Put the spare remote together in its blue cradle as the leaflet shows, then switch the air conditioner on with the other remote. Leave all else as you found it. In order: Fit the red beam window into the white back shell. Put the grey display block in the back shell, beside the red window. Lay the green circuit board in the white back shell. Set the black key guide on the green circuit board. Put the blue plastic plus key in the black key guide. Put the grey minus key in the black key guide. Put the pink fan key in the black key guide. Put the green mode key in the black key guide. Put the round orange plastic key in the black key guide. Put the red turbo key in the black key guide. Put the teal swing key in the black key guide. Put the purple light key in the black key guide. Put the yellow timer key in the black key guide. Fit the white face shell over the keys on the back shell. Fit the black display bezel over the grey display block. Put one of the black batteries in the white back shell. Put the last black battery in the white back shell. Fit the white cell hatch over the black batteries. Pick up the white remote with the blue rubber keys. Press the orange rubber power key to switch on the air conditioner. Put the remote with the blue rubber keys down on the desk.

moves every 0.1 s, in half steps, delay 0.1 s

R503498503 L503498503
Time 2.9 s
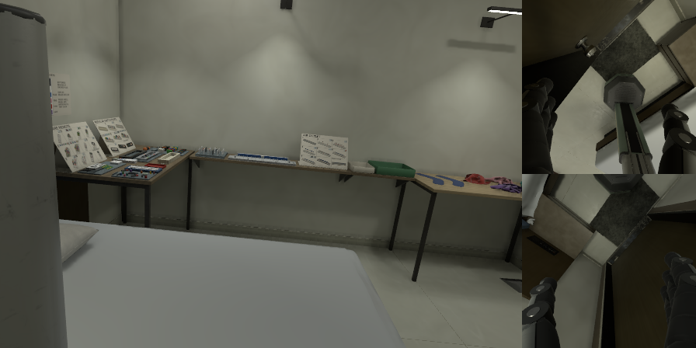C515 R293501226501600500566500425126t500425645i523574647m500574647r477574647e324429297 L357513153500600500435500576126t500576645i523426647m500426647r477426647e430439174

B498501498
R501500504 B493505494
B485510489
L507496505 B478516484
B472521479
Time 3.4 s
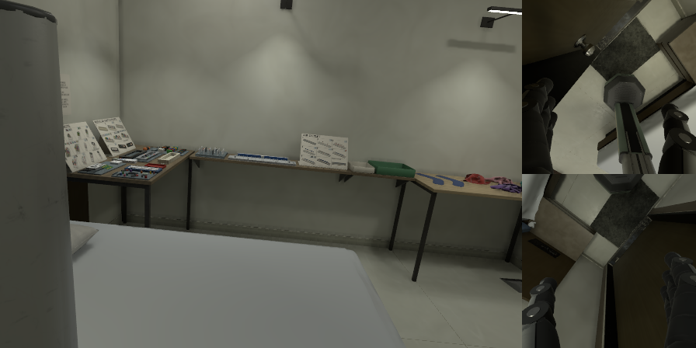C515 R295502229501600501564500424126t500425645i523574647m500574647r477574647e328429299 L358513156500600500436500577126t500576645i523426647m500426647r477426647e432439175

B465525473
B459529469
B455533465
B452536462
B448539459
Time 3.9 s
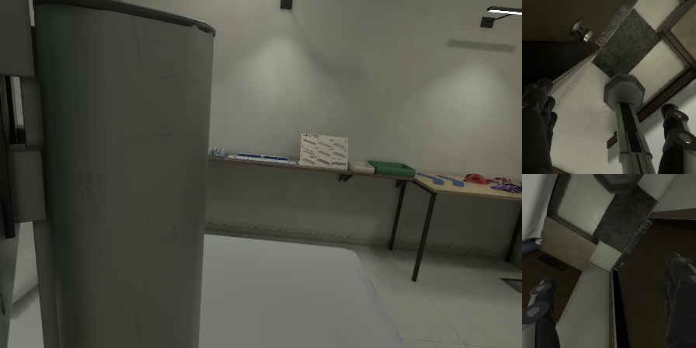C515 R316501246501600500555500417126t500425645i523574647m500574647r477574647e353429311 L370512166500600500446500584126t500576645i523426647m500426647r477426647e443439176

B447540458
B444542456
B444542457
R503498500 B445542457
B447540458
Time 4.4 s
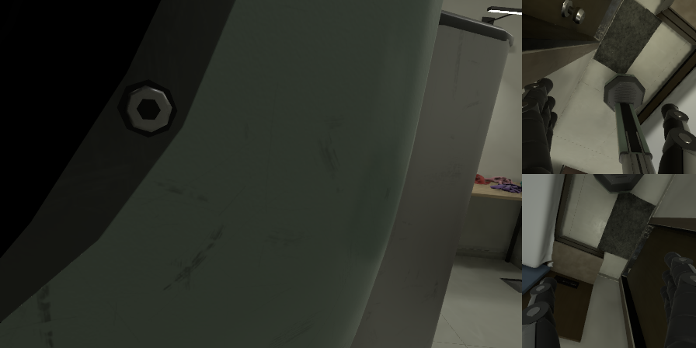C515 R347501266501600500541500409126t500425645i523574647m500574647r477574647e394429323 L388512178500600500460500592126t500576645i523426647m500426647r477426647e461439176

B448539459
B451536462
B457532466
B461529469
B466525473
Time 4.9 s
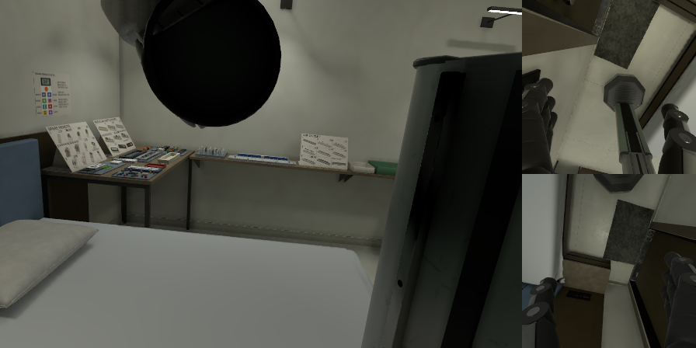C515 R377501278501600500528500404126t500425645i523574647m500574647r477574647e432429328 L404512185500600500473500596126t500576645i523426647m500426647r477426647e476439173

B472520478
B479515484
B486510489
B493505495
B496501498
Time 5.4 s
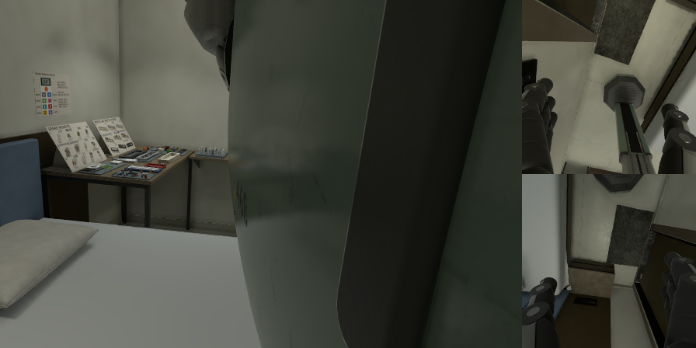C515 R391501282501600500521500402126t500425645i523574647m500574647r477574647e452429329 L412512188500600500480500598126t500576645i523426647m500426647r477426647e484439171

B492500498
B485501497
B477503495
B469503493
B461504491
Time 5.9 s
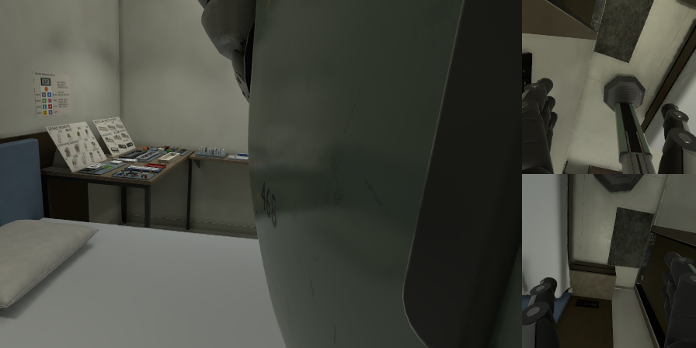C515 R397501286501600500520500402126t500425645i523574647m500574647r477574647e459429331 L417513191500600500481500598126t500576645i523426647m500426647r477426647e490439172

B455505490
B450506488
B445506486
B441506485
B437507485
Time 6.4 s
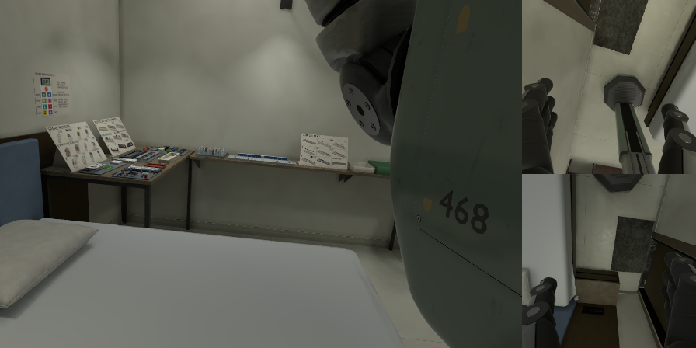C515 R425501294501600500516500401126t500425645i523574647m500574647r477574647e487429337 L441513198500600500485500599126t500576645i523426647m500426647r477426647e511439176

B434508485
B431508484
B429508483
B428508482
B428508482
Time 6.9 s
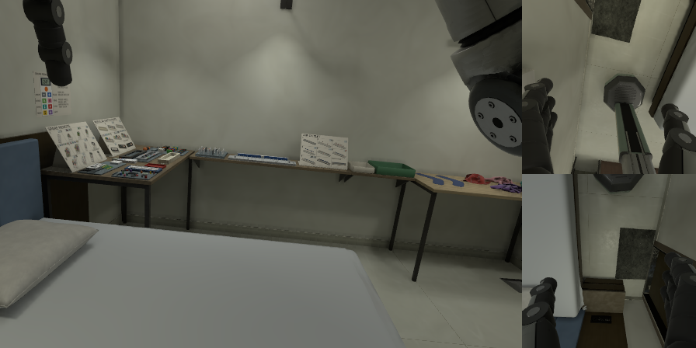C515 R464501304501600500510500400126t500425645i523574647m500574647r477574647e527429343 L474512208500600500492500600126t500576645i523426647m500426647r477426647e541439181

B430508483
B432508484
B433508484
B438507485
B442506486
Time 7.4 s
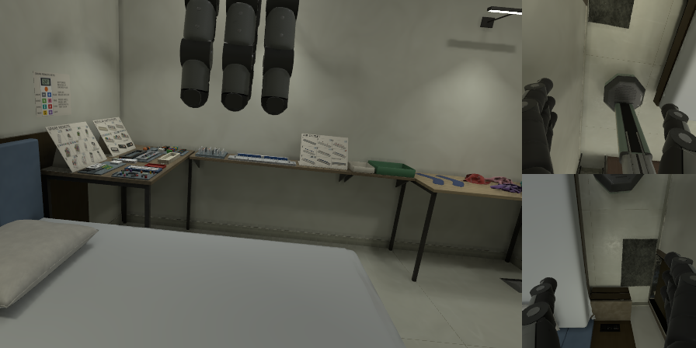C515 R503501312501600500503500400126t500425645i523574647m500574647r477574647e569429346 L507513215500600500498500600126t500576645i523426647m500426647r477426647e573439185

B447505488
B451505489
B457505490
B464504491
B471503492
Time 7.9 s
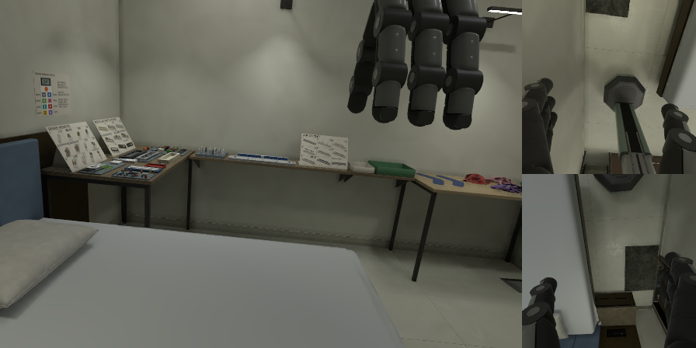C515 R532501316501600500499500400126t500425645i523574647m500574647r477574647e600429347 L531512219500600500502500600126t500576645i523426647m500426647r477426647e596439186

B478502495
B485502497
B493501498
B497498499
B494493500
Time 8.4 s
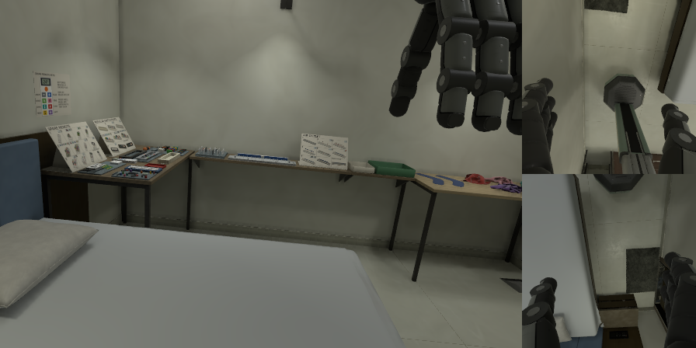C515 R541501317501600500497500400126t500425645i523574647m500574647r477574647e612429347 L539512220500600500504500600126t500576645i523426647m500426647r477426647e605439186

B487487500
B481481500
B475475500
B470470500
B465465500
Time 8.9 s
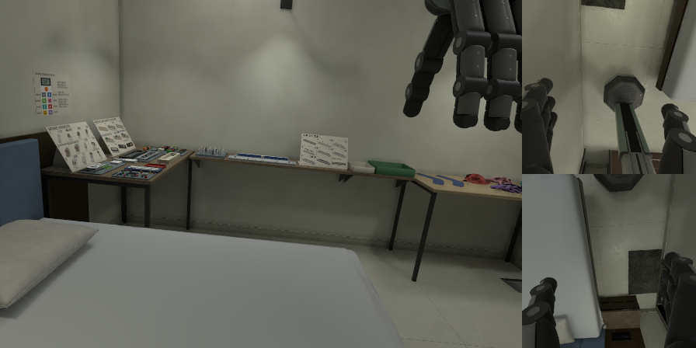C515 R550501326501600500497500400126t500425645i523574647m500574647r477574647e621428356 L549512229500600500504500600126t500576645i523426647m500426647r477426647e614439193

B461461500
B457457500
B455454500
B453452500
B451451500
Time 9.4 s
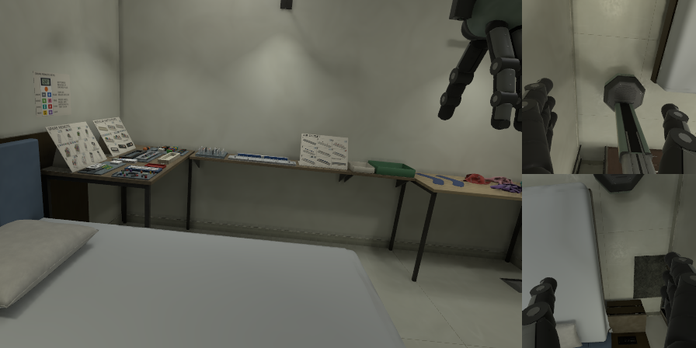C515 R573501348501600500497500400126t500425645i523574647m500574647r477574647e643429376 L571513251500600500504500600126t500576645i523426647m500426647r477426647e636439215

B450450499
B451451499
B452452500
B454453500
B456456500
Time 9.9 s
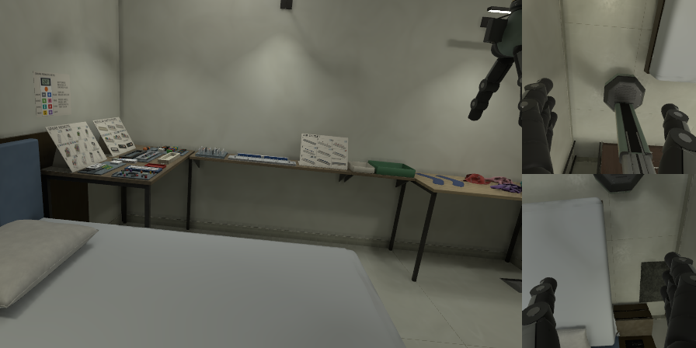C515 R601501375501600500497500400126t500425645i523574647m500574647r477574647e670429402 L599512278500600500504500600126t500576645i523426647m500426647r477426647e663439241

B460460500
B463463500
B468467500
B473473500
B479479500
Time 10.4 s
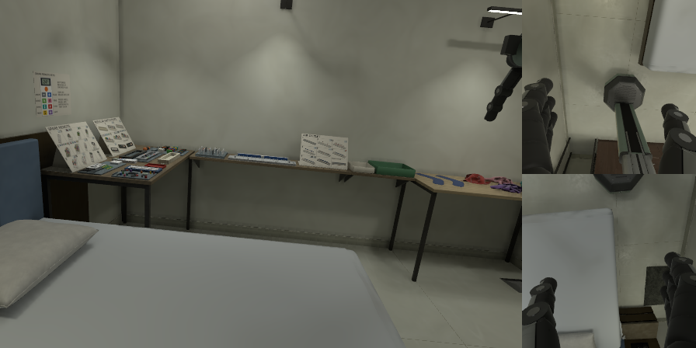C515 R622501395501600500497500400126t500425645i523574647m500574647r477574647e692429423 L620512298500600500504500600126t500576645i523426647m500426647r477426647e685439262

B484485500
B490491500
B496496500
B500497500
B501495500
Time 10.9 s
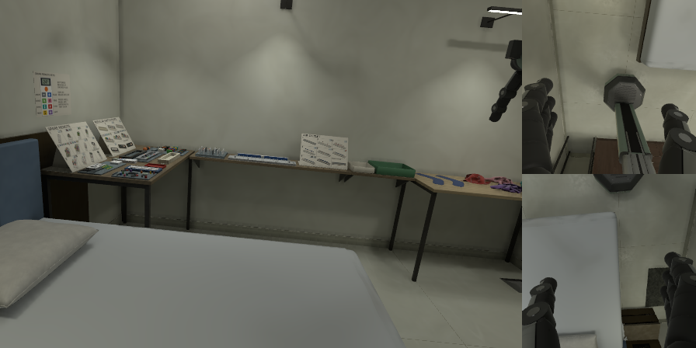C515 R628501400501600500497500400126t500425645i523574647m500574647r477574647e699429430 L626512303500600500504500600126t500576645i523426647m500426647r477426647e693439269

B500492500
B500489499
B500485499
B500481500
B500478500
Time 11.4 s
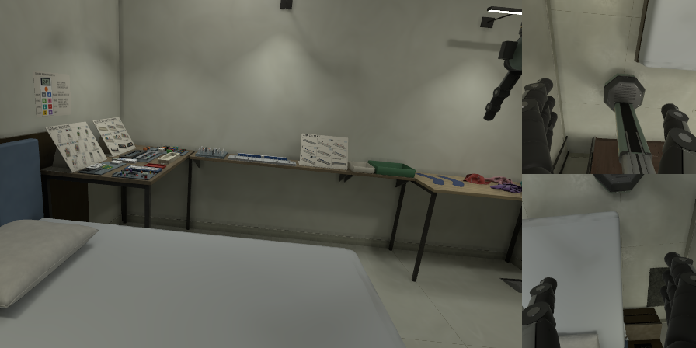C515 R628501406501600500497500400126t500425645i523574647m500574647r477574647e700429436 L626512309500600500504500600126t500576645i523426647m500426647r477426647e693439274

B500475500
B500472500
B500469500
B500467499
B500464499
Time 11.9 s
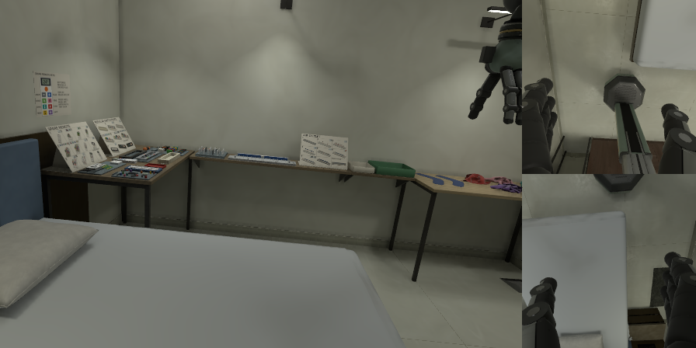C515 R628501421501600500497500400126t500425645i523574647m500574647r477574647e700429449 L626513324500600500504500600126t500576645i523426647m500426647r477426647e693439288

B500460500
B500457500
B500455499
B500452499
B500449499
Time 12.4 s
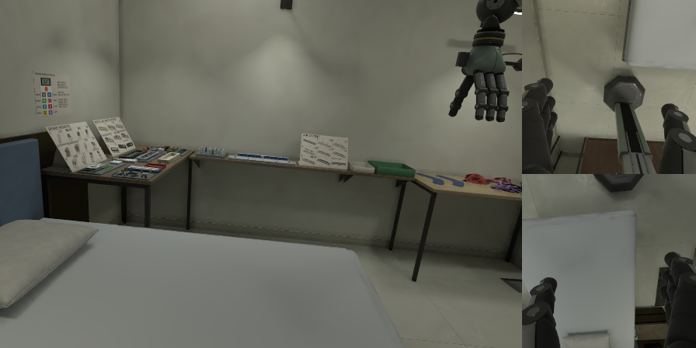C515 R629501444501600500497500400126t500425645i523574647m500574647r477574647e701429472 L627513347500600500504500600126t500576645i523426647m500426647r477426647e694439310

B500447500
B500445499
B500443499
B500440499
B500439500
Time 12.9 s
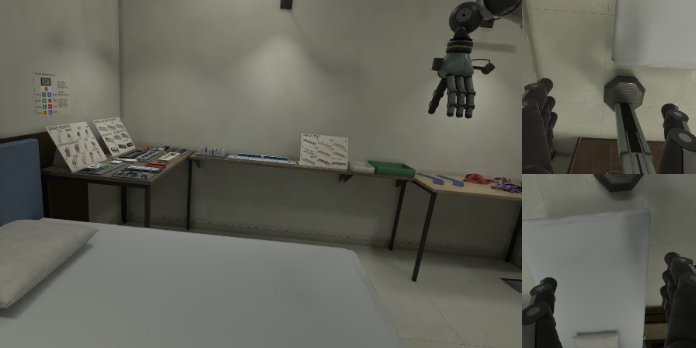C515 R630501474501600500497500400126t500425645i523574647m500574647r477574647e702429501 L628513377500600500505500600126t500576645i523426647m500426647r477426647e694439340

B500436499
B500435499
B500433499
B500432499
B500430499
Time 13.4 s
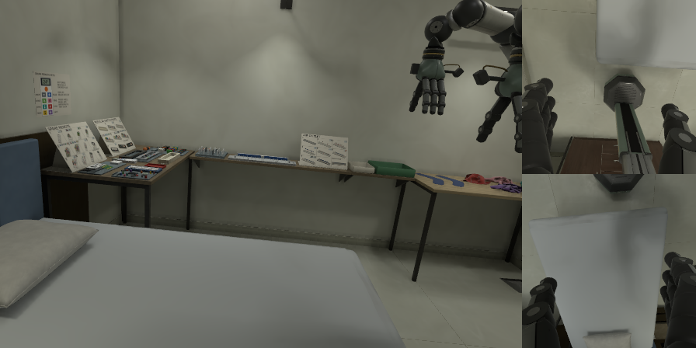C515 R632501510501600500496500400126t500425645i523574647m500574647r477574647e704429536 L629513413500600500505500600126t500576645i523426647m500426647r477426647e695439375

B500430499
B500427499
B500427499
B500426499
B500426499
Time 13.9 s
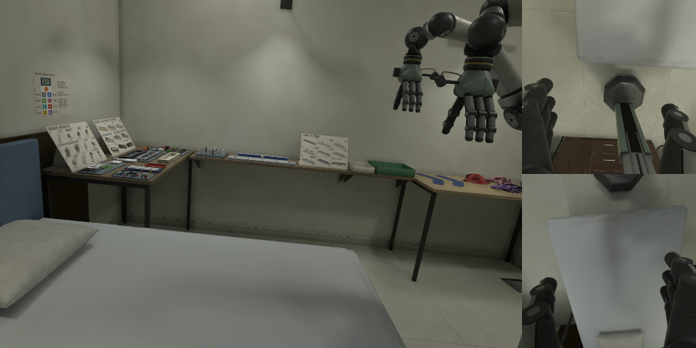C515 R634501550501600500496500400126t500425645i523574647m500574647r477574647e706429575 L630513453500600500505500600126t500576645i523426647m500426647r477426647e697439414

B500425499
B500426500
B500425499
B500425499
B500426499
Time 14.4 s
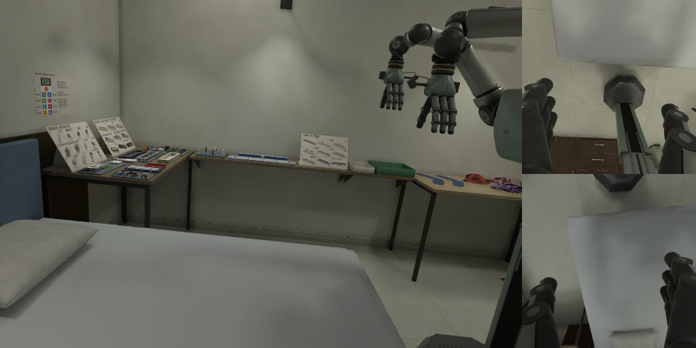C515 R636501591501600500496500400126t500425645i523574647m500574647r477574647e708429616 L632513494500600500506500600126t500576645i523426647m500426647r477426647e698439455

B500425499
B500426499
B500425499
B500426499
B500429499
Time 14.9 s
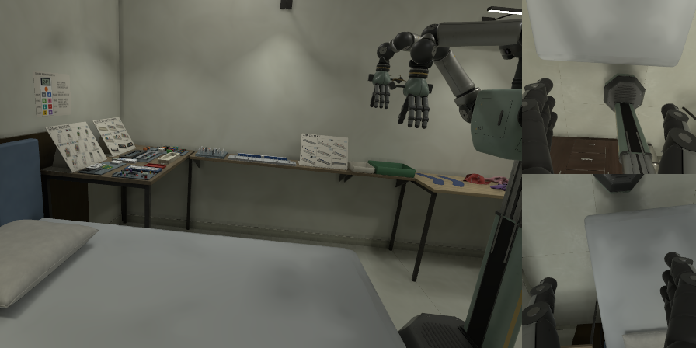C515 R638501632501600500495500400126t500425645i523574647m500574647r477574647e710429657 L634513536500600500506500600126t500576645i523426647m500426647r477426647e700439496

B500430499
B500430499
B500431500
B500433500
B499435499
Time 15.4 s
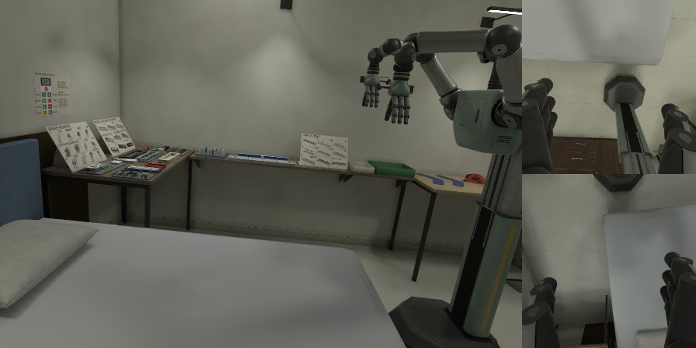C515 R640501671501600500495500400126t500425645i523574647m500574647r477574647e712429696 L636513574500600500506500600126t500576645i523426647m500426647r477426647e702439535

B499437499
B500438499
B500440499
B500441499
B500443500
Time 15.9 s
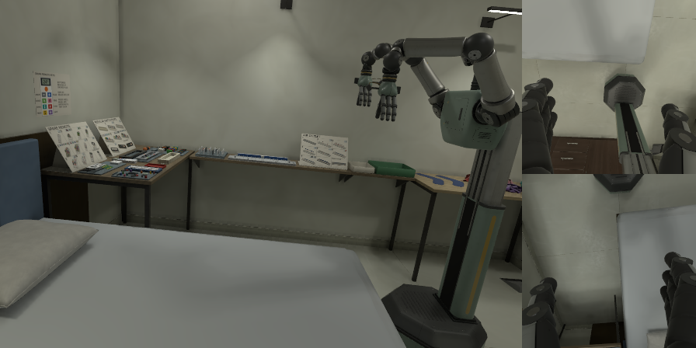C515 R642501706501600500495500400126t500425645i523574647m500574647r477574647e714429731 L638513609500600500507500600126t500576645i523426647m500426647r477426647e703439569

B500446499
B500448499
B500452499
B500454500
B500457500
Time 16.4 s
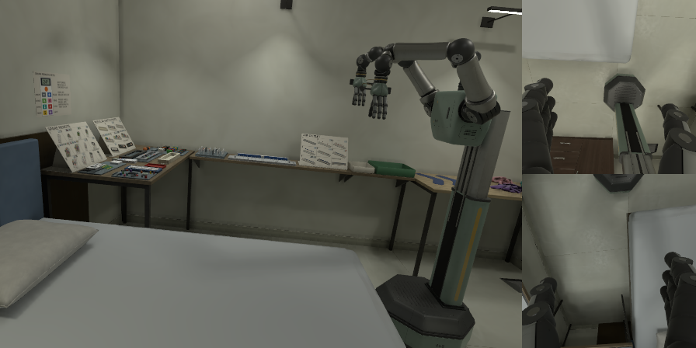C515 R644501735501600500494500400126t500425645i523574647m500574647r477574647e716429760 L639512638500600500507500600126t500576645i523426647m500426647r477426647e705439599

B500458500
B500462499
B500464499
B500468500
B500471500
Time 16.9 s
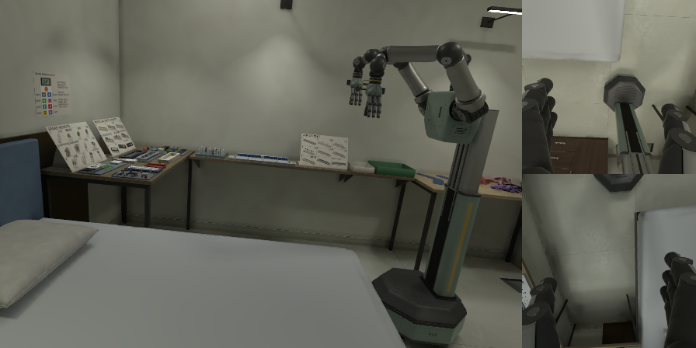C515 R645501756501600500494500400126t500425645i523574647m500574647r477574647e718429782 L640512659500600500507500600126t500576645i523426647m500426647r477426647e706439621

B500475500
B500478499
B500480500
B500483500
B500487500
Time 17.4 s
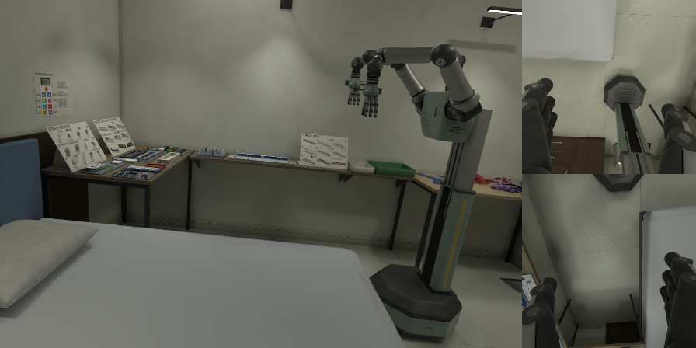C515 R646501768501600500494500400126t500425645i523574647m500574647r477574647e718429795 L641513672500600500507500600126t500576645i523426647m500426647r477426647e707439634

B500491500
B500494500
B500497500
B502497500
B507493500
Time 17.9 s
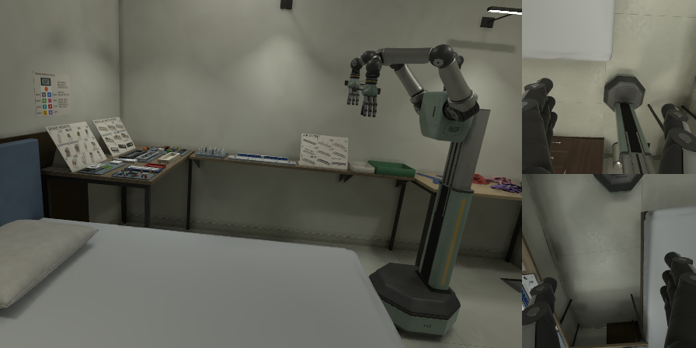C515 R646501772501600500494500400126t500425645i523574647m500574647r477574647e719429800 L641512676500600500507500600126t500576645i523426647m500426647r477426647e707439639

B514486500
B520480500
B526474500
B532468500
B537464500
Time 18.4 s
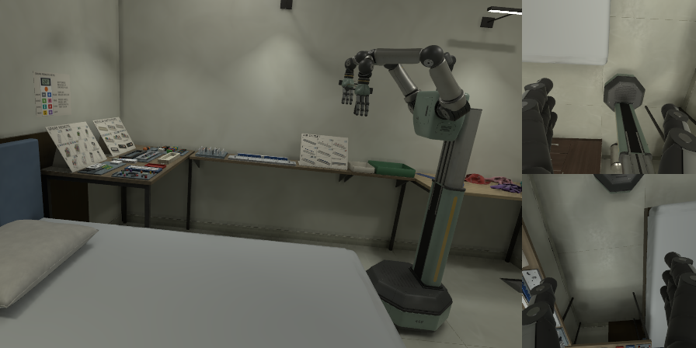C515 R637501783501600500494500400126t500425645i523574647m500574647r477574647e710429809 L632513686500600500507500600126t500576645i523426647m500426647r477426647e699439649

B541460500
B545456501
B546454501
B547453500
B549451500
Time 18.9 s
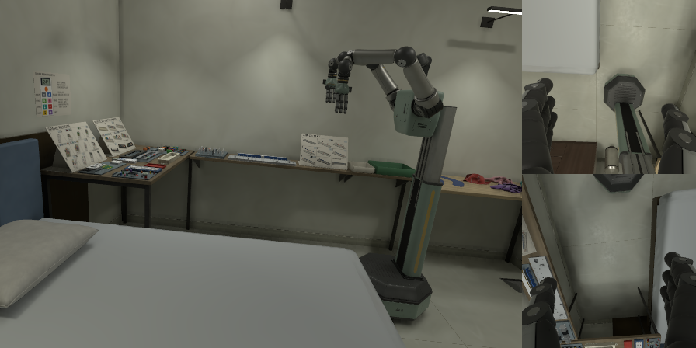C515 R614501807501600500494500400126t500425645i523574647m500574647r477574647e689429832 L610513710500600500507500600126t500576645i523426647m500426647r477426647e678439671

B550451500
B548452500
B547453500
B544456501
B540461501
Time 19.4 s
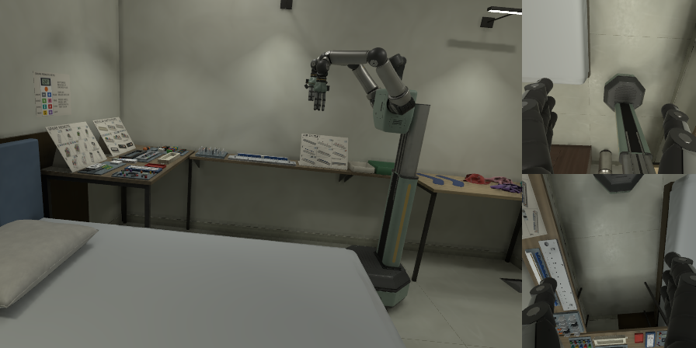C515 R589501835501600500494500400126t500425645i523574647m500574647r477574647e665429861 L585513738500600500507500600126t500576645i523426647m500426647r477426647e653439699

B536465500
B531469500
B526474500
B520480500
B514487500
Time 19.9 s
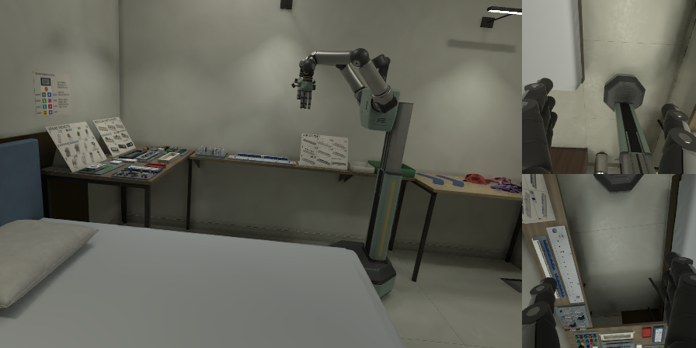C515 R573501854501600499494500400126t500425645i523574647m500574647r477574647e647429880 L568512757500600500507500600126t500576645i523426647m500426647r477426647e636439719

B507493500
hold
hold
hold
hold
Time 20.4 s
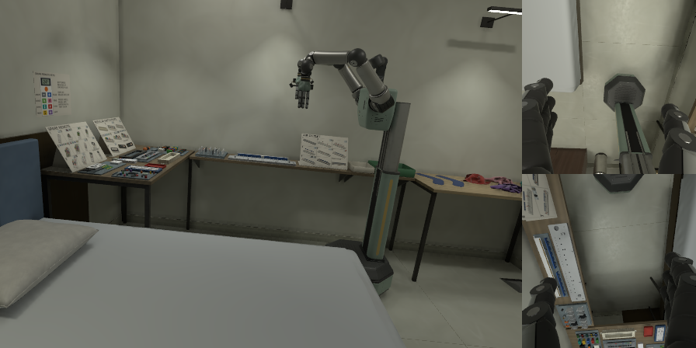C515 R571501856501600500494500400126t500425645i523574647m500574647r477574647e644429884 L567512759500600500507500600126t500576645i523426647m500426647r477426647e632439722

hold
hold
hold
hold
hold
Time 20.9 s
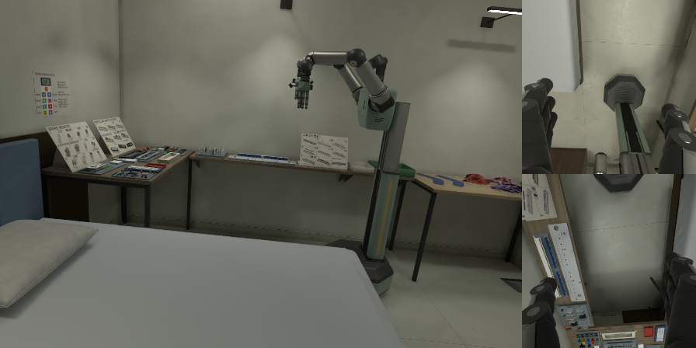C515 R571501856501600500494500400126t500425645i523574647m500574647r477574647e643429884 L566513759500600500507500600126t500576645i523426647m500426647r477426647e632439723

hold
hold
B502500500
B505501500
B507501500
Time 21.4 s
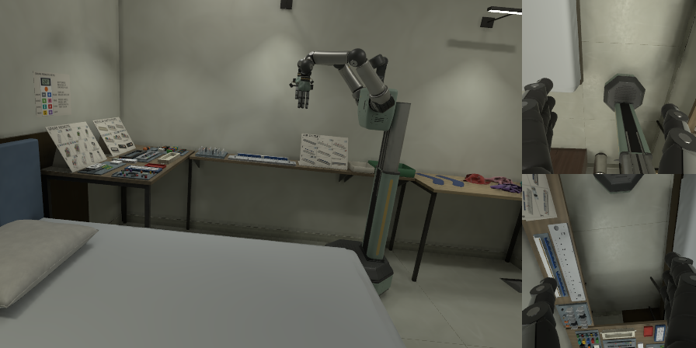C515 R571501856501600500494500400126t500425645i523574647m500574647r477574647e643429884 L566512759500600500507500600126t500576645i523426647m500426647r477426647e632439723

B509501500
B511501500
B513502500
B515502500
B518503500
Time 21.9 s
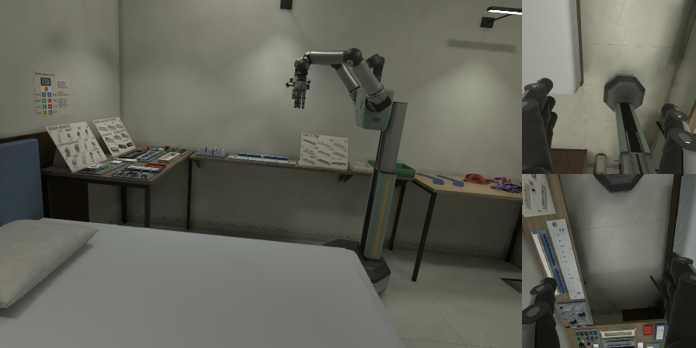C515 R565501855501600500494500400126t500425645i523574647m500574647r477574647e638429883 L560513758500600500507500600126t500576645i523426647m500426647r477426647e627439722

B520503501
B522503501
B524503500
B526504500
B527504501
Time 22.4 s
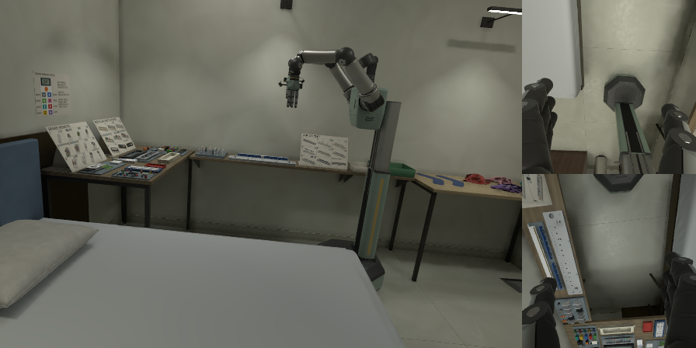C515 R553501854501600500495500400126t500425645i523574647m500574647r477574647e626429882 L548513757500600500507500600126t500576645i523426647m500426647r477426647e615439721

B530504501
B531504500
B534504500
B535505501
B537505501
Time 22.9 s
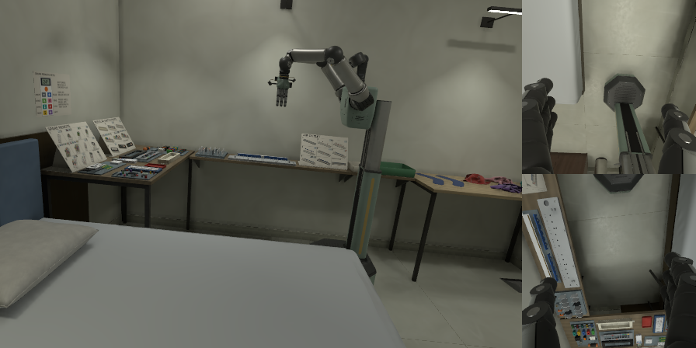C515 R536501852501600500495500400126t500425645i523574647m500574647r477574647e610429881 L531512756500600500506500600126t500576645i523426647m500426647r477426647e599439720

B539505500
B540506500
B542506501
B544506501
B546506501
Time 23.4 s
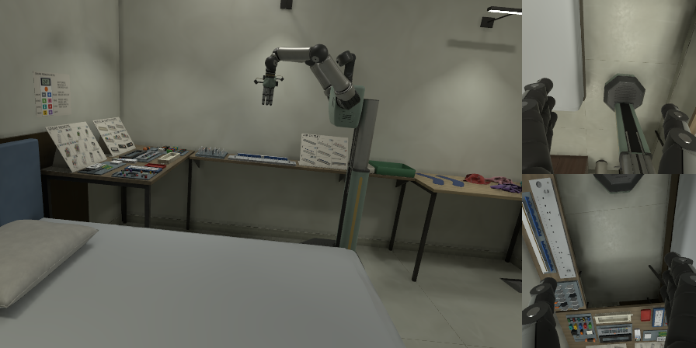C515 R513501850501600500495500400126t500425645i523574647m500574647r477574647e588429879 L509512753500600500506500600126t500576645i523426647m500426647r477426647e578439718

B547507501
B548507501
B549507501
B550507501
B550507500
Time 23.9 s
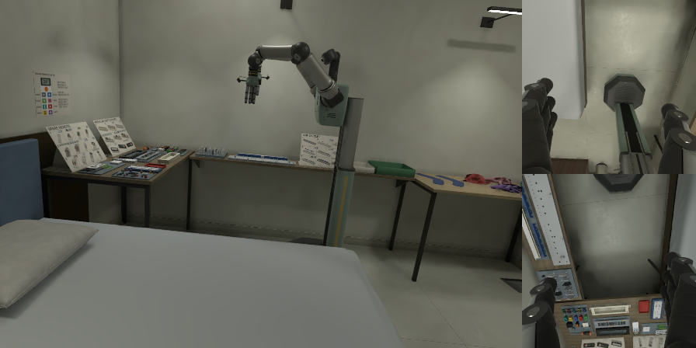C515 R487501847501600500495500400126t500425645i523574647m500574647r477574647e562429876 L483513750500600500506500600126t500576645i523426647m500426647r477426647e552439715

B552507500
B553507501
B554507501
B555507501
B555508501
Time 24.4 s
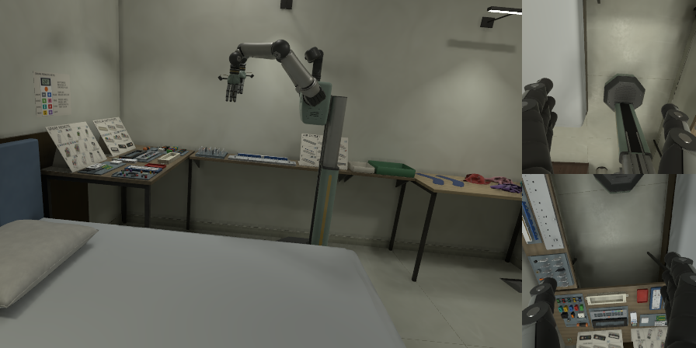C515 R458501845501600500496500400126t500425645i523574647m500574647r477574647e533429874 L455512748500600500506500600126t500576645i523426647m500426647r477426647e524439713

B554508501
B555508501
B556507501
B557507501
B557508501
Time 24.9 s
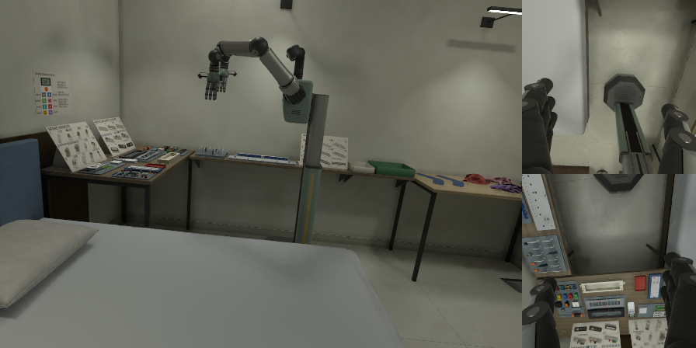C515 R428501841501600500496500400126t500425645i523574647m500574647r477574647e503429871 L425512744500600500505500600126t500576645i523426647m500426647r477426647e494439709

B557508501
B557508501
B557508501
B556508501
B556508501
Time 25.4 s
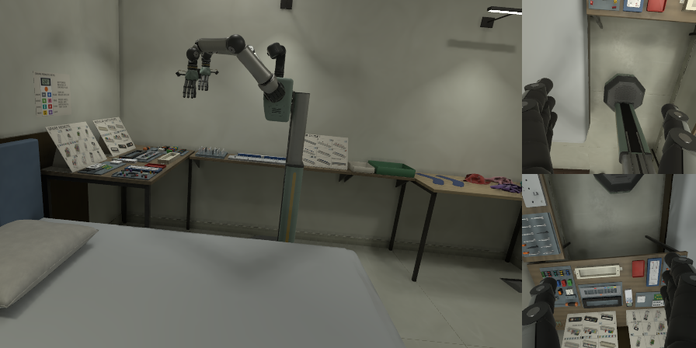C515 R396501838501600500496500400126t500425645i523574647m500574647r477574647e471429868 L393513741500600500505500600126t500576645i523426647m500426647r477426647e463439706

B556508501
B555507500
B554507500
B554508501
B554508501
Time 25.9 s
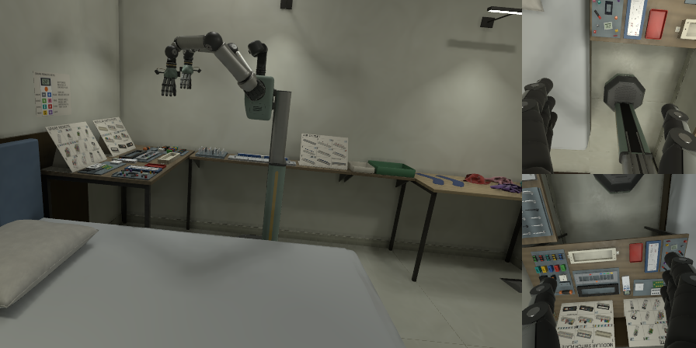C515 R366501835501600500497500400126t500425645i523574647m500574647r477574647e441429865 L363513738500600500505500600126t500576645i523426647m500426647r477426647e433439703

B552507501
B552507501
B551507501
B550507501
B548506501
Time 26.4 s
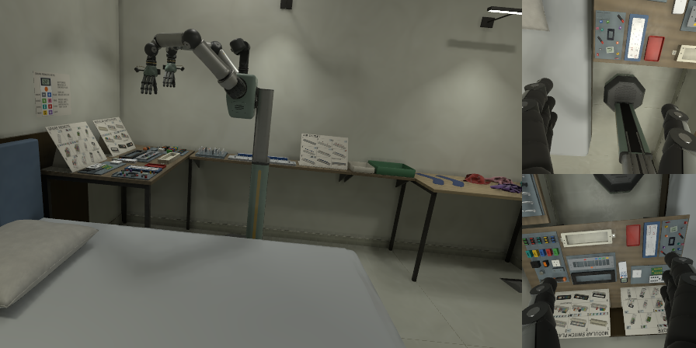C515 R337501831501600500497500400126t500425645i523574647m500574647r477574647e412429861 L335513734500600500504500600126t500576645i523426647m500426647r477426647e405439700

B547506501
B546506501
B545507500
B544506500
B541506501
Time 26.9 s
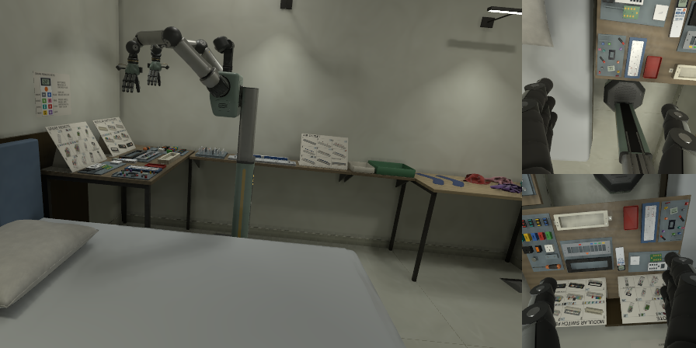C515 R312501828501600500497500400126t500425645i523574647m500574647r477574647e386429859 L310512731500600500504500600126t500576645i523426647m500426647r477426647e379439697

B540506501
B539505500
B537505500
B535505501
B533505501
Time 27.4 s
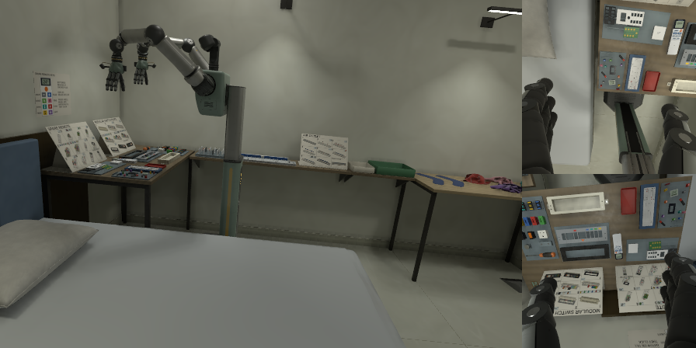C515 R290501825501600500497500400126t500425645i523574647m500574647r477574647e364429856 L289513728500600500504500600126t500576645i523426647m500426647r477426647e358439694

B531504501
B529504500
B528504500
B526504500
B524503501
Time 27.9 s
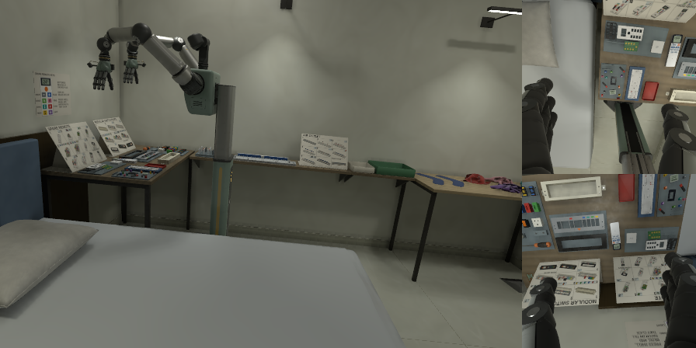C515 R274501823501600500498500400126t500425645i523574647m500574647r477574647e347429854 L273512726500600500504500600126t500576645i523426647m500426647r477426647e341439692

B521502501
B519502500
B517503500
B515503500
B513502500
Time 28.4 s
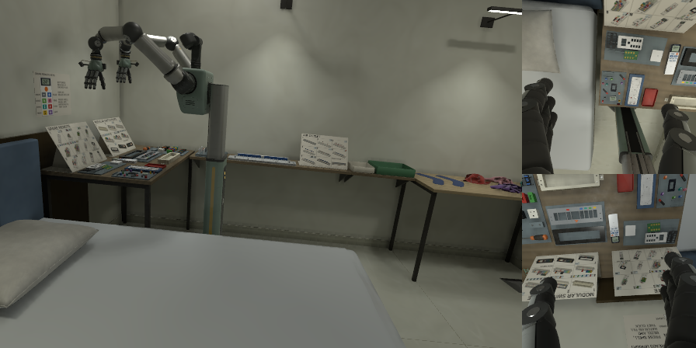C515 R263501822501600500498500400126t500425645i523574647m500574647r477574647e336429853 L262513725500600500503500600126t500576645i523426647m500426647r477426647e330439691

B511501500
B508501500
B506501500
B504500500
hold
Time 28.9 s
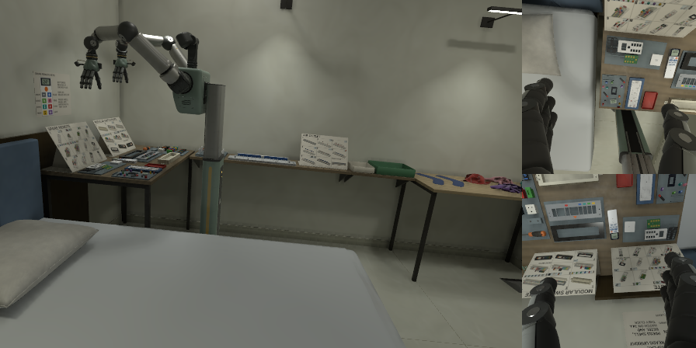C515 R258501821501600500498500400126t500425645i523574647m500574647r477574647e330429852 L257513724500600500503500600126t500576645i523426647m500426647r477426647e325439690

hold
hold
hold
hold
hold
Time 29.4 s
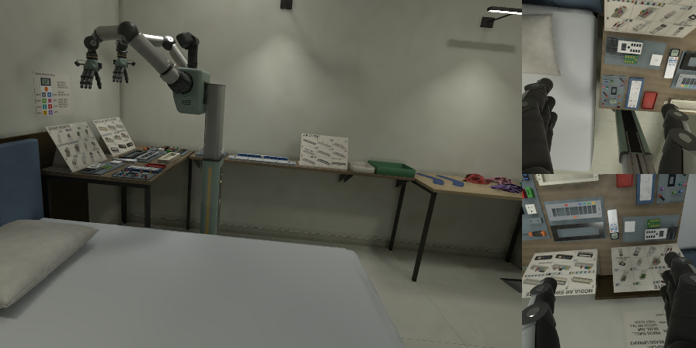C515 R258501821501600500498500400126t500425645i523574647m500574647r477574647e330429852 L257512724500600500503500600126t500576645i523426647m500426647r477426647e324439690

R503502503
R504512507
R506532519500500497500
R508560530503498494500
R509586540502498493500e467542544
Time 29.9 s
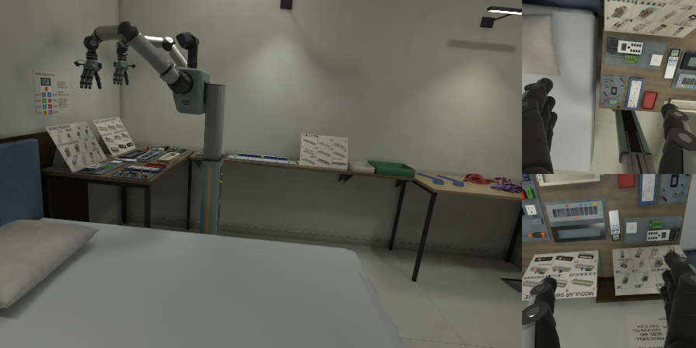C515 R259506824503600500498500400126t500425645i523574647m500574647r477574647e329430854 L257513724500600500503500600126t500576645i523426647m500426647r477426647e324439691

R514608549502498493500e461558562
R523626555502498493500e464568573
R534634556502496493500e469578579
R547642555502496496500e474590585
R557642551e485598591
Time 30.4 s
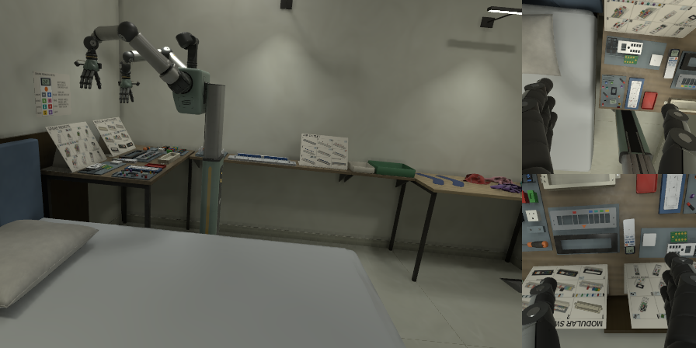C515 R264539838509600503501503400126t500425645i523574647m500574647r477574647e321445872 L257513725500600500503500600126t500576645i523426647m500426647r477426647e324439691

R564634544499498501500e497600589
R567622539497498503500e509596581
R569608535497500506500e522594578
R569594529498502507500e529586571
R565578525497504508500e534576558
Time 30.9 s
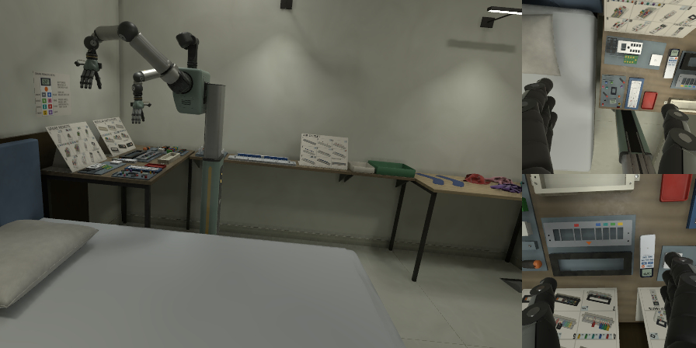C515 R281573849507600502502502400126t500425645i523574647m500574647r477574647e322471896 L257512725500600500503500600126t500576645i523426647m500426647r477426647e324439690

R557560519497504508500e536560549
R550546517498504507500e532548536
R538530512500504506500e524536524
R525518507e517524519
R513506502500500503500
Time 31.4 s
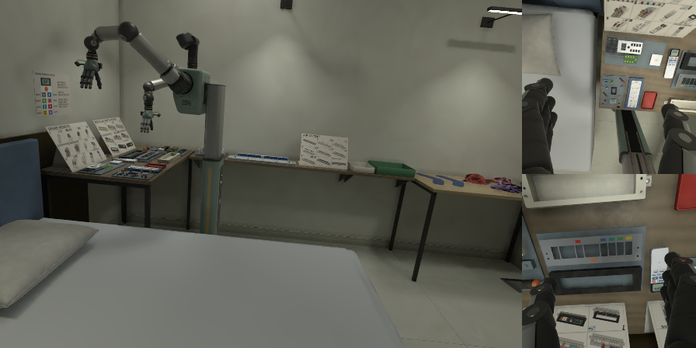C515 R294587854501600500498500400126t500425645i523574647m500574647r477574647e331487909 L257512725500600500503500600126t500576645i523426647m500426647r477426647e324440691

hold
hold
hold
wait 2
R504498499
hold
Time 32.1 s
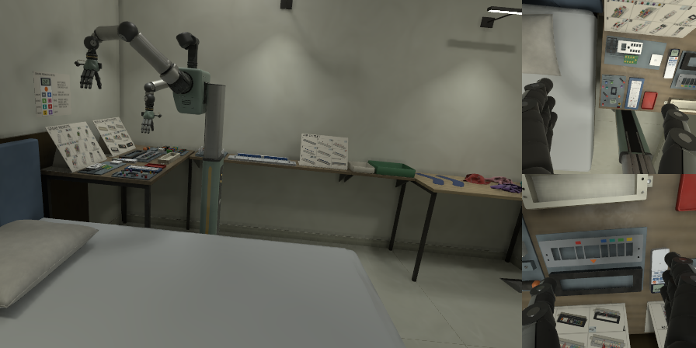C515 R295587854500600500498500400126t500425645i523574647m500574647r477574647e333488911 L257512725500600500503500600126t500576645i523426647m500426647r477426647e324439691

hold
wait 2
L504500499500498500500
L506504500500496500500
L504508502499492499500
L504512502499488499500
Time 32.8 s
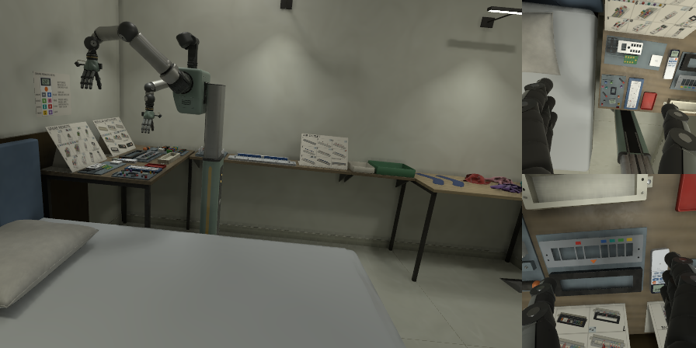C515 R295587854500600500498500400126t500425645i523574647m500574647r477574647e333488911 L257513725500600500501500600126t500576645i523426647m500426647r477426647e324440690

L506516503499484499500
L508520503499480499500
L510524505497478497500e490508507
L511526506497474497500e488508508
L511530509497470497500e487512506
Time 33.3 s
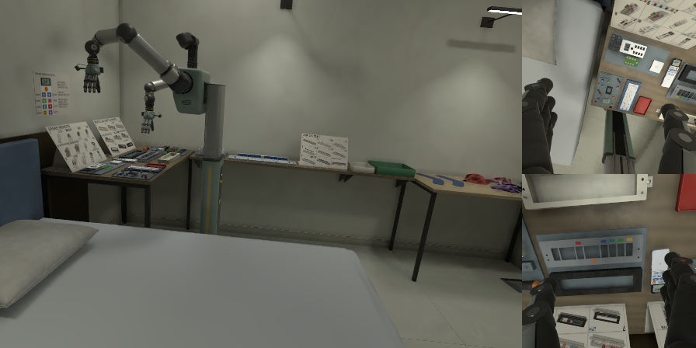C515 R295587854500600500498500400126t500425645i523574647m500574647r477574647e333488911 L258519726503600498483502599126t500576645i523426647m500426647r477426647e322442691

L511534509497468497500e486516505
L514536509497466497500e483516505
L517538509496462496500e483518505
L518542511494458497500e483520505
L519544512494456497500e483522505
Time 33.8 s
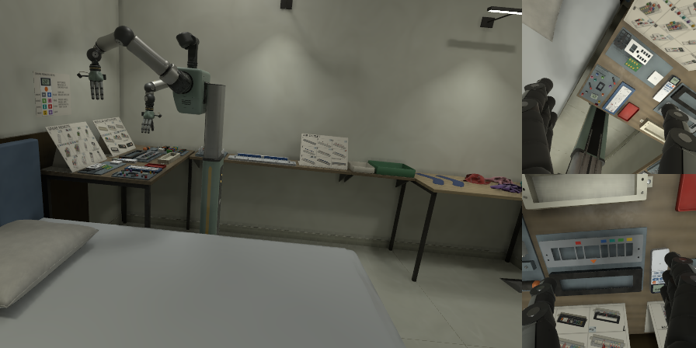C515 R295587854500600500498500400126t500425645i523574647m500574647r477574647e333488911 L261529729507600496452507587126t500576645i523426647m500426647r477426647e319445691

L521544514494456497500e481522503
L522546512493452498500e481522503
L525546513493450498500e481524503
L528548516493450498500e481526503
L530548516492448497500e481526506
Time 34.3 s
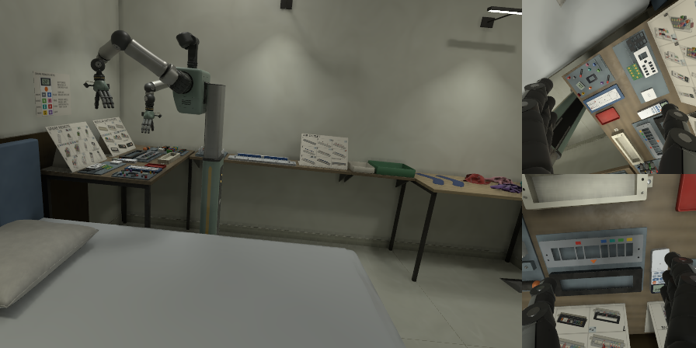C515 R295587854500600500498500400126t500425645i523574647m500574647r477574647e333488911 L267542733512599494419513558126t500576645i523426647m500426647r477426647e315451691

L532550514492446497500e481528506
L533548516492446500500e481530503
L535548517492446500500e483528502
L537546517490446498500e483528505
L539546516490444498500e484528506
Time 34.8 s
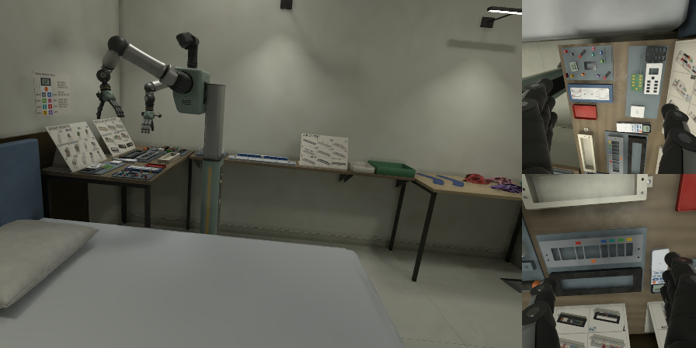C515 R295587854500600500498500400126t500425645i523574647m500574647r477574647e333488911 L275555738517598493402517510126t500576645i523426647m500426647r477426647e310458691

L540544518490444498500e486528505
L542544516490444498500e486530502
L542542516490446498500e486530502
L542538516490448498500e487530504
L542536516490448498500e488528505
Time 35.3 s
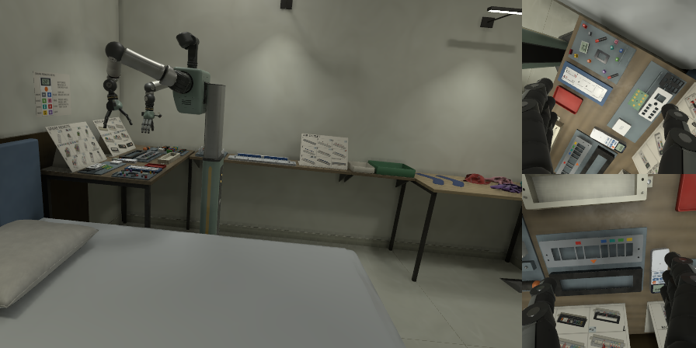C515 R295587854500600500498500400126t500425645i523574647m500574647r477574647e333488911 L285568743522597494411518458126t500576645i523426647m500426647r477426647e307465691

L544534516490450498500e490528501
L543532515490452498500e490528501
L543530515489452497500e490528504
L540526515489454497500e491522502
L539524513490456498500e493524501
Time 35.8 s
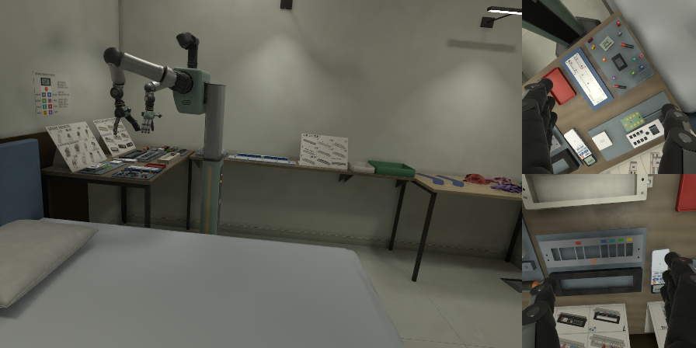C515 R295587854500600500498500400126t500425645i523574647m500574647r477574647e333488911 L297577748527596495440513421126t500576645i523426647m500426647r477426647e304472691

L539522513490460498500e493524501
L538520512492462497500e494522500
L535518509492466497500e494522503
L532516509492468497500e494520500
L529514509493470498500e497514503
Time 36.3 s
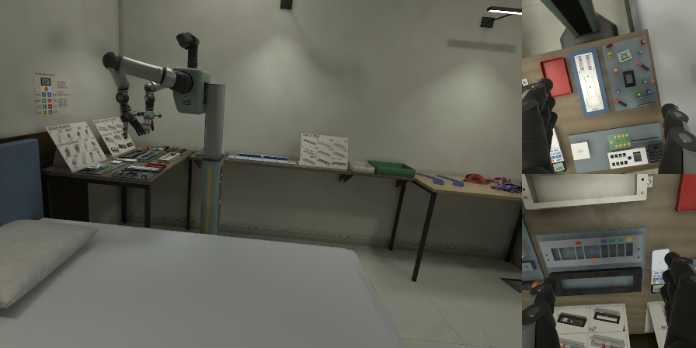C515 R295587854500600500498500400126t500425645i523574647m500574647r477574647e333488911 L306583752531595497472506404126t500576645i523426647m500426647r477426647e303478691

L525510507493476498500
L524508505494478497500
L521506505496482498500
L517506504496486498500
L514504504497488500500
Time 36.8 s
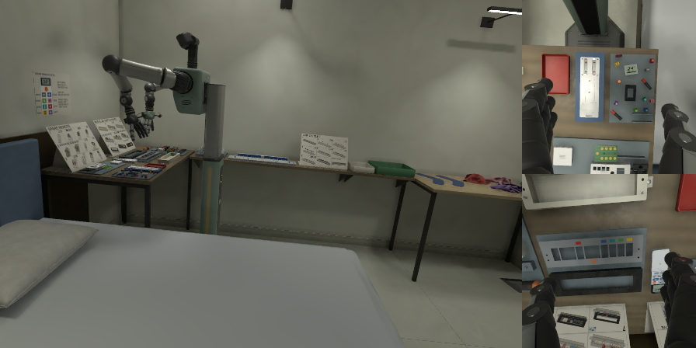C515 R295587854500600500498500400126t500425645i523574647m500574647r477574647e333488911 L312586754534594499493501400126t500576645i523426647m500426647r477426647e302482691

L511502501499492499500
L507500499500496500500
L503500497500498500500
hold
hold
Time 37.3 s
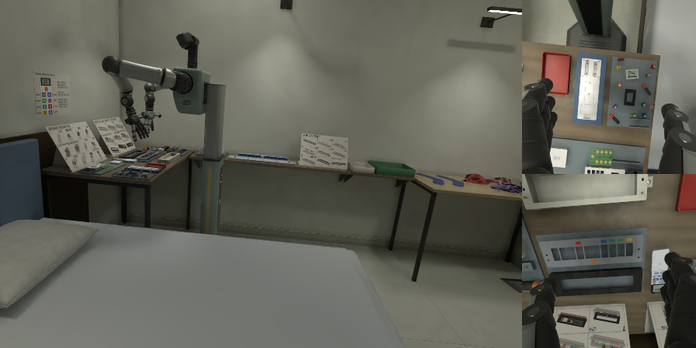C515 R295587854500600500498500400126t500425645i523574647m500574647r477574647e333488911 L313586754534594499498500400126t500576645i523426647m500426647r477426647e302483691

hold
hold
hold
L504498499
hold
L503498497
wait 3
R503508497e497510497 L501510499e498508504
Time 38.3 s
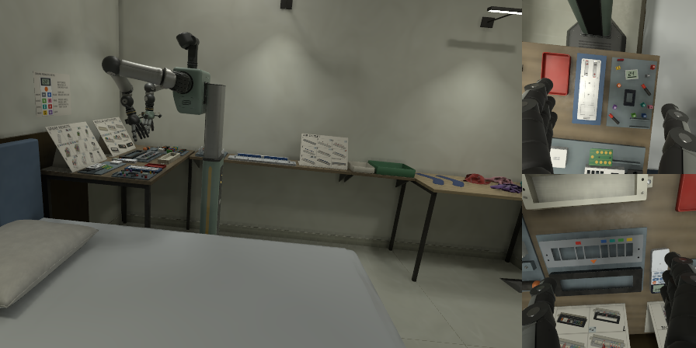C515 R295587854500600500498500400126t500425645i523574647m500574647r477574647e333488911 L314586754534594499498500400126t500576645i523426647m500426647r477426647e302483690

R503522497e497526497 L501524499e498522504
R503530500e497534497 L503532500e500532503
R501526499e499528499 L503526500e499528501
R501510499
hold
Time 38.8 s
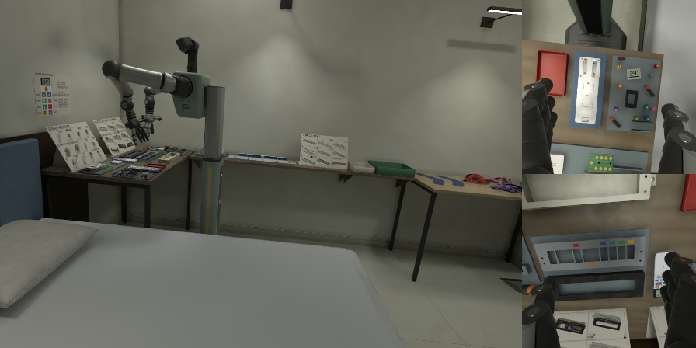C515 R295593854500600500498500400126t500425645i523574647m500574647r477574647e333494911 L314592754534594499498500400126t500576645i523426647m500426647r477426647e302489691

L503500497
hold
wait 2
Li500495498r500495498
Li500487494r500487494
Li500481490r500477487
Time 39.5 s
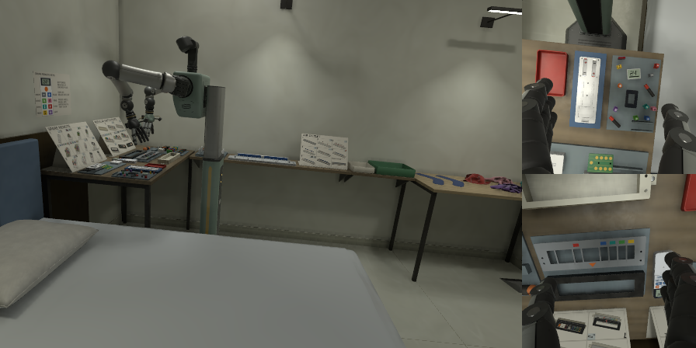C515 R295593854500600500498500400126t500425645i523574647m500574647r477574647e333494911 L314592754534594499498500400126t500576645i523425646m500426647r477425646e302489691

Li500485491
Li500487491r500485489
Li500488491r500491493
hold
hold
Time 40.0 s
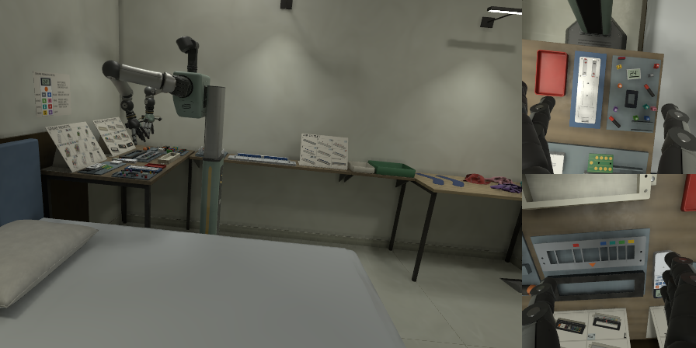C515 R295593854500600500498500400126t500425645i523574647m500574647r477574647e333494911 L314592754534594499498500400126t500576645i523402633m500426647r477400631e302489691

L509506498500500503500t500498500m500502500
L516514494501498504500t500495500m500505500
L522520491503498506500t500492500m500508500
L523524490502498509500t500490500m500510500
L527528489502496511500t500490500m500510500
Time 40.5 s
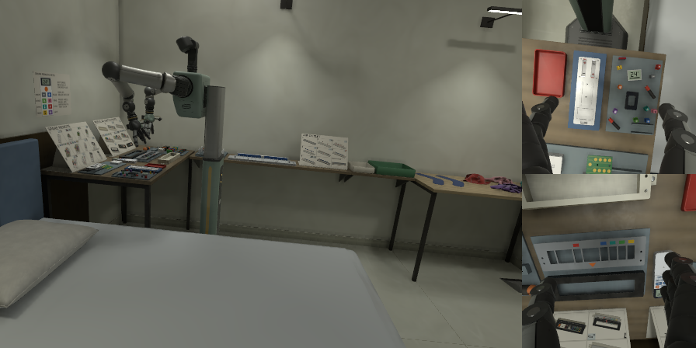C515 R295593854500600500498500400126t500425645i523574647m500574647r477574647e333494911 L316595754532595500499501400122t500571645i523398629m500431647r477398630e303491689

L532534487502496511500t500491500m500511500
L533540486502496511500t500493500m500511500
L535540485504496513500t500494500m500511500
L536540486505496514500t500494499m500511500
L539542486504496513500t500493499m500511500
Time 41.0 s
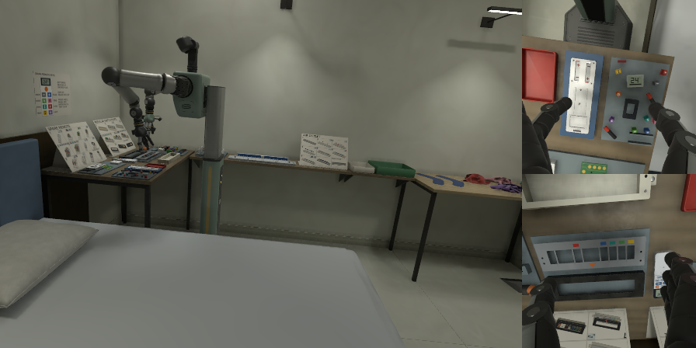C515 R295593854500600500498500400126t500425645i523574647m500574647r477574647e333494911 L324605751521598503503503400093t500558646i523398629m500448647r477398630e304498685

L539542486504494513500t500492499m500511500e505534490
L538540485502494514500t500492500m500512500e505536490
L536540486502496514500t500491500m500512500e511552482
L535540488504496513500t500491500m500512500e521564476
L536540486504496513500t500491500m500512500e529572469
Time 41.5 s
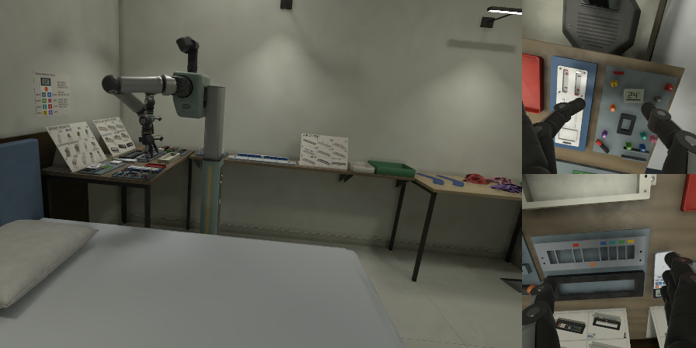C515 R295593854500600500498500400126t500425645i523574647m500574647r477574647e333494911 L333617747509599506507506400066t500548645i523398629m500465647r477398630e306509681

L532534487504496513500t500491500m500511500e531564469
L523530490502498509500t500490500m500506500e526546482
L516530494503498506500t500489500m500504500
L507524499t500488500
L503516500t500488500
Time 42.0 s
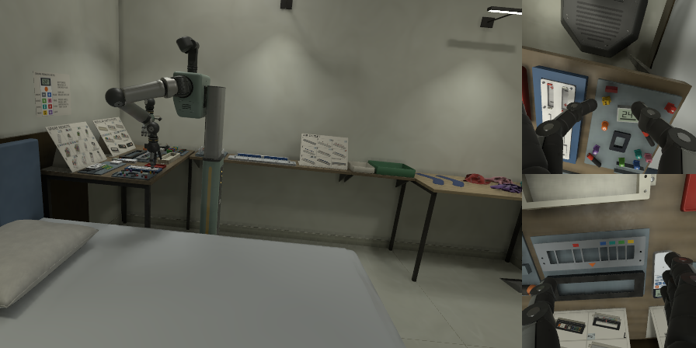C515 R295593854500600500498500400126t500425645i523574647m500574647r477574647e333494911 L340626745500600509509509401039t500535645i523398629m500478647r477398630e313524675

L501508499t500497499m500505498r500499499
L501502499t500491497i500502502m500517494r500501501
Lt500497500i500500499m500499500r500499499
Lt500497500m500500501
Lt500498501m500491503
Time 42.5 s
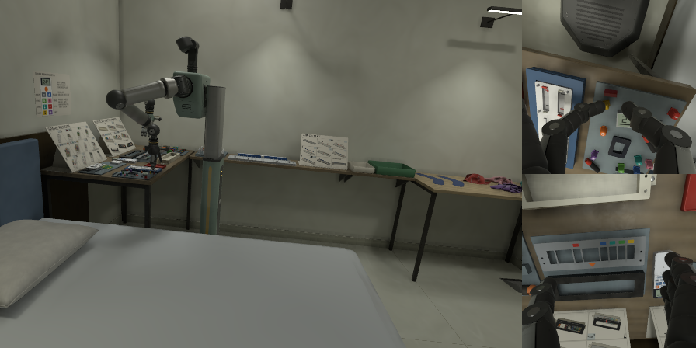C515 R295593854500600500498500400126t500425645i523574647m500574647r477574647e333494911 L340629745499600509509509401018t500524644i523399630m500488644r477399631e314526674

Li500498498r500498498
Li500498498
L501498501
hold
Li500498498r500497497
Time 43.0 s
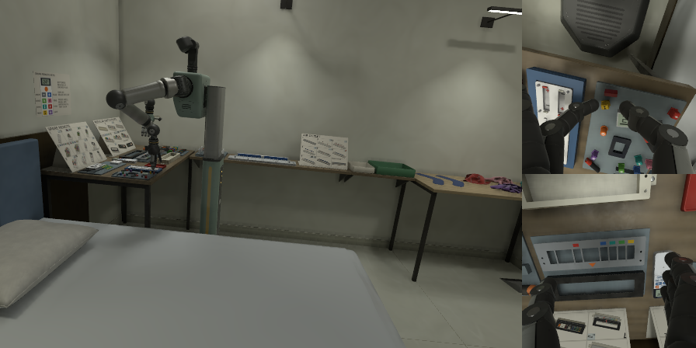C515 R295593854500600500498500400126t500425645i523574647m500574647r477574647e333494911 L340629745499600509509509401024t500522645i523402633m500480647r477399631e314526675

Li500495495
hold
L501512499499500501500
L503532500
L503540500
L503534497499500499500
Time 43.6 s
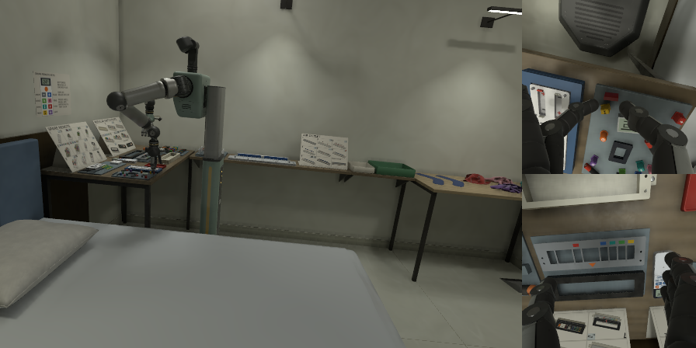C515 R295593854500600500498500400126t500425645i523574647m500574647r477574647e333494911 L340633745499600508509508401024t500522645i523402633m500480647r477399631e314528676

L503520497
L503506500
hold
Lt500499500m500502500r500498498
Lt500496500m500505500
Lm500505500
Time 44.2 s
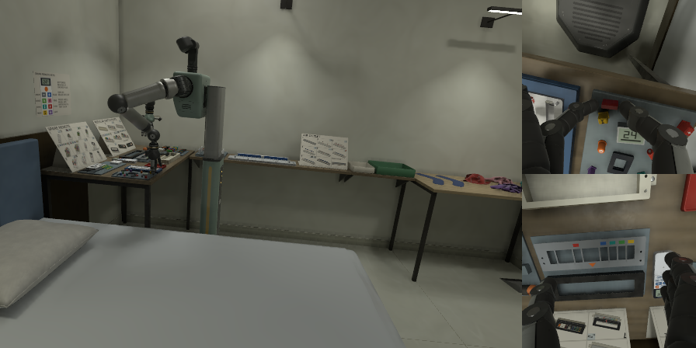C515 R295593854500600500498500400126t500425645i523574647m500574647r477574647e333494911 L340637745499600508509508401023t500521645i523402633m500481647r477400631e315531676

Lt500496500m500505500
Lt500498500m500503500
Lt500498499i500496496m500505498r500498498
Lt500495498i500499499m500510496r500501501
Lt500494498i500503502m500510496r500505504
Lt500493498i500505504r500507505
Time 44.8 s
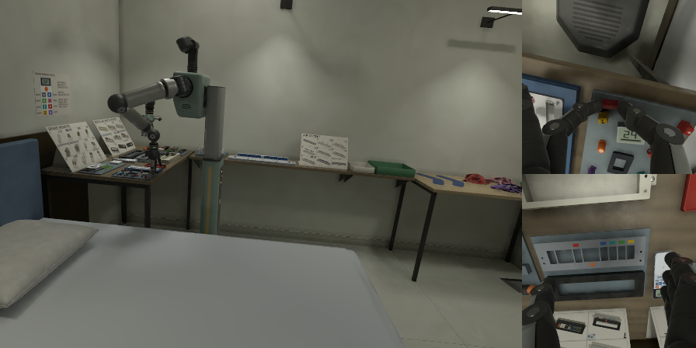C515 R295593854500600500498500400126t500425645i523574647m500574647r477574647e333494911 L340637745499600508509508401016t500519645i523403634m500485646r477401633e315531676

Li500505503r500507505
Li500503502r500507505
Lm500510497r500507504
Lr500507504
L501496499
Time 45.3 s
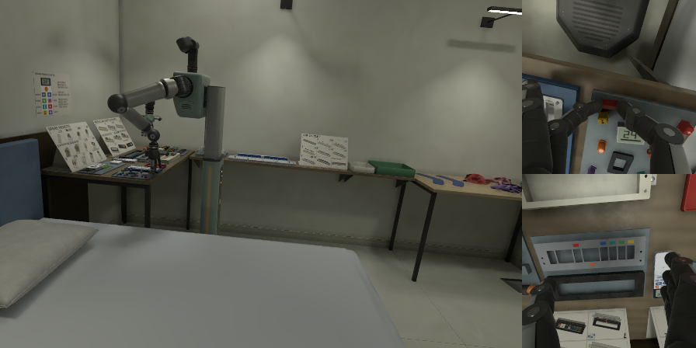C515 R295593854500600500498500400126t500425645i523574647m500574647r477574647e333494911 L340637745499600508509508401015t500518645i523413641m500485647r477413641e315531676

L501478499i500498499r500506503
L501458499500506500500
L499458490500532500500
L495472480500558500500m500510496r500504502e511478474
L494494476500568500500
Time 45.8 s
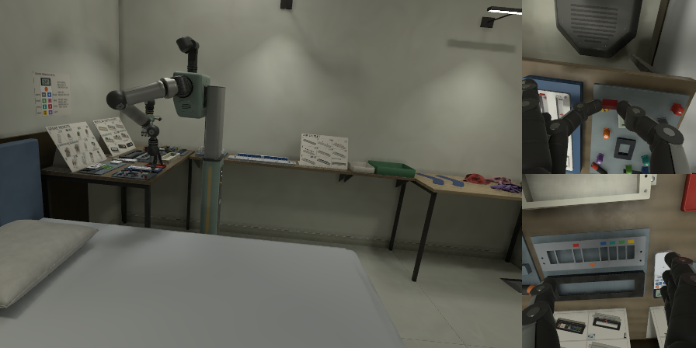C515 R295593854500600500498500400126t500425645i523574647m500574647r477574647e333494911 L339630744501600508493508401015t500518645i523412640m500485647r477419644e314527675

L496512477500562500500
L496528487500536500500
L499534496500514500500
L503522500
hold
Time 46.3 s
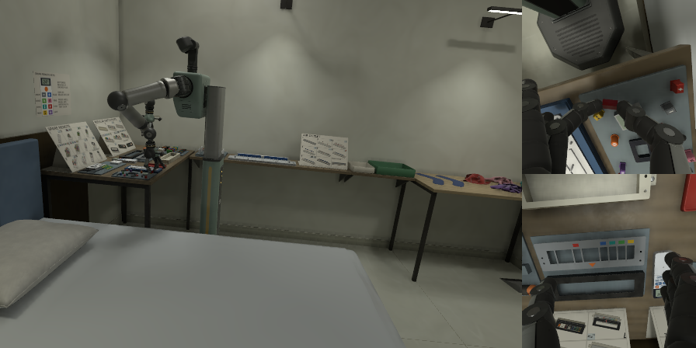C515 R295593854500600500498500400126t500425645i523574647m500574647r477574647e333494911 L338635740504600507458508410015t500518645i523411640m500485647r477422645e317527671

hold
hold
L501502499
L501506499
L501508499
L503508500t500495498m500507497
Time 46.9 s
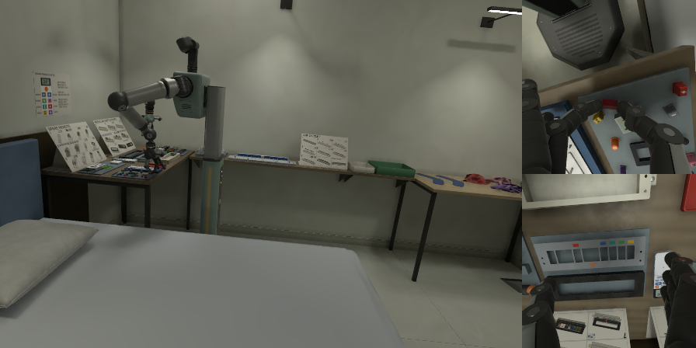C515 R295593854500600500498500400126t500425645i523574647m500574647r477574647e333494911 L338636740504600507458508410015t500518645i523411640m500485647r477422645e318528671

Lt500498499m500502499
Lt500501500m500499500
L501500499500498503500
Lt500501500
L503500500500500500500t500502500m500499500
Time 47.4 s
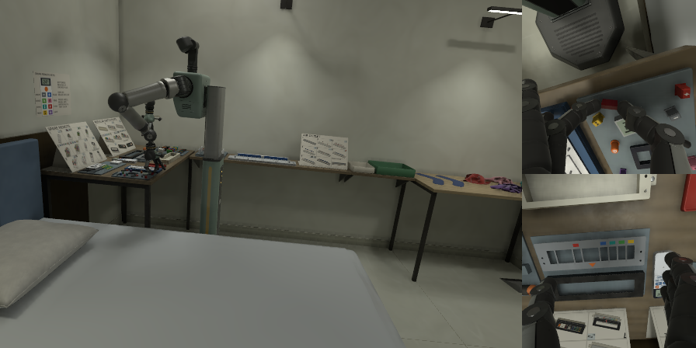C515 R295593854500600500498500400126t500425645i523574647m500574647r477574647e333494911 L338637740503600507458508409018t500519645i523411640m500483647r477422645e318529671

Lt500504500m500497500
hold
Lt500502500i500496497m500497500r500493496
L501498499i500493495r500486492
Lt500499500i500490492r500486492
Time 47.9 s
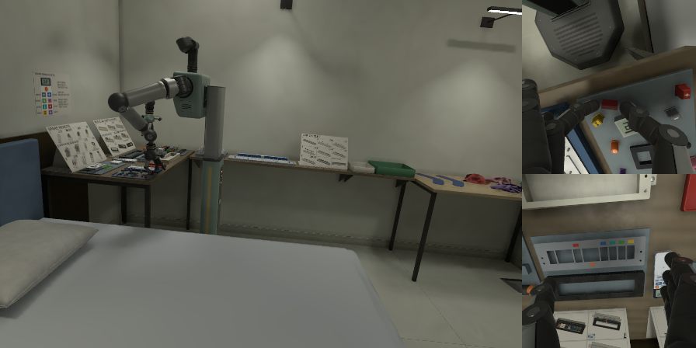C515 R295593854500600500498500400126t500425645i523574647m500574647r477574647e333494911 L338637740503600507458508409024t500523645i523411640m500481647r477421645e318529671

Lr500487491
Lr500488491
Li500497497
Lr500494495
L501494499
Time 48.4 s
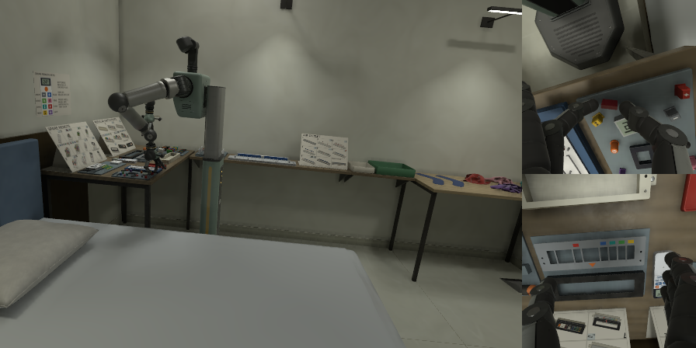C515 R295593854500600500498500400126t500425645i523574647m500574647r477574647e333494911 L338637740503600507458508409025t500522645i523405635m500479647r477401632e318529671

L501474499
L501450501500504500500r500499499
L503446500500520500500i500495496
L501454499499540501500t500499500i500492493m500502500e478464512
L500472500499564501500t500495500m500506500e475472520
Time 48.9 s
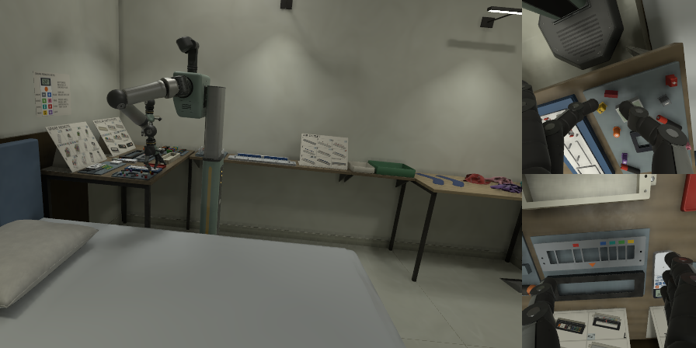C515 R295593854500600500498500400126t500425645i523574647m500574647r477574647e333494911 L338629740503600507453508412025t500522645i523405636m500479647r477398629e317524670

L500490500499582501500e476482524
L503498500499588501500t500495500m500505500e477488529
L501500501499590501500t500497499m500506498r500500501e485504522
L501500501499590501500t500491497i500499499m500514494r500503503
L503500500499590501500t500499500i500496496m500501500r500500501
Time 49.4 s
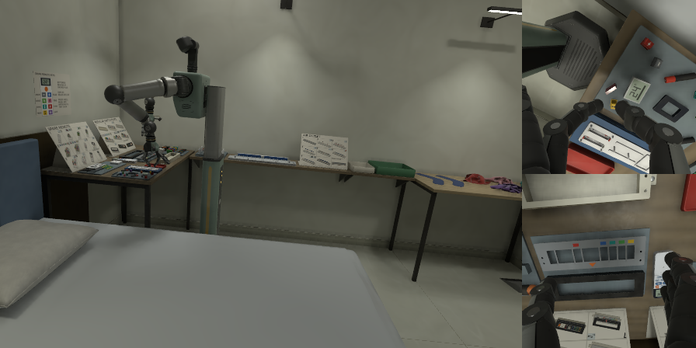C515 R295593854500600500498500400126t500425645i523574647m500574647r477574647e333494911 L338625740506600502406506466013t500517645i523402633m500486647r477397629e311521676

L503500500500588503500i500496496m500496502
L501502501501582501500i500496496r500499499
L503512500500556500500r500499499
L501522499499528501500
L501518499500510500500
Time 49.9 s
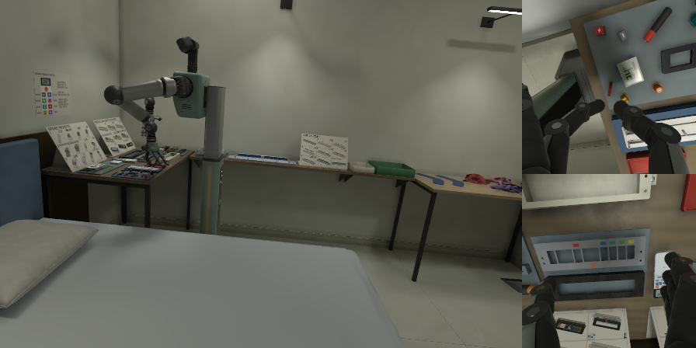C515 R295593854500600500498500400126t500425645i523574647m500574647r477574647e333494911 L338626741505600498408505538010t500515644i523403634m500487647r477399631e308521682

L501506499
Li500496497
hold
L503502500
L503520497i500496496
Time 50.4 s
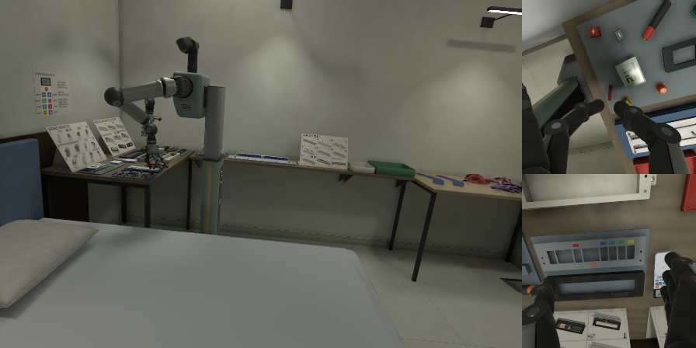C515 R295593854500600500498500400126t500425645i523574647m500574647r477574647e333494911 L338629740505600498409505542011t500515644i523402633m500487647r477399630e308523682

L504538496501500501500e519534485
L503536494i500496497e524536481
L503524497i500498498e519528485
L503512497i500497497e510514493
Le506506497
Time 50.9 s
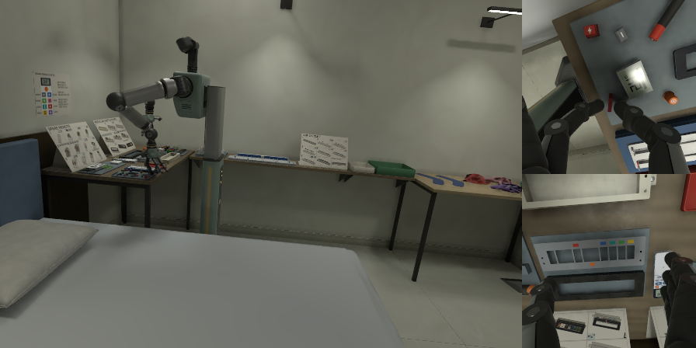C515 R295593854500600500498500400126t500425645i523574647m500574647r477574647e333494911 L339636740504600498409505542011t500515644i523399631m500487647r477399630e312530680

hold
Lt500499501m500502500
Lt500496501m500505500
Lm500505500
Lt500494500m500505500
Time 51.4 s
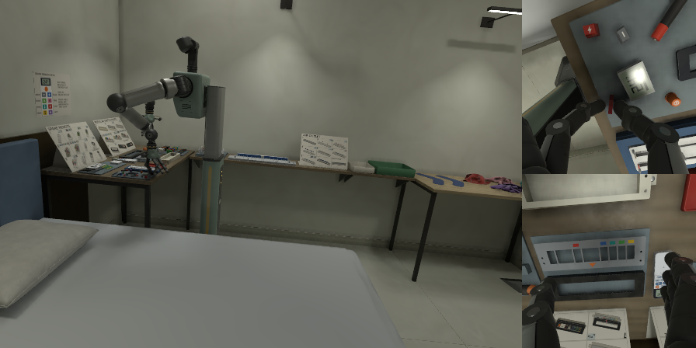C515 R295593854500600500498500400126t500425645i523574647m500574647r477574647e333494911 L339637740504600498409505542007t500514645i523397629m500489647r477399630e313530679

Lt500494500m500506500
Lt500498499m500502499
Lt500496498i500502502m500507497r500500499
Lt500494496i500506505m500511494r500503503
Lr500507505
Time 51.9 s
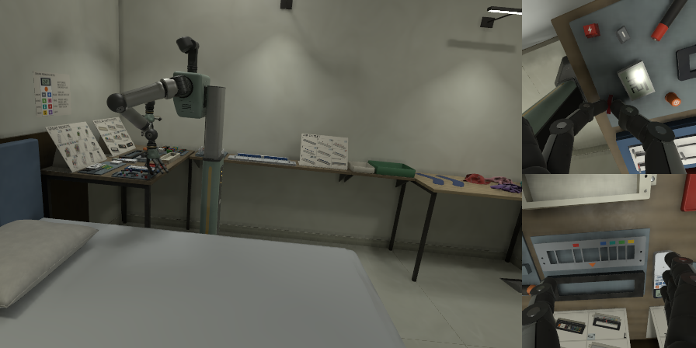C515 R295593854500600500498500400126t500425645i523574647m500574647r477574647e333494911 L339637740504600498409505542001t500511645i523398630m500492647r477400632e313530679

Lt500493497i500506505m500511495r500507505
Li500506505m500510496r500506505
Li500507505r500507504
Li500507505r500507504
L500494500i500507504r500507504
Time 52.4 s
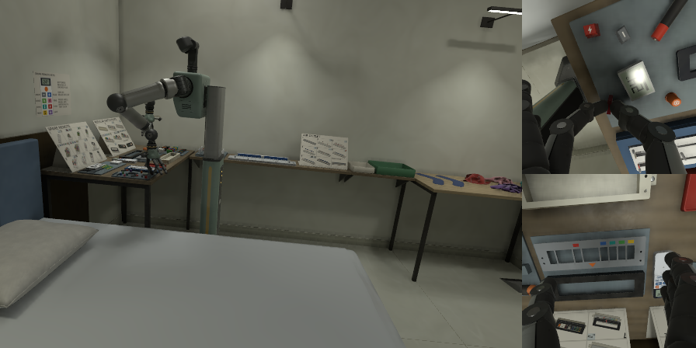C515 R295593854500600500498500400126t500425645i523574647m500574647r477574647e333494911 L339637740504600498409505542000t500510645i523408638m500492646r477411639e313530679

L500474500i500507504r500507504
L497452503i500506503r500507504
L474444516500494497500i500506503
L446450533502486493500i500506503r500504502
L420470548502482490500
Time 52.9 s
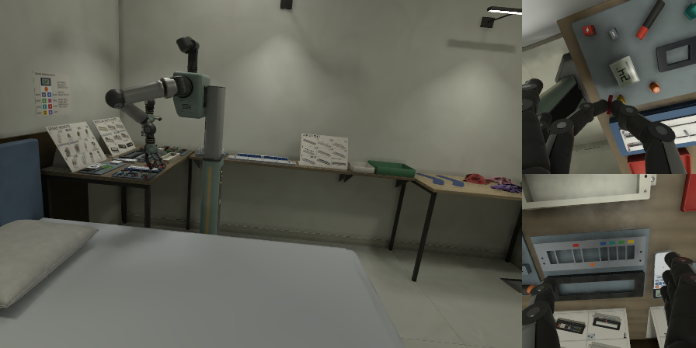C515 R295593854500600500498500400126t500425645i523574647m500574647r477574647e333494911 L335627742506600499408506539000t500510645i523418643m500492647r477420644e310525679

L406490558503478489500
L402498562503476489500e475488544
L400500563503476489500e473490551
L402498562503476489500
L404500557503476489500
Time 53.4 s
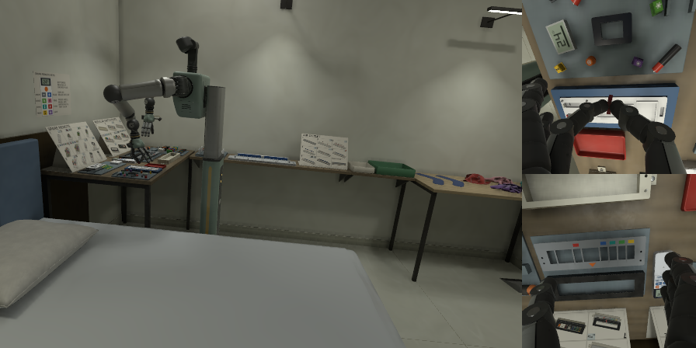C515 R295593854500600500498500400126t500425645i523574647m500574647r477574647e333494911 L309625758516599504403515519000t500510645i523421645m500492647r477421645e304520689

L418512550505480490500
L434526541505484493500
L462538521
L487540506
L501524499
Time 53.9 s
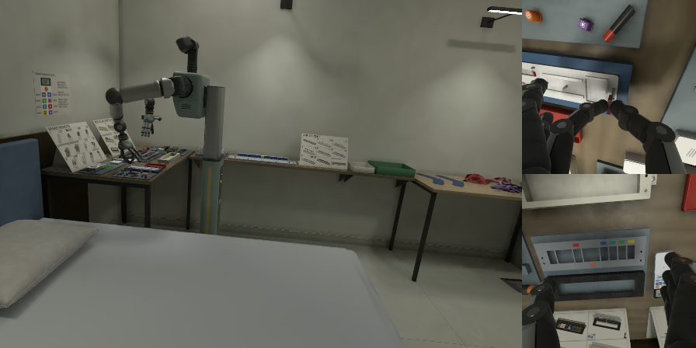C515 R295593854500600500498500400126t500425645i523574647m500574647r477574647e333494911 L291631769523597509403522506000t500510645i523421645m500492647r477421645e300524702

hold
hold
hold
L503500497500498500500
hold
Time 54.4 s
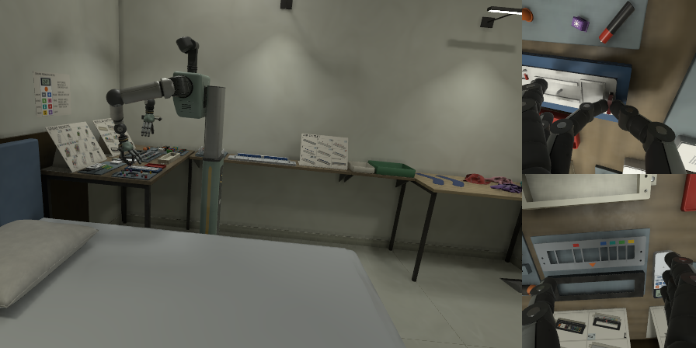C515 R295593854500600500498500400126t500425645i523574647m500574647r477574647e333494911 L291633769522597509402521506000t500510645i523421645m500492647r477421645e300525703

L501498499
hold
L501500499501500499500
L503502497501498499500
L503502497501498499500
hold
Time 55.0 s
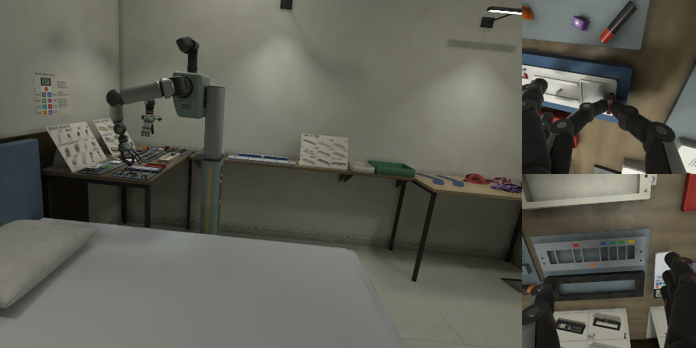C515 R295593854500600500498500400126t500425645i523574647m500574647r477574647e333494911 L291633769523597510403522504000t500510645i523421645m500492647r477421645e301526703

L501502499
hold
hold
L499500499
hold
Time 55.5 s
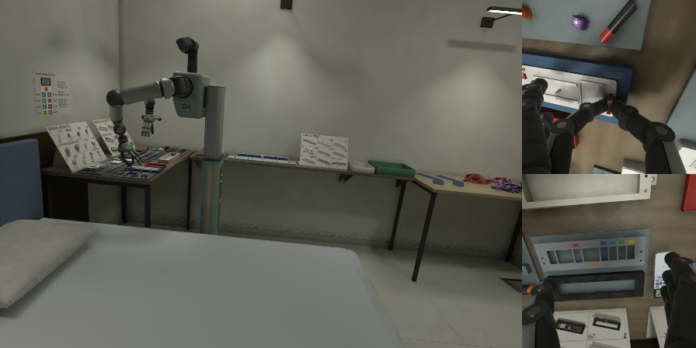C515 R295593854500600500498500400126t500425645i523574647m500574647r477574647e333494911 L291634769523597511403522504000t500510645i523421645m500492647r477421645e301526703

L500500497
hold
L502500496500500503500
L504500496495500510500
L507500499491498519500
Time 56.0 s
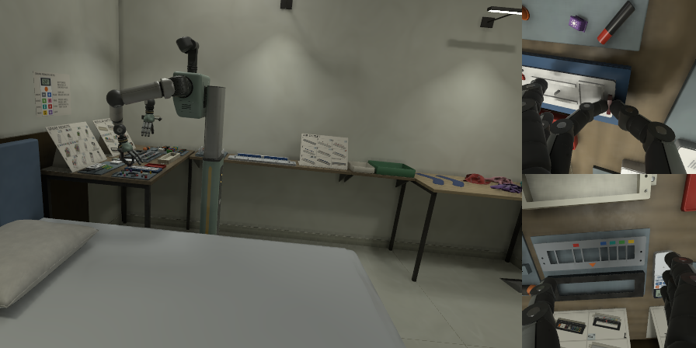C515 R295593854500600500498500400126t500425645i523574647m500574647r477574647e333494911 L291634769521597510402521504000t500510645i523421645m500492647r477421645e301526703

L508500503487498525500
L508500503489500524500
L506500503492500515500
hold
hold
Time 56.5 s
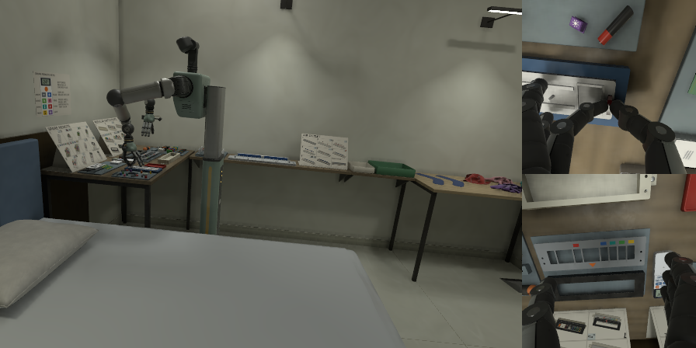C515 R295593854500600500498500400126t500425645i523574647m500574647r477574647e333494911 L292634769504600501400504502000t500510645i523421645m500492647r477422645e300526705

hold
L500500497508500482500
L497498497517502468500
L496494496516502472500
L496490496509500486500
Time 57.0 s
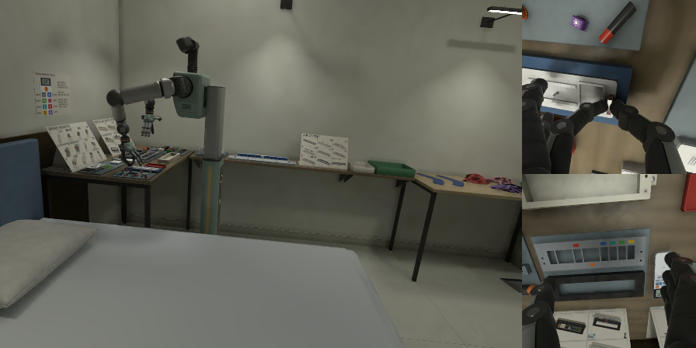C515 R295593854500600500498500400126t500425645i523574647m500574647r477574647e333494911 L291634769518598508402518504000t500510645i523421645m500492647r477422645e301526703

L499490496503500494500t500494498i500502500m500511495r500501500
L501494499501500499500
hold
hold
hold
hold
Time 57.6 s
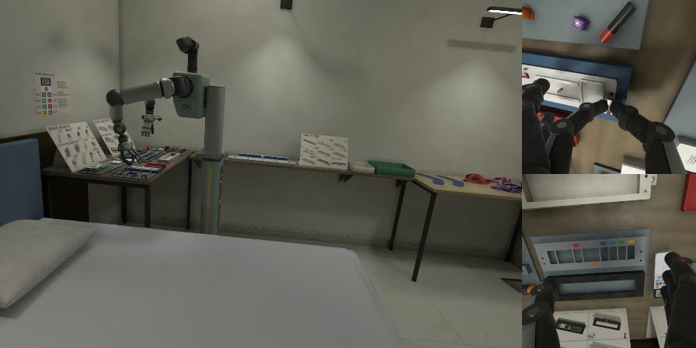C515 R295593854500600500498500400126t500425645i523574647m500574647r477574647e333494911 L291633769522597511403522505000t500510645i523423645m500492647r477423645e301526702

L502500496
L503500494
hold
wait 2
L503472497500498500500t500488495i500496499m500520490r500496498
L509444495497488500500e495468486
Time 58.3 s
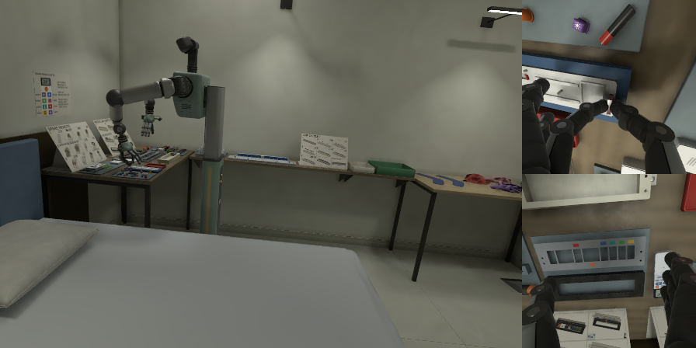C515 R295593854500600500498500400126t500425645i523574647m500574647r477574647e333494911 L291633768522597511403522505000t500510645i523423645m500492647r477423645e301526702

L525436486489460499500t500496498i500499500m500507497r500499500
L545444475480430496500t500501500i500503501m500499500r500502501
L554452470476416495500m500499500
L555458469475412496500t500501500m500499500r500502501e506478471
L554462470475412496500t500501500i500501500m500499500e497454484
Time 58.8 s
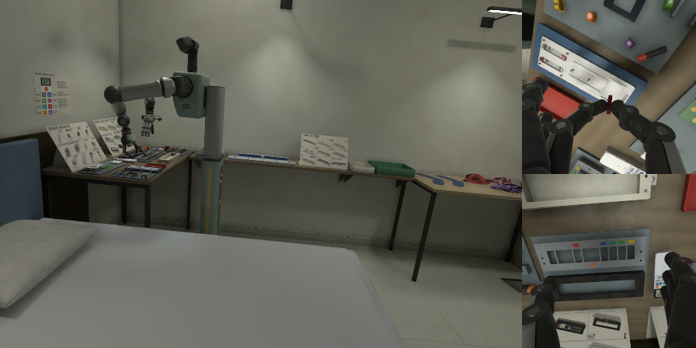C515 R295593854500600500498500400126t500425645i523574647m500574647r477574647e333494911 L299618764520598508411522459003t500511645i523422645m500491647r477421645e303521693

L552460472475412496500t500504500i500496498m500497500r500496498e496452487
L552460472475412496500t500506500i500489494m500494500r500489494e498452489
L550464471476416495500t500504500i500486493m500495500r500485491e499456490
L542468475480428496500i500483490r500484490e497458497
L534476480483446496500i500489493r500486491
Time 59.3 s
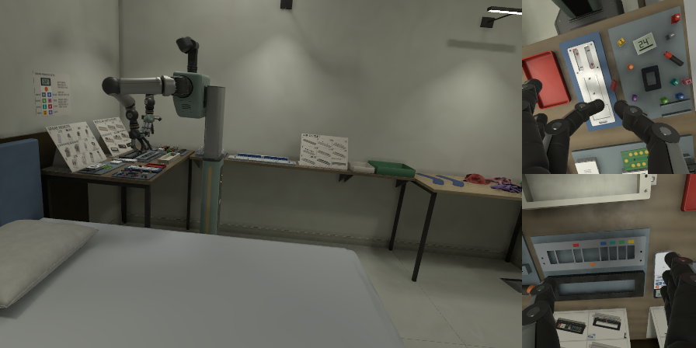C515 R295593854500600500498500400126t500425645i523574647m500574647r477574647e333494911 L313608757519598502471507405012t500516645i523414640m500486647r477413640e303509688

L519486488492470497500i500490492r500491493
Li500493495r500495496
L501500499500498500500r500497497
hold
Li500499499
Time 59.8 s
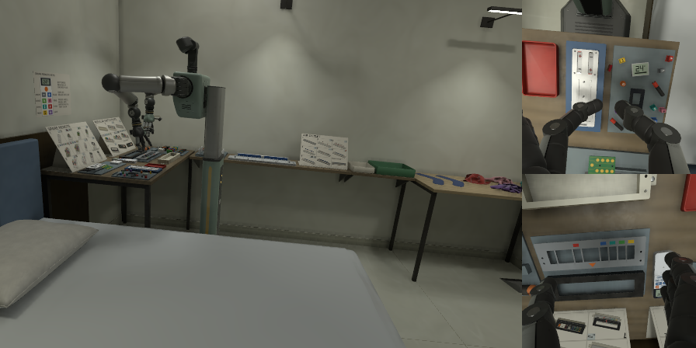C515 R295593854500600500498500400126t500425645i523574647m500574647r477574647e333495911 L317605754520598500497501400014t500516645i523398630m500485647r477400632e303506687

Lr500497497
hold
Lr500496496
Lr500497497
hold
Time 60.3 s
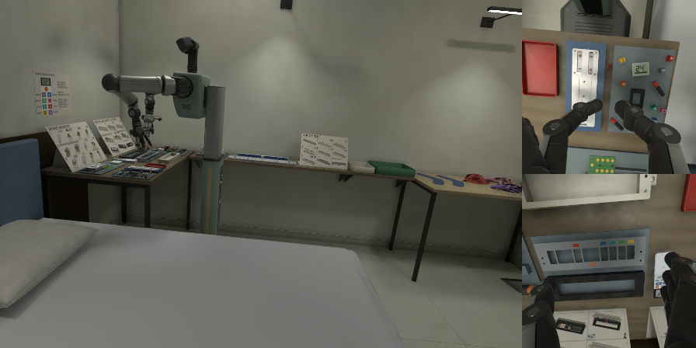C515 R295593854500600500498500400126t500425645i523574647m500574647r477574647e333495911 L317605754520598500497501400014t500516645i523397629m500485647r477400632e303506687

hold
Lr500497498
hold
Lt500507502m500493502
Lt500526506m500475505
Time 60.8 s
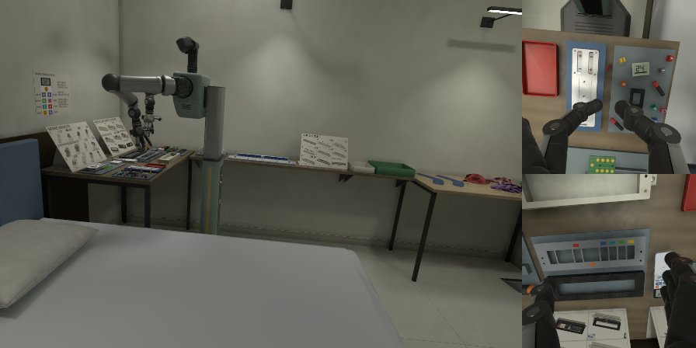C515 R295593854500600500498500400126t500425645i523574647m500574647r477574647e333495911 L317605754520598500497501400014t500516645i523397629m500485647r477399631e303506687

Lt500544504m500456503
Lt500551498m500453498
Lt500537495m500464494
Lt500522494
Lt500512495
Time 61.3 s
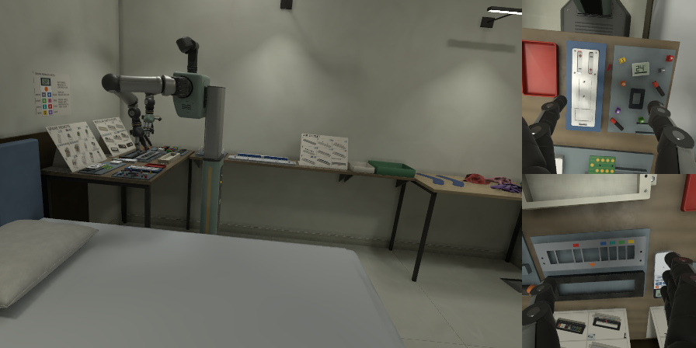C515 R295593854500600500498500400126t500425645i523574647m500574647r477574647e333495911 L317605754520598500497501400113t500565649i523397629m500434649r477398629e303506687

Lt500507497m500497499
L504498499500502500500t500502499m500501500
L506502497500510503500t500497500m500505500
L507508499501520504500t500492500m500509500
L511514501504532507500t500490500m500510500
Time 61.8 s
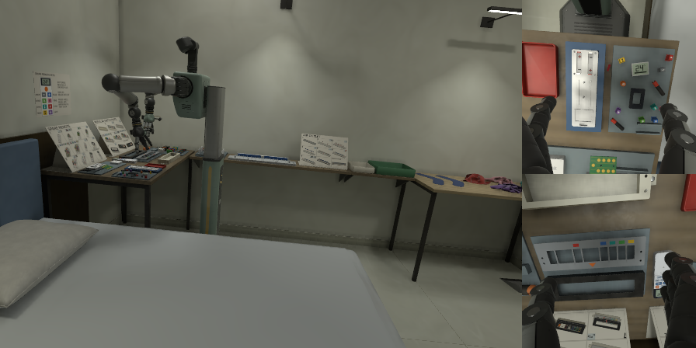C515 R295593854500600500498500400126t500425645i523574647m500574647r477574647e333495911 L317605754520598499493501400126t500574645i523397629m500429647r477398629e303506688

L513516499504542510500t500489500m500510500
L514518498505548512500t500491500m500510500
L517520498505550512500t500493500m500511500
L519522497505552512500t500494499m500511500e495506515
L517522498506552513500t500494499m500511499
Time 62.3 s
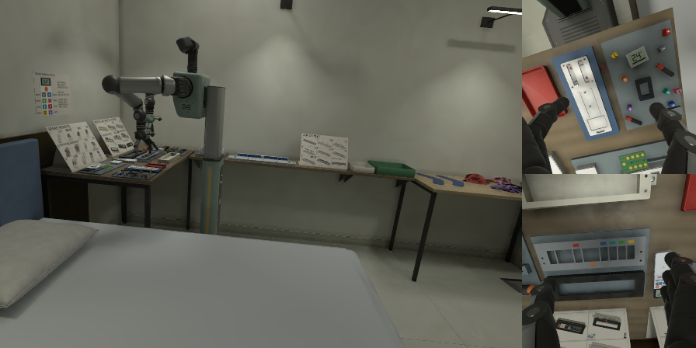C515 R295593854500600500498500400126t500425645i523574647m500574647r477574647e333495911 L320610754510599497456502410097t500560646i523397629m500445647r477398629e301508691

L516520499506552513500t500493499m500511495
L517522498505552512500t500492500m500512491
L516522497508552509500t500492500m500511487
L516520497511552506500t500491497m500510488
L514520495514552506500t500491494m500510493e517510465
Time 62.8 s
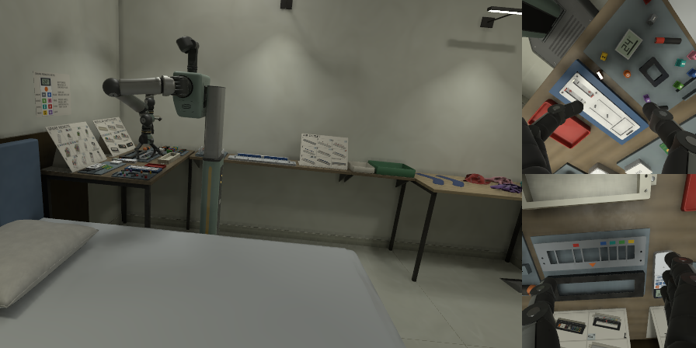C515 R295593854500600500498500400126t500425645i523574647m500574647r477574647e333494911 L324617754499600500418499442069t500551645i523397629m500464638r477398629e301512693

L516522497512550505500t500491491m500510497e518514460
L516522497512552505500t500491488m500506499e522516456
L514522498512552505500t500490489m500505500
L514522498514552504500t500490493m500505500
L513524496514550504500t500492497e543532443
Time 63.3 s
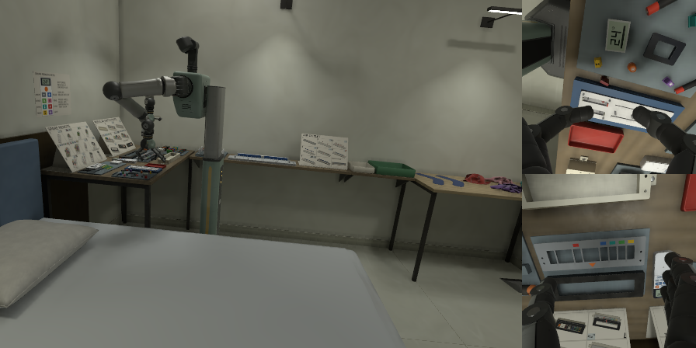C515 R295593854500600500498500400126t500425645i523574647m500574647r477574647e333494911 L327623754497599513401499488041t500535632i523397629m500476631r477398629e306516683

L513530496511544503500t500493499m500503500e539538454
L510536496508534503500t500494500
L504530499504518502500
L503524500t500497499i500502502m500506498r500501501
L503514500t500501500i500500501m500501500r500499500
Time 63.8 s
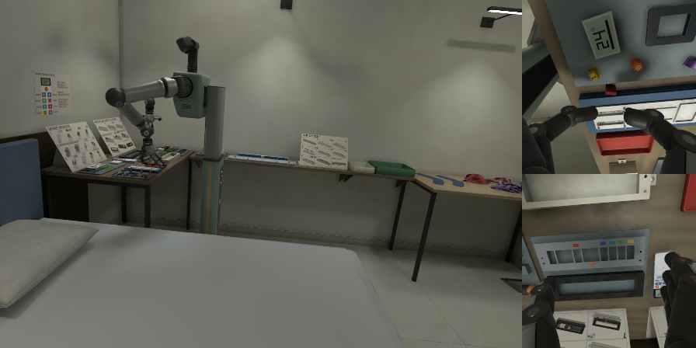C515 R295593854500600500498500400126t500425645i523574647m500574647r477574647e333494911 L330631753501598521403496522027t500525629i523397629m500480631r477398629e314523674

Lt500497500m500499500
Lt500497499i500501501m500503498r500501501
Lt500497500i500500499m500498500r500501500
Lr500499499
Li500498498
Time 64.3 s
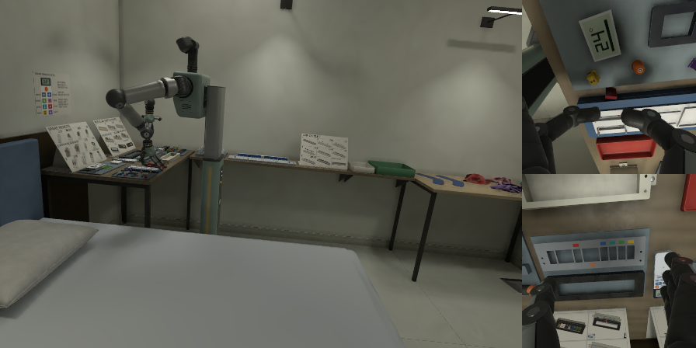C515 R295593854500600500498500400126t500425645i523574647m500574647r477574647e333494911 L330633753501598521403496522021t500522628i523399631m500483629r477399630e314525674

L501498501i500498498m500499501r500496497
hold
L501498501r500499499
hold
Li500497498
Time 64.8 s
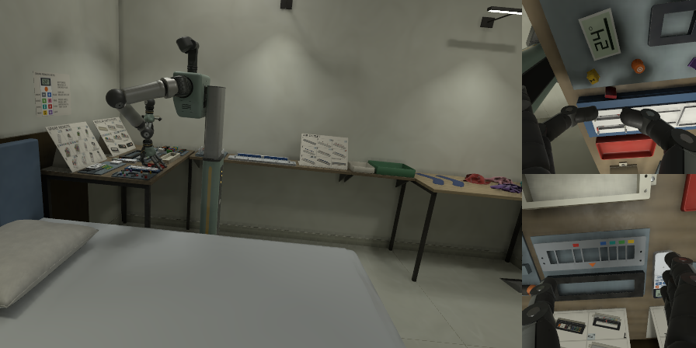C515 R295593854500600500498500400126t500425645i523574647m500574647r477574647e333494911 L330633754501598521403496522023t500522629i523401633m500481631r477397629e314525674

hold
L501506499500502500500i500496496
L501522499501506501500
L501530499501508501500i500498498
L500524497
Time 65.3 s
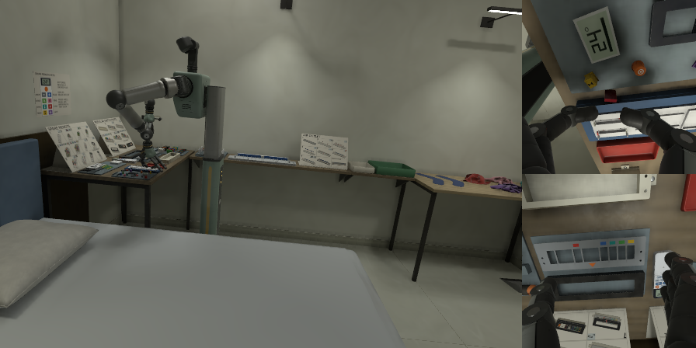C515 R295593854500600500498500400126t500425645i523574647m500574647r477574647e333494911 L330636754501598521403496525023t500521629i523398629m500481631r477397629e314526674

L501518499500502500500e509518498
L501514499e515522492
L501510499e513518494
L501504499
hold
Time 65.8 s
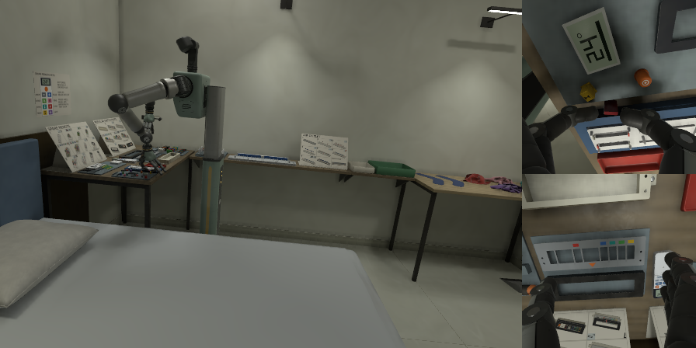C515 R295593854500600500498500400126t500425645i523574647m500574647r477574647e333494911 L329640754502598521404496526023t500521629i523397629m500481631r477397629e317531674

hold
Lt500497500m500503500
Lt500495500m500505500
Lm500505500
Lt500496500m500505500
L501500499t500497500m500505500
Lt500497500m500505500
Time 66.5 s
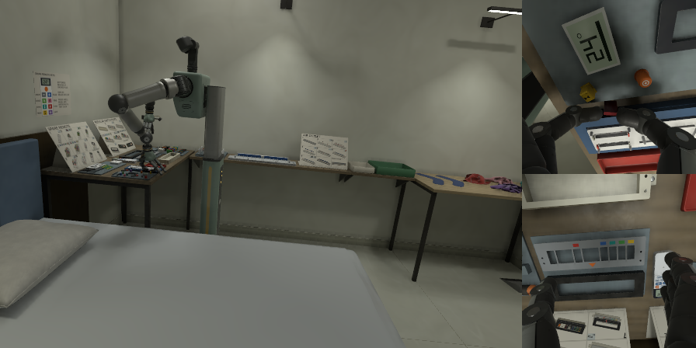C515 R295593854500600500498500400126t500425645i523574647m500574647r477574647e333494911 L329640754502598521404496526014t500517629i523397629m500486631r477397629e317531674

Lt500501500m500501500
Lt500500499i500502502m500503498r500502502
Lt500498498i500506505m500505497r500506505
Lr500506505
Lt500497499i500506505m500505498r500506505
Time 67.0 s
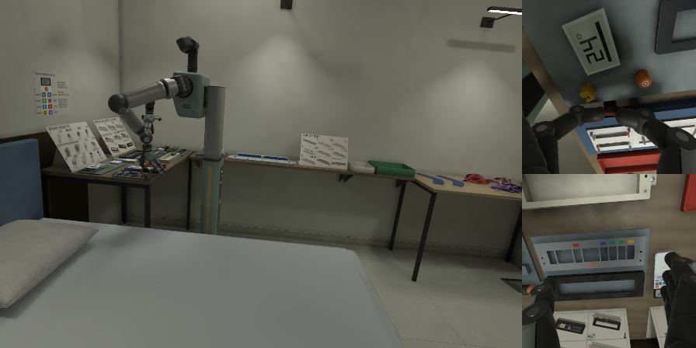C515 R295593854500600500498500400126t500425645i523574647m500574647r477574647e333494911 L329640753501598521404496526010t500516629i523401632m500488630r477401632e317531673

Li500506505r500506505
Li500507505r500506505
Li500507505
hold
L501496499i500505503
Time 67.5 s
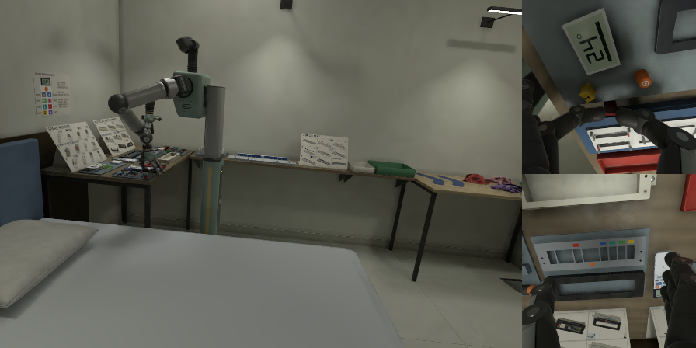C515 R295593854500600500498500400126t500425645i523574647m500574647r477574647e333494911 L329640753501598521404496526010t500516629i523410639m500489630r477408638e317531673

L501486499
L503480500
L503478500t500496498i500503502
L501478499
L500478500
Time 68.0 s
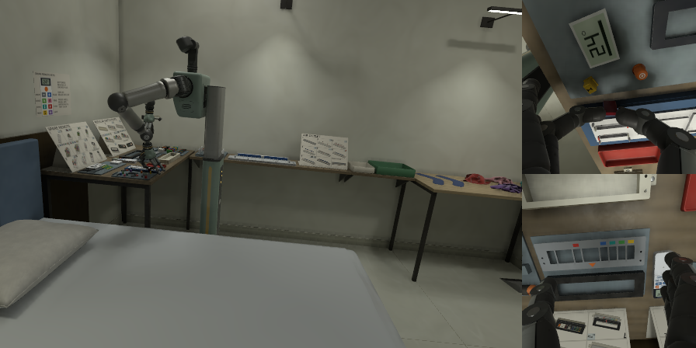C515 R295593854500600500498500400126t500425645i523574647m500574647r477574647e333494911 L330636753501598521404496526010t500517629i523415642m500489630r477409639e317529673

L503482500
hold
hold
hold
L496474504
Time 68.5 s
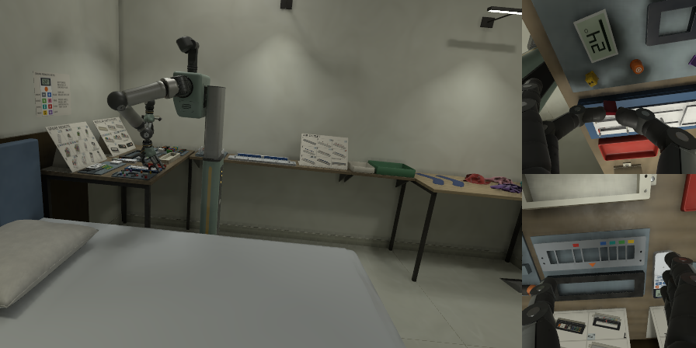C515 R295593854500600500498500400126t500425645i523574647m500574647r477574647e333494911 L330634753502598521404496526010t500516629i523416643m500489630r477409639e316527672

L487452512500498500500
L460464533500494500500
L433486555500490500500e457486557
L419498565499490499500
L416498568500490500500
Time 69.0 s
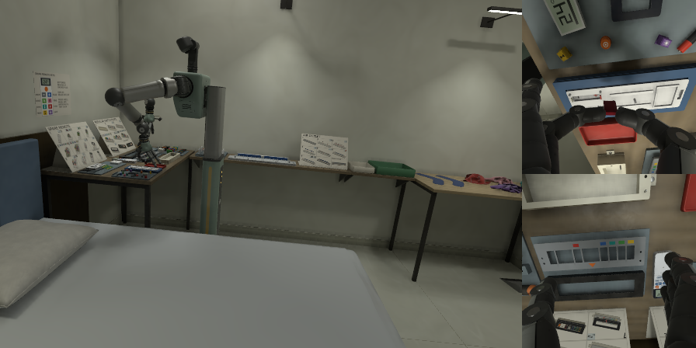C515 R295593854500600500498500400126t500425645i523574647m500574647r477574647e333494911 L319627762500598522402496521010t500516629i523416643m500489630r477409639e311523678

L417498567500488500500
L419498565500488500500
L419498565500488500500
L419498565501490501500
L420500564501490501500e481498571
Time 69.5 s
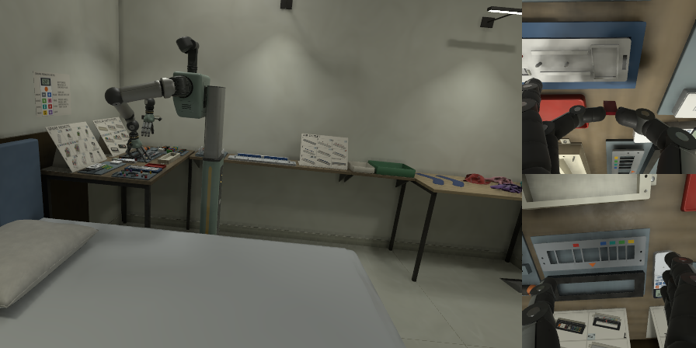C515 R295593854500600500498500400126t500425645i523574647m500574647r477574647e333494911 L295627780499598521401497511010t500516629i523416643m500489630r477409639e302523697

L423504561501490501500
L445522544499492501500
L467540527499494501500
L485548511
L497544500
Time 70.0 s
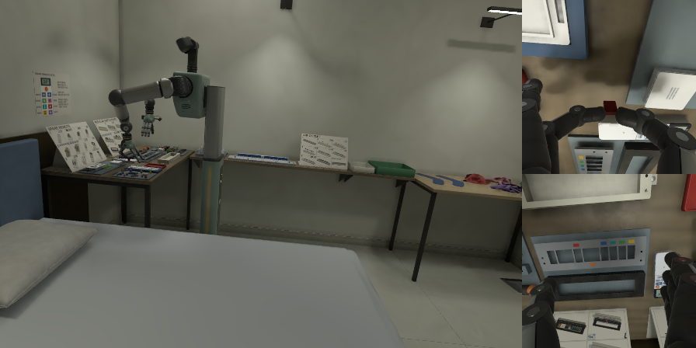C515 R295593855500600500498500400126t500425645i523574647m500574647r477574647e333494911 L280633793498598521400497504010t500516629i523416643m500489630r477409639e299526714

L503526497501500501500
hold
L501498499
hold
hold
hold
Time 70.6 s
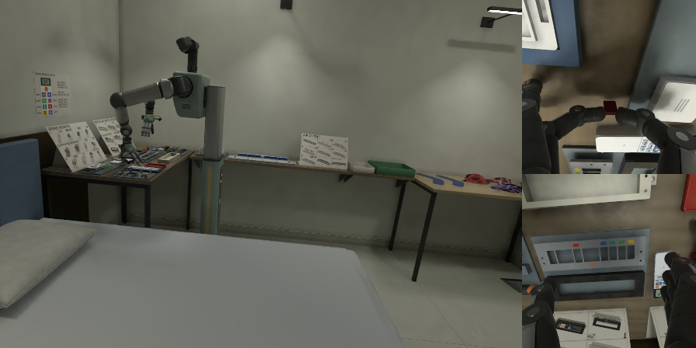C515 R295593854500600500498500400126t500425645i523574647m500574647r477574647e333494911 L279638793497598521400497504010t500516629i523416643m500489630r477409639e300530716

hold
L502498496
hold
L503498497
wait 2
L501502499491500502500t500493496i500498498m500509495r500499499
L501508499483498505500t500488493m500517490
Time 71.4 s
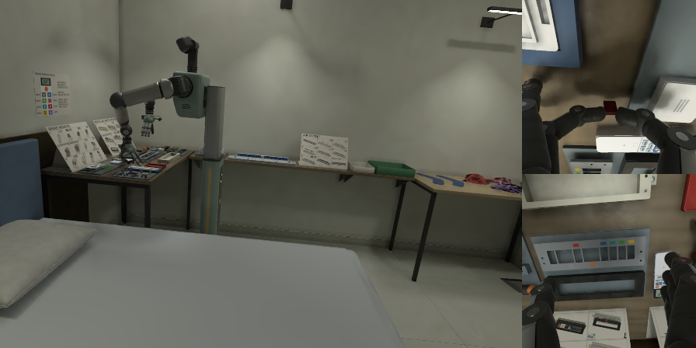C515 R295593854500600500498500400126t500425645i523574647m500574647r477574647e333494911 L280638793497598521400497504010t500516629i523416643m500489630r477409639e300530715

L501508501487498504500t500485490i500501500m500521485r500501500
L503506500t500488493i500502501m500517490r500502501
L503502497t500496498i500501501m500506497r500501501
Lt500501500m500499500r500499500
hold
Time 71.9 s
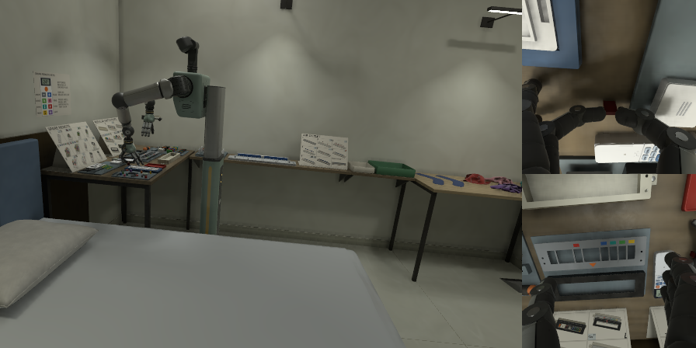C515 R295593855500600500498500400126t500425645i523574647m500574647r477574647e333494911 L280640793495599513400495503010t500516629i523416642m500489630r477410639e299530722

Lt500502500m500498500
Lm500498500
Lt500504500m500496500
Lt500506500i500495497m500493500r500496497
Lt500504500i500493496
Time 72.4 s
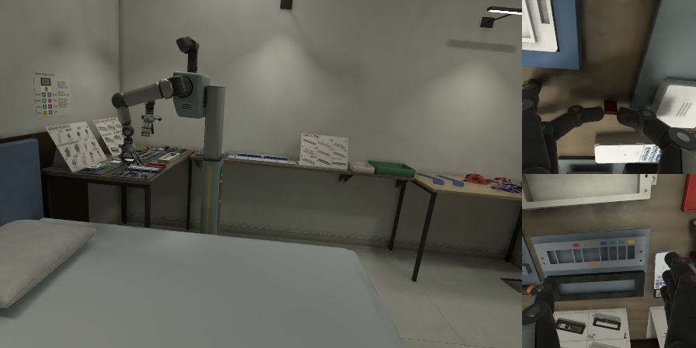C515 R295593854500600500498500400126t500425645i523574647m500574647r477574647e333494911 L280640793496599513400495503014t500518629i523416642m500486630r477409639e299530722

Li500486490r500496497
Li500487490r500496497
Li500490492r500496497
Li500494495r500496497
Lt500499500r500496496
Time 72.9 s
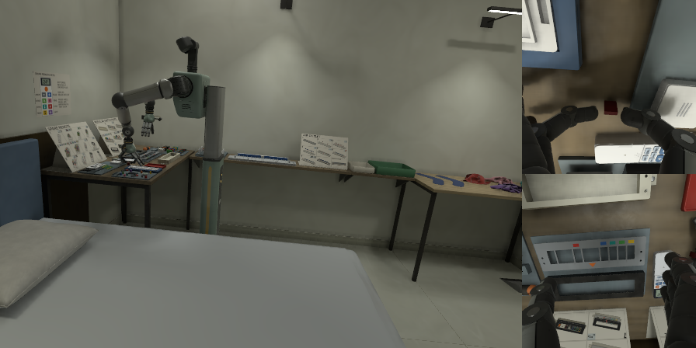C515 R295593854500600500498500400126t500425645i523574647m500574647r477574647e333494911 L280640793495599513400495503024t500522629i523401632m500480631r477404635e299530722

Lr500496496
hold
Lr500494495
L501496499
L501486499
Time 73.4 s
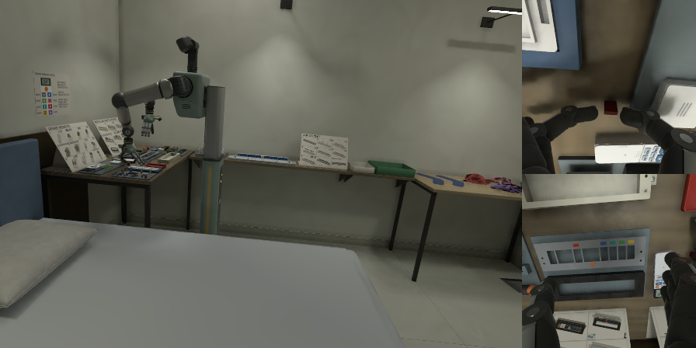C515 R295593854500600500498500400126t500425645i523574647m500574647r477574647e333494911 L280640793495599513400495503023t500521629i523398629m500480631r477401633e299530722

L500474497
L500466497501506499500
L500466497503516497500
L499470496506538492500
L497474497508562485500
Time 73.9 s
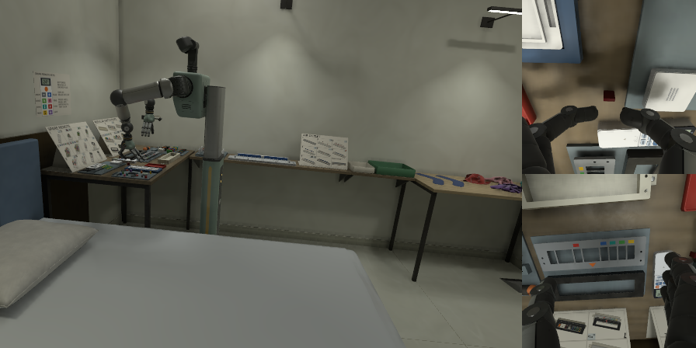C515 R295593854500600500498500400126t500425645i523574647m500574647r477574647e333494911 L279633793498599515401496512023t500521629i523398629m500480631r477397629e298526719

L499486499508578485500
L499494501506586486500e494470559
L499498501505590488500
L499498501505588488500
L500500500505588488500
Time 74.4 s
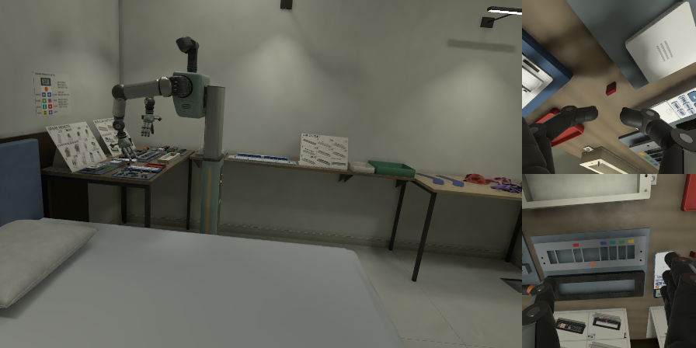C515 R295593854500600500498500400126t500425645i523574647m500574647r477574647e333494911 L279631793523597512437505577023t500521629i523398629m500480631r477397629e297518730

L500500500505586490500e523510597
L500498500505572493500e525524585
L504500499503554492500
L504498499502528496500e519518545
L504498499
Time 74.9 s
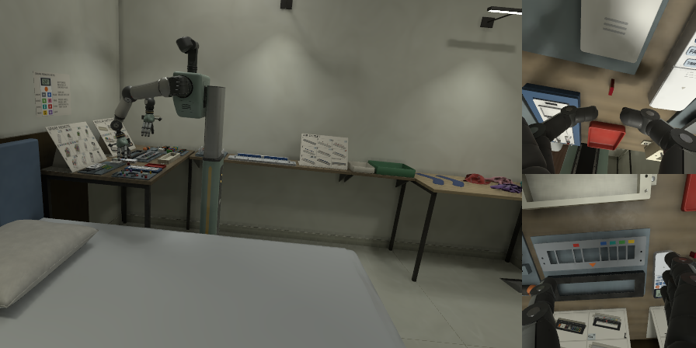C515 R295593854500600500498500400126t500425645i523574647m500574647r477574647e333494911 L279631793534594497497505600023t500521629i523398629m500480631r477397629e301520752

hold
hold
hold
hold
hold
L506498497
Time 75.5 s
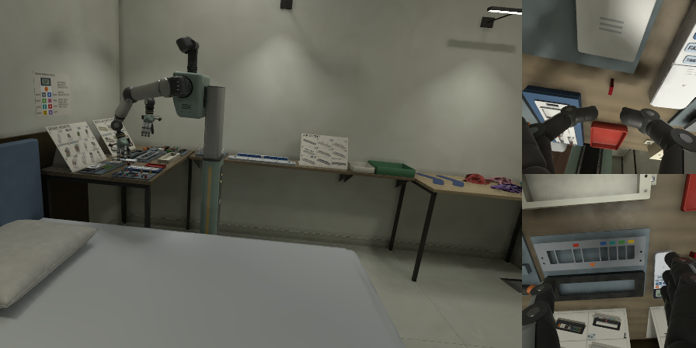C515 R295593854500600500498500400126t500425645i523574647m500574647r477574647e333494911 L279631793534594496498505600023t500521629i523398629m500480631r477397629e302521753

hold
hold
hold
Lt500501500m500499500
Lt500506506m500493506
Lt500522516m500477515
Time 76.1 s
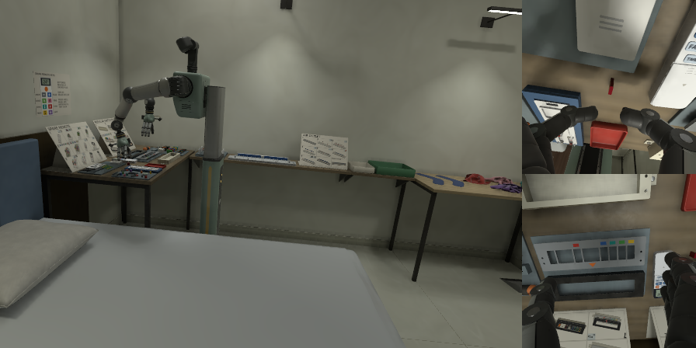C515 R295593854500600500498500400126t500425645i523574647m500574647r477574647e333494911 L279631793534594496498505600024t500522629i523398629m500480631r477397629e302521753

Lt500539517m500459516
Lt500544510m500455509
hold
Lt500518499m500485498
Lt500510498m500495499
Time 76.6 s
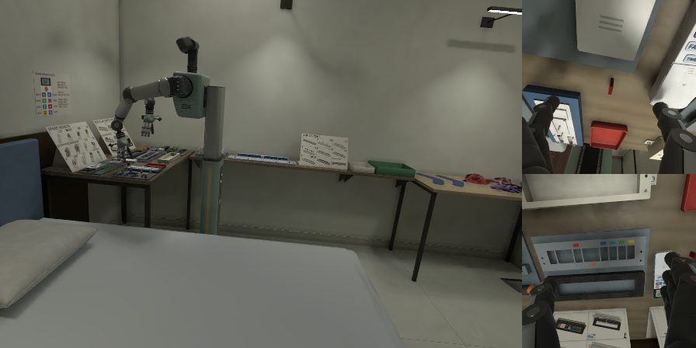C515 R295593854500600500498500400126t500425645i523574647m500574647r477574647e333494911 L279631793534594496498505600122t500568647i523398629m500429647r477397629e302521753

hold
L503498497500502500500t500500499m500501500
L502500496501506501500t500495499m500506500
L502502496501508501500t500492500m500509500
L499502496501508501500t500491499m500510499
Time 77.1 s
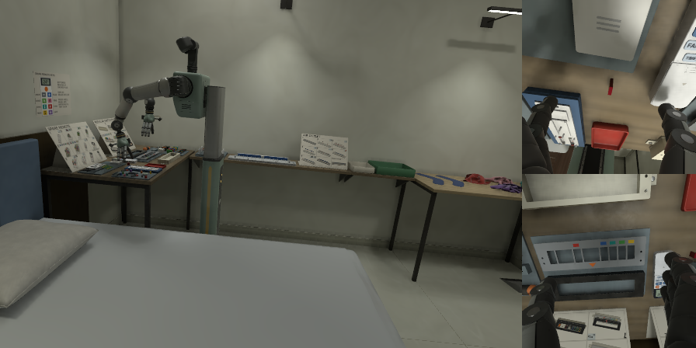C515 R295593854500600500498500400126t500425645i523574647m500574647r477574647e333494911 L279631793534594496501504600122t500571645i523398629m500431647r477397629e302521753

L500502497501510501500t500490500m500510500
L500502497501510501500t500492500m500510500e509512516
L500502497501510501500t500493500m500511500
L502502496501510501500t500494500m500511500
L503500497501508501500t500494500m500511500
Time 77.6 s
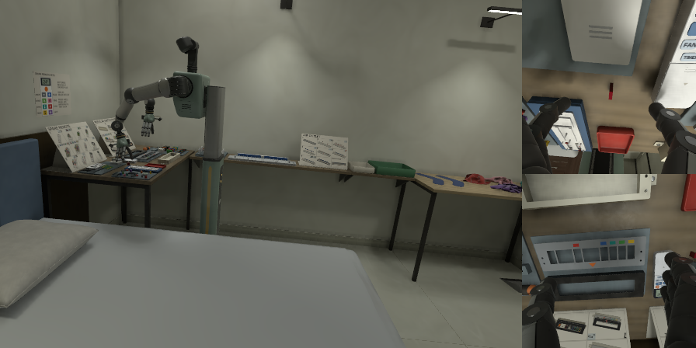C515 R295593854500600500498500400126t500425645i523574647m500574647r477574647e333494911 L278632793532594494509503599094t500559646i523398629m500447647r477397629e303522755

Lt500493499m500511500
L503498497t500492499m500512500
Lt500492500m500512500
Lt500491500m500512500
Lt500491500m500512500
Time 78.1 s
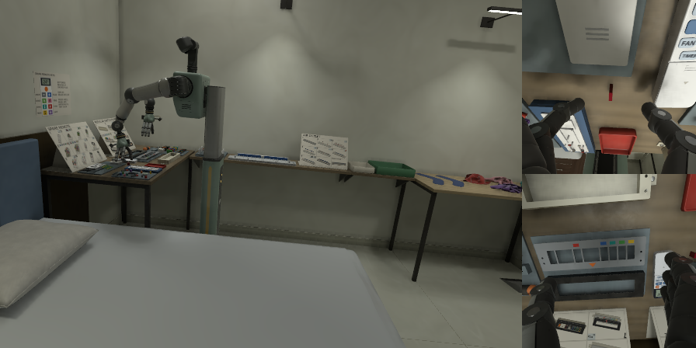C515 R295593854500600500498500400126t500425645i523574647m500574647r477574647e333494911 L278632793532595493512503599067t500549645i523398629m500464647r477397629e303522756

Lt500491500m500512500
Lt500491500m500512500
Lt500490500m500511500
Lt500489500m500506500
Lt500488500m500505500
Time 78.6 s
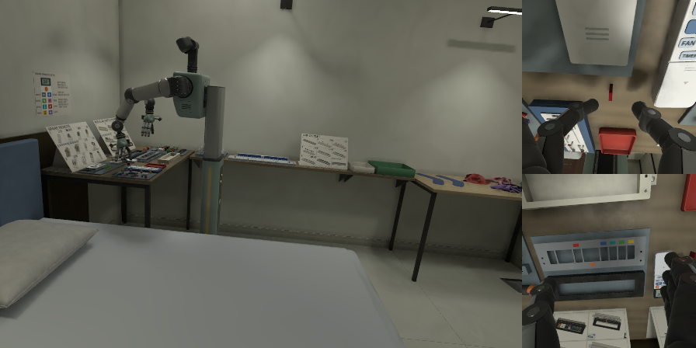C515 R295593854500600500498500400126t500425645i523574647m500574647r477574647e333494911 L278632793532595493512503599038t500536645i523398629m500481647r477397629e303522756

Lt500488500m500503500
Lt500488500
Lt500493499m500502499
Lt500493498i500502502m500512496r500501501
L504504496t500498500i500499500m500501500r500501500
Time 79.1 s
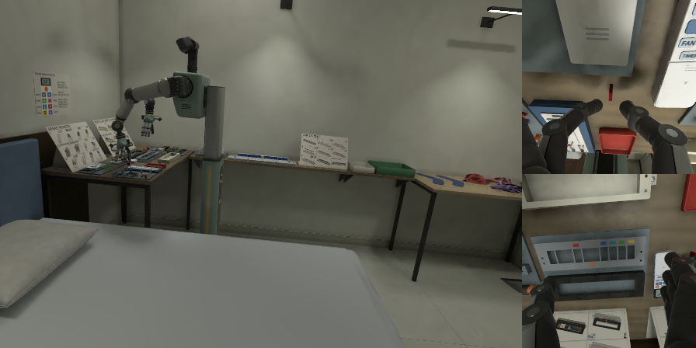C515 R295593854500600500498500400126t500425645i523574647m500574647r477574647e333494911 L278632793532595493512503599019t500522645i523398629m500485646r477397629e303522756

L504516496t500496500m500498501
L503522497t500494499i500501501m500505498r500501500
L503518497t500500501i500500499m500497500r500497497
L504514499t500499501i500499499m500497501
L503512497t500500501i500498498r500496496
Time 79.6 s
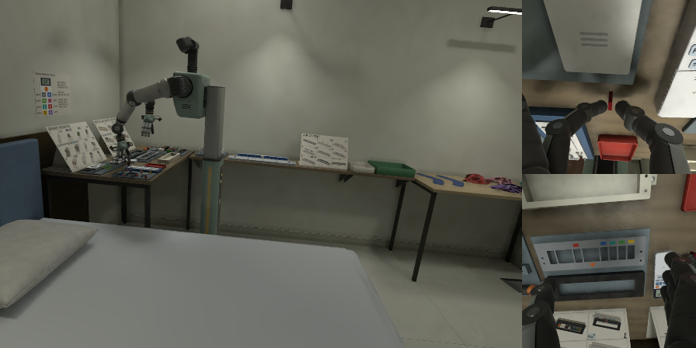C515 R295593854500600500498500400126t500425645i523574647m500574647r477574647e333494911 L278637793532595493512503599011t500517645i523399631m500489645r477402633e305526758

L503510497t500499500i500496497
Li500497497r500496496
Li500498498r500496496
Lt500498500m500501500r500495496
Lt500495500m500505500
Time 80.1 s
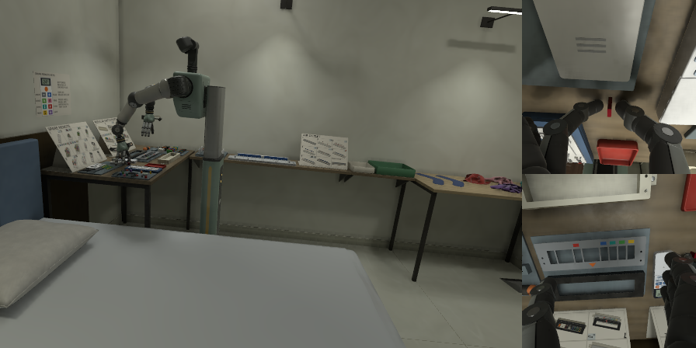C515 R295593854500600500498500400126t500425645i523574647m500574647r477574647e333494911 L278639793532595493512503599014t500517645i523397629m500486647r477402633e307528760

Lt500495500
Lt500495500m500505500
Lt500495500m500506500
Lt500495500m500505500
Lt500499499m500502499
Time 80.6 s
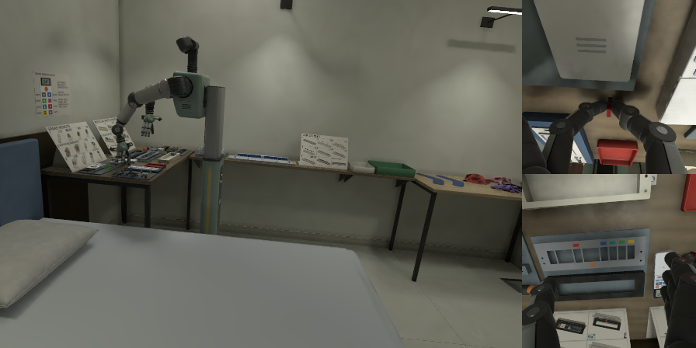C515 R295593854500600500498500400126t500425645i523574647m500574647r477574647e333494911 L278639793532595493512503599002t500511645i523397629m500491647r477398630e307528760

Lt500496498i500503502m500507496r500501500
L504498496t500494496i500506505m500511494r500504503
Li500506505m500510495r500507506
Lt500493497i500506505r500506505
Li500506505r500504503
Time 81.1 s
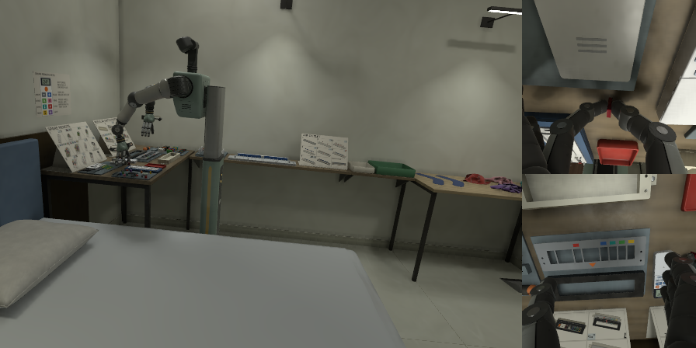C515 R295593854500600500498500400126t500425645i523574647m500574647r477574647e333494911 L278639793532595493512503599000t500511644i523402633m500493646r477406636e307528760

Li500507505r500504503
Li500507504
L503498494i500507504
Li500507504
L504496496i500507504r500501501
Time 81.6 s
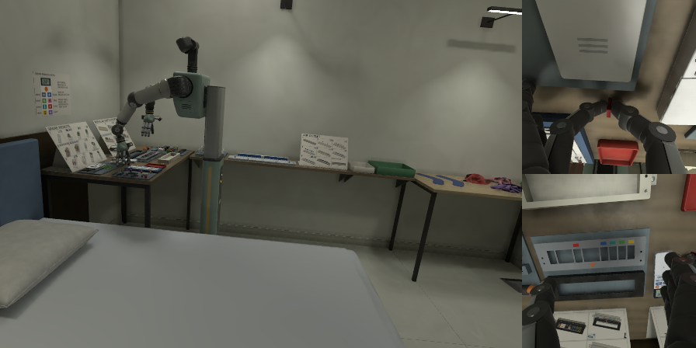C515 R295593854500600500498500400126t500425645i523574647m500574647r477574647e333494911 L277639793532595493512503599000t500510644i523412639m500492646r477410640e307528759

L506498497500502500500
Li500507504
L506496497
L504486496501500501500
L506482495503500506500i500506503
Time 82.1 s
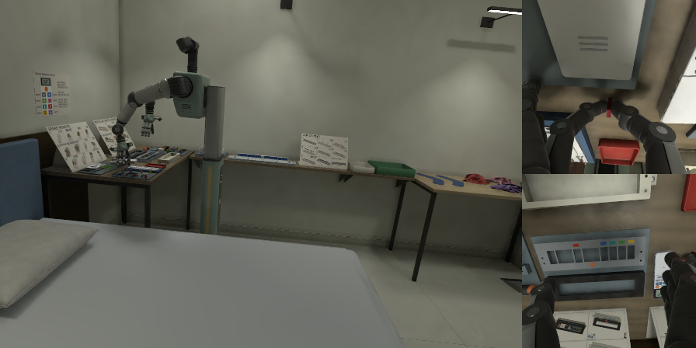C515 R295593854500600500498500400126t500425645i523574647m500574647r477574647e333494911 L278638793531595492513504599000t500510644i523416642m500492646r477411640e307527760

L507486496503502519500e470480440
L506490500504506531500e471486423
L506490503505508541500e476486425
L507492505507508547500
L508494506509508551500
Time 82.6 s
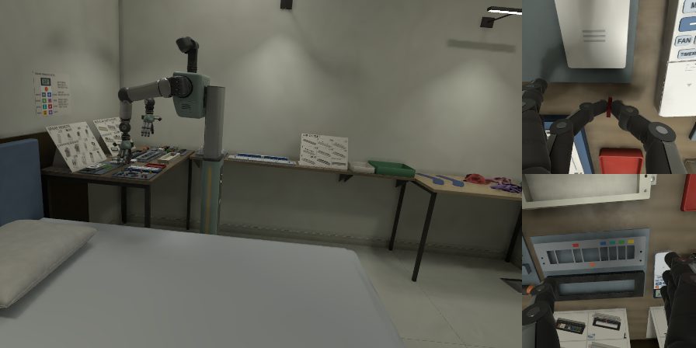C515 R295593854500600500498500400126t500425645i523574647m500574647r477574647e333494911 L278636793506600495516504599000t500510644i523421645m500492646r477411640e299522743

L510498505507508553500
L508500503507508553500
L506502503509508551500
L506504503509508551500
L507506502506508551500e514546509
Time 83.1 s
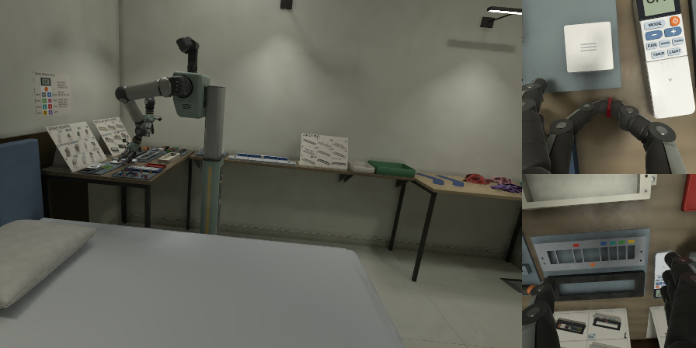C515 R295593855500600500498500400126t500425645i523574647m500574647r477574647e333494911 L279636795459591503521507598000t500510644i523421645m500492646r477411640e298520737

L507508505507508553500e518566500
L507510502507508553500e522566504
L506510500506508548500e524550524
L506508500506508546500
L501502501504504531500
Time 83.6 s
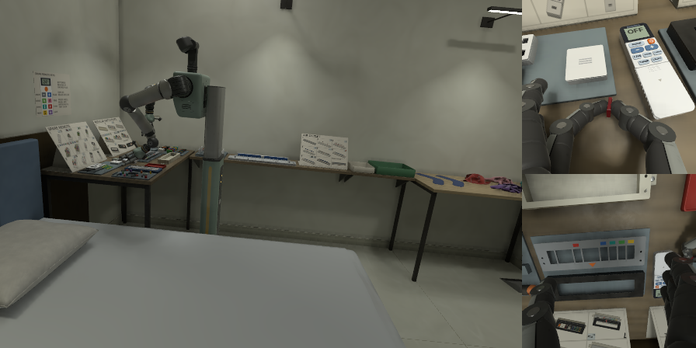C515 R295593854500600500498500400126t500425645i523574647m500574647r477574647e333494911 L279638797423563511524512596000t500510644i523421645m500492646r477411640e303534740

L503500500
hold
hold
hold
hold
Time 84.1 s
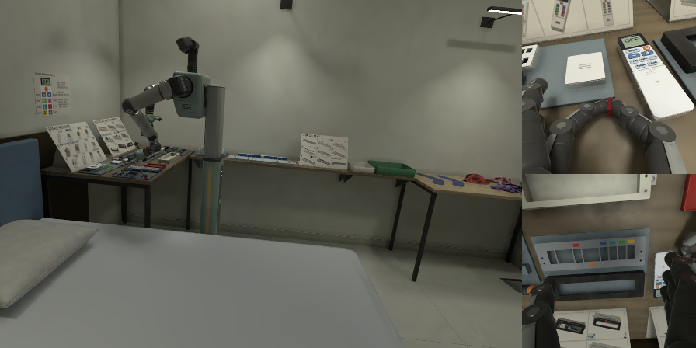C515 R295593854500600500498500400126t500425645i523574647m500574647r477574647e332494911 L279638797417555513524513596000t500510644i523421645m500492646r477411640e305538743

hold
L500498500
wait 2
L501500499
hold
Lt500489496i500498499m500516493r500498499
L501502499t500482491i500497498m500527484r500497498
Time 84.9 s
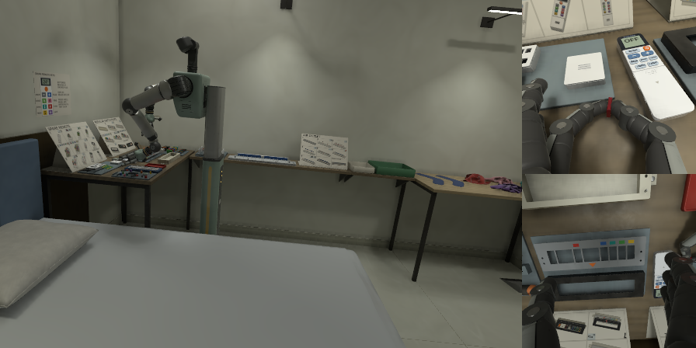C515 R295593854500600500498500400126t500425645i523574647m500574647r477574647e333494911 L279638797417555513524514596000t500510644i523421645m500492646r477411640e305537743

L501506499t500477487i500498499m500535477r500499499
L501506499t500477487i500501500
L504504499i500502501r500501501
L506502497i500503501r500504502
L506502497i500502501
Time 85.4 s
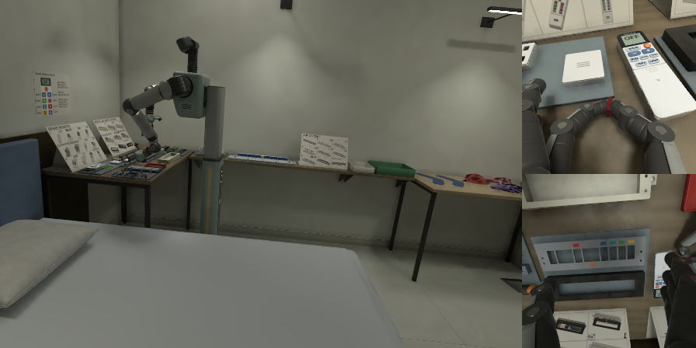C515 R295593854500600500498500400126t500425645i523574647m500574647r477574647e333494911 L279640797418555513524514596000t500509644i523420644m500493646r477410639e305538744

L506504497
Lt500486493m500522488
Lt500498499i500499500m500504498
L503502497t500501500m500499500
hold
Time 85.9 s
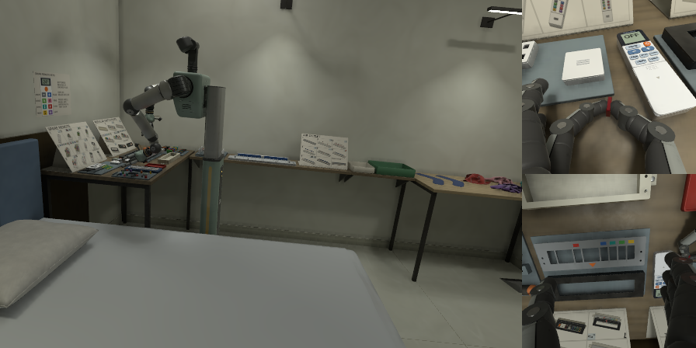C515 R295593854500600500498500400126t500425645i523574647m500574647r477574647e332494911 L279640797417555513524514596000t500509644i523421645m500492646r477414641e306538745

Lt500501500
Lt500501500m500500499
Lt500504500m500498499
Lt500505500m500497499
Lt500505500
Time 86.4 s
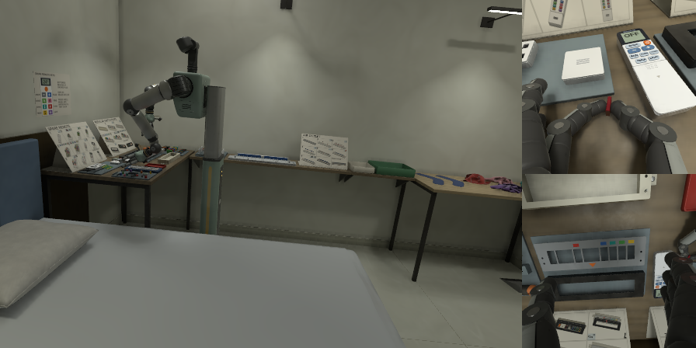C515 R295593854500600500498500400126t500425645i523574647m500574647r477574647e332494911 L279640797417555513524514596004t500511644i523421644m500489646r477414641e306539745

Lt500505500m500499500
hold
Lr500499500
hold
Lt500502501r500498499
Lr500498499
L503498497
L502492496
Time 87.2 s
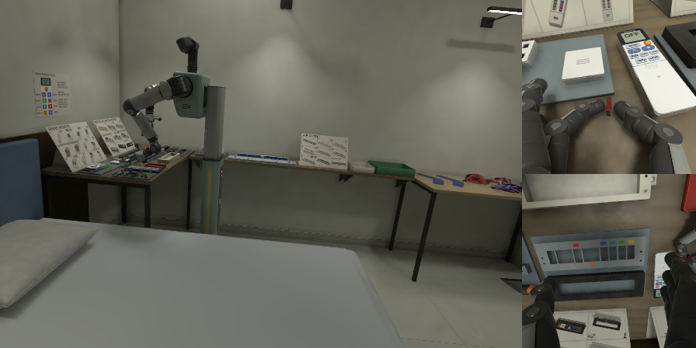C515 R295593854500600500498500400126t500425645i523574647m500574647r477574647e332494911 L279640797417555513524514596010t500515644i523421644m500488646r477412640e306539745

L502482496t500501501r500501500
L500472497499500496500t500499501i500493496m500499501r500496497
L499470499497500484500t500500501i500486492m500498501r500491493
L496474498491496463500i500484491r500490493
L494478500486494445500i500485490r500491493
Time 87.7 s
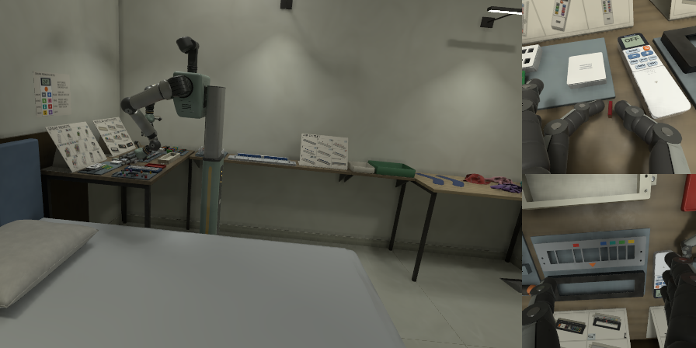C515 R295593854500600500498500400126t500425645i523574647m500574647r477574647e333494911 L279636797421560512525513596012t500516645i523415641m500487646r477408637e303535740

L493482501485494438500i500490492m500499500r500494495
L491484502484494434500i500494495
L491486502484494431500i500497497r500498498
L493488501484494434500i500496496
L493488501486494443500i500497497
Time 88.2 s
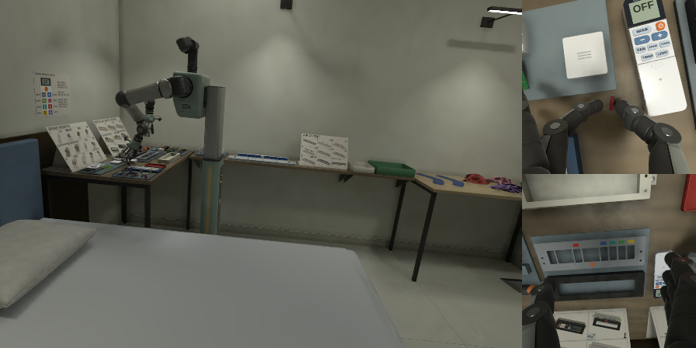C515 R295593854500600500498500400126t500425645i523574647m500574647r477574647e333494911 L278632797465594498526512596013t500517645i523400632m500485647r477399631e299527735

L496492501491496457500r500497497
L500494500496498477500i500497498
hold
hold
hold
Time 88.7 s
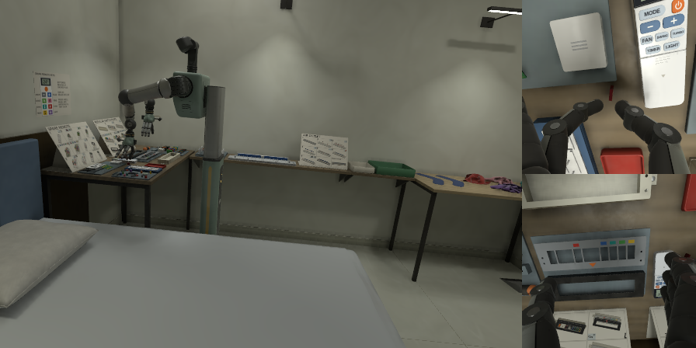C515 R295593855500600500498500400126t500425645i523574647m500574647r477574647e333494911 L278631797497600490527510596014t500517645i523399630m500485647r477399631e300525742

hold
L500520497499502501500
L500538497499506501500
L501534499
L503522497
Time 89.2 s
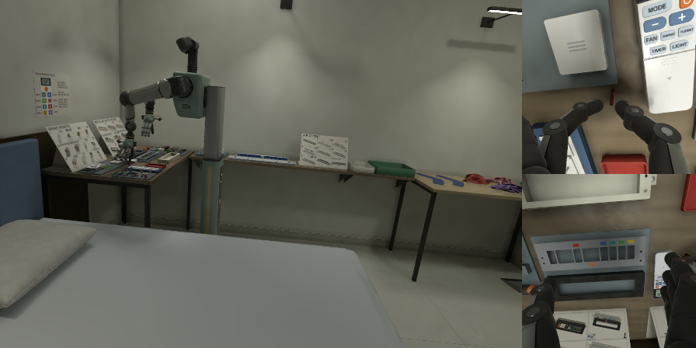C515 R295593854500600500498500400126t500425645i523574647m500574647r477574647e333494911 L277635797497599490529511595014t500517645i523398629m500485647r477399631e301528744

L503510497
hold
hold
Lt500496500m500503500r500498498
Lt500494500m500505500
Lm500505500
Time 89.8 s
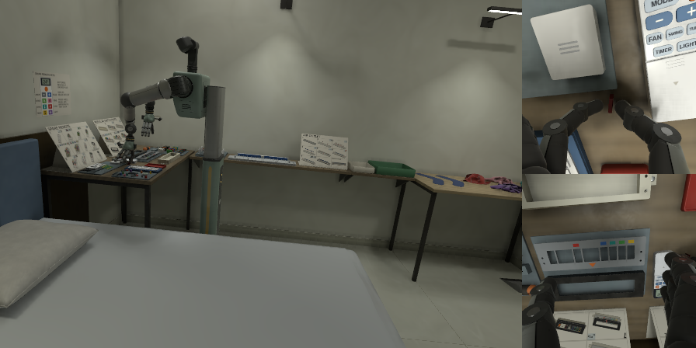C515 R295593854500600500498500400126t500425645i523574647m500574647r477574647e333494911 L277638797496599490529511595013t500516645i523398629m500486647r477399631e302529745

Lt500494500m500505500
Lt500494500m500505500
Lt500499500m500501500
Lt500497498i500501501m500506497r500498498
L501500499t500494496i500506505m500511494r500502501
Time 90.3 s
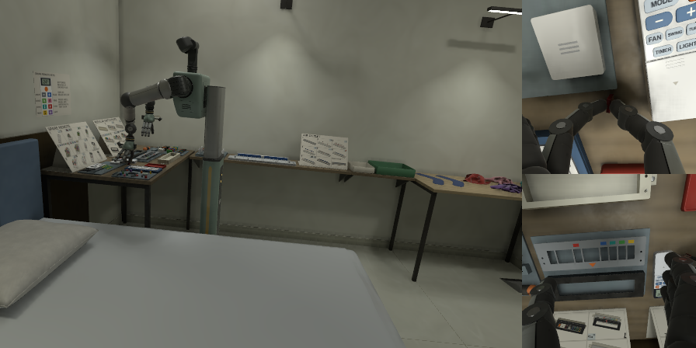C515 R295593854500600500498500400126t500425645i523574647m500574647r477574647e333494911 L277638797496599490529511595002t500510646i523398629m500490648r477400632e302529745

Lr500505504
Lt500493497i500506505m500510496r500506505
Li500506505r500505503
Li500507505r500503502
Li500507505r500502501
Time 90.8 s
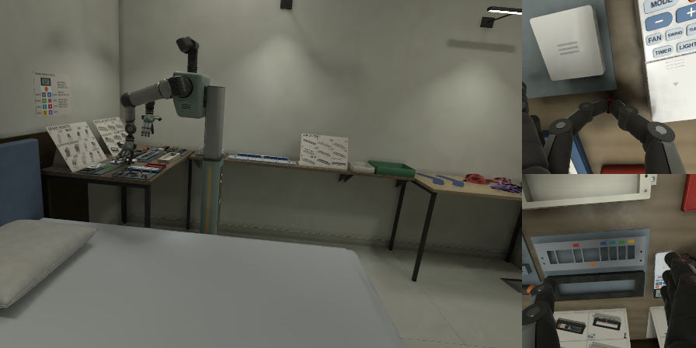C515 R295593854500600500498500400126t500425645i523574647m500574647r477574647e333494911 L277638797496599490529511595000t500510645i523404635m500492646r477408638e302530745

L502484496i500506504r500505503
L502460496i500506504
L505442490500488500500r500505503
L511434479497464497500r500504502e485466481
L516446467495440494500e487458485
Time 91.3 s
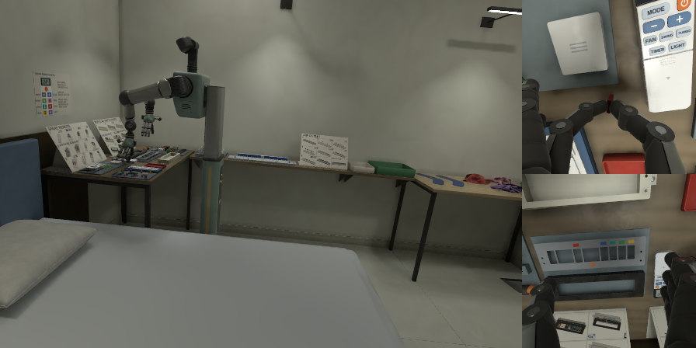C515 R295593854500600500498500400126t500425645i523574647m500574647r477574647e333494911 L278631796496599490526511596000t500510645i523414642m500492646r477414642e300526742

L519474458493424493500r500503501e489458491
L521492452493416493500i500499499r500503501e489464485
L522498450492412494500r500504502e491474478
L522498450493412493500i500500499r500504502e492484464
L523498447496412490500i500502501e495502437
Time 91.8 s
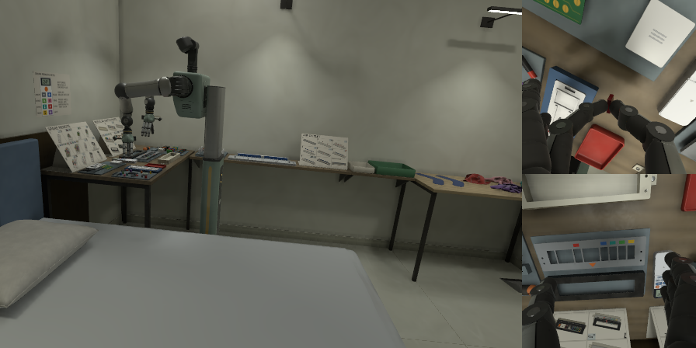C515 R295593854500600500498500400126t500425645i523574647m500574647r477574647e333494911 L283624786511599487460517590000t500510645i523415642m500492646r477420644e297516736

L524498446499412487500i500504502e499520415
L524500449501414489500i500505502e505528407
L522508450501416489500
L521520454501422489500i500503501
L516532467500442492500
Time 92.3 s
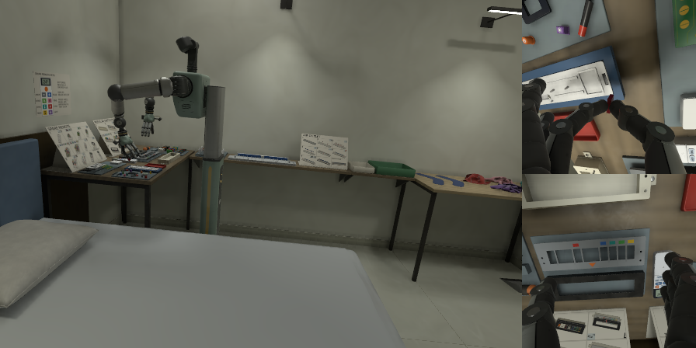C515 R295593854500600500498500400126t500425645i523574647m500574647r477574647e333494911 L289625773526596502409524533000t500510645i523420644m500492646r477422645e297520713

L509538483500470497500
L505532493
L501516499
hold
hold
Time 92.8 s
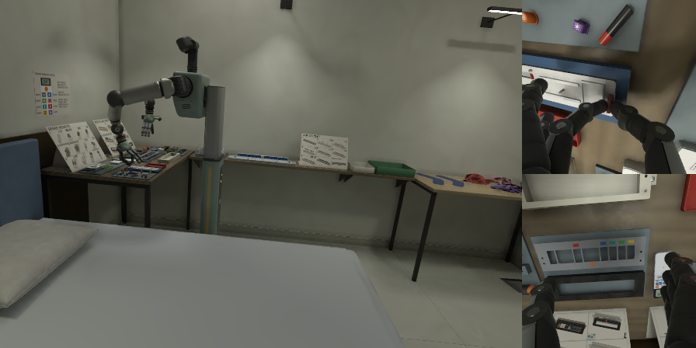C515 R295593854500600500498500400126t500425645i523574647m500574647r477574647e333494911 L291633768528595509404528506000t500510645i523421644m500492646r477422645e301527705

hold
L504498499501498501500
L506500500501498504500
L506502500501498504500
L503502500
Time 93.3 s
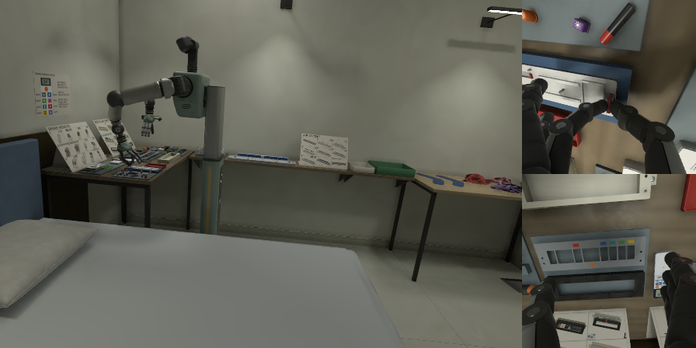C515 R295593854500600500498500400126t500425645i523574647m500574647r477574647e333494911 L291633769527596510404526506000t500510645i523421644m500492646r477422645e301527704

L501502499
hold
L501500499
L499500499
hold
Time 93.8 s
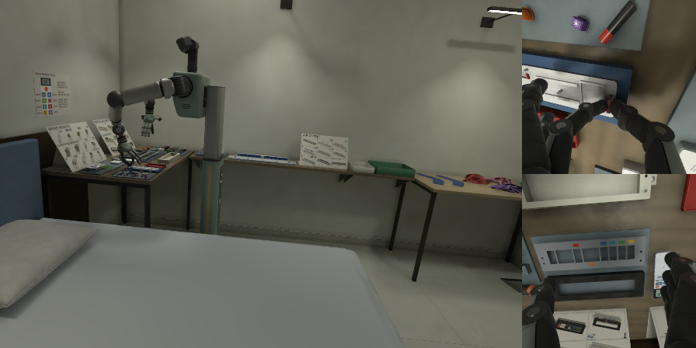C515 R295593854500600500498500400126t500425645i523574647m500574647r477574647e333494911 L291634769526596510403526505000t500510645i523421644m500492646r477422645e301528704

L499500499
L499500496
L500500494500500503500
L503500497495500510500
L508500500491498519500
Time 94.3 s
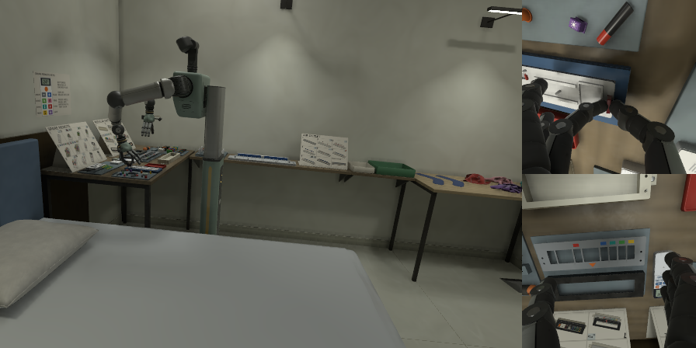C515 R295593854500600500498500400126t500425645i523574647m500574647r477574647e333494911 L291634768525596510403525505000t500510645i523421644m500492646r477422645e301528704

L510500502487498525500
L510500502488498522500
L507498502491500514500
L503500500497500506500
hold
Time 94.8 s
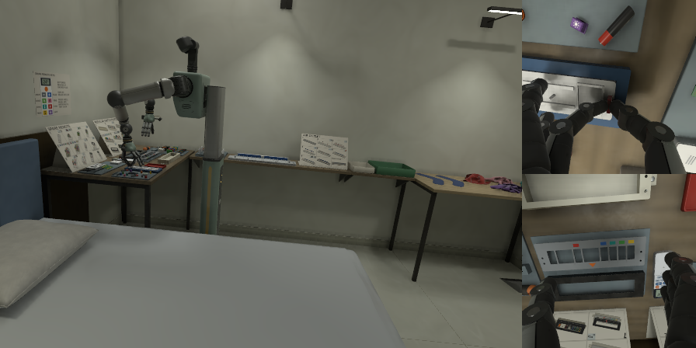C515 R295593854500600500498500400126t500425645i523574647m500574647r477574647e333494911 L292634769509600501400509502000t500510645i523421644m500492646r477422645e301527706

hold
Lt500495498i500501501m500507497
Lt500498499i500501500m500503499
Lt500501500i500500499m500499500
Li500499500
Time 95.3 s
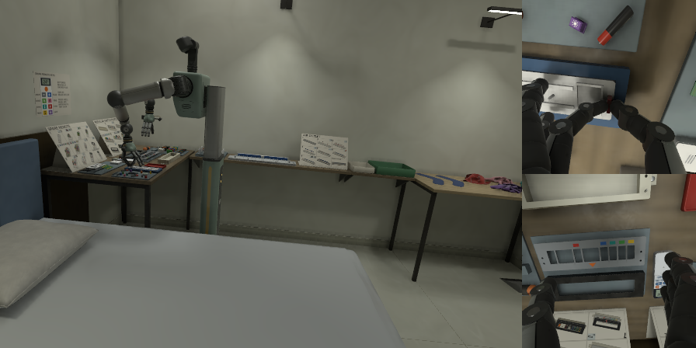C515 R295593854500600500498500400126t500425645i523574647m500574647r477574647e333494911 L292635769508600501400508502001t500510645i523422645m500492646r477422645e301527706

Lt500501500i500499500m500499500
Lm500498500
Lt500503499m500496500
Lm500496500
Lt500502500m500496501
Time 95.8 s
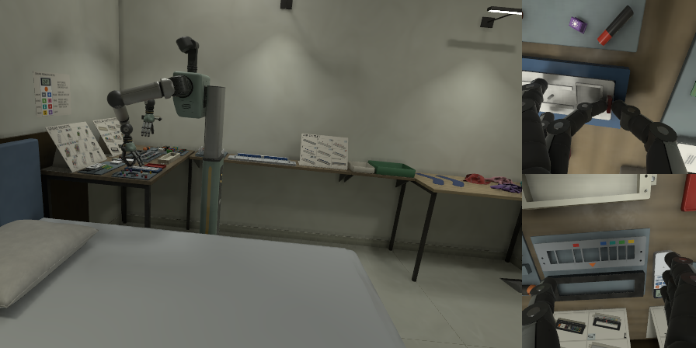C515 R295593854500600500498500400126t500425645i523574647m500574647r477574647e333494911 L292635769508600501400508502005t500513645i523421645m500490646r477422645e301527706

Lm500496501
Lm500496501
Lm500495501
Lm500495502
hold
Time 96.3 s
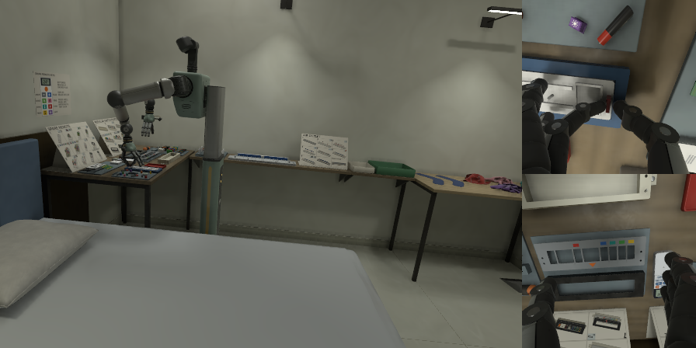C515 R295593854500600500498500400126t500425645i523574647m500574647r477574647e333494911 L292635769508600501400508502009t500514645i523421645m500488645r477422645e301527706

hold
L504474496500498500500
L509450492500492500500t500502500i500497498m500495501r500497499
R503498497 L528450472499464501500t500506500i500487493m500496500r500486493
L552464450499434501500t500509500i500484490m500493500r500483490e518492430
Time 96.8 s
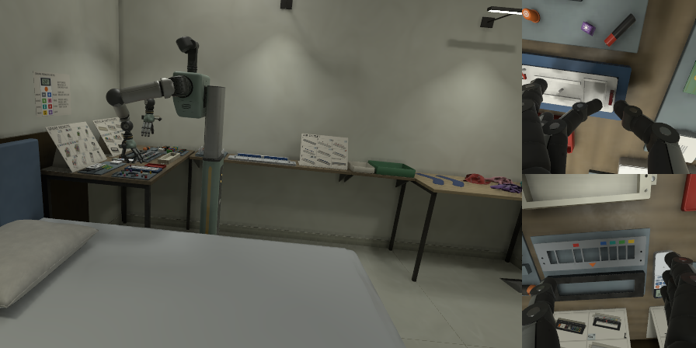C515 R295593855500600500498500400126t500425645i523574647m500574647r477574647e333494911 L293628768508600501400508496014t500515645i523420644m500483647r477420645e300525704

L567484440499416501500t500511500i500484490m500491500r500485490
L567494437497412503500t500512500i500489492m500490500r500492493
L570500437496410501500t500511500i500492494m500490500r500493495
L568500438497410500500
L568500438499410501500
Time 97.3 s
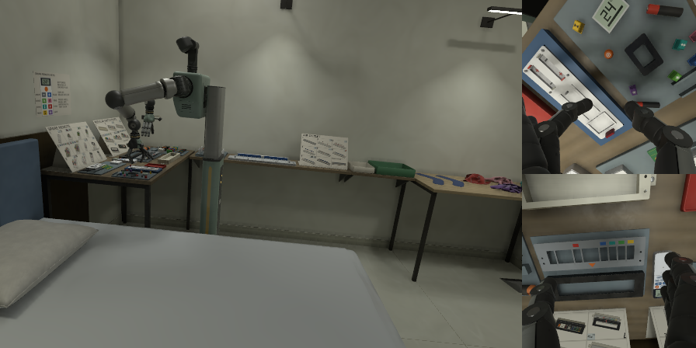C515 R295593854500600500498500400126t500425645i523574647m500574647r477574647e333494911 L310625752504600504432506426041t500530645i523399631m500471647r477404635e309527683

L568500438497410503500i500499499r500495495e547506436
L571500439496410501500
L565502444497416500500
L545518460499442501500
L524530479499470501500i500498498
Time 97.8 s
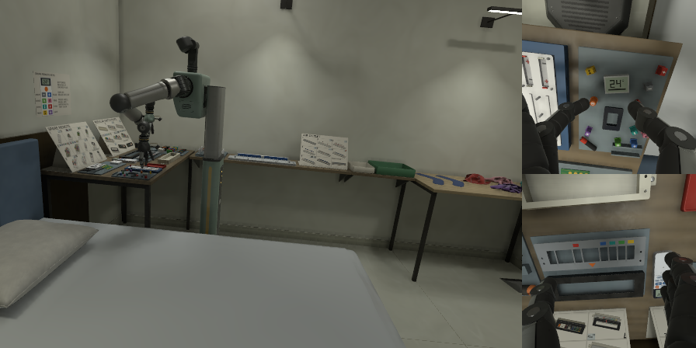C515 R295593854500600500498500400126t500425645i523574647m500574647r477574647e333494911 L328626737500600503505503400047t500533645i523399631m500468647r477398629e322530666

L509524492r500499500
L503508497500498500500
hold
L503498500
hold
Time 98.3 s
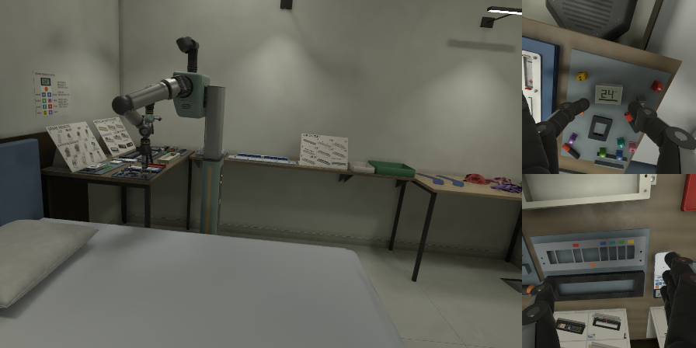C515 R295593854500600500498500400126t500425645i523574647m500574647r477574647e333494911 L329630735499600503513503401047t500533645i523399631m500468647r477397629e326532664

hold
L500500503
hold
hold
hold
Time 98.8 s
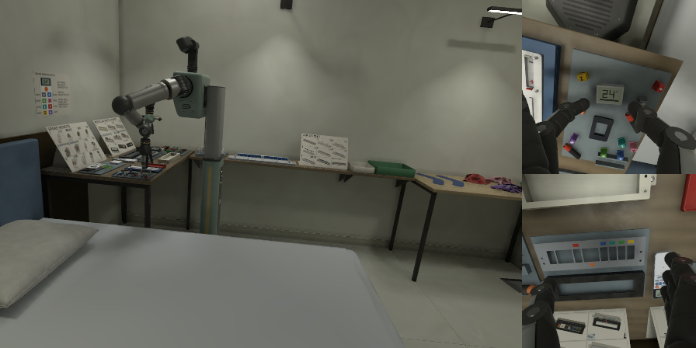C515 R295593854500600500498500400126t500425645i523574647m500574647r477574647e333494911 L329630735499600503513503401047t500533645i523399631m500468647r477397629e326532664

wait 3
L501520499
L500540500500500497500
L503538500
L503524500500500500500
L503512500
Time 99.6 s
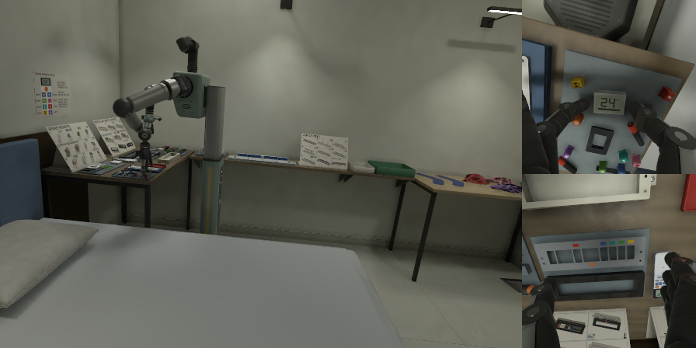C515 R295593854500600500498500400126t500425645i523574647m500574647r477574647e333494911 L329637735501600502513502401047t500533645i523399631m500468647r477397629e327535665

hold
hold
Lt500496500i500498498m500505500
Lt500494500m500506500
Lm500506500
Lt500494500m500506500
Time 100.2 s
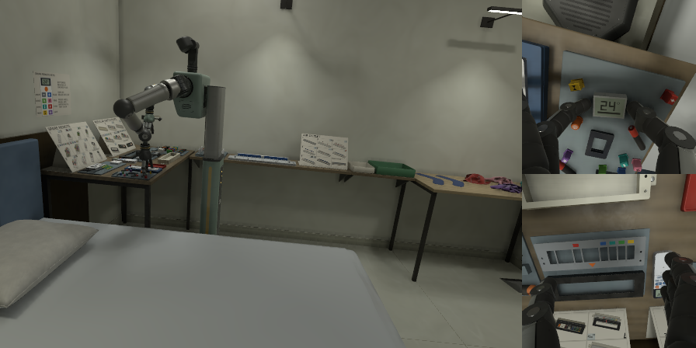C515 R295593854500600500498500400126t500425645i523574647m500574647r477574647e333494911 L329638735500600502513502401041t500531645i523400631m500472647r477397629e327536665

Lt500499499m500503499
Lt500496499i500499499m500507498r500501501
Lt500493498i500502502m500512496r500505504
Li500506505m500511497r500507506
Lt500492498i500507505r500506505
Li500507505r500506505
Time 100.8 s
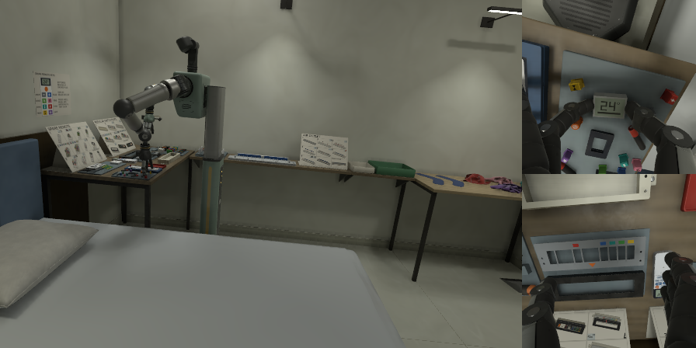C515 R295593854500600500498500400126t500425645i523574647m500574647r477574647e333494911 L329638735500600502513502401036t500528645i523402634m500475647r477401633e327536665

Li500505504r500506505
Li500507504r500507505
hold
L501484499
L501460499i500505503r500503502e489478497
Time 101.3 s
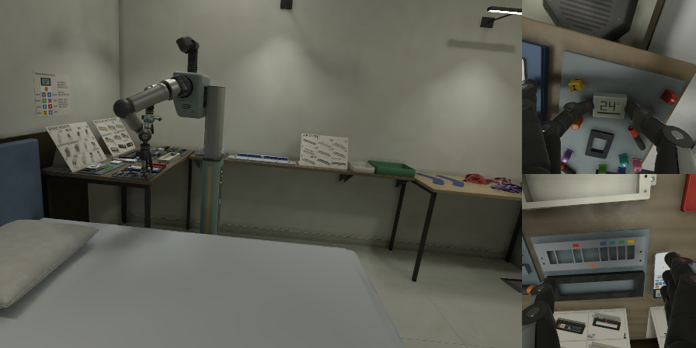C515 R295593854500600500498500400126t500425645i523574647m500574647r477574647e333494911 L329638735500600502513502401035t500528645i523414641m500475647r477410639e327536665

L497444506500516500500i500506503e477468502
L488442516500546500500
L477454526500570500500
L474478528500582500500i500503501
L473492530500588500500
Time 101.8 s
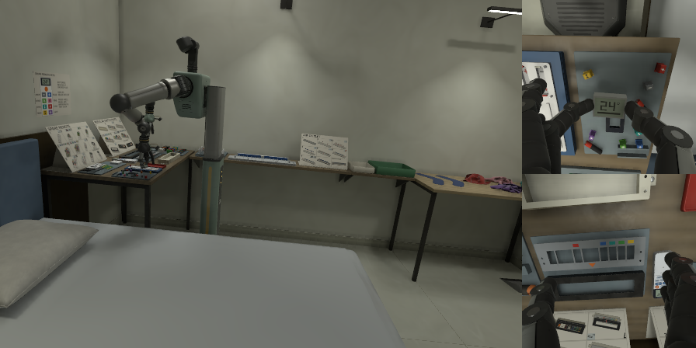C515 R295593854500600500498500400126t500425645i523574647m500574647r477574647e333494911 L326625738501600503483503401035t500528645i523420644m500475647r477413641e321530667

L474498531500590500500e464492541
L474498531501590501500e465488542
L474498531501590501500e468488542
L473498530501590501500e471488540
L473498530501590501500
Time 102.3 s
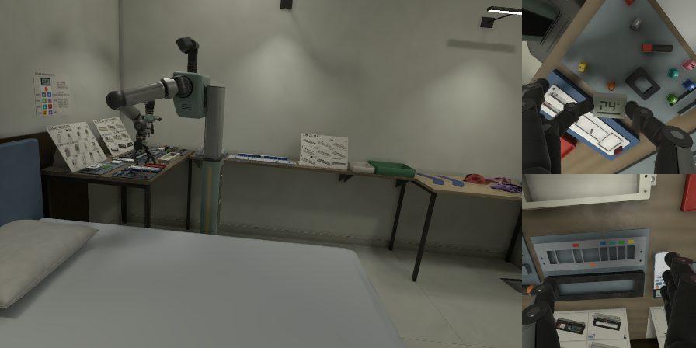C515 R295593854500600500498500400126t500425645i523574647m500574647r477574647e333494911 L319624747502600502416503447035t500528645i523423645m500475647r477413641e312527677

L473498530501590501500
L473498530499590501500
L474500531499590501500
L474500531501590501500
L474498531501590501500e478480541
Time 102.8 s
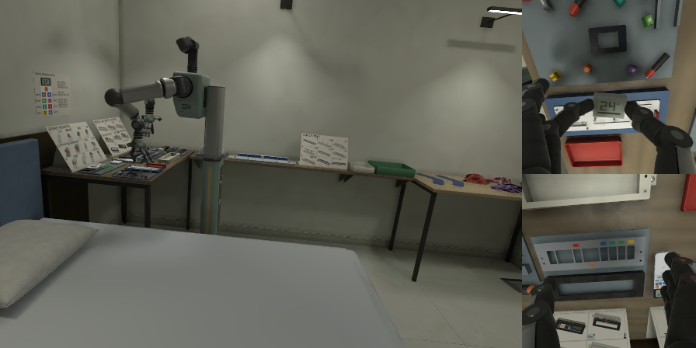C515 R295593854500600500498500400126t500425645i523574647m500574647r477574647e333494911 L311624755502600499404502528035t500528645i523423645m500475647r477413641e305524689

L476498530501590501500e478476547
L473498530499590501500
L473500530499590501500
L474506528500588500500
L477518526501582501500
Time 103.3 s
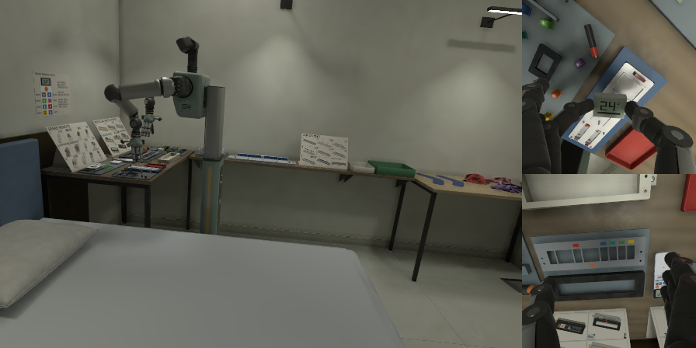C515 R295593854500600500498500400126t500425645i523574647m500574647r477574647e333494911 L303625764500600497458502591035t500528645i523423645m500475647r477413641e299519701

L483528520501564501500
L492538510500534500500
L499534501500512500500
hold
L503502497501500501500
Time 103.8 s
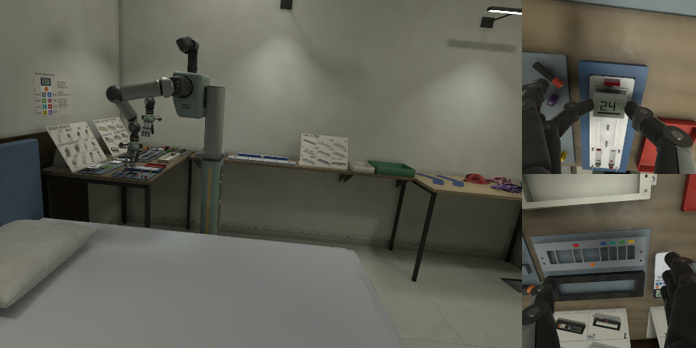C515 R295593854500600500498500400126t500425645i523574647m500574647r477574647e333494911 L299632768499600497504503600035t500528645i523423645m500475647r477413641e298521708

hold
L501498499
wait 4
L503498497
hold
hold
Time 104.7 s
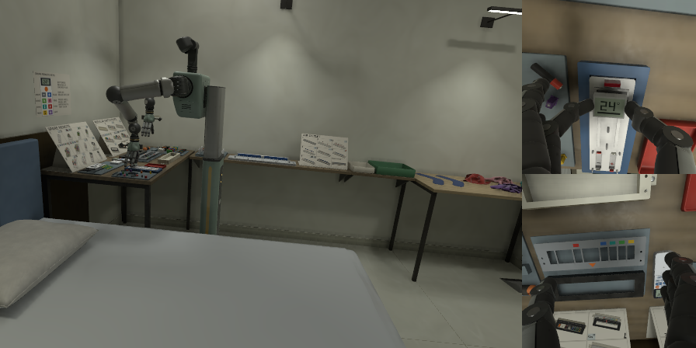C515 R295593854500600500498500400126t500425645i523574647m500574647r477574647e333494911 L299633768499600498504502600035t500528645i523423645m500475647r477413641e298521708

hold
L501506499
L500512500
hold
hold
hold
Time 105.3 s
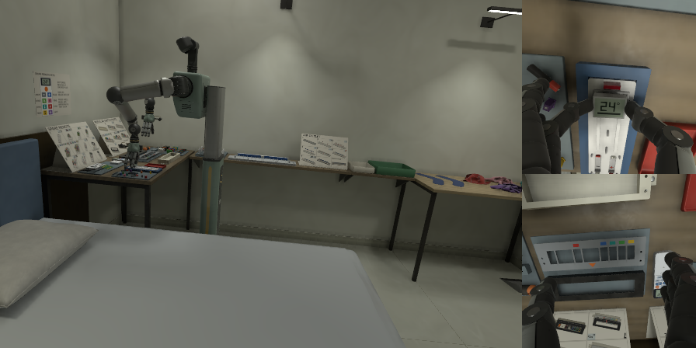C515 R295593854500600500498500400126t500425645i523574647m500574647r477574647e333494911 L299634769499600498504502600035t500528645i523423645m500475646r477413641e299522708

Lt500494499m500507499
Lt500498500m500503500
Lt500501500m500499500
hold
Lt500501500m500499500
L503500497t500501500
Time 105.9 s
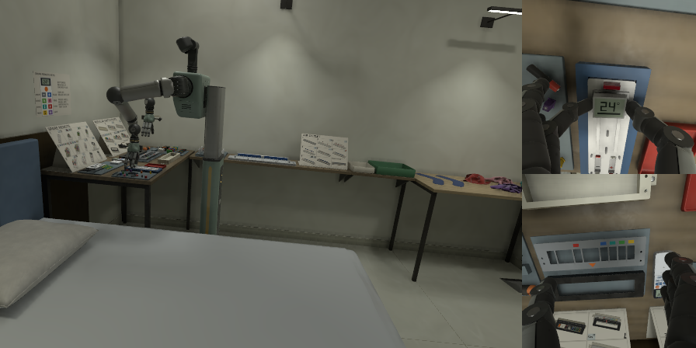C515 R295593854500600500498500400126t500425645i523574647m500574647r477574647e333494911 L298634769499600498504502600038t500529645i523423645m500473647r477413641e299522708

Lt500503500m500497500
Lt500506500i500492496m500495500r500495497
Li500484491r500492494
Lt500502500i500483490r500489492
Li500484490r500489492
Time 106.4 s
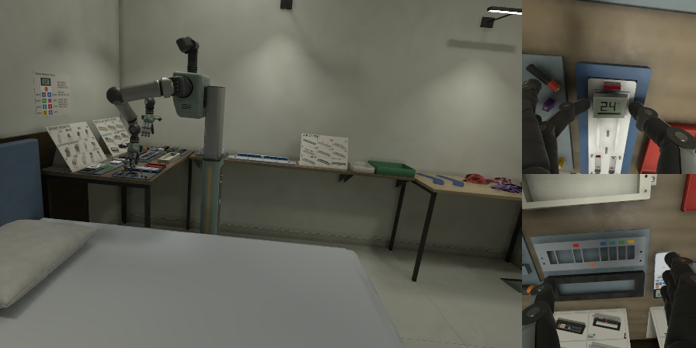C515 R295593854500600500498500400126t500425645i523574647m500574647r477574647e333494911 L299635768499600498504502600048t500534645i523412640m500469647r477408638e299522708

Li500490492r500492493
Li500493494
Lr500496496
Lr500496496
Lr500496496
L501498501
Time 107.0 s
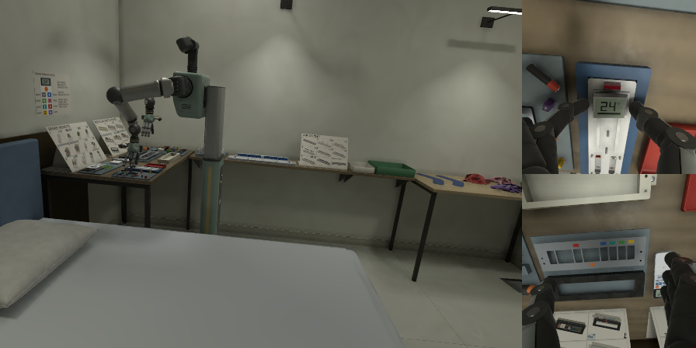C515 R295593854500600500498500400126t500425645i523574647m500574647r477574647e333494911 L299635768499600498504502600048t500534645i523398630m500468647r477402633e299522708

L501498504
L503498503
L503498503r500496496
Lr500494494
L501498501
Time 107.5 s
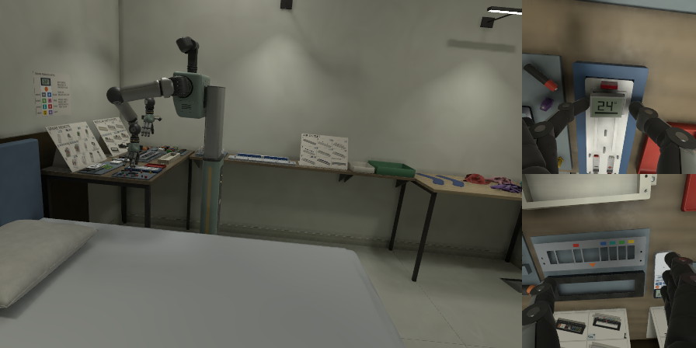C515 R295593854500600500498500400126t500425645i523574647m500574647r477574647e333494911 L299634770499600498504502600048t500534645i523398629m500468647r477402633e298522709

hold
L503500500r500496496
hold
hold
L501498499
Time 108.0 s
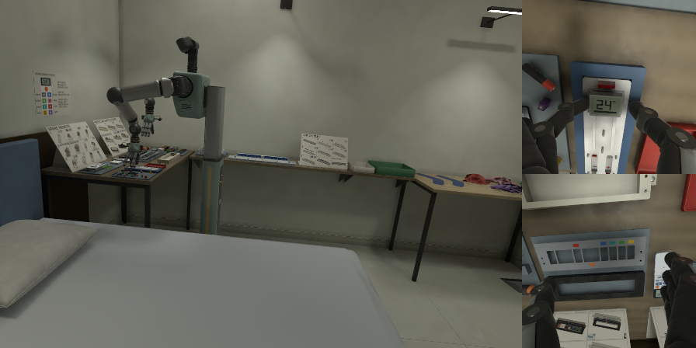C515 R295593854500600500498500400126t500425645i523574647m500574647r477574647e333494911 L299634770499600498504502600048t500534645i523398629m500468647r477402633e298523710

hold
Lr500496496
hold
L501496499
L502490496
L499478493500498500500t500501500m500499500r500496496
L489456491499490499500t500505500m500495500
L474440489497478497500t500508500m500492500
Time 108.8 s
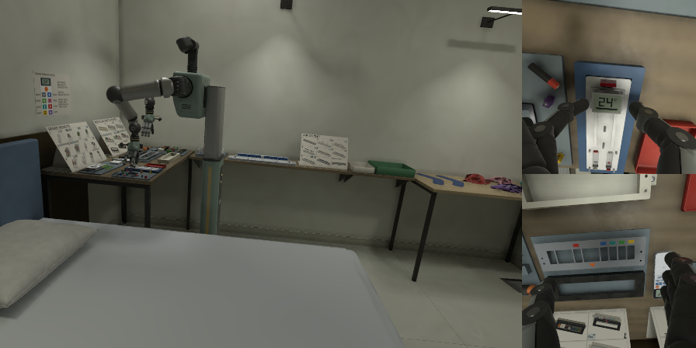C515 R295593854500600500498500400126t500425645i523574647m500574647r477574647e333494911 L298631770499600498503502600049t500534645i523398629m500468647r477402633e298521709

L439458480496450496500t500509500m500491500
L405484470493424493500i500499500r500496496
L390498465492412491500
L390500465492410491500e496504528
L390502465492408491500e493496546
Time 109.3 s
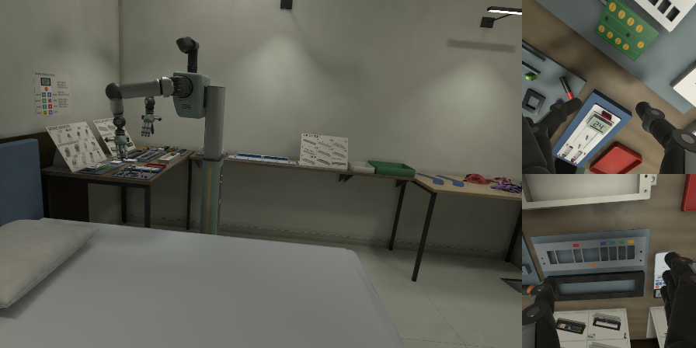C515 R295593854500600500498500400126t500425645i523574647m500574647r477574647e333494911 L276624763508600494445509583067t500543645i523397629m500458647r477402633e298517707

L394500466492414494500r500496496e492496563
L408498470493426495500e495498569
L422498473493436495500e499504582
L432500475494444497500e505520592
L447506480496456498500r500496496e515540597
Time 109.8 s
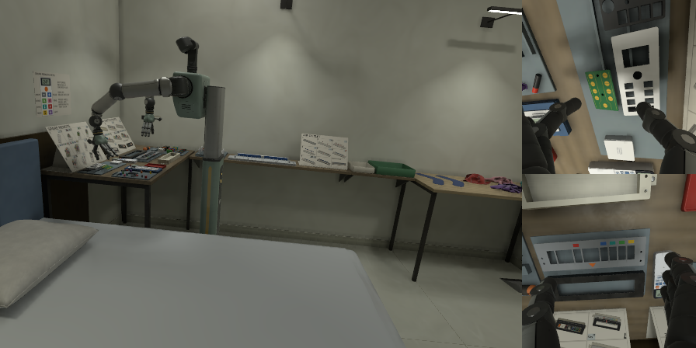C515 R295594854500600500498500400126t500425645i523574647m500574647r477574647e333495911 L251625755519598498405519526068t500543645i523397629m500458647r477403634e296517723

L464514484496468498500e526554592
L478508490497480500500e525548569
L489496497e514526533
Lr500496497e504508507
hold
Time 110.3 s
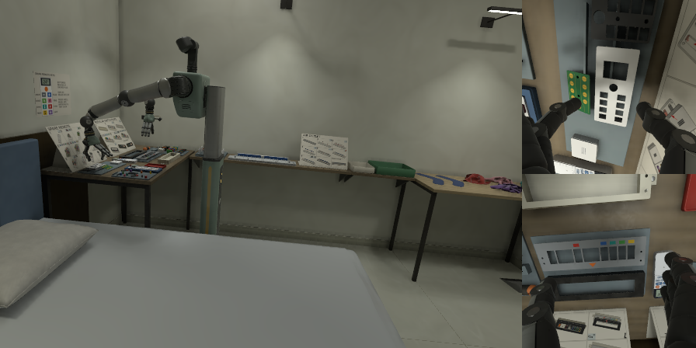C515 R295594855500600500498500400126t500425645i523574647m500574647r477574647e333494911 L243626753521598500402521505068t500544645i523397629m500458647r477403634e300526742

hold
Lr500496496
hold
L510498496r500496497
Lr500498498
Lr500497497
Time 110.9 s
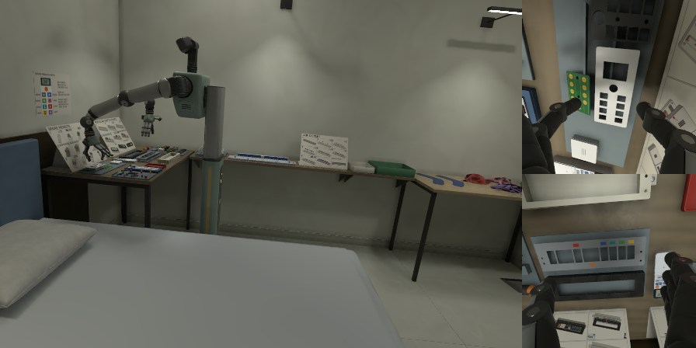C515 R295593854500600500498500400126t500425645i523574647m500574647r477574647e333494911 L243627752520598500402520505068t500544645i523397629m500458647r477400632e300526742

hold
hold
L507500493500496503500t500499500m500502500
L508504488500494506500t500495500m500505500e493492471
L508506485501494507500
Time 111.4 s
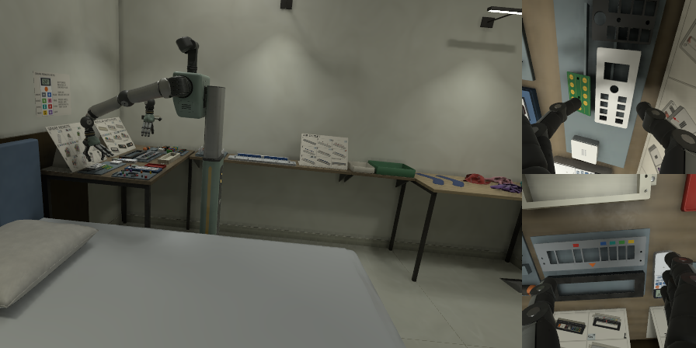C515 R295593854500600500498500400126t500425645i523574647m500574647r477574647e333494911 L243627752520598500402520504067t500543645i523397629m500458647r477398629e300526741

L508502485501496507500t500495500m500505500
L508502485500494506500t500495500m500505500
L506502486500494506500t500495500m500505500
L506504489500494506500t500495500m500505500
L506504489500494506500t500495500m500505500
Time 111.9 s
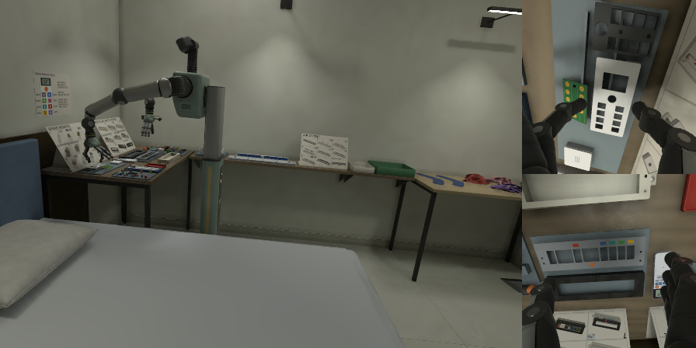C515 R295593854500600500498500400126t500425645i523574647m500574647r477574647e333494911 L244629749514599500401514498054t500537645i523397629m500466647r477397629e297523727

L506504486501494507500t500495500m500505500
L505504485501494507500t500495500m500505500
L504506486500494506500t500494500m500506500
L503506489500496506500t500494500m500506500
L505504488500496506500t500494500m500506500
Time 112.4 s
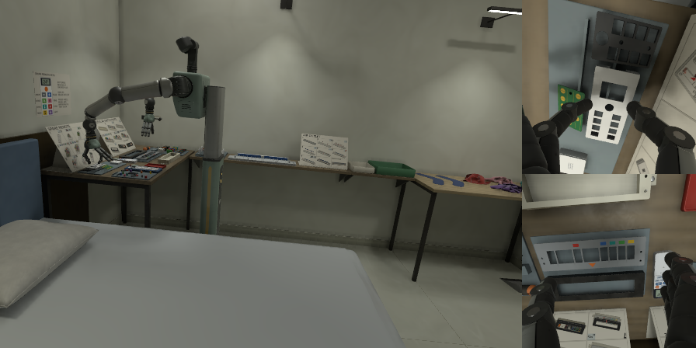C515 R295593854500600500498500400126t500425645i523574647m500574647r477574647e333494911 L244631746508600501401508493040t500530645i523397629m500473647r477397629e297522717

L506504489501494504500t500494500m500506500
Lt500494500m500506500
Lt500494500m500506500
L503498497t500494500m500506500
Lt500494500m500506500
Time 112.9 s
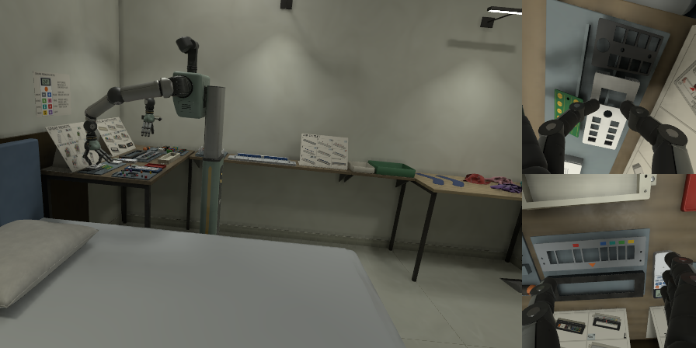C515 R295593854500600500498500400126t500425645i523574647m500574647r477574647e333494911 L244632744505600501401505489023t500522645i523397629m500482647r477397629e298523713

Lt500494500m500506500
Lt500494500m500506500
L501498499t500494500m500506500
Lt500494500m500506500
Lt500494500m500506500
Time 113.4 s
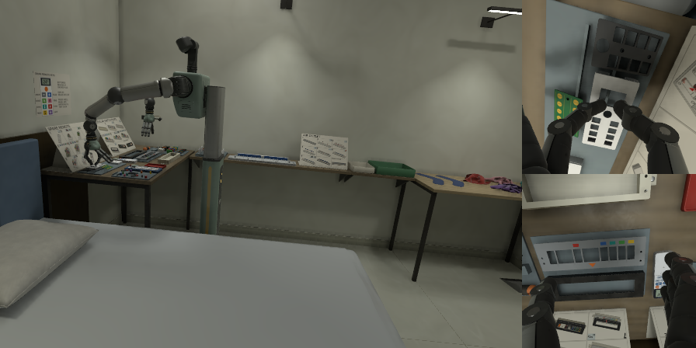C515 R295593854500600500498500400126t500425645i523574647m500574647r477574647e333494911 L244632744505600501401505489006t500514645i523397629m500490647r477397629e298523713

Lt500494500
Lt500497499m500504498
Lt500494497i500503503m500510495r500504504
Lt500494497i500505505m500509496r500506505
Lt500493497i500506505m500510496r500506505
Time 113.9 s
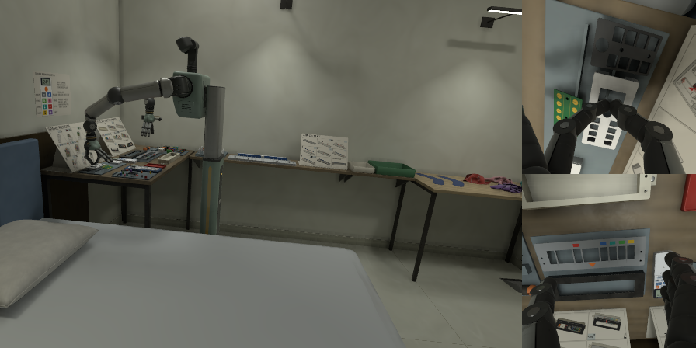C515 R295593854500600500498500400126t500425645i523574647m500574647r477574647e333494911 L244632744505600501401505490000t500509645i523398630m500495647r477398629e298523713

L501506499i500507506r500506505
L501514499499500501500i500505504r500506505
L503516500i500503502r500507505
L504510504r500503502
L502504509i500501501r500501501
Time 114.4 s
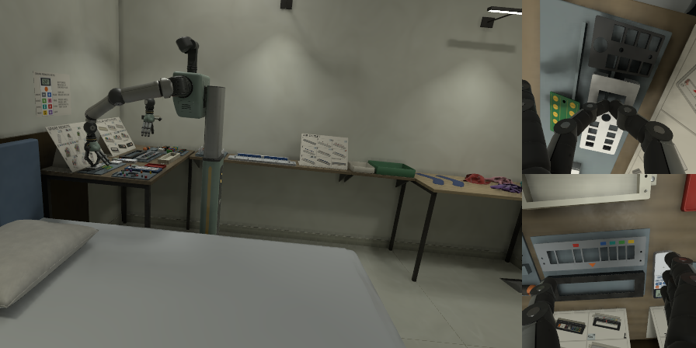C515 R295593854500600500498500400126t500425645i523574647m500574647r477574647e333494911 L244634744505600500401505490000t500508645i523407637m500495647r477408638e298524715

L502500511i500503502r500502501
L504498513
L505496514i500502501r500502501
L503498516i500501501r500503502
L503498516i500502501r500504502
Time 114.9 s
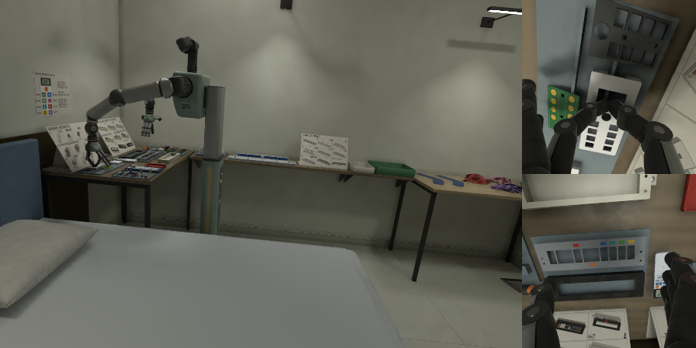C515 R295593854500600500498500400126t500425645i523574647m500574647r477574647e333494911 L244635748505600500401505490000t500508645i523411640m500495647r477411640e298525718

L504498513i500502501r500503502
L504494510i500500499r500502501
L504482502i500501500r500502501
L503468494i500503502r500501500
L502458493i500505503r500501500
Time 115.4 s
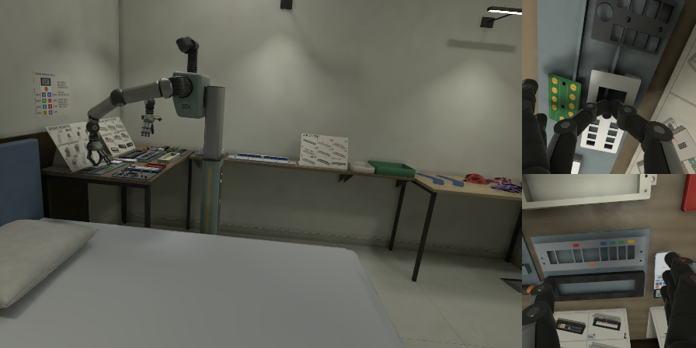C515 R295594854500600500498500400126t500425645i523574647m500574647r477574647e333494911 L244634751505600500401505490000t500508645i523413640m500495647r477415642e298525720

L504454496r500502501
L503468497i500502501
Li500501500
L504498499i500501500
L504498499
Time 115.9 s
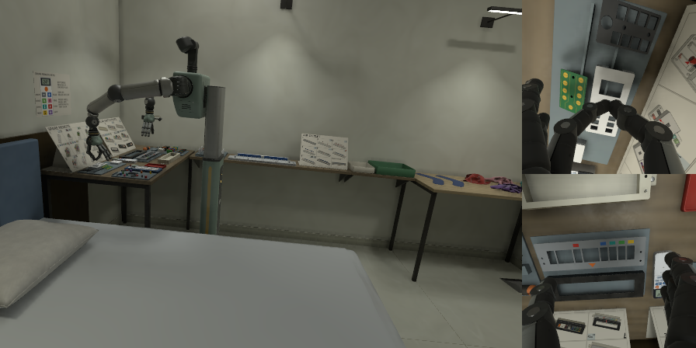C515 R295593854500600500498500400126t500425645i523574647m500574647r477574647e333494911 L244626750505600500401505489000t500508645i523417643m500495647r477418643e297519716

Lt500494498m500509496
Lt500503502i500497499m500501500r500497498
Lt500521507i500490495m500477506r500490494
Lt500546506i500485490m500455505r500487492
Lt500557500i500484488m500445501r500484489
Lm500454495r500488491
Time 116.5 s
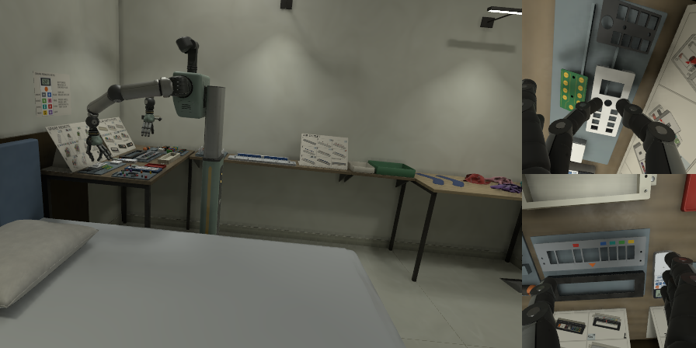C515 R295593854500600500498500400126t500425645i523574647m500574647r477574647e333494911 L244626750505600500401505489032t500525651i523409638m500476653r477410639e297519716

Lt500528494m500469493
Lt500515495
Lt500510496
L503498497501498501500t500505497m500500499r500499499
L507498499503480500500t500500498m500505500
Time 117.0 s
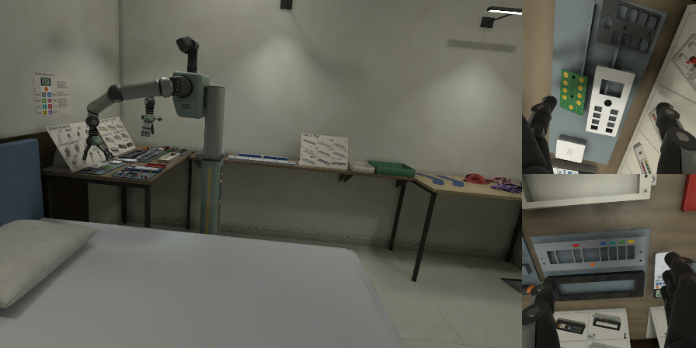C515 R295593854500600500498500400126t500425645i523574647m500574647r477574647e333494911 L244626751505600500401505489126t500571647i523398630m500427647r477398630e297519716

L511500501503456497500t500495499m500508500
L515500502504436496500t500492499m500510500
L518500502504422496500t500490500m500510500
L518500502504414496500t500491500m500510500
L520500504504412496500t500492500m500511500
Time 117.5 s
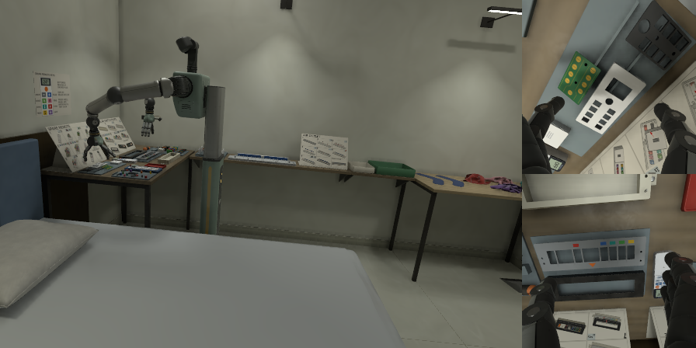C515 R295593854500600500498500400126t500425645i523574647m500574647r477574647e333494911 L246626752505600506416508447108t500565645i523398629m500439647r477398629e298523710

L520500504506412495500t500494500m500511500
L520500504506412495500t500494499m500511499
L520500504504412496500t500493500m500511495
L520500504506412497500t500492499m500511490
L521500505507412499500t500491500m500511487
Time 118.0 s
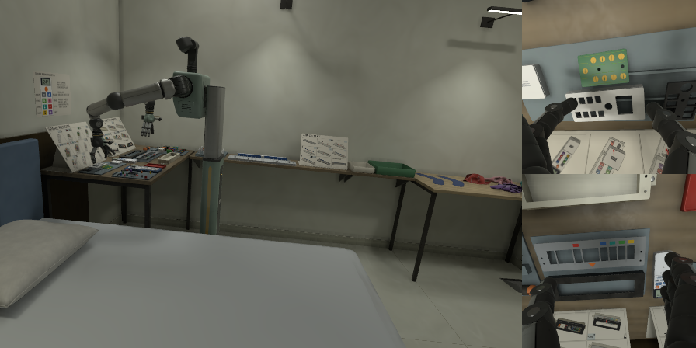C515 R295593854500600500498500400126t500425645i523574647m500574647r477574647e333494911 L251626753501599513483513402081t500555645i523398629m500456645r477397629e303530699

L521500505506414503500t500491497m500504493e523526466
L521500505504412504500t500491494m500504494e523524471
L519500507506412503500t500491491m500502497
L519502507507410505500t500491488
L519502507505412506500t500495493
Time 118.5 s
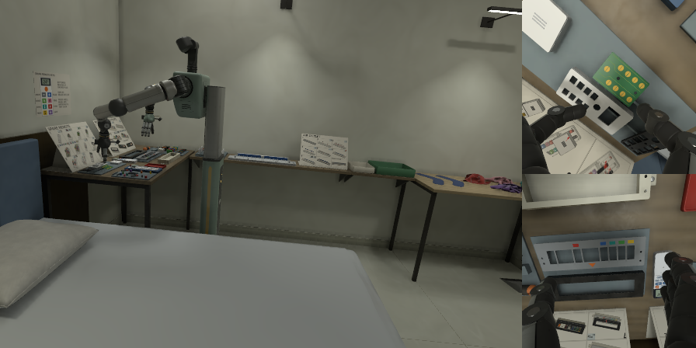C515 R295593854500600500498500400126t500425645i523574647m500574647r477574647e333494911 L255627755487598514559519422056t500541640i523398629m500467632r477397629e310538690

L519502507504412504500t500498495
L519502507504414504500t500499497
L517510507504432504500t500499500m500502499
L511516506503452503500t500497503i500503503m500507498r500504503e502516520
L506512500501474501500t500499500i500499500m500499500r500500499
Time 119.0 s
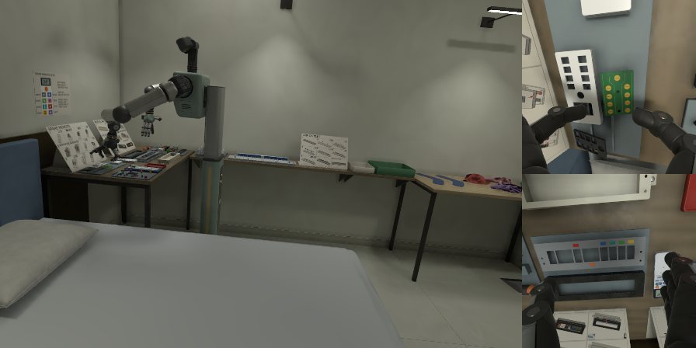C515 R295593854500600500498500400126t500425645i523574647m500574647r477574647e333494911 L259628757476597503596524486049t500535630i523398629m500468631r477397629e314547691

Lt500499498r500499499
Lm500496501
hold
L501500499
L501514499
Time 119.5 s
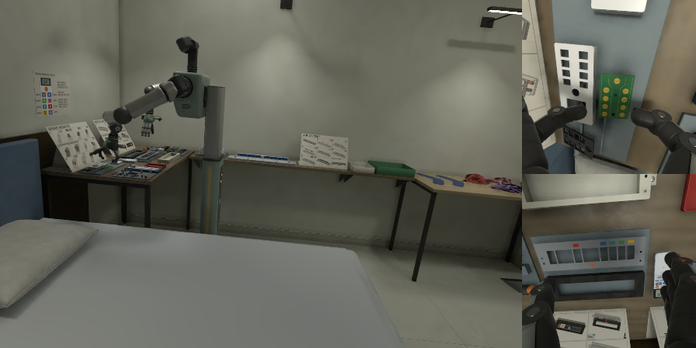C515 R295593854500600500498500400126t500425645i523574647m500574647r477574647e333494911 L260630757475597501597525497048t500534630i523398630m500468631r477397629e314547693

L501532499
L501538499501500499500
L501534499
L503526497
L503516497500500500500
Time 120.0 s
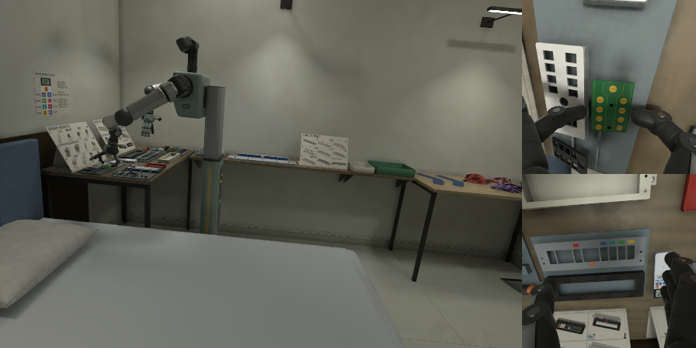C515 R295593854500600500498500400126t500425645i523574647m500574647r477574647e333494911 L260638757476597501597524497048t500534630i523398630m500468631r477397629e316550694

L501506499
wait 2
Lt500500499m500501499
Lt500496499m500505499
hold
Lm500505500
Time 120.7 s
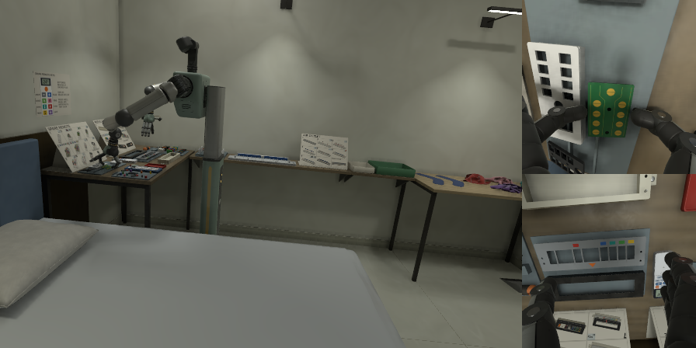C515 R295593854500600500498500400126t500425645i523574647m500574647r477574647e333494911 L260640757476597501597524497046t500533629i523398630m500469631r477397629e316551694

Lt500496500m500504500
Li500499499m500502500r500501501
Lt500495499i500502502m500504498r500505504
Lt500498500i500499499m500501500r500499500
Lt500500499m500502500r500499500
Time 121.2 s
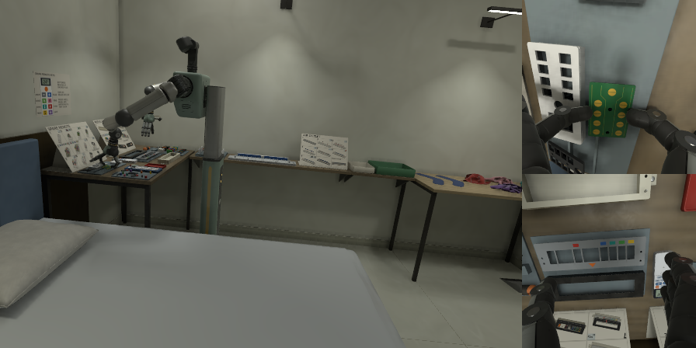C515 R295593854500600500498500400126t500425645i523574647m500574647r477574647e333494911 L260640757476597501597524497035t500528629i523399631m500475630r477399630e316551694

Lt500501500m500500501r500498498
Lm500501500
Lt500499501i500498498m500499501r500499499
Lr500498498
hold
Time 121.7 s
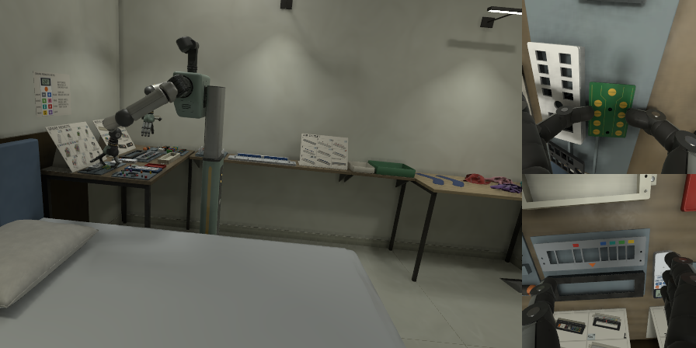C515 R295593854500600500498500400126t500425645i523574647m500574647r477574647e333494911 L260640757476597501597524497033t500527629i523399631m500476630r477401632e316551694

Li500497497r500496496
Lr500496496
hold
hold
L500500500
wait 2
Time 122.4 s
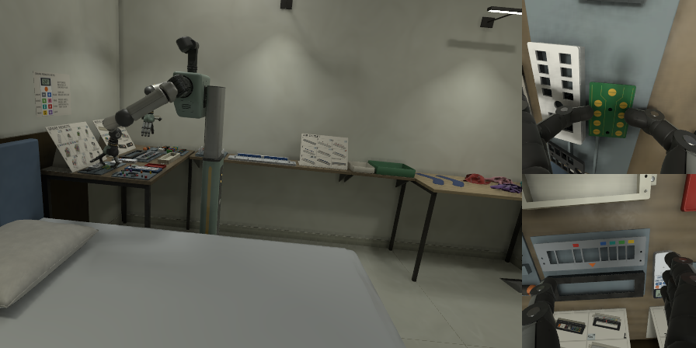C515 R295593854500600500498500400126t500425645i523574647m500574647r477574647e333494911 L260640757476597501597524497033t500526629i523399631m500476631r477401632e316551694

L501498499500500494500
L501496499499500487500t500502500m500498500
Lt500505500m500494500
Lt500508500m500492500
Lt500506500m500494500
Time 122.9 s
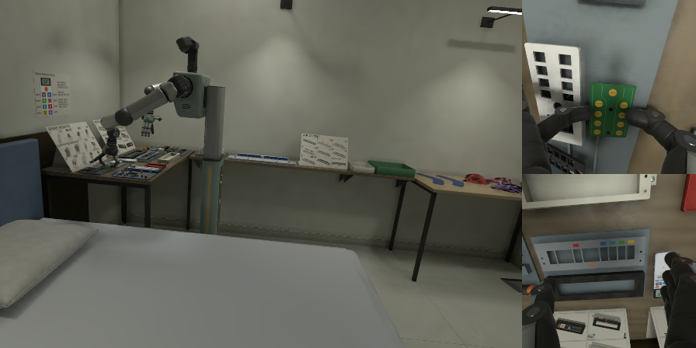C515 R295593854500600500498500400126t500425645i523574647m500574647r477574647e333494911 L260640757481598501598519497036t500528629i523399631m500474631r477401632e315550697

hold
hold
hold
hold
L504498499
L504500499501500501500
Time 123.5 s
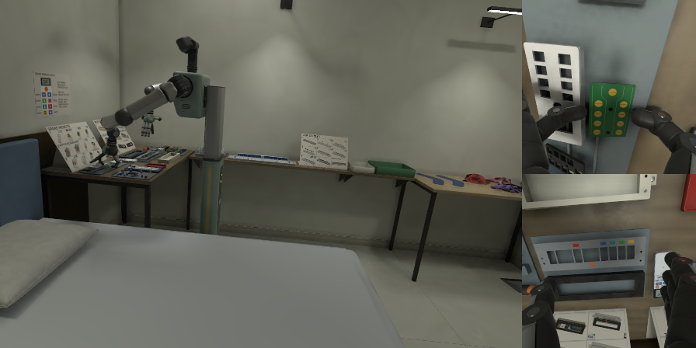C515 R295593854500600500498500400126t500425645i523574647m500574647r477574647e333494911 L260640757481598501598519497048t500533629i523399631m500468631r477401632e315550697

L504502499501502507500
L506502497501504513500
L506500497501502510500
hold
hold
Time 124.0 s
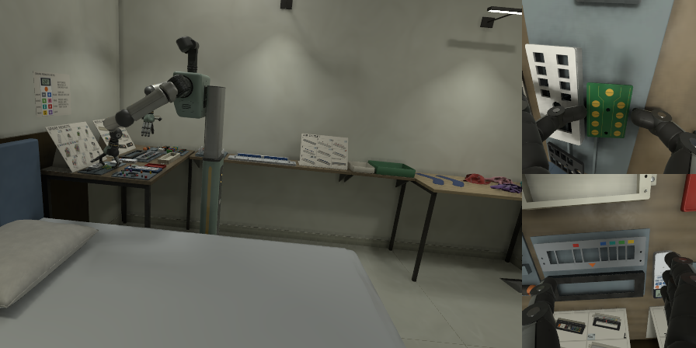C515 R295593854500600500498500400126t500425645i523574647m500574647r477574647e333494911 L260640757475597502597525496048t500533629i523399631m500468631r477401632e317551694

hold
Lt500501500
hold
L500500497
L500502497500500503500t500499500i500498498m500502500r500497497
Lt500496500m500505500
hold
Lt500495501m500505500
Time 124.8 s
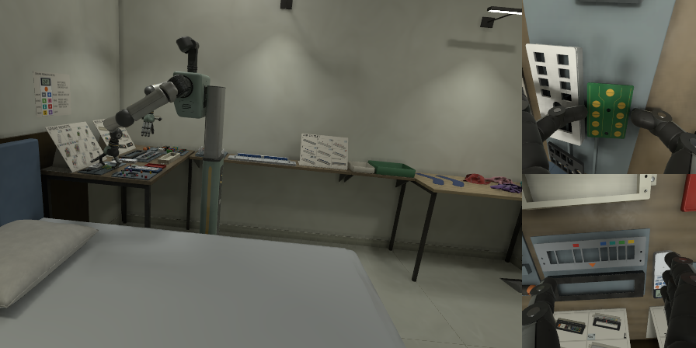C515 R295593854500600500498500400126t500425645i523574647m500574647r477574647e333494911 L260640757475597502597525496045t500533628i523400631m500469631r477401633e317551693

Lt500498500m500502499
Lt500497500i500499499m500505498r500498498
Lt500497500i500503502r500501501
Li500505504m500505498r500503503
L503500500i500505504r500504503
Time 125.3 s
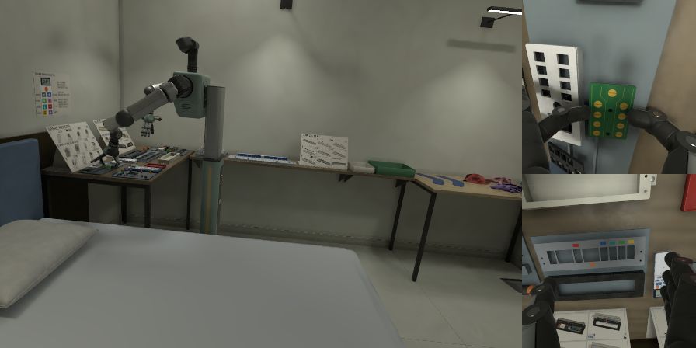C515 R295593854500600500498500400126t500425645i523574647m500574647r477574647e333494911 L260640757474597502597526496038t500528628i523402633m500472631r477403634e317551693

Lt500498500m500506498r500504503
Li500501501r500503502
Lt500498500r500504502
L504496499
L504494499r500504503
L501492499t500498500m500504499r500506504
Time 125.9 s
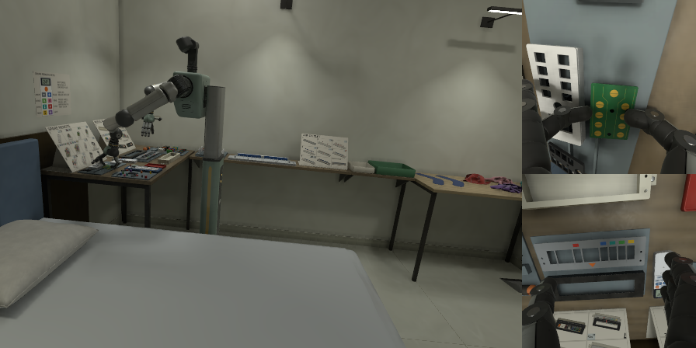C515 R295593854500600500498500400126t500425645i523574647m500574647r477574647e333494911 L260640757475597502597526496033t500526628i523408638m500475630r477410639e317551693

L501490499m500503500r500505503
Lt500501501i500493495m500498502r500490493
Lr500487491
Lr500489492
Li500496497r500494495
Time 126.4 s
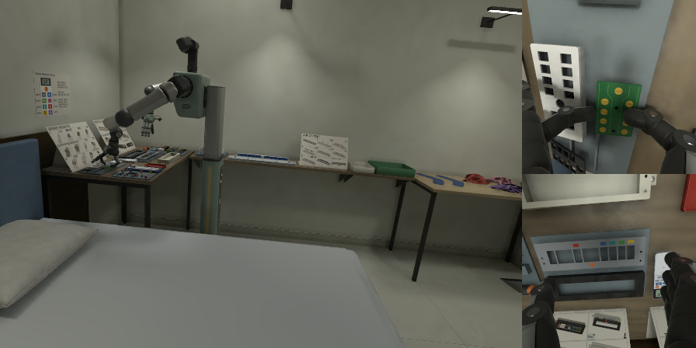C515 R295593854500600500498500400126t500425645i523574647m500574647r477574647e333494911 L260639757474597502597526496030t500525629i523405636m500477630r477406636e317551693

Li500496497
L496494496501500504500i500496497
L492492494501498510500i500496496r500496496
L493496493501498510500
L495500494500500508500i500497497r500496496
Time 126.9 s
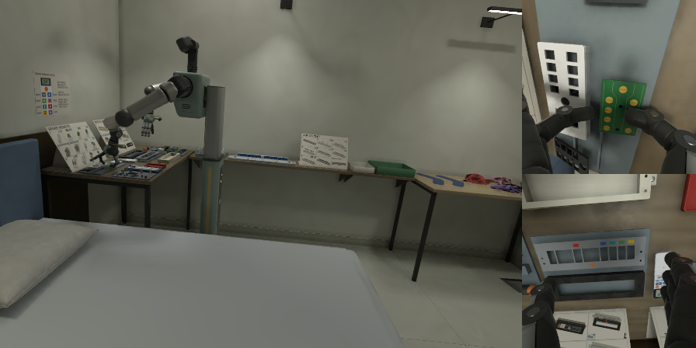C515 R295593854500600500498500400126t500425645i523574647m500574647r477574647e333494911 L259638756471596502596529497032t500526629i523400632m500476631r477401633e317551692

L497502494r500498498
L501504499r500495496
L504504502
L505502506
L507500507
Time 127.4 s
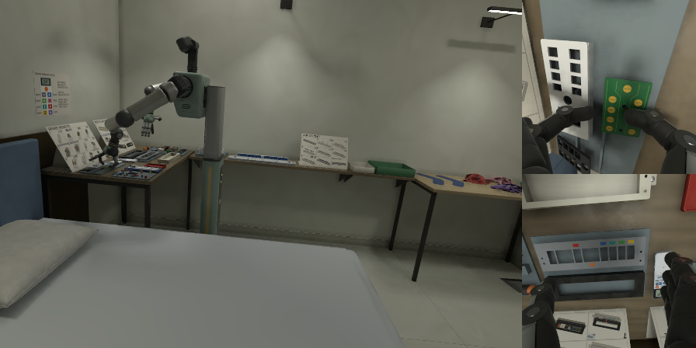C515 R295593854500600500498500400126t500425645i523574647m500574647r477574647e333494911 L258639756468595502595532497032t500526629i523398629m500476631r477400632e318551691

L508500506
L508500506
L507502507t500501501e495498507
L508502509e494498508
L508502509t500502501
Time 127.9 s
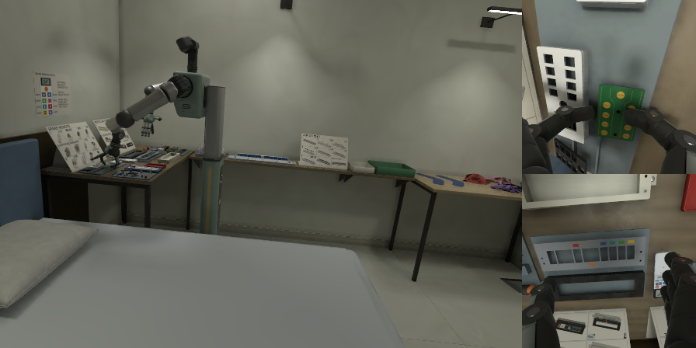C515 R295593854500600500498500400126t500425645i523574647m500574647r477574647e333494911 L260639758468595502595532497031t500525628i523398629m500476631r477398630e318552692

L510502508
L510502508
L508502509
L508500509t500502501
hold
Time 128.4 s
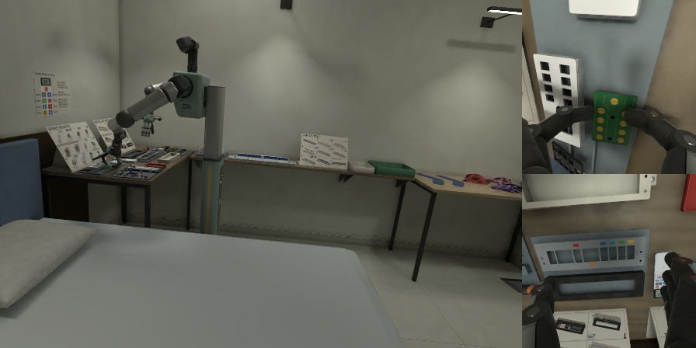C515 R295593854500600500498500400126t500425645i523574647m500574647r477574647e333494911 L261640760468595502595532497032t500525629i523398629m500476631r477398630e318552693

Lt500502501
Lt500502501
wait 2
L503494497
L503490497500500494500t500503501m500498500
L500490497499500487500t500505500m500495500
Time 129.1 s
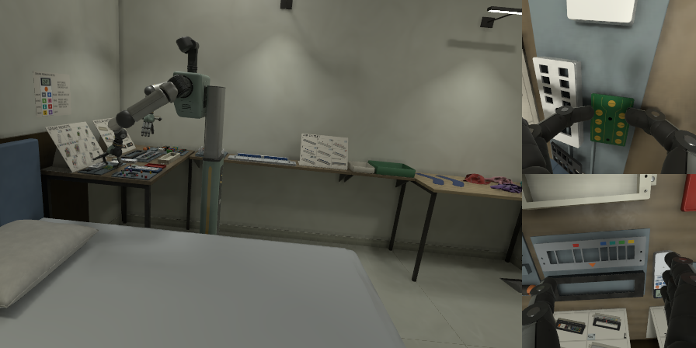C515 R295593854500600500498500400126t500425645i523574647m500574647r477574647e333494911 L262639761468595502595532496034t500527629i523398629m500476631r477398630e318553693

L500492497498500480500t500507500m500492500
L500496497500500476500
L503498497498500477500
L503496497499502487500
hold
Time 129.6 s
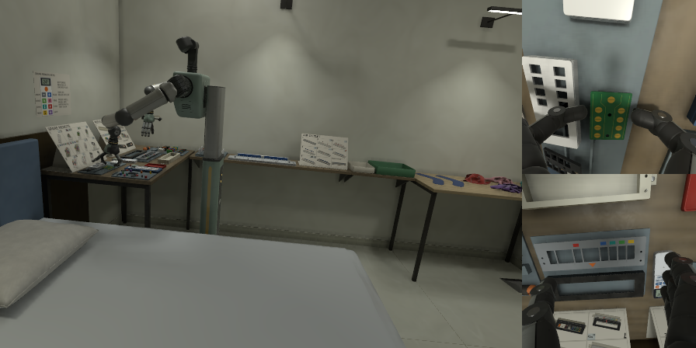C515 R295593854500600500498500400126t500425645i523574647m500574647r477574647e333494911 L262638760486599501599514496048t500534629i523398629m500468631r477398630e314551700

hold
hold
L501506499500498500500
L500512500
L503512500
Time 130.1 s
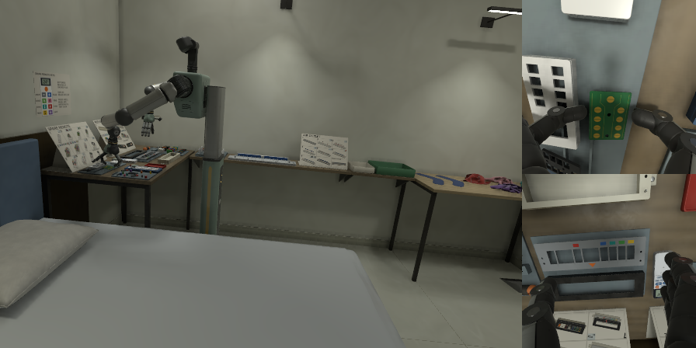C515 R295593854500600500498500400126t500425645i523574647m500574647r477574647e333494911 L262639760487599501599513496049t500534629i523398629m500468631r477398630e313550700

L504508499
L503504497
L501500499500500500500
hold
L501498499
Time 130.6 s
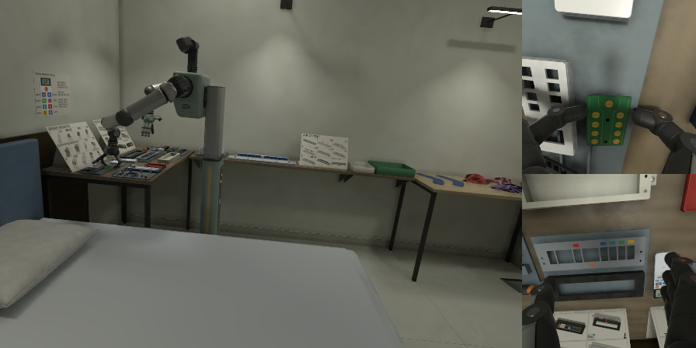C515 R295593854500600500498500400126t500425645i523574647m500574647r477574647e333494911 L262641760487599501599513496049t500534629i523398629m500468631r477398630e314551701

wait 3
L501500499t500498500m500502500
Lt500495500m500505500
hold
Lm500505500
Lt500501500i500500501m500502499
Lt500499499i500504504m500506497r500502502
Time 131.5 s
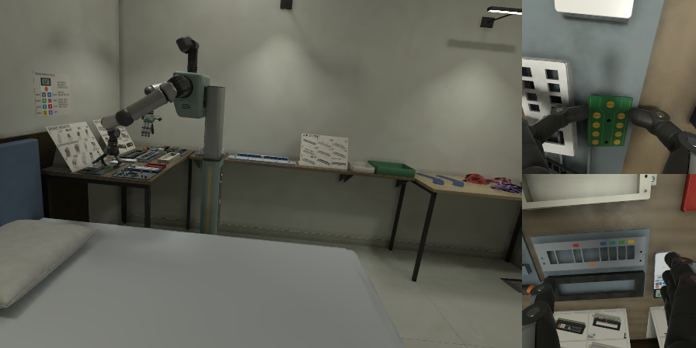C515 R295593854500600500498500400126t500425645i523574647m500574647r477574647e333494911 L262641760487599501599513496043t500532630i523398629m500471631r477398630e314551701

Li500506505r500505504
Lt500497499i500508506m500505499r500507506
Li500507505m500503500r500507505
Li500507505r500506505
Lt500497498i500507504
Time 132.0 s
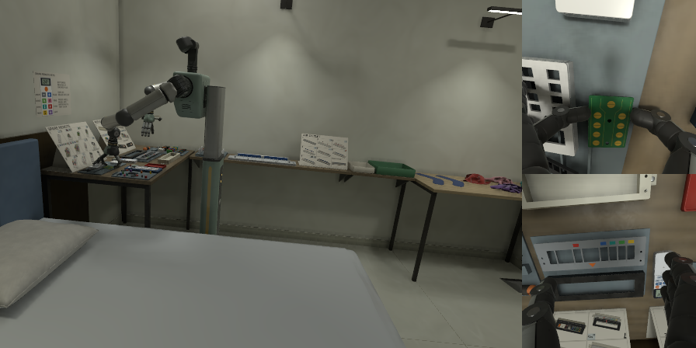C515 R295593854500600500498500400126t500425645i523574647m500574647r477574647e333494911 L262641760487599501599513496042t500533630i523405635m500473630r477404635e314551701

L503502497500500500500i500507504m500504499r500506504
L503502497i500507504r500504503
Lt500495499m500506499
hold
hold
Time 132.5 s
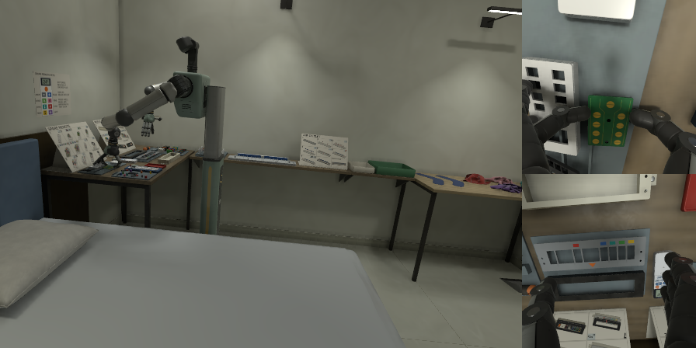C515 R295593854500600500498500400126t500425645i523574647m500574647r477574647e333494911 L262641761486599501599514496042t500532629i523409637m500472630r477407637e314551701

L503502497
L500502497
hold
L500502497
hold
Lt500496499i500505503m500507498r500501500
hold
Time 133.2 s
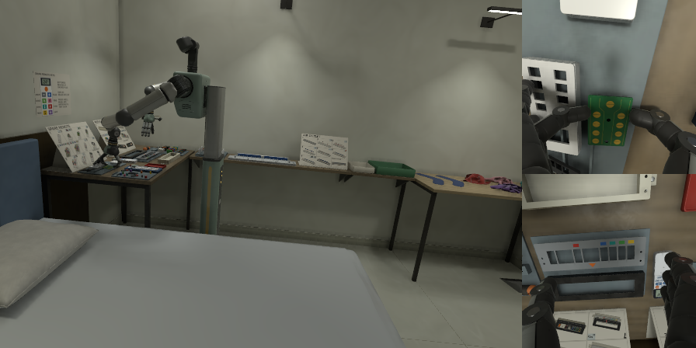C515 R295593854500600500498500400126t500425645i523574647m500574647r477574647e333494911 L262640761485599501599515496042t500532629i523410638m500472631r477408638e314551701

hold
L502498496i500505503r500505503
L502494496r500507504
L503490497
L503486497t500496499i500505503m500505499r500506504
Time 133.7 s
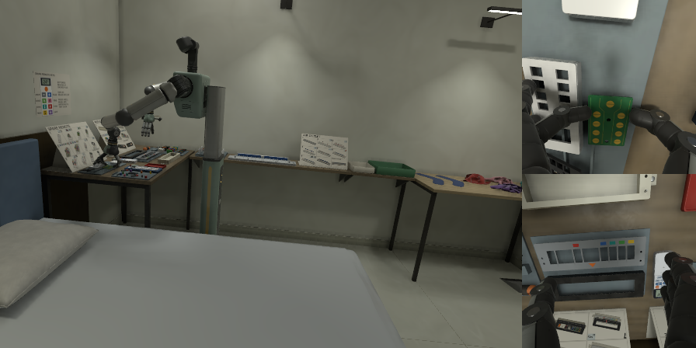C515 R295593854500600500498500400126t500425645i523574647m500574647r477574647e333494911 L261640760486599501599514496037t500531629i523412639m500476630r477411639e313551701

L501478499t500496499i500504503r500505503
L501476499t500498501i500487491m500497502r500487491
L501482499i500487491
Li500487491m500496501r500487491
Li500492495r500491493
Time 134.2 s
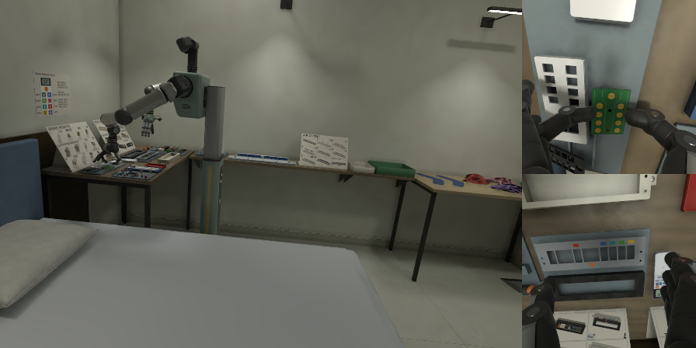C515 R295593854500600500498500400126t500425645i523574647m500574647r477574647e333494911 L262636760487599501599513496031t500526629i523407636m500478630r477406636e313549700

Li500495496
L503500500t500501499i500497497m500499500
L501504499500500503500t500504499i500498498m500495500
L503510497500502503500t500508500m500492500
L503512497500502503500m500493501
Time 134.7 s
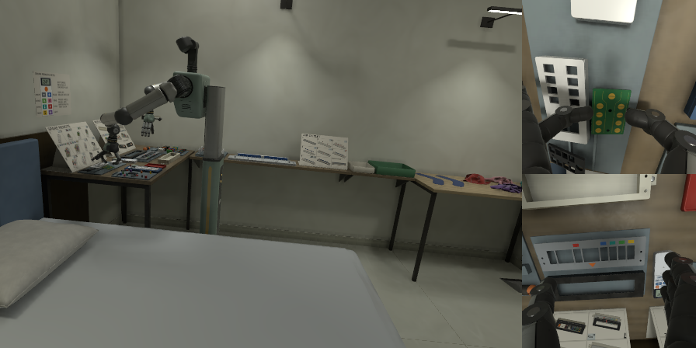C515 R295593854500600500498500400126t500425645i523574647m500574647r477574647e333494911 L261636760486599501599514496035t500527629i523401632m500474631r477397629e313550700

L503512497501500504500
L503512497
L503512497i500497497
L501508499
L503506500
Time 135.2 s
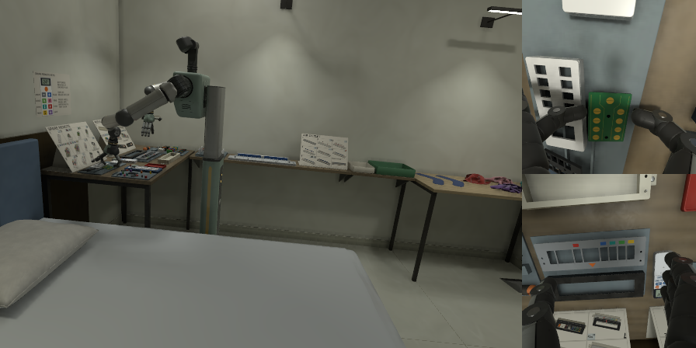C515 R295593854500600500498500400126t500425645i523574647m500574647r477574647e333494911 L262640760484599501599516496048t500534629i523399631m500468631r477397629e314551699

hold
hold
hold
Lt500497500i500498498m500504500
Lt500495500m500505500
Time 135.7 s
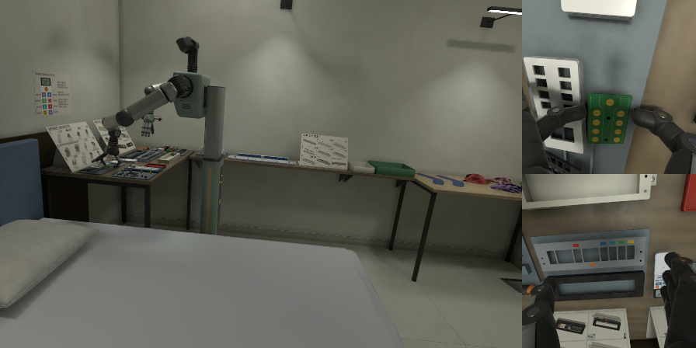C515 R295593854500600500498500400126t500425645i523574647m500574647r477574647e333494911 L262640760483599501598517496049t500534629i523400631m500468630r477397629e314552699

hold
Lm500504501
Lt500495500m500504501
Lt500497499i500498498m500502500r500501501
L501500499t500496499i500501501m500504499r500504504
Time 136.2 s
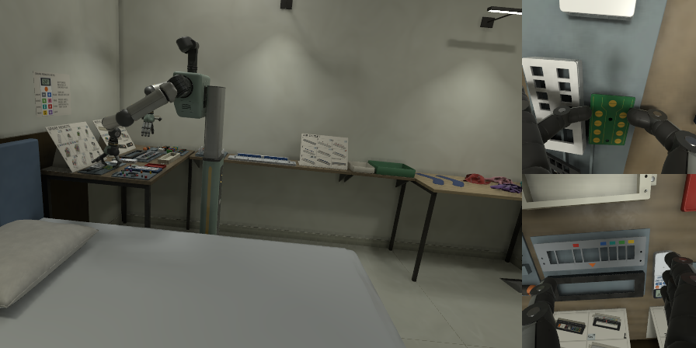C515 R295593854500600500498500400126t500425645i523574647m500574647r477574647e333494911 L262641760484599501599516496037t500528629i523400632m500474631r477397629e315552700

Lt500497499i500504503m500504498r500507506
Lt500497499i500505504r500507506
Lt500497499i500505504m500503499r500506505
Li500505504m500503500r500505504
Lt500498500i500503502m500503500
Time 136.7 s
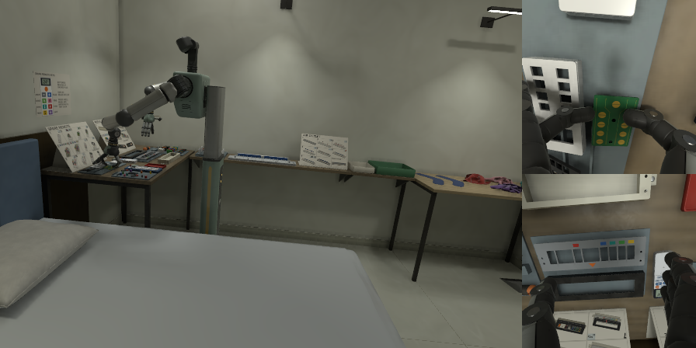C515 R295593854500600500498500400126t500425645i523574647m500574647r477574647e333494911 L262641760484599501599516496029t500524628i523406636m500477629r477405636e314552700

Lt500499500
L501496499t500503501i500489491m500497501r500491492
L499496499t500503501i500483486m500496502
L499486499i500487489r500491492
L499470499500502500500i500496496r500492493
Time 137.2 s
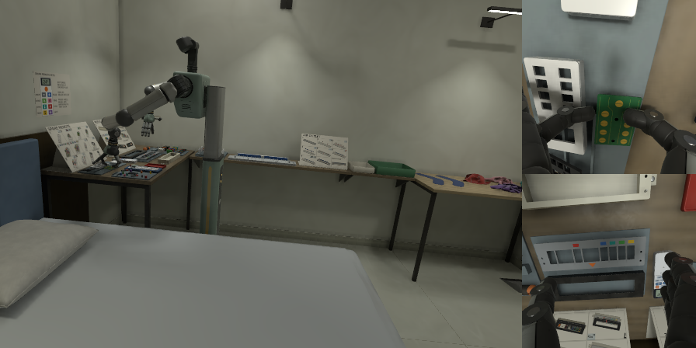C515 R295593854500600500498500400126t500425645i523574647m500574647r477574647e333494911 L261640760484599501599516496031t500525629i523398630m500476630r477403634e314551700

L500460494499516499500
L502458490497538494500r500496496e481466491
L502462485495562491500r500498498e470444487
L503466479495580488500r500498498e462428488
L503474479495580488500r500497498e466430495
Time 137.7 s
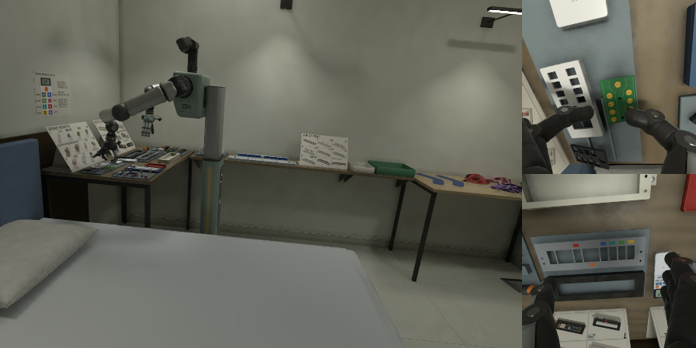C515 R295593854500600500498500400126t500425645i523574647m500574647r477574647e333494911 L261630758489599503591512461033t500526629i523397629m500476631r477400632e310544697

L502480482496564490500r500496496e474442502
L502486490497542494500r500498498e484464506
L502492496500518497500
hold
L503500497500500500500
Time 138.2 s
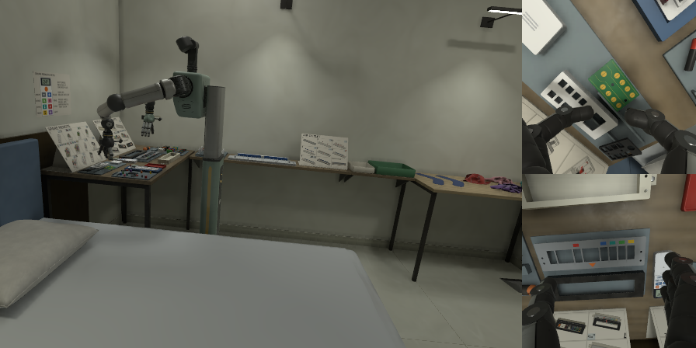C515 R295593854500600500498500400126t500425645i523574647m500574647r477574647e333494911 L261627755496600505568506427033t500527629i523397629m500476631r477397629e305531696

hold
Lt500501502m500498502
Lt500510510m500488510
Lt500527517m500470516
Lt500543514m500463513
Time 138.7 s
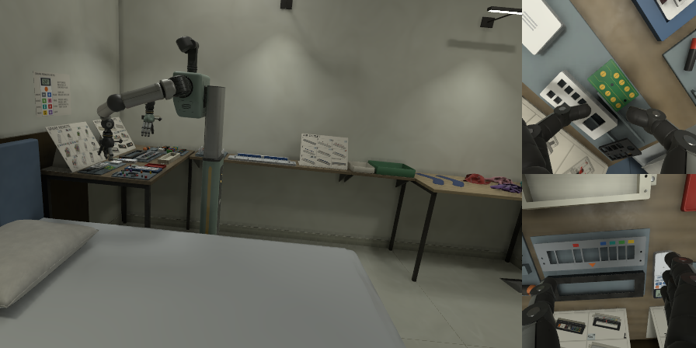C515 R295593854500600500498500400126t500425645i523574647m500574647r477574647e333494911 L261627755496600504568506427046t500532635i523397629m500468638r477397629e305532696

Lt500537507m500468506
Lt500524500m500480500
Lt500512498m500489499
hold
hold
L501500499500512500500t500497500m500504500
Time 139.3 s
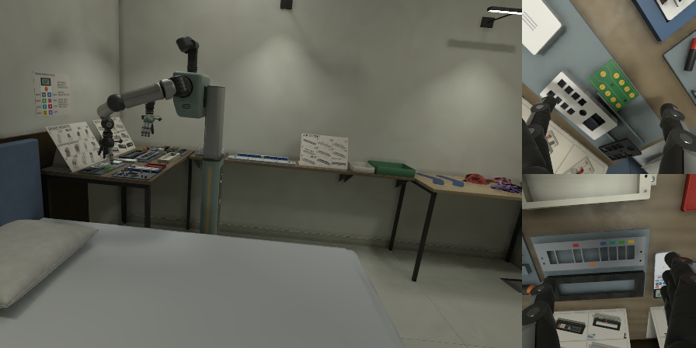C515 R295593854500600500498500400126t500425645i523574647m500574647r477574647e333494911 L261627755496600504568506427126t500575645i523397629m500426647r477397629e305532696

L501502499497526500500t500493500m500508500
L500504500497540500500t500490500m500511500
L499508501497550500500t500490499m500510499
L499508499496556498500t500491499m500510499
L499508501496556498500t500492500m500510500
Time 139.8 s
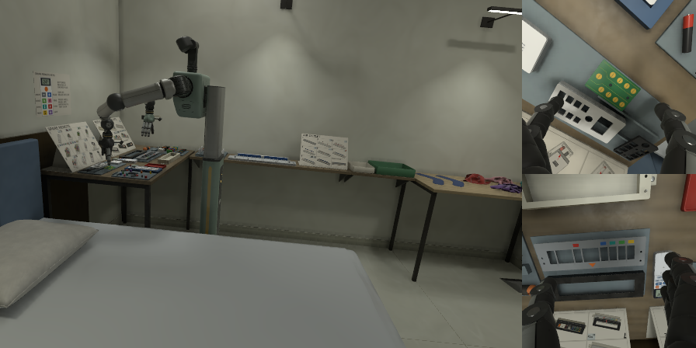C515 R295593854500600500498500400126t500425645i523574647m500574647r477574647e333494911 L261628755498600503545504411110t500566646i523397629m500438647r477397629e304531698

L500508500497554500500t500493500m500505500
L500508500497548500500t500494500m500506500
L500504500499540499500t500493499
L501502499499528499500t500501500i500501501m500506500
L500500497500514500500t500492501i500504503m500519500r500504504
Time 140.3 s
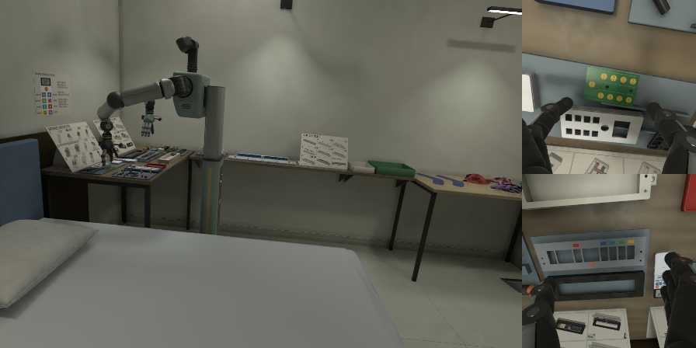C515 R295593854500600500498500400126t500425645i523574647m500574647r477574647e333494911 L260631756500600501500501400089t500555645i523397629m500449646r477397629e302529702

L501500499500504500500t500501500i500500501m500501500r500501500
Lt500497499m500496500r500500499
Lt500498499m500492500r500498498
Lm500496500
hold
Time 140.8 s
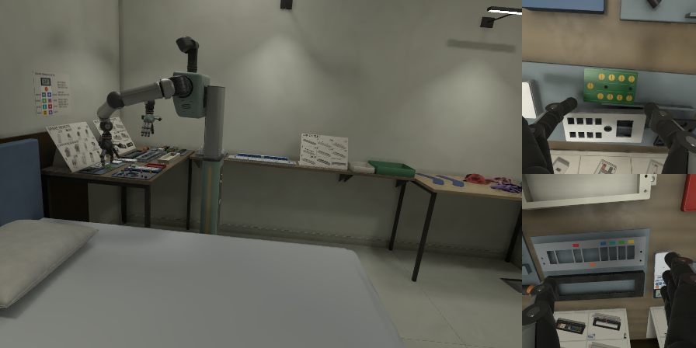C515 R295593854500600500498500400126t500425645i523574647m500574647r477574647e333494911 L260631756500600500493500400083t500553645i523398629m500452647r477398629e301528703

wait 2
L503512497
L503526497
L504526499
L501518499500500503500
L501512499
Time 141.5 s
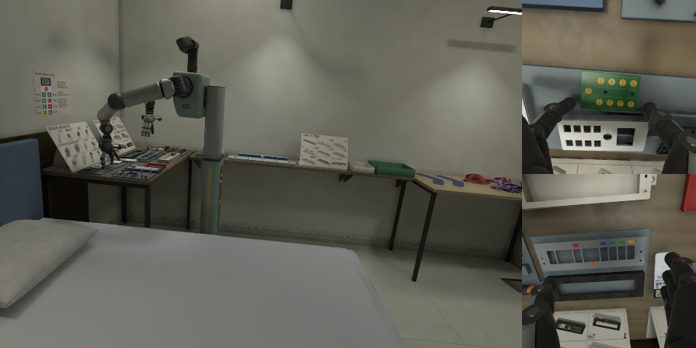C515 R295593854500600500498500400126t500425645i523574647m500574647r477574647e333494911 L260635756501600500494500400082t500551645i523398629m500451647r477397629e302531704

L501508499
hold
hold
L501498499500500500500t500498500m500501500
Lt500495500m500505500
Lt500495500m500508500
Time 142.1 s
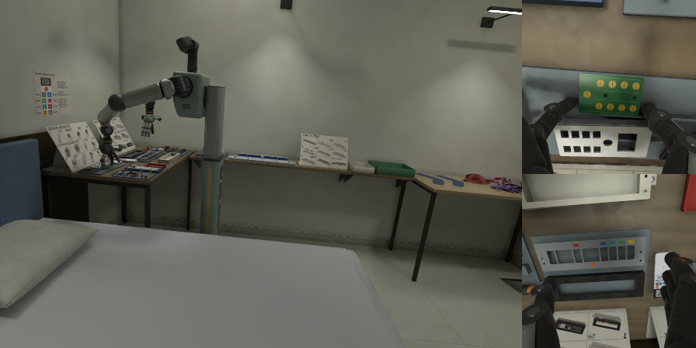C515 R295593854500600500498500400126t500425645i523574647m500574647r477574647e333494911 L260638756500600500493500400081t500550645i523398629m500451647r477397629e302532705

Lt500493500m500505500
Lt500498500m500505500
Lt500501500r500501501
Lt500497500i500505504m500510499r500505504
Lt500495500i500506505m500510499r500506505
Lt500492500i500506505m500511499r500506505
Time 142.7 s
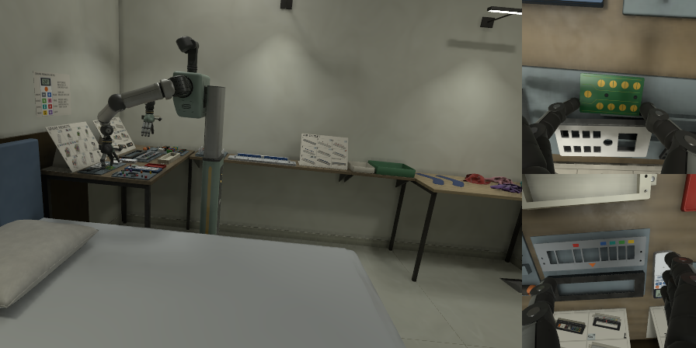C515 R295593854500600500498500400126t500425645i523574647m500574647r477574647e333494911 L260638756500600500493500400073t500548645i523398630m500457647r477399630e302532705

Li500506505r500506505
L503500497t500492500i500506505r500506505
Li500507505r500507505
Lt500493500i500506504m500509500r500507504
Li500502501r500504503
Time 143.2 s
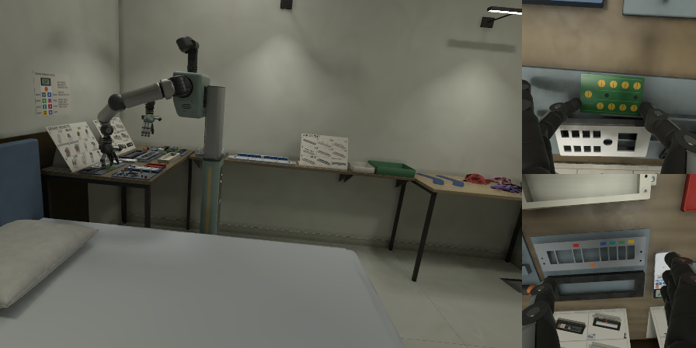C515 R295593854500600500498500400126t500425645i523574647m500574647r477574647e333494911 L260637756500600500493500400070t500547645i523408638m500459646r477408638e302532705

L503496497i500502501r500504502
L503490497e494488503
L501488499t500494500i500502501m500509499r500500499e494488503
L501488499t500494500i500502501m500510499r500501500
L501488499t500493499i500503502r500502501
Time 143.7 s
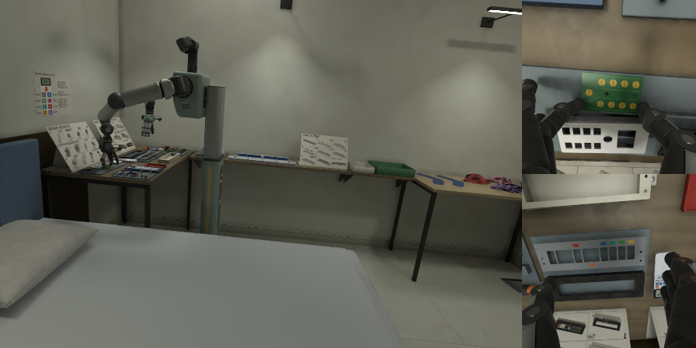C515 R295593854500600500498500400126t500425645i523574647m500574647r477574647e333494911 L260636756500600500493500400060t500542645i523412640m500465646r477414641e302530705

L501488499t500499500i500487491m500494501r500484489
Lt500502500i500487491
Lt500503500i500489492
Li500493494m500497500
Lr500498498
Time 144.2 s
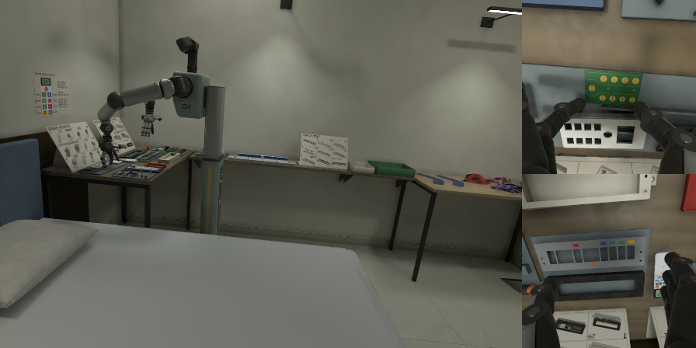C515 R295593854500600500498500400126t500425645i523574647m500574647r477574647e333494911 L260634756500600500493500400060t500540645i523402633m500462647r477399631e301529704

L504498499t500501500m500498500
L510500496t500504500m500496500
L516502494r500498498
L517504492503498500500t500503500
L516506494
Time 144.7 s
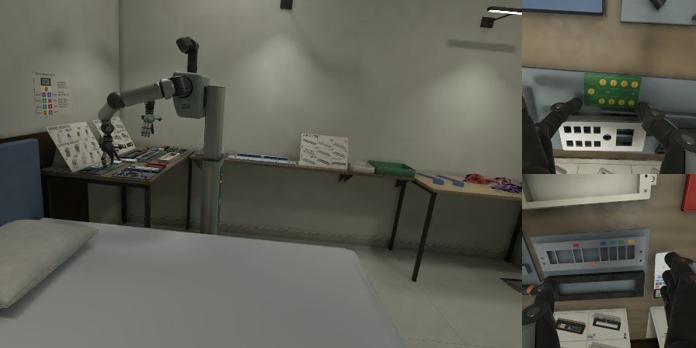C515 R295593854500600500498500400126t500425645i523574647m500574647r477574647e333494911 L262635755500600500493500400066t500543645i523398630m500459647r477399631e302529703

L510508493
L504510499
L501508499
L501506499
L501502499
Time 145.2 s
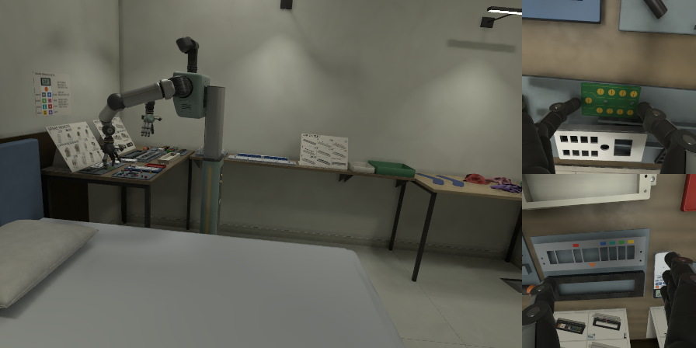C515 R295593854500600500498500400126t500425645i523574647m500574647r477574647e333494911 L264637755500600501494501400068t500544645i523398630m500458647r477399631e303531701

hold
hold
Lt500496500m500503500r500498498
Lt500493500m500507500
Lt500490500m500510500
Lt500498500i500499499m500503499r500498498
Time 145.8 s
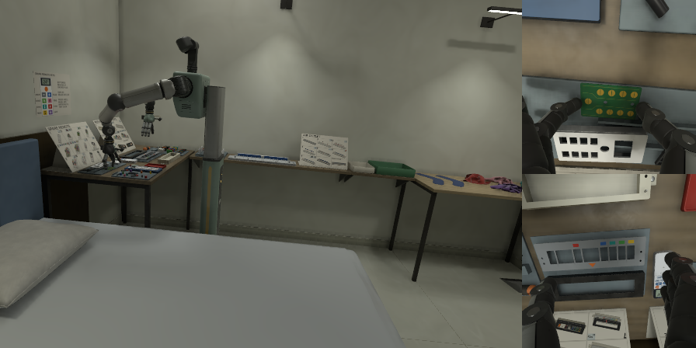C515 R295593854500600500498500400126t500425645i523574647m500574647r477574647e333494911 L264637755500600501494501400063t500541645i523398630m500460647r477400631e303531701

Lt500497500i500501501m500504499r500500499
Lt500499500i500499499r500498498
Lt500497500i500501500m500505500r500499499
Lt500499500i500498498m500501500r500495496
Lt500496500m500502500
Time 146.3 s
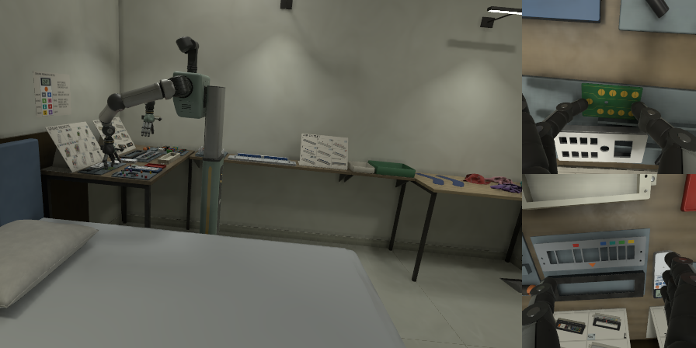C515 R295593854500600500498500400126t500425645i523574647m500574647r477574647e333494911 L264637755500600501494501400051t500537645i523400631m500467646r477402633e303531701

Li500497498m500504500r500497497
Lt500499500i500497497m500501500r500497497
Lt500499500m500501500r500498498
Lt500499500m500499500r500496496
hold
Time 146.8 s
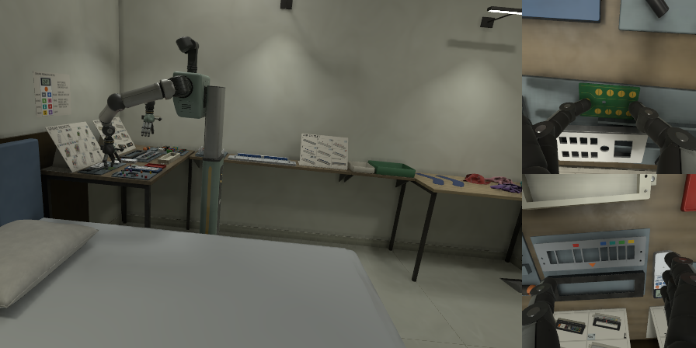C515 R295593854500600500498500400126t500425645i523574647m500574647r477574647e333494911 L264637755500600501494501400046t500534645i523399630m500470646r477401632e303531701

hold
L503486497
L503474497
L501478499
hold
hold
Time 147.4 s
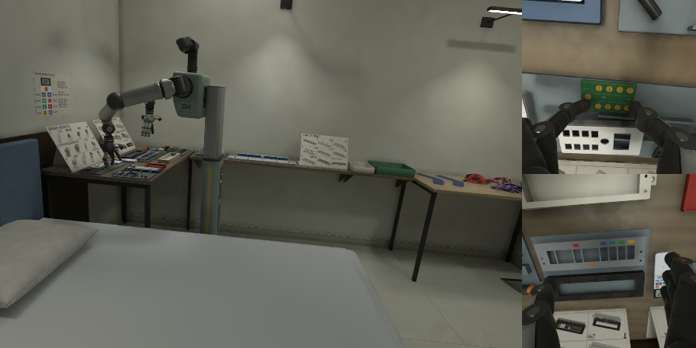C515 R295593854500600500498500400126t500425645i523574647m500574647r477574647e333494911 L264634755500600501494501400046t500533645i523398629m500470646r477401632e303530700

hold
Lt500502501i500501501m500497501r500497497
Lt500512503i500508506m500488503r500501500
Lt500527503i500517512m500472503r500513509
Lt500535501i500518512m500468501r500520512
Lt500532498i500515509m500470498r500516509
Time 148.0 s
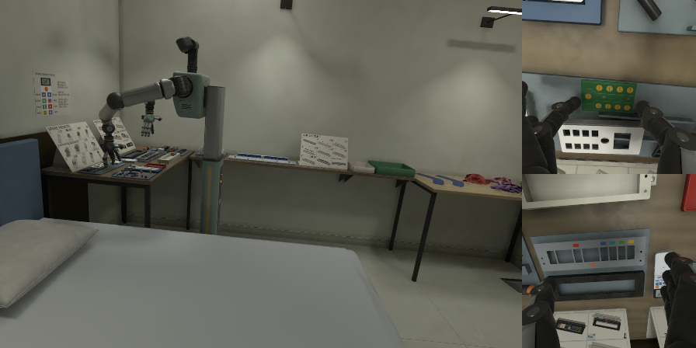C515 R295593854500600500498500400126t500425645i523574647m500574647r477574647e333494911 L264634755500600501494501400080t500549648i523408637m500451650r477411640e303530700

Lt500521496i500514507m500482497r500507503
Lt500510497i500510505m500490498r500503501
Lr500499499
Lm500498499r500499498
L501500499t500498499i500505501m500503500r500500497
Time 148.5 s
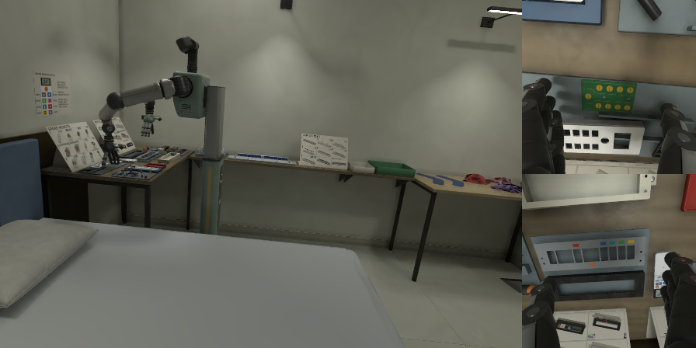C515 R295593854500600500498500400126t500425645i523574647m500574647r477574647e333494911 L264634755500600501494501400126t500575646i523425646m500426647r477430650e303530700

L503502500499500499500t500494499i500508500m500507499r500503496
L501504501t500491500i500510500m500509500r500507497
L501504501497500500500t500490499i500510499m500510499r500505497
L503504500t500491500i500510500m500510500r500507499
Lt500492500i500510500m500511500r500508500
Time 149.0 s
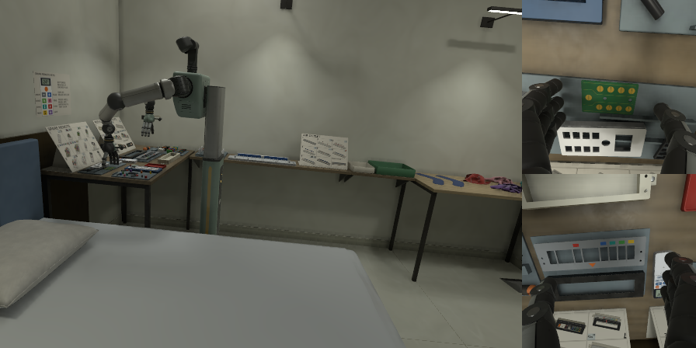C515 R295593854500600500498500400126t500425645i523574647m500574647r477574647e333494911 L264635755500600499494500400108t500564645i523438647m500438647r477438647e302530702

Lt500493500i500511500m500511500r500510500
Lt500494500i500511500m500511500r500511500
Lt500493500i500511500m500511500r500511500
Lt500493499i500505500m500505500r500511500
Lt500492499i500505500m500505500r500504500
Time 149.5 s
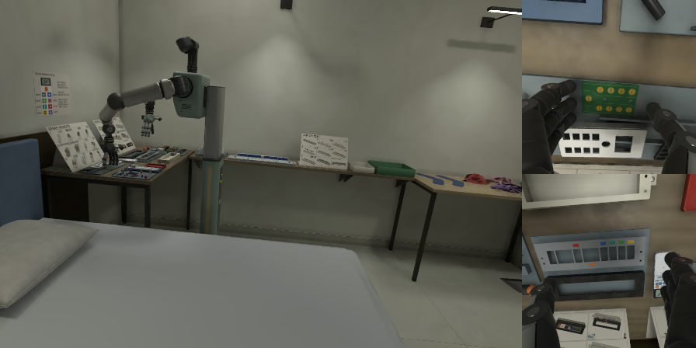C515 R295593854500600500498500400126t500425645i523574647m500574647r477574647e333494911 L264635755500600499494499400083t500555646i523454647m500454647r477453647e302530702

Lt500491500i500504500m500504500r500504500
Lt500494500i500501500m500500499r500500499
L501500499t500497500i500503500m500503500r500504500
L501506499t500501500i500502500m500502500r500501500
L501510499t500498500m500502500r500502500
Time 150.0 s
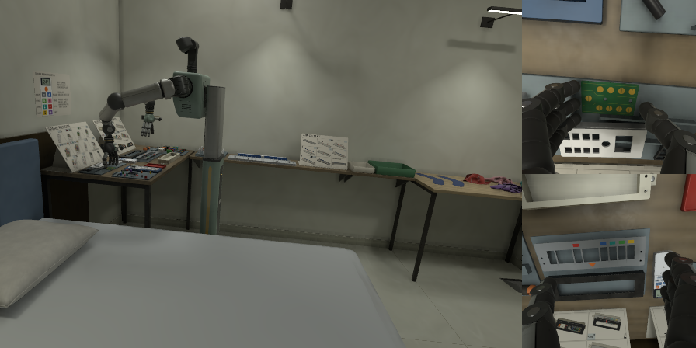C515 R295593854500600500498500400126t500425645i523574647m500574647r477574647e333494911 L264636755500600499494499400071t500547645i523458647m500458646r477458647e302530702

L501510499t500496500
L503508500t500496500i500502500m500502500r500502500
Lt500499500i500500499m500500501r500501500
Li500500499m500500501
Li500501500m500501500
Lt500496500i500504501m500504500r500504500
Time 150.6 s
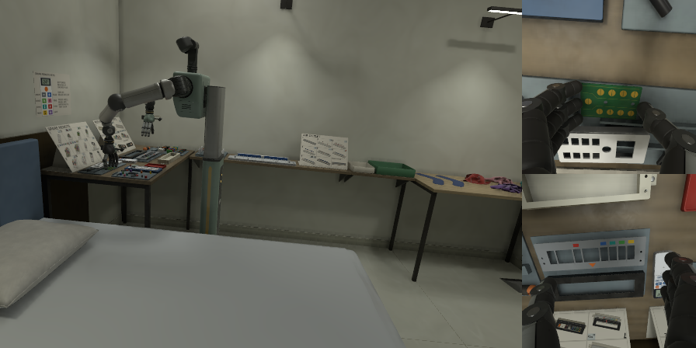C515 R295593854500600500498500400126t500425645i523574647m500574647r477574647e333494911 L264638756500600500494500400067t500544645i523460646m500460647r477460646e302532703

Lt500493500i500508501m500507500r500507500
Lt500490500i500505500m500505500r500505500
Lt500490500i500505500m500505500r500505500
L502500496t500495500i500505500m500505500r500505500
Lt500500499i500501500m500505500r500501500
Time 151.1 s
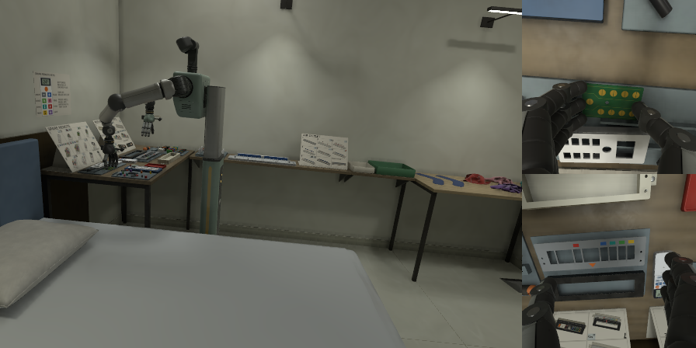C515 R295593854500600500498500400126t500425645i523574647m500574647r477574647e333494911 L264638756500600500494500400055t500537645i523465647m500464647r477465647e302532703

Lt500499500m500501500
Lt500495499i500502500m500502500r500501500
Lt500492499i500503500r500503500
hold
Li500503499m500503499
L503500503500498500500
L505500512500496500500
L506500519500496500500
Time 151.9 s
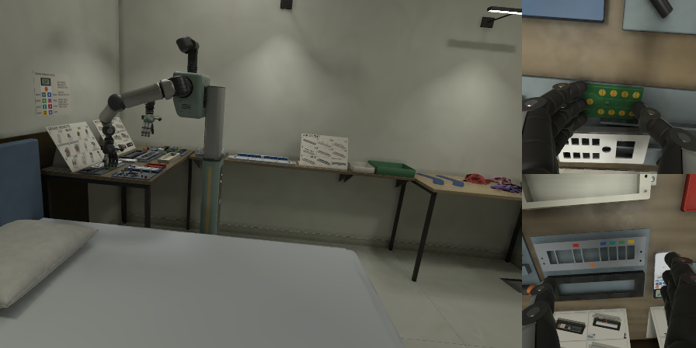C515 R295593854500600500498500400126t500425645i523574647m500574647r477574647e333494911 L264638756500600500495500400054t500537645i523465647m500465647r477465647e302532703

L507500520500496500500
L506500519500492500500
L506500519500486500500
L506500519500478500500
L506500516500472500500
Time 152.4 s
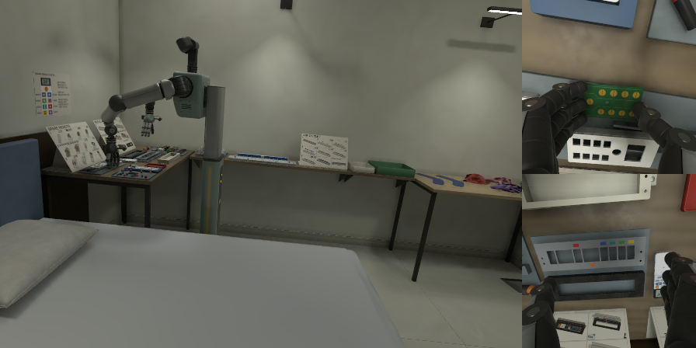C515 R295593854500600500498500400126t500425645i523574647m500574647r477574647e333494911 L265638761500600500504500400054t500537645i523465647m500465647r477465647e302533707

L505500512500470500500
L504500510500468500500
L504500510500468500500
L504500510500468500500
L504500507500468500500
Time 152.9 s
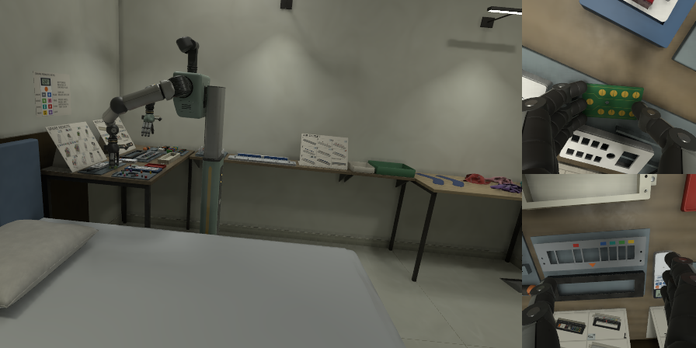C515 R295593854500600500498500400126t500425645i523574647m500574647r477574647e333494911 L265638765500600500533500405054t500537645i523465647m500465647r477465647e303536709

L505500506499468499500
L504500504500468500500
L503500503500468500500
L501500501500470500500
L503500500500470500500e500502508
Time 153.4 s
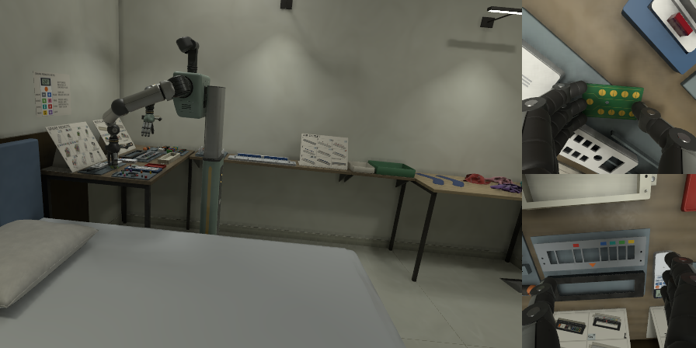C515 R295593854500600500498500400126t500425645i523574647m500574647r477574647e333494911 L266638767500600500559500419054t500537645i523465647m500465647r477465647e304538711

L503500500500478500500
L501500499500490500500
hold
hold
L503500497499488499500
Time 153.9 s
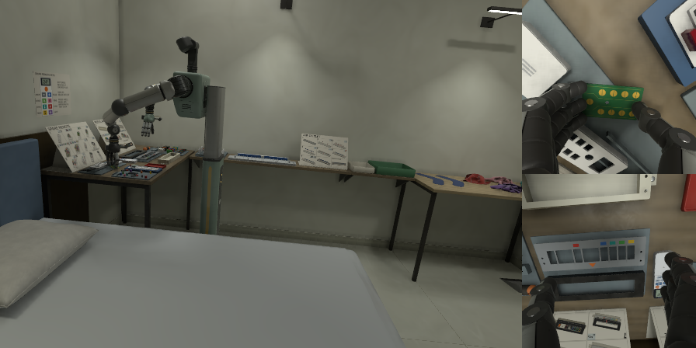C515 R295593854500600500498500400126t500425645i523574647m500574647r477574647e333494911 L266638767500600500569500428054t500537645i523465647m500465647r477465647e304539711

L503500497499474499500
L503500497500468500500
L503500497500470500500
L504500496501470499500
L506500497501468499500
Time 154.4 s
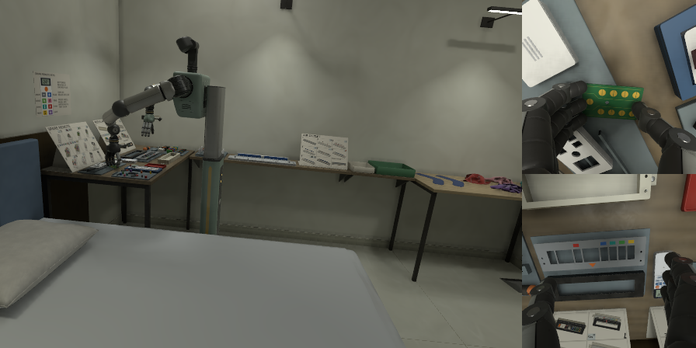C515 R295593854500600500498500400126t500425645i523574647m500574647r477574647e333494911 L266638767500600500584500446054t500537645i523465647m500465647r477465647e305540711

L506500497500470500500
L504500499500470500500
L503500497500470500500
L504500496500468500500e497496503
L507500496500468500500e493490504
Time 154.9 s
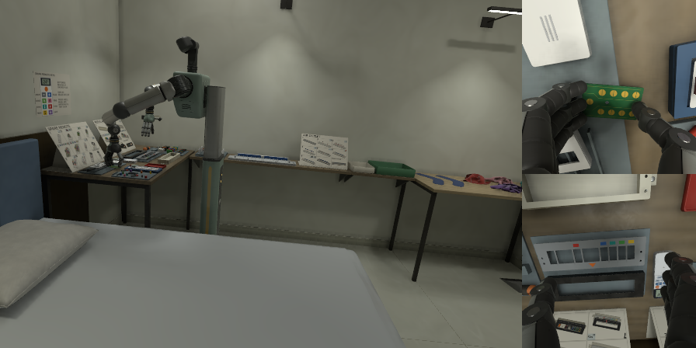C515 R295593854500600500498500400126t500425645i523574647m500574647r477574647e333494911 L267638767500600500596500472054t500537645i523465647m500465647r477465647e306542710

L507500496501470499500e497496503
L510500496501478499500
L513500496500484500500
hold
hold
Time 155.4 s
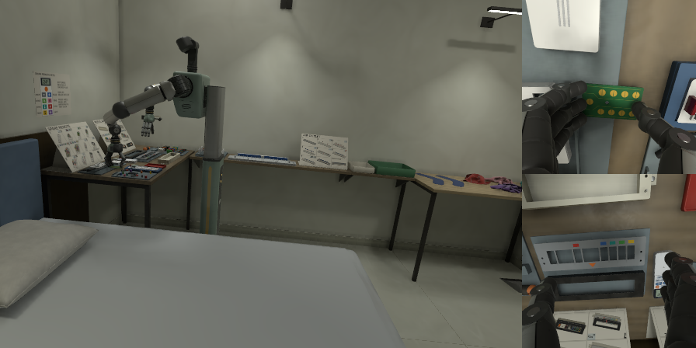C515 R295593854500600500498500400126t500425645i523574647m500574647r477574647e333494911 L269638767500600500600500494054t500537645i523465647m500465647r477465647e306542709

hold
Lt500494499i500503500m500503500r500502500
Lt500497500i500501500m500501500r500500499
Lt500501500i500498500m500498500r500498500
Lt500502500i500497500m500497500r500497500
Lt500503500i500496500m500497500
Lm500497500
Lr500498500
Lt500501500i500499500m500499500
L501498499r500498500
L501496499i500500501r500498500
L501482499i500501500r500499500
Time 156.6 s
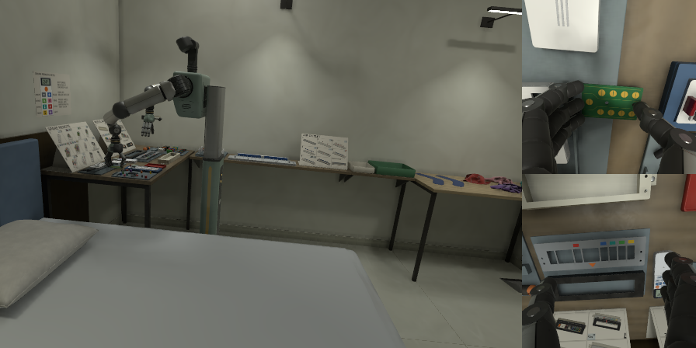C515 R295593854500600500498500400126t500425645i523574647m500574647r477574647e333494911 L269638767500600500600500494060t500539645i523462646m500462646r477462646e306542709

L503462497i500501500e486470494
L503450497r500501500e479456492
L502450496e481454493
L503462497e488466495
L501480499e493484504
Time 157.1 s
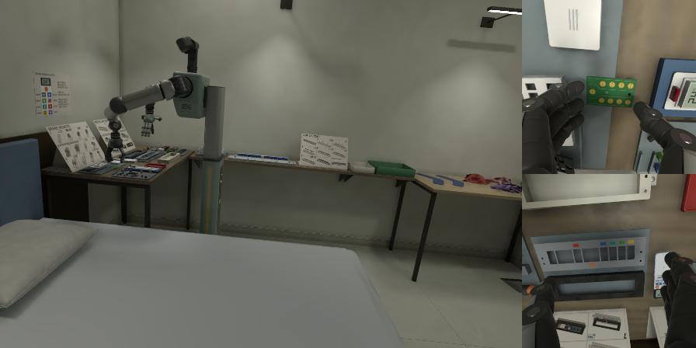C515 R295593854500600500498500400126t500425645i523574647m500574647r477574647e333494911 L269629767500600500600500494060t500540645i523462647m500462646r477462647e303534706

hold
hold
Li500499500r500499500
Lt500506502i500491501m500495502r500491501
Lt500517503i500472500m500483503r500473501
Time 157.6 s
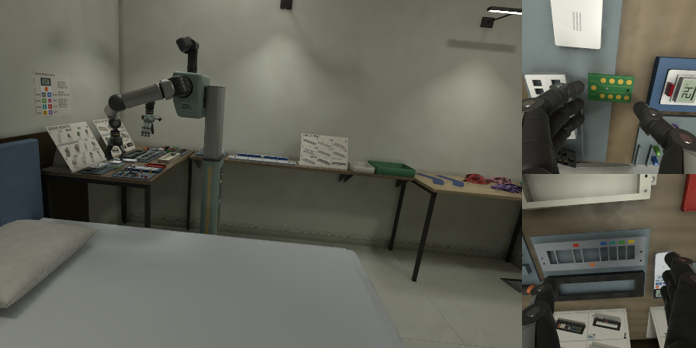C515 R295593854500600500498500400126t500425645i523574647m500574647r477574647e333494911 L269626767500600500600500494060t500540645i523462647m500462647r477461647e302532706

Lt500526502i500454493m500474502r500457495
Lt500529499i500449484m500472499r500454487
Lt500519498i500469488m500480497r500466485
Lt500511497i500483490
Lt500507497i500491492r500491494
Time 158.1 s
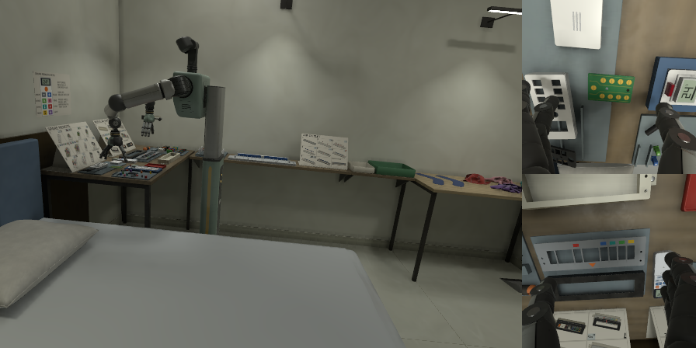C515 R295593854500600500498500400126t500425645i523574647m500574647r477574647e333494911 L269626767500600500600500494124t500570647i523405636m500428648r477407636e302532706

Lt500505498r500494496
Lt500501499i500496496m500501500r500494496
L503500497500512500500t500495500m500505500e494486505
L506500497500528500500t500491500m500508500e490472504
L507498499500544500500t500490500m500510500e485460508
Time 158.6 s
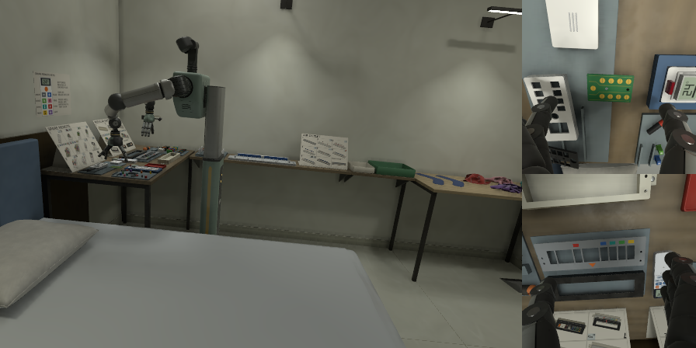C515 R295593854500600500498500400126t500425645i523574647m500574647r477574647e333494911 L269627767500600500599500487123t500571645i523398629m500430647r477399630e302531706

L509500498500556500500t500490499m500510499
L507500496501562499500t500492499m500510499e493476504
L510500496501564499500t500494500m500510500
L509500498501564501500t500494500m500510500
L510502496501564501500t500494500m500511500
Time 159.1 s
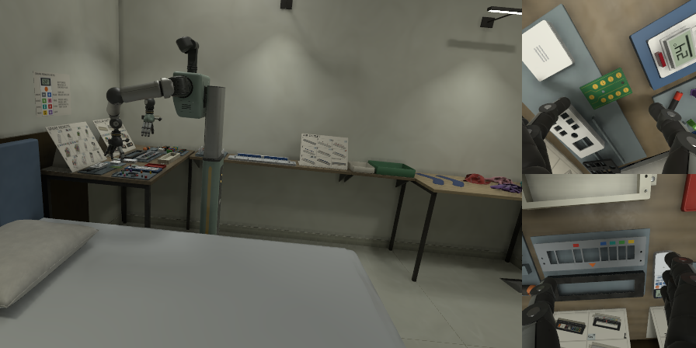C515 R295593854500600500498500400126t500425645i523574647m500574647r477574647e333494911 L271627767501600500578499437095t500559645i523398629m500446647r477399631e299523707

L509502495500564500500t500492500m500512496
L509502498500564500500t500492500m500512491
L509504498500564500500t500491500m500511487
L509506498500564500500t500492497m500504493
L509510498500560500500t500491494m500503493
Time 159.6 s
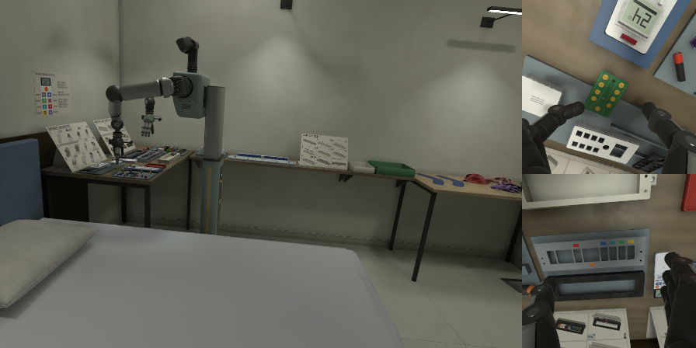C515 R295593854500600500498500400126t500425645i523574647m500574647r477574647e333494911 L273628766500600500528500404066t500549645i523398629m500465636r477399631e298520707

L509512498503552500500t500491491m500502496
L506518497501534501500t500491488
L503522497500516500500t500496493
L501514499500506500500t500498495
Lt500498497
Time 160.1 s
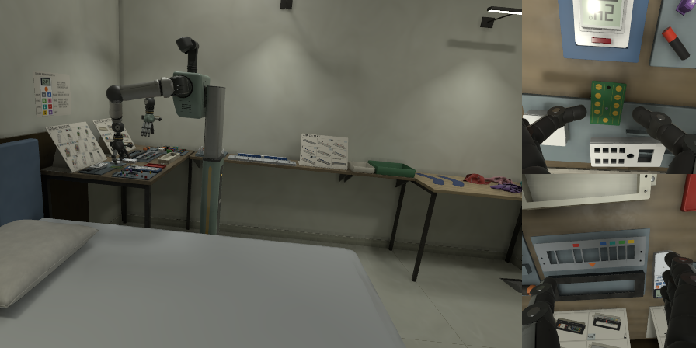C515 R295593854500600500498500400126t500425645i523574647m500574647r477574647e333494911 L274633766500600500494500400051t500536633i523398629m500468631r477399631e298521709

Lt500498500m500502499
Lt500497503i500502502m500508498r500501500
Lt500500499i500499500m500499500r500498498
Lt500500498m500498501r500497497
Lm500496501r500497498
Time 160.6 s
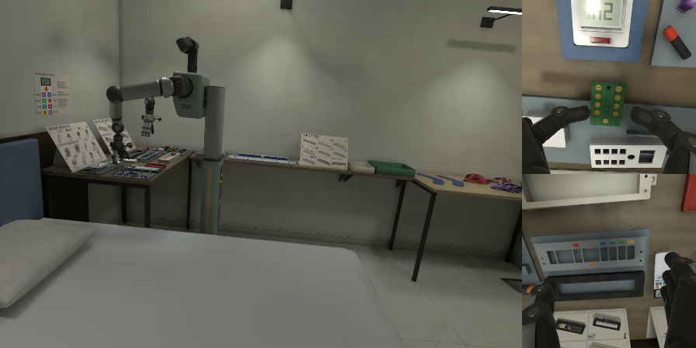C515 R295593854500600500498500400126t500425645i523574647m500574647r477574647e333494911 L274633766500600500494500400045t500534631i523397629m500470631r477401632e298521709

Lr500496496
Lr500497497
Lr500498498
hold
L503504497
L503522500
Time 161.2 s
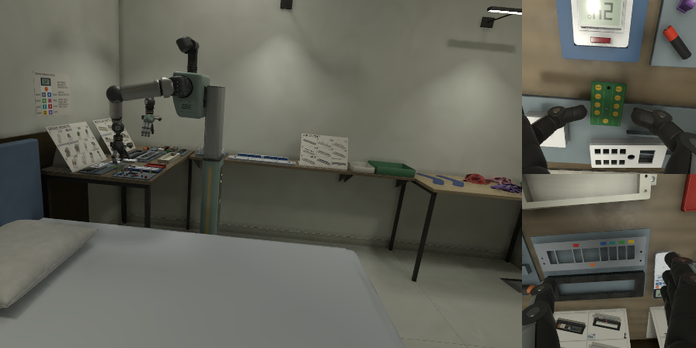C515 R295593854500600500498500400126t500425645i523574647m500574647r477574647e333494911 L274633766500600500494500400048t500534630i523397629m500468631r477397629e298521709

L501542501
L501540501
L503528500
L501512499
hold
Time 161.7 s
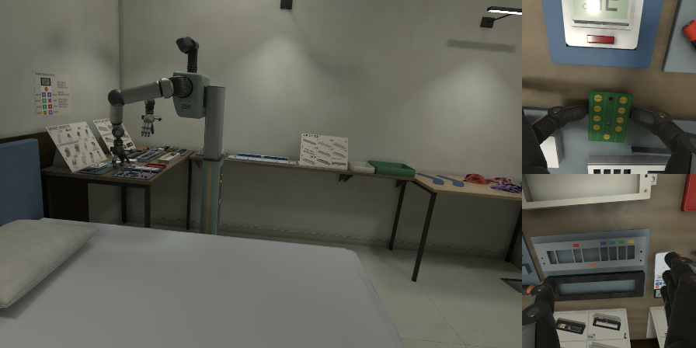C515 R295593854500600500498500400126t500425645i523574647m500574647r477574647e333494911 L273642767500600500494500400048t500534630i523397629m500468631r477397629e299526712

hold
Lt500499499m500501499
Lt500496499m500505499
hold
Lm500505500
Lt500496500m500504500
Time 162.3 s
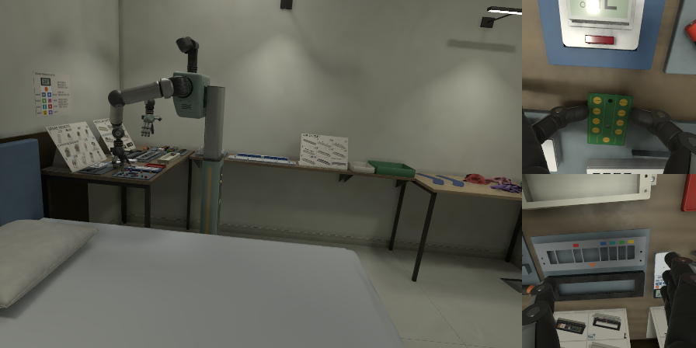C515 R295593854500600500498500400126t500425645i523574647m500574647r477574647e333494911 L274642767500600500494500400043t500532629i523397629m500471630r477397629e299527712

Lt500496499i500501501m500503499r500501501
Lt500494499i500504504m500506498r500506505
Lt500495498i500507506
Li500507506r500506505
Li500506505r500506505
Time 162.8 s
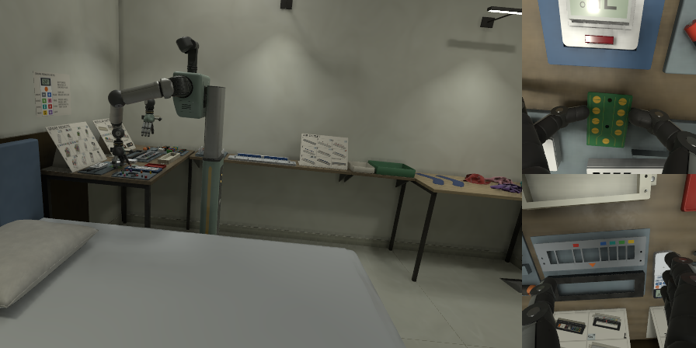C515 R295593854500600500498500400126t500425645i523574647m500574647r477574647e333494911 L274642767500600500494500400042t500531630i523400632m500471631r477401632e299527712

Li500506504r500506505
hold
Li500503502r500506505
Li500505503
L500496497i500506504r500507505
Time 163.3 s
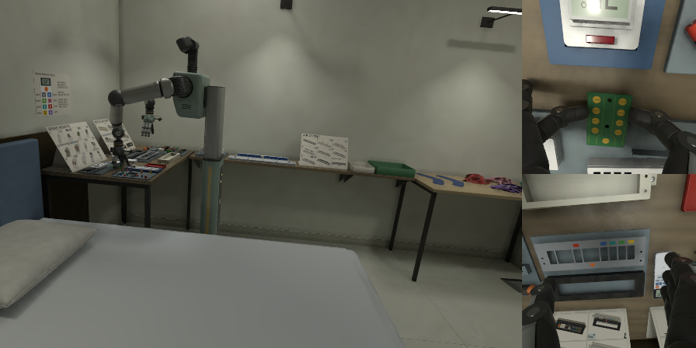C515 R295593854500600500498500400126t500425645i523574647m500574647r477574647e333494911 L274642767500600501494501400042t500531629i523409638m500471631r477402633e299527712

L500492497
L503488497
L503484497r500505504
L501480499r500505504
L503478500
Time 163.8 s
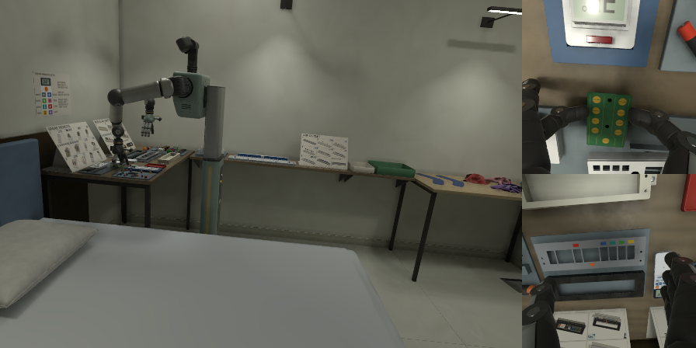C515 R295593854500600500498500400126t500425645i523574647m500574647r477574647e333494911 L273639767500600500494500400042t500531629i523414642m500471631r477409639e299525711

L503476500r500499499
L501476499
hold
hold
L501498499
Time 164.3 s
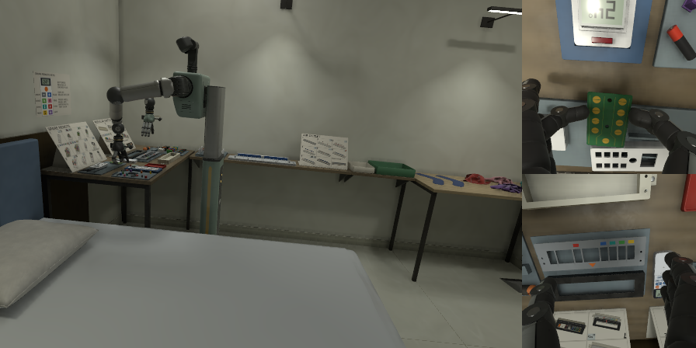C515 R295593854500600500498500400126t500425645i523574647m500574647r477574647e333494911 L274635767500600500494500400042t500531629i523414642m500471631r477413641e298522709

hold
L503494497
L511472498e496480496
L524452497501500499500
L567464499502500496500
L610486500500498494500
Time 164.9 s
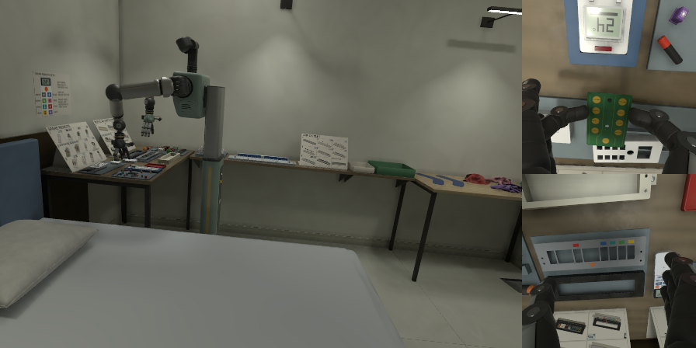C515 R295593854500600500498500400126t500425645i523574647m500574647r477574647e333494911 L277628767500600501494501400042t500531629i523414642m500471631r477413641e298519707

L629498500500496494500e508514476
L627500501503496494500e508516485
L625506501503498494500e508522490
L613514500500498494500
L572530499
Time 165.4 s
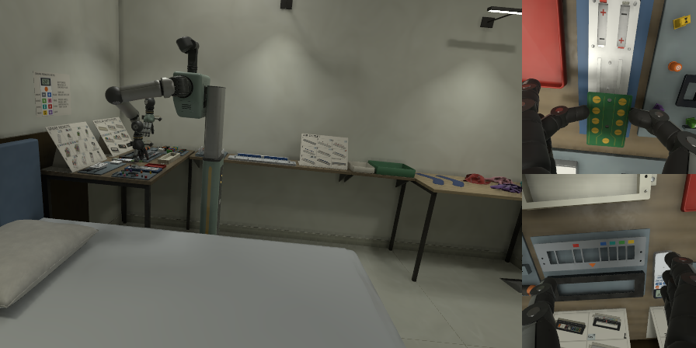C515 R295593854500600500498500400126t500425645i523574647m500574647r477574647e333494911 L311629768505600502497503400042t500531629i523414642m500471631r477413641e300522701

L531542499
L509530498501500499500
hold
L501498499
hold
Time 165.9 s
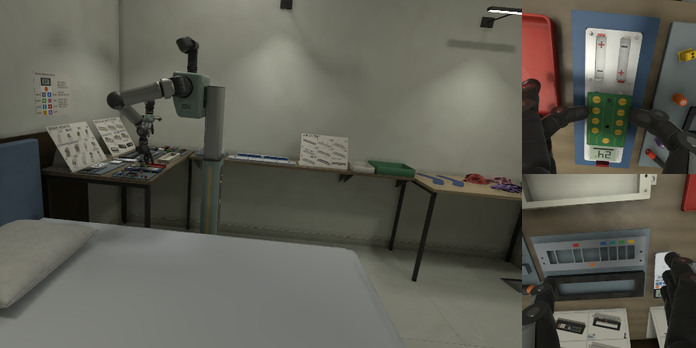C515 R295593854500600500498500400126t500425645i523574647m500574647r477574647e333494911 L317635768506600502497503400042t500531629i523414642m500471631r477413641e302529702

hold
hold
L500504500
L500508500
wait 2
L501500499500500503500
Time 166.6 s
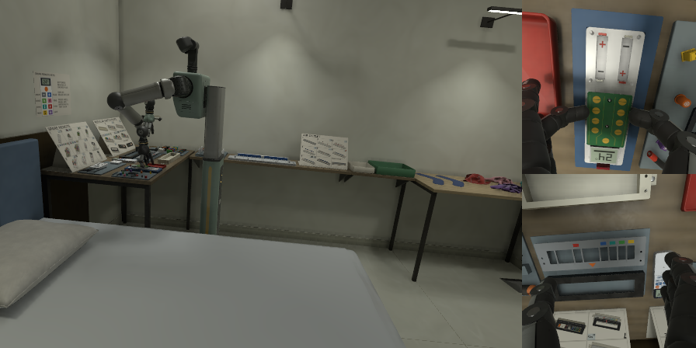C515 R295593854500600500498500400126t500425645i523574647m500574647r477574647e333494911 L317636768506600502497503400042t500531629i523414642m500471631r477413641e302529703

hold
L501498499500500500500
L501498499
hold
Lt500494498i500499499m500509496
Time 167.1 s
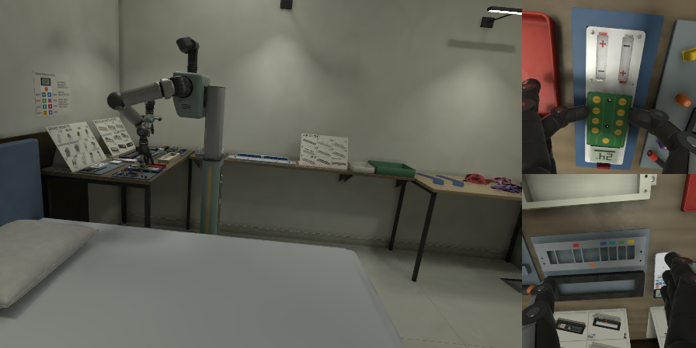C515 R295593854500600500498500400126t500425645i523574647m500574647r477574647e333494911 L317637768506600502497502400042t500531629i523414642m500471631r477413641e302529703

L501502499t500489496m500517492r500495496
L501506499m500516493r500496497
Lt500496499m500506498r500499499
Lt500501500i500501501m500499500r500499500
Li500501501
L503500497t500502500m500498500r500498499
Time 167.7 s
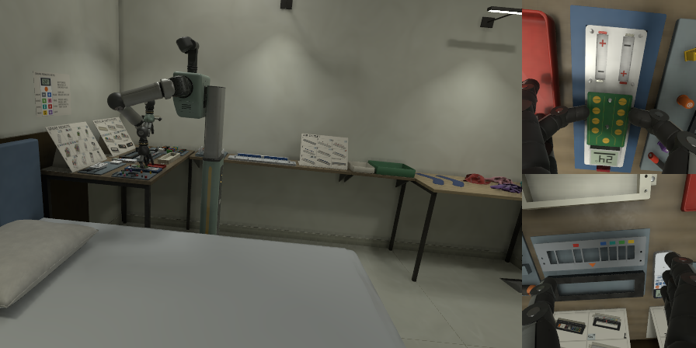C515 R295593854500600500498500400126t500425645i523574647m500574647r477574647e333494911 L317637768506600502497502400042t500531630i523414641m500471631r477414642e302530703

Lt500503500i500497498m500497500r500496497
Lt500503500i500490493r500491493
Li500489492r500489491
Li500489491r500489492
Li500492493r500492494
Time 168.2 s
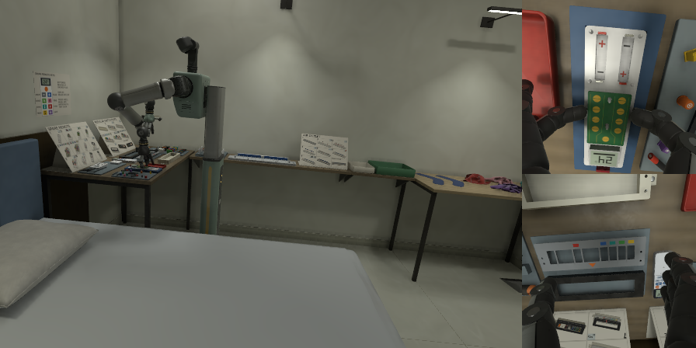C515 R295593854500600500498500400126t500425645i523574647m500574647r477574647e333494911 L317638768506600502497502400048t500534630i523407637m500468631r477406636e302530703

Li500494495
Li500497498
Lr500499499
L501494499i500499499
L501474499
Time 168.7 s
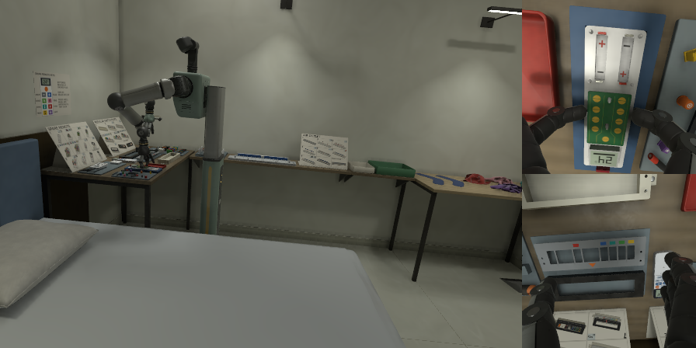C515 R295593854500600500498500400126t500425645i523574647m500574647r477574647e333494911 L317638768506600502497502400049t500534630i523398630m500468631r477398630e302530703

L501454499
L501446499
L503452497
L501470499
hold
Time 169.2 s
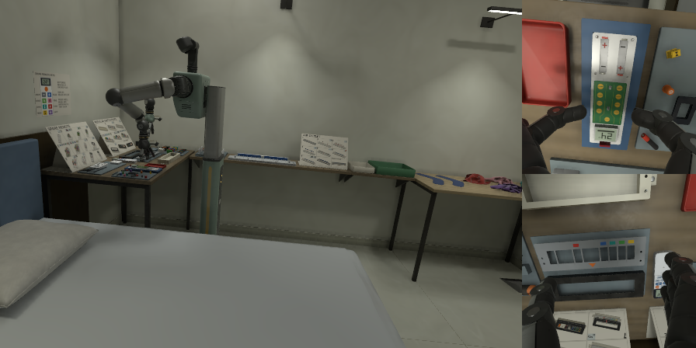C515 R295593854500600500498500400126t500425645i523574647m500574647r477574647e333494911 L317626768506600503497503400049t500534630i523397629m500468631r477399630e301524701

hold
hold
Lt500501502m500498502
Lt500510510m500489510
Lt500522515m500475515
Lt500534513m500470513
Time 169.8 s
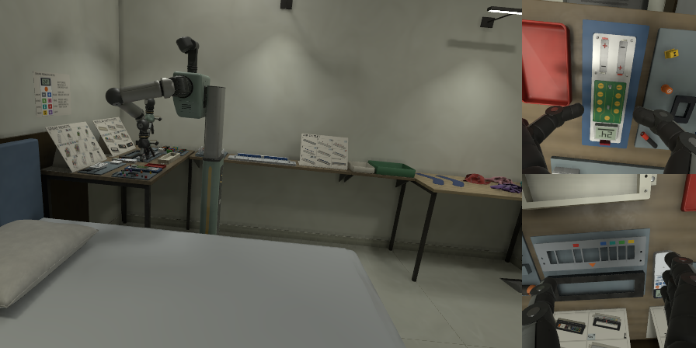C515 R295593854500600500498500400126t500425645i523574647m500574647r477574647e333494911 L317626768506600502497502400061t500539636i523397629m500460638r477399630e300524701

Lt500528507m500475506
Lm500484501
Lt500511499m500491500
hold
Lt500503499
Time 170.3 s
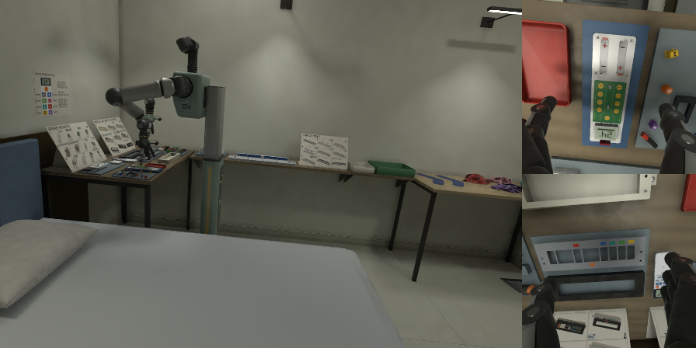C515 R295593854500600500498500400126t500425645i523574647m500574647r477574647e333494911 L317626768506600502497502400126t500574645i523397629m500427647r477399630e300524701

L493496493501512501500t500492500m500504500e497486494
L477490483503534503500t500488500m500508500
L456488472504558504500t500489499m500510499
L440494463507578505500t500491499m500510499
L430498455507590505500t500493499m500510499e505460463
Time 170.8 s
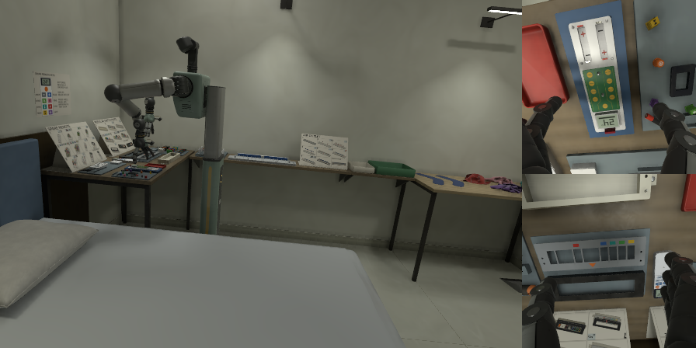C515 R295593854500600500498500400126t500425645i523574647m500574647r477574647e333494911 L310624764504600503466504406110t500564645i523397629m500436647r477399630e300519698

L429498454508594506500t500494500m500510500e504456469
L430498455507594507500t500494500m500511500
L429500457507594507500t500494500m500511500
L429500457508596506500t500493500m500512500
L427498455508598506500t500492500m500511500
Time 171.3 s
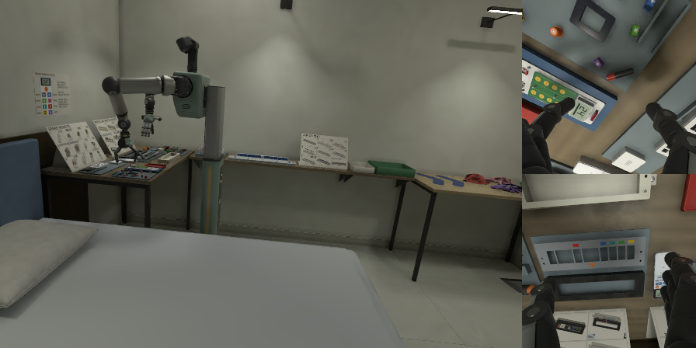C515 R295593854500600500498500400126t500425645i523574647m500574647r477574647e333494911 L290625752503600506406505467085t500555645i523397629m500452646r477399630e302509690

L429498457508594503500t500492500m500505500e497466506
L426498457507594499500t500492500m500505500
L427498458506596497500t500492500m500504500
L431500460506592495500t500491500m500504500e484502539
L428498460506592495500t500501500i500500501m500504500r500499499e484516544
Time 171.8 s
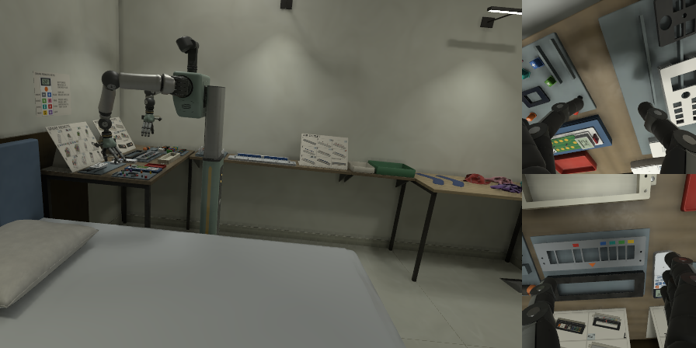C515 R295593854500600500498500400126t500425645i523574647m500574647r477574647e333494911 L270624740510599508416504553065t500545645i523397629m500462646r477399630e301502692

L431500460506592495500t500492499i500502502m500517497r500501501e483518559
L431498460506592497500t500498500i500500501m500501500r500499499e483520564
L434500463504590496500t500497499m500501500e488542570
L439504466504582496500t500498500m500492501r500498498e489552577
L460518477504556496500r500497498e496556571
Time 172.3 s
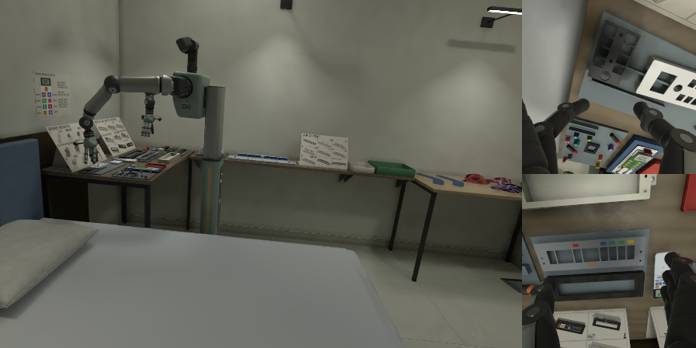C515 R295594854500600500498500400126t500425645i523574647m500574647r477574647e333494911 L251625730519598500484503599054t500540645i523398630m500468646r477399631e297507706

L477526486501532499500e500552557
L495520494500514500500i500498498r500498498e503534533
Lr500499499e502514514
hold
hold
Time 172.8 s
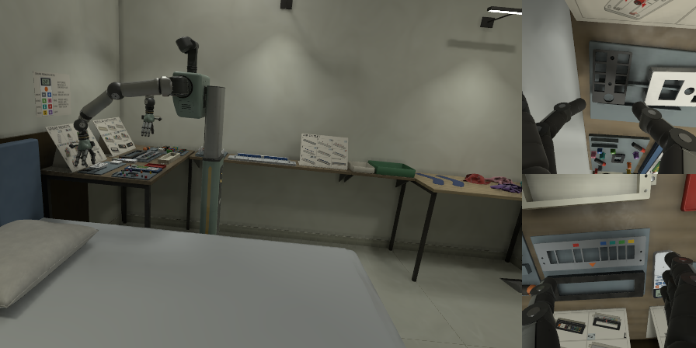C515 R295593854500600500498500400126t500425645i523574647m500574647r477574647e333494911 L246629727521598497505502600056t500538645i523399631m500464646r477397629e296516717

L503498497
hold
L503512497
L502532496e510552532
L504538496e512564537
L506528497e510546529
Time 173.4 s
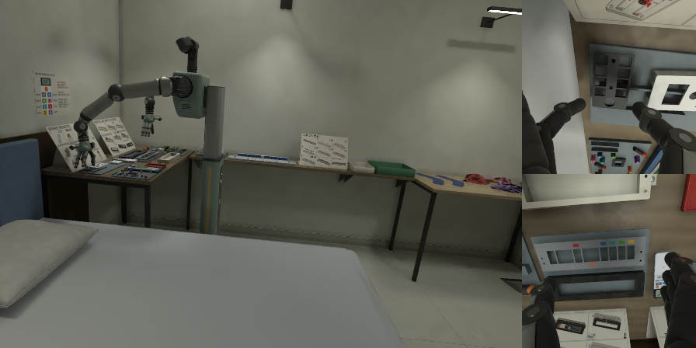C515 R295593854500600500498500400126t500425645i523574647m500574647r477574647e333494911 L246632727520598497505502600056t500538645i523399631m500464646r477397629e297520719

L504514499e505524520
Le501510513
hold
hold
Li500498498m500500501
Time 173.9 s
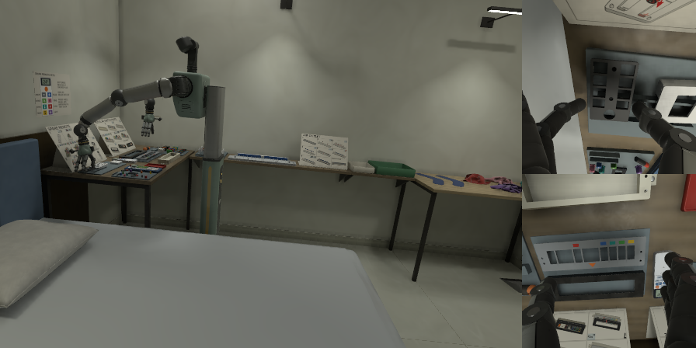C515 R295593854500600500498500400126t500425645i523574647m500574647r477574647e333494911 L246636727520598497505502600056t500538645i523399631m500464646r477397629e298526722

Lt500496500m500504500
Lt500495500m500505500
Lt500495500m500505500
Lt500498500m500501500
Lt500496499i500499499m500506499r500502502
Lt500493499i500502502m500511498r500506505
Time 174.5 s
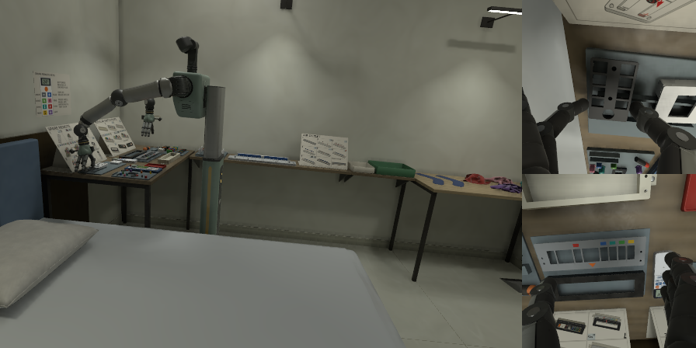C515 R295593854500600500498500400126t500425645i523574647m500574647r477574647e333494911 L246637727520598497505502600049t500534645i523400631m500468647r477397629e298526722

Li500505504
Lt500493499i500507505r500506505
Lt500493499i500507505r500506505
Li500507505r500506505
Li500507504r500507505
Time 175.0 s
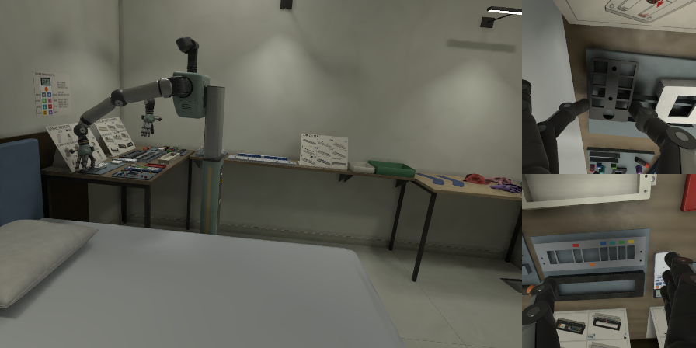C515 R295593854500600500498500400126t500425645i523574647m500574647r477574647e333494911 L246637727520598497505502600046t500533645i523408638m500470646r477405636e298526722

Li500506504m500510498
L506498497
L509498498i500505503r500503502
Li500502501r500503502
hold
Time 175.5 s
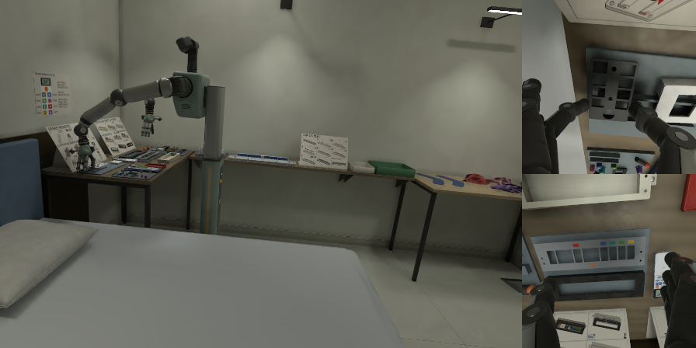C515 R295593854500600500498500400126t500425645i523574647m500574647r477574647e333494911 L246637727520598497505502600046t500533645i523416643m500470646r477412641e298525722

Li500501500r500501500
hold
L506496497i500502501r500501500
L506492497i500503501r500504502
L506486497
L503478497i500503501r500505502
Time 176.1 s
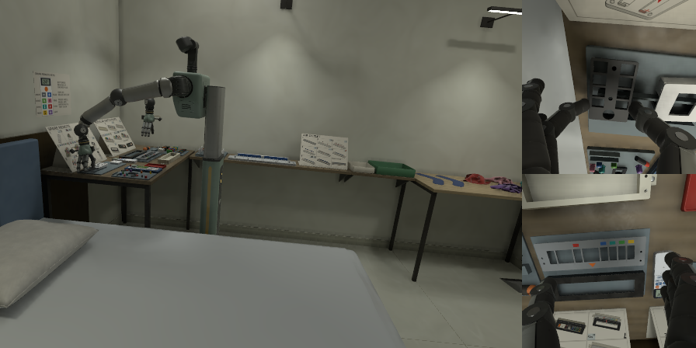C515 R295593854500600500498500400126t500425645i523574647m500574647r477574647e333494911 L247636727520598497505502600046t500533645i523419644m500470646r477415642e298524721

L503472497
L504470499i500502501r500503501
L506472497
L506482497
hold
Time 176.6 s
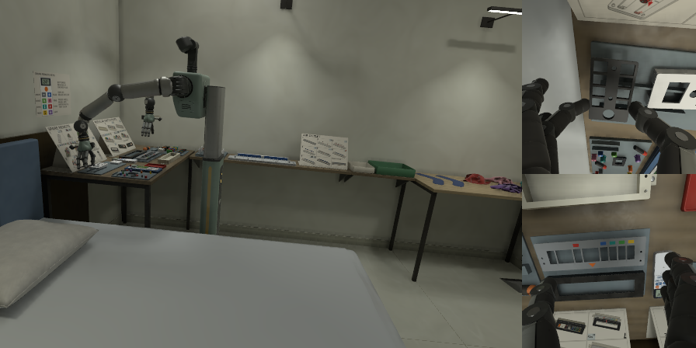C515 R295593854500600500498500400126t500425645i523574647m500574647r477574647e333494911 L247630727520598497505502600046t500533645i523422645m500470646r477421644e297518716

hold
L514482504500488500500
L525468510499472501500e502486458
L541472522497446503500
L559490530497424503500
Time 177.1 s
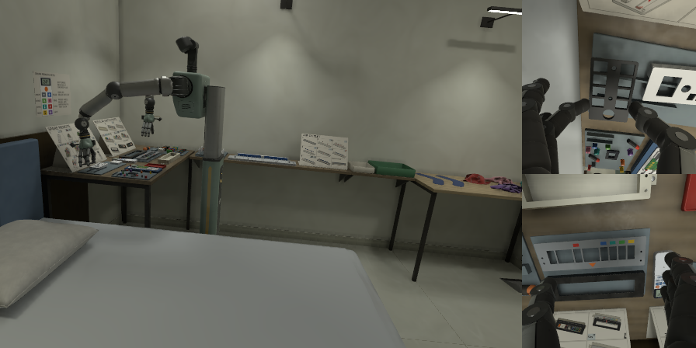C515 R295594854500600500498500400126t500425645i523574647m500574647r477574647e333494911 L249626728520598499495502600046t500533645i523423645m500470646r477421644e297515710

L565496536496412504500
L563498537496410504500e526512428
L566498540496408504500e529516436
L566498540496408504500e530520443
L566498540497408506500
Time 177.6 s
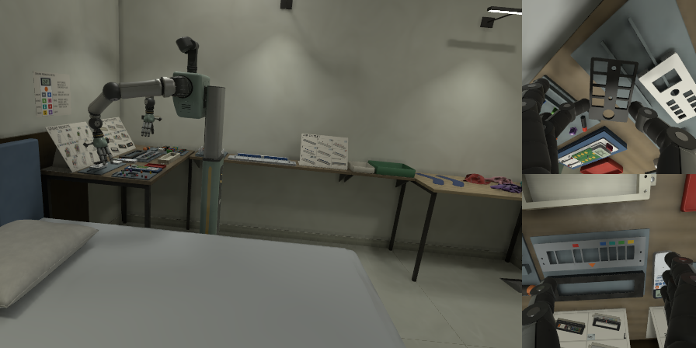C515 R295593854500600500498500400126t500425645i523574647m500574647r477574647e333494911 L265624738513599508425504566045t500533645i523423645m500470646r477421644e304517688

L566500540496408504500
L563498540496408501500
L563498540494408500500
L563498540493408495500
L564500542495408494500
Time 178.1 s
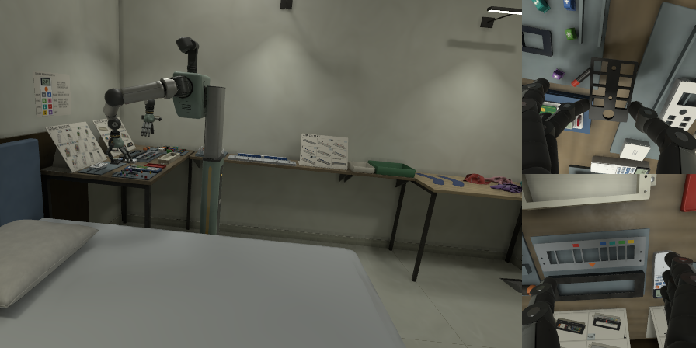C515 R295593854500600500498500400126t500425645i523574647m500574647r477574647e333495911 L281624749501600509401503486045t500533645i523423645m500470646r477421644e309525681

L564500542495410494500e491516529
L564498542495410494500e480496540
L563498540495408494500e472484547
L565502539493408493500e472486552
L558510537495414494500e479498554
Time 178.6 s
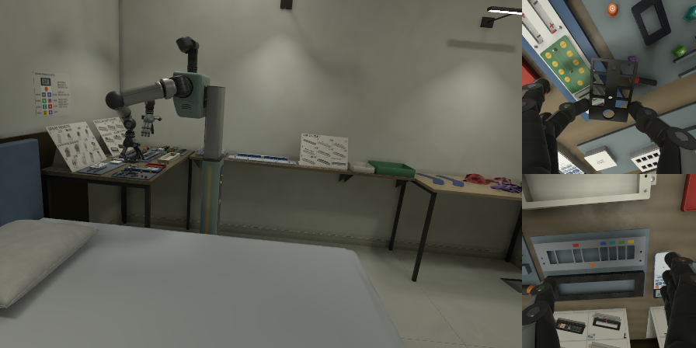C515 R295594854500600500498500400126t500425645i523574647m500574647r477574647e333494911 L299625761500600505447504415045t500533645i523423645m500470646r477421644e306528689

L551522532496424496500e492520545
L534534520497452497500
L517540507500480497500
L504526499
L502508496500498500500
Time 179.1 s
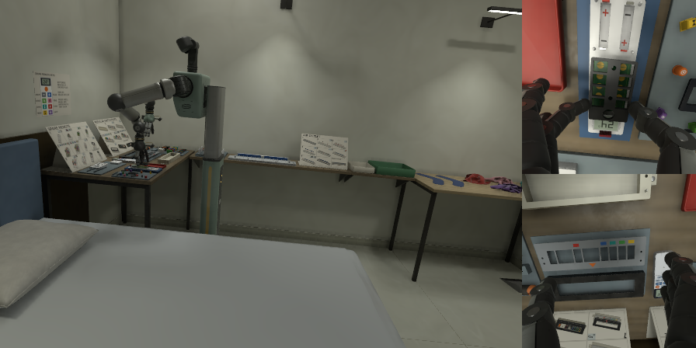C515 R295593854500600500498500400126t500425645i523574647m500574647r477574647e333494911 L309631768502600502498502400045t500533645i523423645m500470646r477421644e304532699

hold
hold
hold
hold
L499500499
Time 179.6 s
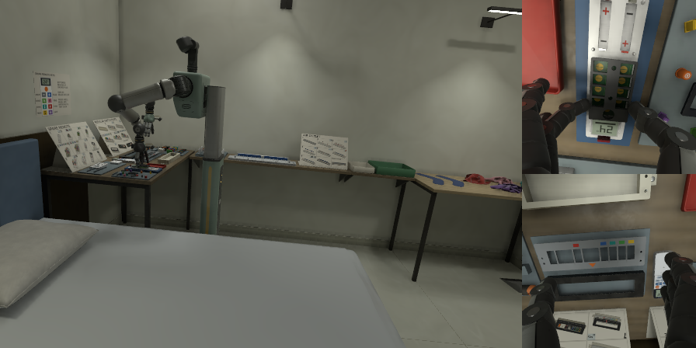C515 R295593854500600500498500400126t500425645i523574647m500574647r477574647e333494911 L309633768502600502499502400045t500533645i523423645m500470646r477421644e304533699

hold
L500498500
hold
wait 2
L500504500
L500510500
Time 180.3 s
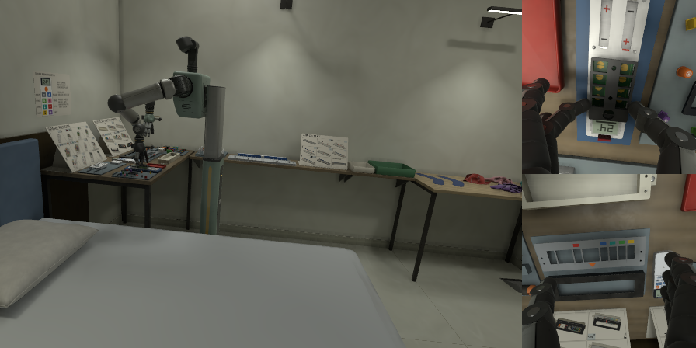C515 R295593854500600500498500400126t500425645i523574647m500574647r477574647e333494911 L308633768502600502499502400045t500533645i523423645m500470646r477421644e304533699

hold
L501502499
hold
hold
L501502499t500491499i500499499m500512498
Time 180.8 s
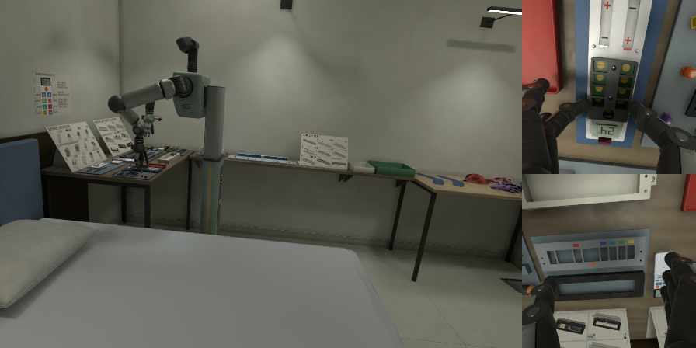C515 R295593854500600500498500400126t500425645i523574647m500574647r477574647e333494911 L308634769502600502499502400045t500533645i523423645m500470646r477421644e304534700

L501504499t500492499m500511498
Lt500497499i500499500m500504499
Lt500501500i500500501m500500499
Lt500501500i500501501m500499500
Lt500501500
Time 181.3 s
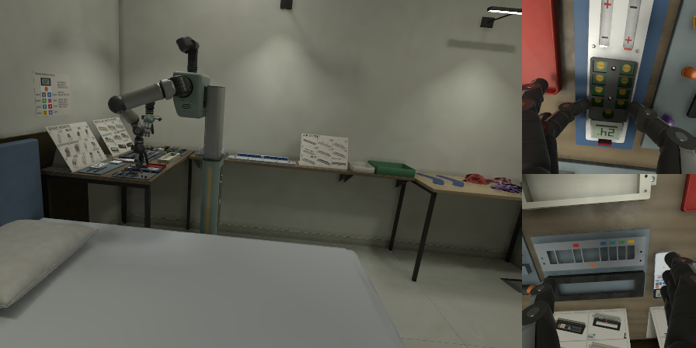C515 R295593854500600500498500400126t500425645i523574647m500574647r477574647e333494911 L308635769502600502499502400047t500533645i523421645m500469646r477421644e305534700

Lt500502500i500501500m500499500
Lt500504500m500497500
Lt500505500
Lt500503500i500491496m500497500r500492496
Li500486492r500486492
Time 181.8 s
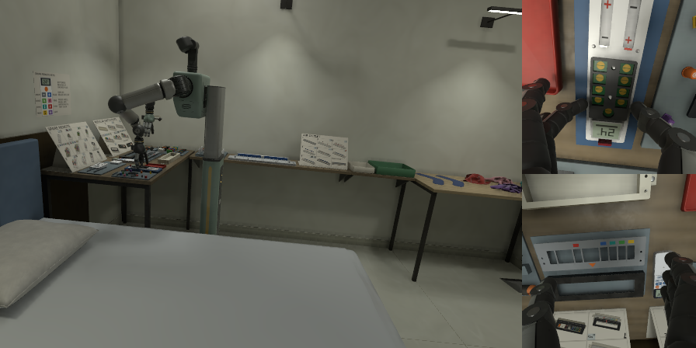C515 R295593854500600500498500400126t500425645i523574647m500574647r477574647e333494911 L308635769502600502499502400053t500537645i523423645m500466646r477421644e305534700

Li500483490r500486492
Li500485489r500487491
Li500488492r500490492
Li500492494r500492494
Lr500495496
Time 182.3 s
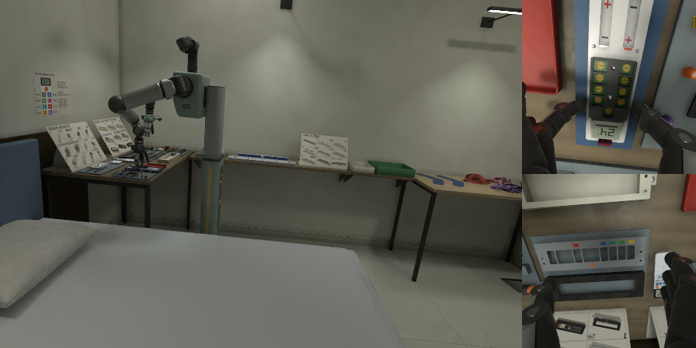C515 R295593854500600500498500400126t500425645i523574647m500574647r477574647e333494911 L308635769502600502499502400056t500538645i523402633m500464646r477403634e305534700

L501494499r500497498
L503474497
L499454490t500498500m500502500
L491454460503498500500t500495500i500500499m500505500
L483464424506496500500t500491500m500508500
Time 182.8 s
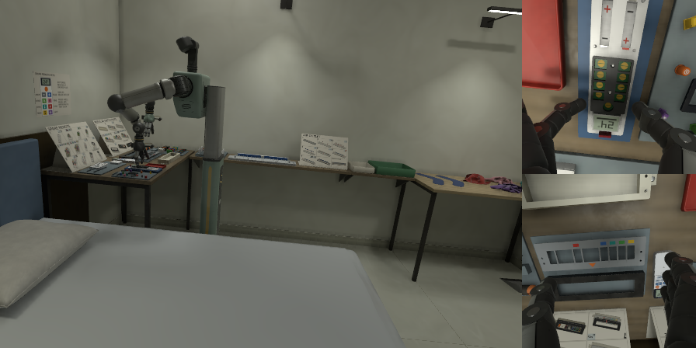C515 R295593854500600500498500400126t500425645i523574647m500574647r477574647e333494911 L308630768502600502499502400056t500538645i523398630m500464646r477397629e304531698

L477480400507494502500t500489500m500510500e538466390
L474492391507496502500t500488500m500512500e551470389
L473498390508496500500t500488500m500512500e562474396
L470500389508494500500t500496499m500505499
L473500392508494500500t500488496i500498498m500516494r500502502
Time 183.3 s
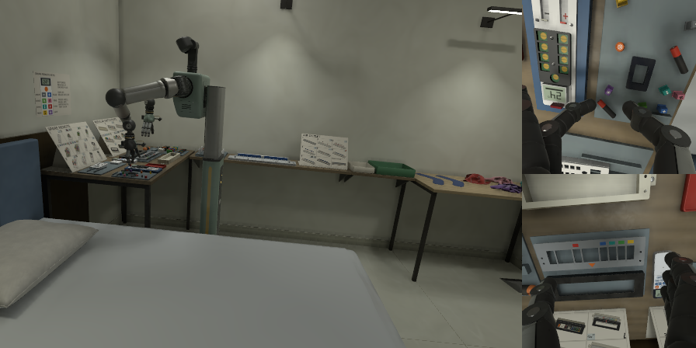C515 R295593854500600500498500400126t500425645i523574647m500574647r477574647e333494911 L301625743501600509503509400028t500524645i523402633m500478647r477397629e316523671

L477502405507496502500t500498500i500496496m500501500r500500499
L484514434506498503500t500498500m500502500r500500499
L493526468t500491497i500497498m500512496r500501501
L498522489t500500501i500495495m500498502r500497498
Lt500495499i500496497m500506499r500498498
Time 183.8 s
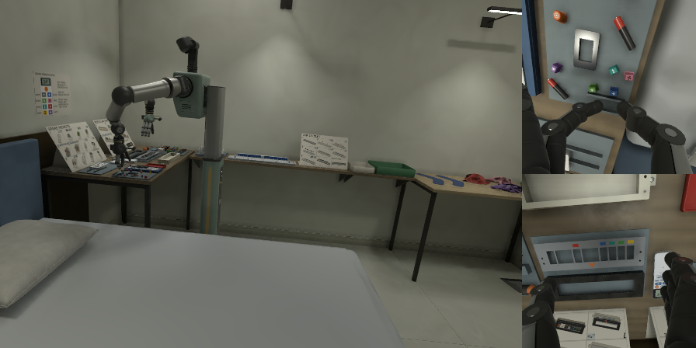C515 R295593854500600500498500400126t500425645i523574647m500574647r477574647e333494911 L296628722499599514506514401012t500517644i523402633m500488644r477401632e330521656

Lt500504502i500497497m500492503r500497497
Li500498498r500497497
L504498499m500494502
Lr500497497
L503498500
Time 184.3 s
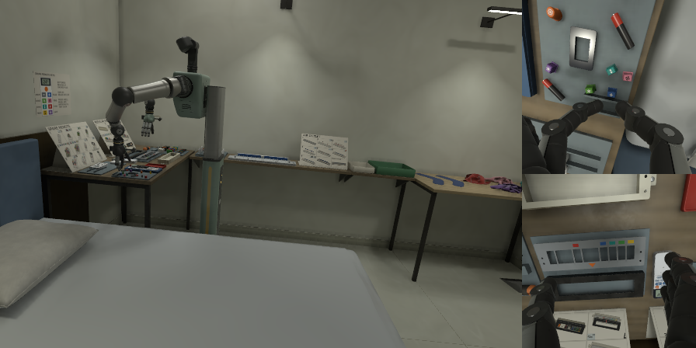C515 R295593854500600500498500400126t500425645i523574647m500574647r477574647e333494911 L296629722499599514506514401015t500518644i523398629m500485646r477401632e330521656

hold
Lr500497498
L503498500
Lr500496496
hold
L503510500
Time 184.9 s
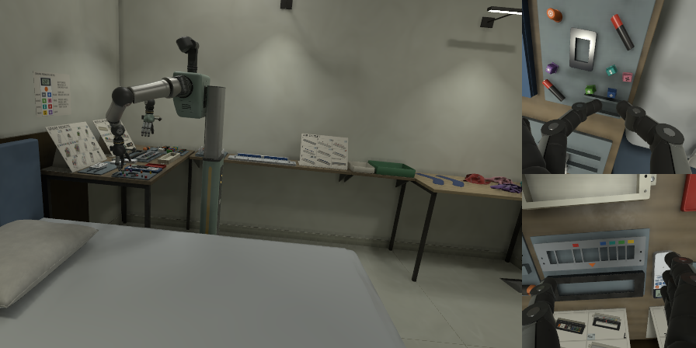C515 R295593854500600500498500400126t500425645i523574647m500574647r477574647e333494911 L296629722499599514506514401017t500518645i523397629m500484646r477399631e330521656

L503532503500502500500
L503540503500504500500
L503532500e489510512
L503518500
hold
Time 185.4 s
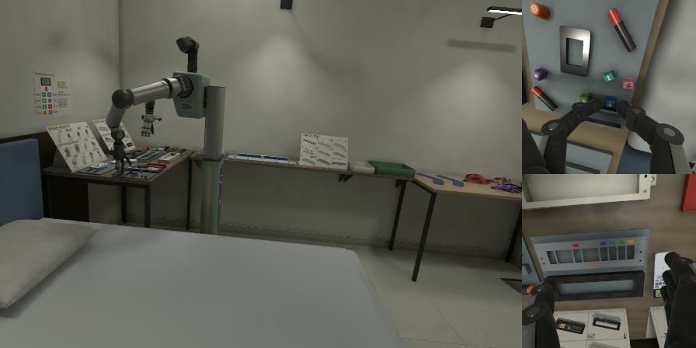C515 R295593854500600500498500400126t500425645i523574647m500574647r477574647e333494911 L296636722500599514504514401017t500518645i523397629m500484646r477397629e329524658

hold
Lt500499500m500501500
Lt500496500m500505500
hold
Lt500496500m500505500
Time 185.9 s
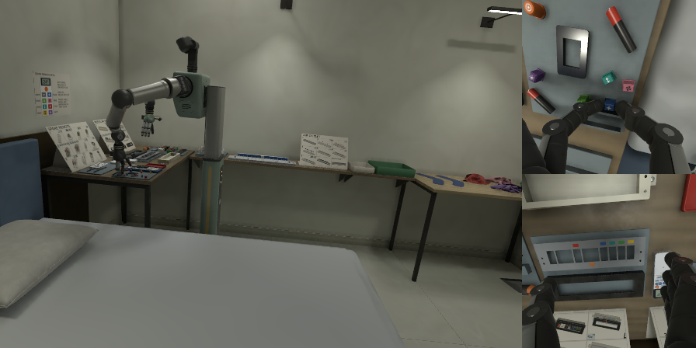C515 R295593854500600500498500400126t500425645i523574647m500574647r477574647e333494911 L296637722499599514504514401013t500517645i523397629m500486647r477397629e328524658

Lt500496500m500505500
Lt500498499i500500501m500504498r500501501
Lt500494497i500503503m500511495r500504503
Lt500489495i500506505m500518491r500506505
Lt500488495i500506505m500518491r500506505
Lt500488495i500506505r500506505
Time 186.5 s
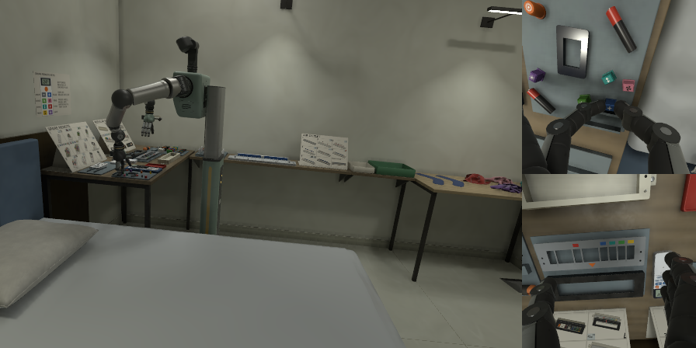C515 R295593854500600500498500400126t500425645i523574647m500574647r477574647e333494911 L296637722499599514504514401007t500514644i523400631m500490646r477401631e329524658

Li500506505r500506505
Li500507505r500507505
Li500507505r500507504
Li500506504r500507504
Li500506504r500507504
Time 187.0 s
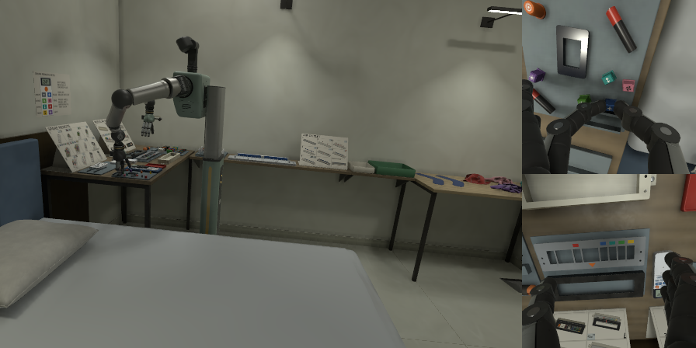C515 R295593854500600500498500400126t500425645i523574647m500574647r477574647e333494911 L296637722499599514504514401006t500514644i523409639m500490646r477410639e329524658

Li500504502m500517492r500507504
L500498500r500507504
hold
Li500503502r500504502
hold
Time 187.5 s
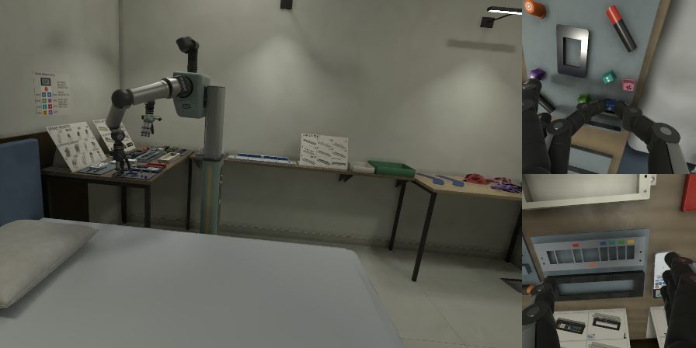C515 R295593854500600500498500400126t500425645i523574647m500574647r477574647e333494911 L296637722499599514504514401006t500514644i523415642m500490646r477420644e328524658

hold
L501470501i500501500
L504442507
L512438537496502496500
L523452576492504491500i500502501
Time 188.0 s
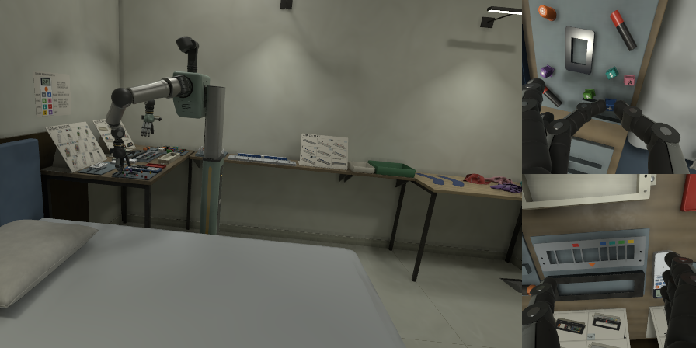C515 R295593854500600500498500400126t500425645i523574647m500574647r477574647e333494911 L296631723499599514504514401006t500514644i523419644m500490646r477422645e329521657

L527472608489506488500
L530488623488506487500e408516616
L533498623488506487500e414518632
L536498626488506487500e420504647
L535502619488506487500e436498650
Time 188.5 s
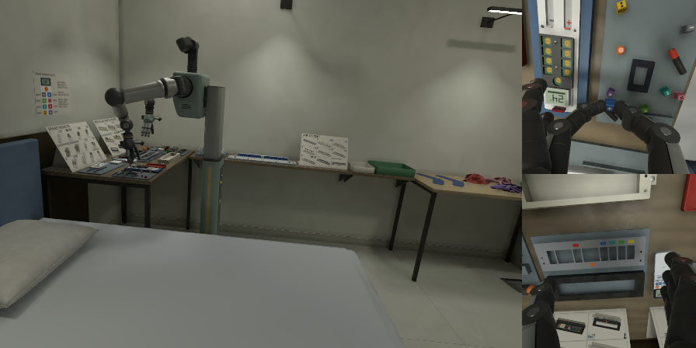C515 R295594854500600500498500400126t500425645i523574647m500574647r477574647e333494911 L303625750510599505500505400006t500514644i523420645m500490646r477422645e309524681

L531510606491506490500e451488646
L522528566493504493500
L509536527
L504528502
hold
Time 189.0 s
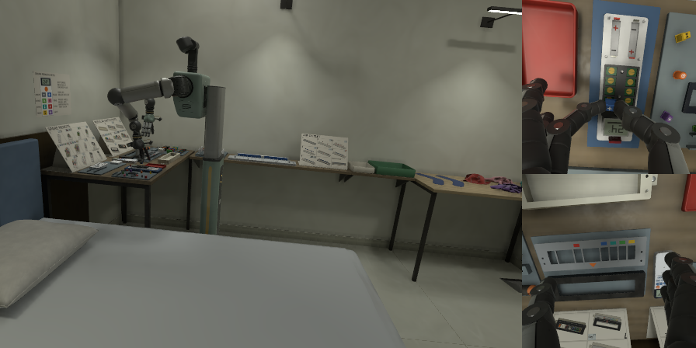C515 R295594855500600500498500400126t500425645i523574647m500574647r477574647e333494911 L309630773519598497497497400006t500514644i523420645m500490646r477422645e299525710

hold
hold
hold
L501500501494502500500
L500502500492502500500
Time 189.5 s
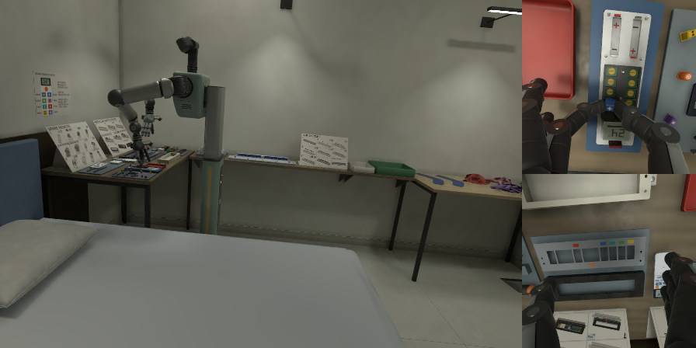C515 R295593854500600500498500400126t500425645i523574647m500574647r477574647e333494911 L309631773519598497497498400006t500514644i523420645m500490646r477422645e299526710

L500504500494502500500
hold
L501502499
L499500499
L499500501
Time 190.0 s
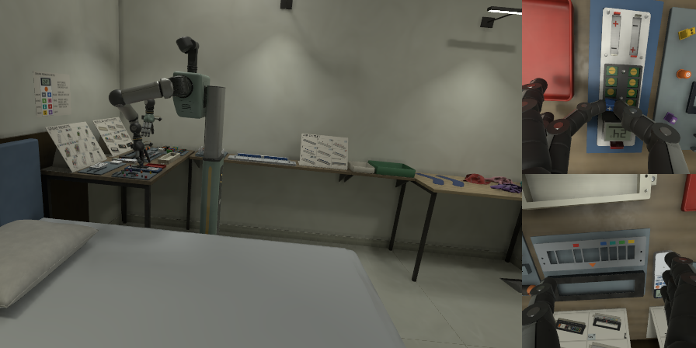C515 R295593854500600500498500400126t500425645i523574647m500574647r477574647e333494911 L309632773519598493495494400006t500514644i523420645m500490646r477422645e299526715

L497500503
hold
hold
L501500499
L503500497
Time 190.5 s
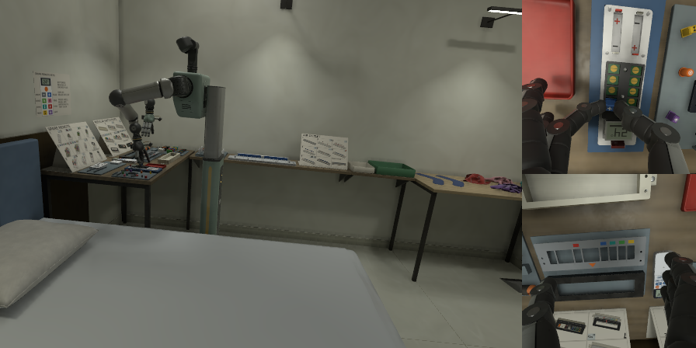C515 R295593854500600500498500400126t500425645i523574647m500574647r477574647e333494911 L308632774519598493495493400006t500514644i523420645m500490646r477422645e299526715

L506500497500500508500
L506498497502500517500
L507498499502500520500
L507498499502500520500
L507500499501500513500
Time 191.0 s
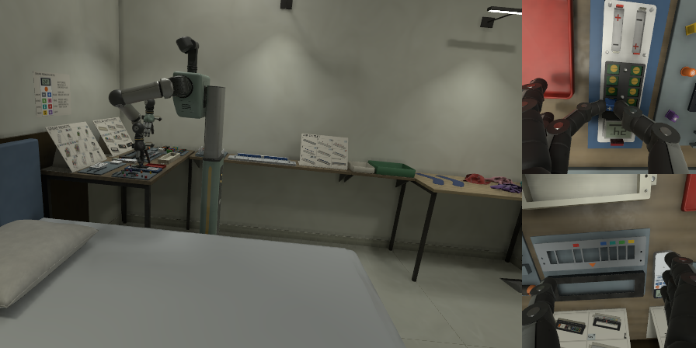C515 R295593854500600500498500400126t500425645i523574647m500574647r477574647e333494911 L309633773509599493496494400006t500514644i523420645m500490646r477422645e299526714

hold
hold
hold
L501498499
hold
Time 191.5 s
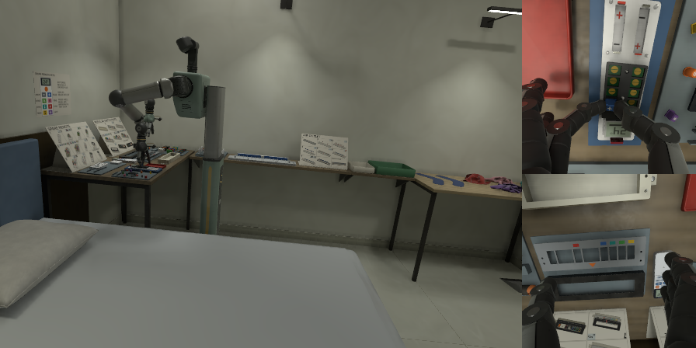C515 R295593854500600500498500400126t500425645i523574647m500574647r477574647e333494911 L309633774504600493496493400006t500514644i523420645m500490646r477422645e299527714

L500498497
hold
hold
hold
Lt500491496m500512495
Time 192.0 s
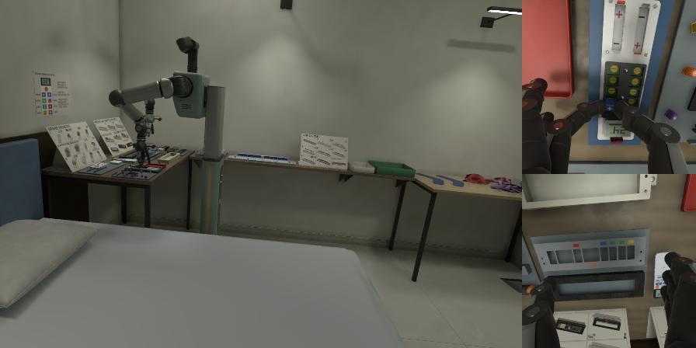C515 R295593854500600500498500400126t500425645i523574647m500574647r477574647e333494911 L309633773504600493496493400006t500514644i523420645m500490646r477422645e299526714

Lt500497499m500504499
Lt500501500m500499500
hold
Lt500501500m500500499
Lt500501500
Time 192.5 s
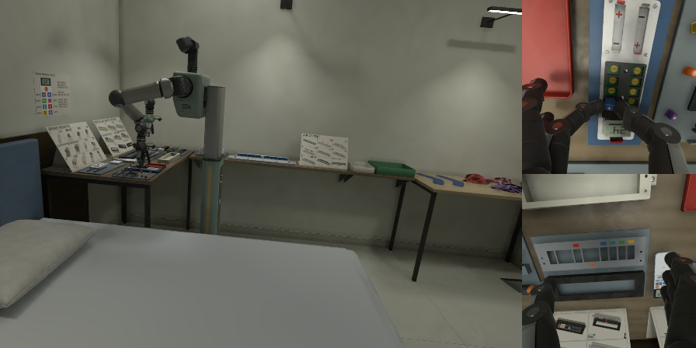C515 R295593854500600500498500400126t500425645i523574647m500574647r477574647e333494911 L309633773504600493496493400010t500515645i523420645m500488647r477422645e299526714

Lt500502500m500499500
L503498497m500499500
hold
Li500492496m500498500r500492496
Li500487492m500498500r500486492
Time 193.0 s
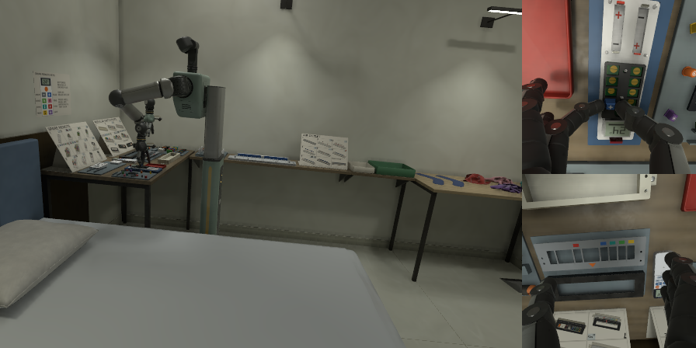C515 R295593854500600500498500400126t500425645i523574647m500574647r477574647e333494911 L309633773504600493496493400013t500517645i523420645m500487646r477422645e299526714

Li500487492r500486492
Li500489492m500498500r500487491
L501496499i500489491r500488491
L503474494i500491493r500491493
L508452485501498501500t500502500m500498500r500494495
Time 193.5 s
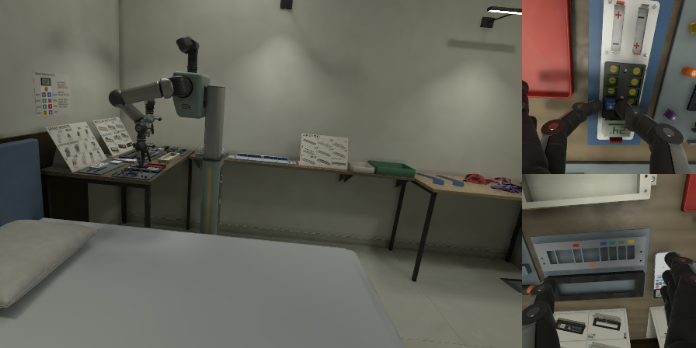C515 R295593854500600500498500400126t500425645i523574647m500574647r477574647e333494911 L309632773504600493496493400015t500517645i523404634m500484646r477404634e299526714

L521460446504496502500e502468439
L536480406507494502500
L544494385507492502500
L544498382510492502500
L546500381510492502500
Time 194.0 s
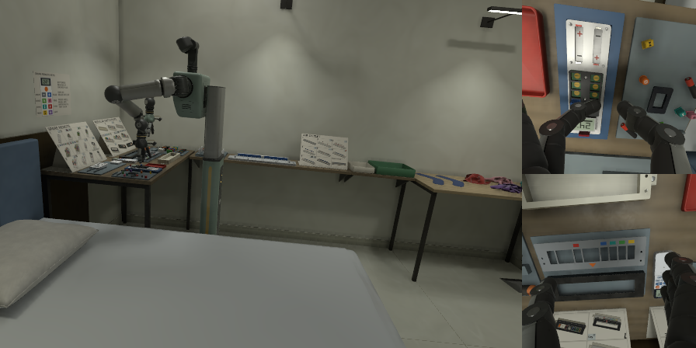C515 R295593854500600500498500400126t500425645i523574647m500574647r477574647e333494911 L316625757502600498501498400019t500519645i523398629m500483646r477398629e302521694

L545500386508492503500
L545500389507492502500e603482369
L541502399507492502500e611476381
L526516428507494502500
L515528463
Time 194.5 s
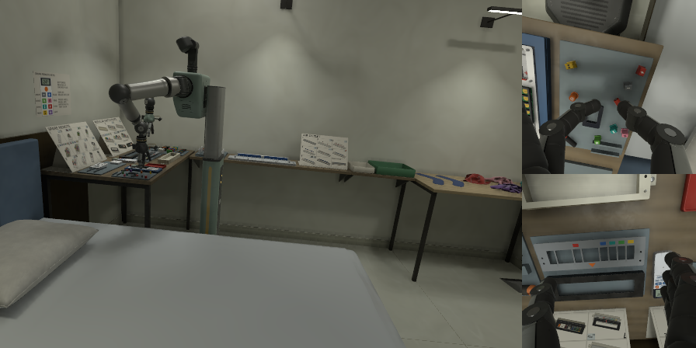C515 R295593854500600500498500400126t500425645i523574647m500574647r477574647e333494911 L327625726500600506508506400019t500519645i523398629m500482646r477398629e328517657

L505522485
L500508497
hold
hold
hold
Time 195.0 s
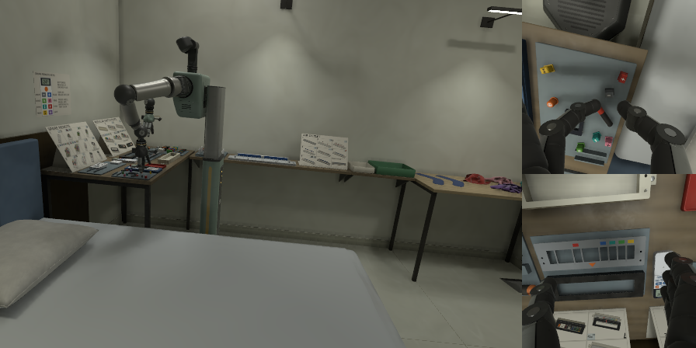C515 R295594854500600500498500400126t500425645i523574647m500574647r477574647e333494911 L329630721500600507509507401019t500519645i523398629m500482646r477398629e335518652

hold
L501498501
L503498503
hold
hold
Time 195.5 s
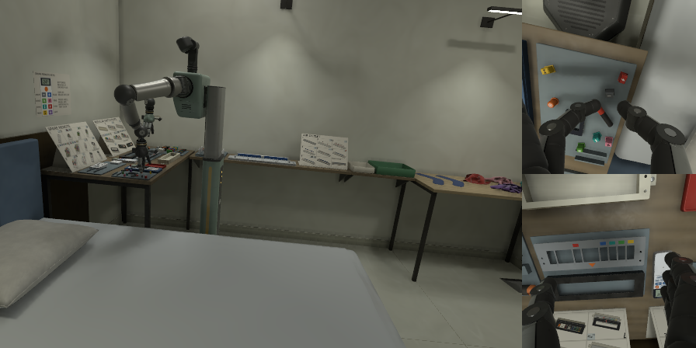C515 R295593854500600500498500400126t500425645i523574647m500574647r477574647e333494911 L329629721499600507509507401019t500519645i523398629m500482646r477398629e334518652

hold
hold
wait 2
L500520500500482500500
L500540503500466500500
L501540501500474500500
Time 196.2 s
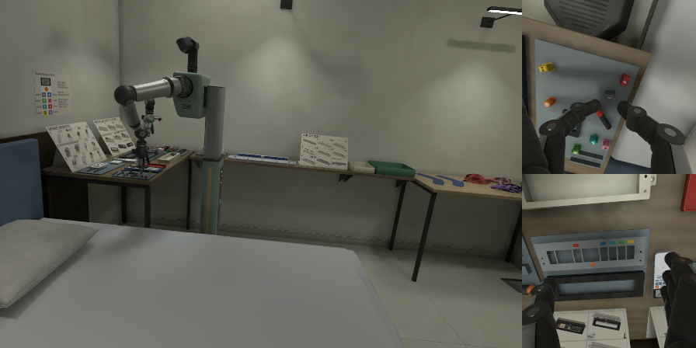C515 R295593854500600500498500400126t500425645i523574647m500574647r477574647e333494911 L329633721499600507518507402019t500519645i523398629m500482646r477398629e334519652

L500526500t500499500m500501500
L501512499t500496500m500504500
hold
Lt500496500m500504500
Lt500496500m500504500
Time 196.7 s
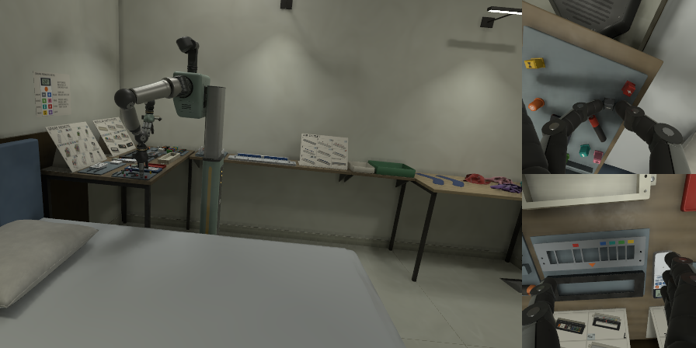C515 R295593854500600500498500400126t500425645i523574647m500574647r477574647e333494911 L329638722498600507525507404013t500516645i523398629m500486646r477398629e334523654

Lt500496500m500504500
Lt500498500m500501500
Lt500496498m500506497r500501501
Lt500492496i500504503m500514494r500505505
Lt500488495i500507506m500519491r500506505
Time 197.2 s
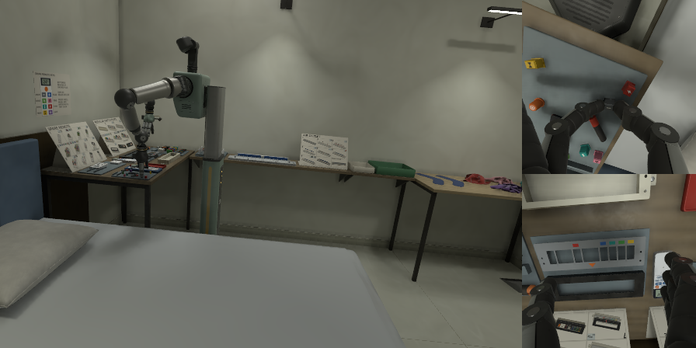C515 R295593854500600500498500400126t500425645i523574647m500574647r477574647e333494911 L329638722498600507525507404008t500514645i523398630m500488646r477398630e334523654

Lt500489495m500518492r500506505
L501494501t500489495i500506505r500506505
L501472501i500507505r500506505
L500448506i500506504r500507505e494472497
L489440529503506497500e471470513
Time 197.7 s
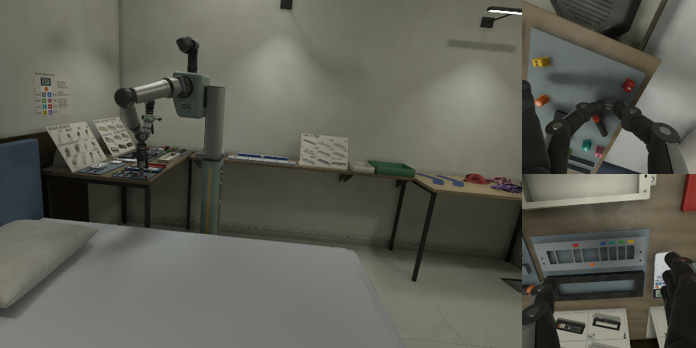C515 R295593854500600500498500400126t500425645i523574647m500574647r477574647e333494911 L329634722498600507525507404006t500513644i523408638m500489646r477407637e334522653

L473448559507512493500i500505503
L460468587509516489500i500506503r500503502
L452490605511518488500
L450498612512520486500i500505503r500503502
L452500608513520488500i500505503r500501500e435510586
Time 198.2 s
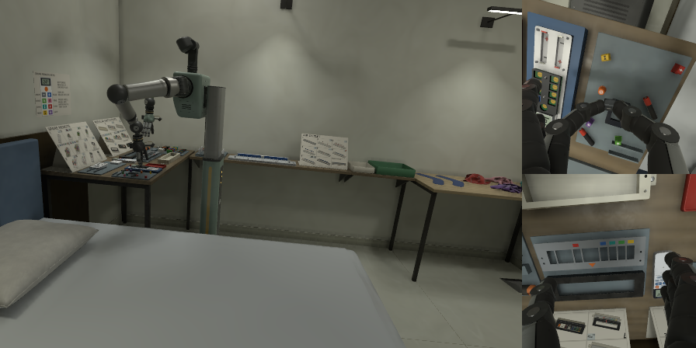C515 R295593854500600500498500400126t500425645i523574647m500574647r477574647e333495911 L319625743508599515513514402006t500513644i523416642m500489646r477413641e320519664

L455504602513520488500e443508583
L460512590512516489500i500502501r500501500e456514577
L476528557509510495500r500504502
L492538521504504499500
L499526501r500505502
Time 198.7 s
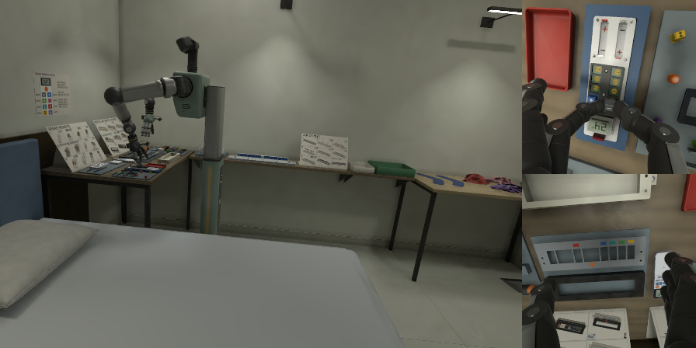C515 R295594855500600500498500400126t500425645i523574647m500574647r477574647e333494911 L309629765519596522501522402006t500513644i523420645m500489646r477416643e307523685

hold
Lr500503501
hold
hold
hold
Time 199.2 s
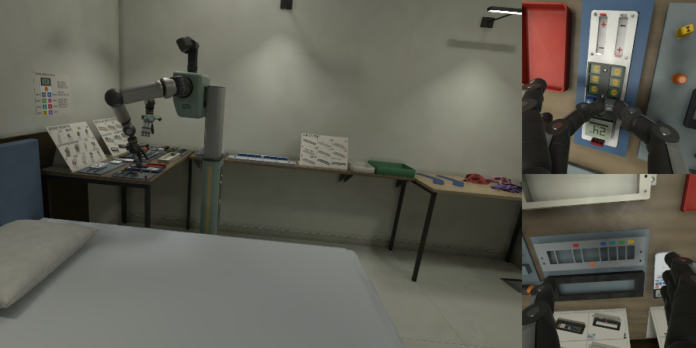C515 R295593854500600500498500400126t500425645i523574647m500574647r477574647e333494911 L309631765519596522501522403006t500513644i523420645m500489646r477421644e307525686

hold
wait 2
L500500497500500497500
L497502497502502496500
L499504499502502496500
L501504499
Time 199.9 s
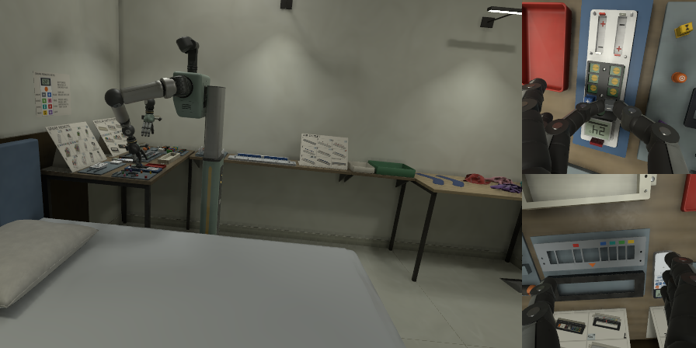C515 R295593854500600500498500400126t500425645i523574647m500574647r477574647e333494911 L308632765521595523501523403006t500513644i523420645m500489646r477421644e307525686

L500502497
L499502496
L499500496
L499500496
hold
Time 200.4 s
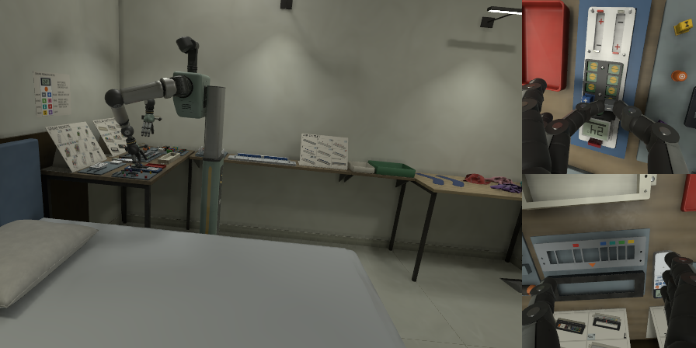C515 R295593854500600500498500400126t500425645i523574647m500574647r477574647e333494911 L308633764522595523501523403006t500513644i523420645m500489646r477421644e307525686

hold
hold
L504500499500500503500
L504500499501500510500
L507498499502500517500
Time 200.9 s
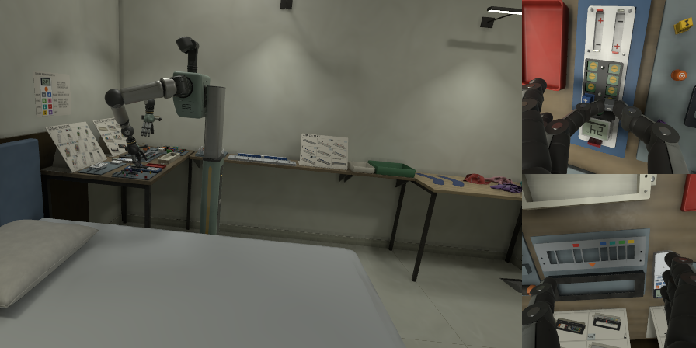C515 R295593854500600500498500400126t500425645i523574647m500574647r477574647e333494911 L308633764520595523501523403006t500513644i523420645m500489646r477421644e307525686

L509498498502500520500
L507498499500500518500
L504498499501500513500
hold
hold
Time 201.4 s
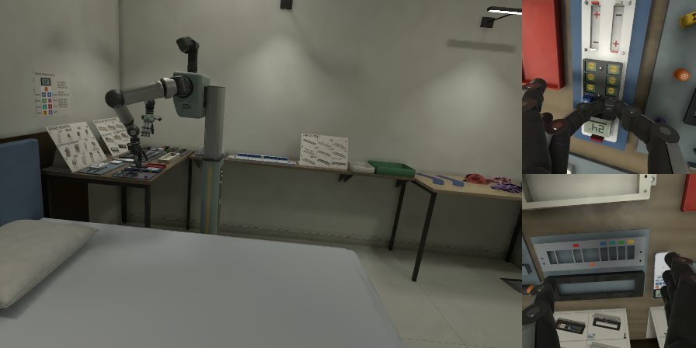C515 R295593854500600500498500400126t500425645i523574647m500574647r477574647e333494911 L309633764506597524497524403006t500513644i523420644m500489646r477421644e309526682

Lt500492497m500513494r500501501
Lt500497499m500505498r500501500
Lt500501500m500499500r500500499
Lr500499500
Lt500501500r500499500
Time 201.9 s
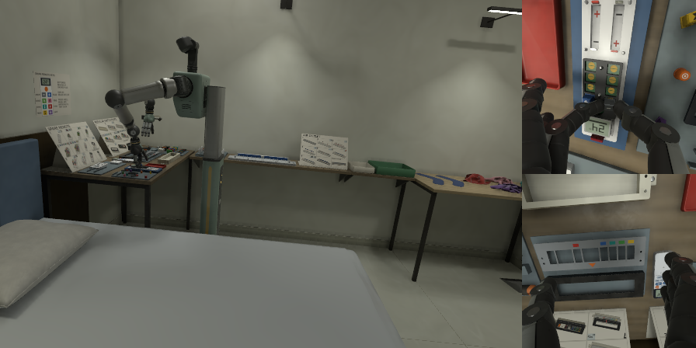C515 R295593854500600500498500400126t500425645i523574647m500574647r477574647e333494911 L308633764506597524497524403009t500514644i523420644m500487646r477422644e309526682

Lt500501500m500500499
Lm500499500
Lm500499500
hold
hold
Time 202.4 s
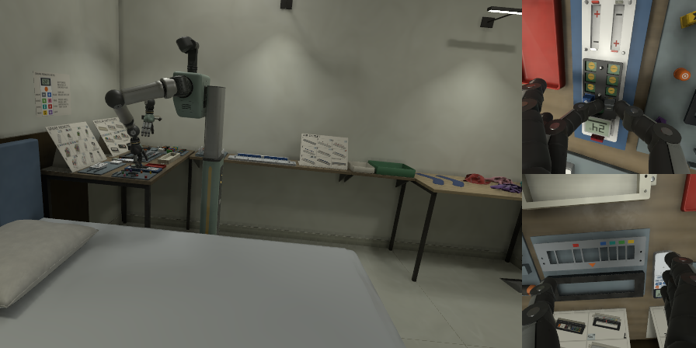C515 R295593854500600500498500400126t500425645i523574647m500574647r477574647e333494911 L308633764506597524497524403012t500515645i523420644m500486646r477421645e309526682

L506500503487498506500
L505500506477498513500i500478485m500500501r500476485
L505498506484500512500m500501500e475492550
L503498503494500505500t500496499i500486490m500506498r500485490e489494521
Lt500498500i500493494m500502500r500493494
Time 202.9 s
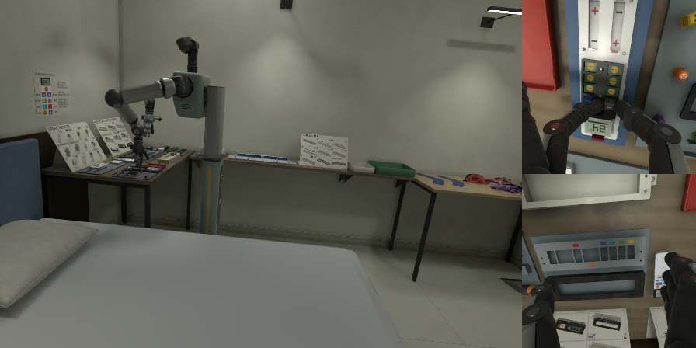C515 R295594855500600500498500400126t500425645i523574647m500574647r477574647e333494911 L309633765499599513497513401011t500515644i523402633m500486646r477402633e305525690

Li500498498m500503499r500498499
Lt500498499i500504503m500505498r500504503
Lt500497499i500506505m500506498r500506505
Li500506505r500506505
Li500506505r500506505
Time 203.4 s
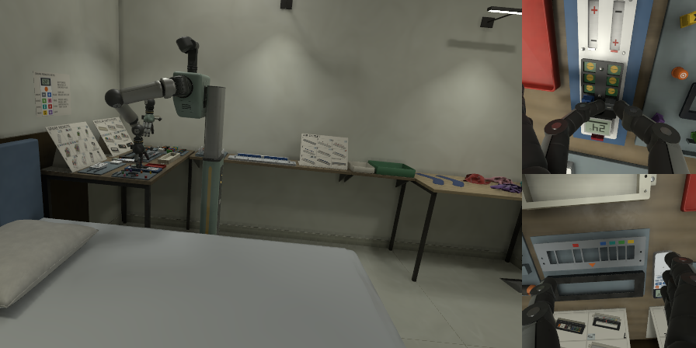C515 R295593854500600500498500400126t500425645i523574647m500574647r477574647e333494911 L309633765499599513497513401008t500514644i523403634m500488646r477403634e305525691

Li500506504r500507505
Lt500496499i500504502r500504503
Lt500497499i500501500m500504499r500501500
Lt500499500i500497498m500501500r500498499
Lt500501500m500500499r500497498
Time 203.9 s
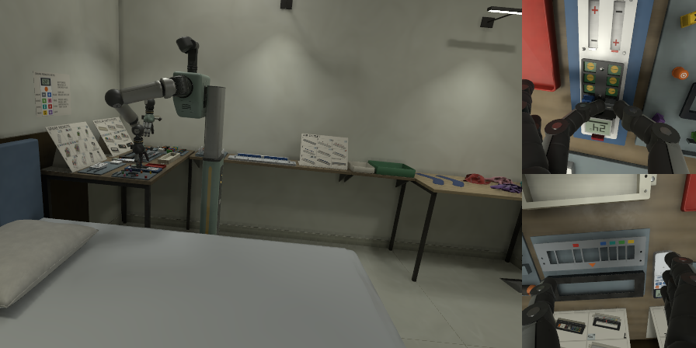C515 R295593854500600500498500400126t500425645i523574647m500574647r477574647e333494911 L309633765499599513497513401008t500514645i523409638m500488646r477409638e305525691

Lm500499500
Lt500502500
Lm500499500r500498498
Lm500499500
Lr500498498
Lt500501500i500496497m500498500
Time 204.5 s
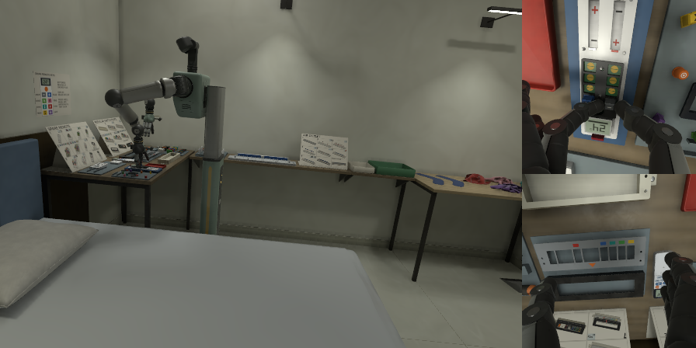C515 R295593854500600500498500400126t500425645i523574647m500574647r477574647e333494911 L309633765499599513497513401012t500516645i523406636m500486646r477409639e305525691

Li500494496r500496497
Lt500501500i500494495r500488491
hold
Lm500498501
L501496499i500496496r500496497
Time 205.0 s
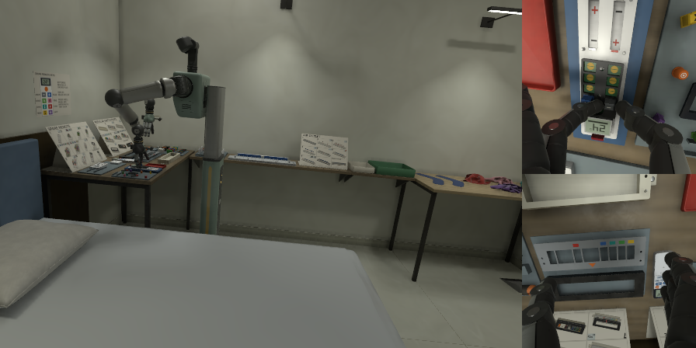C515 R295593854500600500498500400126t500425645i523574647m500574647r477574647e333494911 L309633765499599513497513401014t500517645i523403634m500485646r477402633e305525691

L503476497i500496497
L501458489500498500500
L497462455500490500500r500498498
L493476418500482500500i500496496
L491488395501476499500r500498498e552476405
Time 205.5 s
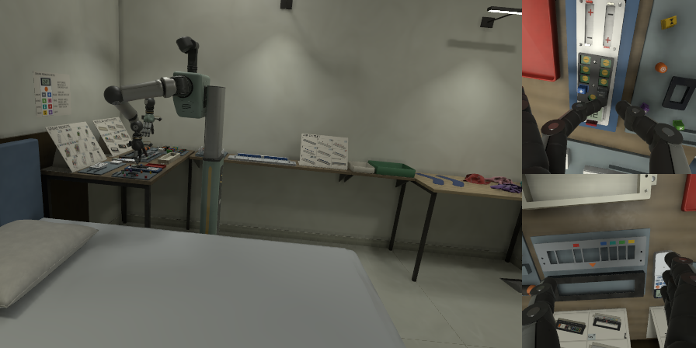C515 R295594855500600500498500400126t500425645i523574647m500574647r477574647e333494911 L308626759499599513502513401016t500517645i523401632m500484647r477399631e306521685

L489496389501474499500i500496497e562478404
L489500389500474500500i500498498e568482409
L490500390500476500500i500496496e574480415
L490500396501476499500i500498498e573478426
L491502406501478499500
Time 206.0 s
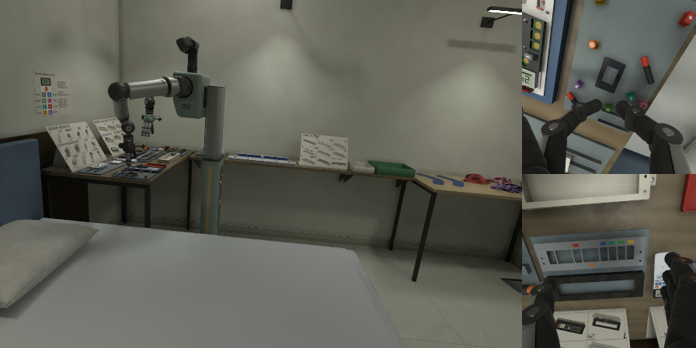C515 R295593854500600500498500400126t500425645i523574647m500574647r477574647e333494911 L305625729496599513525514404016t500517645i523398630m500484647r477398629e324516660

L493514436500486500500
L497526470500494500500
L500520492
hold
hold
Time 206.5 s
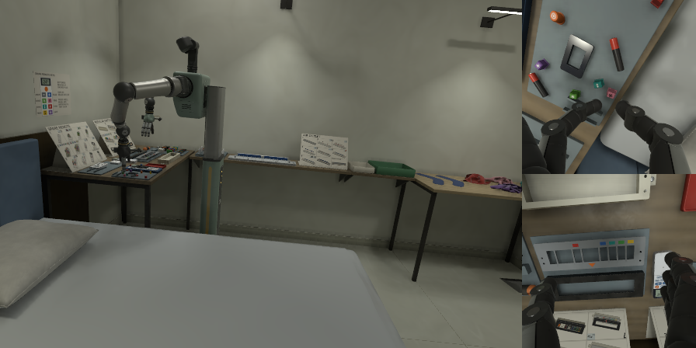C515 R295593854500600500498500400126t500425645i523574647m500574647r477574647e333494911 L304629717496599514534514407016t500517645i523397629m500484647r477398629e334515652

L503498500
L503502500499498501500
L501520501
L500538503501498501500
L501538501
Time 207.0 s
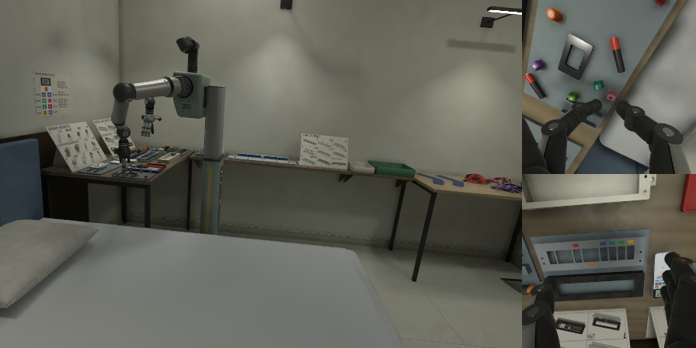C515 R295593854500600500498500400126t500425645i523574647m500574647r477574647e333494911 L304632717495599513534514407016t500517645i523397629m500484647r477398629e333516653

L503524500
L503512500
hold
hold
Lt500498500m500502500
Lt500495500m500505500
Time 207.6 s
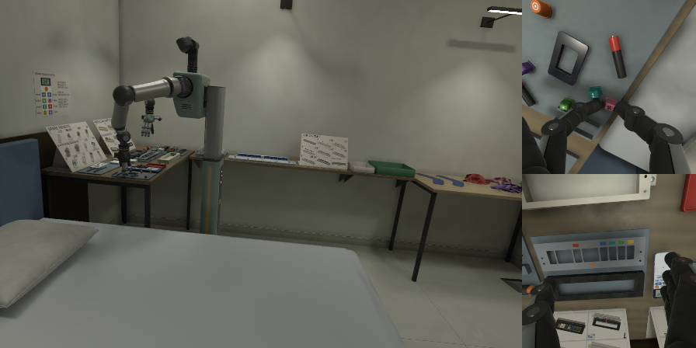C515 R295593854500600500498500400126t500425645i523574647m500574647r477574647e333494911 L304637718495599514535515407016t500517645i523397629m500484647r477398629e332519654

Lm500505500
Lt500495500m500505500
Lt500498499m500504498
Lt500494497i500504503m500511495r500503503
Lt500490495i500506505m500518491r500506505
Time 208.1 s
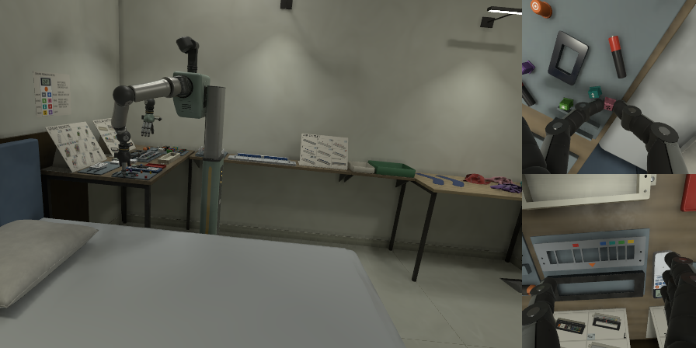C515 R295593854500600500498500400126t500425645i523574647m500574647r477574647e333494911 L304637717495599514535515407009t500514645i523397629m500487647r477398629e332519654

Lt500488494i500506505m500519491r500506505
Lt500488495i500506505r500506505
Li500506505r500506505
Li500507505r500507505
Li500507504
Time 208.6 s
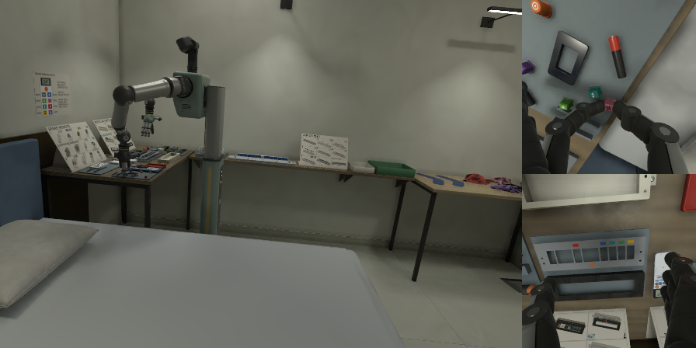C515 R295593854500600500498500400126t500425645i523574647m500574647r477574647e333494911 L304637717495599514535515407007t500513644i523405636m500489646r477405636e332519654

L501498501i500507504
Li500507504r500504503
Li500507504r500505503
Li500507504r500504502
Lr500501500
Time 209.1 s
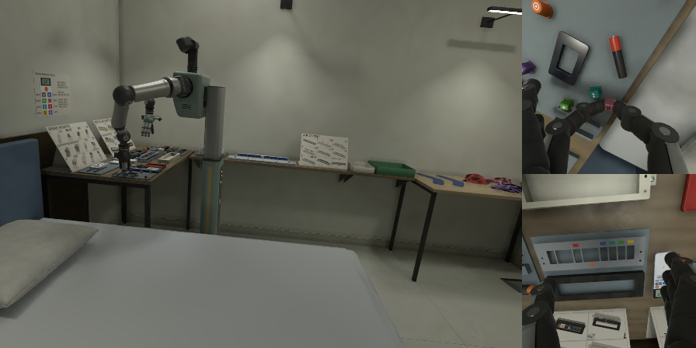C515 R295593854500600500498500400126t500425645i523574647m500574647r477574647e333494911 L303637718495599514535514407007t500513644i523416642m500489646r477413641e332519654

L503486500i500504502m500518492r500501501
L503462500r500504502
L503444516499502499500r500503501e490472501
L508440541496508496500r500499499
L515454573493514493500r500501500
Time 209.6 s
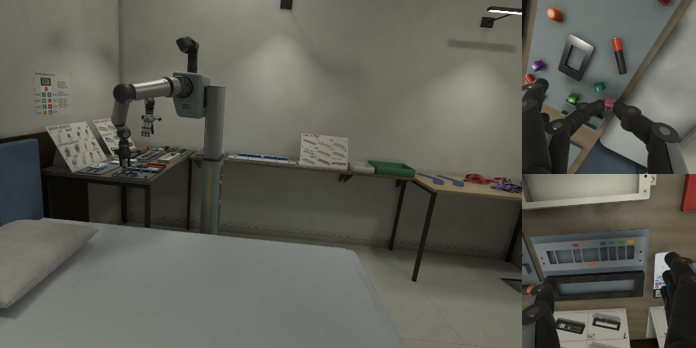C515 R295593854500600500498500400126t500425645i523574647m500574647r477574647e333494911 L304630719495599513534514407007t500513644i523422645m500489646r477418644e332516653

L518480597492518491500r500503501
L518494613492520488500e401514608
L521498616491520487500r500504501e404514624
L522496614492520488500e420516632
L521498613492520488500e435518634
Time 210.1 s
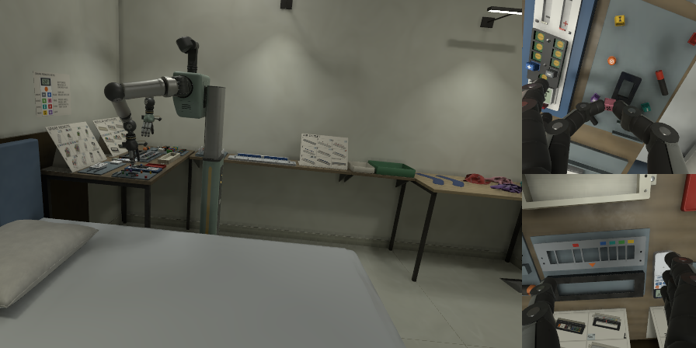C515 R295594854500600500498500400126t500425645i523574647m500574647r477574647e333494911 L308625744506600507520505402006t500513644i523422645m500489646r477421644e311517675

L521502607493520490500e451518631
L519510596492518491500
L515522570495514494500
L507534534
L504530507
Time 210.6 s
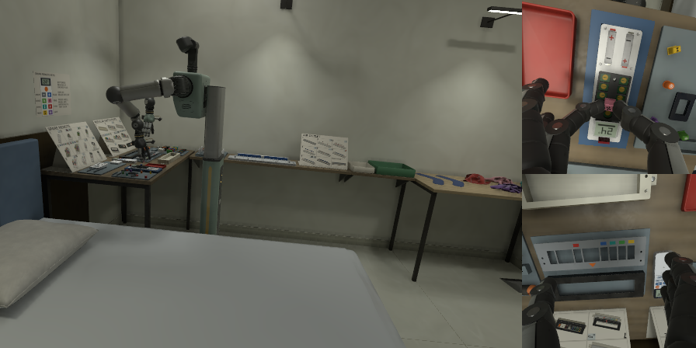C515 R295594855500600500498500400126t500425645i523574647m500574647r477574647e333494911 L313627771515599498503497400006t500513644i523422645m500489646r477423645e299522708

L503514497
hold
L501500499500500500500
hold
L501498499
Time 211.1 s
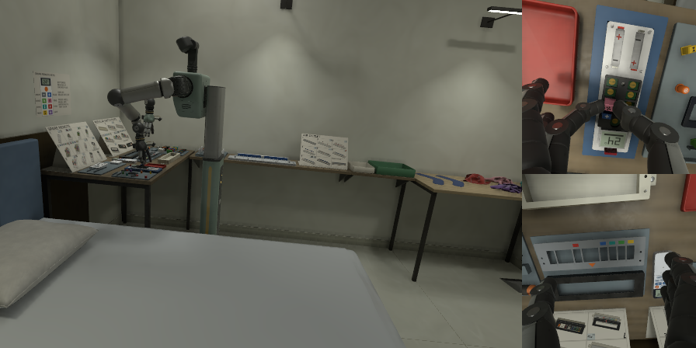C515 R295593854500600500498500400126t500425645i523574647m500574647r477574647e333494911 L313631772516599498503497400006t500513644i523422645m500489646r477423645e299525710

hold
hold
hold
L502498496
hold
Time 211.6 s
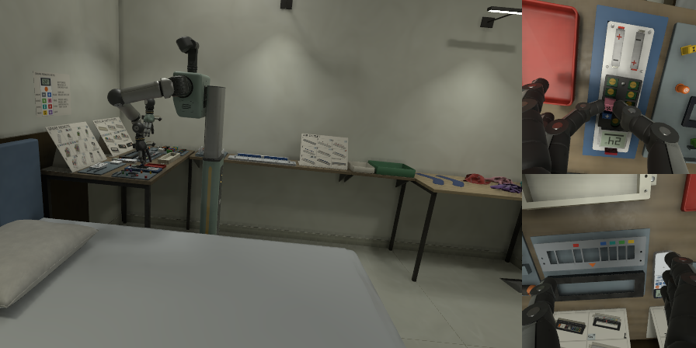C515 R295593854500600500498500400126t500425645i523574647m500574647r477574647e333494911 L313631773516599498503497400006t500513644i523422645m500489646r477423645e299525710

hold
hold
L500500497493502498500
L499500499487502498500
L500502503
L503502500497500500500
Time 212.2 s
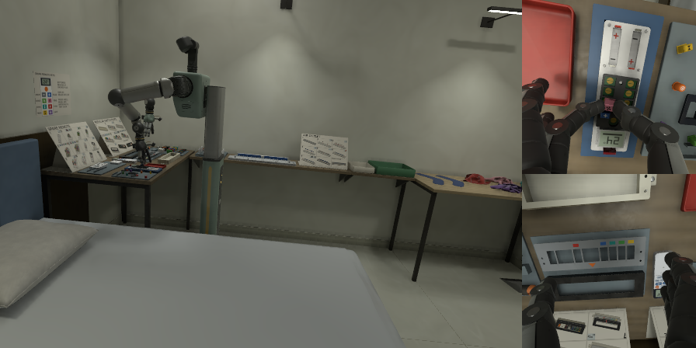C515 R295593854500600500498500400126t500425645i523574647m500574647r477574647e333494911 L313631772517598493502493400006t500513644i523422645m500489646r477423645e299525713

L503504497
hold
L500502500
L499500501
L499500501
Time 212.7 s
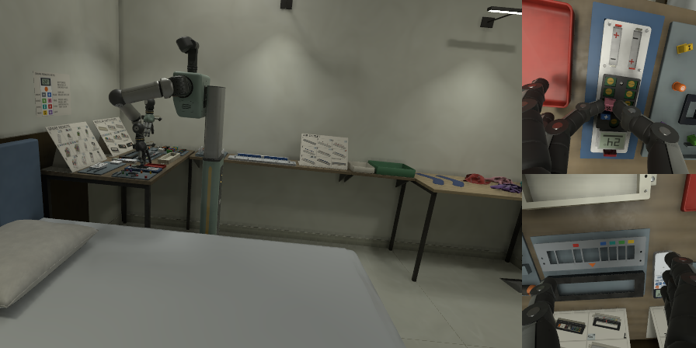C515 R295593854500600500498500400126t500425645i523574647m500574647r477574647e333494911 L312632772517598492502491400006t500513644i523422645m500489646r477423645e299526715

L499500501
hold
L501500499
hold
L503500497501500501500
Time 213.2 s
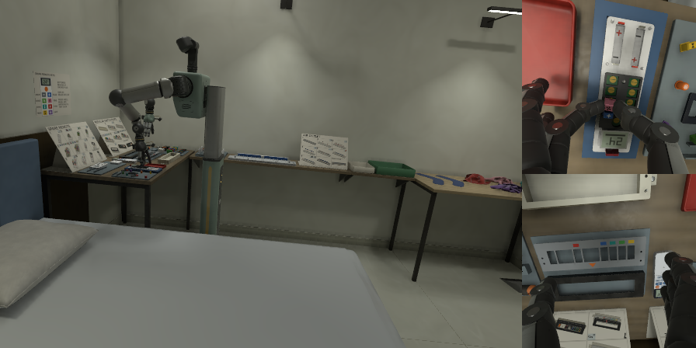C515 R295593854500600500498500400126t500425645i523574647m500574647r477574647e333494911 L312633773517598492502491400006t500513644i523422645m500489646r477423645e299526715

L504500499501500510500
L506500497501500516500
L509498498502500520500
L509498498502500520500
L506500497501500513500
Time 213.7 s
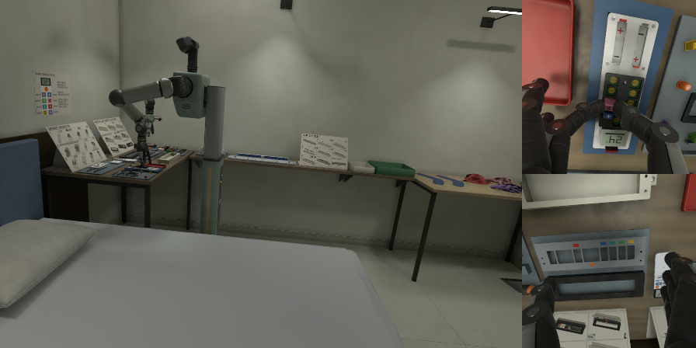C515 R295593854500600500498500400126t500425645i523574647m500574647r477574647e333494911 L313633773507599492503492400006t500513644i523422645m500489646r477423645e299526715

hold
hold
Lt500491497m500513495
Lt500497499m500505499
Lt500501500m500499500
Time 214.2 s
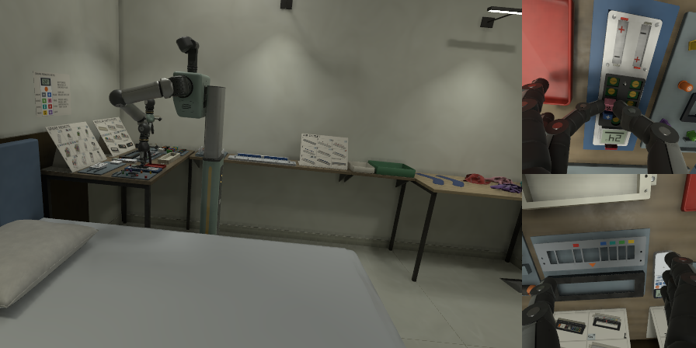C515 R295593854500600500498500400126t500425645i523574647m500574647r477574647e333494911 L313633773501600493503493400007t500513644i523422645m500489646r477423645e299526715

hold
L501498499m500500499
Lt500501499m500500499
Lt500502500i500497499m500499500r500497499
Lt500502500
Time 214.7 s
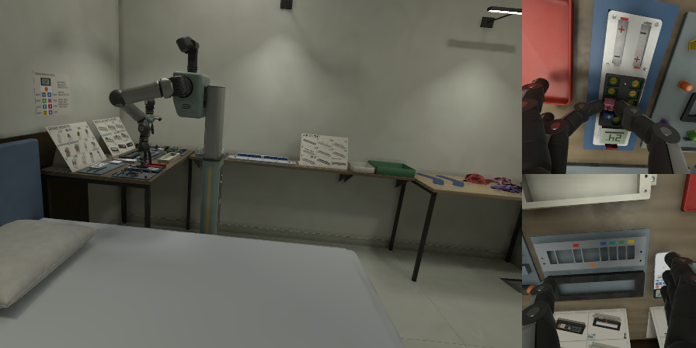C515 R295593854500600500498500400126t500425645i523574647m500574647r477574647e333494911 L313633773501600493503493400011t500515645i523422645m500486646r477423645e299526715

Lm500499500
Li500492495m500499500r500492496
Li500486491m500499500r500487492
Lt500501500i500484490m500499500r500486492
Li500487491r500488492
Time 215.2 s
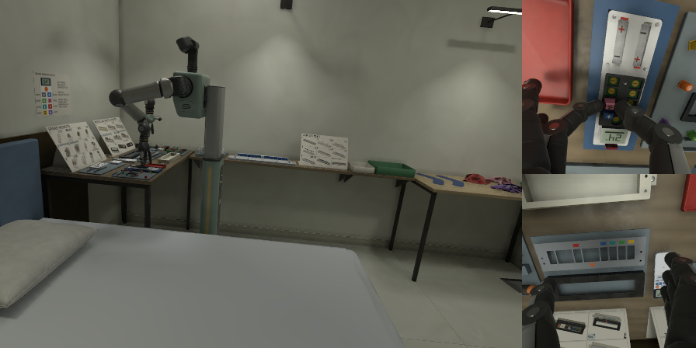C515 R295593854500600500498500400126t500425645i523574647m500574647r477574647e333494911 L313633773501600493503493400014t500516644i523413641m500485646r477414641e299526715

Li500491493r500491494
L502486496t500502500m500498500r500493494
L499462490i500497497r500495496e492468491
L489452467503494500500
L471468423507486502500
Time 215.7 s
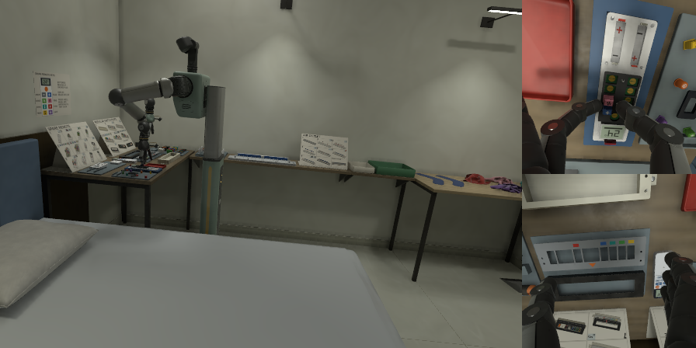C515 R295594854500600500498500400126t500425645i523574647m500574647r477574647e333494911 L313629772501600493503493400017t500518645i523399630m500484646r477399631e298523715

L459488389511482503500i500497497
L454498374513480502500
L454500377513480502500e558474361
L455498384511480503500e566476379
L462506405508484503500e561490407
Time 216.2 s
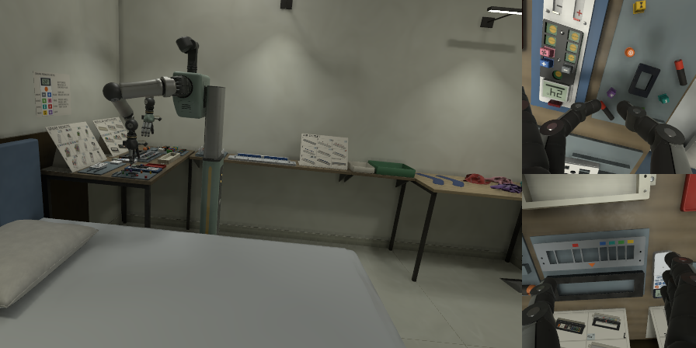C515 R295593854500600500498500400126t500425645i523574647m500574647r477574647e333494911 L302625745500600502519502402018t500519645i523400632m500483646r477398629e307516680

L479522441506490503500e538504452
L490526471e516510482
L496514490500498500500
hold
hold
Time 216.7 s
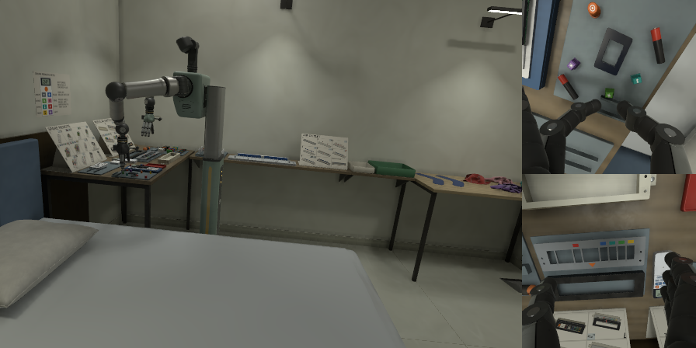C515 R295593854500600500498500400126t500425645i523574647m500574647r477574647e333494911 L296629730498600507527507404018t500519645i523400632m500483646r477398629e317516667

hold
hold
hold
L503500503
L501500504
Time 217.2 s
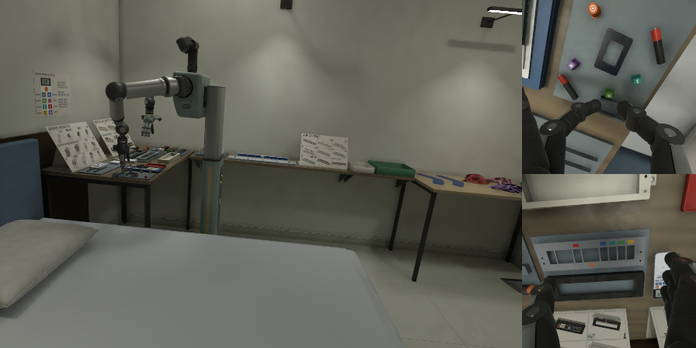C515 R295593854500600500498500400126t500425645i523574647m500574647r477574647e333494911 L296629730498600506527507404018t500519645i523400632m500483646r477398629e317516667

L501498501
hold
hold
L501520501501498501500
L500540500
L501540499501498499500
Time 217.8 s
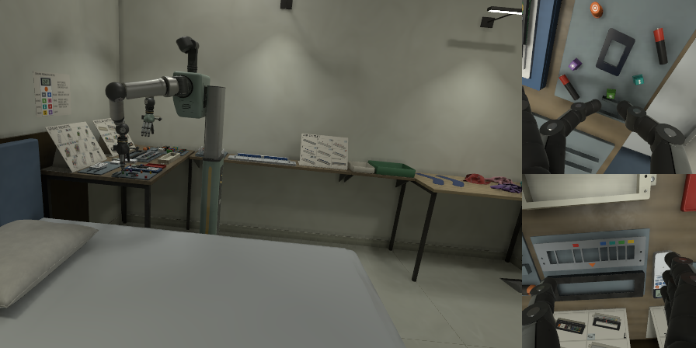C515 R295593854500600500498500400126t500425645i523574647m500574647r477574647e333494911 L296631731497600507528507404018t500519645i523400632m500483646r477398629e317517668

L500524500
L503512500
hold
hold
Lt500499500i500497497m500501500
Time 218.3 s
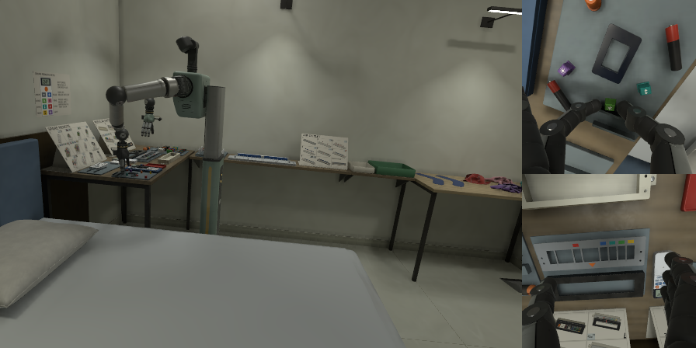C515 R295593854500600500498500400126t500425645i523574647m500574647r477574647e333494911 L296637731498600507529508405018t500519645i523400632m500483646r477398629e317521669

Lt500496500m500504500
hold
Lt500496500i500497497m500504500
Lt500496500m500504500
Lt500496500m500504500
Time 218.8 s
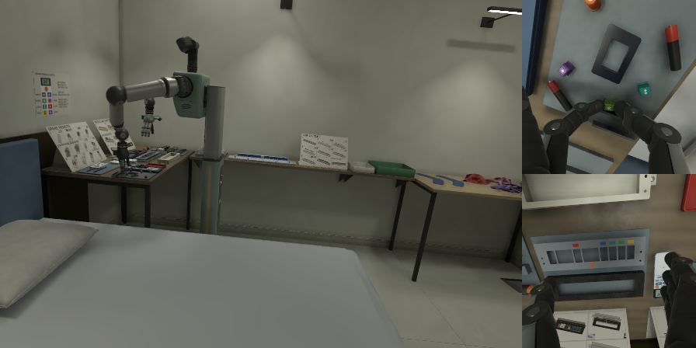C515 R295593854500600500498500400126t500425645i523574647m500574647r477574647e333494911 L296637731498600507529508405011t500515645i523401632m500487646r477398629e317521669

Lt500499500m500502499
Lt500495498i500499499m500510496r500502501
Lt500490495i500502502m500516492r500505504
Lt500488494i500505504m500518491r500506505
Lt500488495i500506504m500518492r500506505
L503494500i500506504r500506505
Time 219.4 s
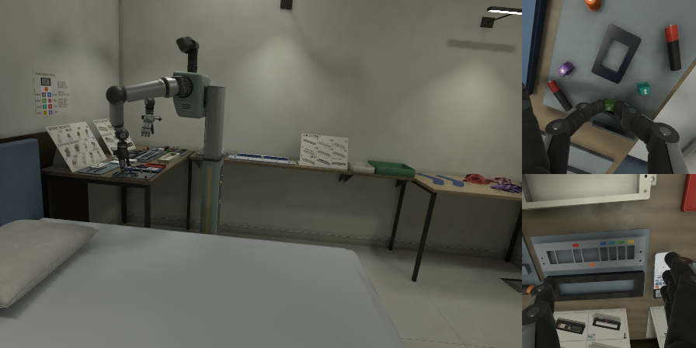C515 R295593854500600500498500400126t500425645i523574647m500574647r477574647e333494911 L296637731498600507529508405007t500513644i523404635m500489646r477402633e317521669

L503468500i500506504r500507505
L504444504500502500500i500507504r500507504
L518440535504510496500i500507504r500506504e485468508
L536450570509520489500i500506503r500507504
L548472594512526484500i500506503r500507504
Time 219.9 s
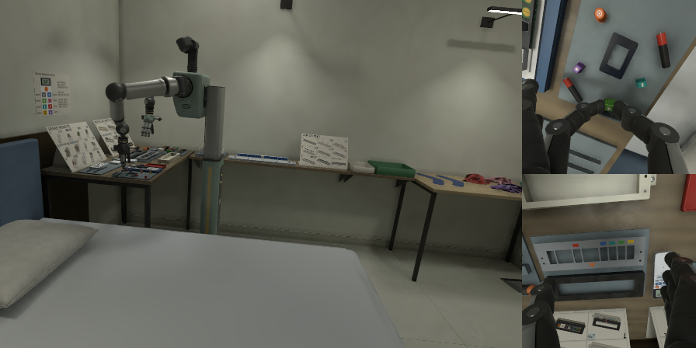C515 R295593854500600500498500400126t500425645i523574647m500574647r477574647e333494911 L297628734499600509526509404006t500513644i523414641m500489646r477412640e316516668

L554492608515530484500i500505503r500504502
L554504608515530484500i500505502r500503502
L549512596515528484500r500503501e467526568
L531528558509516489500
L514538525504506496500
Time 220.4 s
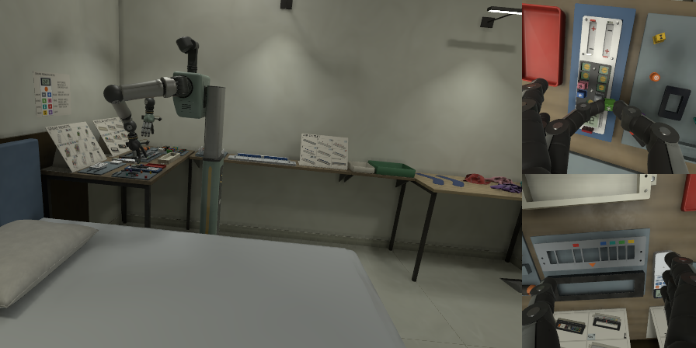C515 R295593854500600500498500400126t500425645i523574647m500574647r477574647e333494911 L311626762518597519502519402006t500513644i523422645m500489646r477418644e307520683

L505526506r500502501
L501508499
hold
hold
hold
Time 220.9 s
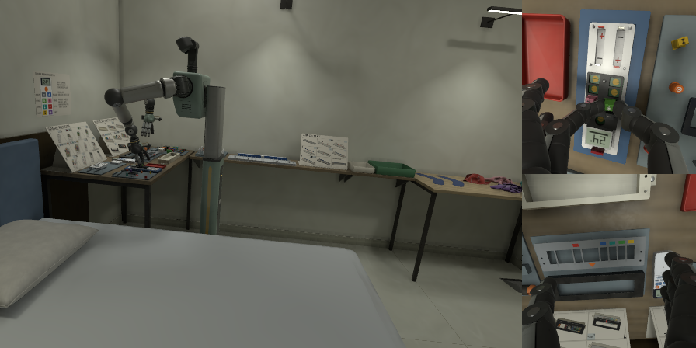C515 R295593854500600500498500400126t500425645i523574647m500574647r477574647e333494911 L312631765520596520500521402006t500513644i523422645m500489646r477422645e306524687

L501500499497500497500
L500500497496498496500
L499500499497498497500
L500502497
L503504497
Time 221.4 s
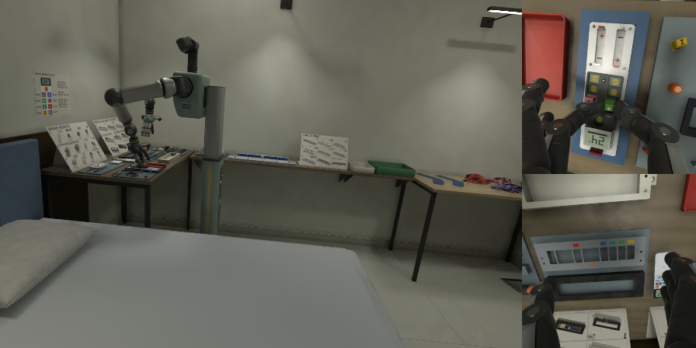C515 R295593854500600500498500400126t500425645i523574647m500574647r477574647e333494911 L312632765522596519501519402006t500513644i523422645m500489646r477422645e305524688

L503504497
L500502497
L499500496
L499500496
L499500496
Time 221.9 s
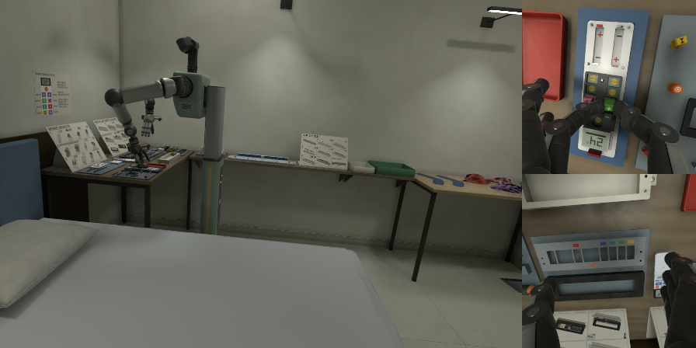C515 R295593854500600500498500400126t500425645i523574647m500574647r477574647e333494911 L312633764522596519501519402006t500513644i523422645m500489646r477422645e306525688

L499500496
hold
L501500499
L503500500
L506500500500500508500
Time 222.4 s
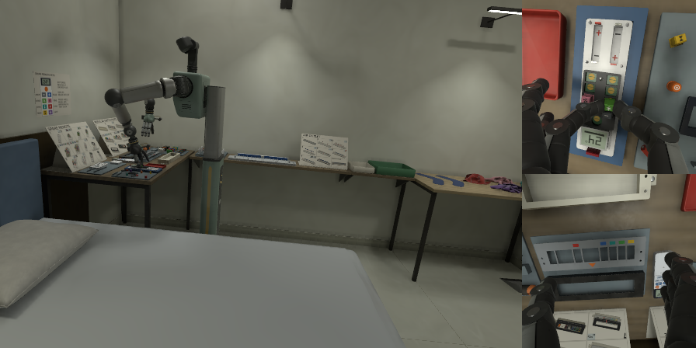C515 R295593854500600500498500400126t500425645i523574647m500574647r477574647e333494911 L311633764522596519501519402006t500513644i523422645m500489646r477422645e306525688

L507498499502500517500
L507498499502498520500
L507498499502498520500
L504498499501500513500
hold
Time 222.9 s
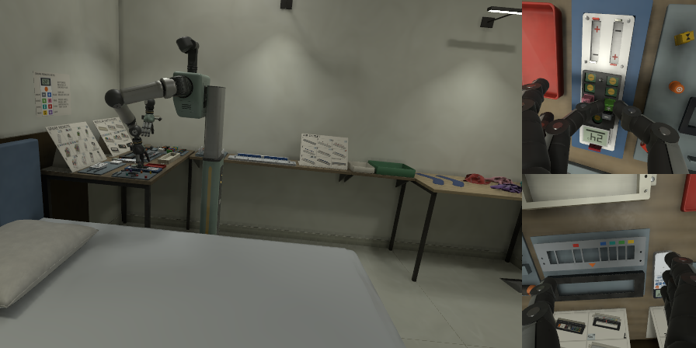C515 R295593854500600500498500400126t500425645i523574647m500574647r477574647e333494911 L312633764508598520499520402006t500513644i523422645m500489646r477422645e307525685

hold
hold
hold
hold
L503500497
hold
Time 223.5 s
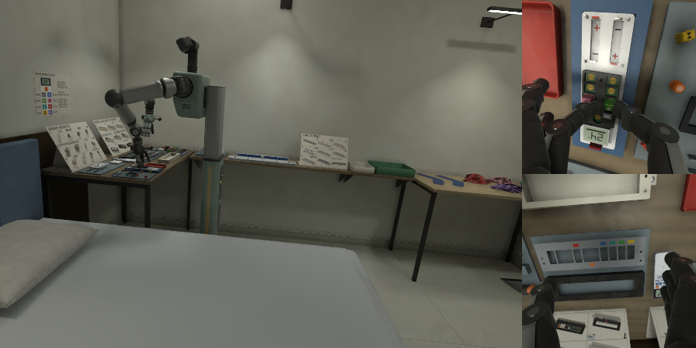C515 R295593854500600500498500400126t500425645i523574647m500574647r477574647e333494911 L312633764507598519499520402006t500513644i523422645m500489646r477422645e307525685

hold
hold
Lt500494498m500509497
Lt500501500m500501500
Lm500499500
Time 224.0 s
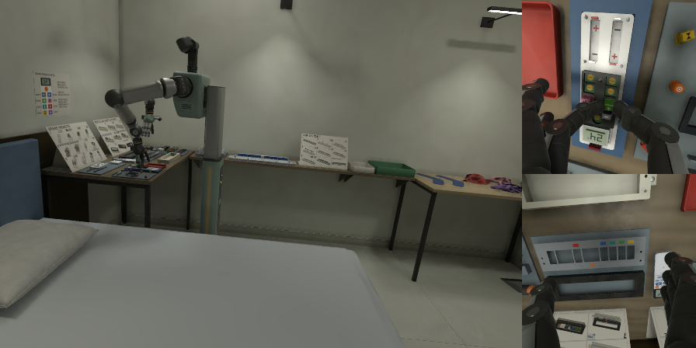C515 R295593854500600500498500400126t500425645i523574647m500574647r477574647e333494911 L312633764507598520499520402007t500513644i523422645m500488646r477422645e307526685

hold
Lt500501499m500500499
Lt500501500m500499500
Lt500502500m500499500
Lt500501500
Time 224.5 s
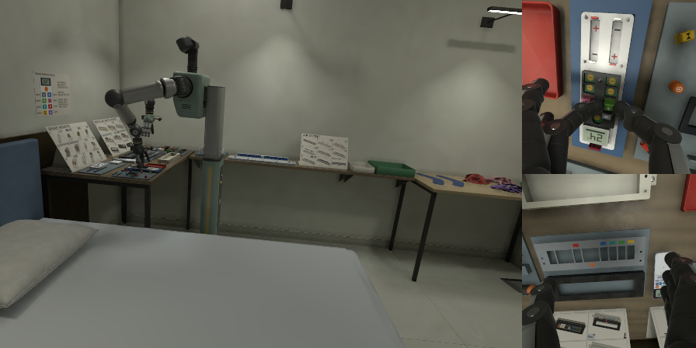C515 R295593854500600500498500400126t500425645i523574647m500574647r477574647e333494911 L312633764507598520499520402011t500515644i523422645m500486646r477422645e307526685

hold
Lt500501500i500488494m500499500r500488494
Li500486492r500484490
Li500486492m500499500r500483489
Li500487491m500499500r500486490
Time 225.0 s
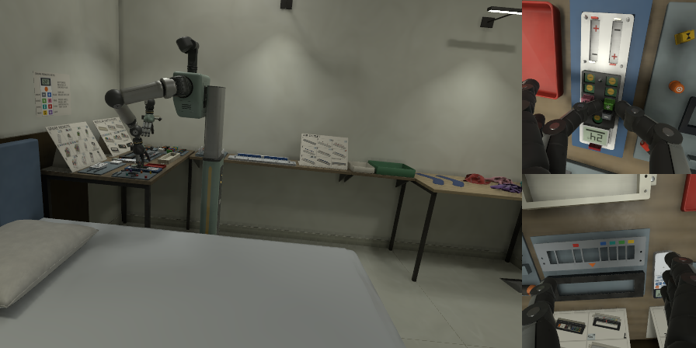C515 R295593854500600500498500400126t500425645i523574647m500574647r477574647e333494911 L312633764507598520499520402014t500517644i523412639m500485646r477410639e307526685

L501496499i500490493
L503476497499502501500i500492494r500495495
L505456493500510503500t500502500i500495496m500498500r500498498e493466495
L511460476498536504500r500498498
L519476456495566507500r500497498
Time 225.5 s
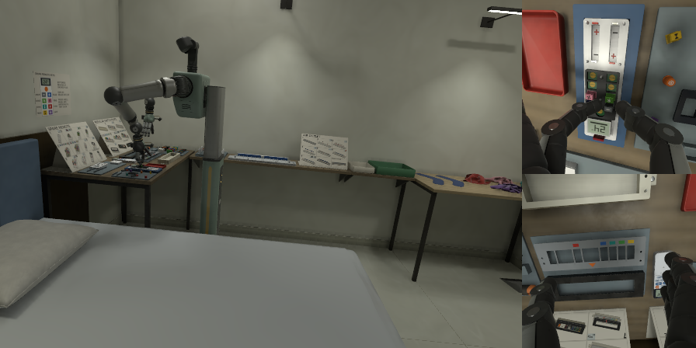C515 R295593854500600500498500400126t500425645i523574647m500574647r477574647e333494911 L313627763507598519492519402016t500517644i523398630m500484646r477401632e307522684

L521488446494582511500r500496496
L521496443494586511500r500498498e497472494
L523500445494586511500e497474494
L521500449495580510500e499476496
L517514463495558507500e500496497
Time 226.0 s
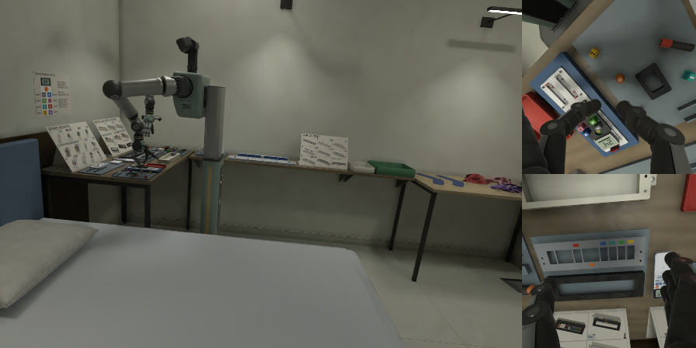C515 R295593854500600500498500400126t500425645i523574647m500574647r477574647e333494911 L318625749507599507425510434018t500519644i523398629m500483647r477398629e306514682

L510526478497534506500e506522497
L505522490499514501500
L503508497500504500500
hold
hold
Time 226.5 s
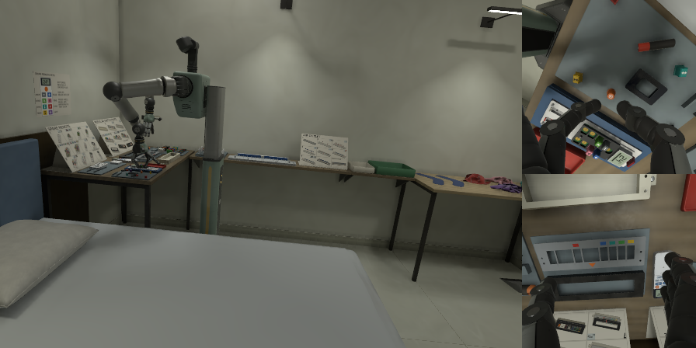C515 R295593854500600500498500400126t500425645i523574647m500574647r477574647e333494911 L320629744506600504412507453018t500519644i523398629m500483647r477398629e307516681

L503518500
L503538500
L501538499
L500524500
L501512499
hold
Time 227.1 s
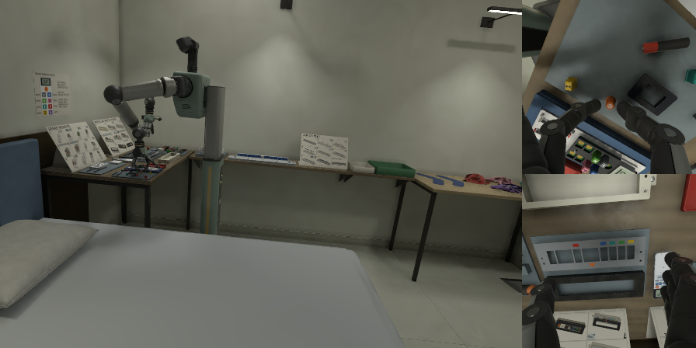C515 R295593854500600500498500400126t500425645i523574647m500574647r477574647e333494911 L320637745506600504412507453018t500519644i523398629m500483647r477398629e308521682

hold
Lm500502500
Lt500496500m500505500
hold
Lm500505500
Lt500496501m500505500
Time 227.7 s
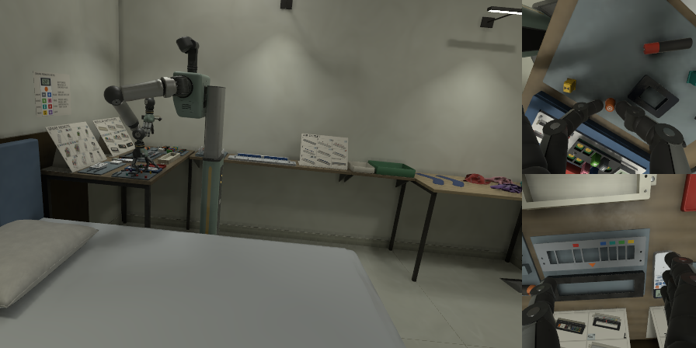C515 R295593854500600500498500400126t500425645i523574647m500574647r477574647e333494911 L320637745506600504412507453012t500516644i523398629m500486647r477398629e308521682

Lm500505500
Lt500498499m500504498
Lt500494497i500503502m500511495r500504504
Lt500489495i500506505m500518491r500506505
Lt500488494i500506505m500518491r500506505
Li500506505m500519491r500506505
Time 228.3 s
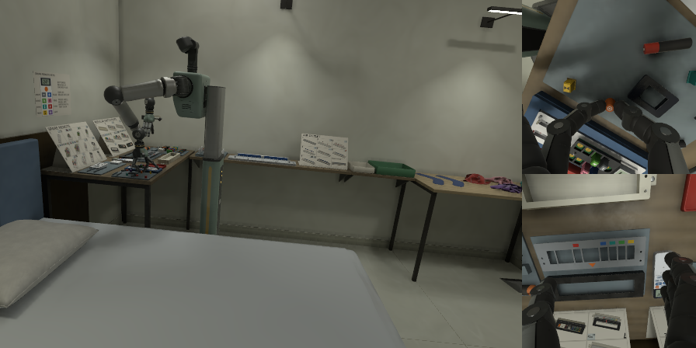C515 R295593854500600500498500400126t500425645i523574647m500574647r477574647e333494911 L320637745506600504412507453007t500514645i523401632m500490646r477400632e308521682

Lt500488495i500506505r500506505
Li500507505r500507505
Lt500492497i500507504m500513494
Lt500495499m500508497
L503494500i500505503r500503502
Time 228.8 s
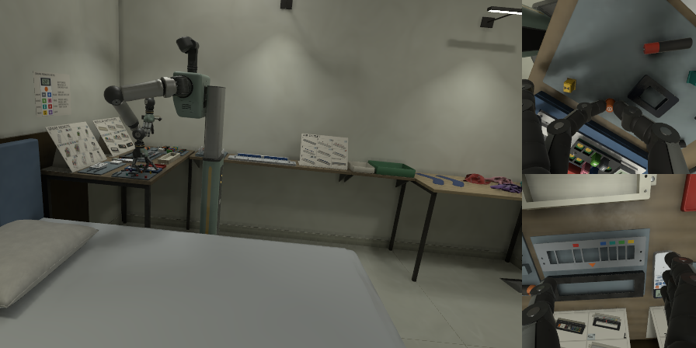C515 R295593854500600500498500400126t500425645i523574647m500574647r477574647e333494911 L320637745506600504412507453006t500514644i523411639m500490646r477410639e308521682

L501470501t500495498i500506503r500504502
L498446504497494500500i500506503r500503502
L485440525494466497500
L470452551492438491500t500494497i500503501m500509496r500502501e472478547
L460474566488418487500t500492497i500503501m500511495r500501501e468496566
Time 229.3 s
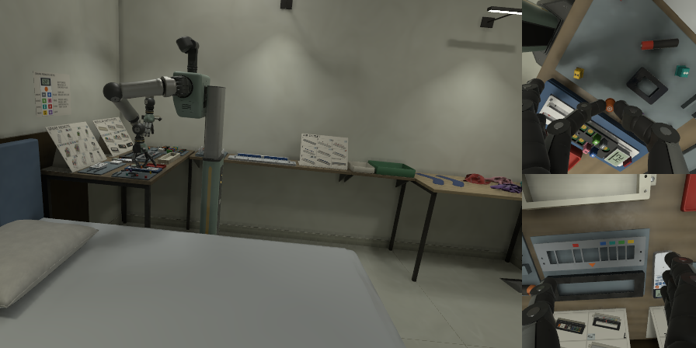C515 R295593854500600500498500400126t500425645i523574647m500574647r477574647e333494911 L318628747506600503418507444007t500514645i523418643m500489646r477414641e306516683

L455492573485410486500t500491497m500513495r500501500e472512571
L458504573486408488500t500490496i500502501m500515493r500501500e481526568
L461510570488414489500t500489495m500517492r500499499e487530563
L475526544493442493500t500488495m500519491r500502501
L489538518497474497500r500504502
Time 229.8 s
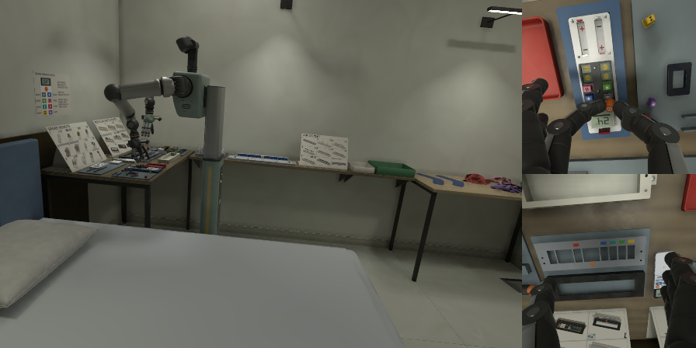C515 R295594854500600500498500400126t500425645i523574647m500574647r477574647e333494911 L307626766517599501484504401006t500514644i523422645m500490646r477416642e300520701

L498528504500492500500r500504502
Lt500492497m500513495r500503501
Lt500495498m500508497r500503501
Li500499500
hold
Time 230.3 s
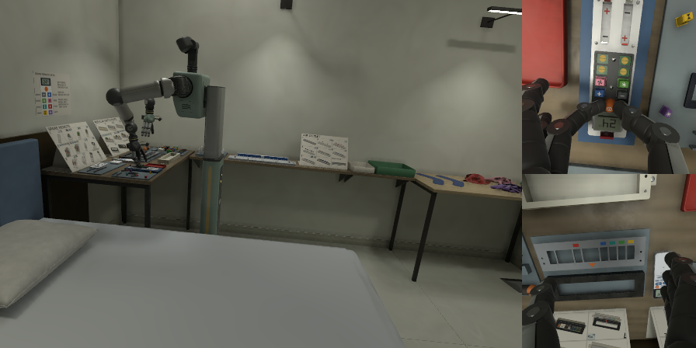C515 R295593854500600500498500400126t500425645i523574647m500574647r477574647e333494911 L305631769518598502497503400007t500514644i523422645m500489647r477420644e300524704

Li500498499r500499500
hold
L500500497
L499502499
L501504499501500499500
L501504499
L501502499500500500500
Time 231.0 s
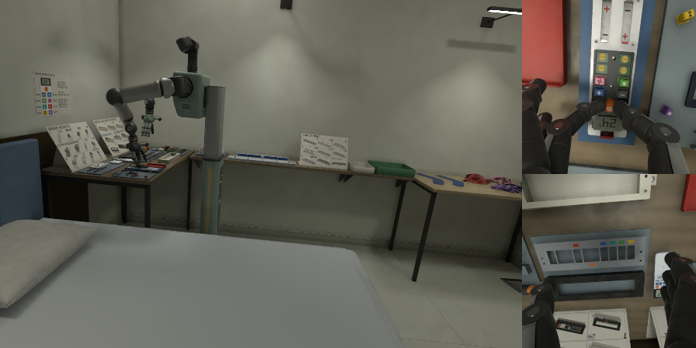C515 R295593854500600500498500400126t500425645i523574647m500574647r477574647e333494911 L305632769519598503496503400007t500514644i523420644m500489647r477420644e300524704

L500502500
L499500499
L499498499
hold
hold
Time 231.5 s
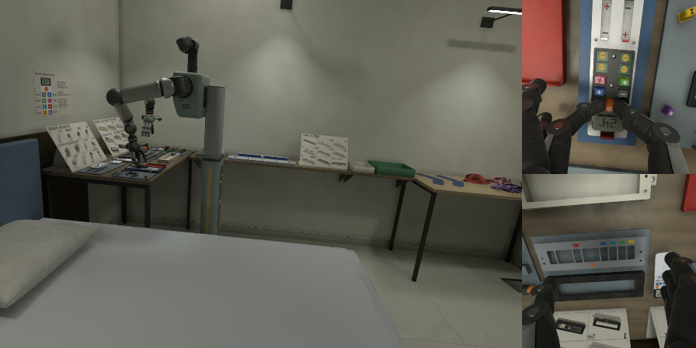C515 R295593854500600500498500400126t500425645i523574647m500574647r477574647e333494911 L304632769519598502496503400007t500514644i523420644m500489647r477420644e300525704

hold
hold
hold
Lt500498499m500505498
Lt500499500m500501500
Lt500501500m500499500
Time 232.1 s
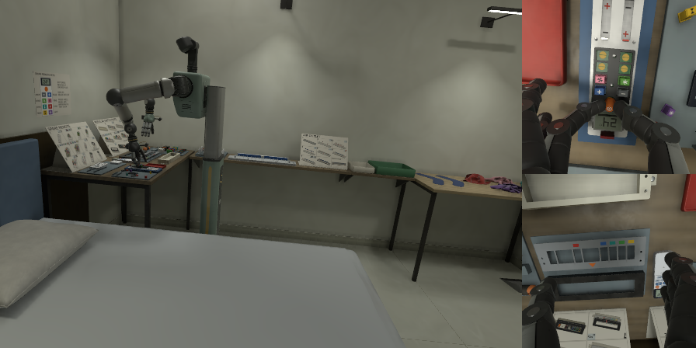C515 R295593854500600500498500400126t500425645i523574647m500574647r477574647e333494911 L304632769519598503496503400008t500514644i523420644m500489647r477420644e300525704

hold
Lt500501500m500499500
Lt500501500
Lt500503500m500498500
hold
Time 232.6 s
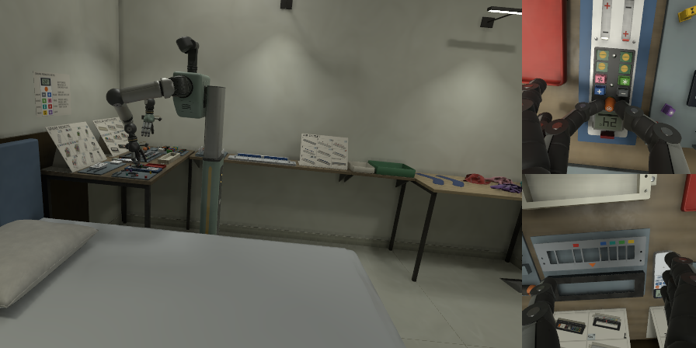C515 R295593854500600500498500400126t500425645i523574647m500574647r477574647e333494911 L304632769519598503496503400011t500516645i523420644m500487647r477420644e300525704

Lt500502500
hold
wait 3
L504476496500502500500
L509454489501510501500m500499500
L526460457506538503500t500501500i500490495m500497500r500490494
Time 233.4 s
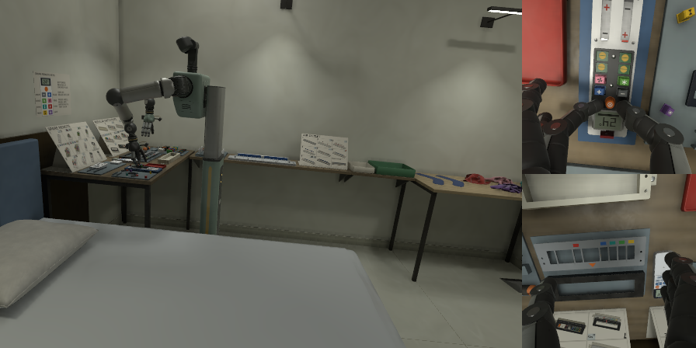C515 R295594854500600500498500400126t500425645i523574647m500574647r477574647e333494911 L305631769519598502496503400015t500518645i523420644m500485647r477420644e300524704

L546480426508566503500i500484491r500486492e508466447
L556492409510582505500i500484490r500484489
L557496408510586505500i500489492r500488492
L559500407510586505500i500492494r500495496
L559500407510586505500r500496497
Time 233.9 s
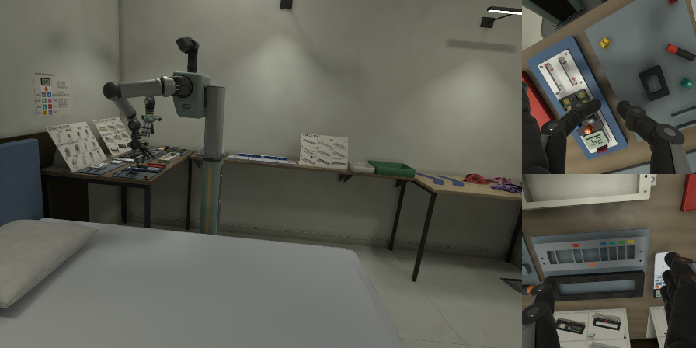C515 R295593854500600500498500400126t500425645i523574647m500574647r477574647e333494911 L316625751515599499441508420018t500519645i523403634m500483647r477404635e303516689

L558500410510586505500i500497497r500495496e548496416
L560498408510586505500i500498498e570510399
L558498410508584506500i500497497e589518393
L552502418508576506500e600518402
L537516442506554503500e577518433
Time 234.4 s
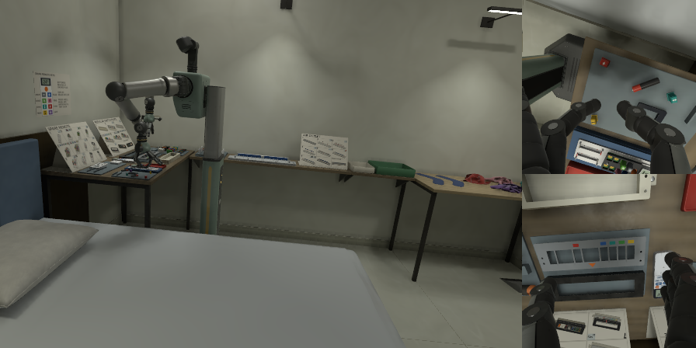C515 R295593854500600500498500400126t500425645i523574647m500574647r477574647e333494911 L331625726509600498401508488019t500519645i523400632m500482647r477398630e320516664

L517528471503528503500e538514471
L505522490501512501500
hold
hold
hold
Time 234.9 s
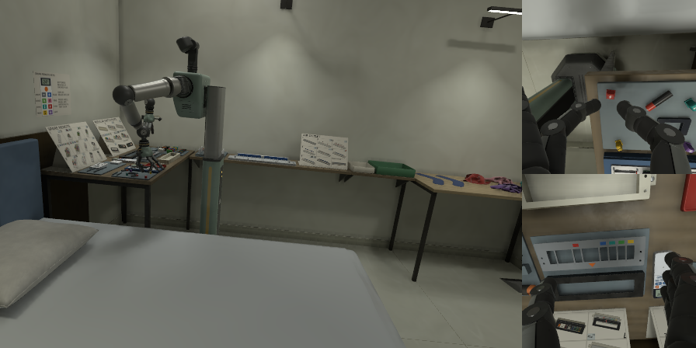C515 R295593854500600500498500400126t500425645i523574647m500574647r477574647e333494911 L336630718506600499401506515019t500519645i523400632m500482647r477398629e332519654

hold
hold
L503520500
L504540502500498500500
L504540502
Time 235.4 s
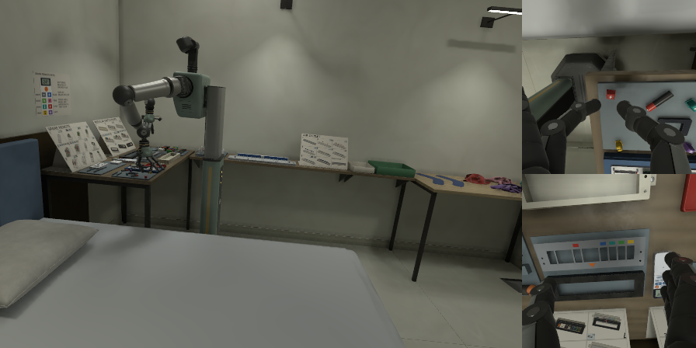C515 R295593854500600500498500400126t500425645i523574647m500574647r477574647e333494911 L336631718506600499401506515019t500519645i523400632m500482647r477398629e331520655

L503524500
L501512499
hold
hold
L503498500t500499500i500497498m500503499
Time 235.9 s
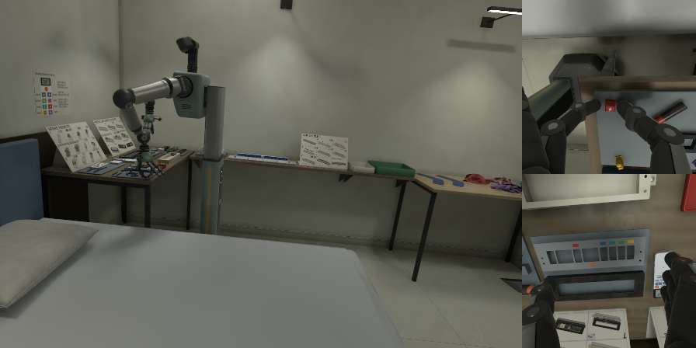C515 R295593854500600500498500400126t500425645i523574647m500574647r477574647e333494911 L336638718506600499401506514019t500519645i523400632m500482647r477398629e331523656

Lt500496500m500506499
hold
Lt500496500m500505500
Lt500496500m500504500
Lt500499500m500501500
Lt500496498i500502502m500507497r500501501
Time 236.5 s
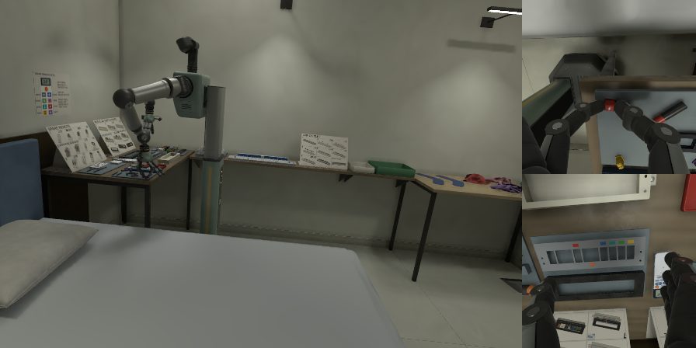C515 R295593854500600500498500400126t500425645i523574647m500574647r477574647e333494911 L336637718506600499401506514009t500515645i523398629m500488647r477398629e331523656

Lt500491496i500506505m500514493r500505504
Lt500488495m500519491r500506505
Li500506505r500506505
Li500506505r500506505
Lt500488495i500507505r500506505
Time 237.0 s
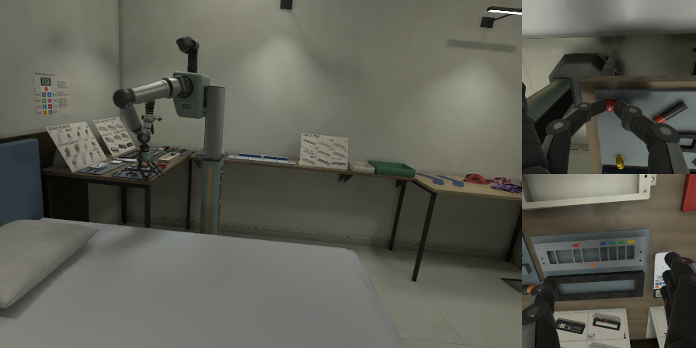C515 R295593854500600500498500400126t500425645i523574647m500574647r477574647e333494911 L336637718506600499401506514007t500514644i523404635m500490646r477403634e331523656

Li500507505r500507505
L503494500
L503472500i500505503
L500448506499494499500r500503502
L488440532494472500500
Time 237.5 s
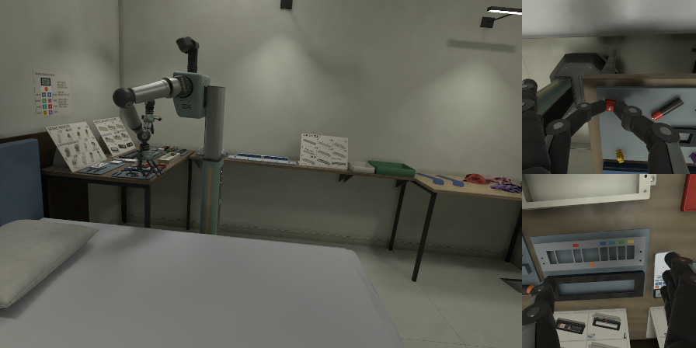C515 R295593854500600500498500400126t500425645i523574647m500574647r477574647e333494911 L336633718506600500401506513006t500514644i523413641m500490646r477411640e332522655

L478448563490446501500i500503502e419490568
L470470583486430499500
L467488595486420499500
L467498600486414499500e417508626
L465500604484408501500i500500499e424496633
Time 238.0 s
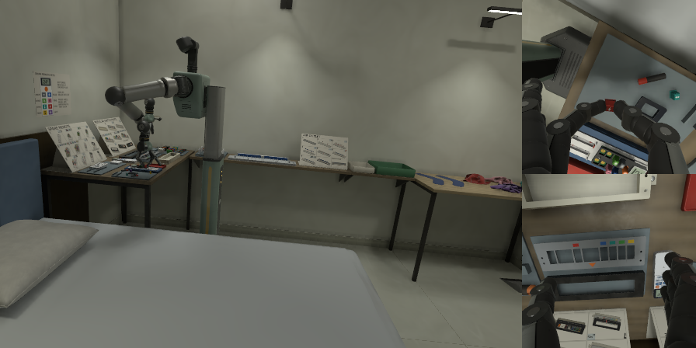C515 R295594854500600500498500400126t500425645i523574647m500574647r477574647e332494911 L329625737509599494410505457006t500514644i523416643m500490646r477413641e313522673

L464498603483408499500e439486633
L465498604484408501500i500501500e459494618
L465504599486412502500i500504502e470490608
L468512593487416501500e482502597
L477524564490442501500
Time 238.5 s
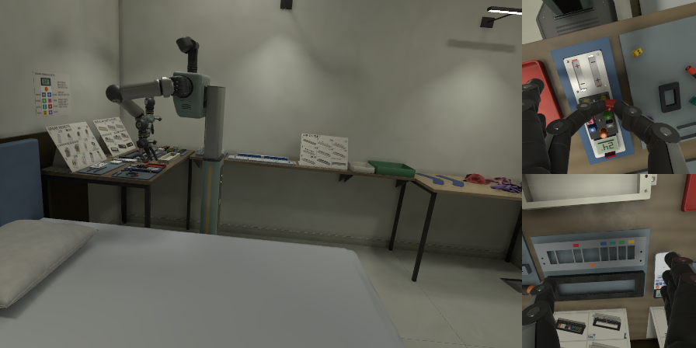C515 R295594854500600500498500400126t500425645i523574647m500574647r477574647e333494911 L319625766516598490473494404006t500514644i523419644m500490646r477413641e298520707

L490536528496472501500
L500530503501492501500i500502501m500517492
hold
hold
hold
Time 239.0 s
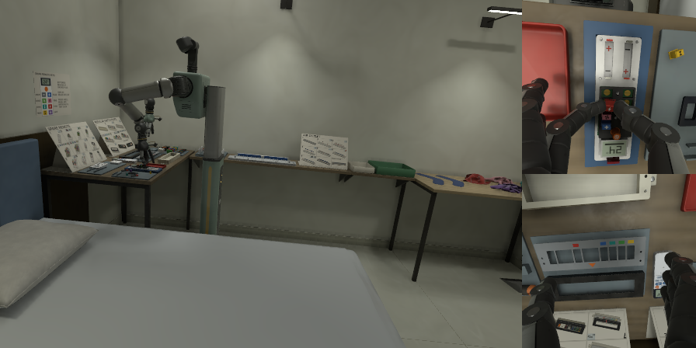C515 R295593854500600500498500400126t500425645i523574647m500574647r477574647e333494911 L317631772518598490493491401006t500514644i523421645m500490646r477413641e298524716

hold
L501498499500500500500
hold
L501500499501500499500
L500500500502498496500
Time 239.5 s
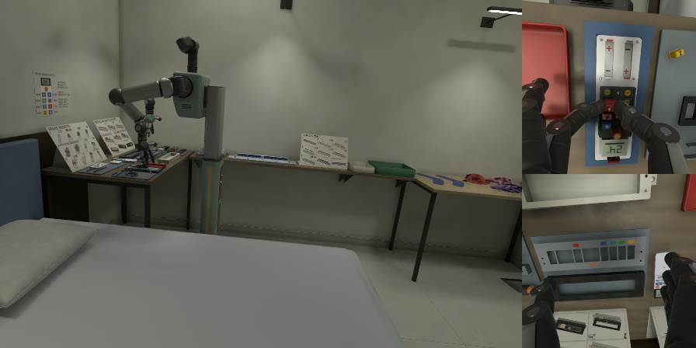C515 R295593854500600500498500400126t500425645i523574647m500574647r477574647e333494911 L317631772518598490493491401006t500514644i523422645m500490646r477413641e298524716

L500500500
L500502500
hold
L501504499
hold
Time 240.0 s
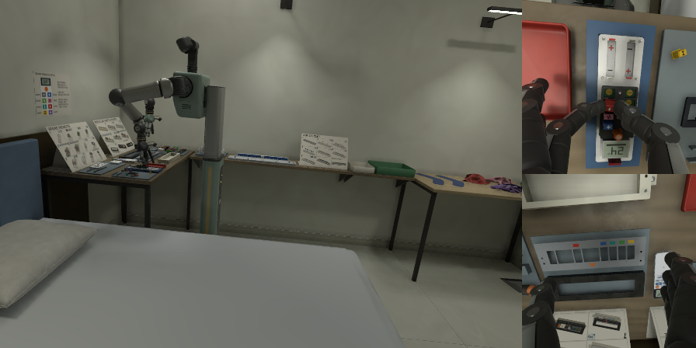C515 R295593854500600500498500400126t500425645i523574647m500574647r477574647e333494911 L316632772520598491493492401006t500514644i523422645m500490646r477413641e298525716

L500500500
L499500501
L499500501
L500500500
hold
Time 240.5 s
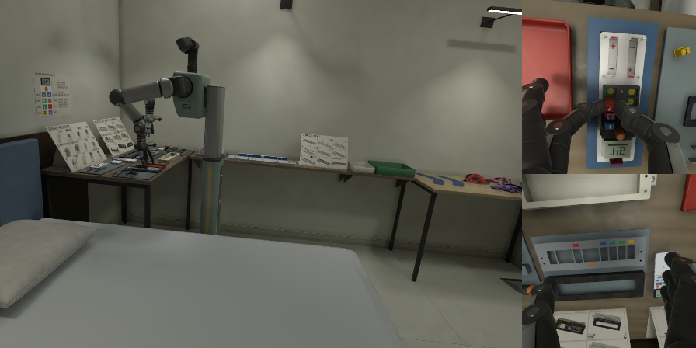C515 R295593854500600500498500400126t500425645i523574647m500574647r477574647e333494911 L316633773520598491493492401006t500514644i523422645m500490646r477413641e298525717

hold
L503500497
L504500499501500507500
L506500497501500516500
L509498498500500521500
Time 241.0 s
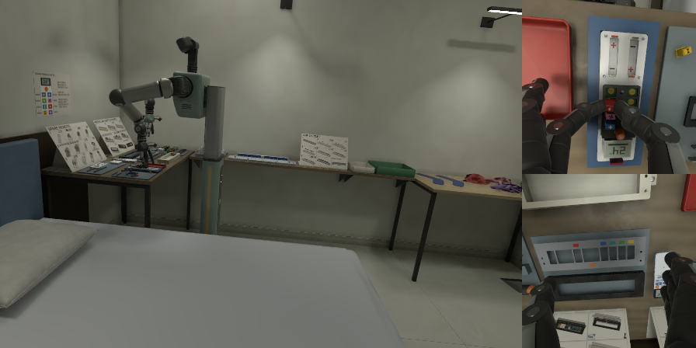C515 R295593854500600500498500400126t500425645i523574647m500574647r477574647e333494911 L316633773516598491494492401006t500514644i523422645m500490646r477413641e298525717

L509498498500500521500
L506498497501500513500
hold
hold
hold
Lt500490496m500514494
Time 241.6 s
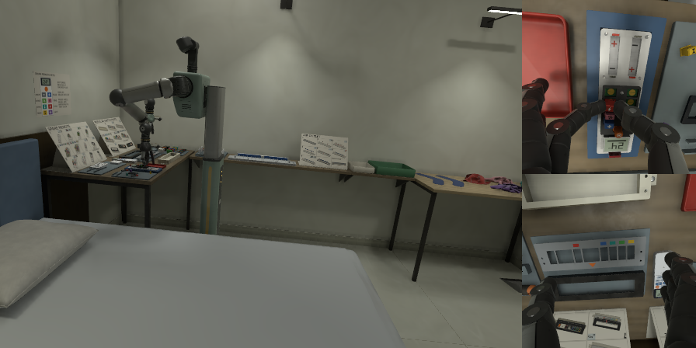C515 R295593854500600500498500400126t500425645i523574647m500574647r477574647e333494911 L317633773505600491495491400006t500514644i523422645m500490646r477413641e298525717

Lt500496499m500506498
Lt500501500m500500501
Lm500499500
hold
Lt500501500m500500499
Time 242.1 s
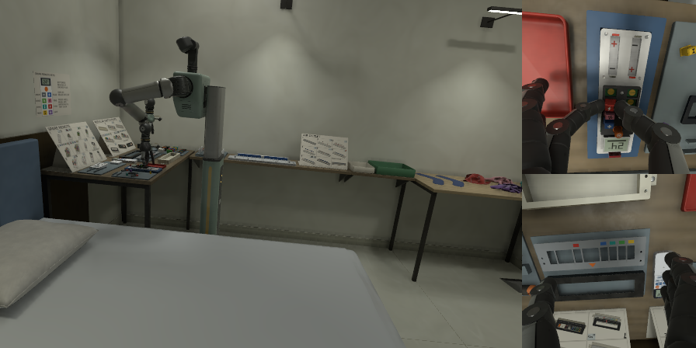C515 R295593854500600500498500400126t500425645i523574647m500574647r477574647e333494911 L317633773505600491495491400010t500515645i523422645m500488647r477413641e298525717

Lt500502500m500499499
hold
hold
Li500492496m500498500r500495497
Li500486492m500498501r500492494
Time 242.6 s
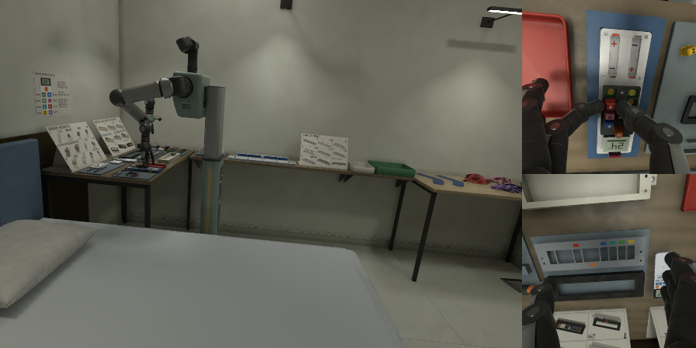C515 R295593854500600500498500400126t500425645i523574647m500574647r477574647e333494911 L317633773505600491495491400013t500517645i523422645m500487646r477413641e298525717

Li500486492m500498501r500489492
Li500487491r500489492
L501498499i500489492r500492493
L500480497i500491493
L500458492501498501500t500501500m500499500r500496496
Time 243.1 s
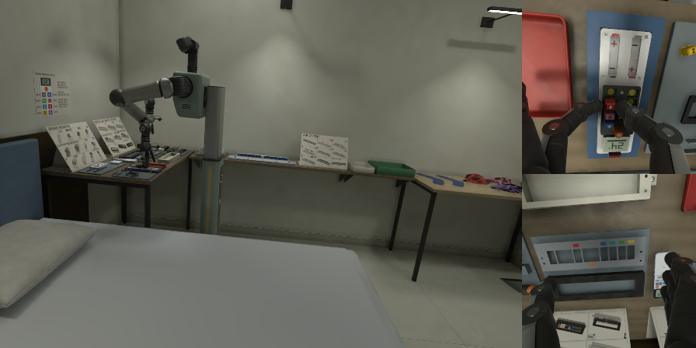C515 R295593854500600500498500400126t500425645i523574647m500574647r477574647e333494911 L317632773505599491495491400015t500517645i523402633m500485647r477401632e298525717

L494458460503486503500t500502500m500498500r500496496
L484474420507470505500i500499499r500496496e511474399
L477488391508460506500i500499499e527478363
L476496384510456505500e544484355
L476500384510456505500e558484359
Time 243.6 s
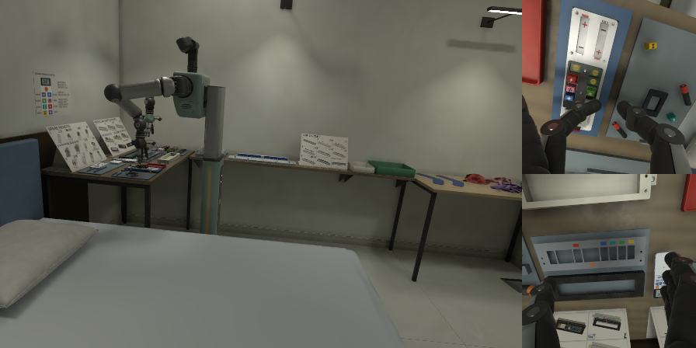C515 R295593854500600500498500400126t500425645i523574647m500574647r477574647e333494911 L312625755502600497518497402018t500519645i523399631m500483647r477402633e301519697

L476500387508456506500i500498498e571484366
L479498393508458506500r500496496e581486378
L478500398508460506500e585486394
L484514426507470505500e561494434
L492526461504486502500
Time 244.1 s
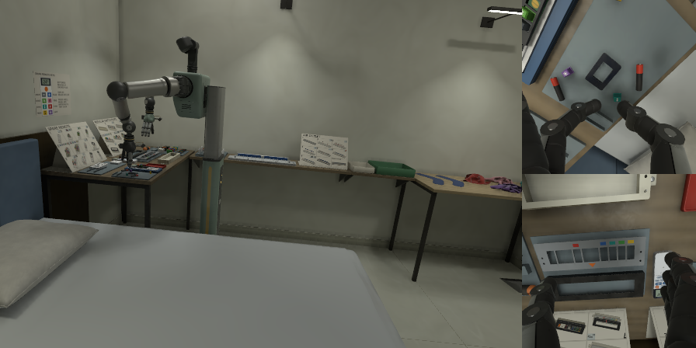C515 R295593854500600500498500400126t500425645i523574647m500574647r477574647e333494911 L306626726497600505555506416019t500519645i523399631m500483647r477402634e321515663

L498522486500496500500r500496496
L499510499499498501500
hold
L503498500
L504498499r500496497
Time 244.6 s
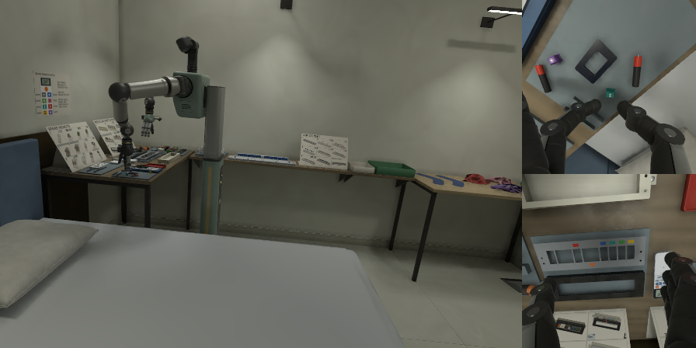C515 R295594854500600500498500400126t500425645i523574647m500574647r477574647e333494911 L305630723496600505558507419019t500519645i523399631m500483647r477403634e325516659

L503516500
L501536501
L500538503500502500500r500496496
L501526501
L503514500r500496497
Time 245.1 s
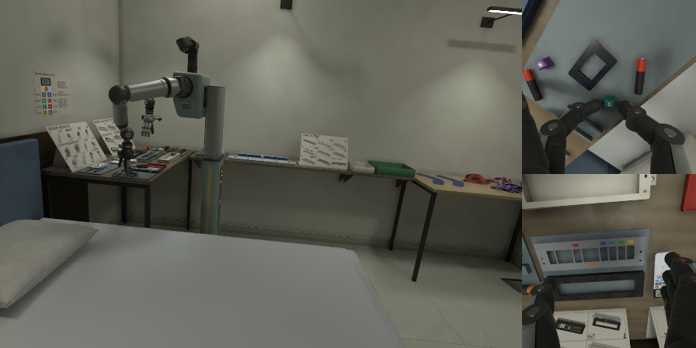C515 R295593854500600500498500400126t500425645i523574647m500574647r477574647e333494911 L305636724496600506557507418019t500519645i523399631m500483647r477400632e324519661

Lr500497498
Lr500497497
Lt500499500i500498498m500501500
Lt500496500m500505500
Lt500495500
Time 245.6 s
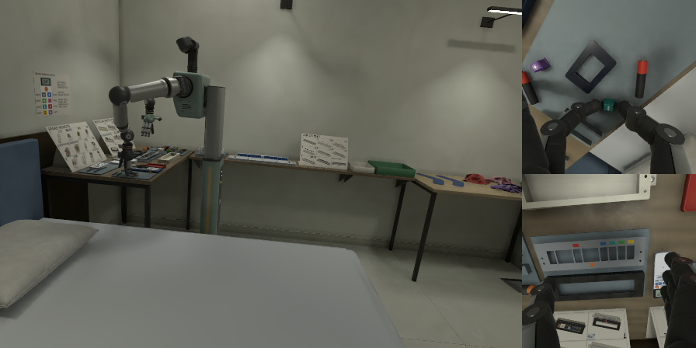C515 R295593854500600500498500400126t500425645i523574647m500574647r477574647e333494911 L305637724496600506557507418018t500519645i523399631m500483647r477400631e324521661

Lm500505500
Lt500495500m500505500
Lt500498500m500502500
Lt500496498i500499499m500507497r500498498
Lt500492496i500501501m500514493r500501500
Lt500488494i500505504m500519490r500504503
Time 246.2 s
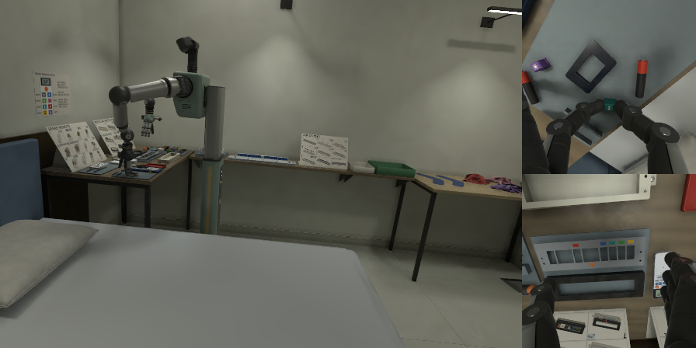C515 R295593854500600500498500400126t500425645i523574647m500574647r477574647e333494911 L305637724496600506557507418009t500514645i523400631m500488647r477401632e324521661

Li500507505m500518491r500505504
Lt500488495i500507505r500504503
Li500507505m500518492r500503502
Li500507504
Li500507504r500501500
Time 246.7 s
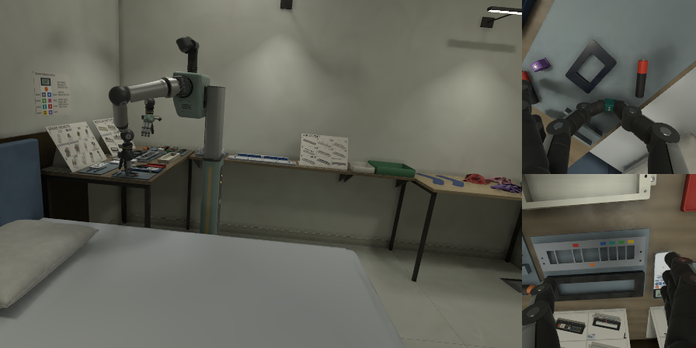C515 R295593854500600500498500400126t500425645i523574647m500574647r477574647e333494911 L305637724496600506557507418006t500513644i523408638m500489646r477410639e324521661

L501478499i500506503
L501454501i500506503
L506442522504508499500i500506503
L515444546507522496500i500506503e481474512
L523462573510536491500e463486533
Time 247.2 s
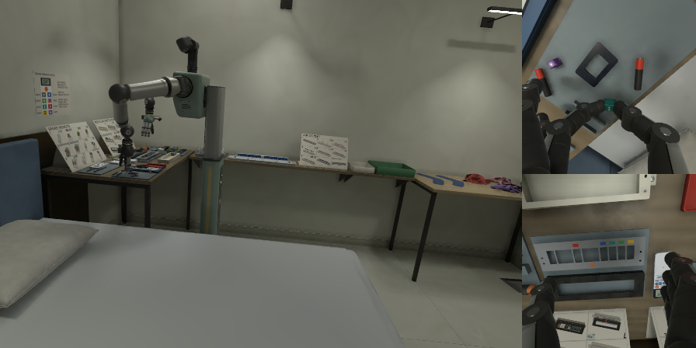C515 R295593854500600500498500400126t500425645i523574647m500574647r477574647e333494911 L305629725496600507555508417006t500513644i523418643m500489646r477416643e324517660

L528484596512546489500e449504554
L531496609515550489500e446514565
L531500609518550490500e450520572
L529506598515546489500e455522573
L528514588513542491500e461524573
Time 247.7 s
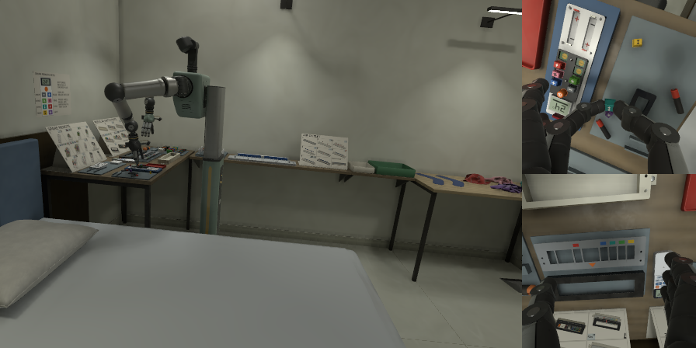C515 R295594854500600500498500400126t500425645i523574647m500574647r477574647e333494911 L312625751510598518518516403006t500513644i523422645m500489646r477416643e312518674

L518526556509528495500
L507534523
L504526504503502500500
hold
hold
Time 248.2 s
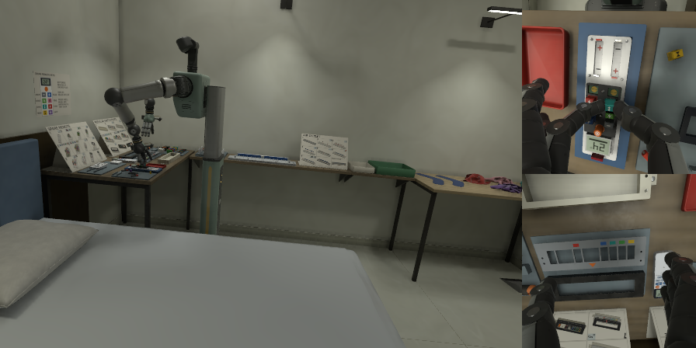C515 R295593854500600500498500400126t500425645i523574647m500574647r477574647e333494911 L316631765519596521498522402006t500513644i523422645m500489646r477416643e307524685

hold
L501500499
hold
hold
L500498500500498497500
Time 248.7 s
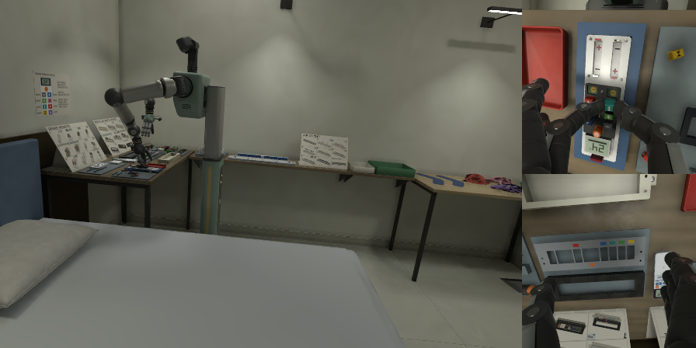C515 R295593854500600500498500400126t500425645i523574647m500574647r477574647e333494911 L316631764519596522498522403006t500513644i523422645m500489646r477416643e307524685

L499498499500496494500
L499500499500496494500
L500504500
L503504500
L501502499
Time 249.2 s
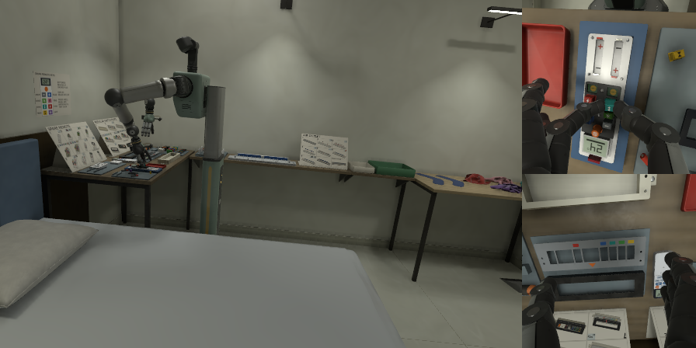C515 R295593854500600500498500400126t500425645i523574647m500574647r477574647e333494911 L316632764521595522501522403006t500513644i523422645m500489646r477416643e307524685

L500502497
L500502497
L499500496
L497498494
L499500496
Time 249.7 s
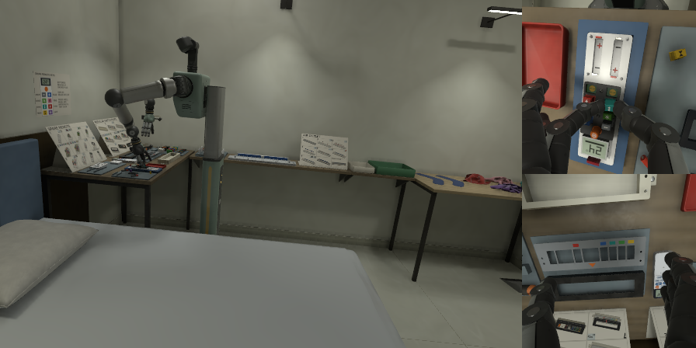C515 R295593854500600500498500400126t500425645i523574647m500574647r477574647e333494911 L315633764521595522501522403006t500513644i523422645m500489646r477416643e307525685

hold
hold
hold
L503498500501500507500
L506498500501500516500
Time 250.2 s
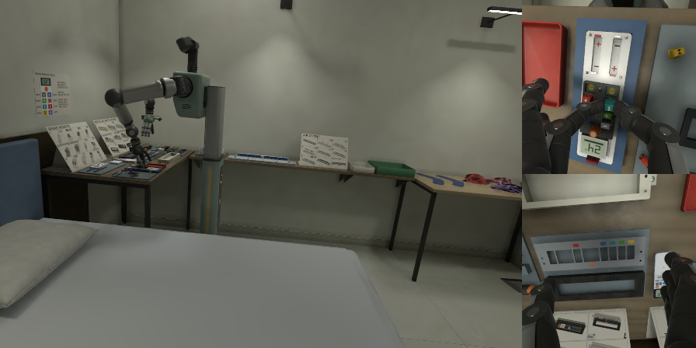C515 R295593854500600500498500400126t500425645i523574647m500574647r477574647e333494911 L315633764521595522501522403006t500513644i523422645m500489646r477416643e307525685

L509498498502500520500
L509498498502500520500
L506500497499500514500
L503500500500500506500
hold
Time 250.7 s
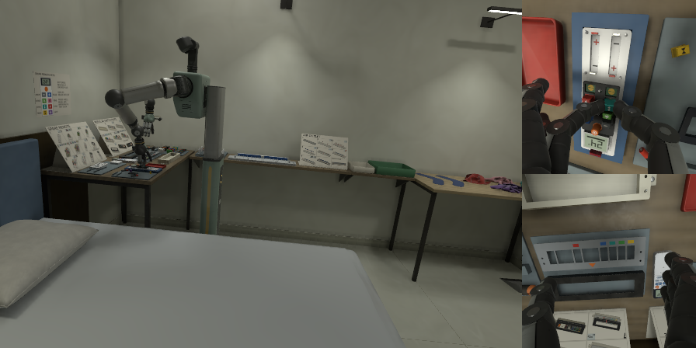C515 R295593854500600500498500400126t500425645i523574647m500574647r477574647e333494911 L316633764507597522498523403006t500513644i523422645m500489646r477416643e309526682

L501498499
hold
hold
Lt500491496m500515493r500496497
Lt500497499m500506498r500498499
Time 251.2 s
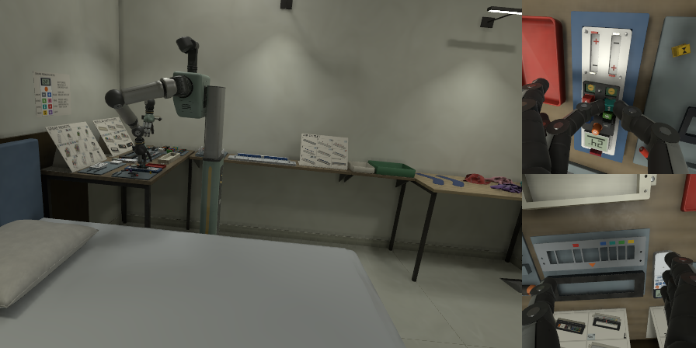C515 R295593854500600500498500400126t500425645i523574647m500574647r477574647e333494911 L316633764506597523498523403006t500513644i523422645m500489646r477416643e309526682

Lt500501500m500499500r500499500
hold
Lt500501500
Lm500500499
Lt500502500i500495498m500497500r500497498
Lt500502500m500497500
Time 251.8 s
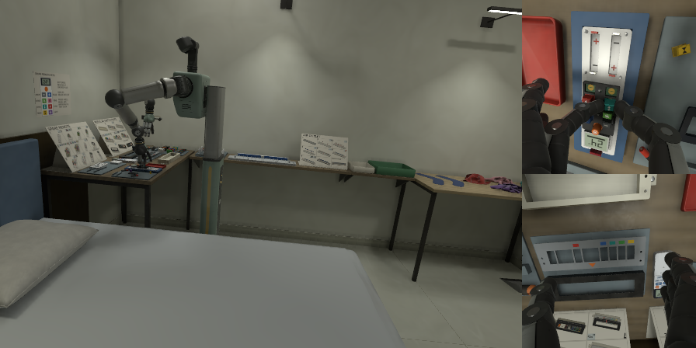C515 R295593854500600500498500400126t500425645i523574647m500574647r477574647e333494911 L316633764506597523498523403011t500515644i523422645m500487646r477416643e309526682

Lr500498499
Li500490494r500492494
Li500485490r500490493
Li500485489r500494495
Li500489491r500489491
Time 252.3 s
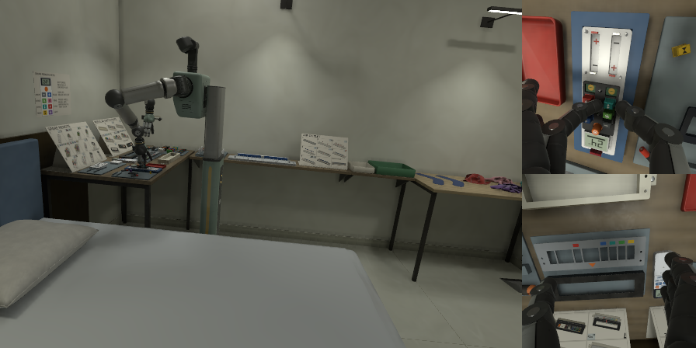C515 R295593854500600500498500400126t500425645i523574647m500574647r477574647e333494911 L316633764506597523498523403015t500517645i523410639m500484646r477409639e309526682

L501496499t500502500i500493494m500498500
L500476497500496500500r500493494
L496454493497486500500e495468491
L484460477493458498500i500498499e501472486
L474478462489426497500e508486479
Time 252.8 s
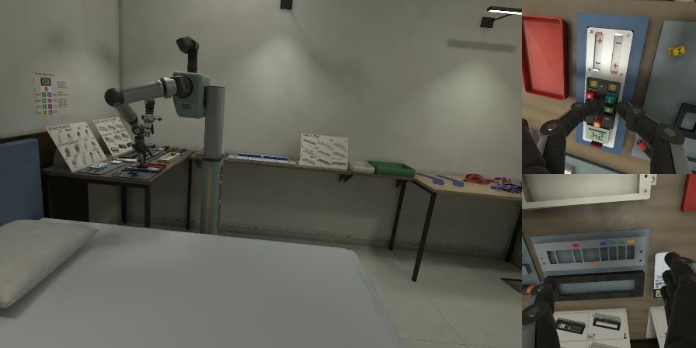C515 R295593854500600500498500400126t500425645i523574647m500574647r477574647e333494911 L315628763505597522502522403018t500519645i523399630m500483647r477398630e309522681

L467492454487412498500e509496483
L464496454485410498500
L464500454485408498500
L465502459487414498500
L475514469490436498500
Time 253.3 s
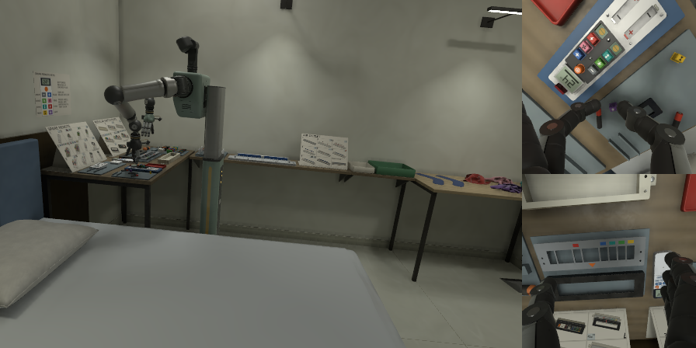C515 R295593854500600500498500400126t500425645i523574647m500574647r477574647e333494911 L306625752495599510571511431019t500519645i523397629m500482647r477398629e310521677

L485526481493462498500e495512512
L496522490497482500500e497508508
hold
hold
hold
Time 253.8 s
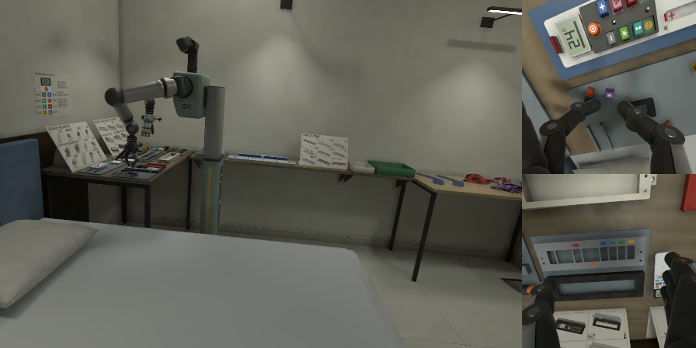C515 R295593854500600500498500400126t500425645i523574647m500574647r477574647e333494911 L302629747494600503591507458019t500519645i523397629m500482647r477398629e310523678

L500520500499498501500
L499540501499496501500
L500540500500496500500
L500526500
L501512499
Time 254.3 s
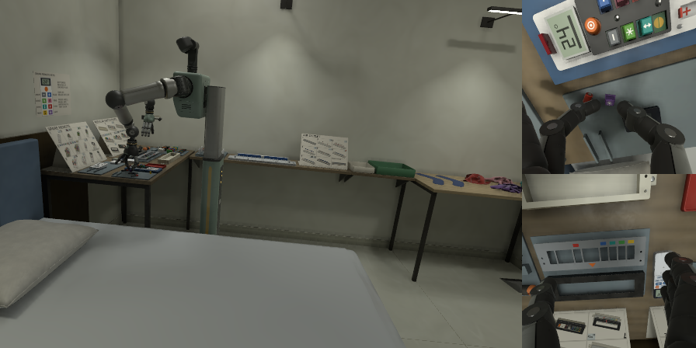C515 R295593854500600500498500400126t500425645i523574647m500574647r477574647e333494911 L302636747494600503591507460019t500519645i523397629m500482647r477398629e311527680

hold
hold
Lt500499500m500502500
Lt500496500m500505500
hold
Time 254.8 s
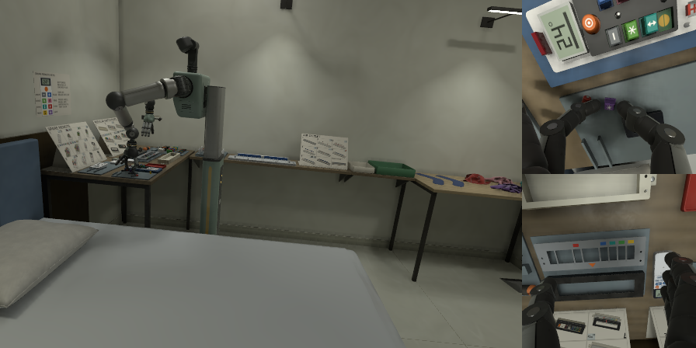C515 R295593854500600500498500400126t500425645i523574647m500574647r477574647e333494911 L302637747493600503591507460018t500519645i523397629m500483647r477398629e311528680

Lt500496500m500505500
Lt500496500m500505500
Lt500496500m500505500
Lt500498499m500504498
Lt500494497i500503502m500511494r500504504
Lt500489495i500506505m500518491r500506505
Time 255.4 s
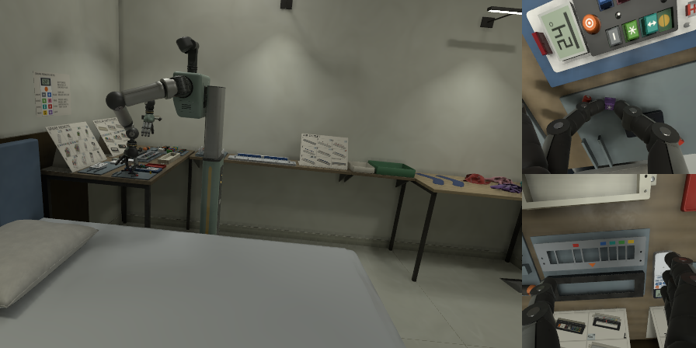C515 R295593854500600500498500400126t500425645i523574647m500574647r477574647e333494911 L302637747493600503591507460009t500515645i523397629m500488647r477398629e311528680

Li500506505r500506505
Lt500488495i500506505m500518492r500506505
Li500506505m500517492r500506505
Li500507505r500507505
Li500507505
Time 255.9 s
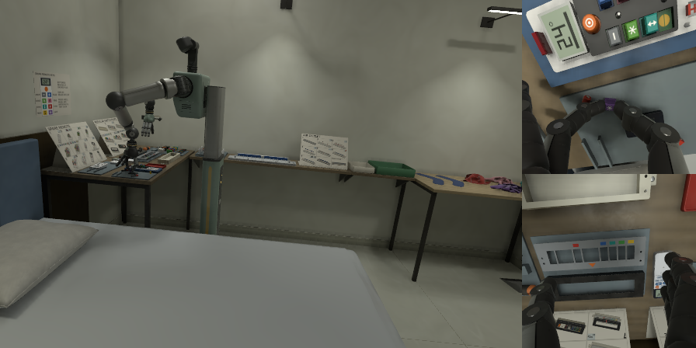C515 R295593854500600500498500400126t500425645i523574647m500574647r477574647e333494911 L302637747493600503591507460006t500514644i523406637m500490646r477406637e311528680

hold
L501494499i500504502r500504502
L501472499i500501501r500505503
L504450502500504500500i500501501r500505503
L516442518499526496500i500503501r500505503e481462512
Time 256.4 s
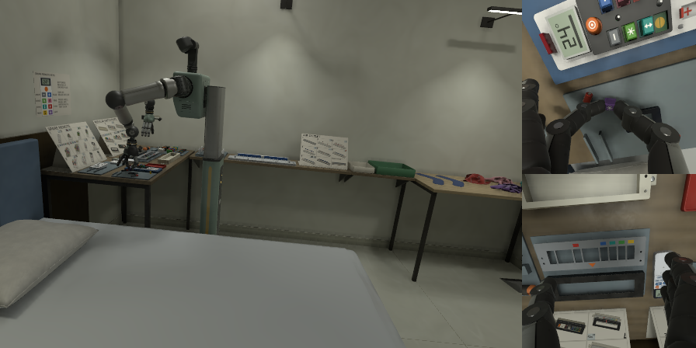C515 R295593854500600500498500400126t500425645i523574647m500574647r477574647e333494911 L302633747493600503591507460006t500514644i523412641m500490646r477414642e311527680

L528446537499552490500i500500499
L538466552498572486500
L544488557498582483500
L545498562500586482500e465496583
L544502560500584482500
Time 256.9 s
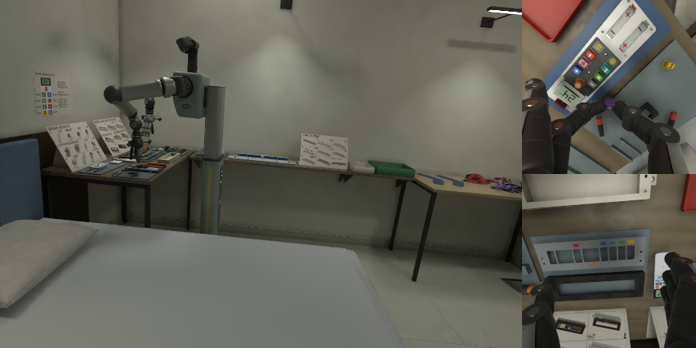C515 R295593854500600500498500400126t500425645i523574647m500574647r477574647e333494911 L311624759507600502554498416006t500514644i523417644m500490646r477418644e304521689

L544506560498584483500
L543516553499576484500
L528528534500548492500
L512536513500520497500
L504526499
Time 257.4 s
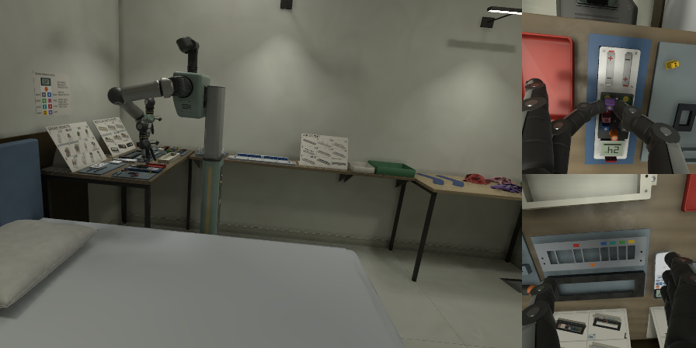C515 R295594855500600500498500400126t500425645i523574647m500574647r477574647e333494911 L320629772518598493495494400006t500514644i523417644m500490646r477418644e298523712

hold
hold
hold
hold
L500498500500502500500
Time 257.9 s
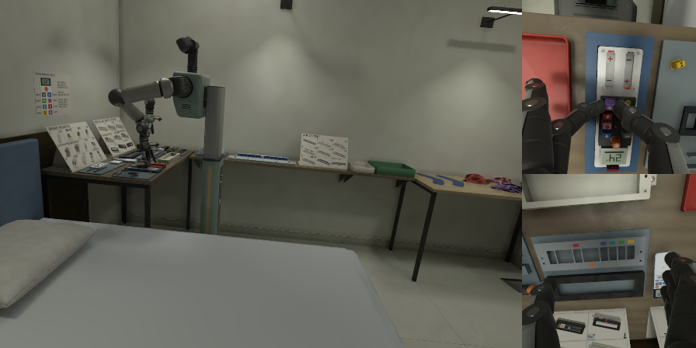C515 R295593854500600500498500400126t500425645i523574647m500574647r477574647e333494911 L320632772518598493494494400006t500514644i523417644m500490646r477418644e298525714

hold
L500498500497498497500
L500498500493498495500
L499500499
L500504497
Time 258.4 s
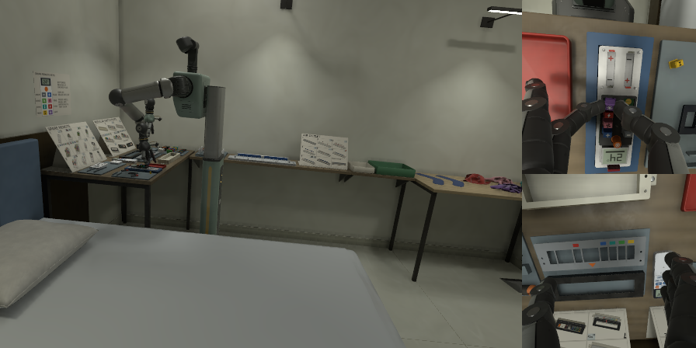C515 R295593854500600500498500400126t500425645i523574647m500574647r477574647e333494911 L319631772520597490494491401006t500514644i523417644m500490646r477418644e298525716

L503504497
L501504499
L500502500
L500500500
L500500503
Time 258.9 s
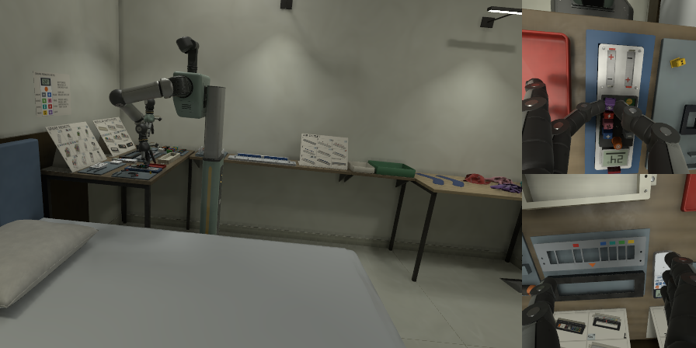C515 R295593854500600500498500400126t500425645i523574647m500574647r477574647e333494911 L319633772520597490494491401006t500514644i523417644m500490646r477418644e298526717

L500500503
L500500500
hold
hold
L503500497500500503500
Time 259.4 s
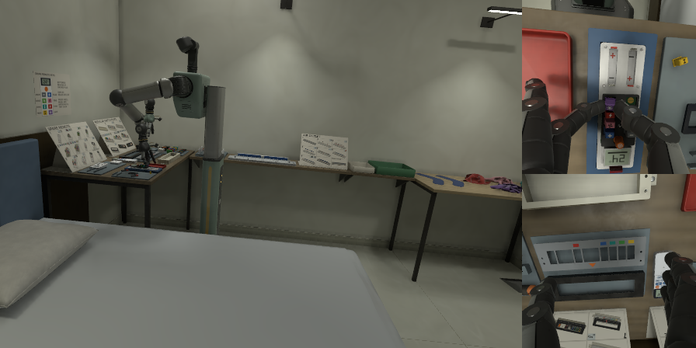C515 R295593854500600500498500400126t500425645i523574647m500574647r477574647e333494911 L319633773520597490494491401006t500514644i523417644m500490646r477418644e298526717

L506500497500500508500
L506498497501500516500e498494507
L506498497500500521500
L506500497502500520500
L506500497501500513500
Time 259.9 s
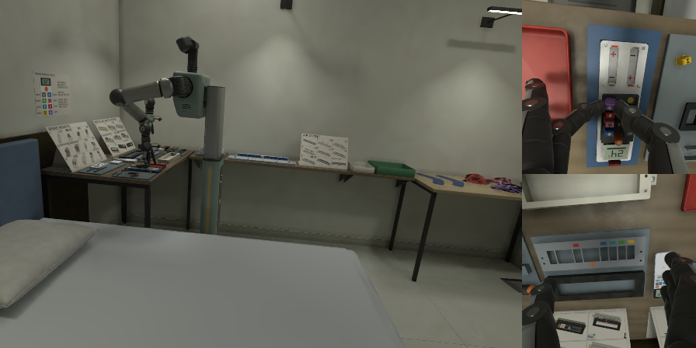C515 R295593854500600500498500400126t500425645i523574647m500574647r477574647e333494911 L319633773508599490495491401006t500514644i523417644m500490646r477418644e298525718

hold
hold
hold
Lt500494498i500497498m500509497
Lt500500501i500499500m500501500
Lt500501500m500499500
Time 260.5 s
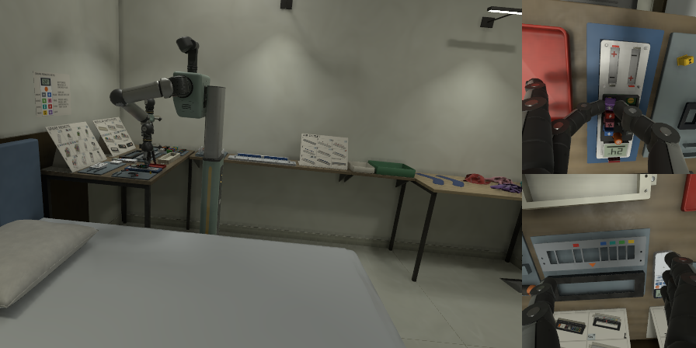C515 R295593854500600500498500400126t500425645i523574647m500574647r477574647e333494911 L320633773505599490496491401007t500514644i523417644m500489646r477418644e298525719

hold
Lt500502500m500500499
Lt500503500m500500499r500499499
Lt500504500i500496497m500498499r500495497
hold
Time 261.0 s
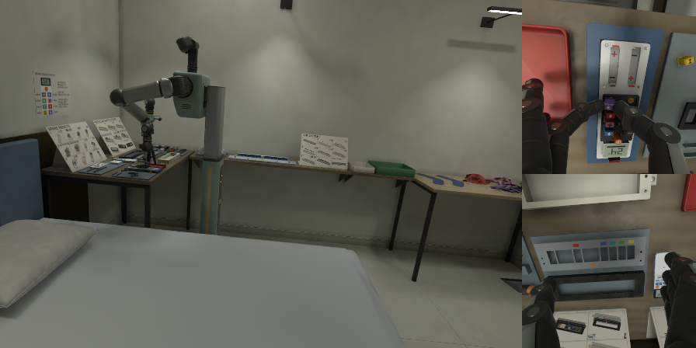C515 R295593854500600500498500400126t500425645i523574647m500574647r477574647e333494911 L320633773505599490496491401010t500514644i523416643m500486646r477418644e298525719

Lt500504501i500497499
Lt500504501i500498499
L501498499t500501501i500493496r500494496
Li500489493m500500501r500489492
Li500490493r500488491
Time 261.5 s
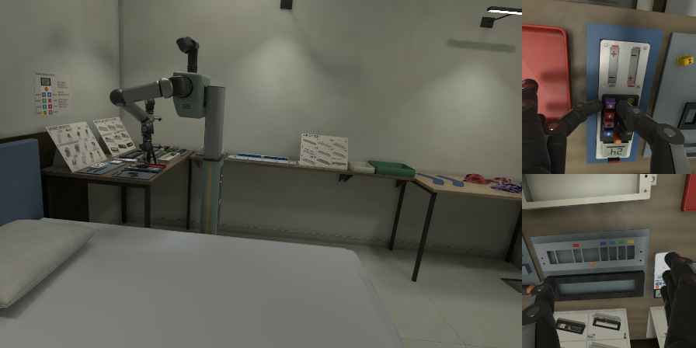C515 R295593854500600500498500400126t500425645i523574647m500574647r477574647e333494911 L320633773505599490496490401016t500518644i523411640m500485646r477412640e298525719

L503484497500504500500r500490492
L505460493503512500500i500495496r500493495
L508454485503536500500t500501500i500495496m500498500
L514470474504568499500e494464487
L519488467506590497500e495468483
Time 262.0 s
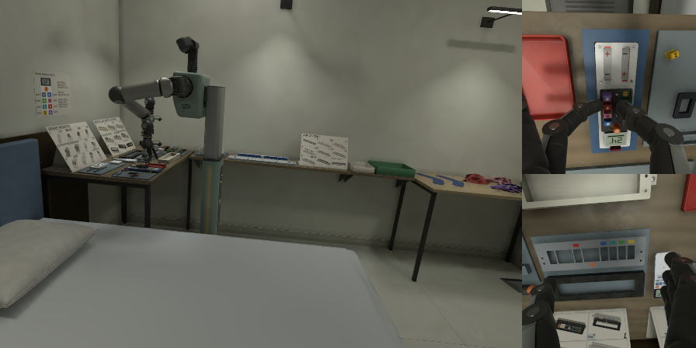C515 R295593854500600500498500400126t500425645i523574647m500574647r477574647e333494911 L320626772503600491483492402016t500518645i523400631m500484647r477398630e297521717

L522496464506596497500
L520498466506594497500i500499499
L519498464506596497500
L519500464506596497500r500500499e502480469
L519500464504596496500e503478476
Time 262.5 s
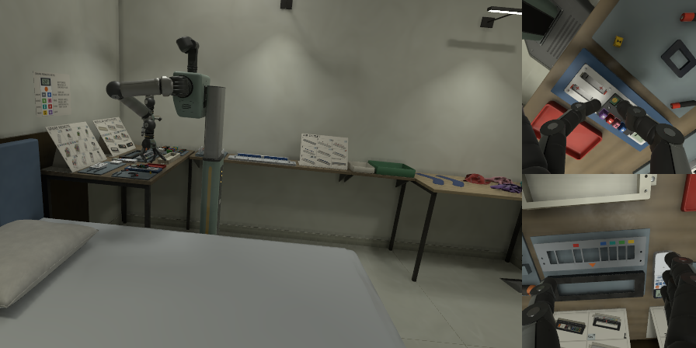C515 R295593854500600500498500400126t500425645i523574647m500574647r477574647e333494911 L325625763499600495413497450018t500519645i523398629m500483647r477398630e297514711

L519498467503598494500r500499499e508496464
L519498467500598494500e508506458
L519500467499594493500e512516460
L517500465497596494500e510512469
L519500467497596494500e510518464
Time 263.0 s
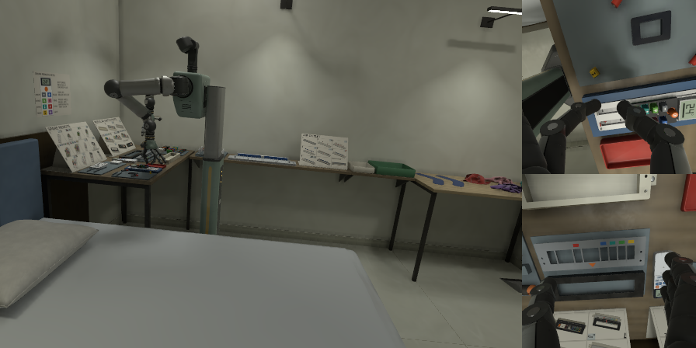C515 R295593854500600500498500400126t500425645i523574647m500574647r477574647e333494911 L330625754501600497407502537019t500519645i523397629m500483647r477397629e298514702

L520500466497598494500e510516467
L517510471499580496500e511518476
L512524481500556497500e514530479
L508526490500530497500e514532482
hold
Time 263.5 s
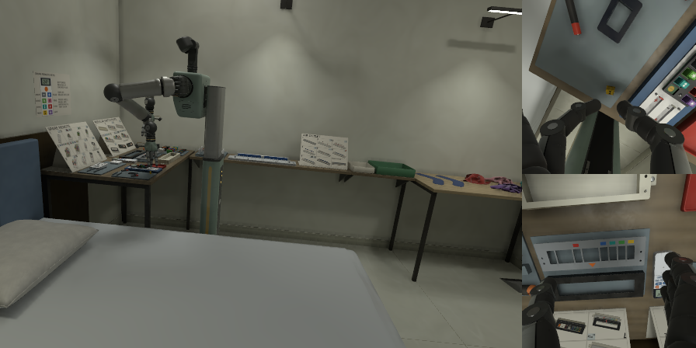C515 R295593854500600500498500400126t500425645i523574647m500574647r477574647e333494911 L334628746502600494460506591019t500519645i523397629m500483647r477397629e302519695

L501502499
hold
hold
L501520499501498501500
L501540499501496501500
L501538499
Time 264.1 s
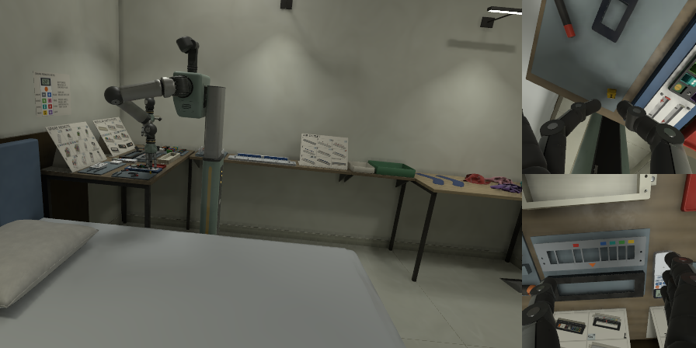C515 R295593854500600500498500400126t500425645i523574647m500574647r477574647e333494911 L334631746502600494464506593019t500519645i523397629m500483647r477397629e303523693

L501524499
L503512497
hold
hold
Lt500498500m500502500
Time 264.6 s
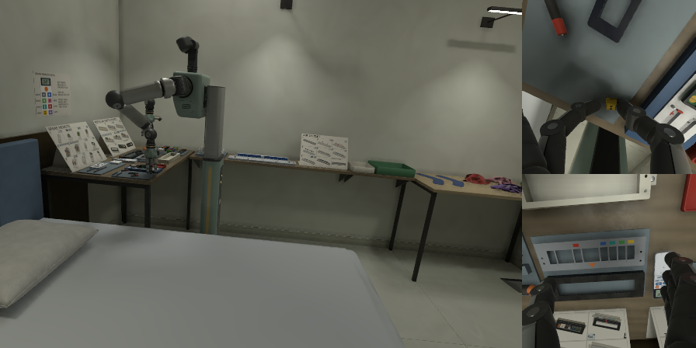C515 R295593854500600500498500400126t500425645i523574647m500574647r477574647e333494911 L334637746502600494462506592019t500519645i523397629m500483647r477397629e304527693

Lt500495500m500505500
Lm500505500
Lt500495500m500505500
Lt500495500m500505500
Lt500498499m500504498
Lt500494497i500503503m500511495r500504503
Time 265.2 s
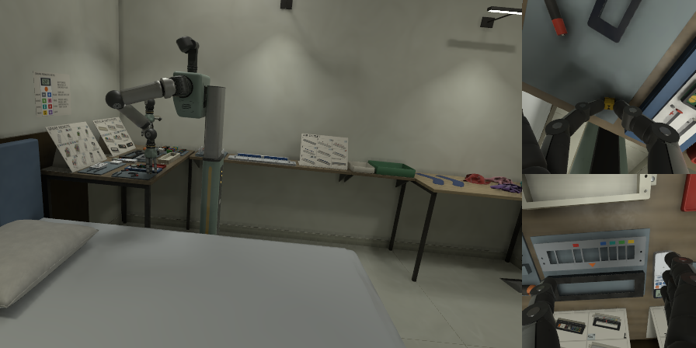C515 R295593854500600500498500400126t500425645i523574647m500574647r477574647e333494911 L334637746502600494462506592009t500514645i523397629m500487647r477397629e304527693

Lt500490495i500506505m500517491r500506505
Lt500488494i500506505m500519491r500506505
Lt500488495i500506505r500506505
Li500506505r500506505
Li500506505r500507505
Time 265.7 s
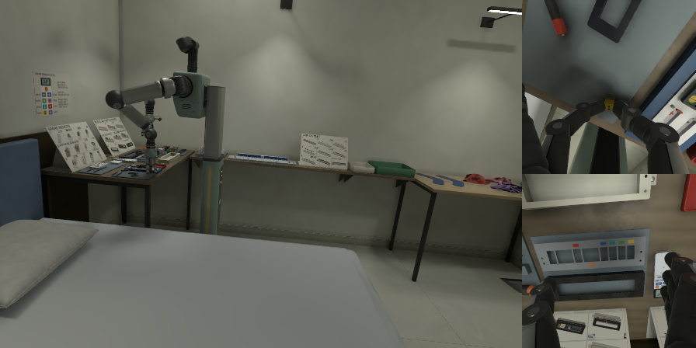C515 R295593854500600500498500400126t500425645i523574647m500574647r477574647e333494911 L334637746502600494462506592006t500513644i523403634m500489646r477404634e304527693

Li500506504r500507504
L501494499i500504503r500507504
L501472499i500503502r500507504
L501450501500494500500i500503502r500507504
L497446508496468498500i500501501r500507504
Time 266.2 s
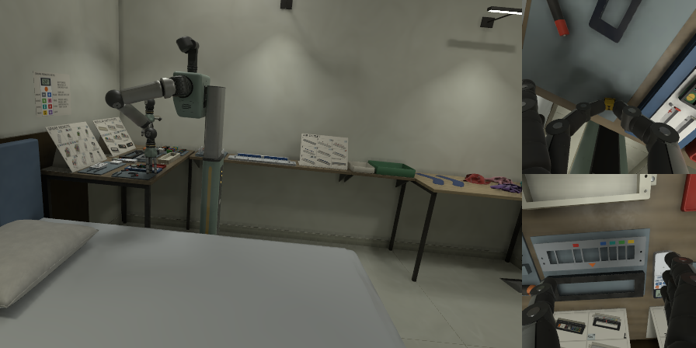C515 R295593854500600500498500400126t500425645i523574647m500574647r477574647e333494911 L334635746502600494462506592006t500513644i523410640m500489646r477414641e304525693

L489450515493438498500
L486468518492418500500r500504502
L485486519492412500500e493494517
L485496519490412498500
L485498519490410498500
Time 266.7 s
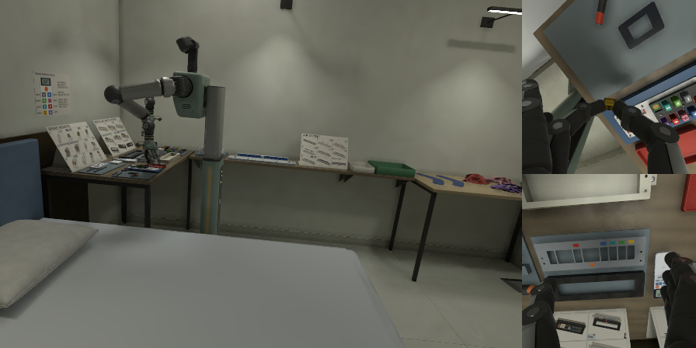C515 R295594854500600500498500400126t500425645i523574647m500574647r477574647e333494911 L331625750507599492419511557006t500513644i523412641m500489646r477421645e302520695

L486500518490410498500
L485500519493410498500
L485500519494410497500
L485500516497412494500
L484500518499412493500e514508468
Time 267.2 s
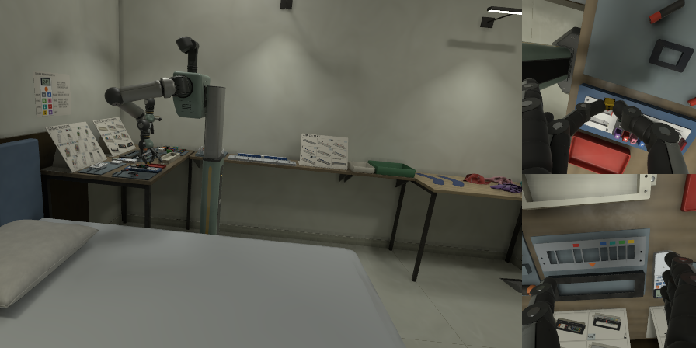C515 R295593854500600500498500400126t500425645i523574647m500574647r477574647e333494911 L326624756517598494404515476006t500513644i523413641m500489646r477422645e303524695

L485500516499410490500
L485500516499412490500
L486502518500412492500
L486508518499412493500
L488516516499418493500
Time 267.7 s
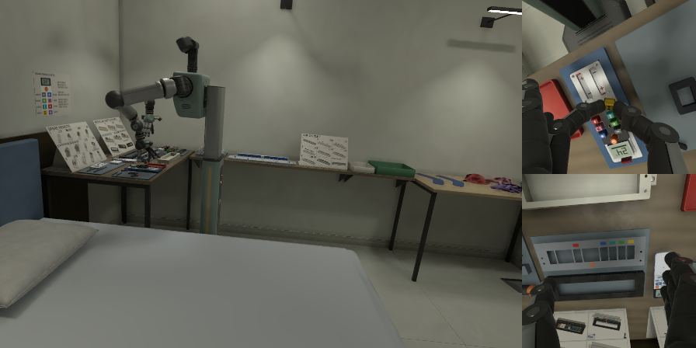C515 R295593854500600500498500400126t500425645i523574647m500574647r477574647e333494911 L322625761523597511456520413006t500513644i523413641m500489646r477422645e308528685

L491528511500444494500e518522484
L496534504500472497500
L499522501500488500500
L503508500
L504500499501500501500
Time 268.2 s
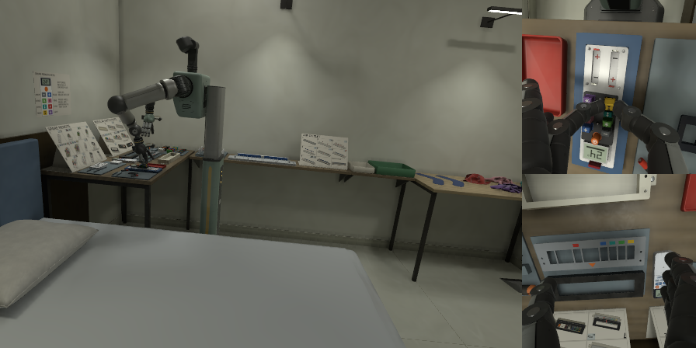C515 R295593854500600500498500400126t500425645i523574647m500574647r477574647e333494911 L319631764520596520499520402006t500513644i523413641m500489646r477422645e312534682

hold
L501498499
hold
hold
hold
L501498501499500499500
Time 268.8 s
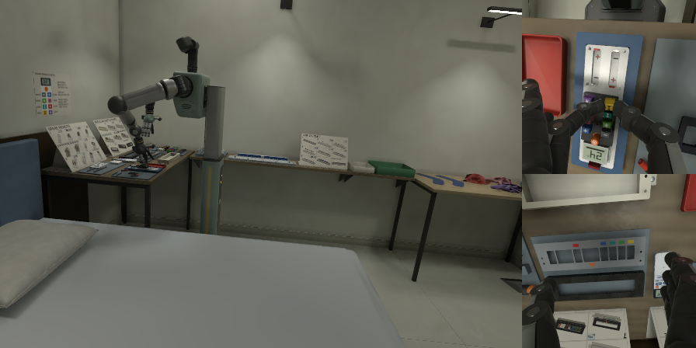C515 R295593854500600500498500400126t500425645i523574647m500574647r477574647e333494911 L319632764520596520499521402006t500513644i523413641m500489646r477422645e313534682

L501498501497498497500
L500500500
L500504500
L501504499
L503504497
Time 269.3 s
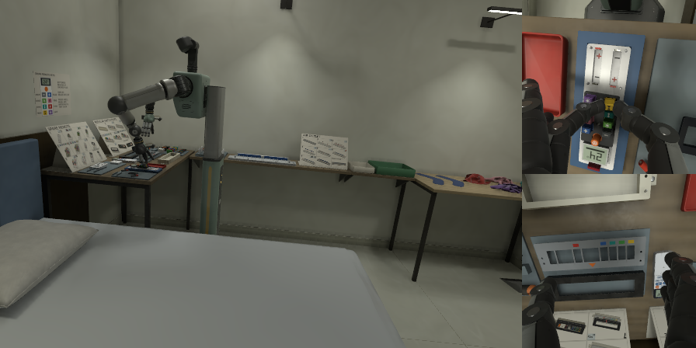C515 R295593854500600500498500400126t500425645i523574647m500574647r477574647e333494911 L319632764521596519501520402006t500513644i523413641m500489646r477422645e312534683

L500502497
hold
L499500496
L499500496
hold
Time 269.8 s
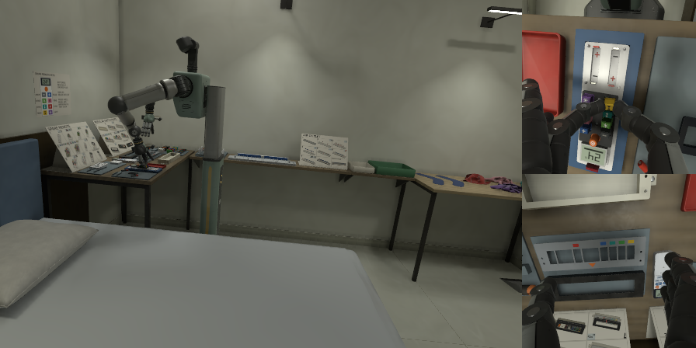C515 R295593854500600500498500400126t500425645i523574647m500574647r477574647e333494911 L318633764521596519500520402006t500513644i523413641m500489646r477422645e312534683

L500500497
L501500499
hold
L504498499500500508500
L507498499502500517500
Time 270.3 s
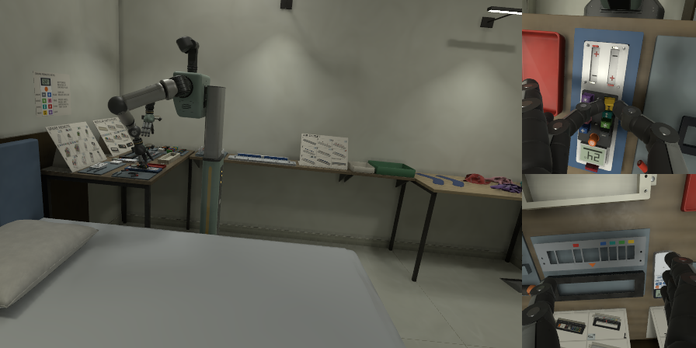C515 R295593854500600500498500400126t500425645i523574647m500574647r477574647e333494911 L318633764520596519500520402006t500513644i523413641m500489646r477422645e312534683

L507498499502500520500
L507498499502500520500
L506498500501500513500
hold
hold
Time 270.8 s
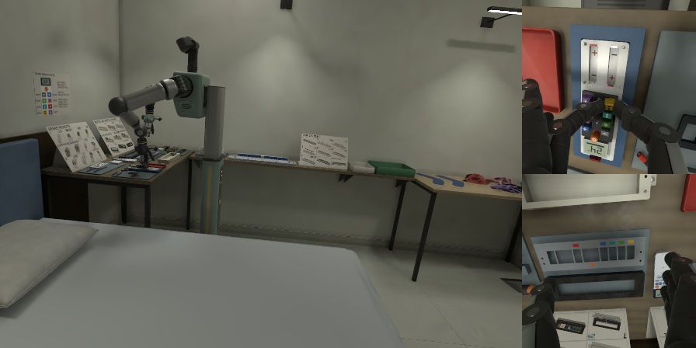C515 R295593854500600500498500400126t500425645i523574647m500574647r477574647e333494911 L319633764506598520497520402006t500513644i523413641m500489646r477422645e314535680

L501500499
hold
Lm500517493
Lt500495498m500508497
Lt500501500i500499500m500501500
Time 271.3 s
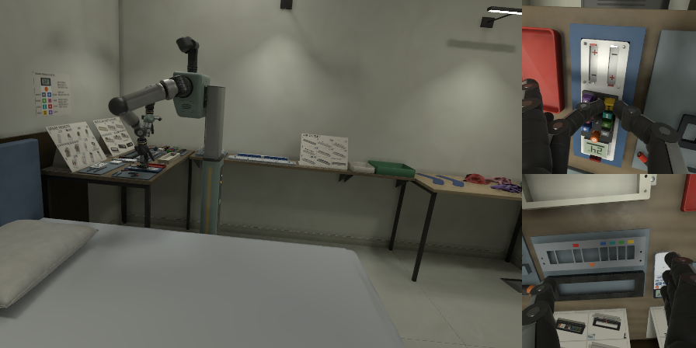C515 R295593854500600500498500400126t500425645i523574647m500574647r477574647e333494911 L319633764506598520497520402007t500513644i523413641m500489646r477422645e314535680

Lm500500499
Lt500501500m500500499
Lm500499500
Lt500501500i500501501m500499500
Lt500502500i500502501m500499500
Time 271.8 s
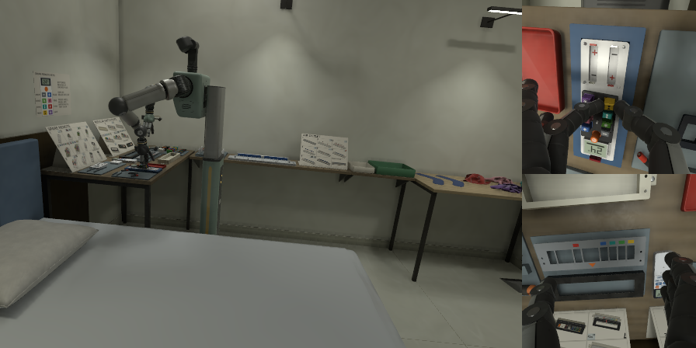C515 R295593854500600500498500400126t500425645i523574647m500574647r477574647e333494911 L319633764506598520497520402011t500515645i523412641m500486646r477422645e314535680

Li500501501
Lt500501500i500499499m500499500r500498499
Li500491494r500487493
Lt500501500i500494495m500499500r500484491
L501492499t500502500i500488490m500497500r500485491
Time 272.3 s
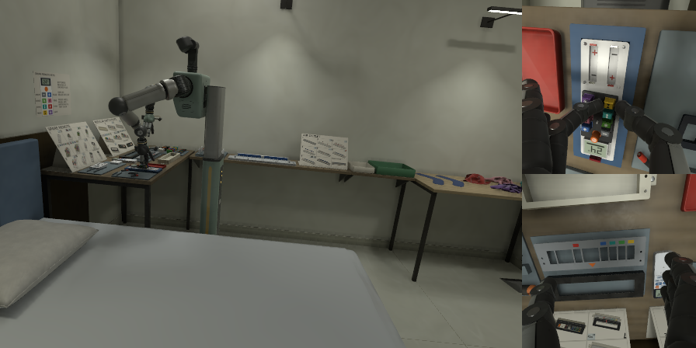C515 R295593854500600500498500400126t500425645i523574647m500574647r477574647e333494911 L319633764506598520497520402013t500516645i523411640m500485646r477415642e314535680

L496468498499504501500t500506500i500491493m500494500r500489492
L480450499500514503500t500509500i500491493m500491500r500492494
L435462499497538506500t500511500m500489500e469456520
L394484496495562507500t500512500i500498498m500488500r500496496e460454539
L374496498495574510500t500512500m500488500e458454552
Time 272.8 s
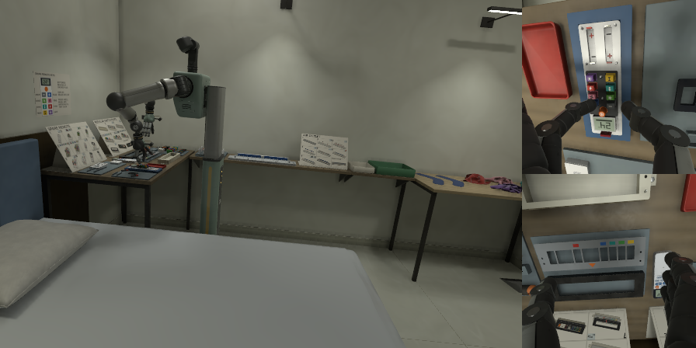C515 R295593854500600500498500400126t500425645i523574647m500574647r477574647e333494911 L310625763507598517477518404033t500526645i523398630m500475646r477400632e311529681

L368498497495578510500t500513500m500488500r500498498
L368496497495578510500t500513500i500497497m500488500
L376498496494576511500m500492500
L373498496495578512500
L374498498497576511500
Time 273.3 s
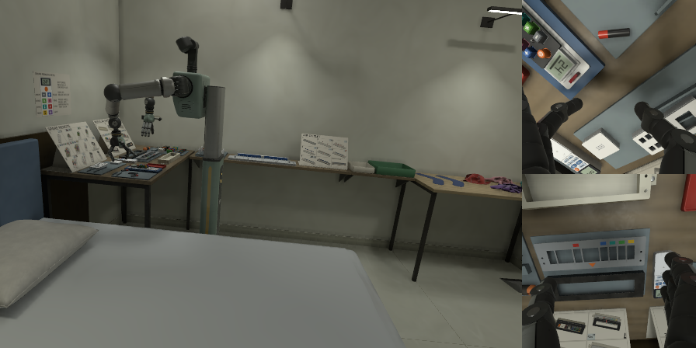C515 R295593854500600500498500400126t500425645i523574647m500574647r477574647e333494911 L274625762508599507418510443065t500542645i523400631m500459646r477398629e300519698

L373496496497574511500e478474601
L386502496497568511500i500497497e486486598
L424516496497546508500
L465528497497524506500
L489520497
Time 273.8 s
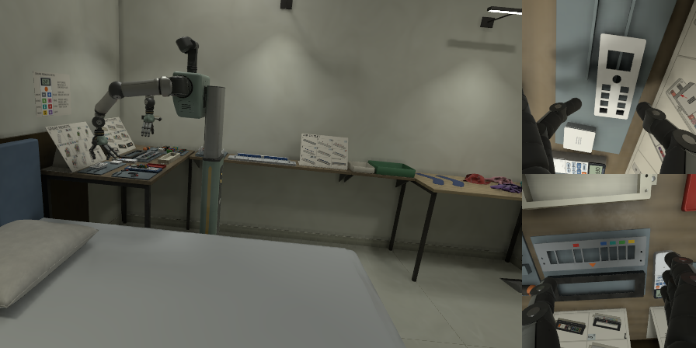C515 R295594855500600500498500400126t500425645i523574647m500574647r477574647e333494911 L246627762503600501400503496067t500544645i523399631m500459646r477398629e296515721

L502506496500502503500
hold
L503498497
L501504499
L504524499
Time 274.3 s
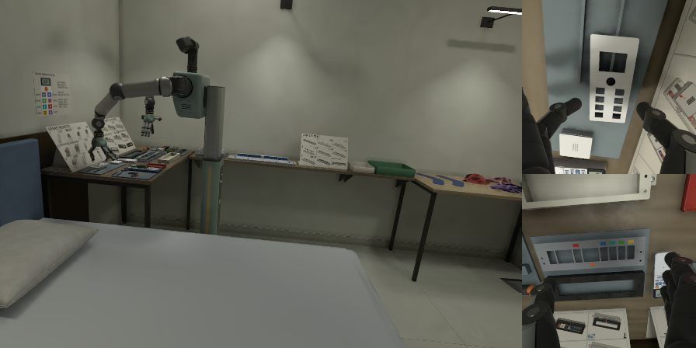C515 R295593854500600500498500400126t500425645i523574647m500574647r477574647e333494911 L245629761501600500400501498067t500544645i523400631m500459646r477398629e296517724

L506540497
L504536496
L503524494
L503510497
hold
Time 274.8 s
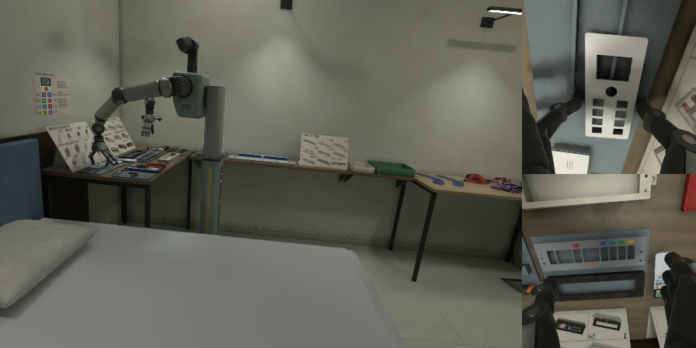C515 R295593854500600500498500400126t500425645i523574647m500574647r477574647e333494911 L245637761502600500400502498067t500544645i523400631m500459646r477398629e297523727

hold
Lt500498500i500498498m500502500
Lt500494500m500506500
Lt500491500m500509500
Lt500495500m500505500
Lt500499500m500501500
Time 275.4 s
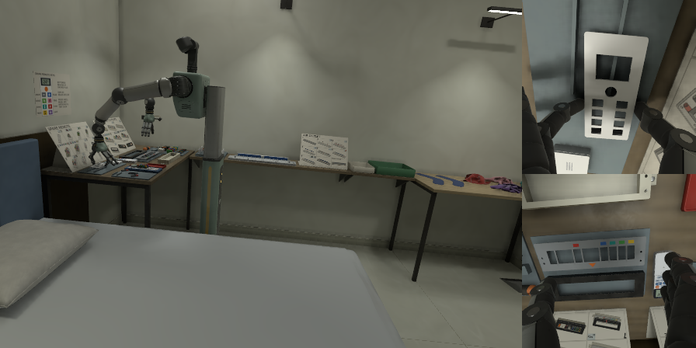C515 R295593854500600500498500400126t500425645i523574647m500574647r477574647e333494911 L245637761501600500400501498057t500539645i523400632m500464647r477398629e297523727

Lt500492499i500499499m500513498r500502502
Lt500484497i500501501m500526494r500506505
Lt500477495i500505504m500534490r500506505
Li500506505m500532490r500506505
Lt500476494i500507505m500533489r500506505
Li500506504r500507505
Li500505503r500507505
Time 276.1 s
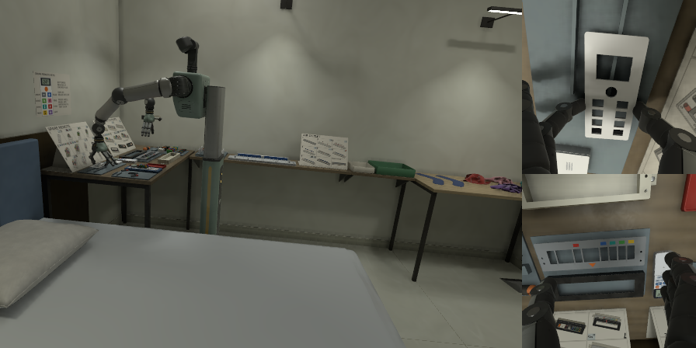C515 R295593854500600500498500400126t500425645i523574647m500574647r477574647e333494911 L245637761501600500400501498054t500537645i523407637m500466646r477405635e297523727

Li500505503r500506504
Li500506503r500506504
hold
Li500505503
Li500505503r500501500
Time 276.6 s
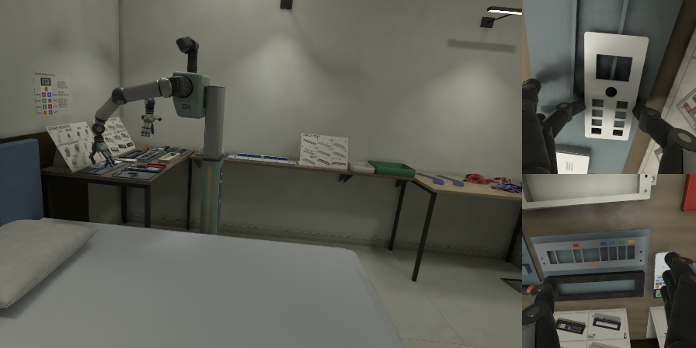C515 R295593854500600500498500400126t500425645i523574647m500574647r477574647e333494911 L245637761501600500400501498053t500537645i523416642m500466646r477414642e297523727

hold
Li500502501
Lr500503501
L503496497
L503480497r500505502
L503454497r500504502
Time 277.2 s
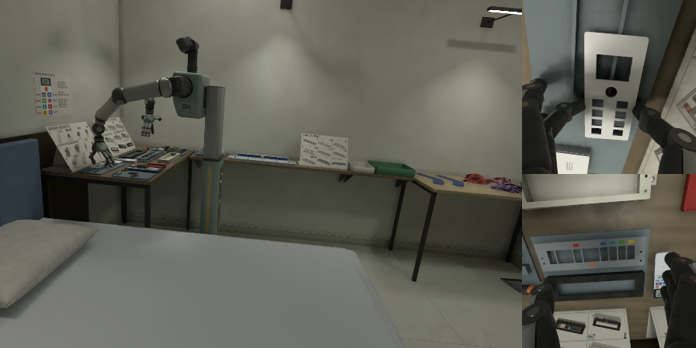C515 R295593854500600500498500400126t500425645i523574647m500574647r477574647e333494911 L245637761501600500400501498053t500537645i523420645m500466646r477418643e297523727

L527438500500516500500
L561440502500540500500
L595458506500564500500
L617480507500580500500
L627496509501588499500
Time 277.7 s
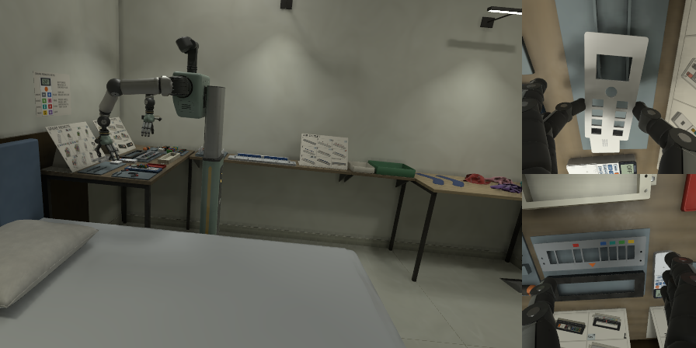C515 R295593854500600500498500400126t500425645i523574647m500574647r477574647e333494911 L256625762501600500403501525053t500537645i523420645m500466646r477422645e296510715

L628500511500588497500
L628500511499588499500e502492490
L627498509500588500500e504516483
L625498511501590499500e502518496
L624500509500586500500e497506521
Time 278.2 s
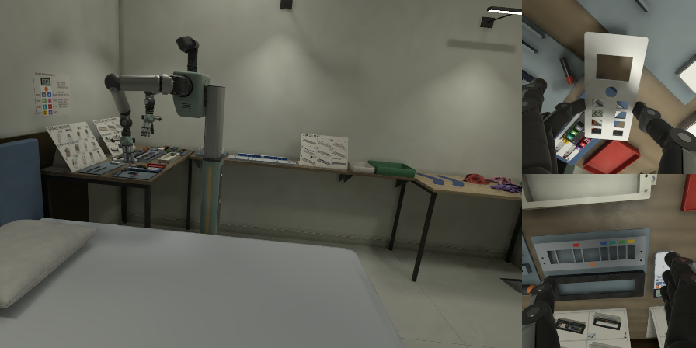C515 R295593855500600500498500400126t500425645i523574647m500574647r477574647e333494911 L290624766500600499454501589053t500537645i523420645m500466646r477422645e296506709

L593508508500564500500
L555526504499538499500
L525528501500516497500
L507512499501504499500
hold
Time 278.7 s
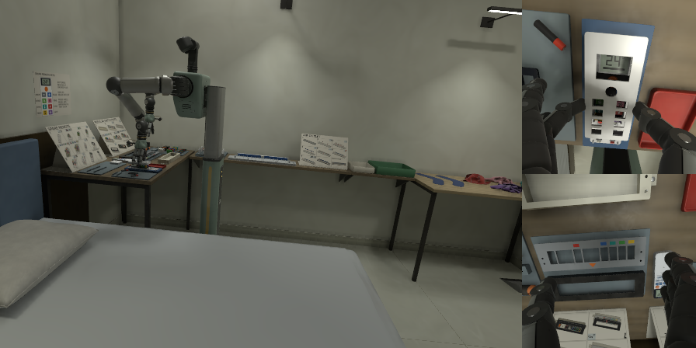C515 R295593855500600500498500400126t500425645i523574647m500574647r477574647e333494911 L311628768500600499503501600053t500537645i523420645m500466646r477422645e296509714

hold
hold
hold
L501500499
hold
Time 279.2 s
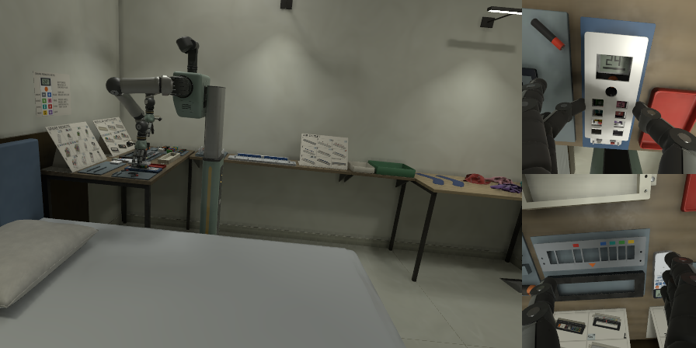C515 R295593854500600500498500400126t500425645i523574647m500574647r477574647e333494911 L311629768500600499503501600053t500537645i523420645m500466646r477422645e296509713

hold
L500500497
hold
L501500499
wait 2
L500508500500502503500
L499516501498502504500e503524506
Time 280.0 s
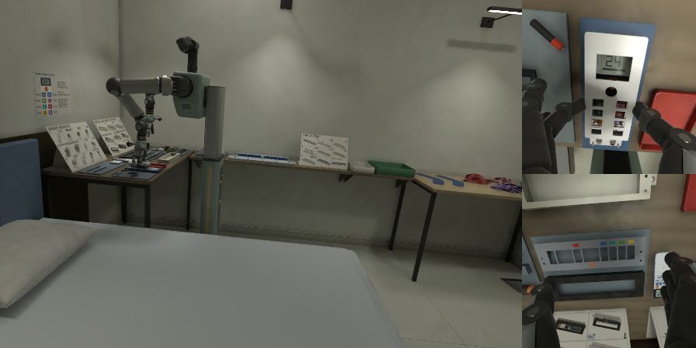C515 R295593854500600500498500400126t500425645i523574647m500574647r477574647e333494911 L311629768500600499503501600053t500537645i523420645m500466646r477422645e296510713

L501516501e503528497
L501512499e505526493
L501510499e503518494
L503508497
hold
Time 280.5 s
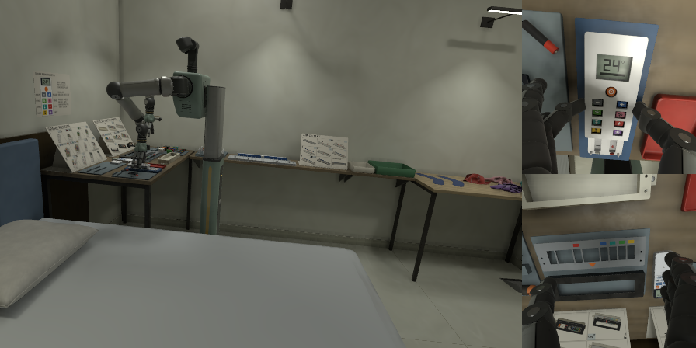C515 R295593854500600500498500400126t500425645i523574647m500574647r477574647e333494911 L310633768498600498504502600053t500537645i523420645m500466646r477422645e296516713

L501500499
hold
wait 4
L501496499
hold
hold
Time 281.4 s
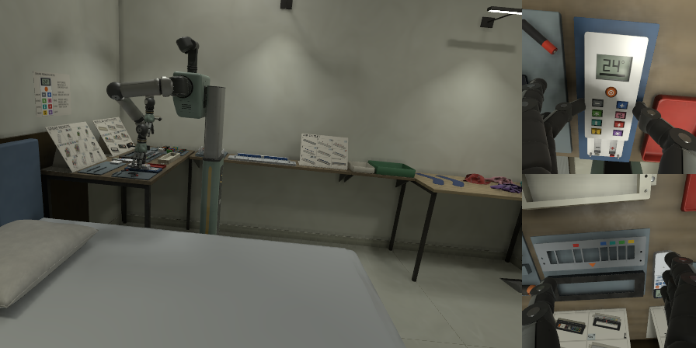C515 R295593854500600500498500400126t500425645i523574647m500574647r477574647e333494911 L310633769498600498504502600053t500537645i523420645m500466646r477422645e296516713

hold
L503504497
L503508497
L501508499
L501504499
L501498499
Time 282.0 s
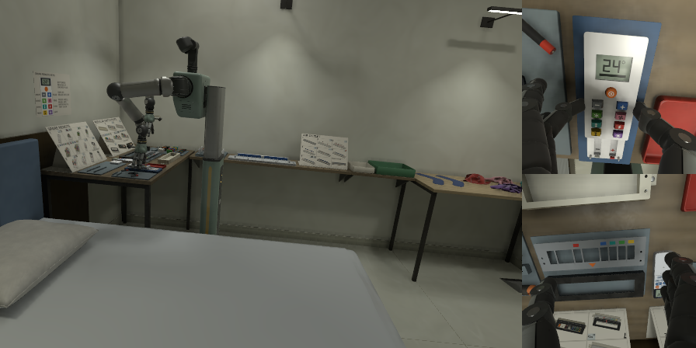C515 R295593854500600500498500400126t500425645i523574647m500574647r477574647e333494911 L311635768498600498504502600053t500537645i523420645m500466646r477422645e297517713

L501492499
L501492499
hold
hold
hold
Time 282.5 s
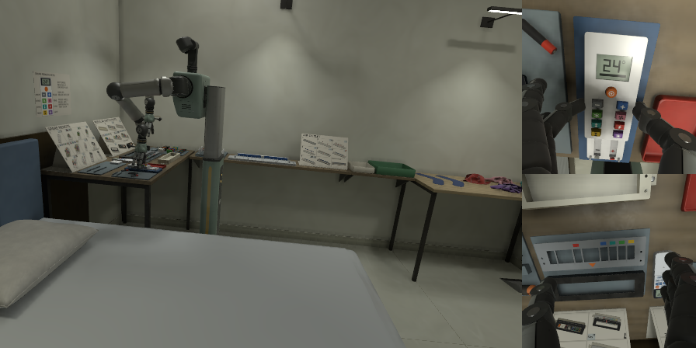C515 R295593854500600500498500400126t500425645i523574647m500574647r477574647e333494911 L311634768498600498504502600053t500537645i523420645m500466646r477422645e297516713

hold
L501500499
L501502499t500481496m500529492
L501502499t500493499m500510498
Lt500501500m500500501
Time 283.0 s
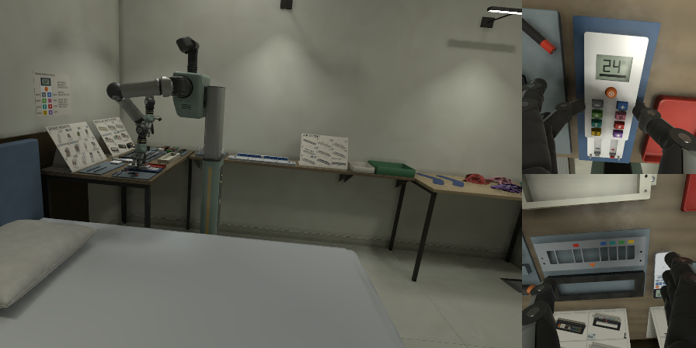C515 R295593854500600500498500400126t500425645i523574647m500574647r477574647e333494911 L311634769498600498504502600054t500537645i523420645m500466647r477422645e297517713

Lm500499500
Lt500501500
Lt500501500
Lt500503500m500498500
Lt500506500i500493496m500494500r500492496
Lt500505500i500487492m500494500r500486492
Lt500503500i500486492m500496500r500481488
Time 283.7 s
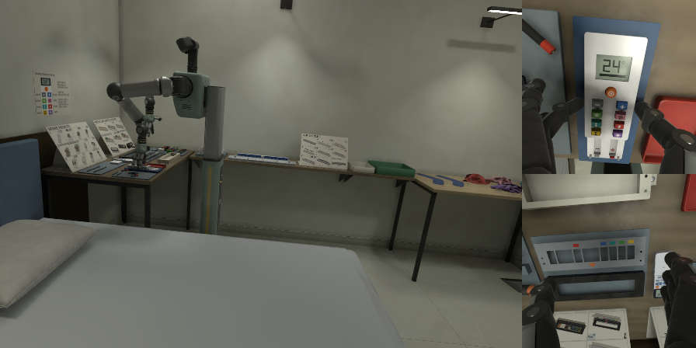C515 R295593854500600500498500400126t500425645i523574647m500574647r477574647e333494911 L311634769498600498504502600065t500542645i523417643m500460647r477418643e297517713

Lt500501500i500487491m500499500r500487491
Li500489492r500489492
hold
Li500495496r500496496
hold
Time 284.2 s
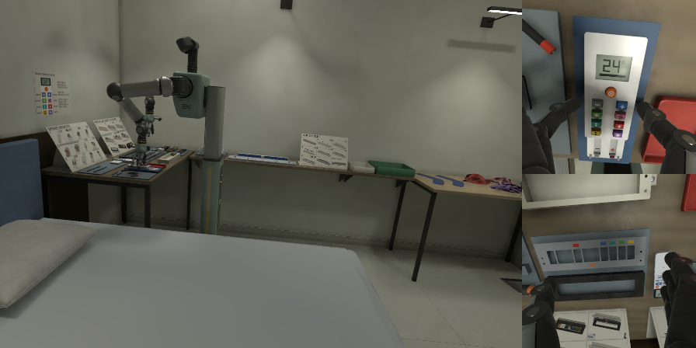C515 R295593854500600500498500400126t500425645i523574647m500574647r477574647e333494911 L311634769498600498504502600068t500544645i523399631m500458647r477398630e297517713

L503496497r500499499
L503482497r500498498
L501464499
L501458499r500496496
L501464499r500496496
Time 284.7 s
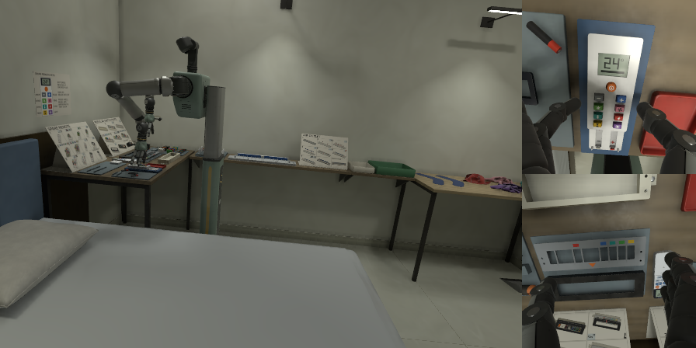C515 R295593854500600500498500400126t500425645i523574647m500574647r477574647e333494911 L310629769498600498504502600068t500544645i523398629m500458647r477401633e296514713

L501478499
hold
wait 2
Lt500502501m500499500
Lt500509503m500491502
Lt500520503m500479502
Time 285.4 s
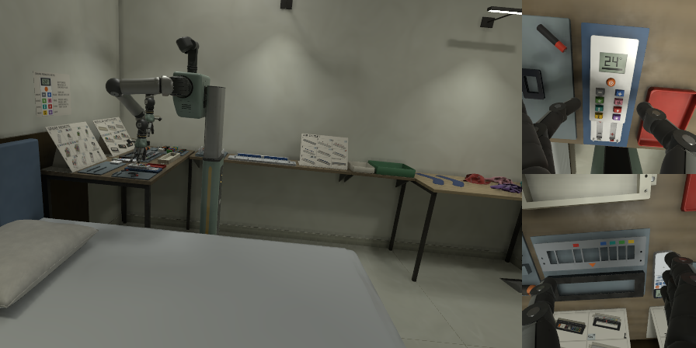C515 R295593854500600500498500400126t500425645i523574647m500574647r477574647e333494911 L311626769498600498504502600069t500544645i523398629m500458647r477401632e296511712

Lt500524501m500473500
Lt500521499m500478498
Lt500513498
Lt500510497
Lt500505498m500498499
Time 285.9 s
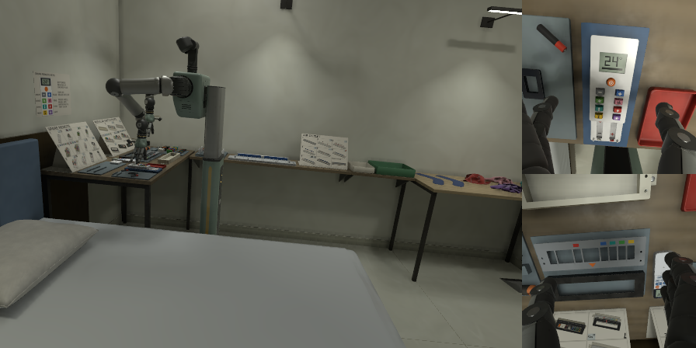C515 R295593854500600500498500400126t500425645i523574647m500574647r477574647e333494911 L311626769498600498504502600125t500571647i523398629m500428647r477401632e296511712

hold
L503498492500492500500t500498499m500503499r500496497
L502500482500480500500t500494500m500507500
L500500470501464501500t500491500m500509500
L499500460501450501500t500490500m500510500
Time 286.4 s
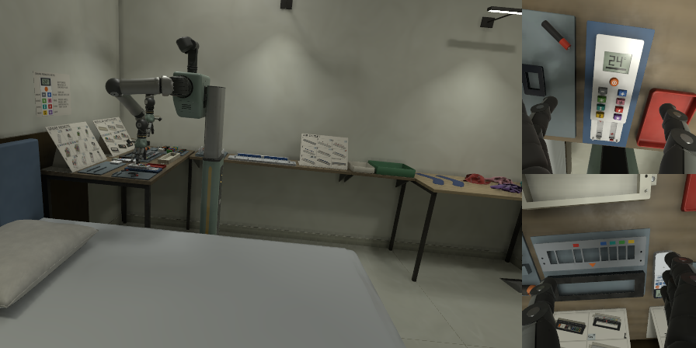C515 R295593854500600500498500400126t500425645i523574647m500574647r477574647e333494911 L311626767498600498497502600124t500572645i523398629m500430647r477399631e296511710

L502500455500442500500t500490500m500510500
L502502452500438500500t500492500m500510500
L500502452503436500500t500494499m500511500
L500502452503436500500t500494499m500511500e520504442
L502500452501436501500t500494499m500511498e521504449
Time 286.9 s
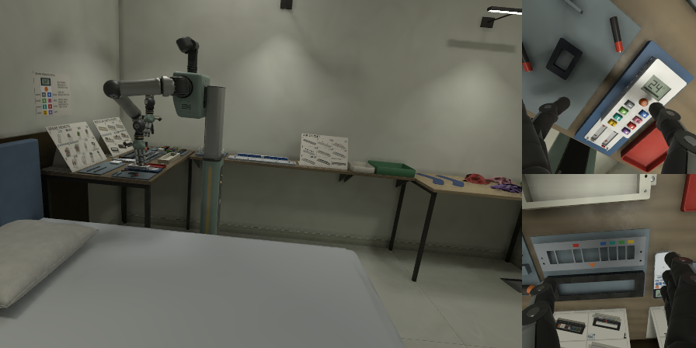C515 R295593854500600500498500400126t500425645i523574647m500574647r477574647e333494911 L310626755499600499446501584095t500559646i523398629m500446647r477397629e300514696

L500500452500438500500t500493499m500511493e523504447
L501502450501436499500t500492500m500512489e527504446
L502502452503436500500t500491499m500505493
L501502453501438501500t500491496m500504493
L499504455500440500500t500490493m500502496
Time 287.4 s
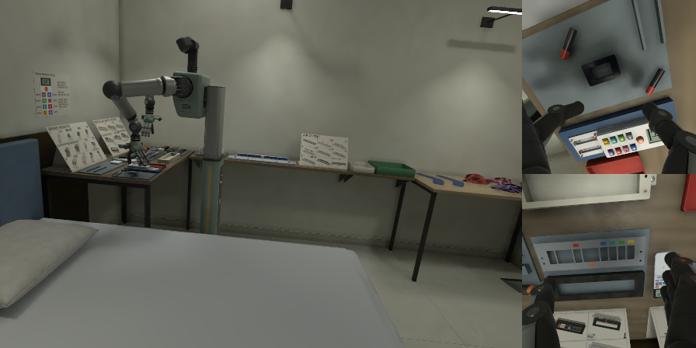C515 R295593854500600500498500400126t500425645i523574647m500574647r477574647e333494911 L310627743500600500408500538068t500550645i523398629m500464637r477397629e307515681

L500510465500454500500t500491490
L503518479500474500500
L502518493500490500500t500497494
L501510499t500498496
Lt500498502m500505498r500501501
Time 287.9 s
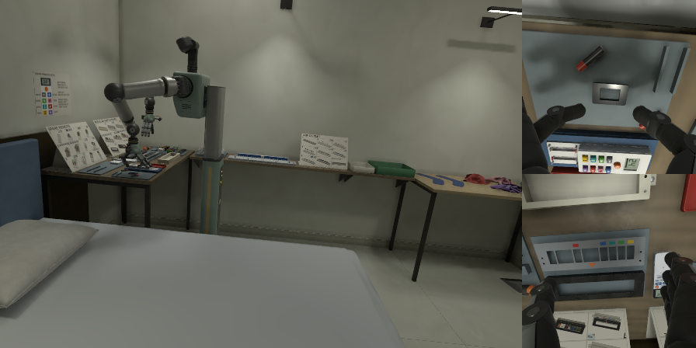C515 R295593854500600500498500400126t500425645i523574647m500574647r477574647e333494911 L310631735500600500400500504053t500537634i523398629m500466633r477397629e313517673

Lt500502503m500500499r500500499
Lt500500501m500501500r500500499
L501508499t500500497m500498501r500499499
L503524500500498500500t500499497
L503536500
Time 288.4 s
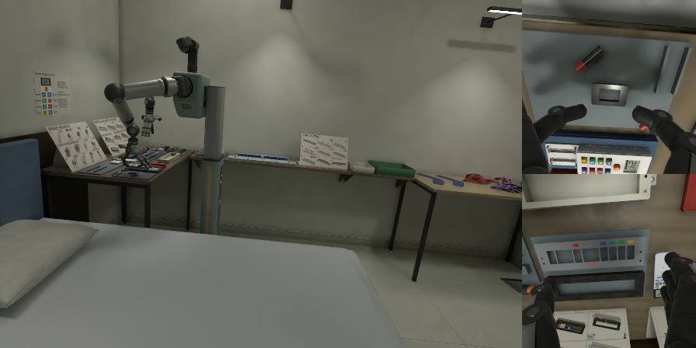C515 R295593854500600500498500400126t500425645i523574647m500574647r477574647e333494911 L310632735500600500400500504051t500536633i523398629m500467633r477398629e313518673

L503538500m500499500
L504532499
L504520499e497508508
L503510500
hold
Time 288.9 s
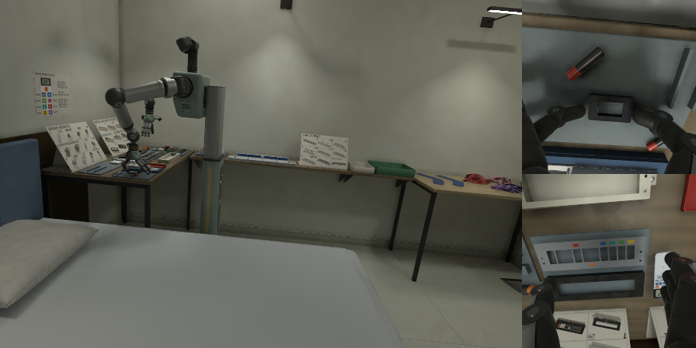C515 R295593854500600500498500400126t500425645i523574647m500574647r477574647e333494911 L311640735500600500400500503052t500535631i523398629m500466633r477397629e312523675

hold
Lt500498498m500502498
Lt500495498m500505498
Lm500505498
Lm500504499
Lt500502501m500499500
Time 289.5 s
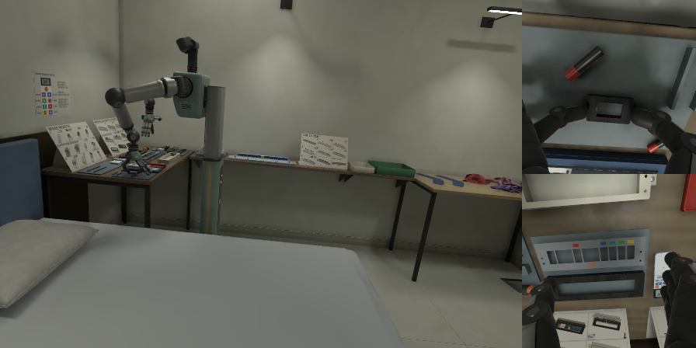C515 R295593854500600500498500400126t500425645i523574647m500574647r477574647e333494911 L310641735500600500400500503046t500533630i523398629m500469631r477397629e312523676

Lt500500501i500502501m500503499r500503503
Lt500499500i500505504m500504498r500506505
Lt500496498i500506505m500506498r500506505
Li500506505m500505498r500506505
Li500506505r500506505
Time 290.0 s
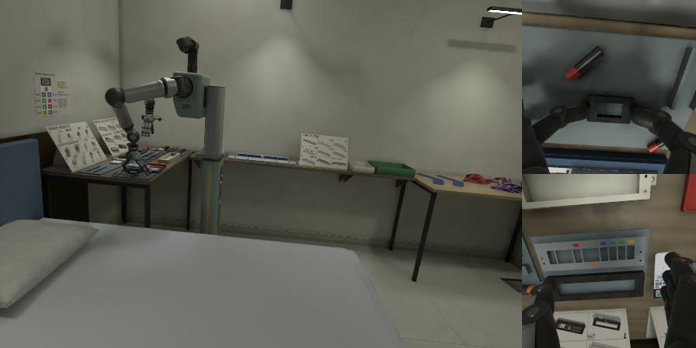C515 R295593854500600500498500400126t500425645i523574647m500574647r477574647e333494911 L311641735500600500400500503046t500533630i523402633m500470631r477402633e312523676

Li500507505r500506505
L501498499i500506504
L501494499t500497498
L501492499i500504503
L501486499i500504503
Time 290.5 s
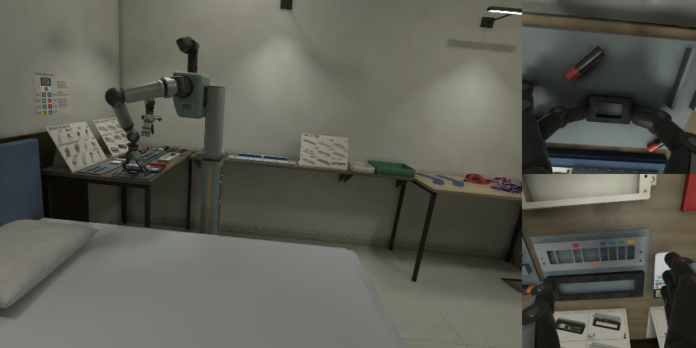C515 R295593854500600500498500400126t500425645i523574647m500574647r477574647e333494911 L311640735500600500400500503046t500533630i523409639m500469631r477408638e312523675

L501480499
L501476501i500499499
L501476501
L503484500
Li500501500m500506498
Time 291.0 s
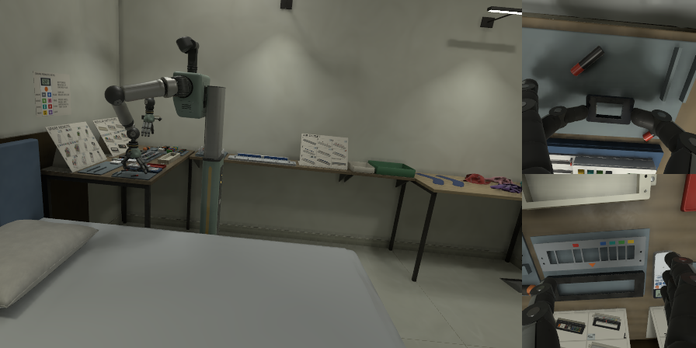C515 R295593854500600500498500400126t500425645i523574647m500574647r477574647e333494911 L310636735500600500400500503046t500533629i523412640m500469631r477409639e312520674

Li500503502
hold
L500494500500498500500i500504502
L500472506500492500500i500501501
L496454514500480500500
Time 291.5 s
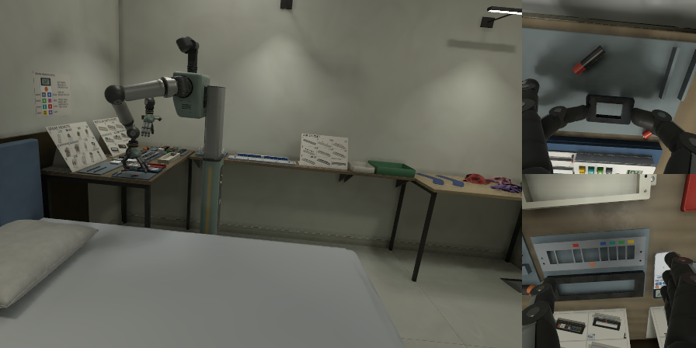C515 R295593854500600500498500400126t500425645i523574647m500574647r477574647e333494911 L310635735500600500400500503046t500533629i523414642m500469631r477409639e312520674

L490464536500450497500t500497499i500501500
L480484558500422494500i500497498e472510550
L477496570499408493500i500497498e469518561
L477500570499406493500i500501500e474522558
L478500571499404493500i500501500
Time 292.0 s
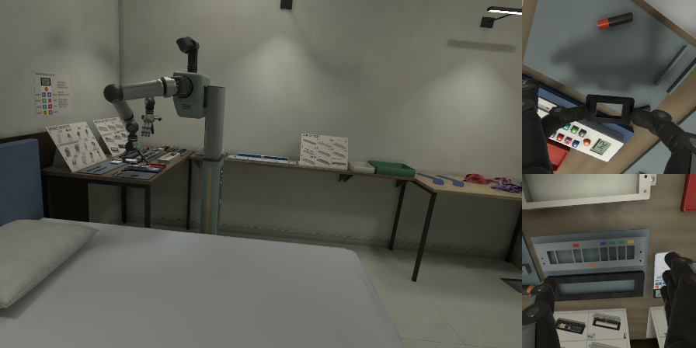C515 R295593854500600500498500400126t500425645i523574647m500574647r477574647e333494911 L306628746503600501412503452046t500533629i523412641m500470631r477409639e307520682

L477498570500404494500
L478500568499406496500i500503501
L480504564499412496500
L486520545499438496500
L495534521500466497500
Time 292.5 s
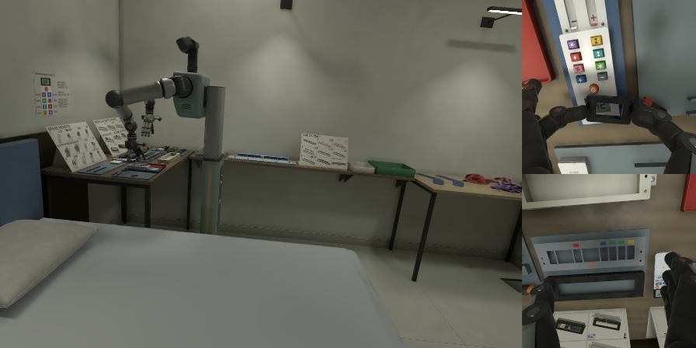C515 R295593854500600500498500400126t500425645i523574647m500574647r477574647e333494911 L300628766507600505482506402046t500533629i523417642m500470631r477409639e303528696

L500526506
L501508499501496501500
hold
L501498499
hold
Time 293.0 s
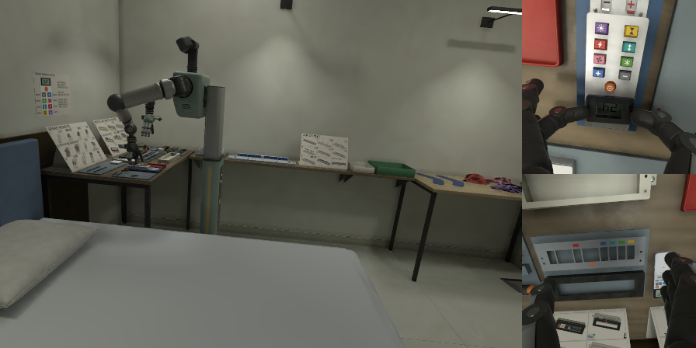C515 R295593854500600500498500400126t500425645i523574647m500574647r477574647e333494911 L299633769507600506498506400046t500533629i523417643m500470631r477409639e304532698

hold
hold
L503500500500502500500
hold
L503502500
hold
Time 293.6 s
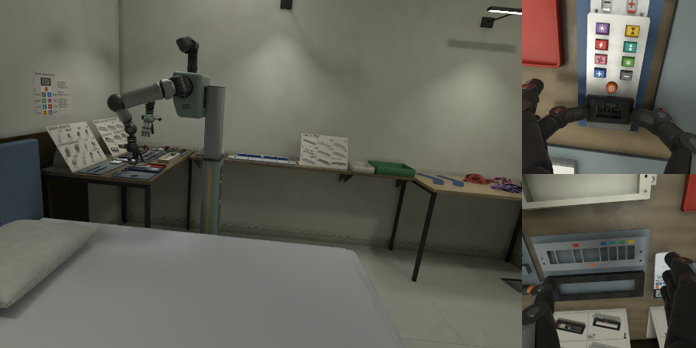C515 R295593854500600500498500400126t500425645i523574647m500574647r477574647e333494911 L299634769507600506497506400046t500533629i523417643m500470631r477409639e304532699

L501502499
L500500497
L499500496
hold
L501500499
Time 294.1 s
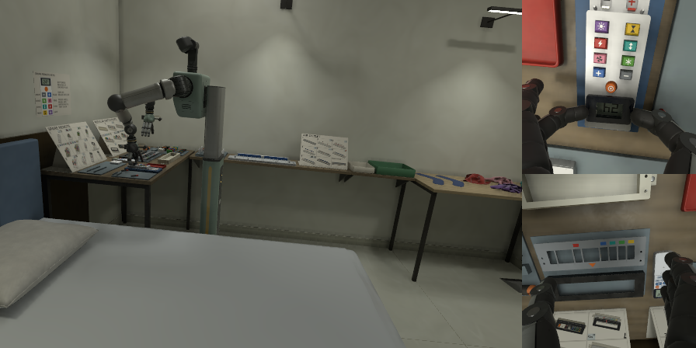C515 R295593854500600500498500400126t500425645i523574647m500574647r477574647e333494911 L298634769507600506497506400046t500533629i523417643m500469631r477409639e304532699

L503500497497500506500
L504500499494500511500e494494514
L503500500495500510500
hold
hold
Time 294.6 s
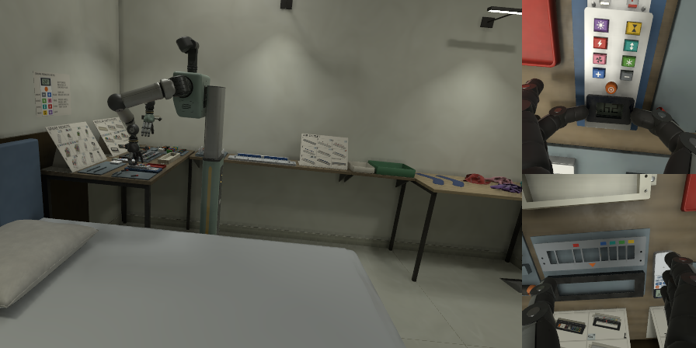C515 R295593854500600500498500400126t500425645i523574647m500574647r477574647e333494911 L298635769501600502496502400046t500533629i523417643m500470631r477409639e303532701

hold
L501502499
L501506499
hold
L501500499
L501496499
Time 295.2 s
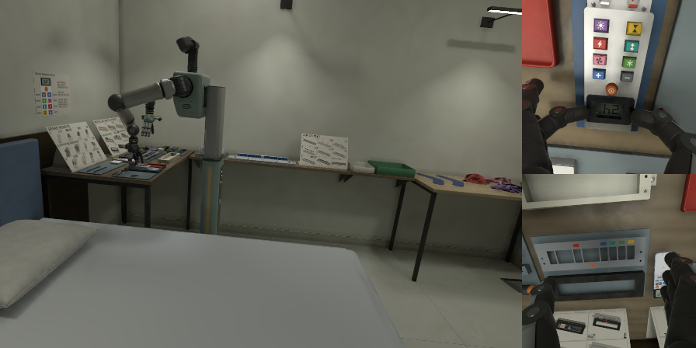C515 R295593854500600500498500400126t500425645i523574647m500574647r477574647e333494911 L299635769501600502496502400046t500534629i523417643m500470630r477409639e303532701

L501492499
hold
hold
hold
hold
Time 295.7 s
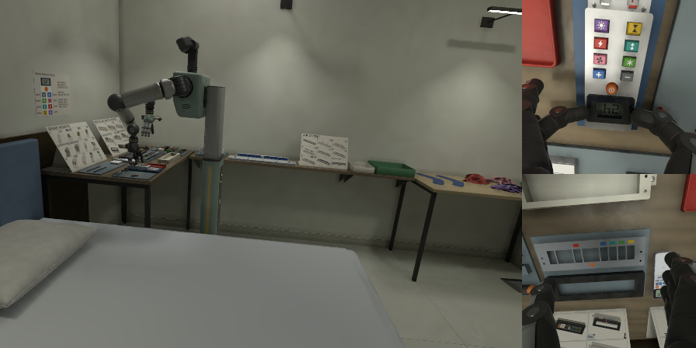C515 R295593854500600500498500400126t500425645i523574647m500574647r477574647e333494911 L299634769501600502496502400046t500534629i523417643m500470630r477409639e303532701

L501500499t500495499i500499500m500508496r500499499
L501504499m500509496
Lt500498500m500503499r500499500
Lt500500501i500501500m500499500r500499499
Lt500501501
Lt500501502m500498500
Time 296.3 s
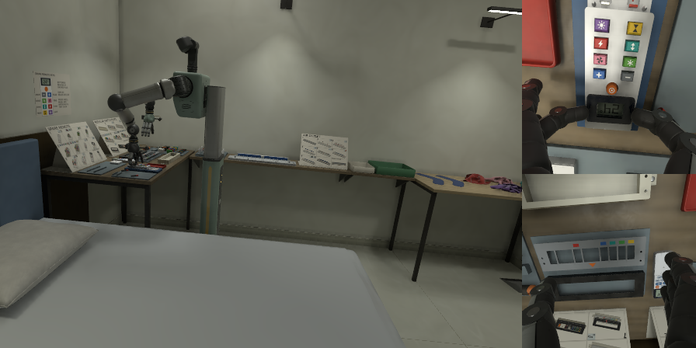C515 R295593854500600500498500400126t500425645i523574647m500574647r477574647e333494911 L299635769501600502496502400046t500534629i523417643m500470630r477410639e303532701

Lr500500501
Lr500501501
Lr500499500
hold
L503496497t500501500r500499499
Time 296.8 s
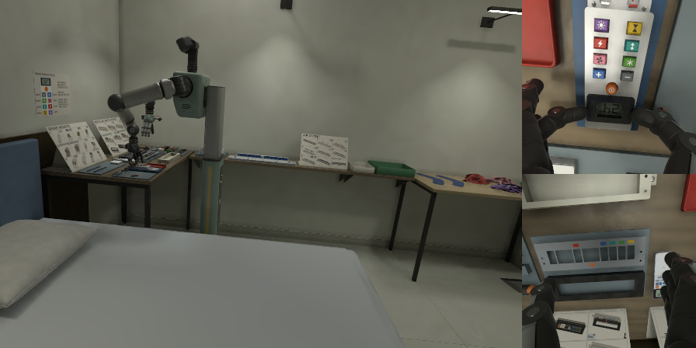C515 R295593854500600500498500400126t500425645i523574647m500574647r477574647e333494911 L299635769501600502496502400049t500535631i523417642m500468630r477410639e303532701

L500474494500508500500
L499454490501520501500t500499499i500480487m500501501r500488490
L497460481501550501500t500494498m500505501
L496480471500578500500t500491498m500508500
L492492467500590500500t500489499m500511500e494464487
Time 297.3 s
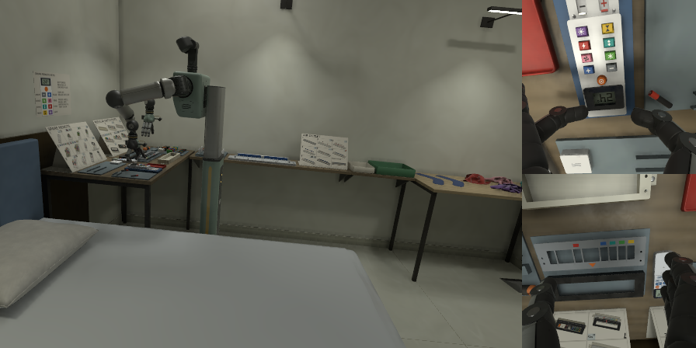C515 R295593854500600500498500400126t500425645i523574647m500574647r477574647e333494911 L298628766501600502469503405044t500533630i523400632m500471631r477399631e302527698

L492498467500592500500t500493499m500505499r500499499
L490498468501594501500t500495500m500505500
L493498468503592500500m500503500
L493498468501594499500t500498500
L493500468500594500500t500497499e496470496
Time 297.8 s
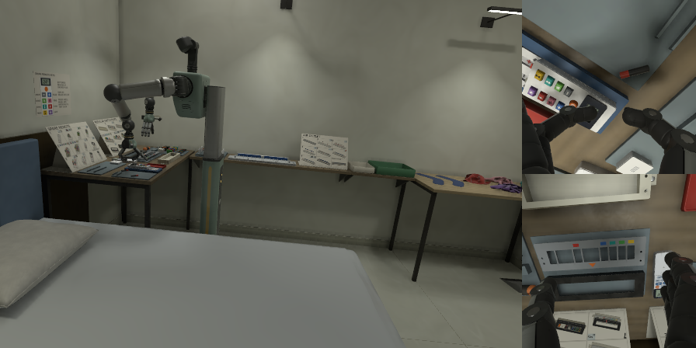C515 R295593854500600500498500400126t500425645i523574647m500574647r477574647e333494911 L295627758503600501408503462026t500524630i523398630m500480631r477398629e302519694

L492500467501594501500t500500499m500503499e496470498
L493498468500594500500t500496497i500502502m500509496r500504503e497472494
L493500468500592500500t500498500i500500499m500500501r500499500e497474497
L493504468500586500500m500498501
L496516477500564500500i500498498r500498499e503504492
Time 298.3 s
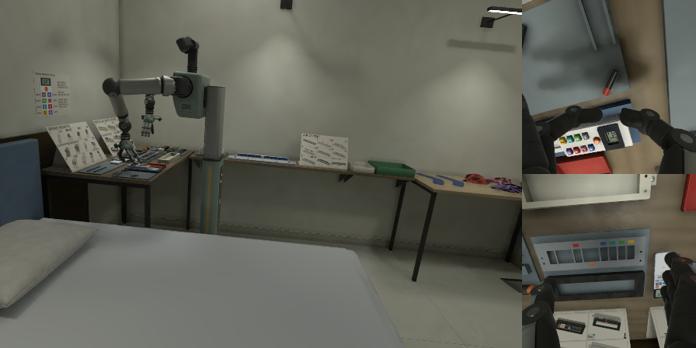C515 R295593854500600500498500400126t500425645i523574647m500574647r477574647e333494911 L293628749503600499412503547019t500521628i523400631m500484630r477398630e301511692

L498526486500538500500i500498498e506526492
L502522493500518500500m500499500e504524496
hold
hold
Li500497498
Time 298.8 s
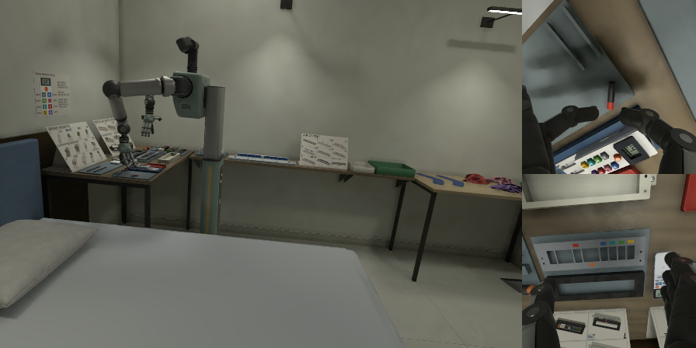C515 R295593854500600500498500400126t500425645i523574647m500574647r477574647e333494911 L292632747502600498427503568022t500521629i523402633m500481630r477398630e302514691

hold
Li500496496
L500508497
L500524497
L501536499
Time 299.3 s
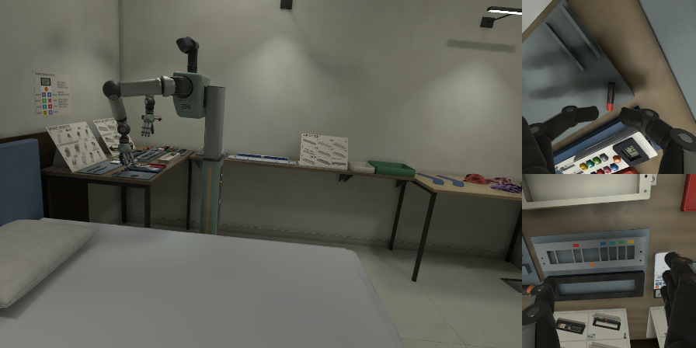C515 R295593854500600500498500400126t500425645i523574647m500574647r477574647e333494911 L292633747502600498427503568022t500521629i523398630m500481630r477398630e302514691

L503538500
L503530500
L503520497
L501512499
hold
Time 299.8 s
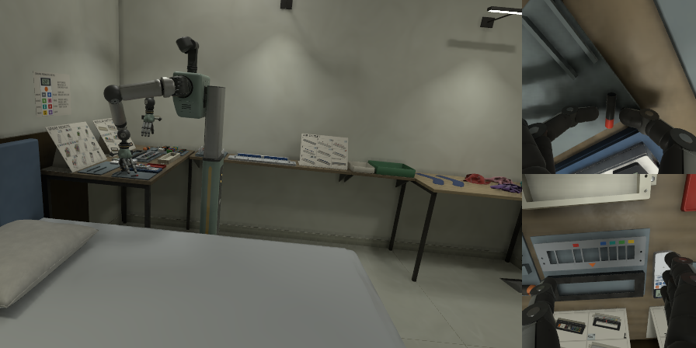C515 R295593854500600500498500400126t500425645i523574647m500574647r477574647e333494911 L292642747502600498427503568022t500521629i523397629m500481630r477398630e302520693

hold
Lt500498500m500502500
Lt500495500m500505500
hold
Lt500496500m500505500
Lt500497500m500505500
Lt500497500m500505500
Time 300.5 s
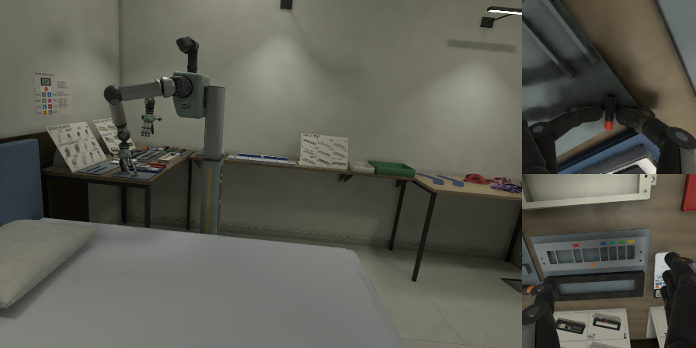C515 R295593854500600500498500400126t500425645i523574647m500574647r477574647e333494911 L292642747502600498427503568013t500516629i523397629m500486631r477398630e302521694

Lt500496500m500505500
Lt500496500m500505500
Lt500500499m500502499
Lt500499498i500503503m500504497r500502502
Li500506505m500505496r500505505
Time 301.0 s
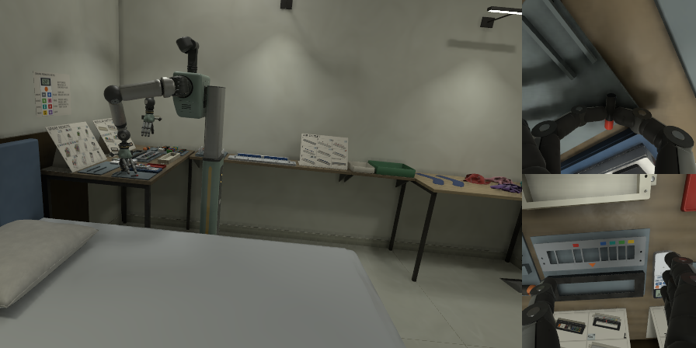C515 R295593854500600500498500400126t500425645i523574647m500574647r477574647e333494911 L292642747502600498427503568006t500514630i523397629m500490631r477398630e302521694

Lt500496498i500506505m500506497r500507506
Li500506505m500505498r500507505
Li500506505m500504499r500506505
Li500507505r500505503
L501494499i500507505r500506504
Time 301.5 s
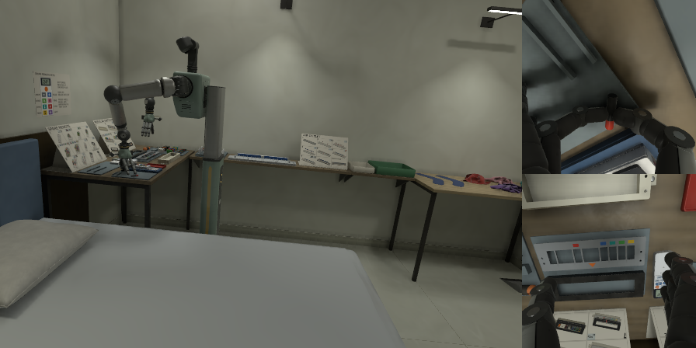C515 R295593854500600500498500400126t500425645i523574647m500574647r477574647e333494911 L292642747502600498427503568004t500513629i523405635m500492630r477406636e302521694

L501472499
L507446502501502501500i500505503m500505497r500506504
L529434514501516499500
L557440530502534496500
L583464547502552496500i500503501
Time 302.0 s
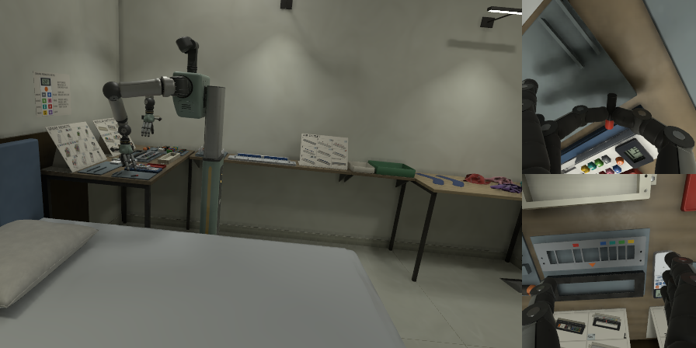C515 R295593854500600500498500400126t500425645i523574647m500574647r477574647e333494911 L295632748502600499430503571004t500513629i523413641m500492630r477413641e302515691

L602486559502564496500e480498564
L610498565502568493500i500504502
L609502564502568493500
L598512555502562493500
L580524544502550496500
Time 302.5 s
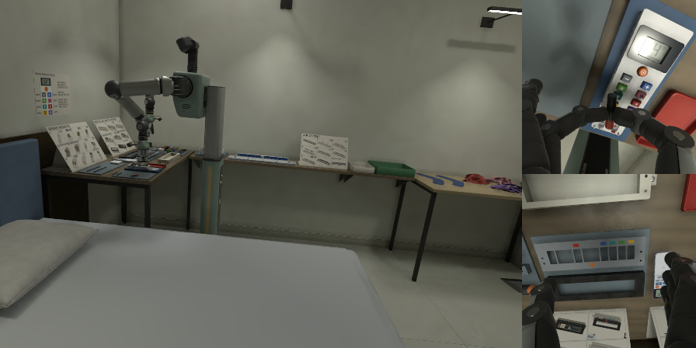C515 R295593854500600500498500400126t500425645i523574647m500574647r477574647e333494911 L321628764506600497481504598004t500513629i523417643m500492630r477414642e297515708

L550536525502530496500
L518542508
L504528499
L501508499501500501500
hold
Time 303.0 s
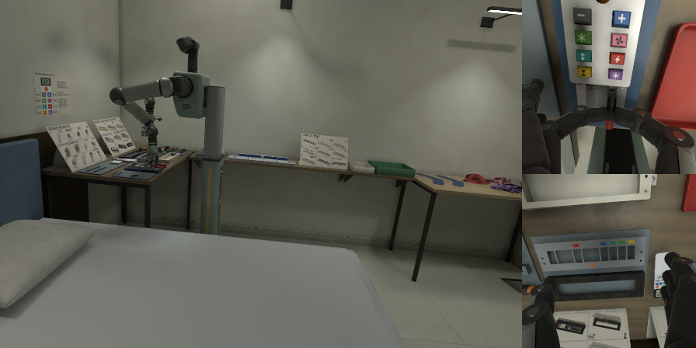C515 R295593854500600500498500400126t500425645i523574647m500574647r477574647e332494911 L332637771509600496505503600004t500513629i523418643m500492630r477414642e298523719

L501498499
hold
hold
L500500497500498494500
L499502499500496492500
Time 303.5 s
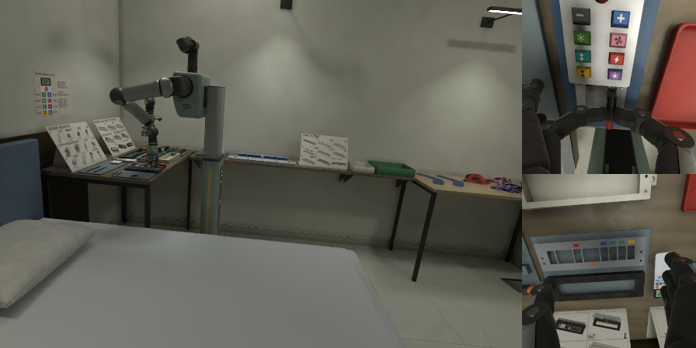C515 R295593854500600500498500400126t500425645i523574647m500574647r477574647e333494911 L332637771508600496505503600004t500513629i523418643m500492630r477414642e298523719

L499504499500496494500
L501504499
L499502499
L497502500
hold
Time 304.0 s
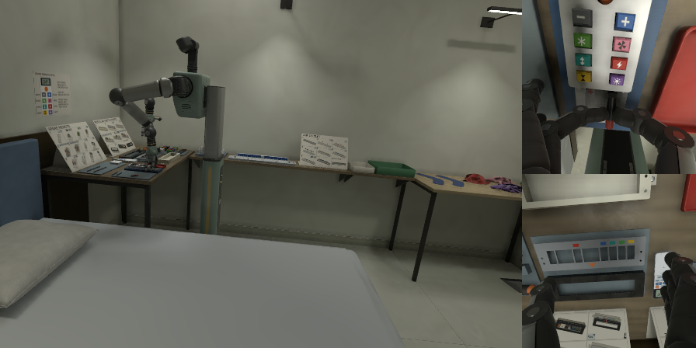C515 R295593854500600500498500400126t500425645i523574647m500574647r477574647e333494911 L331638771512599497503503600004t500513629i523418643m500492630r477414642e298524718

L501502499
L500504497
L503504497
L503502497501500510500
L503500500500500518500
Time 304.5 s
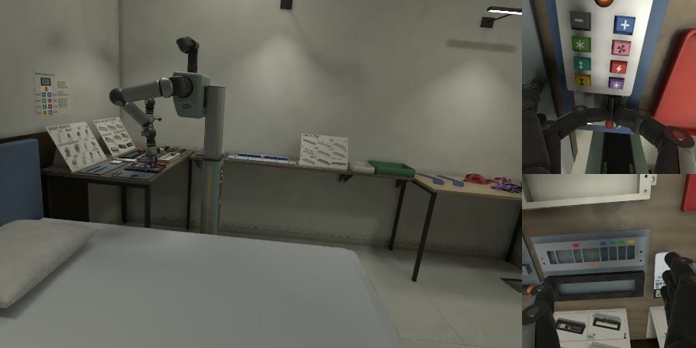C515 R295593854500600500498500400126t500425645i523574647m500574647r477574647e333494911 L331639771512599497503503600004t500513629i523418643m500492630r477414642e298524718

L503498500
hold
hold
hold
hold
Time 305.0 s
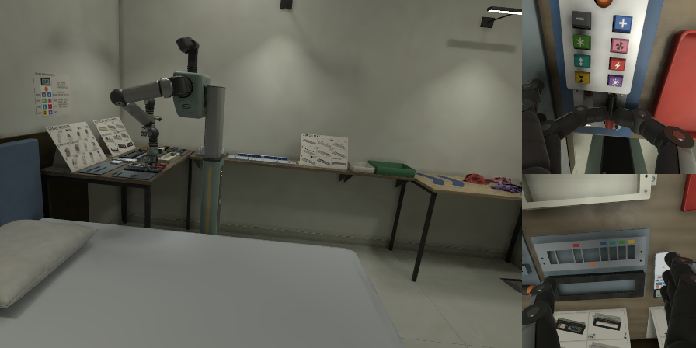C515 R295593854500600500498500400126t500425645i523574647m500574647r477574647e333494911 L331639771504600497503503600004t500513629i523418643m500492630r477414642e298525720

Lt500498499m500504498
Lt500499500m500502499
Lt500501500m500499500
hold
Lt500501500m500499500
Lt500504500i500492495m500495500r500493496
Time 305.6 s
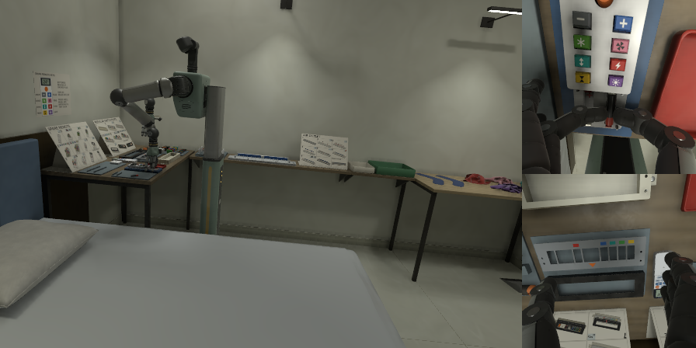C515 R295593854500600500498500400126t500425645i523574647m500574647r477574647e333494911 L331639771504600497503503600005t500514629i523418643m500491630r477414642e298525720

Lt500505500i500487492m500493500r500489493
Lt500503500i500484490r500490493
Li500488491r500494495
Li500492494r500496497
Lr500496497
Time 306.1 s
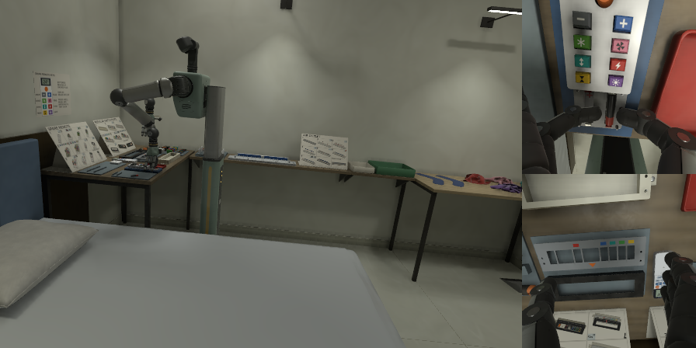C515 R295593854500600500498500400126t500425645i523574647m500574647r477574647e333494911 L331639771504600497503503600016t500517629i523401632m500484631r477404635e298525720

Li500496496
Li500497497r500496496
Lr500496496
hold
L503494497
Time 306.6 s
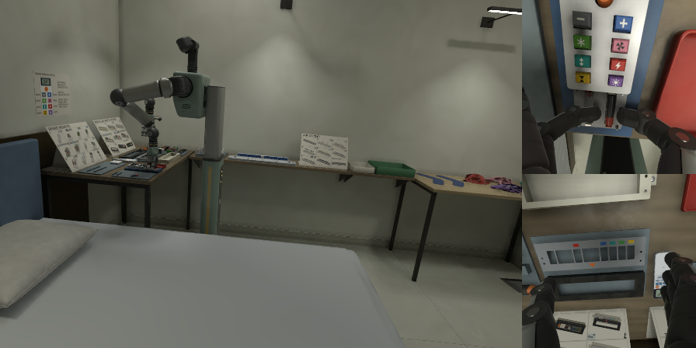C515 R295593854500600500498500400126t500425645i523574647m500574647r477574647e333494911 L331639771504600497503503600016t500518629i523400632m500484631r477399631e298525720

L502474496e494476503
L499452490500498503500t500502500m500498500e490462492
L489446461499484501500t500503500m500497500e494458454
L481456425499468501500e502460415
L474476400499456501500
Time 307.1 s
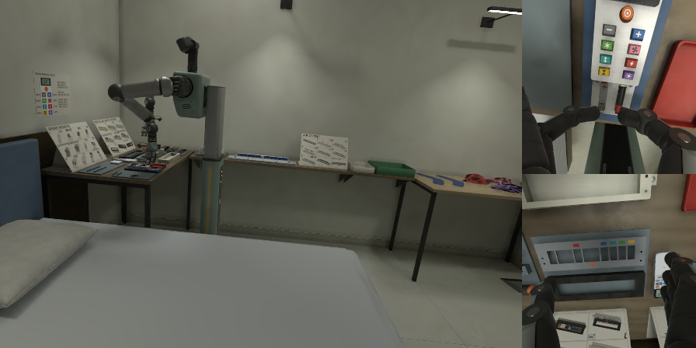C515 R295594855500600500498500400126t500425645i523574647m500574647r477574647e333494911 L329629765503600496495504600020t500519629i523400632m500482631r477398629e297518716

L470492389499452501500e534494362
L468500384496450501500e549502354
L472500385496450501500e564504362
L472500388497450503500e575500371
L474504400497456503500e570496399
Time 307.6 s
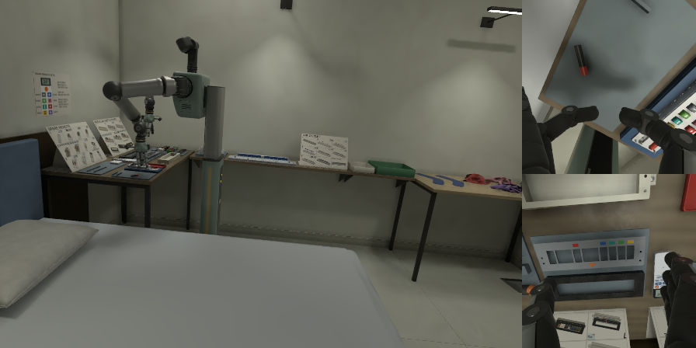C515 R295593854500600500498500400126t500425645i523574647m500574647r477574647e333494911 L321627735504600496451506587022t500521629i523400632m500481631r477398629e307515680

L481518431499472501500
L490528466499486501500
L498522489
L500508500500498500500
hold
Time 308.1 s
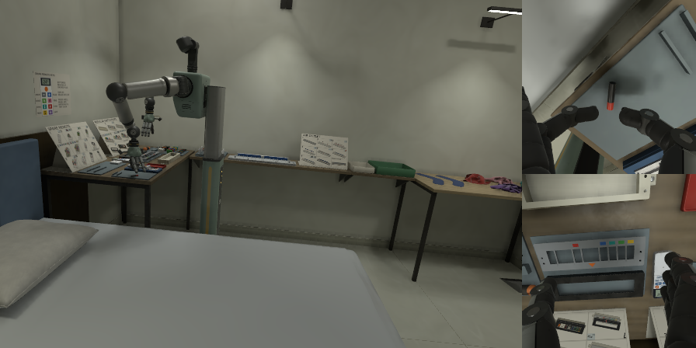C515 R295593854500600500498500400126t500425645i523574647m500574647r477574647e333494911 L317632722504600495435506576022t500521629i523400632m500481631r477398629e319516665

hold
hold
L501498499
hold
hold
hold
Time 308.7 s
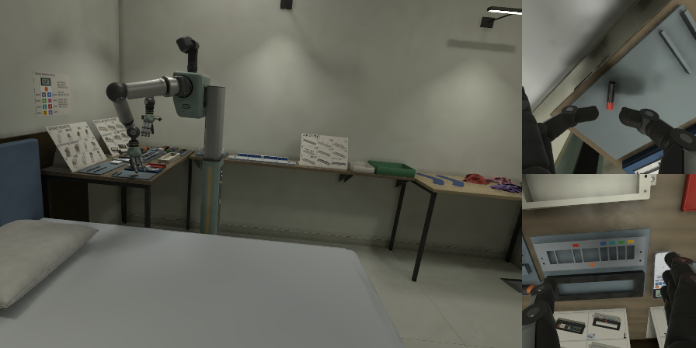C515 R295593854500600500498500400126t500425645i523574647m500574647r477574647e333494911 L317632722504600496435506576022t500521629i523400632m500481631r477398629e319516665

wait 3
L501500501
hold
hold
L503498500
hold
L503502500
L503516500
L503532497
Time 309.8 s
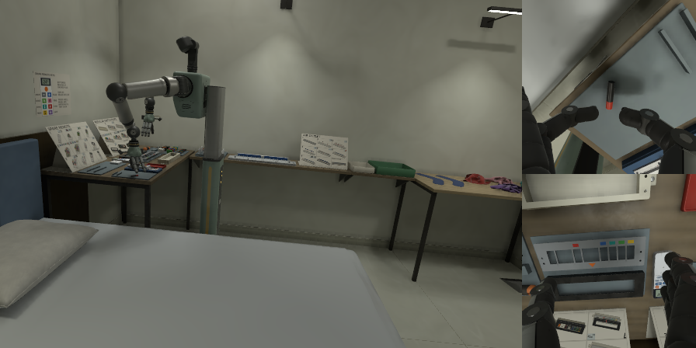C515 R295593854500600500498500400126t500425645i523574647m500574647r477574647e333494911 L317632722504600496435506576022t500521629i523400632m500481631r477398629e319517665

L503538497499502499500e501530507
L503536500e505536506
L503524500e507526502
L503516497500500503500
hold
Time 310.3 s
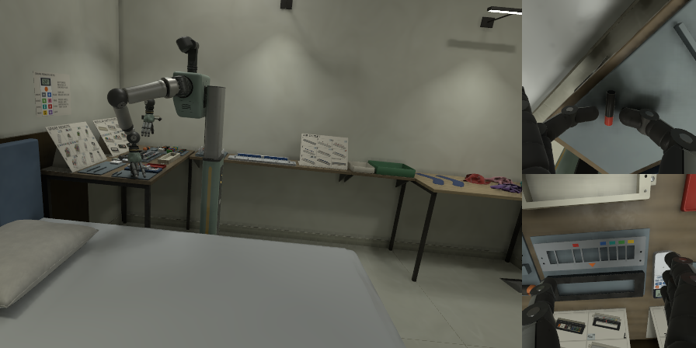C515 R295593854500600500498500400126t500425645i523574647m500574647r477574647e333494911 L318641722505600495436507576022t500521629i523400632m500481631r477398629e319524667

hold
hold
Lt500495500m500504500
Lt500494500m500505500
Lm500505500
Lt500496500m500505500
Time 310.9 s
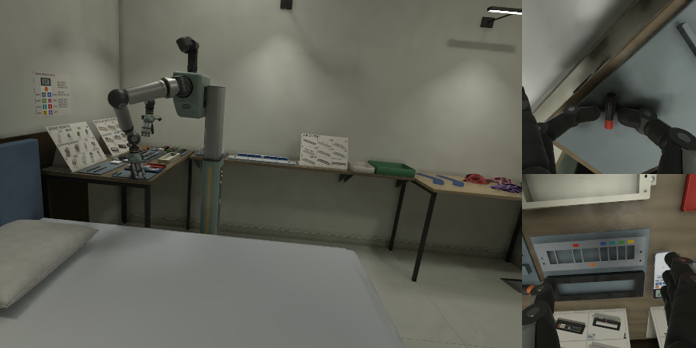C515 R295593854500600500498500400126t500425645i523574647m500574647r477574647e333494911 L318642722504600495436506576016t500517629i523400632m500484631r477398629e320524667

Lm500505500
Lt500497500m500505500
Lt500497500m500505500
Lt500501500m500501500
Lt500499498i500498498m500504497r500502502
Lt500498498i500502502m500505496r500505504
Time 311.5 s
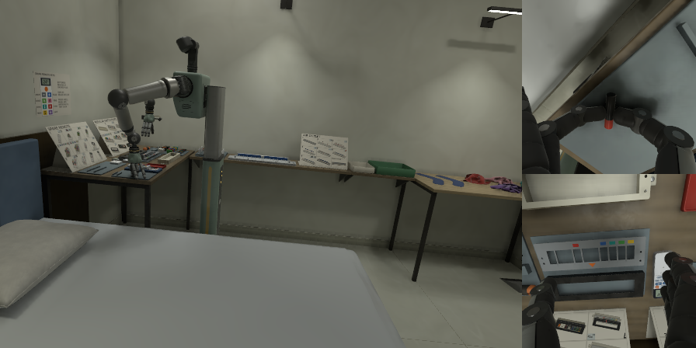C515 R295593854500600500498500400126t500425645i523574647m500574647r477574647e333494911 L318642722504600495436506576006t500514629i523400632m500490631r477398629e320524667

Li500504504r500506505
Lt500497499i500505504m500504499r500506505
Li500505503r500506505
Li500504503r500507505
Li500505503r500507504
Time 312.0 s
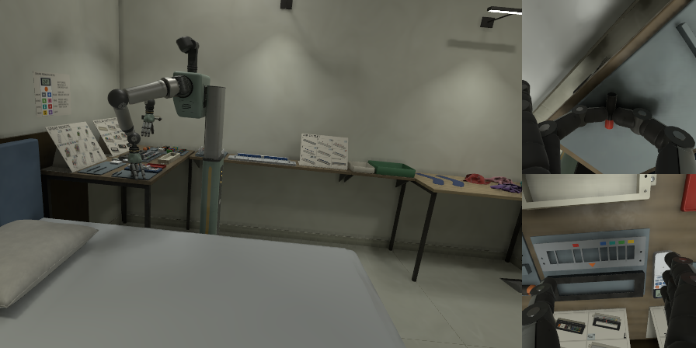C515 R295593854500600500498500400126t500425645i523574647m500574647r477574647e333494911 L318642722504600495436506576004t500513628i523407637m500491630r477406636e320524667

L503486500i500506504m500504498r500507504
L503458500i500504503r500507504
L504438510500484500500t500497499i500504502m500505498
L510436526501456499500i500501501r500505503
L516452542503432497500
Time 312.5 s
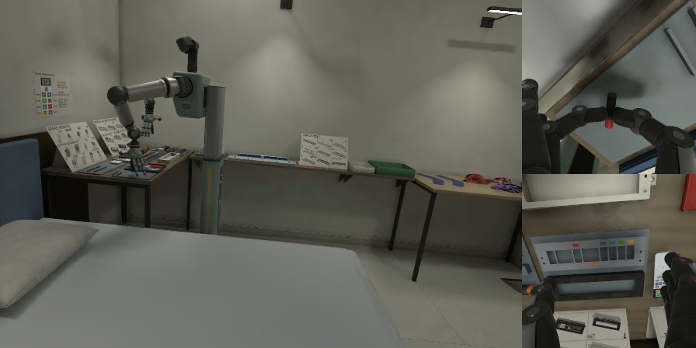C515 R295593854500600500498500400126t500425645i523574647m500574647r477574647e333494911 L318633724504600496429506570004t500513629i523413641m500491631r477416642e320521665

L517476552503416497500e485506519
L518494556501408499500i500497498e482518525
L520500558503404500500e487526525
L521500556504404499500e492526521
L521498556504404499500
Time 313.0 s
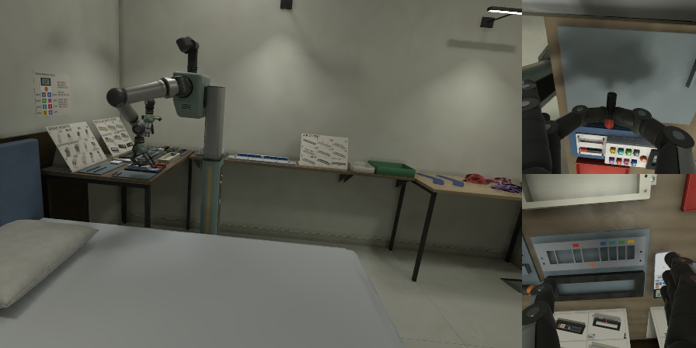C515 R295593854500600500498500400126t500425645i523574647m500574647r477574647e333494911 L323628738506600503400506496004t500513629i523411640m500491631r477418643e317523669

L521498556503406500500
L521500556503406503500
L521500556503406503500
L520500558503404503500e479534557
L521506556503406503500
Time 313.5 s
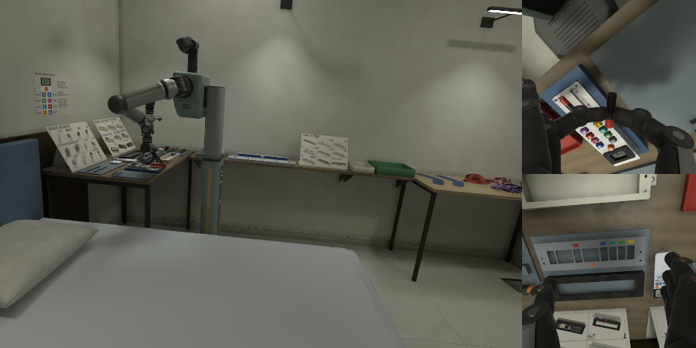C515 R295593854500600500498500400126t500425645i523574647m500574647r477574647e333494911 L328628754498600509440506420004t500513629i523410639m500491631r477418643e314532678

L521516553501412501500e478534577
L515530540501432501500e480522567
L507542520501464501500e495518537
L504534504501488501500
L503516497
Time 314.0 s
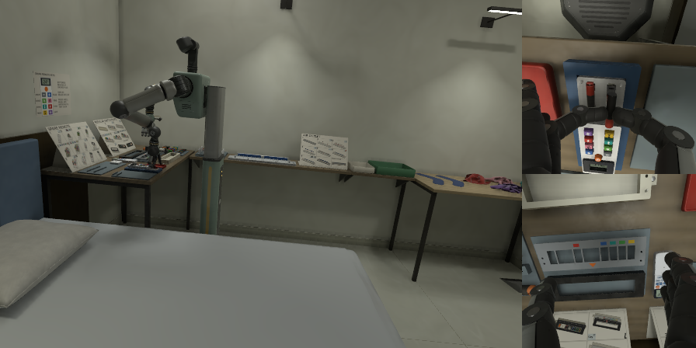C515 R295594855500600500498500400126t500425645i523574647m500574647r477574647e333494911 L331636765492599507494506400004t500513629i523410639m500491631r477418643e309540694

hold
hold
hold
L501496501500502503500
L501496501500504506500
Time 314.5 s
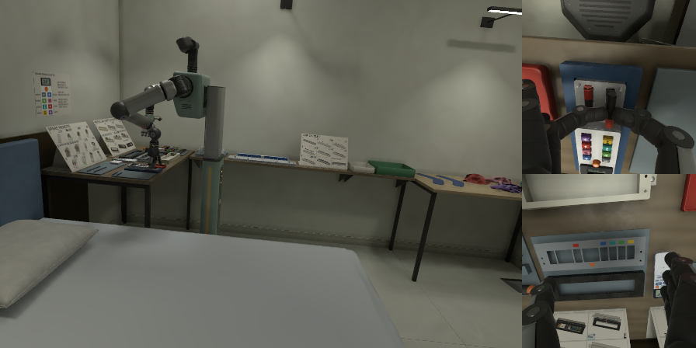C515 R295593854500600500498500400126t500425645i523574647m500574647r477574647e333494911 L331637765491599507495507400004t500513629i523410639m500491631r477418643e310542694

hold
L501500499
L501502499
L503504500
L504504499
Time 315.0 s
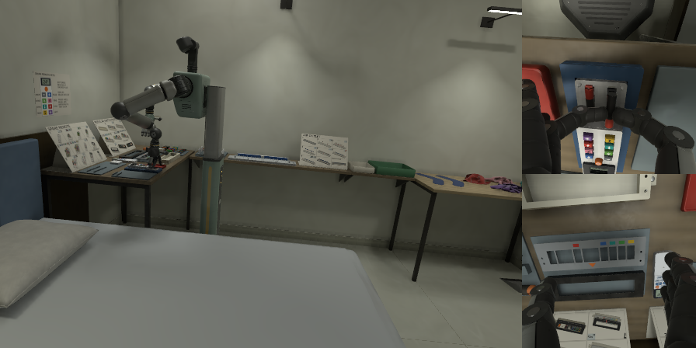C515 R295593854500600500498500400126t500425645i523574647m500574647r477574647e333494911 L331637765489599507493507400004t500513629i523410639m500491631r477418643e310542695

L507502499
hold
L504500499
L501502499
L500504497500500497500
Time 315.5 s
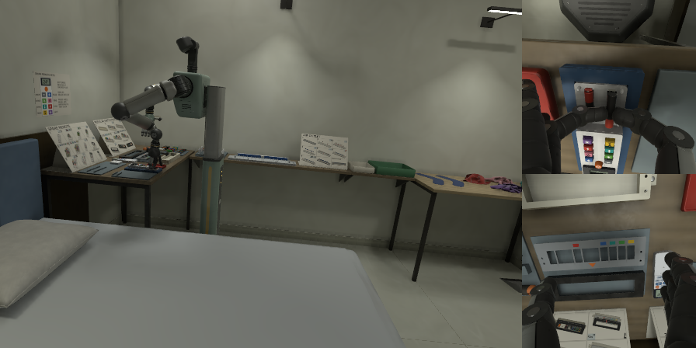C515 R295593854500600500498500400126t500425645i523574647m500574647r477574647e333494911 L331638765489599507493507400004t500513629i523410639m500491631r477418643e310543695

L499502499499500490500
L500500500499500484500
L500498500501500489500
hold
hold
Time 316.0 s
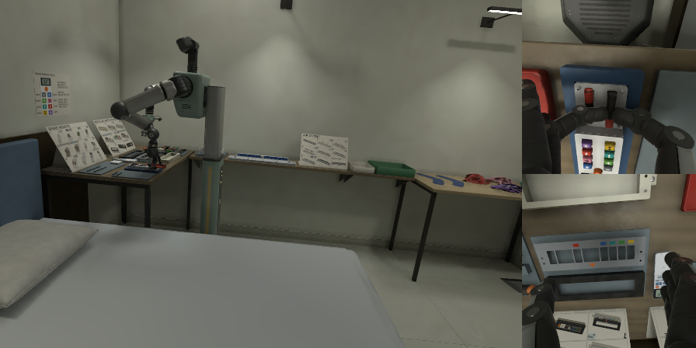C515 R295593854500600500498500400126t500425645i523574647m500574647r477574647e333494911 L331638765498600507493507400004t500513629i523410639m500491631r477418643e310542694

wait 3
L502500496
hold
hold
L501500499
hold
Lt500498499m500504498
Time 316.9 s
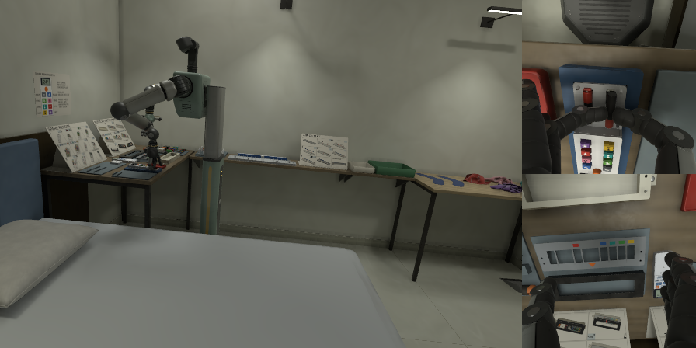C515 R295593854500600500498500400126t500425645i523574647m500574647r477574647e333494911 L331638765498600507493507400004t500513629i523410639m500491631r477418643e311542693

Lt500499499m500501499
Lt500501500i500499500m500499500
hold
Lt500502500m500499500
Lt500502500i500500501m500498500
Lt500504500i500502501m500496500
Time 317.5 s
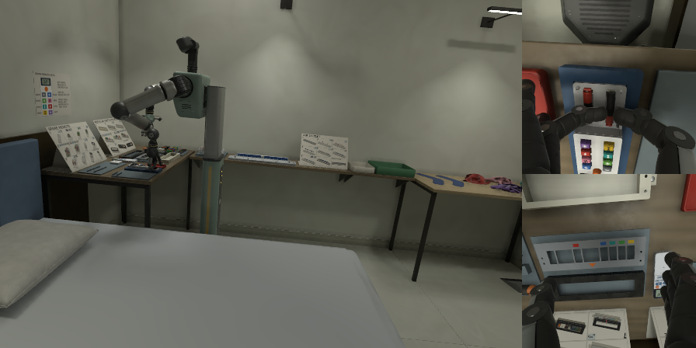C515 R295593854500600500498500400126t500425645i523574647m500574647r477574647e333494911 L331638765498600507493507400006t500514629i523410639m500490631r477418643e311542693

Lt500504500i500496498m500494500r500495497
Lt500503500i500495496r500487492
Lt500501500i500487490r500485491
Li500490492r500487491
Li500492493r500491493
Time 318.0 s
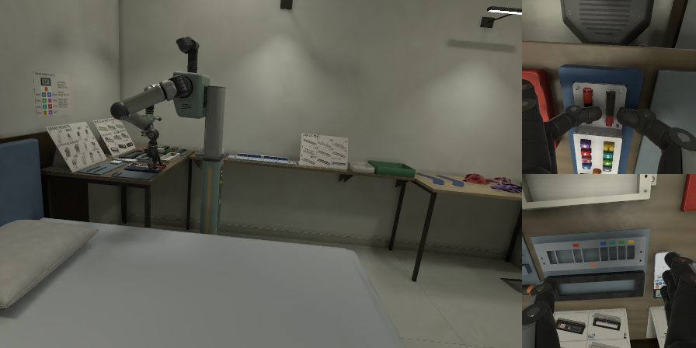C515 R295593854500600500498500400126t500425645i523574647m500574647r477574647e333494911 L331638765498600507493507400016t500518629i523406636m500484631r477404635e311542693

Li500496497
Li500496497
Lr500497497
Li500496496
Li500497497r500498498
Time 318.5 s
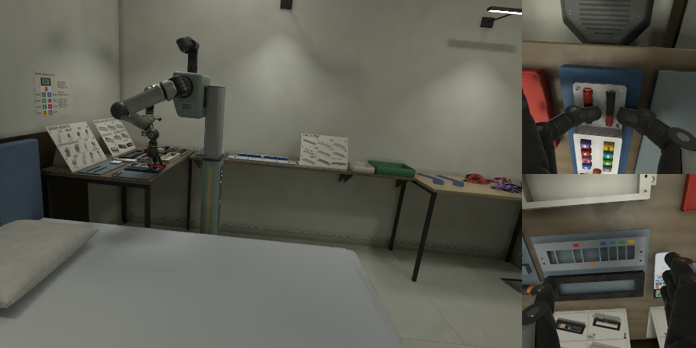C515 R295593854500600500498500400126t500425645i523574647m500574647r477574647e333494911 L331638765498600507493507400016t500518629i523400632m500484631r477399631e311542693

L501494499r500497497
L503474497i500498498
L503452497
L501444499
L501448499e475458511
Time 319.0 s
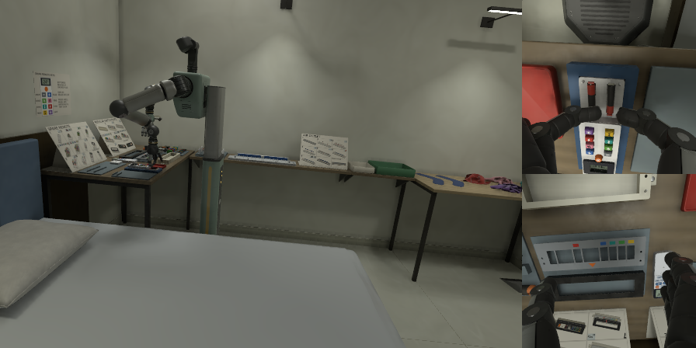C515 R295593854500600500498500400126t500425645i523574647m500574647r477574647e333494911 L331632765498600508493507400016t500518629i523398629m500484631r477400631e309539693

L501468499499500499500e480464510
hold
hold
hold
hold
Lt500507507m500493506
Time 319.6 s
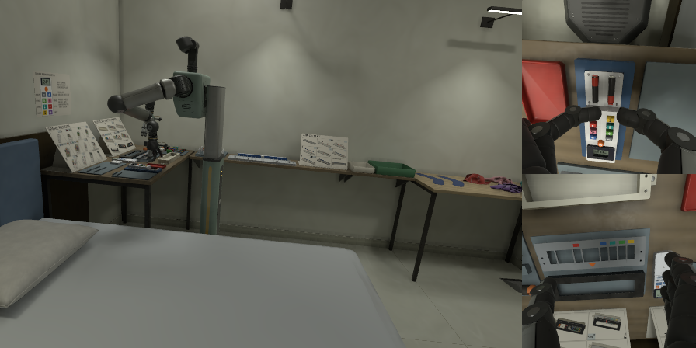C515 R295593854500600500498500400126t500425645i523574647m500574647r477574647e333494911 L331626765498600507493507400016t500518629i523397629m500484631r477400631e306533695

Lt500522515m500476515
Lt500544518m500461517
Lt500546511m500455510
Lt500537502m500469502
Lt500522497m500479497
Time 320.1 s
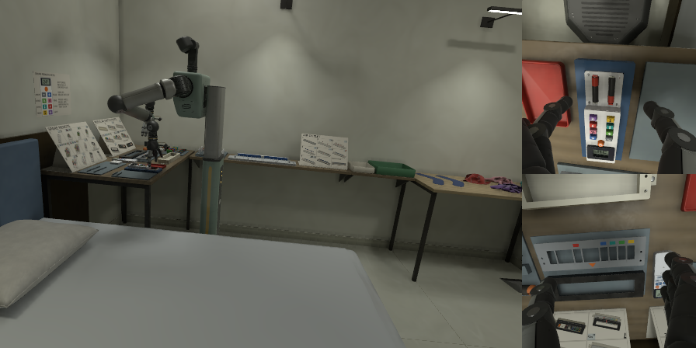C515 R295593854500600500498500400126t500425645i523574647m500574647r477574647e333494911 L331626765498600507493507400102t500560648i523398629m500440649r477400631e306533695

hold
hold
L484494506500522500500t500500499m500501500r500498498
L464490514500548500500t500496499m500506500
L442492520499570501500t500493499m500509500
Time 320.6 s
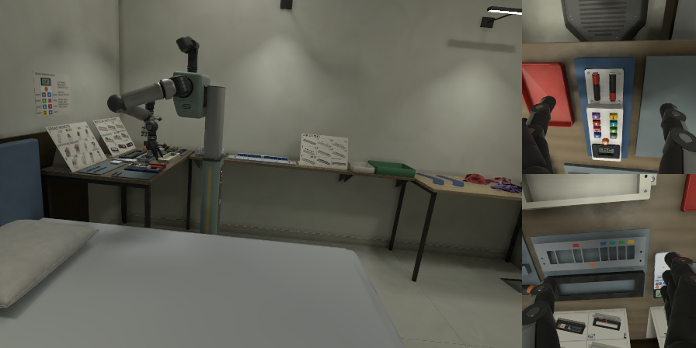C515 R295593854500600500498500400126t500425645i523574647m500574647r477574647e333494911 L329626766499600507482507402126t500573645i523397629m500428647r477400632e306533695

L431498525500586503500t500491500m500510500r500497497
L426498526500592503500t500490500m500510500e480466526
L426498526499596501500t500491500m500510500e477460537
L426498526499594501500t500493500m500511500e478462544
L425498527499596501500t500494500m500511500e480464550
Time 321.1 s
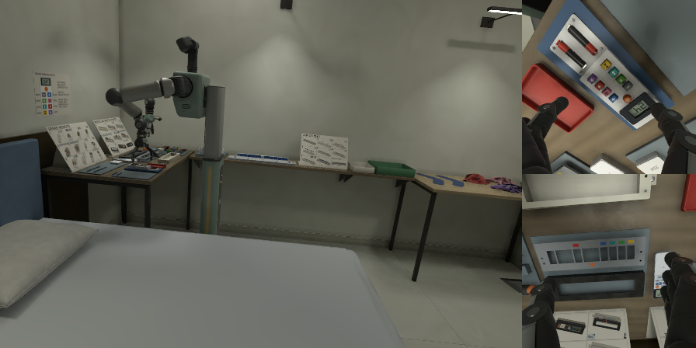C515 R295593854500600500498500400126t500425645i523574647m500574647r477574647e333494911 L309625773503600505416505447099t500561645i523397629m500444647r477401632e300524702

L429498526499594501500t500494500m500511500e483466553
L428498527500594503500t500493500m500509500e486466556
L428498525500594503500t500492499m500504499
L426498526501594501500t500491500m500503500
L429498526501594501500t500491500
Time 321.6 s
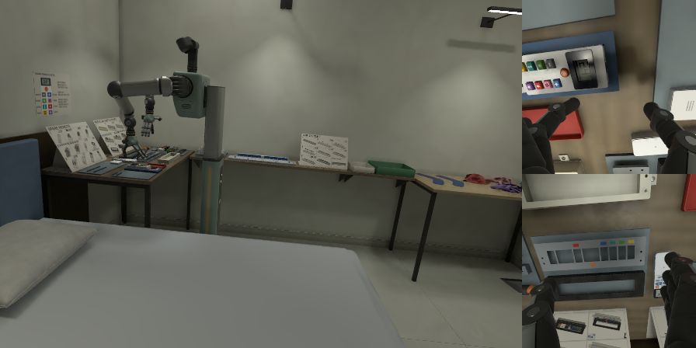C515 R295593854500600500498500400126t500425645i523574647m500574647r477574647e333494911 L289625780504600500405504532077t500552645i523397629m500457647r477401632e296514717

L426498526501596504500t500497500i500501501m500511499r500497497
L426498526501594504500t500502500i500500501m500501500r500496497
L428498525503596503500t500500499e503474572
L428498525503596503500t500497499e506490567
L431500525501590504500t500493500i500501501m500509499r500499499e510522553
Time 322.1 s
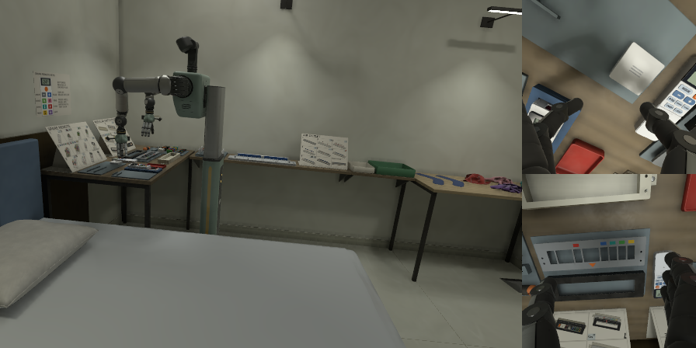C515 R295593854500600500498500400126t500425645i523574647m500574647r477574647e333494911 L268625787502600498466502594070t500548645i523398630m500460647r477398630e296507734

L454516517500562503500t500486499i500503502m500523496r500504503e514542539
L477528507501536501500t500498500i500498498m500497500r500500499e510544529
L492522500501516501500t500502500e506532516
L499506499e504516507
Li500499499m500494500r500499500
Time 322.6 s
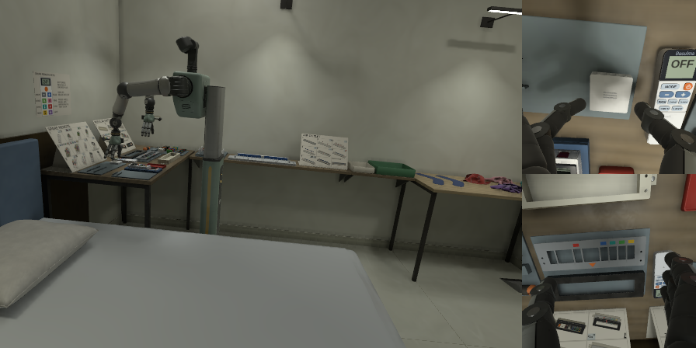C515 R295593854500600500498500400126t500425645i523574647m500574647r477574647e333494911 L259629791500600498507502600063t500542645i523398630m500461647r477399630e298515743

hold
Lr500500501
hold
L503510497
L502532496r500499499e511538509
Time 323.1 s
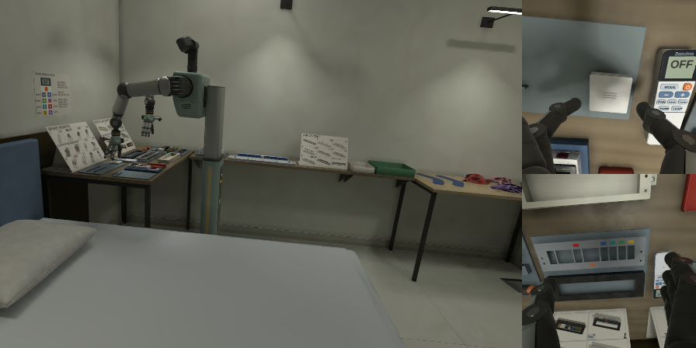C515 R295593854500600500498500400126t500425645i523574647m500574647r477574647e333494911 L259629791500600499506501600068t500543645i523398629m500458646r477398630e298515743

L503540494e512548513
L504532496
L501516499
hold
hold
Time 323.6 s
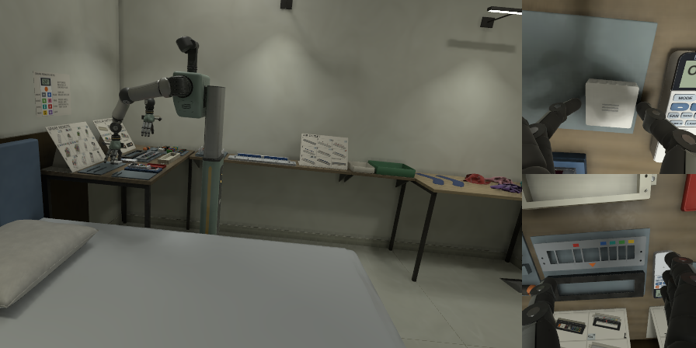C515 R295593854500600500498500400126t500425645i523574647m500574647r477574647e333494911 L259637791500600499506501600068t500543645i523398629m500458646r477399630e300523745

L503498497t500498500m500502500
Lt500495500m500505500
Lt500491500m500509500
Lt500499500m500502500
Lt500493499i500502502m500510499r500500499
Lt500486497i500506505m500522495r500503502
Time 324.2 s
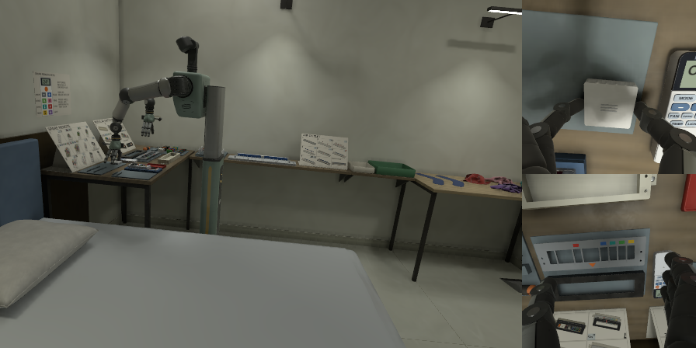C515 R295593854500600500498500400126t500425645i523574647m500574647r477574647e333494911 L259637791500600499506502600058t500539645i523398629m500463647r477399630e300523745

Lt500477495m500533490r500505504
Li500506505r500506504
Lt500476495i500506505m500533490r500504503
Li500507505r500503502
Li500507505
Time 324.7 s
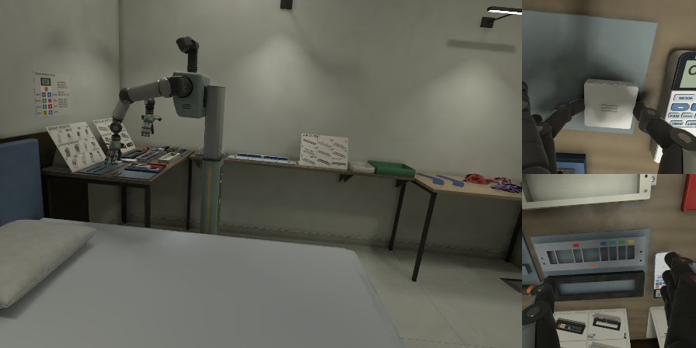C515 R295593854500600500498500400126t500425645i523574647m500574647r477574647e333494911 L259637791500600499506502600054t500537645i523406636m500466646r477411640e300523745

Li500506504
Li500506504r500498499
hold
hold
L503496497
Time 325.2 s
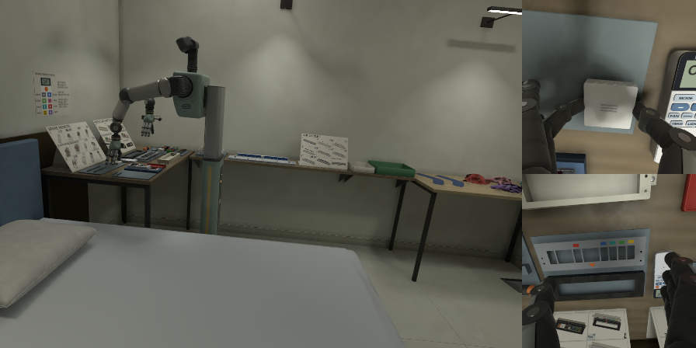C515 R295593854500600500498500400126t500425645i523574647m500574647r477574647e333494911 L259637791500600499506502600053t500536645i523414642m500465646r477412640e300523745

hold
hold
hold
L503470497
L509444495
L533436486
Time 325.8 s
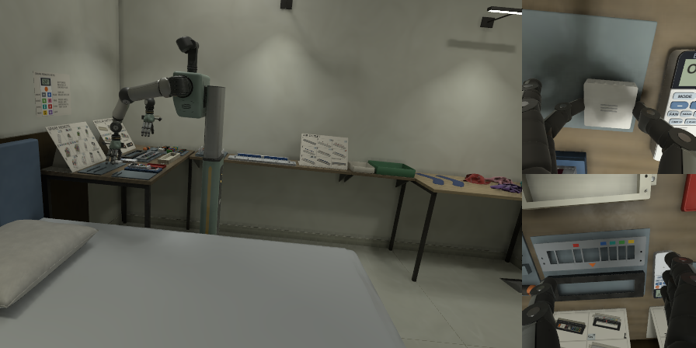C515 R295594854500600500498500400126t500425645i523574647m500574647r477574647e333494911 L259635791500600498506502600053t500536645i523415643m500465646r477411640e299521744

L568446477
L595466468
L611488462
L618498461
L621500461499498499500
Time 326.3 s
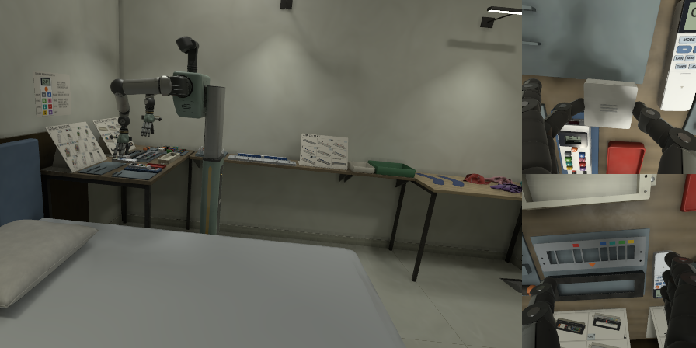C515 R295593854500600500498500400126t500425645i523574647m500574647r477574647e333494911 L277624785499600499506501600053t500536645i523415643m500465646r477411640e295511726

L618500461
L620500459
L622500460501498499500
L618500461
L614502462e503518494
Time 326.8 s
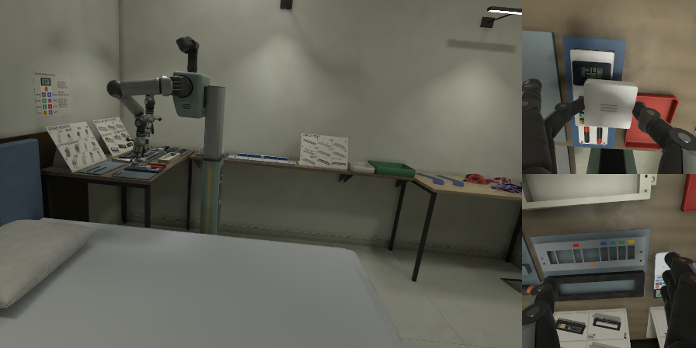C515 R295593854500600500498500400126t500425645i523574647m500574647r477574647e333494911 L310624775499600499505501600053t500536645i523415643m500465646r477411640e296514715

L601506466
L569522478
L530536489
L509526495
hold
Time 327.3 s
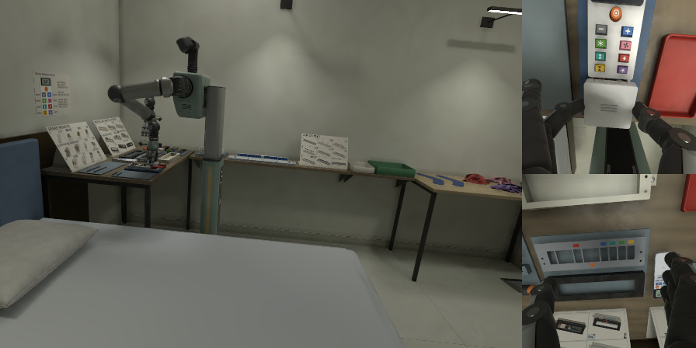C515 R295593854500600500498500400126t500425645i523574647m500574647r477574647e333494911 L331629768499600499504501600053t500536645i523415643m500465646r477411640e297521715

L501500499
hold
hold
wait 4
L500500500
hold
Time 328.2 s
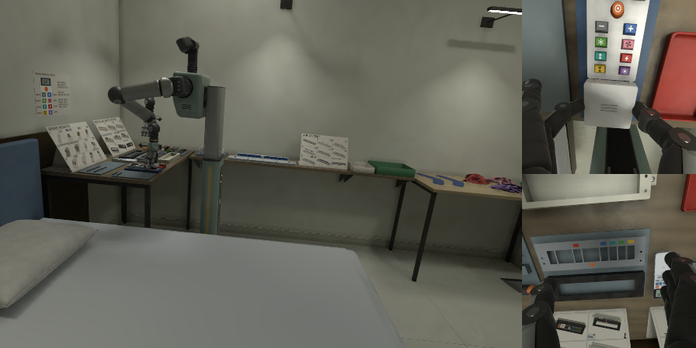C515 R295593854500600500498500400126t500425645i523574647m500574647r477574647e333494911 L331630768500600499505501600053t500536645i523415643m500465646r477411640e297522715

hold
hold
L503502497
L503506497499500501500
L503510497
L503510497
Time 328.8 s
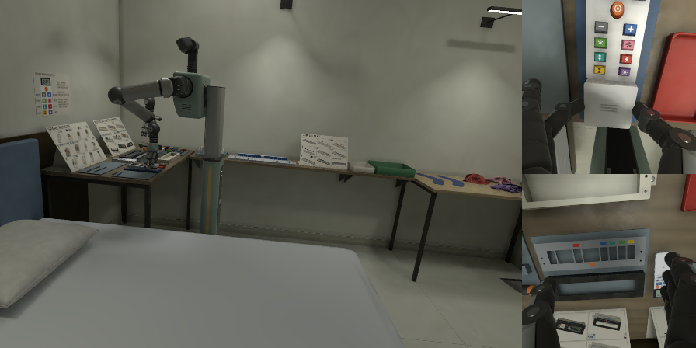C515 R295593854500600500498500400126t500425645i523574647m500574647r477574647e333494911 L331631768499600498504502600053t500536645i523415643m500465646r477411640e298522715

L501508499
L499508499
L500508497
hold
hold
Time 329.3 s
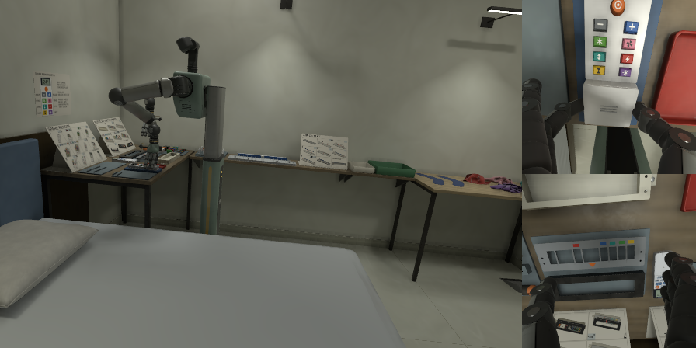C515 R295593854500600500498500400126t500425645i523574647m500574647r477574647e333494911 L331633768499600498505502600053t500536645i523415643m500465646r477411640e298524715

L500502497
L500496497
L500490497
L501484499
L501488499
hold
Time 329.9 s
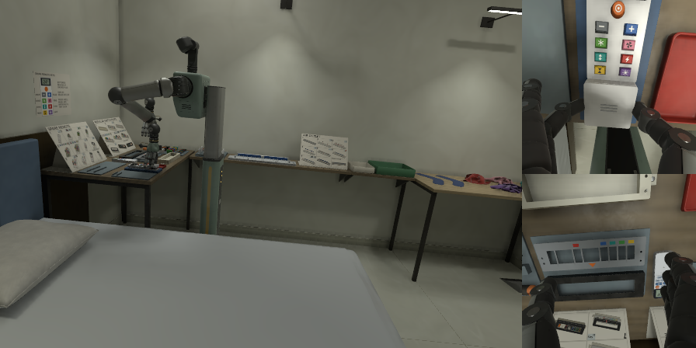C515 R295594854500600500498500400126t500425645i523574647m500574647r477574647e333495911 L331631768499600498504502600053t500536645i523415643m500465646r477411640e297522715

hold
L503504497
L504508499501500499500
L504510499
L501508499
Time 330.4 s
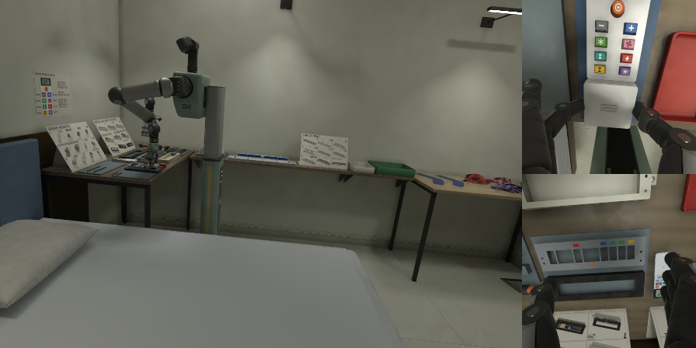C515 R295593854500600500498500400126t500425645i523574647m500574647r477574647e333494911 L331631768500600498505502600053t500536645i523415643m500465646r477411640e298523715

L500508497
L500510497
hold
hold
hold
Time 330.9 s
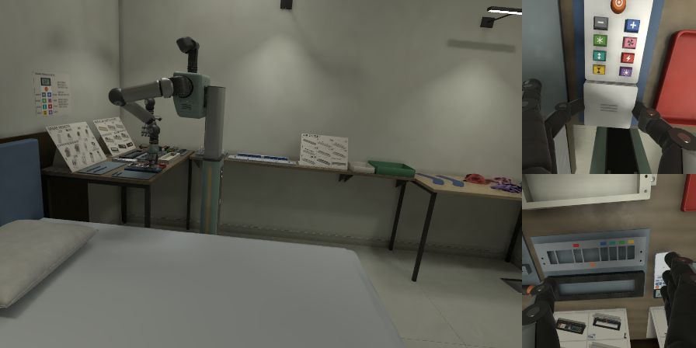C515 R295593854500600500498500400126t500425645i523574647m500574647r477574647e333494911 L331634768500600498504502600053t500536645i523415643m500465646r477411640e298524715

hold
hold
hold
L501504499
L501508499
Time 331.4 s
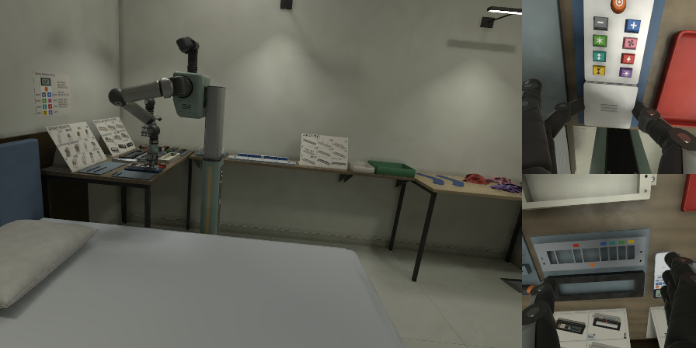C515 R295593854500600500498500400126t500425645i523574647m500574647r477574647e333494911 L331634768500600498504502600053t500536645i523415643m500465646r477411640e298524715

L503508497
L503506497
hold
L502500496
L502496496
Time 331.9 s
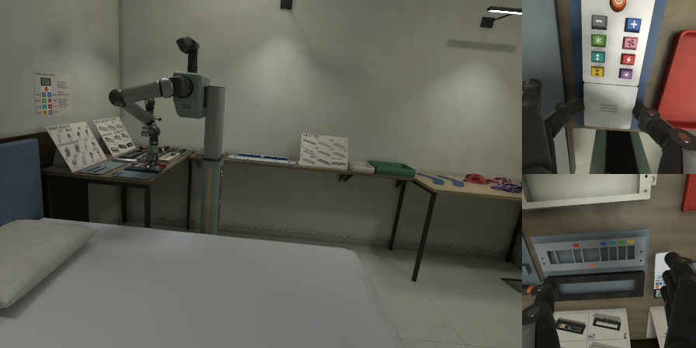C515 R295593854500600500498500400126t500425645i523574647m500574647r477574647e333494911 L331635768500600499504501600053t500536645i523415643m500465646r477411640e298525715

L503492497
L503492497
hold
hold
hold
L500500497t500474493m500538487
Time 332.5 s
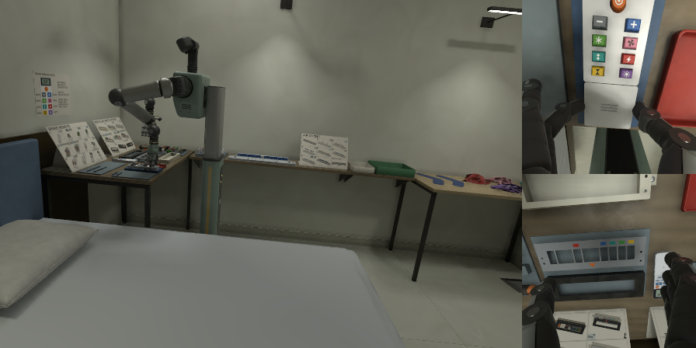C515 R295593854500600500498500400126t500425645i523574647m500574647r477574647e333494911 L331634768500600499504501600054t500537645i523415643m500465646r477411640e298525714

L500504497t500480495m500530491
Lt500493499m500511498
Lt500501500m500499500
hold
Lm500499500
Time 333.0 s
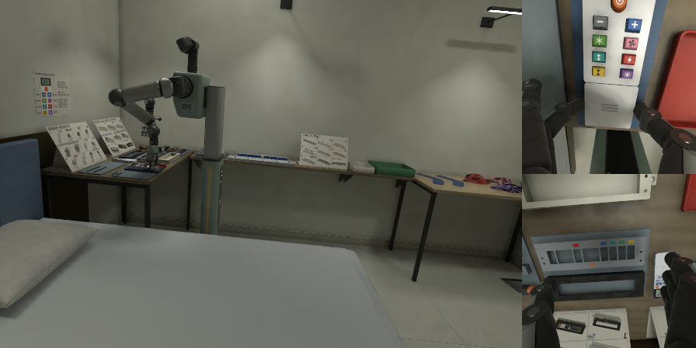C515 R295593854500600500498500400126t500425645i523574647m500574647r477574647e333494911 L331635768500600498504502600057t500539645i523415643m500464646r477411640e298525714

Lt500500499m500499500
Lt500502500m500497500
Lt500505500i500494496m500494500r500496497
Lt500506500i500491494m500495500r500493495
Lt500503500i500487491r500490492
Lr500493494
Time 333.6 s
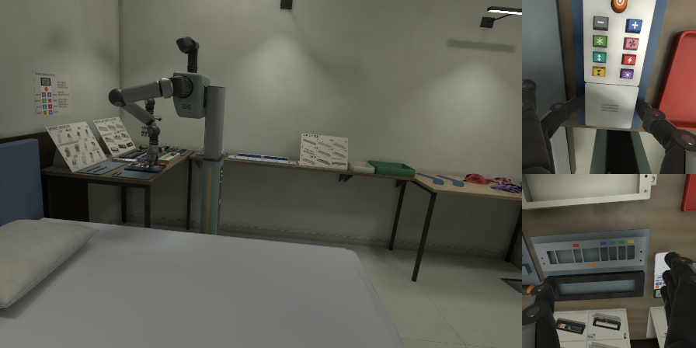C515 R295593854500600500498500400126t500425645i523574647m500574647r477574647e333494911 L331635768500600498504502600067t500544645i523409638m500459646r477406637e298525714

Li500492494r500496496
Li500495495r500493494
Li500496496r500492493
Li500496496
R500500494t500501500i500499500m500499500r500499500 L503494500i500498498r500497497
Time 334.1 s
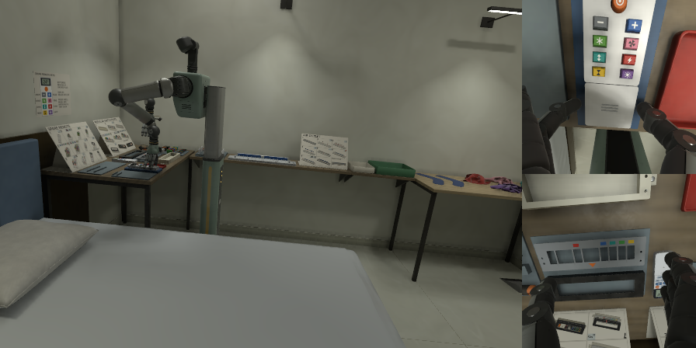C515 R295593854500600500498500400126t500425645i523574647m500574647r477574647e333494911 L331635768500600498504502600068t500544645i523401633m500458646r477399631e298525714

R492508483t500505500i500495500m500495500r500495500 L503472497
R485520468t500508500i500492500m500492500r500492500 L500444497500496500500t500498500i500496496m500502500
R474532451503498500500t500510500i500490500m500490500r500490500 L489424502501478499500t500495500m500505500
R465540437t500510500i500490500m500490500r500490500 L477416504504454496500t500491500m500509500
R461546427503498500500t500508500i500490500m500490500r500490500 L464428505506432495500t500489500m500511500e498446456
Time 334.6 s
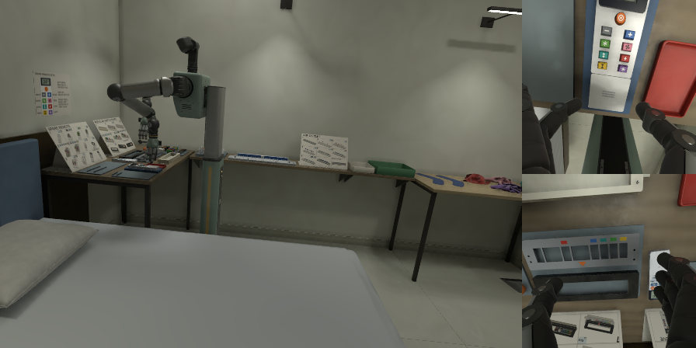C515 R290599847500600501499501400112t500434646i523563647m500563647r477563647e326496905 L330622768500600499493501600063t500541645i523402633m500461646r477400632e297518713

R459548424504498502500t500507499i500489499m500489499r500489499 L456444508506416492500t500488500m500512500
R459548424504498502500t500506499i500489499m500489499r500489499 L453454510508410490500t500488500m500512500
R460550426t500506500i500489500m500489500r500489500e445532412 L453456510509408492500t500488500m500512500
R461548427501496501500t500507499i500490500m500490500r500490500e452532411 L454456512509408492500t500495500m500503500
R463550429503496503500t500508499i500494500m500494500r500494500e459536410 L457458512509410492500t500493498i500496497m500510497r500498498
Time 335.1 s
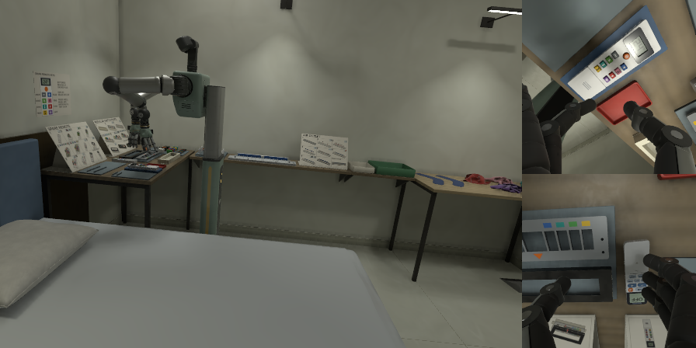C515 R279613826501600504501504400086t500443645i523547646m500547646r477547646e308504883 L317607771504599510423497563030t500526645i523402633m500478647r477400632e298509700

R470550443t500510500i500495500m500495500r500495500e473538428 L464466508506426495500t500499500i500495496m500501500r500497497
R477550456501498501500t500510500i500496500m500496500r500496500e481536437 L471472507504444496500t500496501m500503501
R490544480t500499500i500499500m500499500r500499500 L486484505503470497500t500499501m500498501
R497534494t500505500i500495500m500495500r500495500 Lt500490497i500501500m500514495r500498498
R501518501t500499500i500499500m500499500r500499500 Lt500499500i500499499m500501500r500497497
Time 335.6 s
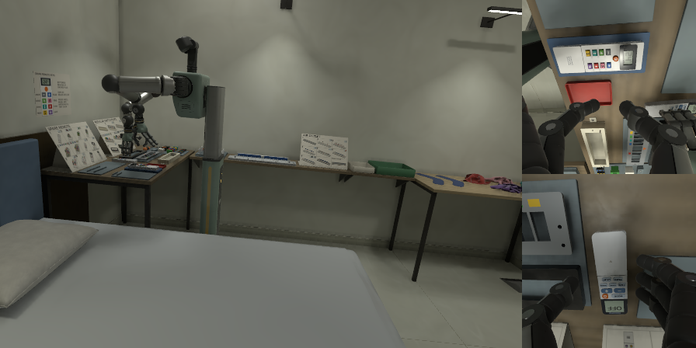C515 R272626815500600506503506400071t500452645i523541646m500541646r477541646e302513865 L309600773502599516401500516023t500522645i523399630m500481646r477401632e301506693

Rt500504500i500499500m500499500r500499500 Lt500495498i500499499m500506498r500497497
Rt500505500 Lt500502501m500494502r500497498
Li500496496m500496502
Rt500507500i500496500m500496500r500496500 Lr500496496
Rt500501500i500501500m500501500r500501500
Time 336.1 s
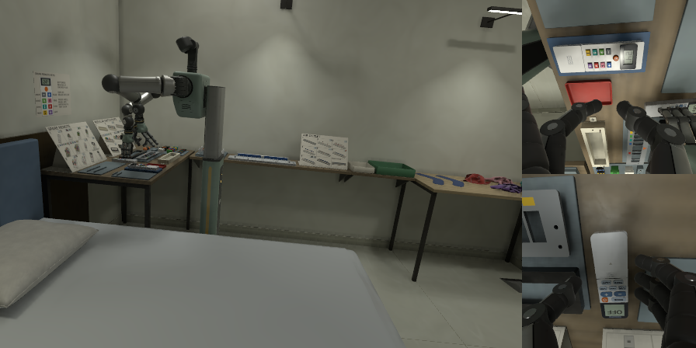C515 R272628815500600506503506400064t500457645i523539646m500539646r477539646e302515865 L309600773502599516401499517018t500519644i523400632m500483646r477400631e301506692

Rt500501500i500501500m500501500r500501500 Li500497498
hold
hold
R500518497
R499538496
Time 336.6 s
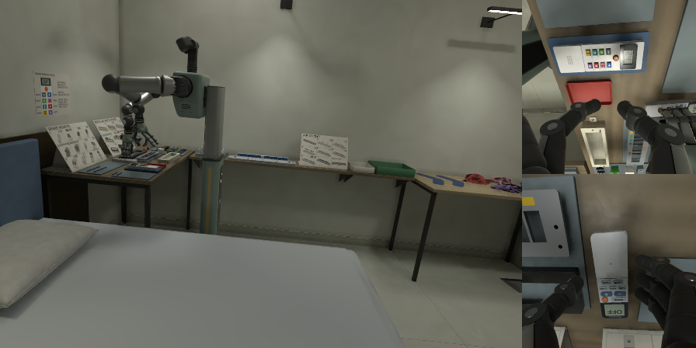C515 R272628815500600506503506400062t500459645i523539646m500539646r477539646e302515865 L309600773502599516401499517019t500519645i523398630m500482647r477398629e301506692

R500542497
R500532500
R503524500
R503518500
hold
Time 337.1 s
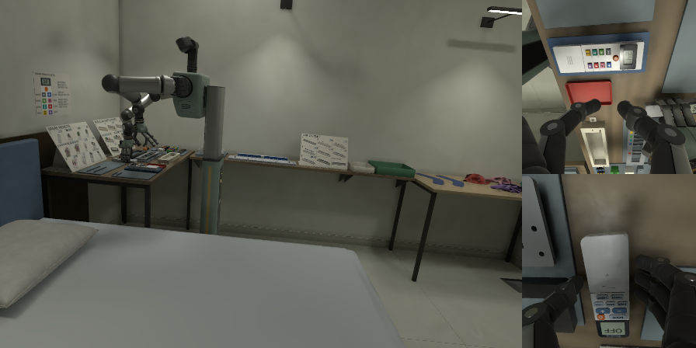C515 R272638814500600506503506400063t500459645i523539646m500539646r477539646e302521861 L309600773502599516401499517019t500519645i523398629m500482647r477398629e301506692

R503502500
hold
Rt500503500i500497500m500497500r500497500
Rt500507500i500493500m500493500r500493500
Rt500510500i500490500m500490500r500490500
Rt500502500i500499500m500499500r500499500
Rt500511498i500495499m500495499r500495499
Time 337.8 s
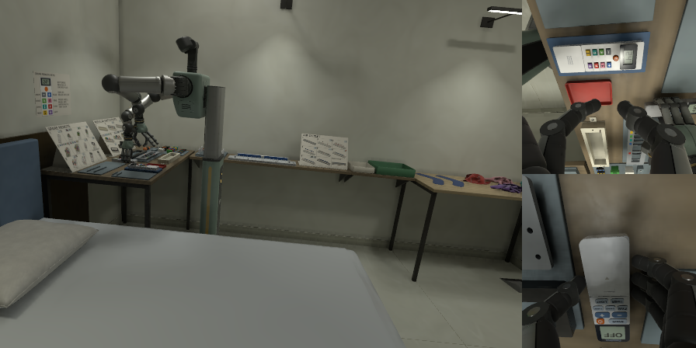C515 R272639814500600506503506400052t500464645i523534647m500534647r477534647e302522861 L309600773502599516401499517019t500519645i523398629m500482647r477398629e301506692

Rt500520494i500491498m500491498r500491498
Rt500526491i500486497m500486497r500486497
Rt500524492
Rt500524493i500484497m500484497r500485497
hold
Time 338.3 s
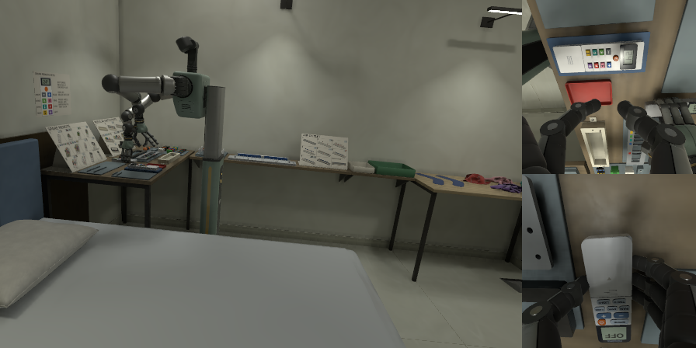C515 R272639814500600506503506400046t500469644i523533646m500533646r477533646e302522861 L309600773502599516401499517019t500519645i523398629m500482647r477398629e301506692

hold
R503474500i500485497m500485497
R503448500
R503430500497496503500e497452524
R507428499493488507500
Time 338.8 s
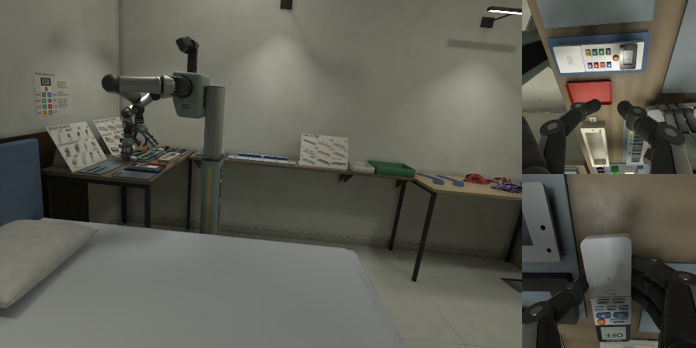C515 R272632814499600505503505400046t500468644i523532646m500532646r477532646e302519863 L309600773502599516401499517019t500519645i523398629m500482647r477398629e301506692

R516442497485470516500
R524460494476454527500
R530470494470446532500
R530474494470444532500
R527476494470444532500e564500595
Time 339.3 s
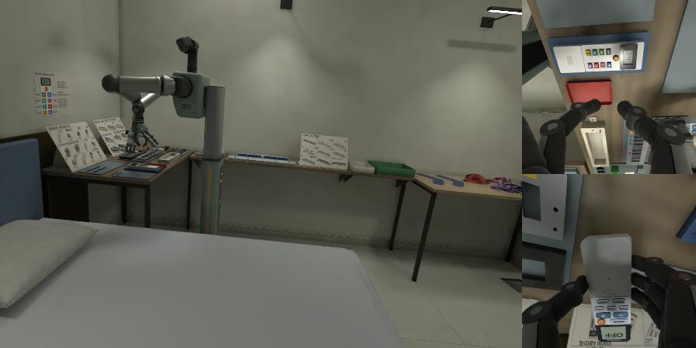C515 R276619812481596482540490409046t500468644i523532646m500532646r477532646e309510883 L309600773502599516401499517019t500519645i523398629m500482647r477398629e301506692

R526476493470444532500
R526474493470442535500
R524474494470442535500
R522476494469442534500
R522478491469444534500e555526540
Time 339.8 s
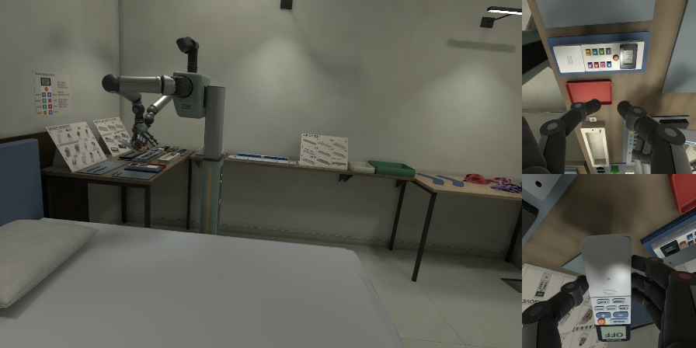C515 R283612810473578444583489445046t500468644i523532646m500532646r477532646e327511906 L309600773502599516401499517019t500519645i523398629m500482647r477398629e301506692

R520480493473450530500
R514484495479460524500
R509490495486476515500
hold
hold
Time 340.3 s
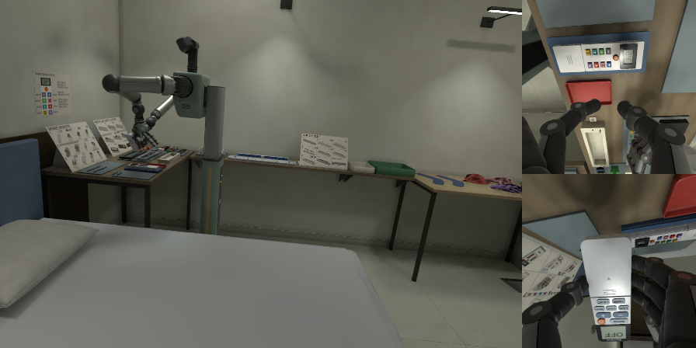C515 R286608808483560422598501479046t500468644i523532646m500532646r477532646e335515912 L309600773502599516401499517019t500519645i523398629m500482647r477398629e301506692

hold
R503498500
R501498499501500499500 L499496499
R502500496516498497500 L483476499
R500502492532496493500 L465454500
R499500490543496491500 L446438500
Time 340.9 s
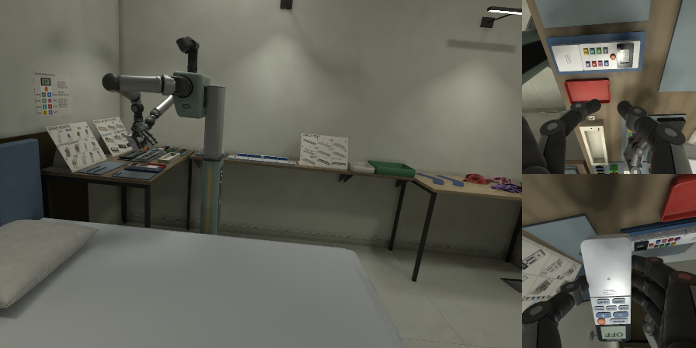C515 R286609808485566427598500480046t500468644i523532646m500532646r477532646e334515911 L306597773502599516401499517019t500519645i523398629m500482647r477398629e301505692

R501500489547496490500 L436436504499500499500
R499500490546498491500 L429452523500500497500
R500502494537498493500 L430478545
R501500499520498495500e461478457 L433500557500498497500
L436510563502498496500
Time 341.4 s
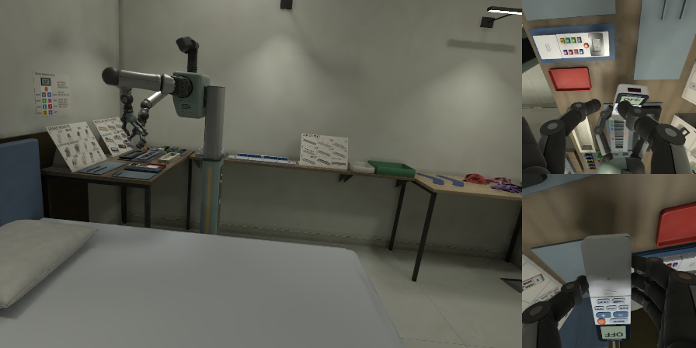C515 R286610806492589456599500483046t500468644i523532646m500532646r477532646e319505898 L288586780504599516401501517019t500520645i523397629m500482647r477398629e299497697

L446520562
L458526554501498499500
R503498497 L475530541
L491532529
L501522513
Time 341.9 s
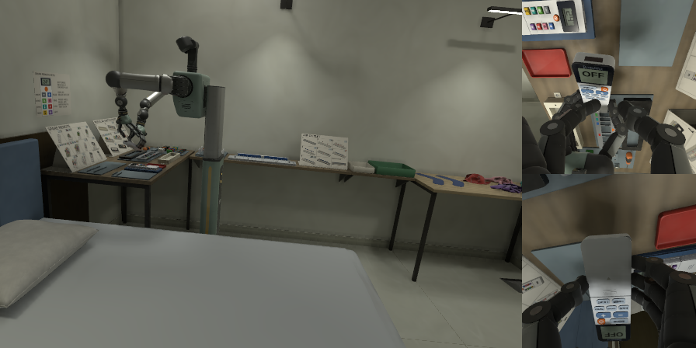C515 R286610807493590456599500483046t500468644i523532646m500532646r477532646e317503896 L276593794507598517401505516019t500520645i523397629m500482647r477398629e295501714

hold
hold
hold
hold
hold
L497508494
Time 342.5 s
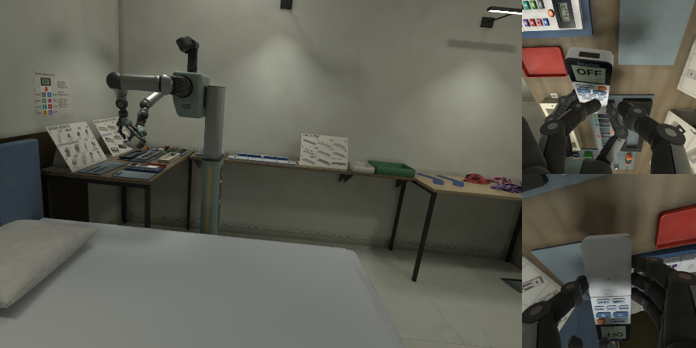C515 R286610807493590456599500483046t500468644i523532646m500532646r477532646e317504896 L276595796507598517401504515019t500520645i523397629m500482647r477398629e295502716

L493518490
L495520488e499506501
L499514490
L500510492
L502508493
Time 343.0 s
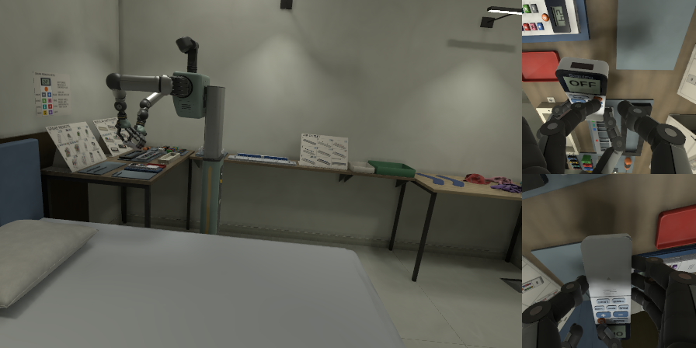C515 R286610807493590457599500483046t500468644i523532646m500532646r477532646e317504896 L275599794507598517401504516019t500520645i523397629m500482647r477398629e295504716

L501498499
L503488503m500499500
L502476509
L504470513
L504478507
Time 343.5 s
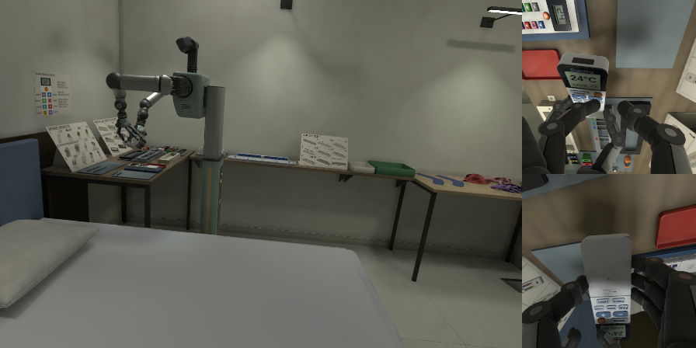C515 R286610807493590457599500483046t500468644i523532646m500532646r477532646e317504896 L274596795506598517401504515020t500520645i523397629m500482647r477398629e295503716

L504490502
hold
hold
hold
hold
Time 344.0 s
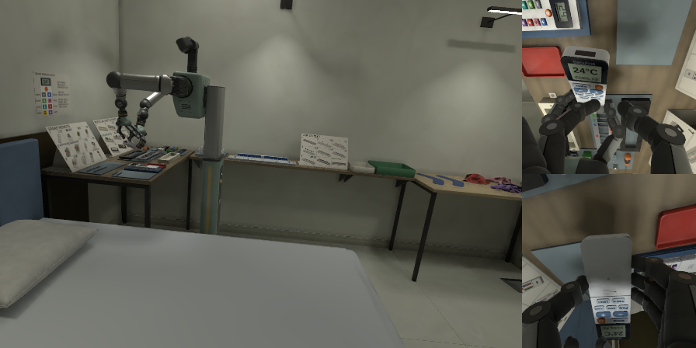C515 R286610807493590456599500483046t500468644i523532646m500532646r477532646e317504896 L275594796507598517401504515020t500520645i523397629m500482647r477398629e295502717

hold
L502484487
L503470473
L518464460
L534468451499502501500
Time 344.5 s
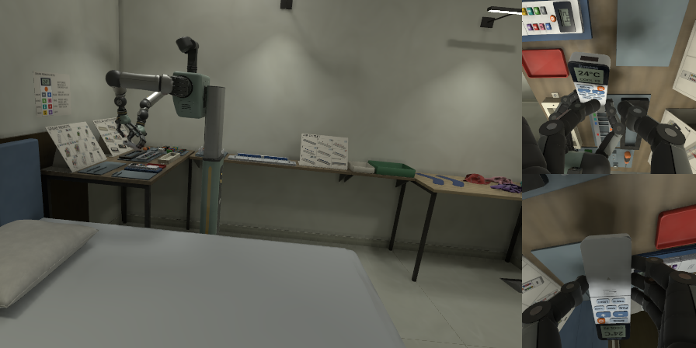C515 R286610807493590456599500483046t500468644i523532646m500532646r477532646e317504896 L275591792506598517401504515020t500520645i523397629m500482647r477398629e295500714

L550474444500502503500
R503496497501500501500 L561482445500502503500
L567486445498502504500
R501498499499500501500 L568488450t500502500m500498500
R503498503484502503500 L573496458499500501500t500506500m500495500e514494455
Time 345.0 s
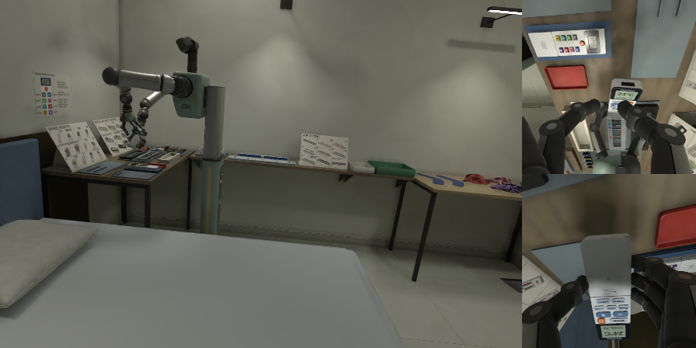C515 R286610807492590457599500483046t500468644i523532646m500532646r477532646e317504896 L290585778503599517401500517020t500520645i523397629m500482647r477398629e299497698

R503496506470502506500 L575506470t500509500m500492500
R505494509459502508500 L579516486t500511500m500489500
R504492510454504509500 L575524497t500512500m500488500
R502494509459504508500 L559522500t500512500m500488500
R501494507467502508500 L541516498500502500500t500509500
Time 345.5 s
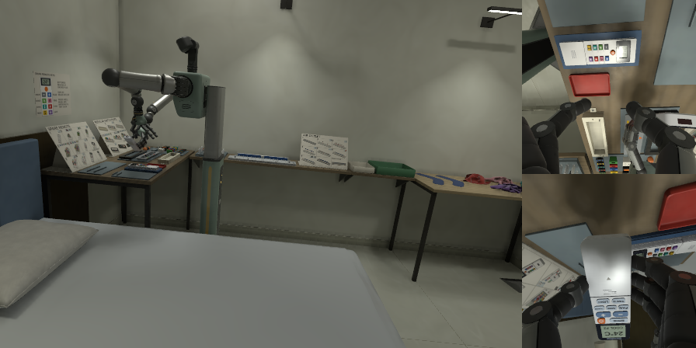C515 R286609808486571431598500480046t500468644i523532646m500532646r477532646e329511908 L309589773503599516401500517046t500532645i523397629m500469647r477398629e301499691

R501496501481502506500 L521506497t500506500
hold
R502498496499500501500
R501498499
hold
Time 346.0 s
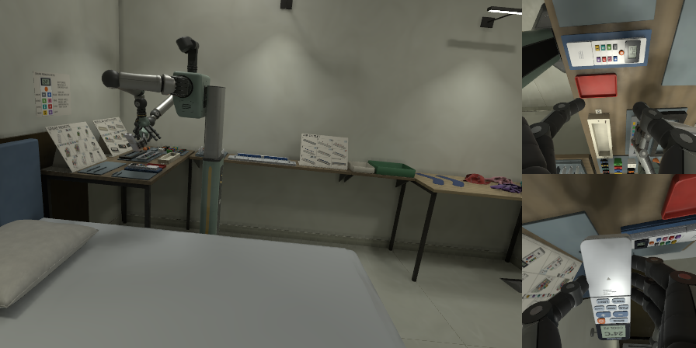C515 R286608808484562423598500479046t500468644i523532646m500532646r477532646e335515911 L313590773503599516402500518059t500539645i523397629m500463647r477398629e301501692

hold
L503500497
hold
R497500500506514492500
R491506502515532484500
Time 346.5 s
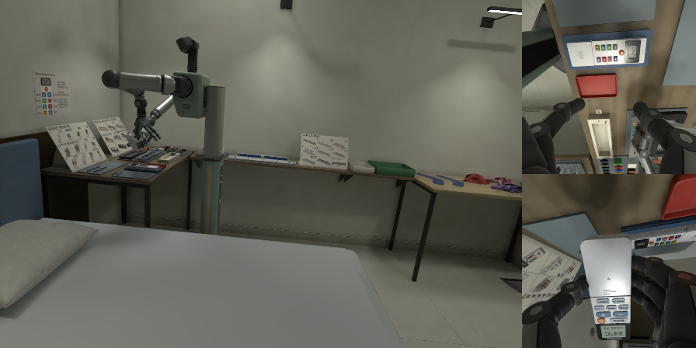C515 R286608808483563424598500478046t500468644i523532646m500532646r477532646e335515912 L313590773503599516402500518059t500539645i523397629m500463647r477398629e301501692

R487510504523544474500e475488485
R483512505527552470500e456482469
R480512505529556469500
R480514505530556468500
R479514503531558466500 L501498499
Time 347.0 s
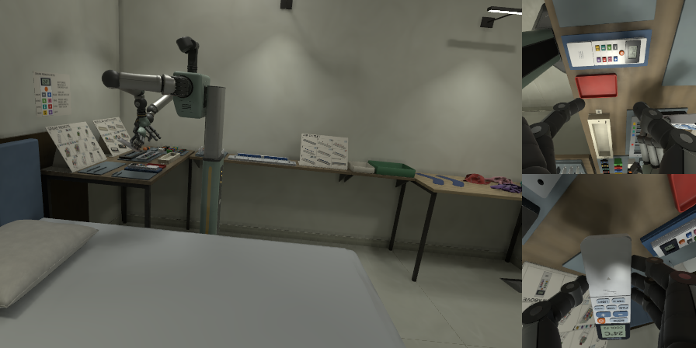C515 R281612811473583451576487436046t500468644i523532646m500532646r477532646e328512907 L313590773503599516402500518059t500539645i523397629m500463647r477398629e301501692

R477514504530558468500
R477514504530558468500
R477516504530558468500e428490393
R477522504530556468500e438504389
R477532507530554468500e449518387
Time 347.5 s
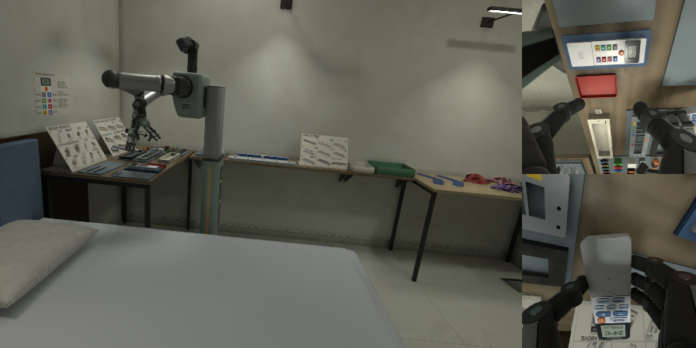C515 R275618813485598489528494404046t500468644i523532646m500532646r477532646e309510884 L313590773503599516402500518059t500539645i523397629m500463647r477398629e301501692

R486542505522542477500
R494550503512522489500
R501554501506508495500
R501550501
R501542501
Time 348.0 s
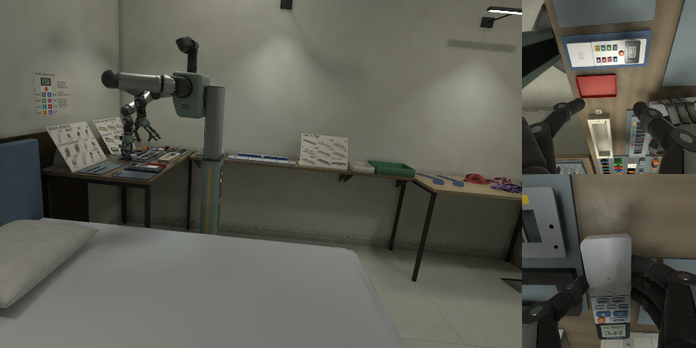C515 R272631814500600506503506400046t500468644i523532646m500532646r477532646e302517865 L313590773503599516402500518059t500539645i523397629m500463647r477398629e301501692

R503534500
R501524499
R503516500t500522494i500487497m500487497r500487497
R501508501t500510498i500494499m500494499r500494499
Rt500499500i500500501m500501500r500500501
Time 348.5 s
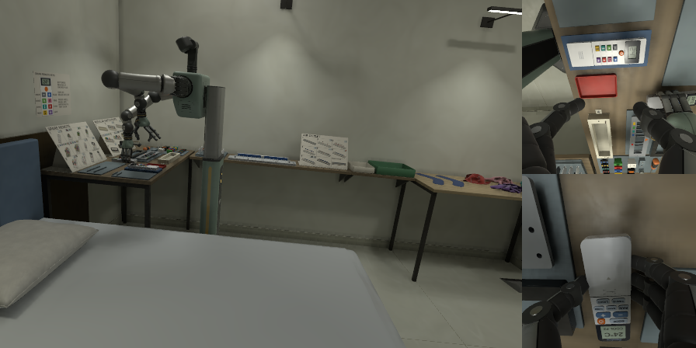C515 R272639814500600506503506400046t500468644i523532646m500532646r477531646e303523862 L313590773503599516402500518059t500539645i523397629m500463647r477398629e301501692

Ri500501500r500501500
Rm500501500r500501500
R503500500t500500499i500501500m500501500r500501500
Rt500499500i500502500m500502500r500502500
Rt500495500i500505500m500505500r500505500
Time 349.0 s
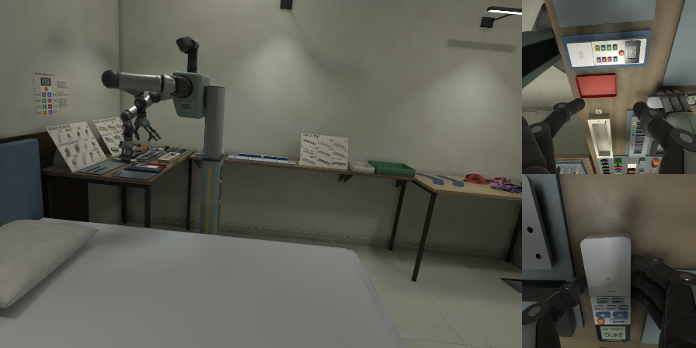C515 R272639814500600505503505400051t500465644i523534647m500534646r477534647e303523862 L313590773503599516402500518059t500539645i523397629m500463647r477398629e301501692

Rt500495500
Ri500503500m500503500r500503500
hold
hold
hold
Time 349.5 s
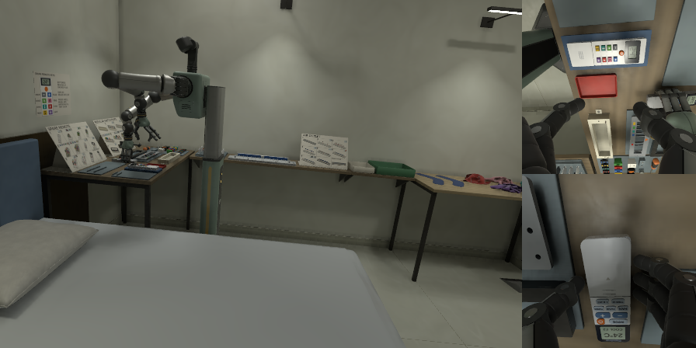C515 R272639814500600506503506400060t500460644i523538646m500538646r477538646e303523862 L313590773503599516402500518059t500539645i523397629m500463647r477398629e301501692

hold
R501474501
R503450500
R505432506e496456520
R511426512e499450525
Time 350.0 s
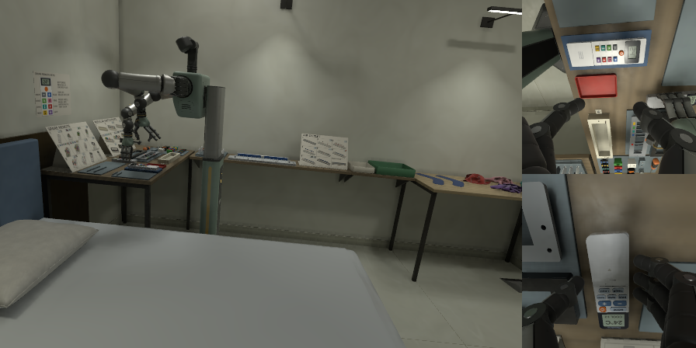C515 R272632814500600505503505400060t500460644i523538646m500538646r477538647e303520864 L313590773503599516402500518059t500539645i523397629m500463647r477398629e301501692

R517416528
R525416540
R525428540
R520448531
R510472518
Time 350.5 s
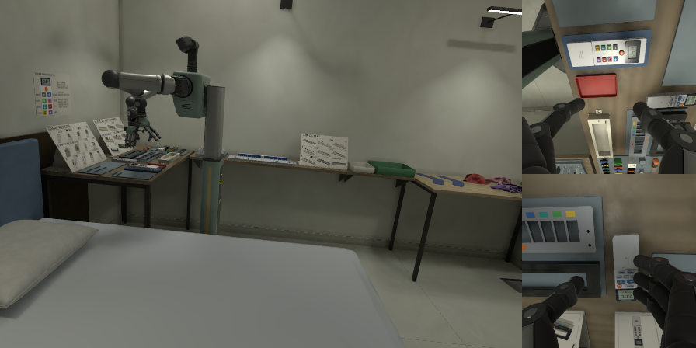C515 R276612823499600505503505400060t500460644i523538646m500538646r477538647e305507876 L313590773503599516402500518059t500539645i523397629m500463647r477398629e301501692

hold
hold
hold
hold
hold
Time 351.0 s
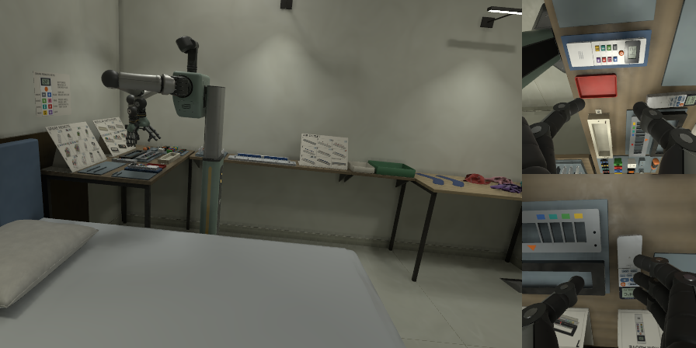C515 R277610824500600506503506400060t500460644i523538646m500538646r477538647e306505879 L313590773503599516402500518059t500539645i523397629m500463647r477398629e301501692

hold
hold
hold
hold
hold
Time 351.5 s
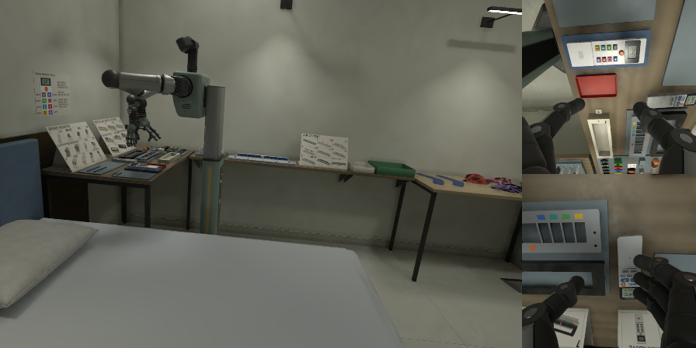C515 R277610824500600506503506400060t500460644i523538646m500538646r477538647e306505879 L313590773503599516402500518059t500539645i523397629m500463647r477398629e301501692

hold
hold
hold
hold
hold
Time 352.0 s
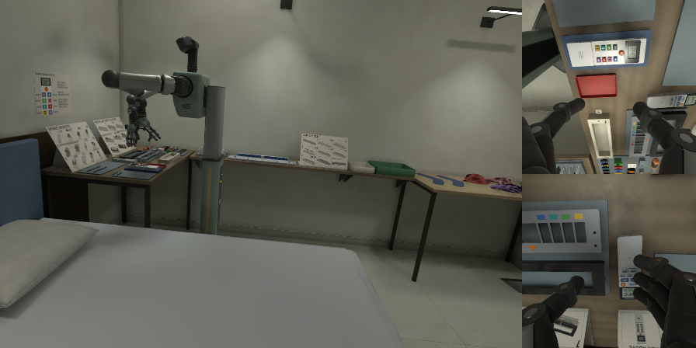C515 R277610824500600506503506400060t500460644i523538646m500538646r477538647e306505879 L313590773503599516402500518059t500539645i523397629m500463647r477398629e301501692

hold
hold
hold
hold
hold
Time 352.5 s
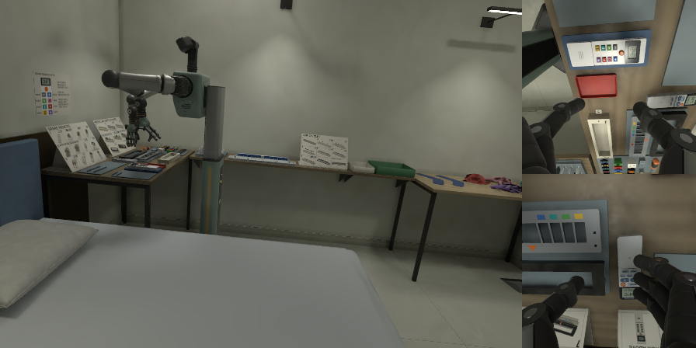C515 R277610824500600506503506400060t500460644i523538646m500538646r477538647e306505879 L313590773503599516402500518059t500539645i523397629m500463647r477398629e301501692

done
